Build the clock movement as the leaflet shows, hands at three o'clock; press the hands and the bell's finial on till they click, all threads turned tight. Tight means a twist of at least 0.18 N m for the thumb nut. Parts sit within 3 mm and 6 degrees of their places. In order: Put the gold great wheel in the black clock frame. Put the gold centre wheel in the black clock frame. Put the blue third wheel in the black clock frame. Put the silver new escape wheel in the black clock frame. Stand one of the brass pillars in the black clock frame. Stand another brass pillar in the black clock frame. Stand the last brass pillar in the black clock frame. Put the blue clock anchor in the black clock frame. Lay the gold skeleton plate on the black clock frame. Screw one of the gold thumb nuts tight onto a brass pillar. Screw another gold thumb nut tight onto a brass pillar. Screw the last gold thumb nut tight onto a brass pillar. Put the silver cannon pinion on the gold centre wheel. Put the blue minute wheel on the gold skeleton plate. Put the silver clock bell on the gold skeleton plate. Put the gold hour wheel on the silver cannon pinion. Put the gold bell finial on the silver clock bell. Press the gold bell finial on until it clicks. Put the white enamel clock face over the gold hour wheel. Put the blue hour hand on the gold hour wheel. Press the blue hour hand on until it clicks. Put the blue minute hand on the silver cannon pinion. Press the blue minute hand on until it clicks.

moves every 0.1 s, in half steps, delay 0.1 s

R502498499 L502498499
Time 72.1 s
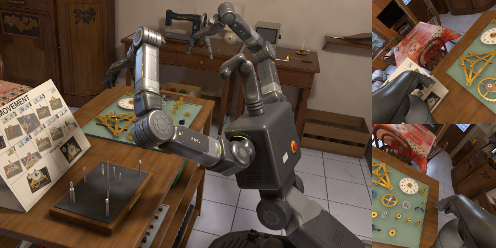C526 R522613655500600500415500552096t515488623i521606624m504606625r487607622l472604602e598611673 L453620554500600500585500448096t515512623i521394624m504394625r487393622l472396602e485620481

R503492498 L503492498
R506482498501500502500e494494502 L506482498501500502500e493498507
R509468496e494484502 L508468497e491490511
R508458494e496470498 L509458496e495476511
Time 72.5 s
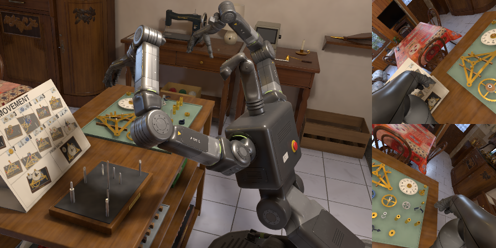C526 R522610655500600500415499552096t515488623i521606624m504606625r487607622l472604602e598611673 L454617554500600501585501448096t515512623i521394624m504394625r487393622l472396602e484620481

R507452496e498460494 L508450497e501466509
R503446498501500502500e500454490 L504444499501500502500e503458512
R503442501e499454488 L502442499e503458515
R501450502e500456490 L502450499e505460511
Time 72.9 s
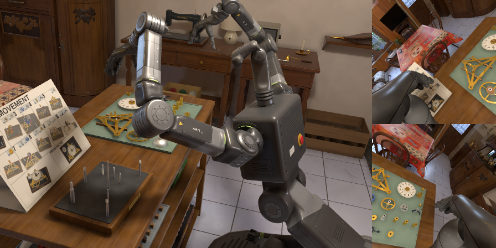C526 R523599654498600501415498552096t515488623i521606624m504606625r487607622l472604602e598602671 L455606553499600502585502448096t515512623i521394624m504394625r487393622l472396602e484613483

R501454502e503456491 L501454502e507458507
R502456499e506456491 L500456500e509458506
R503458498e506458491 L502458499e508460504
R502458499e503458491 L502458499e507462507
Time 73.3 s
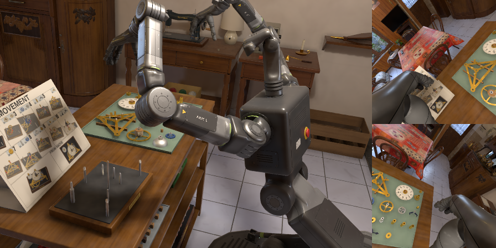C526 R523590654499600501415498552096t515488623i521606624m504606625r487607622l472604602e599593669 L455597553499600501585502448096t515512623i521394624m504394625r487393622l472396602e486604485

R500460500e503460491 L503458501e507462507
R501460502e503460491 L501458502e507462507
R501462502e504462492 L503462501e508464504
R503462501500500500500e504462492 L502462499e506464505
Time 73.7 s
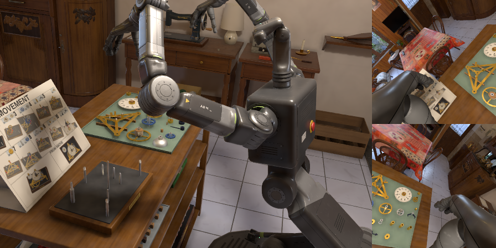C526 R523582654499600501415498552096t515488623i521606624m504606625r487607622l472604602e600584667 L454588553499600501585501448096t515512623i521394624m504394625r487393622l472396602e488596486

R502462499e504460492 L500462500500500500500e508464504
R500460500e503460491 L500460500e507462507
R500462500500500500500e502462492 L500462500e506466508
R500462500e502462492 L501462502e506466508
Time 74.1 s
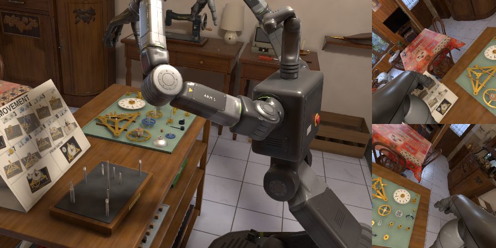C526 R523574655499600501415499552096t515488623i521606624m504606625r487607622l472604602e601576665 L454581553499600501585501448096t515512623i521394624m504394625r487393622l472396602e489589486

R500462500e502462492 L501462502e506466508
R501464502e500464493 L502462499e506466508
R501466502500500500500e501466494 L502466499499500498500e506470508
R501464502e501464494 L501466502e504468509
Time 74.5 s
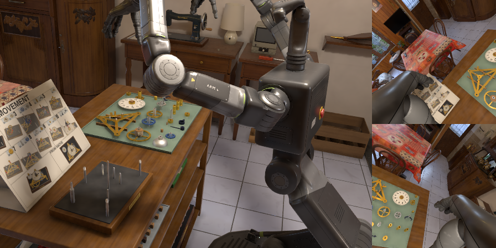C526 R522567655499600501415499552096t515488623i521606624m504606625r487607622l472604602e601568664 L454573554499600501585501448096t515512623i521394624m504394625r487393622l472396602e490582488

R500462500e500462493 L499464503e503470512
R500466500e499466496 L498466501e501474512
R500476500499500498500e502470499 L500474500e501480509
R500488500 L501486502e498492508
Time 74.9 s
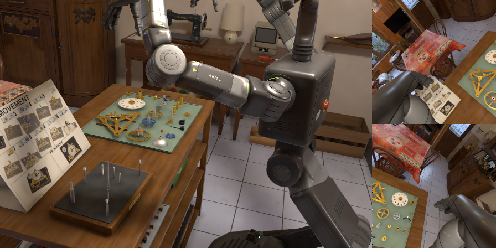C526 R522560655500600500415499552096t515488623i521606624m504606625r487607622l472604602e601561663 L453567554500600501585500448096t515512623i521394624m504394625r487393622l472396602e491576490

Le497504509
R501500502
hold
hold
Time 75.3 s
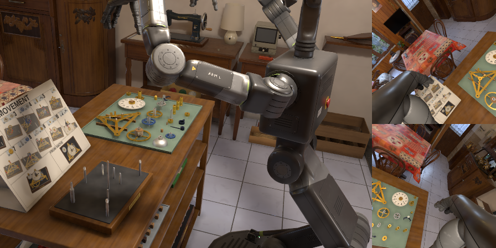C526 R521560656500600500415500552096t515488623i521606624m504606625r487607622l472604602e602559663 L453567555500600501585500448096t515512623i521394624m504394625r487393622l472396602e491576491

hold
L503496498 B500500502
B502502508
R502496499 B504505518
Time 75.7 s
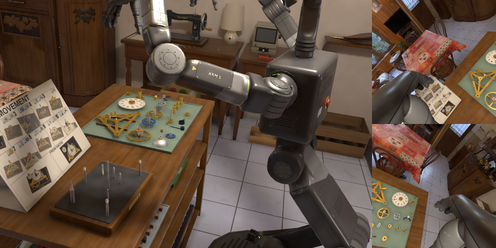C526 R521559655500600500414500552096t515488623i521606624m504606625r487607622l472604602e601559663 L453566554500600501585500448096t515512623i521394624m504394625r487393622l472396602e491575491

B507508528
B509511538
B511513546
B512516555
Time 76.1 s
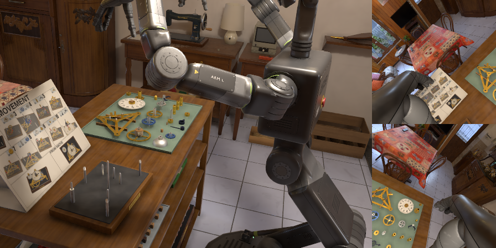C526 R507559646500600500410500544096t515488623i521606624m504606625r487607622l472604602e589559661 L448566539500600500590500456096t515512623i521394624m504394625r487393622l472396602e491575482

B514518562
L504496495500500500500 B515520569
B516521574
B517522578
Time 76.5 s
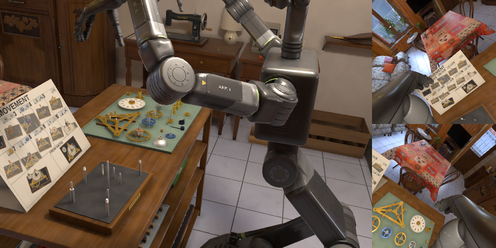C526 R480559622500600500403500526096t515488623i521606624m504606625r487607622l472604602e560559652 L443566506500600500596500474096t515512623i521394624m504394625r487393622l472396602e496575459

B518523581
B518524583
B518524582
B518524583
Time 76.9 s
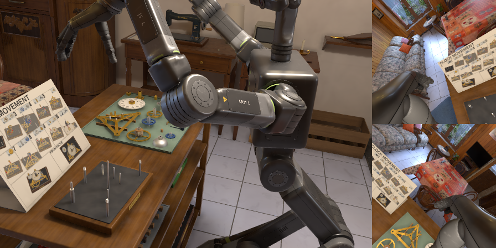C526 R454559585500600500400500503096t515488623i521606624m504606625r487607622l472604602e524559634 L445566463500600500600500497096t515512623i521394624m504394625r487393622l472396602e508575431

B517523580
B517522577
B516521572
B515519566
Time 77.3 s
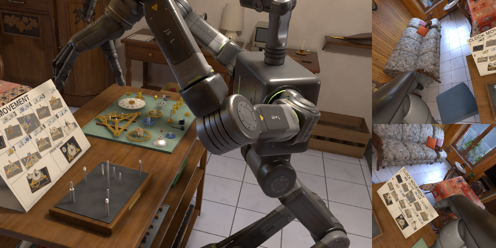C526 R438559544500600500402500479096t515488623i521606624m504606625r487607622l472604602e494559608 L458566424500600501598500520096t515512623i521394624m504394625r487393622l472396602e526575406

B513517559
B512514552
B510512543
B508510534
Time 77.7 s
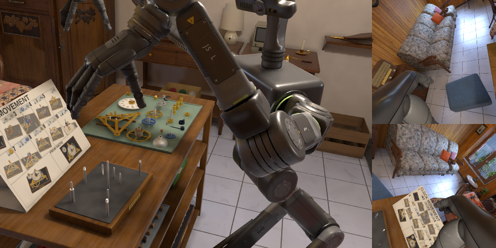C526 R432559513500600500407500463096t515488623i521606624m504606625r487607622l472604602e476559584 L472566397500600501593500537096t515512623i521394624m504394625r487393622l472396602e543575391

B505507524
B503504514
hold
hold
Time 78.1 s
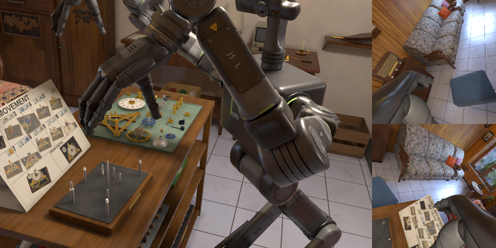C526 R431559501500600500409500458096t515488623i521606624m504606625r487607622l472604602e469559572 L478566388500600501591500542096t515512623i521394624m504394625r487393622l472396602e551575385

hold
hold
hold
hold
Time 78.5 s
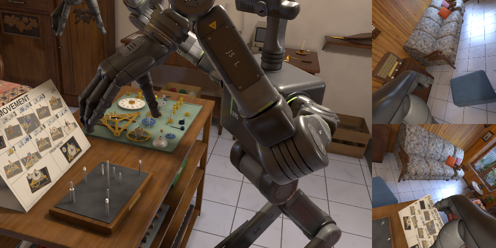C526 R431559502500600500409500458096t515488623i521606624m504606625r487607622l472604602e469559572 L478566389500600500591500542096t515512623i521394624m504394625r487393622l472396602e551575385

hold
hold
hold
hold
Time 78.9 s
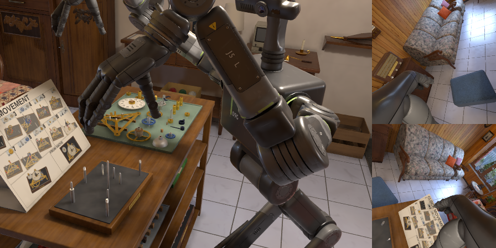C526 R431559501500600500409500458096t515488623i521606624m504606625r487607622l472604602e469559572 L478566389500600500591500542096t515512623i521394624m504394625r487393622l472396602e551575385

Ri501500500m501500500r500484501l500495502
Ri502500500r500456492l502471507
Ri502500500m502500500r502439465l506443491
Rr503454448l507443463
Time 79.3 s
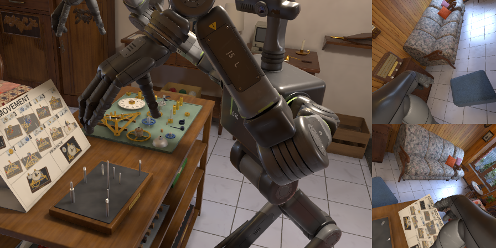C526 R431559501500600500409500458096t515488623i523605624m505606625r487573618l473584609e469559572 L478566389500600500591500542096t515512623i521394624m504394625r487393622l472396602e551575385

Rl504469455
Rl501493468
Rl500500490
Rt500501500i500495501m500498500r500501496l501500496
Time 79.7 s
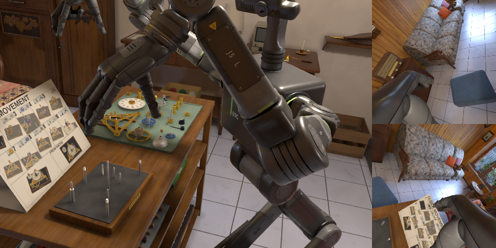C526 R431559501500600500409500458096t515488623i523606624m506606625r490539570l478539562e469559572 L478566389500600500591500542096t515512623i521394624m504394625r487393622l472396602e551575385

R504508509t500507501i500490501m500493500r500501496 L509500506499510503500e516504492
R509520520t500511501i501486501m500488500l500501498 L518504509500522507500e535506481
R516542542500502500500t500515501i501488500m500488500 L527506511500530510500
R523562559t500512500i500489500m500488500 L529508514501536512500
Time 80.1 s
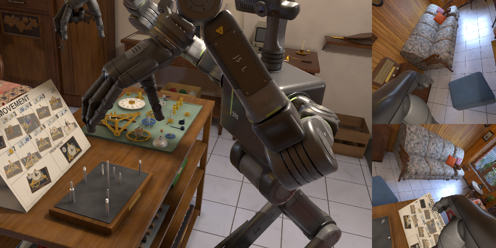C526 R432562504500600500409500458083t515497624i524592626m506597625r490540566l479539560e469560575 L480567390497600500594503533096t515512623i521394624m504394625r487393622l472396602e554576384

R523578569500502500500t500512500i500489500m500488500 L530508519501538512500
R524582571500502500500t500512500i500490500m500488500 L528508517501538512500
R524582571499502498500t500506500i500496500m500495500 L529508514499538513500
R524582568499502498500t500504500i500497500m500495500 L531510513501538512500
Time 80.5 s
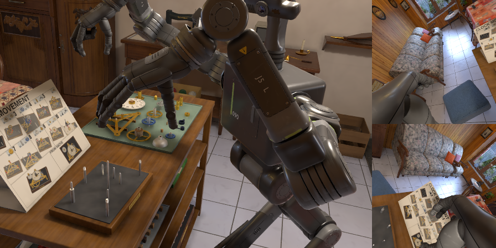C526 R437579518499600500409499459053t515512624i524579626m506582625r490540566l479539560e471571591 L485569393488599502599511507096t515512623i521394624m504394625r487393622l472396602e562582379

R526584570t500501500m500499500 L532510515501538512500
R526584570502504499500t501512499i499492499m500493499r500500498l500500499 L532510515501538512500
R526584570t500502500i500500499m500498500r499500500l501500500 L531510513501540512500
R524584568i500502500r500500501 L531508513501540512500
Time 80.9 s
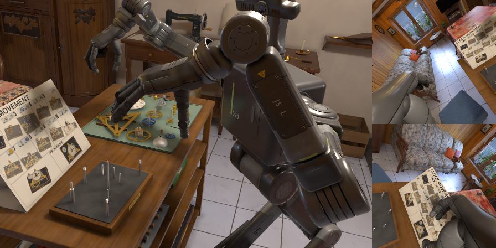C526 R442597532500600500408500461041t516519624i523574625m506577625r490540565l479539559e478583608 L491572396481598506596520479096t515512623i521394624m504394625r487393622l472396602e568589376

R524584568500502500500r500500501 L528508513501538512500
R523584569 L528510513501538512500
R524584568500504500500 L529510514501538512500
R524582568 L531510513501538512500e519520497
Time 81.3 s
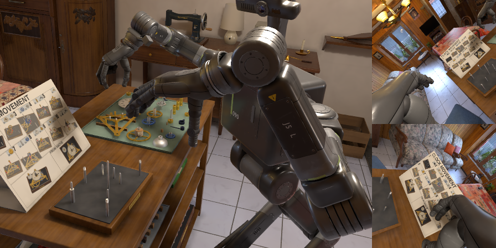C526 R446614546500600500407500463047t515516624i524578625m506578625r490540566l479539560e493593624 L497574399475596513584528454096t515512623i521394624m504394625r487393622l472396602e573595375

R524584568 L529510511501538512500e518520498
R524584568500502500500e600522541 L527510511501538512500e509518499
R523586569 L527512511501538512500e509516499
R521584566500502500500 L527512511500538510500e503518501
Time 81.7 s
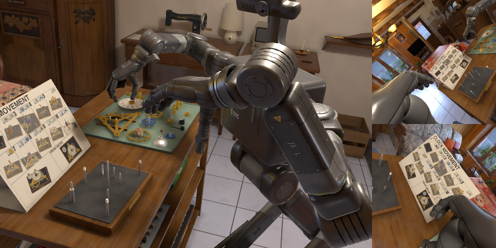C526 R452633561500600500407500464047t515516624i524578625m506578625r490540566l479539560e514597634 L502576402470593520565535433096t515512623i521394624m504394625r487393622l472396602e576599374

R522584567500504500500 L524510510500534510500
R523586566 L520508511500530510500
R523586566500502500500e579500507 L513506505499520506500
R522584565500502500500e566502501
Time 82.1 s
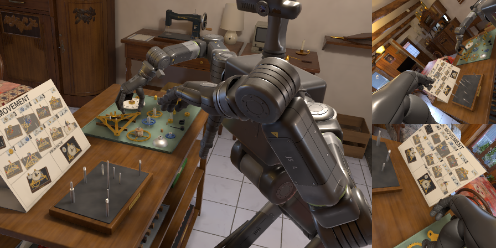C526 R457651575500600500406500466047t515516624i524578625m506578625r490540566l479539560e533598638 L507578404469591527545539420096t515512623i521394624m504394625r487393622l472396602e577603374

R521584566e555496499 L499500498502502499500
R520580561500502500500e542492498
R516566549e527500496
R510544532502502499500
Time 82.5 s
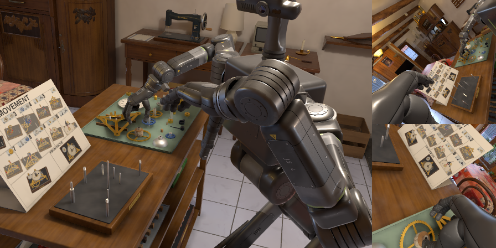C526 R461668588500600500406500467047t515516624i524578625m506578625r490540566l479539560e545598639 L508578404469591528543539419096t515512623i521394624m504394625r487393622l472396602e576603375

R504522517
hold
hold
hold
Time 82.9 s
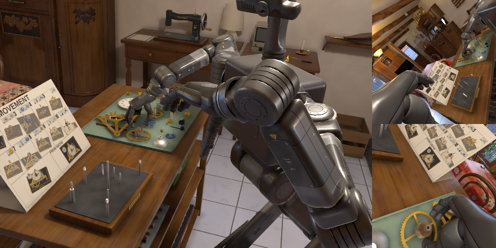C526 R462672591500600500405500468047t515516624i524578625m506578625r490540566l479539560e547598638 L508578404469591528543539419096t515512623i521394624m504394625r487393622l472396602e576603375

hold
hold
R498498497
L496498498
R496498498
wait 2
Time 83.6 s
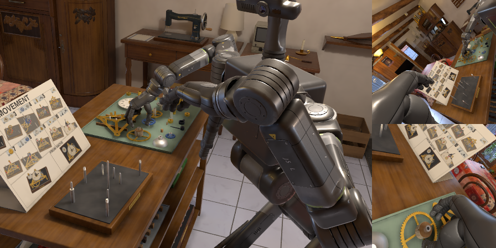C526 R462672591500600500405500468047t515516624i524578625m506578625r490540566l479539560e547598638 L507578404469591528544539419096t515512623i521394624m504394625r487393622l472396602e576603375

R499508498
R499518498
R500528500
R500532500500502500500
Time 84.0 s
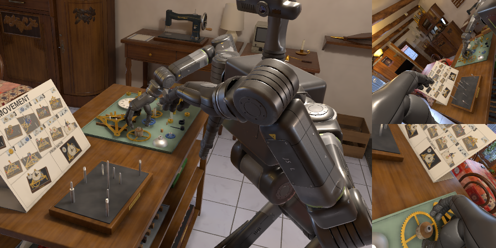C526 R462674591500600500405500468047t515516624i524578625m506578625r490540566l479539560e546598639 L507578404469591528544539419096t515512623i521394624m504394625r487393622l472396602e576603375

R499530498e484498501
R499522498e484494501
R500512500e491492501 L499500498
Re497500499
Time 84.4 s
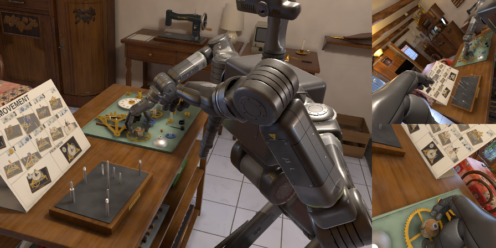C526 R462680591500600500405500469047t515516624i524578625m506578625r490540566l479539560e543598639 L507578404469591528544539419096t515512623i521394624m504394625r487393622l472396602e576603375

hold
R499498498t500504500i500497500m500497500
Rt500506500i500495500m500495500
Ri500495500m500495500
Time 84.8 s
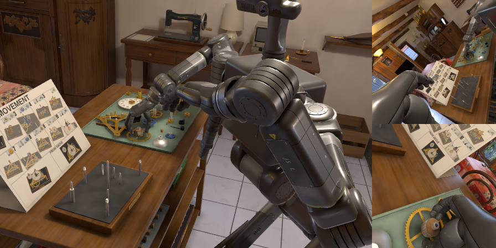C526 R462681591500600500405500469045t515517624i524577625m506577625r490540566l479539560e543598639 L507578404469591528543539419096t515512623i521394624m504394625r487393622l472396602e576603375

Rt500505500i500495500m500495500
Rt500504500i500495500m500495500
Rt500504500i500495500m500495500
Rt500504500i500495500m500495500
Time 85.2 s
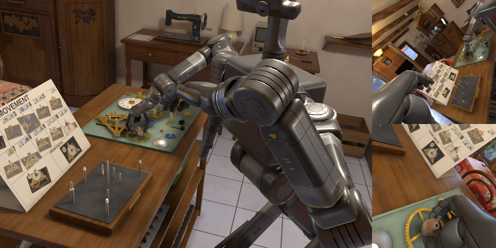C526 R462681591500600500405500469032t515523624i524570625m506570625r490540566l479539560e543598639 L507578404469591528544539419096t515512623i521394624m504394625r487393622l472396602e576603375

Rt500504500i500495500m500498500
Rt500501500i500499500
Rt500508498i499497499m500496498r500500499l500500499
Rt501515496i499494498m500493497r500500497l500500497
Rt501518495i499492498m500492497
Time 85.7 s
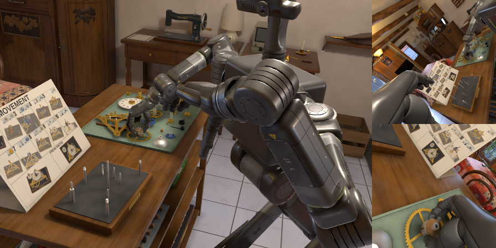C526 R462681591500600500405500469027t515526625i524567625m506567625r490540566l479539559e543598639 L507578404469591528544539419096t515512623i521394624m504394625r487393622l472396602e576603375

Rr500500497l501500497
Rt501517495i499491498m500491497r500500497
Rr500500497l501500498
Rr500500497l500500498
hold
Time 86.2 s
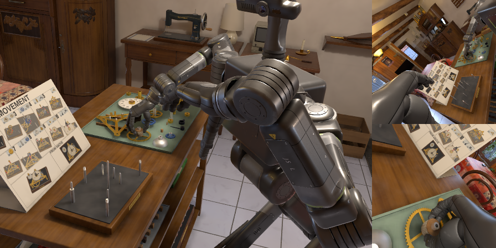C526 R462681591500600500405500469025t516527624i524566625m506567625r490540561l479539555e543598639 L507578404469591528544539419096t515512623i521394624m504394625r487393622l472396602e576603375

R500496500r500501497l500500498
R500484500
R498468494
R493458476500494500500r499501498l500501499
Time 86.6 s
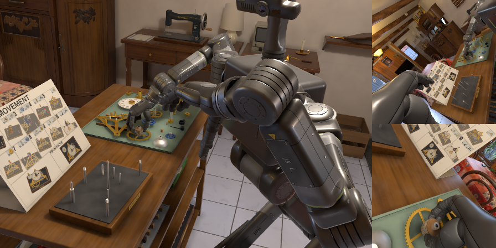C526 R462679591500600500405500469025t516527624i524566626m506567625r490541558l479539553e543598639 L507578404469591528544539419096t515512623i521394624m504394625r487393622l472396602e576603375

R487456453500490500500
R481454426500484500500
R478454406500480500500r500502499l500501499
R477454395500478500500e422514495
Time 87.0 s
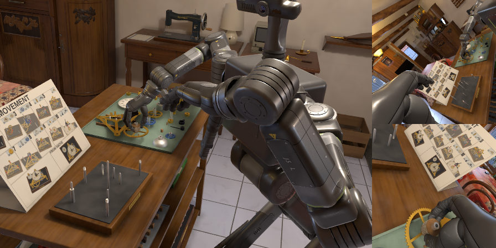C526 R459670580500600500408500461025t515527624i524566626m506567625r490542556l478540552e539596639 L507578404469591528543539419096t515512623i521394624m504394625r487393622l472396602e576603375

R479458394500476500500
R480456393500476500500
R484460395500478500500
R486458394498476501500
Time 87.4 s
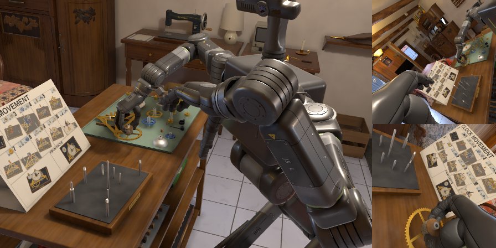C526 R455661558500600500416500446025t515527624i524566626m506567625r490543556l478541551e520598636 L507578404469591528544539419096t515512623i521394624m504394625r487393622l472396602e576603375

R486460391498476501500
R487460392500478500500
R491460390500476500500
R492462392500476500500
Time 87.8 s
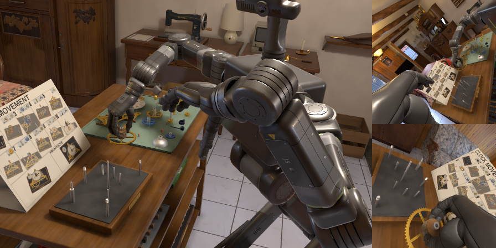C526 R452654535500600500426500433025t515527624i524566626m506567625r490543556l478541551e499598628 L507578404470591528544539419096t515512623i521394624m504394625r487393622l472396602e576603375

R495464390498476501500e410482424
R496466391498478501500
R498466390498476501500
R499470392500476500500
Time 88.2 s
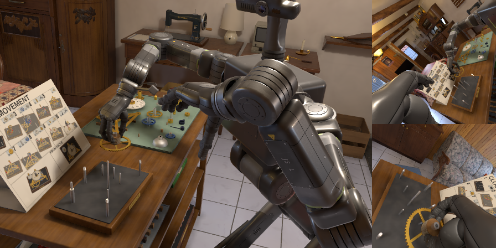C526 R451647512500600500439500421025t515527624i524566626m506567625r490543556l478541551e480595612 L507578404470591528544539419096t515512623i521394624m504394625r487393622l472396602e576603375

R502472392498476501500
R504476388498476501500e447480403
R506484392498478501500
R507506401500478500500
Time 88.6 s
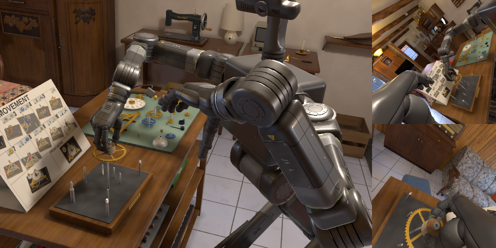C526 R451642489500600500453500411025t515527624i524566626m506567625r490543556l478541551e467592592 L507578404470591528544539419096t515512623i521394624m504394625r487393622l472396602e576603375

R509534414500480500500
R507568449
R503588483
R501578504
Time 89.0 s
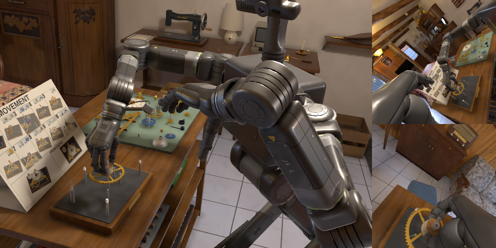C526 R452652474500600501463501407025t515527624i524566626m506567625r490543556l478541551e460594576 L507578403470591528544539419096t515512623i521394624m504394625r487393622l472396602e576603375

R502550506
R502524503498500501500
R501506502
hold
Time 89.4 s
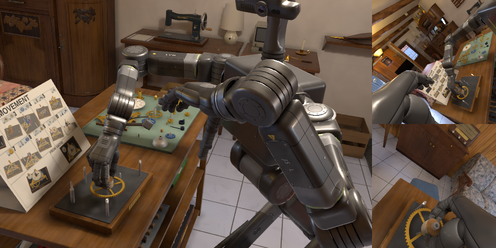C526 R452662474500600500463500407025t515527624i524566626m506567625r490543556l478541551e460601575 L507578404470591528544539419096t515512623i521394624m504394625r487393622l472396602e576603375

hold
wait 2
R503496505
R504496507
hold
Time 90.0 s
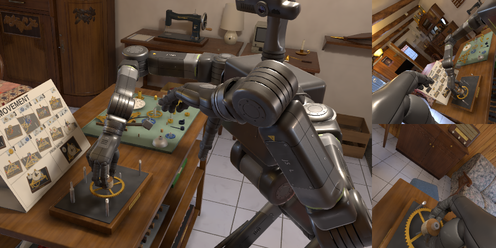C526 R452662474500600500463500407025t515527624i524566626m506567625r490543556l478541551e460601575 L507578404470591528544539419096t515512623i521394624m504394625r487393622l472396602e576603375

hold
hold
R499500503
R499504503t502517496l500501500
R499508503
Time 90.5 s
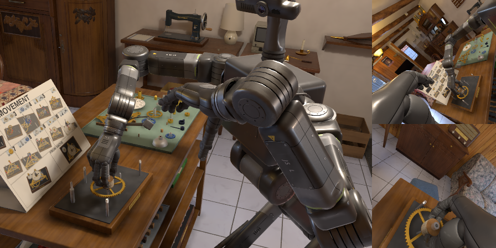C526 R452662475500600500463500407025t515527624i524566626m506567625r490543556l478541551e460601576 L507578404470591528544539419096t515512623i521394624m504394625r487393622l472396602e576603375

R501506502
R501506502
R501504502
hold
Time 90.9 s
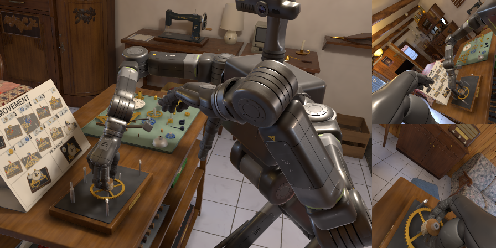C526 R452664475500600500463500407025t516527625i524566626m506567625r490543556l478542551e460602575 L507578404470591528544539419096t515512623i521394624m504394625r487393622l472396602e576603375

R501498502
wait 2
R501506502
R501518502499500498500
R501532502
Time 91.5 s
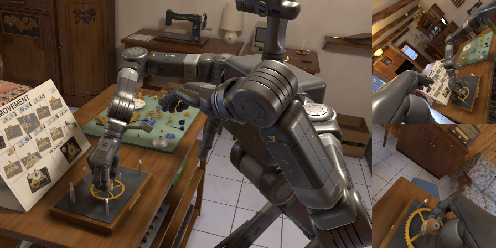C526 R452665475500600500463500407025t516527625i524566626m506567625r490543556l478542551e460602575 L507578404470591528544539419096t515512623i521394624m504394625r487393622l472396602e576603375

R501538504
R501534504e500512493
R501522502
R501508502
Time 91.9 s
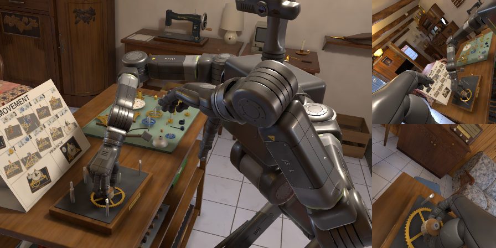C526 R452673475501600500463500407025t516527625i524566626m506567625r490543556l478542551e460606574 L507578404470591528544539419096t515512623i521394624m504394625r487393622l472396602e576603375

hold
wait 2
R501498502t500509498i499495499m500496499
Rt499500500i500499500m500499500
Rt500499500i500501500m500501500
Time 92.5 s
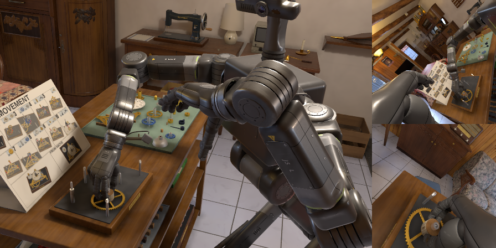C526 R452674475501600500463500407025t516526625i524566626m506567625r490543556l478542551e461606574 L507578404470591528544539419096t515512623i521394624m504394625r487393622l472396602e576603375

Rt500499500i500502500m500502500
Rt500499500i500503500m500502500
Rt500498500i500503500m500503500
Rt500493500i500507500m500507500r500498504l501498502
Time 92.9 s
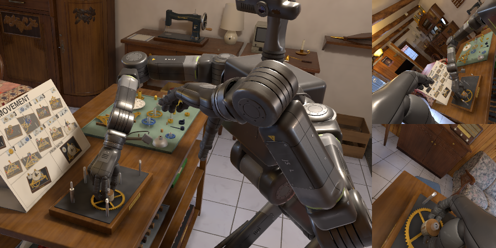C526 R452674475501600500463500407031t516524625i524569626m506569626r490543556l478542551e461606574 L507578404470591528544539419096t515512623i521394624m504394625r487393622l472396602e576603375

Rr500499503l500499503
Rr500498507l501498505
Rt499499500r500499505l500499504
Rr500500504
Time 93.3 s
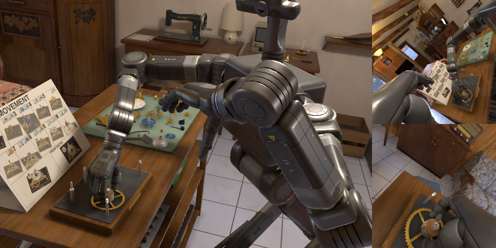C526 R452674475501600500463500407043t516518625i524576626m506576626r490541561l478540555e461606574 L507578404470591528544539419096t515512623i521394624m504394625r487393622l472396602e576603375

Rr500500502l500500502
R499490503r500500502
R499474503l501500502
R501446502t500507500i500493500m500494500r500499502l501499502
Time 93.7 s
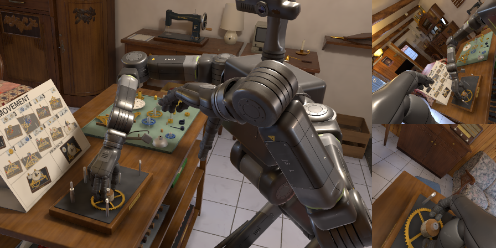C526 R452673475501600500463500407043t515518625i524576626m506576626r490541565l478540558e460606574 L507578404470591528544539419096t515512623i521394624m504394625r487393622l472396602e576603375

R504418502
R500396507t500506499i500494499m500494499
R498392516500502500500t500505499i499496499
R495412542502510499500t501511497i499494498m500495498r500500498l500501498
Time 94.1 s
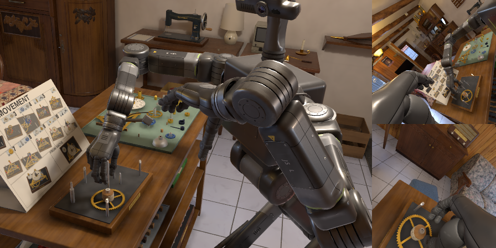C526 R452656475500600499463500407029t515525624i524568625m506570625r490540566l479539560e460599576 L507578404470591528544539419096t515512623i521394624m504394625r487393622l472396602e576603375

R493446579502518499500t500502500i500499500m500499500r500500499l500501500
R491478608500524500500t500507498i500497499m500496499r500501498l500500499
R492496617500526500500t499495501i500503501m500501501r500500501l500500501e546496599
R497502616500526500500
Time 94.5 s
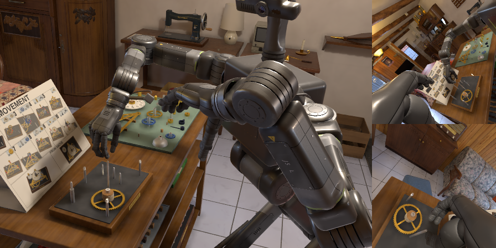C526 R450646492500600500451500413018t515532623i524565624m506566624r490540565l478539559e465593590 L507578404470591528544539419096t515512623i521394624m504394625r487393622l472396602e576603375

R500504614500526500500
R501510615502528499500
R501512615502528499500
R504512613502526499500
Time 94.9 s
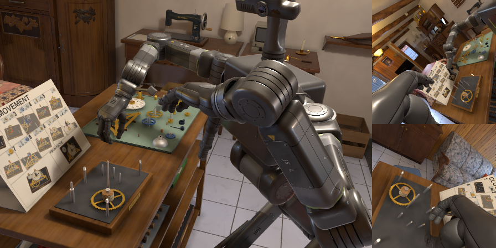C526 R450648516500600499435500424026t515527624i523568625m506568625r490540566l478539559e478595610 L507578404470591528544539419096t515512623i521394624m504394625r487393622l472396602e576603375

R505512615500526500500
R507514614500526500500
R510516614502526499500
R511516613502526499500
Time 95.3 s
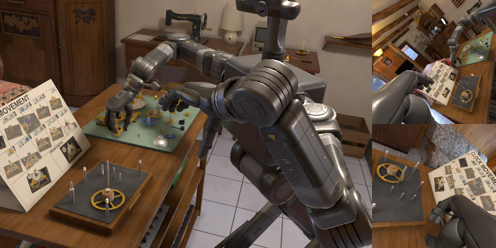C526 R451651540500600499422500438026t515526624i523568625m506568625r490540566l478539559e497597627 L507578404469591528544539419096t515512623i521394624m504394625r487393622l472396602e576603375

R512516610502528499500e608508545
R513518612501528502500e610510534
R515518611500526500500e613510527
R515518611500526500500e605504516
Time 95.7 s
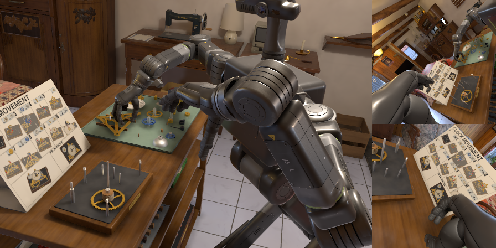C526 R454655563500600499411500455026t515526624i523568625m506568625r490540566l478539559e520599636 L507578404470591528544539419096t515512623i521394624m504394625r487393622l472396602e576603375

R518522611502528499500e602498511
R521522609502526499500e596500503
R521520609502526499500e594500499
R522520611500526500500
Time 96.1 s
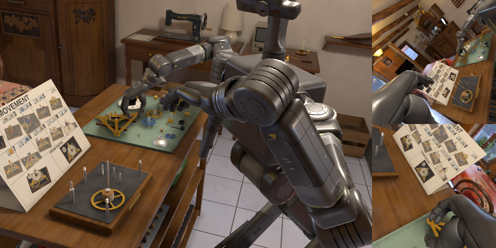C526 R458659586500600499404500472026t515526624i523568625m506568625r490540566l478539559e542599639 L507578404469591528543539419096t515512623i521394624m504394625r487393622l472396602e576603375

R523520608500528500500
R525524609502528499500
R527524605502526499500e548466489
R529522606501526502500e535440488
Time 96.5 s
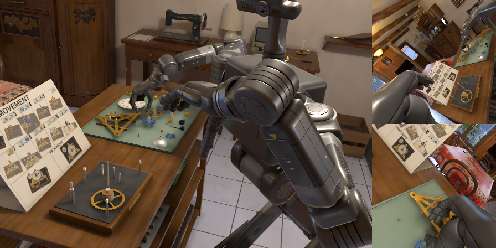C526 R464664609500600499400500492026t515526624i523568625m506568625r490540566l478539559e558598637 L508578404469591528543539419096t515512623i521394624m504394625r487393622l472396602e576603375

R530522605501526502500e517424489
R532524604502526499500e500422490
R534524600502526499500e486426490
R530522586500522500500e480438492
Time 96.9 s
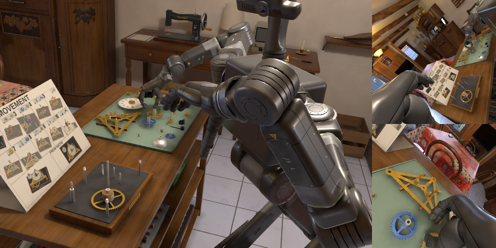C526 R470669631500600500401500510026t515526624i523568625m506568625r490540566l478539559e562584635 L508578404469591528543539419096t515512623i521394624m504394625r487393622l472396602e576603375

R523516562500516500500e477456494
R512510533e482476498
R505504511e494490499
Re500498500
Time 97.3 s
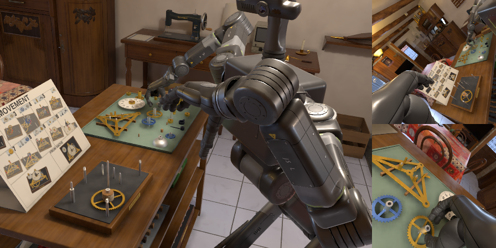C526 R475672642500600499402500519026t515526624i523568625m506568625r490540566l478539559e558574633 L507578404469591528544539419096t515512623i521394624m504394625r487393622l472396602e576603375

hold
R499498498
R499504498
R498514497502502499500
R497520495
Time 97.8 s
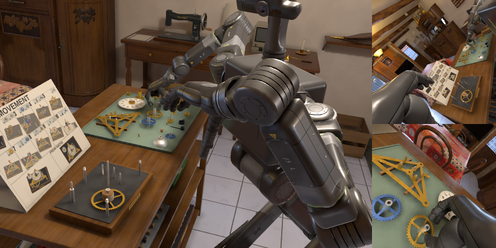C526 R475672642500600500402500519026t515526624i523568625m506568625r490540566l478539559e558574633 L508578404469591528544539419096t515512623i521394624m504394625r487393622l472396602e576603375

R497524495
R496518498
hold
R499500498
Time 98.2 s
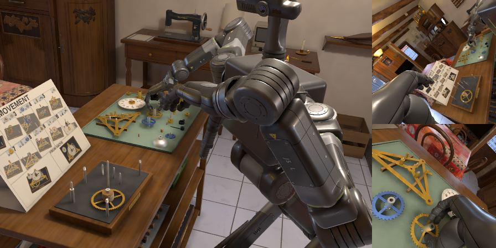C526 R474677642500600500402500520026t515526624i523568625m506568625r490540566l478539559e559580635 L508578404469591528543539419096t515512623i521394624m504394625r487393622l472396602e576603375

hold
Rt500504500i500495500m500495500
hold
Rt500504500i500495500m500495500
Rt500503500i500495500m500495500
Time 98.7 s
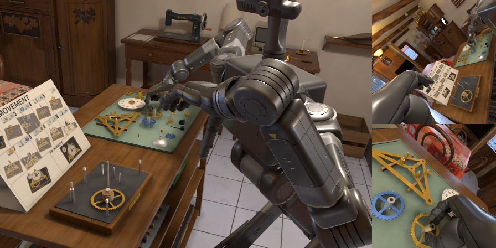C526 R474677642500600500402500520020t515529624i523564625m506564625r490540566l478539559e559580635 L508578404469591528543539419096t515512623i521394624m504394625r487393622l472396602e576603375

Rt500503500i500495500m500495500
Rt500503500i500495500m500495500
Rt500503500i500495500m500495500
Rt500503500i500495500m500495500 L499500498
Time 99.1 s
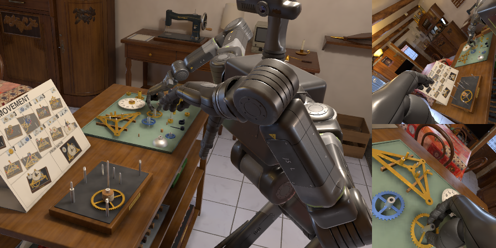C526 R474677642500600500402500520011t515533624i524558626m506558625r490540566l478539559e559580635 L507578404469591528544539419096t515512623i521394624m504394625r487393622l472396602e576603375

Rt500499500i500499499m500499499
Rt501504499i499498499m500498499r500500499
Rt501509497i499496498m500497498r500500497l501500498
Rt501512497i499494498m499496498
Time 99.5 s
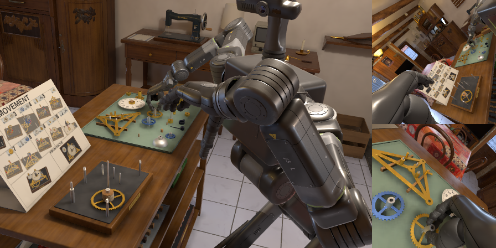C526 R474677642500600500402500520008t515533624i524557625m506556625r490540566l478539559e559580635 L508578404469591528543539419096t515512623i521394624m504394625r487393622l472396602e576603375

Rt501510497m499495498r500500497l501500497
Ri499494498r500500497
Rm500495498r500500497l501500498
Rr500500497l500500498
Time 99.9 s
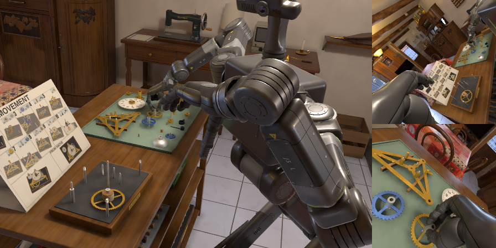C526 R474677642500600500402500520004t515536624i524556625m506555625r490540562l479539556e559580635 L508578404469591528543539419096t515512623i521394624m504394625r487393622l472396602e576603375

Rr500500497l500500498
hold
Rt500509497r500501498l500501498
R497500495
hold
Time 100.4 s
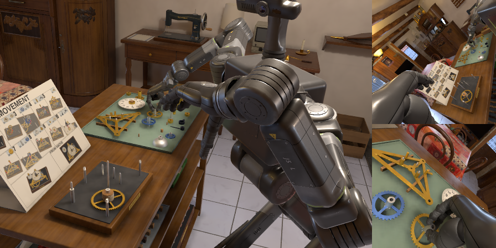C526 R474677642500600500402500520004t516536624i524556625m506555625r491540558l479540553e559580635 L508578404469591528544539419096t515512623i521394624m504394625r487393622l472396602e576603375

R497498495r499501499l500501498
hold
hold
R498484497t499509497r500501499
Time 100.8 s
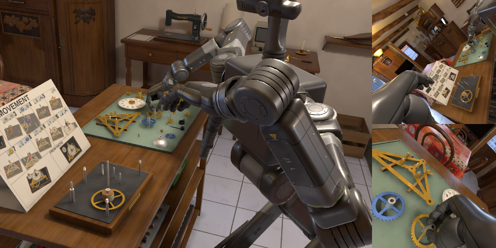C526 R474677641501600500402500520004t515536624i524555625m506555625r490541557l478541551e559581635 L508578404469591528544539419096t515512623i521394624m504394625r487393622l472396602e576603375

R498470494
R491458480501496502500
R482456459500490500500
R471458433500484500500
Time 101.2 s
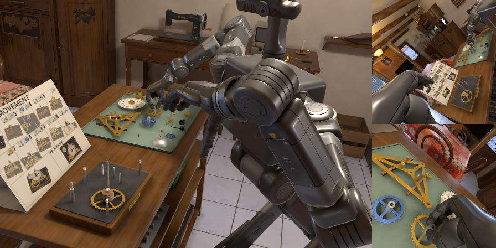C526 R473673640500600500402500519004t515536624i524555625m506555625r490542556l478541551e559577634 L507578404469591528544539419096t515512623i521394624m504394625r487393622l472396602e576603375

R462464412500480500500
R459468400500476500500
R461472396500476500500e472512509
R465474395500476500500e468518510
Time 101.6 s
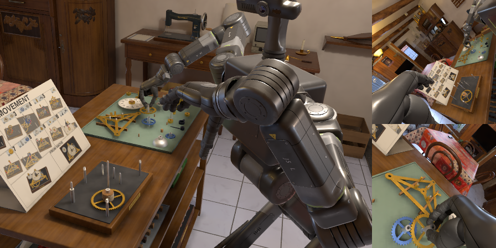C526 R467665623500600501400500506004t515536624i524555625m506555625r490542556l478541551e556575634 L508578404469591528544539419096t515512623i521394624m504394625r487393622l472396602e576603375

R467472394500476500500e461518510
R469474393500474500500e451516509
R470474395498474501500e444518507
R471476394497476499500e440522507
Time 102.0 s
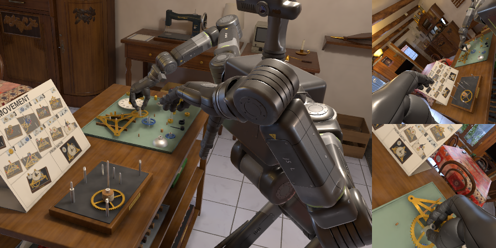C526 R460660602500600501401500488004t515536624i524555625m506555625r490542556l478541551e548578636 L508578404469591528543539419096t515512623i521394624m504394625r487393622l472396602e576603375

R474476394499476498500e431526506
R476476390500474500500e425530503
R477476392500474500500e418532497
R481478390498476501500e415536492
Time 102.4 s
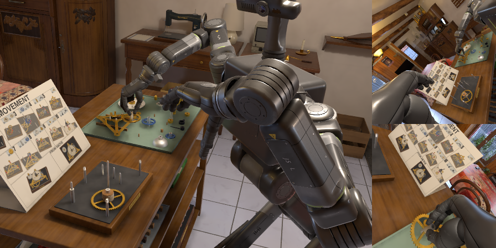C526 R454655580500600500404500470004t515536624i524555625m506555625r490542556l478541551e534584637 L507578404469591528543539419096t515512623i521394624m504394625r487393622l472396602e576603375

R481476390498476501500
R484476390500476500500
R486478391500474500500
R487480392500474500500
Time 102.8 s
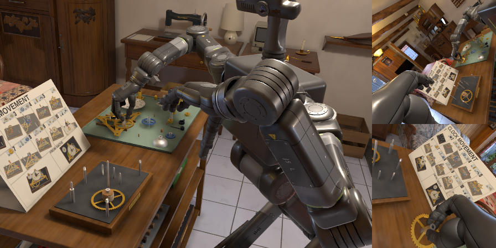C526 R451650557500600500411500454004t515536624i524555625m506555625r490542556l478541551e514592634 L507578404469591528544539419096t515512623i521394624m504394625r487393622l472396602e576603375

R489480391498474501500
R492478389498476501500
R495478390500476500500
R495480390500476500500
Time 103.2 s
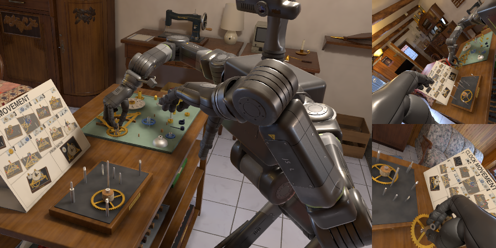C526 R448647535500600500421500438004t515536624i524555625m506555625r490542556l478541551e494600624 L507578404470591528544539419096t515512623i521394624m504394625r487393622l472396602e576603375

R498482390500474500500e417522416
R501482391498476501500e425514411
R505484393498476501500e434512410
R509488392498476501500
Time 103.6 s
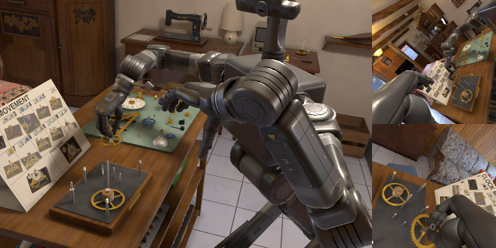C526 R447643512500600500433500425004t515536624i524555625m506555625r490542556l478541551e476606607 L507578404470591528544539419096t515512623i521394624m504394625r487393622l472396602e576603375

R509490400500476500500
R509496424500482500500
R506502452498490501500
R504502481498496501500
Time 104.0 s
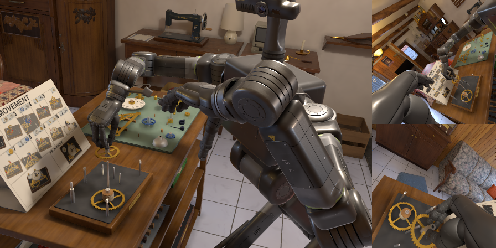C526 R449642491500600501446501416004t515536624i524555625m506555625r490542556l478541551e466608589 L507578404470591528544539419096t515512623i521394624m504394625r487393622l472396602e576603375

hold
hold
hold
hold
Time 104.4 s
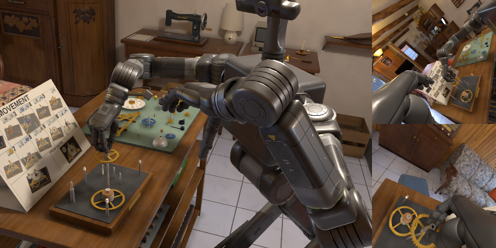C526 R449642488500600500448500415004t515536624i524555625m506555625r490542556l478541551e465609587 L507578404469591528544539419096t515512623i521394624m504394625r487393622l472396602e576603375

hold
R503498505
R504498507
hold
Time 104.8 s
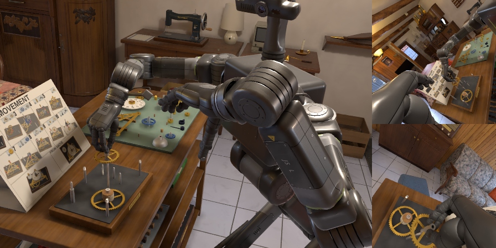C526 R449642488500600500448500415004t515536624i524555625m506555625r490542556l478541551e465609587 L507578404470591528544539419096t515512623i521394624m504394625r487393622l472396602e576603375

hold
hold
R502500503
R502504503
R502506503
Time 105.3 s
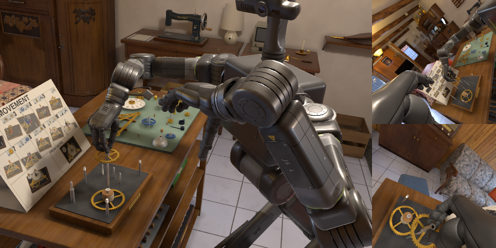C526 R449643489500600500448500415004t515536624i524555625m506555625r490542556l478541551e465609588 L507578404470591528544539419096t515512623i521394624m504394625r487393622l472396602e576603375

R501506502
R501504502
R501504502
hold
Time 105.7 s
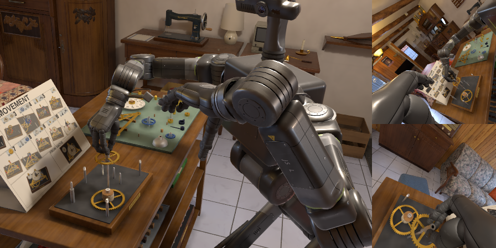C526 R449644489500600500448500415004t515536624i524555625m506555625r490542556l478541551e465610588 L507578404470591528544539419096t515512623i521394624m504394625r487393622l472396602e576603375

hold
hold
hold
R502506503497500502500
R503516505495500503500
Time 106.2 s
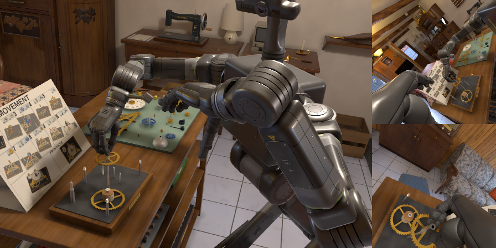C526 R449645489500600500448500415004t515536624i524555625m506555625r490542556l478541551e465610588 L507578404470591528544539419096t515512623i521394624m504394625r487393622l472396602e576603375

R504528507494500502500
R503536505
R502546503498500501500
R501552502498500501500
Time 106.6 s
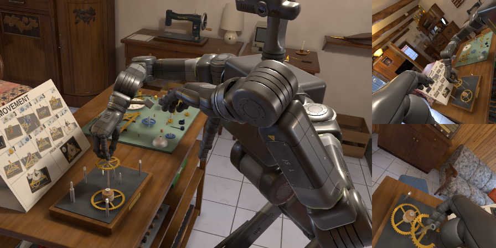C526 R450650489499600497448497415004t515536624i524555625m506555625r490542556l478541551e467613590 L507578404470591528544539419096t515512623i521394624m504394625r487393622l472396602e576603375

R501556502
R501554502
R501552502
R503548501
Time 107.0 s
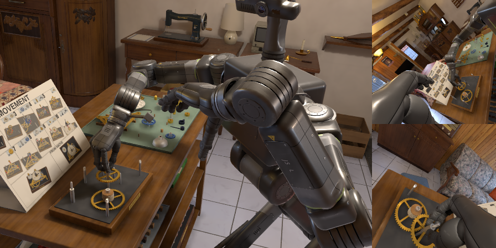C526 R450662489498600496448496415004t515536624i524555625m506555625r490542556l478541551e468618591 L507578404470591528544539419096t515512623i521394624m504394625r487393622l472396602e576603375

R501536502
R501522502
hold
hold
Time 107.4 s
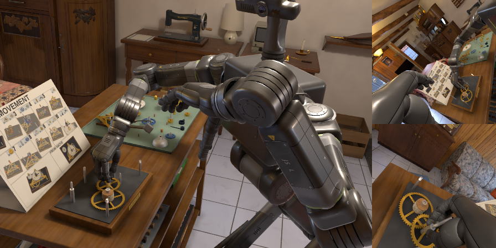C526 R450670489498600496448496415004t515536624i524555625m506555625r490542556l478541551e470622591 L507578404470591528544539419096t515512623i521394624m504394625r487393622l472396602e576603375

hold
hold
R501498502t500506498i499496499m500496498r500501500
Rt500502499i500499499m500499499
Rt500499500i500501500m500501500r500499500
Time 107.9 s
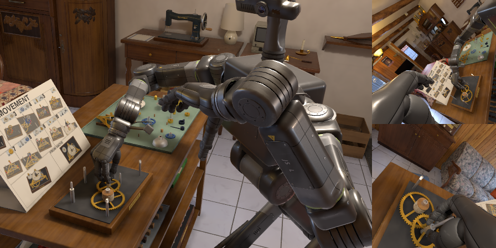C526 R450671489498600496448496415005t515535624i524555625m506555625r490542556l478541551e470622591 L507578404470591528544539419096t515512623i521394624m504394625r487393622l472396602e576603375

Rt500499500m500501500r500499500
Rt500498500i500502500m500502500
Rt500498500i500503500m500502500
Rt500495500i500508500m500508500r500500501l500499501
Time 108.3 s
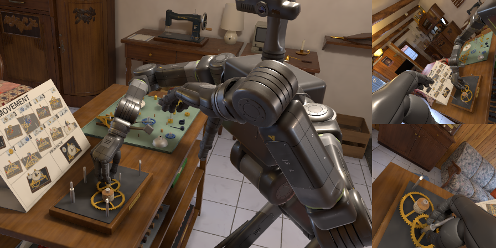C526 R450671489498600496448496415009t515533624i524557625m506557625r490541556l478541551e470622591 L507578404470591528544539419096t515512623i521394624m504394625r487393622l472396602e576603375

Rr500498503l501498503
Rr500499506l500499505
Rr500499504l500499503
R501496502r500500503l500500502
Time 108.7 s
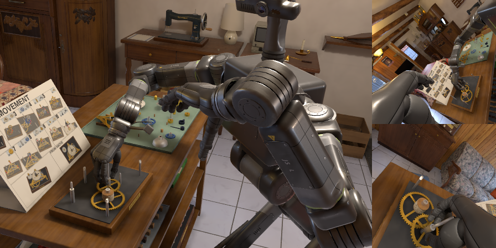C526 R450671489498600496448496415020t514529624i524564625m506565625r490540561l478540555e470622591 L507578404470591528544539419096t515512623i521394624m504394625r487393622l472396602e576603375

R501482502t500500501r500500502l500500502
R501464502t500497501i500503500m500503500r500500502
R501432502r500500502
R499410506r500500502l501500502
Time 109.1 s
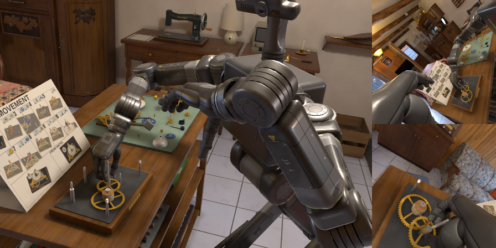C526 R450666489498600496448496415024t514527625i524566625m506566625r490540563l478540557e469620591 L507578404470591528544539419096t515512623i521394624m504394625r487393622l472396602e576603375

R498402518500502500500r500500502
R495414539500506500500
R492444571502512499500l500500501
R489474597502518499500
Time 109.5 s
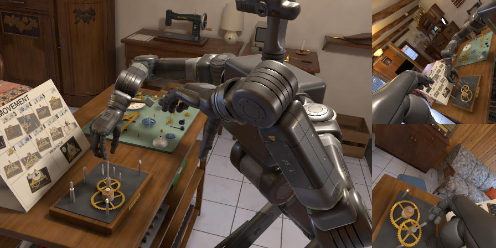C526 R449648494498600496445495416027t514526625i524567625m506568625r490540566l479539559e468612594 L507578404470591528544539419096t515512623i521394624m504394625r487393622l472396602e576603375

R491496612502522499500
R495504614500522500500
R499512612499520498500
R501514608501520497500
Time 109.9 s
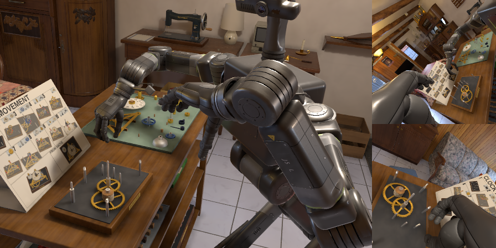C526 R447647517498600497433496426027t514526625i524567625m506568625r490540566l478539559e480607611 L507578404470591528544539419096t515512623i521394624m504394625r487393622l472396602e576603375

R504516609502522499500
R506518609502522499500
R509520610502520499500
R513522608502520499500
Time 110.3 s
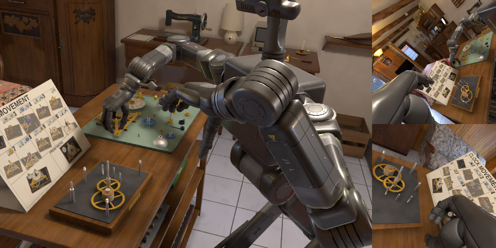C526 R448651540498600498423497437027t514526625i524567625m506568625r490540566l478539559e498600627 L507578404470591528544539419096t515512623i521394624m504394625r487393622l472396602e576603375

R514522606502520499500e595454540
R515524608502522499500
R518522604500522500500
R521524606502522499500
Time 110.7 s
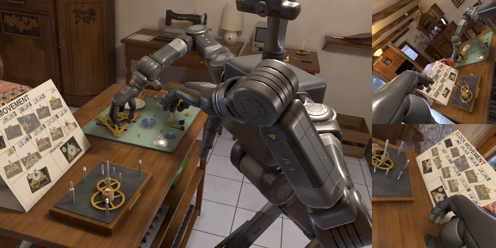C526 R451656562498600498414498449027t514526625i524568625m506568625r490540566l478539559e517590635 L507578404469591528544539419096t515512623i521394624m504394625r487393622l472396602e576603375

R524526602502520499500
R525528604502520499500e572466502
R528528602502520499500e568470500
R531526600501520497500e560472496
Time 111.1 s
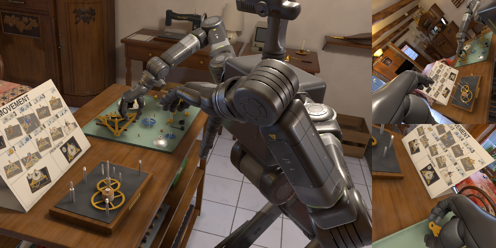C526 R456662584499600499407499462027t514526625i524567625m506568625r490540566l478539559e534581637 L507578404469591528544539419096t515512623i521394624m504394625r487393622l472396602e576603375

R534528600501520497500e550470492
R536530599502520499500
R538530595502520499500
R538528588502518499500e518466488
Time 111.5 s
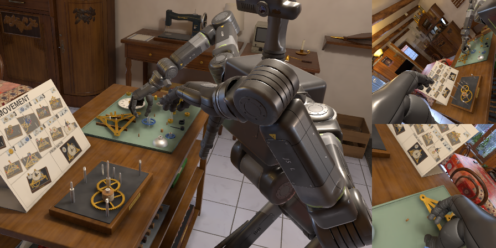C526 R464668605500600500403499476027t514526625i524567625m506568625r490540566l478539559e545575635 L508578404469591528543539419096t515512623i521394624m504394625r487393622l472396602e576603375

R531522566502514499500e508472490
R520516540500508500500
R508508519500506500500
R502502506
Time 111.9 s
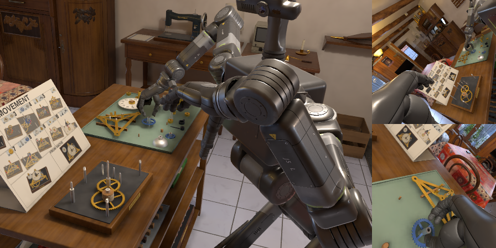C526 R470672617500600499401500485027t514526625i524567625m506568625r490540566l478539559e547569633 L508578404469591528544539419096t515512623i521394624m504394625r487393622l472396602e576603375

hold
hold
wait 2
R498498497
R496498493
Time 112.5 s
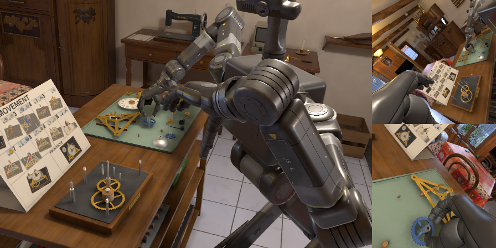C526 R470672617500600500401500486027t514526625i524567625m506568625r490540566l478539559e548570634 L508578404469591528543539419096t515512623i521394624m504394625r487393622l472396602e576603375

hold
hold
hold
R498510501
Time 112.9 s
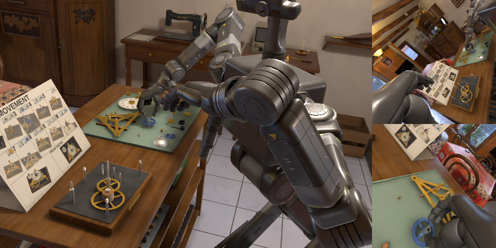C526 R470672617500600500401500485027t514526625i524567625m506568625r490540566l478539559e549571634 L508578404469591528543539419096t515512623i521394624m504394625r487393622l472396602e576603375

R498520501
R498526501502498499500
R500524500
R500514500
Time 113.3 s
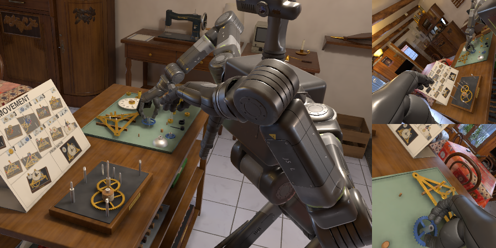C526 R470676617500600500401500485027t514526625i524567625m506568625r490540566l478539559e548575635 L508578404469591528543539419096t515512623i521394624m504394625r487393622l472396602e576603375

R499504498
hold
Rt501504500i500498500m500497500
Rt501506500i500495500m500495500
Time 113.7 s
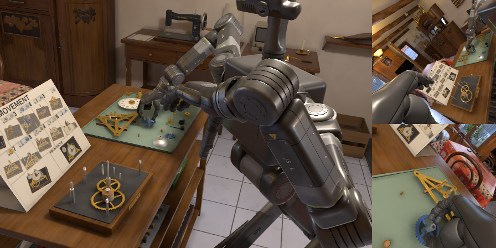C526 R470678617500600500401500485026t514526625i524567625m506568625r490540566l478539559e548577636 L508578404469591528543539419096t515512623i521394624m504394625r487393622l472396602e576603375

Rt500506500m500495500
Rt500505500i500495500m500495500
Rt500505500i500495500m500495500
Rt500505500i500495500m500495500
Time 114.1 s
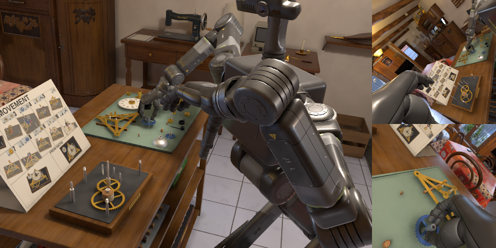C526 R470678617500600500401500485013t515533625i524562625m506561625r490540566l478539559e548577636 L508578404469591528543539419096t515512623i521394624m504394625r487393622l472396602e576603375

Rt500505500i499495500m500495500
Ri499495500m500495500
Rt500500499i500495500m500499500
Rt500506498i500498499m500498498
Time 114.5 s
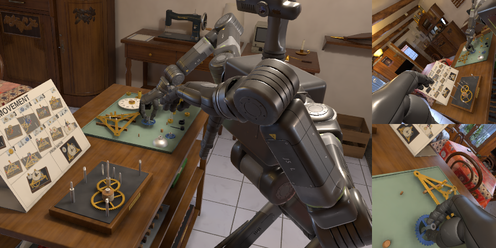C526 R470678617500600500401500485006t515536625i524557626m506557626r490540566l478539559e549577636 L508578404469591528543539419096t515512623i521394624m504394625r487393622l472396602e576603375

Rt501511496i499498498m500496497r500501498l500500498
Rt501512496m500496498r500500497l501500497
Rt501509498m500497499
Rt501507498i499496499m500496499r500500497l501501498
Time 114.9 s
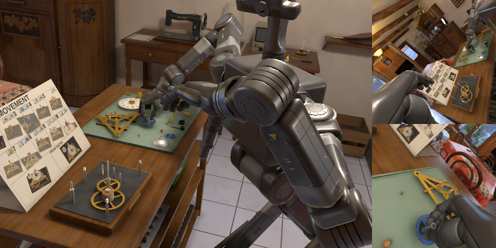C526 R470678617500600500401500485005t515538624i524557625m506557625r490540563l479539557e549577636 L508578404469591528544539419096t515512623i521394624m504394625r487393622l472396602e576603375

Rm500496498r500500497l500500498
Rt500508498l500500498
Rr500500497l500500498
Rl500501498
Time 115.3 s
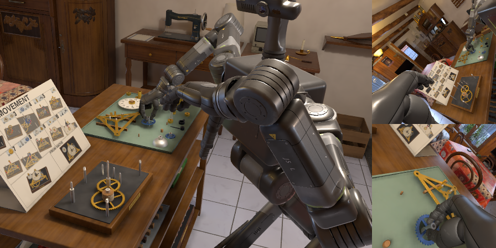C526 R470678617500600500401500485005t515537625i524557625m507557625r491540560l479540554e549577636 L508578404469591528543539419096t515512623i521394624m504394625r487393622l472396602e576603375

Rt501509497r500501498l500501498
R500498500r499501498l500501498
Rm499495498
Ri499495498r500501499l500501499
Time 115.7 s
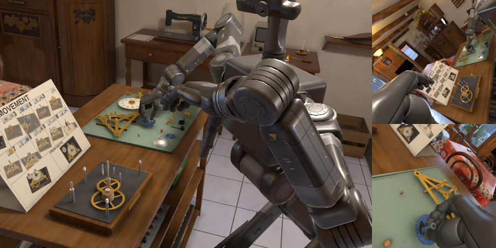C526 R470678617500600500401500485005t515538625i524557625m507557625r490541558l478541552e549577636 L508578404469591528543539419096t515512623i521394624m504394625r487393622l472396602e576603375

Rr500501499
Rt501509497
R500498500
R500490500r500501499
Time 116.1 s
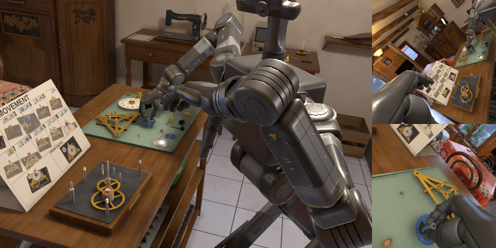C526 R470678617500600500401500485004t515538624i524557625m506557625r490542557l478542551e549577636 L508578404469591528544539419096t515512623i521394624m504394625r487393622l472396602e576603375

R499476498
R494468487
R484466470
R473470443t500510497
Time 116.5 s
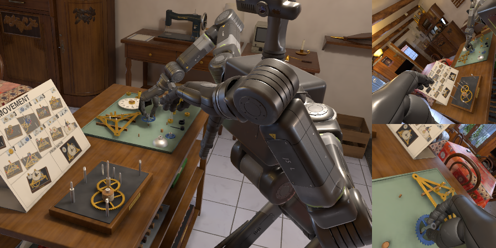C526 R469673616500600500401500485004t515538624i524557625m506557625r490542556l478542551e548573635 L508578404469591528544539419096t515512623i521394624m504394625r487393622l472396602e576603375

R465474417
R461478400
R461478393
R466482393
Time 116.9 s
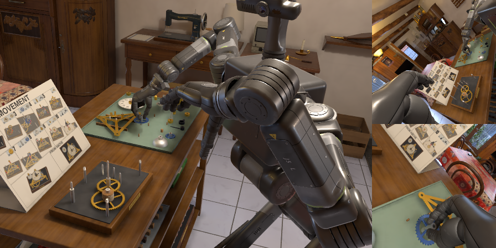C526 R462668599500600500401500485004t515538624i524557625m506557625r490542556l478542551e547581637 L508578404469591528543539419096t515512623i521394624m504394625r487393622l472396602e576603375

R470482392
R475482391
R479482391
R482484391
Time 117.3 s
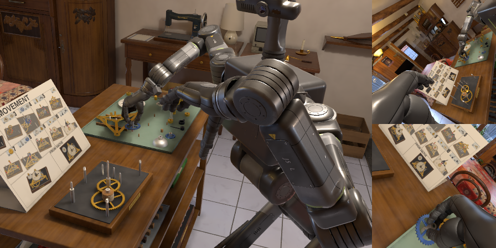C526 R456665576500600500401500485004t515538624i524557625m506557625r490542556l478542551e531590638 L507578404469591528544539419096t515512623i521394624m504394625r487393622l472396602e576603375

R484484390
R487484388
R491484390
R495486390
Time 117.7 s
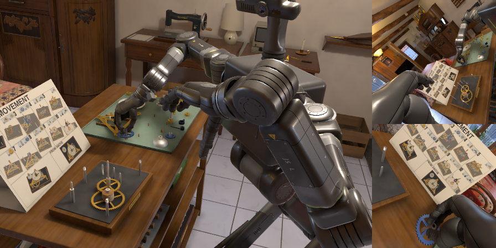C526 R453662554500600500401500485004t515538624i524557625m506557625r490542556l478542551e508597632 L507578404469591528544539419096t515512623i521394624m504394625r487393622l472396602e576603375

R497486389e384520422
R500486389
R502486390
R508490391
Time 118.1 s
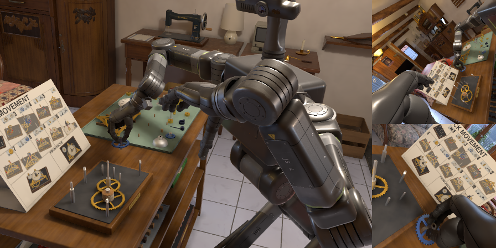C526 R453659531500600500401500485004t515538624i524557625m506557625r490542556l478542551e484602616 L507578404470591528544539419096t515512623i521394624m504394625r487393622l472396602e576603375

R512490390498500501500
R516490392
R519494396
R518498413
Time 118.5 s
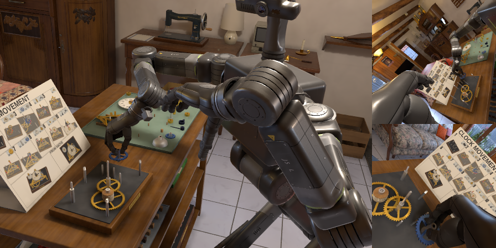C526 R455658508500600500401500485004t515538624i524557625m506557625r490542556l478542551e467605593 L507578404470591528544539419096t515512623i521394624m504394625r487393622l472396602e576603375

R517506440
R510506469
hold
R501498502
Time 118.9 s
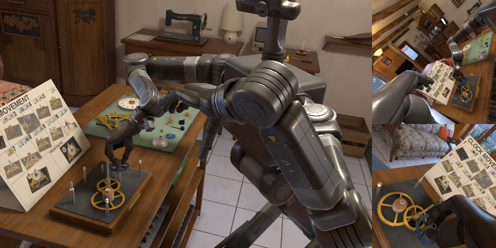C526 R458659496500600500401500485004t515538624i524557625m506557625r490542556l478542551e461607577 L507578403470591528544539419096t515512623i521394624m504394625r487393622l472396602e576603375

hold
R501498502
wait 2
R502498503
R503498505
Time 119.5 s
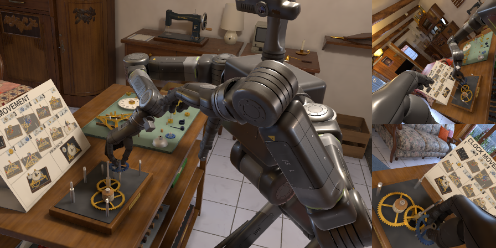C526 R458659496500600500401500485004t515538624i524557625m506557625r490542556l478542551e461608577 L507578404470591528544539419096t515512623i521394624m504394625r487393622l472396602e576603375

hold
hold
hold
R502500503
R502504503
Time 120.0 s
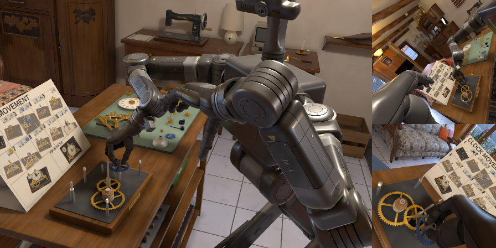C526 R458659497500600500401500485004t515538624i524557625m506557625r490542556l478542551e461608577 L507578404470591528544539419096t515512623i521394624m504394625r487393622l472396602e576603375

R502506503
R501506504
R501506504
R502504503
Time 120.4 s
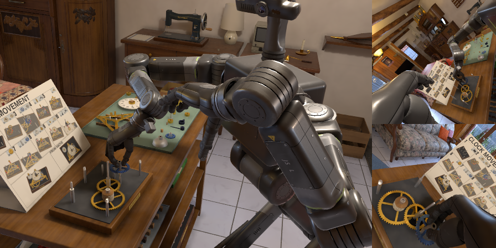C526 R458660497500600500401500485004t515538624i524557625m506557625r490542556l478542551e461608577 L507578404470591528544539419096t515512623i521394624m504394625r487393622l472396602e576603375

R501502502
hold
R501498502
hold
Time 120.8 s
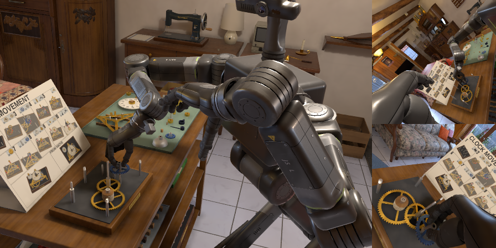C526 R458661497500600500401500485004t515538624i524557625m506557625r490542556l478542551e462609577 L507578404470591528544539419096t515512623i521394624m504394625r487393622l472396602e576603375

R501498502
R503506501501500502500
R506518501502500506500
R504532502
R503540501
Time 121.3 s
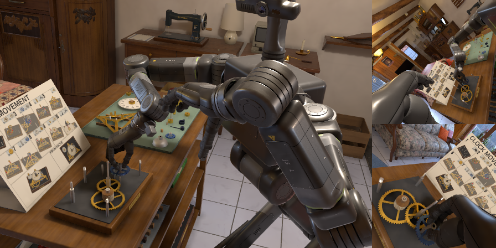C526 R458663497498600501401498485004t515538624i524557625m506557625r490542556l478542551e461610576 L507578404470591528544539419096t515512623i521394624m504394625r487393622l472396602e576603375

R501534502
R501524502
R501512502
hold
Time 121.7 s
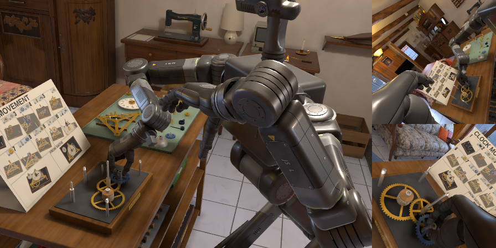C526 R458670497497600501401497485004t514538624i524557625m506557625r490542556l478542551e462614576 L507578404470591528544539419096t515512623i521394624m504394625r487393622l472396602e576603375

hold
Rt501507498m500496499
Rt500502499i500499499m500499499
Rt500499500i500501500m500501500
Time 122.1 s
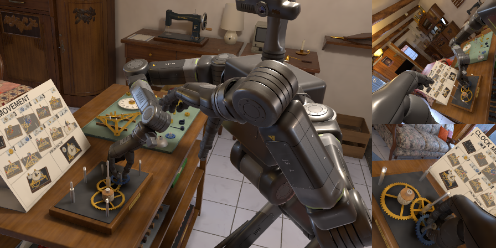C526 R458671497497600501401497485004t514538624i524557625m506557626r490542556l478542551e462614576 L507578404470591528544539419096t515512623i521394624m504394625r487393622l472396602e576603375

Rt500499500i500502500
Rt500499500i500502500m500502500
Rt500498500i500503500m500502500
Rt500494500i500505501m500506500r500499501l500499501
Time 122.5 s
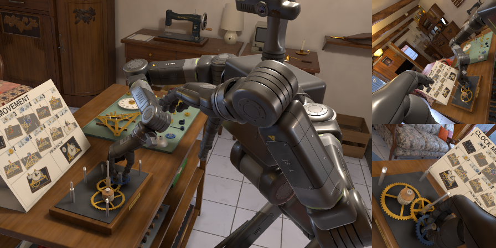C526 R458671497497600501401497485008t514536625i524559625m506559626r490542556l478542551e462614576 L507578404470591528544539419096t515512623i521394624m504394625r487393622l472396602e576603375

Rt501493500i500505501m500506500r500497503l500500503
Ri500504500r500498506l501498505
Rl500499503
Rm501500500r500500503l501498503
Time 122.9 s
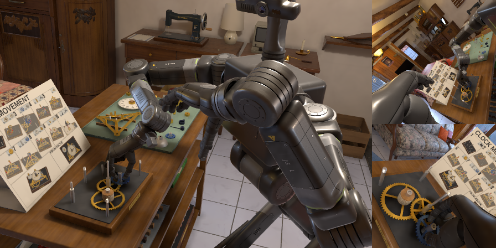C526 R458671497497600501401497485020t515529625i524564626m506565626r490540559l478541554e462614576 L507578404470591528544539419096t515512623i521394624m504394625r487393622l472396602e576603375

Rr500500502l501498503
R501496502r500500502l501499503
R501482502r500500502
R500466510r500500502
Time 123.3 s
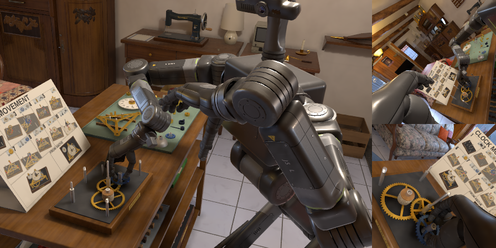C526 R458671497497600501401497485022t515528625i524565625m507565626r490540563l479538558e462614576 L507578404470591528544539419096t515512623i521394624m504394625r487393622l472396602e576603375

R491462544500506500500r500500502l500500501
R481466583500510500500
R479476608500512500500e536468606
R482488616500512500500
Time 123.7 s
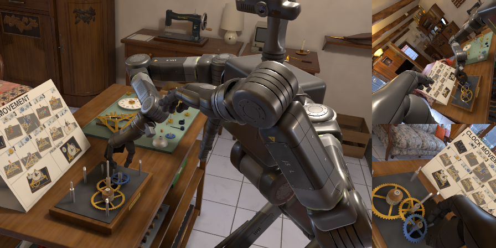C526 R456664505497600501401497488022t515528625i524565625m507565626r490540566l479539559e464610584 L507578403470591528544539419096t515512623i521394624m504394625r487393622l472396602e576603375

R486494618500514500500
R489496616500514500500
R492498617500514500500
R494500615499514498500
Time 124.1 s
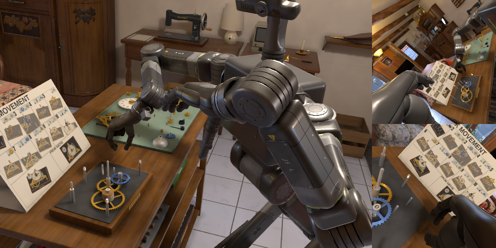C526 R453663529497600501400497498022t515528625i524565625m507565626r490540566l479539560e476605608 L507578404469591528544539419096t515512623i521394624m504394625r487393622l472396602e576603375

R497502616499514498500
R500502618500514500500
R504502616500514500500
R507502616500514500500
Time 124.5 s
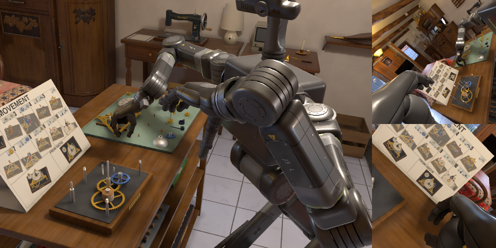C526 R452663553498600500400498508022t515528625i524565625m507565626r490540566l479539560e497600626 L507578404469591528544539419096t515512623i521394624m504394625r487393622l472396602e576603375

R508504615500514500500e615474545
R510504614500514500500
R513504615500514500500
R515506615501514497500
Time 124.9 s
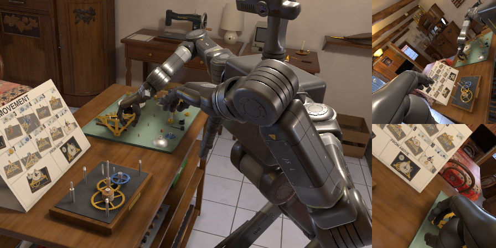C526 R454664577498600500402498518022t515528625i524565625m507565626r490540566l479539560e521594636 L507578404469591528544539419096t515512623i521394624m504394625r487393622l472396602e576603375

R518506616501514497500e597476507
R520506615500514500500
R523506612500514500500
R526506610500514500500
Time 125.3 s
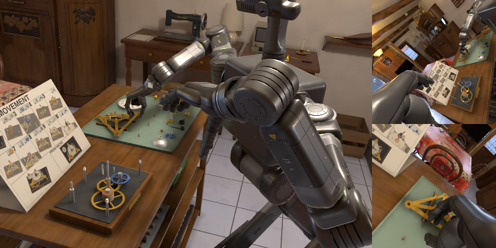C526 R458666601499600500404499527022t515528625i524565625m507565626r490540566l479539560e541588638 L507578404469591528543539419096t515512623i521394624m504394625r487393622l472396602e576603375

R529508611500514500500e561476490
R531508610500514500500e551480490
R533508608500514500500e541478489
R534508607502514499500e531474489
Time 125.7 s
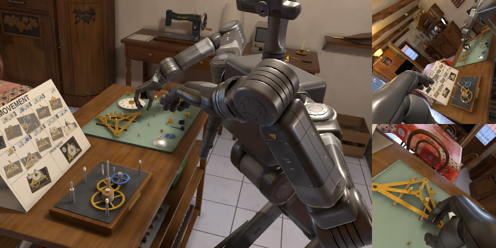C526 R464667624499600500407499537022t515528625i524565625m507565626r490540566l479539560e554583636 L508578404469591528543539419096t515512623i521394624m504394625r487393622l472396602e576603375

R539508607501514497500e521474488
R541508603499514498500e515474490
R545510602500514500500e506470491
R545510595502512499500e493470493
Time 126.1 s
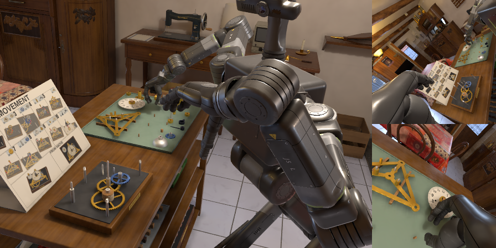C526 R472669647500600499411500546022t515528625i524565625m507565626r490540566l479539560e559577634 L508578404469591528544539419096t515512623i521394624m504394625r487393622l472396602e576603375

R534508571502508499500
R524506546500506500500
R512504521
hold
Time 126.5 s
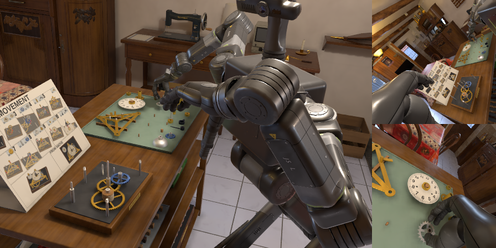C526 R480672663500600499414500552022t515528625i524565625m507565626r490540566l479539560e557572633 L508578404469591528544539419096t515512623i521394624m504394625r487393622l472396602e576603375

hold
hold
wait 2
R497498495
hold
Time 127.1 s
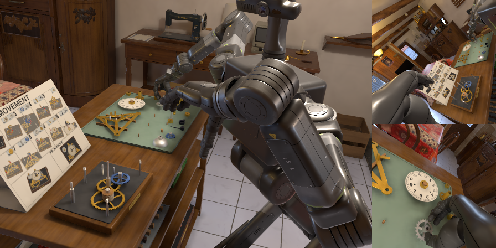C526 R481672664500600500415500552022t515528625i524565625m507565626r490540566l479539560e557572633 L508578404469591528543539419096t515512623i521394624m504394625r487393622l472396602e576603375

R497498495
hold
R499498498
hold
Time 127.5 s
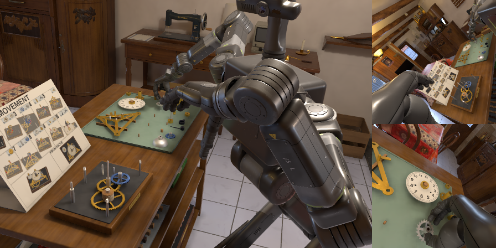C526 R480672663500600499415500552022t515528625i524565625m507565626r490540566l479539560e557572633 L508578404469591528543539419096t515512623i521394624m504394625r487393622l472396602e576603375

Re487486499
Re472472497
Re465470495
Re469476494
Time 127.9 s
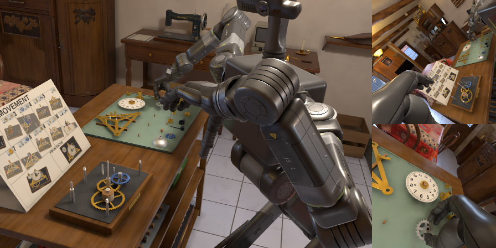C526 R481672663500600500415500552022t515528625i524565625m507565626r490540566l479539560e554569633 L508578404469591528543539419096t515512623i521394624m504394625r487393622l472396602e576603375

Re475482495
Re481484496
Re483488497
hold
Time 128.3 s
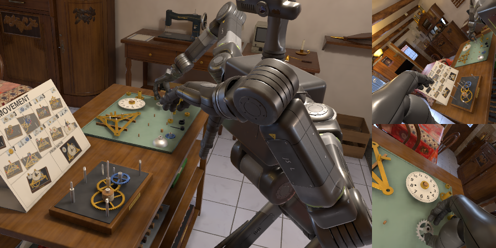C526 R481672663500600500415500552022t515528625i524565625m507565626r490540566l479539560e549565632 L508578404469591528543539419096t515512623i521394624m504394625r487393622l472396602e576603375

Re486492497
hold
hold
hold
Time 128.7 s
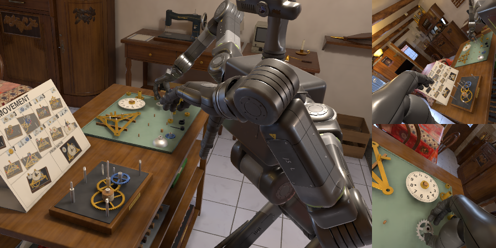C526 R481672663500600499415500552022t515528625i524565625m507565626r490540566l479539560e546563631 L507578404469591528544539419096t515512623i521394624m504394625r487393622l472396602e576603375

hold
R500506500
R500516500502500499500
R499522498
R499520498
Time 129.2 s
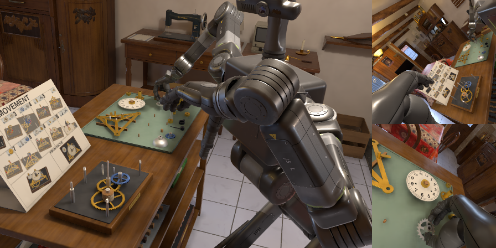C526 R481674663500600500415500552022t515528625i524565625m507565626r490540566l479539560e546565632 L508578404469591528543539419096t515512623i521394624m504394625r487393622l472396602e576603375

R499512498
hold
hold
Rt500504500i500498500m500497500
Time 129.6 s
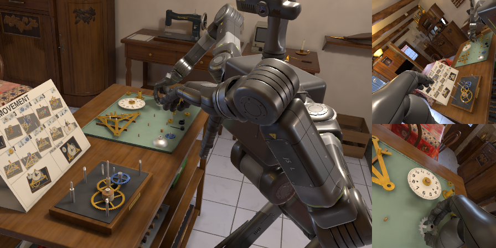C526 R481677663500600500415500552022t515528625i524565625m507565626r490540566l479539560e547568633 L508578404469591528543539419096t515512623i521394624m504394625r487393622l472396602e576603375

Rt500506500i500495500m500494500
Rt500501500
Ri500495500m500494500
Ri500495500m500494500
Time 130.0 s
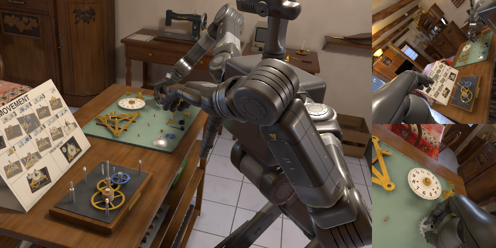C526 R481677663500600500415500552014t515531625i524560625m507560626r490540566l479539560e547568633 L508578404469591528543539419096t515512623i521394624m504394625r487393622l472396602e576603375

Ri500495500m500494500
Ri500495500m500494500
Ri500494500m500499499
Rt500506499i499498499m499497498
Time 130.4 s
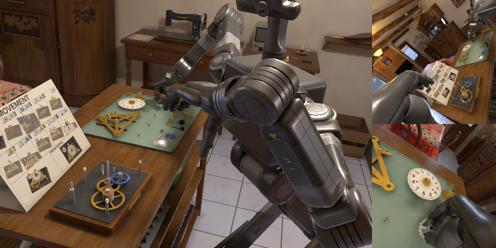C526 R481676663500600500415500552010t515530625i524555626m507554626r490540566l479539560e547568633 L508578404469591528543539419096t515512623i521394624m504394625r487393622l472396602e576603375

Rt501509498i499498498m499496497r500500497l500500498
Rl501500497
Rt500507498i499496498m500496498r500500497
Ri499495499m500496499r500500497l501501497
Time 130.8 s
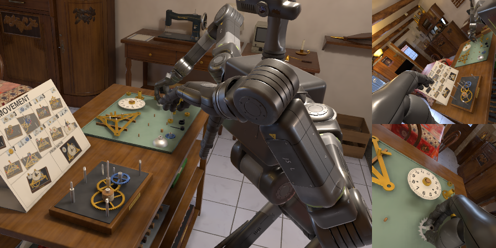C526 R481677663500600500415500552005t515534624i524555625m506553625r490540563l479539557e547568633 L508578404469591528544539419096t515512623i521394624m504394625r487393622l472396602e576603375

Rr500500497
Rt500503499i499497499m500497499l500500498
Rt500504499r500501498l500501498
Rt500506499i499497499m500496499
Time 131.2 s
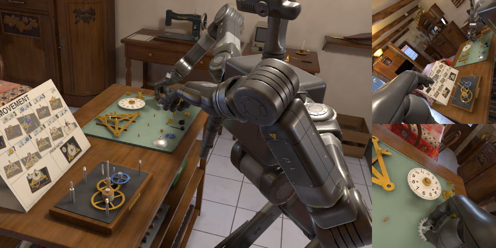C526 R481676663500600500415500552005t515533624i524554625m506553625r491540560l479539554e547568633 L508578404469591528544539419096t515512623i521394624m504394625r487393622l472396602e576603375

R499496498m500496498l500501499
R499484498i499496499r499501499l500501499
R498470494t500505498i499497499e507480493
R489466476500494500500t500505499m499497499
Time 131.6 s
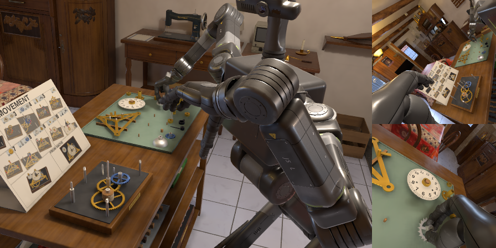C526 R481675663500600500415500552005t515533625i524554625m507552625r490541559l479541553e547567632 L508578404469591528544539419096t515512623i521394624m504394625r487393622l472396602e576603375

R477468452500488500500l500499501
R467476426500480500500r500501501e503488493
R458482405500472500500t500507498m500497498r500501500e502496496
R455486395500468500500l501500499e492496498
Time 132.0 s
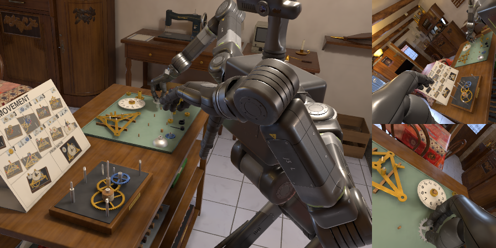C526 R476669652500600500410500543005t515533625i523554625m506552626r490542559l478540554e547562631 L507578404469591528544539419096t515512623i521394624m504394625r487393622l472396602e576603375

R457486391500468500500e482494498
R462488390500468500500m500496498r500500499l500501499e478494500
R465490391500468500500i500496499
R464488389500468500500
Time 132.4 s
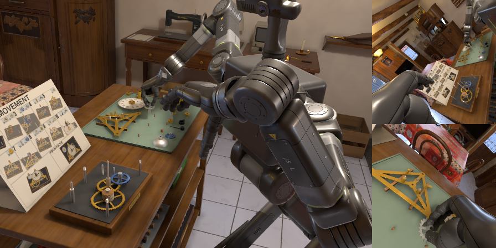C526 R467667630500600501402500521005t515533624i523555625m506552625r490542558l478541553e545562630 L508578404469591528544539419096t515512623i521394624m504394625r487393622l472396602e576603375

R467488392500470500500
R469488390500470500500
R471488389498468501500
R472490388497468499500
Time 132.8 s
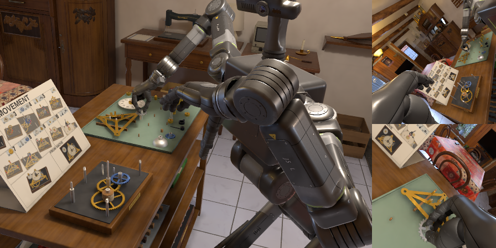C526 R461665607500600501400500499005t515533624i524554626m506552625r490542558l478541552e537562631 L507578404469591528544539419096t515512623i521394624m504394625r487393622l472396602e576603375

R475490389499468498500
R477490388500468500500
R478490389500468500500
R480490388498468501500
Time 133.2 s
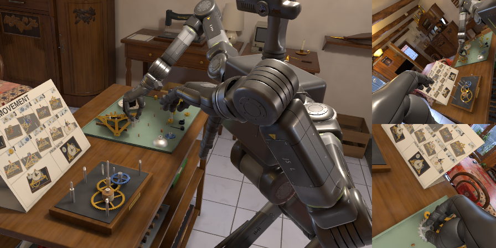C526 R456663584500600501403501475005t515533624i524554626m506552625r490542558l478541552e526564630 L507578404469591528544539419096t515512623i521394624m504394625r487393622l472396602e576603375

R482490389498470501500
R484488388498470501500
R486488386500468500500
R487490388500468500500
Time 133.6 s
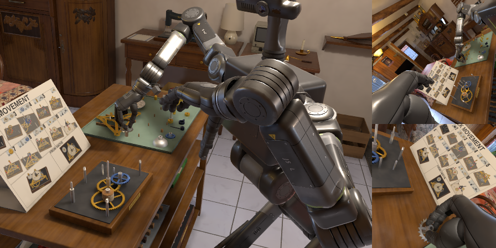C526 R452661561500600501411500455005t515533624i524554626m506552625r490542558l478541552e512573630 L507578404469591528544539419096t515512623i521394624m504394625r487393622l472396602e576603375

R489490384498468501500
R491490387498470501500
R492490389498468501500e439690442
R496490387500468500500e432654418
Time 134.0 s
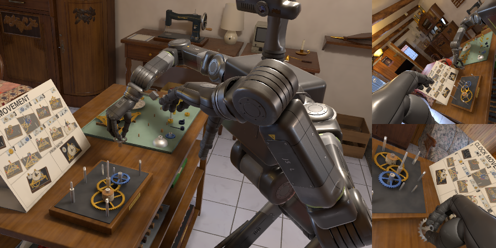C526 R450660538500600500423500436005t515533624i524554626m506552625r490542558l478541552e500604628 L507578404469591528544539419096t515512623i521394624m504394625r487393622l472396602e576603375

R501490384500468500500
R503492387500470500500
R506494395498472501500
R507496421498478501500
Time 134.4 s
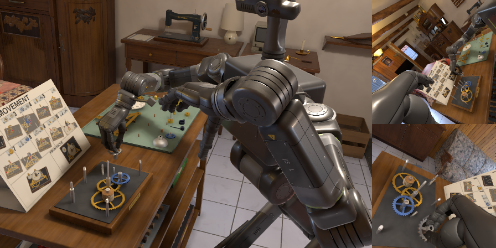C526 R450658514500600501440501420005t515533624i524554626m506552625r490542558l478541552e486630609 L507578404470591528544539419096t515512623i521394624m504394625r487393622l472396602e576603375

R506498448498486501500
R504498478500494500500
hold
R501498502
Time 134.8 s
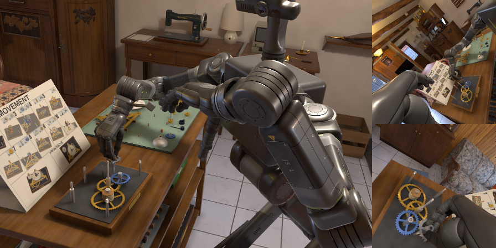C526 R451658504500600501447501415005t515533624i524554626m506552625r490542558l478541552e479635597 L507578404470591528544539419096t515512623i521394624m504394625r487393622l472396602e576603375

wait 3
R501498504
R502498506
hold
hold
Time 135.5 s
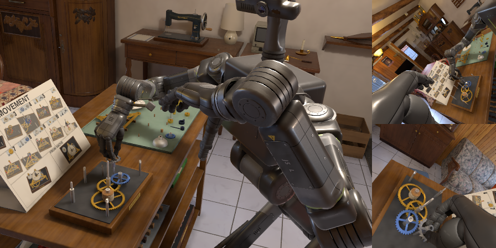C526 R450658505500600501447501415005t515533624i524554626m506552625r490542558l478541552e480635598 L507578404470591528544539419096t515512623i521394624m504394625r487393622l472396602e576603375

hold
R504500499
R505504497
R505506497
R503508501
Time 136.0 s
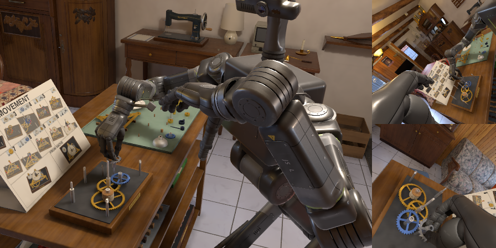C526 R451659504500600501447501415005t515533624i524554626m506552625r490542558l478541552e480635597 L507578404470591528544539419096t515512623i521394624m504394625r487393622l472396602e576603375

hold
hold
hold
R498508501501500497500
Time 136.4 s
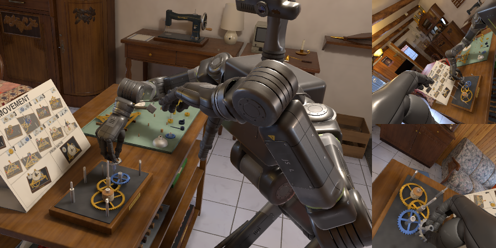C526 R451660504500600501447501415005t515533624i524554626m506552625r490542558l478541552e480636598 L507578404470591528544539419096t515512623i521394624m504394625r487393622l472396602e576603375

R498520501501500494500
R498532501
R499538503499500496500
R501534502499500498500
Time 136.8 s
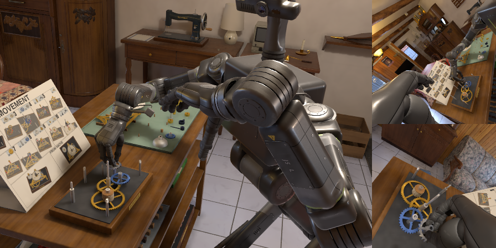C526 R451665504503600501447503415005t515533624i524554626m506552625r490542558l478541552e481637597 L507578404470591528544539419096t515512623i521394624m504394625r487393622l472396602e576603375

R501526502
Rt501507498i499498499
hold
R501498502
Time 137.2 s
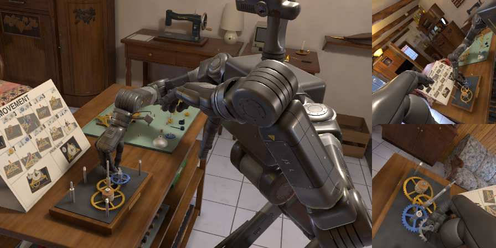C526 R451670504504600501447503415005t515533624i524554626m506552625r490542558l478541552e483638598 L507578404470591528544539419096t515512623i521394624m504394625r487393622l472396602e576603375

Rt501504499i499498499m500497499
Rt500503499
Rt500501500i500499500m500499500
Rt499500500i501500500m500501500
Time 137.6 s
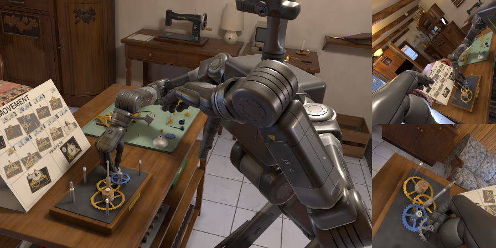C526 R451670504503600501447502415006t516533624i524555625m507552625r490542558l478541552e483638598 L507578404470591528544539419096t515512623i521394624m504394625r487393622l472396602e576603375

Rt500499500i500501500
Rt500498500i500502500m500502500
Rt500498500i500503500m500503500
Rt500495500i500507500m500508500r500500501l500500501
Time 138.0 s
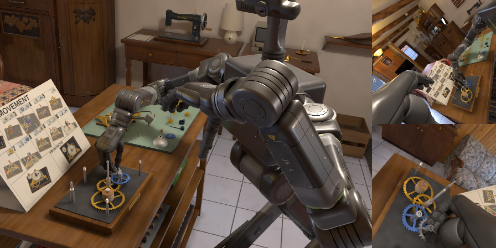C526 R451670504503600501447502415009t515531625i524557626m507554626r490542558l478541552e483638598 L507578404470591528544539419096t515512623i521394624m504394625r487393622l472396602e576603375

Ri500508500m500511500r500499504
Rt500498500m500508500r500499505l501497503
Rt500501500r500500504l501498504
R501496502r500500503l500499502
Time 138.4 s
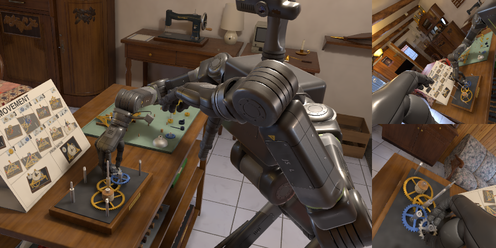C526 R451670504503600501447502415022t515527625i524565626m507565626r490541562l478539555e483638598 L507578404470591528544539419096t515512623i521394624m504394625r487393622l472396602e576603375

R501482504i499500500r500500502l500500502
R499468513500502500500t500499500i499502500m500502500r500500502
R497464548500510500500t500497500i500503500m500503500r500500502l501500502e513476537
R495472585500518500500r500499501
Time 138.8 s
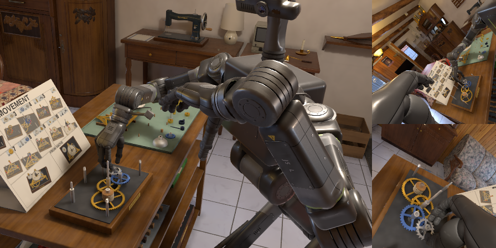C526 R451666506503600501446502416023t515528625i523566626m507566626r490541565l478539558e482637599 L507578404470591528544539419096t515512623i521394624m504394625r487393622l472396602e576603375

R498482610500522500500r500499501l500500502
R500490618500524500500l500500501
R505494618500526500500
R508496615501526502500
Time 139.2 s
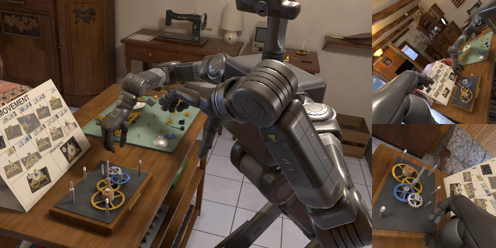C526 R450663529503600500433502426027t515526625i524568626m507568626r490540566l478539559e491624617 L507578404470591528543539419096t515512623i521394624m504394625r487393622l472396602e576603375

R511498609501524502500
R513500608503522501500e551298526
R517500607502524499500e556330503
R519498613500526500500e569372499
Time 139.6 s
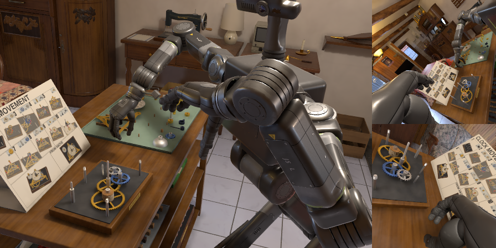C526 R453663551503600501422502438027t515526625i524568626m507568626r490540566l479539559e504587630 L507578404469591528544539419096t515512623i521394624m504394625r487393622l472396602e576603375

R523502615500526500500
R525502616501526502500
R531506614501526502500
R533506613500526500500
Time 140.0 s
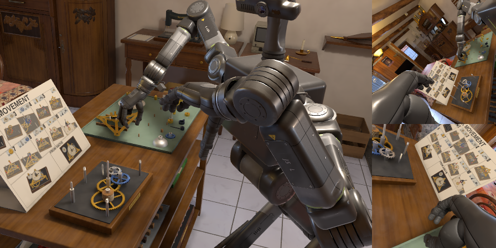C526 R458663575502600500411501454027t515526625i524568626m507568626r490540566l479539559e518566629 L507578404469591528544539419096t515512623i521394624m504394625r487393622l472396602e576603375

R536508611502526499500
R538506610502526499500
R541508607503526501500
R543508609503526501500
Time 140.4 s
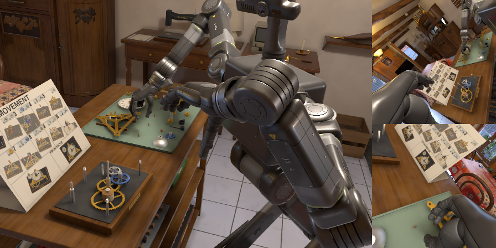C526 R465665598501600499404501471027t515526625i524568626m507568626r490540566l479539559e533560629 L507578404469591528543539419096t515512623i521394624m504394625r487393622l472396602e576603375

R546508604502526499500
R549508604502526499500
R552508602500526500500
R554508601501526502500
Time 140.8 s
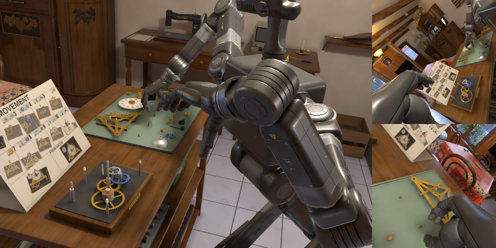C526 R475667620501600500401501490027t515526625i524568626m507568626r490540566l479539559e546558628 L508578404469591528543539419096t515512623i521394624m504394625r487393622l472396602e576603375

R556508597503526501500
R559510598502524499500
R563510593502524499500
R561512587500524500500
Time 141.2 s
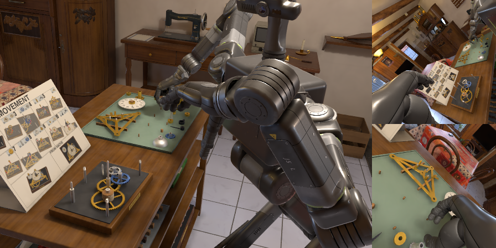C526 R488669641500600500400500508027t515526625i524568626m507568626r490540566l479539559e555558627 L508578404469591528543539419096t515512623i521394624m504394625r487393622l472396602e576603375

R550510567500518500500
R536508546502512499500
R519504521
hold
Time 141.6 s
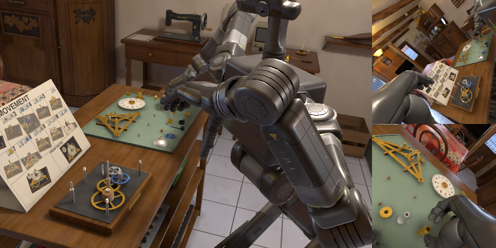C526 R498671653500600500402500520027t515526625i524568626m507568626r490540566l479539559e559559627 L508578404469591528543539419096t515512623i521394624m504394625r487393622l472396602e576603375

hold
hold
hold
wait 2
R496498498
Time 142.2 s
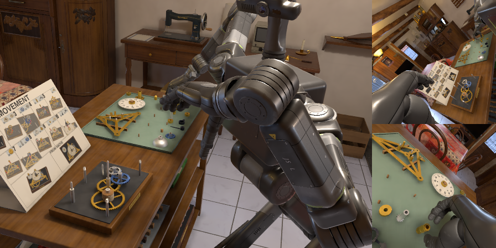C526 R498671654500600500402500520027t515526625i524568626m507568626r490540566l479539559e559560627 L508578404469591528543539419096t515512623i521394624m504394625r487393622l472396602e576603375

R495498496
hold
hold
R499498498
R499502498
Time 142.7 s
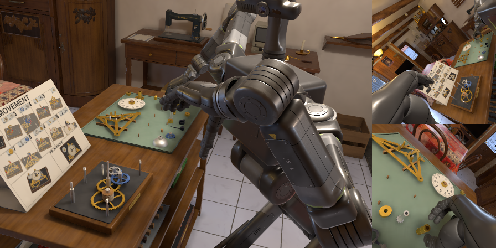C526 R498671653500600500402500520027t515526625i524568626m507568626r490540566l479539559e559560627 L508578404469591528543539419096t515512623i521394624m504394625r487393622l472396602e576603375

R499514498
R497526499
R497532499498502501500
R497526499
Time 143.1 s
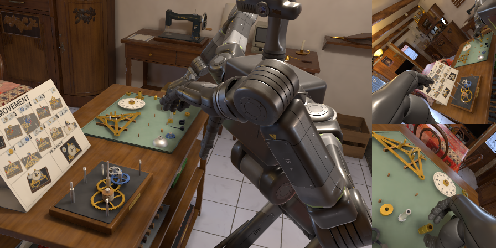C526 R498675653500600500402500520027t515526625i524568626m507568626r490540566l479539559e560563628 L508578404469591528543539419096t515512623i521394624m504394625r487393622l472396602e576603375

R499514498500500500500
hold
hold
Rt500505500i500494500m500495500
Rt500506500m500494500
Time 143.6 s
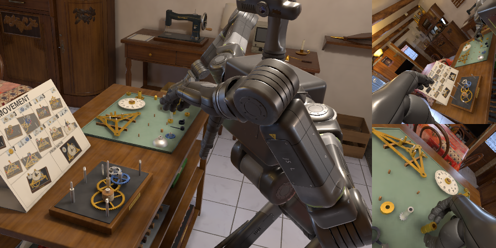C526 R498678653500600500402500520027t515526625i524568626m507568626r490540566l479539559e561566630 L508578404469591528544539419096t515512623i521394624m504394625r487393622l472396602e576603375

Ri500493500m500494500
Rt500505500i500493500m500494500
Rt500505500i500493500m500494500
Rt500505500i499493500m500494500
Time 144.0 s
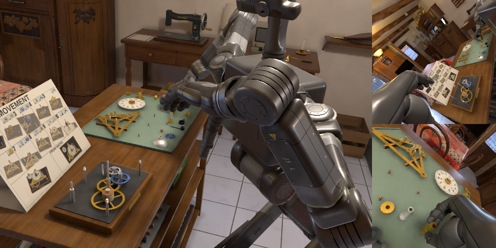C526 R498678653500600500402500520014t515532625i524560626m507561626r490540566l479539559e561566630 L508578404469591528543539419096t515512623i521394624m504394625r487393622l472396602e576603375

Rt500502499i499497499m499498499
Rt500506498i499496498m499497498r500500499
Rt501511496i499495497m499495497r500500497l501500498
Rt501513496i499494498
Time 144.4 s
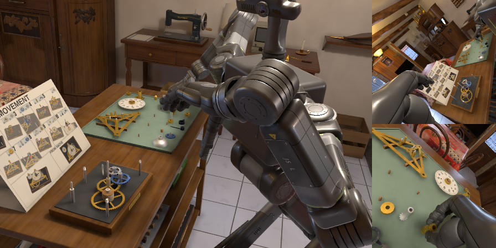C526 R498678653500600500402500520009t515533625i524556626m506558626r490540566l479539559e561566630 L508578404469591528543539419096t515512623i521394624m504394625r487393622l472396602e576603375

Rr500500497l501501497
Rt500509497r500500497
Rt500507498i498495498r500500497l500500498
Rr500500497l500500498
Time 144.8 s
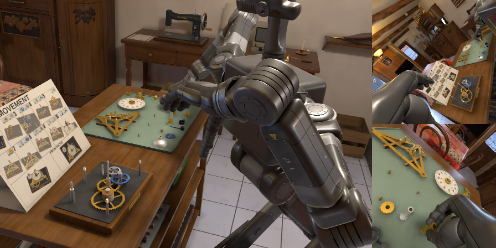C526 R498678653500600500402500520007t516535624i524556626m506558625r490540562l479540556e561567630 L508578404469591528544539419096t515512623i521394624m504394625r487393622l472396602e576603375

Ri499495498r500500497l500500498
R499492498m500496498l500501498
R499480498
R493468493500498500500t499507498r500501498l500501498
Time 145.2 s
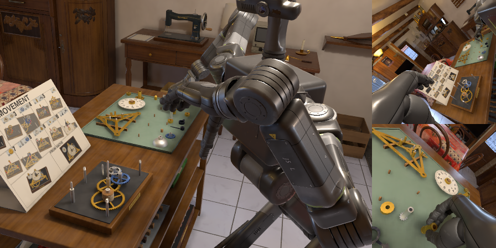C526 R498677653500600500402500520007t516535624i524556625m506557625r490540559l479540554e561566630 L508578404469591528544539419096t515512623i521394624m504394625r487393622l472396602e576603375

R479466480500494500500
R460468462500488500500
R441476441500482500500t500508498r499502499l500501499
R432480425500478500500t500509497
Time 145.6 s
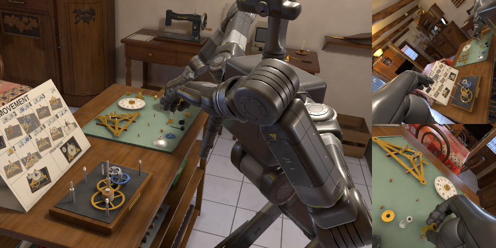C526 R494671650500600500401500516007t515535624i524556625m506557625r490541557l478541552e557560628 L508578404469591528544539419096t515512623i521394624m504394625r487393622l472396602e576603375

R430482415500474500500t500511497i498495498m500495498
R433482412500472500500i498494498
R438482409500472500500
R443482406500472500500r500501499
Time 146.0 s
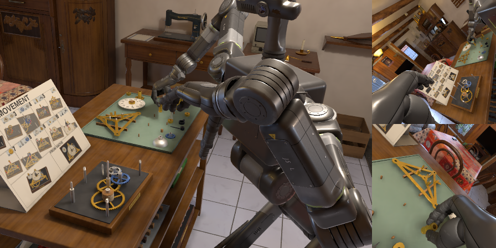C526 R478667631500600500400500496007t515535624i524556625m506558625r490543556l478542551e546557628 L507578404469591528544539419096t515512623i521394624m504394625r487393622l472396602e576603375

R447482403500472500500
R450482401500472500500
R455482398498470501500
R462482398498470501500
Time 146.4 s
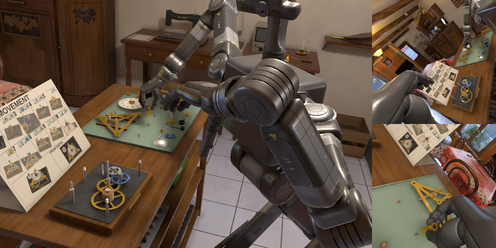C526 R468664613500600500402501478007t515535624i524556626m506558625r490543556l478542551e538555627 L508578404469591528543539419096t515512623i521394624m504394625r487393622l472396602e576603375

R467484394500470500500
R473484395500470500500
R476484393498470501500
R481482394498470501500
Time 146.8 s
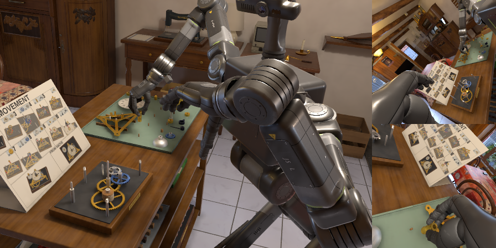C526 R461661592500600501410501457007t515535624i524556626m506558625r490543556l478542551e527553624 L507578404469591528544539419096t515512623i521394624m504394625r487393622l472396602e576603375

R486484391500470500500
R492484389500470500500
R498484390498470501500
R502484390498470501500
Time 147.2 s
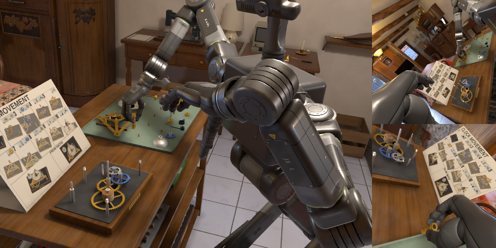C526 R459658570501600501421501439007t515535624i524556626m506558625r490543556l478542551e515552620 L507578404469591528544539419096t515512623i521394624m504394625r487393622l472396602e576603375

R507486393498470501500e442506474
R514486392498470501500e440510473
R517486394498472501500e441510467
R524488392500472500500e437514461
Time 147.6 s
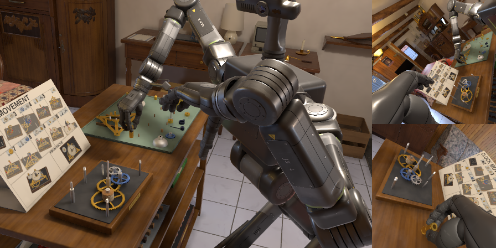C526 R460656547500600501436501423007t515535624i524556626m506558625r490543556l478542551e502552614 L507578404469591528544539419096t515512623i521394624m504394625r487393622l472396602e576603375

R529488393500472500500e438512455
R533490395498474501500e437514451
R537492402497476499500
R536496415497478499500
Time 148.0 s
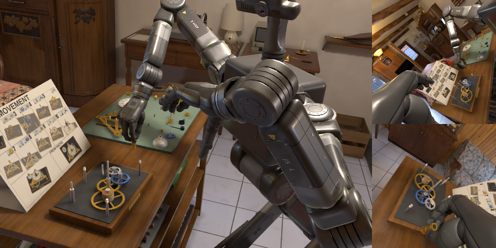C526 R466654525500600502452501412007t515535624i524556626m506558625r490543556l478542551e489554604 L507578404470591528544539419096t515512623i521394624m504394625r487393622l472396602e576603375

R529502439498484501500
R518504466498490501500
R507502488
R502498499t499507498i499496499m500496499
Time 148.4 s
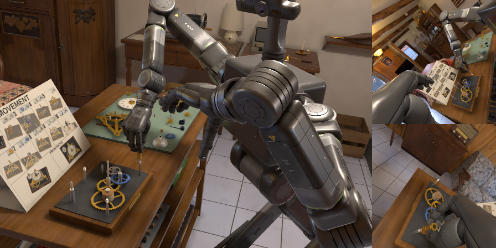C526 R472654511500600501463501407007t515535624i524556626m506558625r490543556l478542551e480556595 L507578404470591528544539419096t515512623i521394624m504394625r487393622l472396602e576603375

hold
Rm500496498
Ri499495498
hold
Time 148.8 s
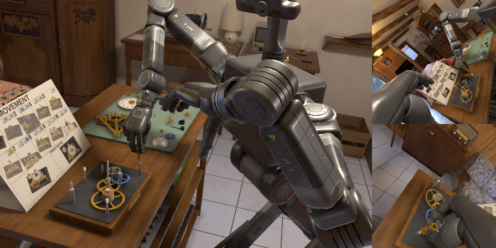C526 R472654511500600501463501407007t514535624i524556626m506558626r490543556l478542551e480557594 L507578404469591528544539419096t515512623i521394624m504394625r487393622l472396602e576603375

R501498504
hold
hold
R501500502
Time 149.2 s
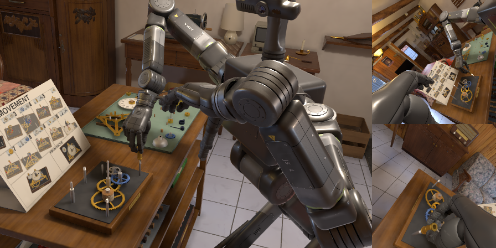C526 R472654511500600501463501407007t514535624i524556625m506558625r490543556l478542551e480557595 L507578404470591528544539419096t515512623i521394624m504394625r487393622l472396602e576603375

hold
hold
R501500502
R503504501
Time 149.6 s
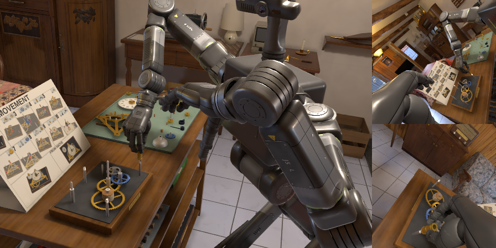C526 R472655511500600501463501407007t514535624i524556625m506558625r490543556l478542551e480557595 L507578404470591528544539419096t515512623i521394624m504394625r487393622l472396602e576603375

R503508501
R501508502
R501506502
R501506502
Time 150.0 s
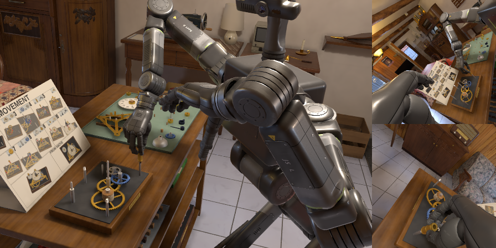C526 R473657511500600501463501407007t514535624i524556625m506558625r490543556l478542551e478560595 L507578404470591528544539419096t515512623i521394624m504394625r487393622l472396602e576603375

hold
hold
Rt501508497r500500501
hold
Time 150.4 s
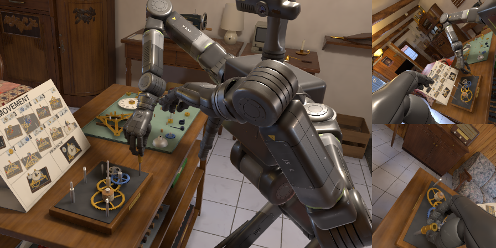C526 R473657511500600501463501407007t514535624i524556625m506558625r490543556l478542551e478560596 L507578404470591528544539419096t515512623i521394624m504394625r487393622l472396602e576603375

R501500502
R501506502
R501514502501500502500
R501526502502500503500
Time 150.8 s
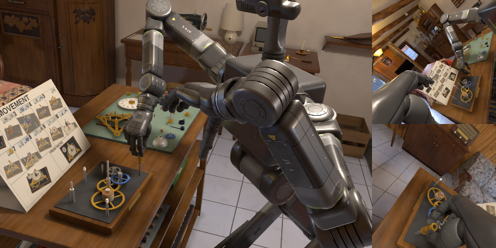C526 R473658511500600501463501407007t514535624i524556625m506558625r490543557l478542551e478561596 L507578404469591528544539419096t515512623i521394624m504394625r487393622l472396602e576603375

R503536501
R501544502
R501548502
R501540502
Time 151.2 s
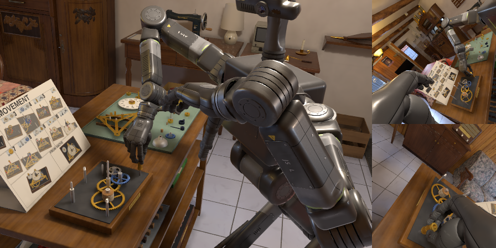C526 R473666511499600502463501407007t514535624i524556625m506558625r490543557l478542551e474569596 L507578404470591528544539419096t515512623i521394624m504394625r487393622l472396602e576603375

R501526502498500501500
R501512502
hold
hold
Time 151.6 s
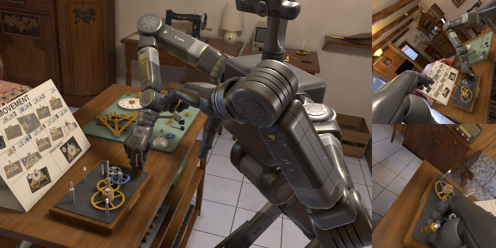C526 R473671511498600501463501407007t514535624i524556625m506558625r490543557l478542551e471576596 L507578404470591528544539419096t515512623i521394624m504394625r487393622l472396602e576603375

Rt500507499i499496499
Rt500503499i500498499m500498499
Rt500499500i500501500m500501500
hold
Rt500498500i500502500m500502500
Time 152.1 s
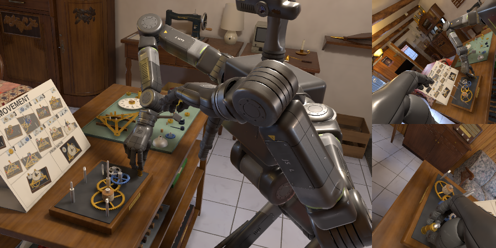C526 R473671511498600501463501407009t514534624i524556625m506558625r490543557l478542551e471576596 L507578404470591528544539419096t515512623i521394624m504394625r487393622l472396602e576603375

Rt500498500i500502500m500502500
Rt500496500i500505500m500505500
Rt501495500i500509500m500506500r500499502l500499501
Ri500507500r500497504l501498505
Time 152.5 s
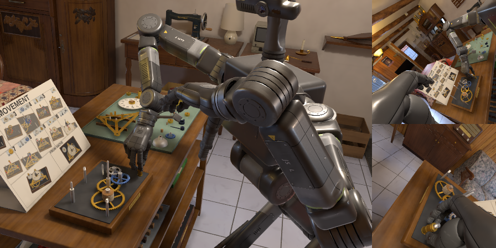C526 R473671511498600501463501407016t514530624i524561626m506563625r490543557l478542551e471576596 L507578404470591528544539419096t515512623i521394624m504394625r487393622l472396602e576603375

Rr500499503l500499504
Rr500497504l501499506
R500486500r500498504
R498468501t500499500i500501500m500501500l501499503
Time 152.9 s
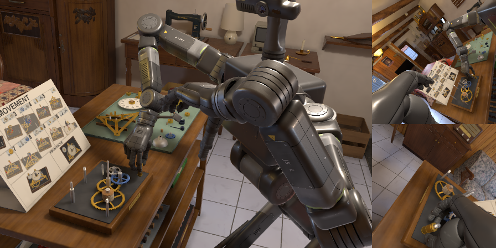C526 R473671511499600501463501407024t515527624i524566626m506566625r490540562l478540557e471576596 L507578404470591528544539419096t515512623i521394624m504394625r487393622l472396602e576603375

R494444509500502500500t500498500i500502500m500502500r500500502
R489426520500504500500l500500501
R473434545500508500500r500501501
R456456574500514500500r500501501
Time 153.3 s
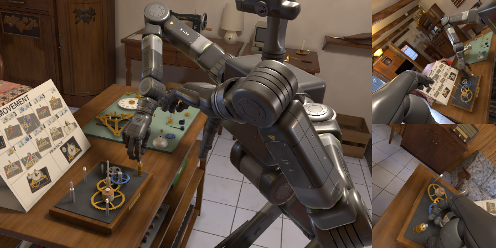C526 R471660514498600501462500408027t515526624i524568626m506568626r490539564l479539559e477566598 L507578404470591528544539419096t515512623i521394624m504394625r487393622l472396602e576603375

R448478594500518500500r500501501
R449488600500520500500
R453494602502520499500r500500501
R458496606502522499500
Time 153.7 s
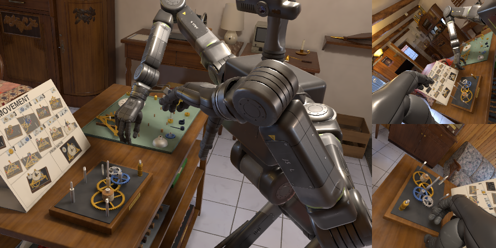C526 R461655533499600500450500413028t515526624i524568626m506568626r490540566l479539559e491555607 L507578404469591528544539419096t515512623i521394624m504394625r487393622l472396602e576603375

R465500606503522501500
R471502607501522502500
R475504609500522500500
R480506610502522499500
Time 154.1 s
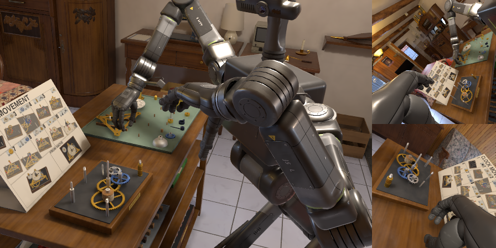C526 R454655554498600500437499422028t515526624i524568626m506568626r490540566l479539559e501548609 L507578404469591528544539419096t515512623i521394624m504394625r487393622l472396602e576603375

R488508610502524499500
R494508608502524499500
R500508611502524499500
R505508610502524499500
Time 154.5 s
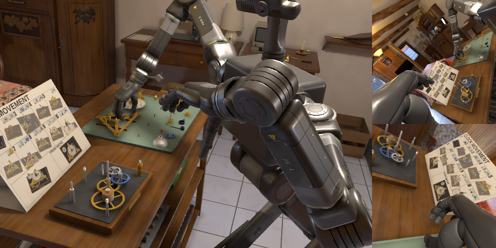C526 R451657577499600501425500434028t515526624i524568626m506568626r490540566l479539559e507545611 L507578404469591528544539419096t515512623i521394624m504394625r487393622l472396602e576603375

R512510610500524500500
R517512607500524500500
R524512607500524500500
R529512606502524499500
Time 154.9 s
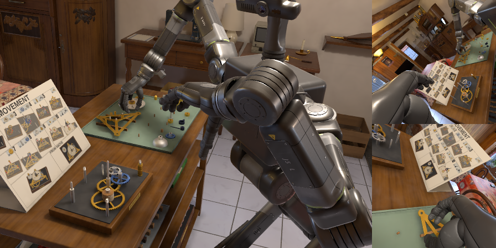C526 R455660603499600500414500450028t515526624i524568626m506568626r490540566l479539559e514546615 L507578404469591528544539419096t515512623i521394624m504394625r487393622l472396602e576603375

R535512605502524499500
R540514601502524499500
R546514597500524500500
R551514596500524500500
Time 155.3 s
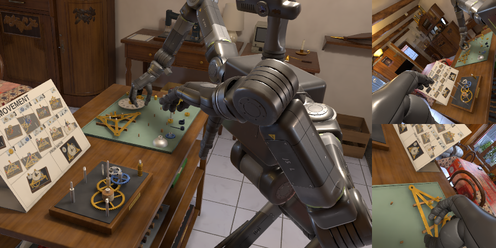C526 R462662622500600500407500464028t515526624i524568626m506568626r490540566l479539559e518547618 L507578404469591528544539419096t515512623i521394624m504394625r487393622l472396602e576603375

R556512593500524500500
R561512589502522499500
R566514586502522499500
R568514582502520499500
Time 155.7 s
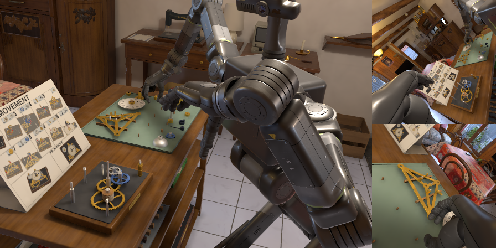C526 R474665641500600500402500479028t515526624i524568626m506568626r490540566l479539559e522550621 L507578404469591528543539419096t515512623i521394624m504394625r487393622l472396602e576603375

R572514577500520500500
R578514575500520500500
R579514570500520500500
R579514563502518499500
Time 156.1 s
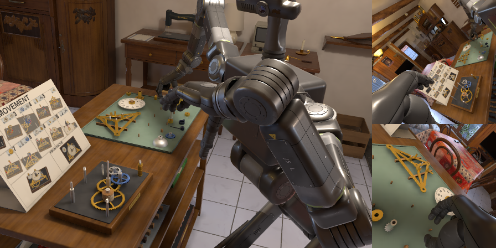C526 R490669658500600500400500494028t515526624i524568626m506568626r490540566l479539559e526554625 L507578404469591528543539419096t515512623i521394624m504394625r487393622l472396602e576603375

R563510547502514499500
R544508528502508499500
R522504514
hold
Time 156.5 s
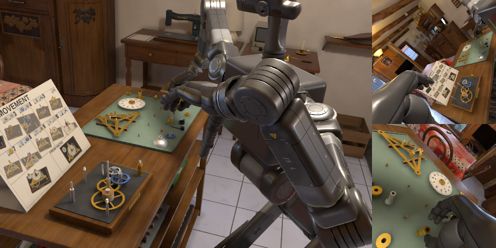C526 R502671667500600500400500503028t515526624i524568626m506568626r490540566l479539559e529558628 L508578404469591528544539419096t515512623i521394624m504394625r487393622l472396602e576603375

hold
hold
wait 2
R499496496
hold
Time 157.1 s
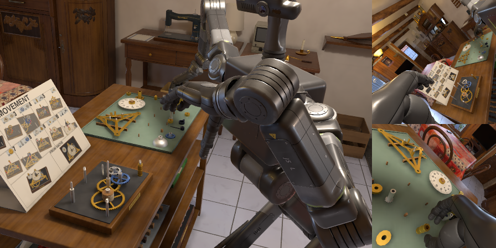C526 R502671667500600501400500503028t515526624i524568626m506568626r490540566l479539559e529559628 L508578404469591528543539419096t515512623i521394624m504394625r487393622l472396602e576603375

hold
hold
R496512498
R496524498
R495532496499500498500
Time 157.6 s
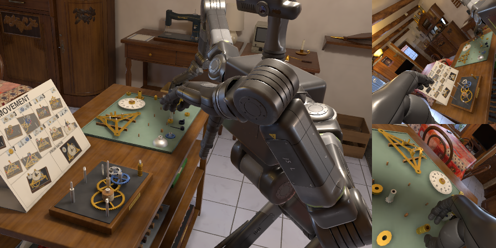C526 R502672667500600501400500503028t515526624i524568626m506568626r490540566l479539559e529559628 L508578404469591528543539419096t515512623i521394624m504394625r487393622l472396602e576603375

R496528498
R496518498
hold
hold
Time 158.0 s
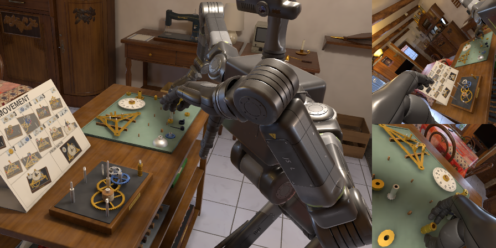C526 R501678666501600500400501502028t515526624i524568626m506568626r490540566l479539559e528564631 L507578404469591528544539419096t515512623i521394624m504394625r487393622l472396602e576603375

Rt500502500i500496500m500497500
Rt500504500i500494500m500495500
Ri500494500m500495500
Rt500504501i500494500m500494500
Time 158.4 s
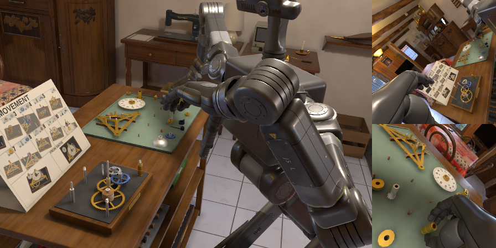C526 R501678666501600500400501502021t515528624i524564626m506564626r490540566l479539559e528564631 L508578404469591528543539419096t515512623i521394624m504394625r487393622l472396602e576603375

Rt500503501i500494500m500495500
Rt500504500i499494500m500494500
Rt500506500i499494500m500494500
Rt500506500i500493500m500494500
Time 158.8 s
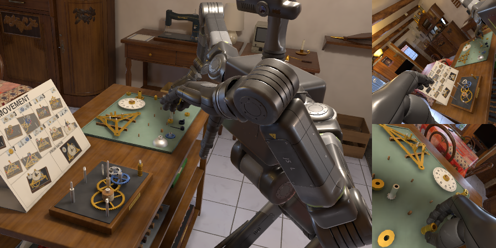C526 R501678666501600500400501502010t515532625i524557626m506558626r490540566l479539559e528564631 L508578404469591528543539419096t515512623i521394624m504394625r487393622l472396602e576603375

Rt500503499i500497499m500498499
Rt500507497i499496497m500497497r500500499l500500499
Rt501512496i498495497m500495497r500500497l501500497
Rt501513496m500495497
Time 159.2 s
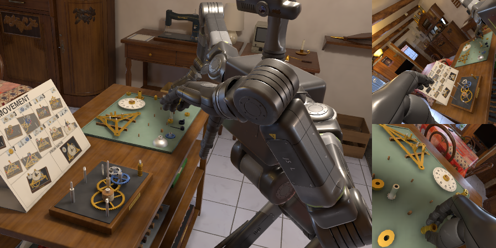C526 R501678666501600500400501502007t515533625i524555625m506556625r490540566l478539559e528564630 L508578404469591528544539419096t515512623i521394624m504394625r487393622l472396602e576603375

Rr500500497l501501497
Rt501511496r500500497
Ri498494498r500500497l500500498
Rr500500497l500500498
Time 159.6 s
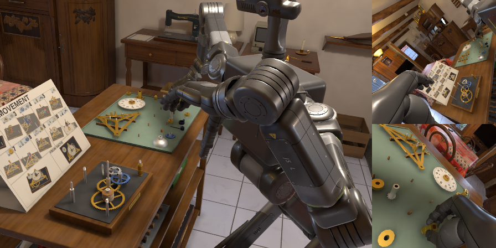C526 R501678666501600500400501503006t515535624i524556626m506557625r490540561l479540555e528564631 L508578404469591528543539419096t515512623i521394624m504394625r487393622l472396602e576603375

hold
Ri499493497r500501497l500501498
Re518500502
Re529500504
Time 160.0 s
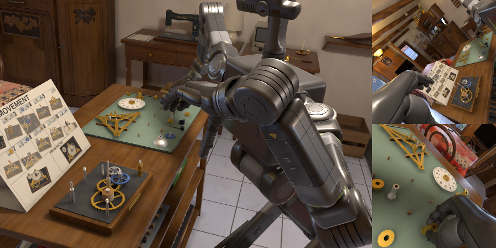C526 R501678666501600500400501502006t515535624i524555625m506557625r490540558l479541553e528564631 L508578404469591528544539419096t515512623i521394624m504394625r487393622l472396602e576603375

Rr500501499l500501498e532500505
R499486498
R499472498
R490466485500500500500i498494498r499501499
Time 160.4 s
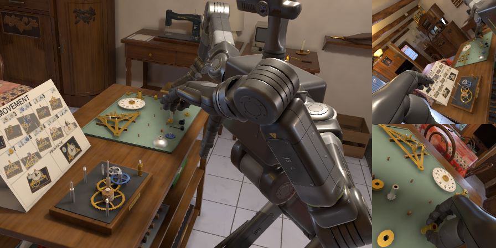C526 R501677667501600500400501503006t515535624i524555625m506557625r490541557l478542551e534563631 L508578405469591528543539419096t515512623i521394624m504394625r487393622l472396602e576603375

R476466465
R458470442500496500500
R446476421500494500500
R439482406498494501500
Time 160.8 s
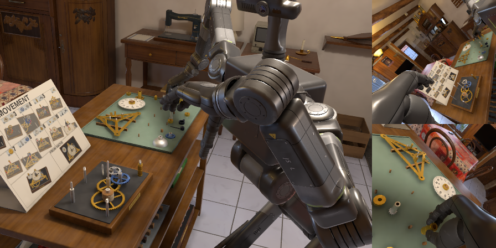C526 R495670658501600500400500501006t515535624i524556626m506557625r490542556l478542551e534556627 L507578404469591528544539419096t515512623i521394624m504394625r487393622l472396602e576603375

R437484400498494501500e523480487
R439484403500494500500
R441484402500494500500
R441484400500494500500
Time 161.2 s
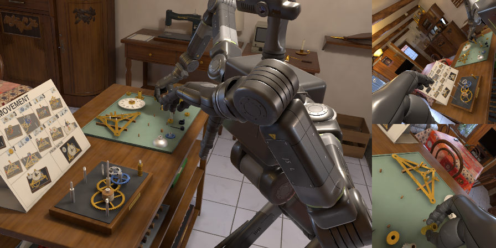C526 R483667638500600500400500497006t515535624i524556626m506557625r490542556l478542551e538552625 L508578404469591528544539419096t515512623i521394624m504394625r487393622l472396602e576603375

R445486397500494500500
R448486398498494501500e565576538
R449486399498492501500e535582537
R447486401500494500500e500574532
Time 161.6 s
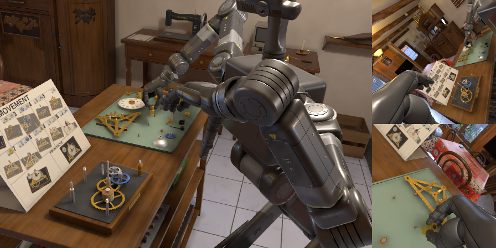C526 R471665617500600500400500492006t515535624i524556626m506557625r490542556l478542551e550561630 L508578404469591528543539419096t515512623i521394624m504394625r487393622l472396602e576603375

R448486398500494500500e472568526
R449486397500494500500e450560522
R452486397500494500500e435556518
R454486396500494500500
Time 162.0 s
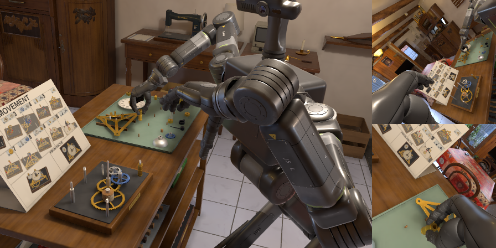C526 R461662596500600500401500488006t515535624i524556626m506557625r490542556l478542551e545575635 L507578404469591528544539419096t515512623i521394624m504394625r487393622l472396602e576603375

R455486395500494500500
R457488394500494500500
R456488392500494500500
R459488393500494500500
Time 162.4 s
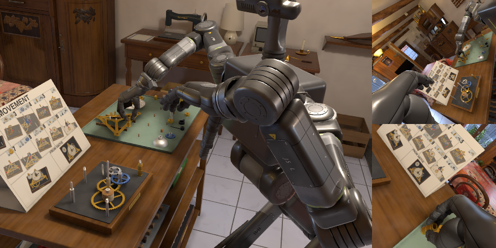C526 R452659575500600500401500484006t515535624i524556626m506557625r490542556l478542551e527585637 L507578404469591528544539419096t515512623i521394624m504394625r487393622l472396602e576603375

R461488393500494500500
R463488392500494500500
R464488389500494500500
R465490391501494502500
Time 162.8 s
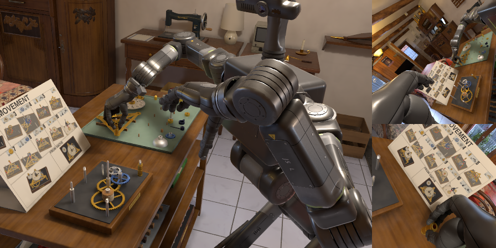C526 R444657552501600500402501479006t515535624i524556626m506557625r490542556l478542551e504597630 L507578404469591528544539419096t515512623i521394624m504394625r487393622l472396602e576603375

R466490393501494502500
R469490390500492500500t500510497r500501499e409530419
R471490389498492501500e417524409
R472490391498494501500
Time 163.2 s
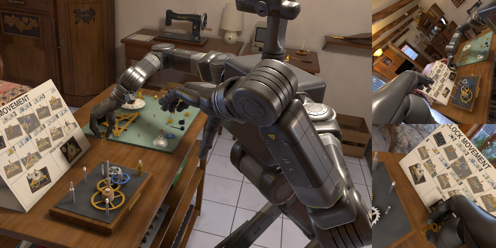C526 R436656530501600501403501474006t515535624i524556626m506557625r490542556l478542551e483606615 L507578404470591528544539419096t515512623i521394624m504394625r487393622l472396602e576603375

R475492391500494500500
R477492392500494500500e440510401
R480496393499494503500e449502404
R485500414499496503500
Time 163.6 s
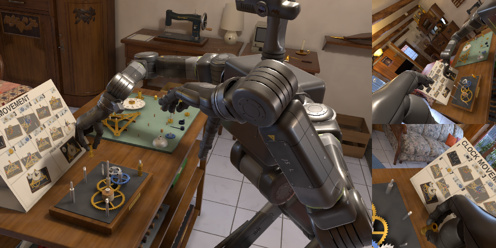C526 R431654507501600501404501470006t515535624i524555625m506557625r490543556l478542551e469610595 L507578404470591528544539419096t515512623i521394624m504394625r487393622l472396602e576603375

R491502441
R497504471500498500500
hold
R501498502
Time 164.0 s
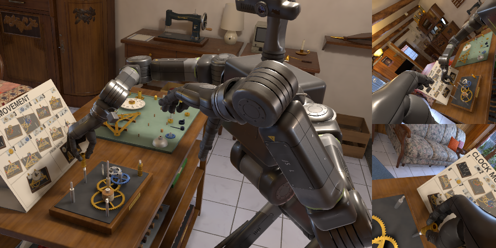C526 R429655495500600501405500468006t515535624i524555625m506557625r490543556l478542551e463611582 L507578404470591528544539419096t515512623i521394624m504394625r487393622l472396602e576603375

hold
hold
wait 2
R502500506
hold
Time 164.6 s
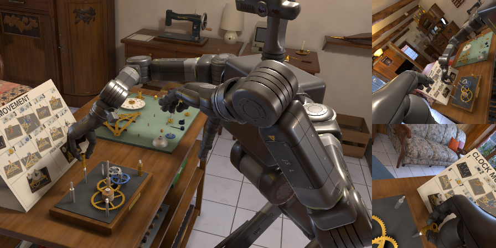C526 R429655495500600501405500468006t515535624i524555625m506557625r490543556l478542551e463611582 L507578404470591528544539419096t515512623i521394624m504394625r487393622l472396602e576603375

hold
hold
R506498501
R507500500
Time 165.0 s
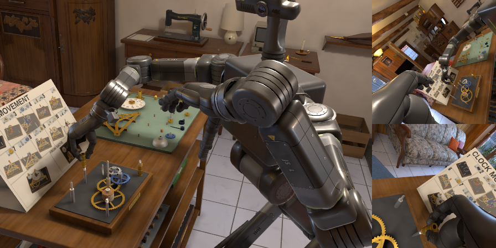C526 R429655496500600501405500468006t515535624i524555625m506557625r490543556l478542551e463611582 L507578404470591528544539419096t515512623i521394624m504394625r487393622l472396602e576603375

R506502501
R501504502
R499506503
R501506502
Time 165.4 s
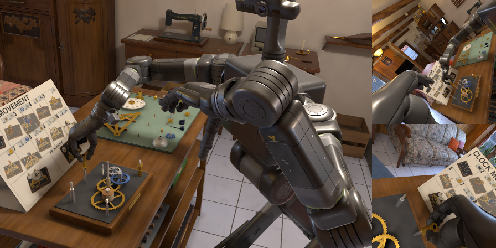C526 R429656496500600501405500468006t515535624i524555625m506557625r490543556l478542551e463611582 L507578404470591528544539419096t515512623i521394624m504394625r487393622l472396602e576603375

hold
hold
hold
R501506502498500501500
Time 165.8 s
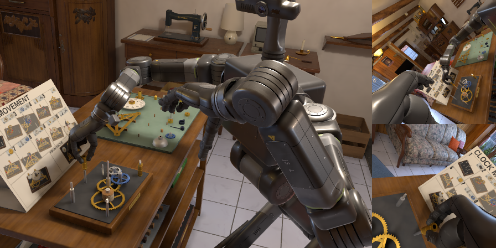C526 R430657496500600501405500468007t515534624i524555625m506557625r490543556l478542551e463612582 L507578404470591528544539419096t515512623i521394624m504394625r487393622l472396602e576603375

R502516503
R502530503498500501500
R502538503
R501544502
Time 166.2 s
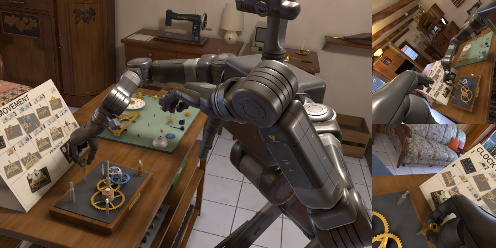C526 R430662496499600500405499468007t515534624i524555625m506557625r490543556l478542551e464613583 L507578404470591528544539419096t515512623i521394624m504394625r487393622l472396602e576603375

R501544502
R501538502
R501524502
R501508502
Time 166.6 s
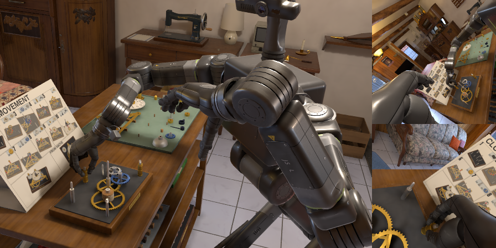C526 R430671496499600500405499468007t515535624i524555625m506557625r490543556l478542551e465617583 L507578404470591528544539419096t515512623i521394624m504394625r487393622l472396602e576603375

hold
hold
R501498502t500508498i499495498m500496498
Rt500503499i500498499m500499499
Rt500499500i500501500m500501500
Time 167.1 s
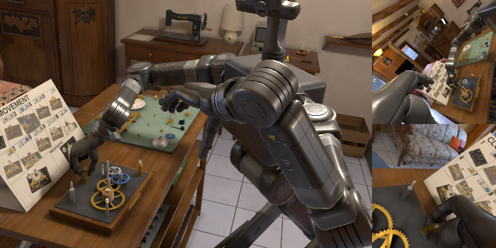C526 R430672496499600500405499468007t515534624i524555625m506557625r490543556l478542551e465618583 L507578404470591528544539419096t515512623i521394624m504394625r487393622l472396602e576603375

Rt500499500i500502500m500501500
Rt500498500i499502500m500502500
Rt500498500i500502500m500502500
Rt500495500i500507500m500507500r500499501l500499501
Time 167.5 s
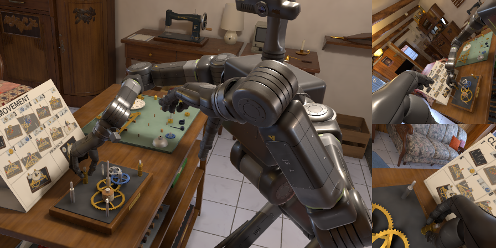C526 R430672496499600500405499468011t515532624i524558626m506559625r490543556l478542551e465618583 L507578404470591528544539419096t515512623i521394624m504394625r487393622l472396602e576603375

Rt500495500i500509500m500507500r500499502
Rt500497500i500507500r500500505l501498505
Ri500503500r500499504l501499504
R501496502r500499507l501499506
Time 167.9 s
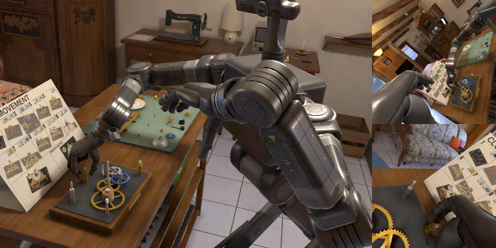C526 R430672496499600500405499468023t515528624i524566625m506566625r490542558l478540553e465618583 L507578404470591528544539419096t515512623i521394624m504394625r487393622l472396602e576603375

R501480502
R500462507500502500500t500498500i500502500m500502500r500499504l500499503
R500448532500508500500
R499446563500516500500l500500501
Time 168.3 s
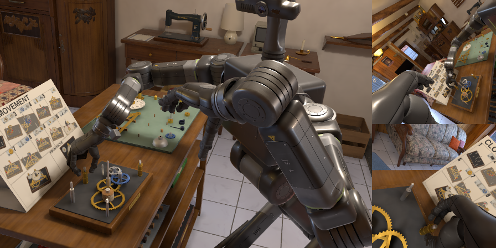C526 R430668496499600500405499469025t515527624i524567625m506567625r490540565l479539559e465616583 L507578404470591528544539419096t515512623i521394624m504394625r487393622l472396602e576603375

R501458591500524500500
R504474609500530500500
R508486615499534498500
R510490619499534498500
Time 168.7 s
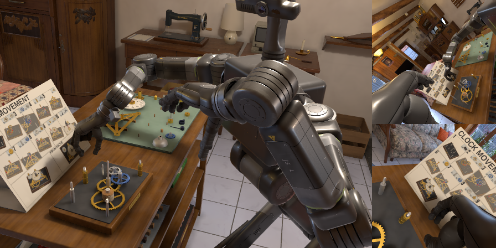C526 R430660512499600500401499484028t515526624i524569626m506568625r490540566l478539559e469611595 L507578404470591528544539419096t515512623i521394624m504394625r487393622l472396602e576603375

R514494616500534500500
R518496616502534499500
R520498615502534499500
R523498615500534500500
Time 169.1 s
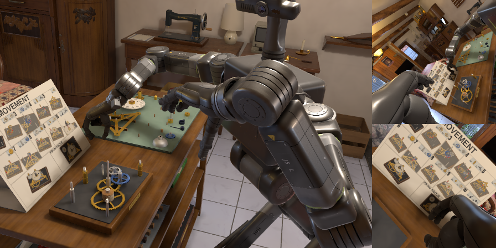C526 R432658537499600499400499509028t515526624i524569626m506568625r490540566l478539559e480607611 L507578404470591528544539419096t515512623i521394624m504394625r487393622l472396602e576603375

R524498614500534500500
R528500612502534499500
R530502612502536499500
R534502610500536500500
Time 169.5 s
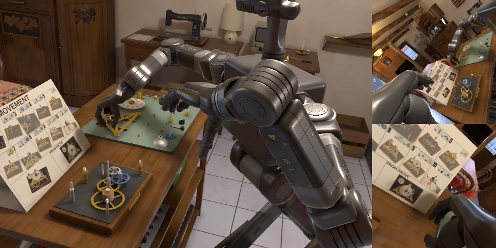C526 R437658561499600500406499533028t515526624i524569625m506568625r490540566l478539559e494601625 L507578404470591528544539419096t515512623i521394624m504394625r487393622l472396602e576603375

R535502609500536500500
R538504610502534499500
R539504607502534499500
R543504609502536499500e578468522
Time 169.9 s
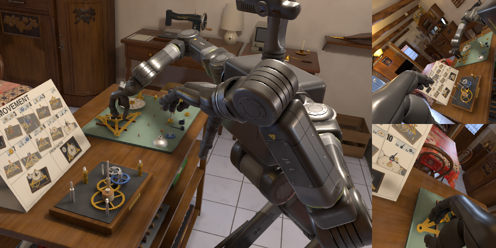C526 R445659583499600500417499556028t515526624i524569626m506568625r490540566l478539559e510593633 L507578404469591528544539419096t515512623i521394624m504394625r487393622l472396602e576603375

R544504608500536500500e580470518
R546506607500536500500e577470513
R549506604500534500500e575468507
R551506603502534499500e570470503
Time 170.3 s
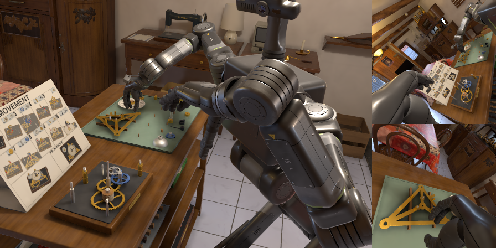C526 R454660606499600500434500575028t515526624i524569626m506568625r490540566l478539559e527586637 L507578404469591528543539419096t515512623i521394624m504394625r487393622l472396602e576603375

R551506601502534499500e566474501
R554506601500536500500
R556508597500536500500
R558508596502534499500e552482494
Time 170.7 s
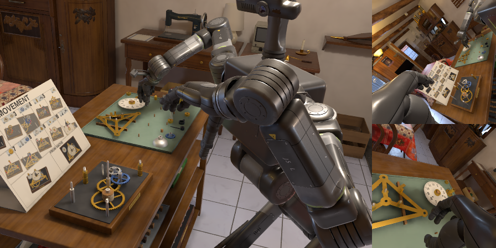C526 R465662628499600500455500589028t515526624i524569626m506568625r490540566l478539559e541581637 L507578404469591528543539419096t515512623i521394624m504394625r487393622l472396602e576603375

R560508595502534499500e549486493
R564508594500534500500e548488492
R565510592500534500500e540490492
R570510593502534499500e538494491
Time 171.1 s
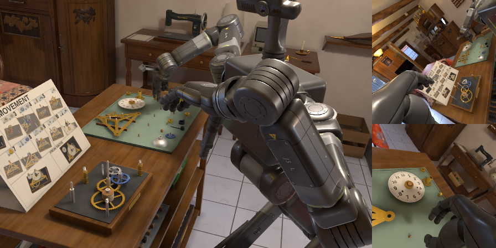C526 R478664648499600500478500598028t515526624i524569626m506568625r490540566l478539559e551577636 L508578404469591528543539419096t515512623i521394624m504394625r487393622l472396602e576603375

R570510588502534499500e533496492
R571512587502534499500e529498493
R572514582500532500500e523500494
R571516575500530500500e521504495
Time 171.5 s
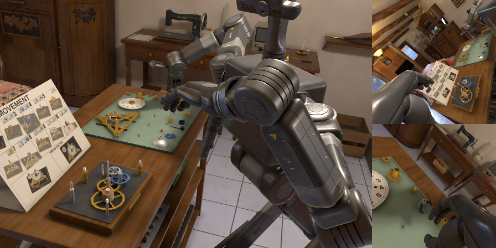C526 R493667667500600500503500600028t515526624i524569626m506568625r490540566l478539559e558576634 L508578404469591528543539419096t515512623i521394624m504394625r487393622l472396602e576603375

R556514554502522499500e513506498
R535512534502514499500e507508500
R517506515
R505502504
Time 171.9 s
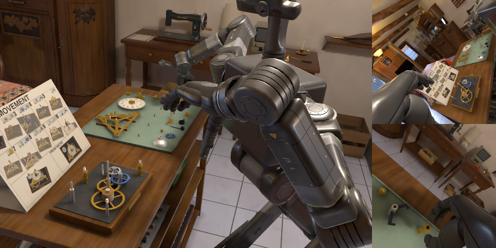C526 R505670679500600500519500598028t515526624i524569626m506568625r490540566l478539559e562577633 L508578404469591528543539419096t515512623i521394624m504394625r487393622l472396602e576603375

hold
hold
hold
R498498497
R497498495
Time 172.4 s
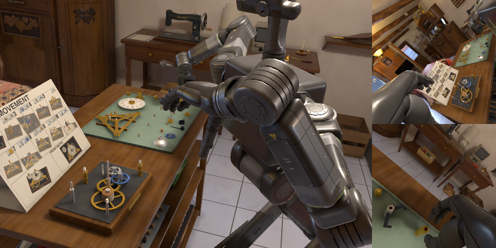C526 R506671680500600500520500598028t515526624i524569626m506568625r490540566l478539559e562578633 L508578404469591528543539419096t515512623i521394624m504394625r487393622l472396602e576603375

R496496493
hold
R499498498
hold
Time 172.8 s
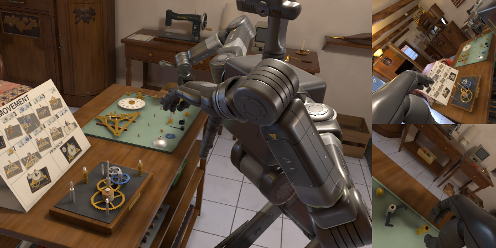C526 R505671679500600500520500598028t515526624i524569626m506568625r490540566l478539559e562577633 L508578404469591528543539419096t515512623i521394624m504394625r487393622l472396602e576603375

hold
R497508499
R497522499500502500500
R497532499
R497532499
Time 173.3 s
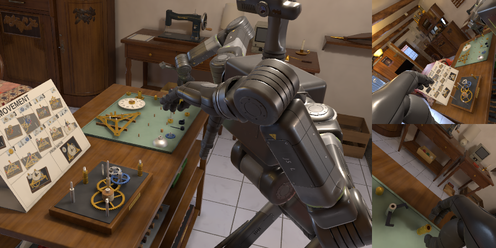C526 R505674679500600500521500598028t515526624i524569626m506568625r490540566l478539559e561579634 L508578404469591528543539419096t515512623i521394624m504394625r487393622l472396602e576603375

R497520499
hold
hold
Rt500501500i500498500m500499500
R499498498t500505500i500495500m500495500
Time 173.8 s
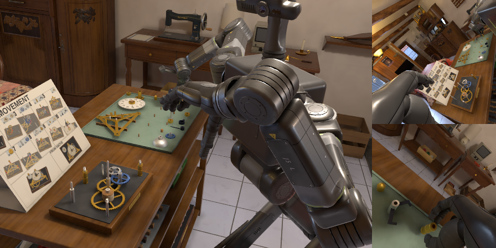C526 R505678679500600500521500598028t515526624i524568626m506568625r490540566l478539559e558581635 L508578404469591528543539419096t515512623i521394624m504394625r487393622l472396602e576603375

Ri500495500
Rt500504500i500494500m500495500
Rt500504500i500494500m500495500
Ri500494500m500495500
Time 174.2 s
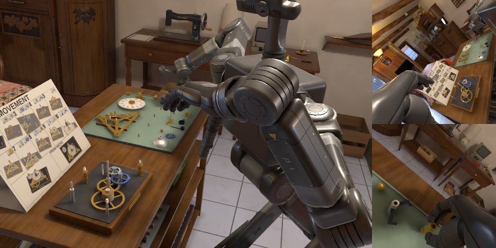C526 R505678679500600500521500598017t515531624i524562626m506563625r490540566l478539559e558581635 L508578404469591528544539419096t515512623i521394624m504394625r487393622l472396602e576603375

Rt500504500i500494500m500495500
Rt500504500i500494500m500495500
Rt500499500i500499499m500495500
Rt501503499i499497499m500499499
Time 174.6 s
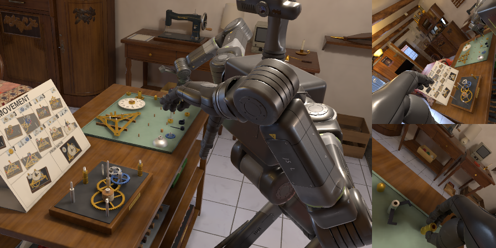C526 R505678679500600500521500598010t514533625i525557626m506557626r490540566l478539559e558581635 L508578404469591528544539419096t515512623i521394624m504394625r487393622l472396602e576603375

Rt501509497i498495498m500498498r500501499l500500499
Rt501511497r500500497l501500497
Rt501509498
Ri499494498m500497499r500500497l501501497
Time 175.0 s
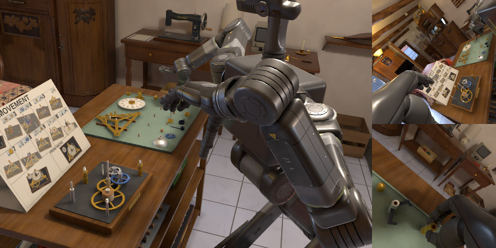C526 R505678679500600500521500598008t515534624i524557626m506557625r490540564l479539558e558581635 L507578404469591528544539419096t515512623i521394624m504394625r487393622l472396602e576603375

Rr500500497
Rl500500498
Rm500497498r500500497l500500498
R499496498t500509497l500500498
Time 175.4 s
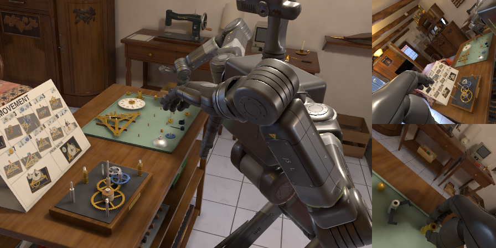C526 R505678679500600500521500598008t515534624i524557626m506557625r490540561l479540555e558581635 L508578404469591528543539419096t515512623i521394624m504394625r487393622l472396602e576603375

R499486498r500501497l500501498
R498470497l500501498e514490495
R484458487500494500500i499494498m500496499e513486494
R465456473500488500500t500509497r500501499l500501499e502484496
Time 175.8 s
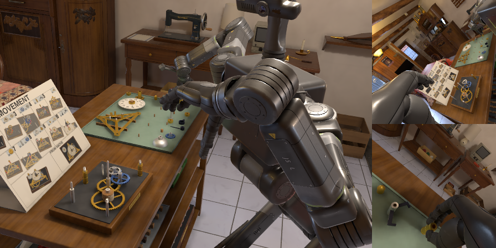C526 R504674679500600500520500598007t515534624i524557626m506557625r490541557l478541552e559580634 L507578404469591528543539419096t515512623i521394624m504394625r487393622l472396602e576603375

R440462454499480498500t501510497i498493497m499495498l500501499e486488500
R420470439499474498500r499501499e475494505
R410476428500468500500r499501499e467498505
R411478423500466500500m500496498e466500506
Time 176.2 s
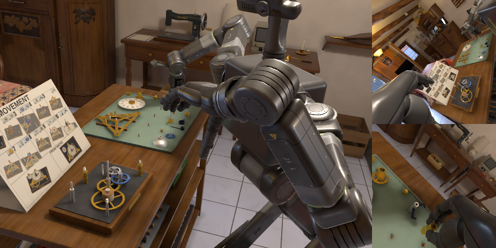C526 R491667669500600500505500600007t515534624i524556625m506556625r490542556l478542551e557577634 L508578404469591528544539419096t515512623i521394624m504394625r487393622l472396602e576603375

R418482418500466500500e464504508
R418482415498466501500e462508509
R422484413498464501500e458510506
R424484409500464500500e456512506
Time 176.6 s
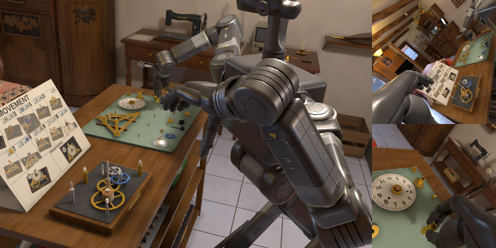C526 R474664653500600500480500598007t515534624i524556625m506556625r490542556l478542551e550578636 L508578404469591528543539419096t515512623i521394624m504394625r487393622l472396602e576603375

R428484409500464500500e455514504
R429484403500462500500e453518505
R434486402500460500500
R437486400500460500500
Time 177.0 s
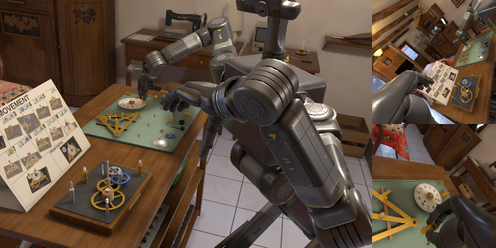C526 R460661633501600500455500589007t515534624i524556625m506556625r490542556l478542551e540581637 L507578404469591528544539419096t515512623i521394624m504394625r487393622l472396602e576603375

R441488400498462501500t500510497i499494498r500501500
R445488397498462501500
R450488394500460500500
R454486393500460500500
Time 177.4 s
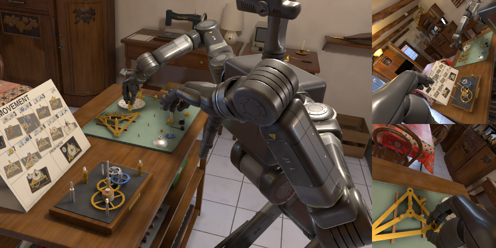C526 R447659612501600500432500573007t515535624i524556625m506557625r490543556l478542551e528585637 L507578404469591528544539419096t515512623i521394624m504394625r487393622l472396602e576603375

R456488392500460500500
R459488390498460501500
R465490388498458501500
R470488388498458501500
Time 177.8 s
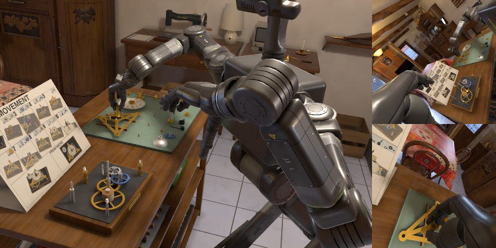C526 R439656590501600500414501550007t515535624i524556625m506557625r490543556l478542551e515590634 L507578404469591528544539419096t515512623i521394624m504394625r487393622l472396602e576603375

R474490387500460500500
R477490388500460500500
R481490387500460500500
R486490386498460501500
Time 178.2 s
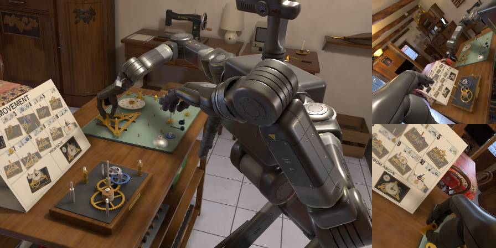C526 R433655567501600501403501523007t515535624i524556625m506557625r490543556l478542551e501598629 L507578404470591528544539419096t515512623i521394624m504394625r487393622l472396602e576603375

R492490385498460501500e437528453
R496492384500460500500e435524447
R500492386500460500500e439520445
R505494386498460501500t499506498i499496499m500498499e443518444
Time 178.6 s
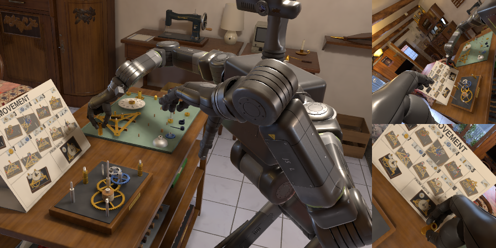C526 R432653543501600501400501494007t515535624i524556625m506557625r490543556l478542551e487604619 L507578404470591528544539419096t515512623i521394624m504394625r487393622l472396602e576603375

R509492385498460501500e445520436
R512494386500460500500m500497499e447520432
R516494388500462500500e450516430
R521494384498462501500
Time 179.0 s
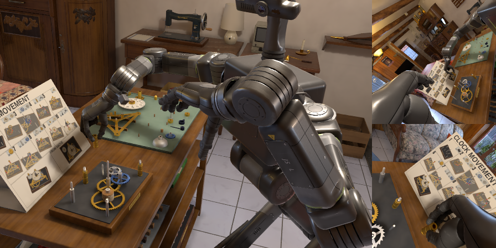C526 R433652519501600501406501466007t514534624i524556626m506557625r490543556l478542551e475608606 L507578404470591528544539419096t515512623i521394624m504394625r487393622l472396602e576603375

R526494386498462501500
R528496389497464499500
R534498390499464498500
R538498392500464500500t500508498i499495498m500496498
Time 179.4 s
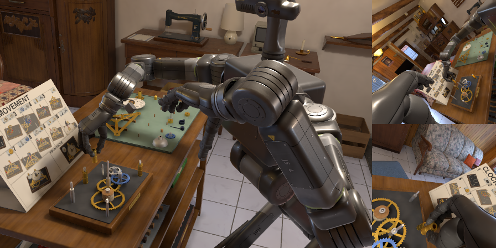C526 R438652495501600501418501442007t514534624i524556626m506557625r490543556l478542551e466611590 L507578404470591528544539419096t515512623i521394624m504394625r487393622l472396602e576603375

R542498391498464501500t500507498m500497498
R543500396498468501500t501508498m500496498
R547504398498468501500t501507498i499496499m500497499
R549508404498470501500
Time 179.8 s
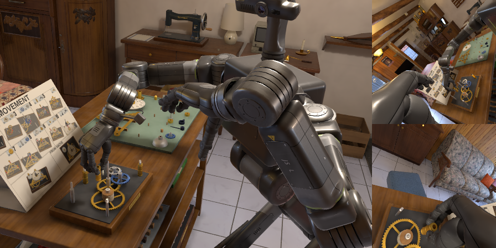C526 R447652472500600501435501424007t514534624i524556625m506557625r490543556l478542551e461613571 L507578404470591528544539419096t515512623i521394624m504394625r487393622l472396602e576603375

R540512427500478500500t500508498
R529514454499486498500t500509497i498495498m500496498
R515510480497492499500
Rt501509497
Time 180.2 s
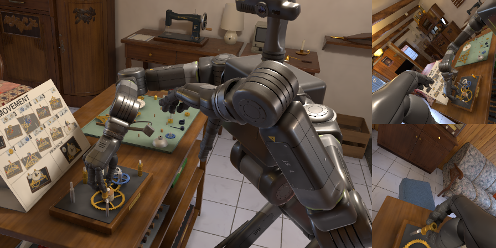C526 R454655458501600501447501415007t514534624i524556626m506557625r490543556l478542551e460614557 L507578403470591528544539419096t515512623i521394624m504394625r487393622l472396602e576603375

hold
hold
hold
hold
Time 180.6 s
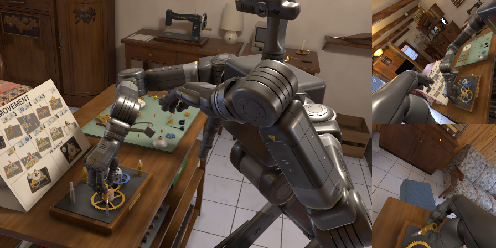C526 R454655457500600500448500415007t514535624i524556626m506557625r490543556l478542551e460615557 L507578404470591528544539419096t515512623i521394624m504394625r487393622l472396602e576603375

hold
R502498506
hold
hold
R502496503
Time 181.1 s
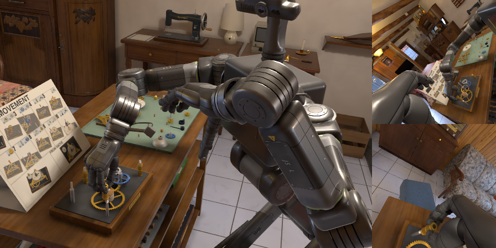C526 R454656458500600500448500415007t514535624i524556626m506557625r490543556l478542551e460615558 L507578404470591528544539419096t515512623i521394624m504394625r487393622l472396602e576603375

hold
hold
R506498501
R507500500
R506502498
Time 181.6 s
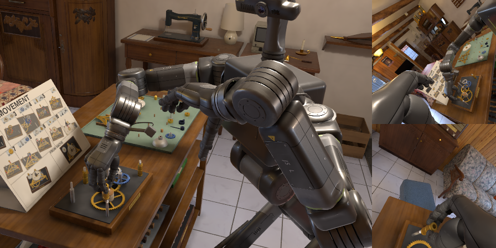C526 R455655458500600500448500415007t514535624i524556626m506557625r490543556l478542551e460615558 L507578404470591528544539419096t515512623i521394624m504394625r487393622l472396602e576603375

R501504502
R499506503
R501506504
hold
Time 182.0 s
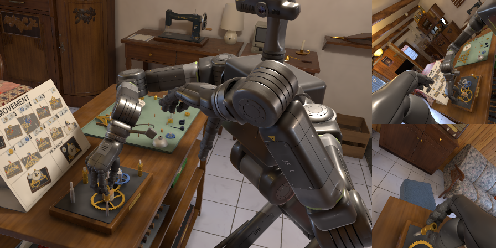C526 R455657457500600500448500415007t514535624i524556626m506557625r490543556l478542551e460616557 L507578404470591528544539419096t515512623i521394624m504394625r487393622l472396602e576603375

hold
R501498502
R501506504496500501500
R502516506493500500500
R500528507493500500500
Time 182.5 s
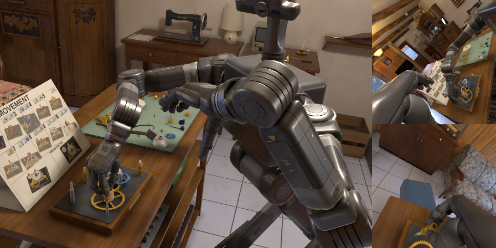C526 R455658457500600499448499415007t514535624i524556626m506557625r490543556l478542551e460617558 L507578404470591528544539419096t515512623i521394624m504394625r487393622l472396602e576603375

R501536504496500501500
R501546504
R502548503498500501500
R501536502
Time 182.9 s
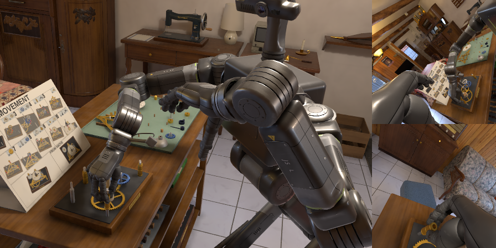C526 R455666458500600496448497415007t514535624i524556626m506557625r490543556l478542551e462621560 L507578404470591528544539419096t515512623i521394624m504394625r487393622l472396602e576603375

R501522502
hold
hold
hold
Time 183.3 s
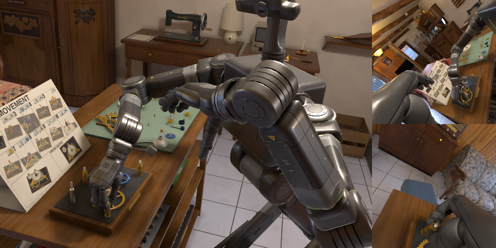C526 R455671458500600495448496415007t514535624i524556626m506557625r490543556l478542551e463624561 L507578404470591528544539419096t515512623i521394624m504394625r487393622l472396602e576603375

R499498503t500504499i499497499m500498499
Rt501500500i500499500m500499500
Rt500499500i500501500m500501500
R502498503t500499500i500502500m500502500
Rt500498500i500502500m500503500
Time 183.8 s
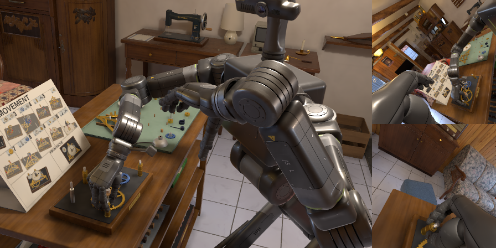C526 R455671458500600495448496415010t515533624i524557626m506558625r490543556l478542551e463624561 L507578404470591528544539419096t515512623i521394624m504394625r487393622l472396602e576603375

Rt500497500i500503500m500503500
Rt500494500i500508500m500507500r500498503l501498502
Rt500496500r500497504l500499503
Rr500498506l500498506
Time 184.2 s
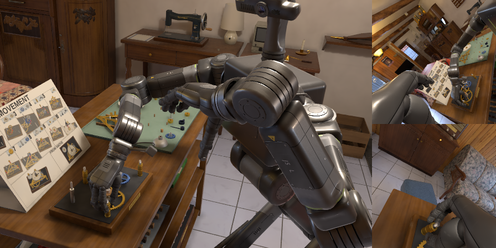C526 R455671458500600495448496415022t514528624i524565626m506565625r490541559l478540553e463624561 L507578404470591528544539419096t515512623i521394624m504394625r487393622l472396602e576603375

Rr500499505l500500504
R501488502
R501472502r500500502l501500502
R499446503t501501500i500499499m500499500r500500502l501499503
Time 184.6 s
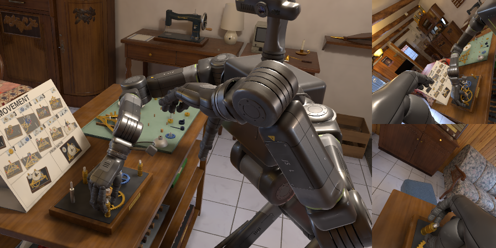C526 R455670458500600495448496415024t514527624i524566626m506566625r490540563l478540557e463624561 L507578404470591528544539419096t515512623i521394624m504394625r487393622l472396602e576603375

R499418503r500500502
R498402511500502500500i500499500
R497402528500506500500
R492426556500512500500
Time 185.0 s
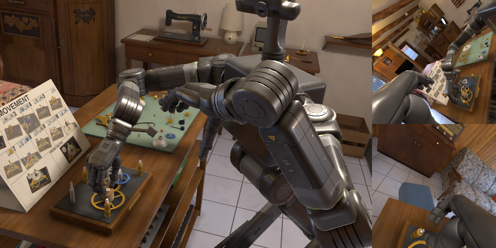C526 R455654459499600495447496415022t515528624i524565625m506565625r490540566l479539560e460616561 L507578404470591528544539419096t515512623i521394624m504394625r487393622l472396602e576603375

R489458587502516499500
R486482608502520499500
R488492617502524499500
R491498615500524500500
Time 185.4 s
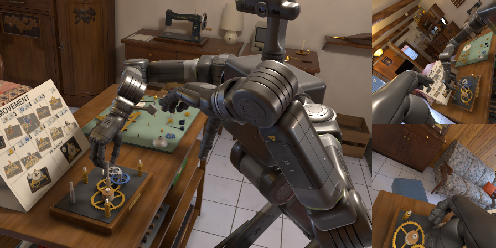C526 R452646478499600496436496423022t515528624i524565626m506565625r490540566l479539560e461611574 L507578404470591528544539419096t515512623i521394624m504394625r487393622l472396602e576603375

R493502611499522498500
R494504613501522497500
R495504614502524499500
R498506615502524499500
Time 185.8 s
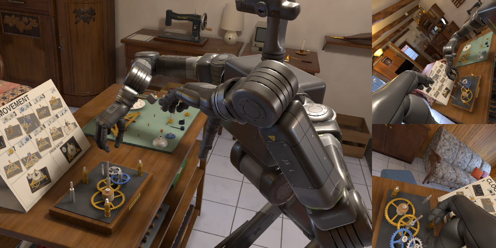C526 R451646501499600496424496435022t515528624i524565626m506565625r490540566l479539560e469609596 L507578404470591528544539419096t515512623i521394624m504394625r487393622l472396602e576603375

R501508615502524499500
R501508613502522499500
R500508611502522499500
R503510611502524499500
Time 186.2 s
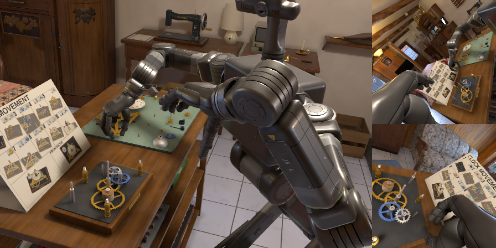C526 R451648525499600496414497448022t515528624i524565626m506565625r490540566l479539560e483605615 L507578404470591528544539419096t515512623i521394624m504394625r487393622l472396602e576603375

R505510610502524499500
R506512612502524499500
R508512611500522500500
R509512613500522500500
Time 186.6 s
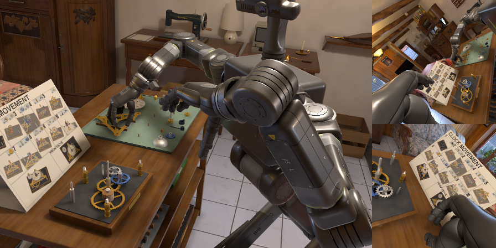C526 R452651548499600497407498464022t515528624i524565626m506565625r490540566l479539560e503597630 L507578404469591528544539419096t515512623i521394624m504394625r487393622l472396602e576603375

R511512613502524499500e602454530
R511512613502524499500e598460520
R512512610500524500500
R512514610502524499500
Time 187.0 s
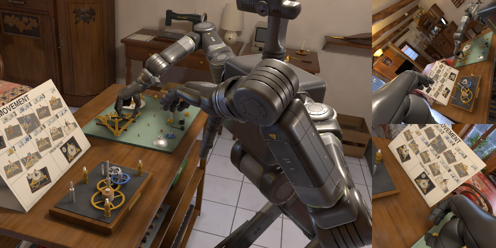C526 R454653571499600497402498480022t515528624i524565626m506565625r490540566l479539560e525587637 L507578404469591528543539419096t515512623i521394624m504394625r487393622l472396602e576603375

R514514609502524499500
R515514608502522499500e573472497
R516514610502522499500
R518514609500524500500
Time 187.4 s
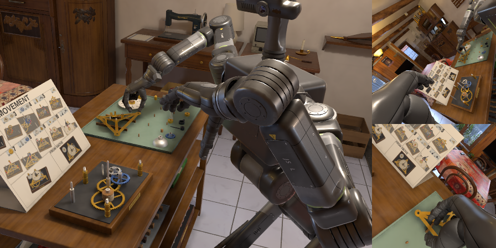C526 R457657595499600498400499496022t515528624i524565626m506565625r490540566l479539560e542579637 L507578404469591528544539419096t515512623i521394624m504394625r487393622l472396602e576603375

R521514609502524499500
R521514609502524499500
R520514607502524499500e530486491
R523516608500524500500e526490492
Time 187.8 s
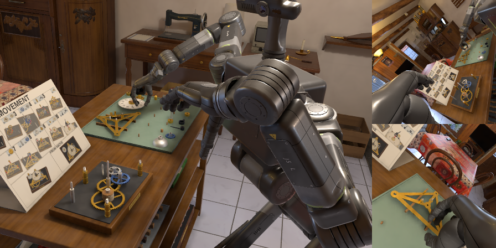C526 R462660620499600499401499516022t515528624i524565626m506565625r490540566l479539560e553573634 L508578404469591528543539419096t515512623i521394624m504394625r487393622l472396602e576603375

R525516609500524500500e522490493
R527516607502522499500e510488493
R527516607502524499500e502488496
R529516606502524499500e495488496
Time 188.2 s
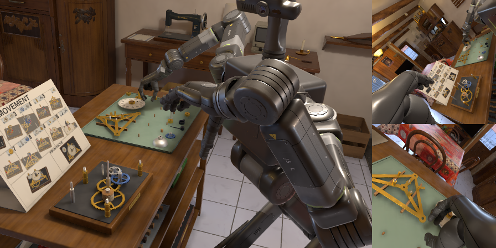C526 R467663640499600499405499530022t515528624i524565626m506565625r490540566l479539560e556572633 L508578404469591528543539419096t515512623i521394624m504394625r487393622l472396602e576603375

R530516605502524499500e489488498
R532518604502522499500e481490501
R534516603502522499500e482498502
R535516602502522499500e500522507
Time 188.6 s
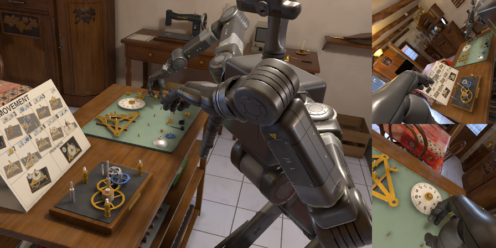C526 R474667662499600499411500545022t515528624i524565626m506565625r490540566l479539560e553569633 L508578404469591528543539419096t515512623i521394624m504394625r487393622l472396602e576603375

R537516601502522499500
R534514586500518500500
R526512560502514499500
R515506533502508499500
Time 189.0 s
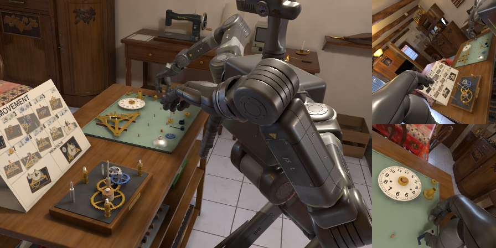C526 R482671681499600499418500558022t515528624i524565626m506565625r490540566l479539560e556577635 L508578404469591528543539419096t515512623i521394624m504394625r487393622l472396602e576603375

hold
hold
hold
R499498498
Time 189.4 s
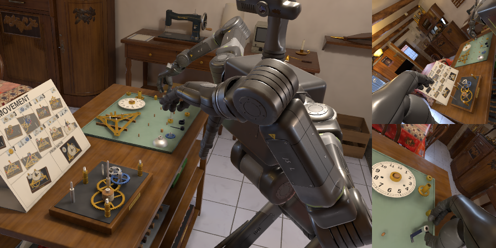C526 R483672684500600500420500559022t515528624i524565626m506565625r490540566l479539560e556579635 L507578404469591528544539419096t515512623i521394624m504394625r487393622l472396602e576603375

R499504498
R498512497500502500500
R497518495
R498522494502502499500
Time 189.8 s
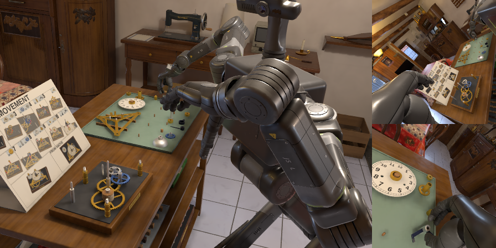C526 R483674684500600500420500560022t515528624i524565626m506565625r490540566l479539560e555579635 L508578404469591528543539419096t515512623i521394624m504394625r487393622l472396602e576603375

R499516496
R499508496
hold
hold
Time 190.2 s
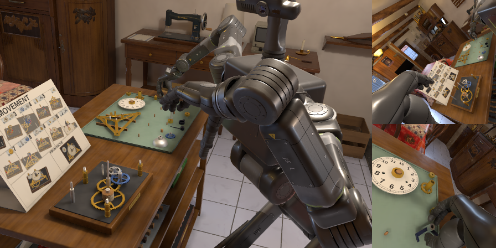C526 R483677683500600500420500560022t515528624i524565626m506565625r490540566l479539560e552579636 L507578404469591528544539419096t515512623i521394624m504394625r487393622l472396602e576603375

Rt500504500i500494500m500495500
hold
Ri500494499m500495500
Rt500503500i500494499m500495500
Rt500503500i500495500m500495500
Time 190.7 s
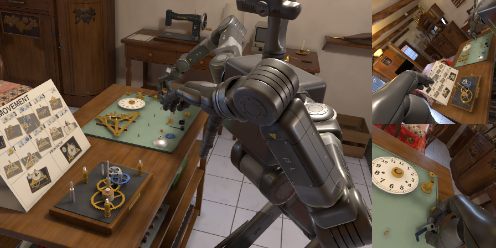C526 R483677684500600500420500560013t515532624i524559625m506560625r490540566l479539560e552579636 L507578404469591528544539419096t515512623i521394624m504394625r487393622l472396602e576603375

Rt500503500m500495500
Rt500503500i499501500m500495500
Rt499500500i499499500m500499500
Rt500504499i499496499m500499499r500500499l500500499
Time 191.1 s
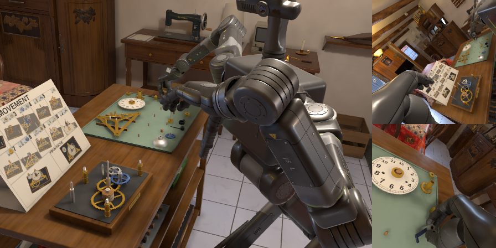C526 R483677684500600500420500560007t515534624i524556626m506555626r490540566l479539560e552579636 L507578404469591528544539419096t515512623i521394624m504394625r487393622l472396602e576603375

Rt500505498m500498498r500500497l500500497
hold
Rt500506499i499496499m500497499r500500497l501500497
Rr500500497
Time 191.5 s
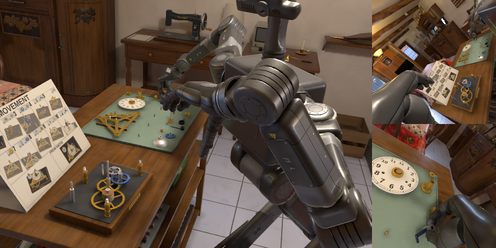C526 R483677684500600500420500560006t515534624i524555626m506555625r490540563l478539557e552579636 L507578404469591528544539419096t515512623i521394624m504394625r487393622l472396602e576603375

Rl501501498
Rt501506498r500501498l500501498
Rr500501498
Ri499495498m500496498l500501498
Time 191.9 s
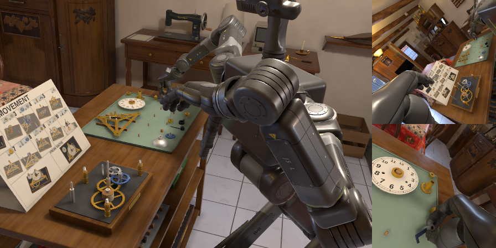C526 R483677684500600500420500560005t515535624i524555626m506555625r490540560l479540555e552579636 L507578404469591528544539419096t515512623i521394624m504394625r487393622l472396602e576603375

R497498495r500501498
Rt500507498
Ri499496499r500501499
Rt501508498r500501499l500500499
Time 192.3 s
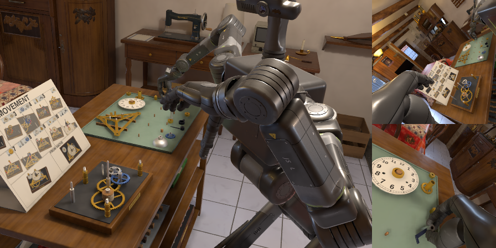C526 R483677683500600500420500560005t515534624i524554625m507555625r490541558l479541553e551578636 L508578404469591528544539419096t515512623i521394624m504394625r487393622l472396602e576603375

Rt501506498i500497499m499497499
R501496497
R501482497r500500501l500500501
R498468494
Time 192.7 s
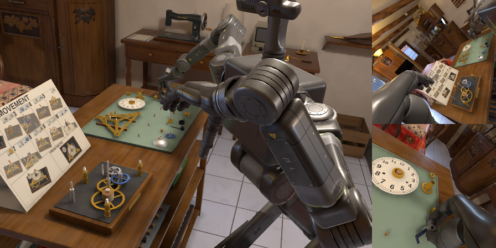C526 R483677683500600500420500560005t515535624i524555626m506555625r490542557l478541552e551578636 L507578404469591528544539419096t515512623i521394624m504394625r487393622l472396602e576603375

R494464477
R489472455e467438484
R485480438t501507498i498496498e487456487
R482488430498502501500t501508498m500496498r499501499l501500499e525496495
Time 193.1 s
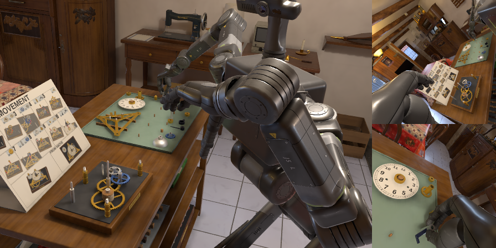C526 R482671679500600501420500561005t515535624i524554626m506555625r490542558l478541553e549570633 L508578404469591527543539419096t515512623i521394624m504394625r487393622l472396602e576603375

R484488434r499501498
R483492429i499495499
R478490411l500501499
R474488394
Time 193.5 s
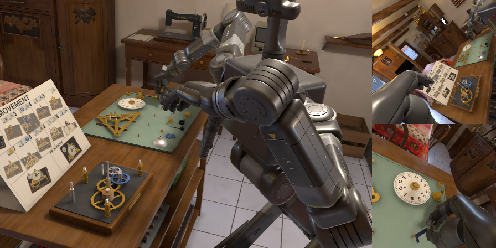C526 R479669665500600500421500561005t515535624i524555625m506554625r490543557l479541552e557572633 L508578404469591528543539419096t515512623i521394624m504394625r487393622l472396602e576603375

R470486385
R471488387500502500500
R472490384e486532512
R473490385499502498500e468530514
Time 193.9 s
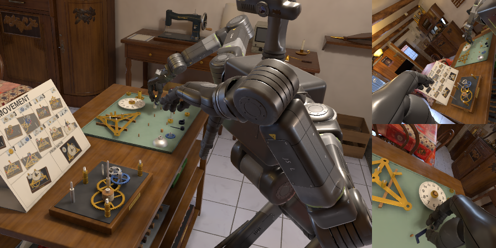C526 R473667643499600500421499562004t515535624i524554626m506554625r489543557l478542551e560578634 L507578404469591528544539419096t515512623i521394624m504394625r487393622l472396602e576603375

R473490385e452528515
R473490385e434526513
R471490387e424530513
R471490387500502500500e407532510
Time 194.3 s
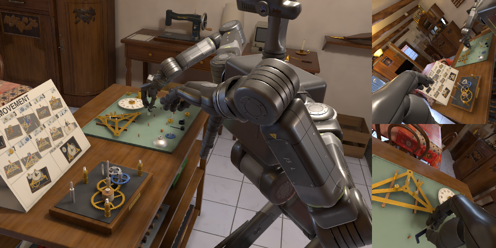C526 R468665619500600500422500563004t515535624i524554626m506554625r489543557l478542551e551584637 L508578404469591528543539419096t515512623i521394624m504394625r487393622l472396602e576603375

R471490387e390532502
R472492384e377536494
R473492385e372540483
R474490387
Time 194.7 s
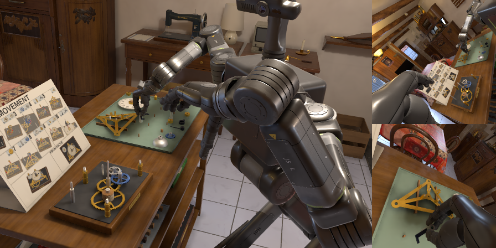C526 R462663595499600500423499563004t515535624i524554626m506554625r489543557l478542551e529591638 L507578404469591528544539419096t515512623i521394624m504394625r487393622l472396602e576603375

R473490385499502498500
R473492385
R473492385
R473492385e376522410
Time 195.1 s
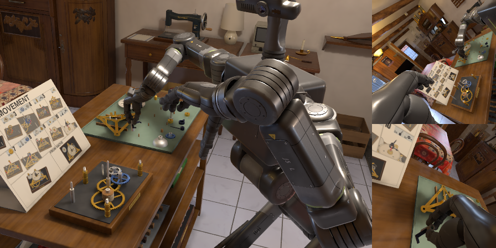C526 R456661572500600500423500564004t515535624i524554626m506554625r489543557l478542551e501599629 L507578404469591528544539419096t515512623i521394624m504394625r487393622l472396602e576603375

R474490387500502500500
R473488385
R475492384
R475492384e423490386
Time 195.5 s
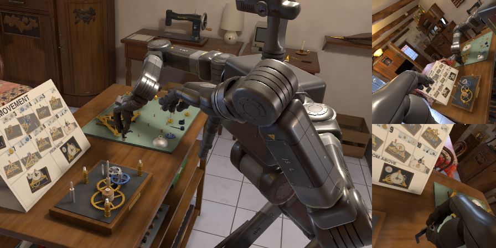C526 R451660548500600500424500565004t515535624i524554626m506554625r489543557l478542551e477603609 L507578404470591528544539419096t515512623i521394624m504394625r487393622l472396602e576603375

R476492386e433464384
R475490389e446446377
R475492391500502500500e458444378
R477492402e473444385
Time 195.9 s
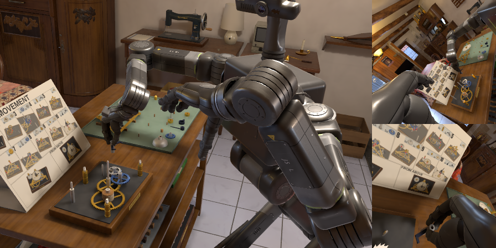C526 R445658524500600500424500565004t515535624i524554626m506554625r489543557l478542551e463597585 L507578404470591528544539419096t515512623i521394624m504394625r487393622l472396602e576603375

R484496426e486456415
R490496453e495468446
R498500482e499484477
R499496498
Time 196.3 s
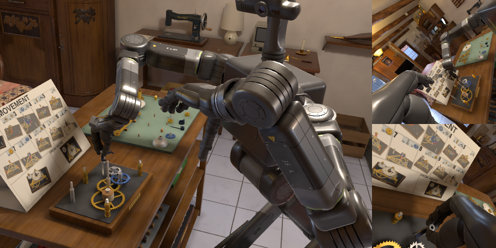C526 R441658508500600501425500566004t515535624i524554626m506554625r489543557l478542551e459588566 L507578403470591528544539419096t515512623i521394624m504394625r487393622l472396602e576603375

hold
hold
hold
hold
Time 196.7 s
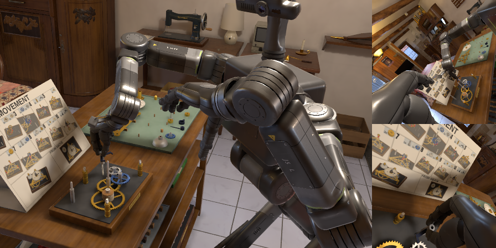C526 R441658507500600500425500566004t515535624i524554626m506554625r489543557l478542551e459587565 L507578404469591528544539419096t515512623i521394624m504394625r487393622l472396602e576603375

R502498503
R503498505
hold
hold
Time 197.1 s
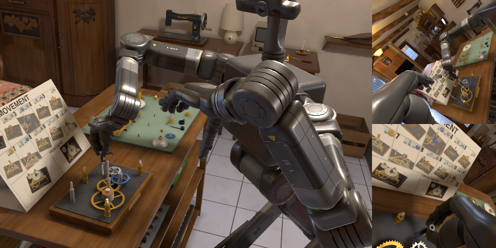C526 R441658507500600500425500566004t515535624i524554626m506554625r489543557l478542551e459587566 L507578404470591528544539419096t515512623i521394624m504394625r487393622l472396602e576603375

hold
R498502504500498500500
R498506504500494500500
R499508506
R499508506t500508498i499495498m500497499r500500499
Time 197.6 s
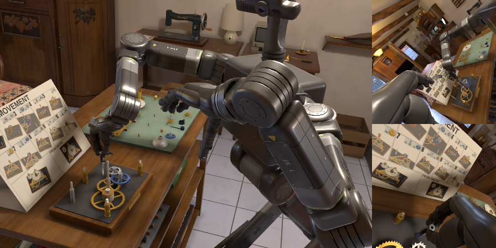C526 R441659507500600500424500565004t515535624i524554626m506554625r489543557l478542551e459587566 L507578404470591528544539419096t515512623i521394624m504394625r487393622l472396602e576603375

R498506504
R499506503
hold
hold
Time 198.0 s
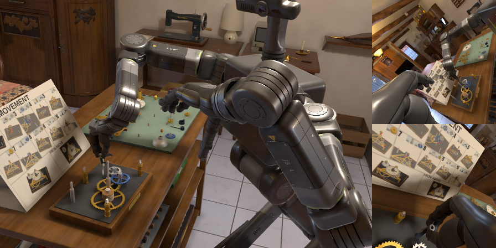C526 R440660508500600500423500564004t515535624i524554626m506555626r490543556l478542551e459588566 L507578404470591528544539419096t515512623i521394624m504394625r487393622l472396602e576603375

hold
R504506502499504506500
R506518501501508509500
R506534501501506509500
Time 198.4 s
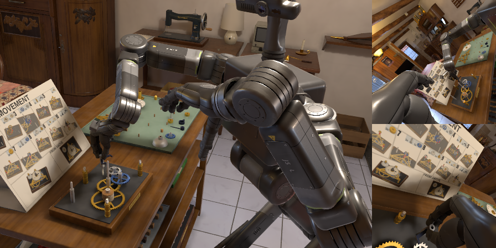C526 R441662508498600500424498565004t515535624i524554626m506555626r490543556l478542551e459589566 L507578404470591528544539419096t515512623i521394624m504394625r487393622l472396602e576603375

R503540501501504504500
R502534503
R502524503
R501512502
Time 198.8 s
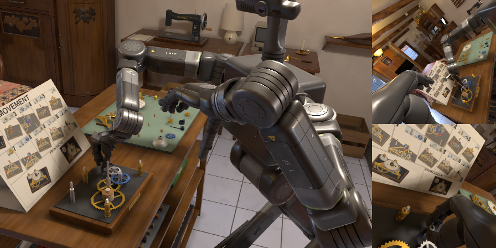C526 R441669508495600501426496567004t515535624i524554626m506555626r490543556l478542551e458593563 L507578404470591528544539419096t515512623i521394624m504394625r487393622l472396602e576603375

R501504502
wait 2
Rt501504499i499498499m500498499
Rt500499500i500499500m500499500
Ri500501500m500501500
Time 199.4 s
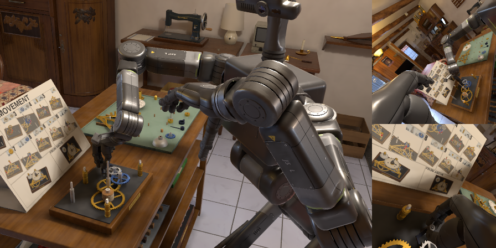C526 R441670508495600501426496567005t515535624i524555626m506555626r490543556l478542551e458594563 L507578404470591528544539419096t515512623i521394624m504394625r487393622l472396602e576603375

Rt500498500i500502500m500502500
Rt500498500i500502500m500503500
Rt500497500i500503500m500503500
Rt500494500i500509500m500509500r500500503l501498502
Rt500496500m500507500r500499504l500499502
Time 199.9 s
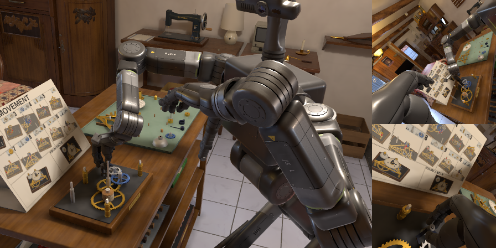C526 R441670508495600501426496567011t514532624i524557626m506558626r490543556l478542551e458594563 L507578404470591528544539419096t515512623i521394624m504394625r487393622l472396602e576603375

Rr500498507l501498506
Rl500499504
R501494502t500497501r500501503
R501484502r500500502l500500502
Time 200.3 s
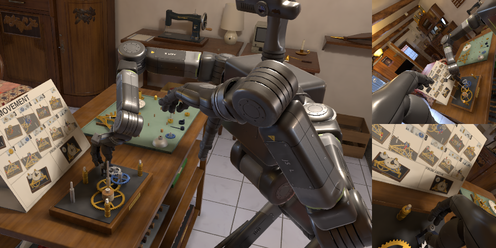C526 R441670508495600501426496567020t515530624i524565626m506565626r490541563l479540556e458594563 L507578404470591528544539419096t515512623i521394624m504394625r487393622l472396602e576603375

R501478502t500497501r500500502
R501476504t501500500
R501480504t500501500r500499501l501500501
Rr500499501
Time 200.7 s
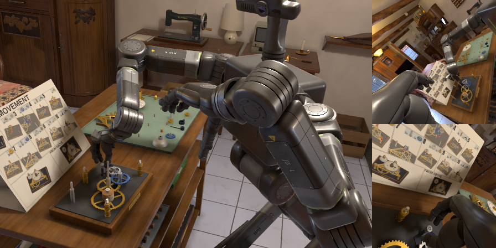C526 R441667508495600501426496567023t515527625i524565626m506565626r490541565l478539558e459592563 L507578404470591528544539419096t515512623i521394624m504394625r487393622l472396602e576603375

Rl500500501
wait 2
Rt500499500i499502500m500500499
Rt500491501i499512502m499491493
R501498502t500477502i497526502m499481477
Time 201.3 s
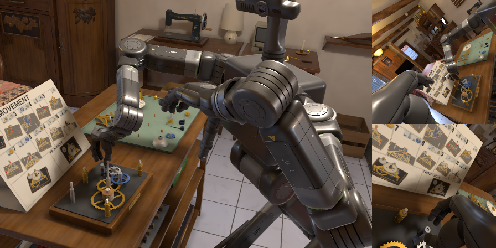C526 R441666508495600501426496567022t515528625i524566626m506565625r490540566l478539559e459592564 L507578404470591528544539419096t515512623i521394624m504394625r487393622l472396602e576603375

Rt500467499i494533498m500480462
Rt500470497i493527496m501490464
Ri494515496m501499476
Rm500500488
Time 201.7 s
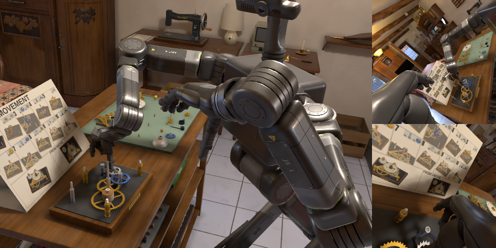C526 R441666508495600501426496567061t515496625i518600625m506543587r490540566l478539559e459592564 L507578404470591528544539419096t515512623i521394624m504394625r487393622l472396602e576603375

hold
Rm500499497
R501496509500502500500t500507501i500495502
R500490522500506500500
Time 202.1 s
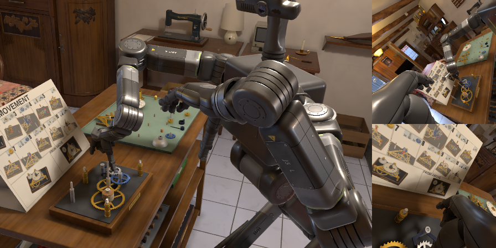C526 R441666508495600501426496567071t515488623i515606624m506543575r490540566l478539559e459592564 L507578404470591528544539419096t515512623i521394624m504394625r487393622l472396602e576603375

R498488547500514500500
R497490577500522500500i500498501
R496494602499530498500t500507501i500492502m500500499r500500499l501500499
R496496612497532499500t500499500i500498500m500501500r500501500l501500500
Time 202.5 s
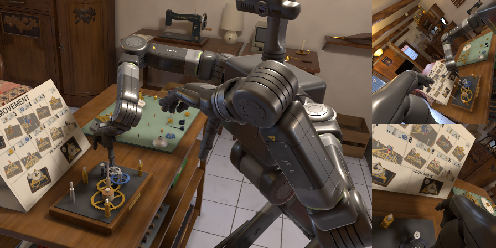C526 R441664517495600502433496574062t515496624i515601625m506543574r490540566l478539559e460591571 L507578403470591528544539419096t515512623i521394624m504394625r487393622l472396602e576603375

R497500613499532498500t500504501i500499500
R496502612500532500500t500510501i500495501m500500498r500500498l500500498
R495502610500532500500t500518501i500487501m500500497r500500497
R496504612499534498500t501519500i501485501m500500497r500500497l501500497
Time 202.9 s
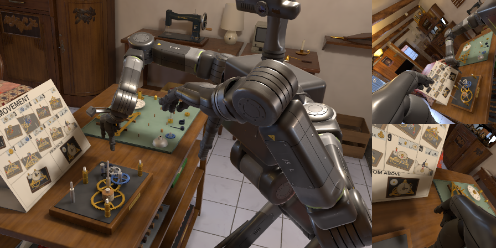C526 R440664539497600501451497587052t515501625i515592627m506544574r490541565l479539559e465592589 L507578404469591528544539419096t515512623i521394624m504394625r487393622l472396602e576603375

R498504610499534498500t500488498i500511497m500500502r500500502l500500502
R498506610500532500500m500500502r500500502l500500502e546504568
R496506612500532500500m500500502r500500502
R496506612499532498500m500500501r500500501l500500501
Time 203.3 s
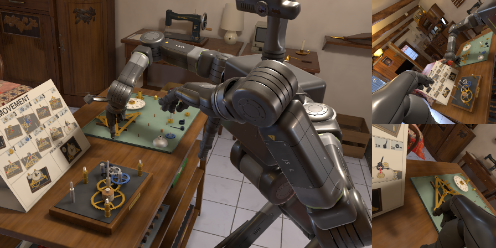C526 R439665562497600501473498596050t515502625i515589628m506544573r490540565l479539558e475593606 L507578404470591528544539419096t515512623i521394624m504394625r487393622l472396602e576603375

R496508612499534498500t500498500
R498508610502534499500
R496508609502532499500
R496508609499532498500
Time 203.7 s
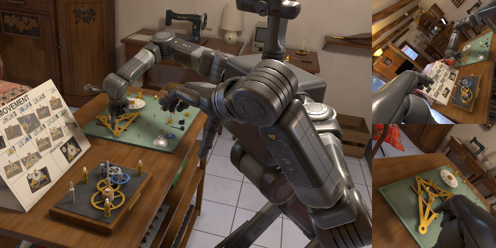C526 R438667585499600501497499600058t515495624i515594627m506544574r490540566l478539559e485595618 L507578404469591528544539419096t515512623i521394624m504394625r487393622l472396602e576603375

R496510604499532498500
R496510604500530500500
R497510589500526500500
R498508562500518500500
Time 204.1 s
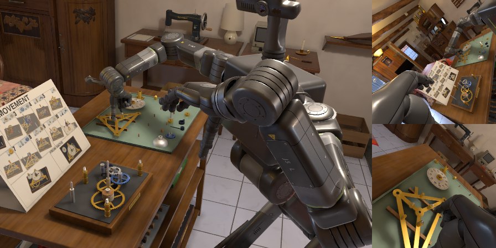C526 R437670608500600500519500598058t515496624i515594627m506544574r490540566l478539559e494597624 L507578404469591528544539419096t515512623i521394624m504394625r487393622l472396602e576603375

R498506533500510500500
R501502512
R501498502
hold
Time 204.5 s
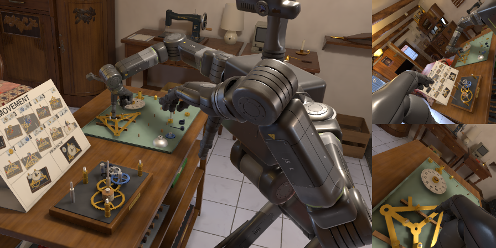C526 R437671617500600499528501596058t515496624i515594627m506544574r490540566l478539559e496598626 L507578404470591528544539419096t515512623i521394624m504394625r487393622l472396602e576603375

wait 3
R501498497
hold
R501498497
hold
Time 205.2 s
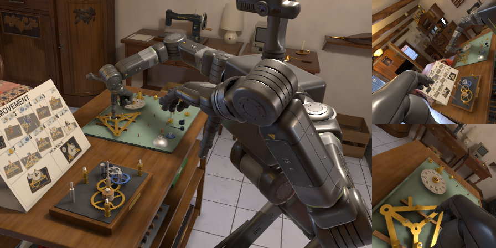C526 R437671616500600500528500596058t515496624i515594627m506544574r490540566l478539559e496598626 L507578404470591528544539419096t515512623i521394624m504394625r487393622l472396602e576603375

hold
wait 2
Re496492498 Le499500498
hold
Re494490499
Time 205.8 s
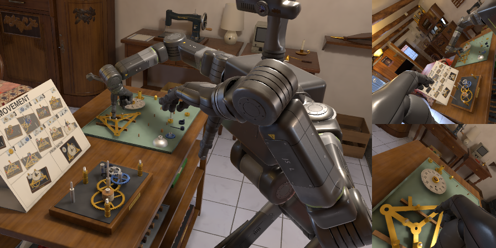C526 R437671616501600500528500596058t515496624i515594627m506544574r490540566l478539559e495597625 L507578404470591528544539419096t515512623i521394624m504394625r487393622l472396602e576603375

hold
Re495484496 Le502498499
hold
hold
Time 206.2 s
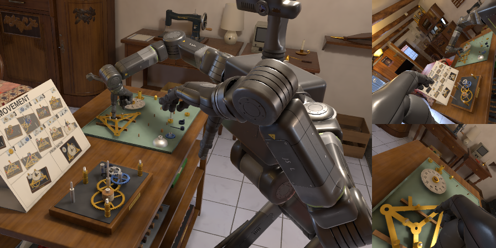C526 R437671616500600500528500596058t515496624i515594627m506544574r490540566l478539559e495595625 L507578404470591528544539419096t515512623i521394624m504394625r487393622l472396602e576603375

Re496494498
hold
hold
hold
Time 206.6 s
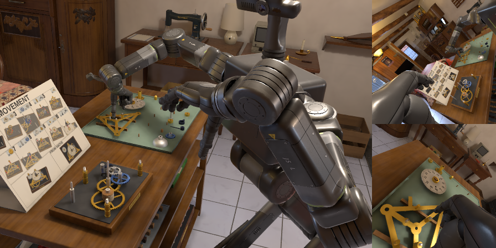C526 R437671616500600499528500596058t515496624i515594627m506544574r490540566l478539559e494594625 L507578404469591528543539419096t515512623i521394624m504394625r487393622l472396602e577602375

R502498499
R502506499
R502516499501502502500
R500526500
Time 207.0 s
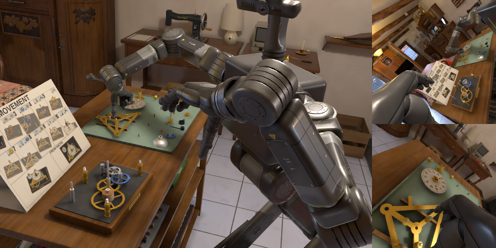C526 R437672616500600500528500596058t515496624i515594627m506544574r490540566l478539559e494594625 L507578404470591528544539419096t515512623i521394624m504394625r487393622l472396602e577603375

R499530498e490506492
R502528499e491510494
R502522499e496508493
R502510499
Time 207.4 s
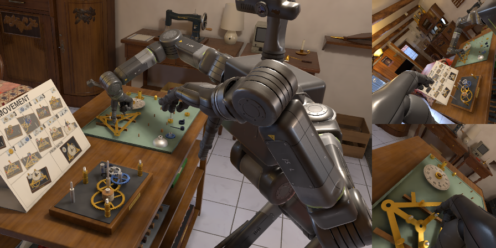C526 R437679616500600500529500596058t515496624i515594627m506544574r490540566l478539559e492595623 L507578404470591528544539419096t515512623i521394624m504394625r487393622l472396602e576603374

R502502499
hold
Rt500504500i500505498
Rt500506500i500503498
Rt500506500i500503498
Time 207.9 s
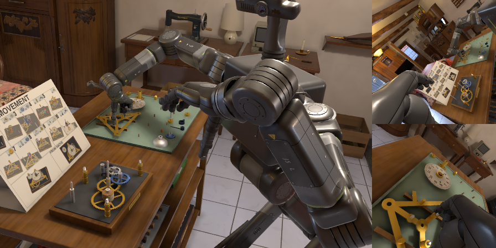C526 R437680616500600500529500596056t515498624i515594627m506544574r490540566l478539559e491595623 L507578404470591528544539419096t515512623i521394624m504394625r487393622l472396602e576603375

Rt500505500i500503498
Rt500506500i500504498
Rt500506500i500504498
Rt500507501i500501500
Rt501523499i500483502m500500498r500500498l501500498
Rt503538494i502464499m500500497r500500497
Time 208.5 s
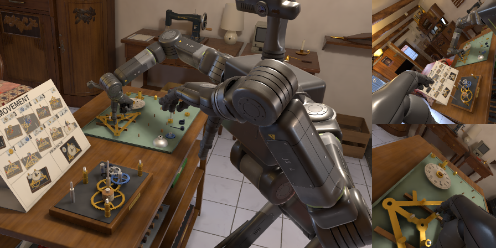C526 R437680616500600500529500596048t515506625i515594627m506544574r490540566l479539559e491595623 L507578404470591528544539419096t515512623i521394624m504394625r487393622l472396602e576603375

Rt503542491i502459497m500500497r500500497l501500497
Rt503542490i503459496m500500497r500500497
Rt503543490i502461496m500500497r500500497l500500498
Rm500500497r500500497l500500498
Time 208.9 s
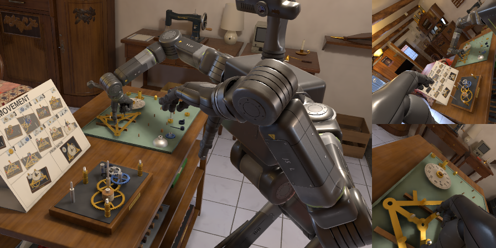C526 R437680616500600500529501596044t515508625i516590628m506544570r490540562l479539556e492595623 L507578404470591528544539419096t515512623i521394624m504394625r487393622l472396602e576603375

Rm500500497r500500497l500500498
hold
R502496499503500501500i503460496m500500497r500501497l500501498
R503484498504500509500
R504470492507500517500m500500497l500501498
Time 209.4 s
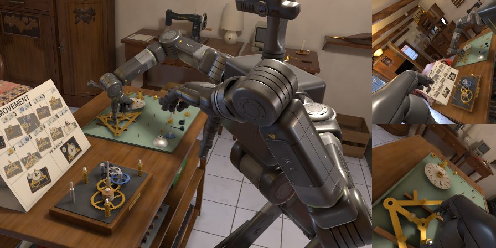C526 R437680616499600500529500596044t515508625i515591628m506544566r490540559l479540553e492595623 L507578404470591528544539419096t515512623i521394624m504394625r487393622l472396602e576603375

R505454472e522510514
R508442444m500501498r500501499l500501499e501506502 Le498502501
R510442418501500502500e483498485
R514448403
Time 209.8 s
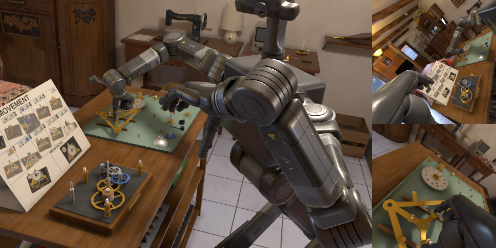C526 R438672611492600503529500596044t515508625i516590628m506544563r490541557l478541551e495597625 L507578404470591528544539419096t515512623i521394624m504394625r487393622l472396602e576603374

R514454396r499501499
R514456396500502500500
R513458394e442472450
R514460396e445468443
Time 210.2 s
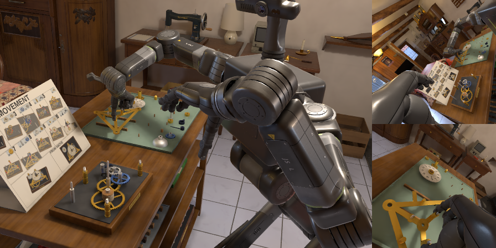C526 R440663590491600503529500596044t515508625i516590628m506545562r490542556l478542551e487594619 L507578404470591528544539419096t515512623i521394624m504394625r487393622l472396602e576603375

R516462395e446470438
R516464395499502498500e448476434
R515466393e448474424
R515466393e452462414
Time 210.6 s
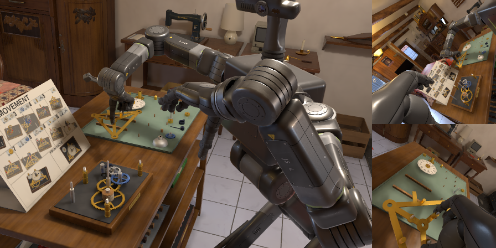C526 R443656568491600503530499595044t515508625i516590628m506545562r490542556l478542551e476588606 L507578404470591528544539419096t515512623i521394624m504394625r487393622l472396602e576603375

R515466393e458452410
R515468393e465450405
R516470395e471460404
R516472395e476468400
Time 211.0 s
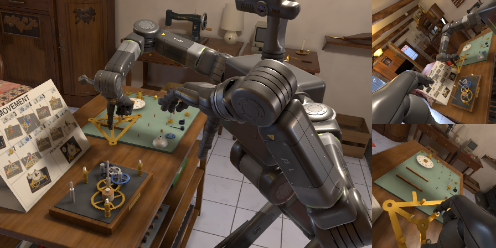C526 R446650546492600503530499595044t515508625i516590628m506545562r490542556l478542551e466579588 L507578404470591528544539419096t515512623i521394624m504394625r487393622l472396602e576603375

R516472395498502501500t505542490r500501500e483474403
R516474392e490468393
R515476393e499466392
R515476393e504476391
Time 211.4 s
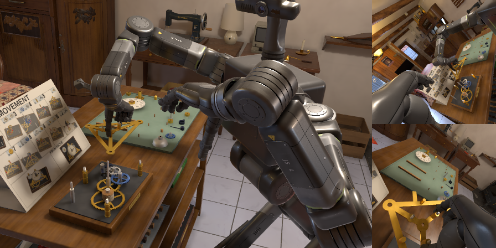C526 R449645523491600503531499595044t515508625i516590628m506545562r490543556l478542551e462573567 L507578404470591528544539419096t515512623i521394624m504394625r487393622l472396602e576603375

R516482395e505494397
R516488395499500498500e508506398
R514498399499502498500
R512508407
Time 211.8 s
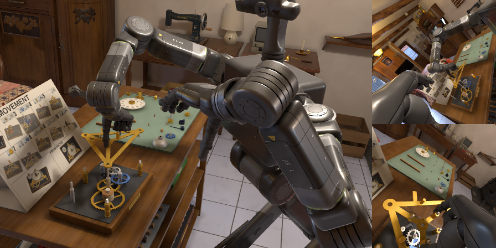C526 R452642501492600504532499595044t516508625i516590628m506545562r490543556l478542551e464570545 L507578404470591528544539419096t515512623i521394624m504394625r487393622l472396602e576603375

R510522440
R505526475
R500518500
hold
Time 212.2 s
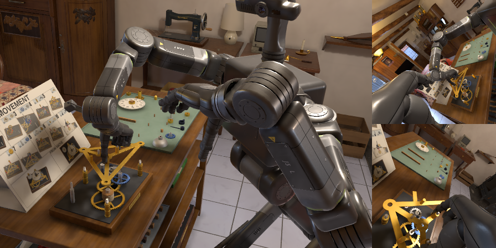C526 R453646487492600504532499595044t516508625i516590628m506545562r490543556l478542551e465576531 L507578403470591528544539419096t515512623i521394624m504394625r487393622l472396602e576603375

hold
hold
hold
hold
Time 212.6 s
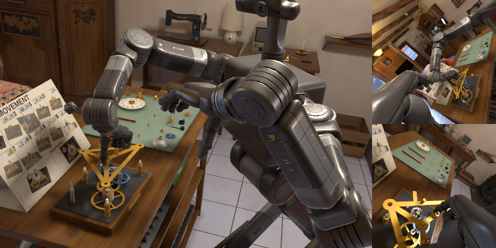C526 R453647487492600503532500595044t516508625i516590628m506545562r490543556l478542551e465576531 L507578404470591528544539419096t515512623i521394624m504394625r487393622l472396602e576603375

hold
R502494506
hold
hold
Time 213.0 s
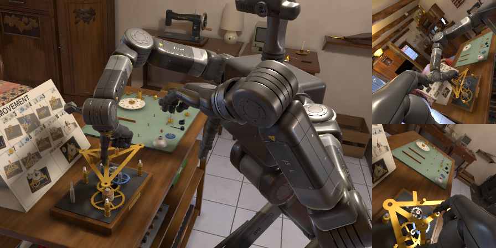C526 R453647487492600503532500595044t516508625i516590628m506545562r490543556l478542551e465576531 L507578404470591528544539419096t515512623i521394624m504394625r487393622l472396602e576603375

R502496503
hold
R502498503498500501500
R502502503496500498500
R502504503496500498500
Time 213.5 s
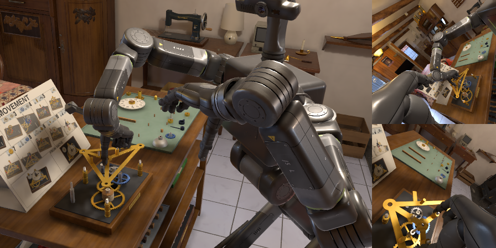C526 R453648487492600502532500595044t516508625i516590628m506545562r490543556l478542551e465576532 L507578404470591528544539419096t515512623i521394624m504394625r487393622l472396602e576603375

R501506504
R499506503
R501504502
R503500501
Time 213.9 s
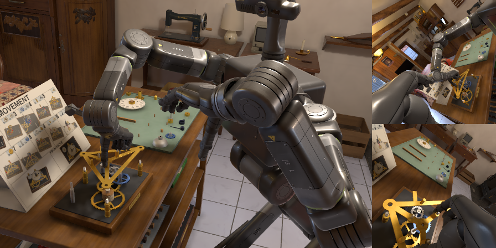C526 R453650487493600501532501595044t516508625i516590628m506545562r490543556l478542551e464577533 L507578404470591528544539419096t515512623i521394624m504394625r487393622l472396602e576603375

R502498503
hold
hold
hold
R501508502
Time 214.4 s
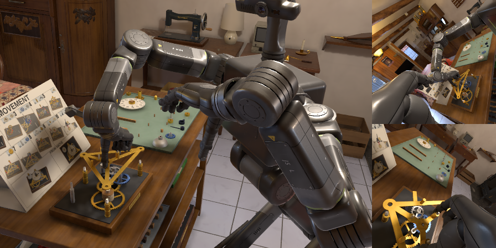C526 R453650487493600501532501595044t516508625i516590628m506545562r490543556l478542551e464577532 L507578404470591528544539419096t515512623i521394624m504394625r487393622l472396602e576603375

R501524502
R502536503
R501538504
R501532502
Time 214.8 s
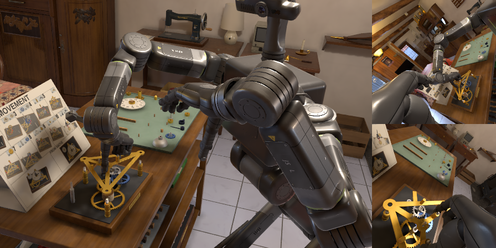C526 R454655487493600501532501595044t516508625i516590628m506545562r490543556l478542551e464580532 L507578404470591528544539419096t515512623i521394624m504394625r487393622l472396602e576603375

R501522502
R501512502497498499500
R502508503
R502502503500500500500
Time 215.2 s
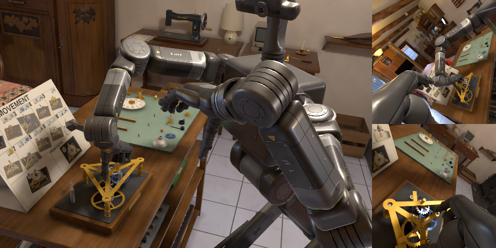C526 R453661487493600501532502595044t516508625i516590628m506545562r490543556l478542551e463584531 L507578404470591528544539419096t515512623i521394624m504394625r487393622l472396602e576603375

hold
hold
R502500503
R502504503
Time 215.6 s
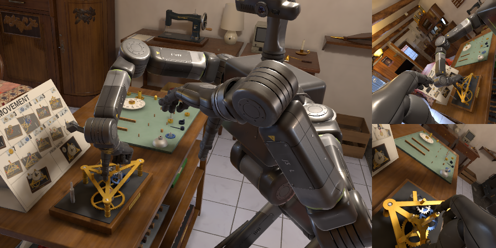C526 R453662487493600501532501595044t516508625i516590628m506545562r490543556l478542551e463584531 L507578404470591528544539419096t515512623i521394624m504394625r487393622l472396602e576603375

R501508504
R501508502
R501504502
hold
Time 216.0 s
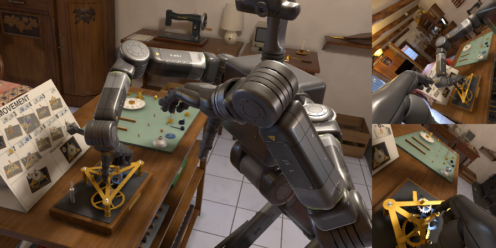C526 R453664487493600501532501595044t516508625i516590628m506545562r490543556l478542551e463586531 L507578404470591528544539419096t515512623i521394624m504394625r487393622l472396602e576603375

hold
R501498502t501522498i500480501
Rt500501500i500499500
Rt500499500i500501500
Rt500499500
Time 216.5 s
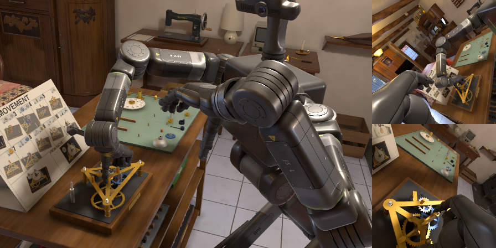C526 R453664487493600501532502595047t516507625i516592627m506545562r490543556l478542551e463586530 L507578404470591528544539419096t515512623i521394624m504394625r487393622l472396602e576603375

Rt500499500i500501500
Rt500498500i500501500
R499490503t500497500i500501500
R499474503t499503500i499503499m500499512r500497510l501497508
R502460503t500506501i500496501m500499509r500498508l501498506
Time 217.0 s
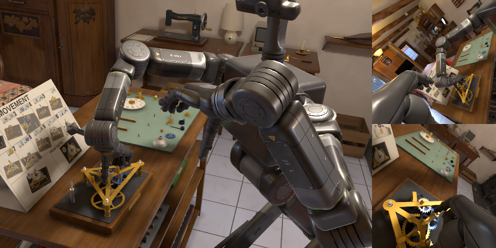C526 R453663487493600501532501595051t516503625i516595627m506545563r490543556l478541551e463586530 L507578404470591528544539419096t515512623i521394624m504394625r487393622l472396602e576603375

R502454503t500514501i500487502m500500504r500499503l501499503
R502464503t500492499i500506498m500500503r500500503l500500503e504476499
Ri499508498
Ri499509497
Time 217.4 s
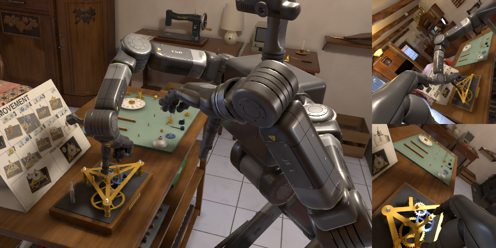C526 R454656487493600501532502595045t515507625i516591628m506543572r490540564l479539558e464581532 L507578404470591528544539419096t515512623i521394624m504394625r487393622l472396602e576603375

R499498503i500505498
Ri500504498
Ri500504498
hold
Rt500498500i501506498m500500504
Rt500495500i504509498m499504522
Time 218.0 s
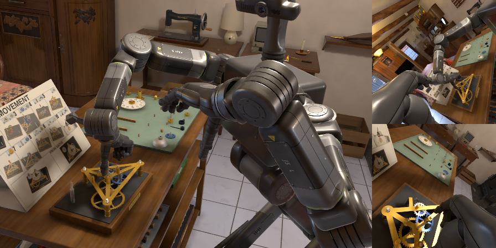C526 R454656487493600501532501595055t515499624i515593627m506543574r490540566l478539560e464580532 L507578404470591528544539419096t515512623i521394624m504394625r487393622l472396602e576603375

Rt500493500i506510498m499527543
Rt500493499i506510497m500552544
Rt500494499i505507498m501551526
Rm501536507
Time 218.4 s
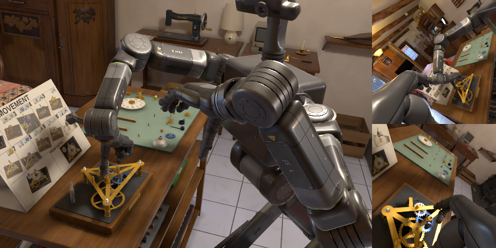C526 R454656487493600501532501595086t515491624i522602625m505580623r490540566l478539560e464580532 L507578404470591528544539419096t515512623i521394624m504394625r487393622l472396602e576603375

Rm501517500
hold
hold
Rm500501500
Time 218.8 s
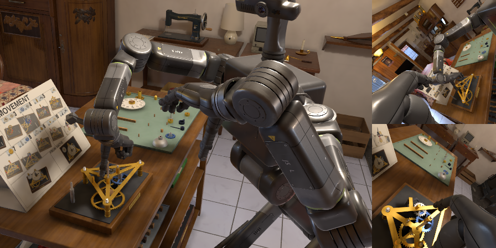C526 R454656487493600501532501595096t515487623i524604625m506606625r490540566l478539560e464580532 L507578404470591528544539419096t515512623i521394624m504394625r487393622l472396602e576603375

R501496502t500507502i500497501m500497500
R501482502t500512502i500492501m500492500
R498466508t500511501i500489500m500488500
R491454533500510500500t500511500m500488500
R482452563499520498500t500509499i500496498m500488500
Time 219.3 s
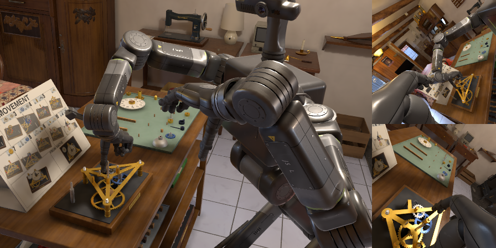C526 R453651488493600501532501595080t515499625i523593627m506596625r490540566l478539560e464578532 L507578403470591528544539419096t515512623i521394624m504394625r487393622l472396602e576603375

R477464591499528498500t500510500i500494499m500488500
R475482606498534501500t500512500i500488500m500488500
R480496613500538500500t500512500i500488500m500488500
R486500611499538498500t500510500i500488500m500495500e499498602
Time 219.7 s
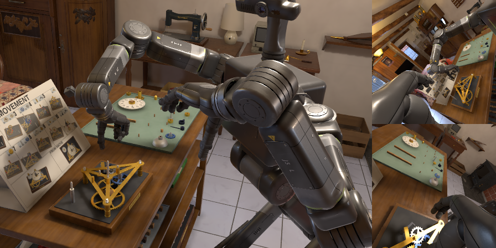C526 R448645507493600501552503585054t515513625i523583625m506580625r490540566l478539560e462574549 L507578404469591528544539419096t515512623i521394624m504394625r487393622l472396602e576603375

R491504612499538498500t500502500i500495500m500495500e506500605
R496506612499538498500t500502500i500495500m500497500e513502605
R499508612500538500500t500503499m500497499
R502510610500538500500t501517497i499491499m500492498r500500498l501500498
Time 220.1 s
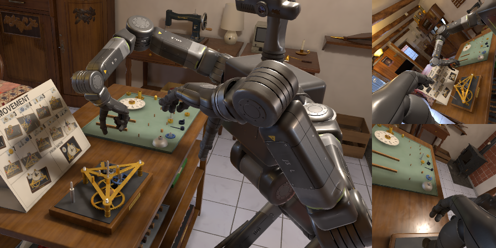C526 R447647530495600502573503568040t515519625i523574625m506574625r490540566l478539560e463574571 L507578404469591528544539419096t515512623i521394624m504394625r487393622l472396602e576603375

R506510605500540500500t500501500i500499500m500499500r500499500l501500500
R510512604499540498500r500500501
R516512602499538498500r500500501l500500501
R519512603500538500500e551522593
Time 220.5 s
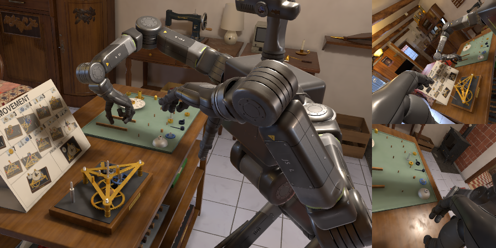C526 R448649552496600502589503545034t515522624i523572625m506572625r490540566l479539560e469578593 L507578404470591528544539419096t515512623i521394624m504394625r487393622l472396602e576603375

R522514601500538500500m500501500
R525516597500538500500e561544587
R530516598499540498500
R534518596499540498500
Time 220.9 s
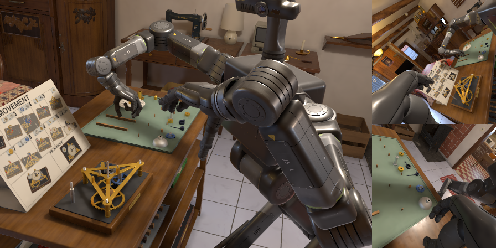C526 R453653572497600502598503518037t515521624i523572625m506573625r490540566l479539560e481584612 L507578404470591528544539419096t515512623i521394624m504394625r487393622l472396602e576603375

R537516593500538500500
R538518592500538500500
R543518592500538500500
R546520589500538500500e590546548
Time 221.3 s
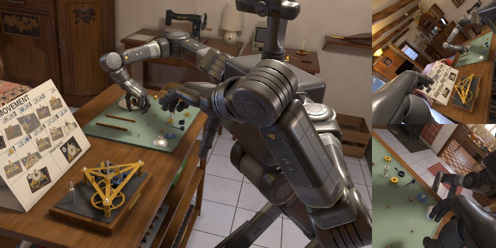C526 R460657592498600502599503490037t515521624i523572625m506573625r490540566l479539560e498596627 L507578404470591528544539419096t515512623i521394624m504394625r487393622l472396602e576603375

R552520588500538500500e589526539
R555520588499540498500e587508533
R558522586499540498500e588494527 Le502502499
R561522582500538500500e583482519
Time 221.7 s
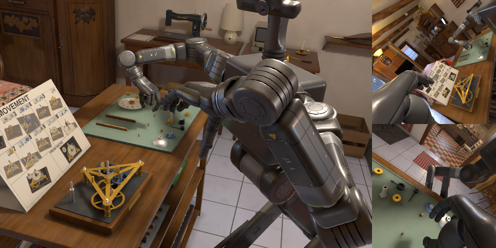C526 R472661611499600501593502462037t515521624i523572625m506573625r490540566l479539560e517602635 L507578404469591528544539419096t515512623i521394624m504394625r487393622l472396602e576603375

R565522582500538500500e578466515
R569524581500538500500e574466510
R573526579499538498500
R575526575499538498500
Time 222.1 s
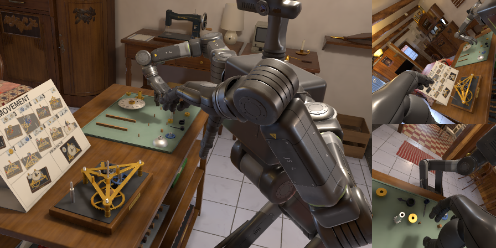C526 R486667628499600501579501438037t515521624i523572625m506573625r490540566l479539560e534597639 L507578404469591528543539419096t515512623i521394624m504394625r487393622l472396602e577602374

R577526571500536500500e569498499
R582530570500536500500e572502495
R580532561500534500500e563508493
R576532552499530498500e555512492
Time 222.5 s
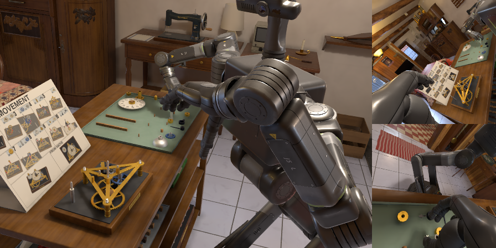C526 R502673643499600500560501420037t515521624i523572625m506573625r490540566l479539560e549596638 L508578404469591528544539419096t515512623i521394624m504394625r487393622l472396602e577603374

R556530537500522500500e533508495
R535526522500514500500e519510497
R514512507
hold
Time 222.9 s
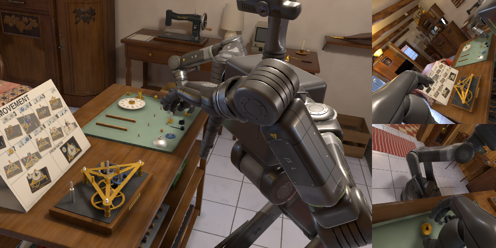C526 R513679650499600499548500412037t515521624i523572625m506573625r490540566l479539560e556598637 L508578404469591528543539419096t515512623i521394624m504394625r487393622l472396602e576603374

hold
R499498498
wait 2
R498498497
R497498495
hold
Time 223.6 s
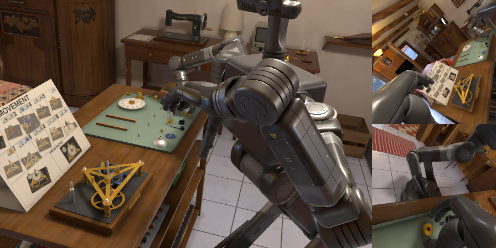C526 R513679650500600500548500412037t515521624i523572625m506573625r490540566l479539560e557598637 L508578404469591528543539419096t515512623i521394624m504394625r487393622l472396602e577603374

hold
hold
R499508498
R498518497502500499500
R496522498
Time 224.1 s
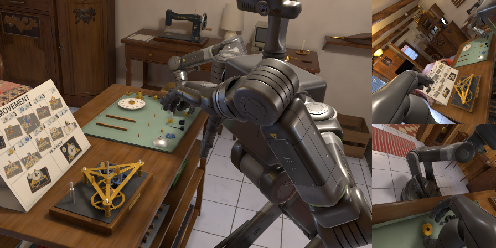C526 R513680650500600500548500412037t515521624i523572625m506573625r490540566l479539560e557599637 L508578404469591528543539419096t515512623i521394624m504394625r487393622l472396602e577603374

R496520498
R499512498
hold
hold
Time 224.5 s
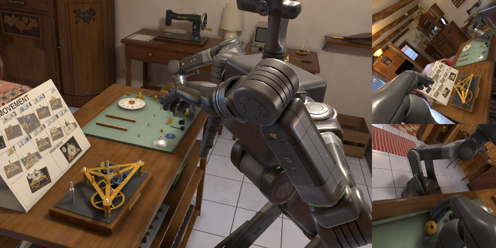C526 R513684650500600500548500412037t515521624i523572625m506573625r490540566l479539560e555600637 L507578404469591528544539419096t515512623i521394624m504394625r487393622l472396602e577603374

Rt500503500i500497500m500498500
Rt500505500i500495500m500495500
Rt500505500i500495500
Rt500504500i500495500m500495500
Rt500504500i500495500m500495500
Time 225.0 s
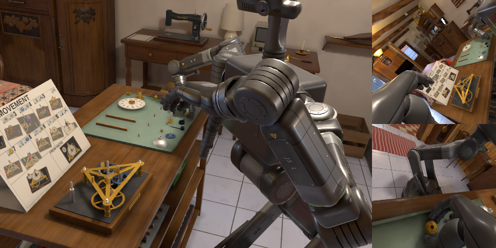C526 R513684650500600500548500412028t515525624i523568625m506569625r490540566l479539560e555600637 L508578404469591528544539419096t515512623i521394624m504394625r487393622l472396602e577603374

Rt500504500i500495500m500495500
Rt500504500i500495500m500495500
Rt500499500i500499500m500495500
Rt500501500i500498500m500499500
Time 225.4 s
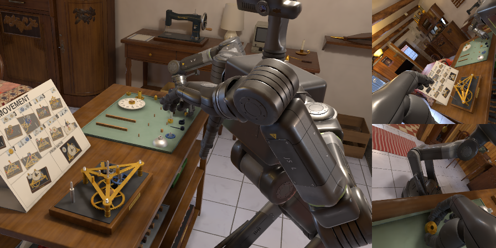C526 R513684650500600500548500412020t515528625i524563626m506563625r490540566l479539560e555600637 L508578404469591528544539419096t515512623i521394624m504394625r487393622l472396602e577603374

R499500498t501507498i500496499m500499499r500500499l500500499
Rt501514497i499494498m500497498r500500497l500500497
Rt501512497l501500497
Rt501512497i499494498m500496498r500500497
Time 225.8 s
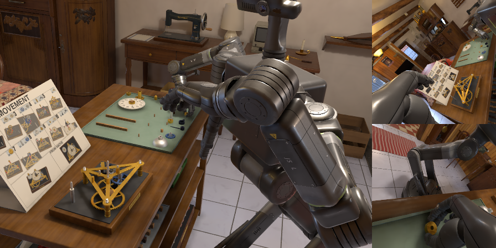C526 R513684650500600500548500412019t515529624i524562626m506562625r490540565l478539559e555600637 L508578404469591528544539419096t515512623i521394624m504394625r487393622l472396602e577603374

Ri499493498r500500497l501501497
hold
Rm499495499r500500497l500500498
Rt502512497r500501497l500500498
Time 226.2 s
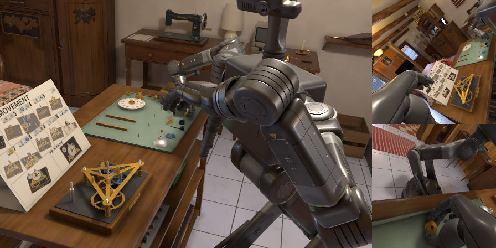C526 R513684650500600500548500412018t515529624i524562626m507562625r490540561l479540555e555600637 L508578404469591528544539419096t515512623i521394624m504394625r487393622l472396602e577603374

R499496498m500495498l500500498
R499482498t502513497i499492498r500501498l500501498
R497464495r500501498
R480444485500496500500l500501499e504482499
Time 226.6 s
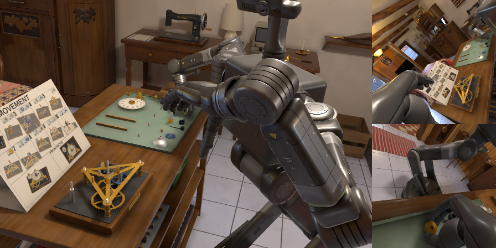C526 R513682650500600500548500412018t515529624i524562626m506562625r490541558l479540552e555599637 L507578404469591528544539419096t515512623i521394624m504394625r487393622l472396602e577603374

R461434471500494500500t501514496r500501499l500501499e496482501
R439440452500490500500e476486504
R422452439499486498500t501515496i498491497m499494498r499501499e454490507
R416462429499484498500t502515496r499501499e444494507
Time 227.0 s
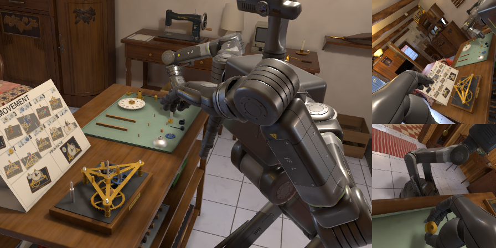C526 R504670643500600500553500415018t515530624i524562626m507562625r490542557l478541551e554596637 L508578404469591528544539419096t515512623i521394624m504394625r487393622l472396602e576603374

R418468425500484500500e443498505
R423470422500484500500e442506503
R425472418500482500500
R428474416500482500500
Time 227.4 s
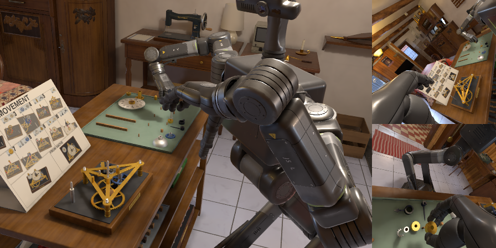C526 R487664628500600500562500422017t515529624i524562626m506562625r490543556l478542551e542595639 L507578404469591528544539419096t515512623i521394624m504394625r487393622l472396602e576603374

R430476415500482500500
R433476412500484500500
R437478410498484501500e423514487
R440478408498482501500
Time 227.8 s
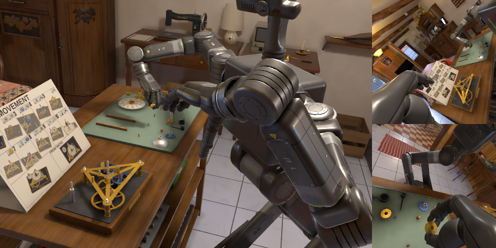C526 R473659610501600501572500430017t515529624i524562626m506562625r490543556l478542551e526596638 L507578404469591528544539419096t515512623i521394624m504394625r487393622l472396602e577603374

R442478404498480501500
R448480402500480500500
R450480401500482500500
R454480401500482500500
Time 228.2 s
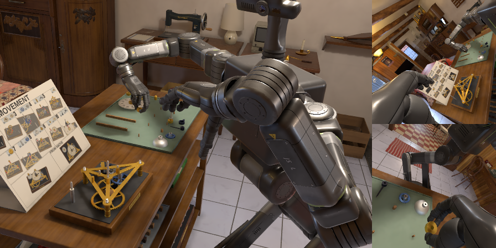C526 R461655590500600501581500441017t515529624i524562626m506562625r490543556l478542551e509597633 L507578404469591528544539419096t515512623i521394624m504394625r487393622l472396602e577603374

R458482398498482501500
R462482398498480501500
R464482397500480500500
R469482393500480500500
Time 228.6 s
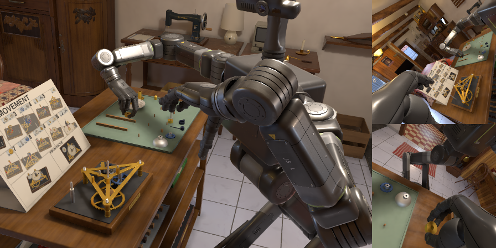C526 R452652569501600500588500453017t515529624i524562626m506562625r490543556l478542551e491598623 L507578404470591528544539419096t515512623i521394624m504394625r487393622l472396602e577603374

R472484391498482501500
R477486392498482501500
R480486393498482501500
R485486392501480502500e444492414
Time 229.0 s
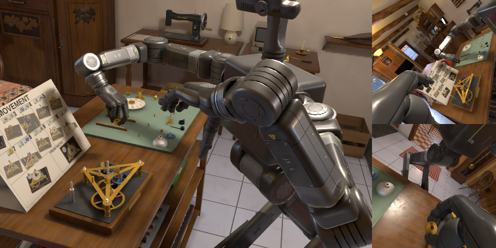C526 R446649546501600500594499465017t515529624i524562626m506562625r490543556l478542551e476598607 L507578404470591528544539419096t515512623i521394624m504394625r487393622l472396602e577603374

R489486391501480502500e446490406
R494488391498482501500e454492403
R495490390498482501500
R501490391498482501500
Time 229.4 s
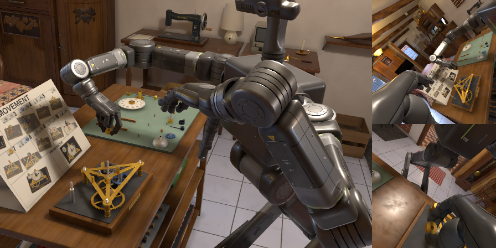C526 R443647523500600500598500478017t515529624i524562626m506562625r490543556l478542551e464597588 L507578404470591528544539419096t515512623i521394624m504394625r487393622l472396602e576603374

R506494392500482500500
R509492392498482501500
R512492390498482501500
R516496392498482501500
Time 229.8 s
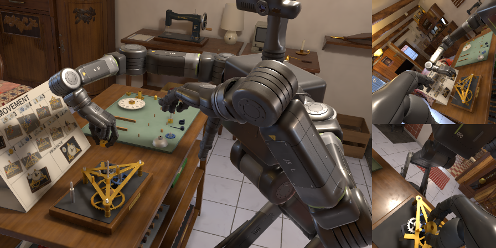C526 R444646500500600500600500492017t515529624i524562626m506562625r490543556l478542551e459596566 L507578404470591528544539419096t515512623i521394624m504394625r487393622l472396602e577602374

R519498393498482501500
R523500395500482500500
R527502394500482500500
R533510395498484501500
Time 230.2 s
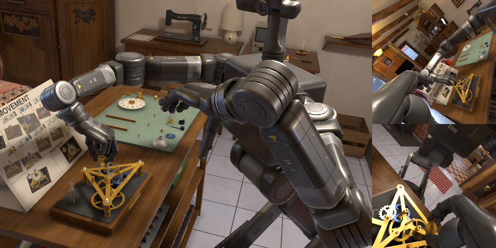C526 R448646477501600501600499505017t515529624i524562626m506561625r490543556l478542551e460596541 L507578404470591528544539419096t515512623i521394624m504394625r487393622l472396602e577602374

R534518404498486501500
R529544429498488501500
R520566458
R509564484498498501500
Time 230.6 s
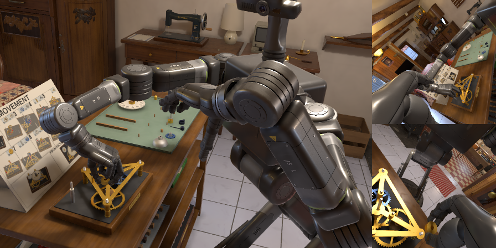C526 R455653459501600500599499514017t515529624i524562626m506561625r490543556l478542551e468599518 L507578403470591528544539419096t515512623i521394624m504394625r487393622l472396602e577602375

R502544499
R499522503
hold
hold
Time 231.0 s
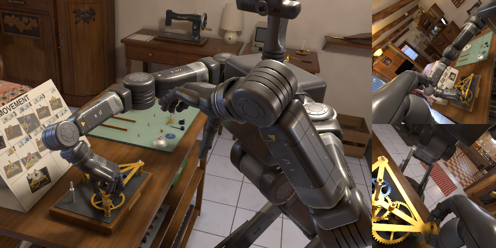C526 R455661457500600500599500515017t515529624i524562626m506561625r490543556l478542551e471604514 L507578404470591528544539419096t515512623i521394624m504394625r487393622l472396602e577602375

hold
hold
hold
R502496506
R503496508
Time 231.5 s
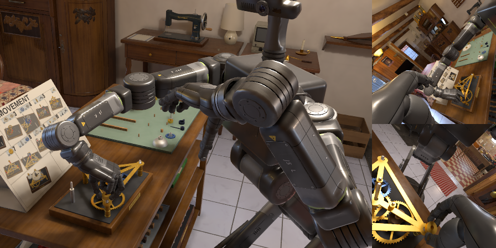C526 R455661457500600500599500515017t515529624i524562626m506561625r490543556l478542551e471604513 L507578404470591528544539419096t515512623i521394624m504394625r487393622l472396602e577602375

R503496508
hold
hold
R502502503
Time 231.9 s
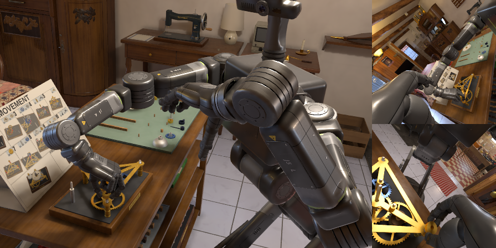C526 R455661458500600500599500514017t515529624i524562626m506561625r490543556l478542551e470604515 L507578404470591528544539419096t515512623i521394624m504394625r487393622l472396602e577602375

R502508503
R504510502
R503510501
R501508502
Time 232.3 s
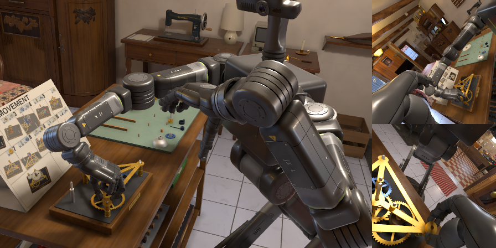C526 R455663458500600500599500515017t515529624i524562626m506561625r490543556l478542551e470605515 L507578404470591528544539419096t515512623i521394624m504394625r487393622l472396602e577602375

R501508504
R502504503
Ri498490497m501495499
hold
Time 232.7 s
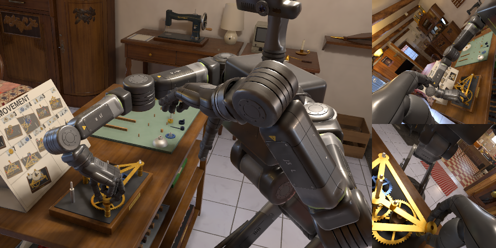C526 R455664458500600500599500515018t515529625i524562626m506561625r490543556l478542551e471606514 L507578404470591528544539419096t515512623i521394624m504394625r487393622l472396602e577602374

hold
R501500504501542502500t502519494i498489496m499494497
R501500504501586502500
R501498504500608500500e446502626
R501498504497612499500
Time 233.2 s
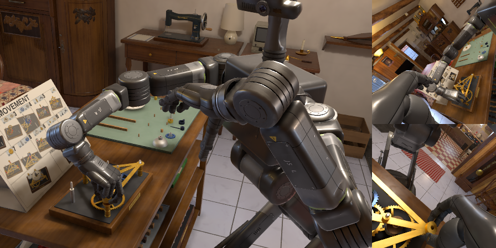C526 R455665458499600501597501477017t514530624i523562625m506561625r490543556l478542551e466607524 L507578404469591528544539419096t515512623i521394624m504394625r487393622l472396602e577602375

R501498502497612499500t504519494m500493497
R501498502497610499500
R501498502499602498500e488458576
R501498502498592501500e495416542
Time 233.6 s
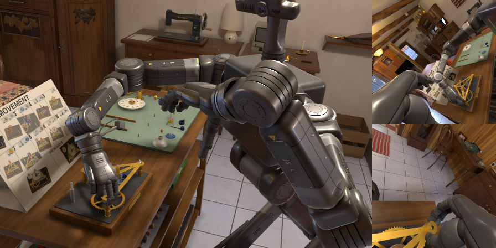C526 R455665458500600501552501415017t514530624i523562625m506562625r490543556l478542551e459604548 L507578404469591528544539419096t515512623i521394624m504394625r487393622l472396602e577603374

R502498503498566501500t502510498i499494499m500496499e500410514
R502502503t500501500i500501500m500500501
R501504502500484500500t500499500m500501500e499528498
R499502503501440502500t501499500i500502500m500502500e499584488
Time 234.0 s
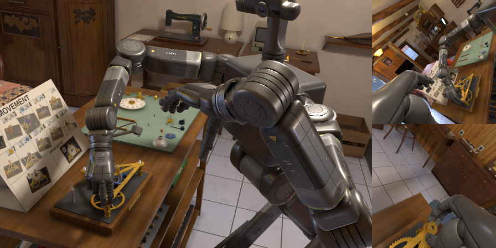C526 R455665458499600500518500402019t513528625i523562626m506562626r490543556l478542551e458590554 L507578403469591528544539419096t515512623i521394624m504394625r487393622l472396602e577603374

R498502504502412499500t501499499i500503500m500503499
R501502504502396499500t500498500i500503500m500503500
R504498502500390500500t501494500i500507500m500508500r500500503l500499501
R503498501499386498500t501495500i500506500r500499503l501498505
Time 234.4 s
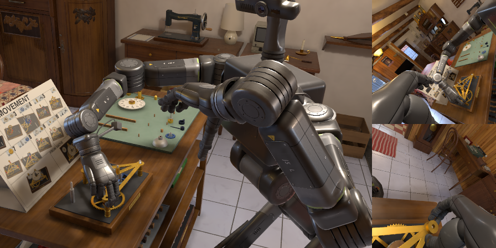C526 R455665458499600501572501431025t514526624i523566626m506566625r490543556l478541551e459604546 L507578404470591528544539419096t515512623i521394624m504394625r487393622l472396602e577603374

R501496502500384500500t501506500i500495500m500496500r500498509l501498508
R501498502500384500500t501507500i500494500m500495500
R502496503501396502500i500494500m500495500
R502496503503438501500t500500499i500493500m500495500
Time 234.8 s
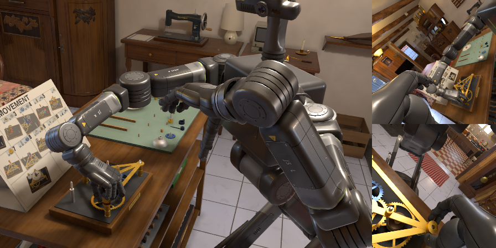C526 R455666458500600499600500505023t515528625i524565626m506566625r490541565l479539559e467606521 L507578403470591528544539419096t515512623i521394624m504394625r487393622l472396602e577603374

R502494503503474501500t499500500m500495500
Ri500498500m500495500
Ri500499499m500495500
Rm500497500
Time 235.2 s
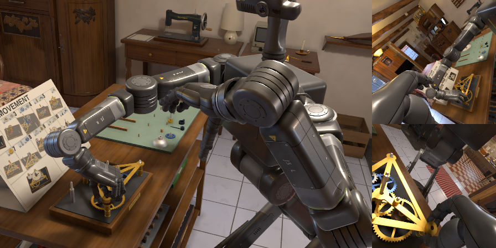C526 R455665458500600500597499524020t515526625i524562626m506561626r490541565l479539559e473606511 L507578404470591528544539419096t515512623i521394624m504394625r487393622l472396602e576603374

Rt501509498i499492498m500497498
R498500504499530503500t501514496i499490497m500495496r500500497l500500497
R498500504499574503500t502518495i498488497m500492496l501500497
R498498504498606501500t502519494i498488496m499491496r500500497
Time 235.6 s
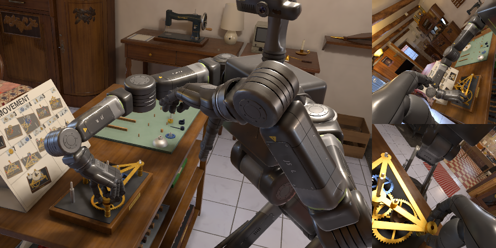C526 R455665458499600501599501511017t514528624i525561626m506560625r490541564l478539558e471606513 L507578403469591528544539419096t515512623i521394624m504394625r487393622l472396602e576603374

R499498506497618499500t504519494i497487496r500500497l501501498
R499498506497620499500l501500498
R501498504497620499500t505518495m500490496r500500497l500500498
R499498503498612501500r500501497l500500498e483464599
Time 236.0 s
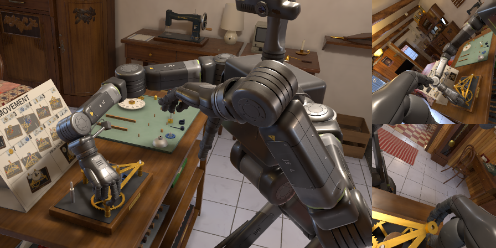C526 R455665458499600501576501436016t513529624i524561626m506560625r490541561l479540555e461606539 L507578404470591528544539419096t515512623i521394624m504394625r487393622l472396602e577603374

R502498503498600501500e491428564
R502498503497586499500t504515496i498490497m500492497r500500498l500500498e499396527
R502498506497554499500t501506499i499496499m500497499r500499500l501500500
R502498506499512498500t499500500i500501500m500501500r500499501l500500501
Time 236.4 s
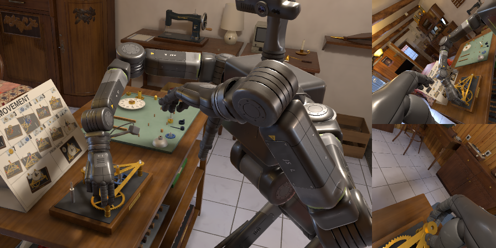C526 R455665457499600501520501402017t514528624i524561626m506560625r490541558l478540553e458593553 L507578404469591528544539419096t515512623i521394624m504394625r487393622l472396602e577603374

R502498503500464500500t500499500i500501500m500501500e497552499
R501498504500428500500t500499500i500502500m500502500e499588481
R501500504500408500500t500498500i500502500m500502500
R502500503502394499500t500495499i499505499m500506499r500500501l501500501
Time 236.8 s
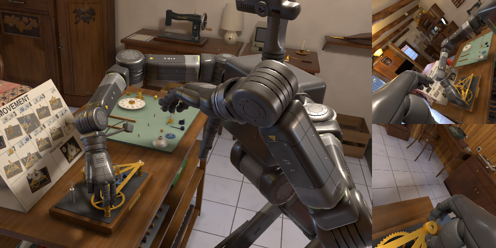C526 R455665458499600500549501413022t513527625i525565627m506563626r490540559l478540554e458599552 L507578404470591528544539419096t515512623i521394624m504394625r487393622l472396602e576603374

R505500504502388499500t501494499i499509498m500510499r500500503l501499502
R504498502500384500500t501497500i499507499m500509499r500500504l501499503
R502498503500384500500t502505501i500494500m500497501r500500506l500500505
R501496502500386500500i500496500m500496500
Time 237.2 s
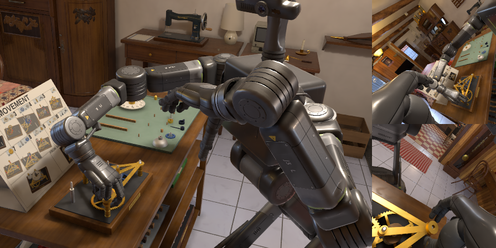C526 R455666458500600500596500474035t514522624i523572625m506572625r490540562l479539557e462606532 L507578403470591528544539419096t515512623i521394624m504394625r487393622l472396602e577603374

R501494504503412501500t501506500i500495500m500495500
R501494504503454501500t500506500i500494500m500495500
Rt500501499i500495500
Ri500494500m500495500
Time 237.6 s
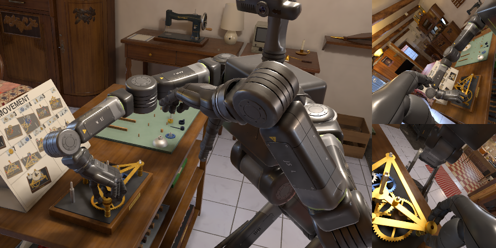C526 R455665458501600500597499524021t515528625i524564626m506565625r490540566l478539560e473606511 L507578403470591528544539419096t515512623i521394624m504394625r487393622l472396602e577603374

Ri500499500m500495500
Rm500495500
R501498502499508503500t501505499i499495499m500498499
R499500503499546503500t501511498i499492498m500496498r500500497l501500498
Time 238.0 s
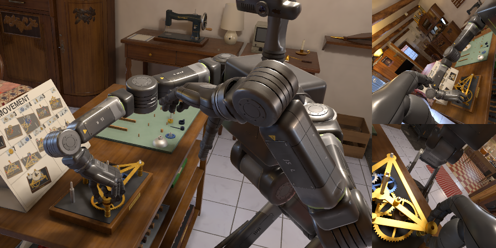C526 R455665458500600501597500524020t515527624i524563626m506561626r490540566l478539560e473606510 L507578404469591528544539419096t515512623i521394624m504394625r487393622l472396602e577603374

R498498504498588501500t501514497i499491497m500495497
R499498506498612501500t501515496i498491497m500494497r500500497l501500497
R501498504498618501500t503516495i498490496m499493496r500500497
R501498504497618499500t504517495i498489496m499491496r500500497l501500498
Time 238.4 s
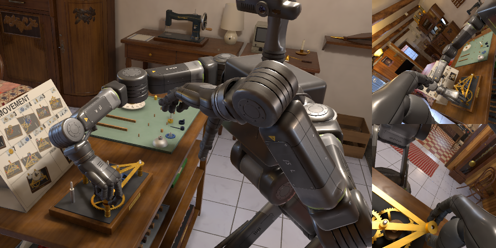C526 R455665458499600501593502463017t513529624i524561626m507562625r490540563l479539557e464606528 L507578404470591528544539419096t515512623i521394624m504394625r487393622l472396602e577603374

R501496504497614499500r500500497l500500498
R502496503497606499500r500500497l500500498e486446582
R501496502497596499500t505516495l500500498e495402547
R502496503497574499500t503510498i499493498m500495498e503394512
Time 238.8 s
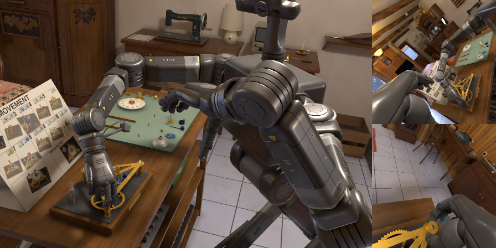C526 R455665458499600501540501408017t513529624i524561626m506561625r490540559l479539554e458601551 L507578404470591528544539419096t515512623i521394624m504394625r487393622l472396602e577603374

Rt500502500i500499500m500499500r500500501l500500501
R502496503500494500500t499499500i500501500m500501500
R502498503500454500500t500499500i500502500m500502500
R501498504500426500500t500499500i500502500m500502500
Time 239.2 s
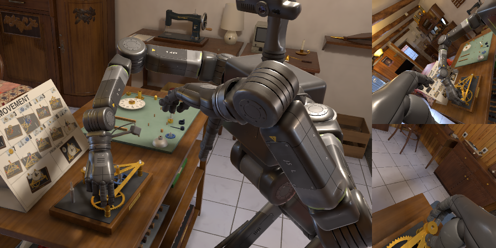C526 R455665458500600501525501403020t513528624i525563626m506563626r490540560l479539555e459589552 L507578403469591528544539419096t515512623i521394624m504394625r487393622l472396602e577603374

R502498503500406500500t500498500i500502500m500503500
R501498502500394500500t501494500i499508500m500508500r500500502l500500502
R503500501500386500500t501496500i499508499m500508499
R502498503500386500500t502502500i499500499m500499499r500500505l500500504
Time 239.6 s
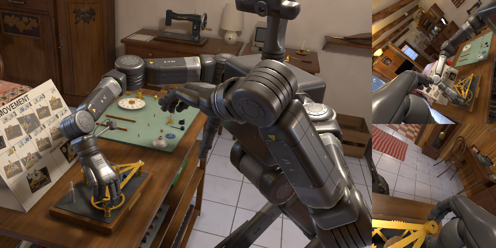C526 R455665458499600500580501440030t513524624i524569626m506569625r491540561l478539556e459601542 L507578404470591528544539419096t515512623i521394624m504394625r487393622l472396602e577603374

R502498503502384499500t501506500i500494500m500495500
R502498503503388501500t501506500i500495500m500496500
R502496503501418502500t501505500i500495500m500496500
R502494503501462502500t500499500i500494500m500496500
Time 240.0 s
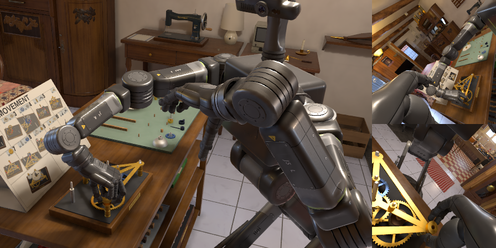C526 R455665458500600500599500515024t515527625i524566625m506566625r490540566l478539559e469604516 L507578403470591528544539419096t515512623i521394624m504394625r487393622l472396602e577603374

Rm500496500
Rm500496501
Ri500500499m500496500
Rt500501500m500495500
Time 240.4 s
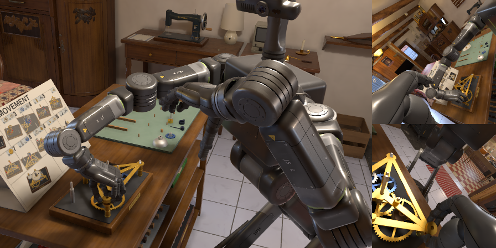C526 R455665458500600500597500524021t515526625i524562626m506561626r490540566l478539559e472604511 L507578404470591528544539419096t515512623i521394624m504394625r487393622l472396602e577603374

R499500503t500507499i499495499m500498499
R498500501t501514497i498492498m500495497r500501498l501500498
Rt502519494i498489497m500492495r500500497
R499500503i498488496m500491495l501500497
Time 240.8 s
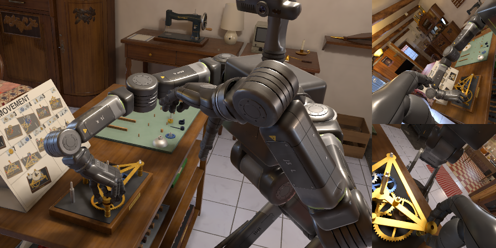C526 R455665458500600500597500524018t515528624i524562626m506561625r491540564l479539558e473604510 L507578404469591528544539419096t515512623i521394624m504394625r487393622l472396602e577603374

Rt502517495m500491496r500500497
Rr500500497l500500498
R499498503500514500500l500500498
R498500504498554501500r499500497l500500498
R498500504498594501500
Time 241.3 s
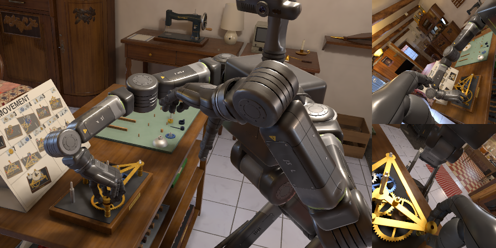C526 R455665458500600501598500520017t515529624i524561626m507560625r491540561l479540555e473605511 L507578404469591528544539419096t515512623i521394624m504394625r487393622l472396602e577603374

R498500504498614501500r500501497l500501498
R498498504498618501500e452480632
R498498504498618501500
R501498504497616499500t503517495r499501499l500501498
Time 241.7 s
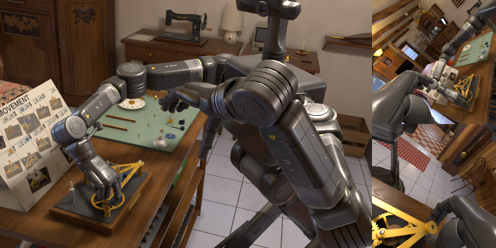C526 R455665457499600501587502451017t514529624i524561625m507560625r490540558l479540553e461602535 L507578404470591528544539419096t515512623i521394624m504394625r487393622l472396602e576603374

R501498504497604499500
R501498504497594499500e500418539
R501498504497568499500t502509498i499494498m499496498
Rt499500500i500501500m500500501r501500500l500499501
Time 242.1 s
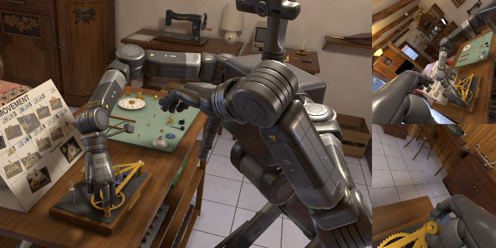C526 R455665457499600501531501405017t514529624i524561625m507560625r490541557l478541551e458591551 L507578404470591528544539419096t515512623i521394624m504394625r487393622l472396602e577603374

R502500503500486500500t500499500m500501500
R501500504500444500500t500499500i500502500m500501500
R501500504500420500500t500498500i500502500m500502499
R502498503500404500500t500497500i500502500m500503500
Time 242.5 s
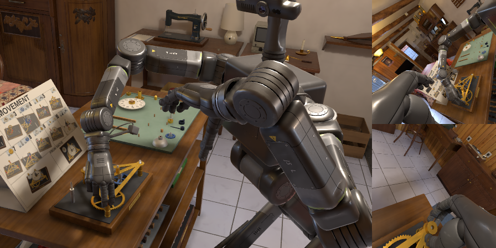C526 R455665458499600501533501406021t514527624i525563626m506562625r491541557l478540552e458591551 L507578404469591528544539419096t515512623i521394624m504394625r487393622l472396602e577603374

R504498502500392500500t501494500i499507499m501510500r500499504l500500502
R504498502502386499500t501497500i499508499m500510500l501499503
R501498502502386499500t501504500i499496500m500498500r499499508l501499507
R501496502500386500500t500507500i500496500m500496500l501499506
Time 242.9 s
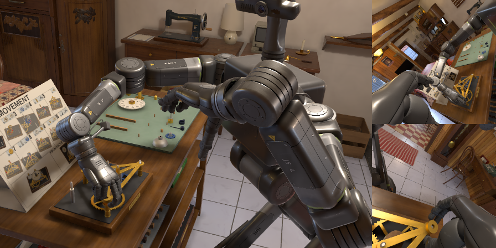C526 R455666458500600500588501453034t515522624i524571625m507571625r491540560l478540554e461602535 L507578404470591528544539419096t515512623i521394624m504394625r487393622l472396602e577603374

R502498503501390502500i500495500m500495500
R502496503501428502500t500505500i500495500m500495500
R502496503501470502500t500504500
R499498506501494502500t500499500i500495500m500495500
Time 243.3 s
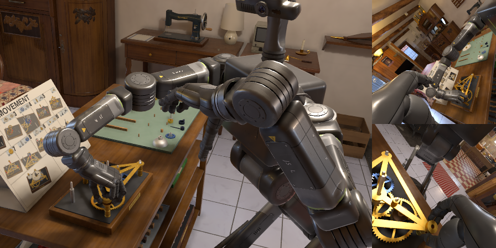C526 R455666457500600500598500521022t515528625i524565625m507565625r490540566l479539559e472604511 L507578403470591528544539419096t515512623i521394624m504394625r487393622l472396602e577603374

Ri500500499m500495500
R501498504t501505499i500497499m500499499
Rt501513497i499493498m499496498r500501499l500500499
Rt502519495i498490498m499493497r500500497l500500497
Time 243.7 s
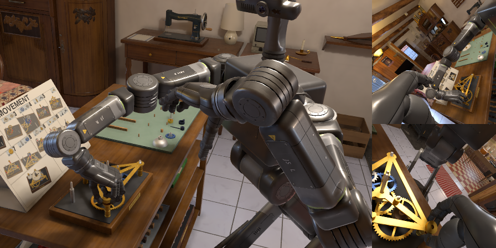C526 R455665457500600500597500524020t515528625i524564625m507561626r490540566l479539559e473605510 L507578404470591528544539419096t515512623i521394624m504394625r487393622l472396602e576603374

Rt502514496i498492498m500494497l501500497
Rr500500497
R501496504r500500497l501501498
R502496506l500500498
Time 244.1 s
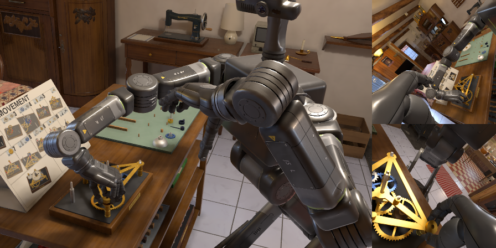C526 R455666457500600500597500524017t514530624i524563626m506561625r490540563l479539557e473604510 L507578404470591528544539419096t515512623i521394624m504394625r487393622l472396602e577603374

Rm499494498r500500497l500500498
Rt502515496i499491497l500500498
Rt503517495i499490497m500493497r500501497l500501498
Rt503519494i499489496m500492496l500501498
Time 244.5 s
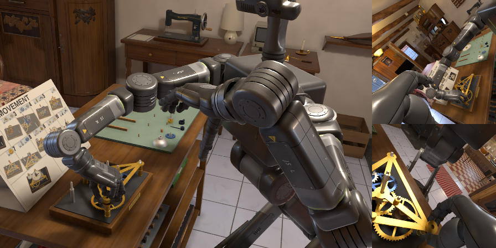C526 R455665458500600500597500524017t514530624i523563626m506561625r490540559l479539554e473604511 L507578403470591528544539419096t515512623i521394624m504394625r487393622l472396602e577603374

R501496504500520500500m500492497
R501496504501564502500r500501499l500501499
R501496504499600503500i498490497l500501499
R501496504498616501500e442500639
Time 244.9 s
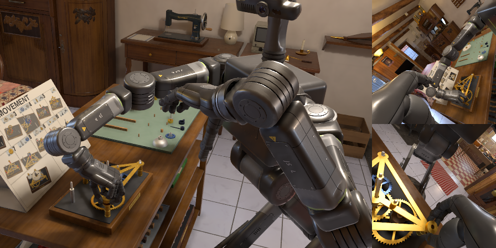C526 R455666458499600501600501505016t513530624i524562625m506561625r490541557l478541552e469604517 L507578403469591528544539419096t515512623i521394624m504394625r487393622l472396602e577603374

R501496504497620499500t505519494r500501499
R501496504497620499500
R502496503497614499500
R504496502497604499500e493422565
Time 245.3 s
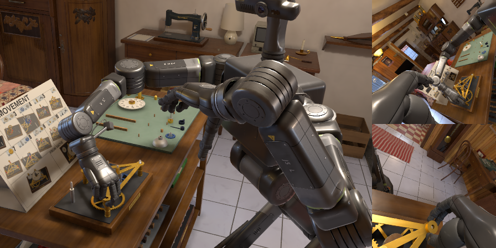C526 R455666458499600501572502431016t513530624i524562626m506561625r490542556l478541551e459602543 L507578404470591528544539419096t515512623i521394624m504394625r487393622l472396602e576603374

R504496502497590499500t504516495i498491497m500493497r500501500e505386521
R503494505497558499500t502507499i499496499m500497499
R503496505497518499500t500500499i500501500m500501500r500499500
R502496503500474500500t500499500i500501500m500501500r500499500
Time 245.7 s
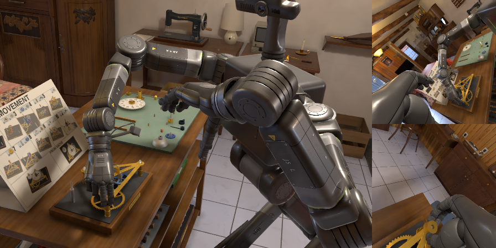C526 R455665458499600501519501402017t513530624i524562626m507562625r490543556l478541551e459585551 L507578404469591528544539419096t515512623i521394624m504394625r487393622l472396602e577603374

R502496503502438499500t501499500i500502500m500502500
R502498503502416499500t500498500i500502500m500502500
R504498502500400500500t500496500i500504500m500504500
R504498502500390500500t501494500i500507499m500508499r500498503l501498503
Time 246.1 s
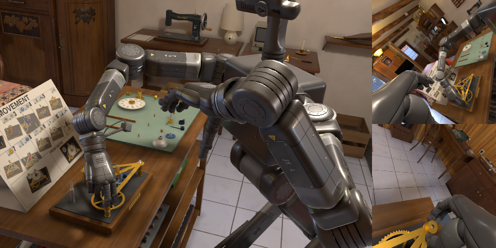C526 R455665458499600501552501415022t513528624i524566626m506565626r490542556l478541551e459595548 L507578404470591528544539419096t515512623i521394624m504394625r487393622l472396602e577603374

R501498502500386500500i500505499m500507499r500499506l501498506
R501498502500386500500t502506500i499494500m500495500r500499509l501498508
R501498502500384500500t501506500i499496500m500496500
R502496503503400501500t501506500i500495500m500495500
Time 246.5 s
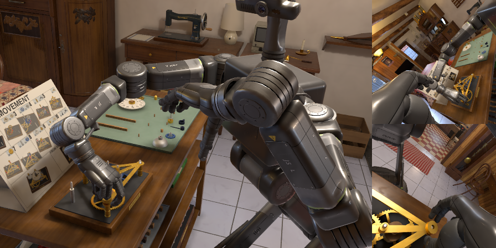C526 R455665458499600500597500477031t514524624i524570625m506570625r491540563l479539557e464602527 L507578403470591528544539419096t515512623i521394624m504394625r487393622l472396602e577603374

R503496505503442501500t500502500i500494500m500495500
R503496505501478502500t500500499i500495500
R499498506501496502500t500501500i500495500m500495500
Rt500501500i500499500m500495500
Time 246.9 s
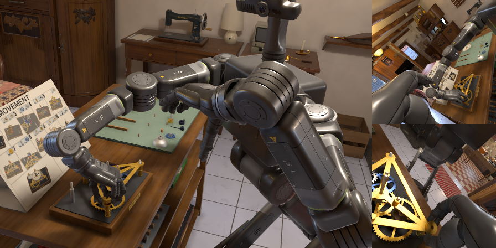C526 R455665458501600500597500523021t515527625i524562626m506563625r490540566l479539560e472604511 L507578403470591528544539419096t515512623i521394624m504394625r487393622l472396602e577603374

Ri500498499m500499499
Rt501509498i499495498m500496498r500500499l500501499
R499498503501514502500t502516495i498491497m499493496r500500497l500500497
R499500503499554503500t502516495e460504566
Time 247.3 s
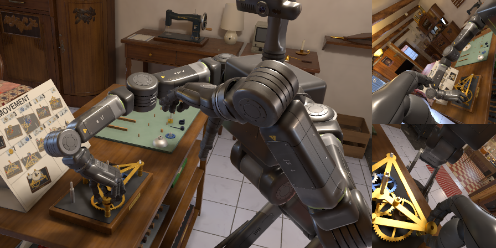C526 R455665458500600500597500524019t515527625i524562625m507561625r490540566l479539560e473604510 L507578404469591528544539419096t515512623i521394624m504394625r487393622l472396602e576603374

R501498504498594501500t502516495i498490497m499492497r500500497l501500497
R499496506497614499500t502517495i498489497m500491497r500500497
R501496504497618499500t502518495l501501498
R501498504498618501500t503517495i499488496r499500497l500500498
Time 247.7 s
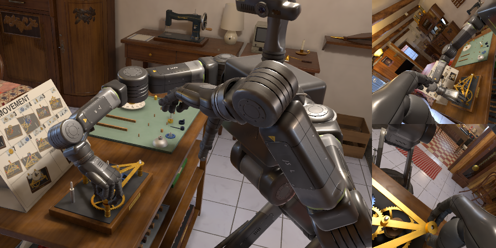C526 R455665458499600501595501470017t514529624i523562626m506561625r491540562l479539556e463604529 L507578404470591528544539419096t515512623i521394624m504394625r487393622l472396602e576603374

R501498504498614501500l500500498
R502498503497604499500r500501497l500500498e491430572
R502498503497592499500e501396530
R501496504499566498500t502509498i499495499m500495498r500500499
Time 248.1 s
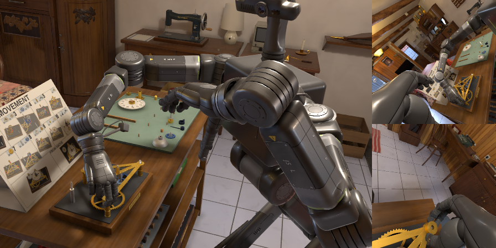C526 R455665458499600501545501411017t513529624i525561625m506561625r490540559l479540553e458596550 L507578404470591528544539419096t515512623i521394624m504394625r487393622l472396602e577603374

Rt501500500i500501500m500501500r500499501l500500501
R503498505500486500500t500499500i500501500
R503498505501446502500t500499500i500502500m500501500
R501500504500420500500t501499500i500502500m500502500
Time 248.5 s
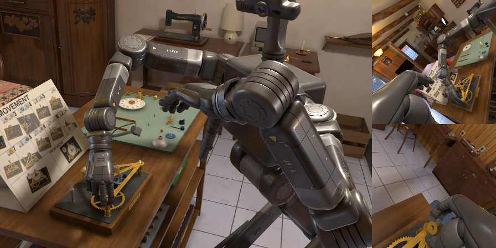C526 R455665458500600500522500403020t513527624i525562626m506563626r490540559l479540553e459587552 L507578403469591528544539419096t515512623i521394624m504394625r487393622l472396602e577603374

R502500503500404500500t500497500i500502500m500502500
R502500503500392500500t501494500i499508499m500509499r500500502l500500502
R504498502500386500500t501496500m500509499l501499503
R503496501502384499500t502504500i499495500m500497500r500501507l500499505
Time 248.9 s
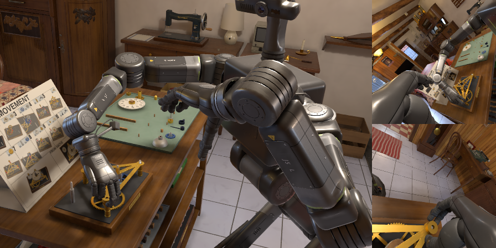C526 R455665458499600500576501435027t513524624i525567626m506567626r491540560l478540554e460600542 L507578404470591528544539419096t515512623i521394624m504394625r487393622l472396602e577603374

R501496502503386501500t501506500i499496500m500496500
R501498502501392502500t501506500i500495500m500495500
R502498503501426502500t500505500i500494500m500495500
R502496503501468502500t500499500i500495500m500495500
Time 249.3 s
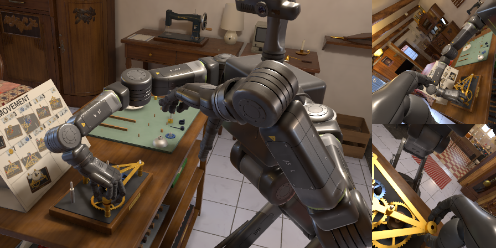C526 R455665458500600500599500510024t515527624i524565625m506567625r491540566l478539559e469604516 L507578403470591528544539419096t515512623i521394624m504394625r487393622l472396602e577603374

R500496507i500494500m500495500
R499496506501500502500i500499500m500495500
Rm500495500
R499498503t500506499i499496499m500498499r500500499
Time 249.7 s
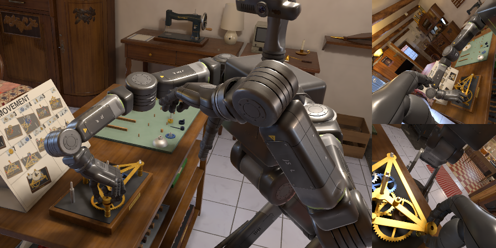C526 R455665458500600500597500524021t515526625i524562626m506561626r491541566l478539559e472604511 L507578404470591528544539419096t515512623i521394624m504394625r487393622l472396602e576603374

R499500503501506502500t501513497i499492497m500495497r499500497l501501499
R499500503501542502500t502519494i498489496m499492495l501501497
R499500503498584501500t502517495r500500497
R499498506498610501500t502518495i498489497m499492497r500500497l501500497
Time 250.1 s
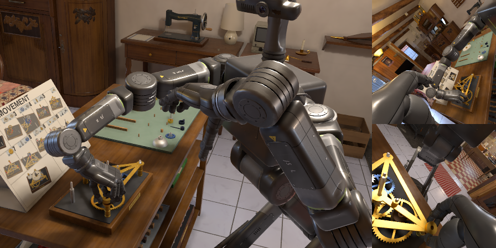C526 R455665458499600501599501513018t515528624i524561626m506560625r490541564l479539558e470604514 L507578403469591528544539419096t515512623i521394624m504394625r487393622l472396602e576603374

R499496506497618499500m500492497r500500497
R501498504497618499500r500500497l500500498e463490631
R501498504498616501500m500491496r500500497l500500498
R501498504498604501500
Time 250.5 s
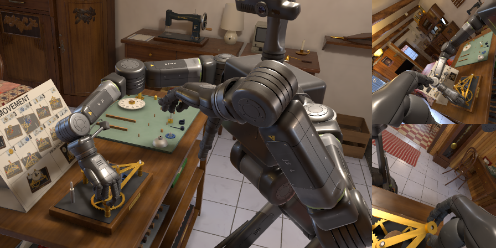C526 R455665458499600501579501438017t513529624i525561626m506561625r490540561l479539555e460602540 L507578404470591528544539419096t515512623i521394624m504394625r487393622l472396602e576603374

R502498503497592499500t504518495r500501497l500501498e497426548
R502498503497578499500t503513497i498491497m499493497r500501498e507396510
R501498504500546500500t501505499i499497499m500498499r500500501l500500501
R501498504500508500500t500500499i500501500m500501500
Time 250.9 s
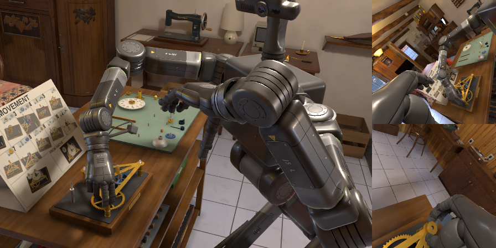C526 R455665458500600500524500403017t513528624i525560626m506561625r490541557l478540552e459588551 L507578404470591528544539419096t515512623i521394624m504394625r487393622l472396602e577603374

R501498504500462500500t500499500i500502500m500501500
R501498504500428500500t500499500i500502500m500502500
R501500504500408500500t500498500i500502500m500502500
R502500503500394500500t501495500i500505499m500507500r500500501l500500501
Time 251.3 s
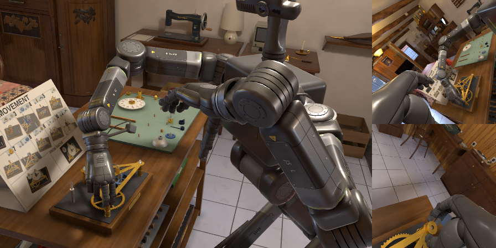C526 R455665458499600501541501409022t513527624i525564626m506563626r490541559l478540554e459592550 L507578404470591528544539419096t515512623i521394624m504394625r487393622l472396602e576603374

R503498501500388500500t501494500i499509498m500509499r500500502l501499502
R503498501500384500500t501497500i499507499l501499504
R502498503500386500500t501506500i499495500m500495500r500500506l500500505
R502496503501386502500t501506500i500497500m500496500l500500504
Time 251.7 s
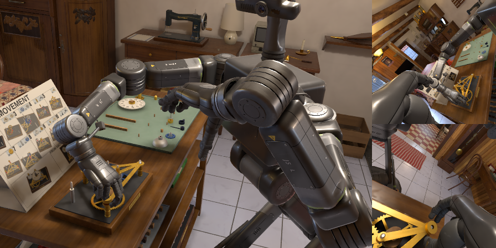C526 R455665458499600500593500464036t514521624i524572625m506572625r490541561l479539556e462602531 L507578404470591528544539419096t515512623i521394624m504394625r487393622l472396602e577603374

R502496503503410501500t501505500i500496500m500496500
R502496503503454501500t500504500i500496500m500495500
Rt500499500
Ri500495500m500495500
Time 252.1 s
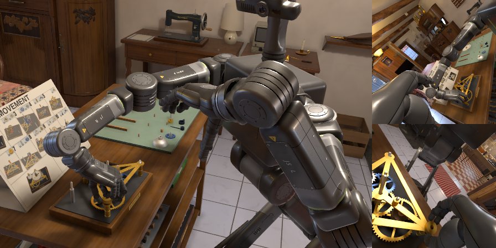C526 R455665457501600500597499523024t515527624i524566625m506566625r490540566l479539560e473604511 L507578403470591528544539419096t515512623i521394624m504394625r487393622l472396602e577603374

Ri500495500m500495500
R501498502501526502500i500495500m500499500
R499498503499570503500t501504499i499499499m500498499e450502580
R498498504498602501500t501512497i499496498m500496497r500500498l500500498
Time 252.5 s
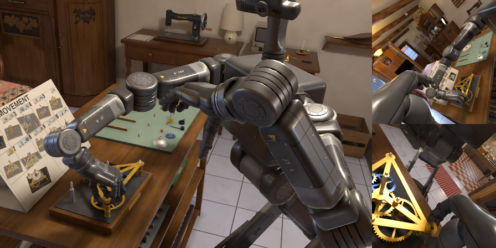C526 R455665458500600501598500518021t515525624i524561626m506562626r490540566l479539560e472604512 L507578404469591528543539419096t515512623i521394624m504394625r487393622l472396602e576603374

R498496504498616501500t502518495i498493497m500492496r500500497l501500497
R499496503497620499500i499491497m499490496
R501496502497620499500r500500497l501501497
R501496502497612499500r500500497
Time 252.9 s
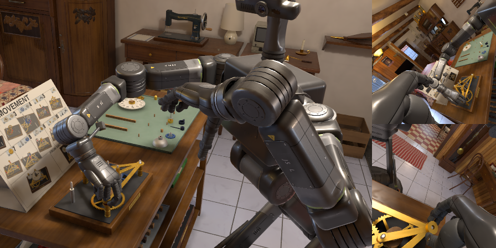C526 R455666458499600501578501437017t515530623i524561625m506563625r490540563l479539557e459602544 L507578404470591528544539419096t515512623i521394624m504394625r487393622l472396602e577603374

R501496502497598499500l500500498e492434563
R503496501497586499500r500500498l500500498e503396522
R501494504498558501500t501507498i499497499m500496498r500500499l500500499
R501494504498522501500t500501500i500501500m500501500r500500501l500500501
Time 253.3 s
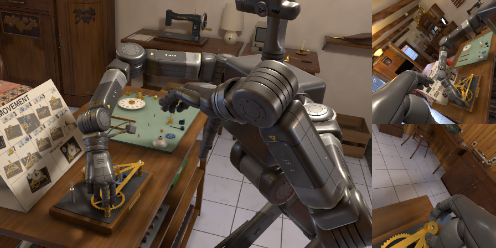C526 R455666458500600501527501404017t515529624i524560625m505562625r491540561l479539555e459590551 L507578404470591528544539419096t515512623i521394624m504394625r487393622l472396602e577603374

R501496504500478500500t500499500i500501500m500501500
R501496504500440500500t500499500i500502500m500501500
R498498504500414500500t500498500i500502500m500502500
R499498503499400498500t500497500i500503500m500503500
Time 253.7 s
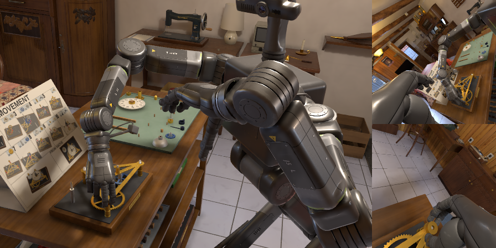C526 R455665458499600501536501407021t515527624i524563625m505564626r491540561l479539555e459591551 L507578404470591528544539419096t515512623i521394624m504394625r487393622l472396602e576603374

R503500501501392497500t500495500i500507500m500507500r500500502l500500502
R504498502500386500500t501497501i499507500
R504498502500384500500t501504501i499496500m501495500r499500504l500500504
R501496502501384502500i499495500m501495500
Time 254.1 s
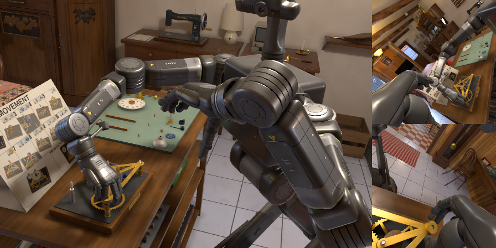C526 R455665458500600500590500456032t515523624i524570625m506570626r491540563l479539557e461602534 L507578404470591528544539419096t515512623i521394624m504394625r487393622l472396602e577603374

R502498503503396501500t500506500i500495500m500494500
R502496503503434501500t500506500i500495500m500494500r500500501
Rt500501500i500495500
Ri500495500
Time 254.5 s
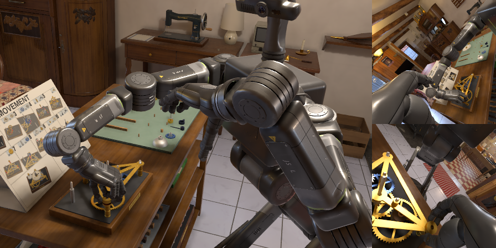C526 R455665458501600500598499522021t516528625i524564625m506563626r490540566l478539560e472604511 L507578403470591528544539419096t515512623i521394624m504394625r487393622l472396602e576603374

Rt499508498i500498499m500497498l501500499
R501498504t500516496i499496498m500494497r500500497l501500498
Rt501522493i498493497m499491495l501500497
R501498504498528501500i498492497m499490495r500500497
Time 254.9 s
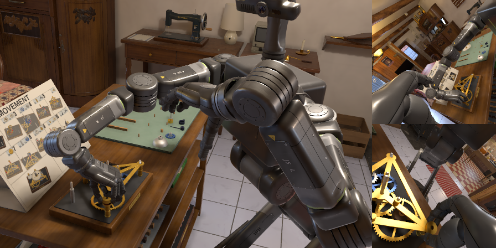C526 R455665458500600501597500523018t516529625i524562625m506562626r490540566l479539559e473604510 L507578404470591528544539419096t515512623i521394624m504394625r487393622l472396602e576603374

R501498504498572501500r500500497l501500497
R501498504498604501500m500491496r500500497
R501498504500616500500r500500497l500500498e448498630
R502498503500620500500m500490496r500500497l500500498
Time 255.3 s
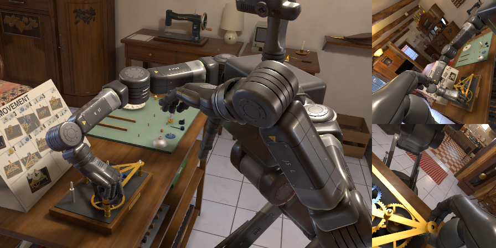C526 R455665458499600501598501482017t515530624i523562625m505562625r490540561l479540555e465603525 L507578404469591528544539419096t515512623i521394624m504394625r487393622l472396602e576603374

R501498502498618501500
R501496502497608499500t503519494m500489496r500501497l500501498
R501496502496594501500e493440558
R503498501498584501500t503517495m500490496e505400521
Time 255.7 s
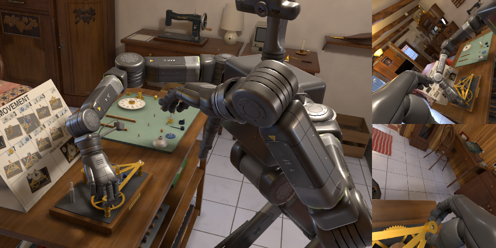C526 R455665458499600501554502416017t514531624i523562625m505563625r490540558l479540553e458599549 L507578404469591528544539419096t515512623i521394624m504394625r487393622l472396602e577603374

R501496502498556501500t501508498i500497499m500496498r500500501e509410499
R502496503497518499500t499500500i500501500m500501500r500499501l500499501
R501498502499474498500t500499500m500501500
R499498503500436500500t500499500i500502500m500502500
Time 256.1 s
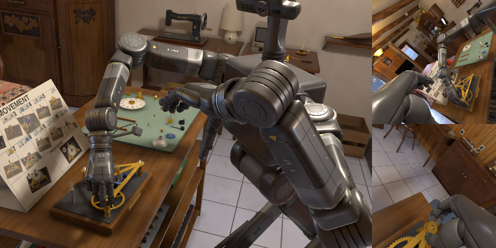C526 R455665458499600500518500402019t514529625i524563625m505563626r490540558l478540553e459584551 L507578403469591528544539419096t515512623i521394624m504394625r487393622l472396602e577603374

R499498503500412500500t500499500i500503500m500502500
R501498502500400500500t500497499i500504500m500504500
R503498501502390499500t500494500i500508500m500506500r500500502l501500502
R501498502500388500500i500506501m501505500r500501505
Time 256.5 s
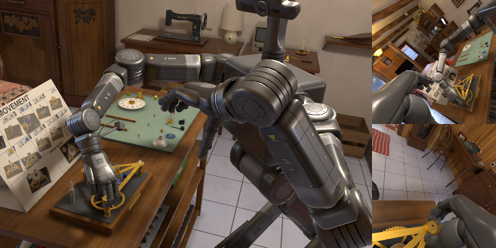C526 R455665458499600500567501426024t514527625i524566625m505566626r490540558l478540553e459598545 L507578404470591528544539419096t515512623i521394624m504394625r487393622l472396602e577603374

R502498503500386500500t500506500i500496501m501495500r500501507l500500506
R502498503501384502500i500495500m501494500
R502498503503398501500i500493500m500494500
R502496503503440501500t500501500i500493500m500494500
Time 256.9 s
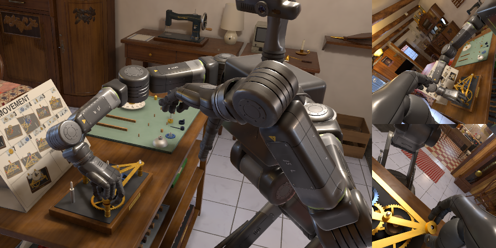C526 R455665458500600499600500497023t515528625i524567626m506565626r490540565l478539559e467603520 L507578403470591528544539419096t515512623i521394624m504394625r487393622l472396602e577603374

Ri500494500m500494500
R501496504501496502500i500495499m500500499
Rt500509498m500497498
R499498503t501517496i499494498m500494497r500500497l501500498
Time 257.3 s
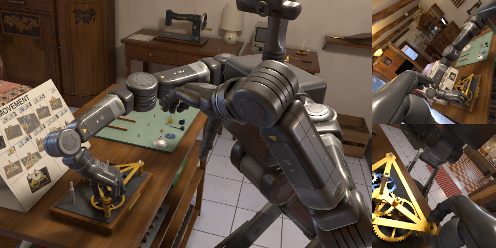C526 R455665458500600500597499524020t516527625i524562626m506562626r490541566l478540560e473604510 L507578404470591528544539419096t515512623i521394624m504394625r487393622l472396602e576603374

Rt501519495i498493498m499492497
Rt501515496i498494498r500500497l501500497
R501498504498514501500r500500497
R501498504499556503500m500493497l501500498
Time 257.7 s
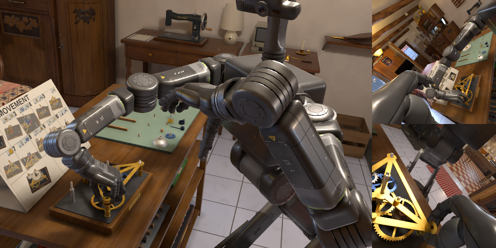C526 R455665458500600501597500524017t516529625i524562626m506562625r490541563l479540557e473604510 L507578404470591528544539419096t515512623i521394624m504394625r487393622l472396602e577603374

R501498504499594503500t501515495i499492497r500500497l500500498e438502615
R501498504498614501500t501517495m500492497l500500498
R499498503497618499500t502519494i499491497m500491496r500500497l500500498
R499496503497618499500m500490496l500501498
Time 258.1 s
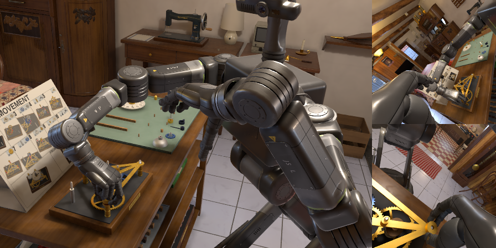C526 R455665458499600501591502459017t514530625i524561625m506562625r491540559l479540554e461603536 L507578404470591528544539419096t515512623i521394624m504394625r487393622l472396602e576603374

R501498502497614499500t503519494r499501498l500501498
R501496502497602499500l500501498e490444574
R503496501497586499500r500501499e500410532
R502498503498566501500t502512497i499495499m500494498e508398497
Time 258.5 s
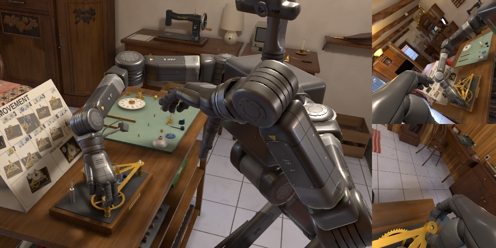C526 R455665458499600501545501411016t514530625i525561625m506562625r490541557l479541552e458597551 L507578404469591528544539419096t515512623i521394624m504394625r487393622l472396602e577603374

R501496504t500502500i500499500m500499500l500500501
R499496503500494500500t500499500i500501500m500501500r500499501
R499498503500450500500t500499500i500501500
R499500503500422500500t501499499i500502499m500502499
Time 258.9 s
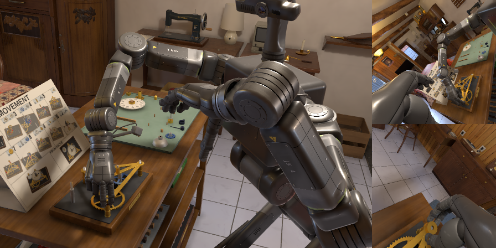C526 R455665458499600501521501402019t514528625i525562626m506563626r490541557l478541552e459585551 L507578403469591528544539419096t515512623i521394624m504394625r487393622l472396602e576603374

R501498504502404499500t500498500i500503500m500502500
R501498502502392499500t500493500i500508500m500507500r500500502l500500502
R503498501500388500500t500495500i499509500r500500504l500500503
R504498502500384500500t501505500i499497500m501497500r500500508l501498507
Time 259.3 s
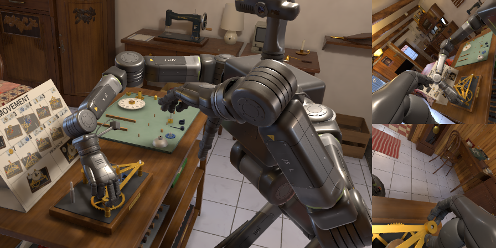C526 R455665458499600501575501434027t514525625i525567626m506567626r490540558l478541553e459599541 L507578404470591528544539419096t515512623i521394624m504394625r487393622l472396602e576603374

R502498503500386500500i499494500
R499498503502390499500t501507500m500494500
R502498503503422501500t500506500i500494500m500494500
R503496505503464501500t500503499i500498499m500498499
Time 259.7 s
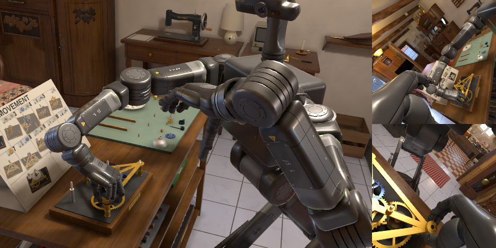C526 R455665458500600499600500508021t515529625i524566626m507564626r490540566l479539560e469604516 L507578404470591528544539419096t515512623i521394624m504394625r487393622l472396602e576603374

Rt500510497i499495498m500497498r500500498l500500498
Rt500518494i499493498m499494497r500500497
R501496504501502502500t501520494i499492498m499492497l501500497
R501498504499536503500t502519494r500500497
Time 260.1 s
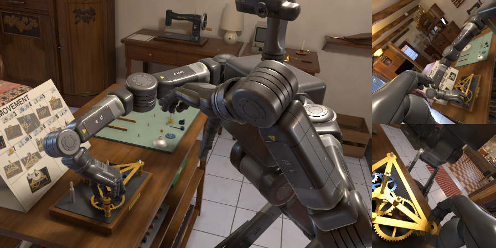C526 R455665458501600500597499524018t515530625i524563625m506563625r490540564l479539558e473604510 L507578404470591528544539419096t515512623i521394624m504394625r487393622l472396602e576603374

R502498503499582503500r500500497l501501497
R501496504498610501500m500493497e438500629
R501496504500618500500r500500497l500500498
R501496502498618501500l500500498
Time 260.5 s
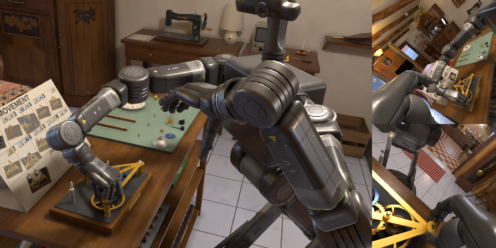C526 R455665458499600501597501477017t514531624i524563625m506562625r491540561l479540555e464603527 L507578404470591528544539419096t515512623i521394624m504394625r487393622l472396602e576603374

R501496502498616501500m500492496r499500497l500500498
R501496502497606499500
R503496501497592499500i498492497r500501498l500501498e496426551
R503496501498580501500t503515496i498494498m500494498r500501499l500501499e506390513
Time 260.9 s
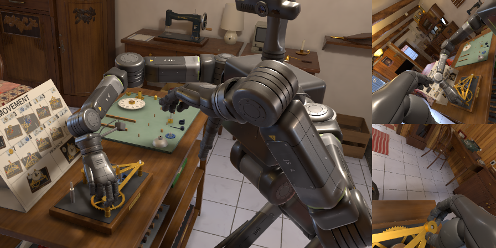C526 R455665458500600501551501414017t514531624i524563625m506562625r490540558l479540553e458599549 L507578404469591528544539419096t515512623i521394624m504394625r487393622l472396602e577603374

R501496502498548501500t501506498i499498499m500498499
R502496503498510501500t500500499i500501500m500501500r500499501l500499501
R501496502500466500500t500499500i501501500m500501500
R499496503500430500500t500499500i501502500m500502500
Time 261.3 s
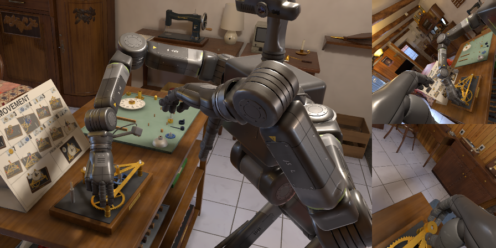C526 R455665458499600500518501402019t514529624i524563625m505563625r490541557l479540552e459585551 L507578403469591528544539419096t515512623i521394624m504394625r487393622l472396602e576603374

R501498504500408500500t500499500i500503500m500502500
R502498503500398500500t500496500i500505500m500505500r500500501l501500501
R503498501502390499500t500494500i499506500m500507500r500500503l501500502
R501498502502388499500m501505500r500500504l500501504
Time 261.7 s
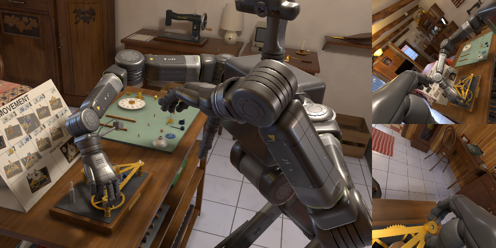C526 R455665458499600500570501429025t514527624i524567625m505566625r490540558l479539553e459598544 L507578404470591528544539419096t515512623i521394624m504394625r487393622l472396602e576603374

R501498502500384500500t501507500i499496500m501496500r500500507l500500506
R499498503500384500500t501507500i500496500m501496500
R502498503503406501500t501506500i500496500m500495500
R503496505503450501500t500505500i500496500m500495500
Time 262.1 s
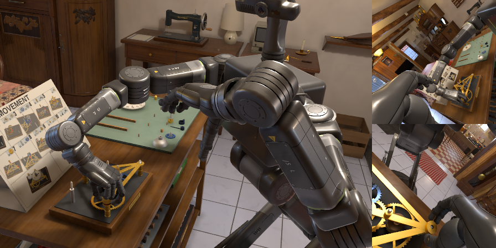C526 R455665458500600499600500502024t515528625i524567625m506567625r491540565l479539559e468603518 L507578403470591528544539419096t515512623i521394624m504394625r487393622l472396602e576603374

Rt500500499i500496500
Rt499501499i500496500m500495500
Ri500495500m499500500
R499498503499522503500t500501500m500501500
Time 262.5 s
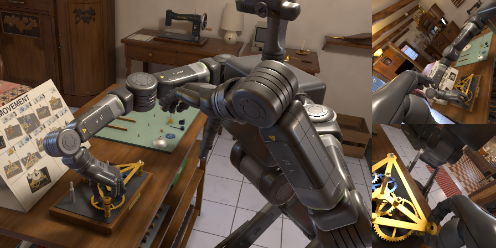C526 R455665458501600500597499524021t515527625i524563625m506563626r490540566l479539560e472604511 L507578404470591528544539419096t515512623i521394624m504394625r487393622l472396602e576603374

R499500503499564503500t500504499i500499499m500497499
R499500503498600501500t501510498i499497499m500494498r500501498l500500498
R499498503500614500500t502515496i498494498m500492497r500500497e448500630
R499498503500618500500t502517495i498492497m500491496l501500497
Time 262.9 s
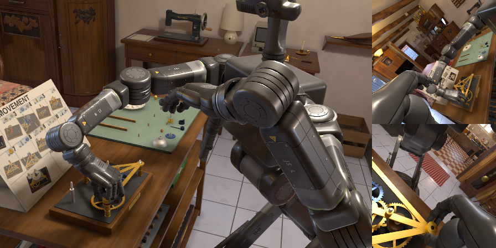C526 R455665458499600501599501486019t515529624i524562625m506563625r490540566l479539559e465603524 L507578404469591528544539419096t515512623i521394624m504394625r487393622l472396602e576603374

R499498503498618501500t503517495i498491497m500490496r500500497
R499496503496612501500r500500497l501501498
R501496502496598501500r500500497l500500498e491442569
R503498501497586499500r500500497l500500498e502404528
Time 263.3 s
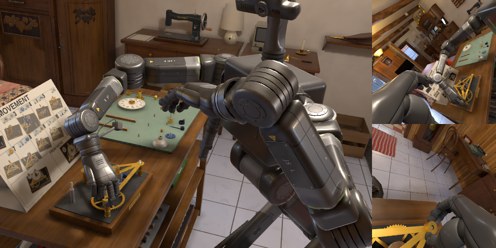C526 R455665458499600501557502418017t515530624i524562625m507562625r491540562l479540556e459600548 L507578404469591528544539419096t515512623i521394624m504394625r487393622l472396602e577603374

R502496503497562499500t501509498i499495499m500495499r500500499l500500499e508404502
R501496504500526500500t500501500i500501500m500501500r500500502l500500501
R501498504500484500500t500499500i500501500m500501500r500500502
R499498503500446500500t500499500i500502500m500501499
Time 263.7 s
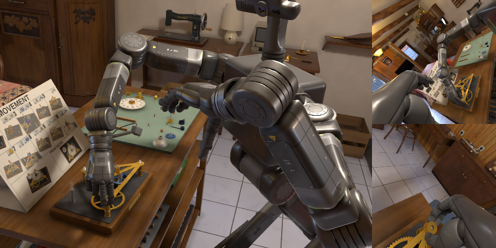C526 R455665458500600500517500402019t515529624i524563626m507563626r491540560l479540555e459584551 L507578403469591528544539419096t515512623i521394624m504394625r487393622l472396602e577603374

R499498503500420500500t500498500i500502500m500502500
R502498503500404500500t500498500i500503500m500502500
R504498502500394500500t500494500i500507500m500507500r500500502l500500502
R503498501500386500500t500496500i500506500
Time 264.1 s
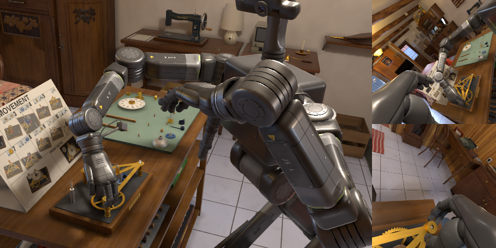C526 R455665458499600501562501422024t515527624i524565625m506566626r491540562l479540556e459597546 L507578404470591528544539419096t515512623i521394624m504394625r487393622l472396602e577603375

R501498502502384499500t500504500i500496500m500496500r499501504l500499503
R501498502502386499500t500507500i500494500m500494500
R502496503501390502500i500494500m500494500
R503496505501426502500i500494500m500494500
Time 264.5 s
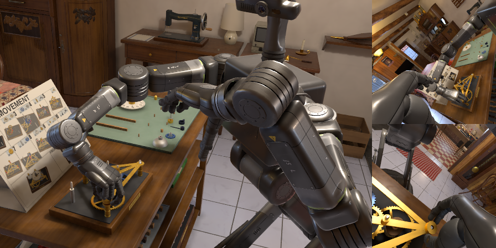C526 R455665458500600500600500491023t515527625i524566626m507566626r490540565l479539559e466603522 L507578403470591528544539419096t515512623i521394624m504394625r487393622l472396602e577603374

R502496503501470502500t500500499i500494500m500494500
Ri499498499m500494499
Rt500509498i499497498m500497498r500500499
R498498504501504502500t501517496i498493498m499495497r500500497l501501498
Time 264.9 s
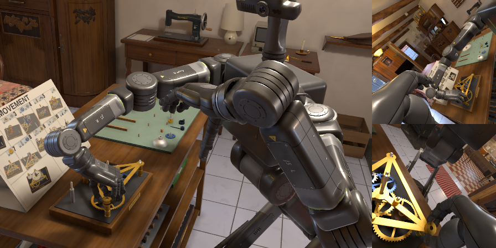C526 R455665458500600500597500524020t515527624i524562626m507561626r490541566l478539559e472604511 L507578404470591528544539419096t515512623i521394624m504394625r487393622l472396602e576603374

R498498504501534502500t502525492i498489496m499490495
R499498503501568502500t502522493r500500497l501501497e456504578
R501498504498588501500t502520494r500500497
R501498504497594499500t503522492i498488496m500489495l500500498
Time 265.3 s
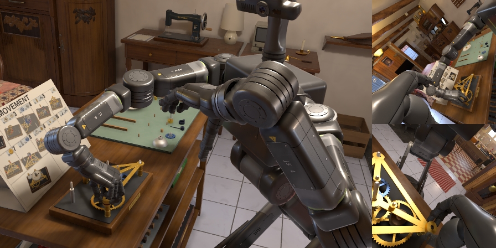C526 R455665458499600501600501501016t515530624i524562625m506561625r490541563l479540557e468604518 L507578403470591528544539419096t515512623i521394624m504394625r487393622l472396602e576603374

R501498504497596499500t503525491i498487496m500487494r500500497l500500498
R502498503500596500500t504527489i497486495m500486493l500500498
R502498503500594500500r500501497l500501498
R502496503498594501500t505527490i497486495r500501497l500501498
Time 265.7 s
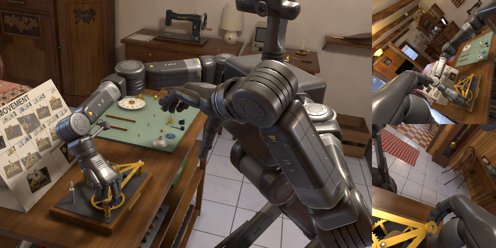C526 R455665458499600501579501439016t514531624i524561625m507561625r490540560l479540554e460603540 L507578404469591528544539419096t515512623i521394624m504394625r487393622l472396602e577603374

R502496503497590499500l500501498e493442558
R502498503497586499500t505525491i498487495m499487494e503400522
R501496504497558499500t503512497i499494499m499494498
R501496504498522501500t501500500i499501500m499500500r500500501l500500501
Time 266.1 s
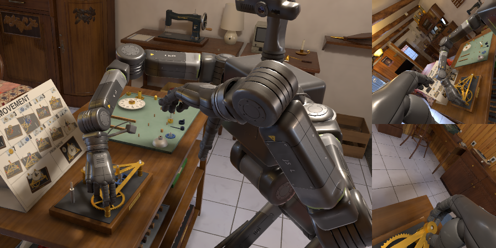C526 R455665458500600501526501404016t512530624i525561625m507562625r490541557l478541552e458590552 L507578404470591528544539419096t515512623i521394624m504394625r487393622l472396602e577603374

R499498503501476502500t502499500i499502500m500500499
R499498503501438502500t502499500i499502500m500501500e494576492
R499498503500416500500t502498500i500502500m500502500
R501498504501400497500t500497500i500503500m500504500
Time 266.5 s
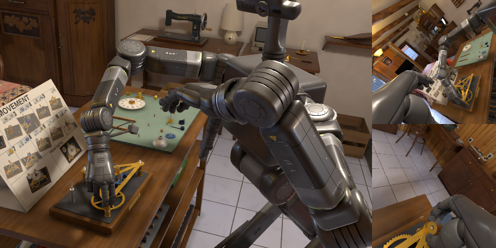C526 R455665458499600501536501407021t513528624i524564626m507564626r490541558l478541552e458593551 L507578404469591528544539419096t515512623i521394624m504394625r487393622l472396602e576603374

R504498502502390499500t501494500i500507499m500509499r500499503l500500502
R504498502500384500500r500498503l501497503
R504498502500384500500t502505500i500495500m500495500r500499507l501498507
R502500503500386500500t501506500i500496500m500496500
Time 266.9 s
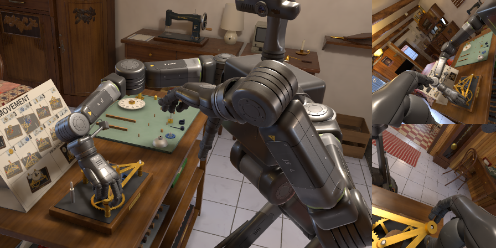C526 R455665458499600500590500456033t514523624i524571625m507572625r490540560l478540554e461603534 L507578404470591528544539419096t515512623i521394624m504394625r487393622l472396602e577603374

R502498503501394502500t501506500i500496500m500495500
R502496503503436501500t500499500i500495500m500495500
R502496503503474501500t500499500i500496500
Ri500495500m500495500
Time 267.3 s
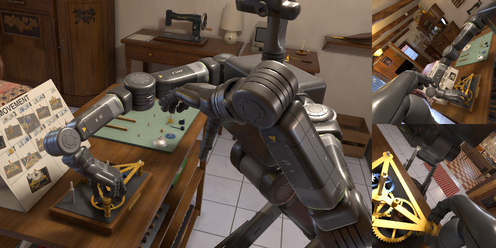C526 R455665458501600500598499522023t515527625i524565625m507565625r490540566l479539560e472605512 L507578403470591528544539419096t515512623i521394624m504394625r487393622l472396602e576603374

Ri499500500m500495500
Rt500501500i499499500m500499500
Rt501513497i499494498m499495497r500500499l500500499
R499498503499510503500t502523493i499489496m499490495r500500497l500500497
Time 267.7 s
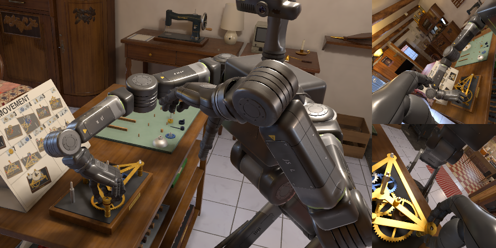C526 R455665458501600500597499524021t515526625i524563626m507561626r490540566l479539560e473605510 L507578404469591528544539419096t515512623i521394624m504394625r487393622l472396602e576603375

R500498500499524503500t502520494l501500497
R501496502500544500500i498490497r500500497
R499496503500564500500t503520494i497489497r500500497l501501497
R501496502497556499500t505523492i497488496m499489495
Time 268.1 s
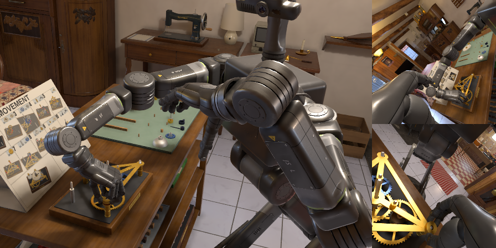C526 R455665458499600501600500508017t513529624i524561625m506561625r490540563l479539557e469604516 L507578404470591528544539419096t515512623i521394624m504394625r487393622l472396602e576603374

R501496502497528499500t507525491i498487495m499487494r500500497l500500498
Rt508526491i498487495r500501497l500500498
R500496500500502500500t508526490m500486493l500500498
R501496502r500501498l500501498
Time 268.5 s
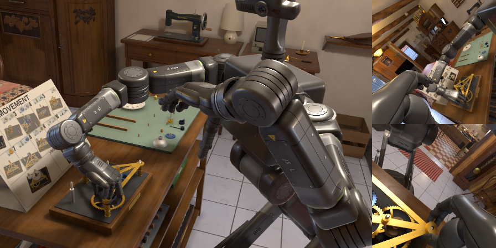C526 R455665458500600500599500483016t512530624i524560625m506561625r490540559l479540554e465604524 L507578404470591528544539419096t515512623i521394624m504394625r487393622l472396602e577603374

hold
hold
R501496502500510500500t509526491i497487495r499501499l500501499
R501498502500524500500
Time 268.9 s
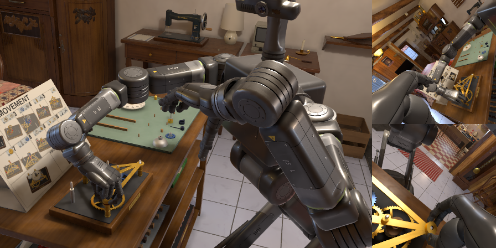C526 R455665458500600500598500482016t512530624i524560625m507561625r490541557l479541552e465604525 L507578404470591528544539419096t515512623i521394624m504394625r487393622l472396602e577603374

R499498503498546501500
R499498503498564501500t509526490m499487494r500502499
R499496503500556500500
R501496502500530500500
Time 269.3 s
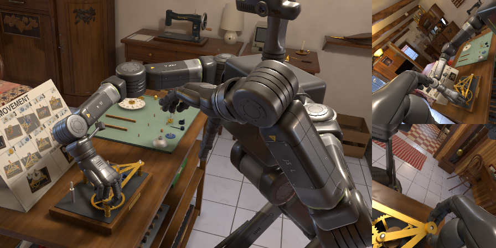C526 R455665458500600500587500450016t511530624i524560625m507561625r490543556l478542551e461604534 L507578404469591528544539419096t515512623i521394624m504394625r487393622l472396602e577603374

Rt512526490i497487495
hold
hold
R499496503498510501500
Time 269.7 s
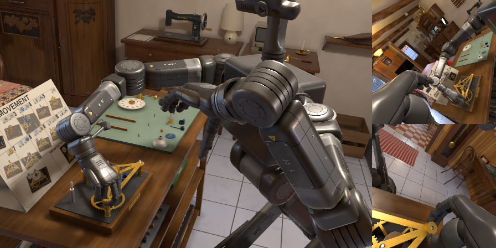C526 R455665458500600501583500444016t511530624i524560625m507561625r490543556l478542551e460603538 L507578404470591528544539419096t515512623i521394624m504394625r487393622l472396602e577603374

R501498504498526501500t514527490
R501498504500548500500
R501498504500564500500
R499496503500556500500
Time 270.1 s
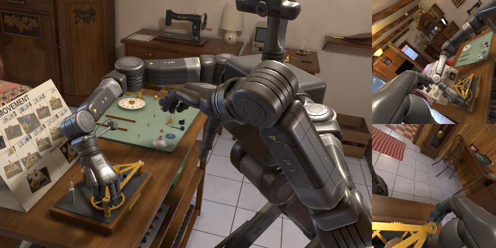C526 R455665458500600501568501427016t514530624i524559625m507562625r490543556l478542551e459602543 L507578404470591528544539419096t515512623i521394624m504394625r487393622l472396602e577603374

R498496501498530501500t508526490m498484493
hold
hold
R496496501500504500500
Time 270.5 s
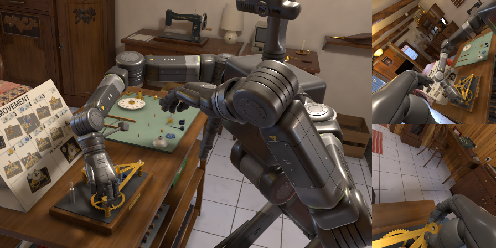C526 R456665458500600500554500416016t517530624i524558624m505563626r490543556l478542551e458599550 L507578404469591528544539419096t515512623i521394624m504394625r487393622l472396602e577603375

R493496500500516500500
R490496500498532501500t507526490i498490496e498476511
R492496498499542503500
R493496500499542503500
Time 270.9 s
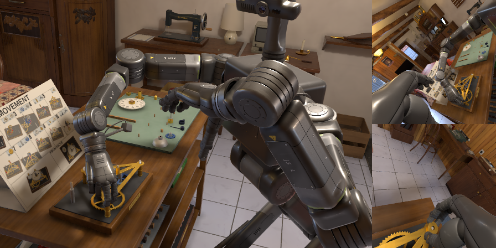C526 R455665458500600501541500409015t516530624i525558625m505562625r490543556l478542551e458598551 L507578404469591528544539419096t515512623i521394624m504394625r487393622l472396602e576603374

R492496498498528501500
Rt502523491m501484492
R488496501t498523491i497489496m501481492
hold
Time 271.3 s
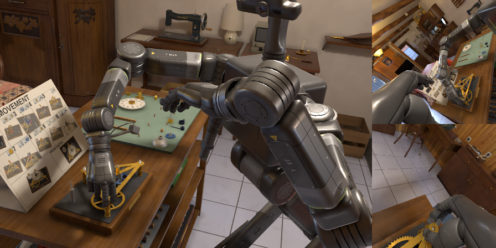C526 R456665458501600500527500404011t522533623i524556624m506562625r490543556l478542551e458593553 L508578404469591528544539419096t515512623i521394624m504394625r487393622l472396602e576603374

hold
R492498503499498503500t497524491m498482492
R495498503499494503500t497519494i498492497m498487495
Rt499506498i499497499m499495498
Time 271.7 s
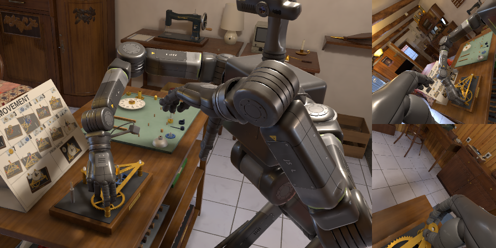C526 R456665458500600500528500404011t522533624i524556624m507562626r490543556l478542551e458593553 L507578404469591528544539419096t515512623i521394624m504394625r487393622l472396602e576603374

Rt500499500i500501500m501500500
Rt500499500i500502500m501501500
Rt500498500i500502500m501501500
Rt500498500i499502500m500502500
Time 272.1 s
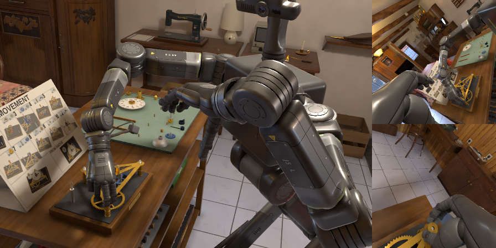C526 R456665458500600500529500404016t522531624i525559625m508564627r490543556l478542551e458593553 L507578404470591528544539419096t515512623i521394624m504394625r487393622l472396602e576603374

Rt498494500i500507500m500506499r500499501l500499501
Rt496491500i500512500m499509499r500499502l500500503
Rt495494500i499512500m499506499r500498506l500499504
Rt495497500i499506500m499502499r500499504l501497504
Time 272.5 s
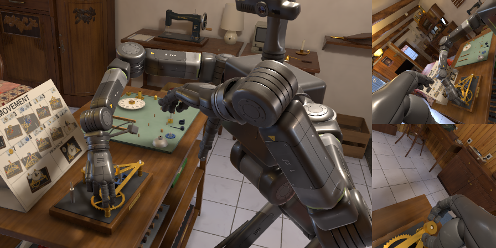C526 R455665458500600500529500404032t520524624i525568625m507572626r490542558l478541553e458593553 L507578404470591528544539419096t515512623i521394624m504394625r487393622l472396602e576603374

R502498503502492499500i499501500r500497504l501498504
R502498503503460501500m500499500r500498504l501499504
R501498502500426500500
R501498502500406500500
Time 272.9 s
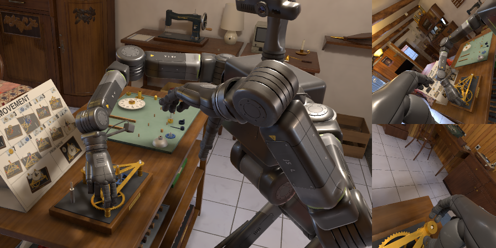C526 R455665458499600501546501411035t516522624i524572625m507572625r490539564l479539558e458595552 L507578404469591528544539419096t515512623i521394624m504394625r487393622l472396602e576603374

R501498502499402498500r500501501
R501498502500402500500t499500500r500501501
R502498503500408500500r500501501
R502496503500440500500
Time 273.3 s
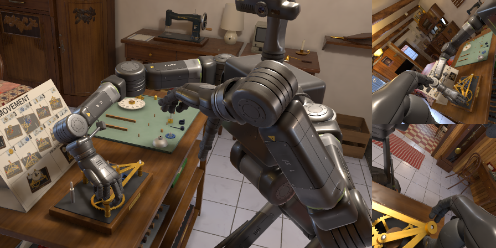C526 R455665458500600500592500461035t515522624i524572625m507572625r490540565l479539559e461603536 L507578404470591528544539419096t515512623i521394624m504394625r487393622l472396602e576603374

hold
R501498504
Rt500502500i500498500m500497500
Rt500504500i500496500m500495500
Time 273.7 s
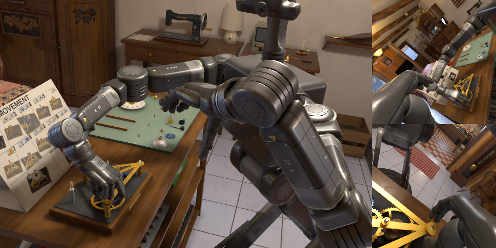C526 R455665458500600500597500478034t515522624i524572625m507571625r490540566l479539559e464604527 L507578404470591528544539419096t515512623i521394624m504394625r487393622l472396602e576603374

Rm500495500
Rt500503500i500496500m500495500
Rt500503500i500496500m500495500
Rt500503500i500496500m500495500
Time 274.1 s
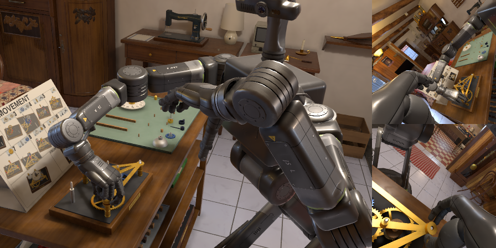C526 R455665458500600500597500477025t515526624i524567625m507565625r490540566l479539559e464604527 L507578404470591528544539419096t515512623i521394624m504394625r487393622l472396602e576603374

Rt500503500i500496500m500495500
Rt500499500i500496500m500500499
Ri500496500m500501499
Rt500501500i499500500m500498499
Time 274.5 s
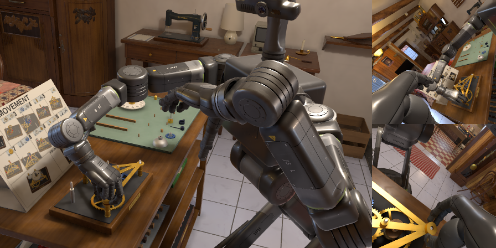C526 R455665458500600500597500477021t515527624i524562625m507564625r490540566l479539559e464604527 L507578404470591528544539419096t515512623i521394624m504394625r487393622l472396602e576603374

Rt501511498i499497499m499493498r500500499l500500499
Rt501517496i499493498m499490497r500500497l501500497
Rt502518494i499492497m499490496
Rt502519494i498491497m500489496r500500497l501501497
Rt502520494i498490497m500489496r500500497l500500497
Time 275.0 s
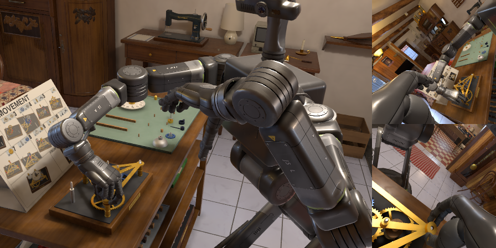C526 R455665458500600500597500477017t515529624i524561625m506562625r490540563l479539557e464604527 L507578404470591528544539419096t515512623i521394624m504394625r487393622l472396602e576603374

Rm500488496l500500498
Rt502521493m499488495r500500497l500500498
R499498503500502500500t502522493l500501498
R499498503500516500500t502522492i498490496r500501497l500501498
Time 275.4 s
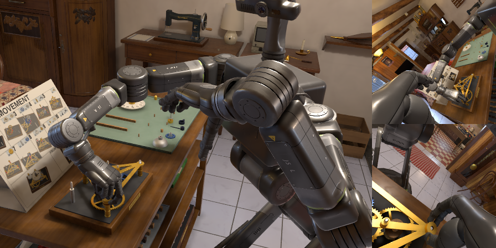C526 R455665458500600500597500477017t515529624i524561625m506561625r490540560l479539554e464604527 L507578404470591528544539419096t515512623i521394624m504394625r487393622l472396602e576603374

R501498502500530500500t502523492m500488494l500501498
R500498500500538500500t503525491i498488496m500487494
R499498498500538500500t505527490i498488495m500485493r499501499l500501499
R499498498498540501500
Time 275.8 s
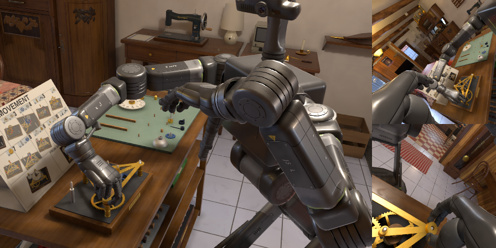C526 R455665458500600501592500461016t512530624i524561625m506562625r491541557l478541552e462604532 L507578404470591528544539419096t515512623i521394624m504394625r487393622l472396602e576603374

R499498498498538501500r499501499
R497498499498524501500t509527490i497488496r500502499
hold
hold
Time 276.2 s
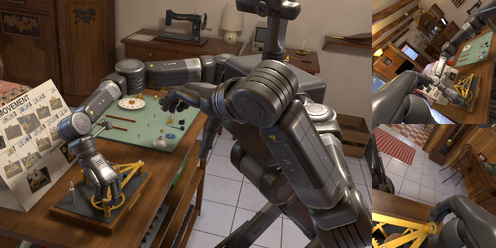C526 R455665458500600500581500441016t510530624i524560624m506561625r490542556l478541551e460603540 L507578404469591528544539419096t515512623i521394624m504394625r487393622l472396602e576603374

Rt508520493i498491497m499489495
Rt503507499i499497499m500496499
Rt500499500i500501500m500501500r500499500
Rt500499500i500501500m500501500
Rt500499500i500501500m500502500
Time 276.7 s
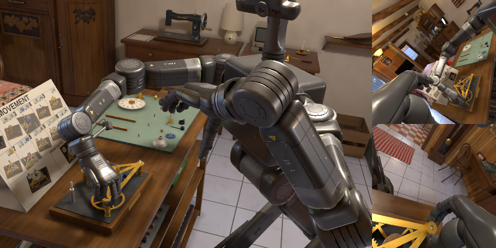C526 R455665458500600500580500440018t510529624i524562625m506562626r490543556l478541551e460603540 L507578404470591528544539419096t515512623i521394624m504394625r487393622l472396602e576603374

Rt500498500i500502500m500502500
Rt500495500i500505500m500506500r500500501l500499501
Rt502494500i499509500m500507500r500499502l501498503
Rt503496500i499506500m500506500r500499506l501498505
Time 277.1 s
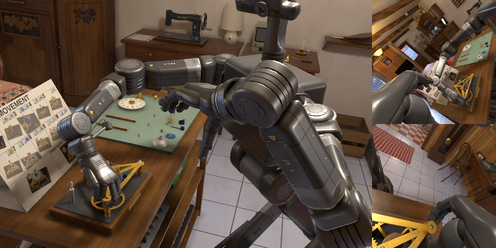C526 R455665457500600500580500440026t510525624i524566625m506567626r490542557l478541552e460603540 L507578404470591528544539419096t515512623i521394624m504394625r487393622l472396602e576603374

Rt504498500r500499504
R501494502
R501482502r500500502l500500502
R497466507t501498500i500502500m500502499
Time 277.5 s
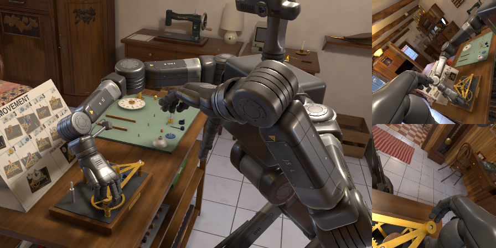C526 R455665457500600500580501440034t514522624i523571625m506571626r490541561l479539556e460603540 L507578404470591528544539419096t515512623i521394624m504394625r487393622l472396602e576603374

R480456528500502500500r500500502l500500502
R459456554m500501500r500500502
R442470578500502500500r500500502l500500502
R438484590500502500500r500500502
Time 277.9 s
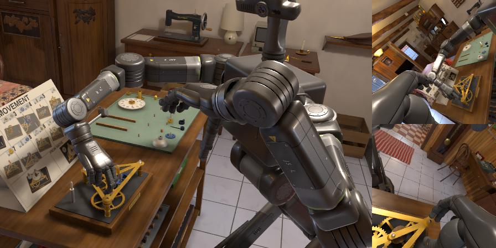C526 R449657464499600500580501439037t515521624i523573625m506573625r490541564l478539558e459599544 L507578403469591528544539419096t515512623i521394624m504394625r487393622l472396602e576603374

R440494596500504500500
R445498598500504500500r500499501
R449502600500504500500
R451502603
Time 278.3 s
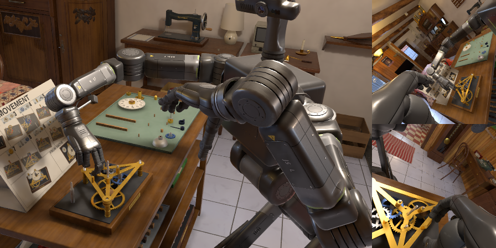C526 R437656484499600500578500437037t515521624i523573625m506573625r490540566l478539560e458598558 L507578404470591528544539419096t515512623i521394624m504394625r487393622l472396602e576603374

R455504605502504499500e505496557
R461506606502504499500
R466506610500504500500
R475508609500504500500
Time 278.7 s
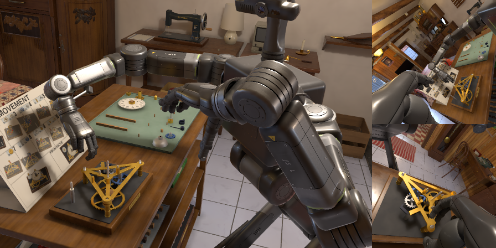C526 R428657506500600500576500435037t515521624i523573625m506573625r490540566l478539560e459598571 L507578404470591528544539419096t515512623i521394624m504394625r487393622l472396602e576603374

R479510611500504500500
R486510611500504500500
R491510612500504500500
R499512612502504499500
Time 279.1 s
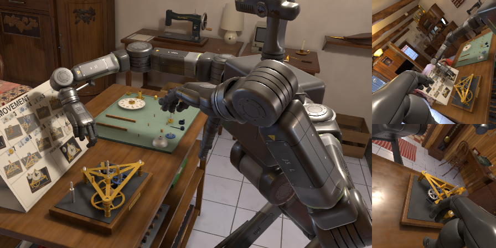C526 R423660529500600499574500433037t515521624i523573625m506573625r490540566l478539560e463599585 L507578404470591528544539419096t515512623i521394624m504394625r487393622l472396602e576603374

R506514612503504501500
R514514609500504500500
R521514609500504500500
R527514607500506500500
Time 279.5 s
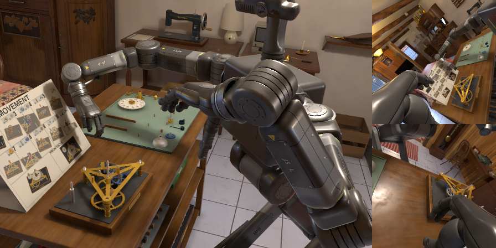C526 R425663552500600500572500431037t515521624i523573625m506573625r490540566l478539560e470600599 L507578404470591528544539419096t515512623i521394624m504394625r487393622l472396602e576603374

R534516607
R542516604500504500500e552494562
R549514600502504499500
R552514595500506500500
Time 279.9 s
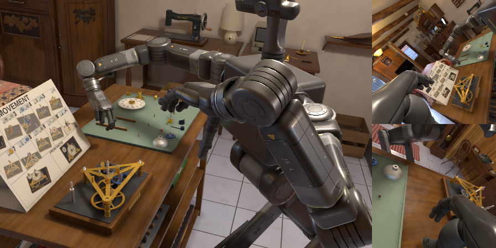C526 R432666574500600500570500428037t515521624i523573625m506573625r490540566l478539560e480600612 L507578404470591528544539419096t515512623i521394624m504394625r487393622l472396602e576603374

R560516592
R565514589500504500500
R571516587502504499500
R573516583502504499500
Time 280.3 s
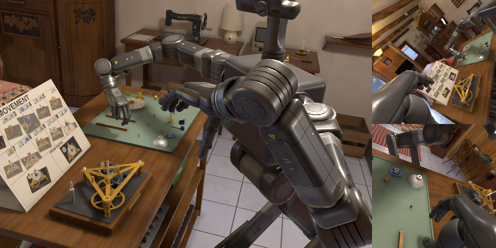C526 R445670593499600500567500426037t515521624i523573625m506573625r490540566l478539560e494599624 L507578404470591528544539419096t515512623i521394624m504394625r487393622l472396602e577603375

R577514578500504500500
R582514575500504500500
R586514570e580494533
R588514566501504497500
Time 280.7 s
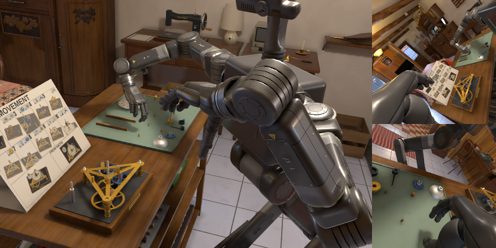C526 R461674610499600500565500424037t515521624i523573625m506573625r490540566l478539560e510597633 L507578404470591528544539419096t515512623i521394624m504394625r487393622l472396602e576603374

R590514562
R592514561500504500500
R592514554e581488513
R590514548500502500500e578490508
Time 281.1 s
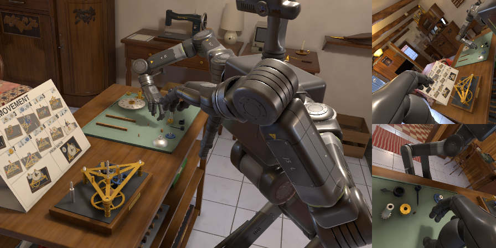C526 R483677624499600500563500422037t515521624i523573625m506573625r490540566l478539560e531594638 L507578404469591528544539419096t515512623i521394624m504394625r487393622l472396602e576603374

R571510534e556492503
R545506520502502499500e534494501
R520502508
hold
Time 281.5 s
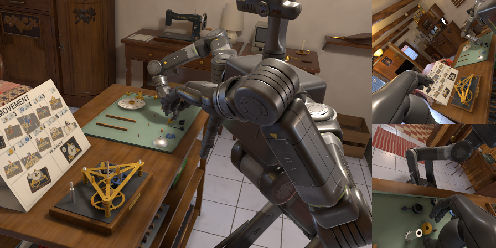C526 R494679629499600500562500422037t515521624i523573625m506573625r490540566l478539560e539593639 L508578404469591528543539419096t515512623i521394624m504394625r487393622l472396602e576603374

R499500498
hold
hold
R497506495
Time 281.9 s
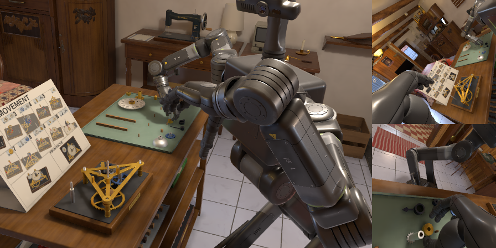C526 R494679629500600500562500422037t515521624i523573625m506573625r490540566l478539560e540593639 L507578404469591528544539419096t515512623i521394624m504394625r487393622l472396602e576603374

R496516493
R497524495
R498522497
R499514498
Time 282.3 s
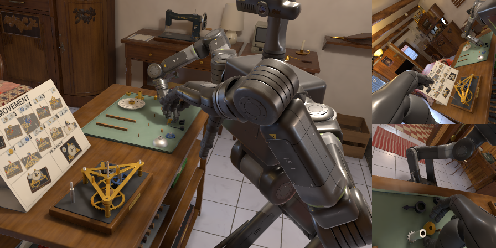C526 R493683629500600500562500422037t515521624i523573625m506573625r490540566l478539560e538594639 L507578404469591528543539419096t515512623i521394624m504394625r487393622l472396602e576603374

hold
hold
Rt500502500i500498500m500497500
Rt500504500i500495500m500495500
Rm500495500
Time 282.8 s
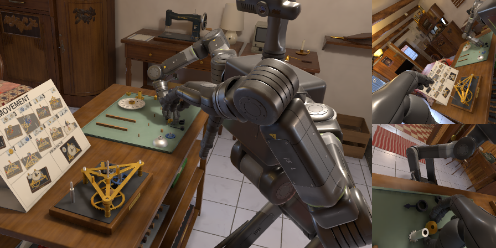C526 R493684629500600500562500422035t515522624i523572625m506571625r490540566l478539560e537594639 L507578404469591528543539419096t515512623i521394624m504394625r487393622l472396602e576603374

Rt500503500i500495500m500495500
Rt500503500i500495500m500495500
Ri500495500m500495500
Rt500503500i500495500m500495500
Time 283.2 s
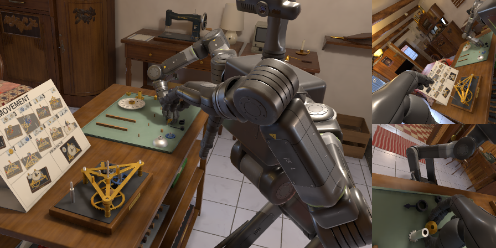C526 R493684629500600500562500422024t515526624i523565625m506565625r490540566l478539560e537594639 L507578404469591528544539419096t515512623i521394624m504394625r487393622l472396602e576603374

Rt500503500i500495500m500495500
Rt500499500i500495500m500499500
Rt500501500i500499500m500499499
Rt500507499i500498499m500497498r500500499l501500499
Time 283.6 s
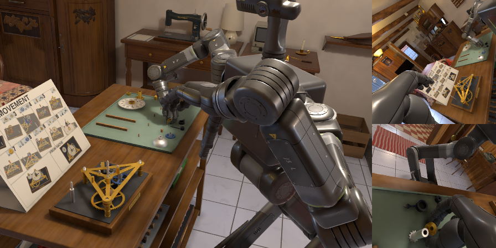C526 R493684629500600500562500422021t515525624i524560626m506562626r490540566l478539560e537594639 L507578404469591528544539419096t515512623i521394624m504394625r487393622l472396602e576603374

Rt501512498i499497499m500495498r500500497l501500497
Rt501510498
Ri499496498m500495498r500500497l501500497
Rr500500497l501501497
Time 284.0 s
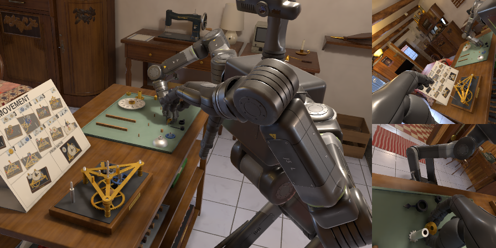C526 R493684629500600500562500422019t515528624i523561626m506561625r490540563l479539557e537594639 L507578404469591528544539419096t515512623i521394624m504394625r487393622l472396602e576603374

Rr500500497
Rr500500497l500500498
Rr500500497l500500498
hold
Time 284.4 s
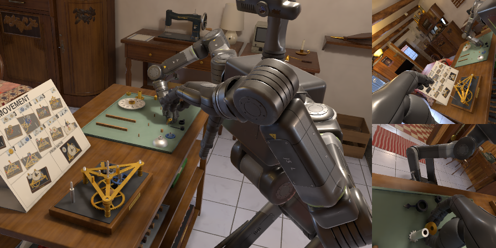C526 R493684629500600500562500422019t516528624i523561625m507561625r491540560l479540554e537594639 L507578404469591528544539419096t515512623i521394624m504394625r487393622l472396602e576603374

R498498497
R497500492r499501499l500501499
hold
hold
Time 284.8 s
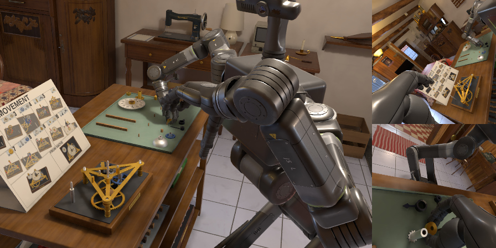C526 R493685628500600500562500422019t516527624i523561625m507561625r490540558l479540552e537594639 L507578404469591528544539419096t515512623i521394624m504394625r487393622l472396602e576603374

R499498498499500498500t500510497r500501499l500501499
hold
R499498498
R499484498r500502499
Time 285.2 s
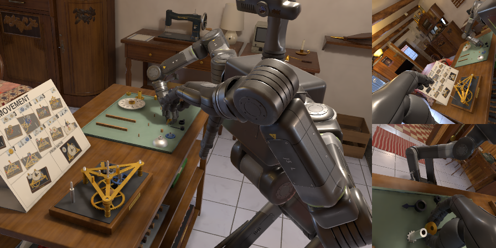C526 R493685628500600500562500422018t516528624i524561625m507561625r490541557l478542551e537594639 L507578404469591528544539419096t515512623i521394624m504394625r487393622l472396602e576603374

R497468495
R474454476500506500500e507498500
R449448453500512500500e493504500
R431452433502518499500
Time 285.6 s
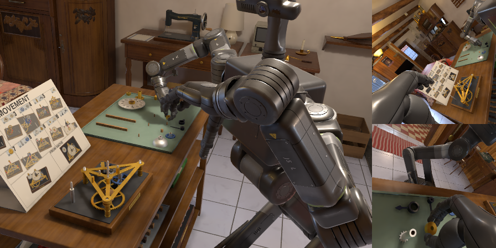C526 R490678625500600500560500420018t516528624i524561625m507561625r490543556l478542551e538593639 L508578404469591528543539419096t515512623i521394624m504394625r487393622l472396602e576603374

R424462424502520499500t500511497m499494498
R422472417500522500500t500512497i499495499
R426474415498522501500t500513497m500493498
R430476412498522501500i499494498m500493497e451514492
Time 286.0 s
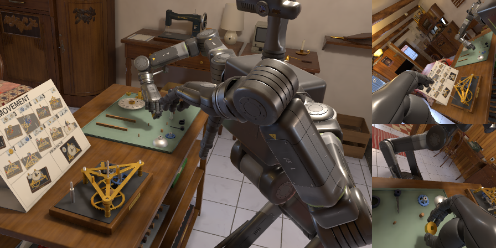C526 R474671610500600500548500412018t516528624i523561625m506561625r490543556l478542551e530594638 L507578404469591528544539419096t515512623i521394624m504394625r487393622l472396602e577603374

R435478411500522500500e453514491
R434480407500522500500e449514489
R436482406501522502500
R440484405501522502500
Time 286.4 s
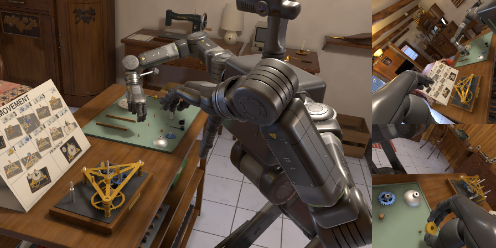C526 R461666591501600500533500406018t515528624i523561625m506561625r490543556l478542551e519597636 L507578404469591528544539419096t515512623i521394624m504394625r487393622l472396602e576603374

R445484404498524501500
R448484402498524501500
R450486401498524501500
R453486399500522500500
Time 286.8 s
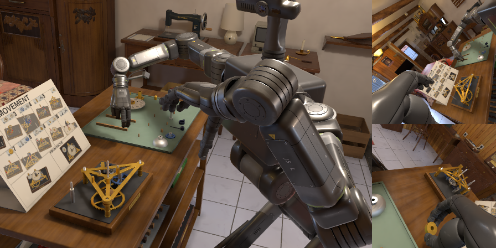C526 R449664571501600500517500402018t515528624i523561625m506561625r490543556l478542551e507598632 L507578404470591528544539419096t515512623i521394624m504394625r487393622l472396602e576603374

R456488397500522500500
R460488394499522503500
R461488393499524503500
R465488395498524501500
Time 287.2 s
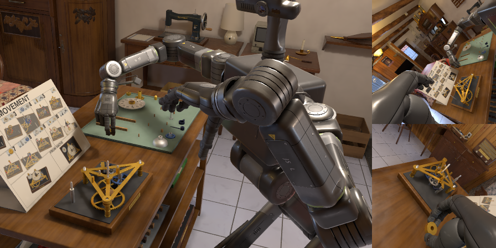C526 R440662549500600500501500400018t515528624i523561625m506561625r490543556l478542551e494599624 L507578404470591528544539419096t515512623i521394624m504394625r487393622l472396602e577603374

R468490396500524500500
R472492391500522500500e439498442
R474494390499522503500e439492435
R478494389499522503500
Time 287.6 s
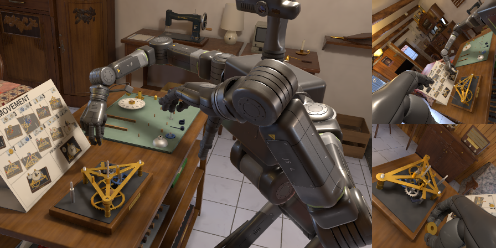C526 R433660527501600500485500401018t515528624i523561625m506561625r490543556l478542551e481600614 L507578404470591528544539419096t515512623i521394624m504394625r487393622l472396602e577603375

R482494396500522500500
R491496426500516500500
R496498459498510501500
R499498481
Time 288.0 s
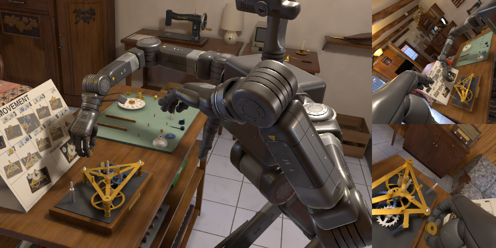C526 R429660508501600501472501404018t515528624i523561625m506561625r490543556l478542551e470598600 L507578404470591528544539419096t515512623i521394624m504394625r487393622l472396602e577603375

R502498484498504501500
R500500483500504500500
R506502474499502498500e487476477
R511502466e482430459
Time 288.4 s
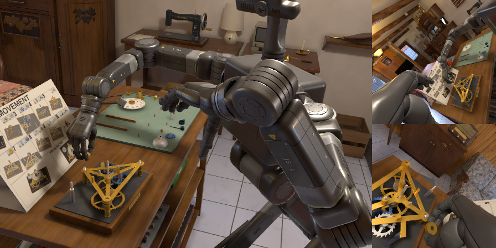C526 R429660504501600500469500405018t515528624i523561625m506561625r490543556l478542551e469598597 L507578404470591528544539419096t515512623i521394624m504394625r487393622l472396602e577603374

R501498480501502502500e487396453 Le500498500
R493492493501506502500e495406457
R494498495501508502500e497434461
R498502487500506500500t500514496i500495499e496452459
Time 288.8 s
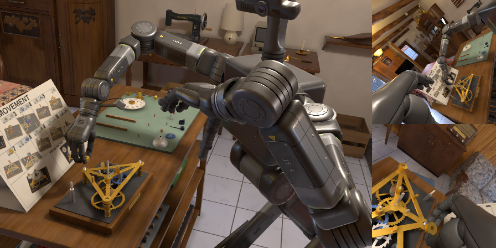C526 R429660499500600500467500405018t515528624i523561625m506561625r490543556l478542551e466582588 L507578404470591528544539419096t515512623i521394624m504394625r487393622l472396602e577603374

R499506477500506500500e495450443
R498506472e496454440
R499502481501504502500
R501500494
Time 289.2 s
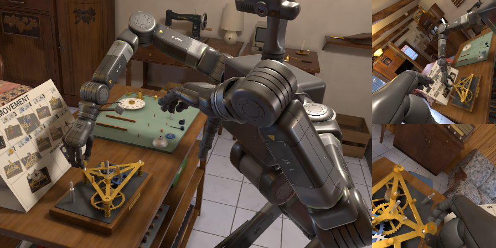C526 R429661494500600500464500407018t515528624i524561625m506561625r490543556l478542551e465572577 L507578404470591528544539419096t515512623i521394624m504394625r487393622l472396602e576603374

hold
hold
hold
hold
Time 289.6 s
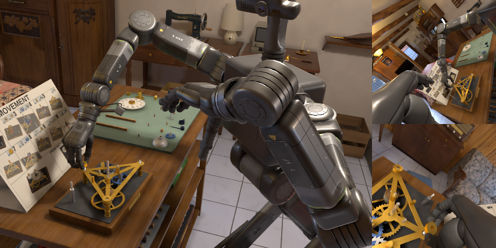C526 R429661494500600500463500407018t515528624i524561625m506561625r490543556l478542551e465570575 L507578404470591528544539419096t515512623i521394624m504394625r487393622l472396602e577603374

R502498503
R503496505
R503496505
hold
hold
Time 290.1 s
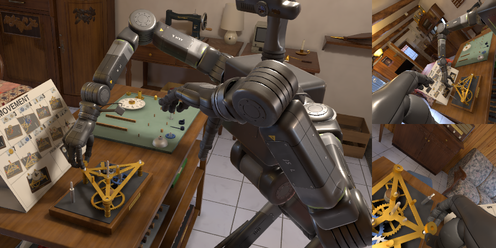C526 R429661495500600500463500407018t515528624i524561625m506561625r490543556l478542551e465569575 L507578404470591528544539419096t515512623i521394624m504394625r487393622l472396602e577603374

R501500502
R503502505t502513496i498495498
R504506507
R503508505
R502508503
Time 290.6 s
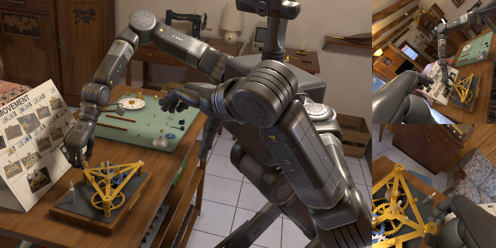C526 R429662495500600500463500407018t516528624i524561625m506561625r490543556l478542551e465570575 L507578404470591528544539419096t515512623i521394624m504394625r487393622l472396602e577603374

R501508502
R501510502
hold
hold
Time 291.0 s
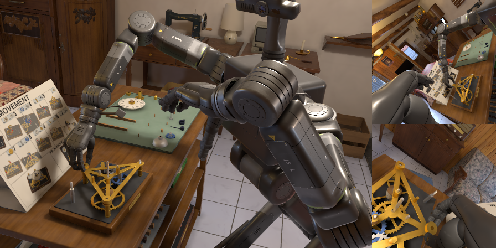C526 R429664495500600500463500407018t516528624i523561625m506561625r490543556l478542551e465571575 L507578404470591528544539419096t515512623i521394624m504394625r487393622l472396602e577603374

hold
Rt501516495i499494498m500493497
Rt500513497i499495499m500494498
R504500502499496498500t500504499i500498499m500498499
R505502504499486498500t500499500i500501500m500501500
R503504505500466500500t500499500i500502500m500501500
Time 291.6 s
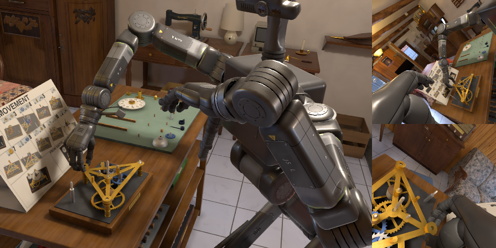C526 R429665495500600500464500407018t516528624i523561625m506561625r490543556l478542551e465572576 L507578404470591528544539419096t515512623i521394624m504394625r487393622l472396602e577603374

R503502505500444500500t500498500i500502500m500502500
R501500504500432500500t500498500i500503500m500502500
R499498503500418500500t500494500i500507500m500507500r500499501l500499501
R501498502500402500500t500496500i500508500m500509500r500497503l501498503
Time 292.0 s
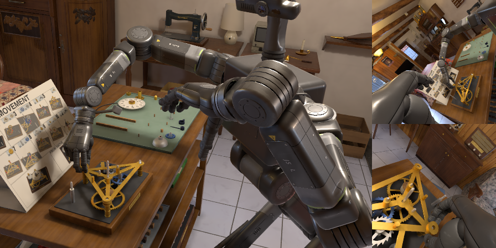C526 R430665496500600501497501400023t516526624i524564625m506564625r490543556l478542551e463587582 L507578404470591528544539419096t515512623i521394624m504394625r487393622l472396602e577603374

R503498501497394499500t500498500m500506500r500498506l501498505
R503498501497392499500i500502500m500502500l500499504
R503498501500392500500r500500503
R501498502501392502500r500500502l500500502
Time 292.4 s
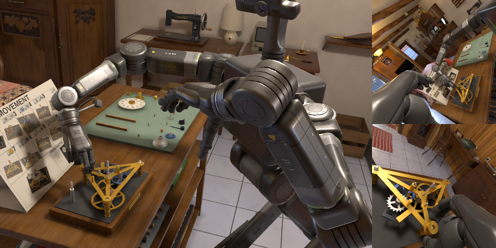C526 R429665496500600499564499423035t516522624i524571625m506572625r490540561l479539556e459598569 L507578404470591528544539419096t515512623i521394624m504394625r487393622l472396602e577603374

R501498502501392502500r500500502
R502498503501392502500r500500502l501500502
R502498503501392502500r500500502
R501496504502392503500r500500502l500500502
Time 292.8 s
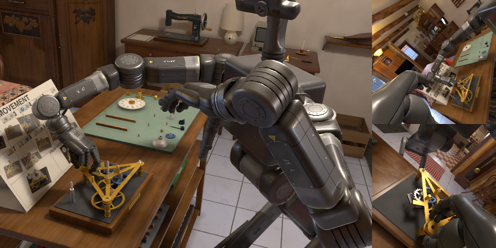C526 R430666496501600499599499489034t516522624i523571625m506572625r490540564l478539558e459601545 L507578404470591528544539419096t515512623i521394624m504394625r487393622l472396602e577603374

R499496503502392503500
R498496504502392503500l500500501e511476456
R499496503502392503500
R501496504501392502500
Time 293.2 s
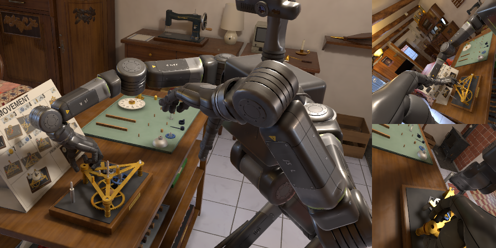C526 R430666496501600499579500562034t516522624i523571625m506572625r490540566l478539560e462599531 L507578404470591528544539419096t515512623i521394624m504394625r487393622l472396602e577603374

R501496504500394500500
R501498504500394500500t499501500i500499500m500498500
R499498503501394502500t499504500i500496500m500495500
R499498503501398502500m500495500
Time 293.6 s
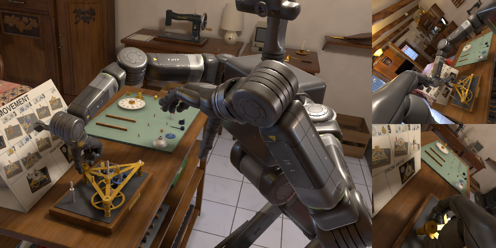C526 R430665496501600500513500599034t515522624i523571625m506571625r490540566l478539560e461591534 L507578404470591528544539419096t515512623i521394624m504394625r487393622l472396602e577603374

R501498502500432500500i500496500m500495500
Rt500503500i500496500m500495500
R501498502i500496500m500495500
Rt500503500i500496500m500495500
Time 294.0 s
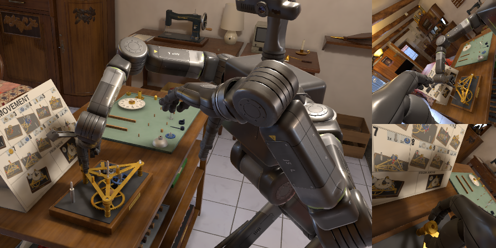C526 R430665496500600500464500593024t515526624i524566625m506565625r490540566l478539560e461585540 L507578404469591528544539419096t515512623i521394624m504394625r487393622l472396602e576603374

R501498502500506500500t500503500i500496500m500500499
R501498502500542500500t500499500i500501500m500498499e505510475
R501498502500584500500t501505499i500498499m500495498l500500499
R501498502500610500500t502512497i499495498m500492497r500500497l501500497
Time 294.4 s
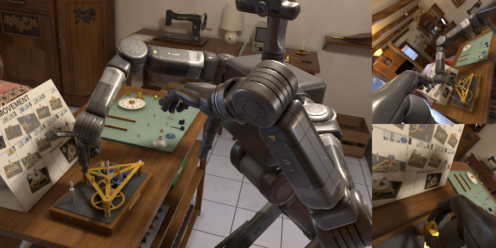C526 R430665496500600500475500597021t515527624i524563625m506563625r490540566l478539560e461586538 L507578404470591528544539419096t515512623i521394624m504394625r487393622l472396602e576603374

R501500502500616500500t502514496i499493498m500492497
R501498502500616500500t502514496i499492498m499492497r500500497l501501497
R501498502498616501500t502515496m499491497r500500497l501500498
R502498503498614501500l500500498
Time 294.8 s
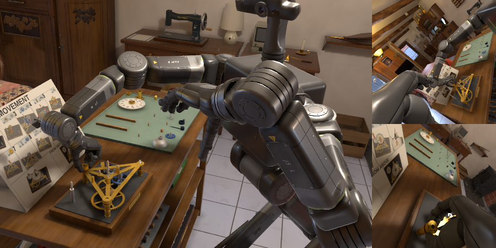C526 R430665496500600500553499585017t515530624i524563625m506562625r490540563l479539557e462596531 L507578403470591528544539419096t515512623i521394624m504394625r487393622l472396602e576603374

R501498504500616500500t502516495i498491497m500491496r500500497l500500498
R501498504500616500500l500500498
R501498504500616500500r500501497l500501498
R501498504500614500500e482490609
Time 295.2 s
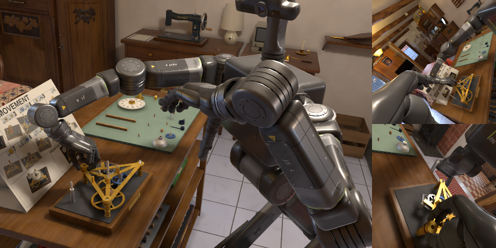C526 R430665496500600500598500518017t515530624i524562625m506560625r490540560l479540554e461601537 L507578404470591528544539419096t515512623i521394624m504394625r487393622l472396602e577603374

R501498504500616500500
R502498503498616501500r499501498l500501498
R502498503498618501500
R502498503498616501500
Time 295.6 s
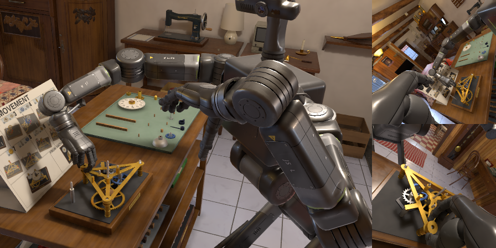C526 R429665496500600501580500440017t514530624i524562625m506560625r490541557l479541552e458598561 L507578404469591528544539419096t515512623i521394624m504394625r487393622l472396602e577603374

R502498503500614500500m500492497r500502499e522456596
R502498503498602501500
R504498502499588503500
R504498502499576503500t502513496i499493498m499493497
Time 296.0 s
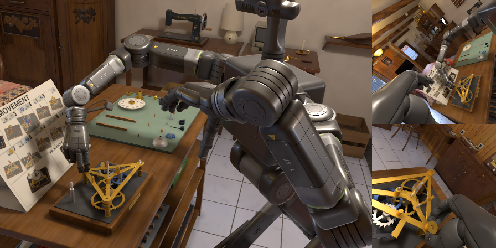C526 R429665496501600500513500401017t514530624i524562625m507561625r490543556l478541551e462591580 L507578404469591528544539419096t515512623i521394624m504394625r487393622l472396602e577603374

R504498502498544501500t501505499i500498499m500497499
R504498502500508500500t500499500i500501500m500501500r500499500
R503498501503468501500m500501500
R504498502500436500500t500499500i500502500m500502500
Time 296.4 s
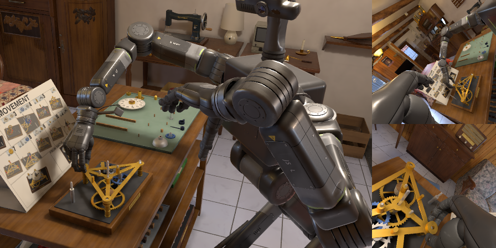C526 R429665496500600500480500402019t514528624i524563625m507562625r490543556l478541551e463582582 L507578404470591528544539419096t515512623i521394624m504394625r487393622l472396602e576603374

R502498503498418501500t500498500i500502500m500502500
R502498503500404500500t500495500i500505500m500506500r500500501l500500501
R503498501500392500500i500506500m500509499r500499504l500499503
R503498501499384498500t501497500r500499503l501497504
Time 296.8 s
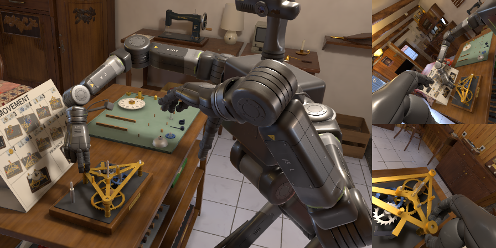C526 R429665496500600501533501406025t514526624i524566625m506566625r490542556l478541551e461594577 L507578404470591528544539419096t515512623i521394624m504394625r487393622l472396602e576603374

R503498501500384500500m500503500r500499506l501498505
R503498501500384500500
R501498502501384502500r500500504l500499503
R501498502501384502500l500500502
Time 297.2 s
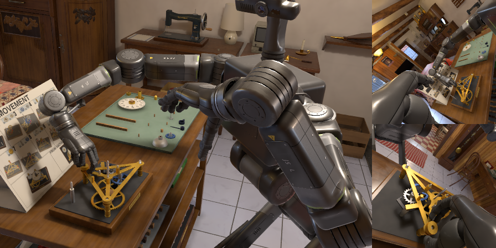C526 R430665496500600499592499460034t515523624i524571625m506572625r490541562l479539556e458600554 L507578404470591528544539419096t515512623i521394624m504394625r487393622l472396602e577603374

R502498503501384502500r500500502
R501496504501384502500l500501501
R498496504502384503500l500500501
R498496504502384503500r500499501e508466473
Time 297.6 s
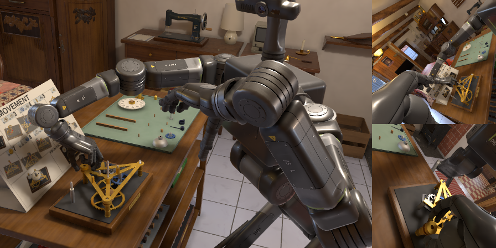C526 R430666495501600498592499540034t515523624i524571625m506572625r490541565l478539559e461601534 L507578403470591528544539419096t515512623i521394624m504394625r487393622l472396602e577603374

R501498504502386503500
R499496506501386502500
R499498503500386500500t500502500i500498500m500497500
R499498503500384500500t500504500i500496500m500495500
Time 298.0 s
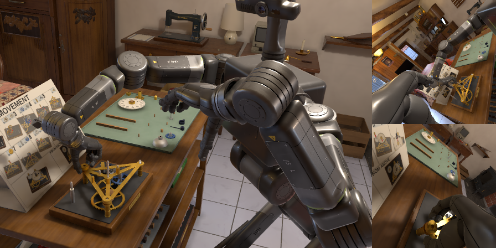C526 R430665496500600500533500594034t515523624i524571625m506572625r490540566l478539559e462593532 L507578404470591528544539419096t515512623i521394624m504394625r487393622l472396602e577603374

R501498502500396500500
R502496503500438500500t500503500i500496500m500495500
R501498502500478500500t500503500i500496500m500495500
R501498502m500495500
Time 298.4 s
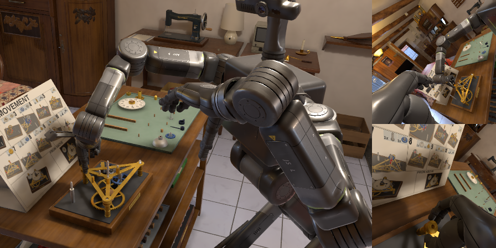C526 R430665496500600500466500594025t515526624i524567625m506566625r490540566l478539559e461586540 L507578404469591528544539419096t515512623i521394624m504394625r487393622l472396602e577603374

Rt500503500i500496500m500495500
R501498502498510501500t500499500i500496500m500501500
R501498502498550501500t501500500i499501500m500499499
R501498502500592500500t501508498i499499499m500495498r500500499l501501499
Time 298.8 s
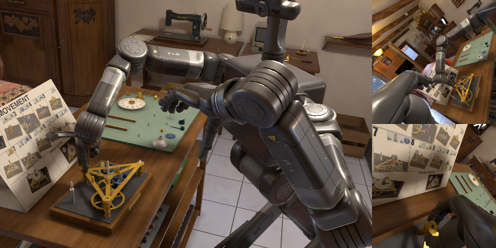C526 R429665496500600500467500594021t515527624i524563625m506563626r490540566l478539559e461586540 L507578404470591528544539419096t515512623i521394624m504394625r487393622l472396602e576603374

R501500502500612500500t501514496i499495498m499491497r500500497l501501497
R501500502500616500500t501517495i499492497m499490496
R502498503500614500500i498491497r500500497l501500497
R502498503500616500500t502515496r500500497
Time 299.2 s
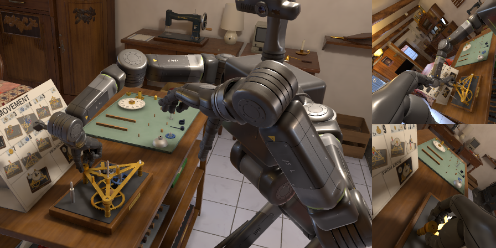C526 R429665496500600500537500593017t515531623i524563625m506563625r490540563l479540557e462594532 L507578403470591528544539419096t515512623i521394624m504394625r487393622l472396602e576603374

R502498503500614500500r500500497l500500498
R502498503498616501500i499492498r500500497l500500498
R501498502498616501500r500500497l500500498e482504563
R501498502500616500500t501510497i499495499m500494498l500501498
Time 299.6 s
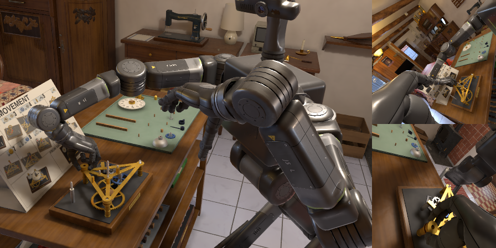C526 R429665496500600500594500535017t515530624i524563625m506562625r490540560l479540554e461601534 L507578404470591528544539419096t515512623i521394624m504394625r487393622l472396602e577603374

R502498503500614500500r500501498l500501498
R502498503500618500500
R501498502499616498500t501512497i499494498l500501499
R501498502498616501500t501514496i499493498r499501499e509476624
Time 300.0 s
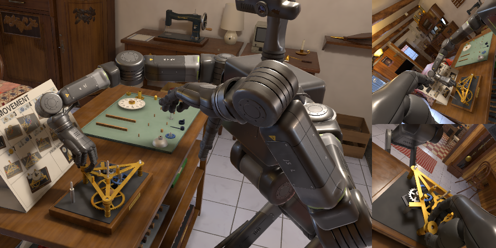C526 R429665496500600501589501454018t515530624i524563625m506562625r491541557l479541552e458600556 L507578404469591528544539419096t515512623i521394624m504394625r487393622l472396602e577603374

R501498502498616501500t501516495m500493497
R501498502498612501500t501517495i499492498m500492497r499501499
R501498502498598501500r500502499
R501498502500586500500
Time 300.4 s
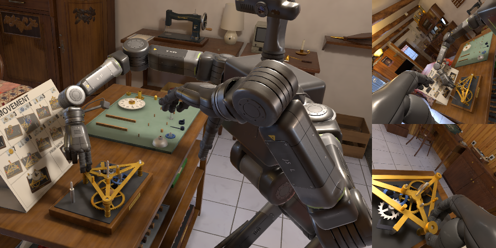C526 R429665496500600501527501404017t514530624i524562625m506562625r490541556l478541551e461594578 L507578404470591528544539419096t515512623i521394624m504394625r487393622l472396602e577603374

R501498502500572500500t502512496i499495498m500494497e511428502 Le500498500
R501498502498542501500t501504499i499498499m500498499r500499500
R502498499498506501500t500499500i500501500m500501500
R500498500500466500500t500499500i500501500m500501500
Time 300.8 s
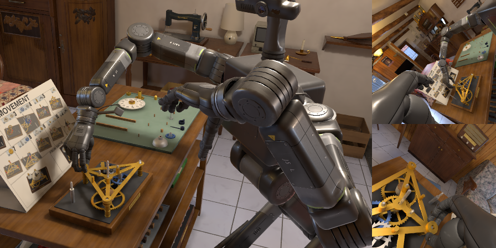C526 R430665496500600500479500402018t514530624i524563625m506563625r490543556l478541551e464582582 L507578404470591528544539419096t515512623i521394624m504394625r487393622l472396602e577603374

R501498502500436500500t501499500i500502500m500502500
R501498502499418498500t500499500i500503500m500502500
R501498502500404500500t500495500i500506500m500507500r500499502l500499501
R500498500500392500500t500493500i500506500m500507500r500497503l501498503
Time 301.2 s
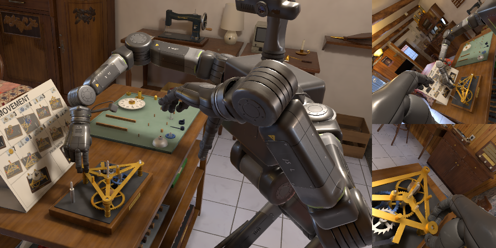C526 R429665496500600500517500401022t515527624i524565625m506565625r490542556l478541551e462592580 L507578404470591528544539419096t515512623i521394624m504394625r487393622l472396602e577603374

R503498501500386500500t500496500r500499505l501498505
R503498501500386500500
R503498501500386500500r500500503
R501498502500386500500r500500502l500500502
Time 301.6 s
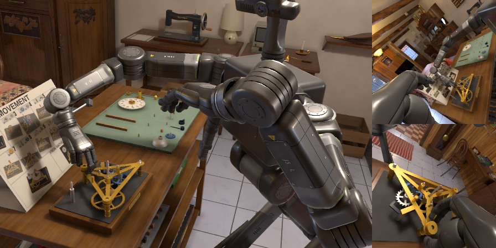C526 R429665496500600500581500442034t514522624i524571625m506572625r490540561l479539556e458600561 L507578404470591528544539419096t515512623i521394624m504394625r487393622l472396602e577603374

R501498502501384502500r500500502
R502498503501386502500r500500502l500500502
R502496503502386503500r500500502l500500502
R501496504502386503500r500500502
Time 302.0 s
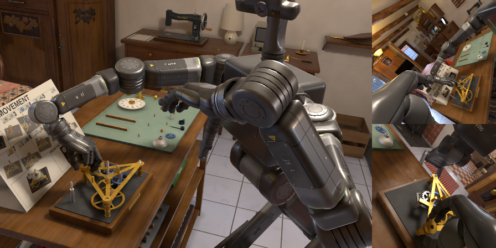C526 R430666495501600499598499519034t514522624i524571625m506572625r490540564l479539558e461602537 L507578403470591528544539419096t515512623i521394624m504394625r487393622l472396602e577603374

R498496504502386503500e509468470
R498498504501386502500r500500501
R498496504501386502500
R501498504500386500500t501503501i500498501m500496500
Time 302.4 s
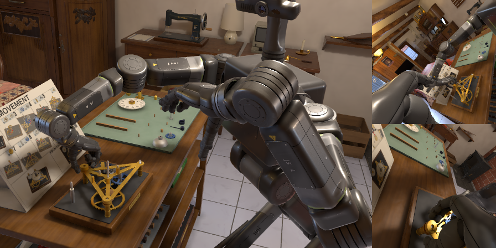C526 R430665495500600500554500584034t514522624i524571625m506572625r490540566l478539559e462596531 L507578404470591528544539419096t515512623i521394624m504394625r487393622l472396602e577603374

R499498503500388500500t501504501i500497501m500495500
R501498502500402500500t501504500i499496500m500495500
R503498501500442500500t500506500i499494500m500495500
Rt500506500i500494500m500495500
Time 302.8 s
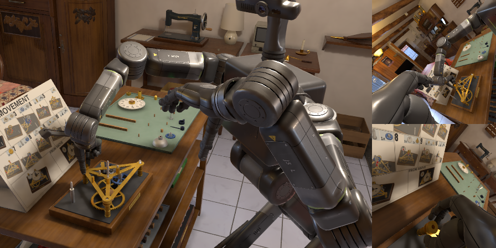C526 R429665496500600500478500598027t515525625i524568626m506567625r490540566l478539559e461587538 L507578404470591528544539419096t515512623i521394624m504394625r487393622l472396602e577603374

Ri500495500m500495500
Rt500501499i500498499m500499499
R501498502498514501500t501508497i499495498m500496498r500500499
R501498502498554501500t502515495i499492497m500493496r500500497l501500497
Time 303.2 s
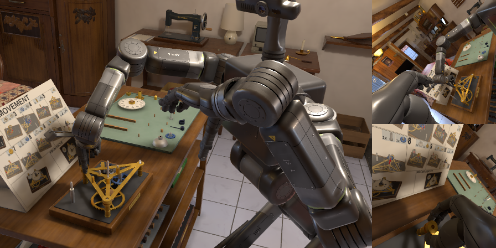C526 R430665496500600500470500595020t515529625i524564626m506564626r490540566l478539559e461586539 L507578404470591528544539419096t515512623i521394624m504394625r487393622l472396602e577603374

R499498503500592500500t502519494i499490497m500491496
R501498502500610500500r500500497
R501496502500616500500r500500497l501501498
R502496503500616500500t503517495l501501498
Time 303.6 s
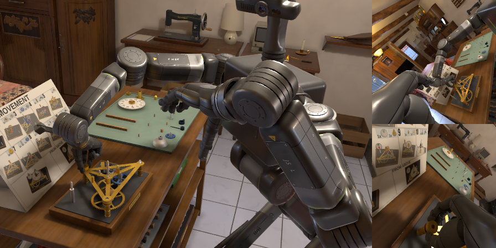C526 R429665495500600500524500597018t514530624i524563625m506563625r490540563l479539556e462593533 L507578403470591528544539419096t515512623i521394624m504394625r487393622l472396602e577603374

R502498503500614500500i498491497r500500497l500500498
R502496503500612500500l500500498
R502496503500612500500r500501497l500500498
R502498503498614501500t502516496i498492498m500494498l500501498e479504572
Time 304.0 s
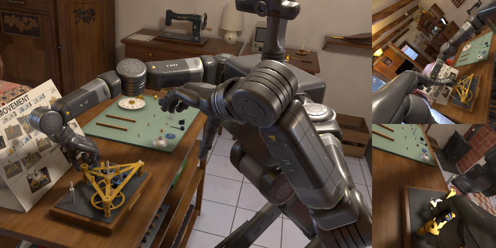C526 R429665495500600500587500549017t515530624i524563625m506562625r491540559l479540554e462601531 L507578404470591528544539419096t515512623i521394624m504394625r487393622l472396602e577603374

R502498503498616501500t503518494i498491497m500493497
R502496503500616500500r499501499l500501499
R502496503500616500500l500501499e492484627
R504496502498614501500r499501499
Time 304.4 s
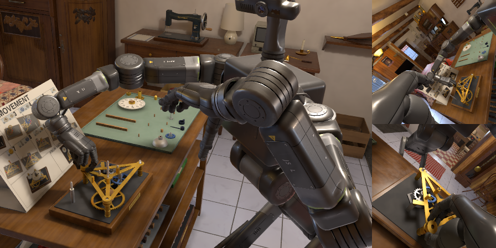C526 R429666496500600501595500469018t515530624i524562625m507562625r490541557l479541552e458601550 L507578404469591528544539419096t515512623i521394624m504394625r487393622l472396602e577603374

R504496502498614501500
R504496502498614501500
R503496501498610501500r500502499
R503496501498596501500e518446555
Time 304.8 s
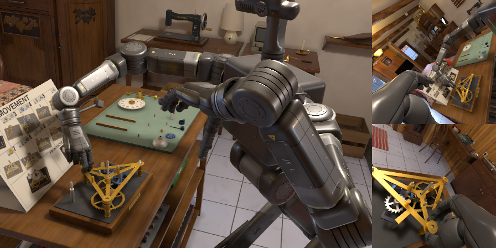C526 R429666496500600501543501410018t515530624i524563625m507562625r490542556l478541551e460596575 L507578404470591528544539419096t515512623i521394624m504394625r487393622l472396602e577603374

R504496499498580501500
R504496499499566503500t502513496i499494498m499495498
R504496499498536501500t501504499i500498499m500499499r500499500
R503496501498498501500t500499500i500501500m500501500
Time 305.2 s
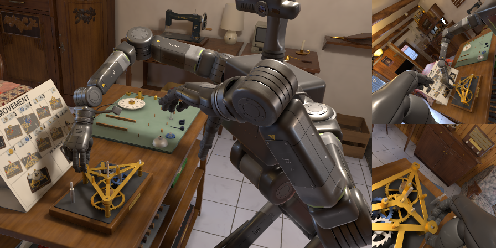C526 R429666496501600500483501401018t515530624i524563625m506562625r490543556l478541551e463584582 L507578404470591528544539419096t515512623i521394624m504394625r487393622l472396602e577603374

R503496501501460502500i500502500m501501500
R501496502501432502500t501499500i500503500m500502500
R501498502500414500500t500499500i500503500m500503500
R501500502500402500500t500495500i500506500m500506500r500499502l500499501
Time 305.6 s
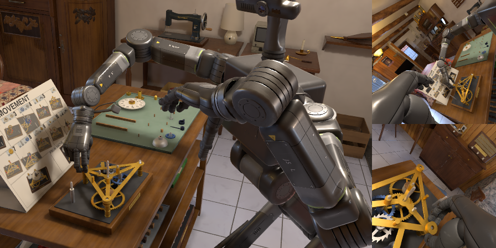C526 R429665496500600501504501400022t515527624i524565625m507564625r490542556l478541551e462590582 L507578404470591528544539419096t515512623i521394624m504394625r487393622l472396602e577603374

R503500501498392501500m500506500r500499504l500499503
R503498501498390501500l500499503
R503498501500390500500r500499506l501499505
R502498503502388499500r500499505
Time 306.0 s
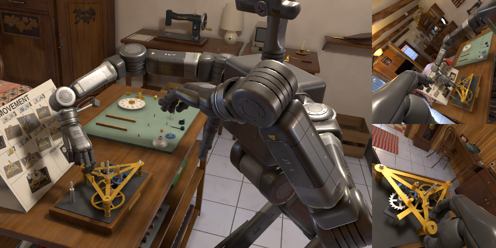C526 R429665496500600499569500428033t515523624i524570625m507571625r490541559l478540554e459599567 L507578404470591528544539419096t515512623i521394624m504394625r487393622l472396602e577603374

R502500503503388501500r500499505l500500503
R502500503501388502500r500500502l500500502
R502498503501388502500r500500502
R501496504502390503500
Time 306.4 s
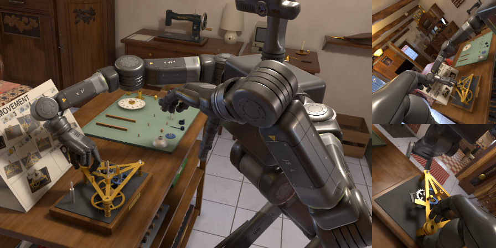C526 R430666495501600499600499499033t515522624i524571625m507571625r490540565l478540558e460602542 L507578404470591528544539419096t515512623i521394624m504394625r487393622l472396602e577603374

R498496504502388503500l501500501
R498496504502388503500
R498498504501388502500e503462493
R499498506501390502500
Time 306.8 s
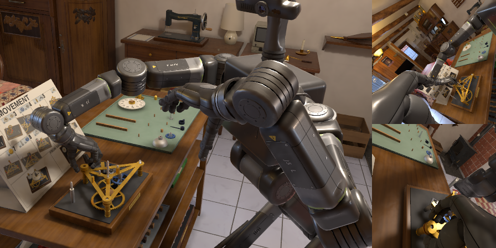C526 R430665495501600499571500570033t515522624i524571625m507571625r490540566l479539559e462599531 L507578404470591528544539419096t515512623i521394624m504394625r487393622l472396602e577603374

R501498504501390502500t500505500i500496500m500496500
R502498503500390500500
R501498502500410500500i500496500m500496500
R501496502500452500500t500504500i500496500m500496500
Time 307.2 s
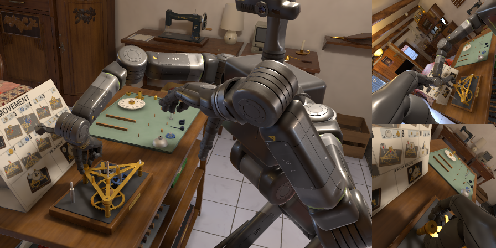C526 R430665496500600500499500600027t515526624i524568625m507568625r490540566l479540559e461590535 L507578404470591528544539419096t515512623i521394624m504394625r487393622l472396602e577603374

R501498502t500504500i500496500m500496500
Rt500504500i500496500m500496500
Rt500499500i499500500m500501500
R501498502498522501500t501506498i499498499m500498499r500500499
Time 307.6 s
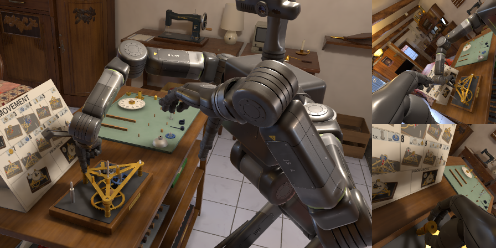C526 R430665496500600500478500598020t515529625i524564625m507564625r490540566l479540559e461587538 L507578404470591528544539419096t515512623i521394624m504394625r487393622l472396602e577603374

R499498503498562501500t501514496i499494498m499494498r500500497l500500497
R501498502500596500500t502518494i499491497m499491497
R501498502502610499500r500500497
R502498503500610500500t503517495i498491498r500500497l501500498
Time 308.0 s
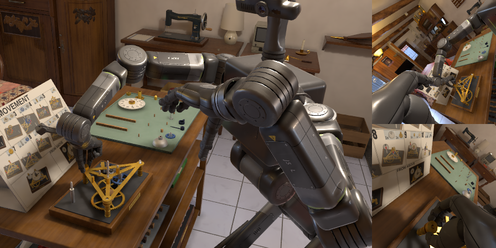C526 R429665496500600500516500599018t514531624i524564625m506563625r490540564l479540557e461592534 L507578404470591528544539419096t515512623i521394624m504394625r487393622l472396602e577603374

R502498503500612500500t503516495r500500497l501501498
R502498503500612500500r500500497l500501498
R502498503500612500500r500500497l500500498
R502498503498612501500l500500498
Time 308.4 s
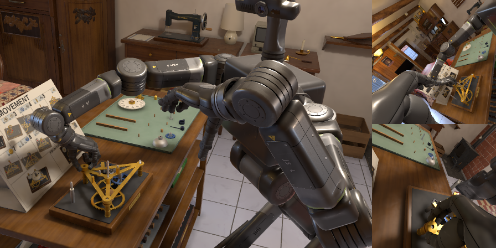C526 R429665496500600500582499557017t515531624i524564625m506563624r490540561l479540554e462600530 L507578404470591528544539419096t515512623i521394624m504394625r487393622l472396602e577603374

R502498503498610501500t501517495r500501497l500501498e478498585
R502498503500610500500
R502498503500610500500
R503498501498612501500r499501499l500501499
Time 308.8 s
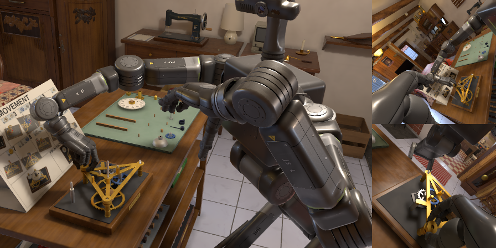C526 R429665496500600501598500481017t514531624i524563625m506562624r490541557l478541552e459601546 L507578404470591528544539419096t515512623i521394624m504394625r487393622l472396602e577603374

R503498501498612501500
R501498502499612498500e514472614
R501498502500610500500r500502499
R503498501498606501500
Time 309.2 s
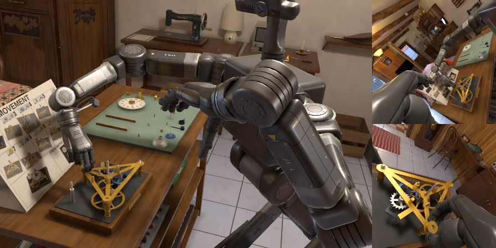C526 R429665496500600501555501417017t514531624i524563625m506562624r490541556l478542551e459597571 L507578404470591528544539419096t515512623i521394624m504394625r487393622l472396602e577603374

R502498499498592501500
R502498499498580501500
R500498500498560501500t502510498i499496499m500496499
R502496499t500501500i500499500m500499500
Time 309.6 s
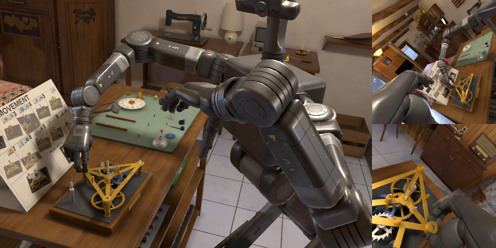C526 R430665496500600501491501400017t513531624i524563625m506563625r490543556l478542551e463587583 L507578404470591528544539419096t515512623i521394624m504394625r487393622l472396602e577603374

R500498500500490500500t500499500i500501500m500501500
R500498500500452500500t501499500i500502500m500502500
R501498502500428500500t501499500i500503500m500503500
R501498502499412498500t500499500i500503500m500503500
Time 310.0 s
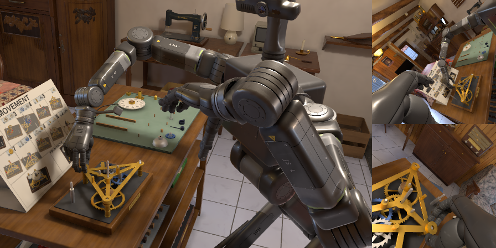C526 R429665496500600500493500400021t514528625i524564625m506564625r490543556l478542551e463588583 L507578404470591528544539419096t515512623i521394624m504394625r487393622l472396602e576603374

R501498502500398500500t500494499i500506500m500506500r500499502l500499501
R503498501500392500500r500498506l501498505
R503498501500390500500t501496500r500499504l500499503
R503498501500390500500l501498505
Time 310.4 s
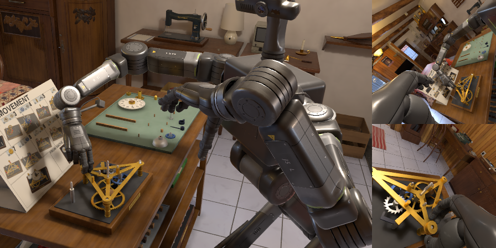C526 R429665496500600500558500419031t514523624i524570625m506570625r490542558l478541553e459598571 L507578404470591528544539419096t515512623i521394624m504394625r487393622l472396602e577603374

R501498502500390500500r500498504l500500503
R501498502500390500500l500500502
R501498502501392502500m501500500l500500502
R501496502502390503500r500500502l501499502
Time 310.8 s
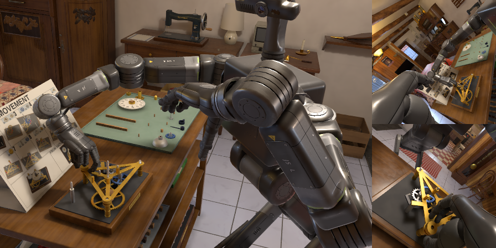C526 R430665496501600499599499483034t515522624i524571625m506571625r490540563l478540557e459602547 L507578404470591528544539419096t515512623i521394624m504394625r487393622l472396602e577603374

R499496503502388503500
R499496503502390503500r500501501
R501498504501392502500r500501501e508468476
R501498504501390502500
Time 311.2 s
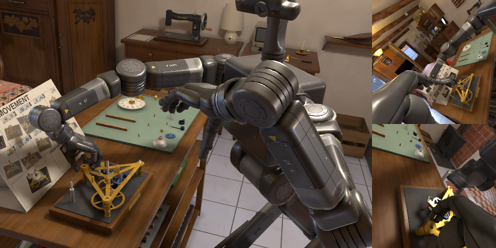C526 R430665495501600499582500558034t515522624i524571625m507571625r490540565l479539559e462601532 L507578403470591528544539419096t515512623i521394624m504394625r487393622l472396602e577603374

R498496504501392502500t500501500i500499500m500499500
R499498503501392502500t500505500i500495500m500496500
R499498503500394500500t500505500i500495500m500496500
R502498503500422500500t500505500i500495500m500495500
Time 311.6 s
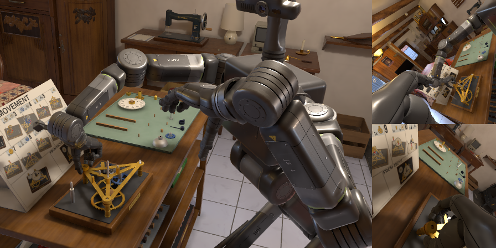C526 R429665496500600500517500599031t515523624i524569625m507569625r490540566l479539559e462592534 L507578404470591528544539419096t515512623i521394624m504394625r487393622l472396602e577603374

R502498503500464500500t500504500i500495500m500495500
R501498502t500504500i500495500m500495500
Rt500499500i500494500m500495500
R501498502500504500500t500503499i499498499m500499499
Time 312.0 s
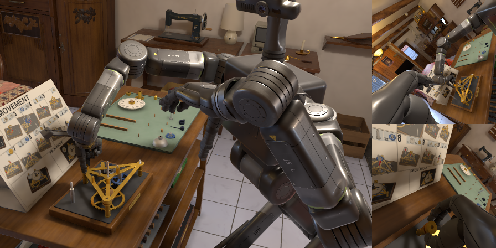C526 R430665496500600500481500598021t515528625i524564626m507564625r490540566l479539559e461588538 L507578404470591528544539419096t515512623i521394624m504394625r487393622l472396602e577603374

R501498502500532500500t501511497i499496498m499497498r500500498l500500499
R501498502500574500500t502518495i499493497m499494497r500500497l500500497
R501498502500602500500t502519494i499491497m499492497r500500497
R501498502500610500500m500491497r500500497l501501497
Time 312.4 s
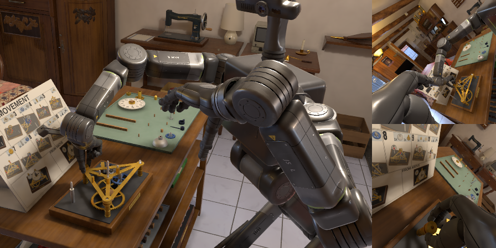C526 R429665496500600500506500600018t515530624i524562625m506563625r490540564l479539558e461591535 L507578404470591528544539419096t515512623i521394624m504394625r487393622l472396602e577603374

R502498503498610501500r500500497
R502498503498610501500i498491497m500490496r500500497l501501498
R502498503500610500500r500500497l500500498
R502498503500610500500
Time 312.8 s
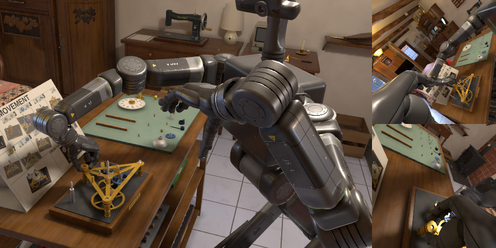C526 R429665496500600500575500566017t515530624i525562625m507563625r490540561l479540555e462599531 L507578404470591528544539419096t515512623i521394624m504394625r487393622l472396602e577603374

R502498503500608500500m499491497r500501497l500500498
R502498503500610500500
R501498502500610500500e485488609
R501496502500610500500t503518495r499501499l500501499
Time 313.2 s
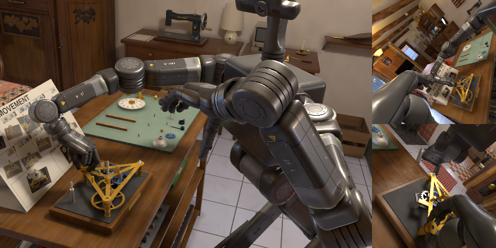C526 R429665496500600500600500493017t515530624i524562625m506563625r490541558l479540552e459602543 L507578404469591528544539419096t515512623i521394624m504394625r487393622l472396602e577603374

R501496502500612500500
R501498502498612501500
R501498502498610501500r500501499l500501499
R501498502498608501500
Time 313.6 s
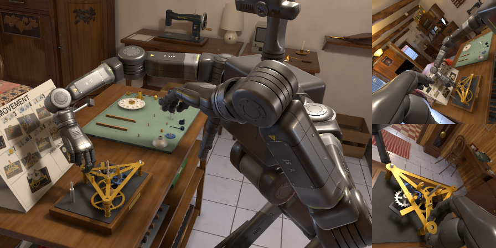C526 R429665496500600501565500424017t515530624i524561625m506562625r490542557l478541552e459598568 L507578404470591528544539419096t515512623i521394624m504394625r487393622l472396602e577603374

R501496502500600500500
R503498501500588500500
R503498501500576500500t503516495i498492498m500492496r500501500e511430512
R503496501498550501500t501507498i499497499m500496498
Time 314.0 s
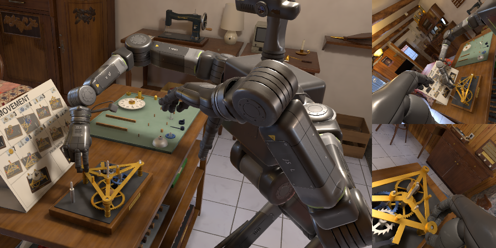C526 R429665496501600501500501400017t514530624i524561625m506563625r490542556l478542551e463590583 L507578404470591528544539419096t515512623i521394624m504394625r487393622l472396602e577603374

R501496502498516501500t501500500i500501500m500500501r500499500
R500498500501476502500t501499500m500501500r500499500
R501498502501444502500t501499500i500502500m500501500
R501500502500424500500t500499500i500502500m500502500
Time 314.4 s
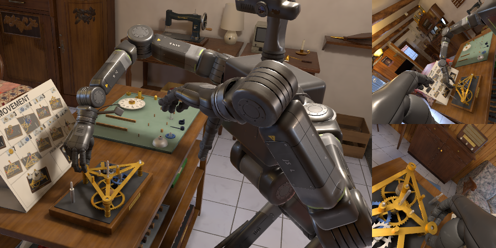C526 R430665496500600500485500401020t514528624i524563625m506564626r490542556l478542551e463586583 L507578404470591528544539419096t515512623i521394624m504394625r487393622l472396602e577603374

R498498501500410500500t500497500i500504500m500504500
R500498500500398500500t500494500i500507500m500507500r500500503l500498504
R502498499500392500500t500495500r500499503l500499503
R503500501500392500500t500498500r500499507l501498506
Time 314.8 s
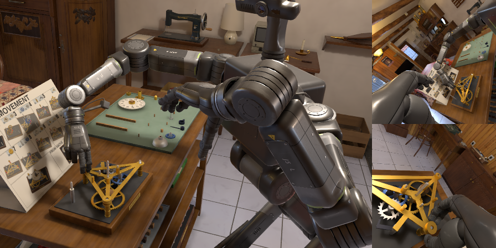C526 R429665496500600500545500411028t515524624i524567625m506568626r490542557l478541552e460597575 L507578404470591528544539419096t515512623i521394624m504394625r487393622l472396602e577603374

R502498503500390500500l500500503
R502498503501390502500l500500503
R501498502501390502500r500500502l500500502
R501498502501390502500r500500502
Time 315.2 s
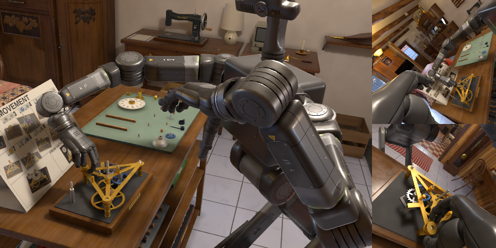C526 R430665496501600499595499468034t515522624i524571625m506572626r490541563l478540557e458601552 L507578404470591528544539419096t515512623i521394624m504394625r487393622l472396602e577603374

R501498504501390502500
R501498504502388503500r500500502l501500501
R499496506502390503500
R498496504502390503500l500499501e505466479
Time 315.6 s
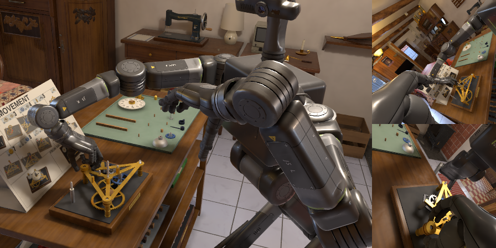C526 R430665495501600499590500544034t515522624i524571625m506572626r490541565l478540559e462602533 L507578403470591528544539419096t515512623i521394624m504394625r487393622l472396602e577603374

R499498503501390502500l500499501
R499498503501388502500t500503500i500498500m500497500
R501498504500392500500t500505500i500496500m500494500
R501498504500396500500t500505500i500496500
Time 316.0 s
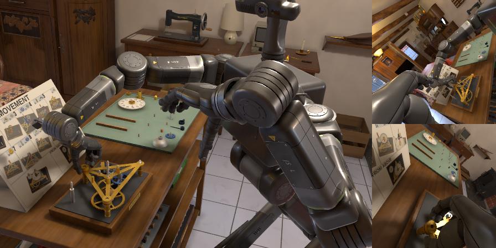C526 R430665496500600500531500595033t515523624i524571625m506571626r490541566l479539560e462594533 L507578404470591528544539419096t515512623i521394624m504394625r487393622l472396602e576603374

R501496502500430500500t500505500i500496500m501494500
R501496502500470500500t500505500i500496500m501494500
Rt500505500i500496500m500494500
Rt500500499i500495500m500499499
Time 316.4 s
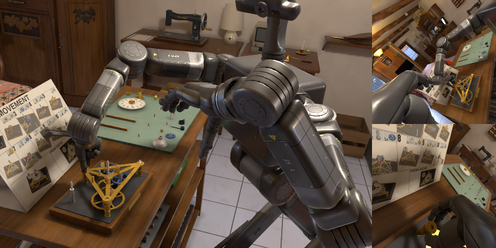C526 R430665496500600500481500598021t515529625i524565625m507564626r490541566l479539560e461588538 L507578404469591528544539419096t515512623i521394624m504394625r487393622l472396602e576603374

R501500502498506501500t501505499i499499500m500497499
R501500502498540501500t502515495i499495498m499492496r500500498l500501498
R501498502500578500500t503525492i498490497m499487495r500500497l501500497
R501498502500600500500t502521493i499491497m499489495l501500497
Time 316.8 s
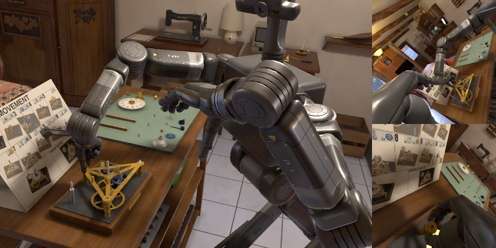C526 R430665496500600500491500600018t515530624i524564625m506562626r490541566l478539559e461589537 L507578404470591528544539419096t515512623i521394624m504394625r487393622l472396602e576603374

R499498503500604500500t503522492i498490496m500489495r500500497l501501497
R501498504500606500500t503524491i498488496m500487494r500500497l501500497
R502498503500606500500t504527490i498487496m499486494r500500497l500500498
R502498503500604500500r500500497l500500498
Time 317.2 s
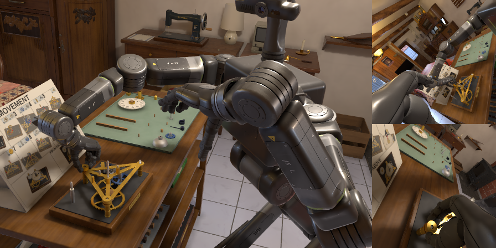C526 R429665496500600500560500580016t514531624i524563625m507562625r490540562l479540555e462598531 L507578404470591528544539419096t515512623i521394624m504394625r487393622l472396602e576603374

R502498503498606501500t504527489r500500497l500500498
R502498503498604501500t504528489l500501498
R502498503500600500500r500501498l500501498e485498573
R502498503499566498500
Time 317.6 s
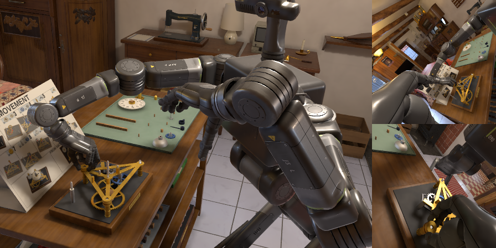C526 R429665496500600500599500517016t514531624i524563625m505560625r491540559l479540553e460602538 L507578404470591528544539419096t515512623i521394624m504394625r487393622l472396602e577603374

R502496503500526500500
R504498502500504500500t504528489m501488494r499501499l500501499
hold
R504498502498500501500
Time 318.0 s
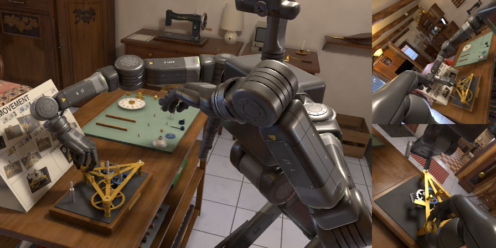C526 R429665496501600500599499487016t514531624i524563625m505561625r490541557l478541551e459601544 L507578404470591528544539419096t515512623i521394624m504394625r487393622l472396602e577603374

R502498503500512500500r500501499
R502498503500526500500
R504498502500536500500
R504498502501538502500
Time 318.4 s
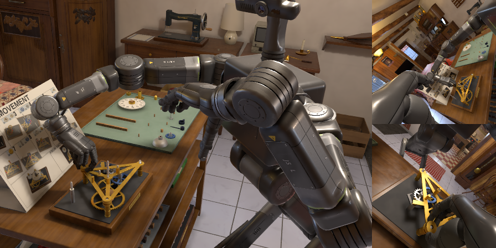C526 R429665496501600500597499477016t514531624i524562625m507561625r490542556l478542551e459601547 L507578404470591528544539419096t515512623i521394624m504394625r487393622l472396602e577603374

R504498502501538502500
R504498502498536501500
R504498502498536501500
R504498502500538500500
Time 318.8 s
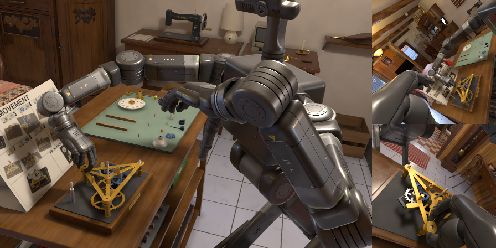C526 R429665496501600500587499451016t513531624i524562625m507561625r490543556l478542551e458601557 L507578404470591528544539419096t515512623i521394624m504394625r487393622l472396602e577603374

R503498501500538500500
R503498501500538500500t507528489
R503498501499538503500
R503498501499536503500
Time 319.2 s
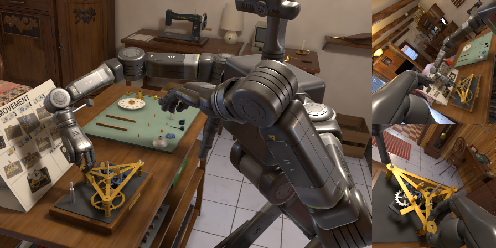C526 R429665496501600500571499429016t512531624i524562625m507562625r490543556l478542551e459600566 L507578404470591528544539419096t515512623i521394624m504394625r487393622l472396602e577603374

R503496501500524500500
R503496501500510500500
Rt509528489m498486494
hold
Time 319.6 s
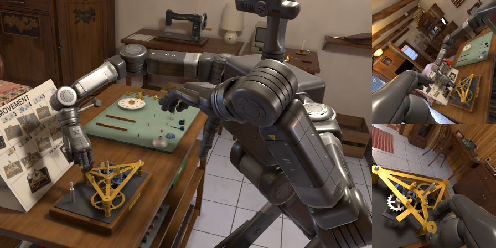C526 R429665496501600500557500418016t512531624i524562625m507562625r490543556l478542551e459599571 L507578404470591528544539419096t515512623i521394624m504394625r487393622l472396602e577603374

R503498501500502500500
R503498501500512500500
R503498501500526500500
R503496501499532503500
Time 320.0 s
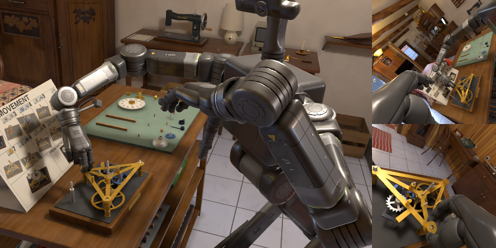C526 R429665496501600500554500416016t513531624i524562625m505561625r490543556l478542551e460598572 L507578404470591528544539419096t515512623i521394624m504394625r487393622l472396602e577603374

R503496501498534501500
R503498501500536500500e506480523
R502498499500536500500
R502496499500536500500t510528489i497488495
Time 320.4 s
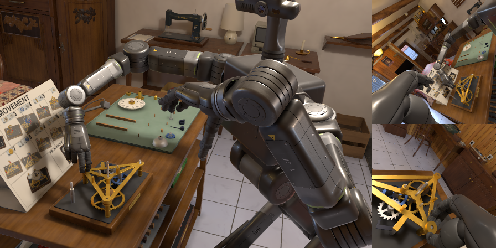C526 R429665496501600500532500405016t512531624i524562625m505561625r490543556l478542551e461596578 L507578404470591528544539419096t515512623i521394624m504394625r487393622l472396602e577603374

R501496502500534500500
R500498500498524501500
Rt512529489
hold
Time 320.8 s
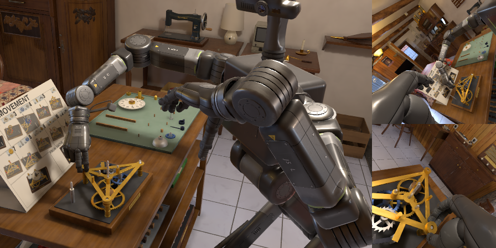C526 R429665496501600500511500401016t511531624i523561625m505561626r490543556l478542551e462593582 L507578404470591528544539419096t515512623i521394624m504394625r487393622l472396602e577603374

hold
R500496500501516502500
R498498501503532501500
R498498501501540502500t513529488
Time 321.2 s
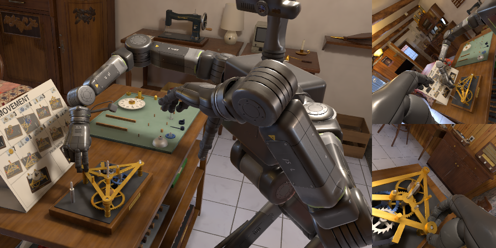C526 R429665496500600500507500400016t511531624i523561625m505561626r490543556l478542551e462592582 L507578404470591528544539419096t515512623i521394624m504394625r487393622l472396602e577603375

R501498502500540500500
R501498502500540500500t513528488i497486495m501490495
R501498502500538500500
R501496502500524500500
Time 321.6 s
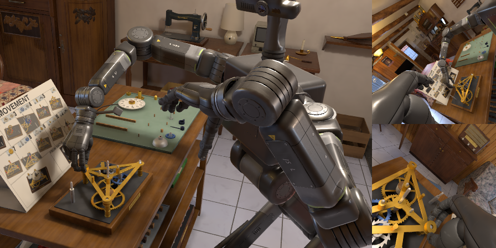C526 R429665496500600500479500402014t511532624i524563625m505559625r490543556l478542551e463585583 L507578404470591528544539419096t515512623i521394624m504394625r487393622l472396602e577602374

R501496502500510500500t516528489m499489495
hold
hold
Rt513522492i498489496m500491496
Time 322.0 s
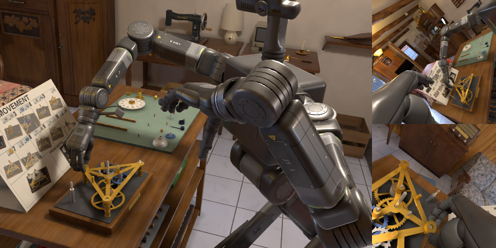C526 R429665496500600500470500405015t511532624i524563625m505560625r490543556l478542551e464581582 L507578404470591528544539419096t515512623i521394624m504394625r487393622l472396602e577603374

R500498500t504508498i499496499m500497499
Rt499500500i500501500m501500500
Rt500499500i499502500m500501500
Rt501499500i499502500m500502500
Rt501498500i500502500m500503500
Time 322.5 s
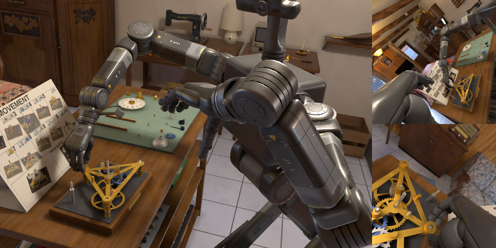C526 R429665496500600500469500405019t509529624i524565625m506562625r490543556l478542551e464580582 L507578404470591528544539419096t515512623i521394624m504394625r487393622l472396602e577602374

Rt502494500i500505500m500507500r500499501l500499501
Rt504491500i500508500m500508500r500497503
Rt504494500i500505500r500498506l501498505
Rt503498500i500501500m501503500l501499504
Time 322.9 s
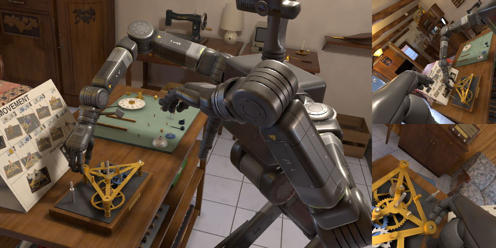C526 R429665496500600500469500405033t512522624i524572625m506569625r490540558l478541552e464580581 L507578404470591528544539419096t515512623i521394624m504394625r487393622l472396602e577602374

R501496502t502501500r500500503
R501488502r500500502l500500502
R501476502r500500502
R501460502r500500502l500500502
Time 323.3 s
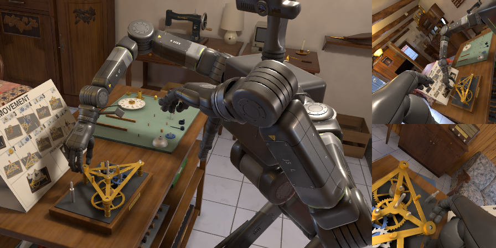C526 R429664496500600500469500405034t515522624i524571625m507571625r490540563l479540556e464580582 L507578404470591528544539419096t515512623i521394624m504394625r487393622l472396602e577603374

R501450502r500500502l500500502
R501454502r500500502
R502468503l500500502
R501484502
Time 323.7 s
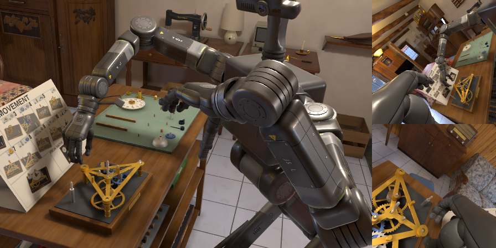C526 R429655496500600500469500405034t515522624i524571625m507571625r490540565l478540558e465576584 L507578404470591528544539419096t515512623i521394624m504394625r487393622l472396602e577602374

R501494502
hold
hold
hold
B496498502
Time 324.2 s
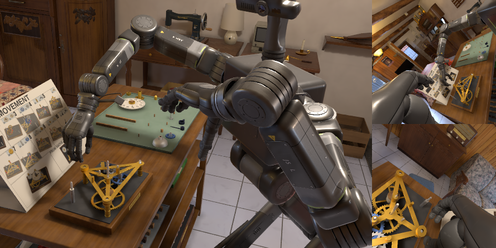C526 R429654496500600500469500405034t515522624i524571625m507571625r490540566l478540560e466576584 L507578404470591528544539419096t515512623i521394624m504394625r487393622l472396602e577603375

B490493507
B483488512
B476483517
B469479521
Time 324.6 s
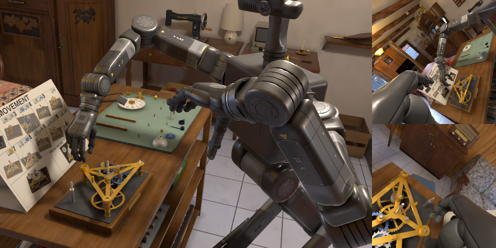C526 R432654497500600500471500404034t515522624i524571625m507571625r490540566l478540560e467575586 L512578407469591527546539420096t515512623i521394624m504394625r487393622l472396602e582602378

B464474526
B459471530
B454467533
B450464536
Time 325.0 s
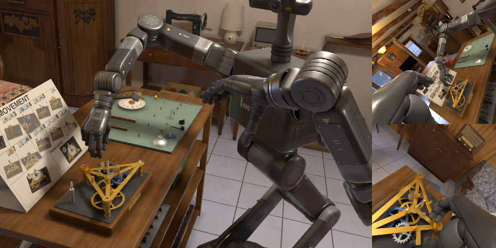C526 R443654504500600500479500402034t515522624i524571625m507571625r490540566l478540560e470575594 L531578420467591525552539424096t515512623i521394624m504394625r487393622l472396602e600602396

B447461538
B444459540
B443459541
B442458542
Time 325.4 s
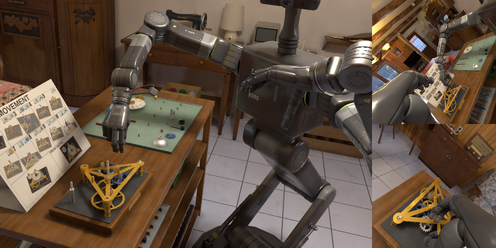C526 R458654515500600500490500400034t515522624i524571625m507571625r490540566l478540560e474575607 L554578442464591521560539430096t515512623i521394624m504394625r487393622l472396602e625602424

B442457542
B443458541
B444460541
B447462539
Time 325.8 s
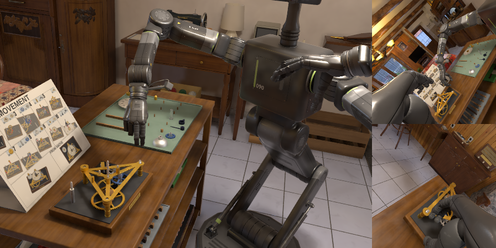C526 R472654528500600500503500400034t515522624i524571625m507571625r490540566l478540560e477576621 L577578467462591516568539438096t515512623i521394624m504394625r487393622l472396602e649603459

B449463537
B453466533
B458470530
B464474526
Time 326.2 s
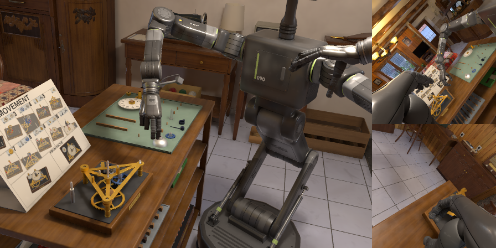C526 R483654541500600500513500401034t515522624i524571625m507571625r490540566l478540560e478576634 L593578491460591512574539446096t515512623i521394624m504394625r487393622l472396602e667603491

B469478522
B475483518
B482488513
B489492508
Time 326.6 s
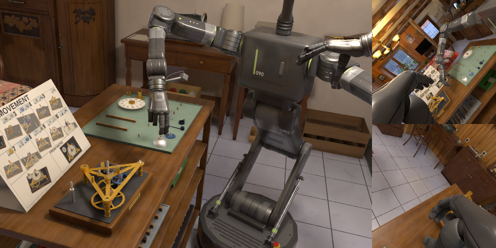C526 R488654548500600500519500402034t515522624i524571625m507571625r490540566l478540560e478576642 L602578506460591509578539450096t515512623i521394624m504394625r487393622l472396602e676603512

hold
hold
hold
hold
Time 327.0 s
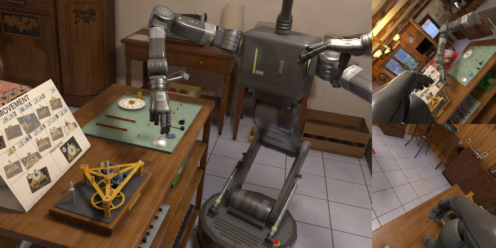C526 R489654549500600500520500402034t515522624i524571625m507571625r490540566l478540560e477576644 L602578508460591509578539451096t515512623i521394624m504394625r487393622l472396602e678603517

hold
hold
hold
hold
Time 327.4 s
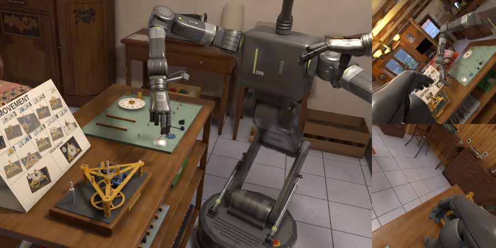C526 R489654549500600500520500402034t515522624i524571625m507571625r490540566l478540560e477575644 L603578508460591509578539451096t515512623i521394624m504394625r487393622l472396602e678602517

hold
hold
R499498506
R495498518t501502500m500498500
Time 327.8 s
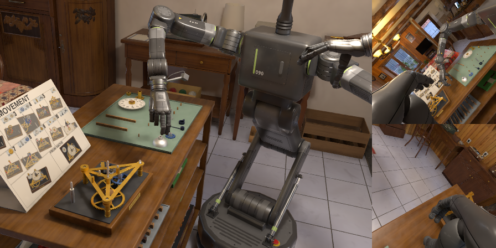C526 R489654549500600500520500402034t515522624i524571625m507571625r490540566l478540560e477576644 L603578508460591509578539451096t515512623i521394624m504394625r487393622l472396602e678603517

R487500538500502500500t501507499i499497500m500496499r500500498l501500498
R478504568t500502500i500499500m500499500r500501500l501499500
R469508593500504500500t500498500m500502500r500500501e489526597
R464510607500504500500i500501500l500500501e492546619
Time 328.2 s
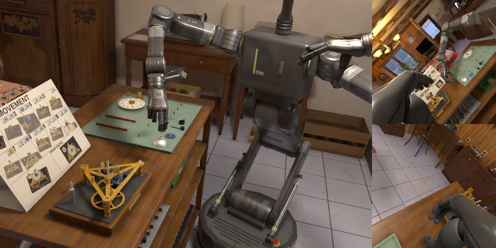C526 R486655559500600500519500402028t515526624i524570625m507569625r490540565l479539559e476576651 L603578508460591509578539451096t515512623i521394624m504394625r487393622l472396602e678602517

R462514611500506500500e499566626
R462516611e510566626
R460514609500504500500
R460514609500504500500
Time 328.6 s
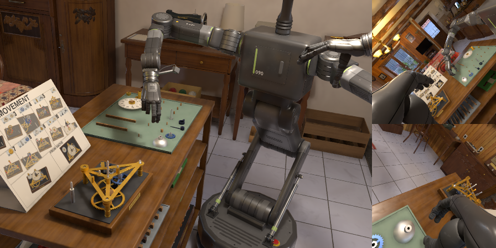C526 R478658581500600500516500401033t515523624i523570625m507571625r490540566l479539560e476588676 L602578508460591509578539451096t515512623i521394624m504394625r487393622l472396602e678603517

R462514608500506500500
R464514607
R462516608502504499500
R462516608502504499500
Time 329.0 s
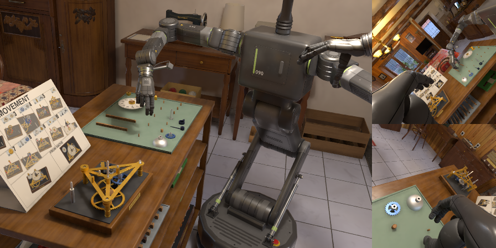C526 R470662604500600499512499401033t515523624i523570625m507571625r490540566l479539560e484597698 L603578508460591509578539451096t515512623i521394624m504394625r487393622l472396602e678603517

R462516608502506499500
R462516608
R461516606501504502500
R463516605501504502500
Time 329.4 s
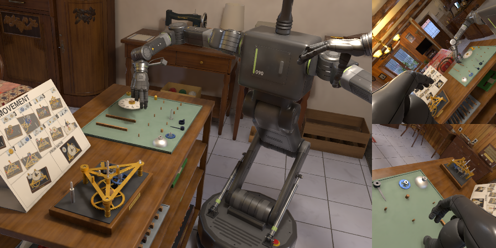C526 R462665626500600499509499400033t515523624i523570625m507571625r490540566l479539560e496604713 L603578508460591509578539451096t515512623i521394624m504394625r487393622l472396602e678603517

R461516606500506500500e547526538
R461516606502506499500e543524531
R461516603e536518524
R463516605503504501500e530514519
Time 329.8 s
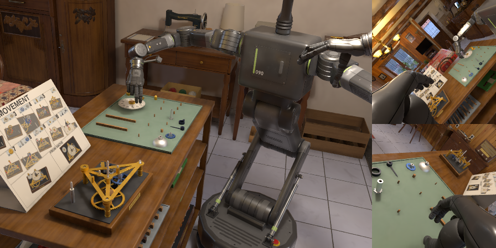C526 R454669649500600499505499400033t515523624i523570625m507571625r490540566l479539560e506609721 L603578508460591509578539451096t515512623i521394624m504394625r487393622l472396602e678603517

R461516606500504500500e525510515
R461516606500504500500e516508509
R461518603502504499500e506510501
R461518603503506501500
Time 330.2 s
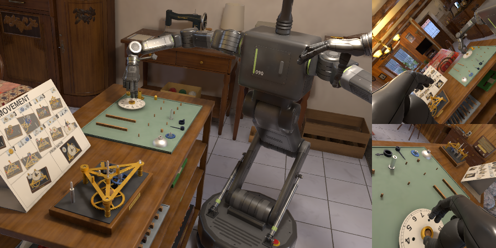C526 R446673671500600499502499400033t515523624i523570625m507571625r490540566l479539560e511611724 L603578508460591509578539451096t515512623i521394624m504394625r487393622l472396602e678603517

R461518603501506502500
R463518605
R464516597502504499500e471502479
R473514574e475506478
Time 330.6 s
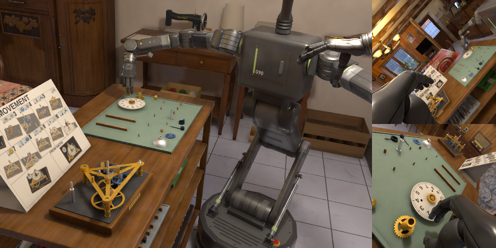C526 R438677694500600499499499400033t515523624i523570625m507571625r490540566l479539560e509612723 L603578508460591509578539451096t515512623i521394624m504394625r487393622l472396602e678602517

R481510547503502501500
R490504521
hold
hold
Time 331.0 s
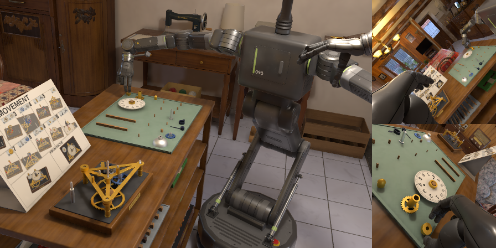C526 R435679703500600500498500400033t515523624i523570625m507571625r490540566l479539560e505613719 L603578508460591509578539451096t515512623i521394624m504394625r487393622l472396602e678602517

R502498499
hold
R501498497
R501498494
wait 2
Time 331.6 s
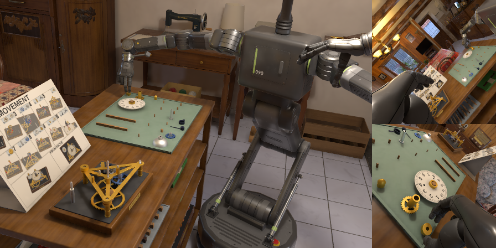C526 R435679702500600500498500400033t515523624i523570625m507571625r490540566l479539560e505613719 L603578508460591509578539451096t515512623i521394624m504394625r487393622l472396602e678602517

hold
R501508497
R501518497
R501522497
R501518497
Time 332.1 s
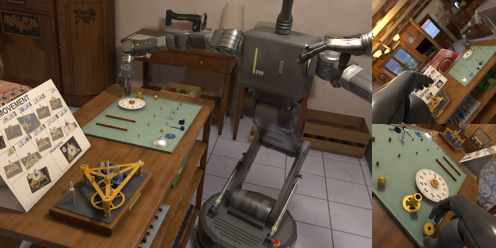C526 R435682702500600500498500400033t515523624i523570625m507571625r490540566l479539560e505613719 L603578508460591509578539451096t515512623i521394624m504394625r487393622l472396602e678602517

R501510497
hold
R501498497
Rt500502500i500498500m500497500
Rt500504500i500496500m500495500
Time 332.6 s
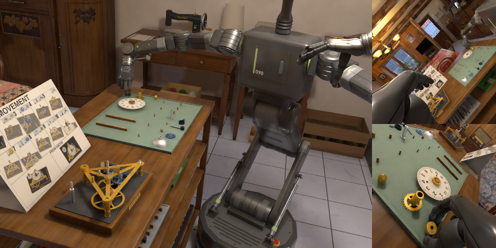C526 R435684702500600500498500400033t515522624i523570625m507571625r490540566l479539560e504614718 L603578508460591509578539451096t515512623i521394624m504394625r487393622l472396602e678602517

Rm500495500
Rt500504500i500496500m500495500
Ri500496500m500495500
Rt500503500i500496500m500495500
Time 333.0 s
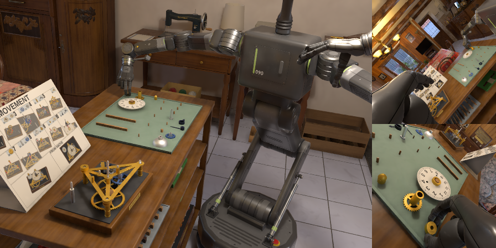C526 R435684702500600500498500400023t515527624i523566625m507565625r490540566l479539560e504614718 L602578508460591509578539451096t515512623i521394624m504394625r487393622l472396602e678602517

Rt500500501i500496500m500499500
Rt500499500i500496500
Ri500495500
Rt500505499i500499500m500497499
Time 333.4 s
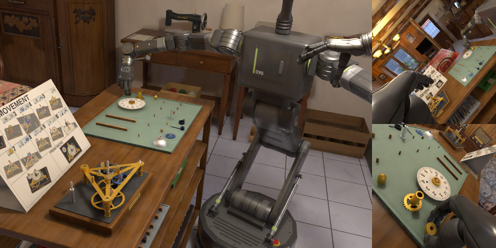C526 R435684702500600500498500400021t515526625i524561625m507563626r490540566l479539560e504614718 L603578508460591509578539451096t515512623i521394624m504394625r487393622l472396602e678602517

Rt501511498i499499499m499495498r500500498l500500498
Rt501510498m500496499r500500497
Ri500497499r500500497l501500497
Rt500509498i500496499m500495498r500500497
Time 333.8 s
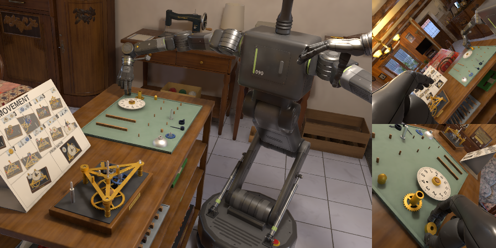C526 R435684702500600500498500400019t516528624i523562625m506562625r490540564l479539558e504614718 L603578508460591509578539451096t515512623i521394624m504394625r487393622l472396602e678602517

Rt500509498m499494498r500500497l501501498
Rr500500497l500500498
Rr500500497l500500498
Rr500500497l500500498
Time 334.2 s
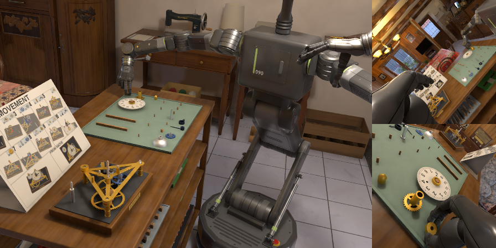C526 R435684702500600500498500400018t515528624i524561625m506562625r490540561l479540555e504614718 L603578508460591509578539451096t515512623i521394624m504394625r487393622l472396602e678602517

hold
Rr500501498l500501498
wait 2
R501486497r499501499l500501499
R501472497
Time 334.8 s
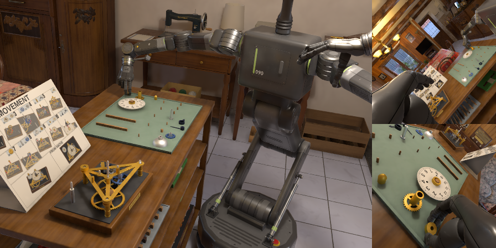C526 R435684702500600500498500400018t515528624i524561625m506562625r491541557l479541552e504614718 L603578508460591509578539451096t515512623i521394624m504394625r487393622l472396602e678602517

R501452497
R501440497r500502499
R501446497
R502462499
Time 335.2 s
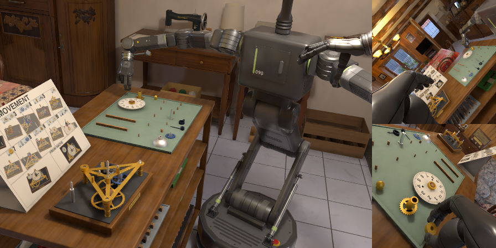C526 R434675702500600500498500400018t515528624i524561625m506562625r490542556l478542551e505611720 L602578508460591509578539451096t515512623i521394624m504394625r487393622l472396602e678602517

R500480500t500512497i499495498m500493497
Rt500513497i499494498
R501498497t501514496
hold
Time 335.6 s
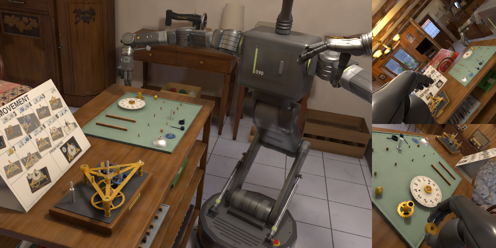C526 R435671702500600500498500400018t515528624i524560625m506562625r490543556l478542551e506609721 L603578508460591509578539451096t515512623i521394624m504394625r487393622l472396602e678602517

hold
B505503497
B515507492
B527513485
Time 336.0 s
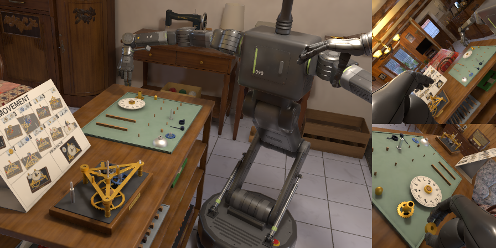C526 R435671702500600500497500400017t515529624i524561625m506562625r490543556l478542551e506609721 L602577508460591509578539451096t515512623i521394624m504394625r487393622l472396602e677602516

B537518480
B546522475
B553525472
B557527469
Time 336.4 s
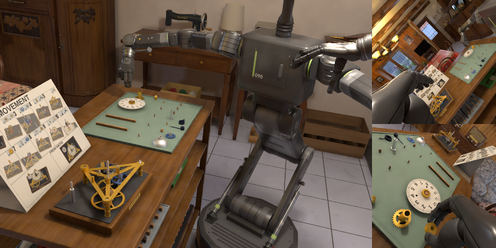C526 R436671695500600500492500400017t515529624i524561625m506562625r490543556l478542551e508609710 L593578492460591511575539447096t515512623i521394624m504394625r487393622l472396602e668603496

B559528467
B560528466
B559527468
B556525470
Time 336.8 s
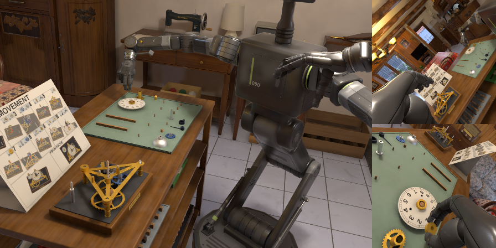C526 R438671684500600500482500402017t515529624i524561625m506562625r490543556l478542551e511609692 L574578467462591515570539440096t515512623i521394624m504394625r487393622l472396602e650602464

Rm500492496 B550523473
B542520477
B533516482
B523511487
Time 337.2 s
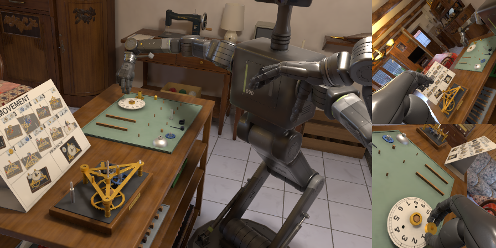C526 R438671673500600500474500403017t515529624i524561625m506562625r490543556l478542551e512609676 L556578446463591518565539435096t515512623i521394624m504394625r487393622l472396602e632602438

B511506493
hold
hold
hold
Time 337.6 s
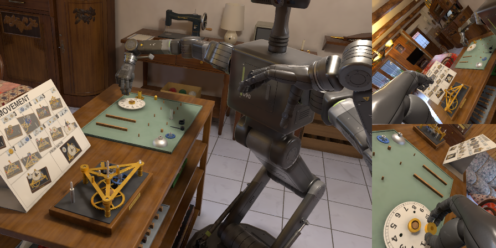C526 R438671671500600500472500404017t515529624i524561625m506562625r490543556l478542551e512609672 L551578440464591519563539433096t515512623i521394624m504394625r487393622l472396602e626602430

hold
hold
hold
hold
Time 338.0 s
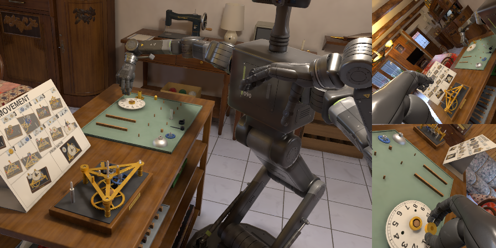C526 R438671672500600500472500404017t515529624i524561625m506562625r490543556l478542551e512609672 L551578442463591519563539433096t515512623i521394624m504394625r487393622l472396602e626602430

hold
hold
hold
R504494481500498500500
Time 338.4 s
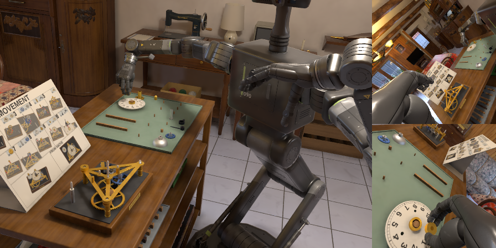C526 R438671672500600500472500404017t515529624i524561625m506562625r490543556l478542551e512609672 L551578441463591519563539433096t515512623i521394624m504394625r487393622l472396602e626602430

R509490460500494500500
R516486431500488500500
R520484404500484500500e528500510
R524484389500482500500e520500508
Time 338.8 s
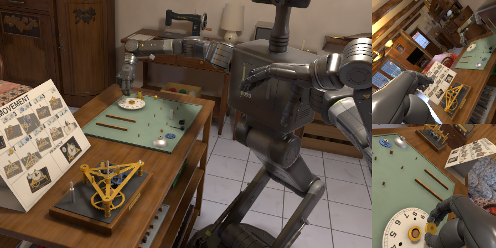C526 R440670664500600500476500403017t515529624i524561625m506562625r490543556l478542551e515609673 L551578441463591519563539433096t515512623i521394624m504394625r487393622l472396602e626602430

R523484385500480500500e515502504
R525486384500480500500e506502501
R523486385500480500500
R523486385497482499500
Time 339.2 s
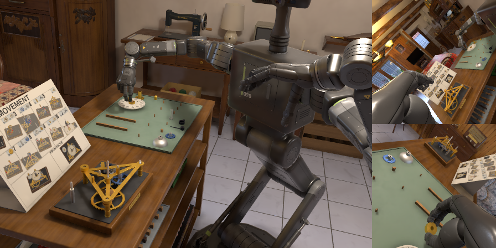C526 R445667641500600501490501401017t515529624i524561625m506562625r490543556l478542551e519609674 L551578441463591519563539433096t515512623i521394624m504394625r487393622l472396602e626602430

R525488387499482498500e476494492
R526488386499480498500e469494490
R523488385498480501500e461492485
R525488384498480501500e453488481
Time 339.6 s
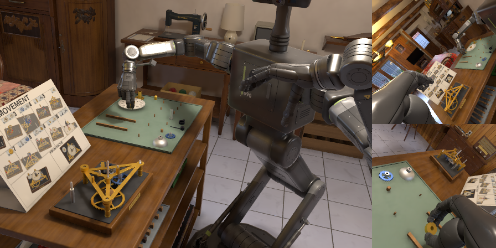C526 R450665618500600501504501400017t515529624i524561625m506562625r490543556l478542551e514607673 L551578441463591519563539433096t515512623i521394624m504394625r487393622l472396602e626602430

R525488387500482500500
R526490386500480500500
R523490385499480498500
R525490387497480499500
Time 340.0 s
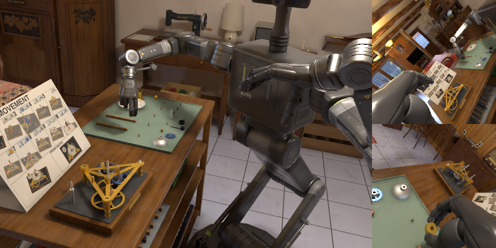C526 R455663594500600501518501402017t515529624i524561625m506562625r490543556l478542551e503604668 L551578441463591519563539433096t515512623i521394624m504394625r487393622l472396602e626603430

R525490387498482501500
R526490386498482501500
R525490387500482500500
R525490387500480500500e425470418
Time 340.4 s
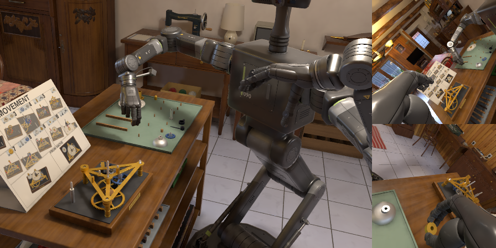C526 R460661570500600500531500405017t515529624i524561625m506562625r490543556l478542551e487598657 L551578441463591519563539433096t515512623i521394624m504394625r487393622l472396602e626602430

R525490387500480500500e429468406
R525492387498480501500e436470398
R524494389497482499500e446474399
R526494388497482499500
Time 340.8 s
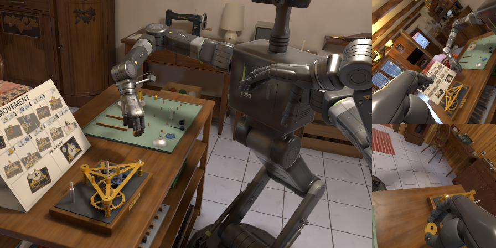C526 R465659546500600501545501411017t515529624i524561625m506562625r490543556l478542551e472592637 L551578441463591519563539433096t515512623i521394624m504394625r487393622l472396602e626602430

R524494389498482501500
R525496391498482501500
R524500397500482500500
R519504422500486500500
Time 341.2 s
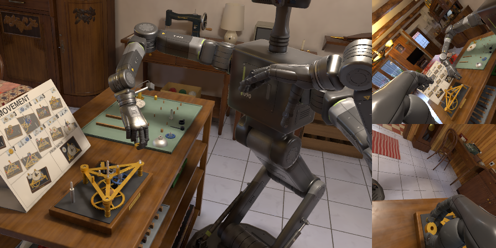C526 R470659523500600500556500417017t515529624i524561625m506562625r490543556l478542551e464589614 L551578441463591519563539433096t515512623i521394624m504394625r487393622l472396602e626602430

R512506451498490501500
R507504481
hold
hold
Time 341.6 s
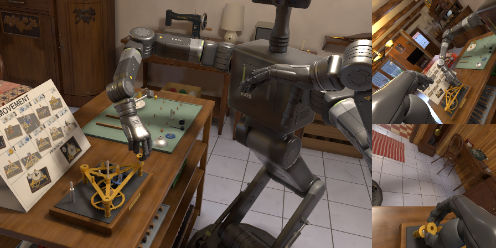C526 R473660510500600501563501422017t515529624i524561625m506562625r490543556l478542551e462590601 L551578440463591519563539433096t515512623i521394624m504394625r487393622l472396602e626602430

hold
hold
hold
R499498503
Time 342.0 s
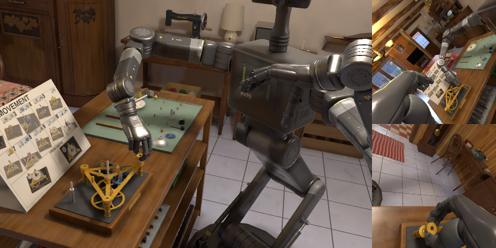C526 R473660511500600500562500422017t515529624i524561625m506562625r490543556l478542551e462590601 L551578441463591519563539433096t515512623i521394624m504394625r487393622l472396602e626602430

R499498506
hold
hold
hold
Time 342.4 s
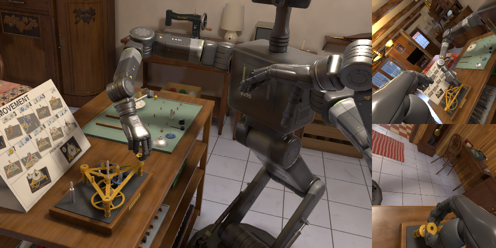C526 R472660511500600500562500422017t515529624i524560625m506562625r490543556l478542551e462590601 L551578441463591519563539433096t515512623i521394624m504394625r487393622l472396602e626602430

R502502503
R502508503
R502512503
R504510502
R501510502
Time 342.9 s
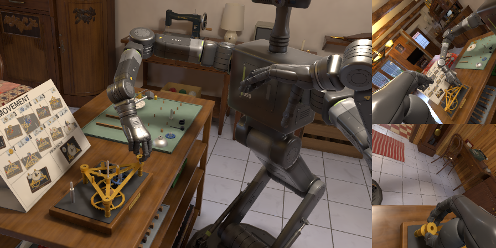C526 R473662511500600500562500422017t515529624i524561625m506562625r490543556l478542551e462590601 L551578441463591519563539433096t515512623i521394624m504394625r487393622l472396602e626602430

R501508502
hold
hold
hold
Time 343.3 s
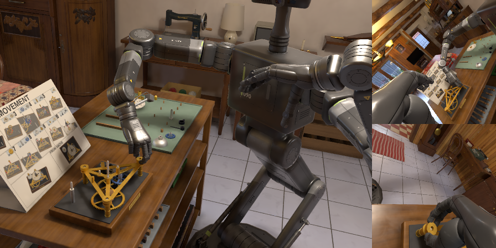C526 R473664511500600500562500422017t515528624i524560625m506562625r490543556l478542551e462591601 L551578441463591519563539433096t515512623i521394624m504394625r487393622l472396602e626602430

R501498502500532500500t502517495i498493497m499491496
R501500502500564500500
R499502503500558500500t501508498i499497499m500496498
R499504503499524498500t500499500i501500500m501500500
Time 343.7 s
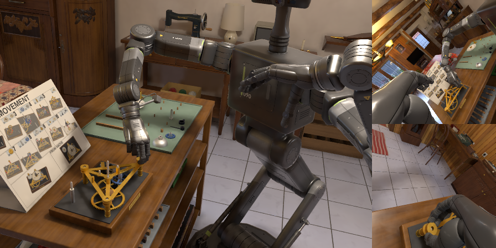C526 R473664511500600500539500408017t515529624i523560624m506562625r490543556l478542551e462588603 L551578441463591519563539433096t515512623i521394624m504394625r487393622l472396602e626602430

R497508502500480500500i501501500m501501500
R498508504500440500500t500498500i500502500m500502500
R498504504500412500500t500498500i500502500m500502500
R499500503499398498500t500497500i500503500m500503500
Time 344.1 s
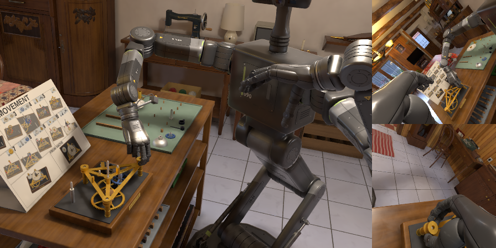C526 R472665511500600500557501418022t515526624i524563625m507564625r490543556l478542551e462590603 L551578441463591519563539433096t515512623i521394624m504394625r487393622l472396602e626602430

R501498502500388500500t500496500i500507500m500508500r500500503l500499503
R504496502500384500500i500508500m500508500r500499504
R503496501500386500500i500505500m500505500r500498507l501498506
R501498502502386499500m500501500r500499504
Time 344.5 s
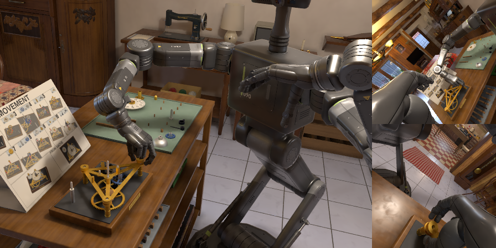C526 R472665511500600500599500484034t515523624i524571625m507572625r490542559l478541554e462597587 L551578441463591519563539433096t515512623i521394624m504394625r487393622l472396602e626602430

R501498502500386500500r500500503l500500503
R501498502501384502500r500500502l500500502
R499498503501386502500e531486421
R499498503501384502500e529472437
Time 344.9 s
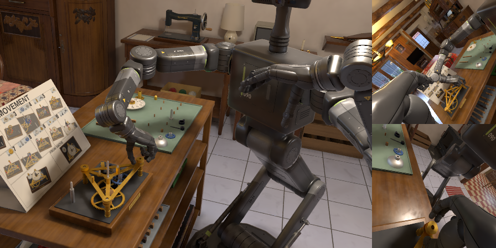C526 R473665511501600500579500561035t515522624i524572625m507572625r490541564l478539559e467599567 L551578440463591519563539433096t515512623i521394624m504394625r487393622l472396602e626602430

R499496503499386503500r500499501e527452450
R499498503499386503500
R499496503500384500500r500499501e515454483
R499500503500386500500
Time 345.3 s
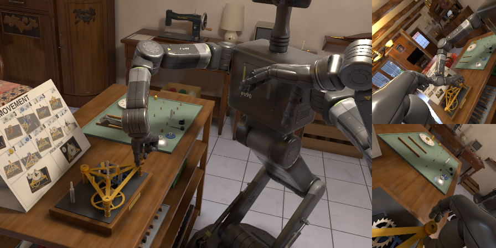C526 R473665511500600500509500600035t515522624i524572625m507572625r490540565l478539559e472591557 L551578441463591519563539433096t515512623i521394624m504394625r487393622l472396602e626602430

R499498503500386500500t500503500i500498500m500498500r500500501
R499498503500386500500t500504500i500496500m500496500
R499496503500396500500t500504500
R501498502500436500500t500504500i500496500m500496500
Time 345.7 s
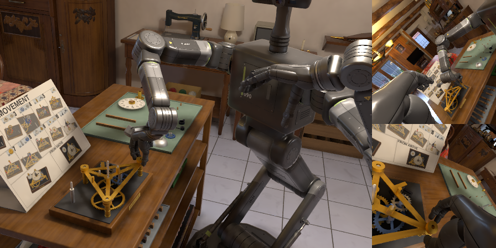C526 R472665511500600500434500575029t515525624i524569625m507569625r490540566l478539559e472583559 L551578441463591519563539433096t515512623i521394624m504394625r487393622l472396602e626602430

R502498503500476500500t500503500i500497500m500496500
Rt500503500i500496500m500496500
Rt500503500i500496500m500496500
R499498503500512500500t500504500i500496500m500496500
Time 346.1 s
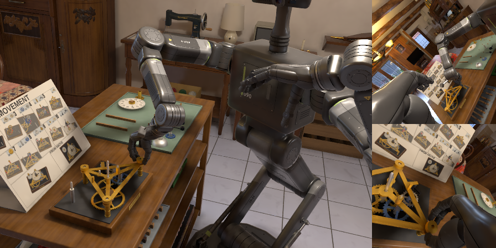C526 R472665511500600500421500561022t515528624i524565625m507565625r490540566l478539559e472581561 L551578440463591519563539433096t515512623i521394624m504394625r487393622l472396602e626602430

R499498503500552500500t500502500i499499500m500499500
R501500502500592500500t501510497i499497499m499497498r500500498l500500499
R501500502500610500500t502517494i498494497m499494497r500500497l501500497
R499498503500616500500t503517494i499492497m499493497r500500497e505534482
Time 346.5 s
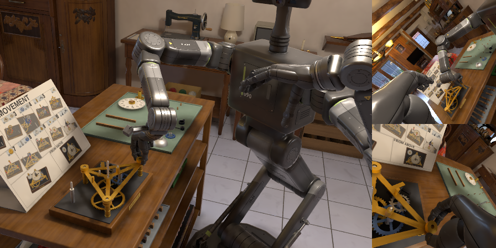C526 R473665511500600500454500589018t514530624i524564625m506563624r490540565l478539558e472584558 L551578441463591519563539433096t515512623i521394624m504394625r487393622l472396602e626602430

R498498504500616500500t504517495i499491498m500493498r500500497l501501497
R499498506500616500500t504516495r500500497
R499496506500614500500r500500497l500500498
R499498506500616500500i498491497r500500497l500500498
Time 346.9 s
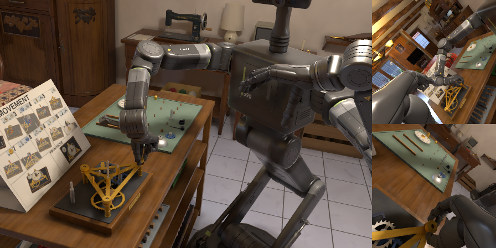C526 R473665511500600500534500594017t514531624i524563625m506561624r490540561l479540555e472591557 L551578440463591519563539433096t515512623i521394624m504394625r487393622l472396602e626602430

R501498504498616501500e475508548
R501498504498616501500t504517495r500501497l500501498
R501498504498616501500
R501498504499616498500
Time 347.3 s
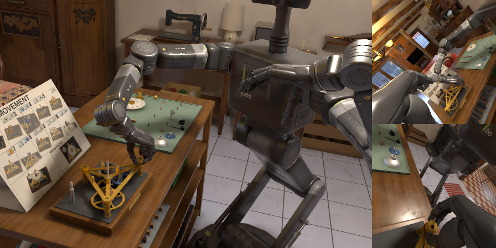C526 R472665511500600501592500538017t514530624i523563625m506561624r490541558l479541552e468594566 L551578441463591519563539433096t515512623i521394624m504394625r487393622l472396602e626602430

R501498504499616498500i499492498m500495498r499501499l500501499
R502498506498618501500
R502498506498616501500
R503498505498612501500t505518494r500501499e497464592
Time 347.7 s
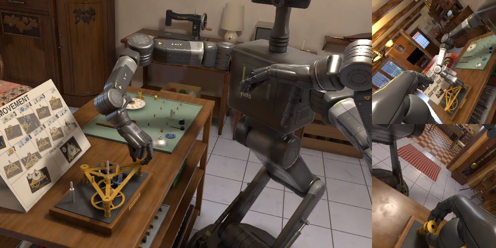C526 R472665511500600501590501457017t513530624i524563625m506561624r490542557l478542551e462593586 L551578441463591519563539433096t515512623i521394624m504394625r487393622l472396602e626602430

R503498505498602501500
R505498504498594501500
R505496504498568501500t503509498i499496499m500497499
R505496504497530499500t499500500i500499500m500499500
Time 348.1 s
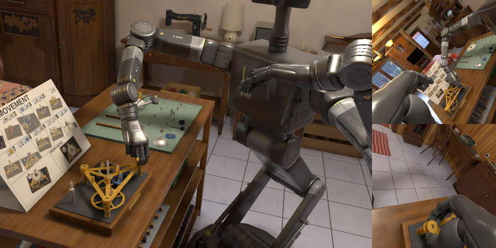C526 R472665511500600501540501408017t514531624i524563625m506562625r490542556l478542551e463584600 L551578441463591519563539433096t515512623i521394624m504394625r487393622l472396602e626603430

R504498502498482501500t500499500i500501500m500501500
R504498502498436501500t500499500i500502500m500501500
R502498503498406501500t501499500i500502500m500502500
R502498503500394500500t500498500i500502500m500503500
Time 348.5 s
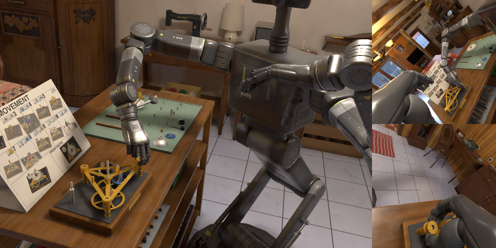C526 R472665511500600500558500419021t513528624i524565626m506564625r490542556l478542551e462585600 L551578441463591519563539433096t515512623i521394624m504394625r487393622l472396602e626603430

R504498502500386500500t501493500i500505500m500508500r500499504l501498502e503530411
R504498502500386500500t501494500i500505500l500499503
R501498502500386500500t501497500r500497504l500498506
R499498503500384500500m500501500r500499505
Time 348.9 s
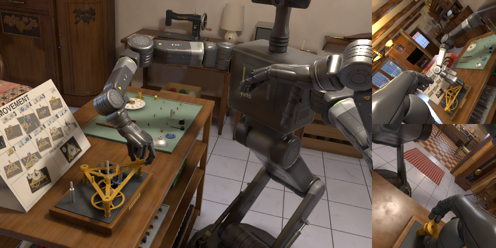C526 R472665511500600500599500485033t514522624i524570626m506571625r490541560l478540554e463593585 L551578441463591519563539433096t515512623i521394624m504394625r487393622l472396602e626603430

R501498504501384502500l500500503
R501498504501384502500r500501503l501500502
R501500504501386502500r500500502e533486427
R499500503501384502500r500500502
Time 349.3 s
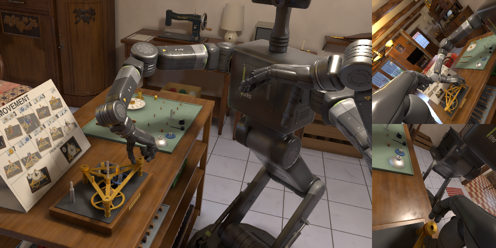C526 R473665511501600500578499562034t515523624i524571626m506572625r490540564l478540558e468595566 L551578440463591519563539433096t515512623i521394624m504394625r487393622l472396602e626603430

R498498504499384503500l500500501
R498498504499382503500
R498498504499384503500
R499496503500386500500
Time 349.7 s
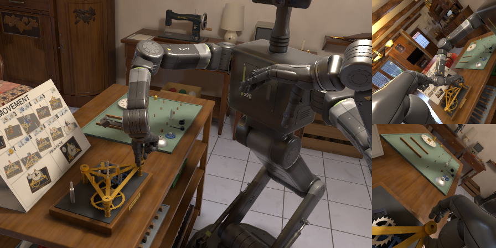C526 R473665511500600500507500600034t515523624i524571626m506572625r490540566l478539559e472591557 L551578440463591519563539433096t515512623i521394624m504394625r487393622l472396602e626602430

R499498503500386500500t500504500i500495500m500497500
R499498503500386500500t500505500i500494500m500496500e496458519
R499498503500400500500i500494500m500496500
R501496502500442500500t500504500i500494500m500495500
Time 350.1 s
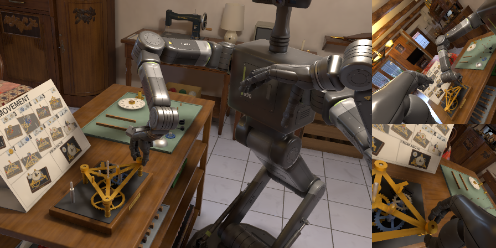C526 R472665511500600500432500573026t515526624i524566626m506568625r490540566l478539559e472584559 L551578441463591519563539433096t515512623i521394624m504394625r487393622l472396602e626602430

R501498502500480500500t500504500i500494500m500495500
Rt500504500i500499499m500495500
Rt500499500m500495500
R501500502500514500500t501505498i499494498m500498499
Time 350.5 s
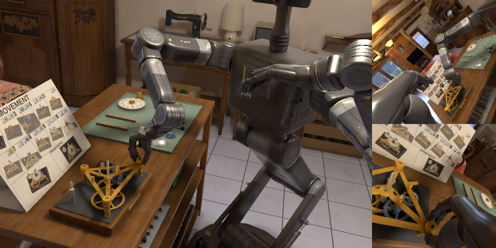C526 R472665511500600500420500561020t515528625i524564626m506564626r490540566l478539559e472581561 L551578441463591519563539433096t515512623i521394624m504394625r487393622l472396602e626602430

R499500503500556500500t501512497i499490498m500496498r500500497l501500498
R501500502500596500500t502518494i498489497m499493496
R502498503500612500500t503519494i498490497m499492496r500500497l501500497
R502498503500616500500i498490497r500500497
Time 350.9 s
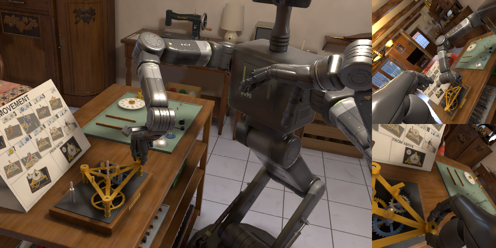C526 R472665511500600500456500590017t514530624i524561625m506563625r490540563l479540558e472585558 L551578441463591519563539433096t515512623i521394624m504394625r487393622l472396602e626602430

R502498503500614500500t503517495m500492497r500500497l500500498
R502498503500616500500r500500497l500500498
R502498503498614501500r500500497l500500498e487520521
R502498503498616501500
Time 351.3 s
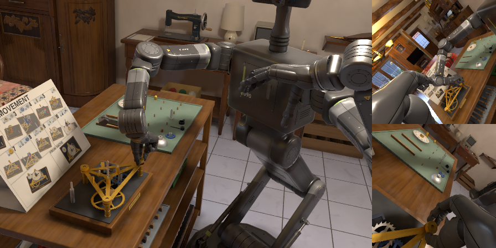C526 R472665511500600501537499593017t515530624i525561625m506563625r490540560l479540555e472592557 L551578441463591519563539433096t515512623i521394624m504394625r487393622l472396602e626602430

R502498503500614500500r500501498l500501498
R502498503499614498500
R502498503500614500500
R502498503500614500500t503518494r500501499l500501498e471494590
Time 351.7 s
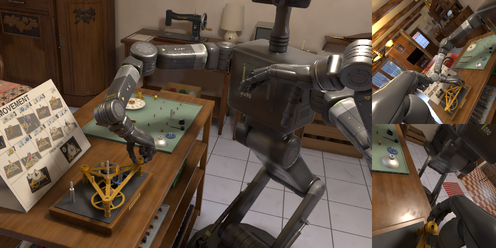C526 R472665511500600500593500536017t515529624i524561625m506562625r490541558l478541553e467595567 L551578441463591519563539433096t515512623i521394624m504394625r487393622l472396602e626602430

R501498502500614500500
R499498503498616501500
R501498504498618501500t503519494r499501499
R501498504498612501500
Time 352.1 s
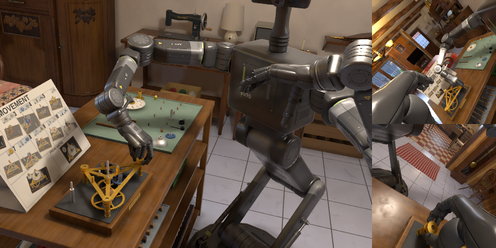C526 R472665511500600501590501455017t514530624i524560625m506562625r490542557l478541551e462593587 L551578441463591519563539433096t515512623i521394624m504394625r487393622l472396602e626602430

R501498502500602500500e504452563
R501498502500594500500t504517495r500501499
R501498502498564501500t502508498i499496499m500497499
Rt501500500i500501500m500500501r500499500
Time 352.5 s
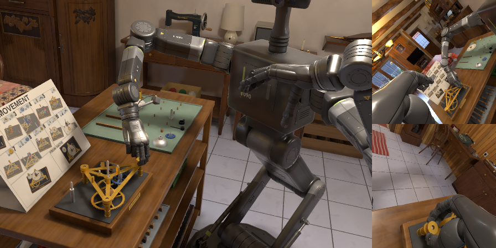C526 R472665511501600501539500408017t513530624i524560625m506563625r490543556l478541551e463584601 L551578441463591519563539433096t515512623i521394624m504394625r487393622l472396602e626603430

R501498502500480500500t500499500m500501500r500499500
R499498503500438500500t500499500i500502500m500502500
R498500504500414500500t500499500i500502500m500502499
R499498503500402500500t500497500i500503500m500503500
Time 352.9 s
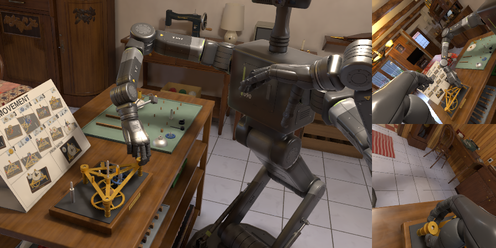C526 R472665511500600500558500419022t513527624i525563626m506565625r490542556l478541551e462586601 L551578441463591519563539433096t515512623i521394624m504394625r487393622l472396602e626603430

R503498501500396500500t501495500i500509500m500506500r500500503l500500503
R503498501498394501500i499509499r500499503l500499503
R501498502500394500500t501498500i499505500r500499507l501498506
R499498503500396500500t501499500r500500504l500499504e520506402
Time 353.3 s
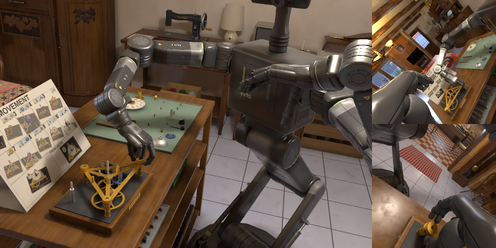C526 R472665511500600500598500478033t514523624i524572625m506571625r490541559l478541553e462594587 L551578441463591519563539433096t515512623i521394624m504394625r487393622l472396602e626603430

R501498502500396500500r500500503l500500503
R499498503501396502500r500500502l500500502
R501500504501394502500r500500502
R499500503501396502500r500500502
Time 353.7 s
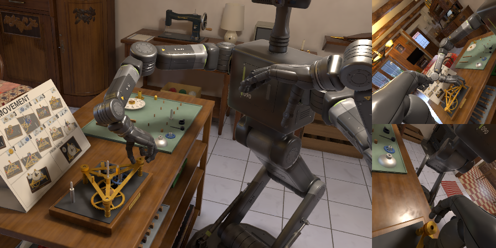C526 R472665511501600500586500551034t515522624i524572626m506571625r490541564l478540558e467596568 L551578441463591519563539433096t515512623i521394624m504394625r487393622l472396602e626602430

R499498503501396502500r500500502l501500501
R499498503499394503500e520478462
R499498503498394501500r500499501
R498498504500394500500l500499501
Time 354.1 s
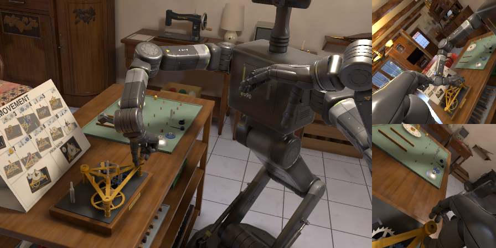C526 R472665511500600500528500596034t515522624i524572626m506571625r490541566l479540559e472593558 L551578440463591519563539433096t515512623i521394624m504394625r487393622l472396602e626602430

R501498504500396500500
R499498503500396500500
R499498503500396500500t500504500i500495500m500496500e497464514
R501498502500396500500i500494500
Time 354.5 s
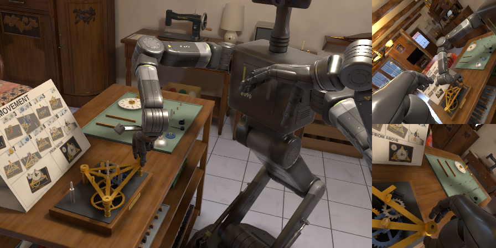C526 R472665511500600500455500589034t515522624i524571626m506571625r490540566l478539560e472588558 L551578441463591519563539433096t515512623i521394624m504394625r487393622l472396602e626602430

R501498502500412500500t500504500i500494500m500495500
R501498504500450500500t500504500i500494500m500495500
Ri500494500m500495500
Rt500504500i500499499m500495500
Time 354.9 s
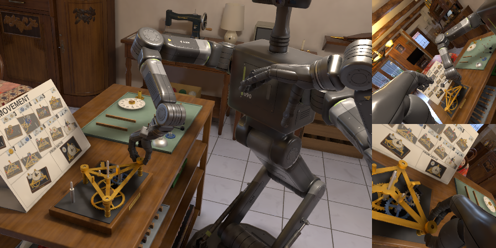C526 R472665511500600500417500556022t515528624i524565626m506564625r490540566l478539560e471582562 L551578441463591519563539433096t515512623i521394624m504394625r487393622l472396602e626602430

Rt500499500i500500499m500495500
R501498502500516500500t500501500i500496499m500499500
R501498502500554500500t501508498i499492499m500497498r500501498l501501499
R501498502500588500500t502514496i498490498m500495497r500500497l501500497
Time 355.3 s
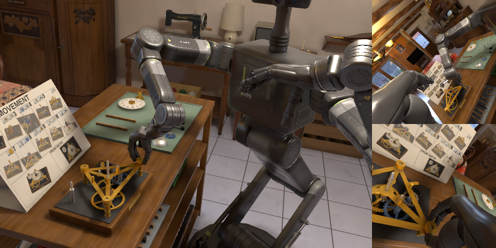C526 R472665511500600500422500563020t515528624i524563626m506562626r490540566l478539560e471582562 L551578441463591519563539433096t515512623i521394624m504394625r487393622l472396602e626602430

R501498502500604500500i498492498r500500497l501500497
R501498502500608500500t503514496i498491497m500494497r500500497l501500497e509528477
R501498502500606500500t503515496i498490497m500493497r500500497l501500497
R499498503500606500500t504517495i498489496m500492497r500500497
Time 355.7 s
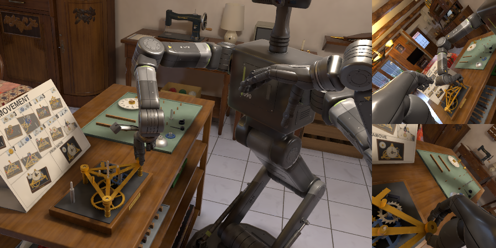C526 R472665511500600501485500599017t514530624i524563626m506561625r490540562l479539556e473588557 L551578440463591519563539433096t515512623i521394624m504394625r487393622l472396602e626602430

R499498503498604501500r500500497l500500498
R499498503498604501500r500501497l500500498
R499498503500604500500t503515495i499490497m499494497l500501498
R499498503500606500500t503512497i499492498m499496498r500501498l500501498
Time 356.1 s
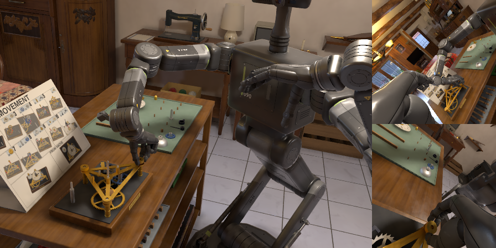C526 R472665511500600500556500583017t514530624i524562626m507561625r490540559l479539553e471594559 L551578441463591519563539433096t515512623i521394624m504394625r487393622l472396602e626602430

R499498503500606500500
R501498504500606500500t504514496i498491497m500495498r499501499l500501499
R501498504500604500500t504516496i498490497m500494498r499501499e474490583
R501498504498606501500t504518494m500493497l500501499
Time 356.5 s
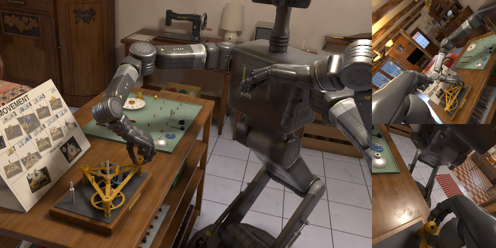C526 R472665511500600501598500521017t514529624i524562626m506561625r490541557l479541552e466596571 L551578441463591519563539433096t515512623i521394624m504394625r487393622l472396602e626602430

R501498504498606501500r500501499
R501498504498604501500r500502499
R501498504500606500500i498489497
R503498505500604500500
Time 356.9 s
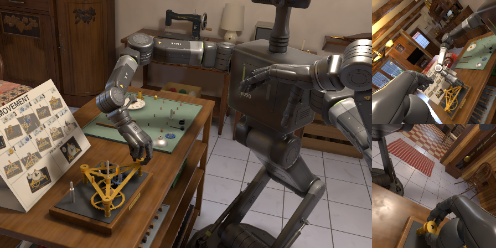C526 R472665511500600501585500448016t514530624i524562626m506561625r490543556l478541551e462593590 L551578441463591519563539433096t515512623i521394624m504394625r487393622l472396602e626602430

R503498505498596501500
R503498505498586501500t504514496i498491497m500494498
R503496505498552501500t502505499i499497499m500498499
R504496502498510501500t500499500i500501500m500501500
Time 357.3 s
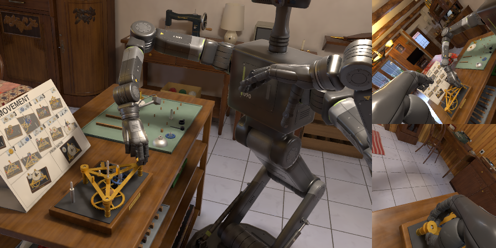C526 R472665511501600500536500407017t514530624i524562626m506561625r490543556l478541551e463584602 L551578441463591519563539433096t515512623i521394624m504394625r487393622l472396602e626602430

R504498502501466502500i500501500
R502498503501432502500t501499500i500502500m500502500
R502500503500410500500t500499500i500502500m500502500
R502500503500400500500t500495500i500506500m500506500r500499501l500500501
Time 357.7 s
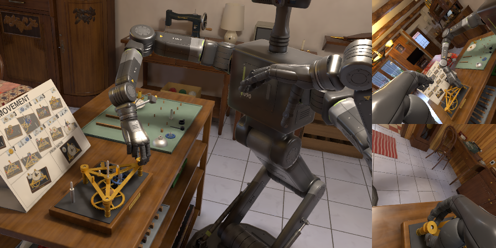C526 R472665511500600501561500421021t514528624i524565626m506564625r490543556l478541551e462588601 L551578441463591519563539433096t515512623i521394624m504394625r487393622l472396602e626602430

R502498503500396500500t500493500i500507499m500508499r500498503l500499503
R501498502498394501500t501495500m500506500r500497505l501497504e508516405
R501498502500394500500t501499500r500499506l501498505
R501498502500394500500r500499504
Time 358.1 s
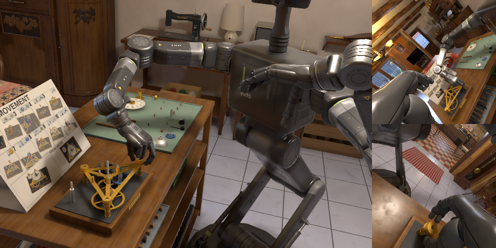C526 R472665511500600500598500482035t514522624i524572625m506571625r490541560l479539554e462595586 L551578441463591519563539433096t515512623i521394624m504394625r487393622l472396602e626603430

R501498502501394502500l500499502
R499500503501394502500i500499500r500500502l500500502
R499498503501394502500r500500502
R501498504501394502500r500500502
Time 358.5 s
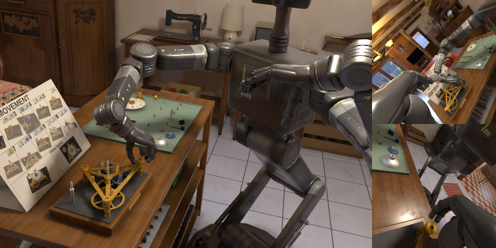C526 R473665511501600500584499554034t515523624i524572625m506571625r490540564l478538558e467596567 L551578440463591519563539433096t515512623i521394624m504394625r487393622l472396602e626603430

R498498504499394503500r500500502l501500502e523480453
R498500504499394503500
R499498503498394501500e519456470
R499498503500394500500
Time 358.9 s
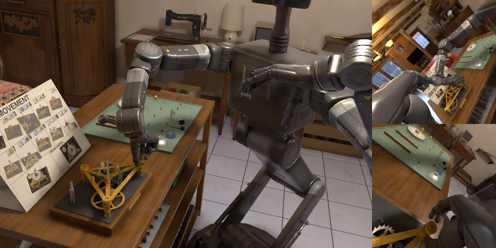C526 R472665511500600500524500597034t515523624i524571625m506571625r490540566l479539560e472593558 L551578441463591519563539433096t515512623i521394624m504394625r487393622l472396602e626602430

R499496503500394500500
R499498503500396500500e502464506
R499498503500396500500t500504500i500495500m500496500
R499498503500396500500
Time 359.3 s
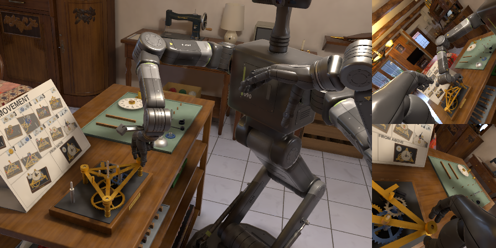C526 R472665511500600500450500586033t515523624i524571625m506571625r490540566l479539560e473584557 L551578441463591519563539433096t515512623i521394624m504394625r487393622l472396602e626602430

R502498503500420500500t500504500i500495500m500495500
R502498503500458500500t500503500i500495500m500495500
Rt500503500i500495500m500495500
Rt500503500i500495500m500495500
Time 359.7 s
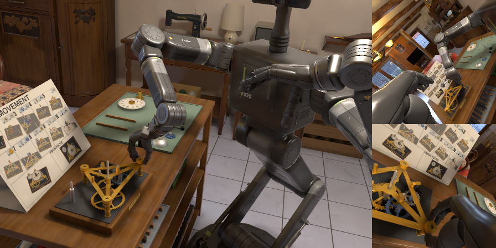C526 R472665511500600501416500554022t515527624i524564625m506565625r490540566l479539560e472579562 L551578441463591519563539433096t515512623i521394624m504394625r487393622l472396602e626603430

Rt500499500i499500500m500495500
R501498502500524500500t501501500i499498500m501500500
R501498502498564501500t501508498i499495498m500497498r500500499l500501499
R501500502500594500500t502515496i499492497m500494497r500500497l500500497
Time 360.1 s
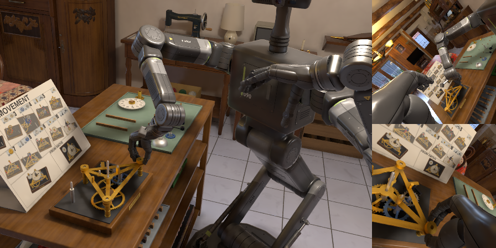C526 R472665511500600500423500564021t515527624i524563626m507563626r490540566l479539560e472580561 L551578441463591519563539433096t515512623i521394624m504394625r487393622l472396602e626603430

R501498502500606500500t502516495i499492497m499492496l501500497e510532472
R501498502500606500500t502516496i499492498r500500497l501500497
R499498503500606500500t502517495i498491497m499491496r500500497l501501497
R499498503500606500500r500500497
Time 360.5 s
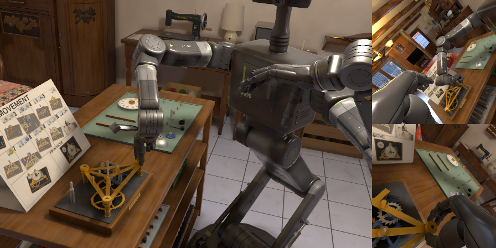C526 R472665511500600500487500599018t514530624i524562625m506563625r490540562l479539556e474586556 L551578440463591519563539433096t515512623i521394624m504394625r487393622l472396602e626602430

R501498504500606500500r500500497l500500498
R502498503498604501500r500500497l500500498
R502498503498606501500
R502498503500606500500e477506547
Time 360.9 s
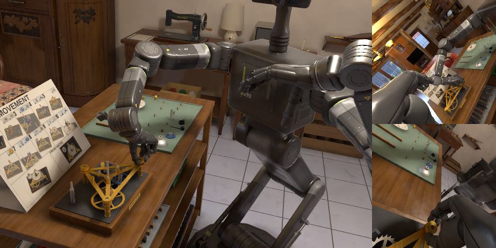C526 R472665511500600500559500581018t514529624i524562625m506562625r490540559l479540553e471592558 L551578440463591519563539433096t515512623i521394624m504394625r487393622l472396602e626602430

R501496504500604500500m500492497r500501498l500501499
R499496503500604500500
R501496502500606500500
R502498503500608500500t502515496i499493498m500493497r499501499l500501499
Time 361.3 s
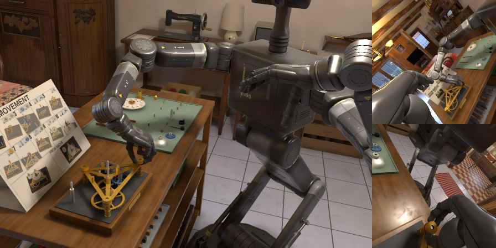C526 R472665511500600501598500518018t514529624i524562625m506562625r490541557l479541552e466593570 L551578441463591519563539433096t515512623i521394624m504394625r487393622l472396602e626603430

R502496503498604501500t502512497i499494499m500495498
R499496503498606501500t502513497m500494498r499501499l500501499e489474594
R499498503498606501500t503515496i499493498m500493497r500502499
R499498503498604501500t503517495m500492497
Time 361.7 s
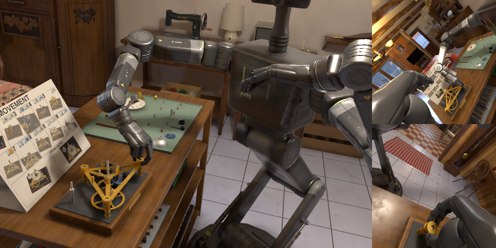C526 R472665511500600501583501445018t514529624i524562626m506563625r490542556l478542551e462590590 L551578441463591519563539433096t515512623i521394624m504394625r487393622l472396602e626602430

R501498502498600501500t503518494i499492497m499491496
R501496502499582498500t502511497i499495498m499495498
Rt500502500i500499500m500499500r500499500
R501498502500494500500t500499500i500501500m501501500
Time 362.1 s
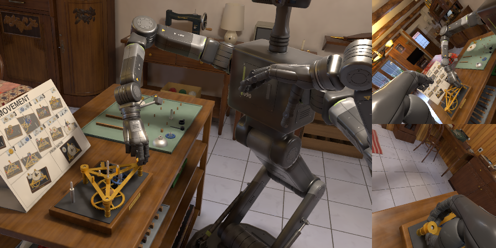C526 R472665511501600500535500406018t514529624i524562625m506563625r490543556l478542551e464579600 L551578441463591519563539433096t515512623i521394624m504394625r487393622l472396602e626602430

R501498502499446503500t501498500i500502500m501501500
R499498503500412500500t501499500i500503500m500502500
R499498503500398500500t500498500i500503500m500503500
R501498502499394498500t500495500i500508500m500507500r500499502l500499502e500536422
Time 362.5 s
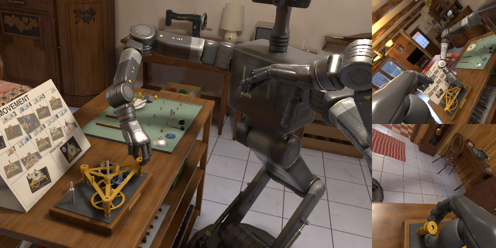C526 R472665511500600501570500429023t514526624i524565626m506565625r490542556l478542551e462586598 L551578441463591519563539433096t515512623i521394624m504394625r487393622l472396602e626602430

R501498502500394500500t501496500r500498506l500499503
R503498501500392500500r500500505l501497504
R502498503500394500500i500501500r500499503l501499505
R501498504500394500500r500500502
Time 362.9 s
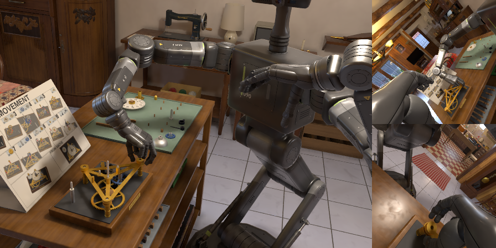C526 R472665511500600500600500496034t515522624i524572625m507571625r490541561l478539555e463593581 L551578441463591519563539433096t515512623i521394624m504394625r487393622l472396602e626602430

R499500503501394502500r500500502l500500503
R499500503501392502500r500500502
R499498503501392502500r500500502l500500502e530490434
R499498503501392502500r500500502
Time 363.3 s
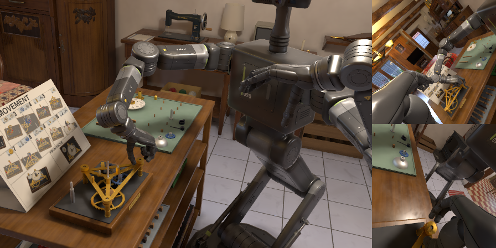C526 R473665511501600500575499566034t515522624i524572625m507571625r490541563l478539558e468594564 L551578440463591519563539433096t515512623i521394624m504394625r487393622l472396602e626602430

R499498503499394503500r500500502
R499498503498394501500
R499498503500394500500e512470485
R499498503501394502500
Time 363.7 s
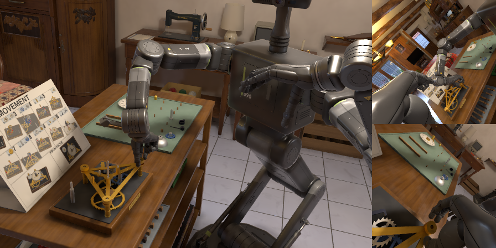C526 R472665511501600500509500600034t515522624i524572625m507571625r490541565l478540559e472591557 L551578441463591519563539433096t515512623i521394624m504394625r487393622l472396602e626602430

R499498503500396500500
R499498503500394500500t500504500i500496500m500496500l501499500
R499498503500396500500t500505500i500495500m500495500e494460526
R502498503500408500500t500505500i500495500m500495500
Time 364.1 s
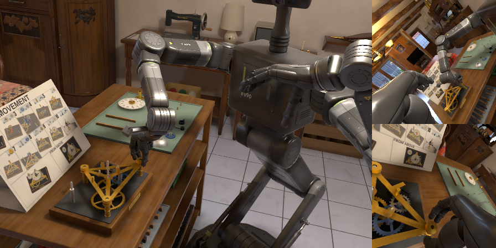C526 R472665511500600500438500578030t515524624i524569625m507569626r490541566l479539560e473584558 L551578441463591519563539433096t515512623i521394624m504394625r487393622l472396602e626602430

R502498503500446500500t500504500i500494500m500494500
R499498503500480500500t500504500i500495500m500494500
Rt500504500i499494500m500494500
Rt500501499i499498499m500498499
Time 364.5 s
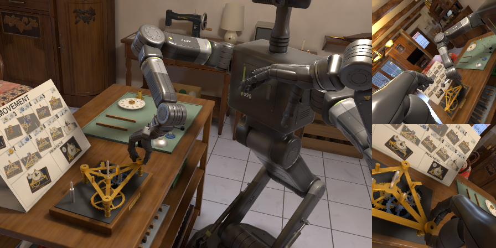C526 R472665511500600501415500553020t515528625i524564626m507563626r490541566l479539559e472579562 L551578441463591519563539433096t515512623i521394624m504394625r487393622l472396602e626603430

R501498502498514501500t501509497i499496498m499496497r500500499l500501499
R501498502498552501500t502516495i499493497m499493496r500500497l500500497
R501498502500588500500t502519494i499491497m499491496
R501498502500606500500t502515496i499492498m500493498r500500497l501500497
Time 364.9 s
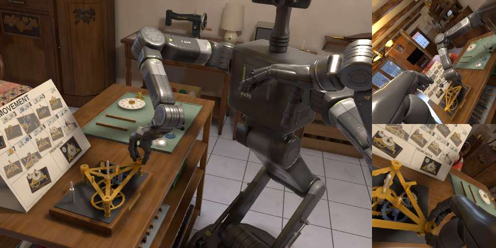C526 R472665511500600500430500571017t515530624i524563625m506562625r490541564l479539558e472581560 L551578441463591519563539433096t515512623i521394624m504394625r487393622l472396602e626603430

R499498503500606500500t502516495m500492497r500500497
R501498504500606500500t503516495i498491497l501501498
R501498504500604500500r500500497l500500498
R501498504500606500500l500500498e494524509
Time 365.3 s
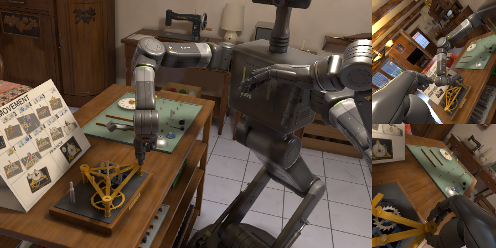C526 R472665511500600501499499600017t514530624i525562625m506562625r490540561l479540555e473588556 L551578440463591519563539433096t515512623i521394624m504394625r487393622l472396602e626602430

R501498504498606501500r500501497l500500498
R501498504498606501500
R501496504500606500500
R501498504500604500500r499501499l500501499
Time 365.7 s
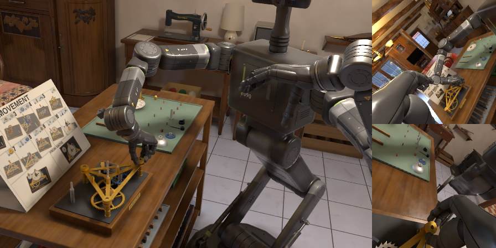C526 R472665511500600500569500573017t515530624i524562625m506562625r491541557l479540552e471593560 L551578441463591519563539433096t515512623i521394624m504394625r487393622l472396602e626602430

R501498504498606501500e471500571
R502496503498606501500
R502496503498606501500r500501499l500501499
R502496503497606499500
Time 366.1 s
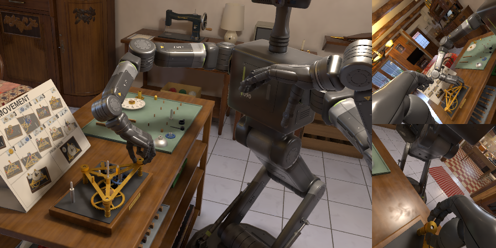C526 R472665511500600501600500505017t514530624i524562625m506562625r490542557l479541552e465594574 L551578441463591519563539433096t515512623i521394624m504394625r487393622l472396602e626602430

R502496503497606499500
R502496503498606501500e494466591
R502496503498604501500
R502496503498602501500
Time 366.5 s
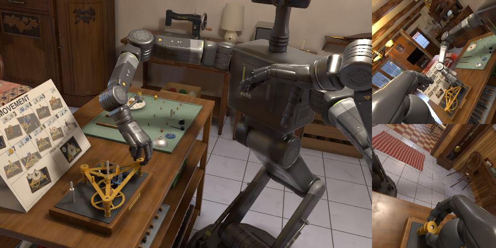C526 R472665511500600501576501435017t514530624i524562625m506562625r490543556l478541551e462590593 L551578441463591519563539433096t515512623i521394624m504394625r487393622l472396602e626602430

R502496503498592501500t503514496i498493498m500494498
R502496503498554501500t501505499i499497499m500498499
R504496502498514501500t500499500i500501500m500501500
R503498501498464501500t500499500
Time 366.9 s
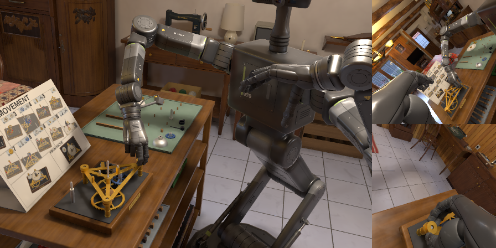C526 R472665511501600501534500406018t514530624i524563625m506563625r490543556l478541551e464579600 L551578441463591519563539433096t515512623i521394624m504394625r487393622l472396602e626602430

R501498502500424500500t500499500i500502500m500502500
R501498504500402500500t500499500i500503500m500502500
R501498502500394500500t500496500i500505500m500506500r500500501l500500501
R503498501500392500500t500494500i500506500m500506500r500500503l500499503
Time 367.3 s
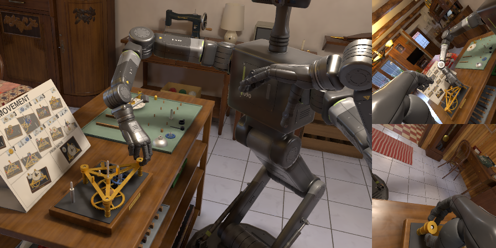C526 R472665511500600500577500436023t514527624i524565625m506565625r490543556l478541551e462589597 L551578441463591519563539433096t515512623i521394624m504394625r487393622l472396602e626602430

R504498502500390500500t501496500r500499503
R502498503500390500500r500498506l501498505e518512398
R502498503500390500500m501501500r500498505l500500503
R499498503500392500500r500500504l500500503
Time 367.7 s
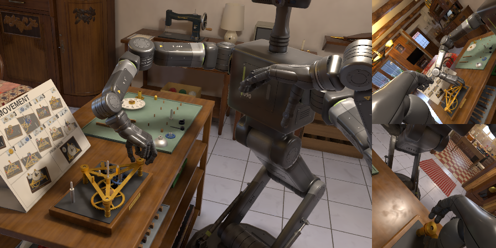C526 R472665511500600500600500508033t515523624i524571625m506571625r490541561l478540556e464594578 L551578441463591519563539433096t515512623i521394624m504394625r487393622l472396602e626602430

R499498503501390502500r500500502l500500502
R499498503501390502500r500500502
R499498503501390502500l501500501e529482444
R499500506499392503500r500500502l501500501
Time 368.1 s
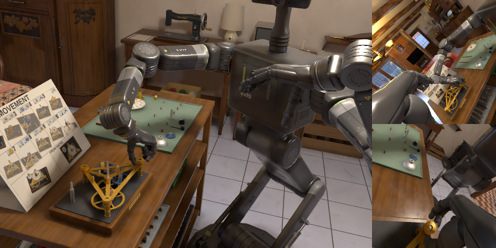C526 R473665511501600500565499576034t515522624i524571625m507571625r490541565l478540558e469595562 L551578440463591519563539433096t515512623i521394624m504394625r487393622l472396602e626602430

R498498504499392503500
R499498503501394502500l500499501
R499498503500392500500
R499498503500392500500
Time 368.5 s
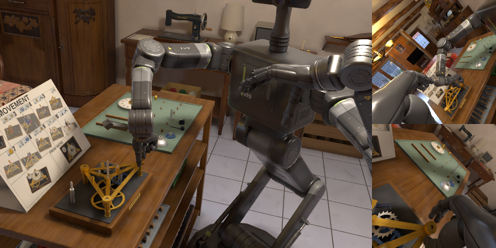C526 R472665511500600500493500600034t515522624i524571625m507571625r490541566l479539559e473590556 L551578441463591519563539433096t515512623i521394624m504394625r487393622l472396602e626602430

R499498503500392500500m500499500e499460513
R499498503500394500500t500504500i500496500m500495500
R502498503500396500500
R502498503500424500500t500504500i500496500m500495500
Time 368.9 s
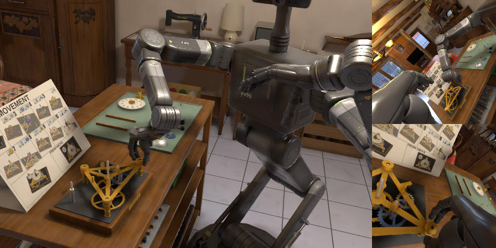C526 R472665511500600500425500566029t515524624i524569625m507568625r490541566l479539560e472582559 L551578441463591519563539433096t515512623i521394624m504394625r487393622l472396602e626602430

R501498502500466500500t500504500i499496500m500495500
Ri500496500m500495500
Rt500504500i500496500m500497500
R501498502t500504500i500501500m500500499
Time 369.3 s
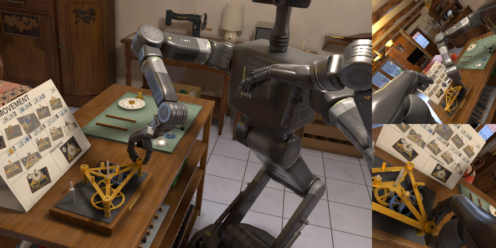C526 R472665511500600501411500546021t515528624i524565625m507563626r490541566l479539560e471579563 L551578441463591519563539433096t515512623i521394624m504394625r487393622l472396602e626602430

R501498502498530501500t500505499i499498499m500496498r500500499
R499498503498572501500t501514496i498492498m499491497r500500497l501501498
R499498503500598500500t503521492i498488496m499487495
R499498503500606500500t504520493r500500497l501500497
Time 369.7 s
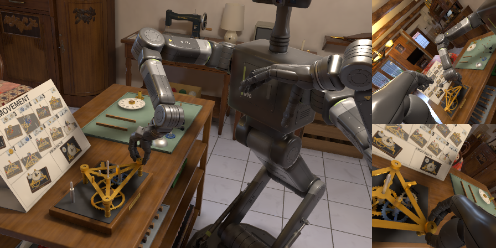C526 R472665511500600500430500572018t514530624i523564625m506562625r490541565l479539558e472582561 L551578441463591519563539433096t515512623i521394624m504394625r487393622l472396602e626602430

R499498503500606500500t504522492i499489496m499488495r500500497l500500498
R499498503500606500500t504525490i498488496m499487494r500500497l500500498e504530485
R499498503500606500500i498487496r500500497l500500498
R499498503500604500500t505525490r500500497l501501498
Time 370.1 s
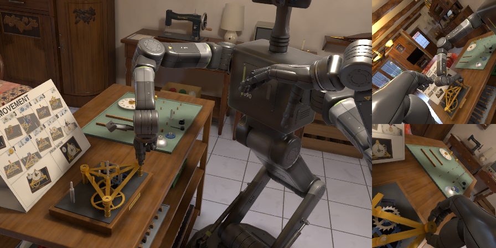C526 R472665511500600501499499600016t514531624i523563625m505561625r490540561l479540555e473589556 L551578441463591519563539433096t515512623i521394624m504394625r487393622l472396602e626602430

R501498504498606501500t505524491m500488495l500501498
R501496504498604501500t504517495i499491498m500492497r500501497l500501498
R501496504500574500500t504519493i499491497m500491496l500500498
R501498504500534500500t505523491i498490496m500489495l500501498
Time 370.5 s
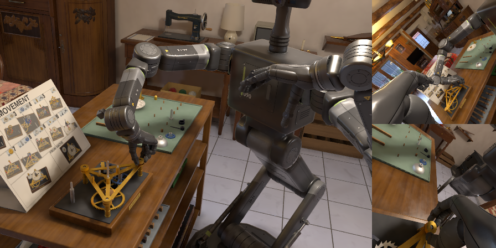C526 R472665511500600501567500575016t513530624i524562625m506561625r490541558l479541553e471594560 L551578441463591519563539433096t515512623i521394624m504394625r487393622l472396602e626602430

Rt507526490i498489496m500488494r499501499
Rt508526490
R501496502499500498500t509526490r499501499
R501496502499512498500r500501499
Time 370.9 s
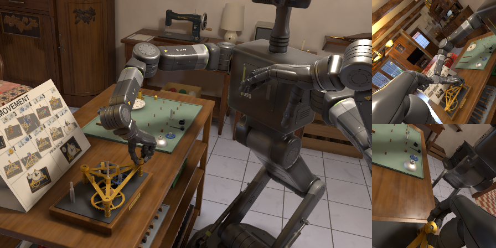C526 R472665511500600501572500570016t512531624i524562625m507561625r490542557l478542551e470595562 L551578440463591519563539433096t515512623i521394624m504394625r487393622l472396602e626602430

R502496503498528501500
R502496503498536501500
R502496503500540500500
R501496502500540500500e492496520
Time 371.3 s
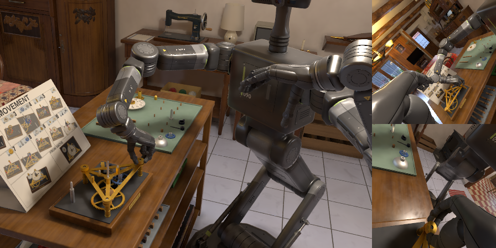C526 R472665511500600500583500555016t512531624i524562625m507561625r490543556l478542551e468595565 L551578441463591519563539433096t515512623i521394624m504394625r487393622l472396602e626602430

R501496502500540500500t510526490i497489496
R503496501500540500500
R503496501500540500500
R503496501498540501500t512526489m499487494
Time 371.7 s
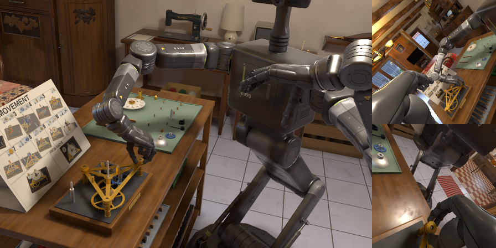C526 R472665511500600501596500530016t511531623i524561625m507562625r490543556l478542551e467595569 L551578441463591519563539433096t515512623i521394624m504394625r487393622l472396602e626602430

R501496502497540499500
R501496502497540499500
R501496502500540500500t514527489
R501496502500530500500
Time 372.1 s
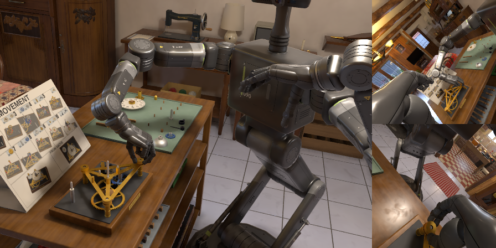C526 R472665511500600500600500503015t510531623i524562625m507561625r490543556l478542551e464594576 L551578441463591519563539433096t515512623i521394624m504394625r487393622l472396602e626602430

Rt515527490m499490496
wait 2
Rt511518494i498492497m499494497
Rt503504499i499498499m500499499
Rt500499500i500501500m500501500
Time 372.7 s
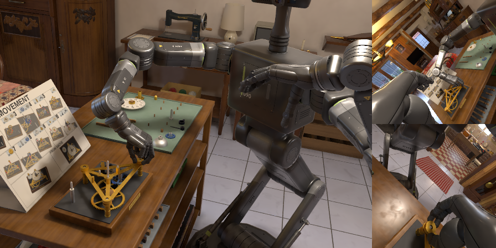C526 R472665510500600500600500493015t510531623i524562625m506559624r490543556l478542551e464594579 L551578441463591519563539433096t515512623i521394624m504394625r487393622l472396602e626602430

Rt501499500i500501500m501502500
Rt501499500i500502500m500502500
Rt501498500i500502500m500503500
Rt503494500i500507500m500508500r500499502l500499501
Rt505493501m500508501r500497503l501497503
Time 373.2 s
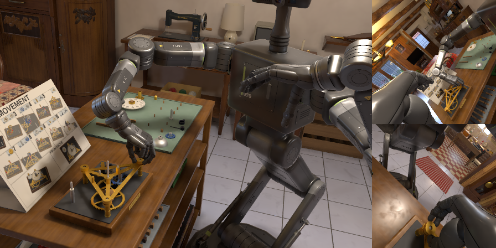C526 R473665510500600500600500493021t509528623i524565625m506562624r490543556l478542551e464594579 L551578441463591519563539433096t515512623i521394624m504394625r487393622l472396602e626602430

Rt505495501m500507501r500498506l501498505
Rt503499501r500499504
R499494503r500500503l500500502
R499480503i499500501r500500502l500500502
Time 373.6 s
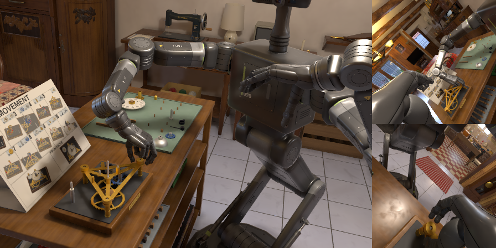C526 R472665511500600500600500493035t514521624i524571625m506571625r490540561l479539556e464594579 L551578441463591519563539433096t515512623i521394624m504394625r487393622l472396602e626602430

R493466514500502500500t501505500i499498501m500496500r500500504l500500504
R475466546500506500500i500496500
R459474579500510500500t501508498i500496499m500497499l500500501
R454484599500512500500t500501500i500499500m500499500l501500500
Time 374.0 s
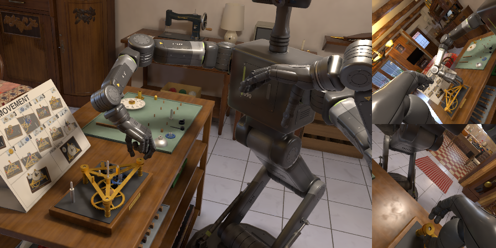C526 R470660514500600500600500491028t515525625i524569626m506568625r490540565l478539559e463592584 L551578440463591519563539433096t515512623i521394624m504394625r487393622l472396602e626602430

R457492607500514500500t500505499i499497500m500497500e498488600
R462498608500514500500t501513497i499493499m500493498r500500498l500501498
R469500608500514500500t500498500i500499500m500500501r500500501l500500501
R476502611500514500500i501502500m500503500r500500501l500500501
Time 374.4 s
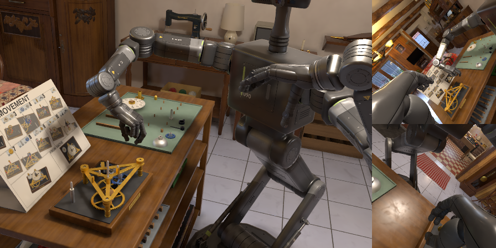C526 R461658535500600500598500482016t516533623i523564625m506564625r490540565l479539559e462589604 L551578441463591519563539433096t515512623i521394624m504394625r487393622l472396602e626603430

R483506613502516499500m500504501
R488506614502516499500
R495506614500516500500
R503508614500516500500
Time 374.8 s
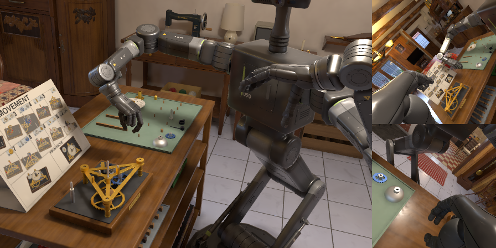C526 R457659558500600500596500471025t515527624i524566625m506567625r490540566l479539560e467591626 L551578441463591519563539433096t515512623i521394624m504394625r487393622l472396602e626603430

R511510613500516500500
R518510611502516499500
R524510610503516501500
R530512608501516502500
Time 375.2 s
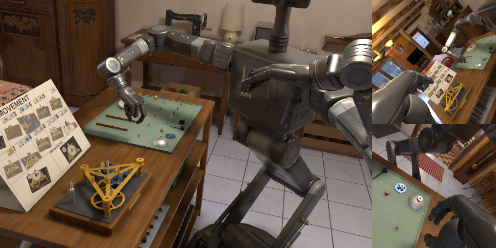C526 R459662581500600499592500460025t515527624i524566625m506567625r490540566l479539560e479595647 L551578441463591519563539433096t515512623i521394624m504394625r487393622l472396602e626603430

R535512605500514500500
R542512602502514499500e592530571
R547512598502516499500e596534563
R552512595500516500500e605532559
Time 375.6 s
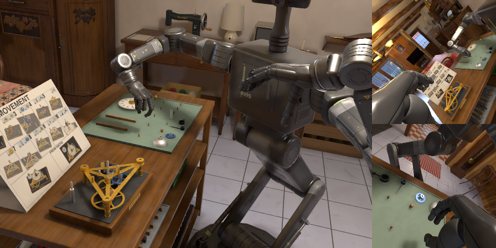C526 R466664604500600500587500450025t515527624i524566625m506567625r490540566l479539560e496601664 L551578441463591519563539433096t515512623i521394624m504394625r487393622l472396602e626603430

R560514595500514500500e609526550
R566514590502514499500e610518541
R569514584502514499500e608516531
R570514578502512499500e608510524
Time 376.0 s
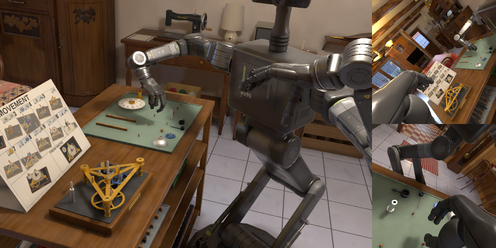C526 R478668624500600499581500441025t515527624i524566625m506567625r490540566l479539560e519607675 L551578441463591519563539433096t515512623i521394624m504394625r487393622l472396602e626602430

R568514568502512499500e598506516
R551510547e571496508
R534508528502504499500e539482505
R514502510500502500500
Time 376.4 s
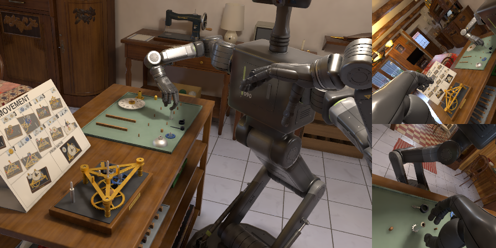C526 R492671638500600500576500435025t515527624i524566625m506567625r490540566l479539560e539608678 L551578441463591519563539433096t515512623i521394624m504394625r487393622l472396602e626603430

hold
hold
hold
hold
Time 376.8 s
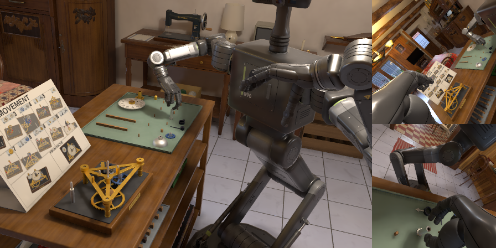C526 R494671639500600500575500434025t515527624i524566625m506567625r490540566l479539560e542606679 L551578441463591519563539433096t515512623i521394624m504394625r487393622l472396602e626603430

hold
R498500497
hold
hold
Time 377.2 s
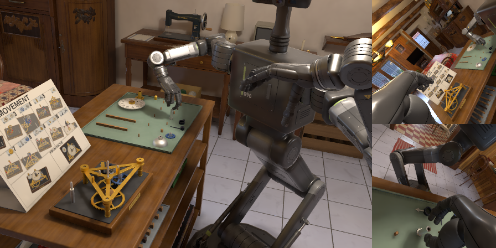C526 R494671639500600500575500434025t515527624i524566625m506567625r490540566l479539560e541606679 L551578441463591519563539433096t515512623i521394624m504394625r487393622l472396602e626603430

hold
R498510497
R499520496
R498526497502500499500
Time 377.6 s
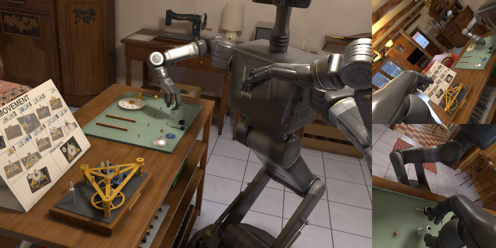C526 R494673639500600500575500434025t515527624i524566625m506567625r490540566l479539560e541606679 L551578441463591519563539433096t515512623i521394624m504394625r487393622l472396602e626603430

R499524498
R499514498
R499504498
hold
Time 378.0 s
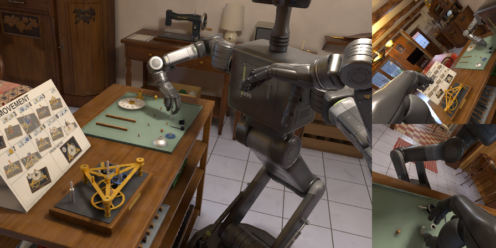C526 R494677639500600500575500434025t515527624i524566625m506567625r490540566l479539560e539606678 L551578441463591519563539433096t515512623i521394624m504394625r487393622l472396602e626603430

Rt500504500i500496500m500495500
hold
Rt500504500i500496500m500495500
Rt500503500i500496500m500495500
Rt500503500i500496500m500495500
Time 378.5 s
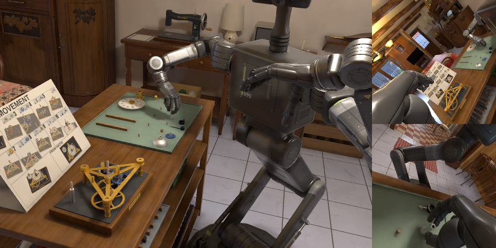C526 R494677639500600500575500434016t515531624i524562625m506562625r490540566l479539560e539606678 L551578441463591519563539433096t515512623i521394624m504394625r487393622l472396602e626603430

Rt500503500i500496500m500495500
Rt500503500i500496500m500495500
Rt499503500i500496500m500495500
Rt499503500i500495500m500495500
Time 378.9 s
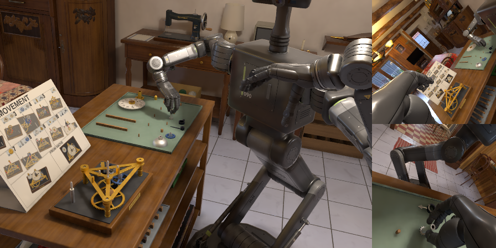C526 R494677639500600500575500434007t516534624i524557625m506555626r490540566l479539560e539606678 L551578441463591519563539433096t515512623i521394624m504394625r487393622l472396602e626603430

Rt500499500i500495500m500500499
Rt500501500m500498499
Rt500506498i499499499m500497498r500500499l500500499
Rt500508498m500496499r500500497l500500497
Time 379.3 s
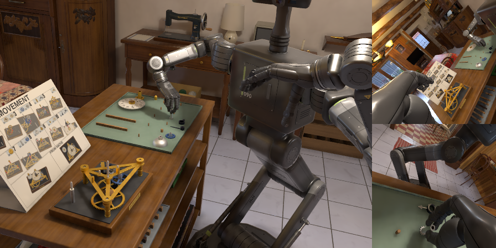C526 R494677639500600500575500434005t515534624i525553626m506554625r490540566l479539560e539606678 L551578441463591519563539433096t515512623i521394624m504394625r487393622l472396602e626603430

hold
Ri499498499r500500497l501500497
Rt500505499i499497499r500500497
Rr500500497l501501498
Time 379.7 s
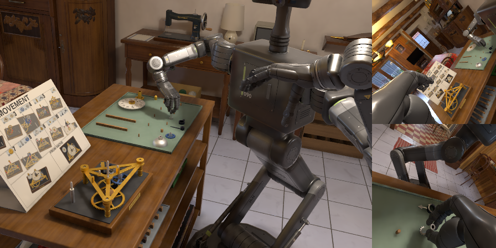C526 R494677639500600500575500434004t515536624i524555625m507554626r490540563l479539556e539606678 L551578441463591519563539433096t515512623i521394624m504394625r487393622l472396602e626603430

hold
hold
R499486498r500501499l500501498
R495472496e508500502
R483464485500502500500
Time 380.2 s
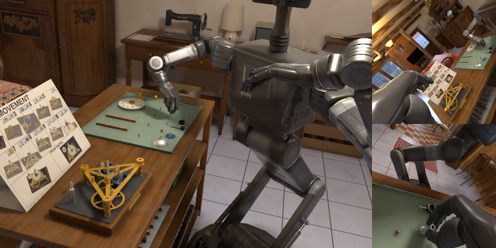C526 R494676639500600500575500434004t515535624i524555625m507553626r490540560l479540554e540606678 L551578441463591519563539433096t515512623i521394624m504394625r487393622l472396602e626603430

R464464471500506500500r499501499
R442468450500508500500e441500494
R426474434500510500500e420502489
R421476423500512500500e410500481
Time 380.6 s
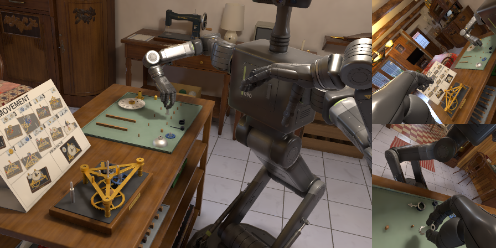C526 R487669633500600500573500431004t515535624i524555625m507553626r490541559l479541553e534606678 L551578441463591519563539433096t515512623i521394624m504394625r487393622l472396602e626602430

R425476418500514500500e412496477
R431476416500514500500e413492472
R433476412500512500500t500506498e415490468
R439476411498512501500
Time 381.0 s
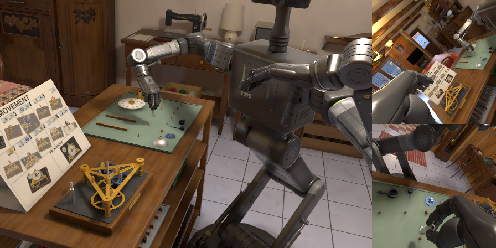C526 R471664617501600501566500425004t515535624i524555625m507553626r490541559l479541553e515605673 L551578441463591519563539433096t515512623i521394624m504394625r487393622l472396602e626603430

R443476408498514501500t500507498m499496498r500501499
R447476408498514501500t500508498r500501498l500500499
R450474406501514502500i499497499m499495498
R454474403501514502500r500501498
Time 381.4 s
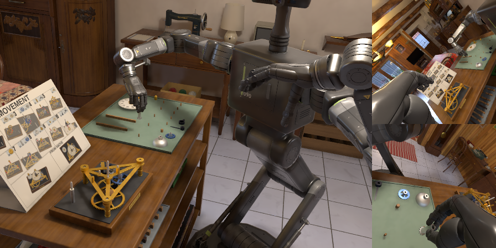C526 R459660598501600500559500419003t515536624i524555625m506553626r490542558l479541553e498601665 L551578441463591519563539433096t515512623i521394624m504394625r487393622l472396602e626602430

R456474399498514501500i499496499l500501499
R460476399498514501500t500507498m500496498
R466478400498514501500
R472476398498514501500
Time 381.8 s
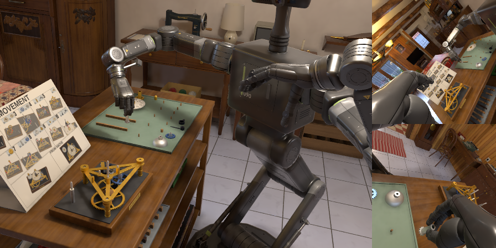C526 R450655578501600501550500414003t515536624i524555626m506553626r490543556l478542551e484596653 L551578441463591519563539433096t515512623i521394624m504394625r487393622l472396602e626602430

R475476396498514501500e450474433
R480476395499514503500e452470429
R483476393499514503500
R489478394500514500500
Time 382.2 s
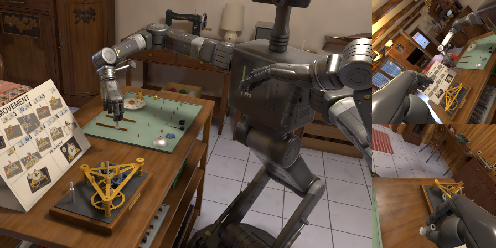C526 R444650556500600500542500409003t515536624i524555626m506553626r490543556l478542551e473591639 L551578441463591519563539433096t515512623i521394624m504394625r487393622l472396602e626602430

R493476394500514500500
R497478393498514501500
R502478392498514501500
R506480395498512501500
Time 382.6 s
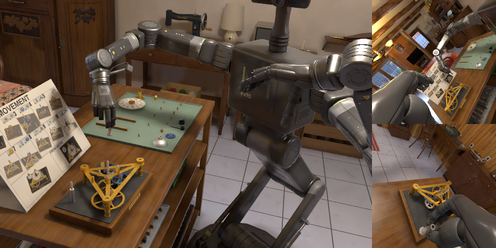C526 R442646533500600501532500405003t515536624i524555626m506553626r490543556l478542551e466587622 L551578441463591519563539433096t515512623i521394624m504394625r487393622l472396602e626602430

R510482394498512501500t499506498i500497499
R516484395498512501500t499507497
R521484396498512501500t500508497
R525484398498512501500
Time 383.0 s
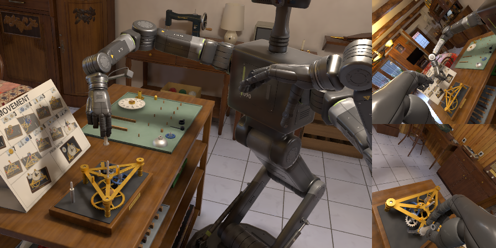C526 R444643511501600500524500403003t515536624i524554626m506553626r490543556l478542551e463584604 L551578441464591519563539433096t515512623i521394624m504394625r487393622l472396602e626602430

R527488404498512501500t500507498i499497498e508476415
R522496429500510500500e509480436
R517502457e506494459
R509502484498502501500
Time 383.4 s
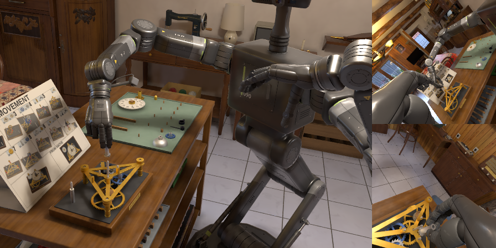C526 R449641491501600500516500401003t515536624i524554625m506553626r490543556l478542551e464579588 L551578440463591519563539433096t515512623i521394624m504394625r487393622l472396602e626602430

R503500498t500504499i499498500m500497499
R499496503r500500501l501499501
Rr500499501
Rr500499501
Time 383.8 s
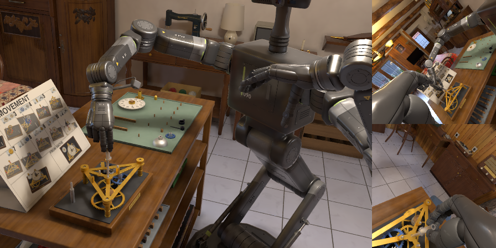C526 R450642489500600500515500401003t515536624i524555625m506553626r490543557l478542551e464580586 L551578441463591519563539433096t515512623i521394624m504394625r487393622l472396602e626602430

hold
R501498504
R502496506
hold
hold
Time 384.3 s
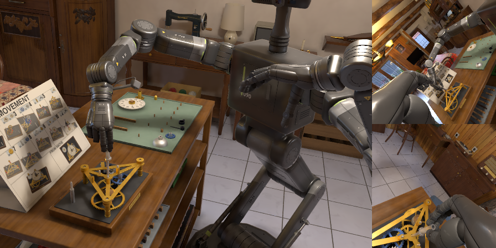C526 R450642489500600500515500401003t515536624i524555625m506553626r490542558l479541552e464580586 L551578441463591519563539433096t515512623i521394624m504394625r487393622l472396602e626602430

hold
R500502500
R499508498
R497508499
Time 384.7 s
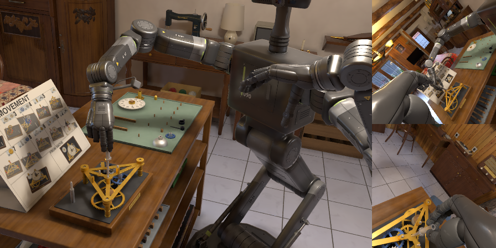C526 R450642489500600500515500401003t515536624i524555625m506553626r490542558l479541552e464580586 L551578441463591519563539433096t515512623i521394624m504394625r487393622l472396602e626602430

R498508501
R499506503
R502506503
hold
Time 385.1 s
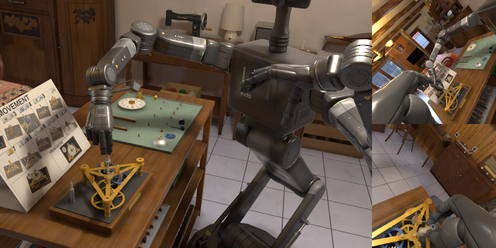C526 R449644488500600500515500401003t515536624i524555625m506553626r490542558l479541552e464581585 L551578441463591519563539433096t515512623i521394624m504394625r487393622l472396602e626602430

hold
R499498503
hold
R499500503
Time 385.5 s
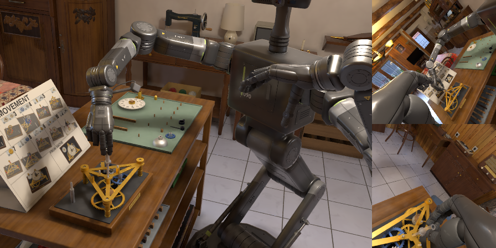C526 R449644488500600500515500401003t515536624i524555626m506553626r490542558l479541552e464581585 L551578441463591519563539433096t515512623i521394624m504394625r487393622l472396602e626602430

R502506506497500502500
R503514508492500503500
R503526508491500504500
R502534506492500503500
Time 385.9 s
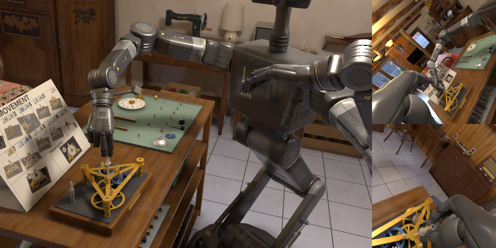C526 R449647489499600496515497401003t515536624i524555626m506553626r490542558l479541552e464582587 L551578441463591519563539433096t515512623i521394624m504394625r487393622l472396602e626602430

R503542505
R501544502
R501536502
R501524502
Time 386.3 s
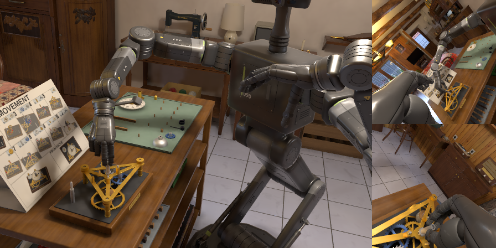C526 R450656489498600494515495401003t515536624i524555625m506553626r490542558l479541552e463586588 L551578441463591519563539433096t515512623i521394624m504394625r487393622l472396602e626602430

hold
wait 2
R499500503
Rt500504499r500500501l500500501
Rt500501500i500499500m500499500r500500501
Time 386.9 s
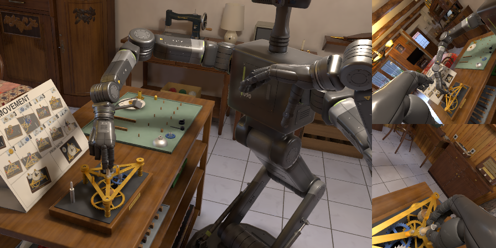C526 R450658489498600494515495401004t515535624i524555625m506553626r490542558l478541553e463588587 L551578441463591519563539433096t515512623i521394624m504394625r487393622l472396602e626602430

Rt500499500i500501500m500501500r500500499l500500499
Rt500499500i500502500m500502500r500500499l500500499
Rt500498500i500502500m500502500
Rt500497500i500503500m500503500
Rt500494500i500507500m500507500r500500501l501500501
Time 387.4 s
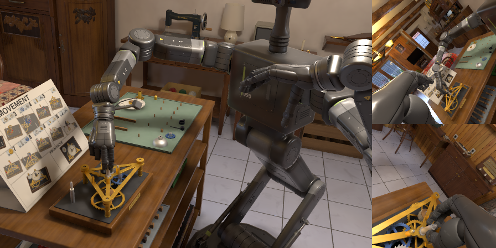C526 R450658489498600494515495401008t514533624i524557626m506555626r490542557l478541552e463588587 L551578441463591519563539433096t515512623i521394624m504394625r487393622l472396602e626603430

Ri500507500m500509499r500498503l501499504
Rt501498500r500499506l500499503
Rr500499505
R501494502m500501500r500500504l500500502
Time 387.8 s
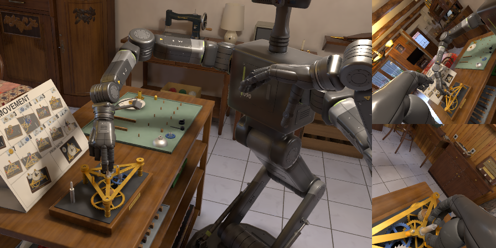C526 R450658489498600494515495401020t515529624i524564626m506564625r490540562l478540555e463588587 L551578441463591519563539433096t515512623i521394624m504394625r487393622l472396602e626602430

R501482502
R500466507t500498500i500502500m500502500r500500502
R497454531500498500500l500500502
R496450558500496500500r500500501
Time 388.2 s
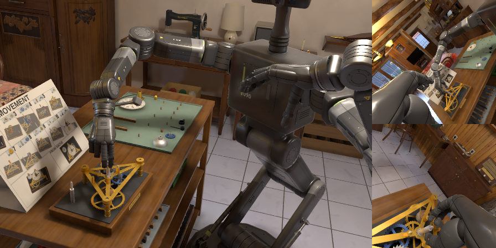C526 R450654490498600494515495401022t515528624i524565626m506566625r490540565l478540557e463586588 L551578441463591519563539433096t515512623i521394624m504394625r487393622l472396602e626602430

R496468587502494499500
R498492603502492499500l501500501
R503510611502492499500
R509514613502490499500
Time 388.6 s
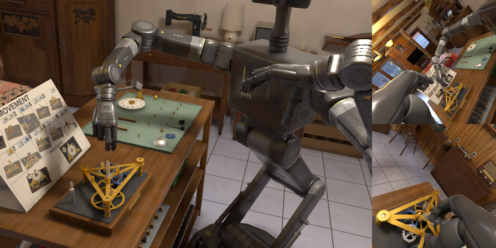C526 R449649508498600495520495402024t515527624i524566626m506567625r490540566l479540559e463584603 L551578441463591519563539433096t515512623i521394624m504394625r487393622l472396602e626602430

R516520610502490499500l500499501
R520522607502490499500
R526524606503490498500
R529524603503492498500
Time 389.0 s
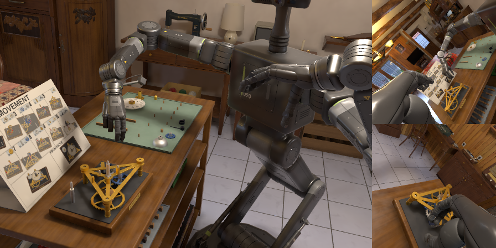C526 R452653530498600495527496404024t515527624i524566626m506567625r490540566l479539560e467588624 L551578441463591519563539433096t515512623i521394624m504394625r487393622l472396602e626603430

R534526600503492501500
R539528600503490501500
R544528596502490499500
R547530594502490499500
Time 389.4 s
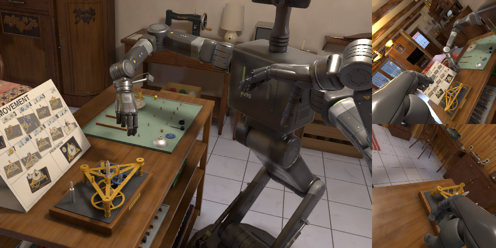C526 R460659551499600497533497406024t515527624i524566626m506567625r490540566l479539560e475593643 L551578441463591519563539433096t515512623i521394624m504394625r487393622l472396602e626603430

R551530593503490498500
R553530589503492498500
R560532588502492499500
R563532585503490501500e582524560
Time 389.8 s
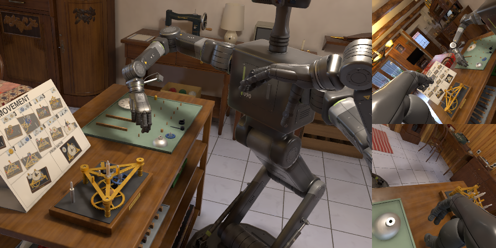C526 R470666571500600498538498408024t515527624i524566626m506567625r490540566l479539560e489599658 L551578441463591519563539433096t515512623i521394624m504394625r487393622l472396602e626603430

R568532582503490501500e586526555
R569532577502492499500e589524549
R570532571503492498500e587516543
R569532562503492498500
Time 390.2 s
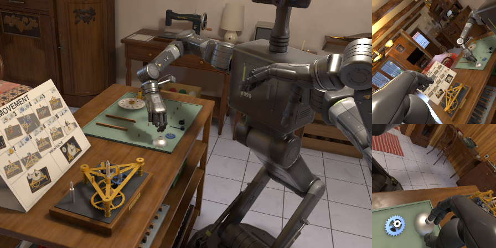C526 R484673587499600499544499410024t515527624i524566626m506567625r490540566l479539560e507603670 L551578441463591519563539433096t515512623i521394624m504394625r487393622l472396602e626602430

R556526547502494499500
R536516529
R515508512502498499500
hold
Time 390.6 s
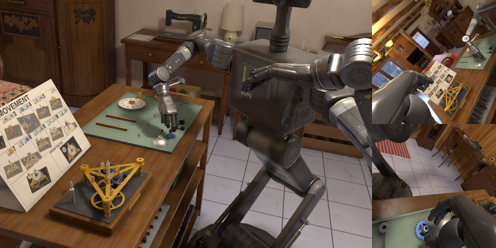C526 R495678596500600499547500412024t515527624i524566626m506567625r490540566l479539560e521604675 L551578441463591519563539433096t515512623i521394624m504394625r487393622l472396602e626602430

R497500499
hold
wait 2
R498500497
hold
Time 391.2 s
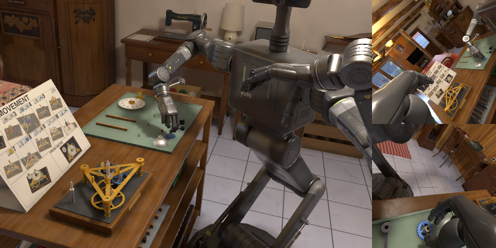C526 R495678596500600500548500412024t515527624i524566626m506567625r490540566l479539560e520604675 L551578441463591519563539433096t515512623i521394624m504394625r487393622l472396602e626602430

hold
hold
R501508497
R501518497
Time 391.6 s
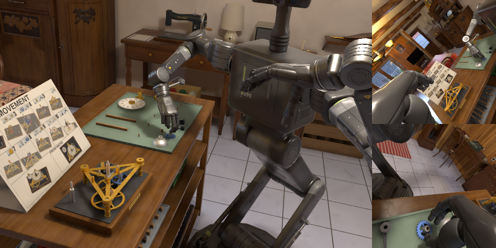C526 R495678596500600500548500412024t515527624i524566626m506567625r490540566l479539560e520604675 L551578441463591519563539433096t515512623i521394624m504394625r487393622l472396602e626602430

R501524497
R499522498
R500514500
hold
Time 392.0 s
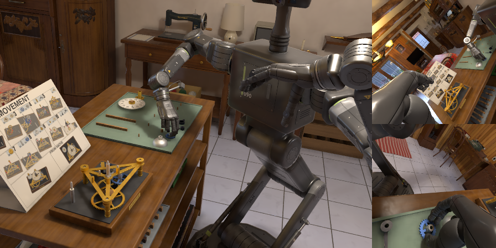C526 R495683596500600500548500412024t515527624i524566626m506567625r490540566l479539560e517603674 L551578441463591519563539433096t515512623i521394624m504394625r487393622l472396602e626602430

R500498500499500503500
R499498498t500502500i500496500m500497500
R499498498500500500500t500505500i500494500m500495500
Ri500494500m500495500
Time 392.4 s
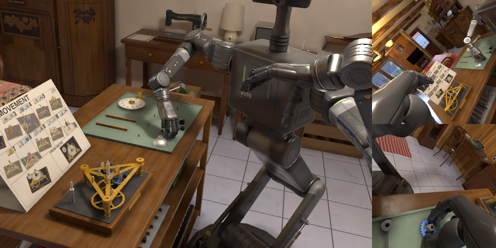C526 R495683596499600500548500412021t515528624i524564626m506565625r490540566l479539560e518603675 L551578441463591519563539433096t515512623i521394624m504394625r487393622l472396602e626602430

Rt500504500i500494500m500495500
Rt500504500i500494500m500495500
Rt500504500i500494500m500495500
Rt500504500i500493499m500495500
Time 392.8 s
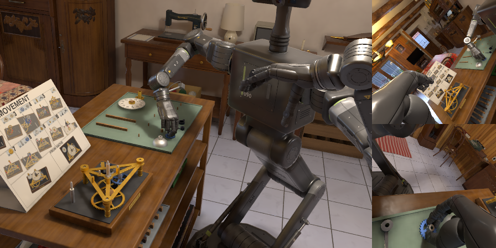C526 R495683596500600500548500412009t515533624i524557626m506558625r490540566l479539560e517603674 L551578441463591519563539433096t515512623i521394624m504394625r487393622l472396602e626602430

Rt500499500i500498499m500495500
Rt500504499i499497499m500499499
Rt501509497i499496499m500498498r500500498l500501498
Rt501508498i499497499m500500499r500500497l501500497
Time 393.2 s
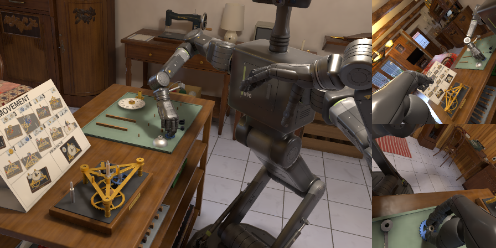C526 R495683596500600500548500412007t515533625i524554626m506556626r490540566l479539560e517603674 L551578441463591519563539433096t515512623i521394624m504394625r487393622l472396602e626602430

Rt501506499m500498499r500500497l501500497
Rt501505499r500500497l500500498
Rl500501498
hold
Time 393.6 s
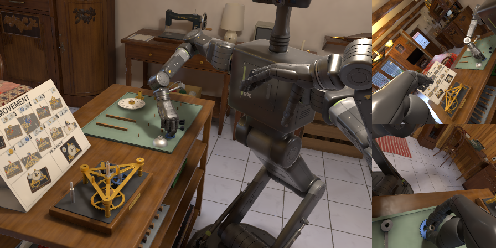C526 R495683596500600500548500412006t514535624i524554626m506556625r490540562l479540556e517603674 L551578441463591519563539433096t515512623i521394624m504394625r487393622l472396602e626602430

R499498498r500501498l500501498
R491488497500502500500
R476476492
R444468482500506500500
R415468471500508500500
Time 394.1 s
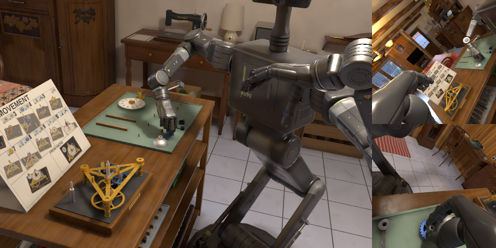C526 R493681595500600500547500412006t514535624i524554626m506556625r490541560l478541554e517603674 L551578441463591519563539433096t515512623i521394624m504394625r487393622l472396602e626602430

R399468462500510500500
R398470453500510500500
R399470443500512500500
R405470439500512500500
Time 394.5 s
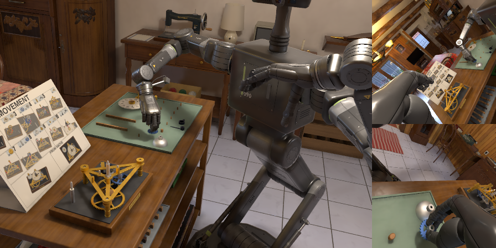C526 R474674588500600500541500409006t514535624i524554626m506556625r490541560l478541554e503602668 L551578441463591519563539433096t515512623i521394624m504394625r487393622l472396602e626602430

R411470433501514502500t502505499
R416472426501514502500
R423472419500514500500t503506498i499496499
R428470411498514501500t502507498r499501499e435474426 Le500502500
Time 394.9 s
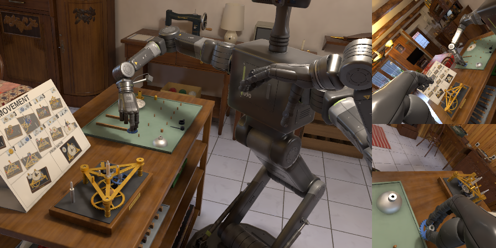C526 R455669574500600501532501405006t515535625i524554626m506556625r490541560l478541554e486598656 L551578441463591519563539433096t515512623i521394624m504394625r487393622l472396602e626602430

R439472406499514503500m500497499l500500499
R445472402499514503500i499495498m500497498r500501498
R456474397500514500500
R464476394500516500500l501500499
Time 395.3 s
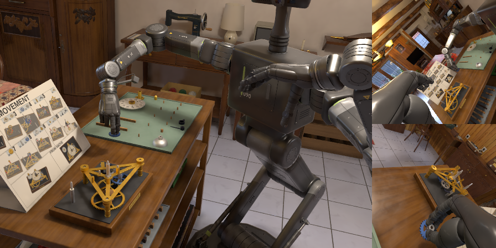C526 R441663555500600500523500403005t515535624i524554626m506556625r490542559l478541553e473593639 L551578441463591519563539433096t515512623i521394624m504394625r487393622l472396602e626603430

R476478390498516501500
R484478388499514503500
R495480390499512503500e476478408
R504482388498512501500e483474408
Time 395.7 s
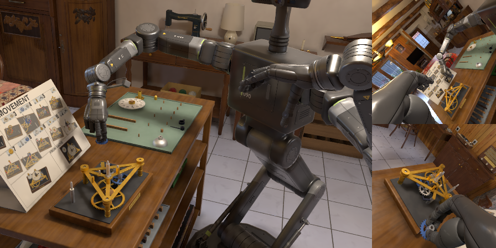C526 R435659532500600500512500401005t515535624i525554626m507556625r490542558l479541552e465589620 L551578441464591519563539433096t515512623i521394624m504394625r487393622l472396602e626602430

R512484386498514501500e488480404
R518490388500514500500e494482402
R528494392498512501500
R534502400498510501500
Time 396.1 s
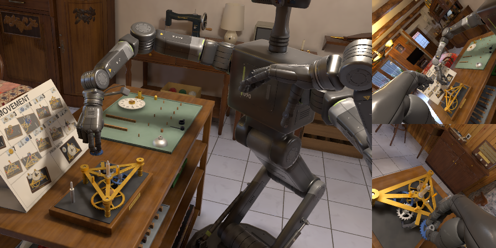C526 R437656508501600500503500400005t515535624i525554626m507556625r490542558l479541552e463585600 L551578441463591519563539433096t515512623i521394624m504394625r487393622l472396602e626602430

R529508425
R520512455500504500500
R509510484
hold
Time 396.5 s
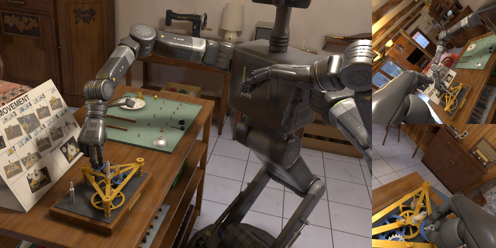C526 R442658492501600500498500400005t515535624i525554626m507556625r490542558l479541552e464584585 L551578440463591519563539433096t515512623i521394624m504394625r487393622l472396602e626602430

R501498504498500501500
hold
hold
hold
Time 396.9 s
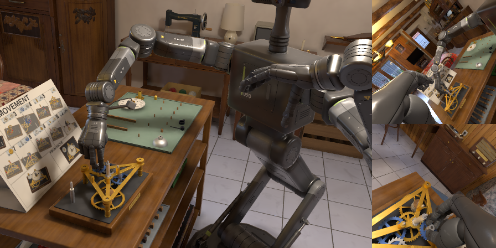C526 R443659491500600500498500400005t515535624i525554626m507556625r490542558l479541552e464584585 L551578441463591519563539433096t515512623i521394624m504394625r487393622l472396602e626602430

hold
R501496504
hold
R501496504
hold
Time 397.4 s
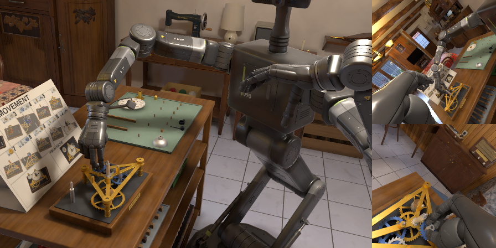C526 R443658491500600500498500400005t515535624i525554626m507556625r490542558l479541552e464584585 L551578441463591519563539433096t515512623i521394624m504394625r487393622l472396602e626602430

Rt502507498m500498500
hold
R502500503
R502504503
R502508503
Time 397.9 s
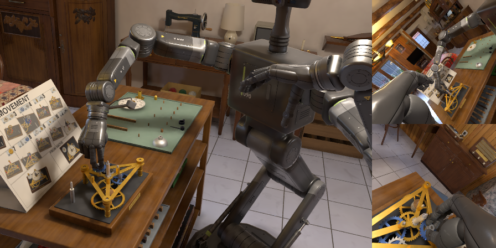C526 R443659491500600500498500400005t515535624i525554626m507556626r490542558l479541552e464584585 L551578441463591519563539433096t515512623i521394624m504394625r487393622l472396602e626602430

R499508503
R499506503
R499506503
hold
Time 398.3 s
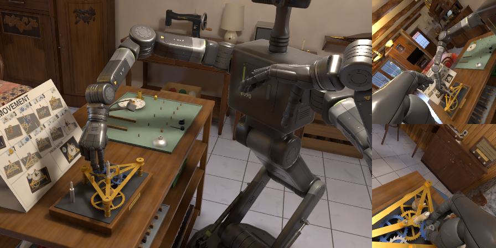C526 R443661492500600500498500400005t515535624i525554626m507556626r490542558l479541552e463585585 L551578441463591519563539433096t515512623i521394624m504394625r487393622l472396602e626602430

hold
R501498502
hold
hold
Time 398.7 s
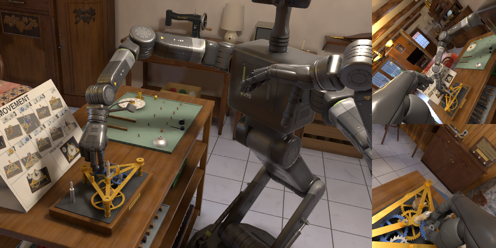C526 R443661492500600500498500400005t515535624i525554626m507556626r490542558l479541552e463585585 L551578441463591519563539433096t515512623i521394624m504394625r487393622l472396602e626602430

R499504503501500497500
R499510503501500494500
R499512503501500494500
R497510502501500494500
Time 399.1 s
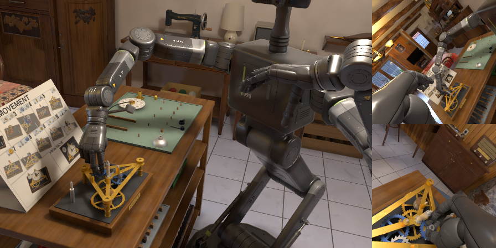C526 R443663492503600501498501400005t515535624i525554626m507556626r490542558l479541552e463587584 L551578441463591519563539433096t515512623i521394624m504394625r487393622l472396602e626602430

hold
hold
hold
hold
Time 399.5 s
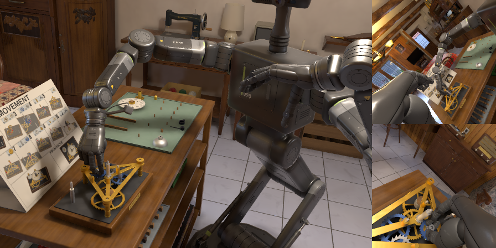C526 R442664492505600501498501400005t516535624i525554626m507556625r490542558l479541552e463588584 L551578441463591519563539433096t515512623i521394624m504394625r487393622l472396602e626602430

Rt501504499i499498499m500499499
Rt500501500i500499500m500499500
Rt500499500i500501500m500501500
Rt500498500i500501500m500502500
Rt500498500i500502500m500503500
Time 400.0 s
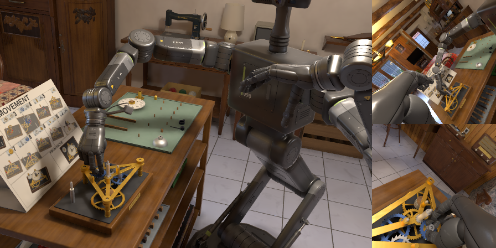C526 R442664492505600501498501400007t515534625i525555626m507557626r490542558l479541552e463588584 L551578441463591519563539433096t515512623i521394624m504394625r487393622l472396602e626602430

Rt500497500i500503500m500503500
Rt500494500i500510500m500507500r500499502l500499502
Rt500496500i499509500r500497503l500499503
Rr500499506
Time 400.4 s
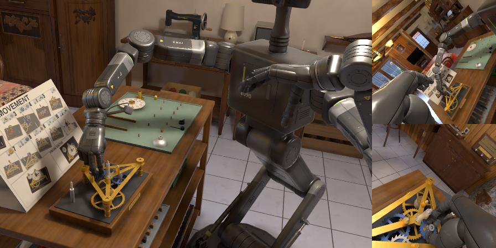C526 R442664492505600501498501400015t515530625i525560626m507561625r490542558l479540553e463588584 L551578441463591519563539433096t515512623i521394624m504394625r487393622l472396602e626602430

R501498502i499501500
Rl500500502
Rr500500502
R501490502r500500502l500500502
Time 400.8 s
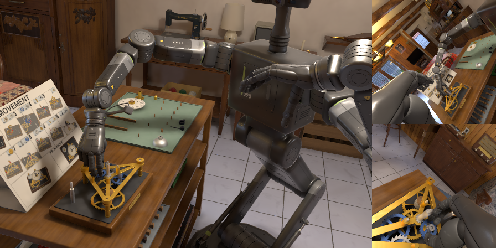C526 R442664492505600501498501400022t515528625i524565626m507565625r490541564l479540556e463588584 L551578441463591519563539433096t515512623i521394624m504394625r487393622l472396602e626602430

R501472502l500500502
R502444506t500496500i500504500m500504500r500500501
R502414511
R515416533500494500500l501500501
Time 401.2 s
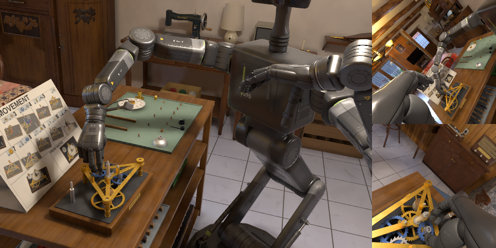C526 R442659492505600501498501400024t515527625i524566626m507566625r490541566l478540558e463585585 L551578441463591519563539433096t515512623i521394624m504394625r487393622l472396602e626602430

R533446567500484500500
R546484597500478500500
R549504607498476501500
R551516608498476501500
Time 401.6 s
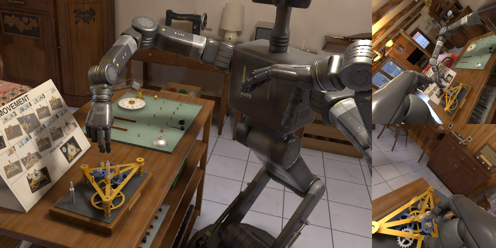C526 R448647503504600501507501400030t515524625i524569626m507569625r490541566l479540559e464579598 L551578440463591519563539433096t515512623i521394624m504394625r487393622l472396602e626602430

R552522605500476500500
R552528605500476500500
R550532602500476500500
R550534602500476500500
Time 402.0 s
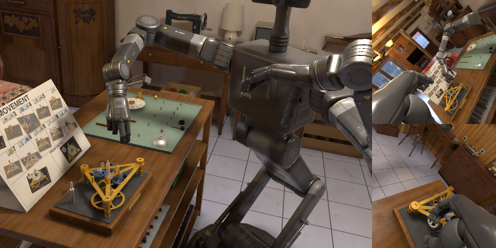C526 R458652525502600501523500403030t515524625i524569626m507569625r490541566l479540559e466582620 L551578441463591519563539433096t515512623i521394624m504394625r487393622l472396602e626603430

R550534602500476500500
R549534600500476500500
R549536600500478500500
R549538600500478500500
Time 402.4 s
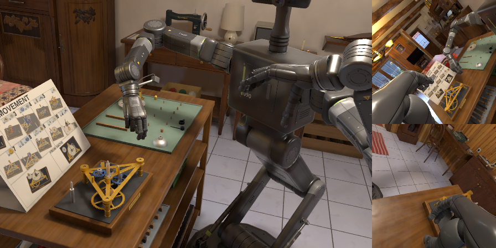C526 R469659546501600500540500408030t515524625i524569626m507569625r490541566l479540559e473590639 L551578441463591519563539433096t515512623i521394624m504394625r487393622l472396602e626603430

R547540598500478500500
R549542597500476500500
R547540594501478502500
R541536581501482502500
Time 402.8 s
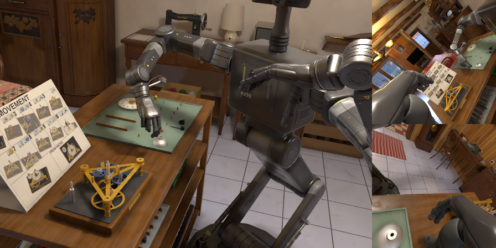C526 R478668566501600500554499416030t515524625i524569626m507569625r490541566l479540559e485597655 L551578441463591519563539433096t515512623i521394624m504394625r487393622l472396602e626603430

R528528556500488500500
R516516530500492500500
R505506511
hold
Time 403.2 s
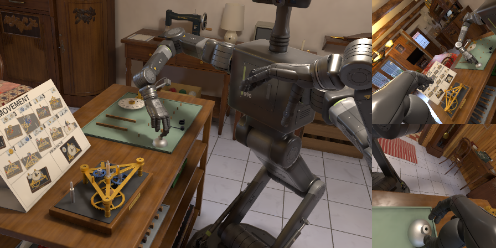C526 R485674579500600499562500421030t515524625i524569626m507569625r490541566l479540559e495601663 L551578441463591519563539433096t515512623i521394624m504394625r487393622l472396602e626602430

R499500498
hold
R500504500
R499512498502500499500
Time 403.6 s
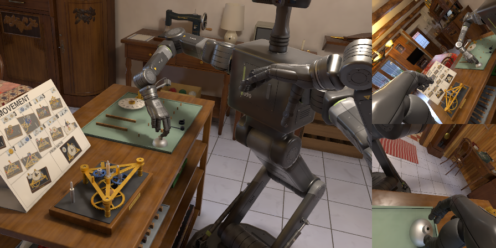C526 R485674579500600500562500422030t515524625i524569626m507569625r490541566l479540559e495601663 L551578441463591519563539433096t515512623i521394624m504394625r487393622l472396602e626602430

R499520498
R499524498
R500520500
hold
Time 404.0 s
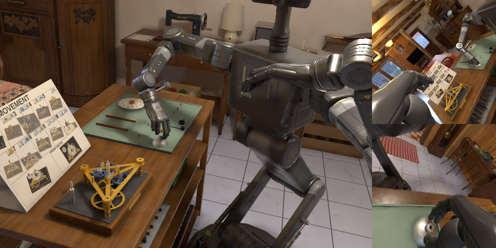C526 R485678579500600501562500422030t515524625i524569626m507569625r490541566l479540559e493600661 L551578441463591519563539433096t515512623i521394624m504394625r487393622l472396602e626602430

hold
hold
Rt500506500i500493500m500495500
hold
Rt500506500i500493500m500495500
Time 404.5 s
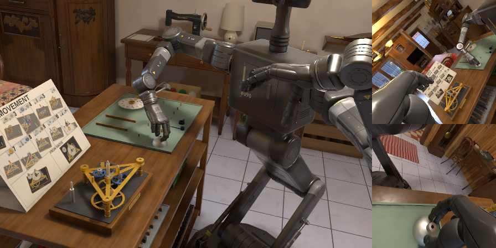C526 R485679579500600500562500422027t515525625i524567626m507568625r490541566l479540559e492600661 L551578441463591519563539433096t515512623i521394624m504394625r487393622l472396602e626602430

Rt500505500i500493500m500494500
Rt500505500i500493500m500495500
Rt500505500i500498499m500494500
Rt500500499m500494500
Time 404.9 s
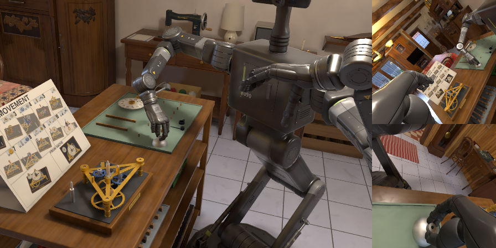C526 R485679579500600500562500422013t515532625i524559627m507561626r490541566l479540559e492600661 L551578441463591519563539433096t515512623i521394624m504394625r487393622l472396602e626602430

Rt500505499i499495499m499498499
Rt501510497i499492498m499497497r500500498l500500499
Rt501510498i499493499m499499498r500500497l500500497
Rt501510497m500497498
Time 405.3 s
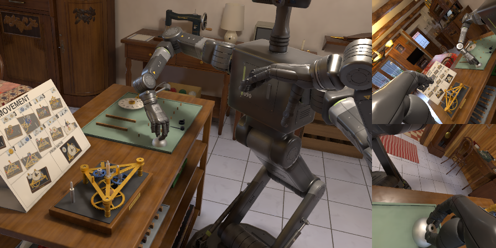C526 R485679579500600500562500422011t515532625i524557626m506559625r490541565l479540559e492600661 L551578441463591519563539433096t515512623i521394624m504394625r487393622l472396602e626602430

Rt501510497r500500497l500500498
Ri499495498r500500497l500500498
Rl500501498
Ri499495498r500500497l501501498
hold
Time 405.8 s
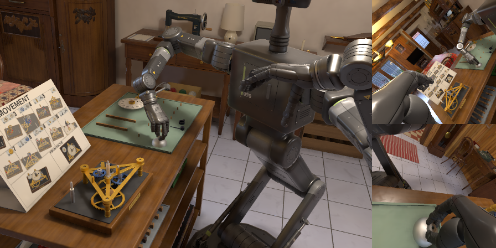C526 R485679579500600500562500422009t515533624i524556626m506560625r491540561l479540555e492600661 L551578441463591519563539433096t515512623i521394624m504394625r487393622l472396602e626602430

Rm500495498r499501497l500501498
R499500496
hold
hold
Rr500501499l500500499
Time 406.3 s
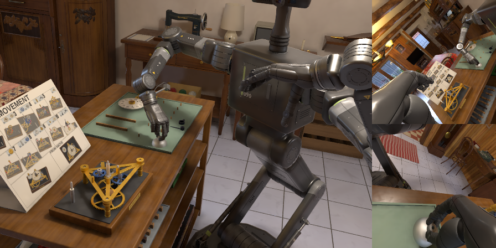C526 R485679579500600500562500422009t515533624i524556626m506560625r490541558l478541552e492600661 L551578441463591519563539433096t515512623i521394624m504394625r487393622l472396602e626602430

hold
R500496500
R500482500
R497466495
R485448471500506500500
R473438446500512500500i498494498r500501499
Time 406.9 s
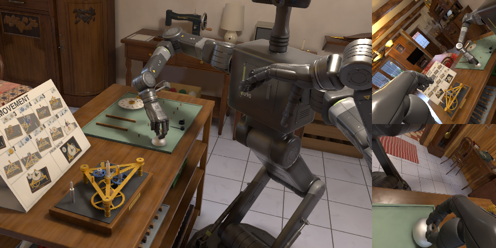C526 R485676578500600500562500422009t515533624i524556626m506560625r490542557l478541551e493600661 L551578441463591519563539433096t515512623i521394624m504394625r487393622l472396602e626602430

R461440425500518500500t502510497
R453450413500520500500t502511497i498493498m500494498
R452458407500522500500t502512497
R452462407500522500500i498493497
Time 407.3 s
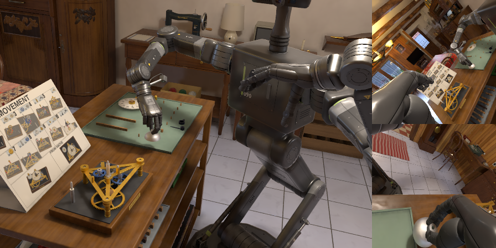C526 R477665565500600501553500415009t515534624i524556626m506560625r490543556l478541551e484597654 L551578441463591519563539433096t515512623i521394624m504394625r487393622l472396602e626602430

R450464406500522500500
R452468407498522501500
R450470406498522501500
R450472408499522503500
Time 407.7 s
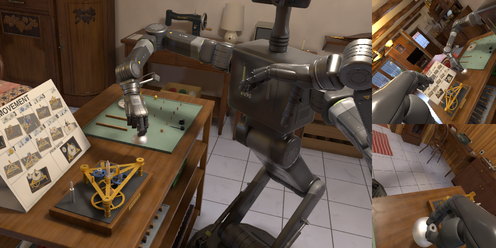C526 R467658545501600501539500408009t515534625i524555625m507559625r490543556l478541551e473592638 L551578441463591519563539433096t515512623i521394624m504394625r487393622l472396602e626602430

R449472407499522503500
R449474407498522501500
R452476407498522501500
R452478407498522501500
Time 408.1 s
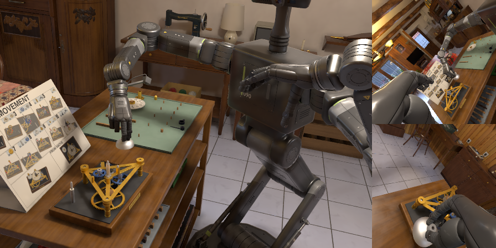C526 R456652525501600501524500403009t515534625i524555625m507559625r490543556l478541551e466588621 L551578441463591519563539433096t515512623i521394624m504394625r487393622l472396602e626602430

R452478407499522503500
R449480407499524503500
R448482405498524501500
R448486405498522501500
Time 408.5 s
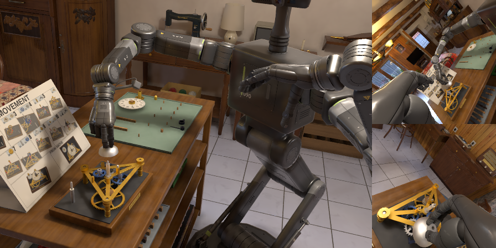C526 R445649505500600501508501400009t515534625i524555625m507559625r490543556l478541551e463586602 L551578441463591519563539433096t515512623i521394624m504394625r487393622l472396602e626602430

R449488407499522503500
R449492407499522503500
R449500407498522501500
R449514411498522501500
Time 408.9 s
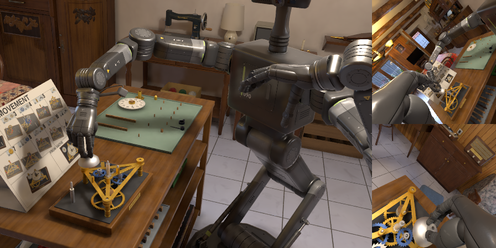C526 R435646485500600500492500400009t515534625i524555625m507559625r490543556l478541551e464587580 L551578441463591519563539433096t515512623i521394624m504394625r487393622l472396602e626602430

R465530437499516503500
R481544469499508503500
R491542494
R495532503
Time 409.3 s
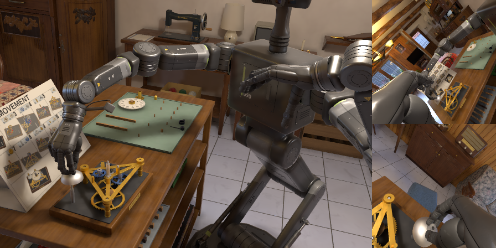C526 R427654470500600500481500402009t515534625i524555625m507559625r490543556l478541551e471596559 L551578440463591519563539433096t515512623i521394624m504394625r487393622l472396602e626602430

R498516504
hold
R502498503500502500500
hold
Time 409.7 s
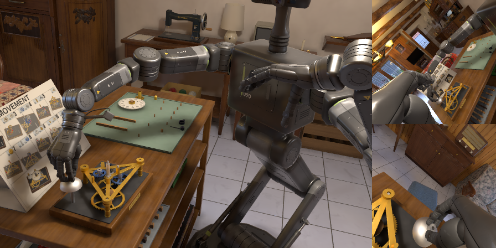C526 R427657470500600500481500402009t515534625i524555625m507559625r490543556l478541551e471597559 L551578441463591519563539433096t515512623i521394624m504394625r487393622l472396602e626602430

hold
hold
Rt501512496
R501496504
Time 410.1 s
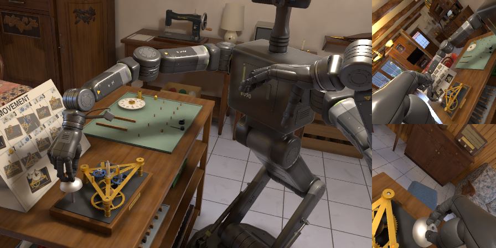C526 R427657470500600500480500402009t515534625i524555625m507559625r490543556l478541551e471597559 L551578441463591519563539433096t515512623i521394624m504394625r487393622l472396602e626602430

R502496506
hold
hold
hold
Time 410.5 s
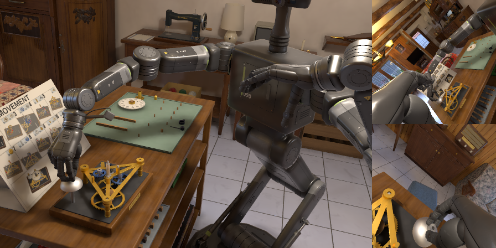C526 R427657471500600500480500402009t515534624i524555625m507559625r490543556l478541551e471597560 L551578441463591519563539433096t515512623i521394624m504394625r487393622l472396602e626602430

R501500504
R502504506
R502506506
R499506503
R499506503
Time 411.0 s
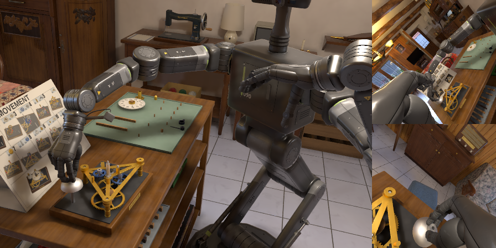C526 R427658471500600500480500402009t515534624i524555625m507559625r490543556l478541551e470597560 L551578441463591519563539433096t515512623i521394624m504394625r487393622l472396602e626602430

R501504502
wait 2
R501496504
hold
R501498504
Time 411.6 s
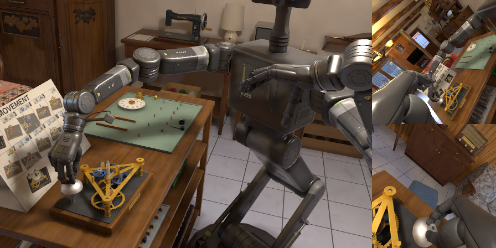C526 R427660471500600500480500402009t515534624i524555625m507559625r490543556l478541551e471598560 L551578441463591519563539433096t515512623i521394624m504394625r487393622l472396602e626602430

R502504503
R502510503501500502500
R502516503499500503500
R502516503499500503500
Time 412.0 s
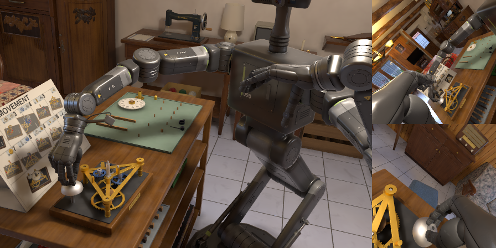C526 R427661471499600500480500402009t515534624i524555625m507559625r490543556l478541551e471599560 L551578441463591519563539433096t515512623i521394624m504394625r487393622l472396602e626602430

R502516503
R502514503499500503500
hold
R499500503
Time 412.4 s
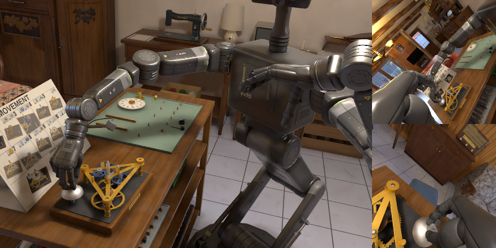C526 R427665471498600500480500402009t515534624i524555625m507559626r490543556l478541551e470600560 L551578441463591519563539433096t515512623i521394624m504394625r487393622l472396602e626602430

hold
hold
R502498503t500508497i499495498m499496498
Rt500503499i500498499m500498499
Rt500499500i500501500m500501500
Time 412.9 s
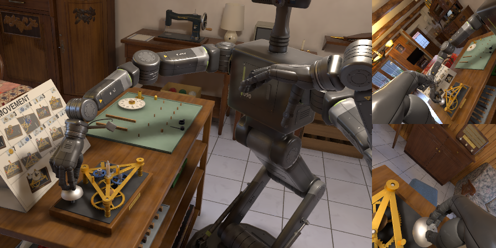C526 R427665471497600500480499402009t515533624i524555625m506559625r490543556l478541551e470601560 L551578441463591519563539433096t515512623i521394624m504394625r487393622l472396602e626602430

Ri500502500m501502500
Rt500499500i499502500m500502500
Rt500498500i500502500m500502500
Rt501495500i500507500m500505500r500499501l500499501
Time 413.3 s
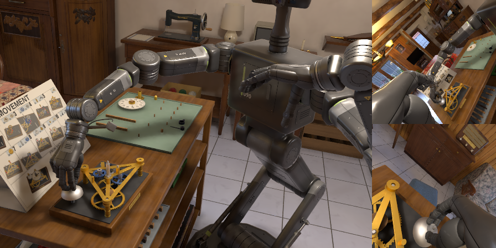C526 R427665471497600500480499402013t514532624i524557625m507562626r490543556l478541551e470601560 L551578441463591519563539433096t515512623i521394624m504394625r487393622l472396602e626602430

Rt501494500i500511500m500506500r500498504l500499504
Rt500496500i500508500m500504500l500499503
Rr500499507l501498503
R501494502l501498503
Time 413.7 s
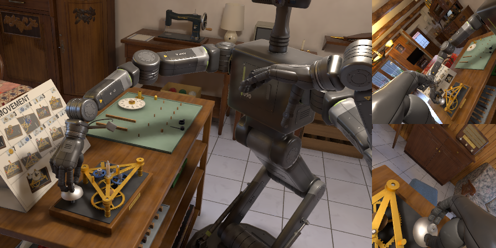C526 R427665471497600500480499402026t515526624i524567625m507567626r490541559l478540554e470601560 L551578441463591519563539433096t515512623i521394624m504394625r487393622l472396602e626602430

R499480503r500500504l501499503
R501464509t500498500i500502500m500502500r500500502
R504456538i500503500m500503500l500500502
R507456570t500498500r500500501e467442580
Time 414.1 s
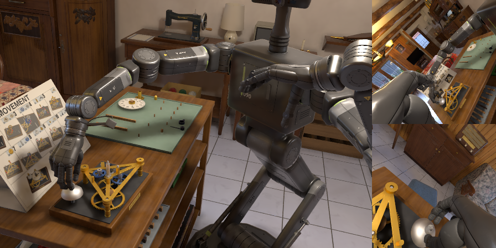C526 R427662471497600500480499402028t515525624i524568625m507568626r490540565l479539558e470598561 L551578440463591519563539433096t515512623i521394624m504394625r487393622l472396602e626602430

R507464599499502498500e466444607
R513480612e474456614
R514492616501502497500
R515496615502502499500
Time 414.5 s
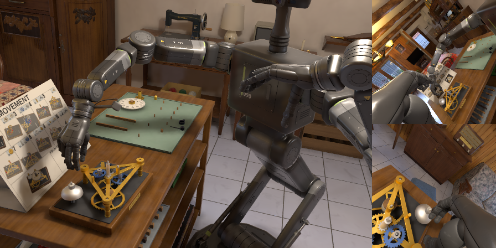C526 R428655489497600499479499402032t515524624i524570625m507570626r490540566l478538559e464587582 L551578441463591519563539433096t515512623i521394624m504394625r487393622l472396602e626602430

R513496612502502499500
R513498615501502497500
R513500615499502498500
R513502615500504500500
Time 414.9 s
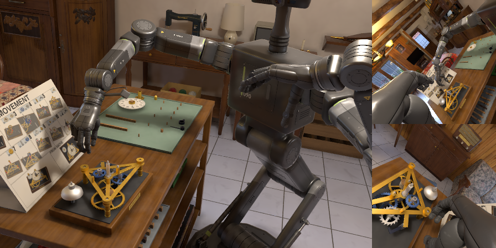C526 R431655513498600500477499403032t515524624i524570625m507570626r490540566l478538559e463583606 L551578441463591519563539433096t515512623i521394624m504394625r487393622l472396602e626603430

R513502615
R511502613502502499500
R513504615
R511504613502502499500
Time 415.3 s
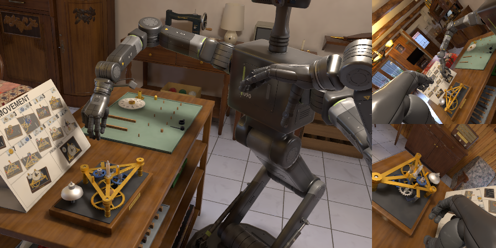C526 R434656536498600499475499403032t515524624i524570625m507570626r490540566l478538559e469585629 L551578441463591519563539433096t515512623i521394624m504394625r487393622l472396602e626603430

R511504613
R511504613502502499500
R514506614501502497500
R512506610499502498500
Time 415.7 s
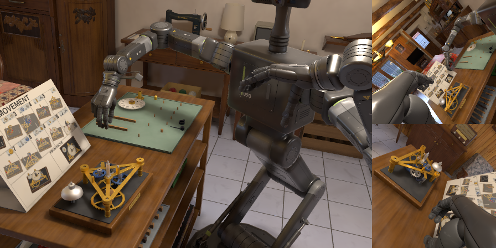C526 R436657560498600500474499404032t515524624i524570625m507570626r490540566l478538559e480593649 L551578441463591519563539433096t515512623i521394624m504394625r487393622l472396602e626603430

R511506613500504500500
R511508613
R513508612502502499500
R512508610502502499500
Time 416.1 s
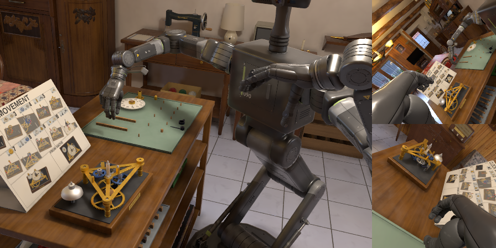C526 R439658583498600499471499404032t515524624i524570625m507570626r490540566l478538559e496603664 L551578441463591519563539433096t515512623i521394624m504394625r487393622l472396602e626603430

R510508611502502499500
R510508611502502499500e567534527
R512510610502502499500e563530522
R512510610502502499500e557528517
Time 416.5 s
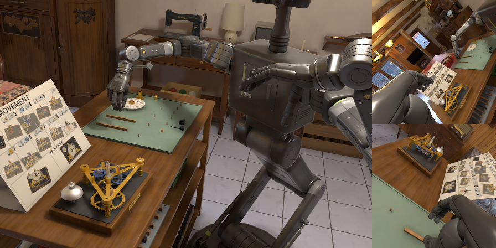C526 R441660607499600500470499405032t515524624i524570625m507570626r490540566l478538559e511610671 L551578441463591519563539433096t515512623i521394624m504394625r487393622l472396602e626603430

R511510613502502499500
R509510610500504500500
R512510610e536514507
R512512610502502499500e527514504
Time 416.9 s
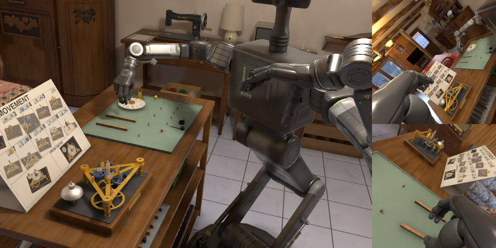C526 R444663633499600499468499405032t515524624i524570625m507570626r490540566l478538559e525615675 L551578441463591519563539433096t515512623i521394624m504394625r487393622l472396602e626603430

R511512609502502499500
R509512610
R510512611502502499500
R509512610502504499500e494500499
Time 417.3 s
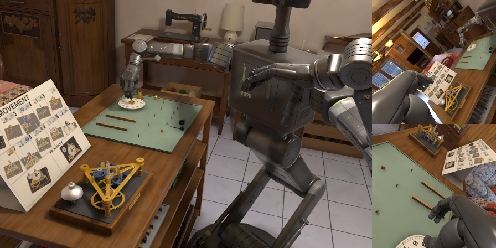C526 R446666654499600500467499406032t515524624i524570625m507570626r490540566l478538559e527616675 L551578441463591519563539433096t515512623i521394624m504394625r487393622l472396602e626603430

R511514609e488502496
R510514607502502499500e472496495
R509516605502502499500e463490491
R509518598e448490487
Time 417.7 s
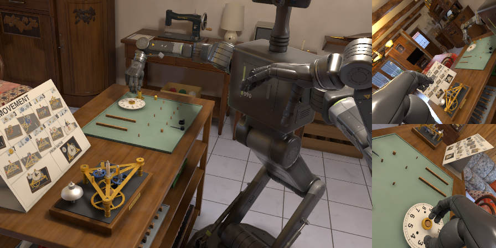C526 R449669677500600499465499406032t515524624i524570625m507570626r490540566l478538559e525616675 L551578441463591519563539433096t515512623i521394624m504394625r487393622l472396602e626602430

R506518573502502499500
R503514547
R500508522
hold
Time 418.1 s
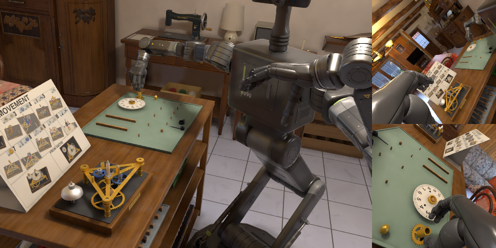C526 R450673694500600499463499407032t515524624i524570625m507570626r490540566l478538559e514614671 L551578442463591519563539433096t515512623i521394624m504394625r487393622l472396602e626602430

hold
hold
hold
R499498496
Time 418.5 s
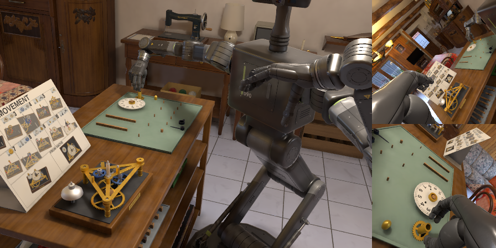C526 R450673695500600500463500407032t515524624i524570625m507570626r490540566l478538559e513614671 L551578441463591519563539433096t515512623i521394624m504394625r487393622l472396602e626602430

R500498493
R500498493
R498496494
hold
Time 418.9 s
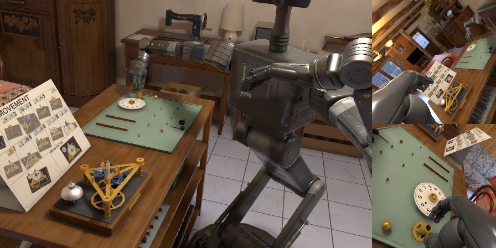C526 R450673694500600500463500407032t515524624i524570625m507570626r490540566l478538559e514614672 L551578441463591519563539433096t515512623i521394624m504394625r487393622l472396602e626602430

hold
hold
R501508497
R501520497
R501526497
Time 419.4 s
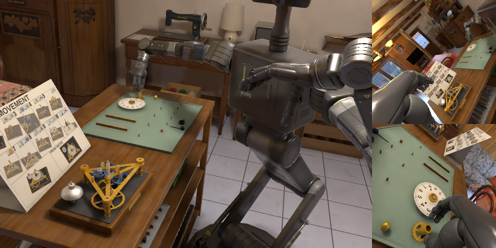C526 R450675694500600500463500407032t515524624i524570625m507570626r490540566l478538559e514614672 L551578441463591519563539433096t515512623i521394624m504394625r487393622l472396602e626602430

R499522498501500502500
R501512497
hold
R501498497
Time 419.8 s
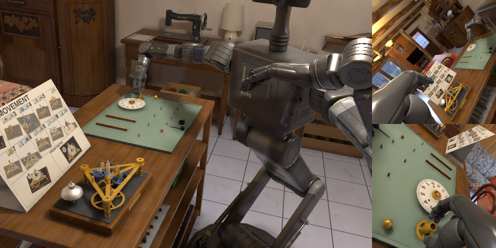C526 R450679694500600500464500407032t515524624i524570625m507570626r490540566l478538559e513616671 L551578441463591519563539433096t515512623i521394624m504394625r487393622l472396602e626602430

Rt500504500i500497500m500496500
Rt500506500i500495500m500494500
Ri500495500m500494500
Rt500505500i500495500m500494500
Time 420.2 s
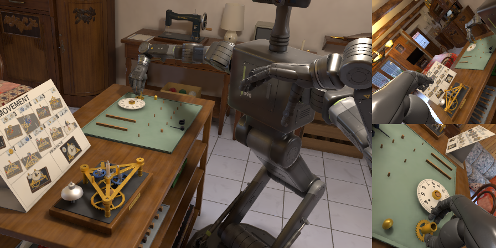C526 R450679694500600500463500407024t515528624i524567626m507566626r490540566l478538559e513616671 L551578441463591519563539433096t515512623i521394624m504394625r487393622l472396602e626602430

Rt500504500i500495500m500494500
Rt500504500i500494500m500494500
Rt500504500i500494500m500494500
Rt500500499i500494500m500499499
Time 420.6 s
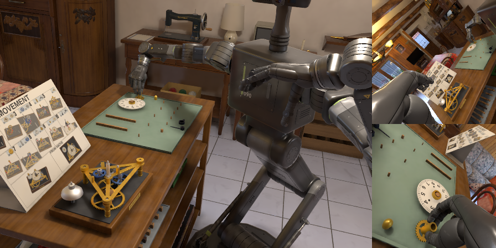C526 R450679694500600500464500407014t515532625i524561626m507560626r490540566l478538559e513616671 L551578441463591519563539433096t515512623i521394624m504394625r487393622l472396602e626602430

Rt500504499i500498499m499497498
Rt501509498i499498499m499496498r500500499l501501499
Rt501511497m499495498r500500497l501501497
Ri499497499
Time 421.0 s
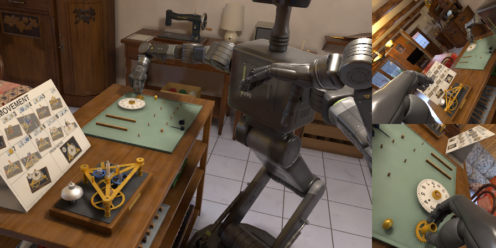C526 R450679694500600500464500407012t515532625i524559626m506559626r490540565l479539558e513616671 L551578441463591519563539433096t515512623i521394624m504394625r487393622l472396602e626602430

Rr500500497l501500497
Rt501508498i499496498r500500497
Rl500500498
R501494497r500500497l500500498
R501480497
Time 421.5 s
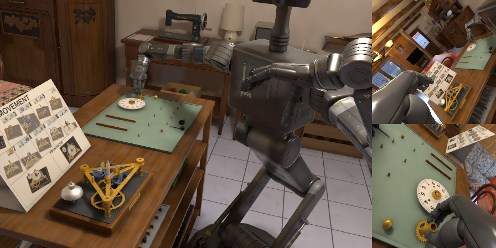C526 R450679694500600500464500407012t515532624i524559625m506559625r490540561l479539555e513616671 L551578441463591519563539433096t515512623i521394624m504394625r487393622l472396602e626602430

R500464490r500501497l500501498
R499452460500498500500
R500446425500494500500t500510497
R500448401500492500500t500511497i499495499m500495498r499501499l500501499e557502517
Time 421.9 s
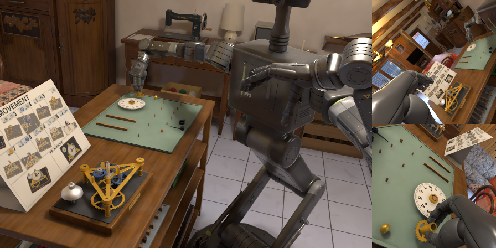C526 R450673691500600500464500407012t515532624i524559625m506559625r490541558l479540552e518614673 L551578442463591519563539433096t515512623i521394624m504394625r487393622l472396602e626602430

R501458391500492500500t500512497m500494498r499501499e546508510
R499466387500492500500r500501499l500501499e531506506
R498468383499492498500i499494498r500501499e519500504
R500470382499492498500r500501499e508500502
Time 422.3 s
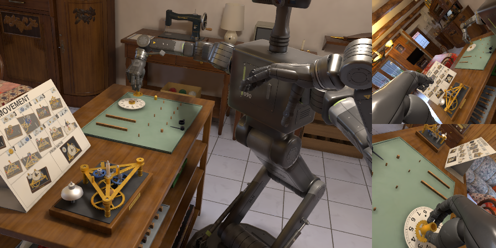C526 R450664670500600501469501405011t514533624i523560626m506559626r490542557l478541551e528615676 L551578441463591519563539433096t515512623i521394624m504394625r487393622l472396602e626603430

R501472384498492501500
R500472382498492501500
R500474382497492499500
R499476385499492498500e475498495
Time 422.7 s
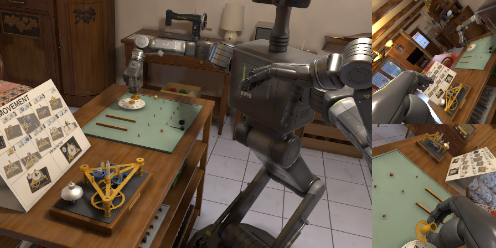C526 R450659646500600501475501403011t514533625i523559625m506559626r490543556l478542551e529614676 L551578441463591519563539433096t515512623i521394624m504394625r487393622l472396602e626603430

R499478385500490500500
R500478382498490501500
R499478385498492501500
R499478385500492500500e443486483
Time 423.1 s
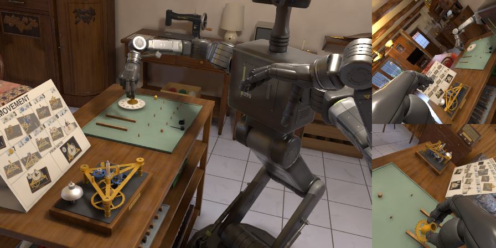C526 R450654622500600501481501402011t514533625i523559625m506559626r490543556l478542551e522611675 L551578441463591519563539433096t515512623i521394624m504394625r487393622l472396602e626603430

R500480382500492500500
R500480382497492499500
R499482385497492499500
R499482385500492500500
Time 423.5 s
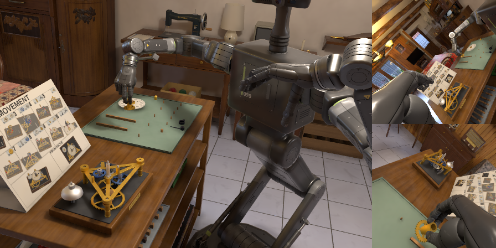C526 R450650598500600501487501401011t514533625i523559625m506559626r490543556l478542551e509607671 L551578441463591519563539433096t515512623i521394624m504394625r487393622l472396602e626603430

R501482384500492500500
R502482385498492501500
R500482386498492501500
R499482385498490501500
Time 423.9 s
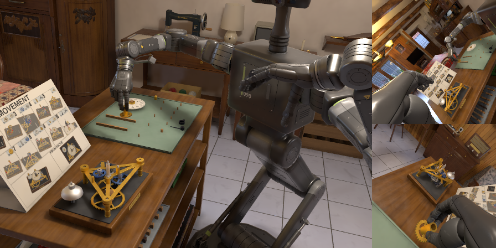C526 R450647574500600501493501400011t514533625i523559625m506559626r490543556l478542551e492599661 L551578441463591519563539433096t515512623i521394624m504394625r487393622l472396602e626603430

R499484385498492501500e427462421
R501484384498492501500e433458412 Le503500501
R502486385500492500500
R500486386500492500500
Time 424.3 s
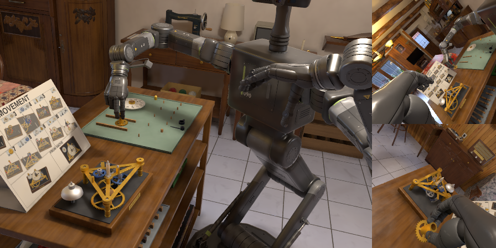C526 R450644549500600500499500400011t514533625i523559625m506559626r490543556l478542551e477591644 L551578441463591519563539433096t515512623i521394624m504394625r487393622l472396602e626602430

R500486386498492501500
R502488385498492501500
R503490387498492501500
R502490385498492501500
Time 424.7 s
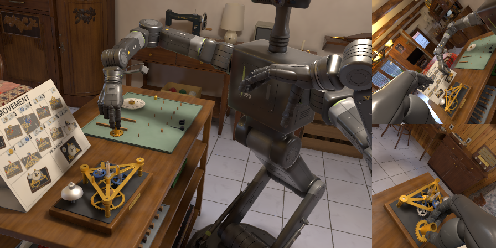C526 R450642525500600501505501400011t514533625i523559625m506559626r490543556l478542551e467585623 L551578441464591519563539433096t515512623i521394624m504394625r487393622l472396602e626602430

R502492385498492501500
R501496388498492501500
R501502395498492501500e498502390
R501508420498494501500e503502411
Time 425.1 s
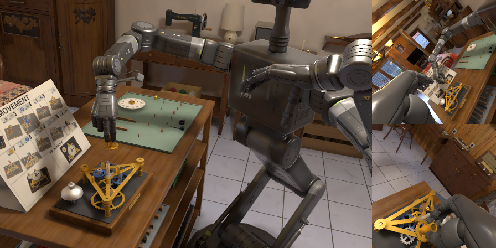C526 R450641501500600501511501401011t514533625i523559625m506559626r490543556l478542551e463584599 L551578441464591519563539433096t515512623i521394624m504394625r487393622l472396602e626602430

R501510451498496501500e503506444
R499510481e501510473
hold
hold
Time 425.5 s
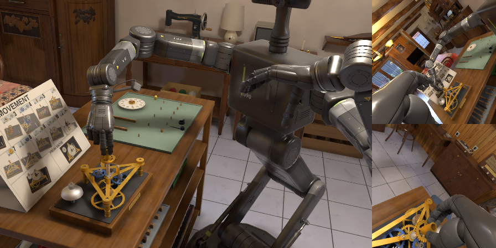C526 R450644488500600501515500401011t514533624i523559625m506559626r490543556l478542551e463585586 L551578440463591519563539433096t515512623i521394624m504394625r487393622l472396602e626602430

hold
hold
hold
hold
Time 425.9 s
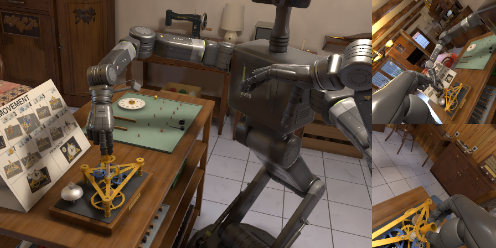C526 R450644488500600500515500401011t514533624i523559625m506559626r490543556l478542551e463585586 L551578441463591519563539433096t515512623i521394624m504394625r487393622l472396602e626602430

R500498507
hold
hold
hold
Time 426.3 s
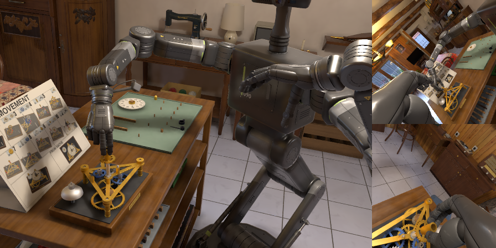C526 R449644489500600500515500401011t514533624i523559625m506559626r490543556l478542551e463585587 L551578441463591519563539433096t515512623i521394624m504394625r487393622l472396602e626602430

R501498502503500501500
R504508495512500504500
R506518491523498509500
R505516489520498508500
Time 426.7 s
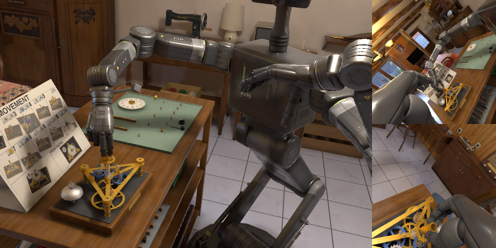C526 R450645488498600506515506401011t514533624i523559625m506559626r490543556l478542551e463585585 L551578441463591519563539433096t515512623i521394624m504394625r487393622l472396602e626602430

R503508493513500505500
R502504499
R501502504
R500502507500500500500
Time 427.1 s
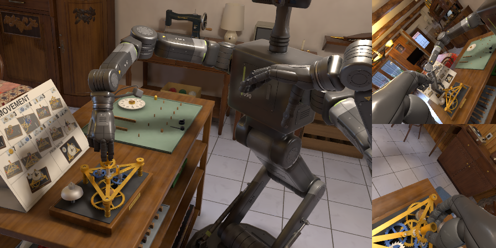C526 R450647487495599514515515402011t514533624i523559625m506559626r490543556l478542551e465583578 L551578440463591519563539433096t515512623i521394624m504394625r487393622l472396602e626602430

R500500507
R500498507
R500498507
R500500507
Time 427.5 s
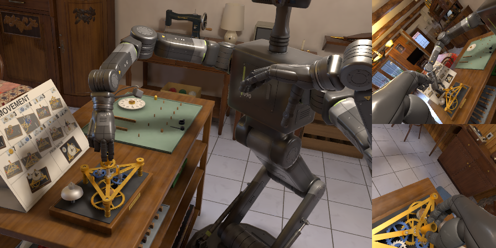C526 R450648488495599515515515402011t514533624i523559625m506559626r490543556l478542551e465583578 L551578441463591519563539433096t515512623i521394624m504394625r487393622l472396602e626602430

R499502506497500499500
R500502507489500498500
R500500510481500496500
R500498510483500497500
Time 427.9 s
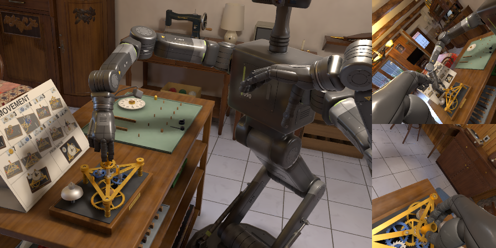C526 R450649488496599510515510402011t514533625i523559625m506559626r490543556l478542551e464584580 L551578440463591519563539433096t515512623i521394624m504394625r487393622l472396602e626602430

hold
hold
hold
hold
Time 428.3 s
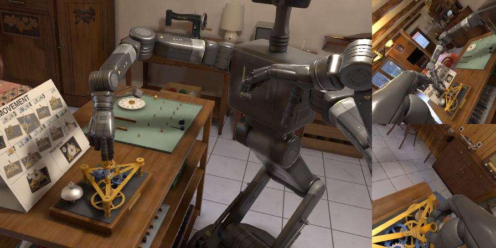C526 R450649489497600504515505401011t514533625i523559625m506559626r490543556l478542551e463586585 L551578441463591519563539433096t515512623i521394624m504394625r487393622l472396602e626602430

hold
R501508504494500499500
R499518506491500497500
R500534507492500498500
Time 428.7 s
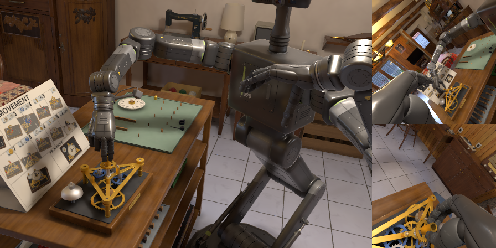C526 R450651489498600501515502401011t514533625i523559625m506559626r490543556l478542551e463588586 L551578441463591519563539433096t515512623i521394624m504394625r487393622l472396602e626602430

R501538504494500499500
R502536503
R499524503
hold
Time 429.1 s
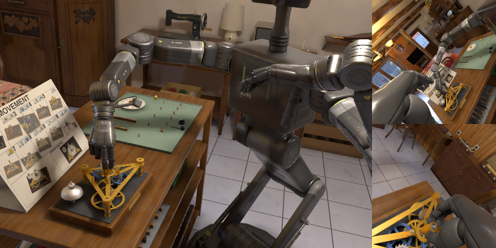C526 R450657489498600499515499401011t514533625i523559625m506559626r490543556l478542551e462591587 L551578441463591519563539433096t515512623i521394624m504394625r487393622l472396602e626602430

hold
hold
R501498502
hold
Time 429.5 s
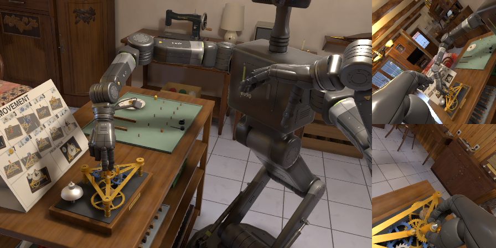C526 R450658489498600499515499401011t514533625i523559625m506559626r490543556l478542551e462592587 L551578441463591519563539433096t515512623i521394624m504394625r487393622l472396602e626602430

hold
R501498502
hold
hold
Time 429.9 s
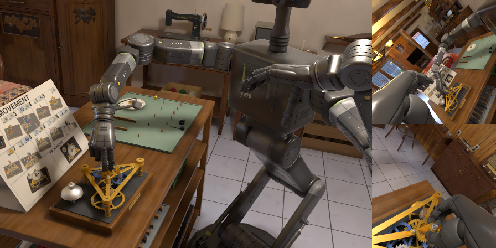C526 R450658489498600499515499401011t514533625i523559625m506559626r490543556l478542551e462592587 L551578441463591519563539433096t515512623i521394624m504394625r487393622l472396602e626602430

hold
Rt501506498i499497499m500497499
Rt500501500i500499500m500499500
Rt500499500i500501500m500501500
Rt500499500i500502500m500502500
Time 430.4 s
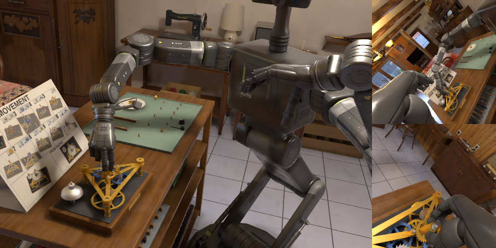C526 R450658489498600499515499401013t514531625i523560626m506559626r490543556l478542551e462592586 L551578441463591519563539433096t515512623i521394624m504394625r487393622l472396602e626602430

Rt500498500i500503500m500503500
Rt500498500i500503500m500503500
Rt501494500i500506500m500507500r500499502l500499503
Rt501496500m500506499r500498506
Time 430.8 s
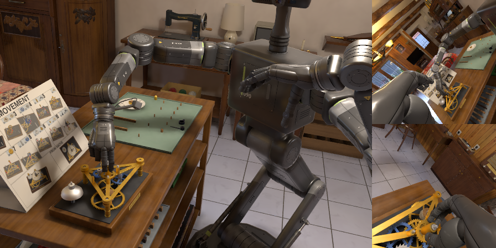C526 R450658489498600499515499401019t514529625i523563626m506563626r490543556l478542551e462592586 L551578441463591519563539433096t515512623i521394624m504394625r487393622l472396602e626602430

Ri500504500r500499505l501498506
Rl500499504
Rr500500502l500500503
Rr500500502l500500502
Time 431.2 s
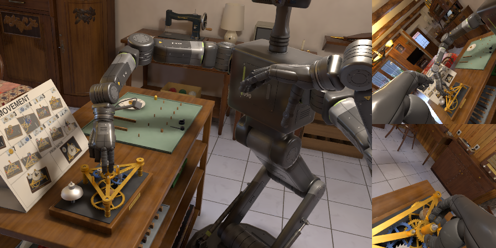C526 R450658489498600499515499401027t515526625i523568626m506568625r490541562l478540557e462592586 L551578441463591519563539433096t515512623i521394624m504394625r487393622l472396602e626602430

R501490502r500500502
R501474502r500500502l501500501
R501450512t500499500i500501500m500501500l501500501
R499430527500498500500r500500501
R501434555500494500500i500501500r500499501
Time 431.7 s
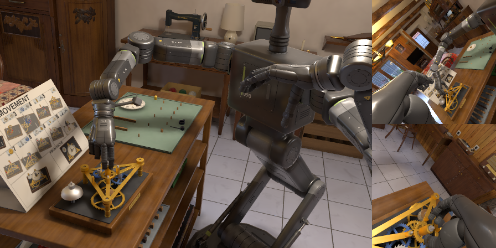C526 R450654490498600499515499401028t515526625i523568626m506568625r490541564l479540559e462590588 L551578440463591519563539433096t515512623i521394624m504394625r487393622l472396602e626602430

R501458587500492500500l500500501
R500484611500490500500r500499501
R502498617499488498500
R503504619501488497500
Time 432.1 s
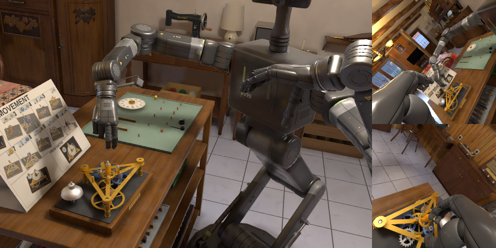C526 R450645505498600499520499402029t514525625i524569626m506569625r490540566l479539560e463586603 L551578441463591519563539433096t515512623i521394624m504394625r487393622l472396602e626602430

R504508616502488499500
R505510615502488499500
R507512614502488499500
R507512614502490499500
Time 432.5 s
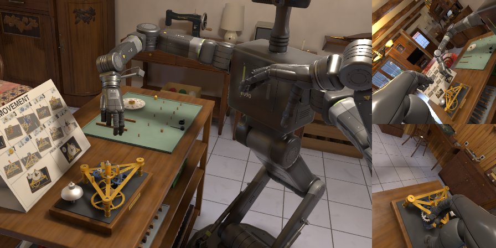C526 R451646529498600499528499404029t514525625i524569626m506569625r490540566l479539560e467590625 L551578441463591519563539433096t515512623i521394624m504394625r487393622l472396602e626602430

R506512612502490499500
R507514614502490499500
R509516613502488499500
R509516613502488499500
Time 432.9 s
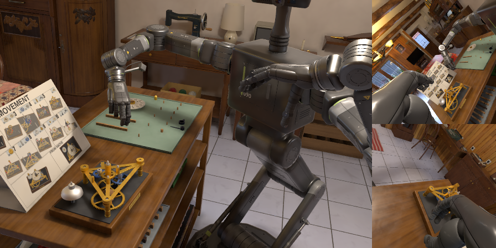C526 R452649552499600499535499406029t514525625i524569626m506569625r490540566l479539560e476594643 L551578441463591519563539433096t515512623i521394624m504394625r487393622l472396602e626602430

R509514610500488500500
R510516611500490500500
R510518611502490499500
R510518611502488499500e559516547
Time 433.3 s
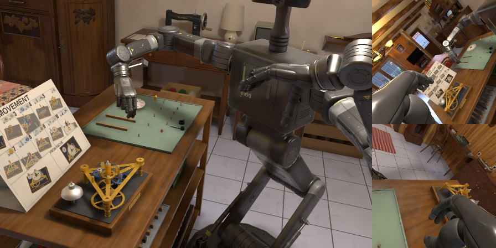C526 R454653576498600498543499410029t514525625i524569626m506569625r490540566l479539560e488597657 L551578441463591519563539433096t515512623i521394624m504394625r487393622l472396602e626602430

R510518611502488499500e558516543
R511518609502490499500e556518537 Le497500499
R513518608502490499500
R513518608502488499500
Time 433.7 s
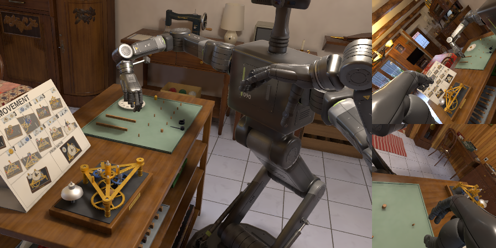C526 R456657599499600499550499413029t514525625i524569626m506569625r490540566l479539560e500601667 L551578441463591519563539433096t515512623i521394624m504394625r487393622l472396602e626603430

R513520612502488499500
R514520609502490499500e545510523
R514520609502490499500e542508520
R514520609503488501500e533506514
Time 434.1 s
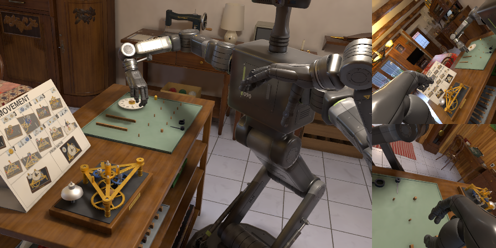C526 R459661622500600499557499418029t514525625i524569626m506569625r490540566l479539560e511602672 L551578441463591519563539433096t515512623i521394624m504394625r487393622l472396602e626603430

R514520609503488501500e529502511
R515522608502490499500e523502509
R515520608502490499500e516500506
R517522607502488499500e512498504
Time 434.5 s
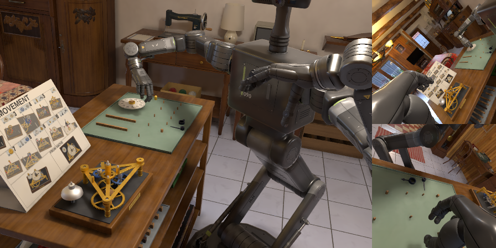C526 R462666645500600499563499422029t514525625i524569626m506569625r490540566l479539560e517603674 L551578441463591519563539433096t515512623i521394624m504394625r487393622l472396602e626603430

R518522609503488501500e504490502
R517522607503490501500e494478499
R517522607502490499500
R519522603502488499500e473486492
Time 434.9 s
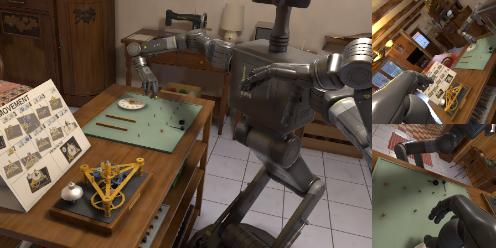C526 R466670668500600499568500427029t514525625i524569626m506569625r490540566l479539560e518601675 L551578441463591519563539433096t515512623i521394624m504394625r487393622l472396602e626603430

R518522601503488501500e469494490
R515520586503490501500e469502487
R512516560e473510489
R505508533501496502500e481506493
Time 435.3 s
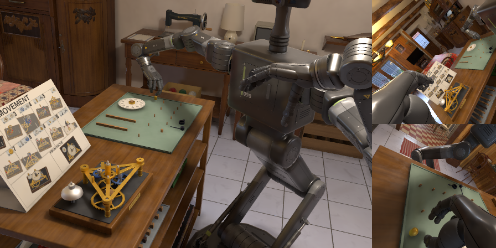C526 R471675690500600500574499432029t514525625i524569626m506569625r490540566l479539560e512600673 L551578441463591519563539433096t515512623i521394624m504394625r487393622l472396602e626603430

R502502513
R500498500
hold
hold
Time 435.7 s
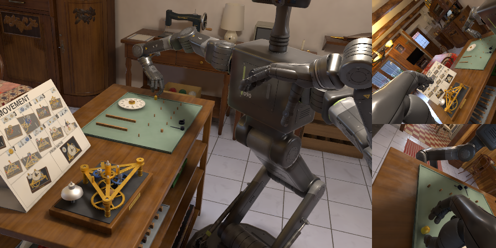C526 R471677694500600500575500434029t514525625i524569626m506569625r490540566l479539560e510601672 L551578441463591519563539433096t515512623i521394624m504394625r487393622l472396602e626602430

hold
hold
R498498494
hold
hold
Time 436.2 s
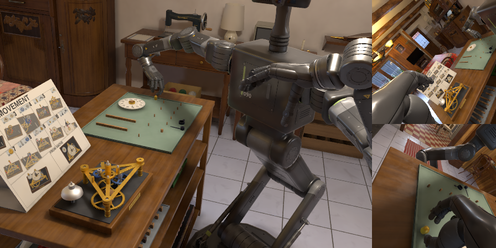C526 R471677694500600500575500434029t514525625i524569626m506569625r490540566l479539560e510601672 L551578441463591519563539433096t515512623i521394624m504394625r487393622l472396602e626602430

hold
R501510497
R499524498
R499530498502500499500
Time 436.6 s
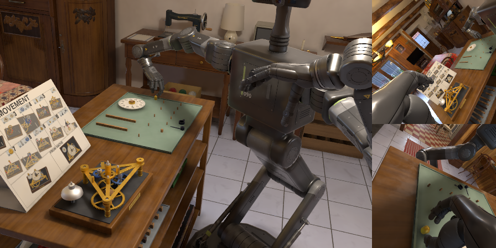C526 R471679694500600500575500434029t514525625i524569626m506569625r490540566l479539560e510601672 L551578441463591519563539433096t515512623i521394624m504394625r487393622l472396602e626602430

R498526497
R499514498
R501504497
hold
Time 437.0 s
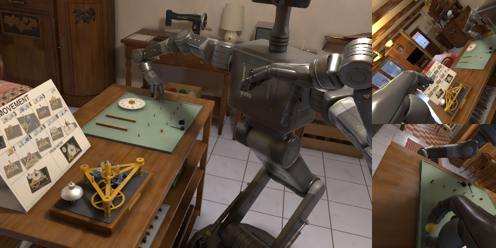C526 R471684694500600500575500434029t514525625i524569626m506569625r490540566l479539560e507603670 L551578441463591519563539433096t515512623i521394624m504394625r487393622l472396602e626602430

Rt501504500i500497500m500497500
Rt501506500i500494500m500495500
Rt500506500m500495500
Rt500505500i500494500m500495500
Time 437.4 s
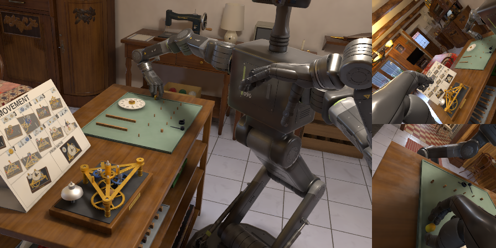C526 R471684694500600500575500434019t515530625i524564626m506565625r490540566l479539560e507603670 L551578441463591519563539433096t515512623i521394624m504394625r487393622l472396602e626602430

Rt500505500i500494500m500495500
Rt500505500i500494500m500495500
Rt500506500i500494500m500495500
Rt500501500i500499500m500495500
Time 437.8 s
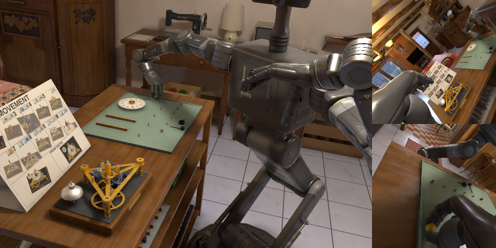C526 R471684694500600500575500434011t515534625i524559626m506560626r490540566l479539560e507603670 L551578441463591519563539433096t515512623i521394624m504394625r487393622l472396602e626602430

Rt501505498i499497499m500499499
Rt501510497i499495498m500498498r500500498l500500498
Rt501513496i499494498m500497498r500500497
Rm500495498r500500497l501500497
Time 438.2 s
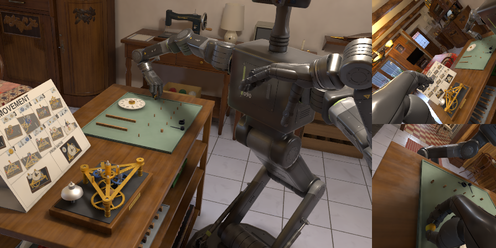C526 R471684694500600500575500434009t515535625i524558626m506559625r490540565l479540559e507603670 L551578441463591519563539433096t515512623i521394624m504394625r487393622l472396602e626602430

Ri499493498r500500497
Rm500494498r500500497l501501498
Rt501512496r500500497l500500498
Rr500500497l500500498
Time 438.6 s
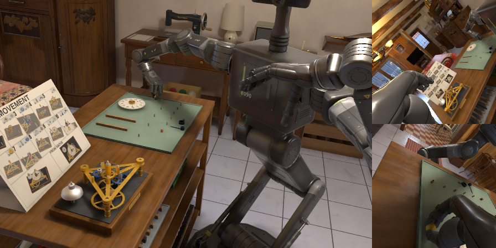C526 R471684694500600500575500434008t515535625i524557626m506559625r490540561l479540556e507603670 L551578441463591519563539433096t515512623i521394624m504394625r487393622l472396602e626602430

Rl500500498
R499496496m500494497r500501497l500501498
R497490488t502513496i498493497l500501498
R495482475500504500500
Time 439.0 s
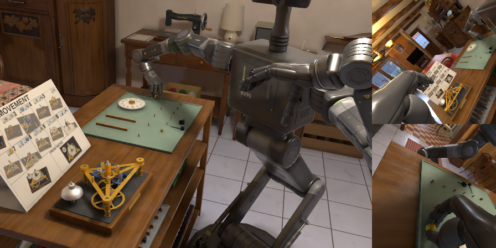C526 R471683693500600500575500434008t515535625i525557626m507559625r490540558l479541553e507603670 L551578441463591519563539433096t515512623i521394624m504394625r487393622l472396602e626602430

R490478442500508500500
R485478411500512500500r499501499l500501499
R480478393500514500500e529494514
R478480389500516500500e526500509
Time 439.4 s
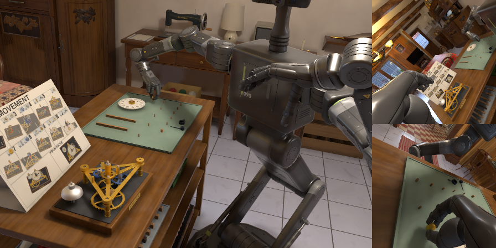C526 R468680680500600501571500429008t515535625i524557626m507559625r490541557l478542552e512600673 L551578441463591519563539433096t515512623i521394624m504394625r487393622l472396602e626602430

R478482389500516500500r500502499
R477482388497514499500
R479482386497514499500
R479482386498516501500e491500497
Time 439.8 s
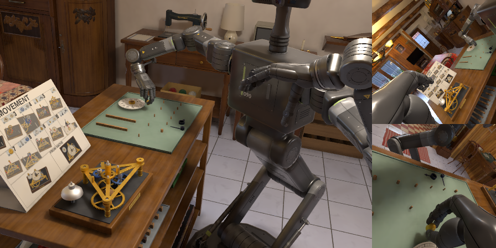C526 R464676657500600501563500422008t515535625i524557626m507559625r490543556l478542551e515599674 L551578441463591519563539433096t515512623i521394624m504394625r487393622l472396602e626603430

R479484386500516500500e487504495
R478484389500516500500e480506492
R478484389498514501500e469502487
R478484389498514501500e468500485
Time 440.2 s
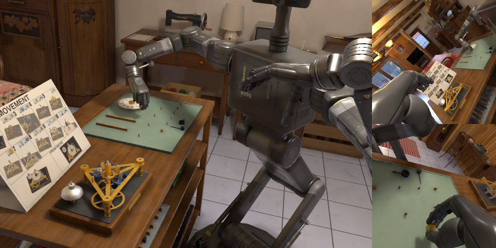C526 R459673634500600501554501416008t515535625i524557626m507559625r490543556l478542551e512600673 L551578441463591519563539433096t515512623i521394624m504394625r487393622l472396602e626602430

R478484389500516500500e463500481
R477482388500516500500
R479484391497516499500
R479484391498514501500
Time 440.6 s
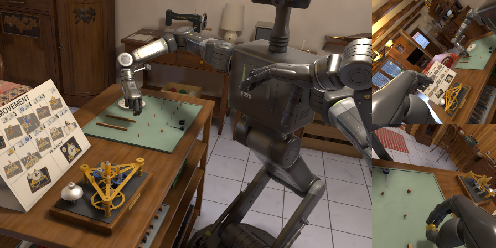C526 R454670611500600501545501410008t515535625i524557626m507559625r490543556l478542551e504599669 L551578441463591519563539433096t515512623i521394624m504394625r487393622l472396602e626603430

R479484391498514501500
R480484388500516500500
R479484391500516500500
R480486388498514501500
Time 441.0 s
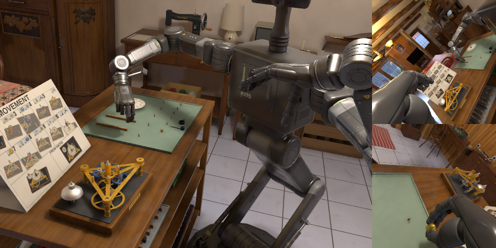C526 R450667589501600501534500406007t515535625i524557626m507559625r490543556l478542551e493598662 L551578441463591519563539433096t515512623i521394624m504394625r487393622l472396602e626603430

R478486389498514501500
R479486391498516501500e443492442
R479484391498516501500
R479482391499516503500
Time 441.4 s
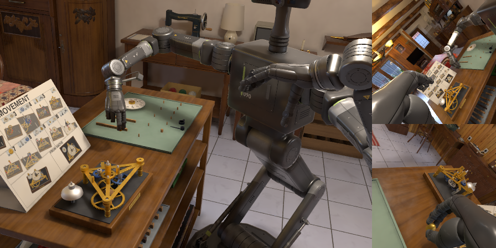C526 R445665565501600500524500403007t515535625i524557626m507559625r490543556l478542551e481598650 L551578441463591519563539433096t515512623i521394624m504394625r487393622l472396602e626603430

R479486391501514502500
R480486393500514500500
R480486393498514501500
R479486391498516501500e463482409
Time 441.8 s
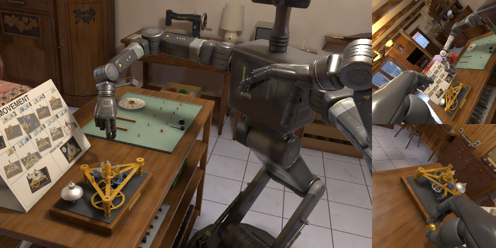C526 R441662543501600501514500401007t515535625i524557626m507559625r490543556l478542551e471596634 L551578441463591519563539433096t515512623i521394624m504394625r487393622l472396602e626603430

R479486391498516501500e469482408
R479484394498516501500
R480486393500514500500
R479486394501514502500
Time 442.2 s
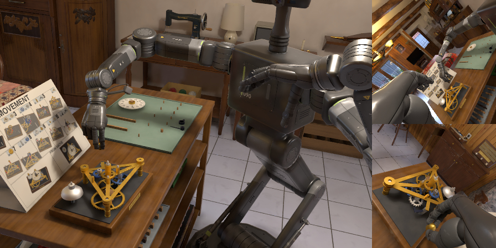C526 R436659520501600500503500400007t515535625i524557626m507559625r490543556l478542551e464593615 L551578441463591519563539433096t515512623i521394624m504394625r487393622l472396602e626602430

R480488393499514503500
R480488393499516503500
R480488393498516501500
R479488394498514501500
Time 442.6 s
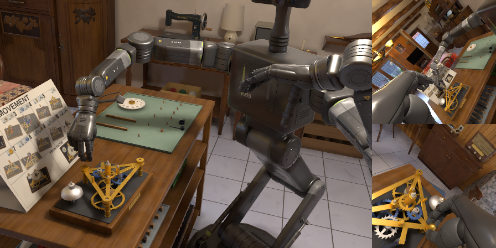C526 R432657497500600501492501400007t515535625i524557626m507559625r490543556l478542551e462592593 L551578441463591519563539433096t515512623i521394624m504394625r487393622l472396602e626602430

R479492394498514501500
R480496403499514503500
R486498425499512503500
R490502453
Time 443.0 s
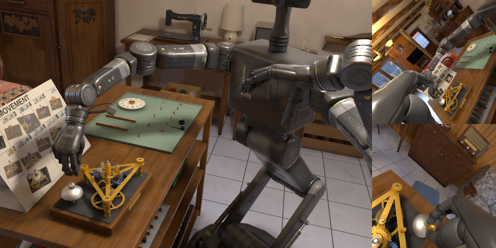C526 R427656475500600500482500402007t515535625i524557626m507559625r490543556l478542551e467595568 L551578440463591519563539433096t515512623i521394624m504394625r487393622l472396602e626602430

R495502482498504501500
hold
R498498504
hold
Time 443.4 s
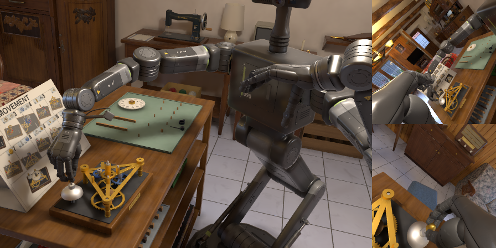C526 R426657471500600500480500402007t515535625i524557626m507559625r490543556l478542551e471597559 L551578441463591519563539433096t515512623i521394624m504394625r487393622l472396602e626602430

hold
hold
hold
R502498506
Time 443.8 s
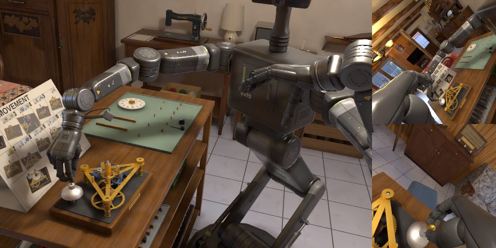C526 R426657470500600500480500402007t515535625i524557626m507559625r490543556l478542551e471598559 L551578440463591519563539433096t515512623i521394624m504394625r487393622l472396602e626602430

R502496511
hold
hold
hold
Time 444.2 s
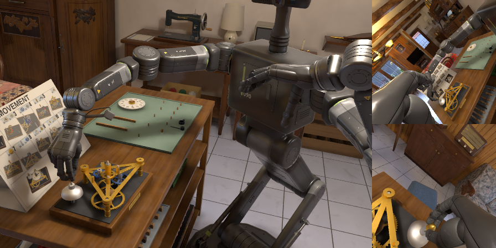C526 R427657471500600500480500402007t515535625i524557626m507559625r490543556l478542551e470597561 L551578441463591519563539433096t515512623i521394624m504394625r487393622l472396602e626602430

R501504504
R502510506
R501512504
R499510503
R499508503
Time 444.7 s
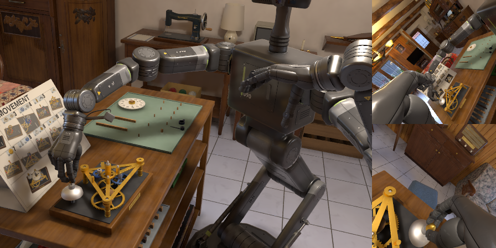C526 R427659472500600500480500402007t515535625i524557626m507559625r490543556l478542551e470598561 L551578441463591519563539433096t515512623i521394624m504394625r487393622l472396602e626602430

R501508502
hold
hold
R501498504
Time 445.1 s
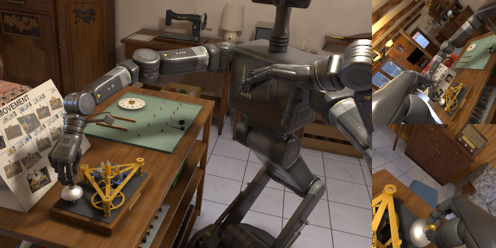C526 R426661471500600500480500402007t515535625i524557625m507559625r490543556l478542551e470599560 L551578441463591519563539433096t515512623i521394624m504394625r487393622l472396602e626602430

hold
Rt502510497i499496499m499495498
Rt501503499i500499499m500498499
Rt500499500i500501500m500501500
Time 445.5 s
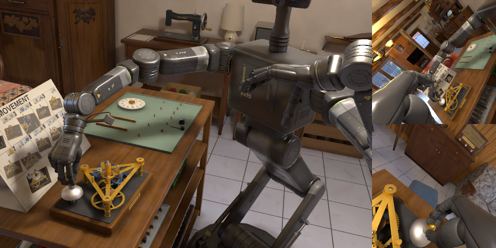C526 R426661471500600500480500402008t516535625i524557626m506559625r490543556l478542551e470599560 L551578441463591519563539433096t515512623i521394624m504394625r487393622l472396602e626602430

Rt499499500i500501500m500502500
Rt500498500i500501500m500502500
Rt500498500i500502500m500502500
Rt500495500i500506500m500506500r500499501l500499501
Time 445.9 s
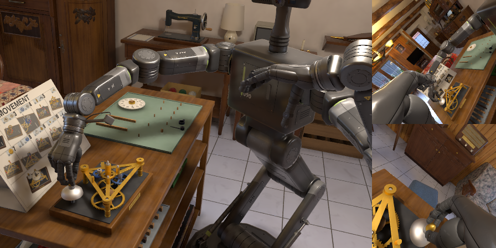C526 R426661472500600500480500402012t515533625i525559626m506561625r490543556l478542551e470599560 L551578441463591519563539433096t515512623i521394624m504394625r487393622l472396602e626602430

Rt500494500i499507500m500506500r500499502l500500503
Rm500504500r500498506l500499504
Rm500501500r500499504
Rr500497504l501498504
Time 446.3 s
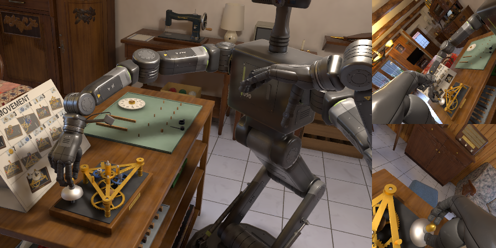C526 R426661472500600500480500402024t515528625i524566626m506567625r490542559l478541554e470599560 L551578441463591519563539433096t515512623i521394624m504394625r487393622l472396602e626602430

Rr500498503
Rr500499503l501499503
R501490502
R500482500502498499500r500500502
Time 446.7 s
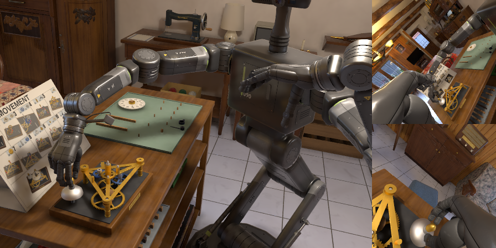C526 R426661472500600500480500402025t515527625i524567626m506567625r490539563l478539558e470599560 L551578441463591519563539433096t515512623i521394624m504394625r487393622l472396602e626602430

R500484500r500501501l500500501
R501492502r500501501
Rr500501501
hold
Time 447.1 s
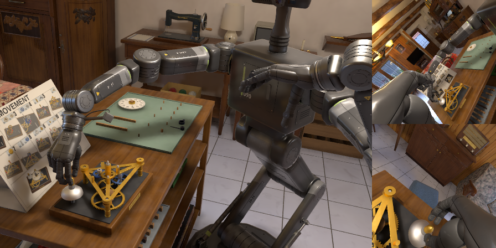C526 R426659471500600501481501402025t515527625i524567626m506567625r490540565l478539560e471599559 L551578440463591519563539433096t515512623i521394624m504394625r487393622l472396602e626602430

hold
R501496504498502501500
Rt500504500i500496500m500497500
R501496504t500506500i500494500m500495500
Rt500506500i500494500m500495500
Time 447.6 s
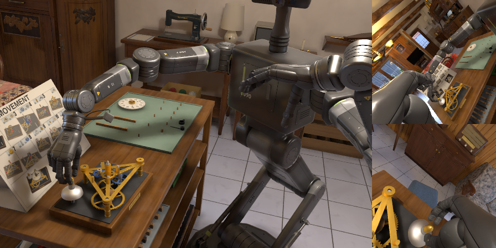C526 R426659471500600500480500402023t515528625i524566626m506566625r490540566l478539560e470598560 L551578441463591519563539433096t515512623i521394624m504394625r487393622l472396602e626602430

R499498503t500506500i500494500m500495500
Rt499505500i500494500m500495500
Rt499505500i500494500m500495500
Rt500501500i500499500m500495500
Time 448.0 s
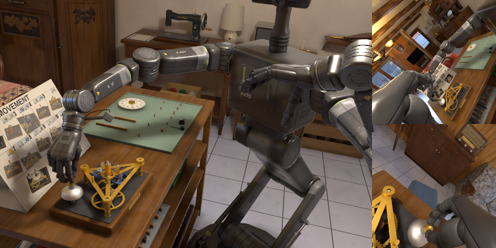C526 R426659471500600500480500402009t515535625i524558626m506559625r490540566l478539560e470598560 L551578441463591519563539433096t515512623i521394624m504394625r487393622l472396602e626602430

Ri500500499m500494500
Rt501511497i499493498m500496498
Rr500500499l501500499
Rt501513496i499493498r500500498l501500498
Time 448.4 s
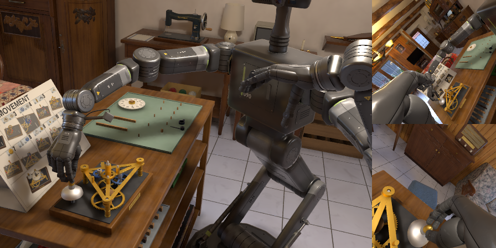C526 R426658471500600500480500402006t515535625i524557626m507556626r490540566l478539560e471598560 L551578440463591519563539433096t515512623i521394624m504394625r487393622l472396602e626602430

R501502504m499495497r500500497l500500497
R501506504t502511497
R501510504
R499516503i498494498r500501499
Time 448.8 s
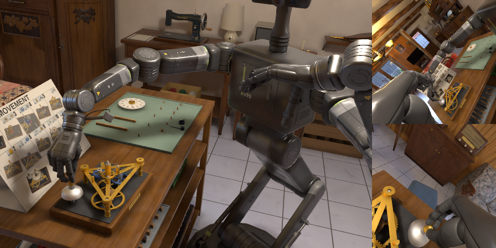C526 R426659471500600500480500402004t514537625i525555626m506557625r490540563l478539557e470598560 L551578441463591519563539433096t515512623i521394624m504394625r487393622l472396602e626602430

R499520503
R501524504t502509497i498495498m500496498
R501528504
R501530504
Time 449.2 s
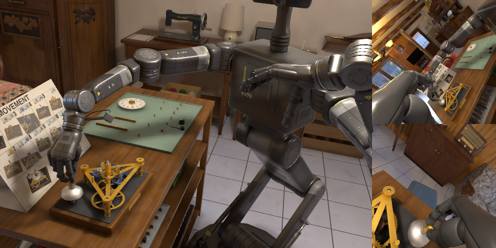C526 R426659471500600499480499402005t514536625i524555626m506556625r490541562l478539557e471599559 L552578441463591519563539433096t515512623i521394624m504394625r487393622l472396602e626602430

R501530504
hold
hold
R501522504
R501514504
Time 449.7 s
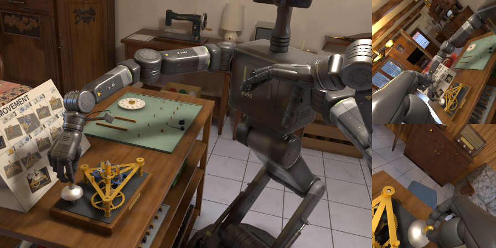C526 R426659471499600499480499402005t513536625i524555625m506556625r490541562l478539557e471599559 L552578441463591519563539433096t515512623i521394624m504394625r487393622l472396602e626602430

R501508504
R501502504t502508498i499496499m500498499r500500501
R501500504t501502500i500499500m500499500r500500501
Rt500499500i500501500m500500499r500500499
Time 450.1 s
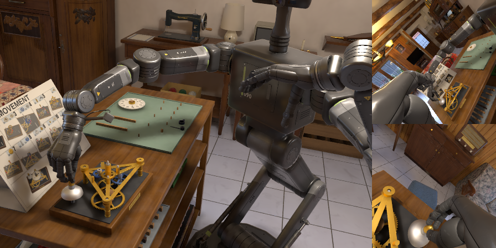C526 R426659471500600500480500402005t514536625i524555626m506557625r490541562l478539557e471599560 L551578441463591519563539433096t515512623i521394624m504394625r487393622l472396602e626603430

R501502504t500498500m500501500r500500499
Rt500498500i500502500m500502500
Rt500497500i500503500m500503500
Rt501494500i500508500m500507500r500500501l500500501
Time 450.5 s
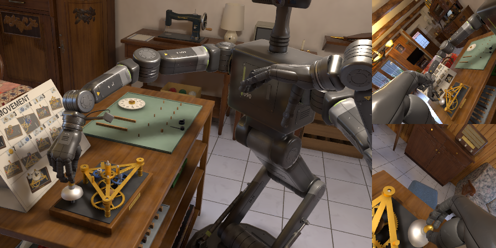C526 R426659471500600500480500402008t513534625i525557626m506558625r490541562l478539556e471599560 L551578441463591519563539433096t515512623i521394624m504394625r487393622l472396602e626602430

Rt501493499i500511499m500510500r500500502l500500502
Rt501495500i499509500m500507501
Rt501498500i499503500m500502501r500500502l501500502
Rr500500502
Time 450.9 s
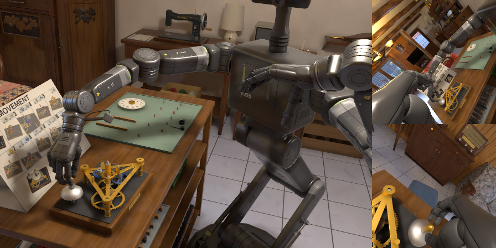C526 R426659471500600500480500402025t514527624i524567625m506567625r490541564l478539558e471599560 L551578441463591519563539433096t515512623i521394624m504394625r487393622l472396602e626602430

Ri500498500
Rr500499501
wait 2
R501496502
R501494502t500503500i500497500m500496500
Rt500505500i500495500m500494500
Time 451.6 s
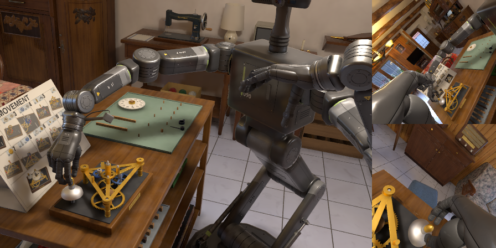C526 R426659471500600500480500402024t515527624i524566625m506566626r490540566l479539559e471599560 L551578441463591519563539433096t515512623i521394624m504394625r487393622l472396602e626602430

Rt500505500i500495500m500494500
R502498503t500505500i500495500m500494500
Rt500505500i500495500m500494500
Rt500505500i500495500m500494499
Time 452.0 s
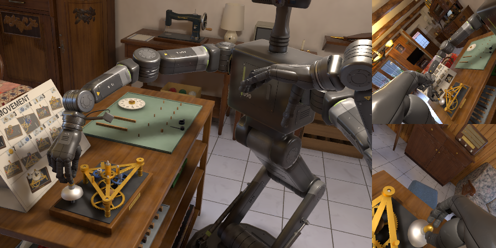C526 R426659471500600500480500402013t515532625i524560625m506559626r490540566l479539559e471598560 L551578441463591519563539433096t515512623i521394624m504394625r487393622l472396602e626602430

Rt500501500i500495500m500499499
Ri500494500
Rt501510497i499496498m500495498
Ri499498498r500501499l500500499
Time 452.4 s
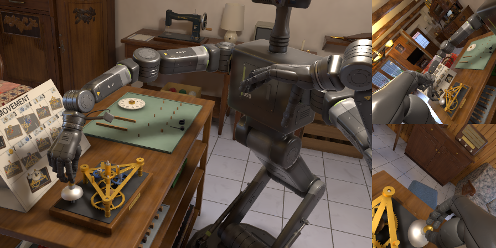C526 R426659471500600500480500402008t515534625i524556626m506557625r490540566l479539559e471598560 L551578441463591519563539433096t515512623i521394624m504394625r487393622l472396602e626602430

Ri499498498r500501498l500500498
R501502504t501510498i499496499m500494498r500500497
R502506503t501510497m500493497r500500497l500501498
R502510503t501511496i498494498
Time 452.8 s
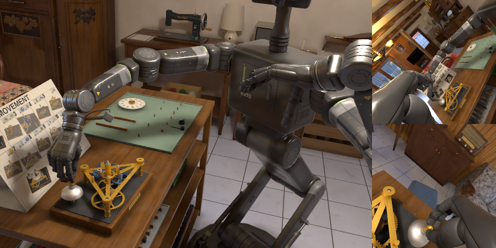C526 R426659471500600500480500402005t515536625i524556625m506556626r490541564l479539558e471598560 L551578441463591519563539433096t515512623i521394624m504394625r487393622l472396602e626602430

R502514503t501512496m500492496
R502518503t501513495l500500499
R502522503t501515495i499494498m499491496
R502526503t501516495r499501499
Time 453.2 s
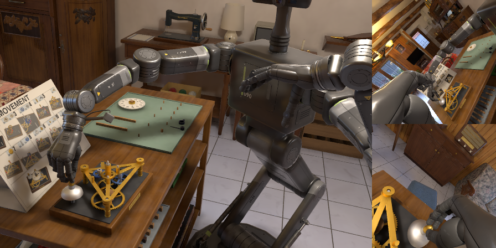C526 R426659471499600499480499402005t515536624i523555625m506556626r490541562l479540556e471599560 L551578441463591519563539433096t515512623i521394624m504394625r487393622l472396602e626602430

R501530504t502517494i499493497
R501534504
R501536504t501513496i498495498m500494497
Rt501508498i499498499m501496498
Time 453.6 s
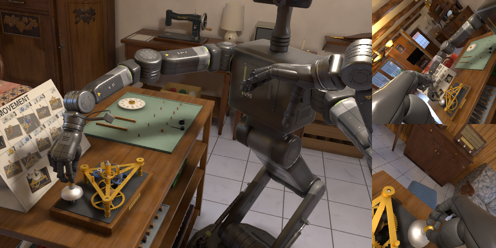C526 R426659471499600499480499402004t515536624i524555625m505555625r490541561l478540556e471600559 L552578441463591519563539433096t515512623i521394624m504394625r487393622l472396602e626602430

Rr500500501
hold
hold
R502526503r500499501l501500501
R502518503
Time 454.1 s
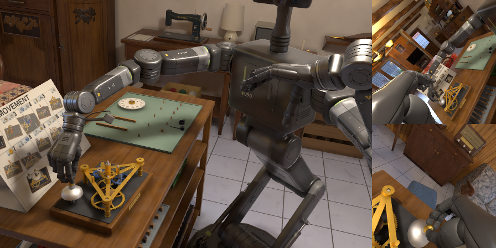C526 R426659471499600499479499402005t515535624i524556625m506555625r490541562l478540556e471600559 L552578441463591519563539433096t515512623i521394624m504394625r487393622l472396602e626603430

R502510503
R502502503t500506499i499497500m500497499
R502502503t500502500i500499500m500499500
Rt500499500i500500499m500500499
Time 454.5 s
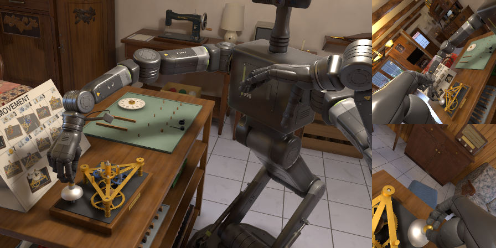C526 R426659471500600500480500402006t516535624i524556625m506556626r490540563l479540557e471599559 L551578441463591519563539433096t515512623i521394624m504394625r487393622l472396602e626603430

Rt500498499i500501499m500501499
Rt500498500i500502500m500502500
R502502503t500497500i500503500m500503500
Rt500494500i500507500m500508500
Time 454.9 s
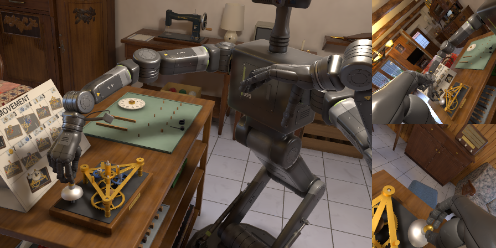C526 R426659471500600500480500402009t515533624i525558625m506557625r490540563l479540557e471599559 L551578441463591519563539433096t515512623i521394624m504394625r487393622l472396602e626602430

Rt500493500i500509500m500511500r500500502l500500501
Rt500496500i499507501l500500502
Ri499503501m500503501r500500502
Rr500500502
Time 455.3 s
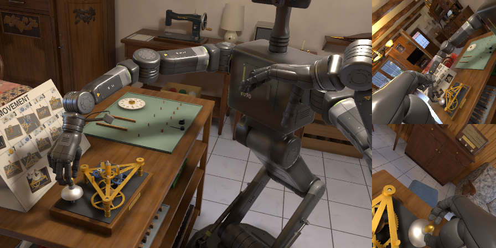C526 R426660471500600500480500402025t515527624i524567625m506568625r490540565l479540558e471599560 L551578441463591519563539433096t515512623i521394624m504394625r487393622l472396602e626602430

R501492502m500499500l500499501
R501490502
hold
R501496504
hold
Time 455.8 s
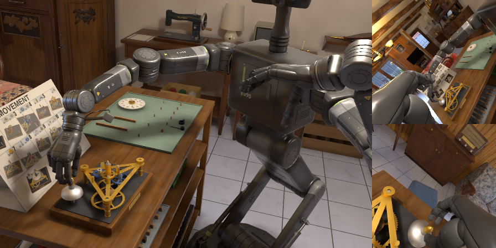C526 R426659471500600500480500402025t515527624i524567625m506567625r490540566l478539559e471598560 L551578441463591519563539433096t515512623i521394624m504394625r487393622l472396602e626602430

hold
R502492503
R502488503
R499486503
R499488503
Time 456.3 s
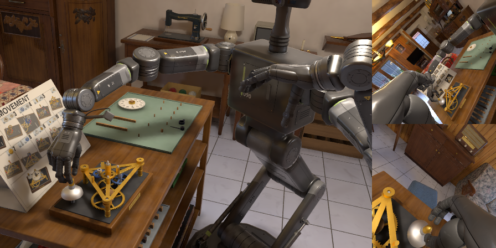C526 R426657471500600500480500402025t515527624i524567625m506567625r490540566l478539559e470598560 L551578441463591519563539433096t515512623i521394624m504394625r487393622l472396602e626602430

R501490502
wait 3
Rt500499500i500502500m500499500
Rt499491502i499511502m499493496
Rt500477502i497525502m499481478
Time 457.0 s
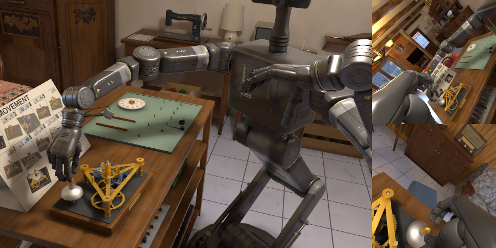C526 R426656471500600500480500402025t515527624i524567625m506566625r490540566l478539559e470597560 L551578441463591519563539433096t515512623i521394624m504394625r487393622l472396602e626602430

R501498504t500468499i493531499m499480462
Rt501471497i493526496m499488461
Rt500482497m501495476
Rm501499488
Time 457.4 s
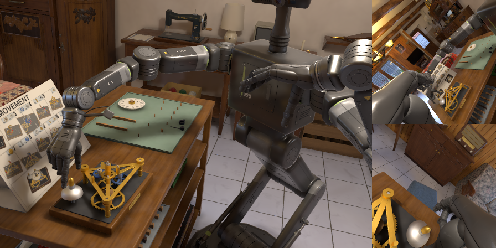C526 R426656471500600500480500402062t515495625i518600626m505545587r490540566l478539559e470597560 L551578441463591519563539433096t515512623i521394624m504394625r487393622l472396602e626602430

Rm501500494
hold
Rm500500499
hold
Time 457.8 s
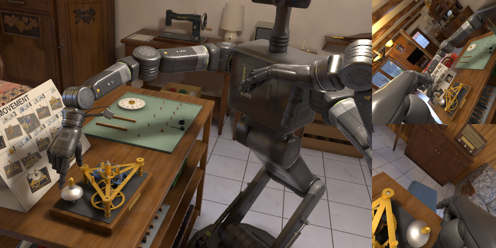C526 R426656471500600500480500402072t515488623i516605624m506544574r490540566l478539559e470597560 L551578441463591519563539433096t515512623i521394624m504394625r487393622l472396602e626602430

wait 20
R503498519500498500500t500509502i499490502
R504498541500496500500t500515501i499485501
R504500574500492500500t500515499i500485497
R507504599499488498500t500511495i500489491
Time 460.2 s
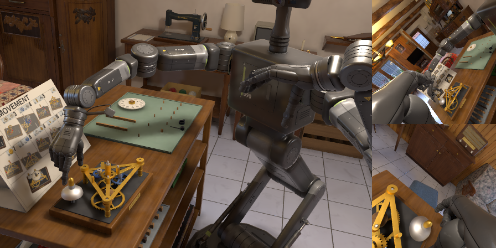C526 R427656476500600500482500402054t515499625i515592625m506544574r490540566l478539559e468596565 L551578440463591519563539433096t515512623i521394624m504394625r487393622l472396602e626602430

R510508614499488498500t500509489i501489484
R511512616501488497500t501511484i500494494
R511510616501486497500t501510487i500506506
R511510613501486497500t499503499i500499503
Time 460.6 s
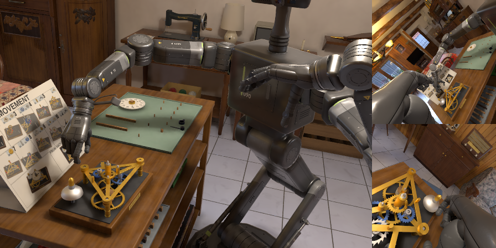C526 R429658499500600500490500400033t516514611i515581614m506544574r490540566l478539559e462594589 L551578441463591519563539433096t515512623i521394624m504394625r487393622l472396602e626602430

R509510617501486497500t499509503i502483490m500500497r500500498l501500498
R511510616502486496500t500502498i500496491m501500500r501500500l501500500
R511512616502486496500t501500495i500502493m500500501r500500501
R510512614501488497500i500502498r500500501
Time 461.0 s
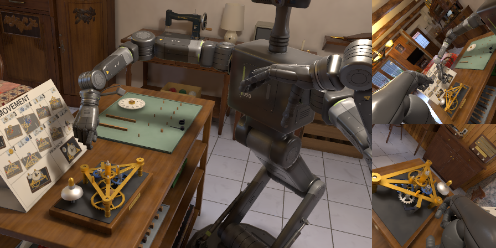C526 R431661523502600501501501400024t516520609i516575610m506544573r490540565l479539559e463595611 L551578441463591519563539433096t515512623i521394624m504394625r487393622l472396602e626603430

R510512614501488497500t500500499
R510512614501486497500t500509498i501492497m500500498r500500499l500500499
R511512613501486497500t500501500i500499500m500500499r499500500l500500501
R510512614501486497500r499500500l500500501
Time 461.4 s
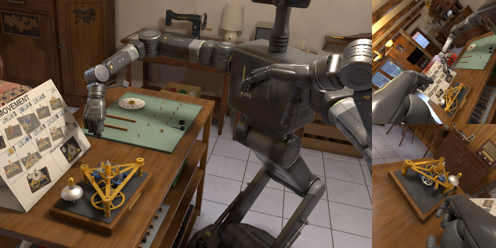C526 R433664547503600501510500401020t516523606i517572606m506544574r490540566l479539559e468597629 L551578441463591519563539433096t515512623i521394624m504394625r487393622l472396602e626602430

R510512614501488497500m500500501r500500501
R511512616502488496500r501500500
R513512615502486496500
R511512613502486499500
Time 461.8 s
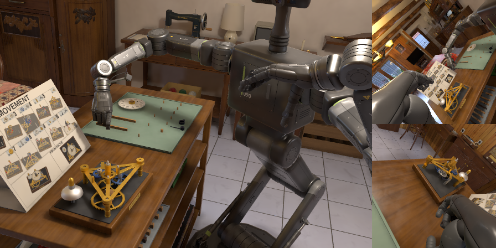C526 R435667571505600502519501402024t516520606i516574608m506544574r490540566l479539560e476599644 L551578441463591519563539433096t515512623i521394624m504394625r487393622l472396602e626602430

R510512611502486499500
R509512613501488497500
R510512614501488497500
R511512613501486497500
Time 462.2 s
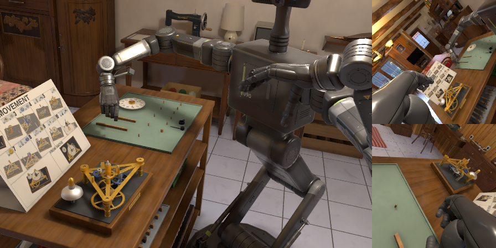C526 R437669594506600502528500404024t516520606i516574608m506544574r491540566l479539560e484599654 L551578441463591519563539433096t515512623i521394624m504394625r487393622l472396602e626602430

R511512613502486499500
R510514611503486498500
R510514611503488498500
R509514613501488497500
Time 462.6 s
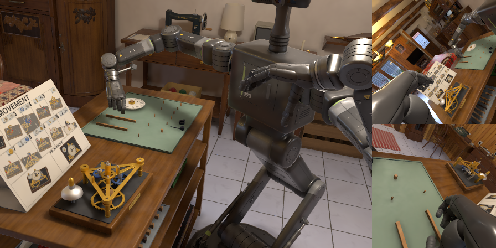C526 R439672618507600503538501407024t516519606i516574608m506544574r491540566l479539560e490598660 L551578441463591519563539433096t515512623i521394624m504394625r487393622l472396602e626602430

R509514613501486497500
R510514611502486499500
R510514611502486499500
R509512610502488499500
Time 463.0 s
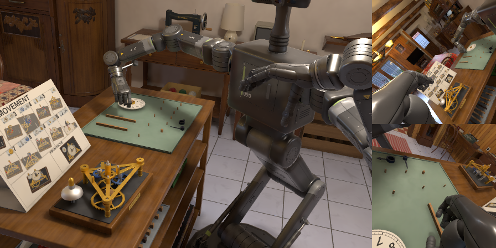C526 R441676642507600504546500411024t516519606i516574608m506544574r491540566l479539560e492598661 L551578441463591519563539433096t515512623i521394624m504394625r487393622l472396602e626602430

R510514611502486496500
R509516603502488496500
R506512580502490499500
R503508551
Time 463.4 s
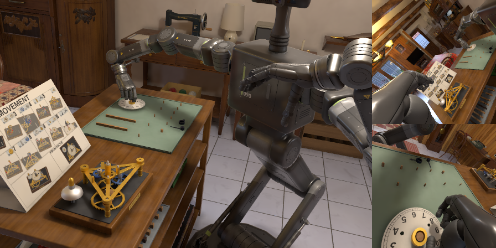C526 R443679664509599505553499415024t516519606i516574608m506544574r491540566l479539560e488600657 L551578441463591519563539433096t515512623i521394624m504394625r487393622l472396602e626602430

R501504523503496501500
hold
hold
hold
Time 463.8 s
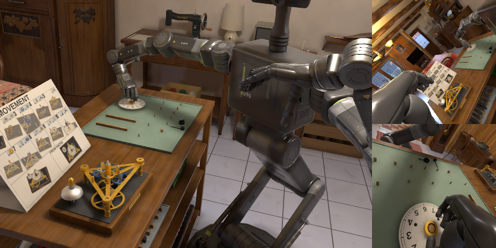C526 R444680669509599506555500417024t516519606i516574608m506544574r491540566l479539560e484603653 L551578441463591519563539433096t515512623i521394624m504394625r487393622l472396602e626602430

hold
hold
R501498494
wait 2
R501496497
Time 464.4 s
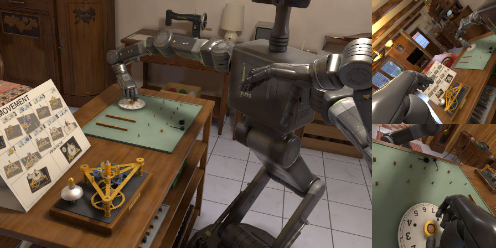C526 R444680668509599506555500417024t516519606i516574608m506544574r491540566l479539560e485603654 L551578441463591519563539433096t515512623i521394624m504394625r487393622l472396602e626602430

hold
hold
R502506499
R502516499
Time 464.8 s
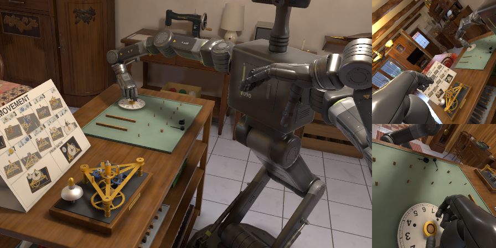C526 R444680668509599506555500417024t516519606i516574608m506544574r491540566l479539560e485603654 L551578441463591519563539433096t515512623i521394624m504394625r487393622l472396602e626602430

R502520496
R502520496
R502514499
hold
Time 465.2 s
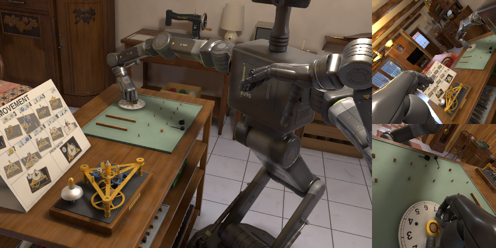C526 R444684668509599506555500417024t516519606i516574608m506544574r491540566l479539560e483605652 L551578441463591519563539433096t515512623i521394624m504394625r487393622l472396602e626602430

hold
Rt500501500i500498500
Rt501504500i501495500
hold
Ri501495500
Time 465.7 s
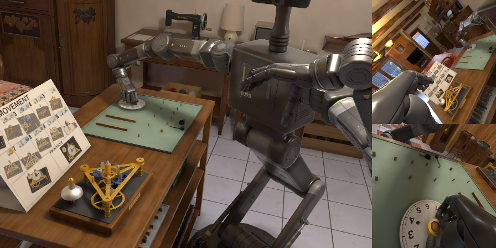C526 R444685668509599506555500417022t516521606i517572608m506544574r491540566l479539560e483606651 L551578441463591519563539433096t515512623i521394624m504394625r487393622l472396602e626602430

R501498497498500501500t500503500i500495500
Rt500503500i500495500
Rt500500499i500499499
Rt500506498i501493497m500500498r499500498l500500498
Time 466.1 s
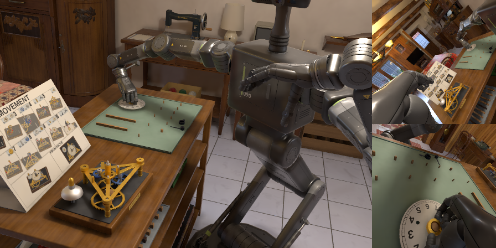C526 R444685668508600505555500417016t517524607i517567608m506544574r491540566l479539560e483606651 L551578441463591519563539433096t515512623i521394624m504394625r487393622l472396602e626602430

R502498499t501512496i502488494m500500497r500500497l501500497
Rt501514495i503486493m500500497r500500497
Rt501512496i503487494m500500497r500500497l501501497
Rt500507498i501491497m500500497r500500497
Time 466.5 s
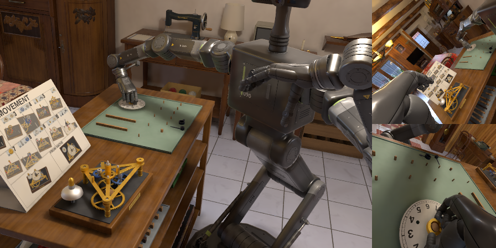C526 R444685668508600505555500417015t518525606i518567608m506544571r490540563l479539557e483606652 L551578441463591519563539433096t515512623i521394624m504394625r487393622l472396602e626602430

Rm500500497r500500497l500500498
Rm500500497r500500497l500500498
Rm500500497l500500498
Rt500509496i502489495m500500497r500501497l500501498
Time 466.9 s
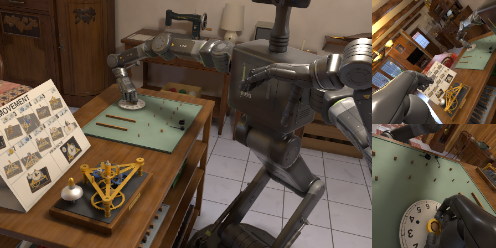C526 R444685668508600505555500417015t518525607i517567608m506544567r490540560l479540554e483606652 L551578441463591519563539433096t515512623i521394624m504394625r487393622l472396602e626602430

R501486497499500503500t500508497i502490496m500500497l500501498
R501472497t500510496i502488495
R503460479498500504500t500512495i502487493m500501498r499501499l500501499
R503460454t500508497i502490495l500501499
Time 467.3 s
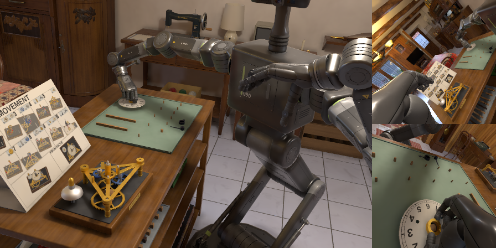C526 R444682668507600505555500417015t518525607i517567609m506544564r491541557l479541552e485604654 L551578441464591519563539433096t515512623i521394624m504394625r487393622l472396602e626602430

R505464422r500501499
R505466400t499507497i502491496r500501499
R503468387t499509496i502490495r500502499
R503472387t499511496i502488494
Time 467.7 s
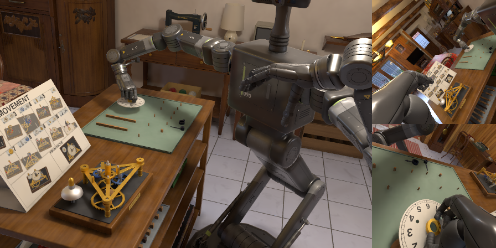C526 R444675648506600505556501417016t518525607i518567609m506545563r490542556l478542551e494597662 L551578441463591519563539433096t515512623i521394624m504394625r487393622l472396602e626602430

R505474383t499512495i502486493
R507474386t500514494i503485492
R505472386t500515493i503484491
R505474386
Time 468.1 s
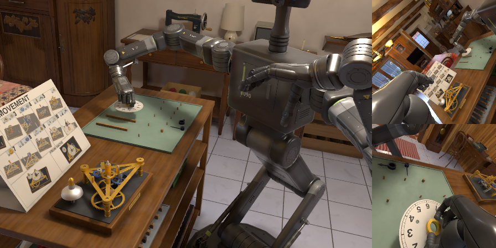C526 R445670628506600505556501417016t518525607i518567609m506545563r490543556l478542551e494596662 L551578441463591519563539433096t515512623i521394624m504394625r487393622l472396602e626602430

R505474386
R506476387
R506476387
R505476386
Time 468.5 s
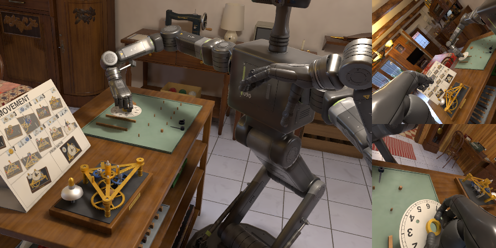C526 R446666604506600505556500417016t518525607i517567609m506545563r490543556l478542551e490597659 L551578441463591519563539433096t515512623i521394624m504394625r487393622l472396602e626602430

R505476386
R505476386
R506476387498502501500e456500450
R506478387e456498443
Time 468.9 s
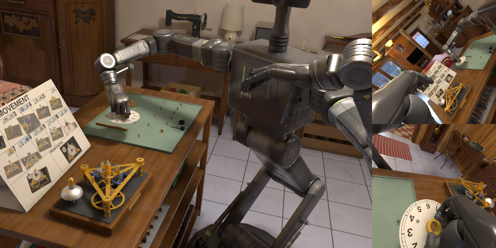C526 R446662580506600505555500417016t518525607i517567609m506545563r490543556l478542551e481600650 L551578441463591519563539433096t515512623i521394624m504394625r487393622l472396602e626602430

R506476387
R507480389
R506478387
R505478386
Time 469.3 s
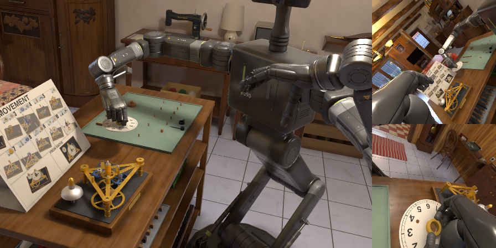C526 R447658557506600504555500416016t518525607i517567609m506545563r490543556l478542551e472600638 L551578441463591519563539433096t515512623i521394624m504394625r487393622l472396602e626602430

R504480388
R506480387
R506480387
R507480389
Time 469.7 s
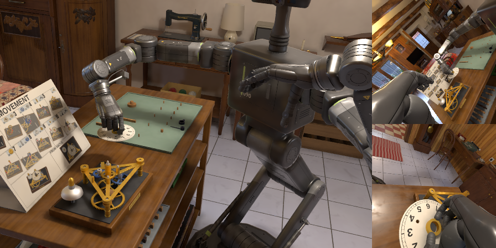C526 R448654533506600504555500416016t518525607i517567609m506545563r490543556l478542551e465601620 L551578441464591519563539433096t515512623i521394624m504394625r487393622l472396602e626602430

R506482387
R505484390e491490395
R506486387
R505490390
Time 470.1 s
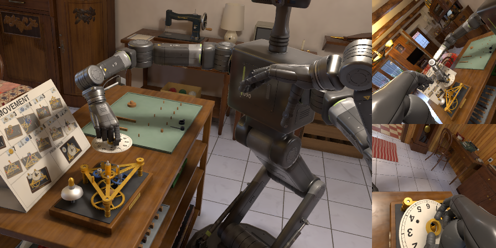C526 R449651509506600504555500416016t518525607i517567609m506545563r490543556l478542551e462600598 L551578441463591519563539433096t515512623i521394624m504394625r487393622l472396602e626602430

R505498400
R504508417
R504520449
R502526482
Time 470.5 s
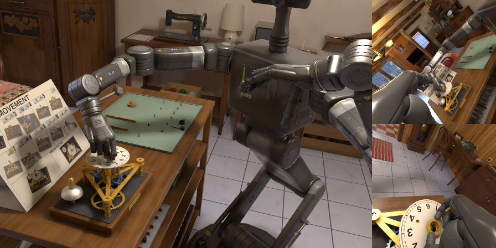C526 R450652489506600504555500416016t518525607i517567609m506545563r490543556l478542551e464600576 L551578440463591519563539433096t515512623i521394624m504394625r487393622l472396602e626603430

R498520501
hold
hold
hold
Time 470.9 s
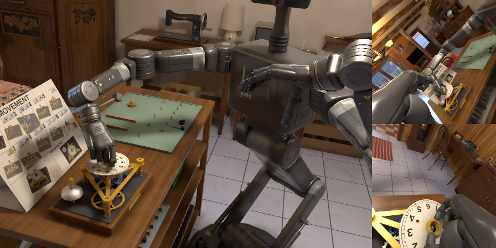C526 R450656488506600504555500416016t518525607i517567609m506545563r490543556l478542551e465602573 L551578441463591519563539433096t515512623i521394624m504394625r487393622l472396602e626603430

hold
hold
R501496504
R500496507
R500496507
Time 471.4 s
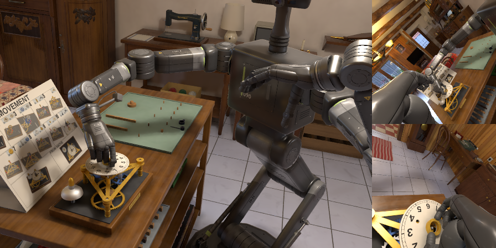C526 R450656488506600504555500416016t518525607i517567609m506545563r490543556l478542551e465602573 L551578441463591519563539433096t515512623i521394624m504394625r487393622l472396602e626603430

hold
hold
hold
R502500503500498500500t499515493i504483490
R502504503501494502500
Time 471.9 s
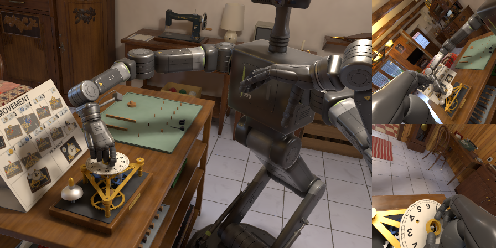C526 R450656489506600504555500416016t518525607i517567609m506545563r490543556l478542551e465602574 L551578441463591519563539433096t515512623i521394624m504394625r487393622l472396602e626603430

R502506503
R501504502
R499504503
R501504504
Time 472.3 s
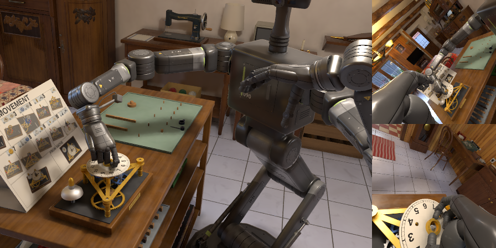C526 R450657489505600505557501418015t516525607i521567609m506545563r490543556l478542551e465603573 L551578441463591519563539433096t515512623i521394624m504394625r487393622l472396602e626603430

R501504504
hold
hold
Rt502515494
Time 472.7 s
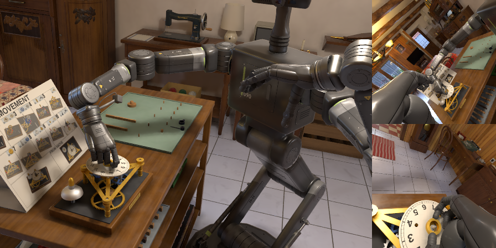C526 R450658489505600505557501418015t516526607i521567609m506545563r490543556l478542551e466603573 L551578441463591519563539433096t515512623i521394624m504394625r487393622l472396602e626603430

hold
R501496504
R501492504
R499490503
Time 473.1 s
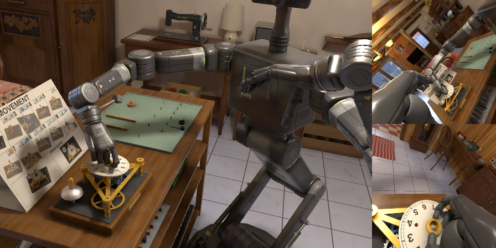C526 R450658489505600505557501418015t516525607i521567609m506545563r490543556l478542551e465603573 L551578441463591519563539433096t515512623i521394624m504394625r487393622l472396602e626603430

R501488502t503515493
hold
hold
hold
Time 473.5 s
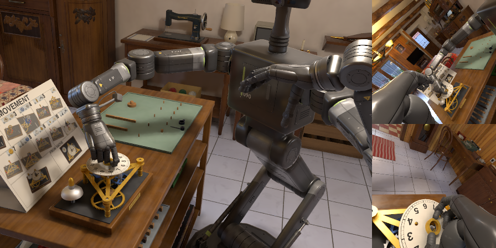C526 R450656489505600505557501418015t517525607i521567609m506545563r490543556l478542551e465602573 L551578441463591519563539433096t515512623i521394624m504394625r487393622l472396602e626603430

hold
R498498504500510500500
R497498502500518500500
R497500502500516500500
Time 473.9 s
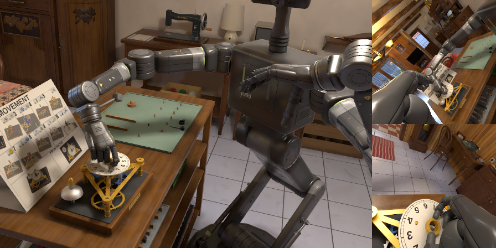C526 R450657489505600505555501416015t518525607i521567609m506545563r490543556l478542551e465602574 L551578440463591519563539433096t515512623i521394624m504394625r487393622l472396602e626603430

R499502503497510499500
R499506503t502515493
R499506503500502500500
hold
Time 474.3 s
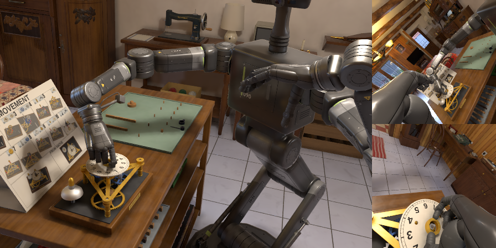C526 R449658489506600504548500412015t518525607i521566609m506545563r490543556l478542551e464603576 L551578441463591519563539433096t515512623i521394624m504394625r487393622l472396602e626603430

hold
hold
hold
hold
R501500502
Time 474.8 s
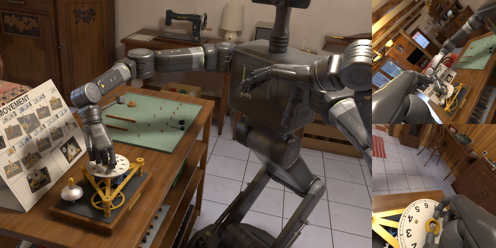C526 R449658489506600504547501412015t520525607i521566608m506545563r490543556l478542551e465603576 L551578441463591519563539433096t515512623i521394624m504394625r487393622l472396602e626603430

hold
hold
hold
R499508503502494499500
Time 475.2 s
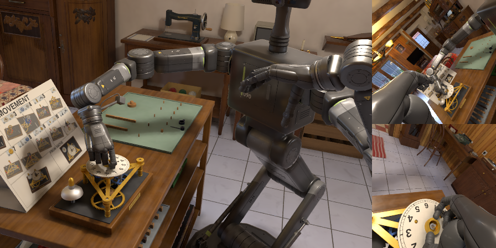C526 R449658489506600504547501412015t520525607i521566608m506545563r490543556l478542551e465603576 L551578441463591519563539433096t515512623i521394624m504394625r487393622l472396602e626603430

R500516500505488497500
R501520502505488497500
R500512500
R499504503500498500500
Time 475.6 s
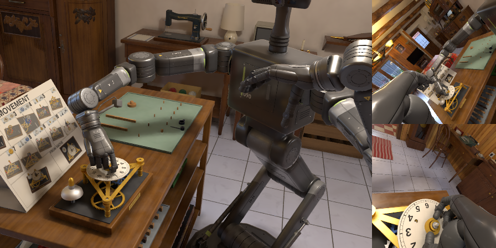C526 R449662489507599507553502415015t520525607i521566608m506545563r490543556l478542551e466605571 L551578440463591519563539433096t515512623i521394624m504394625r487393622l472396602e626603430

R501504504
R501506504
R499508503
hold
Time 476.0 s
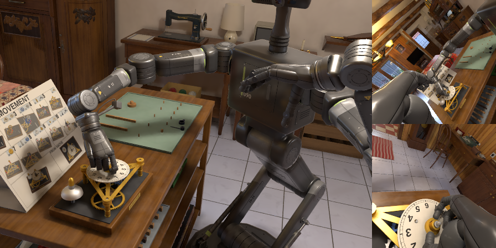C526 R449663489507599507554502416015t520525607i521566608m506545563r490543556l478542551e466605571 L551578441463591519563539433096t515512623i521394624m504394625r487393622l472396602e626603430

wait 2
R499500503t500508497i499491496
Rt501500500i500499500
Rt500499500i500501500
Rt500498500i501502500
Rt499497500i500502500
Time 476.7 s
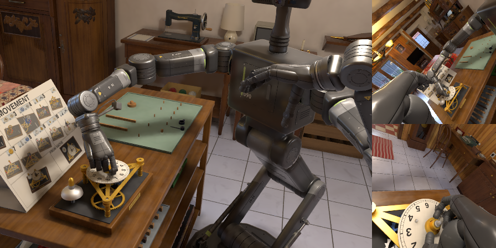C526 R449664489507599507554502416017t520524607i521568608m506545563r490543556l478542551e467606571 L551578441463591519563539433096t515512623i521394624m504394625r487393622l472396602e626603430

Rt499497500i500503500
Rt498495500i498506500m500499504r500498504l500499503
Rt498497499i497505499m500499506
Rm500500506r500498507l501498506
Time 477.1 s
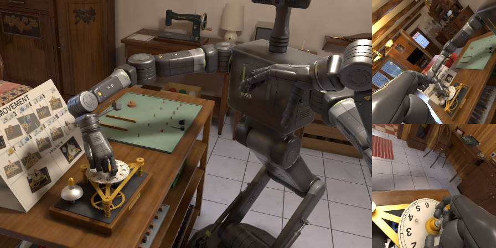C526 R449664489507599507554502416024t518520607i520573608m506544565r490542558l478541553e467606571 L551578441463591519563539433096t515512623i521394624m504394625r487393622l472396602e626603430

Rt499500499i498501499m500500506
R499492503i498500500m500500505r500500504l500500503
R499484503m500500504r500500502l500500502
R501472502t499500500m500500502r500500502
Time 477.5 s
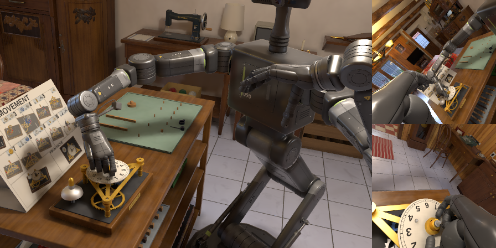C526 R449663489507599507553502416025t517519606i517574607m506544573r490541564l478540558e466606571 L551578441463591519563539433096t515512623i521394624m504394625r487393622l472396602e626603430

R502458503
R502454503l500500501
R501464502
R499480503
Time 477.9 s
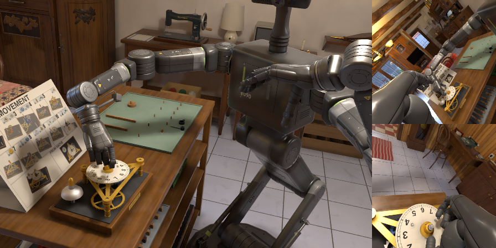C526 R449656489507599507553502416025t516519606i516574608m506544574r490541565l478539559e466602572 L551578441463591519563539433096t515512623i521394624m504394625r487393622l472396602e626603430

R499490503
hold
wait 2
Rt501499504i500503506m500500505
Rt503491513i501513515m499503522
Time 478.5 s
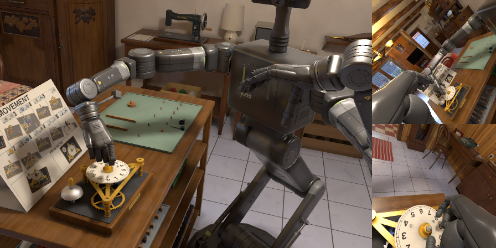C526 R449654489507599507554502416025t516519606i516574608m506544574r490541566l478539559e466601572 L551578441463591519563539433096t515512623i521394624m504394625r487393622l472396602e626603430

Rt501480517i503524516m499525542
Rt498473511i504523509m500549542
Rt497479504i506515502m501556526
Ri505507499m501535507
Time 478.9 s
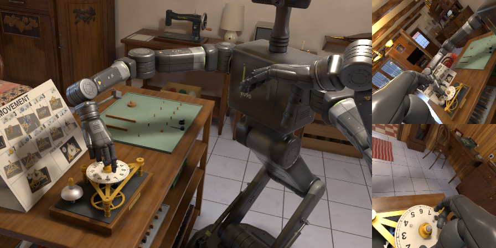C526 R449654489507599507554502416069t517500623i519599625m505567617r490541566l478539559e466601572 L551578441463591519563539433096t515512623i521394624m504394625r487393622l472396602e626603430

Rt499496499m501518500
hold
hold
hold
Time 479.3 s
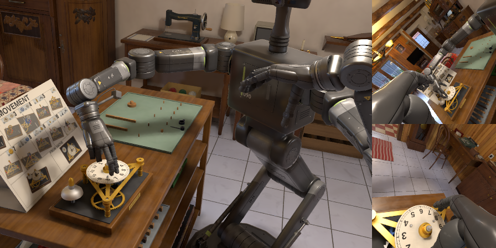C526 R449654489507599507554502416096t515489623i524605625m506605625r490541566l478539559e466601572 L551578441463591519563539433096t515512623i521394624m504394625r487393622l472396602e626603430

hold
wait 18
R501482502t500511502i500495501m500494501
R498464508t500516502i500490501m500489501
R488452532t500516501i500490500m500487500
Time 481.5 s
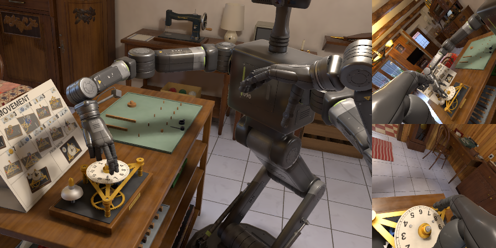C526 R449652488507599507554502416093t515494624i523600626m506603625r490541566l478539559e466601572 L551578441463591519563539433096t515512623i521394624m504394625r487393622l472396602e626603430

R475454563498500501500t500512500i500493499m500489500
R466470588t500511500i500492499m500488500
R465486606t500514500i500489500m500488500
R469500611498502501500t500506500i500489500m500488500
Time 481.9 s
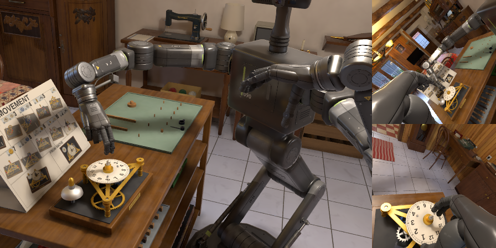C526 R444645502506600506553502416061t515511625i523588626m506587626r490541566l478539559e463597582 L551578441463591519563539433096t515512623i521394624m504394625r487393622l472396602e626603430

R476506611t500503500i500489500m500489500
R483510611t500502500i500495500m500495500
R487512613500502500500i500495500m500496500
R495516614498502501500t500503500i500496500
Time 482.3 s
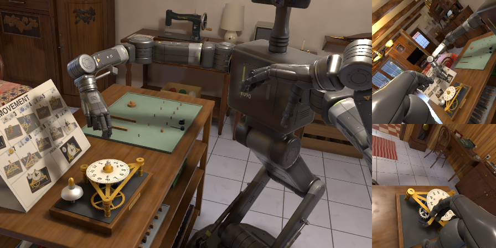C526 R439647525506600505553502415044t515517625i523577626m506575625r490541566l478539559e462598603 L551578441463591519563539433096t515512623i521394624m504394625r487393622l472396602e626603430

R500518614t500503499m500497499
R508520611t501514498i500493499m500493498r500500498l501500498
R512522610500502500500t500501500i501500500m500501500r500500501l501500500
R519524610498502501500i500502500m500502501
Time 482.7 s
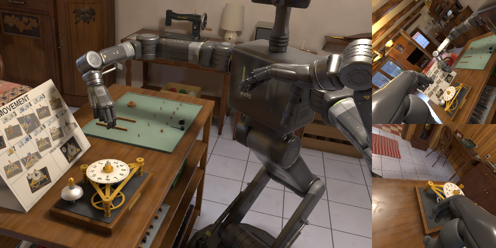C526 R440652551505600504551501414029t516526624i524570625m506570624r490541565l479539558e468600629 L551578441463591519563539433096t515512623i521394624m504394625r487393622l472396602e626603430

R526522606i500503500
R532522604
R538524602500502500500
R544526601499502503500
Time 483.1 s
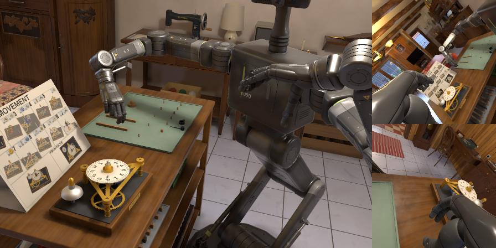C526 R445656570504600503551501414037t515521624i524573625m506573625r490541566l479539559e476600643 L551578441463591519563539433096t515512623i521394624m504394625r487393622l472396602e626603430

R550526599
R557526594
R561528589498502501500
R566528586e580484561
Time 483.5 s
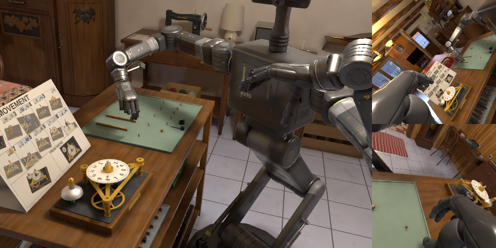C526 R455662590502600503550501413038t515521624i524573625m506573625r490541566l479539559e490597659 L551578441463591519563539433096t515512623i521394624m504394625r487393622l472396602e626603430

R569526581e583488555
R576526576498502501500
R578528573
R584528571
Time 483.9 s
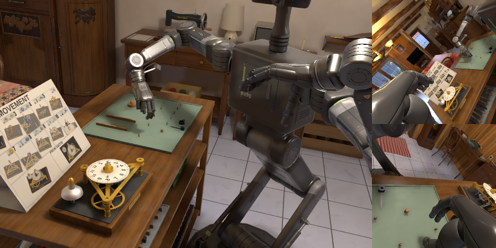C526 R470668607501600501548501413038t515521624i524573625m506573625r490541566l479539559e507594670 L551578441463591519563539433096t515512623i521394624m504394625r487393622l472396602e626603430

R587528567500500500500e591480530
R589526560e592484525
R590526555498502501500e592484518
R590524548e584476510
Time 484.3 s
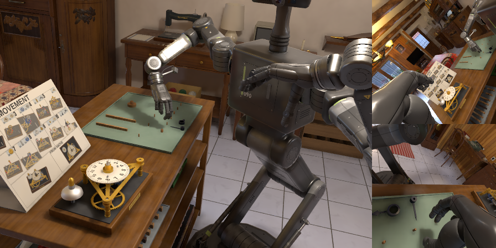C526 R489674621500600501548500412038t515521624i524573625m506573625r490541566l479539559e526589677 L551578441463591519563539433096t515512623i521394624m504394625r487393622l472396602e626602430

R590524543e581480505
R569518530
R543512517
R520506508
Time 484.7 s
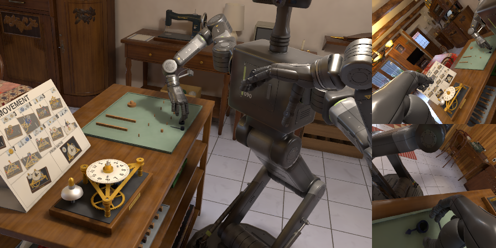C526 R505679629500600500547500412038t515521624i524573625m506573625r490541566l479539559e542585678 L552578441463591519563539433096t515512623i521394624m504394625r487393622l472396602e626603430

hold
hold
hold
hold
hold
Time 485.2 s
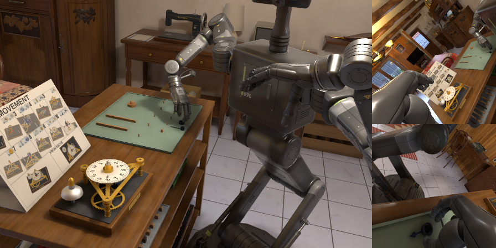C526 R507679629500600500547500412038t515521624i524573625m506573625r490541566l479539559e544585678 L551578441463591519563539433096t515512623i521394624m504394625r487393622l472396602e626603430

R498500497
R497500495
R497498495
hold
hold
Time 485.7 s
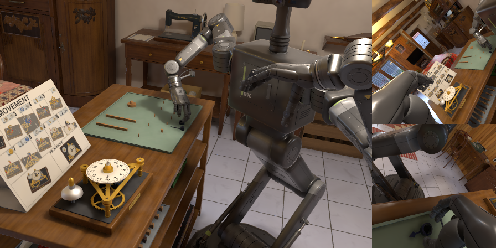C526 R506679629500600500547500412038t515521624i524573625m506573625r490541566l479539559e544585678 L551578441463591519563539433096t515512623i521394624m504394625r487393622l472396602e626603430

hold
R499510498
R499520498
R499524498
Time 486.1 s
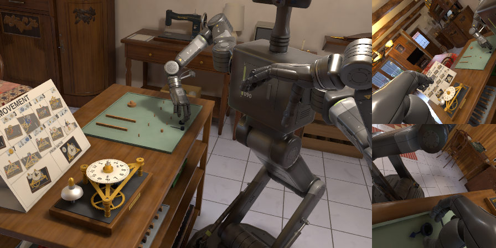C526 R507681629500600500547500412038t515521624i524573625m506573625r490541566l479539559e543585678 L551578441463591519563539433096t515512623i521394624m504394625r487393622l472396602e626603430

R499522498
hold
R499504498
Re508506502
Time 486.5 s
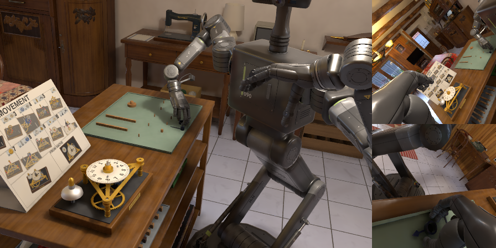C526 R507684629500600500547500412038t515521624i524573625m506573625r490541566l479539559e541586678 L551578441463591519563539433096t515512623i521394624m504394625r487393622l472396602e626603430

Rt500506500i500496500m500495500
hold
Rt500505500i500496500m500495500
Rt500505500i500496500m500495500
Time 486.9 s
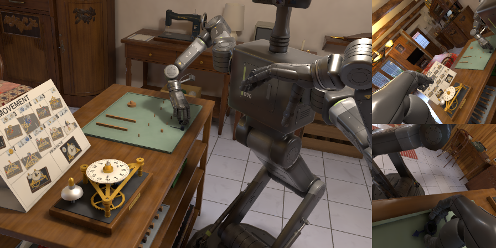C526 R507684629500600500547500412029t515525624i524570625m506569625r490541566l479539559e541587678 L551578441463591519563539433096t515512623i521394624m504394625r487393622l472396602e626603430

Ri500496500m500495500
Rt500504500i500496500m500495500
Rt500499500i500496500m500500499
Ri500495500
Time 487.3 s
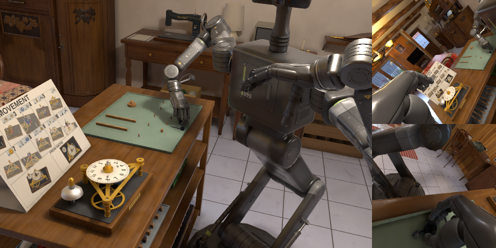C526 R507684629500600500547500412023t515528625i524565625m506565626r490541566l479539559e541587678 L551578441463591519563539433096t515512623i521394624m504394625r487393622l472396602e626603430

Rt500506499i500499500m500497499r500500499
Rt501512497i499498499m500494499r500500497l500500498
Ri499499499
Rt501511497i499497498m500494498r500500497l501500497
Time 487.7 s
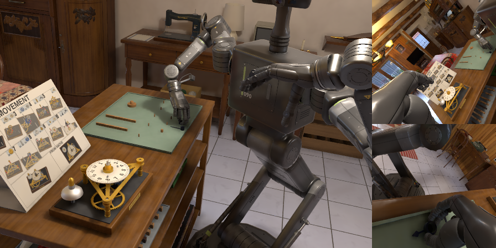C526 R507684629500600500547500412021t515529624i524565625m506564625r490541565l479539558e541587678 L551578441463591519563539433096t515512623i521394624m504394625r487393622l472396602e626603430

Ri500495499r500500497
Rr500500497l501500498
Rr500500497l500500498
Rt500511497m499493497r500500497l500500498
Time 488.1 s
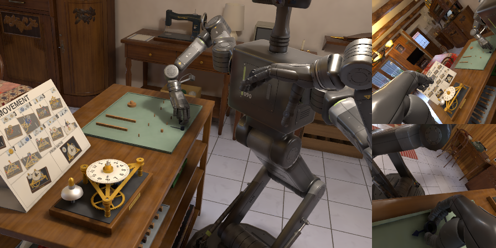C526 R507684629500600500547500412021t516529624i524565625m507564625r490540561l479540555e541587678 L551578441463591519563539433096t515512623i521394624m504394625r487393622l472396602e626603430

Rl500500498
R496492498t500512497i499495498r500501497l500501498
R488478496m500493498l500501498
R465468488
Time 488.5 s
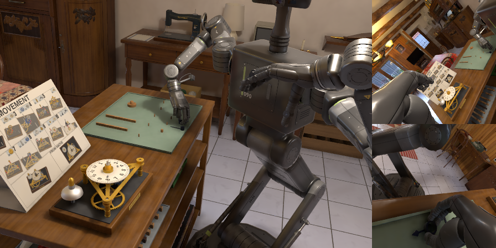C526 R506683628500600500547500412020t516529624i524564625m506564625r491541558l479540553e541587678 L551578441463591519563539433096t515512623i521394624m504394625r487393622l472396602e626603430

R433464476t501513497r499501499l500501499
R406464462e433518497
R396466454t501513496r499501499l500501499e422524492
R398470449m500492497r500501499e419522487
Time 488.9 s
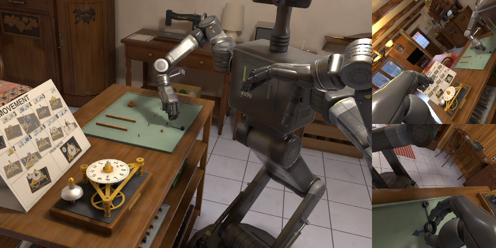C526 R492676623500600500547500412020t516529625i524564625m506564626r490542557l478541551e533588678 L551578441463591519563539433096t515512623i521394624m504394625r487393622l472396602e626602430

R401472444t500514496i499494499e414520481
R404470437e412520473
R406472433r500501500e414518469
R413474429e413518460
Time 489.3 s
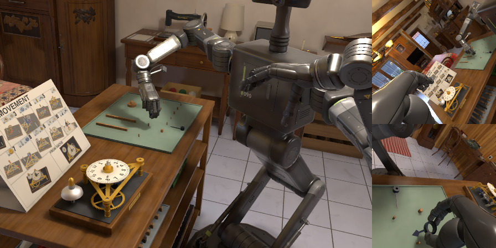C526 R471670611501600500547500412020t515529624i524564625m506564626r490543556l478542551e515593674 L551578441463591519563539433096t515512623i521394624m504394625r487393622l472396602e626602430

R416472422499502503500e416516455
R419474417
R426472412
R433472408500500500500
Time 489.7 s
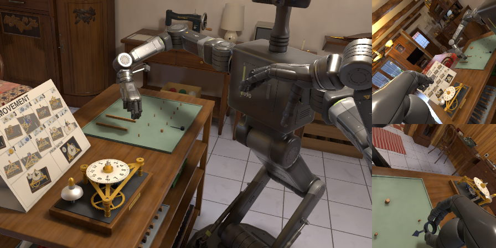C526 R454665595500600500547500412020t515529624i524564625m506564626r490543556l478542551e497596665 L551578441463591519563539433096t515512623i521394624m504394625r487393622l472396602e626603430

R440474405
R447474401
R455474398
R463476395498502501500
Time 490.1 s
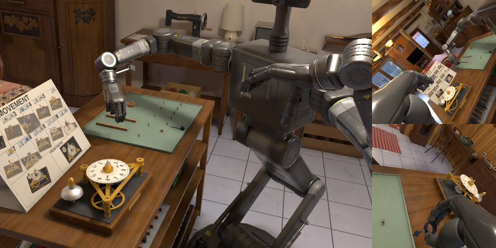C526 R441660575501600500547500412020t515529624i524564625m506564626r490543556l478542551e481599650 L551578441463591519563539433096t515512623i521394624m504394625r487393622l472396602e626602430

R470476392e448498419
R480476388501502502500
R486476386t501514496m500491496
R496478387
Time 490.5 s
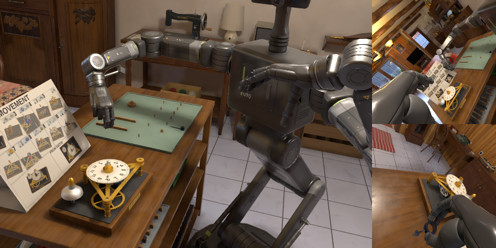C526 R435655552500600501546500411020t515529624i524564625m506564626r490543556l478542551e470599633 L551578441463591519563539433096t515512623i521394624m504394625r487393622l472396602e626603430

R502480385
R509480388498502501500
R516480388
R523482388
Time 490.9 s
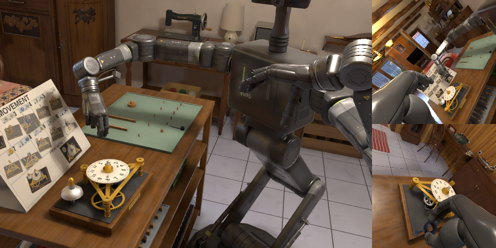C526 R436652528500600500545500411020t516529624i524564625m507564625r490543556l478542551e464598615 L551578441464591519563539433096t515512623i521394624m504394625r487393622l472396602e626603430

R530486390
R534488393
R539488394
R543494403
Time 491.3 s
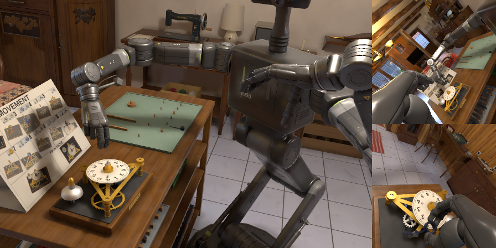C526 R442649505500600500545500411020t516529624i524564625m507564625r490543556l478542551e462598596 L551578441463591519563539433096t515512623i521394624m504394625r487393622l472396602e626603430

R545498414
R533508441
R517518472
R502522496
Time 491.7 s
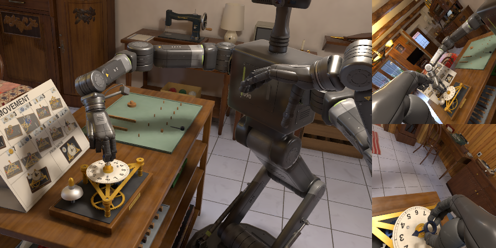C526 R449650489500600501545500411020t516529624i524564625m507564625r490543556l478542551e463597581 L551578440463591519563539433096t515512623i521394624m504394625r487393622l472396602e626603430

hold
R501502504
hold
hold
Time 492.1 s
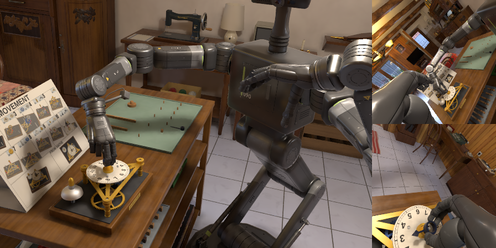C526 R449653489500600500545500411020t516529624i524564625m507564625r490543556l478542551e463599580 L551578441463591519563539433096t515512623i521394624m504394625r487393622l472396602e626603430

hold
hold
R502496506
hold
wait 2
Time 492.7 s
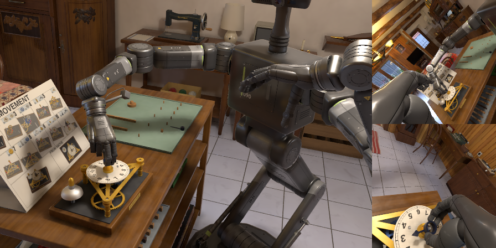C526 R450652489500600500545500411020t516529624i524564625m507564625r490543556l478542551e463599581 L551578441463591519563539433096t515512623i521394624m504394625r487393622l472396602e626603430

R502500499509502506500e503482483
R505504497517502510500
R505502497517500510500
R503504498509500506500
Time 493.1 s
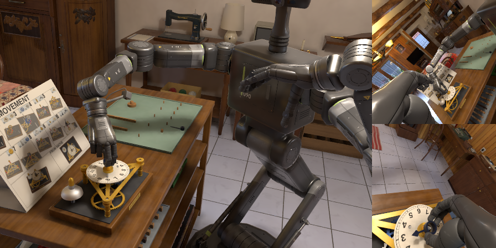C526 R450653489496600506544507410020t516529624i524564625m507564625r490543556l478542551e464596578 L551578441463591519563539433096t515512623i521394624m504394625r487393622l472396602e626602430

R501502502504500502500
R501502504
R499500506
R499500506
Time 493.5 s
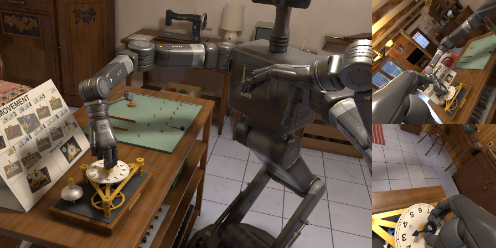C526 R450654488494599511544512411020t516529624i524564625m507564625r490543556l478542551e464595576 L551578441463591519563539433096t515512623i521394624m504394625r487393622l472396602e626603430

R498500508
Rt501513497m499491496
R499500506
R499502506
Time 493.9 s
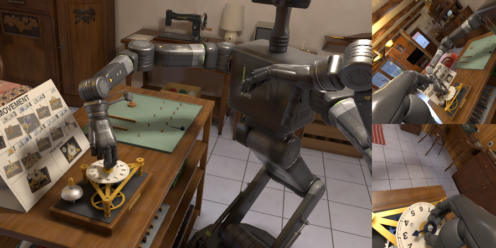C526 R450654489494599511544512411020t516529624i524564625m506564625r490543556l478542551e464595577 L551578441463591519563539433096t515512623i521394624m504394625r487393622l472396602e626603430

R499502506491500497500
R499502506484500494500
hold
R499498503496500498500
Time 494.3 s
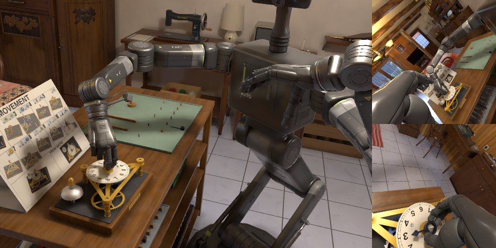C526 R450655489496600505544506411020t516529625i524564625m506563625r490543556l478542551e463597580 L551578440463591519563539433096t515512623i521394624m504394625r487393622l472396602e626603430

hold
hold
R499504503498498497500
R499510503496494493500
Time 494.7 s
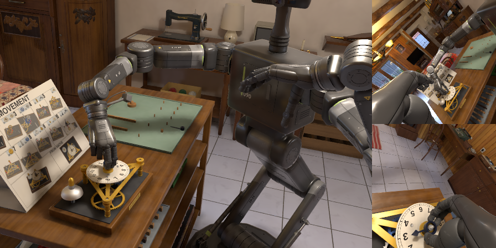C526 R449655489497600503544504410020t516529625i524564625m506563625r490543556l478542551e463598580 L551578441463591519563539433096t515512623i521394624m504394625r487393622l472396602e626603430

R499510503
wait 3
Rt500507498i499497499m500496498
Rt500501500i500501500m500499500
Rt500499500m500501500
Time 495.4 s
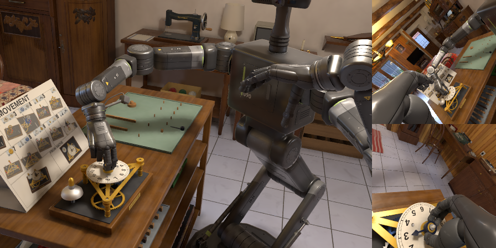C526 R449657489500600502547502412021t516528625i524565625m506564625r490543556l478542551e464600580 L551578441463591519563539433096t515512623i521394624m504394625r487393622l472396602e626603430

Rt500499500i500502500m500502500
Rt500498500i500502500m500502500
Rt500498500i500503500m500503500
Rt500494500i500506500m500507500r500498503l500499503
Rm500506500r500497504
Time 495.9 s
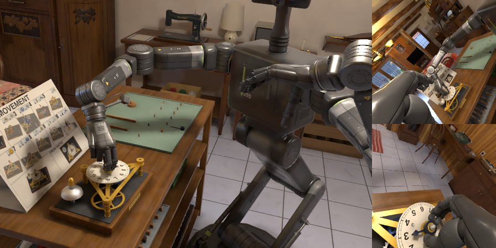C526 R449657489500600502547502412027t516525625i524568625m506567625r490543556l478542551e464600580 L551578441463591519563539433096t515512623i521394624m504394625r487393622l472396602e626603430

Rt499497499r500498507l501498506
Rl500499503
R501494502t499500500r500500504l500500503
R501486502l500500502
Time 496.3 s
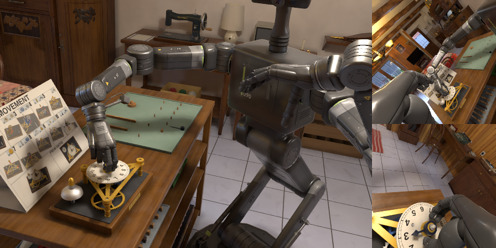C526 R449657489500600502547502412036t515521624i524572625m506572625r490540563l478540556e464600580 L551578441463591519563539433096t515512623i521394624m504394625r487393622l472396602e626603430

R501480504r500500502
R499480506497500499500r500500502
R499484506l500500501
hold
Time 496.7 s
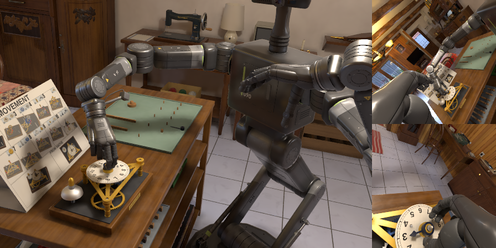C526 R449654489500600501547501412036t515521625i524572625m506572625r490540566l478540558e463599580 L551578441463591519563539433096t515512623i521394624m504394625r487393622l472396602e626603430

hold
Rl501499501
hold
Rt500507500i500494500m500495500
Rt500511500i500489500m500490500
Rt500507499i499497500m500498500
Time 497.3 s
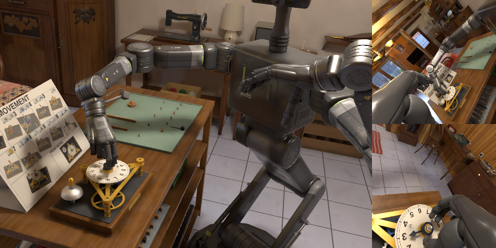C526 R449653489500600501547500412034t515522625i524571625m506571625r490540566l479539560e463599581 L551578441463591519563539433096t515512623i521394624m504394625r487393622l472396602e626603430

Rt502521493i498490497m500491497r500500497l500501498
Rt500503500i500497500m500496500r499500500l500501500
Rt501508498i500494499m500495499r500500499l500500499
Rt502520491i499488496m500489495r500500498l500500498
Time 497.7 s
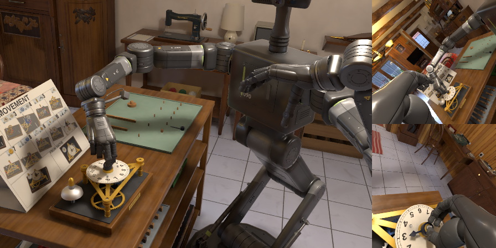C526 R449653489500600501547501412006t516539621i523560624m506561624r490540565l479540559e463599581 L551578441463591519563539433096t515512623i521394624m504394625r487393622l472396602e626603430

Rt500499500i500499500m500499500r500500501l500500501
R501502502t500498501i500502501m500501501r500500499l501500500
R504508499498500501500t499494503i501505502m500505503r500501498l500500499
R503514501t499491503i501504501m500503502r500500501l500500501
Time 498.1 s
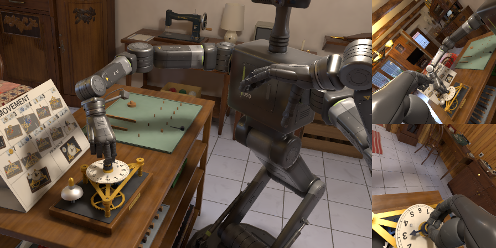C526 R449653490500600500547500412002t516541621i523557624m506558623r490540565l479539559e463599581 L551578441463591519563539433096t515512623i521394624m504394625r487393622l472396602e626603430

R501512502t499491503
R501514502t499491502r500500502
R499518503t499491502i500502501r500500501
R499524506t499491502
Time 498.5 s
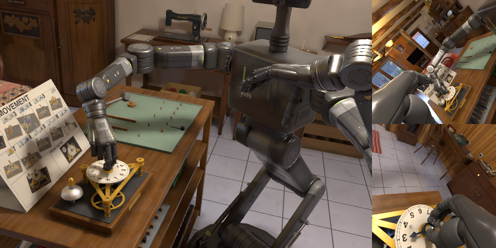C526 R450655489499600500546500411010t516536624i524561625m506561625r490540566l478539560e463599581 L551578441463591519563539433096t515512623i521394624m504394625r487393622l472396602e626602430

R499530506
R499534506t498492502
R499534506t499492502
R497536507t499493502
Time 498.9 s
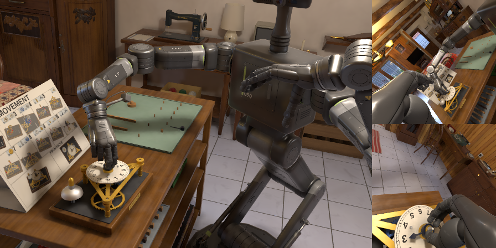C526 R450655489499600499546500411014t515533624i524562626m506561625r490540566l478539560e463600580 L552578441463591519563539433096t515512623i521394624m504394625r487393622l472396602e626603430

hold
hold
hold
R495524506
R495512506
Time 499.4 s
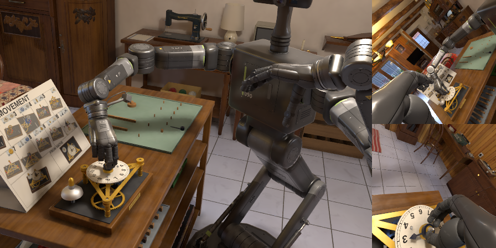C526 R450655489498600500546500411014t514532624i524562626m506561625r490540566l478539560e463600580 L552578441463591519563539433096t515512623i521394624m504394625r487393622l472396602e626603430

R495498506
R496486508
R497484507t500497500
Rt501503499
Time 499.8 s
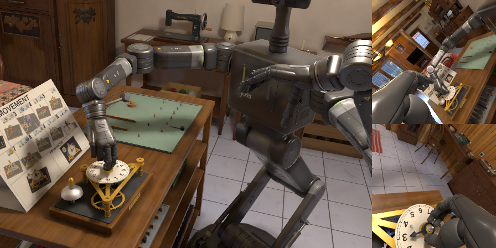C526 R449655489499600501547501412020t514527626i524562626m506562626r490540566l478539560e463599581 L551578440464591519563539433096t515512623i521394624m504394625r487393622l472396602e626603430

Rt501505499
Rt501505499
R501496502t500502499m500501500
R501484502
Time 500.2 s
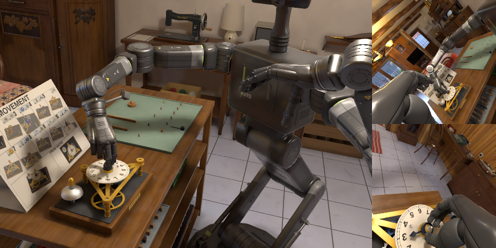C526 R450653489499600500547500412016t515531625i524562626m506561625r490540566l478539560e463599581 L551578441463591519563539433096t515512623i521394624m504394625r487393622l472396602e626602430

R501470502
R499462503
R501462504
R501476504
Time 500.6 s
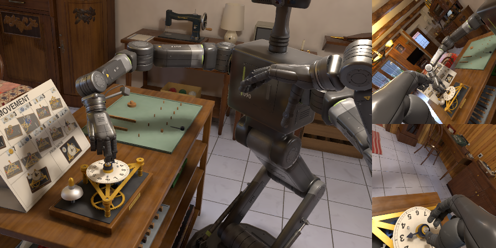C526 R450649489500600500547500412016t515531624i524562626m506562625r490540566l478539560e463596581 L551578441463591519563539433096t515512623i521394624m504394625r487393622l472396602e626602430

R501490502
hold
hold
hold
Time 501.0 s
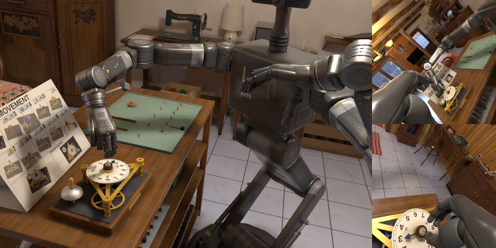C526 R450646489500600500547500412016t515531624i524562626m506562625r490540566l478539560e463595581 L551578441463591519563539433096t515512623i521394624m504394625r487393622l472396602e626603430

B501504496
B502512490
B504521482
B506530474
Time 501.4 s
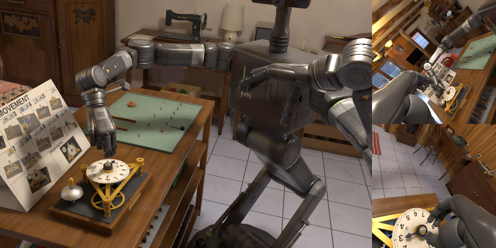C526 R449646490500600500545500411016t515531624i524562626m506562625r490540566l478539560e464595581 L550578440464591519562539432096t515512623i521394624m504394625r487393622l472396602e625602428

B509538467
B510545462
B511550457
B513555452
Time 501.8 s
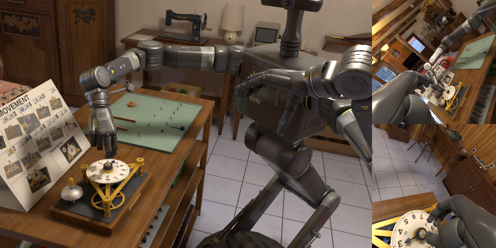C526 R451646488500600500537500407016t515531624i524562626m506562625r490540566l478539560e474595578 L547578429466591523556539427096t515512623i521394624m504394625r487393622l472396602e620603411

B515559448
B515561446
B515564444
B516565443
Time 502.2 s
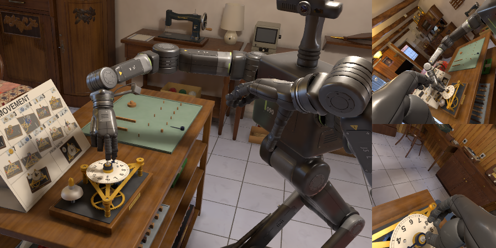C526 R453646486500600500523500403016t515531624i524562626m506562625r490540566l478539560e489595571 L539578413469591527544539419096t515512623i521394624m504394625r487393622l472396602e608602385

B515563445
B515562446
B514558449
B513553454
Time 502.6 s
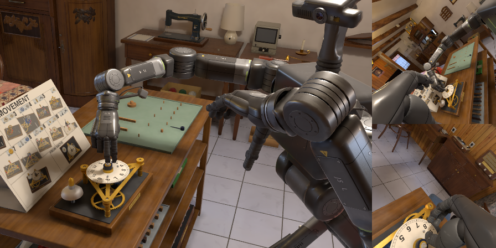C526 R454646483500600500507500400016t515531624i524562626m506562625r490540566l478539560e504595561 L527578397474591532530539413096t515512623i521394624m504394625r487393622l472396602e591603358

B511548458
B509542463
B507534469
B506527476
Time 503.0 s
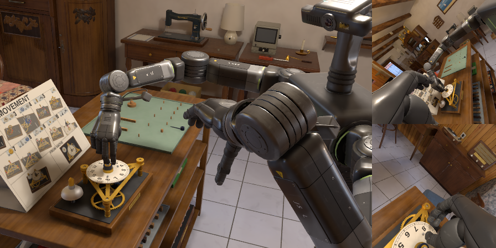C526 R455646481500600500494500400016t515531624i524562626m506562625r490540566l478539560e514595553 L516578386479591535519539410096t515512623i521394624m504394625r487393622l472396602e575602339

B504519484
B502511492
hold
hold
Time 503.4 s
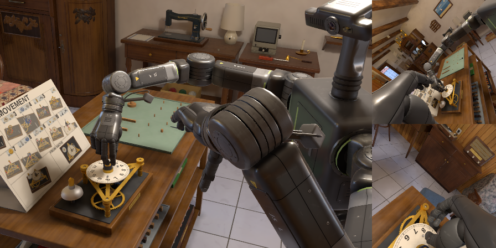C526 R455646480500600500489500401016t515531624i524562626m506562625r490540566l478539560e518595548 L511578382481591536514539409096t515512623i521394624m504394625r487393622l472396602e567602332

hold
hold
hold
R507500514500502500500t500497500i500503500m500503500 L502498499
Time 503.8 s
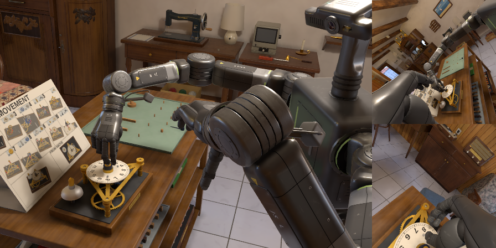C526 R455646480500600500489500401016t515531624i524562626m506562625r490540566l478539560e518595548 L511578383480591536514539409096t515512623i521394624m504394625r487393622l472396602e567602332

R515502536t500493500i500507500m500507500
R526508567500506500500i500507500
R536514589500508500500
R541520603500510500500
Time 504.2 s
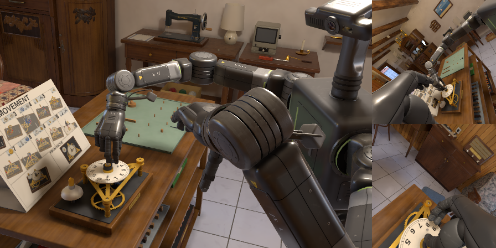C526 R458647486500600501487500401027t515526624i524568626m506568625r490540566l478539560e521595555 L511578382481591536514539409096t515512623i521394624m504394625r487393622l472396602e567602332

R541522603500508500500
R542522602499508498500
R542522602499508498500
R542522604500510500500
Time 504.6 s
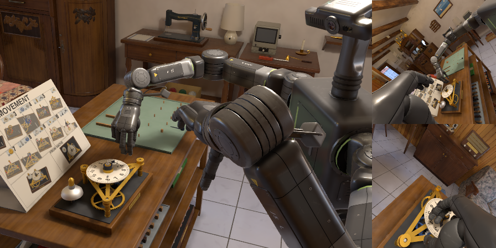C526 R466652507499600500480500402030t515524624i524569626m506569625r490540566l478539560e533597572 L511578383480591536514539409096t515512623i521394624m504394625r487393622l472396602e567602332

R541522603500510500500
R542522604500510500500
R542522602500508500500
R541524600502508499500
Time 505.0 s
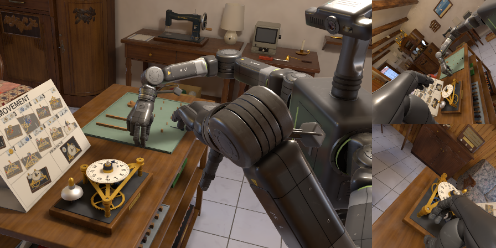C526 R474656529499600500473500404030t515524624i524569626m506569625r490540566l478539560e548599584 L511578383480591536514539409096t515512623i521394624m504394625r487393622l472396602e567602332

R541522600501508497500
R541522603499510498500
R540522601500510500500
R541524600500510500500
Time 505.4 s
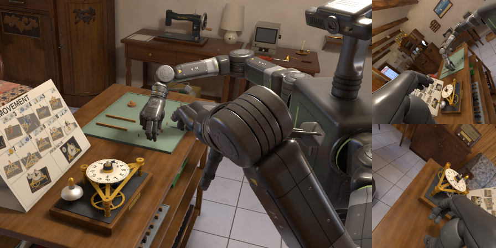C526 R483662550500600500467500406030t515524624i524569626m506569625r490540566l478539560e561600591 L511578383480591536514539409096t515512623i521394624m504394625r487393622l472396602e567602332

R541524600500508500500
R540524601502508499500
R540524601502508499500
R541524600500510500500
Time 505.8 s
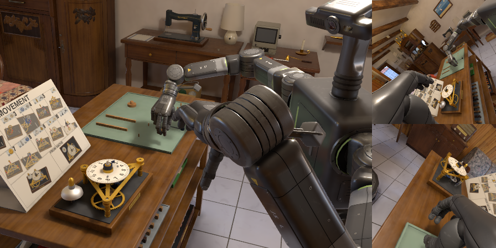C526 R491667571500600500461500408030t515524624i524569626m506569625r490540566l478539560e571600595 L512578383480591536514539409096t515512623i521394624m504394625r487393622l472396602e567602332

R541524600500510500500
R541526600502508499500
R539526600502508499500
R537526598500510500500
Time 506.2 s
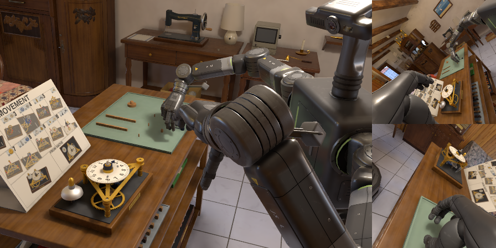C526 R500673593500600500455500411030t515524624i524569626m506569625r490540566l478539560e577600596 L512578383480591536514539409096t515512623i521394624m504394625r487393622l472396602e567602332

R536524589500508500500
R528520570502506499500
R518514544503504501500
R508506519
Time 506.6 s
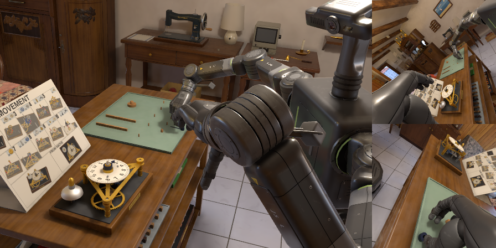C526 R507678611500600499450499413030t515524624i524569626m506569625r490540566l478539560e575602596 L512578383480591536514539409096t515512623i521394624m504394625r487393622l472396602e567602332

L501500497
hold
hold
hold
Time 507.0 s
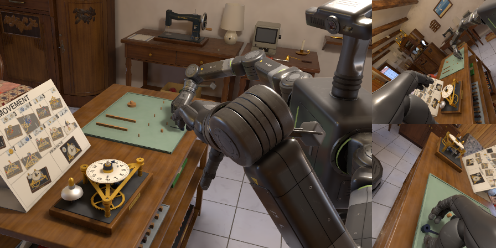C526 R508679614500600500449500414030t515524624i524569626m506569625r490540566l478539560e574602596 L512578383480591536514539409096t515512623i521394624m504394625r487393622l472396602e567602332

hold
R501498497
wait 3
R501506497
R501516497
R501522497499500498500
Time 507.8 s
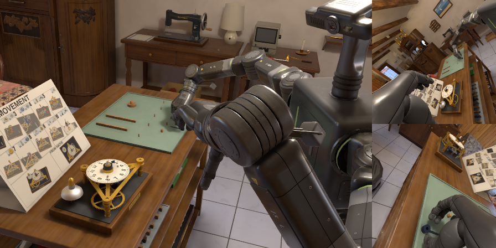C526 R508679614500600500449500414030t515524624i524569626m506569625r490540566l478539560e574602596 L512578383480591536514539409096t515512623i521394624m504394625r487393622l472396602e567602332

R499520498
R501512497500498500500
hold
R501498497
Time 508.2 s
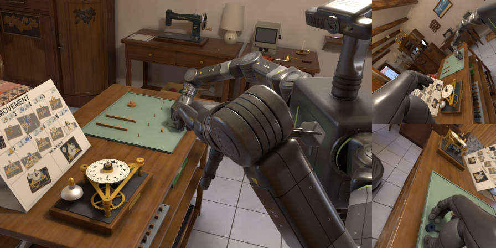C526 R508684614500600500450500414030t515524624i524569626m506569625r490540566l478539560e572604595 L512578383480591536514539409096t515512623i521394624m504394625r487393622l472396602e567603332

Rt500502500i500496500m500497500
Rt500505500i500494500m500495500
Ri500494500m500495500
Rt500504500i500494500m500495500
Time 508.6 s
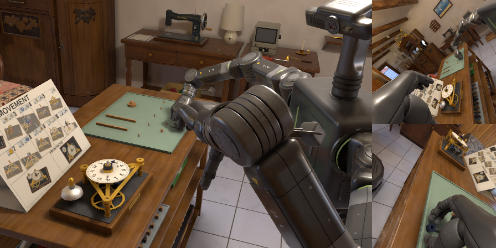C526 R508684613500600500450500413023t515527624i524565626m506565625r490540566l478539560e572604595 L512578383480591536514539409096t515512623i521394624m504394625r487393622l472396602e567602332

Rt500503500i500494500m500495500
Rt500503500i500494500m500495500
Rt500504500i500494500m500495500
Rt500504500i500493500m500495500
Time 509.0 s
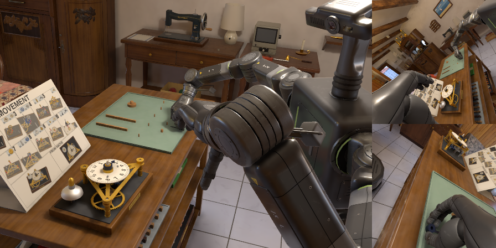C526 R508684613500600500450500413013t515531624i524558626m506560626r490540566l478539560e572604595 L512578383480591536514539409096t515512623i521394624m504394625r487393622l472396602e567602332

Rt500501500i500498499m500499499
Rt501506498i499497498m500498498r500500499l501500499
Rt501510497i499497498m500497498r500500497l501500497
hold
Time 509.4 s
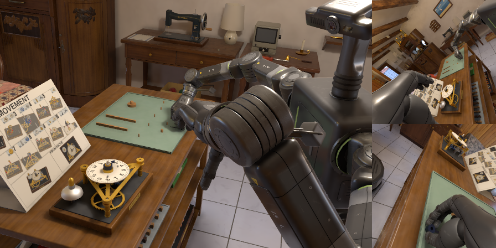C526 R508684613500600500450500413011t515531624i524556626m506558625r490540566l479539559e572604595 L512578383480591536514539409096t515512623i521394624m504394625r487393622l472396602e567603332

Ri499495499m500496499r500500497l501500497
Ri499495498m500495498r500500497
Rr500500497l500500498
R499496498r500500497l500500498
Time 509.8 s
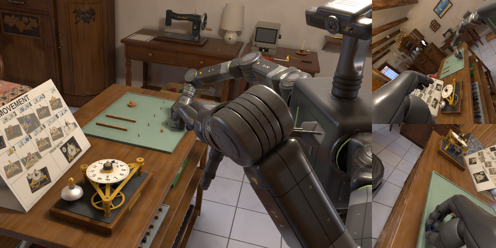C526 R508684613500600500450500413010t515532624i524555626m506558625r490540562l479539556e572604595 L512578383480591536514539409096t515512623i521394624m504394625r487393622l472396602e567602332

R496488491
R490478478t502509498r500501497l500501498
R479470451
R468466425
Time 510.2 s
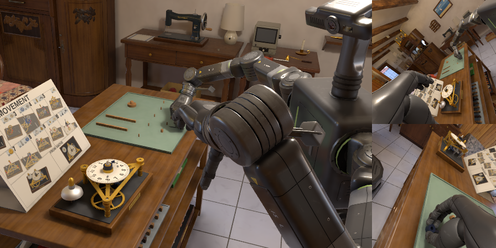C526 R506681610500600500450500413010t515532624i524555625m507558625r490540558l479540553e573603595 L512578383480591536514539409096t515512623i521394624m504394625r487393622l472396602e567602332

R460464409r500501498l500501498
R456466404
R455468402
R454466401r499502499
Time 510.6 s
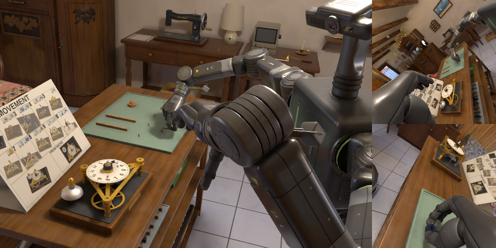C526 R498675592500600500450500413010t515532624i524555625m507558625r490541556l478541551e576600596 L512578383480591536514539409096t515512623i521394624m504394625r487393622l472396602e567602332

R455468402
R455468402
R456470404
R455468402
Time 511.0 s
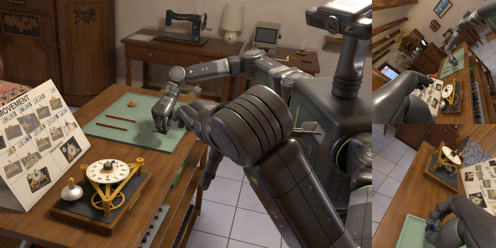C526 R488669572500600500450500413010t515532624i524556625m507558625r490543556l478541551e572601595 L512578383480591536514539409096t515512623i521394624m504394625r487393622l472396602e567602332

R456470404
R456470404e452500482
R456470404e447496478
R456470404
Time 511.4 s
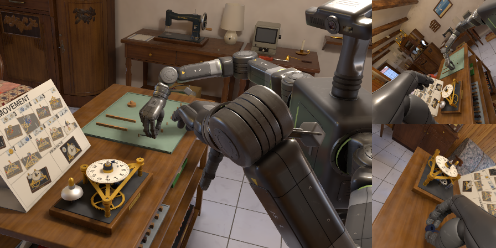C526 R479663552500600500450500413010t515532624i524556625m507558625r490543556l478541551e563602592 L511578383480591536514539409096t515512623i521394624m504394625r487393622l472396602e567602332

R458472403
R458472403
R456470404
R458472405
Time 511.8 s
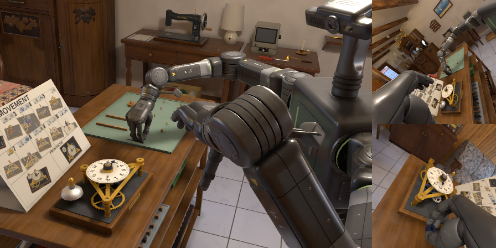C526 R470657532500600500450500413010t515532624i524556625m507558625r490543556l478541551e551601586 L511578383480591536514539409096t515512623i521394624m504394625r487393622l472396602e567602332

R458472403
R458474403
R456474404e438484441
R458476405
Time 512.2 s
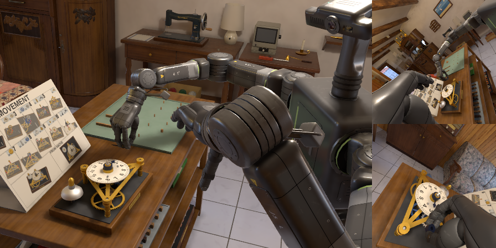C526 R460652511501600500450500413010t515532624i524556625m507558625r490543556l478541551e537601575 L511578383480591536514539409096t515512623i521394624m504394625r487393622l472396602e567602332

R458478405
R461482410
R471490433
R482498459499502503500
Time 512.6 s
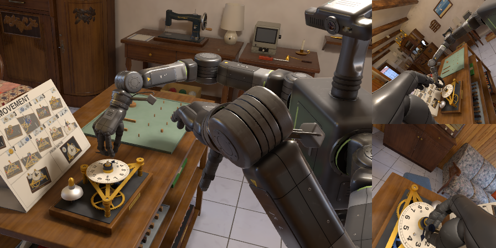C526 R451648492501600500450500413010t515532624i524556625m507558625r490543556l478541551e525598561 L511578383481591536514539409096t515512623i521394624m504394625r487393622l472396602e567602332

R493502483
hold
hold
hold
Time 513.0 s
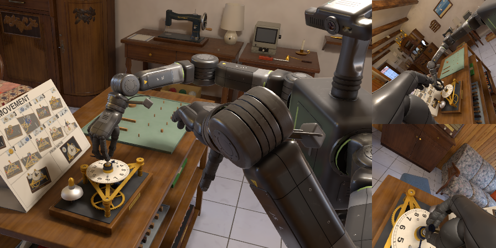C526 R450649488500600500449500414010t515532624i524556625m507558625r490543556l478541551e522598556 L511578383480591536514539409096t515512623i521394624m504394625r487393622l472396602e567602332

R501498502
hold
R501500502500504500500
R502504503500510500500
R503508505500510500500
R502510503500506500500t503509497
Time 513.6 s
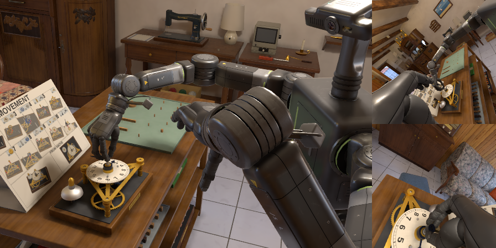C526 R449650488500600500447500415010t515532624i524556625m507558625r490543556l478541551e522598557 L511578383480591536514539409096t515512623i521394624m504394625r487393622l472396602e567603332

R502510503
R503510501
R503508501
hold
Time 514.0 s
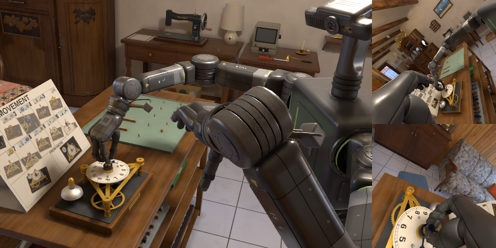C526 R450652489500600500444500417010t516532624i524556625m507558625r490543556l478541551e523599557 L511578383480591536514539409096t515512623i521394624m504394625r487393622l472396602e567603332

hold
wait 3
R502498503t500509498
hold
hold
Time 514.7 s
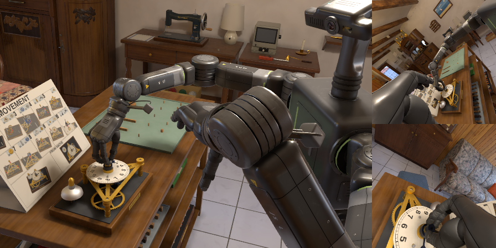C526 R450653489500600500444500417010t516532624i524556625m507558625r490543556l478541551e523599557 L511578383480591536514539409096t515512623i521394624m504394625r487393622l472396602e567603332

hold
Rt501505499i499498500m500498500
Rt501500500i500501500m500499500
Rt500499500m500501500
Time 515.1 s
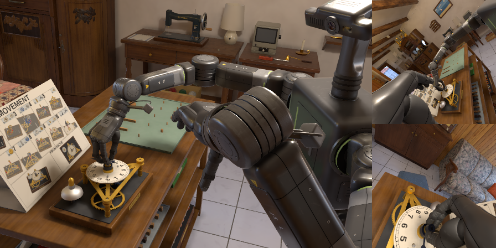C526 R450653489500600500444500417010t516532624i524556626m507558625r490543556l478541551e523599557 L511578383480591536514539409096t515512623i521394624m504394625r487393622l472396602e567603332

Rt500498500i500501500m500502500
Rt500498500i500502500
Rt500497500i500503500m500503500
Rt500495500i500509500m500507500r500498504l500500502
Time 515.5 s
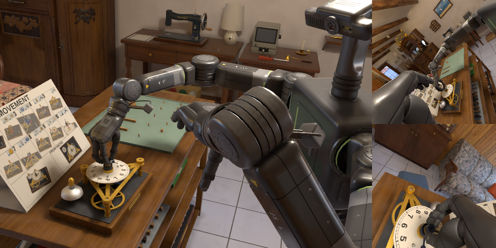C526 R450653489500600500444500417014t516530624i524558626m507560626r490543556l478541551e523599557 L511578383480591536514539409096t515512623i521394624m504394625r487393622l472396602e567603332

Rt500497500l500499503
Ri499506500r500498507l501498506
Rt499500500
Rr500500504l500500503
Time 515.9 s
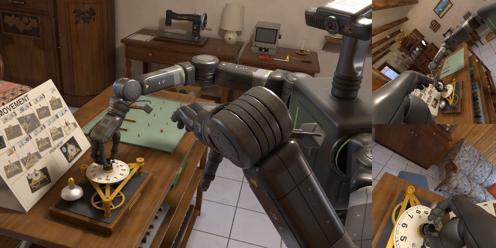C526 R450653489500600500444500417026t516526624i524567626m507567626r490541560l478540554e523599557 L511578383480591536514539409096t515512623i521394624m504394625r487393622l472396602e567603332

Rr500500502l500500502
R503492501r500500502l500500502
R503484501r500500502
R506478508t500498500i500502500m500502500
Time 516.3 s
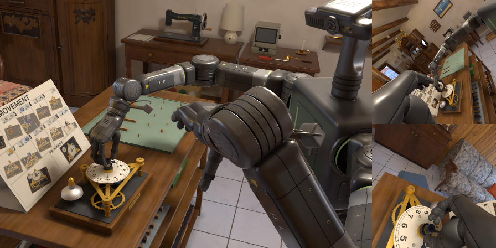C526 R450652489500600500444500417026t515526624i524567626m507567626r490540565l478539558e523599557 L511578383480591536514539409096t515512623i521394624m504394625r487393622l472396602e567603332

R513476520
R518480526
R517488525
R513496515499500498500
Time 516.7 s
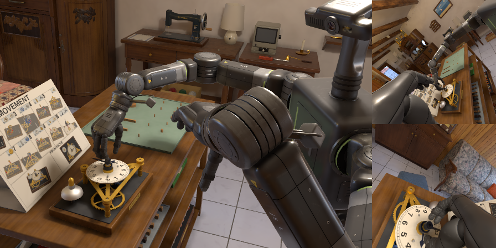C526 R452648492500600500444500417030t515524624i524569626m507569626r490541566l478540559e525597561 L511578383480591536514539409096t515512623i521394624m504394625r487393622l472396602e567603332

hold
hold
hold
R501498502
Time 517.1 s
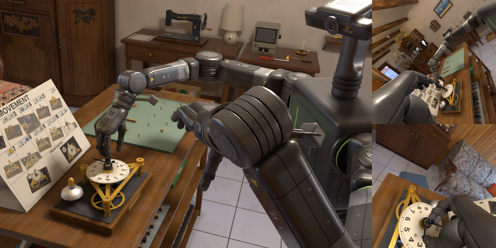C526 R453648494500600500444500417030t515524625i524569626m507569626r490541566l478540559e526597562 L511578383480591536514539409096t515512623i521394624m504394625r487393622l472396602e567603332

R501502502
R501510502501500502500
R501514502
R500514500
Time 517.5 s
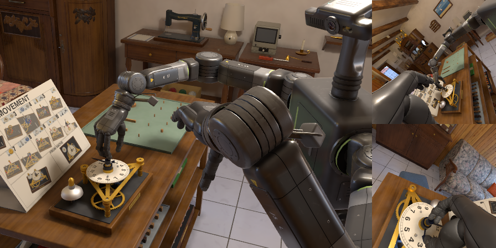C526 R453649494500600500444500417030t515524624i524569626m507569626r490541566l478540559e526597562 L511578383480591536514539409096t515512623i521394624m504394625r487393622l472396602e567603332

R500512500
R501518502
R501522502m500502500
R502528503i500503501
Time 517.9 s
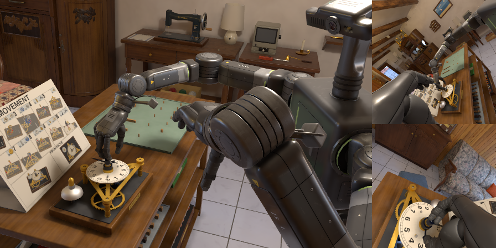C526 R452650493499600499444499417028t515524624i523567625m507567625r490541566l478540559e526598562 L512578383480591536514539409096t515512623i521394624m504394625r487393622l472396602e567602332

R502532503m500504501
R502534506i501505501m500505502
R502534506
Ri501507501
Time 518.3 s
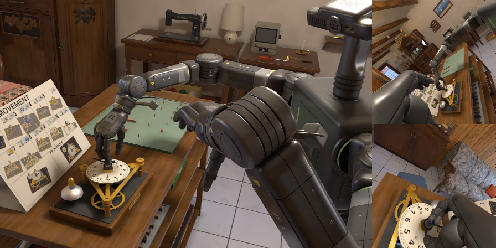C526 R452651493498600498444497417027t515524624i523566624m506567624r490541566l478540559e526599562 L512578383480591536514539409096t515512623i521394624m504394625r487393622l472396602e567603332

Ri501507502m500506503
Ri501508502
Ri502509503
R503526508i502510503m499507504
R503512508m499508504
R503500508i502510502
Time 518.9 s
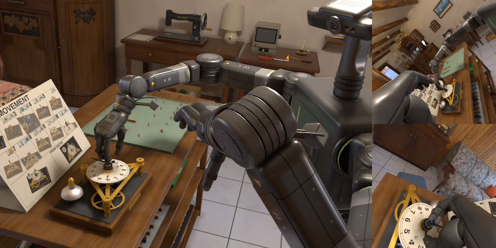C526 R452651493498600498444497417028t515524624i523567625m506568624r490541566l478540559e526599562 L512578383480591536514539409096t515512623i521394624m504394625r487393622l472396602e567603332

R502488506i502509502
R502482503i501506501
Ri499496499m500501500
Ri499493498m501496498
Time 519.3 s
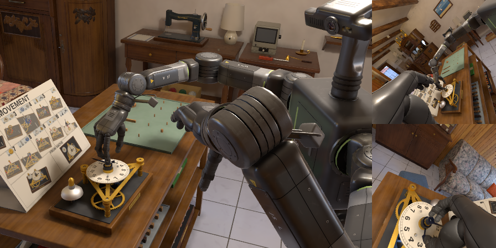C526 R453649494500600500444500417037t515524624i525577627m505575628r490541566l478540559e526598562 L511578383481591536514539409096t515512623i521394624m504394625r487393622l472396602e567603332

Rm501495498
hold
hold
hold
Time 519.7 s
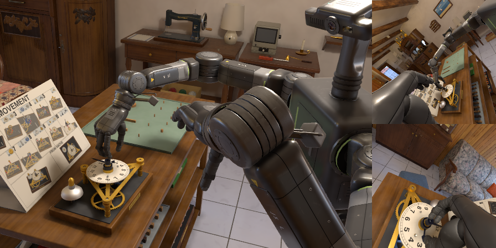C526 R453648494500600500444500417031t515524624i524570625m506570626r490541566l478540559e526597562 L511578383480591536514539409096t515512623i521394624m504394625r487393622l472396602e567602332

R499500503
hold
hold
hold
R503486501t500494500i500505500m500506500
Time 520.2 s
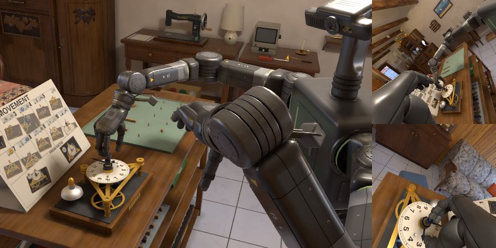C526 R453648494500600500444500417031t515524624i524570625m506570626r490541566l478540559e526597562 L511578383480591536514539409096t515512623i521394624m504394625r487393622l472396602e567602332

R503472501t500489500i500511500m500511500
R501448502t500487500i500513500m500513500
R501430502
R503418501
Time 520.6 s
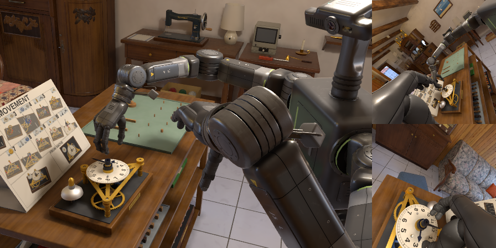C526 R452641494500600500444500417054t515513625i524582625m506582626r490541566l478540559e526595562 L511578383480591536514539409096t515512623i521394624m504394625r487393622l472396602e567603332

R503422501
R501438502
R501460502
R501482502
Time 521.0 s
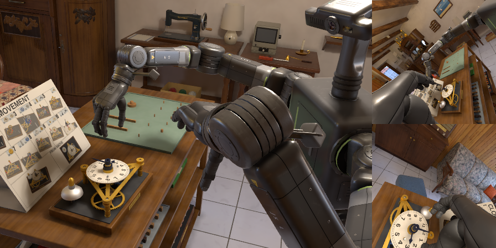C526 R453627494500600500444500417059t515510624i524584625m506584626r490541566l478540559e526589561 L511578383480591536514539409096t515512623i521394624m504394625r487393622l472396602e567602332

hold
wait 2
R504498502
hold
hold
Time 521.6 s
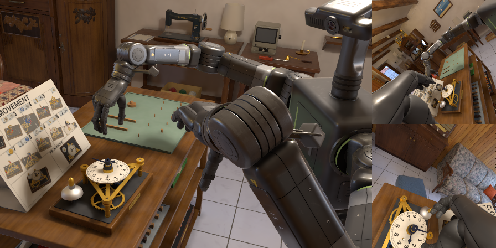C526 R453626494500600500444500417059t515510625i524584625m506584626r490541566l478540559e526588561 L511578383480591536514539409096t515512623i521394624m504394625r487393622l472396602e567603332

hold
hold
hold
hold
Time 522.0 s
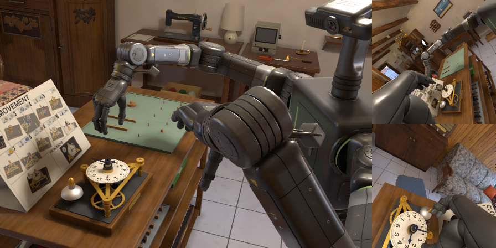C526 R453626494500600500444500417059t515510625i524584625m506584626r490541566l478540559e526588561 L511578383480591536514539409096t515512623i521394624m504394625r487393622l472396602e567603332

hold
hold
hold
hold
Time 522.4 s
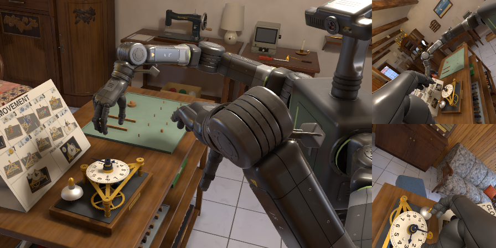C526 R453626494500600500444500417059t515510625i524584625m506584626r490541566l478540559e526588561 L511578383480591536514539409096t515512623i521394624m504394625r487393622l472396602e567603332

done
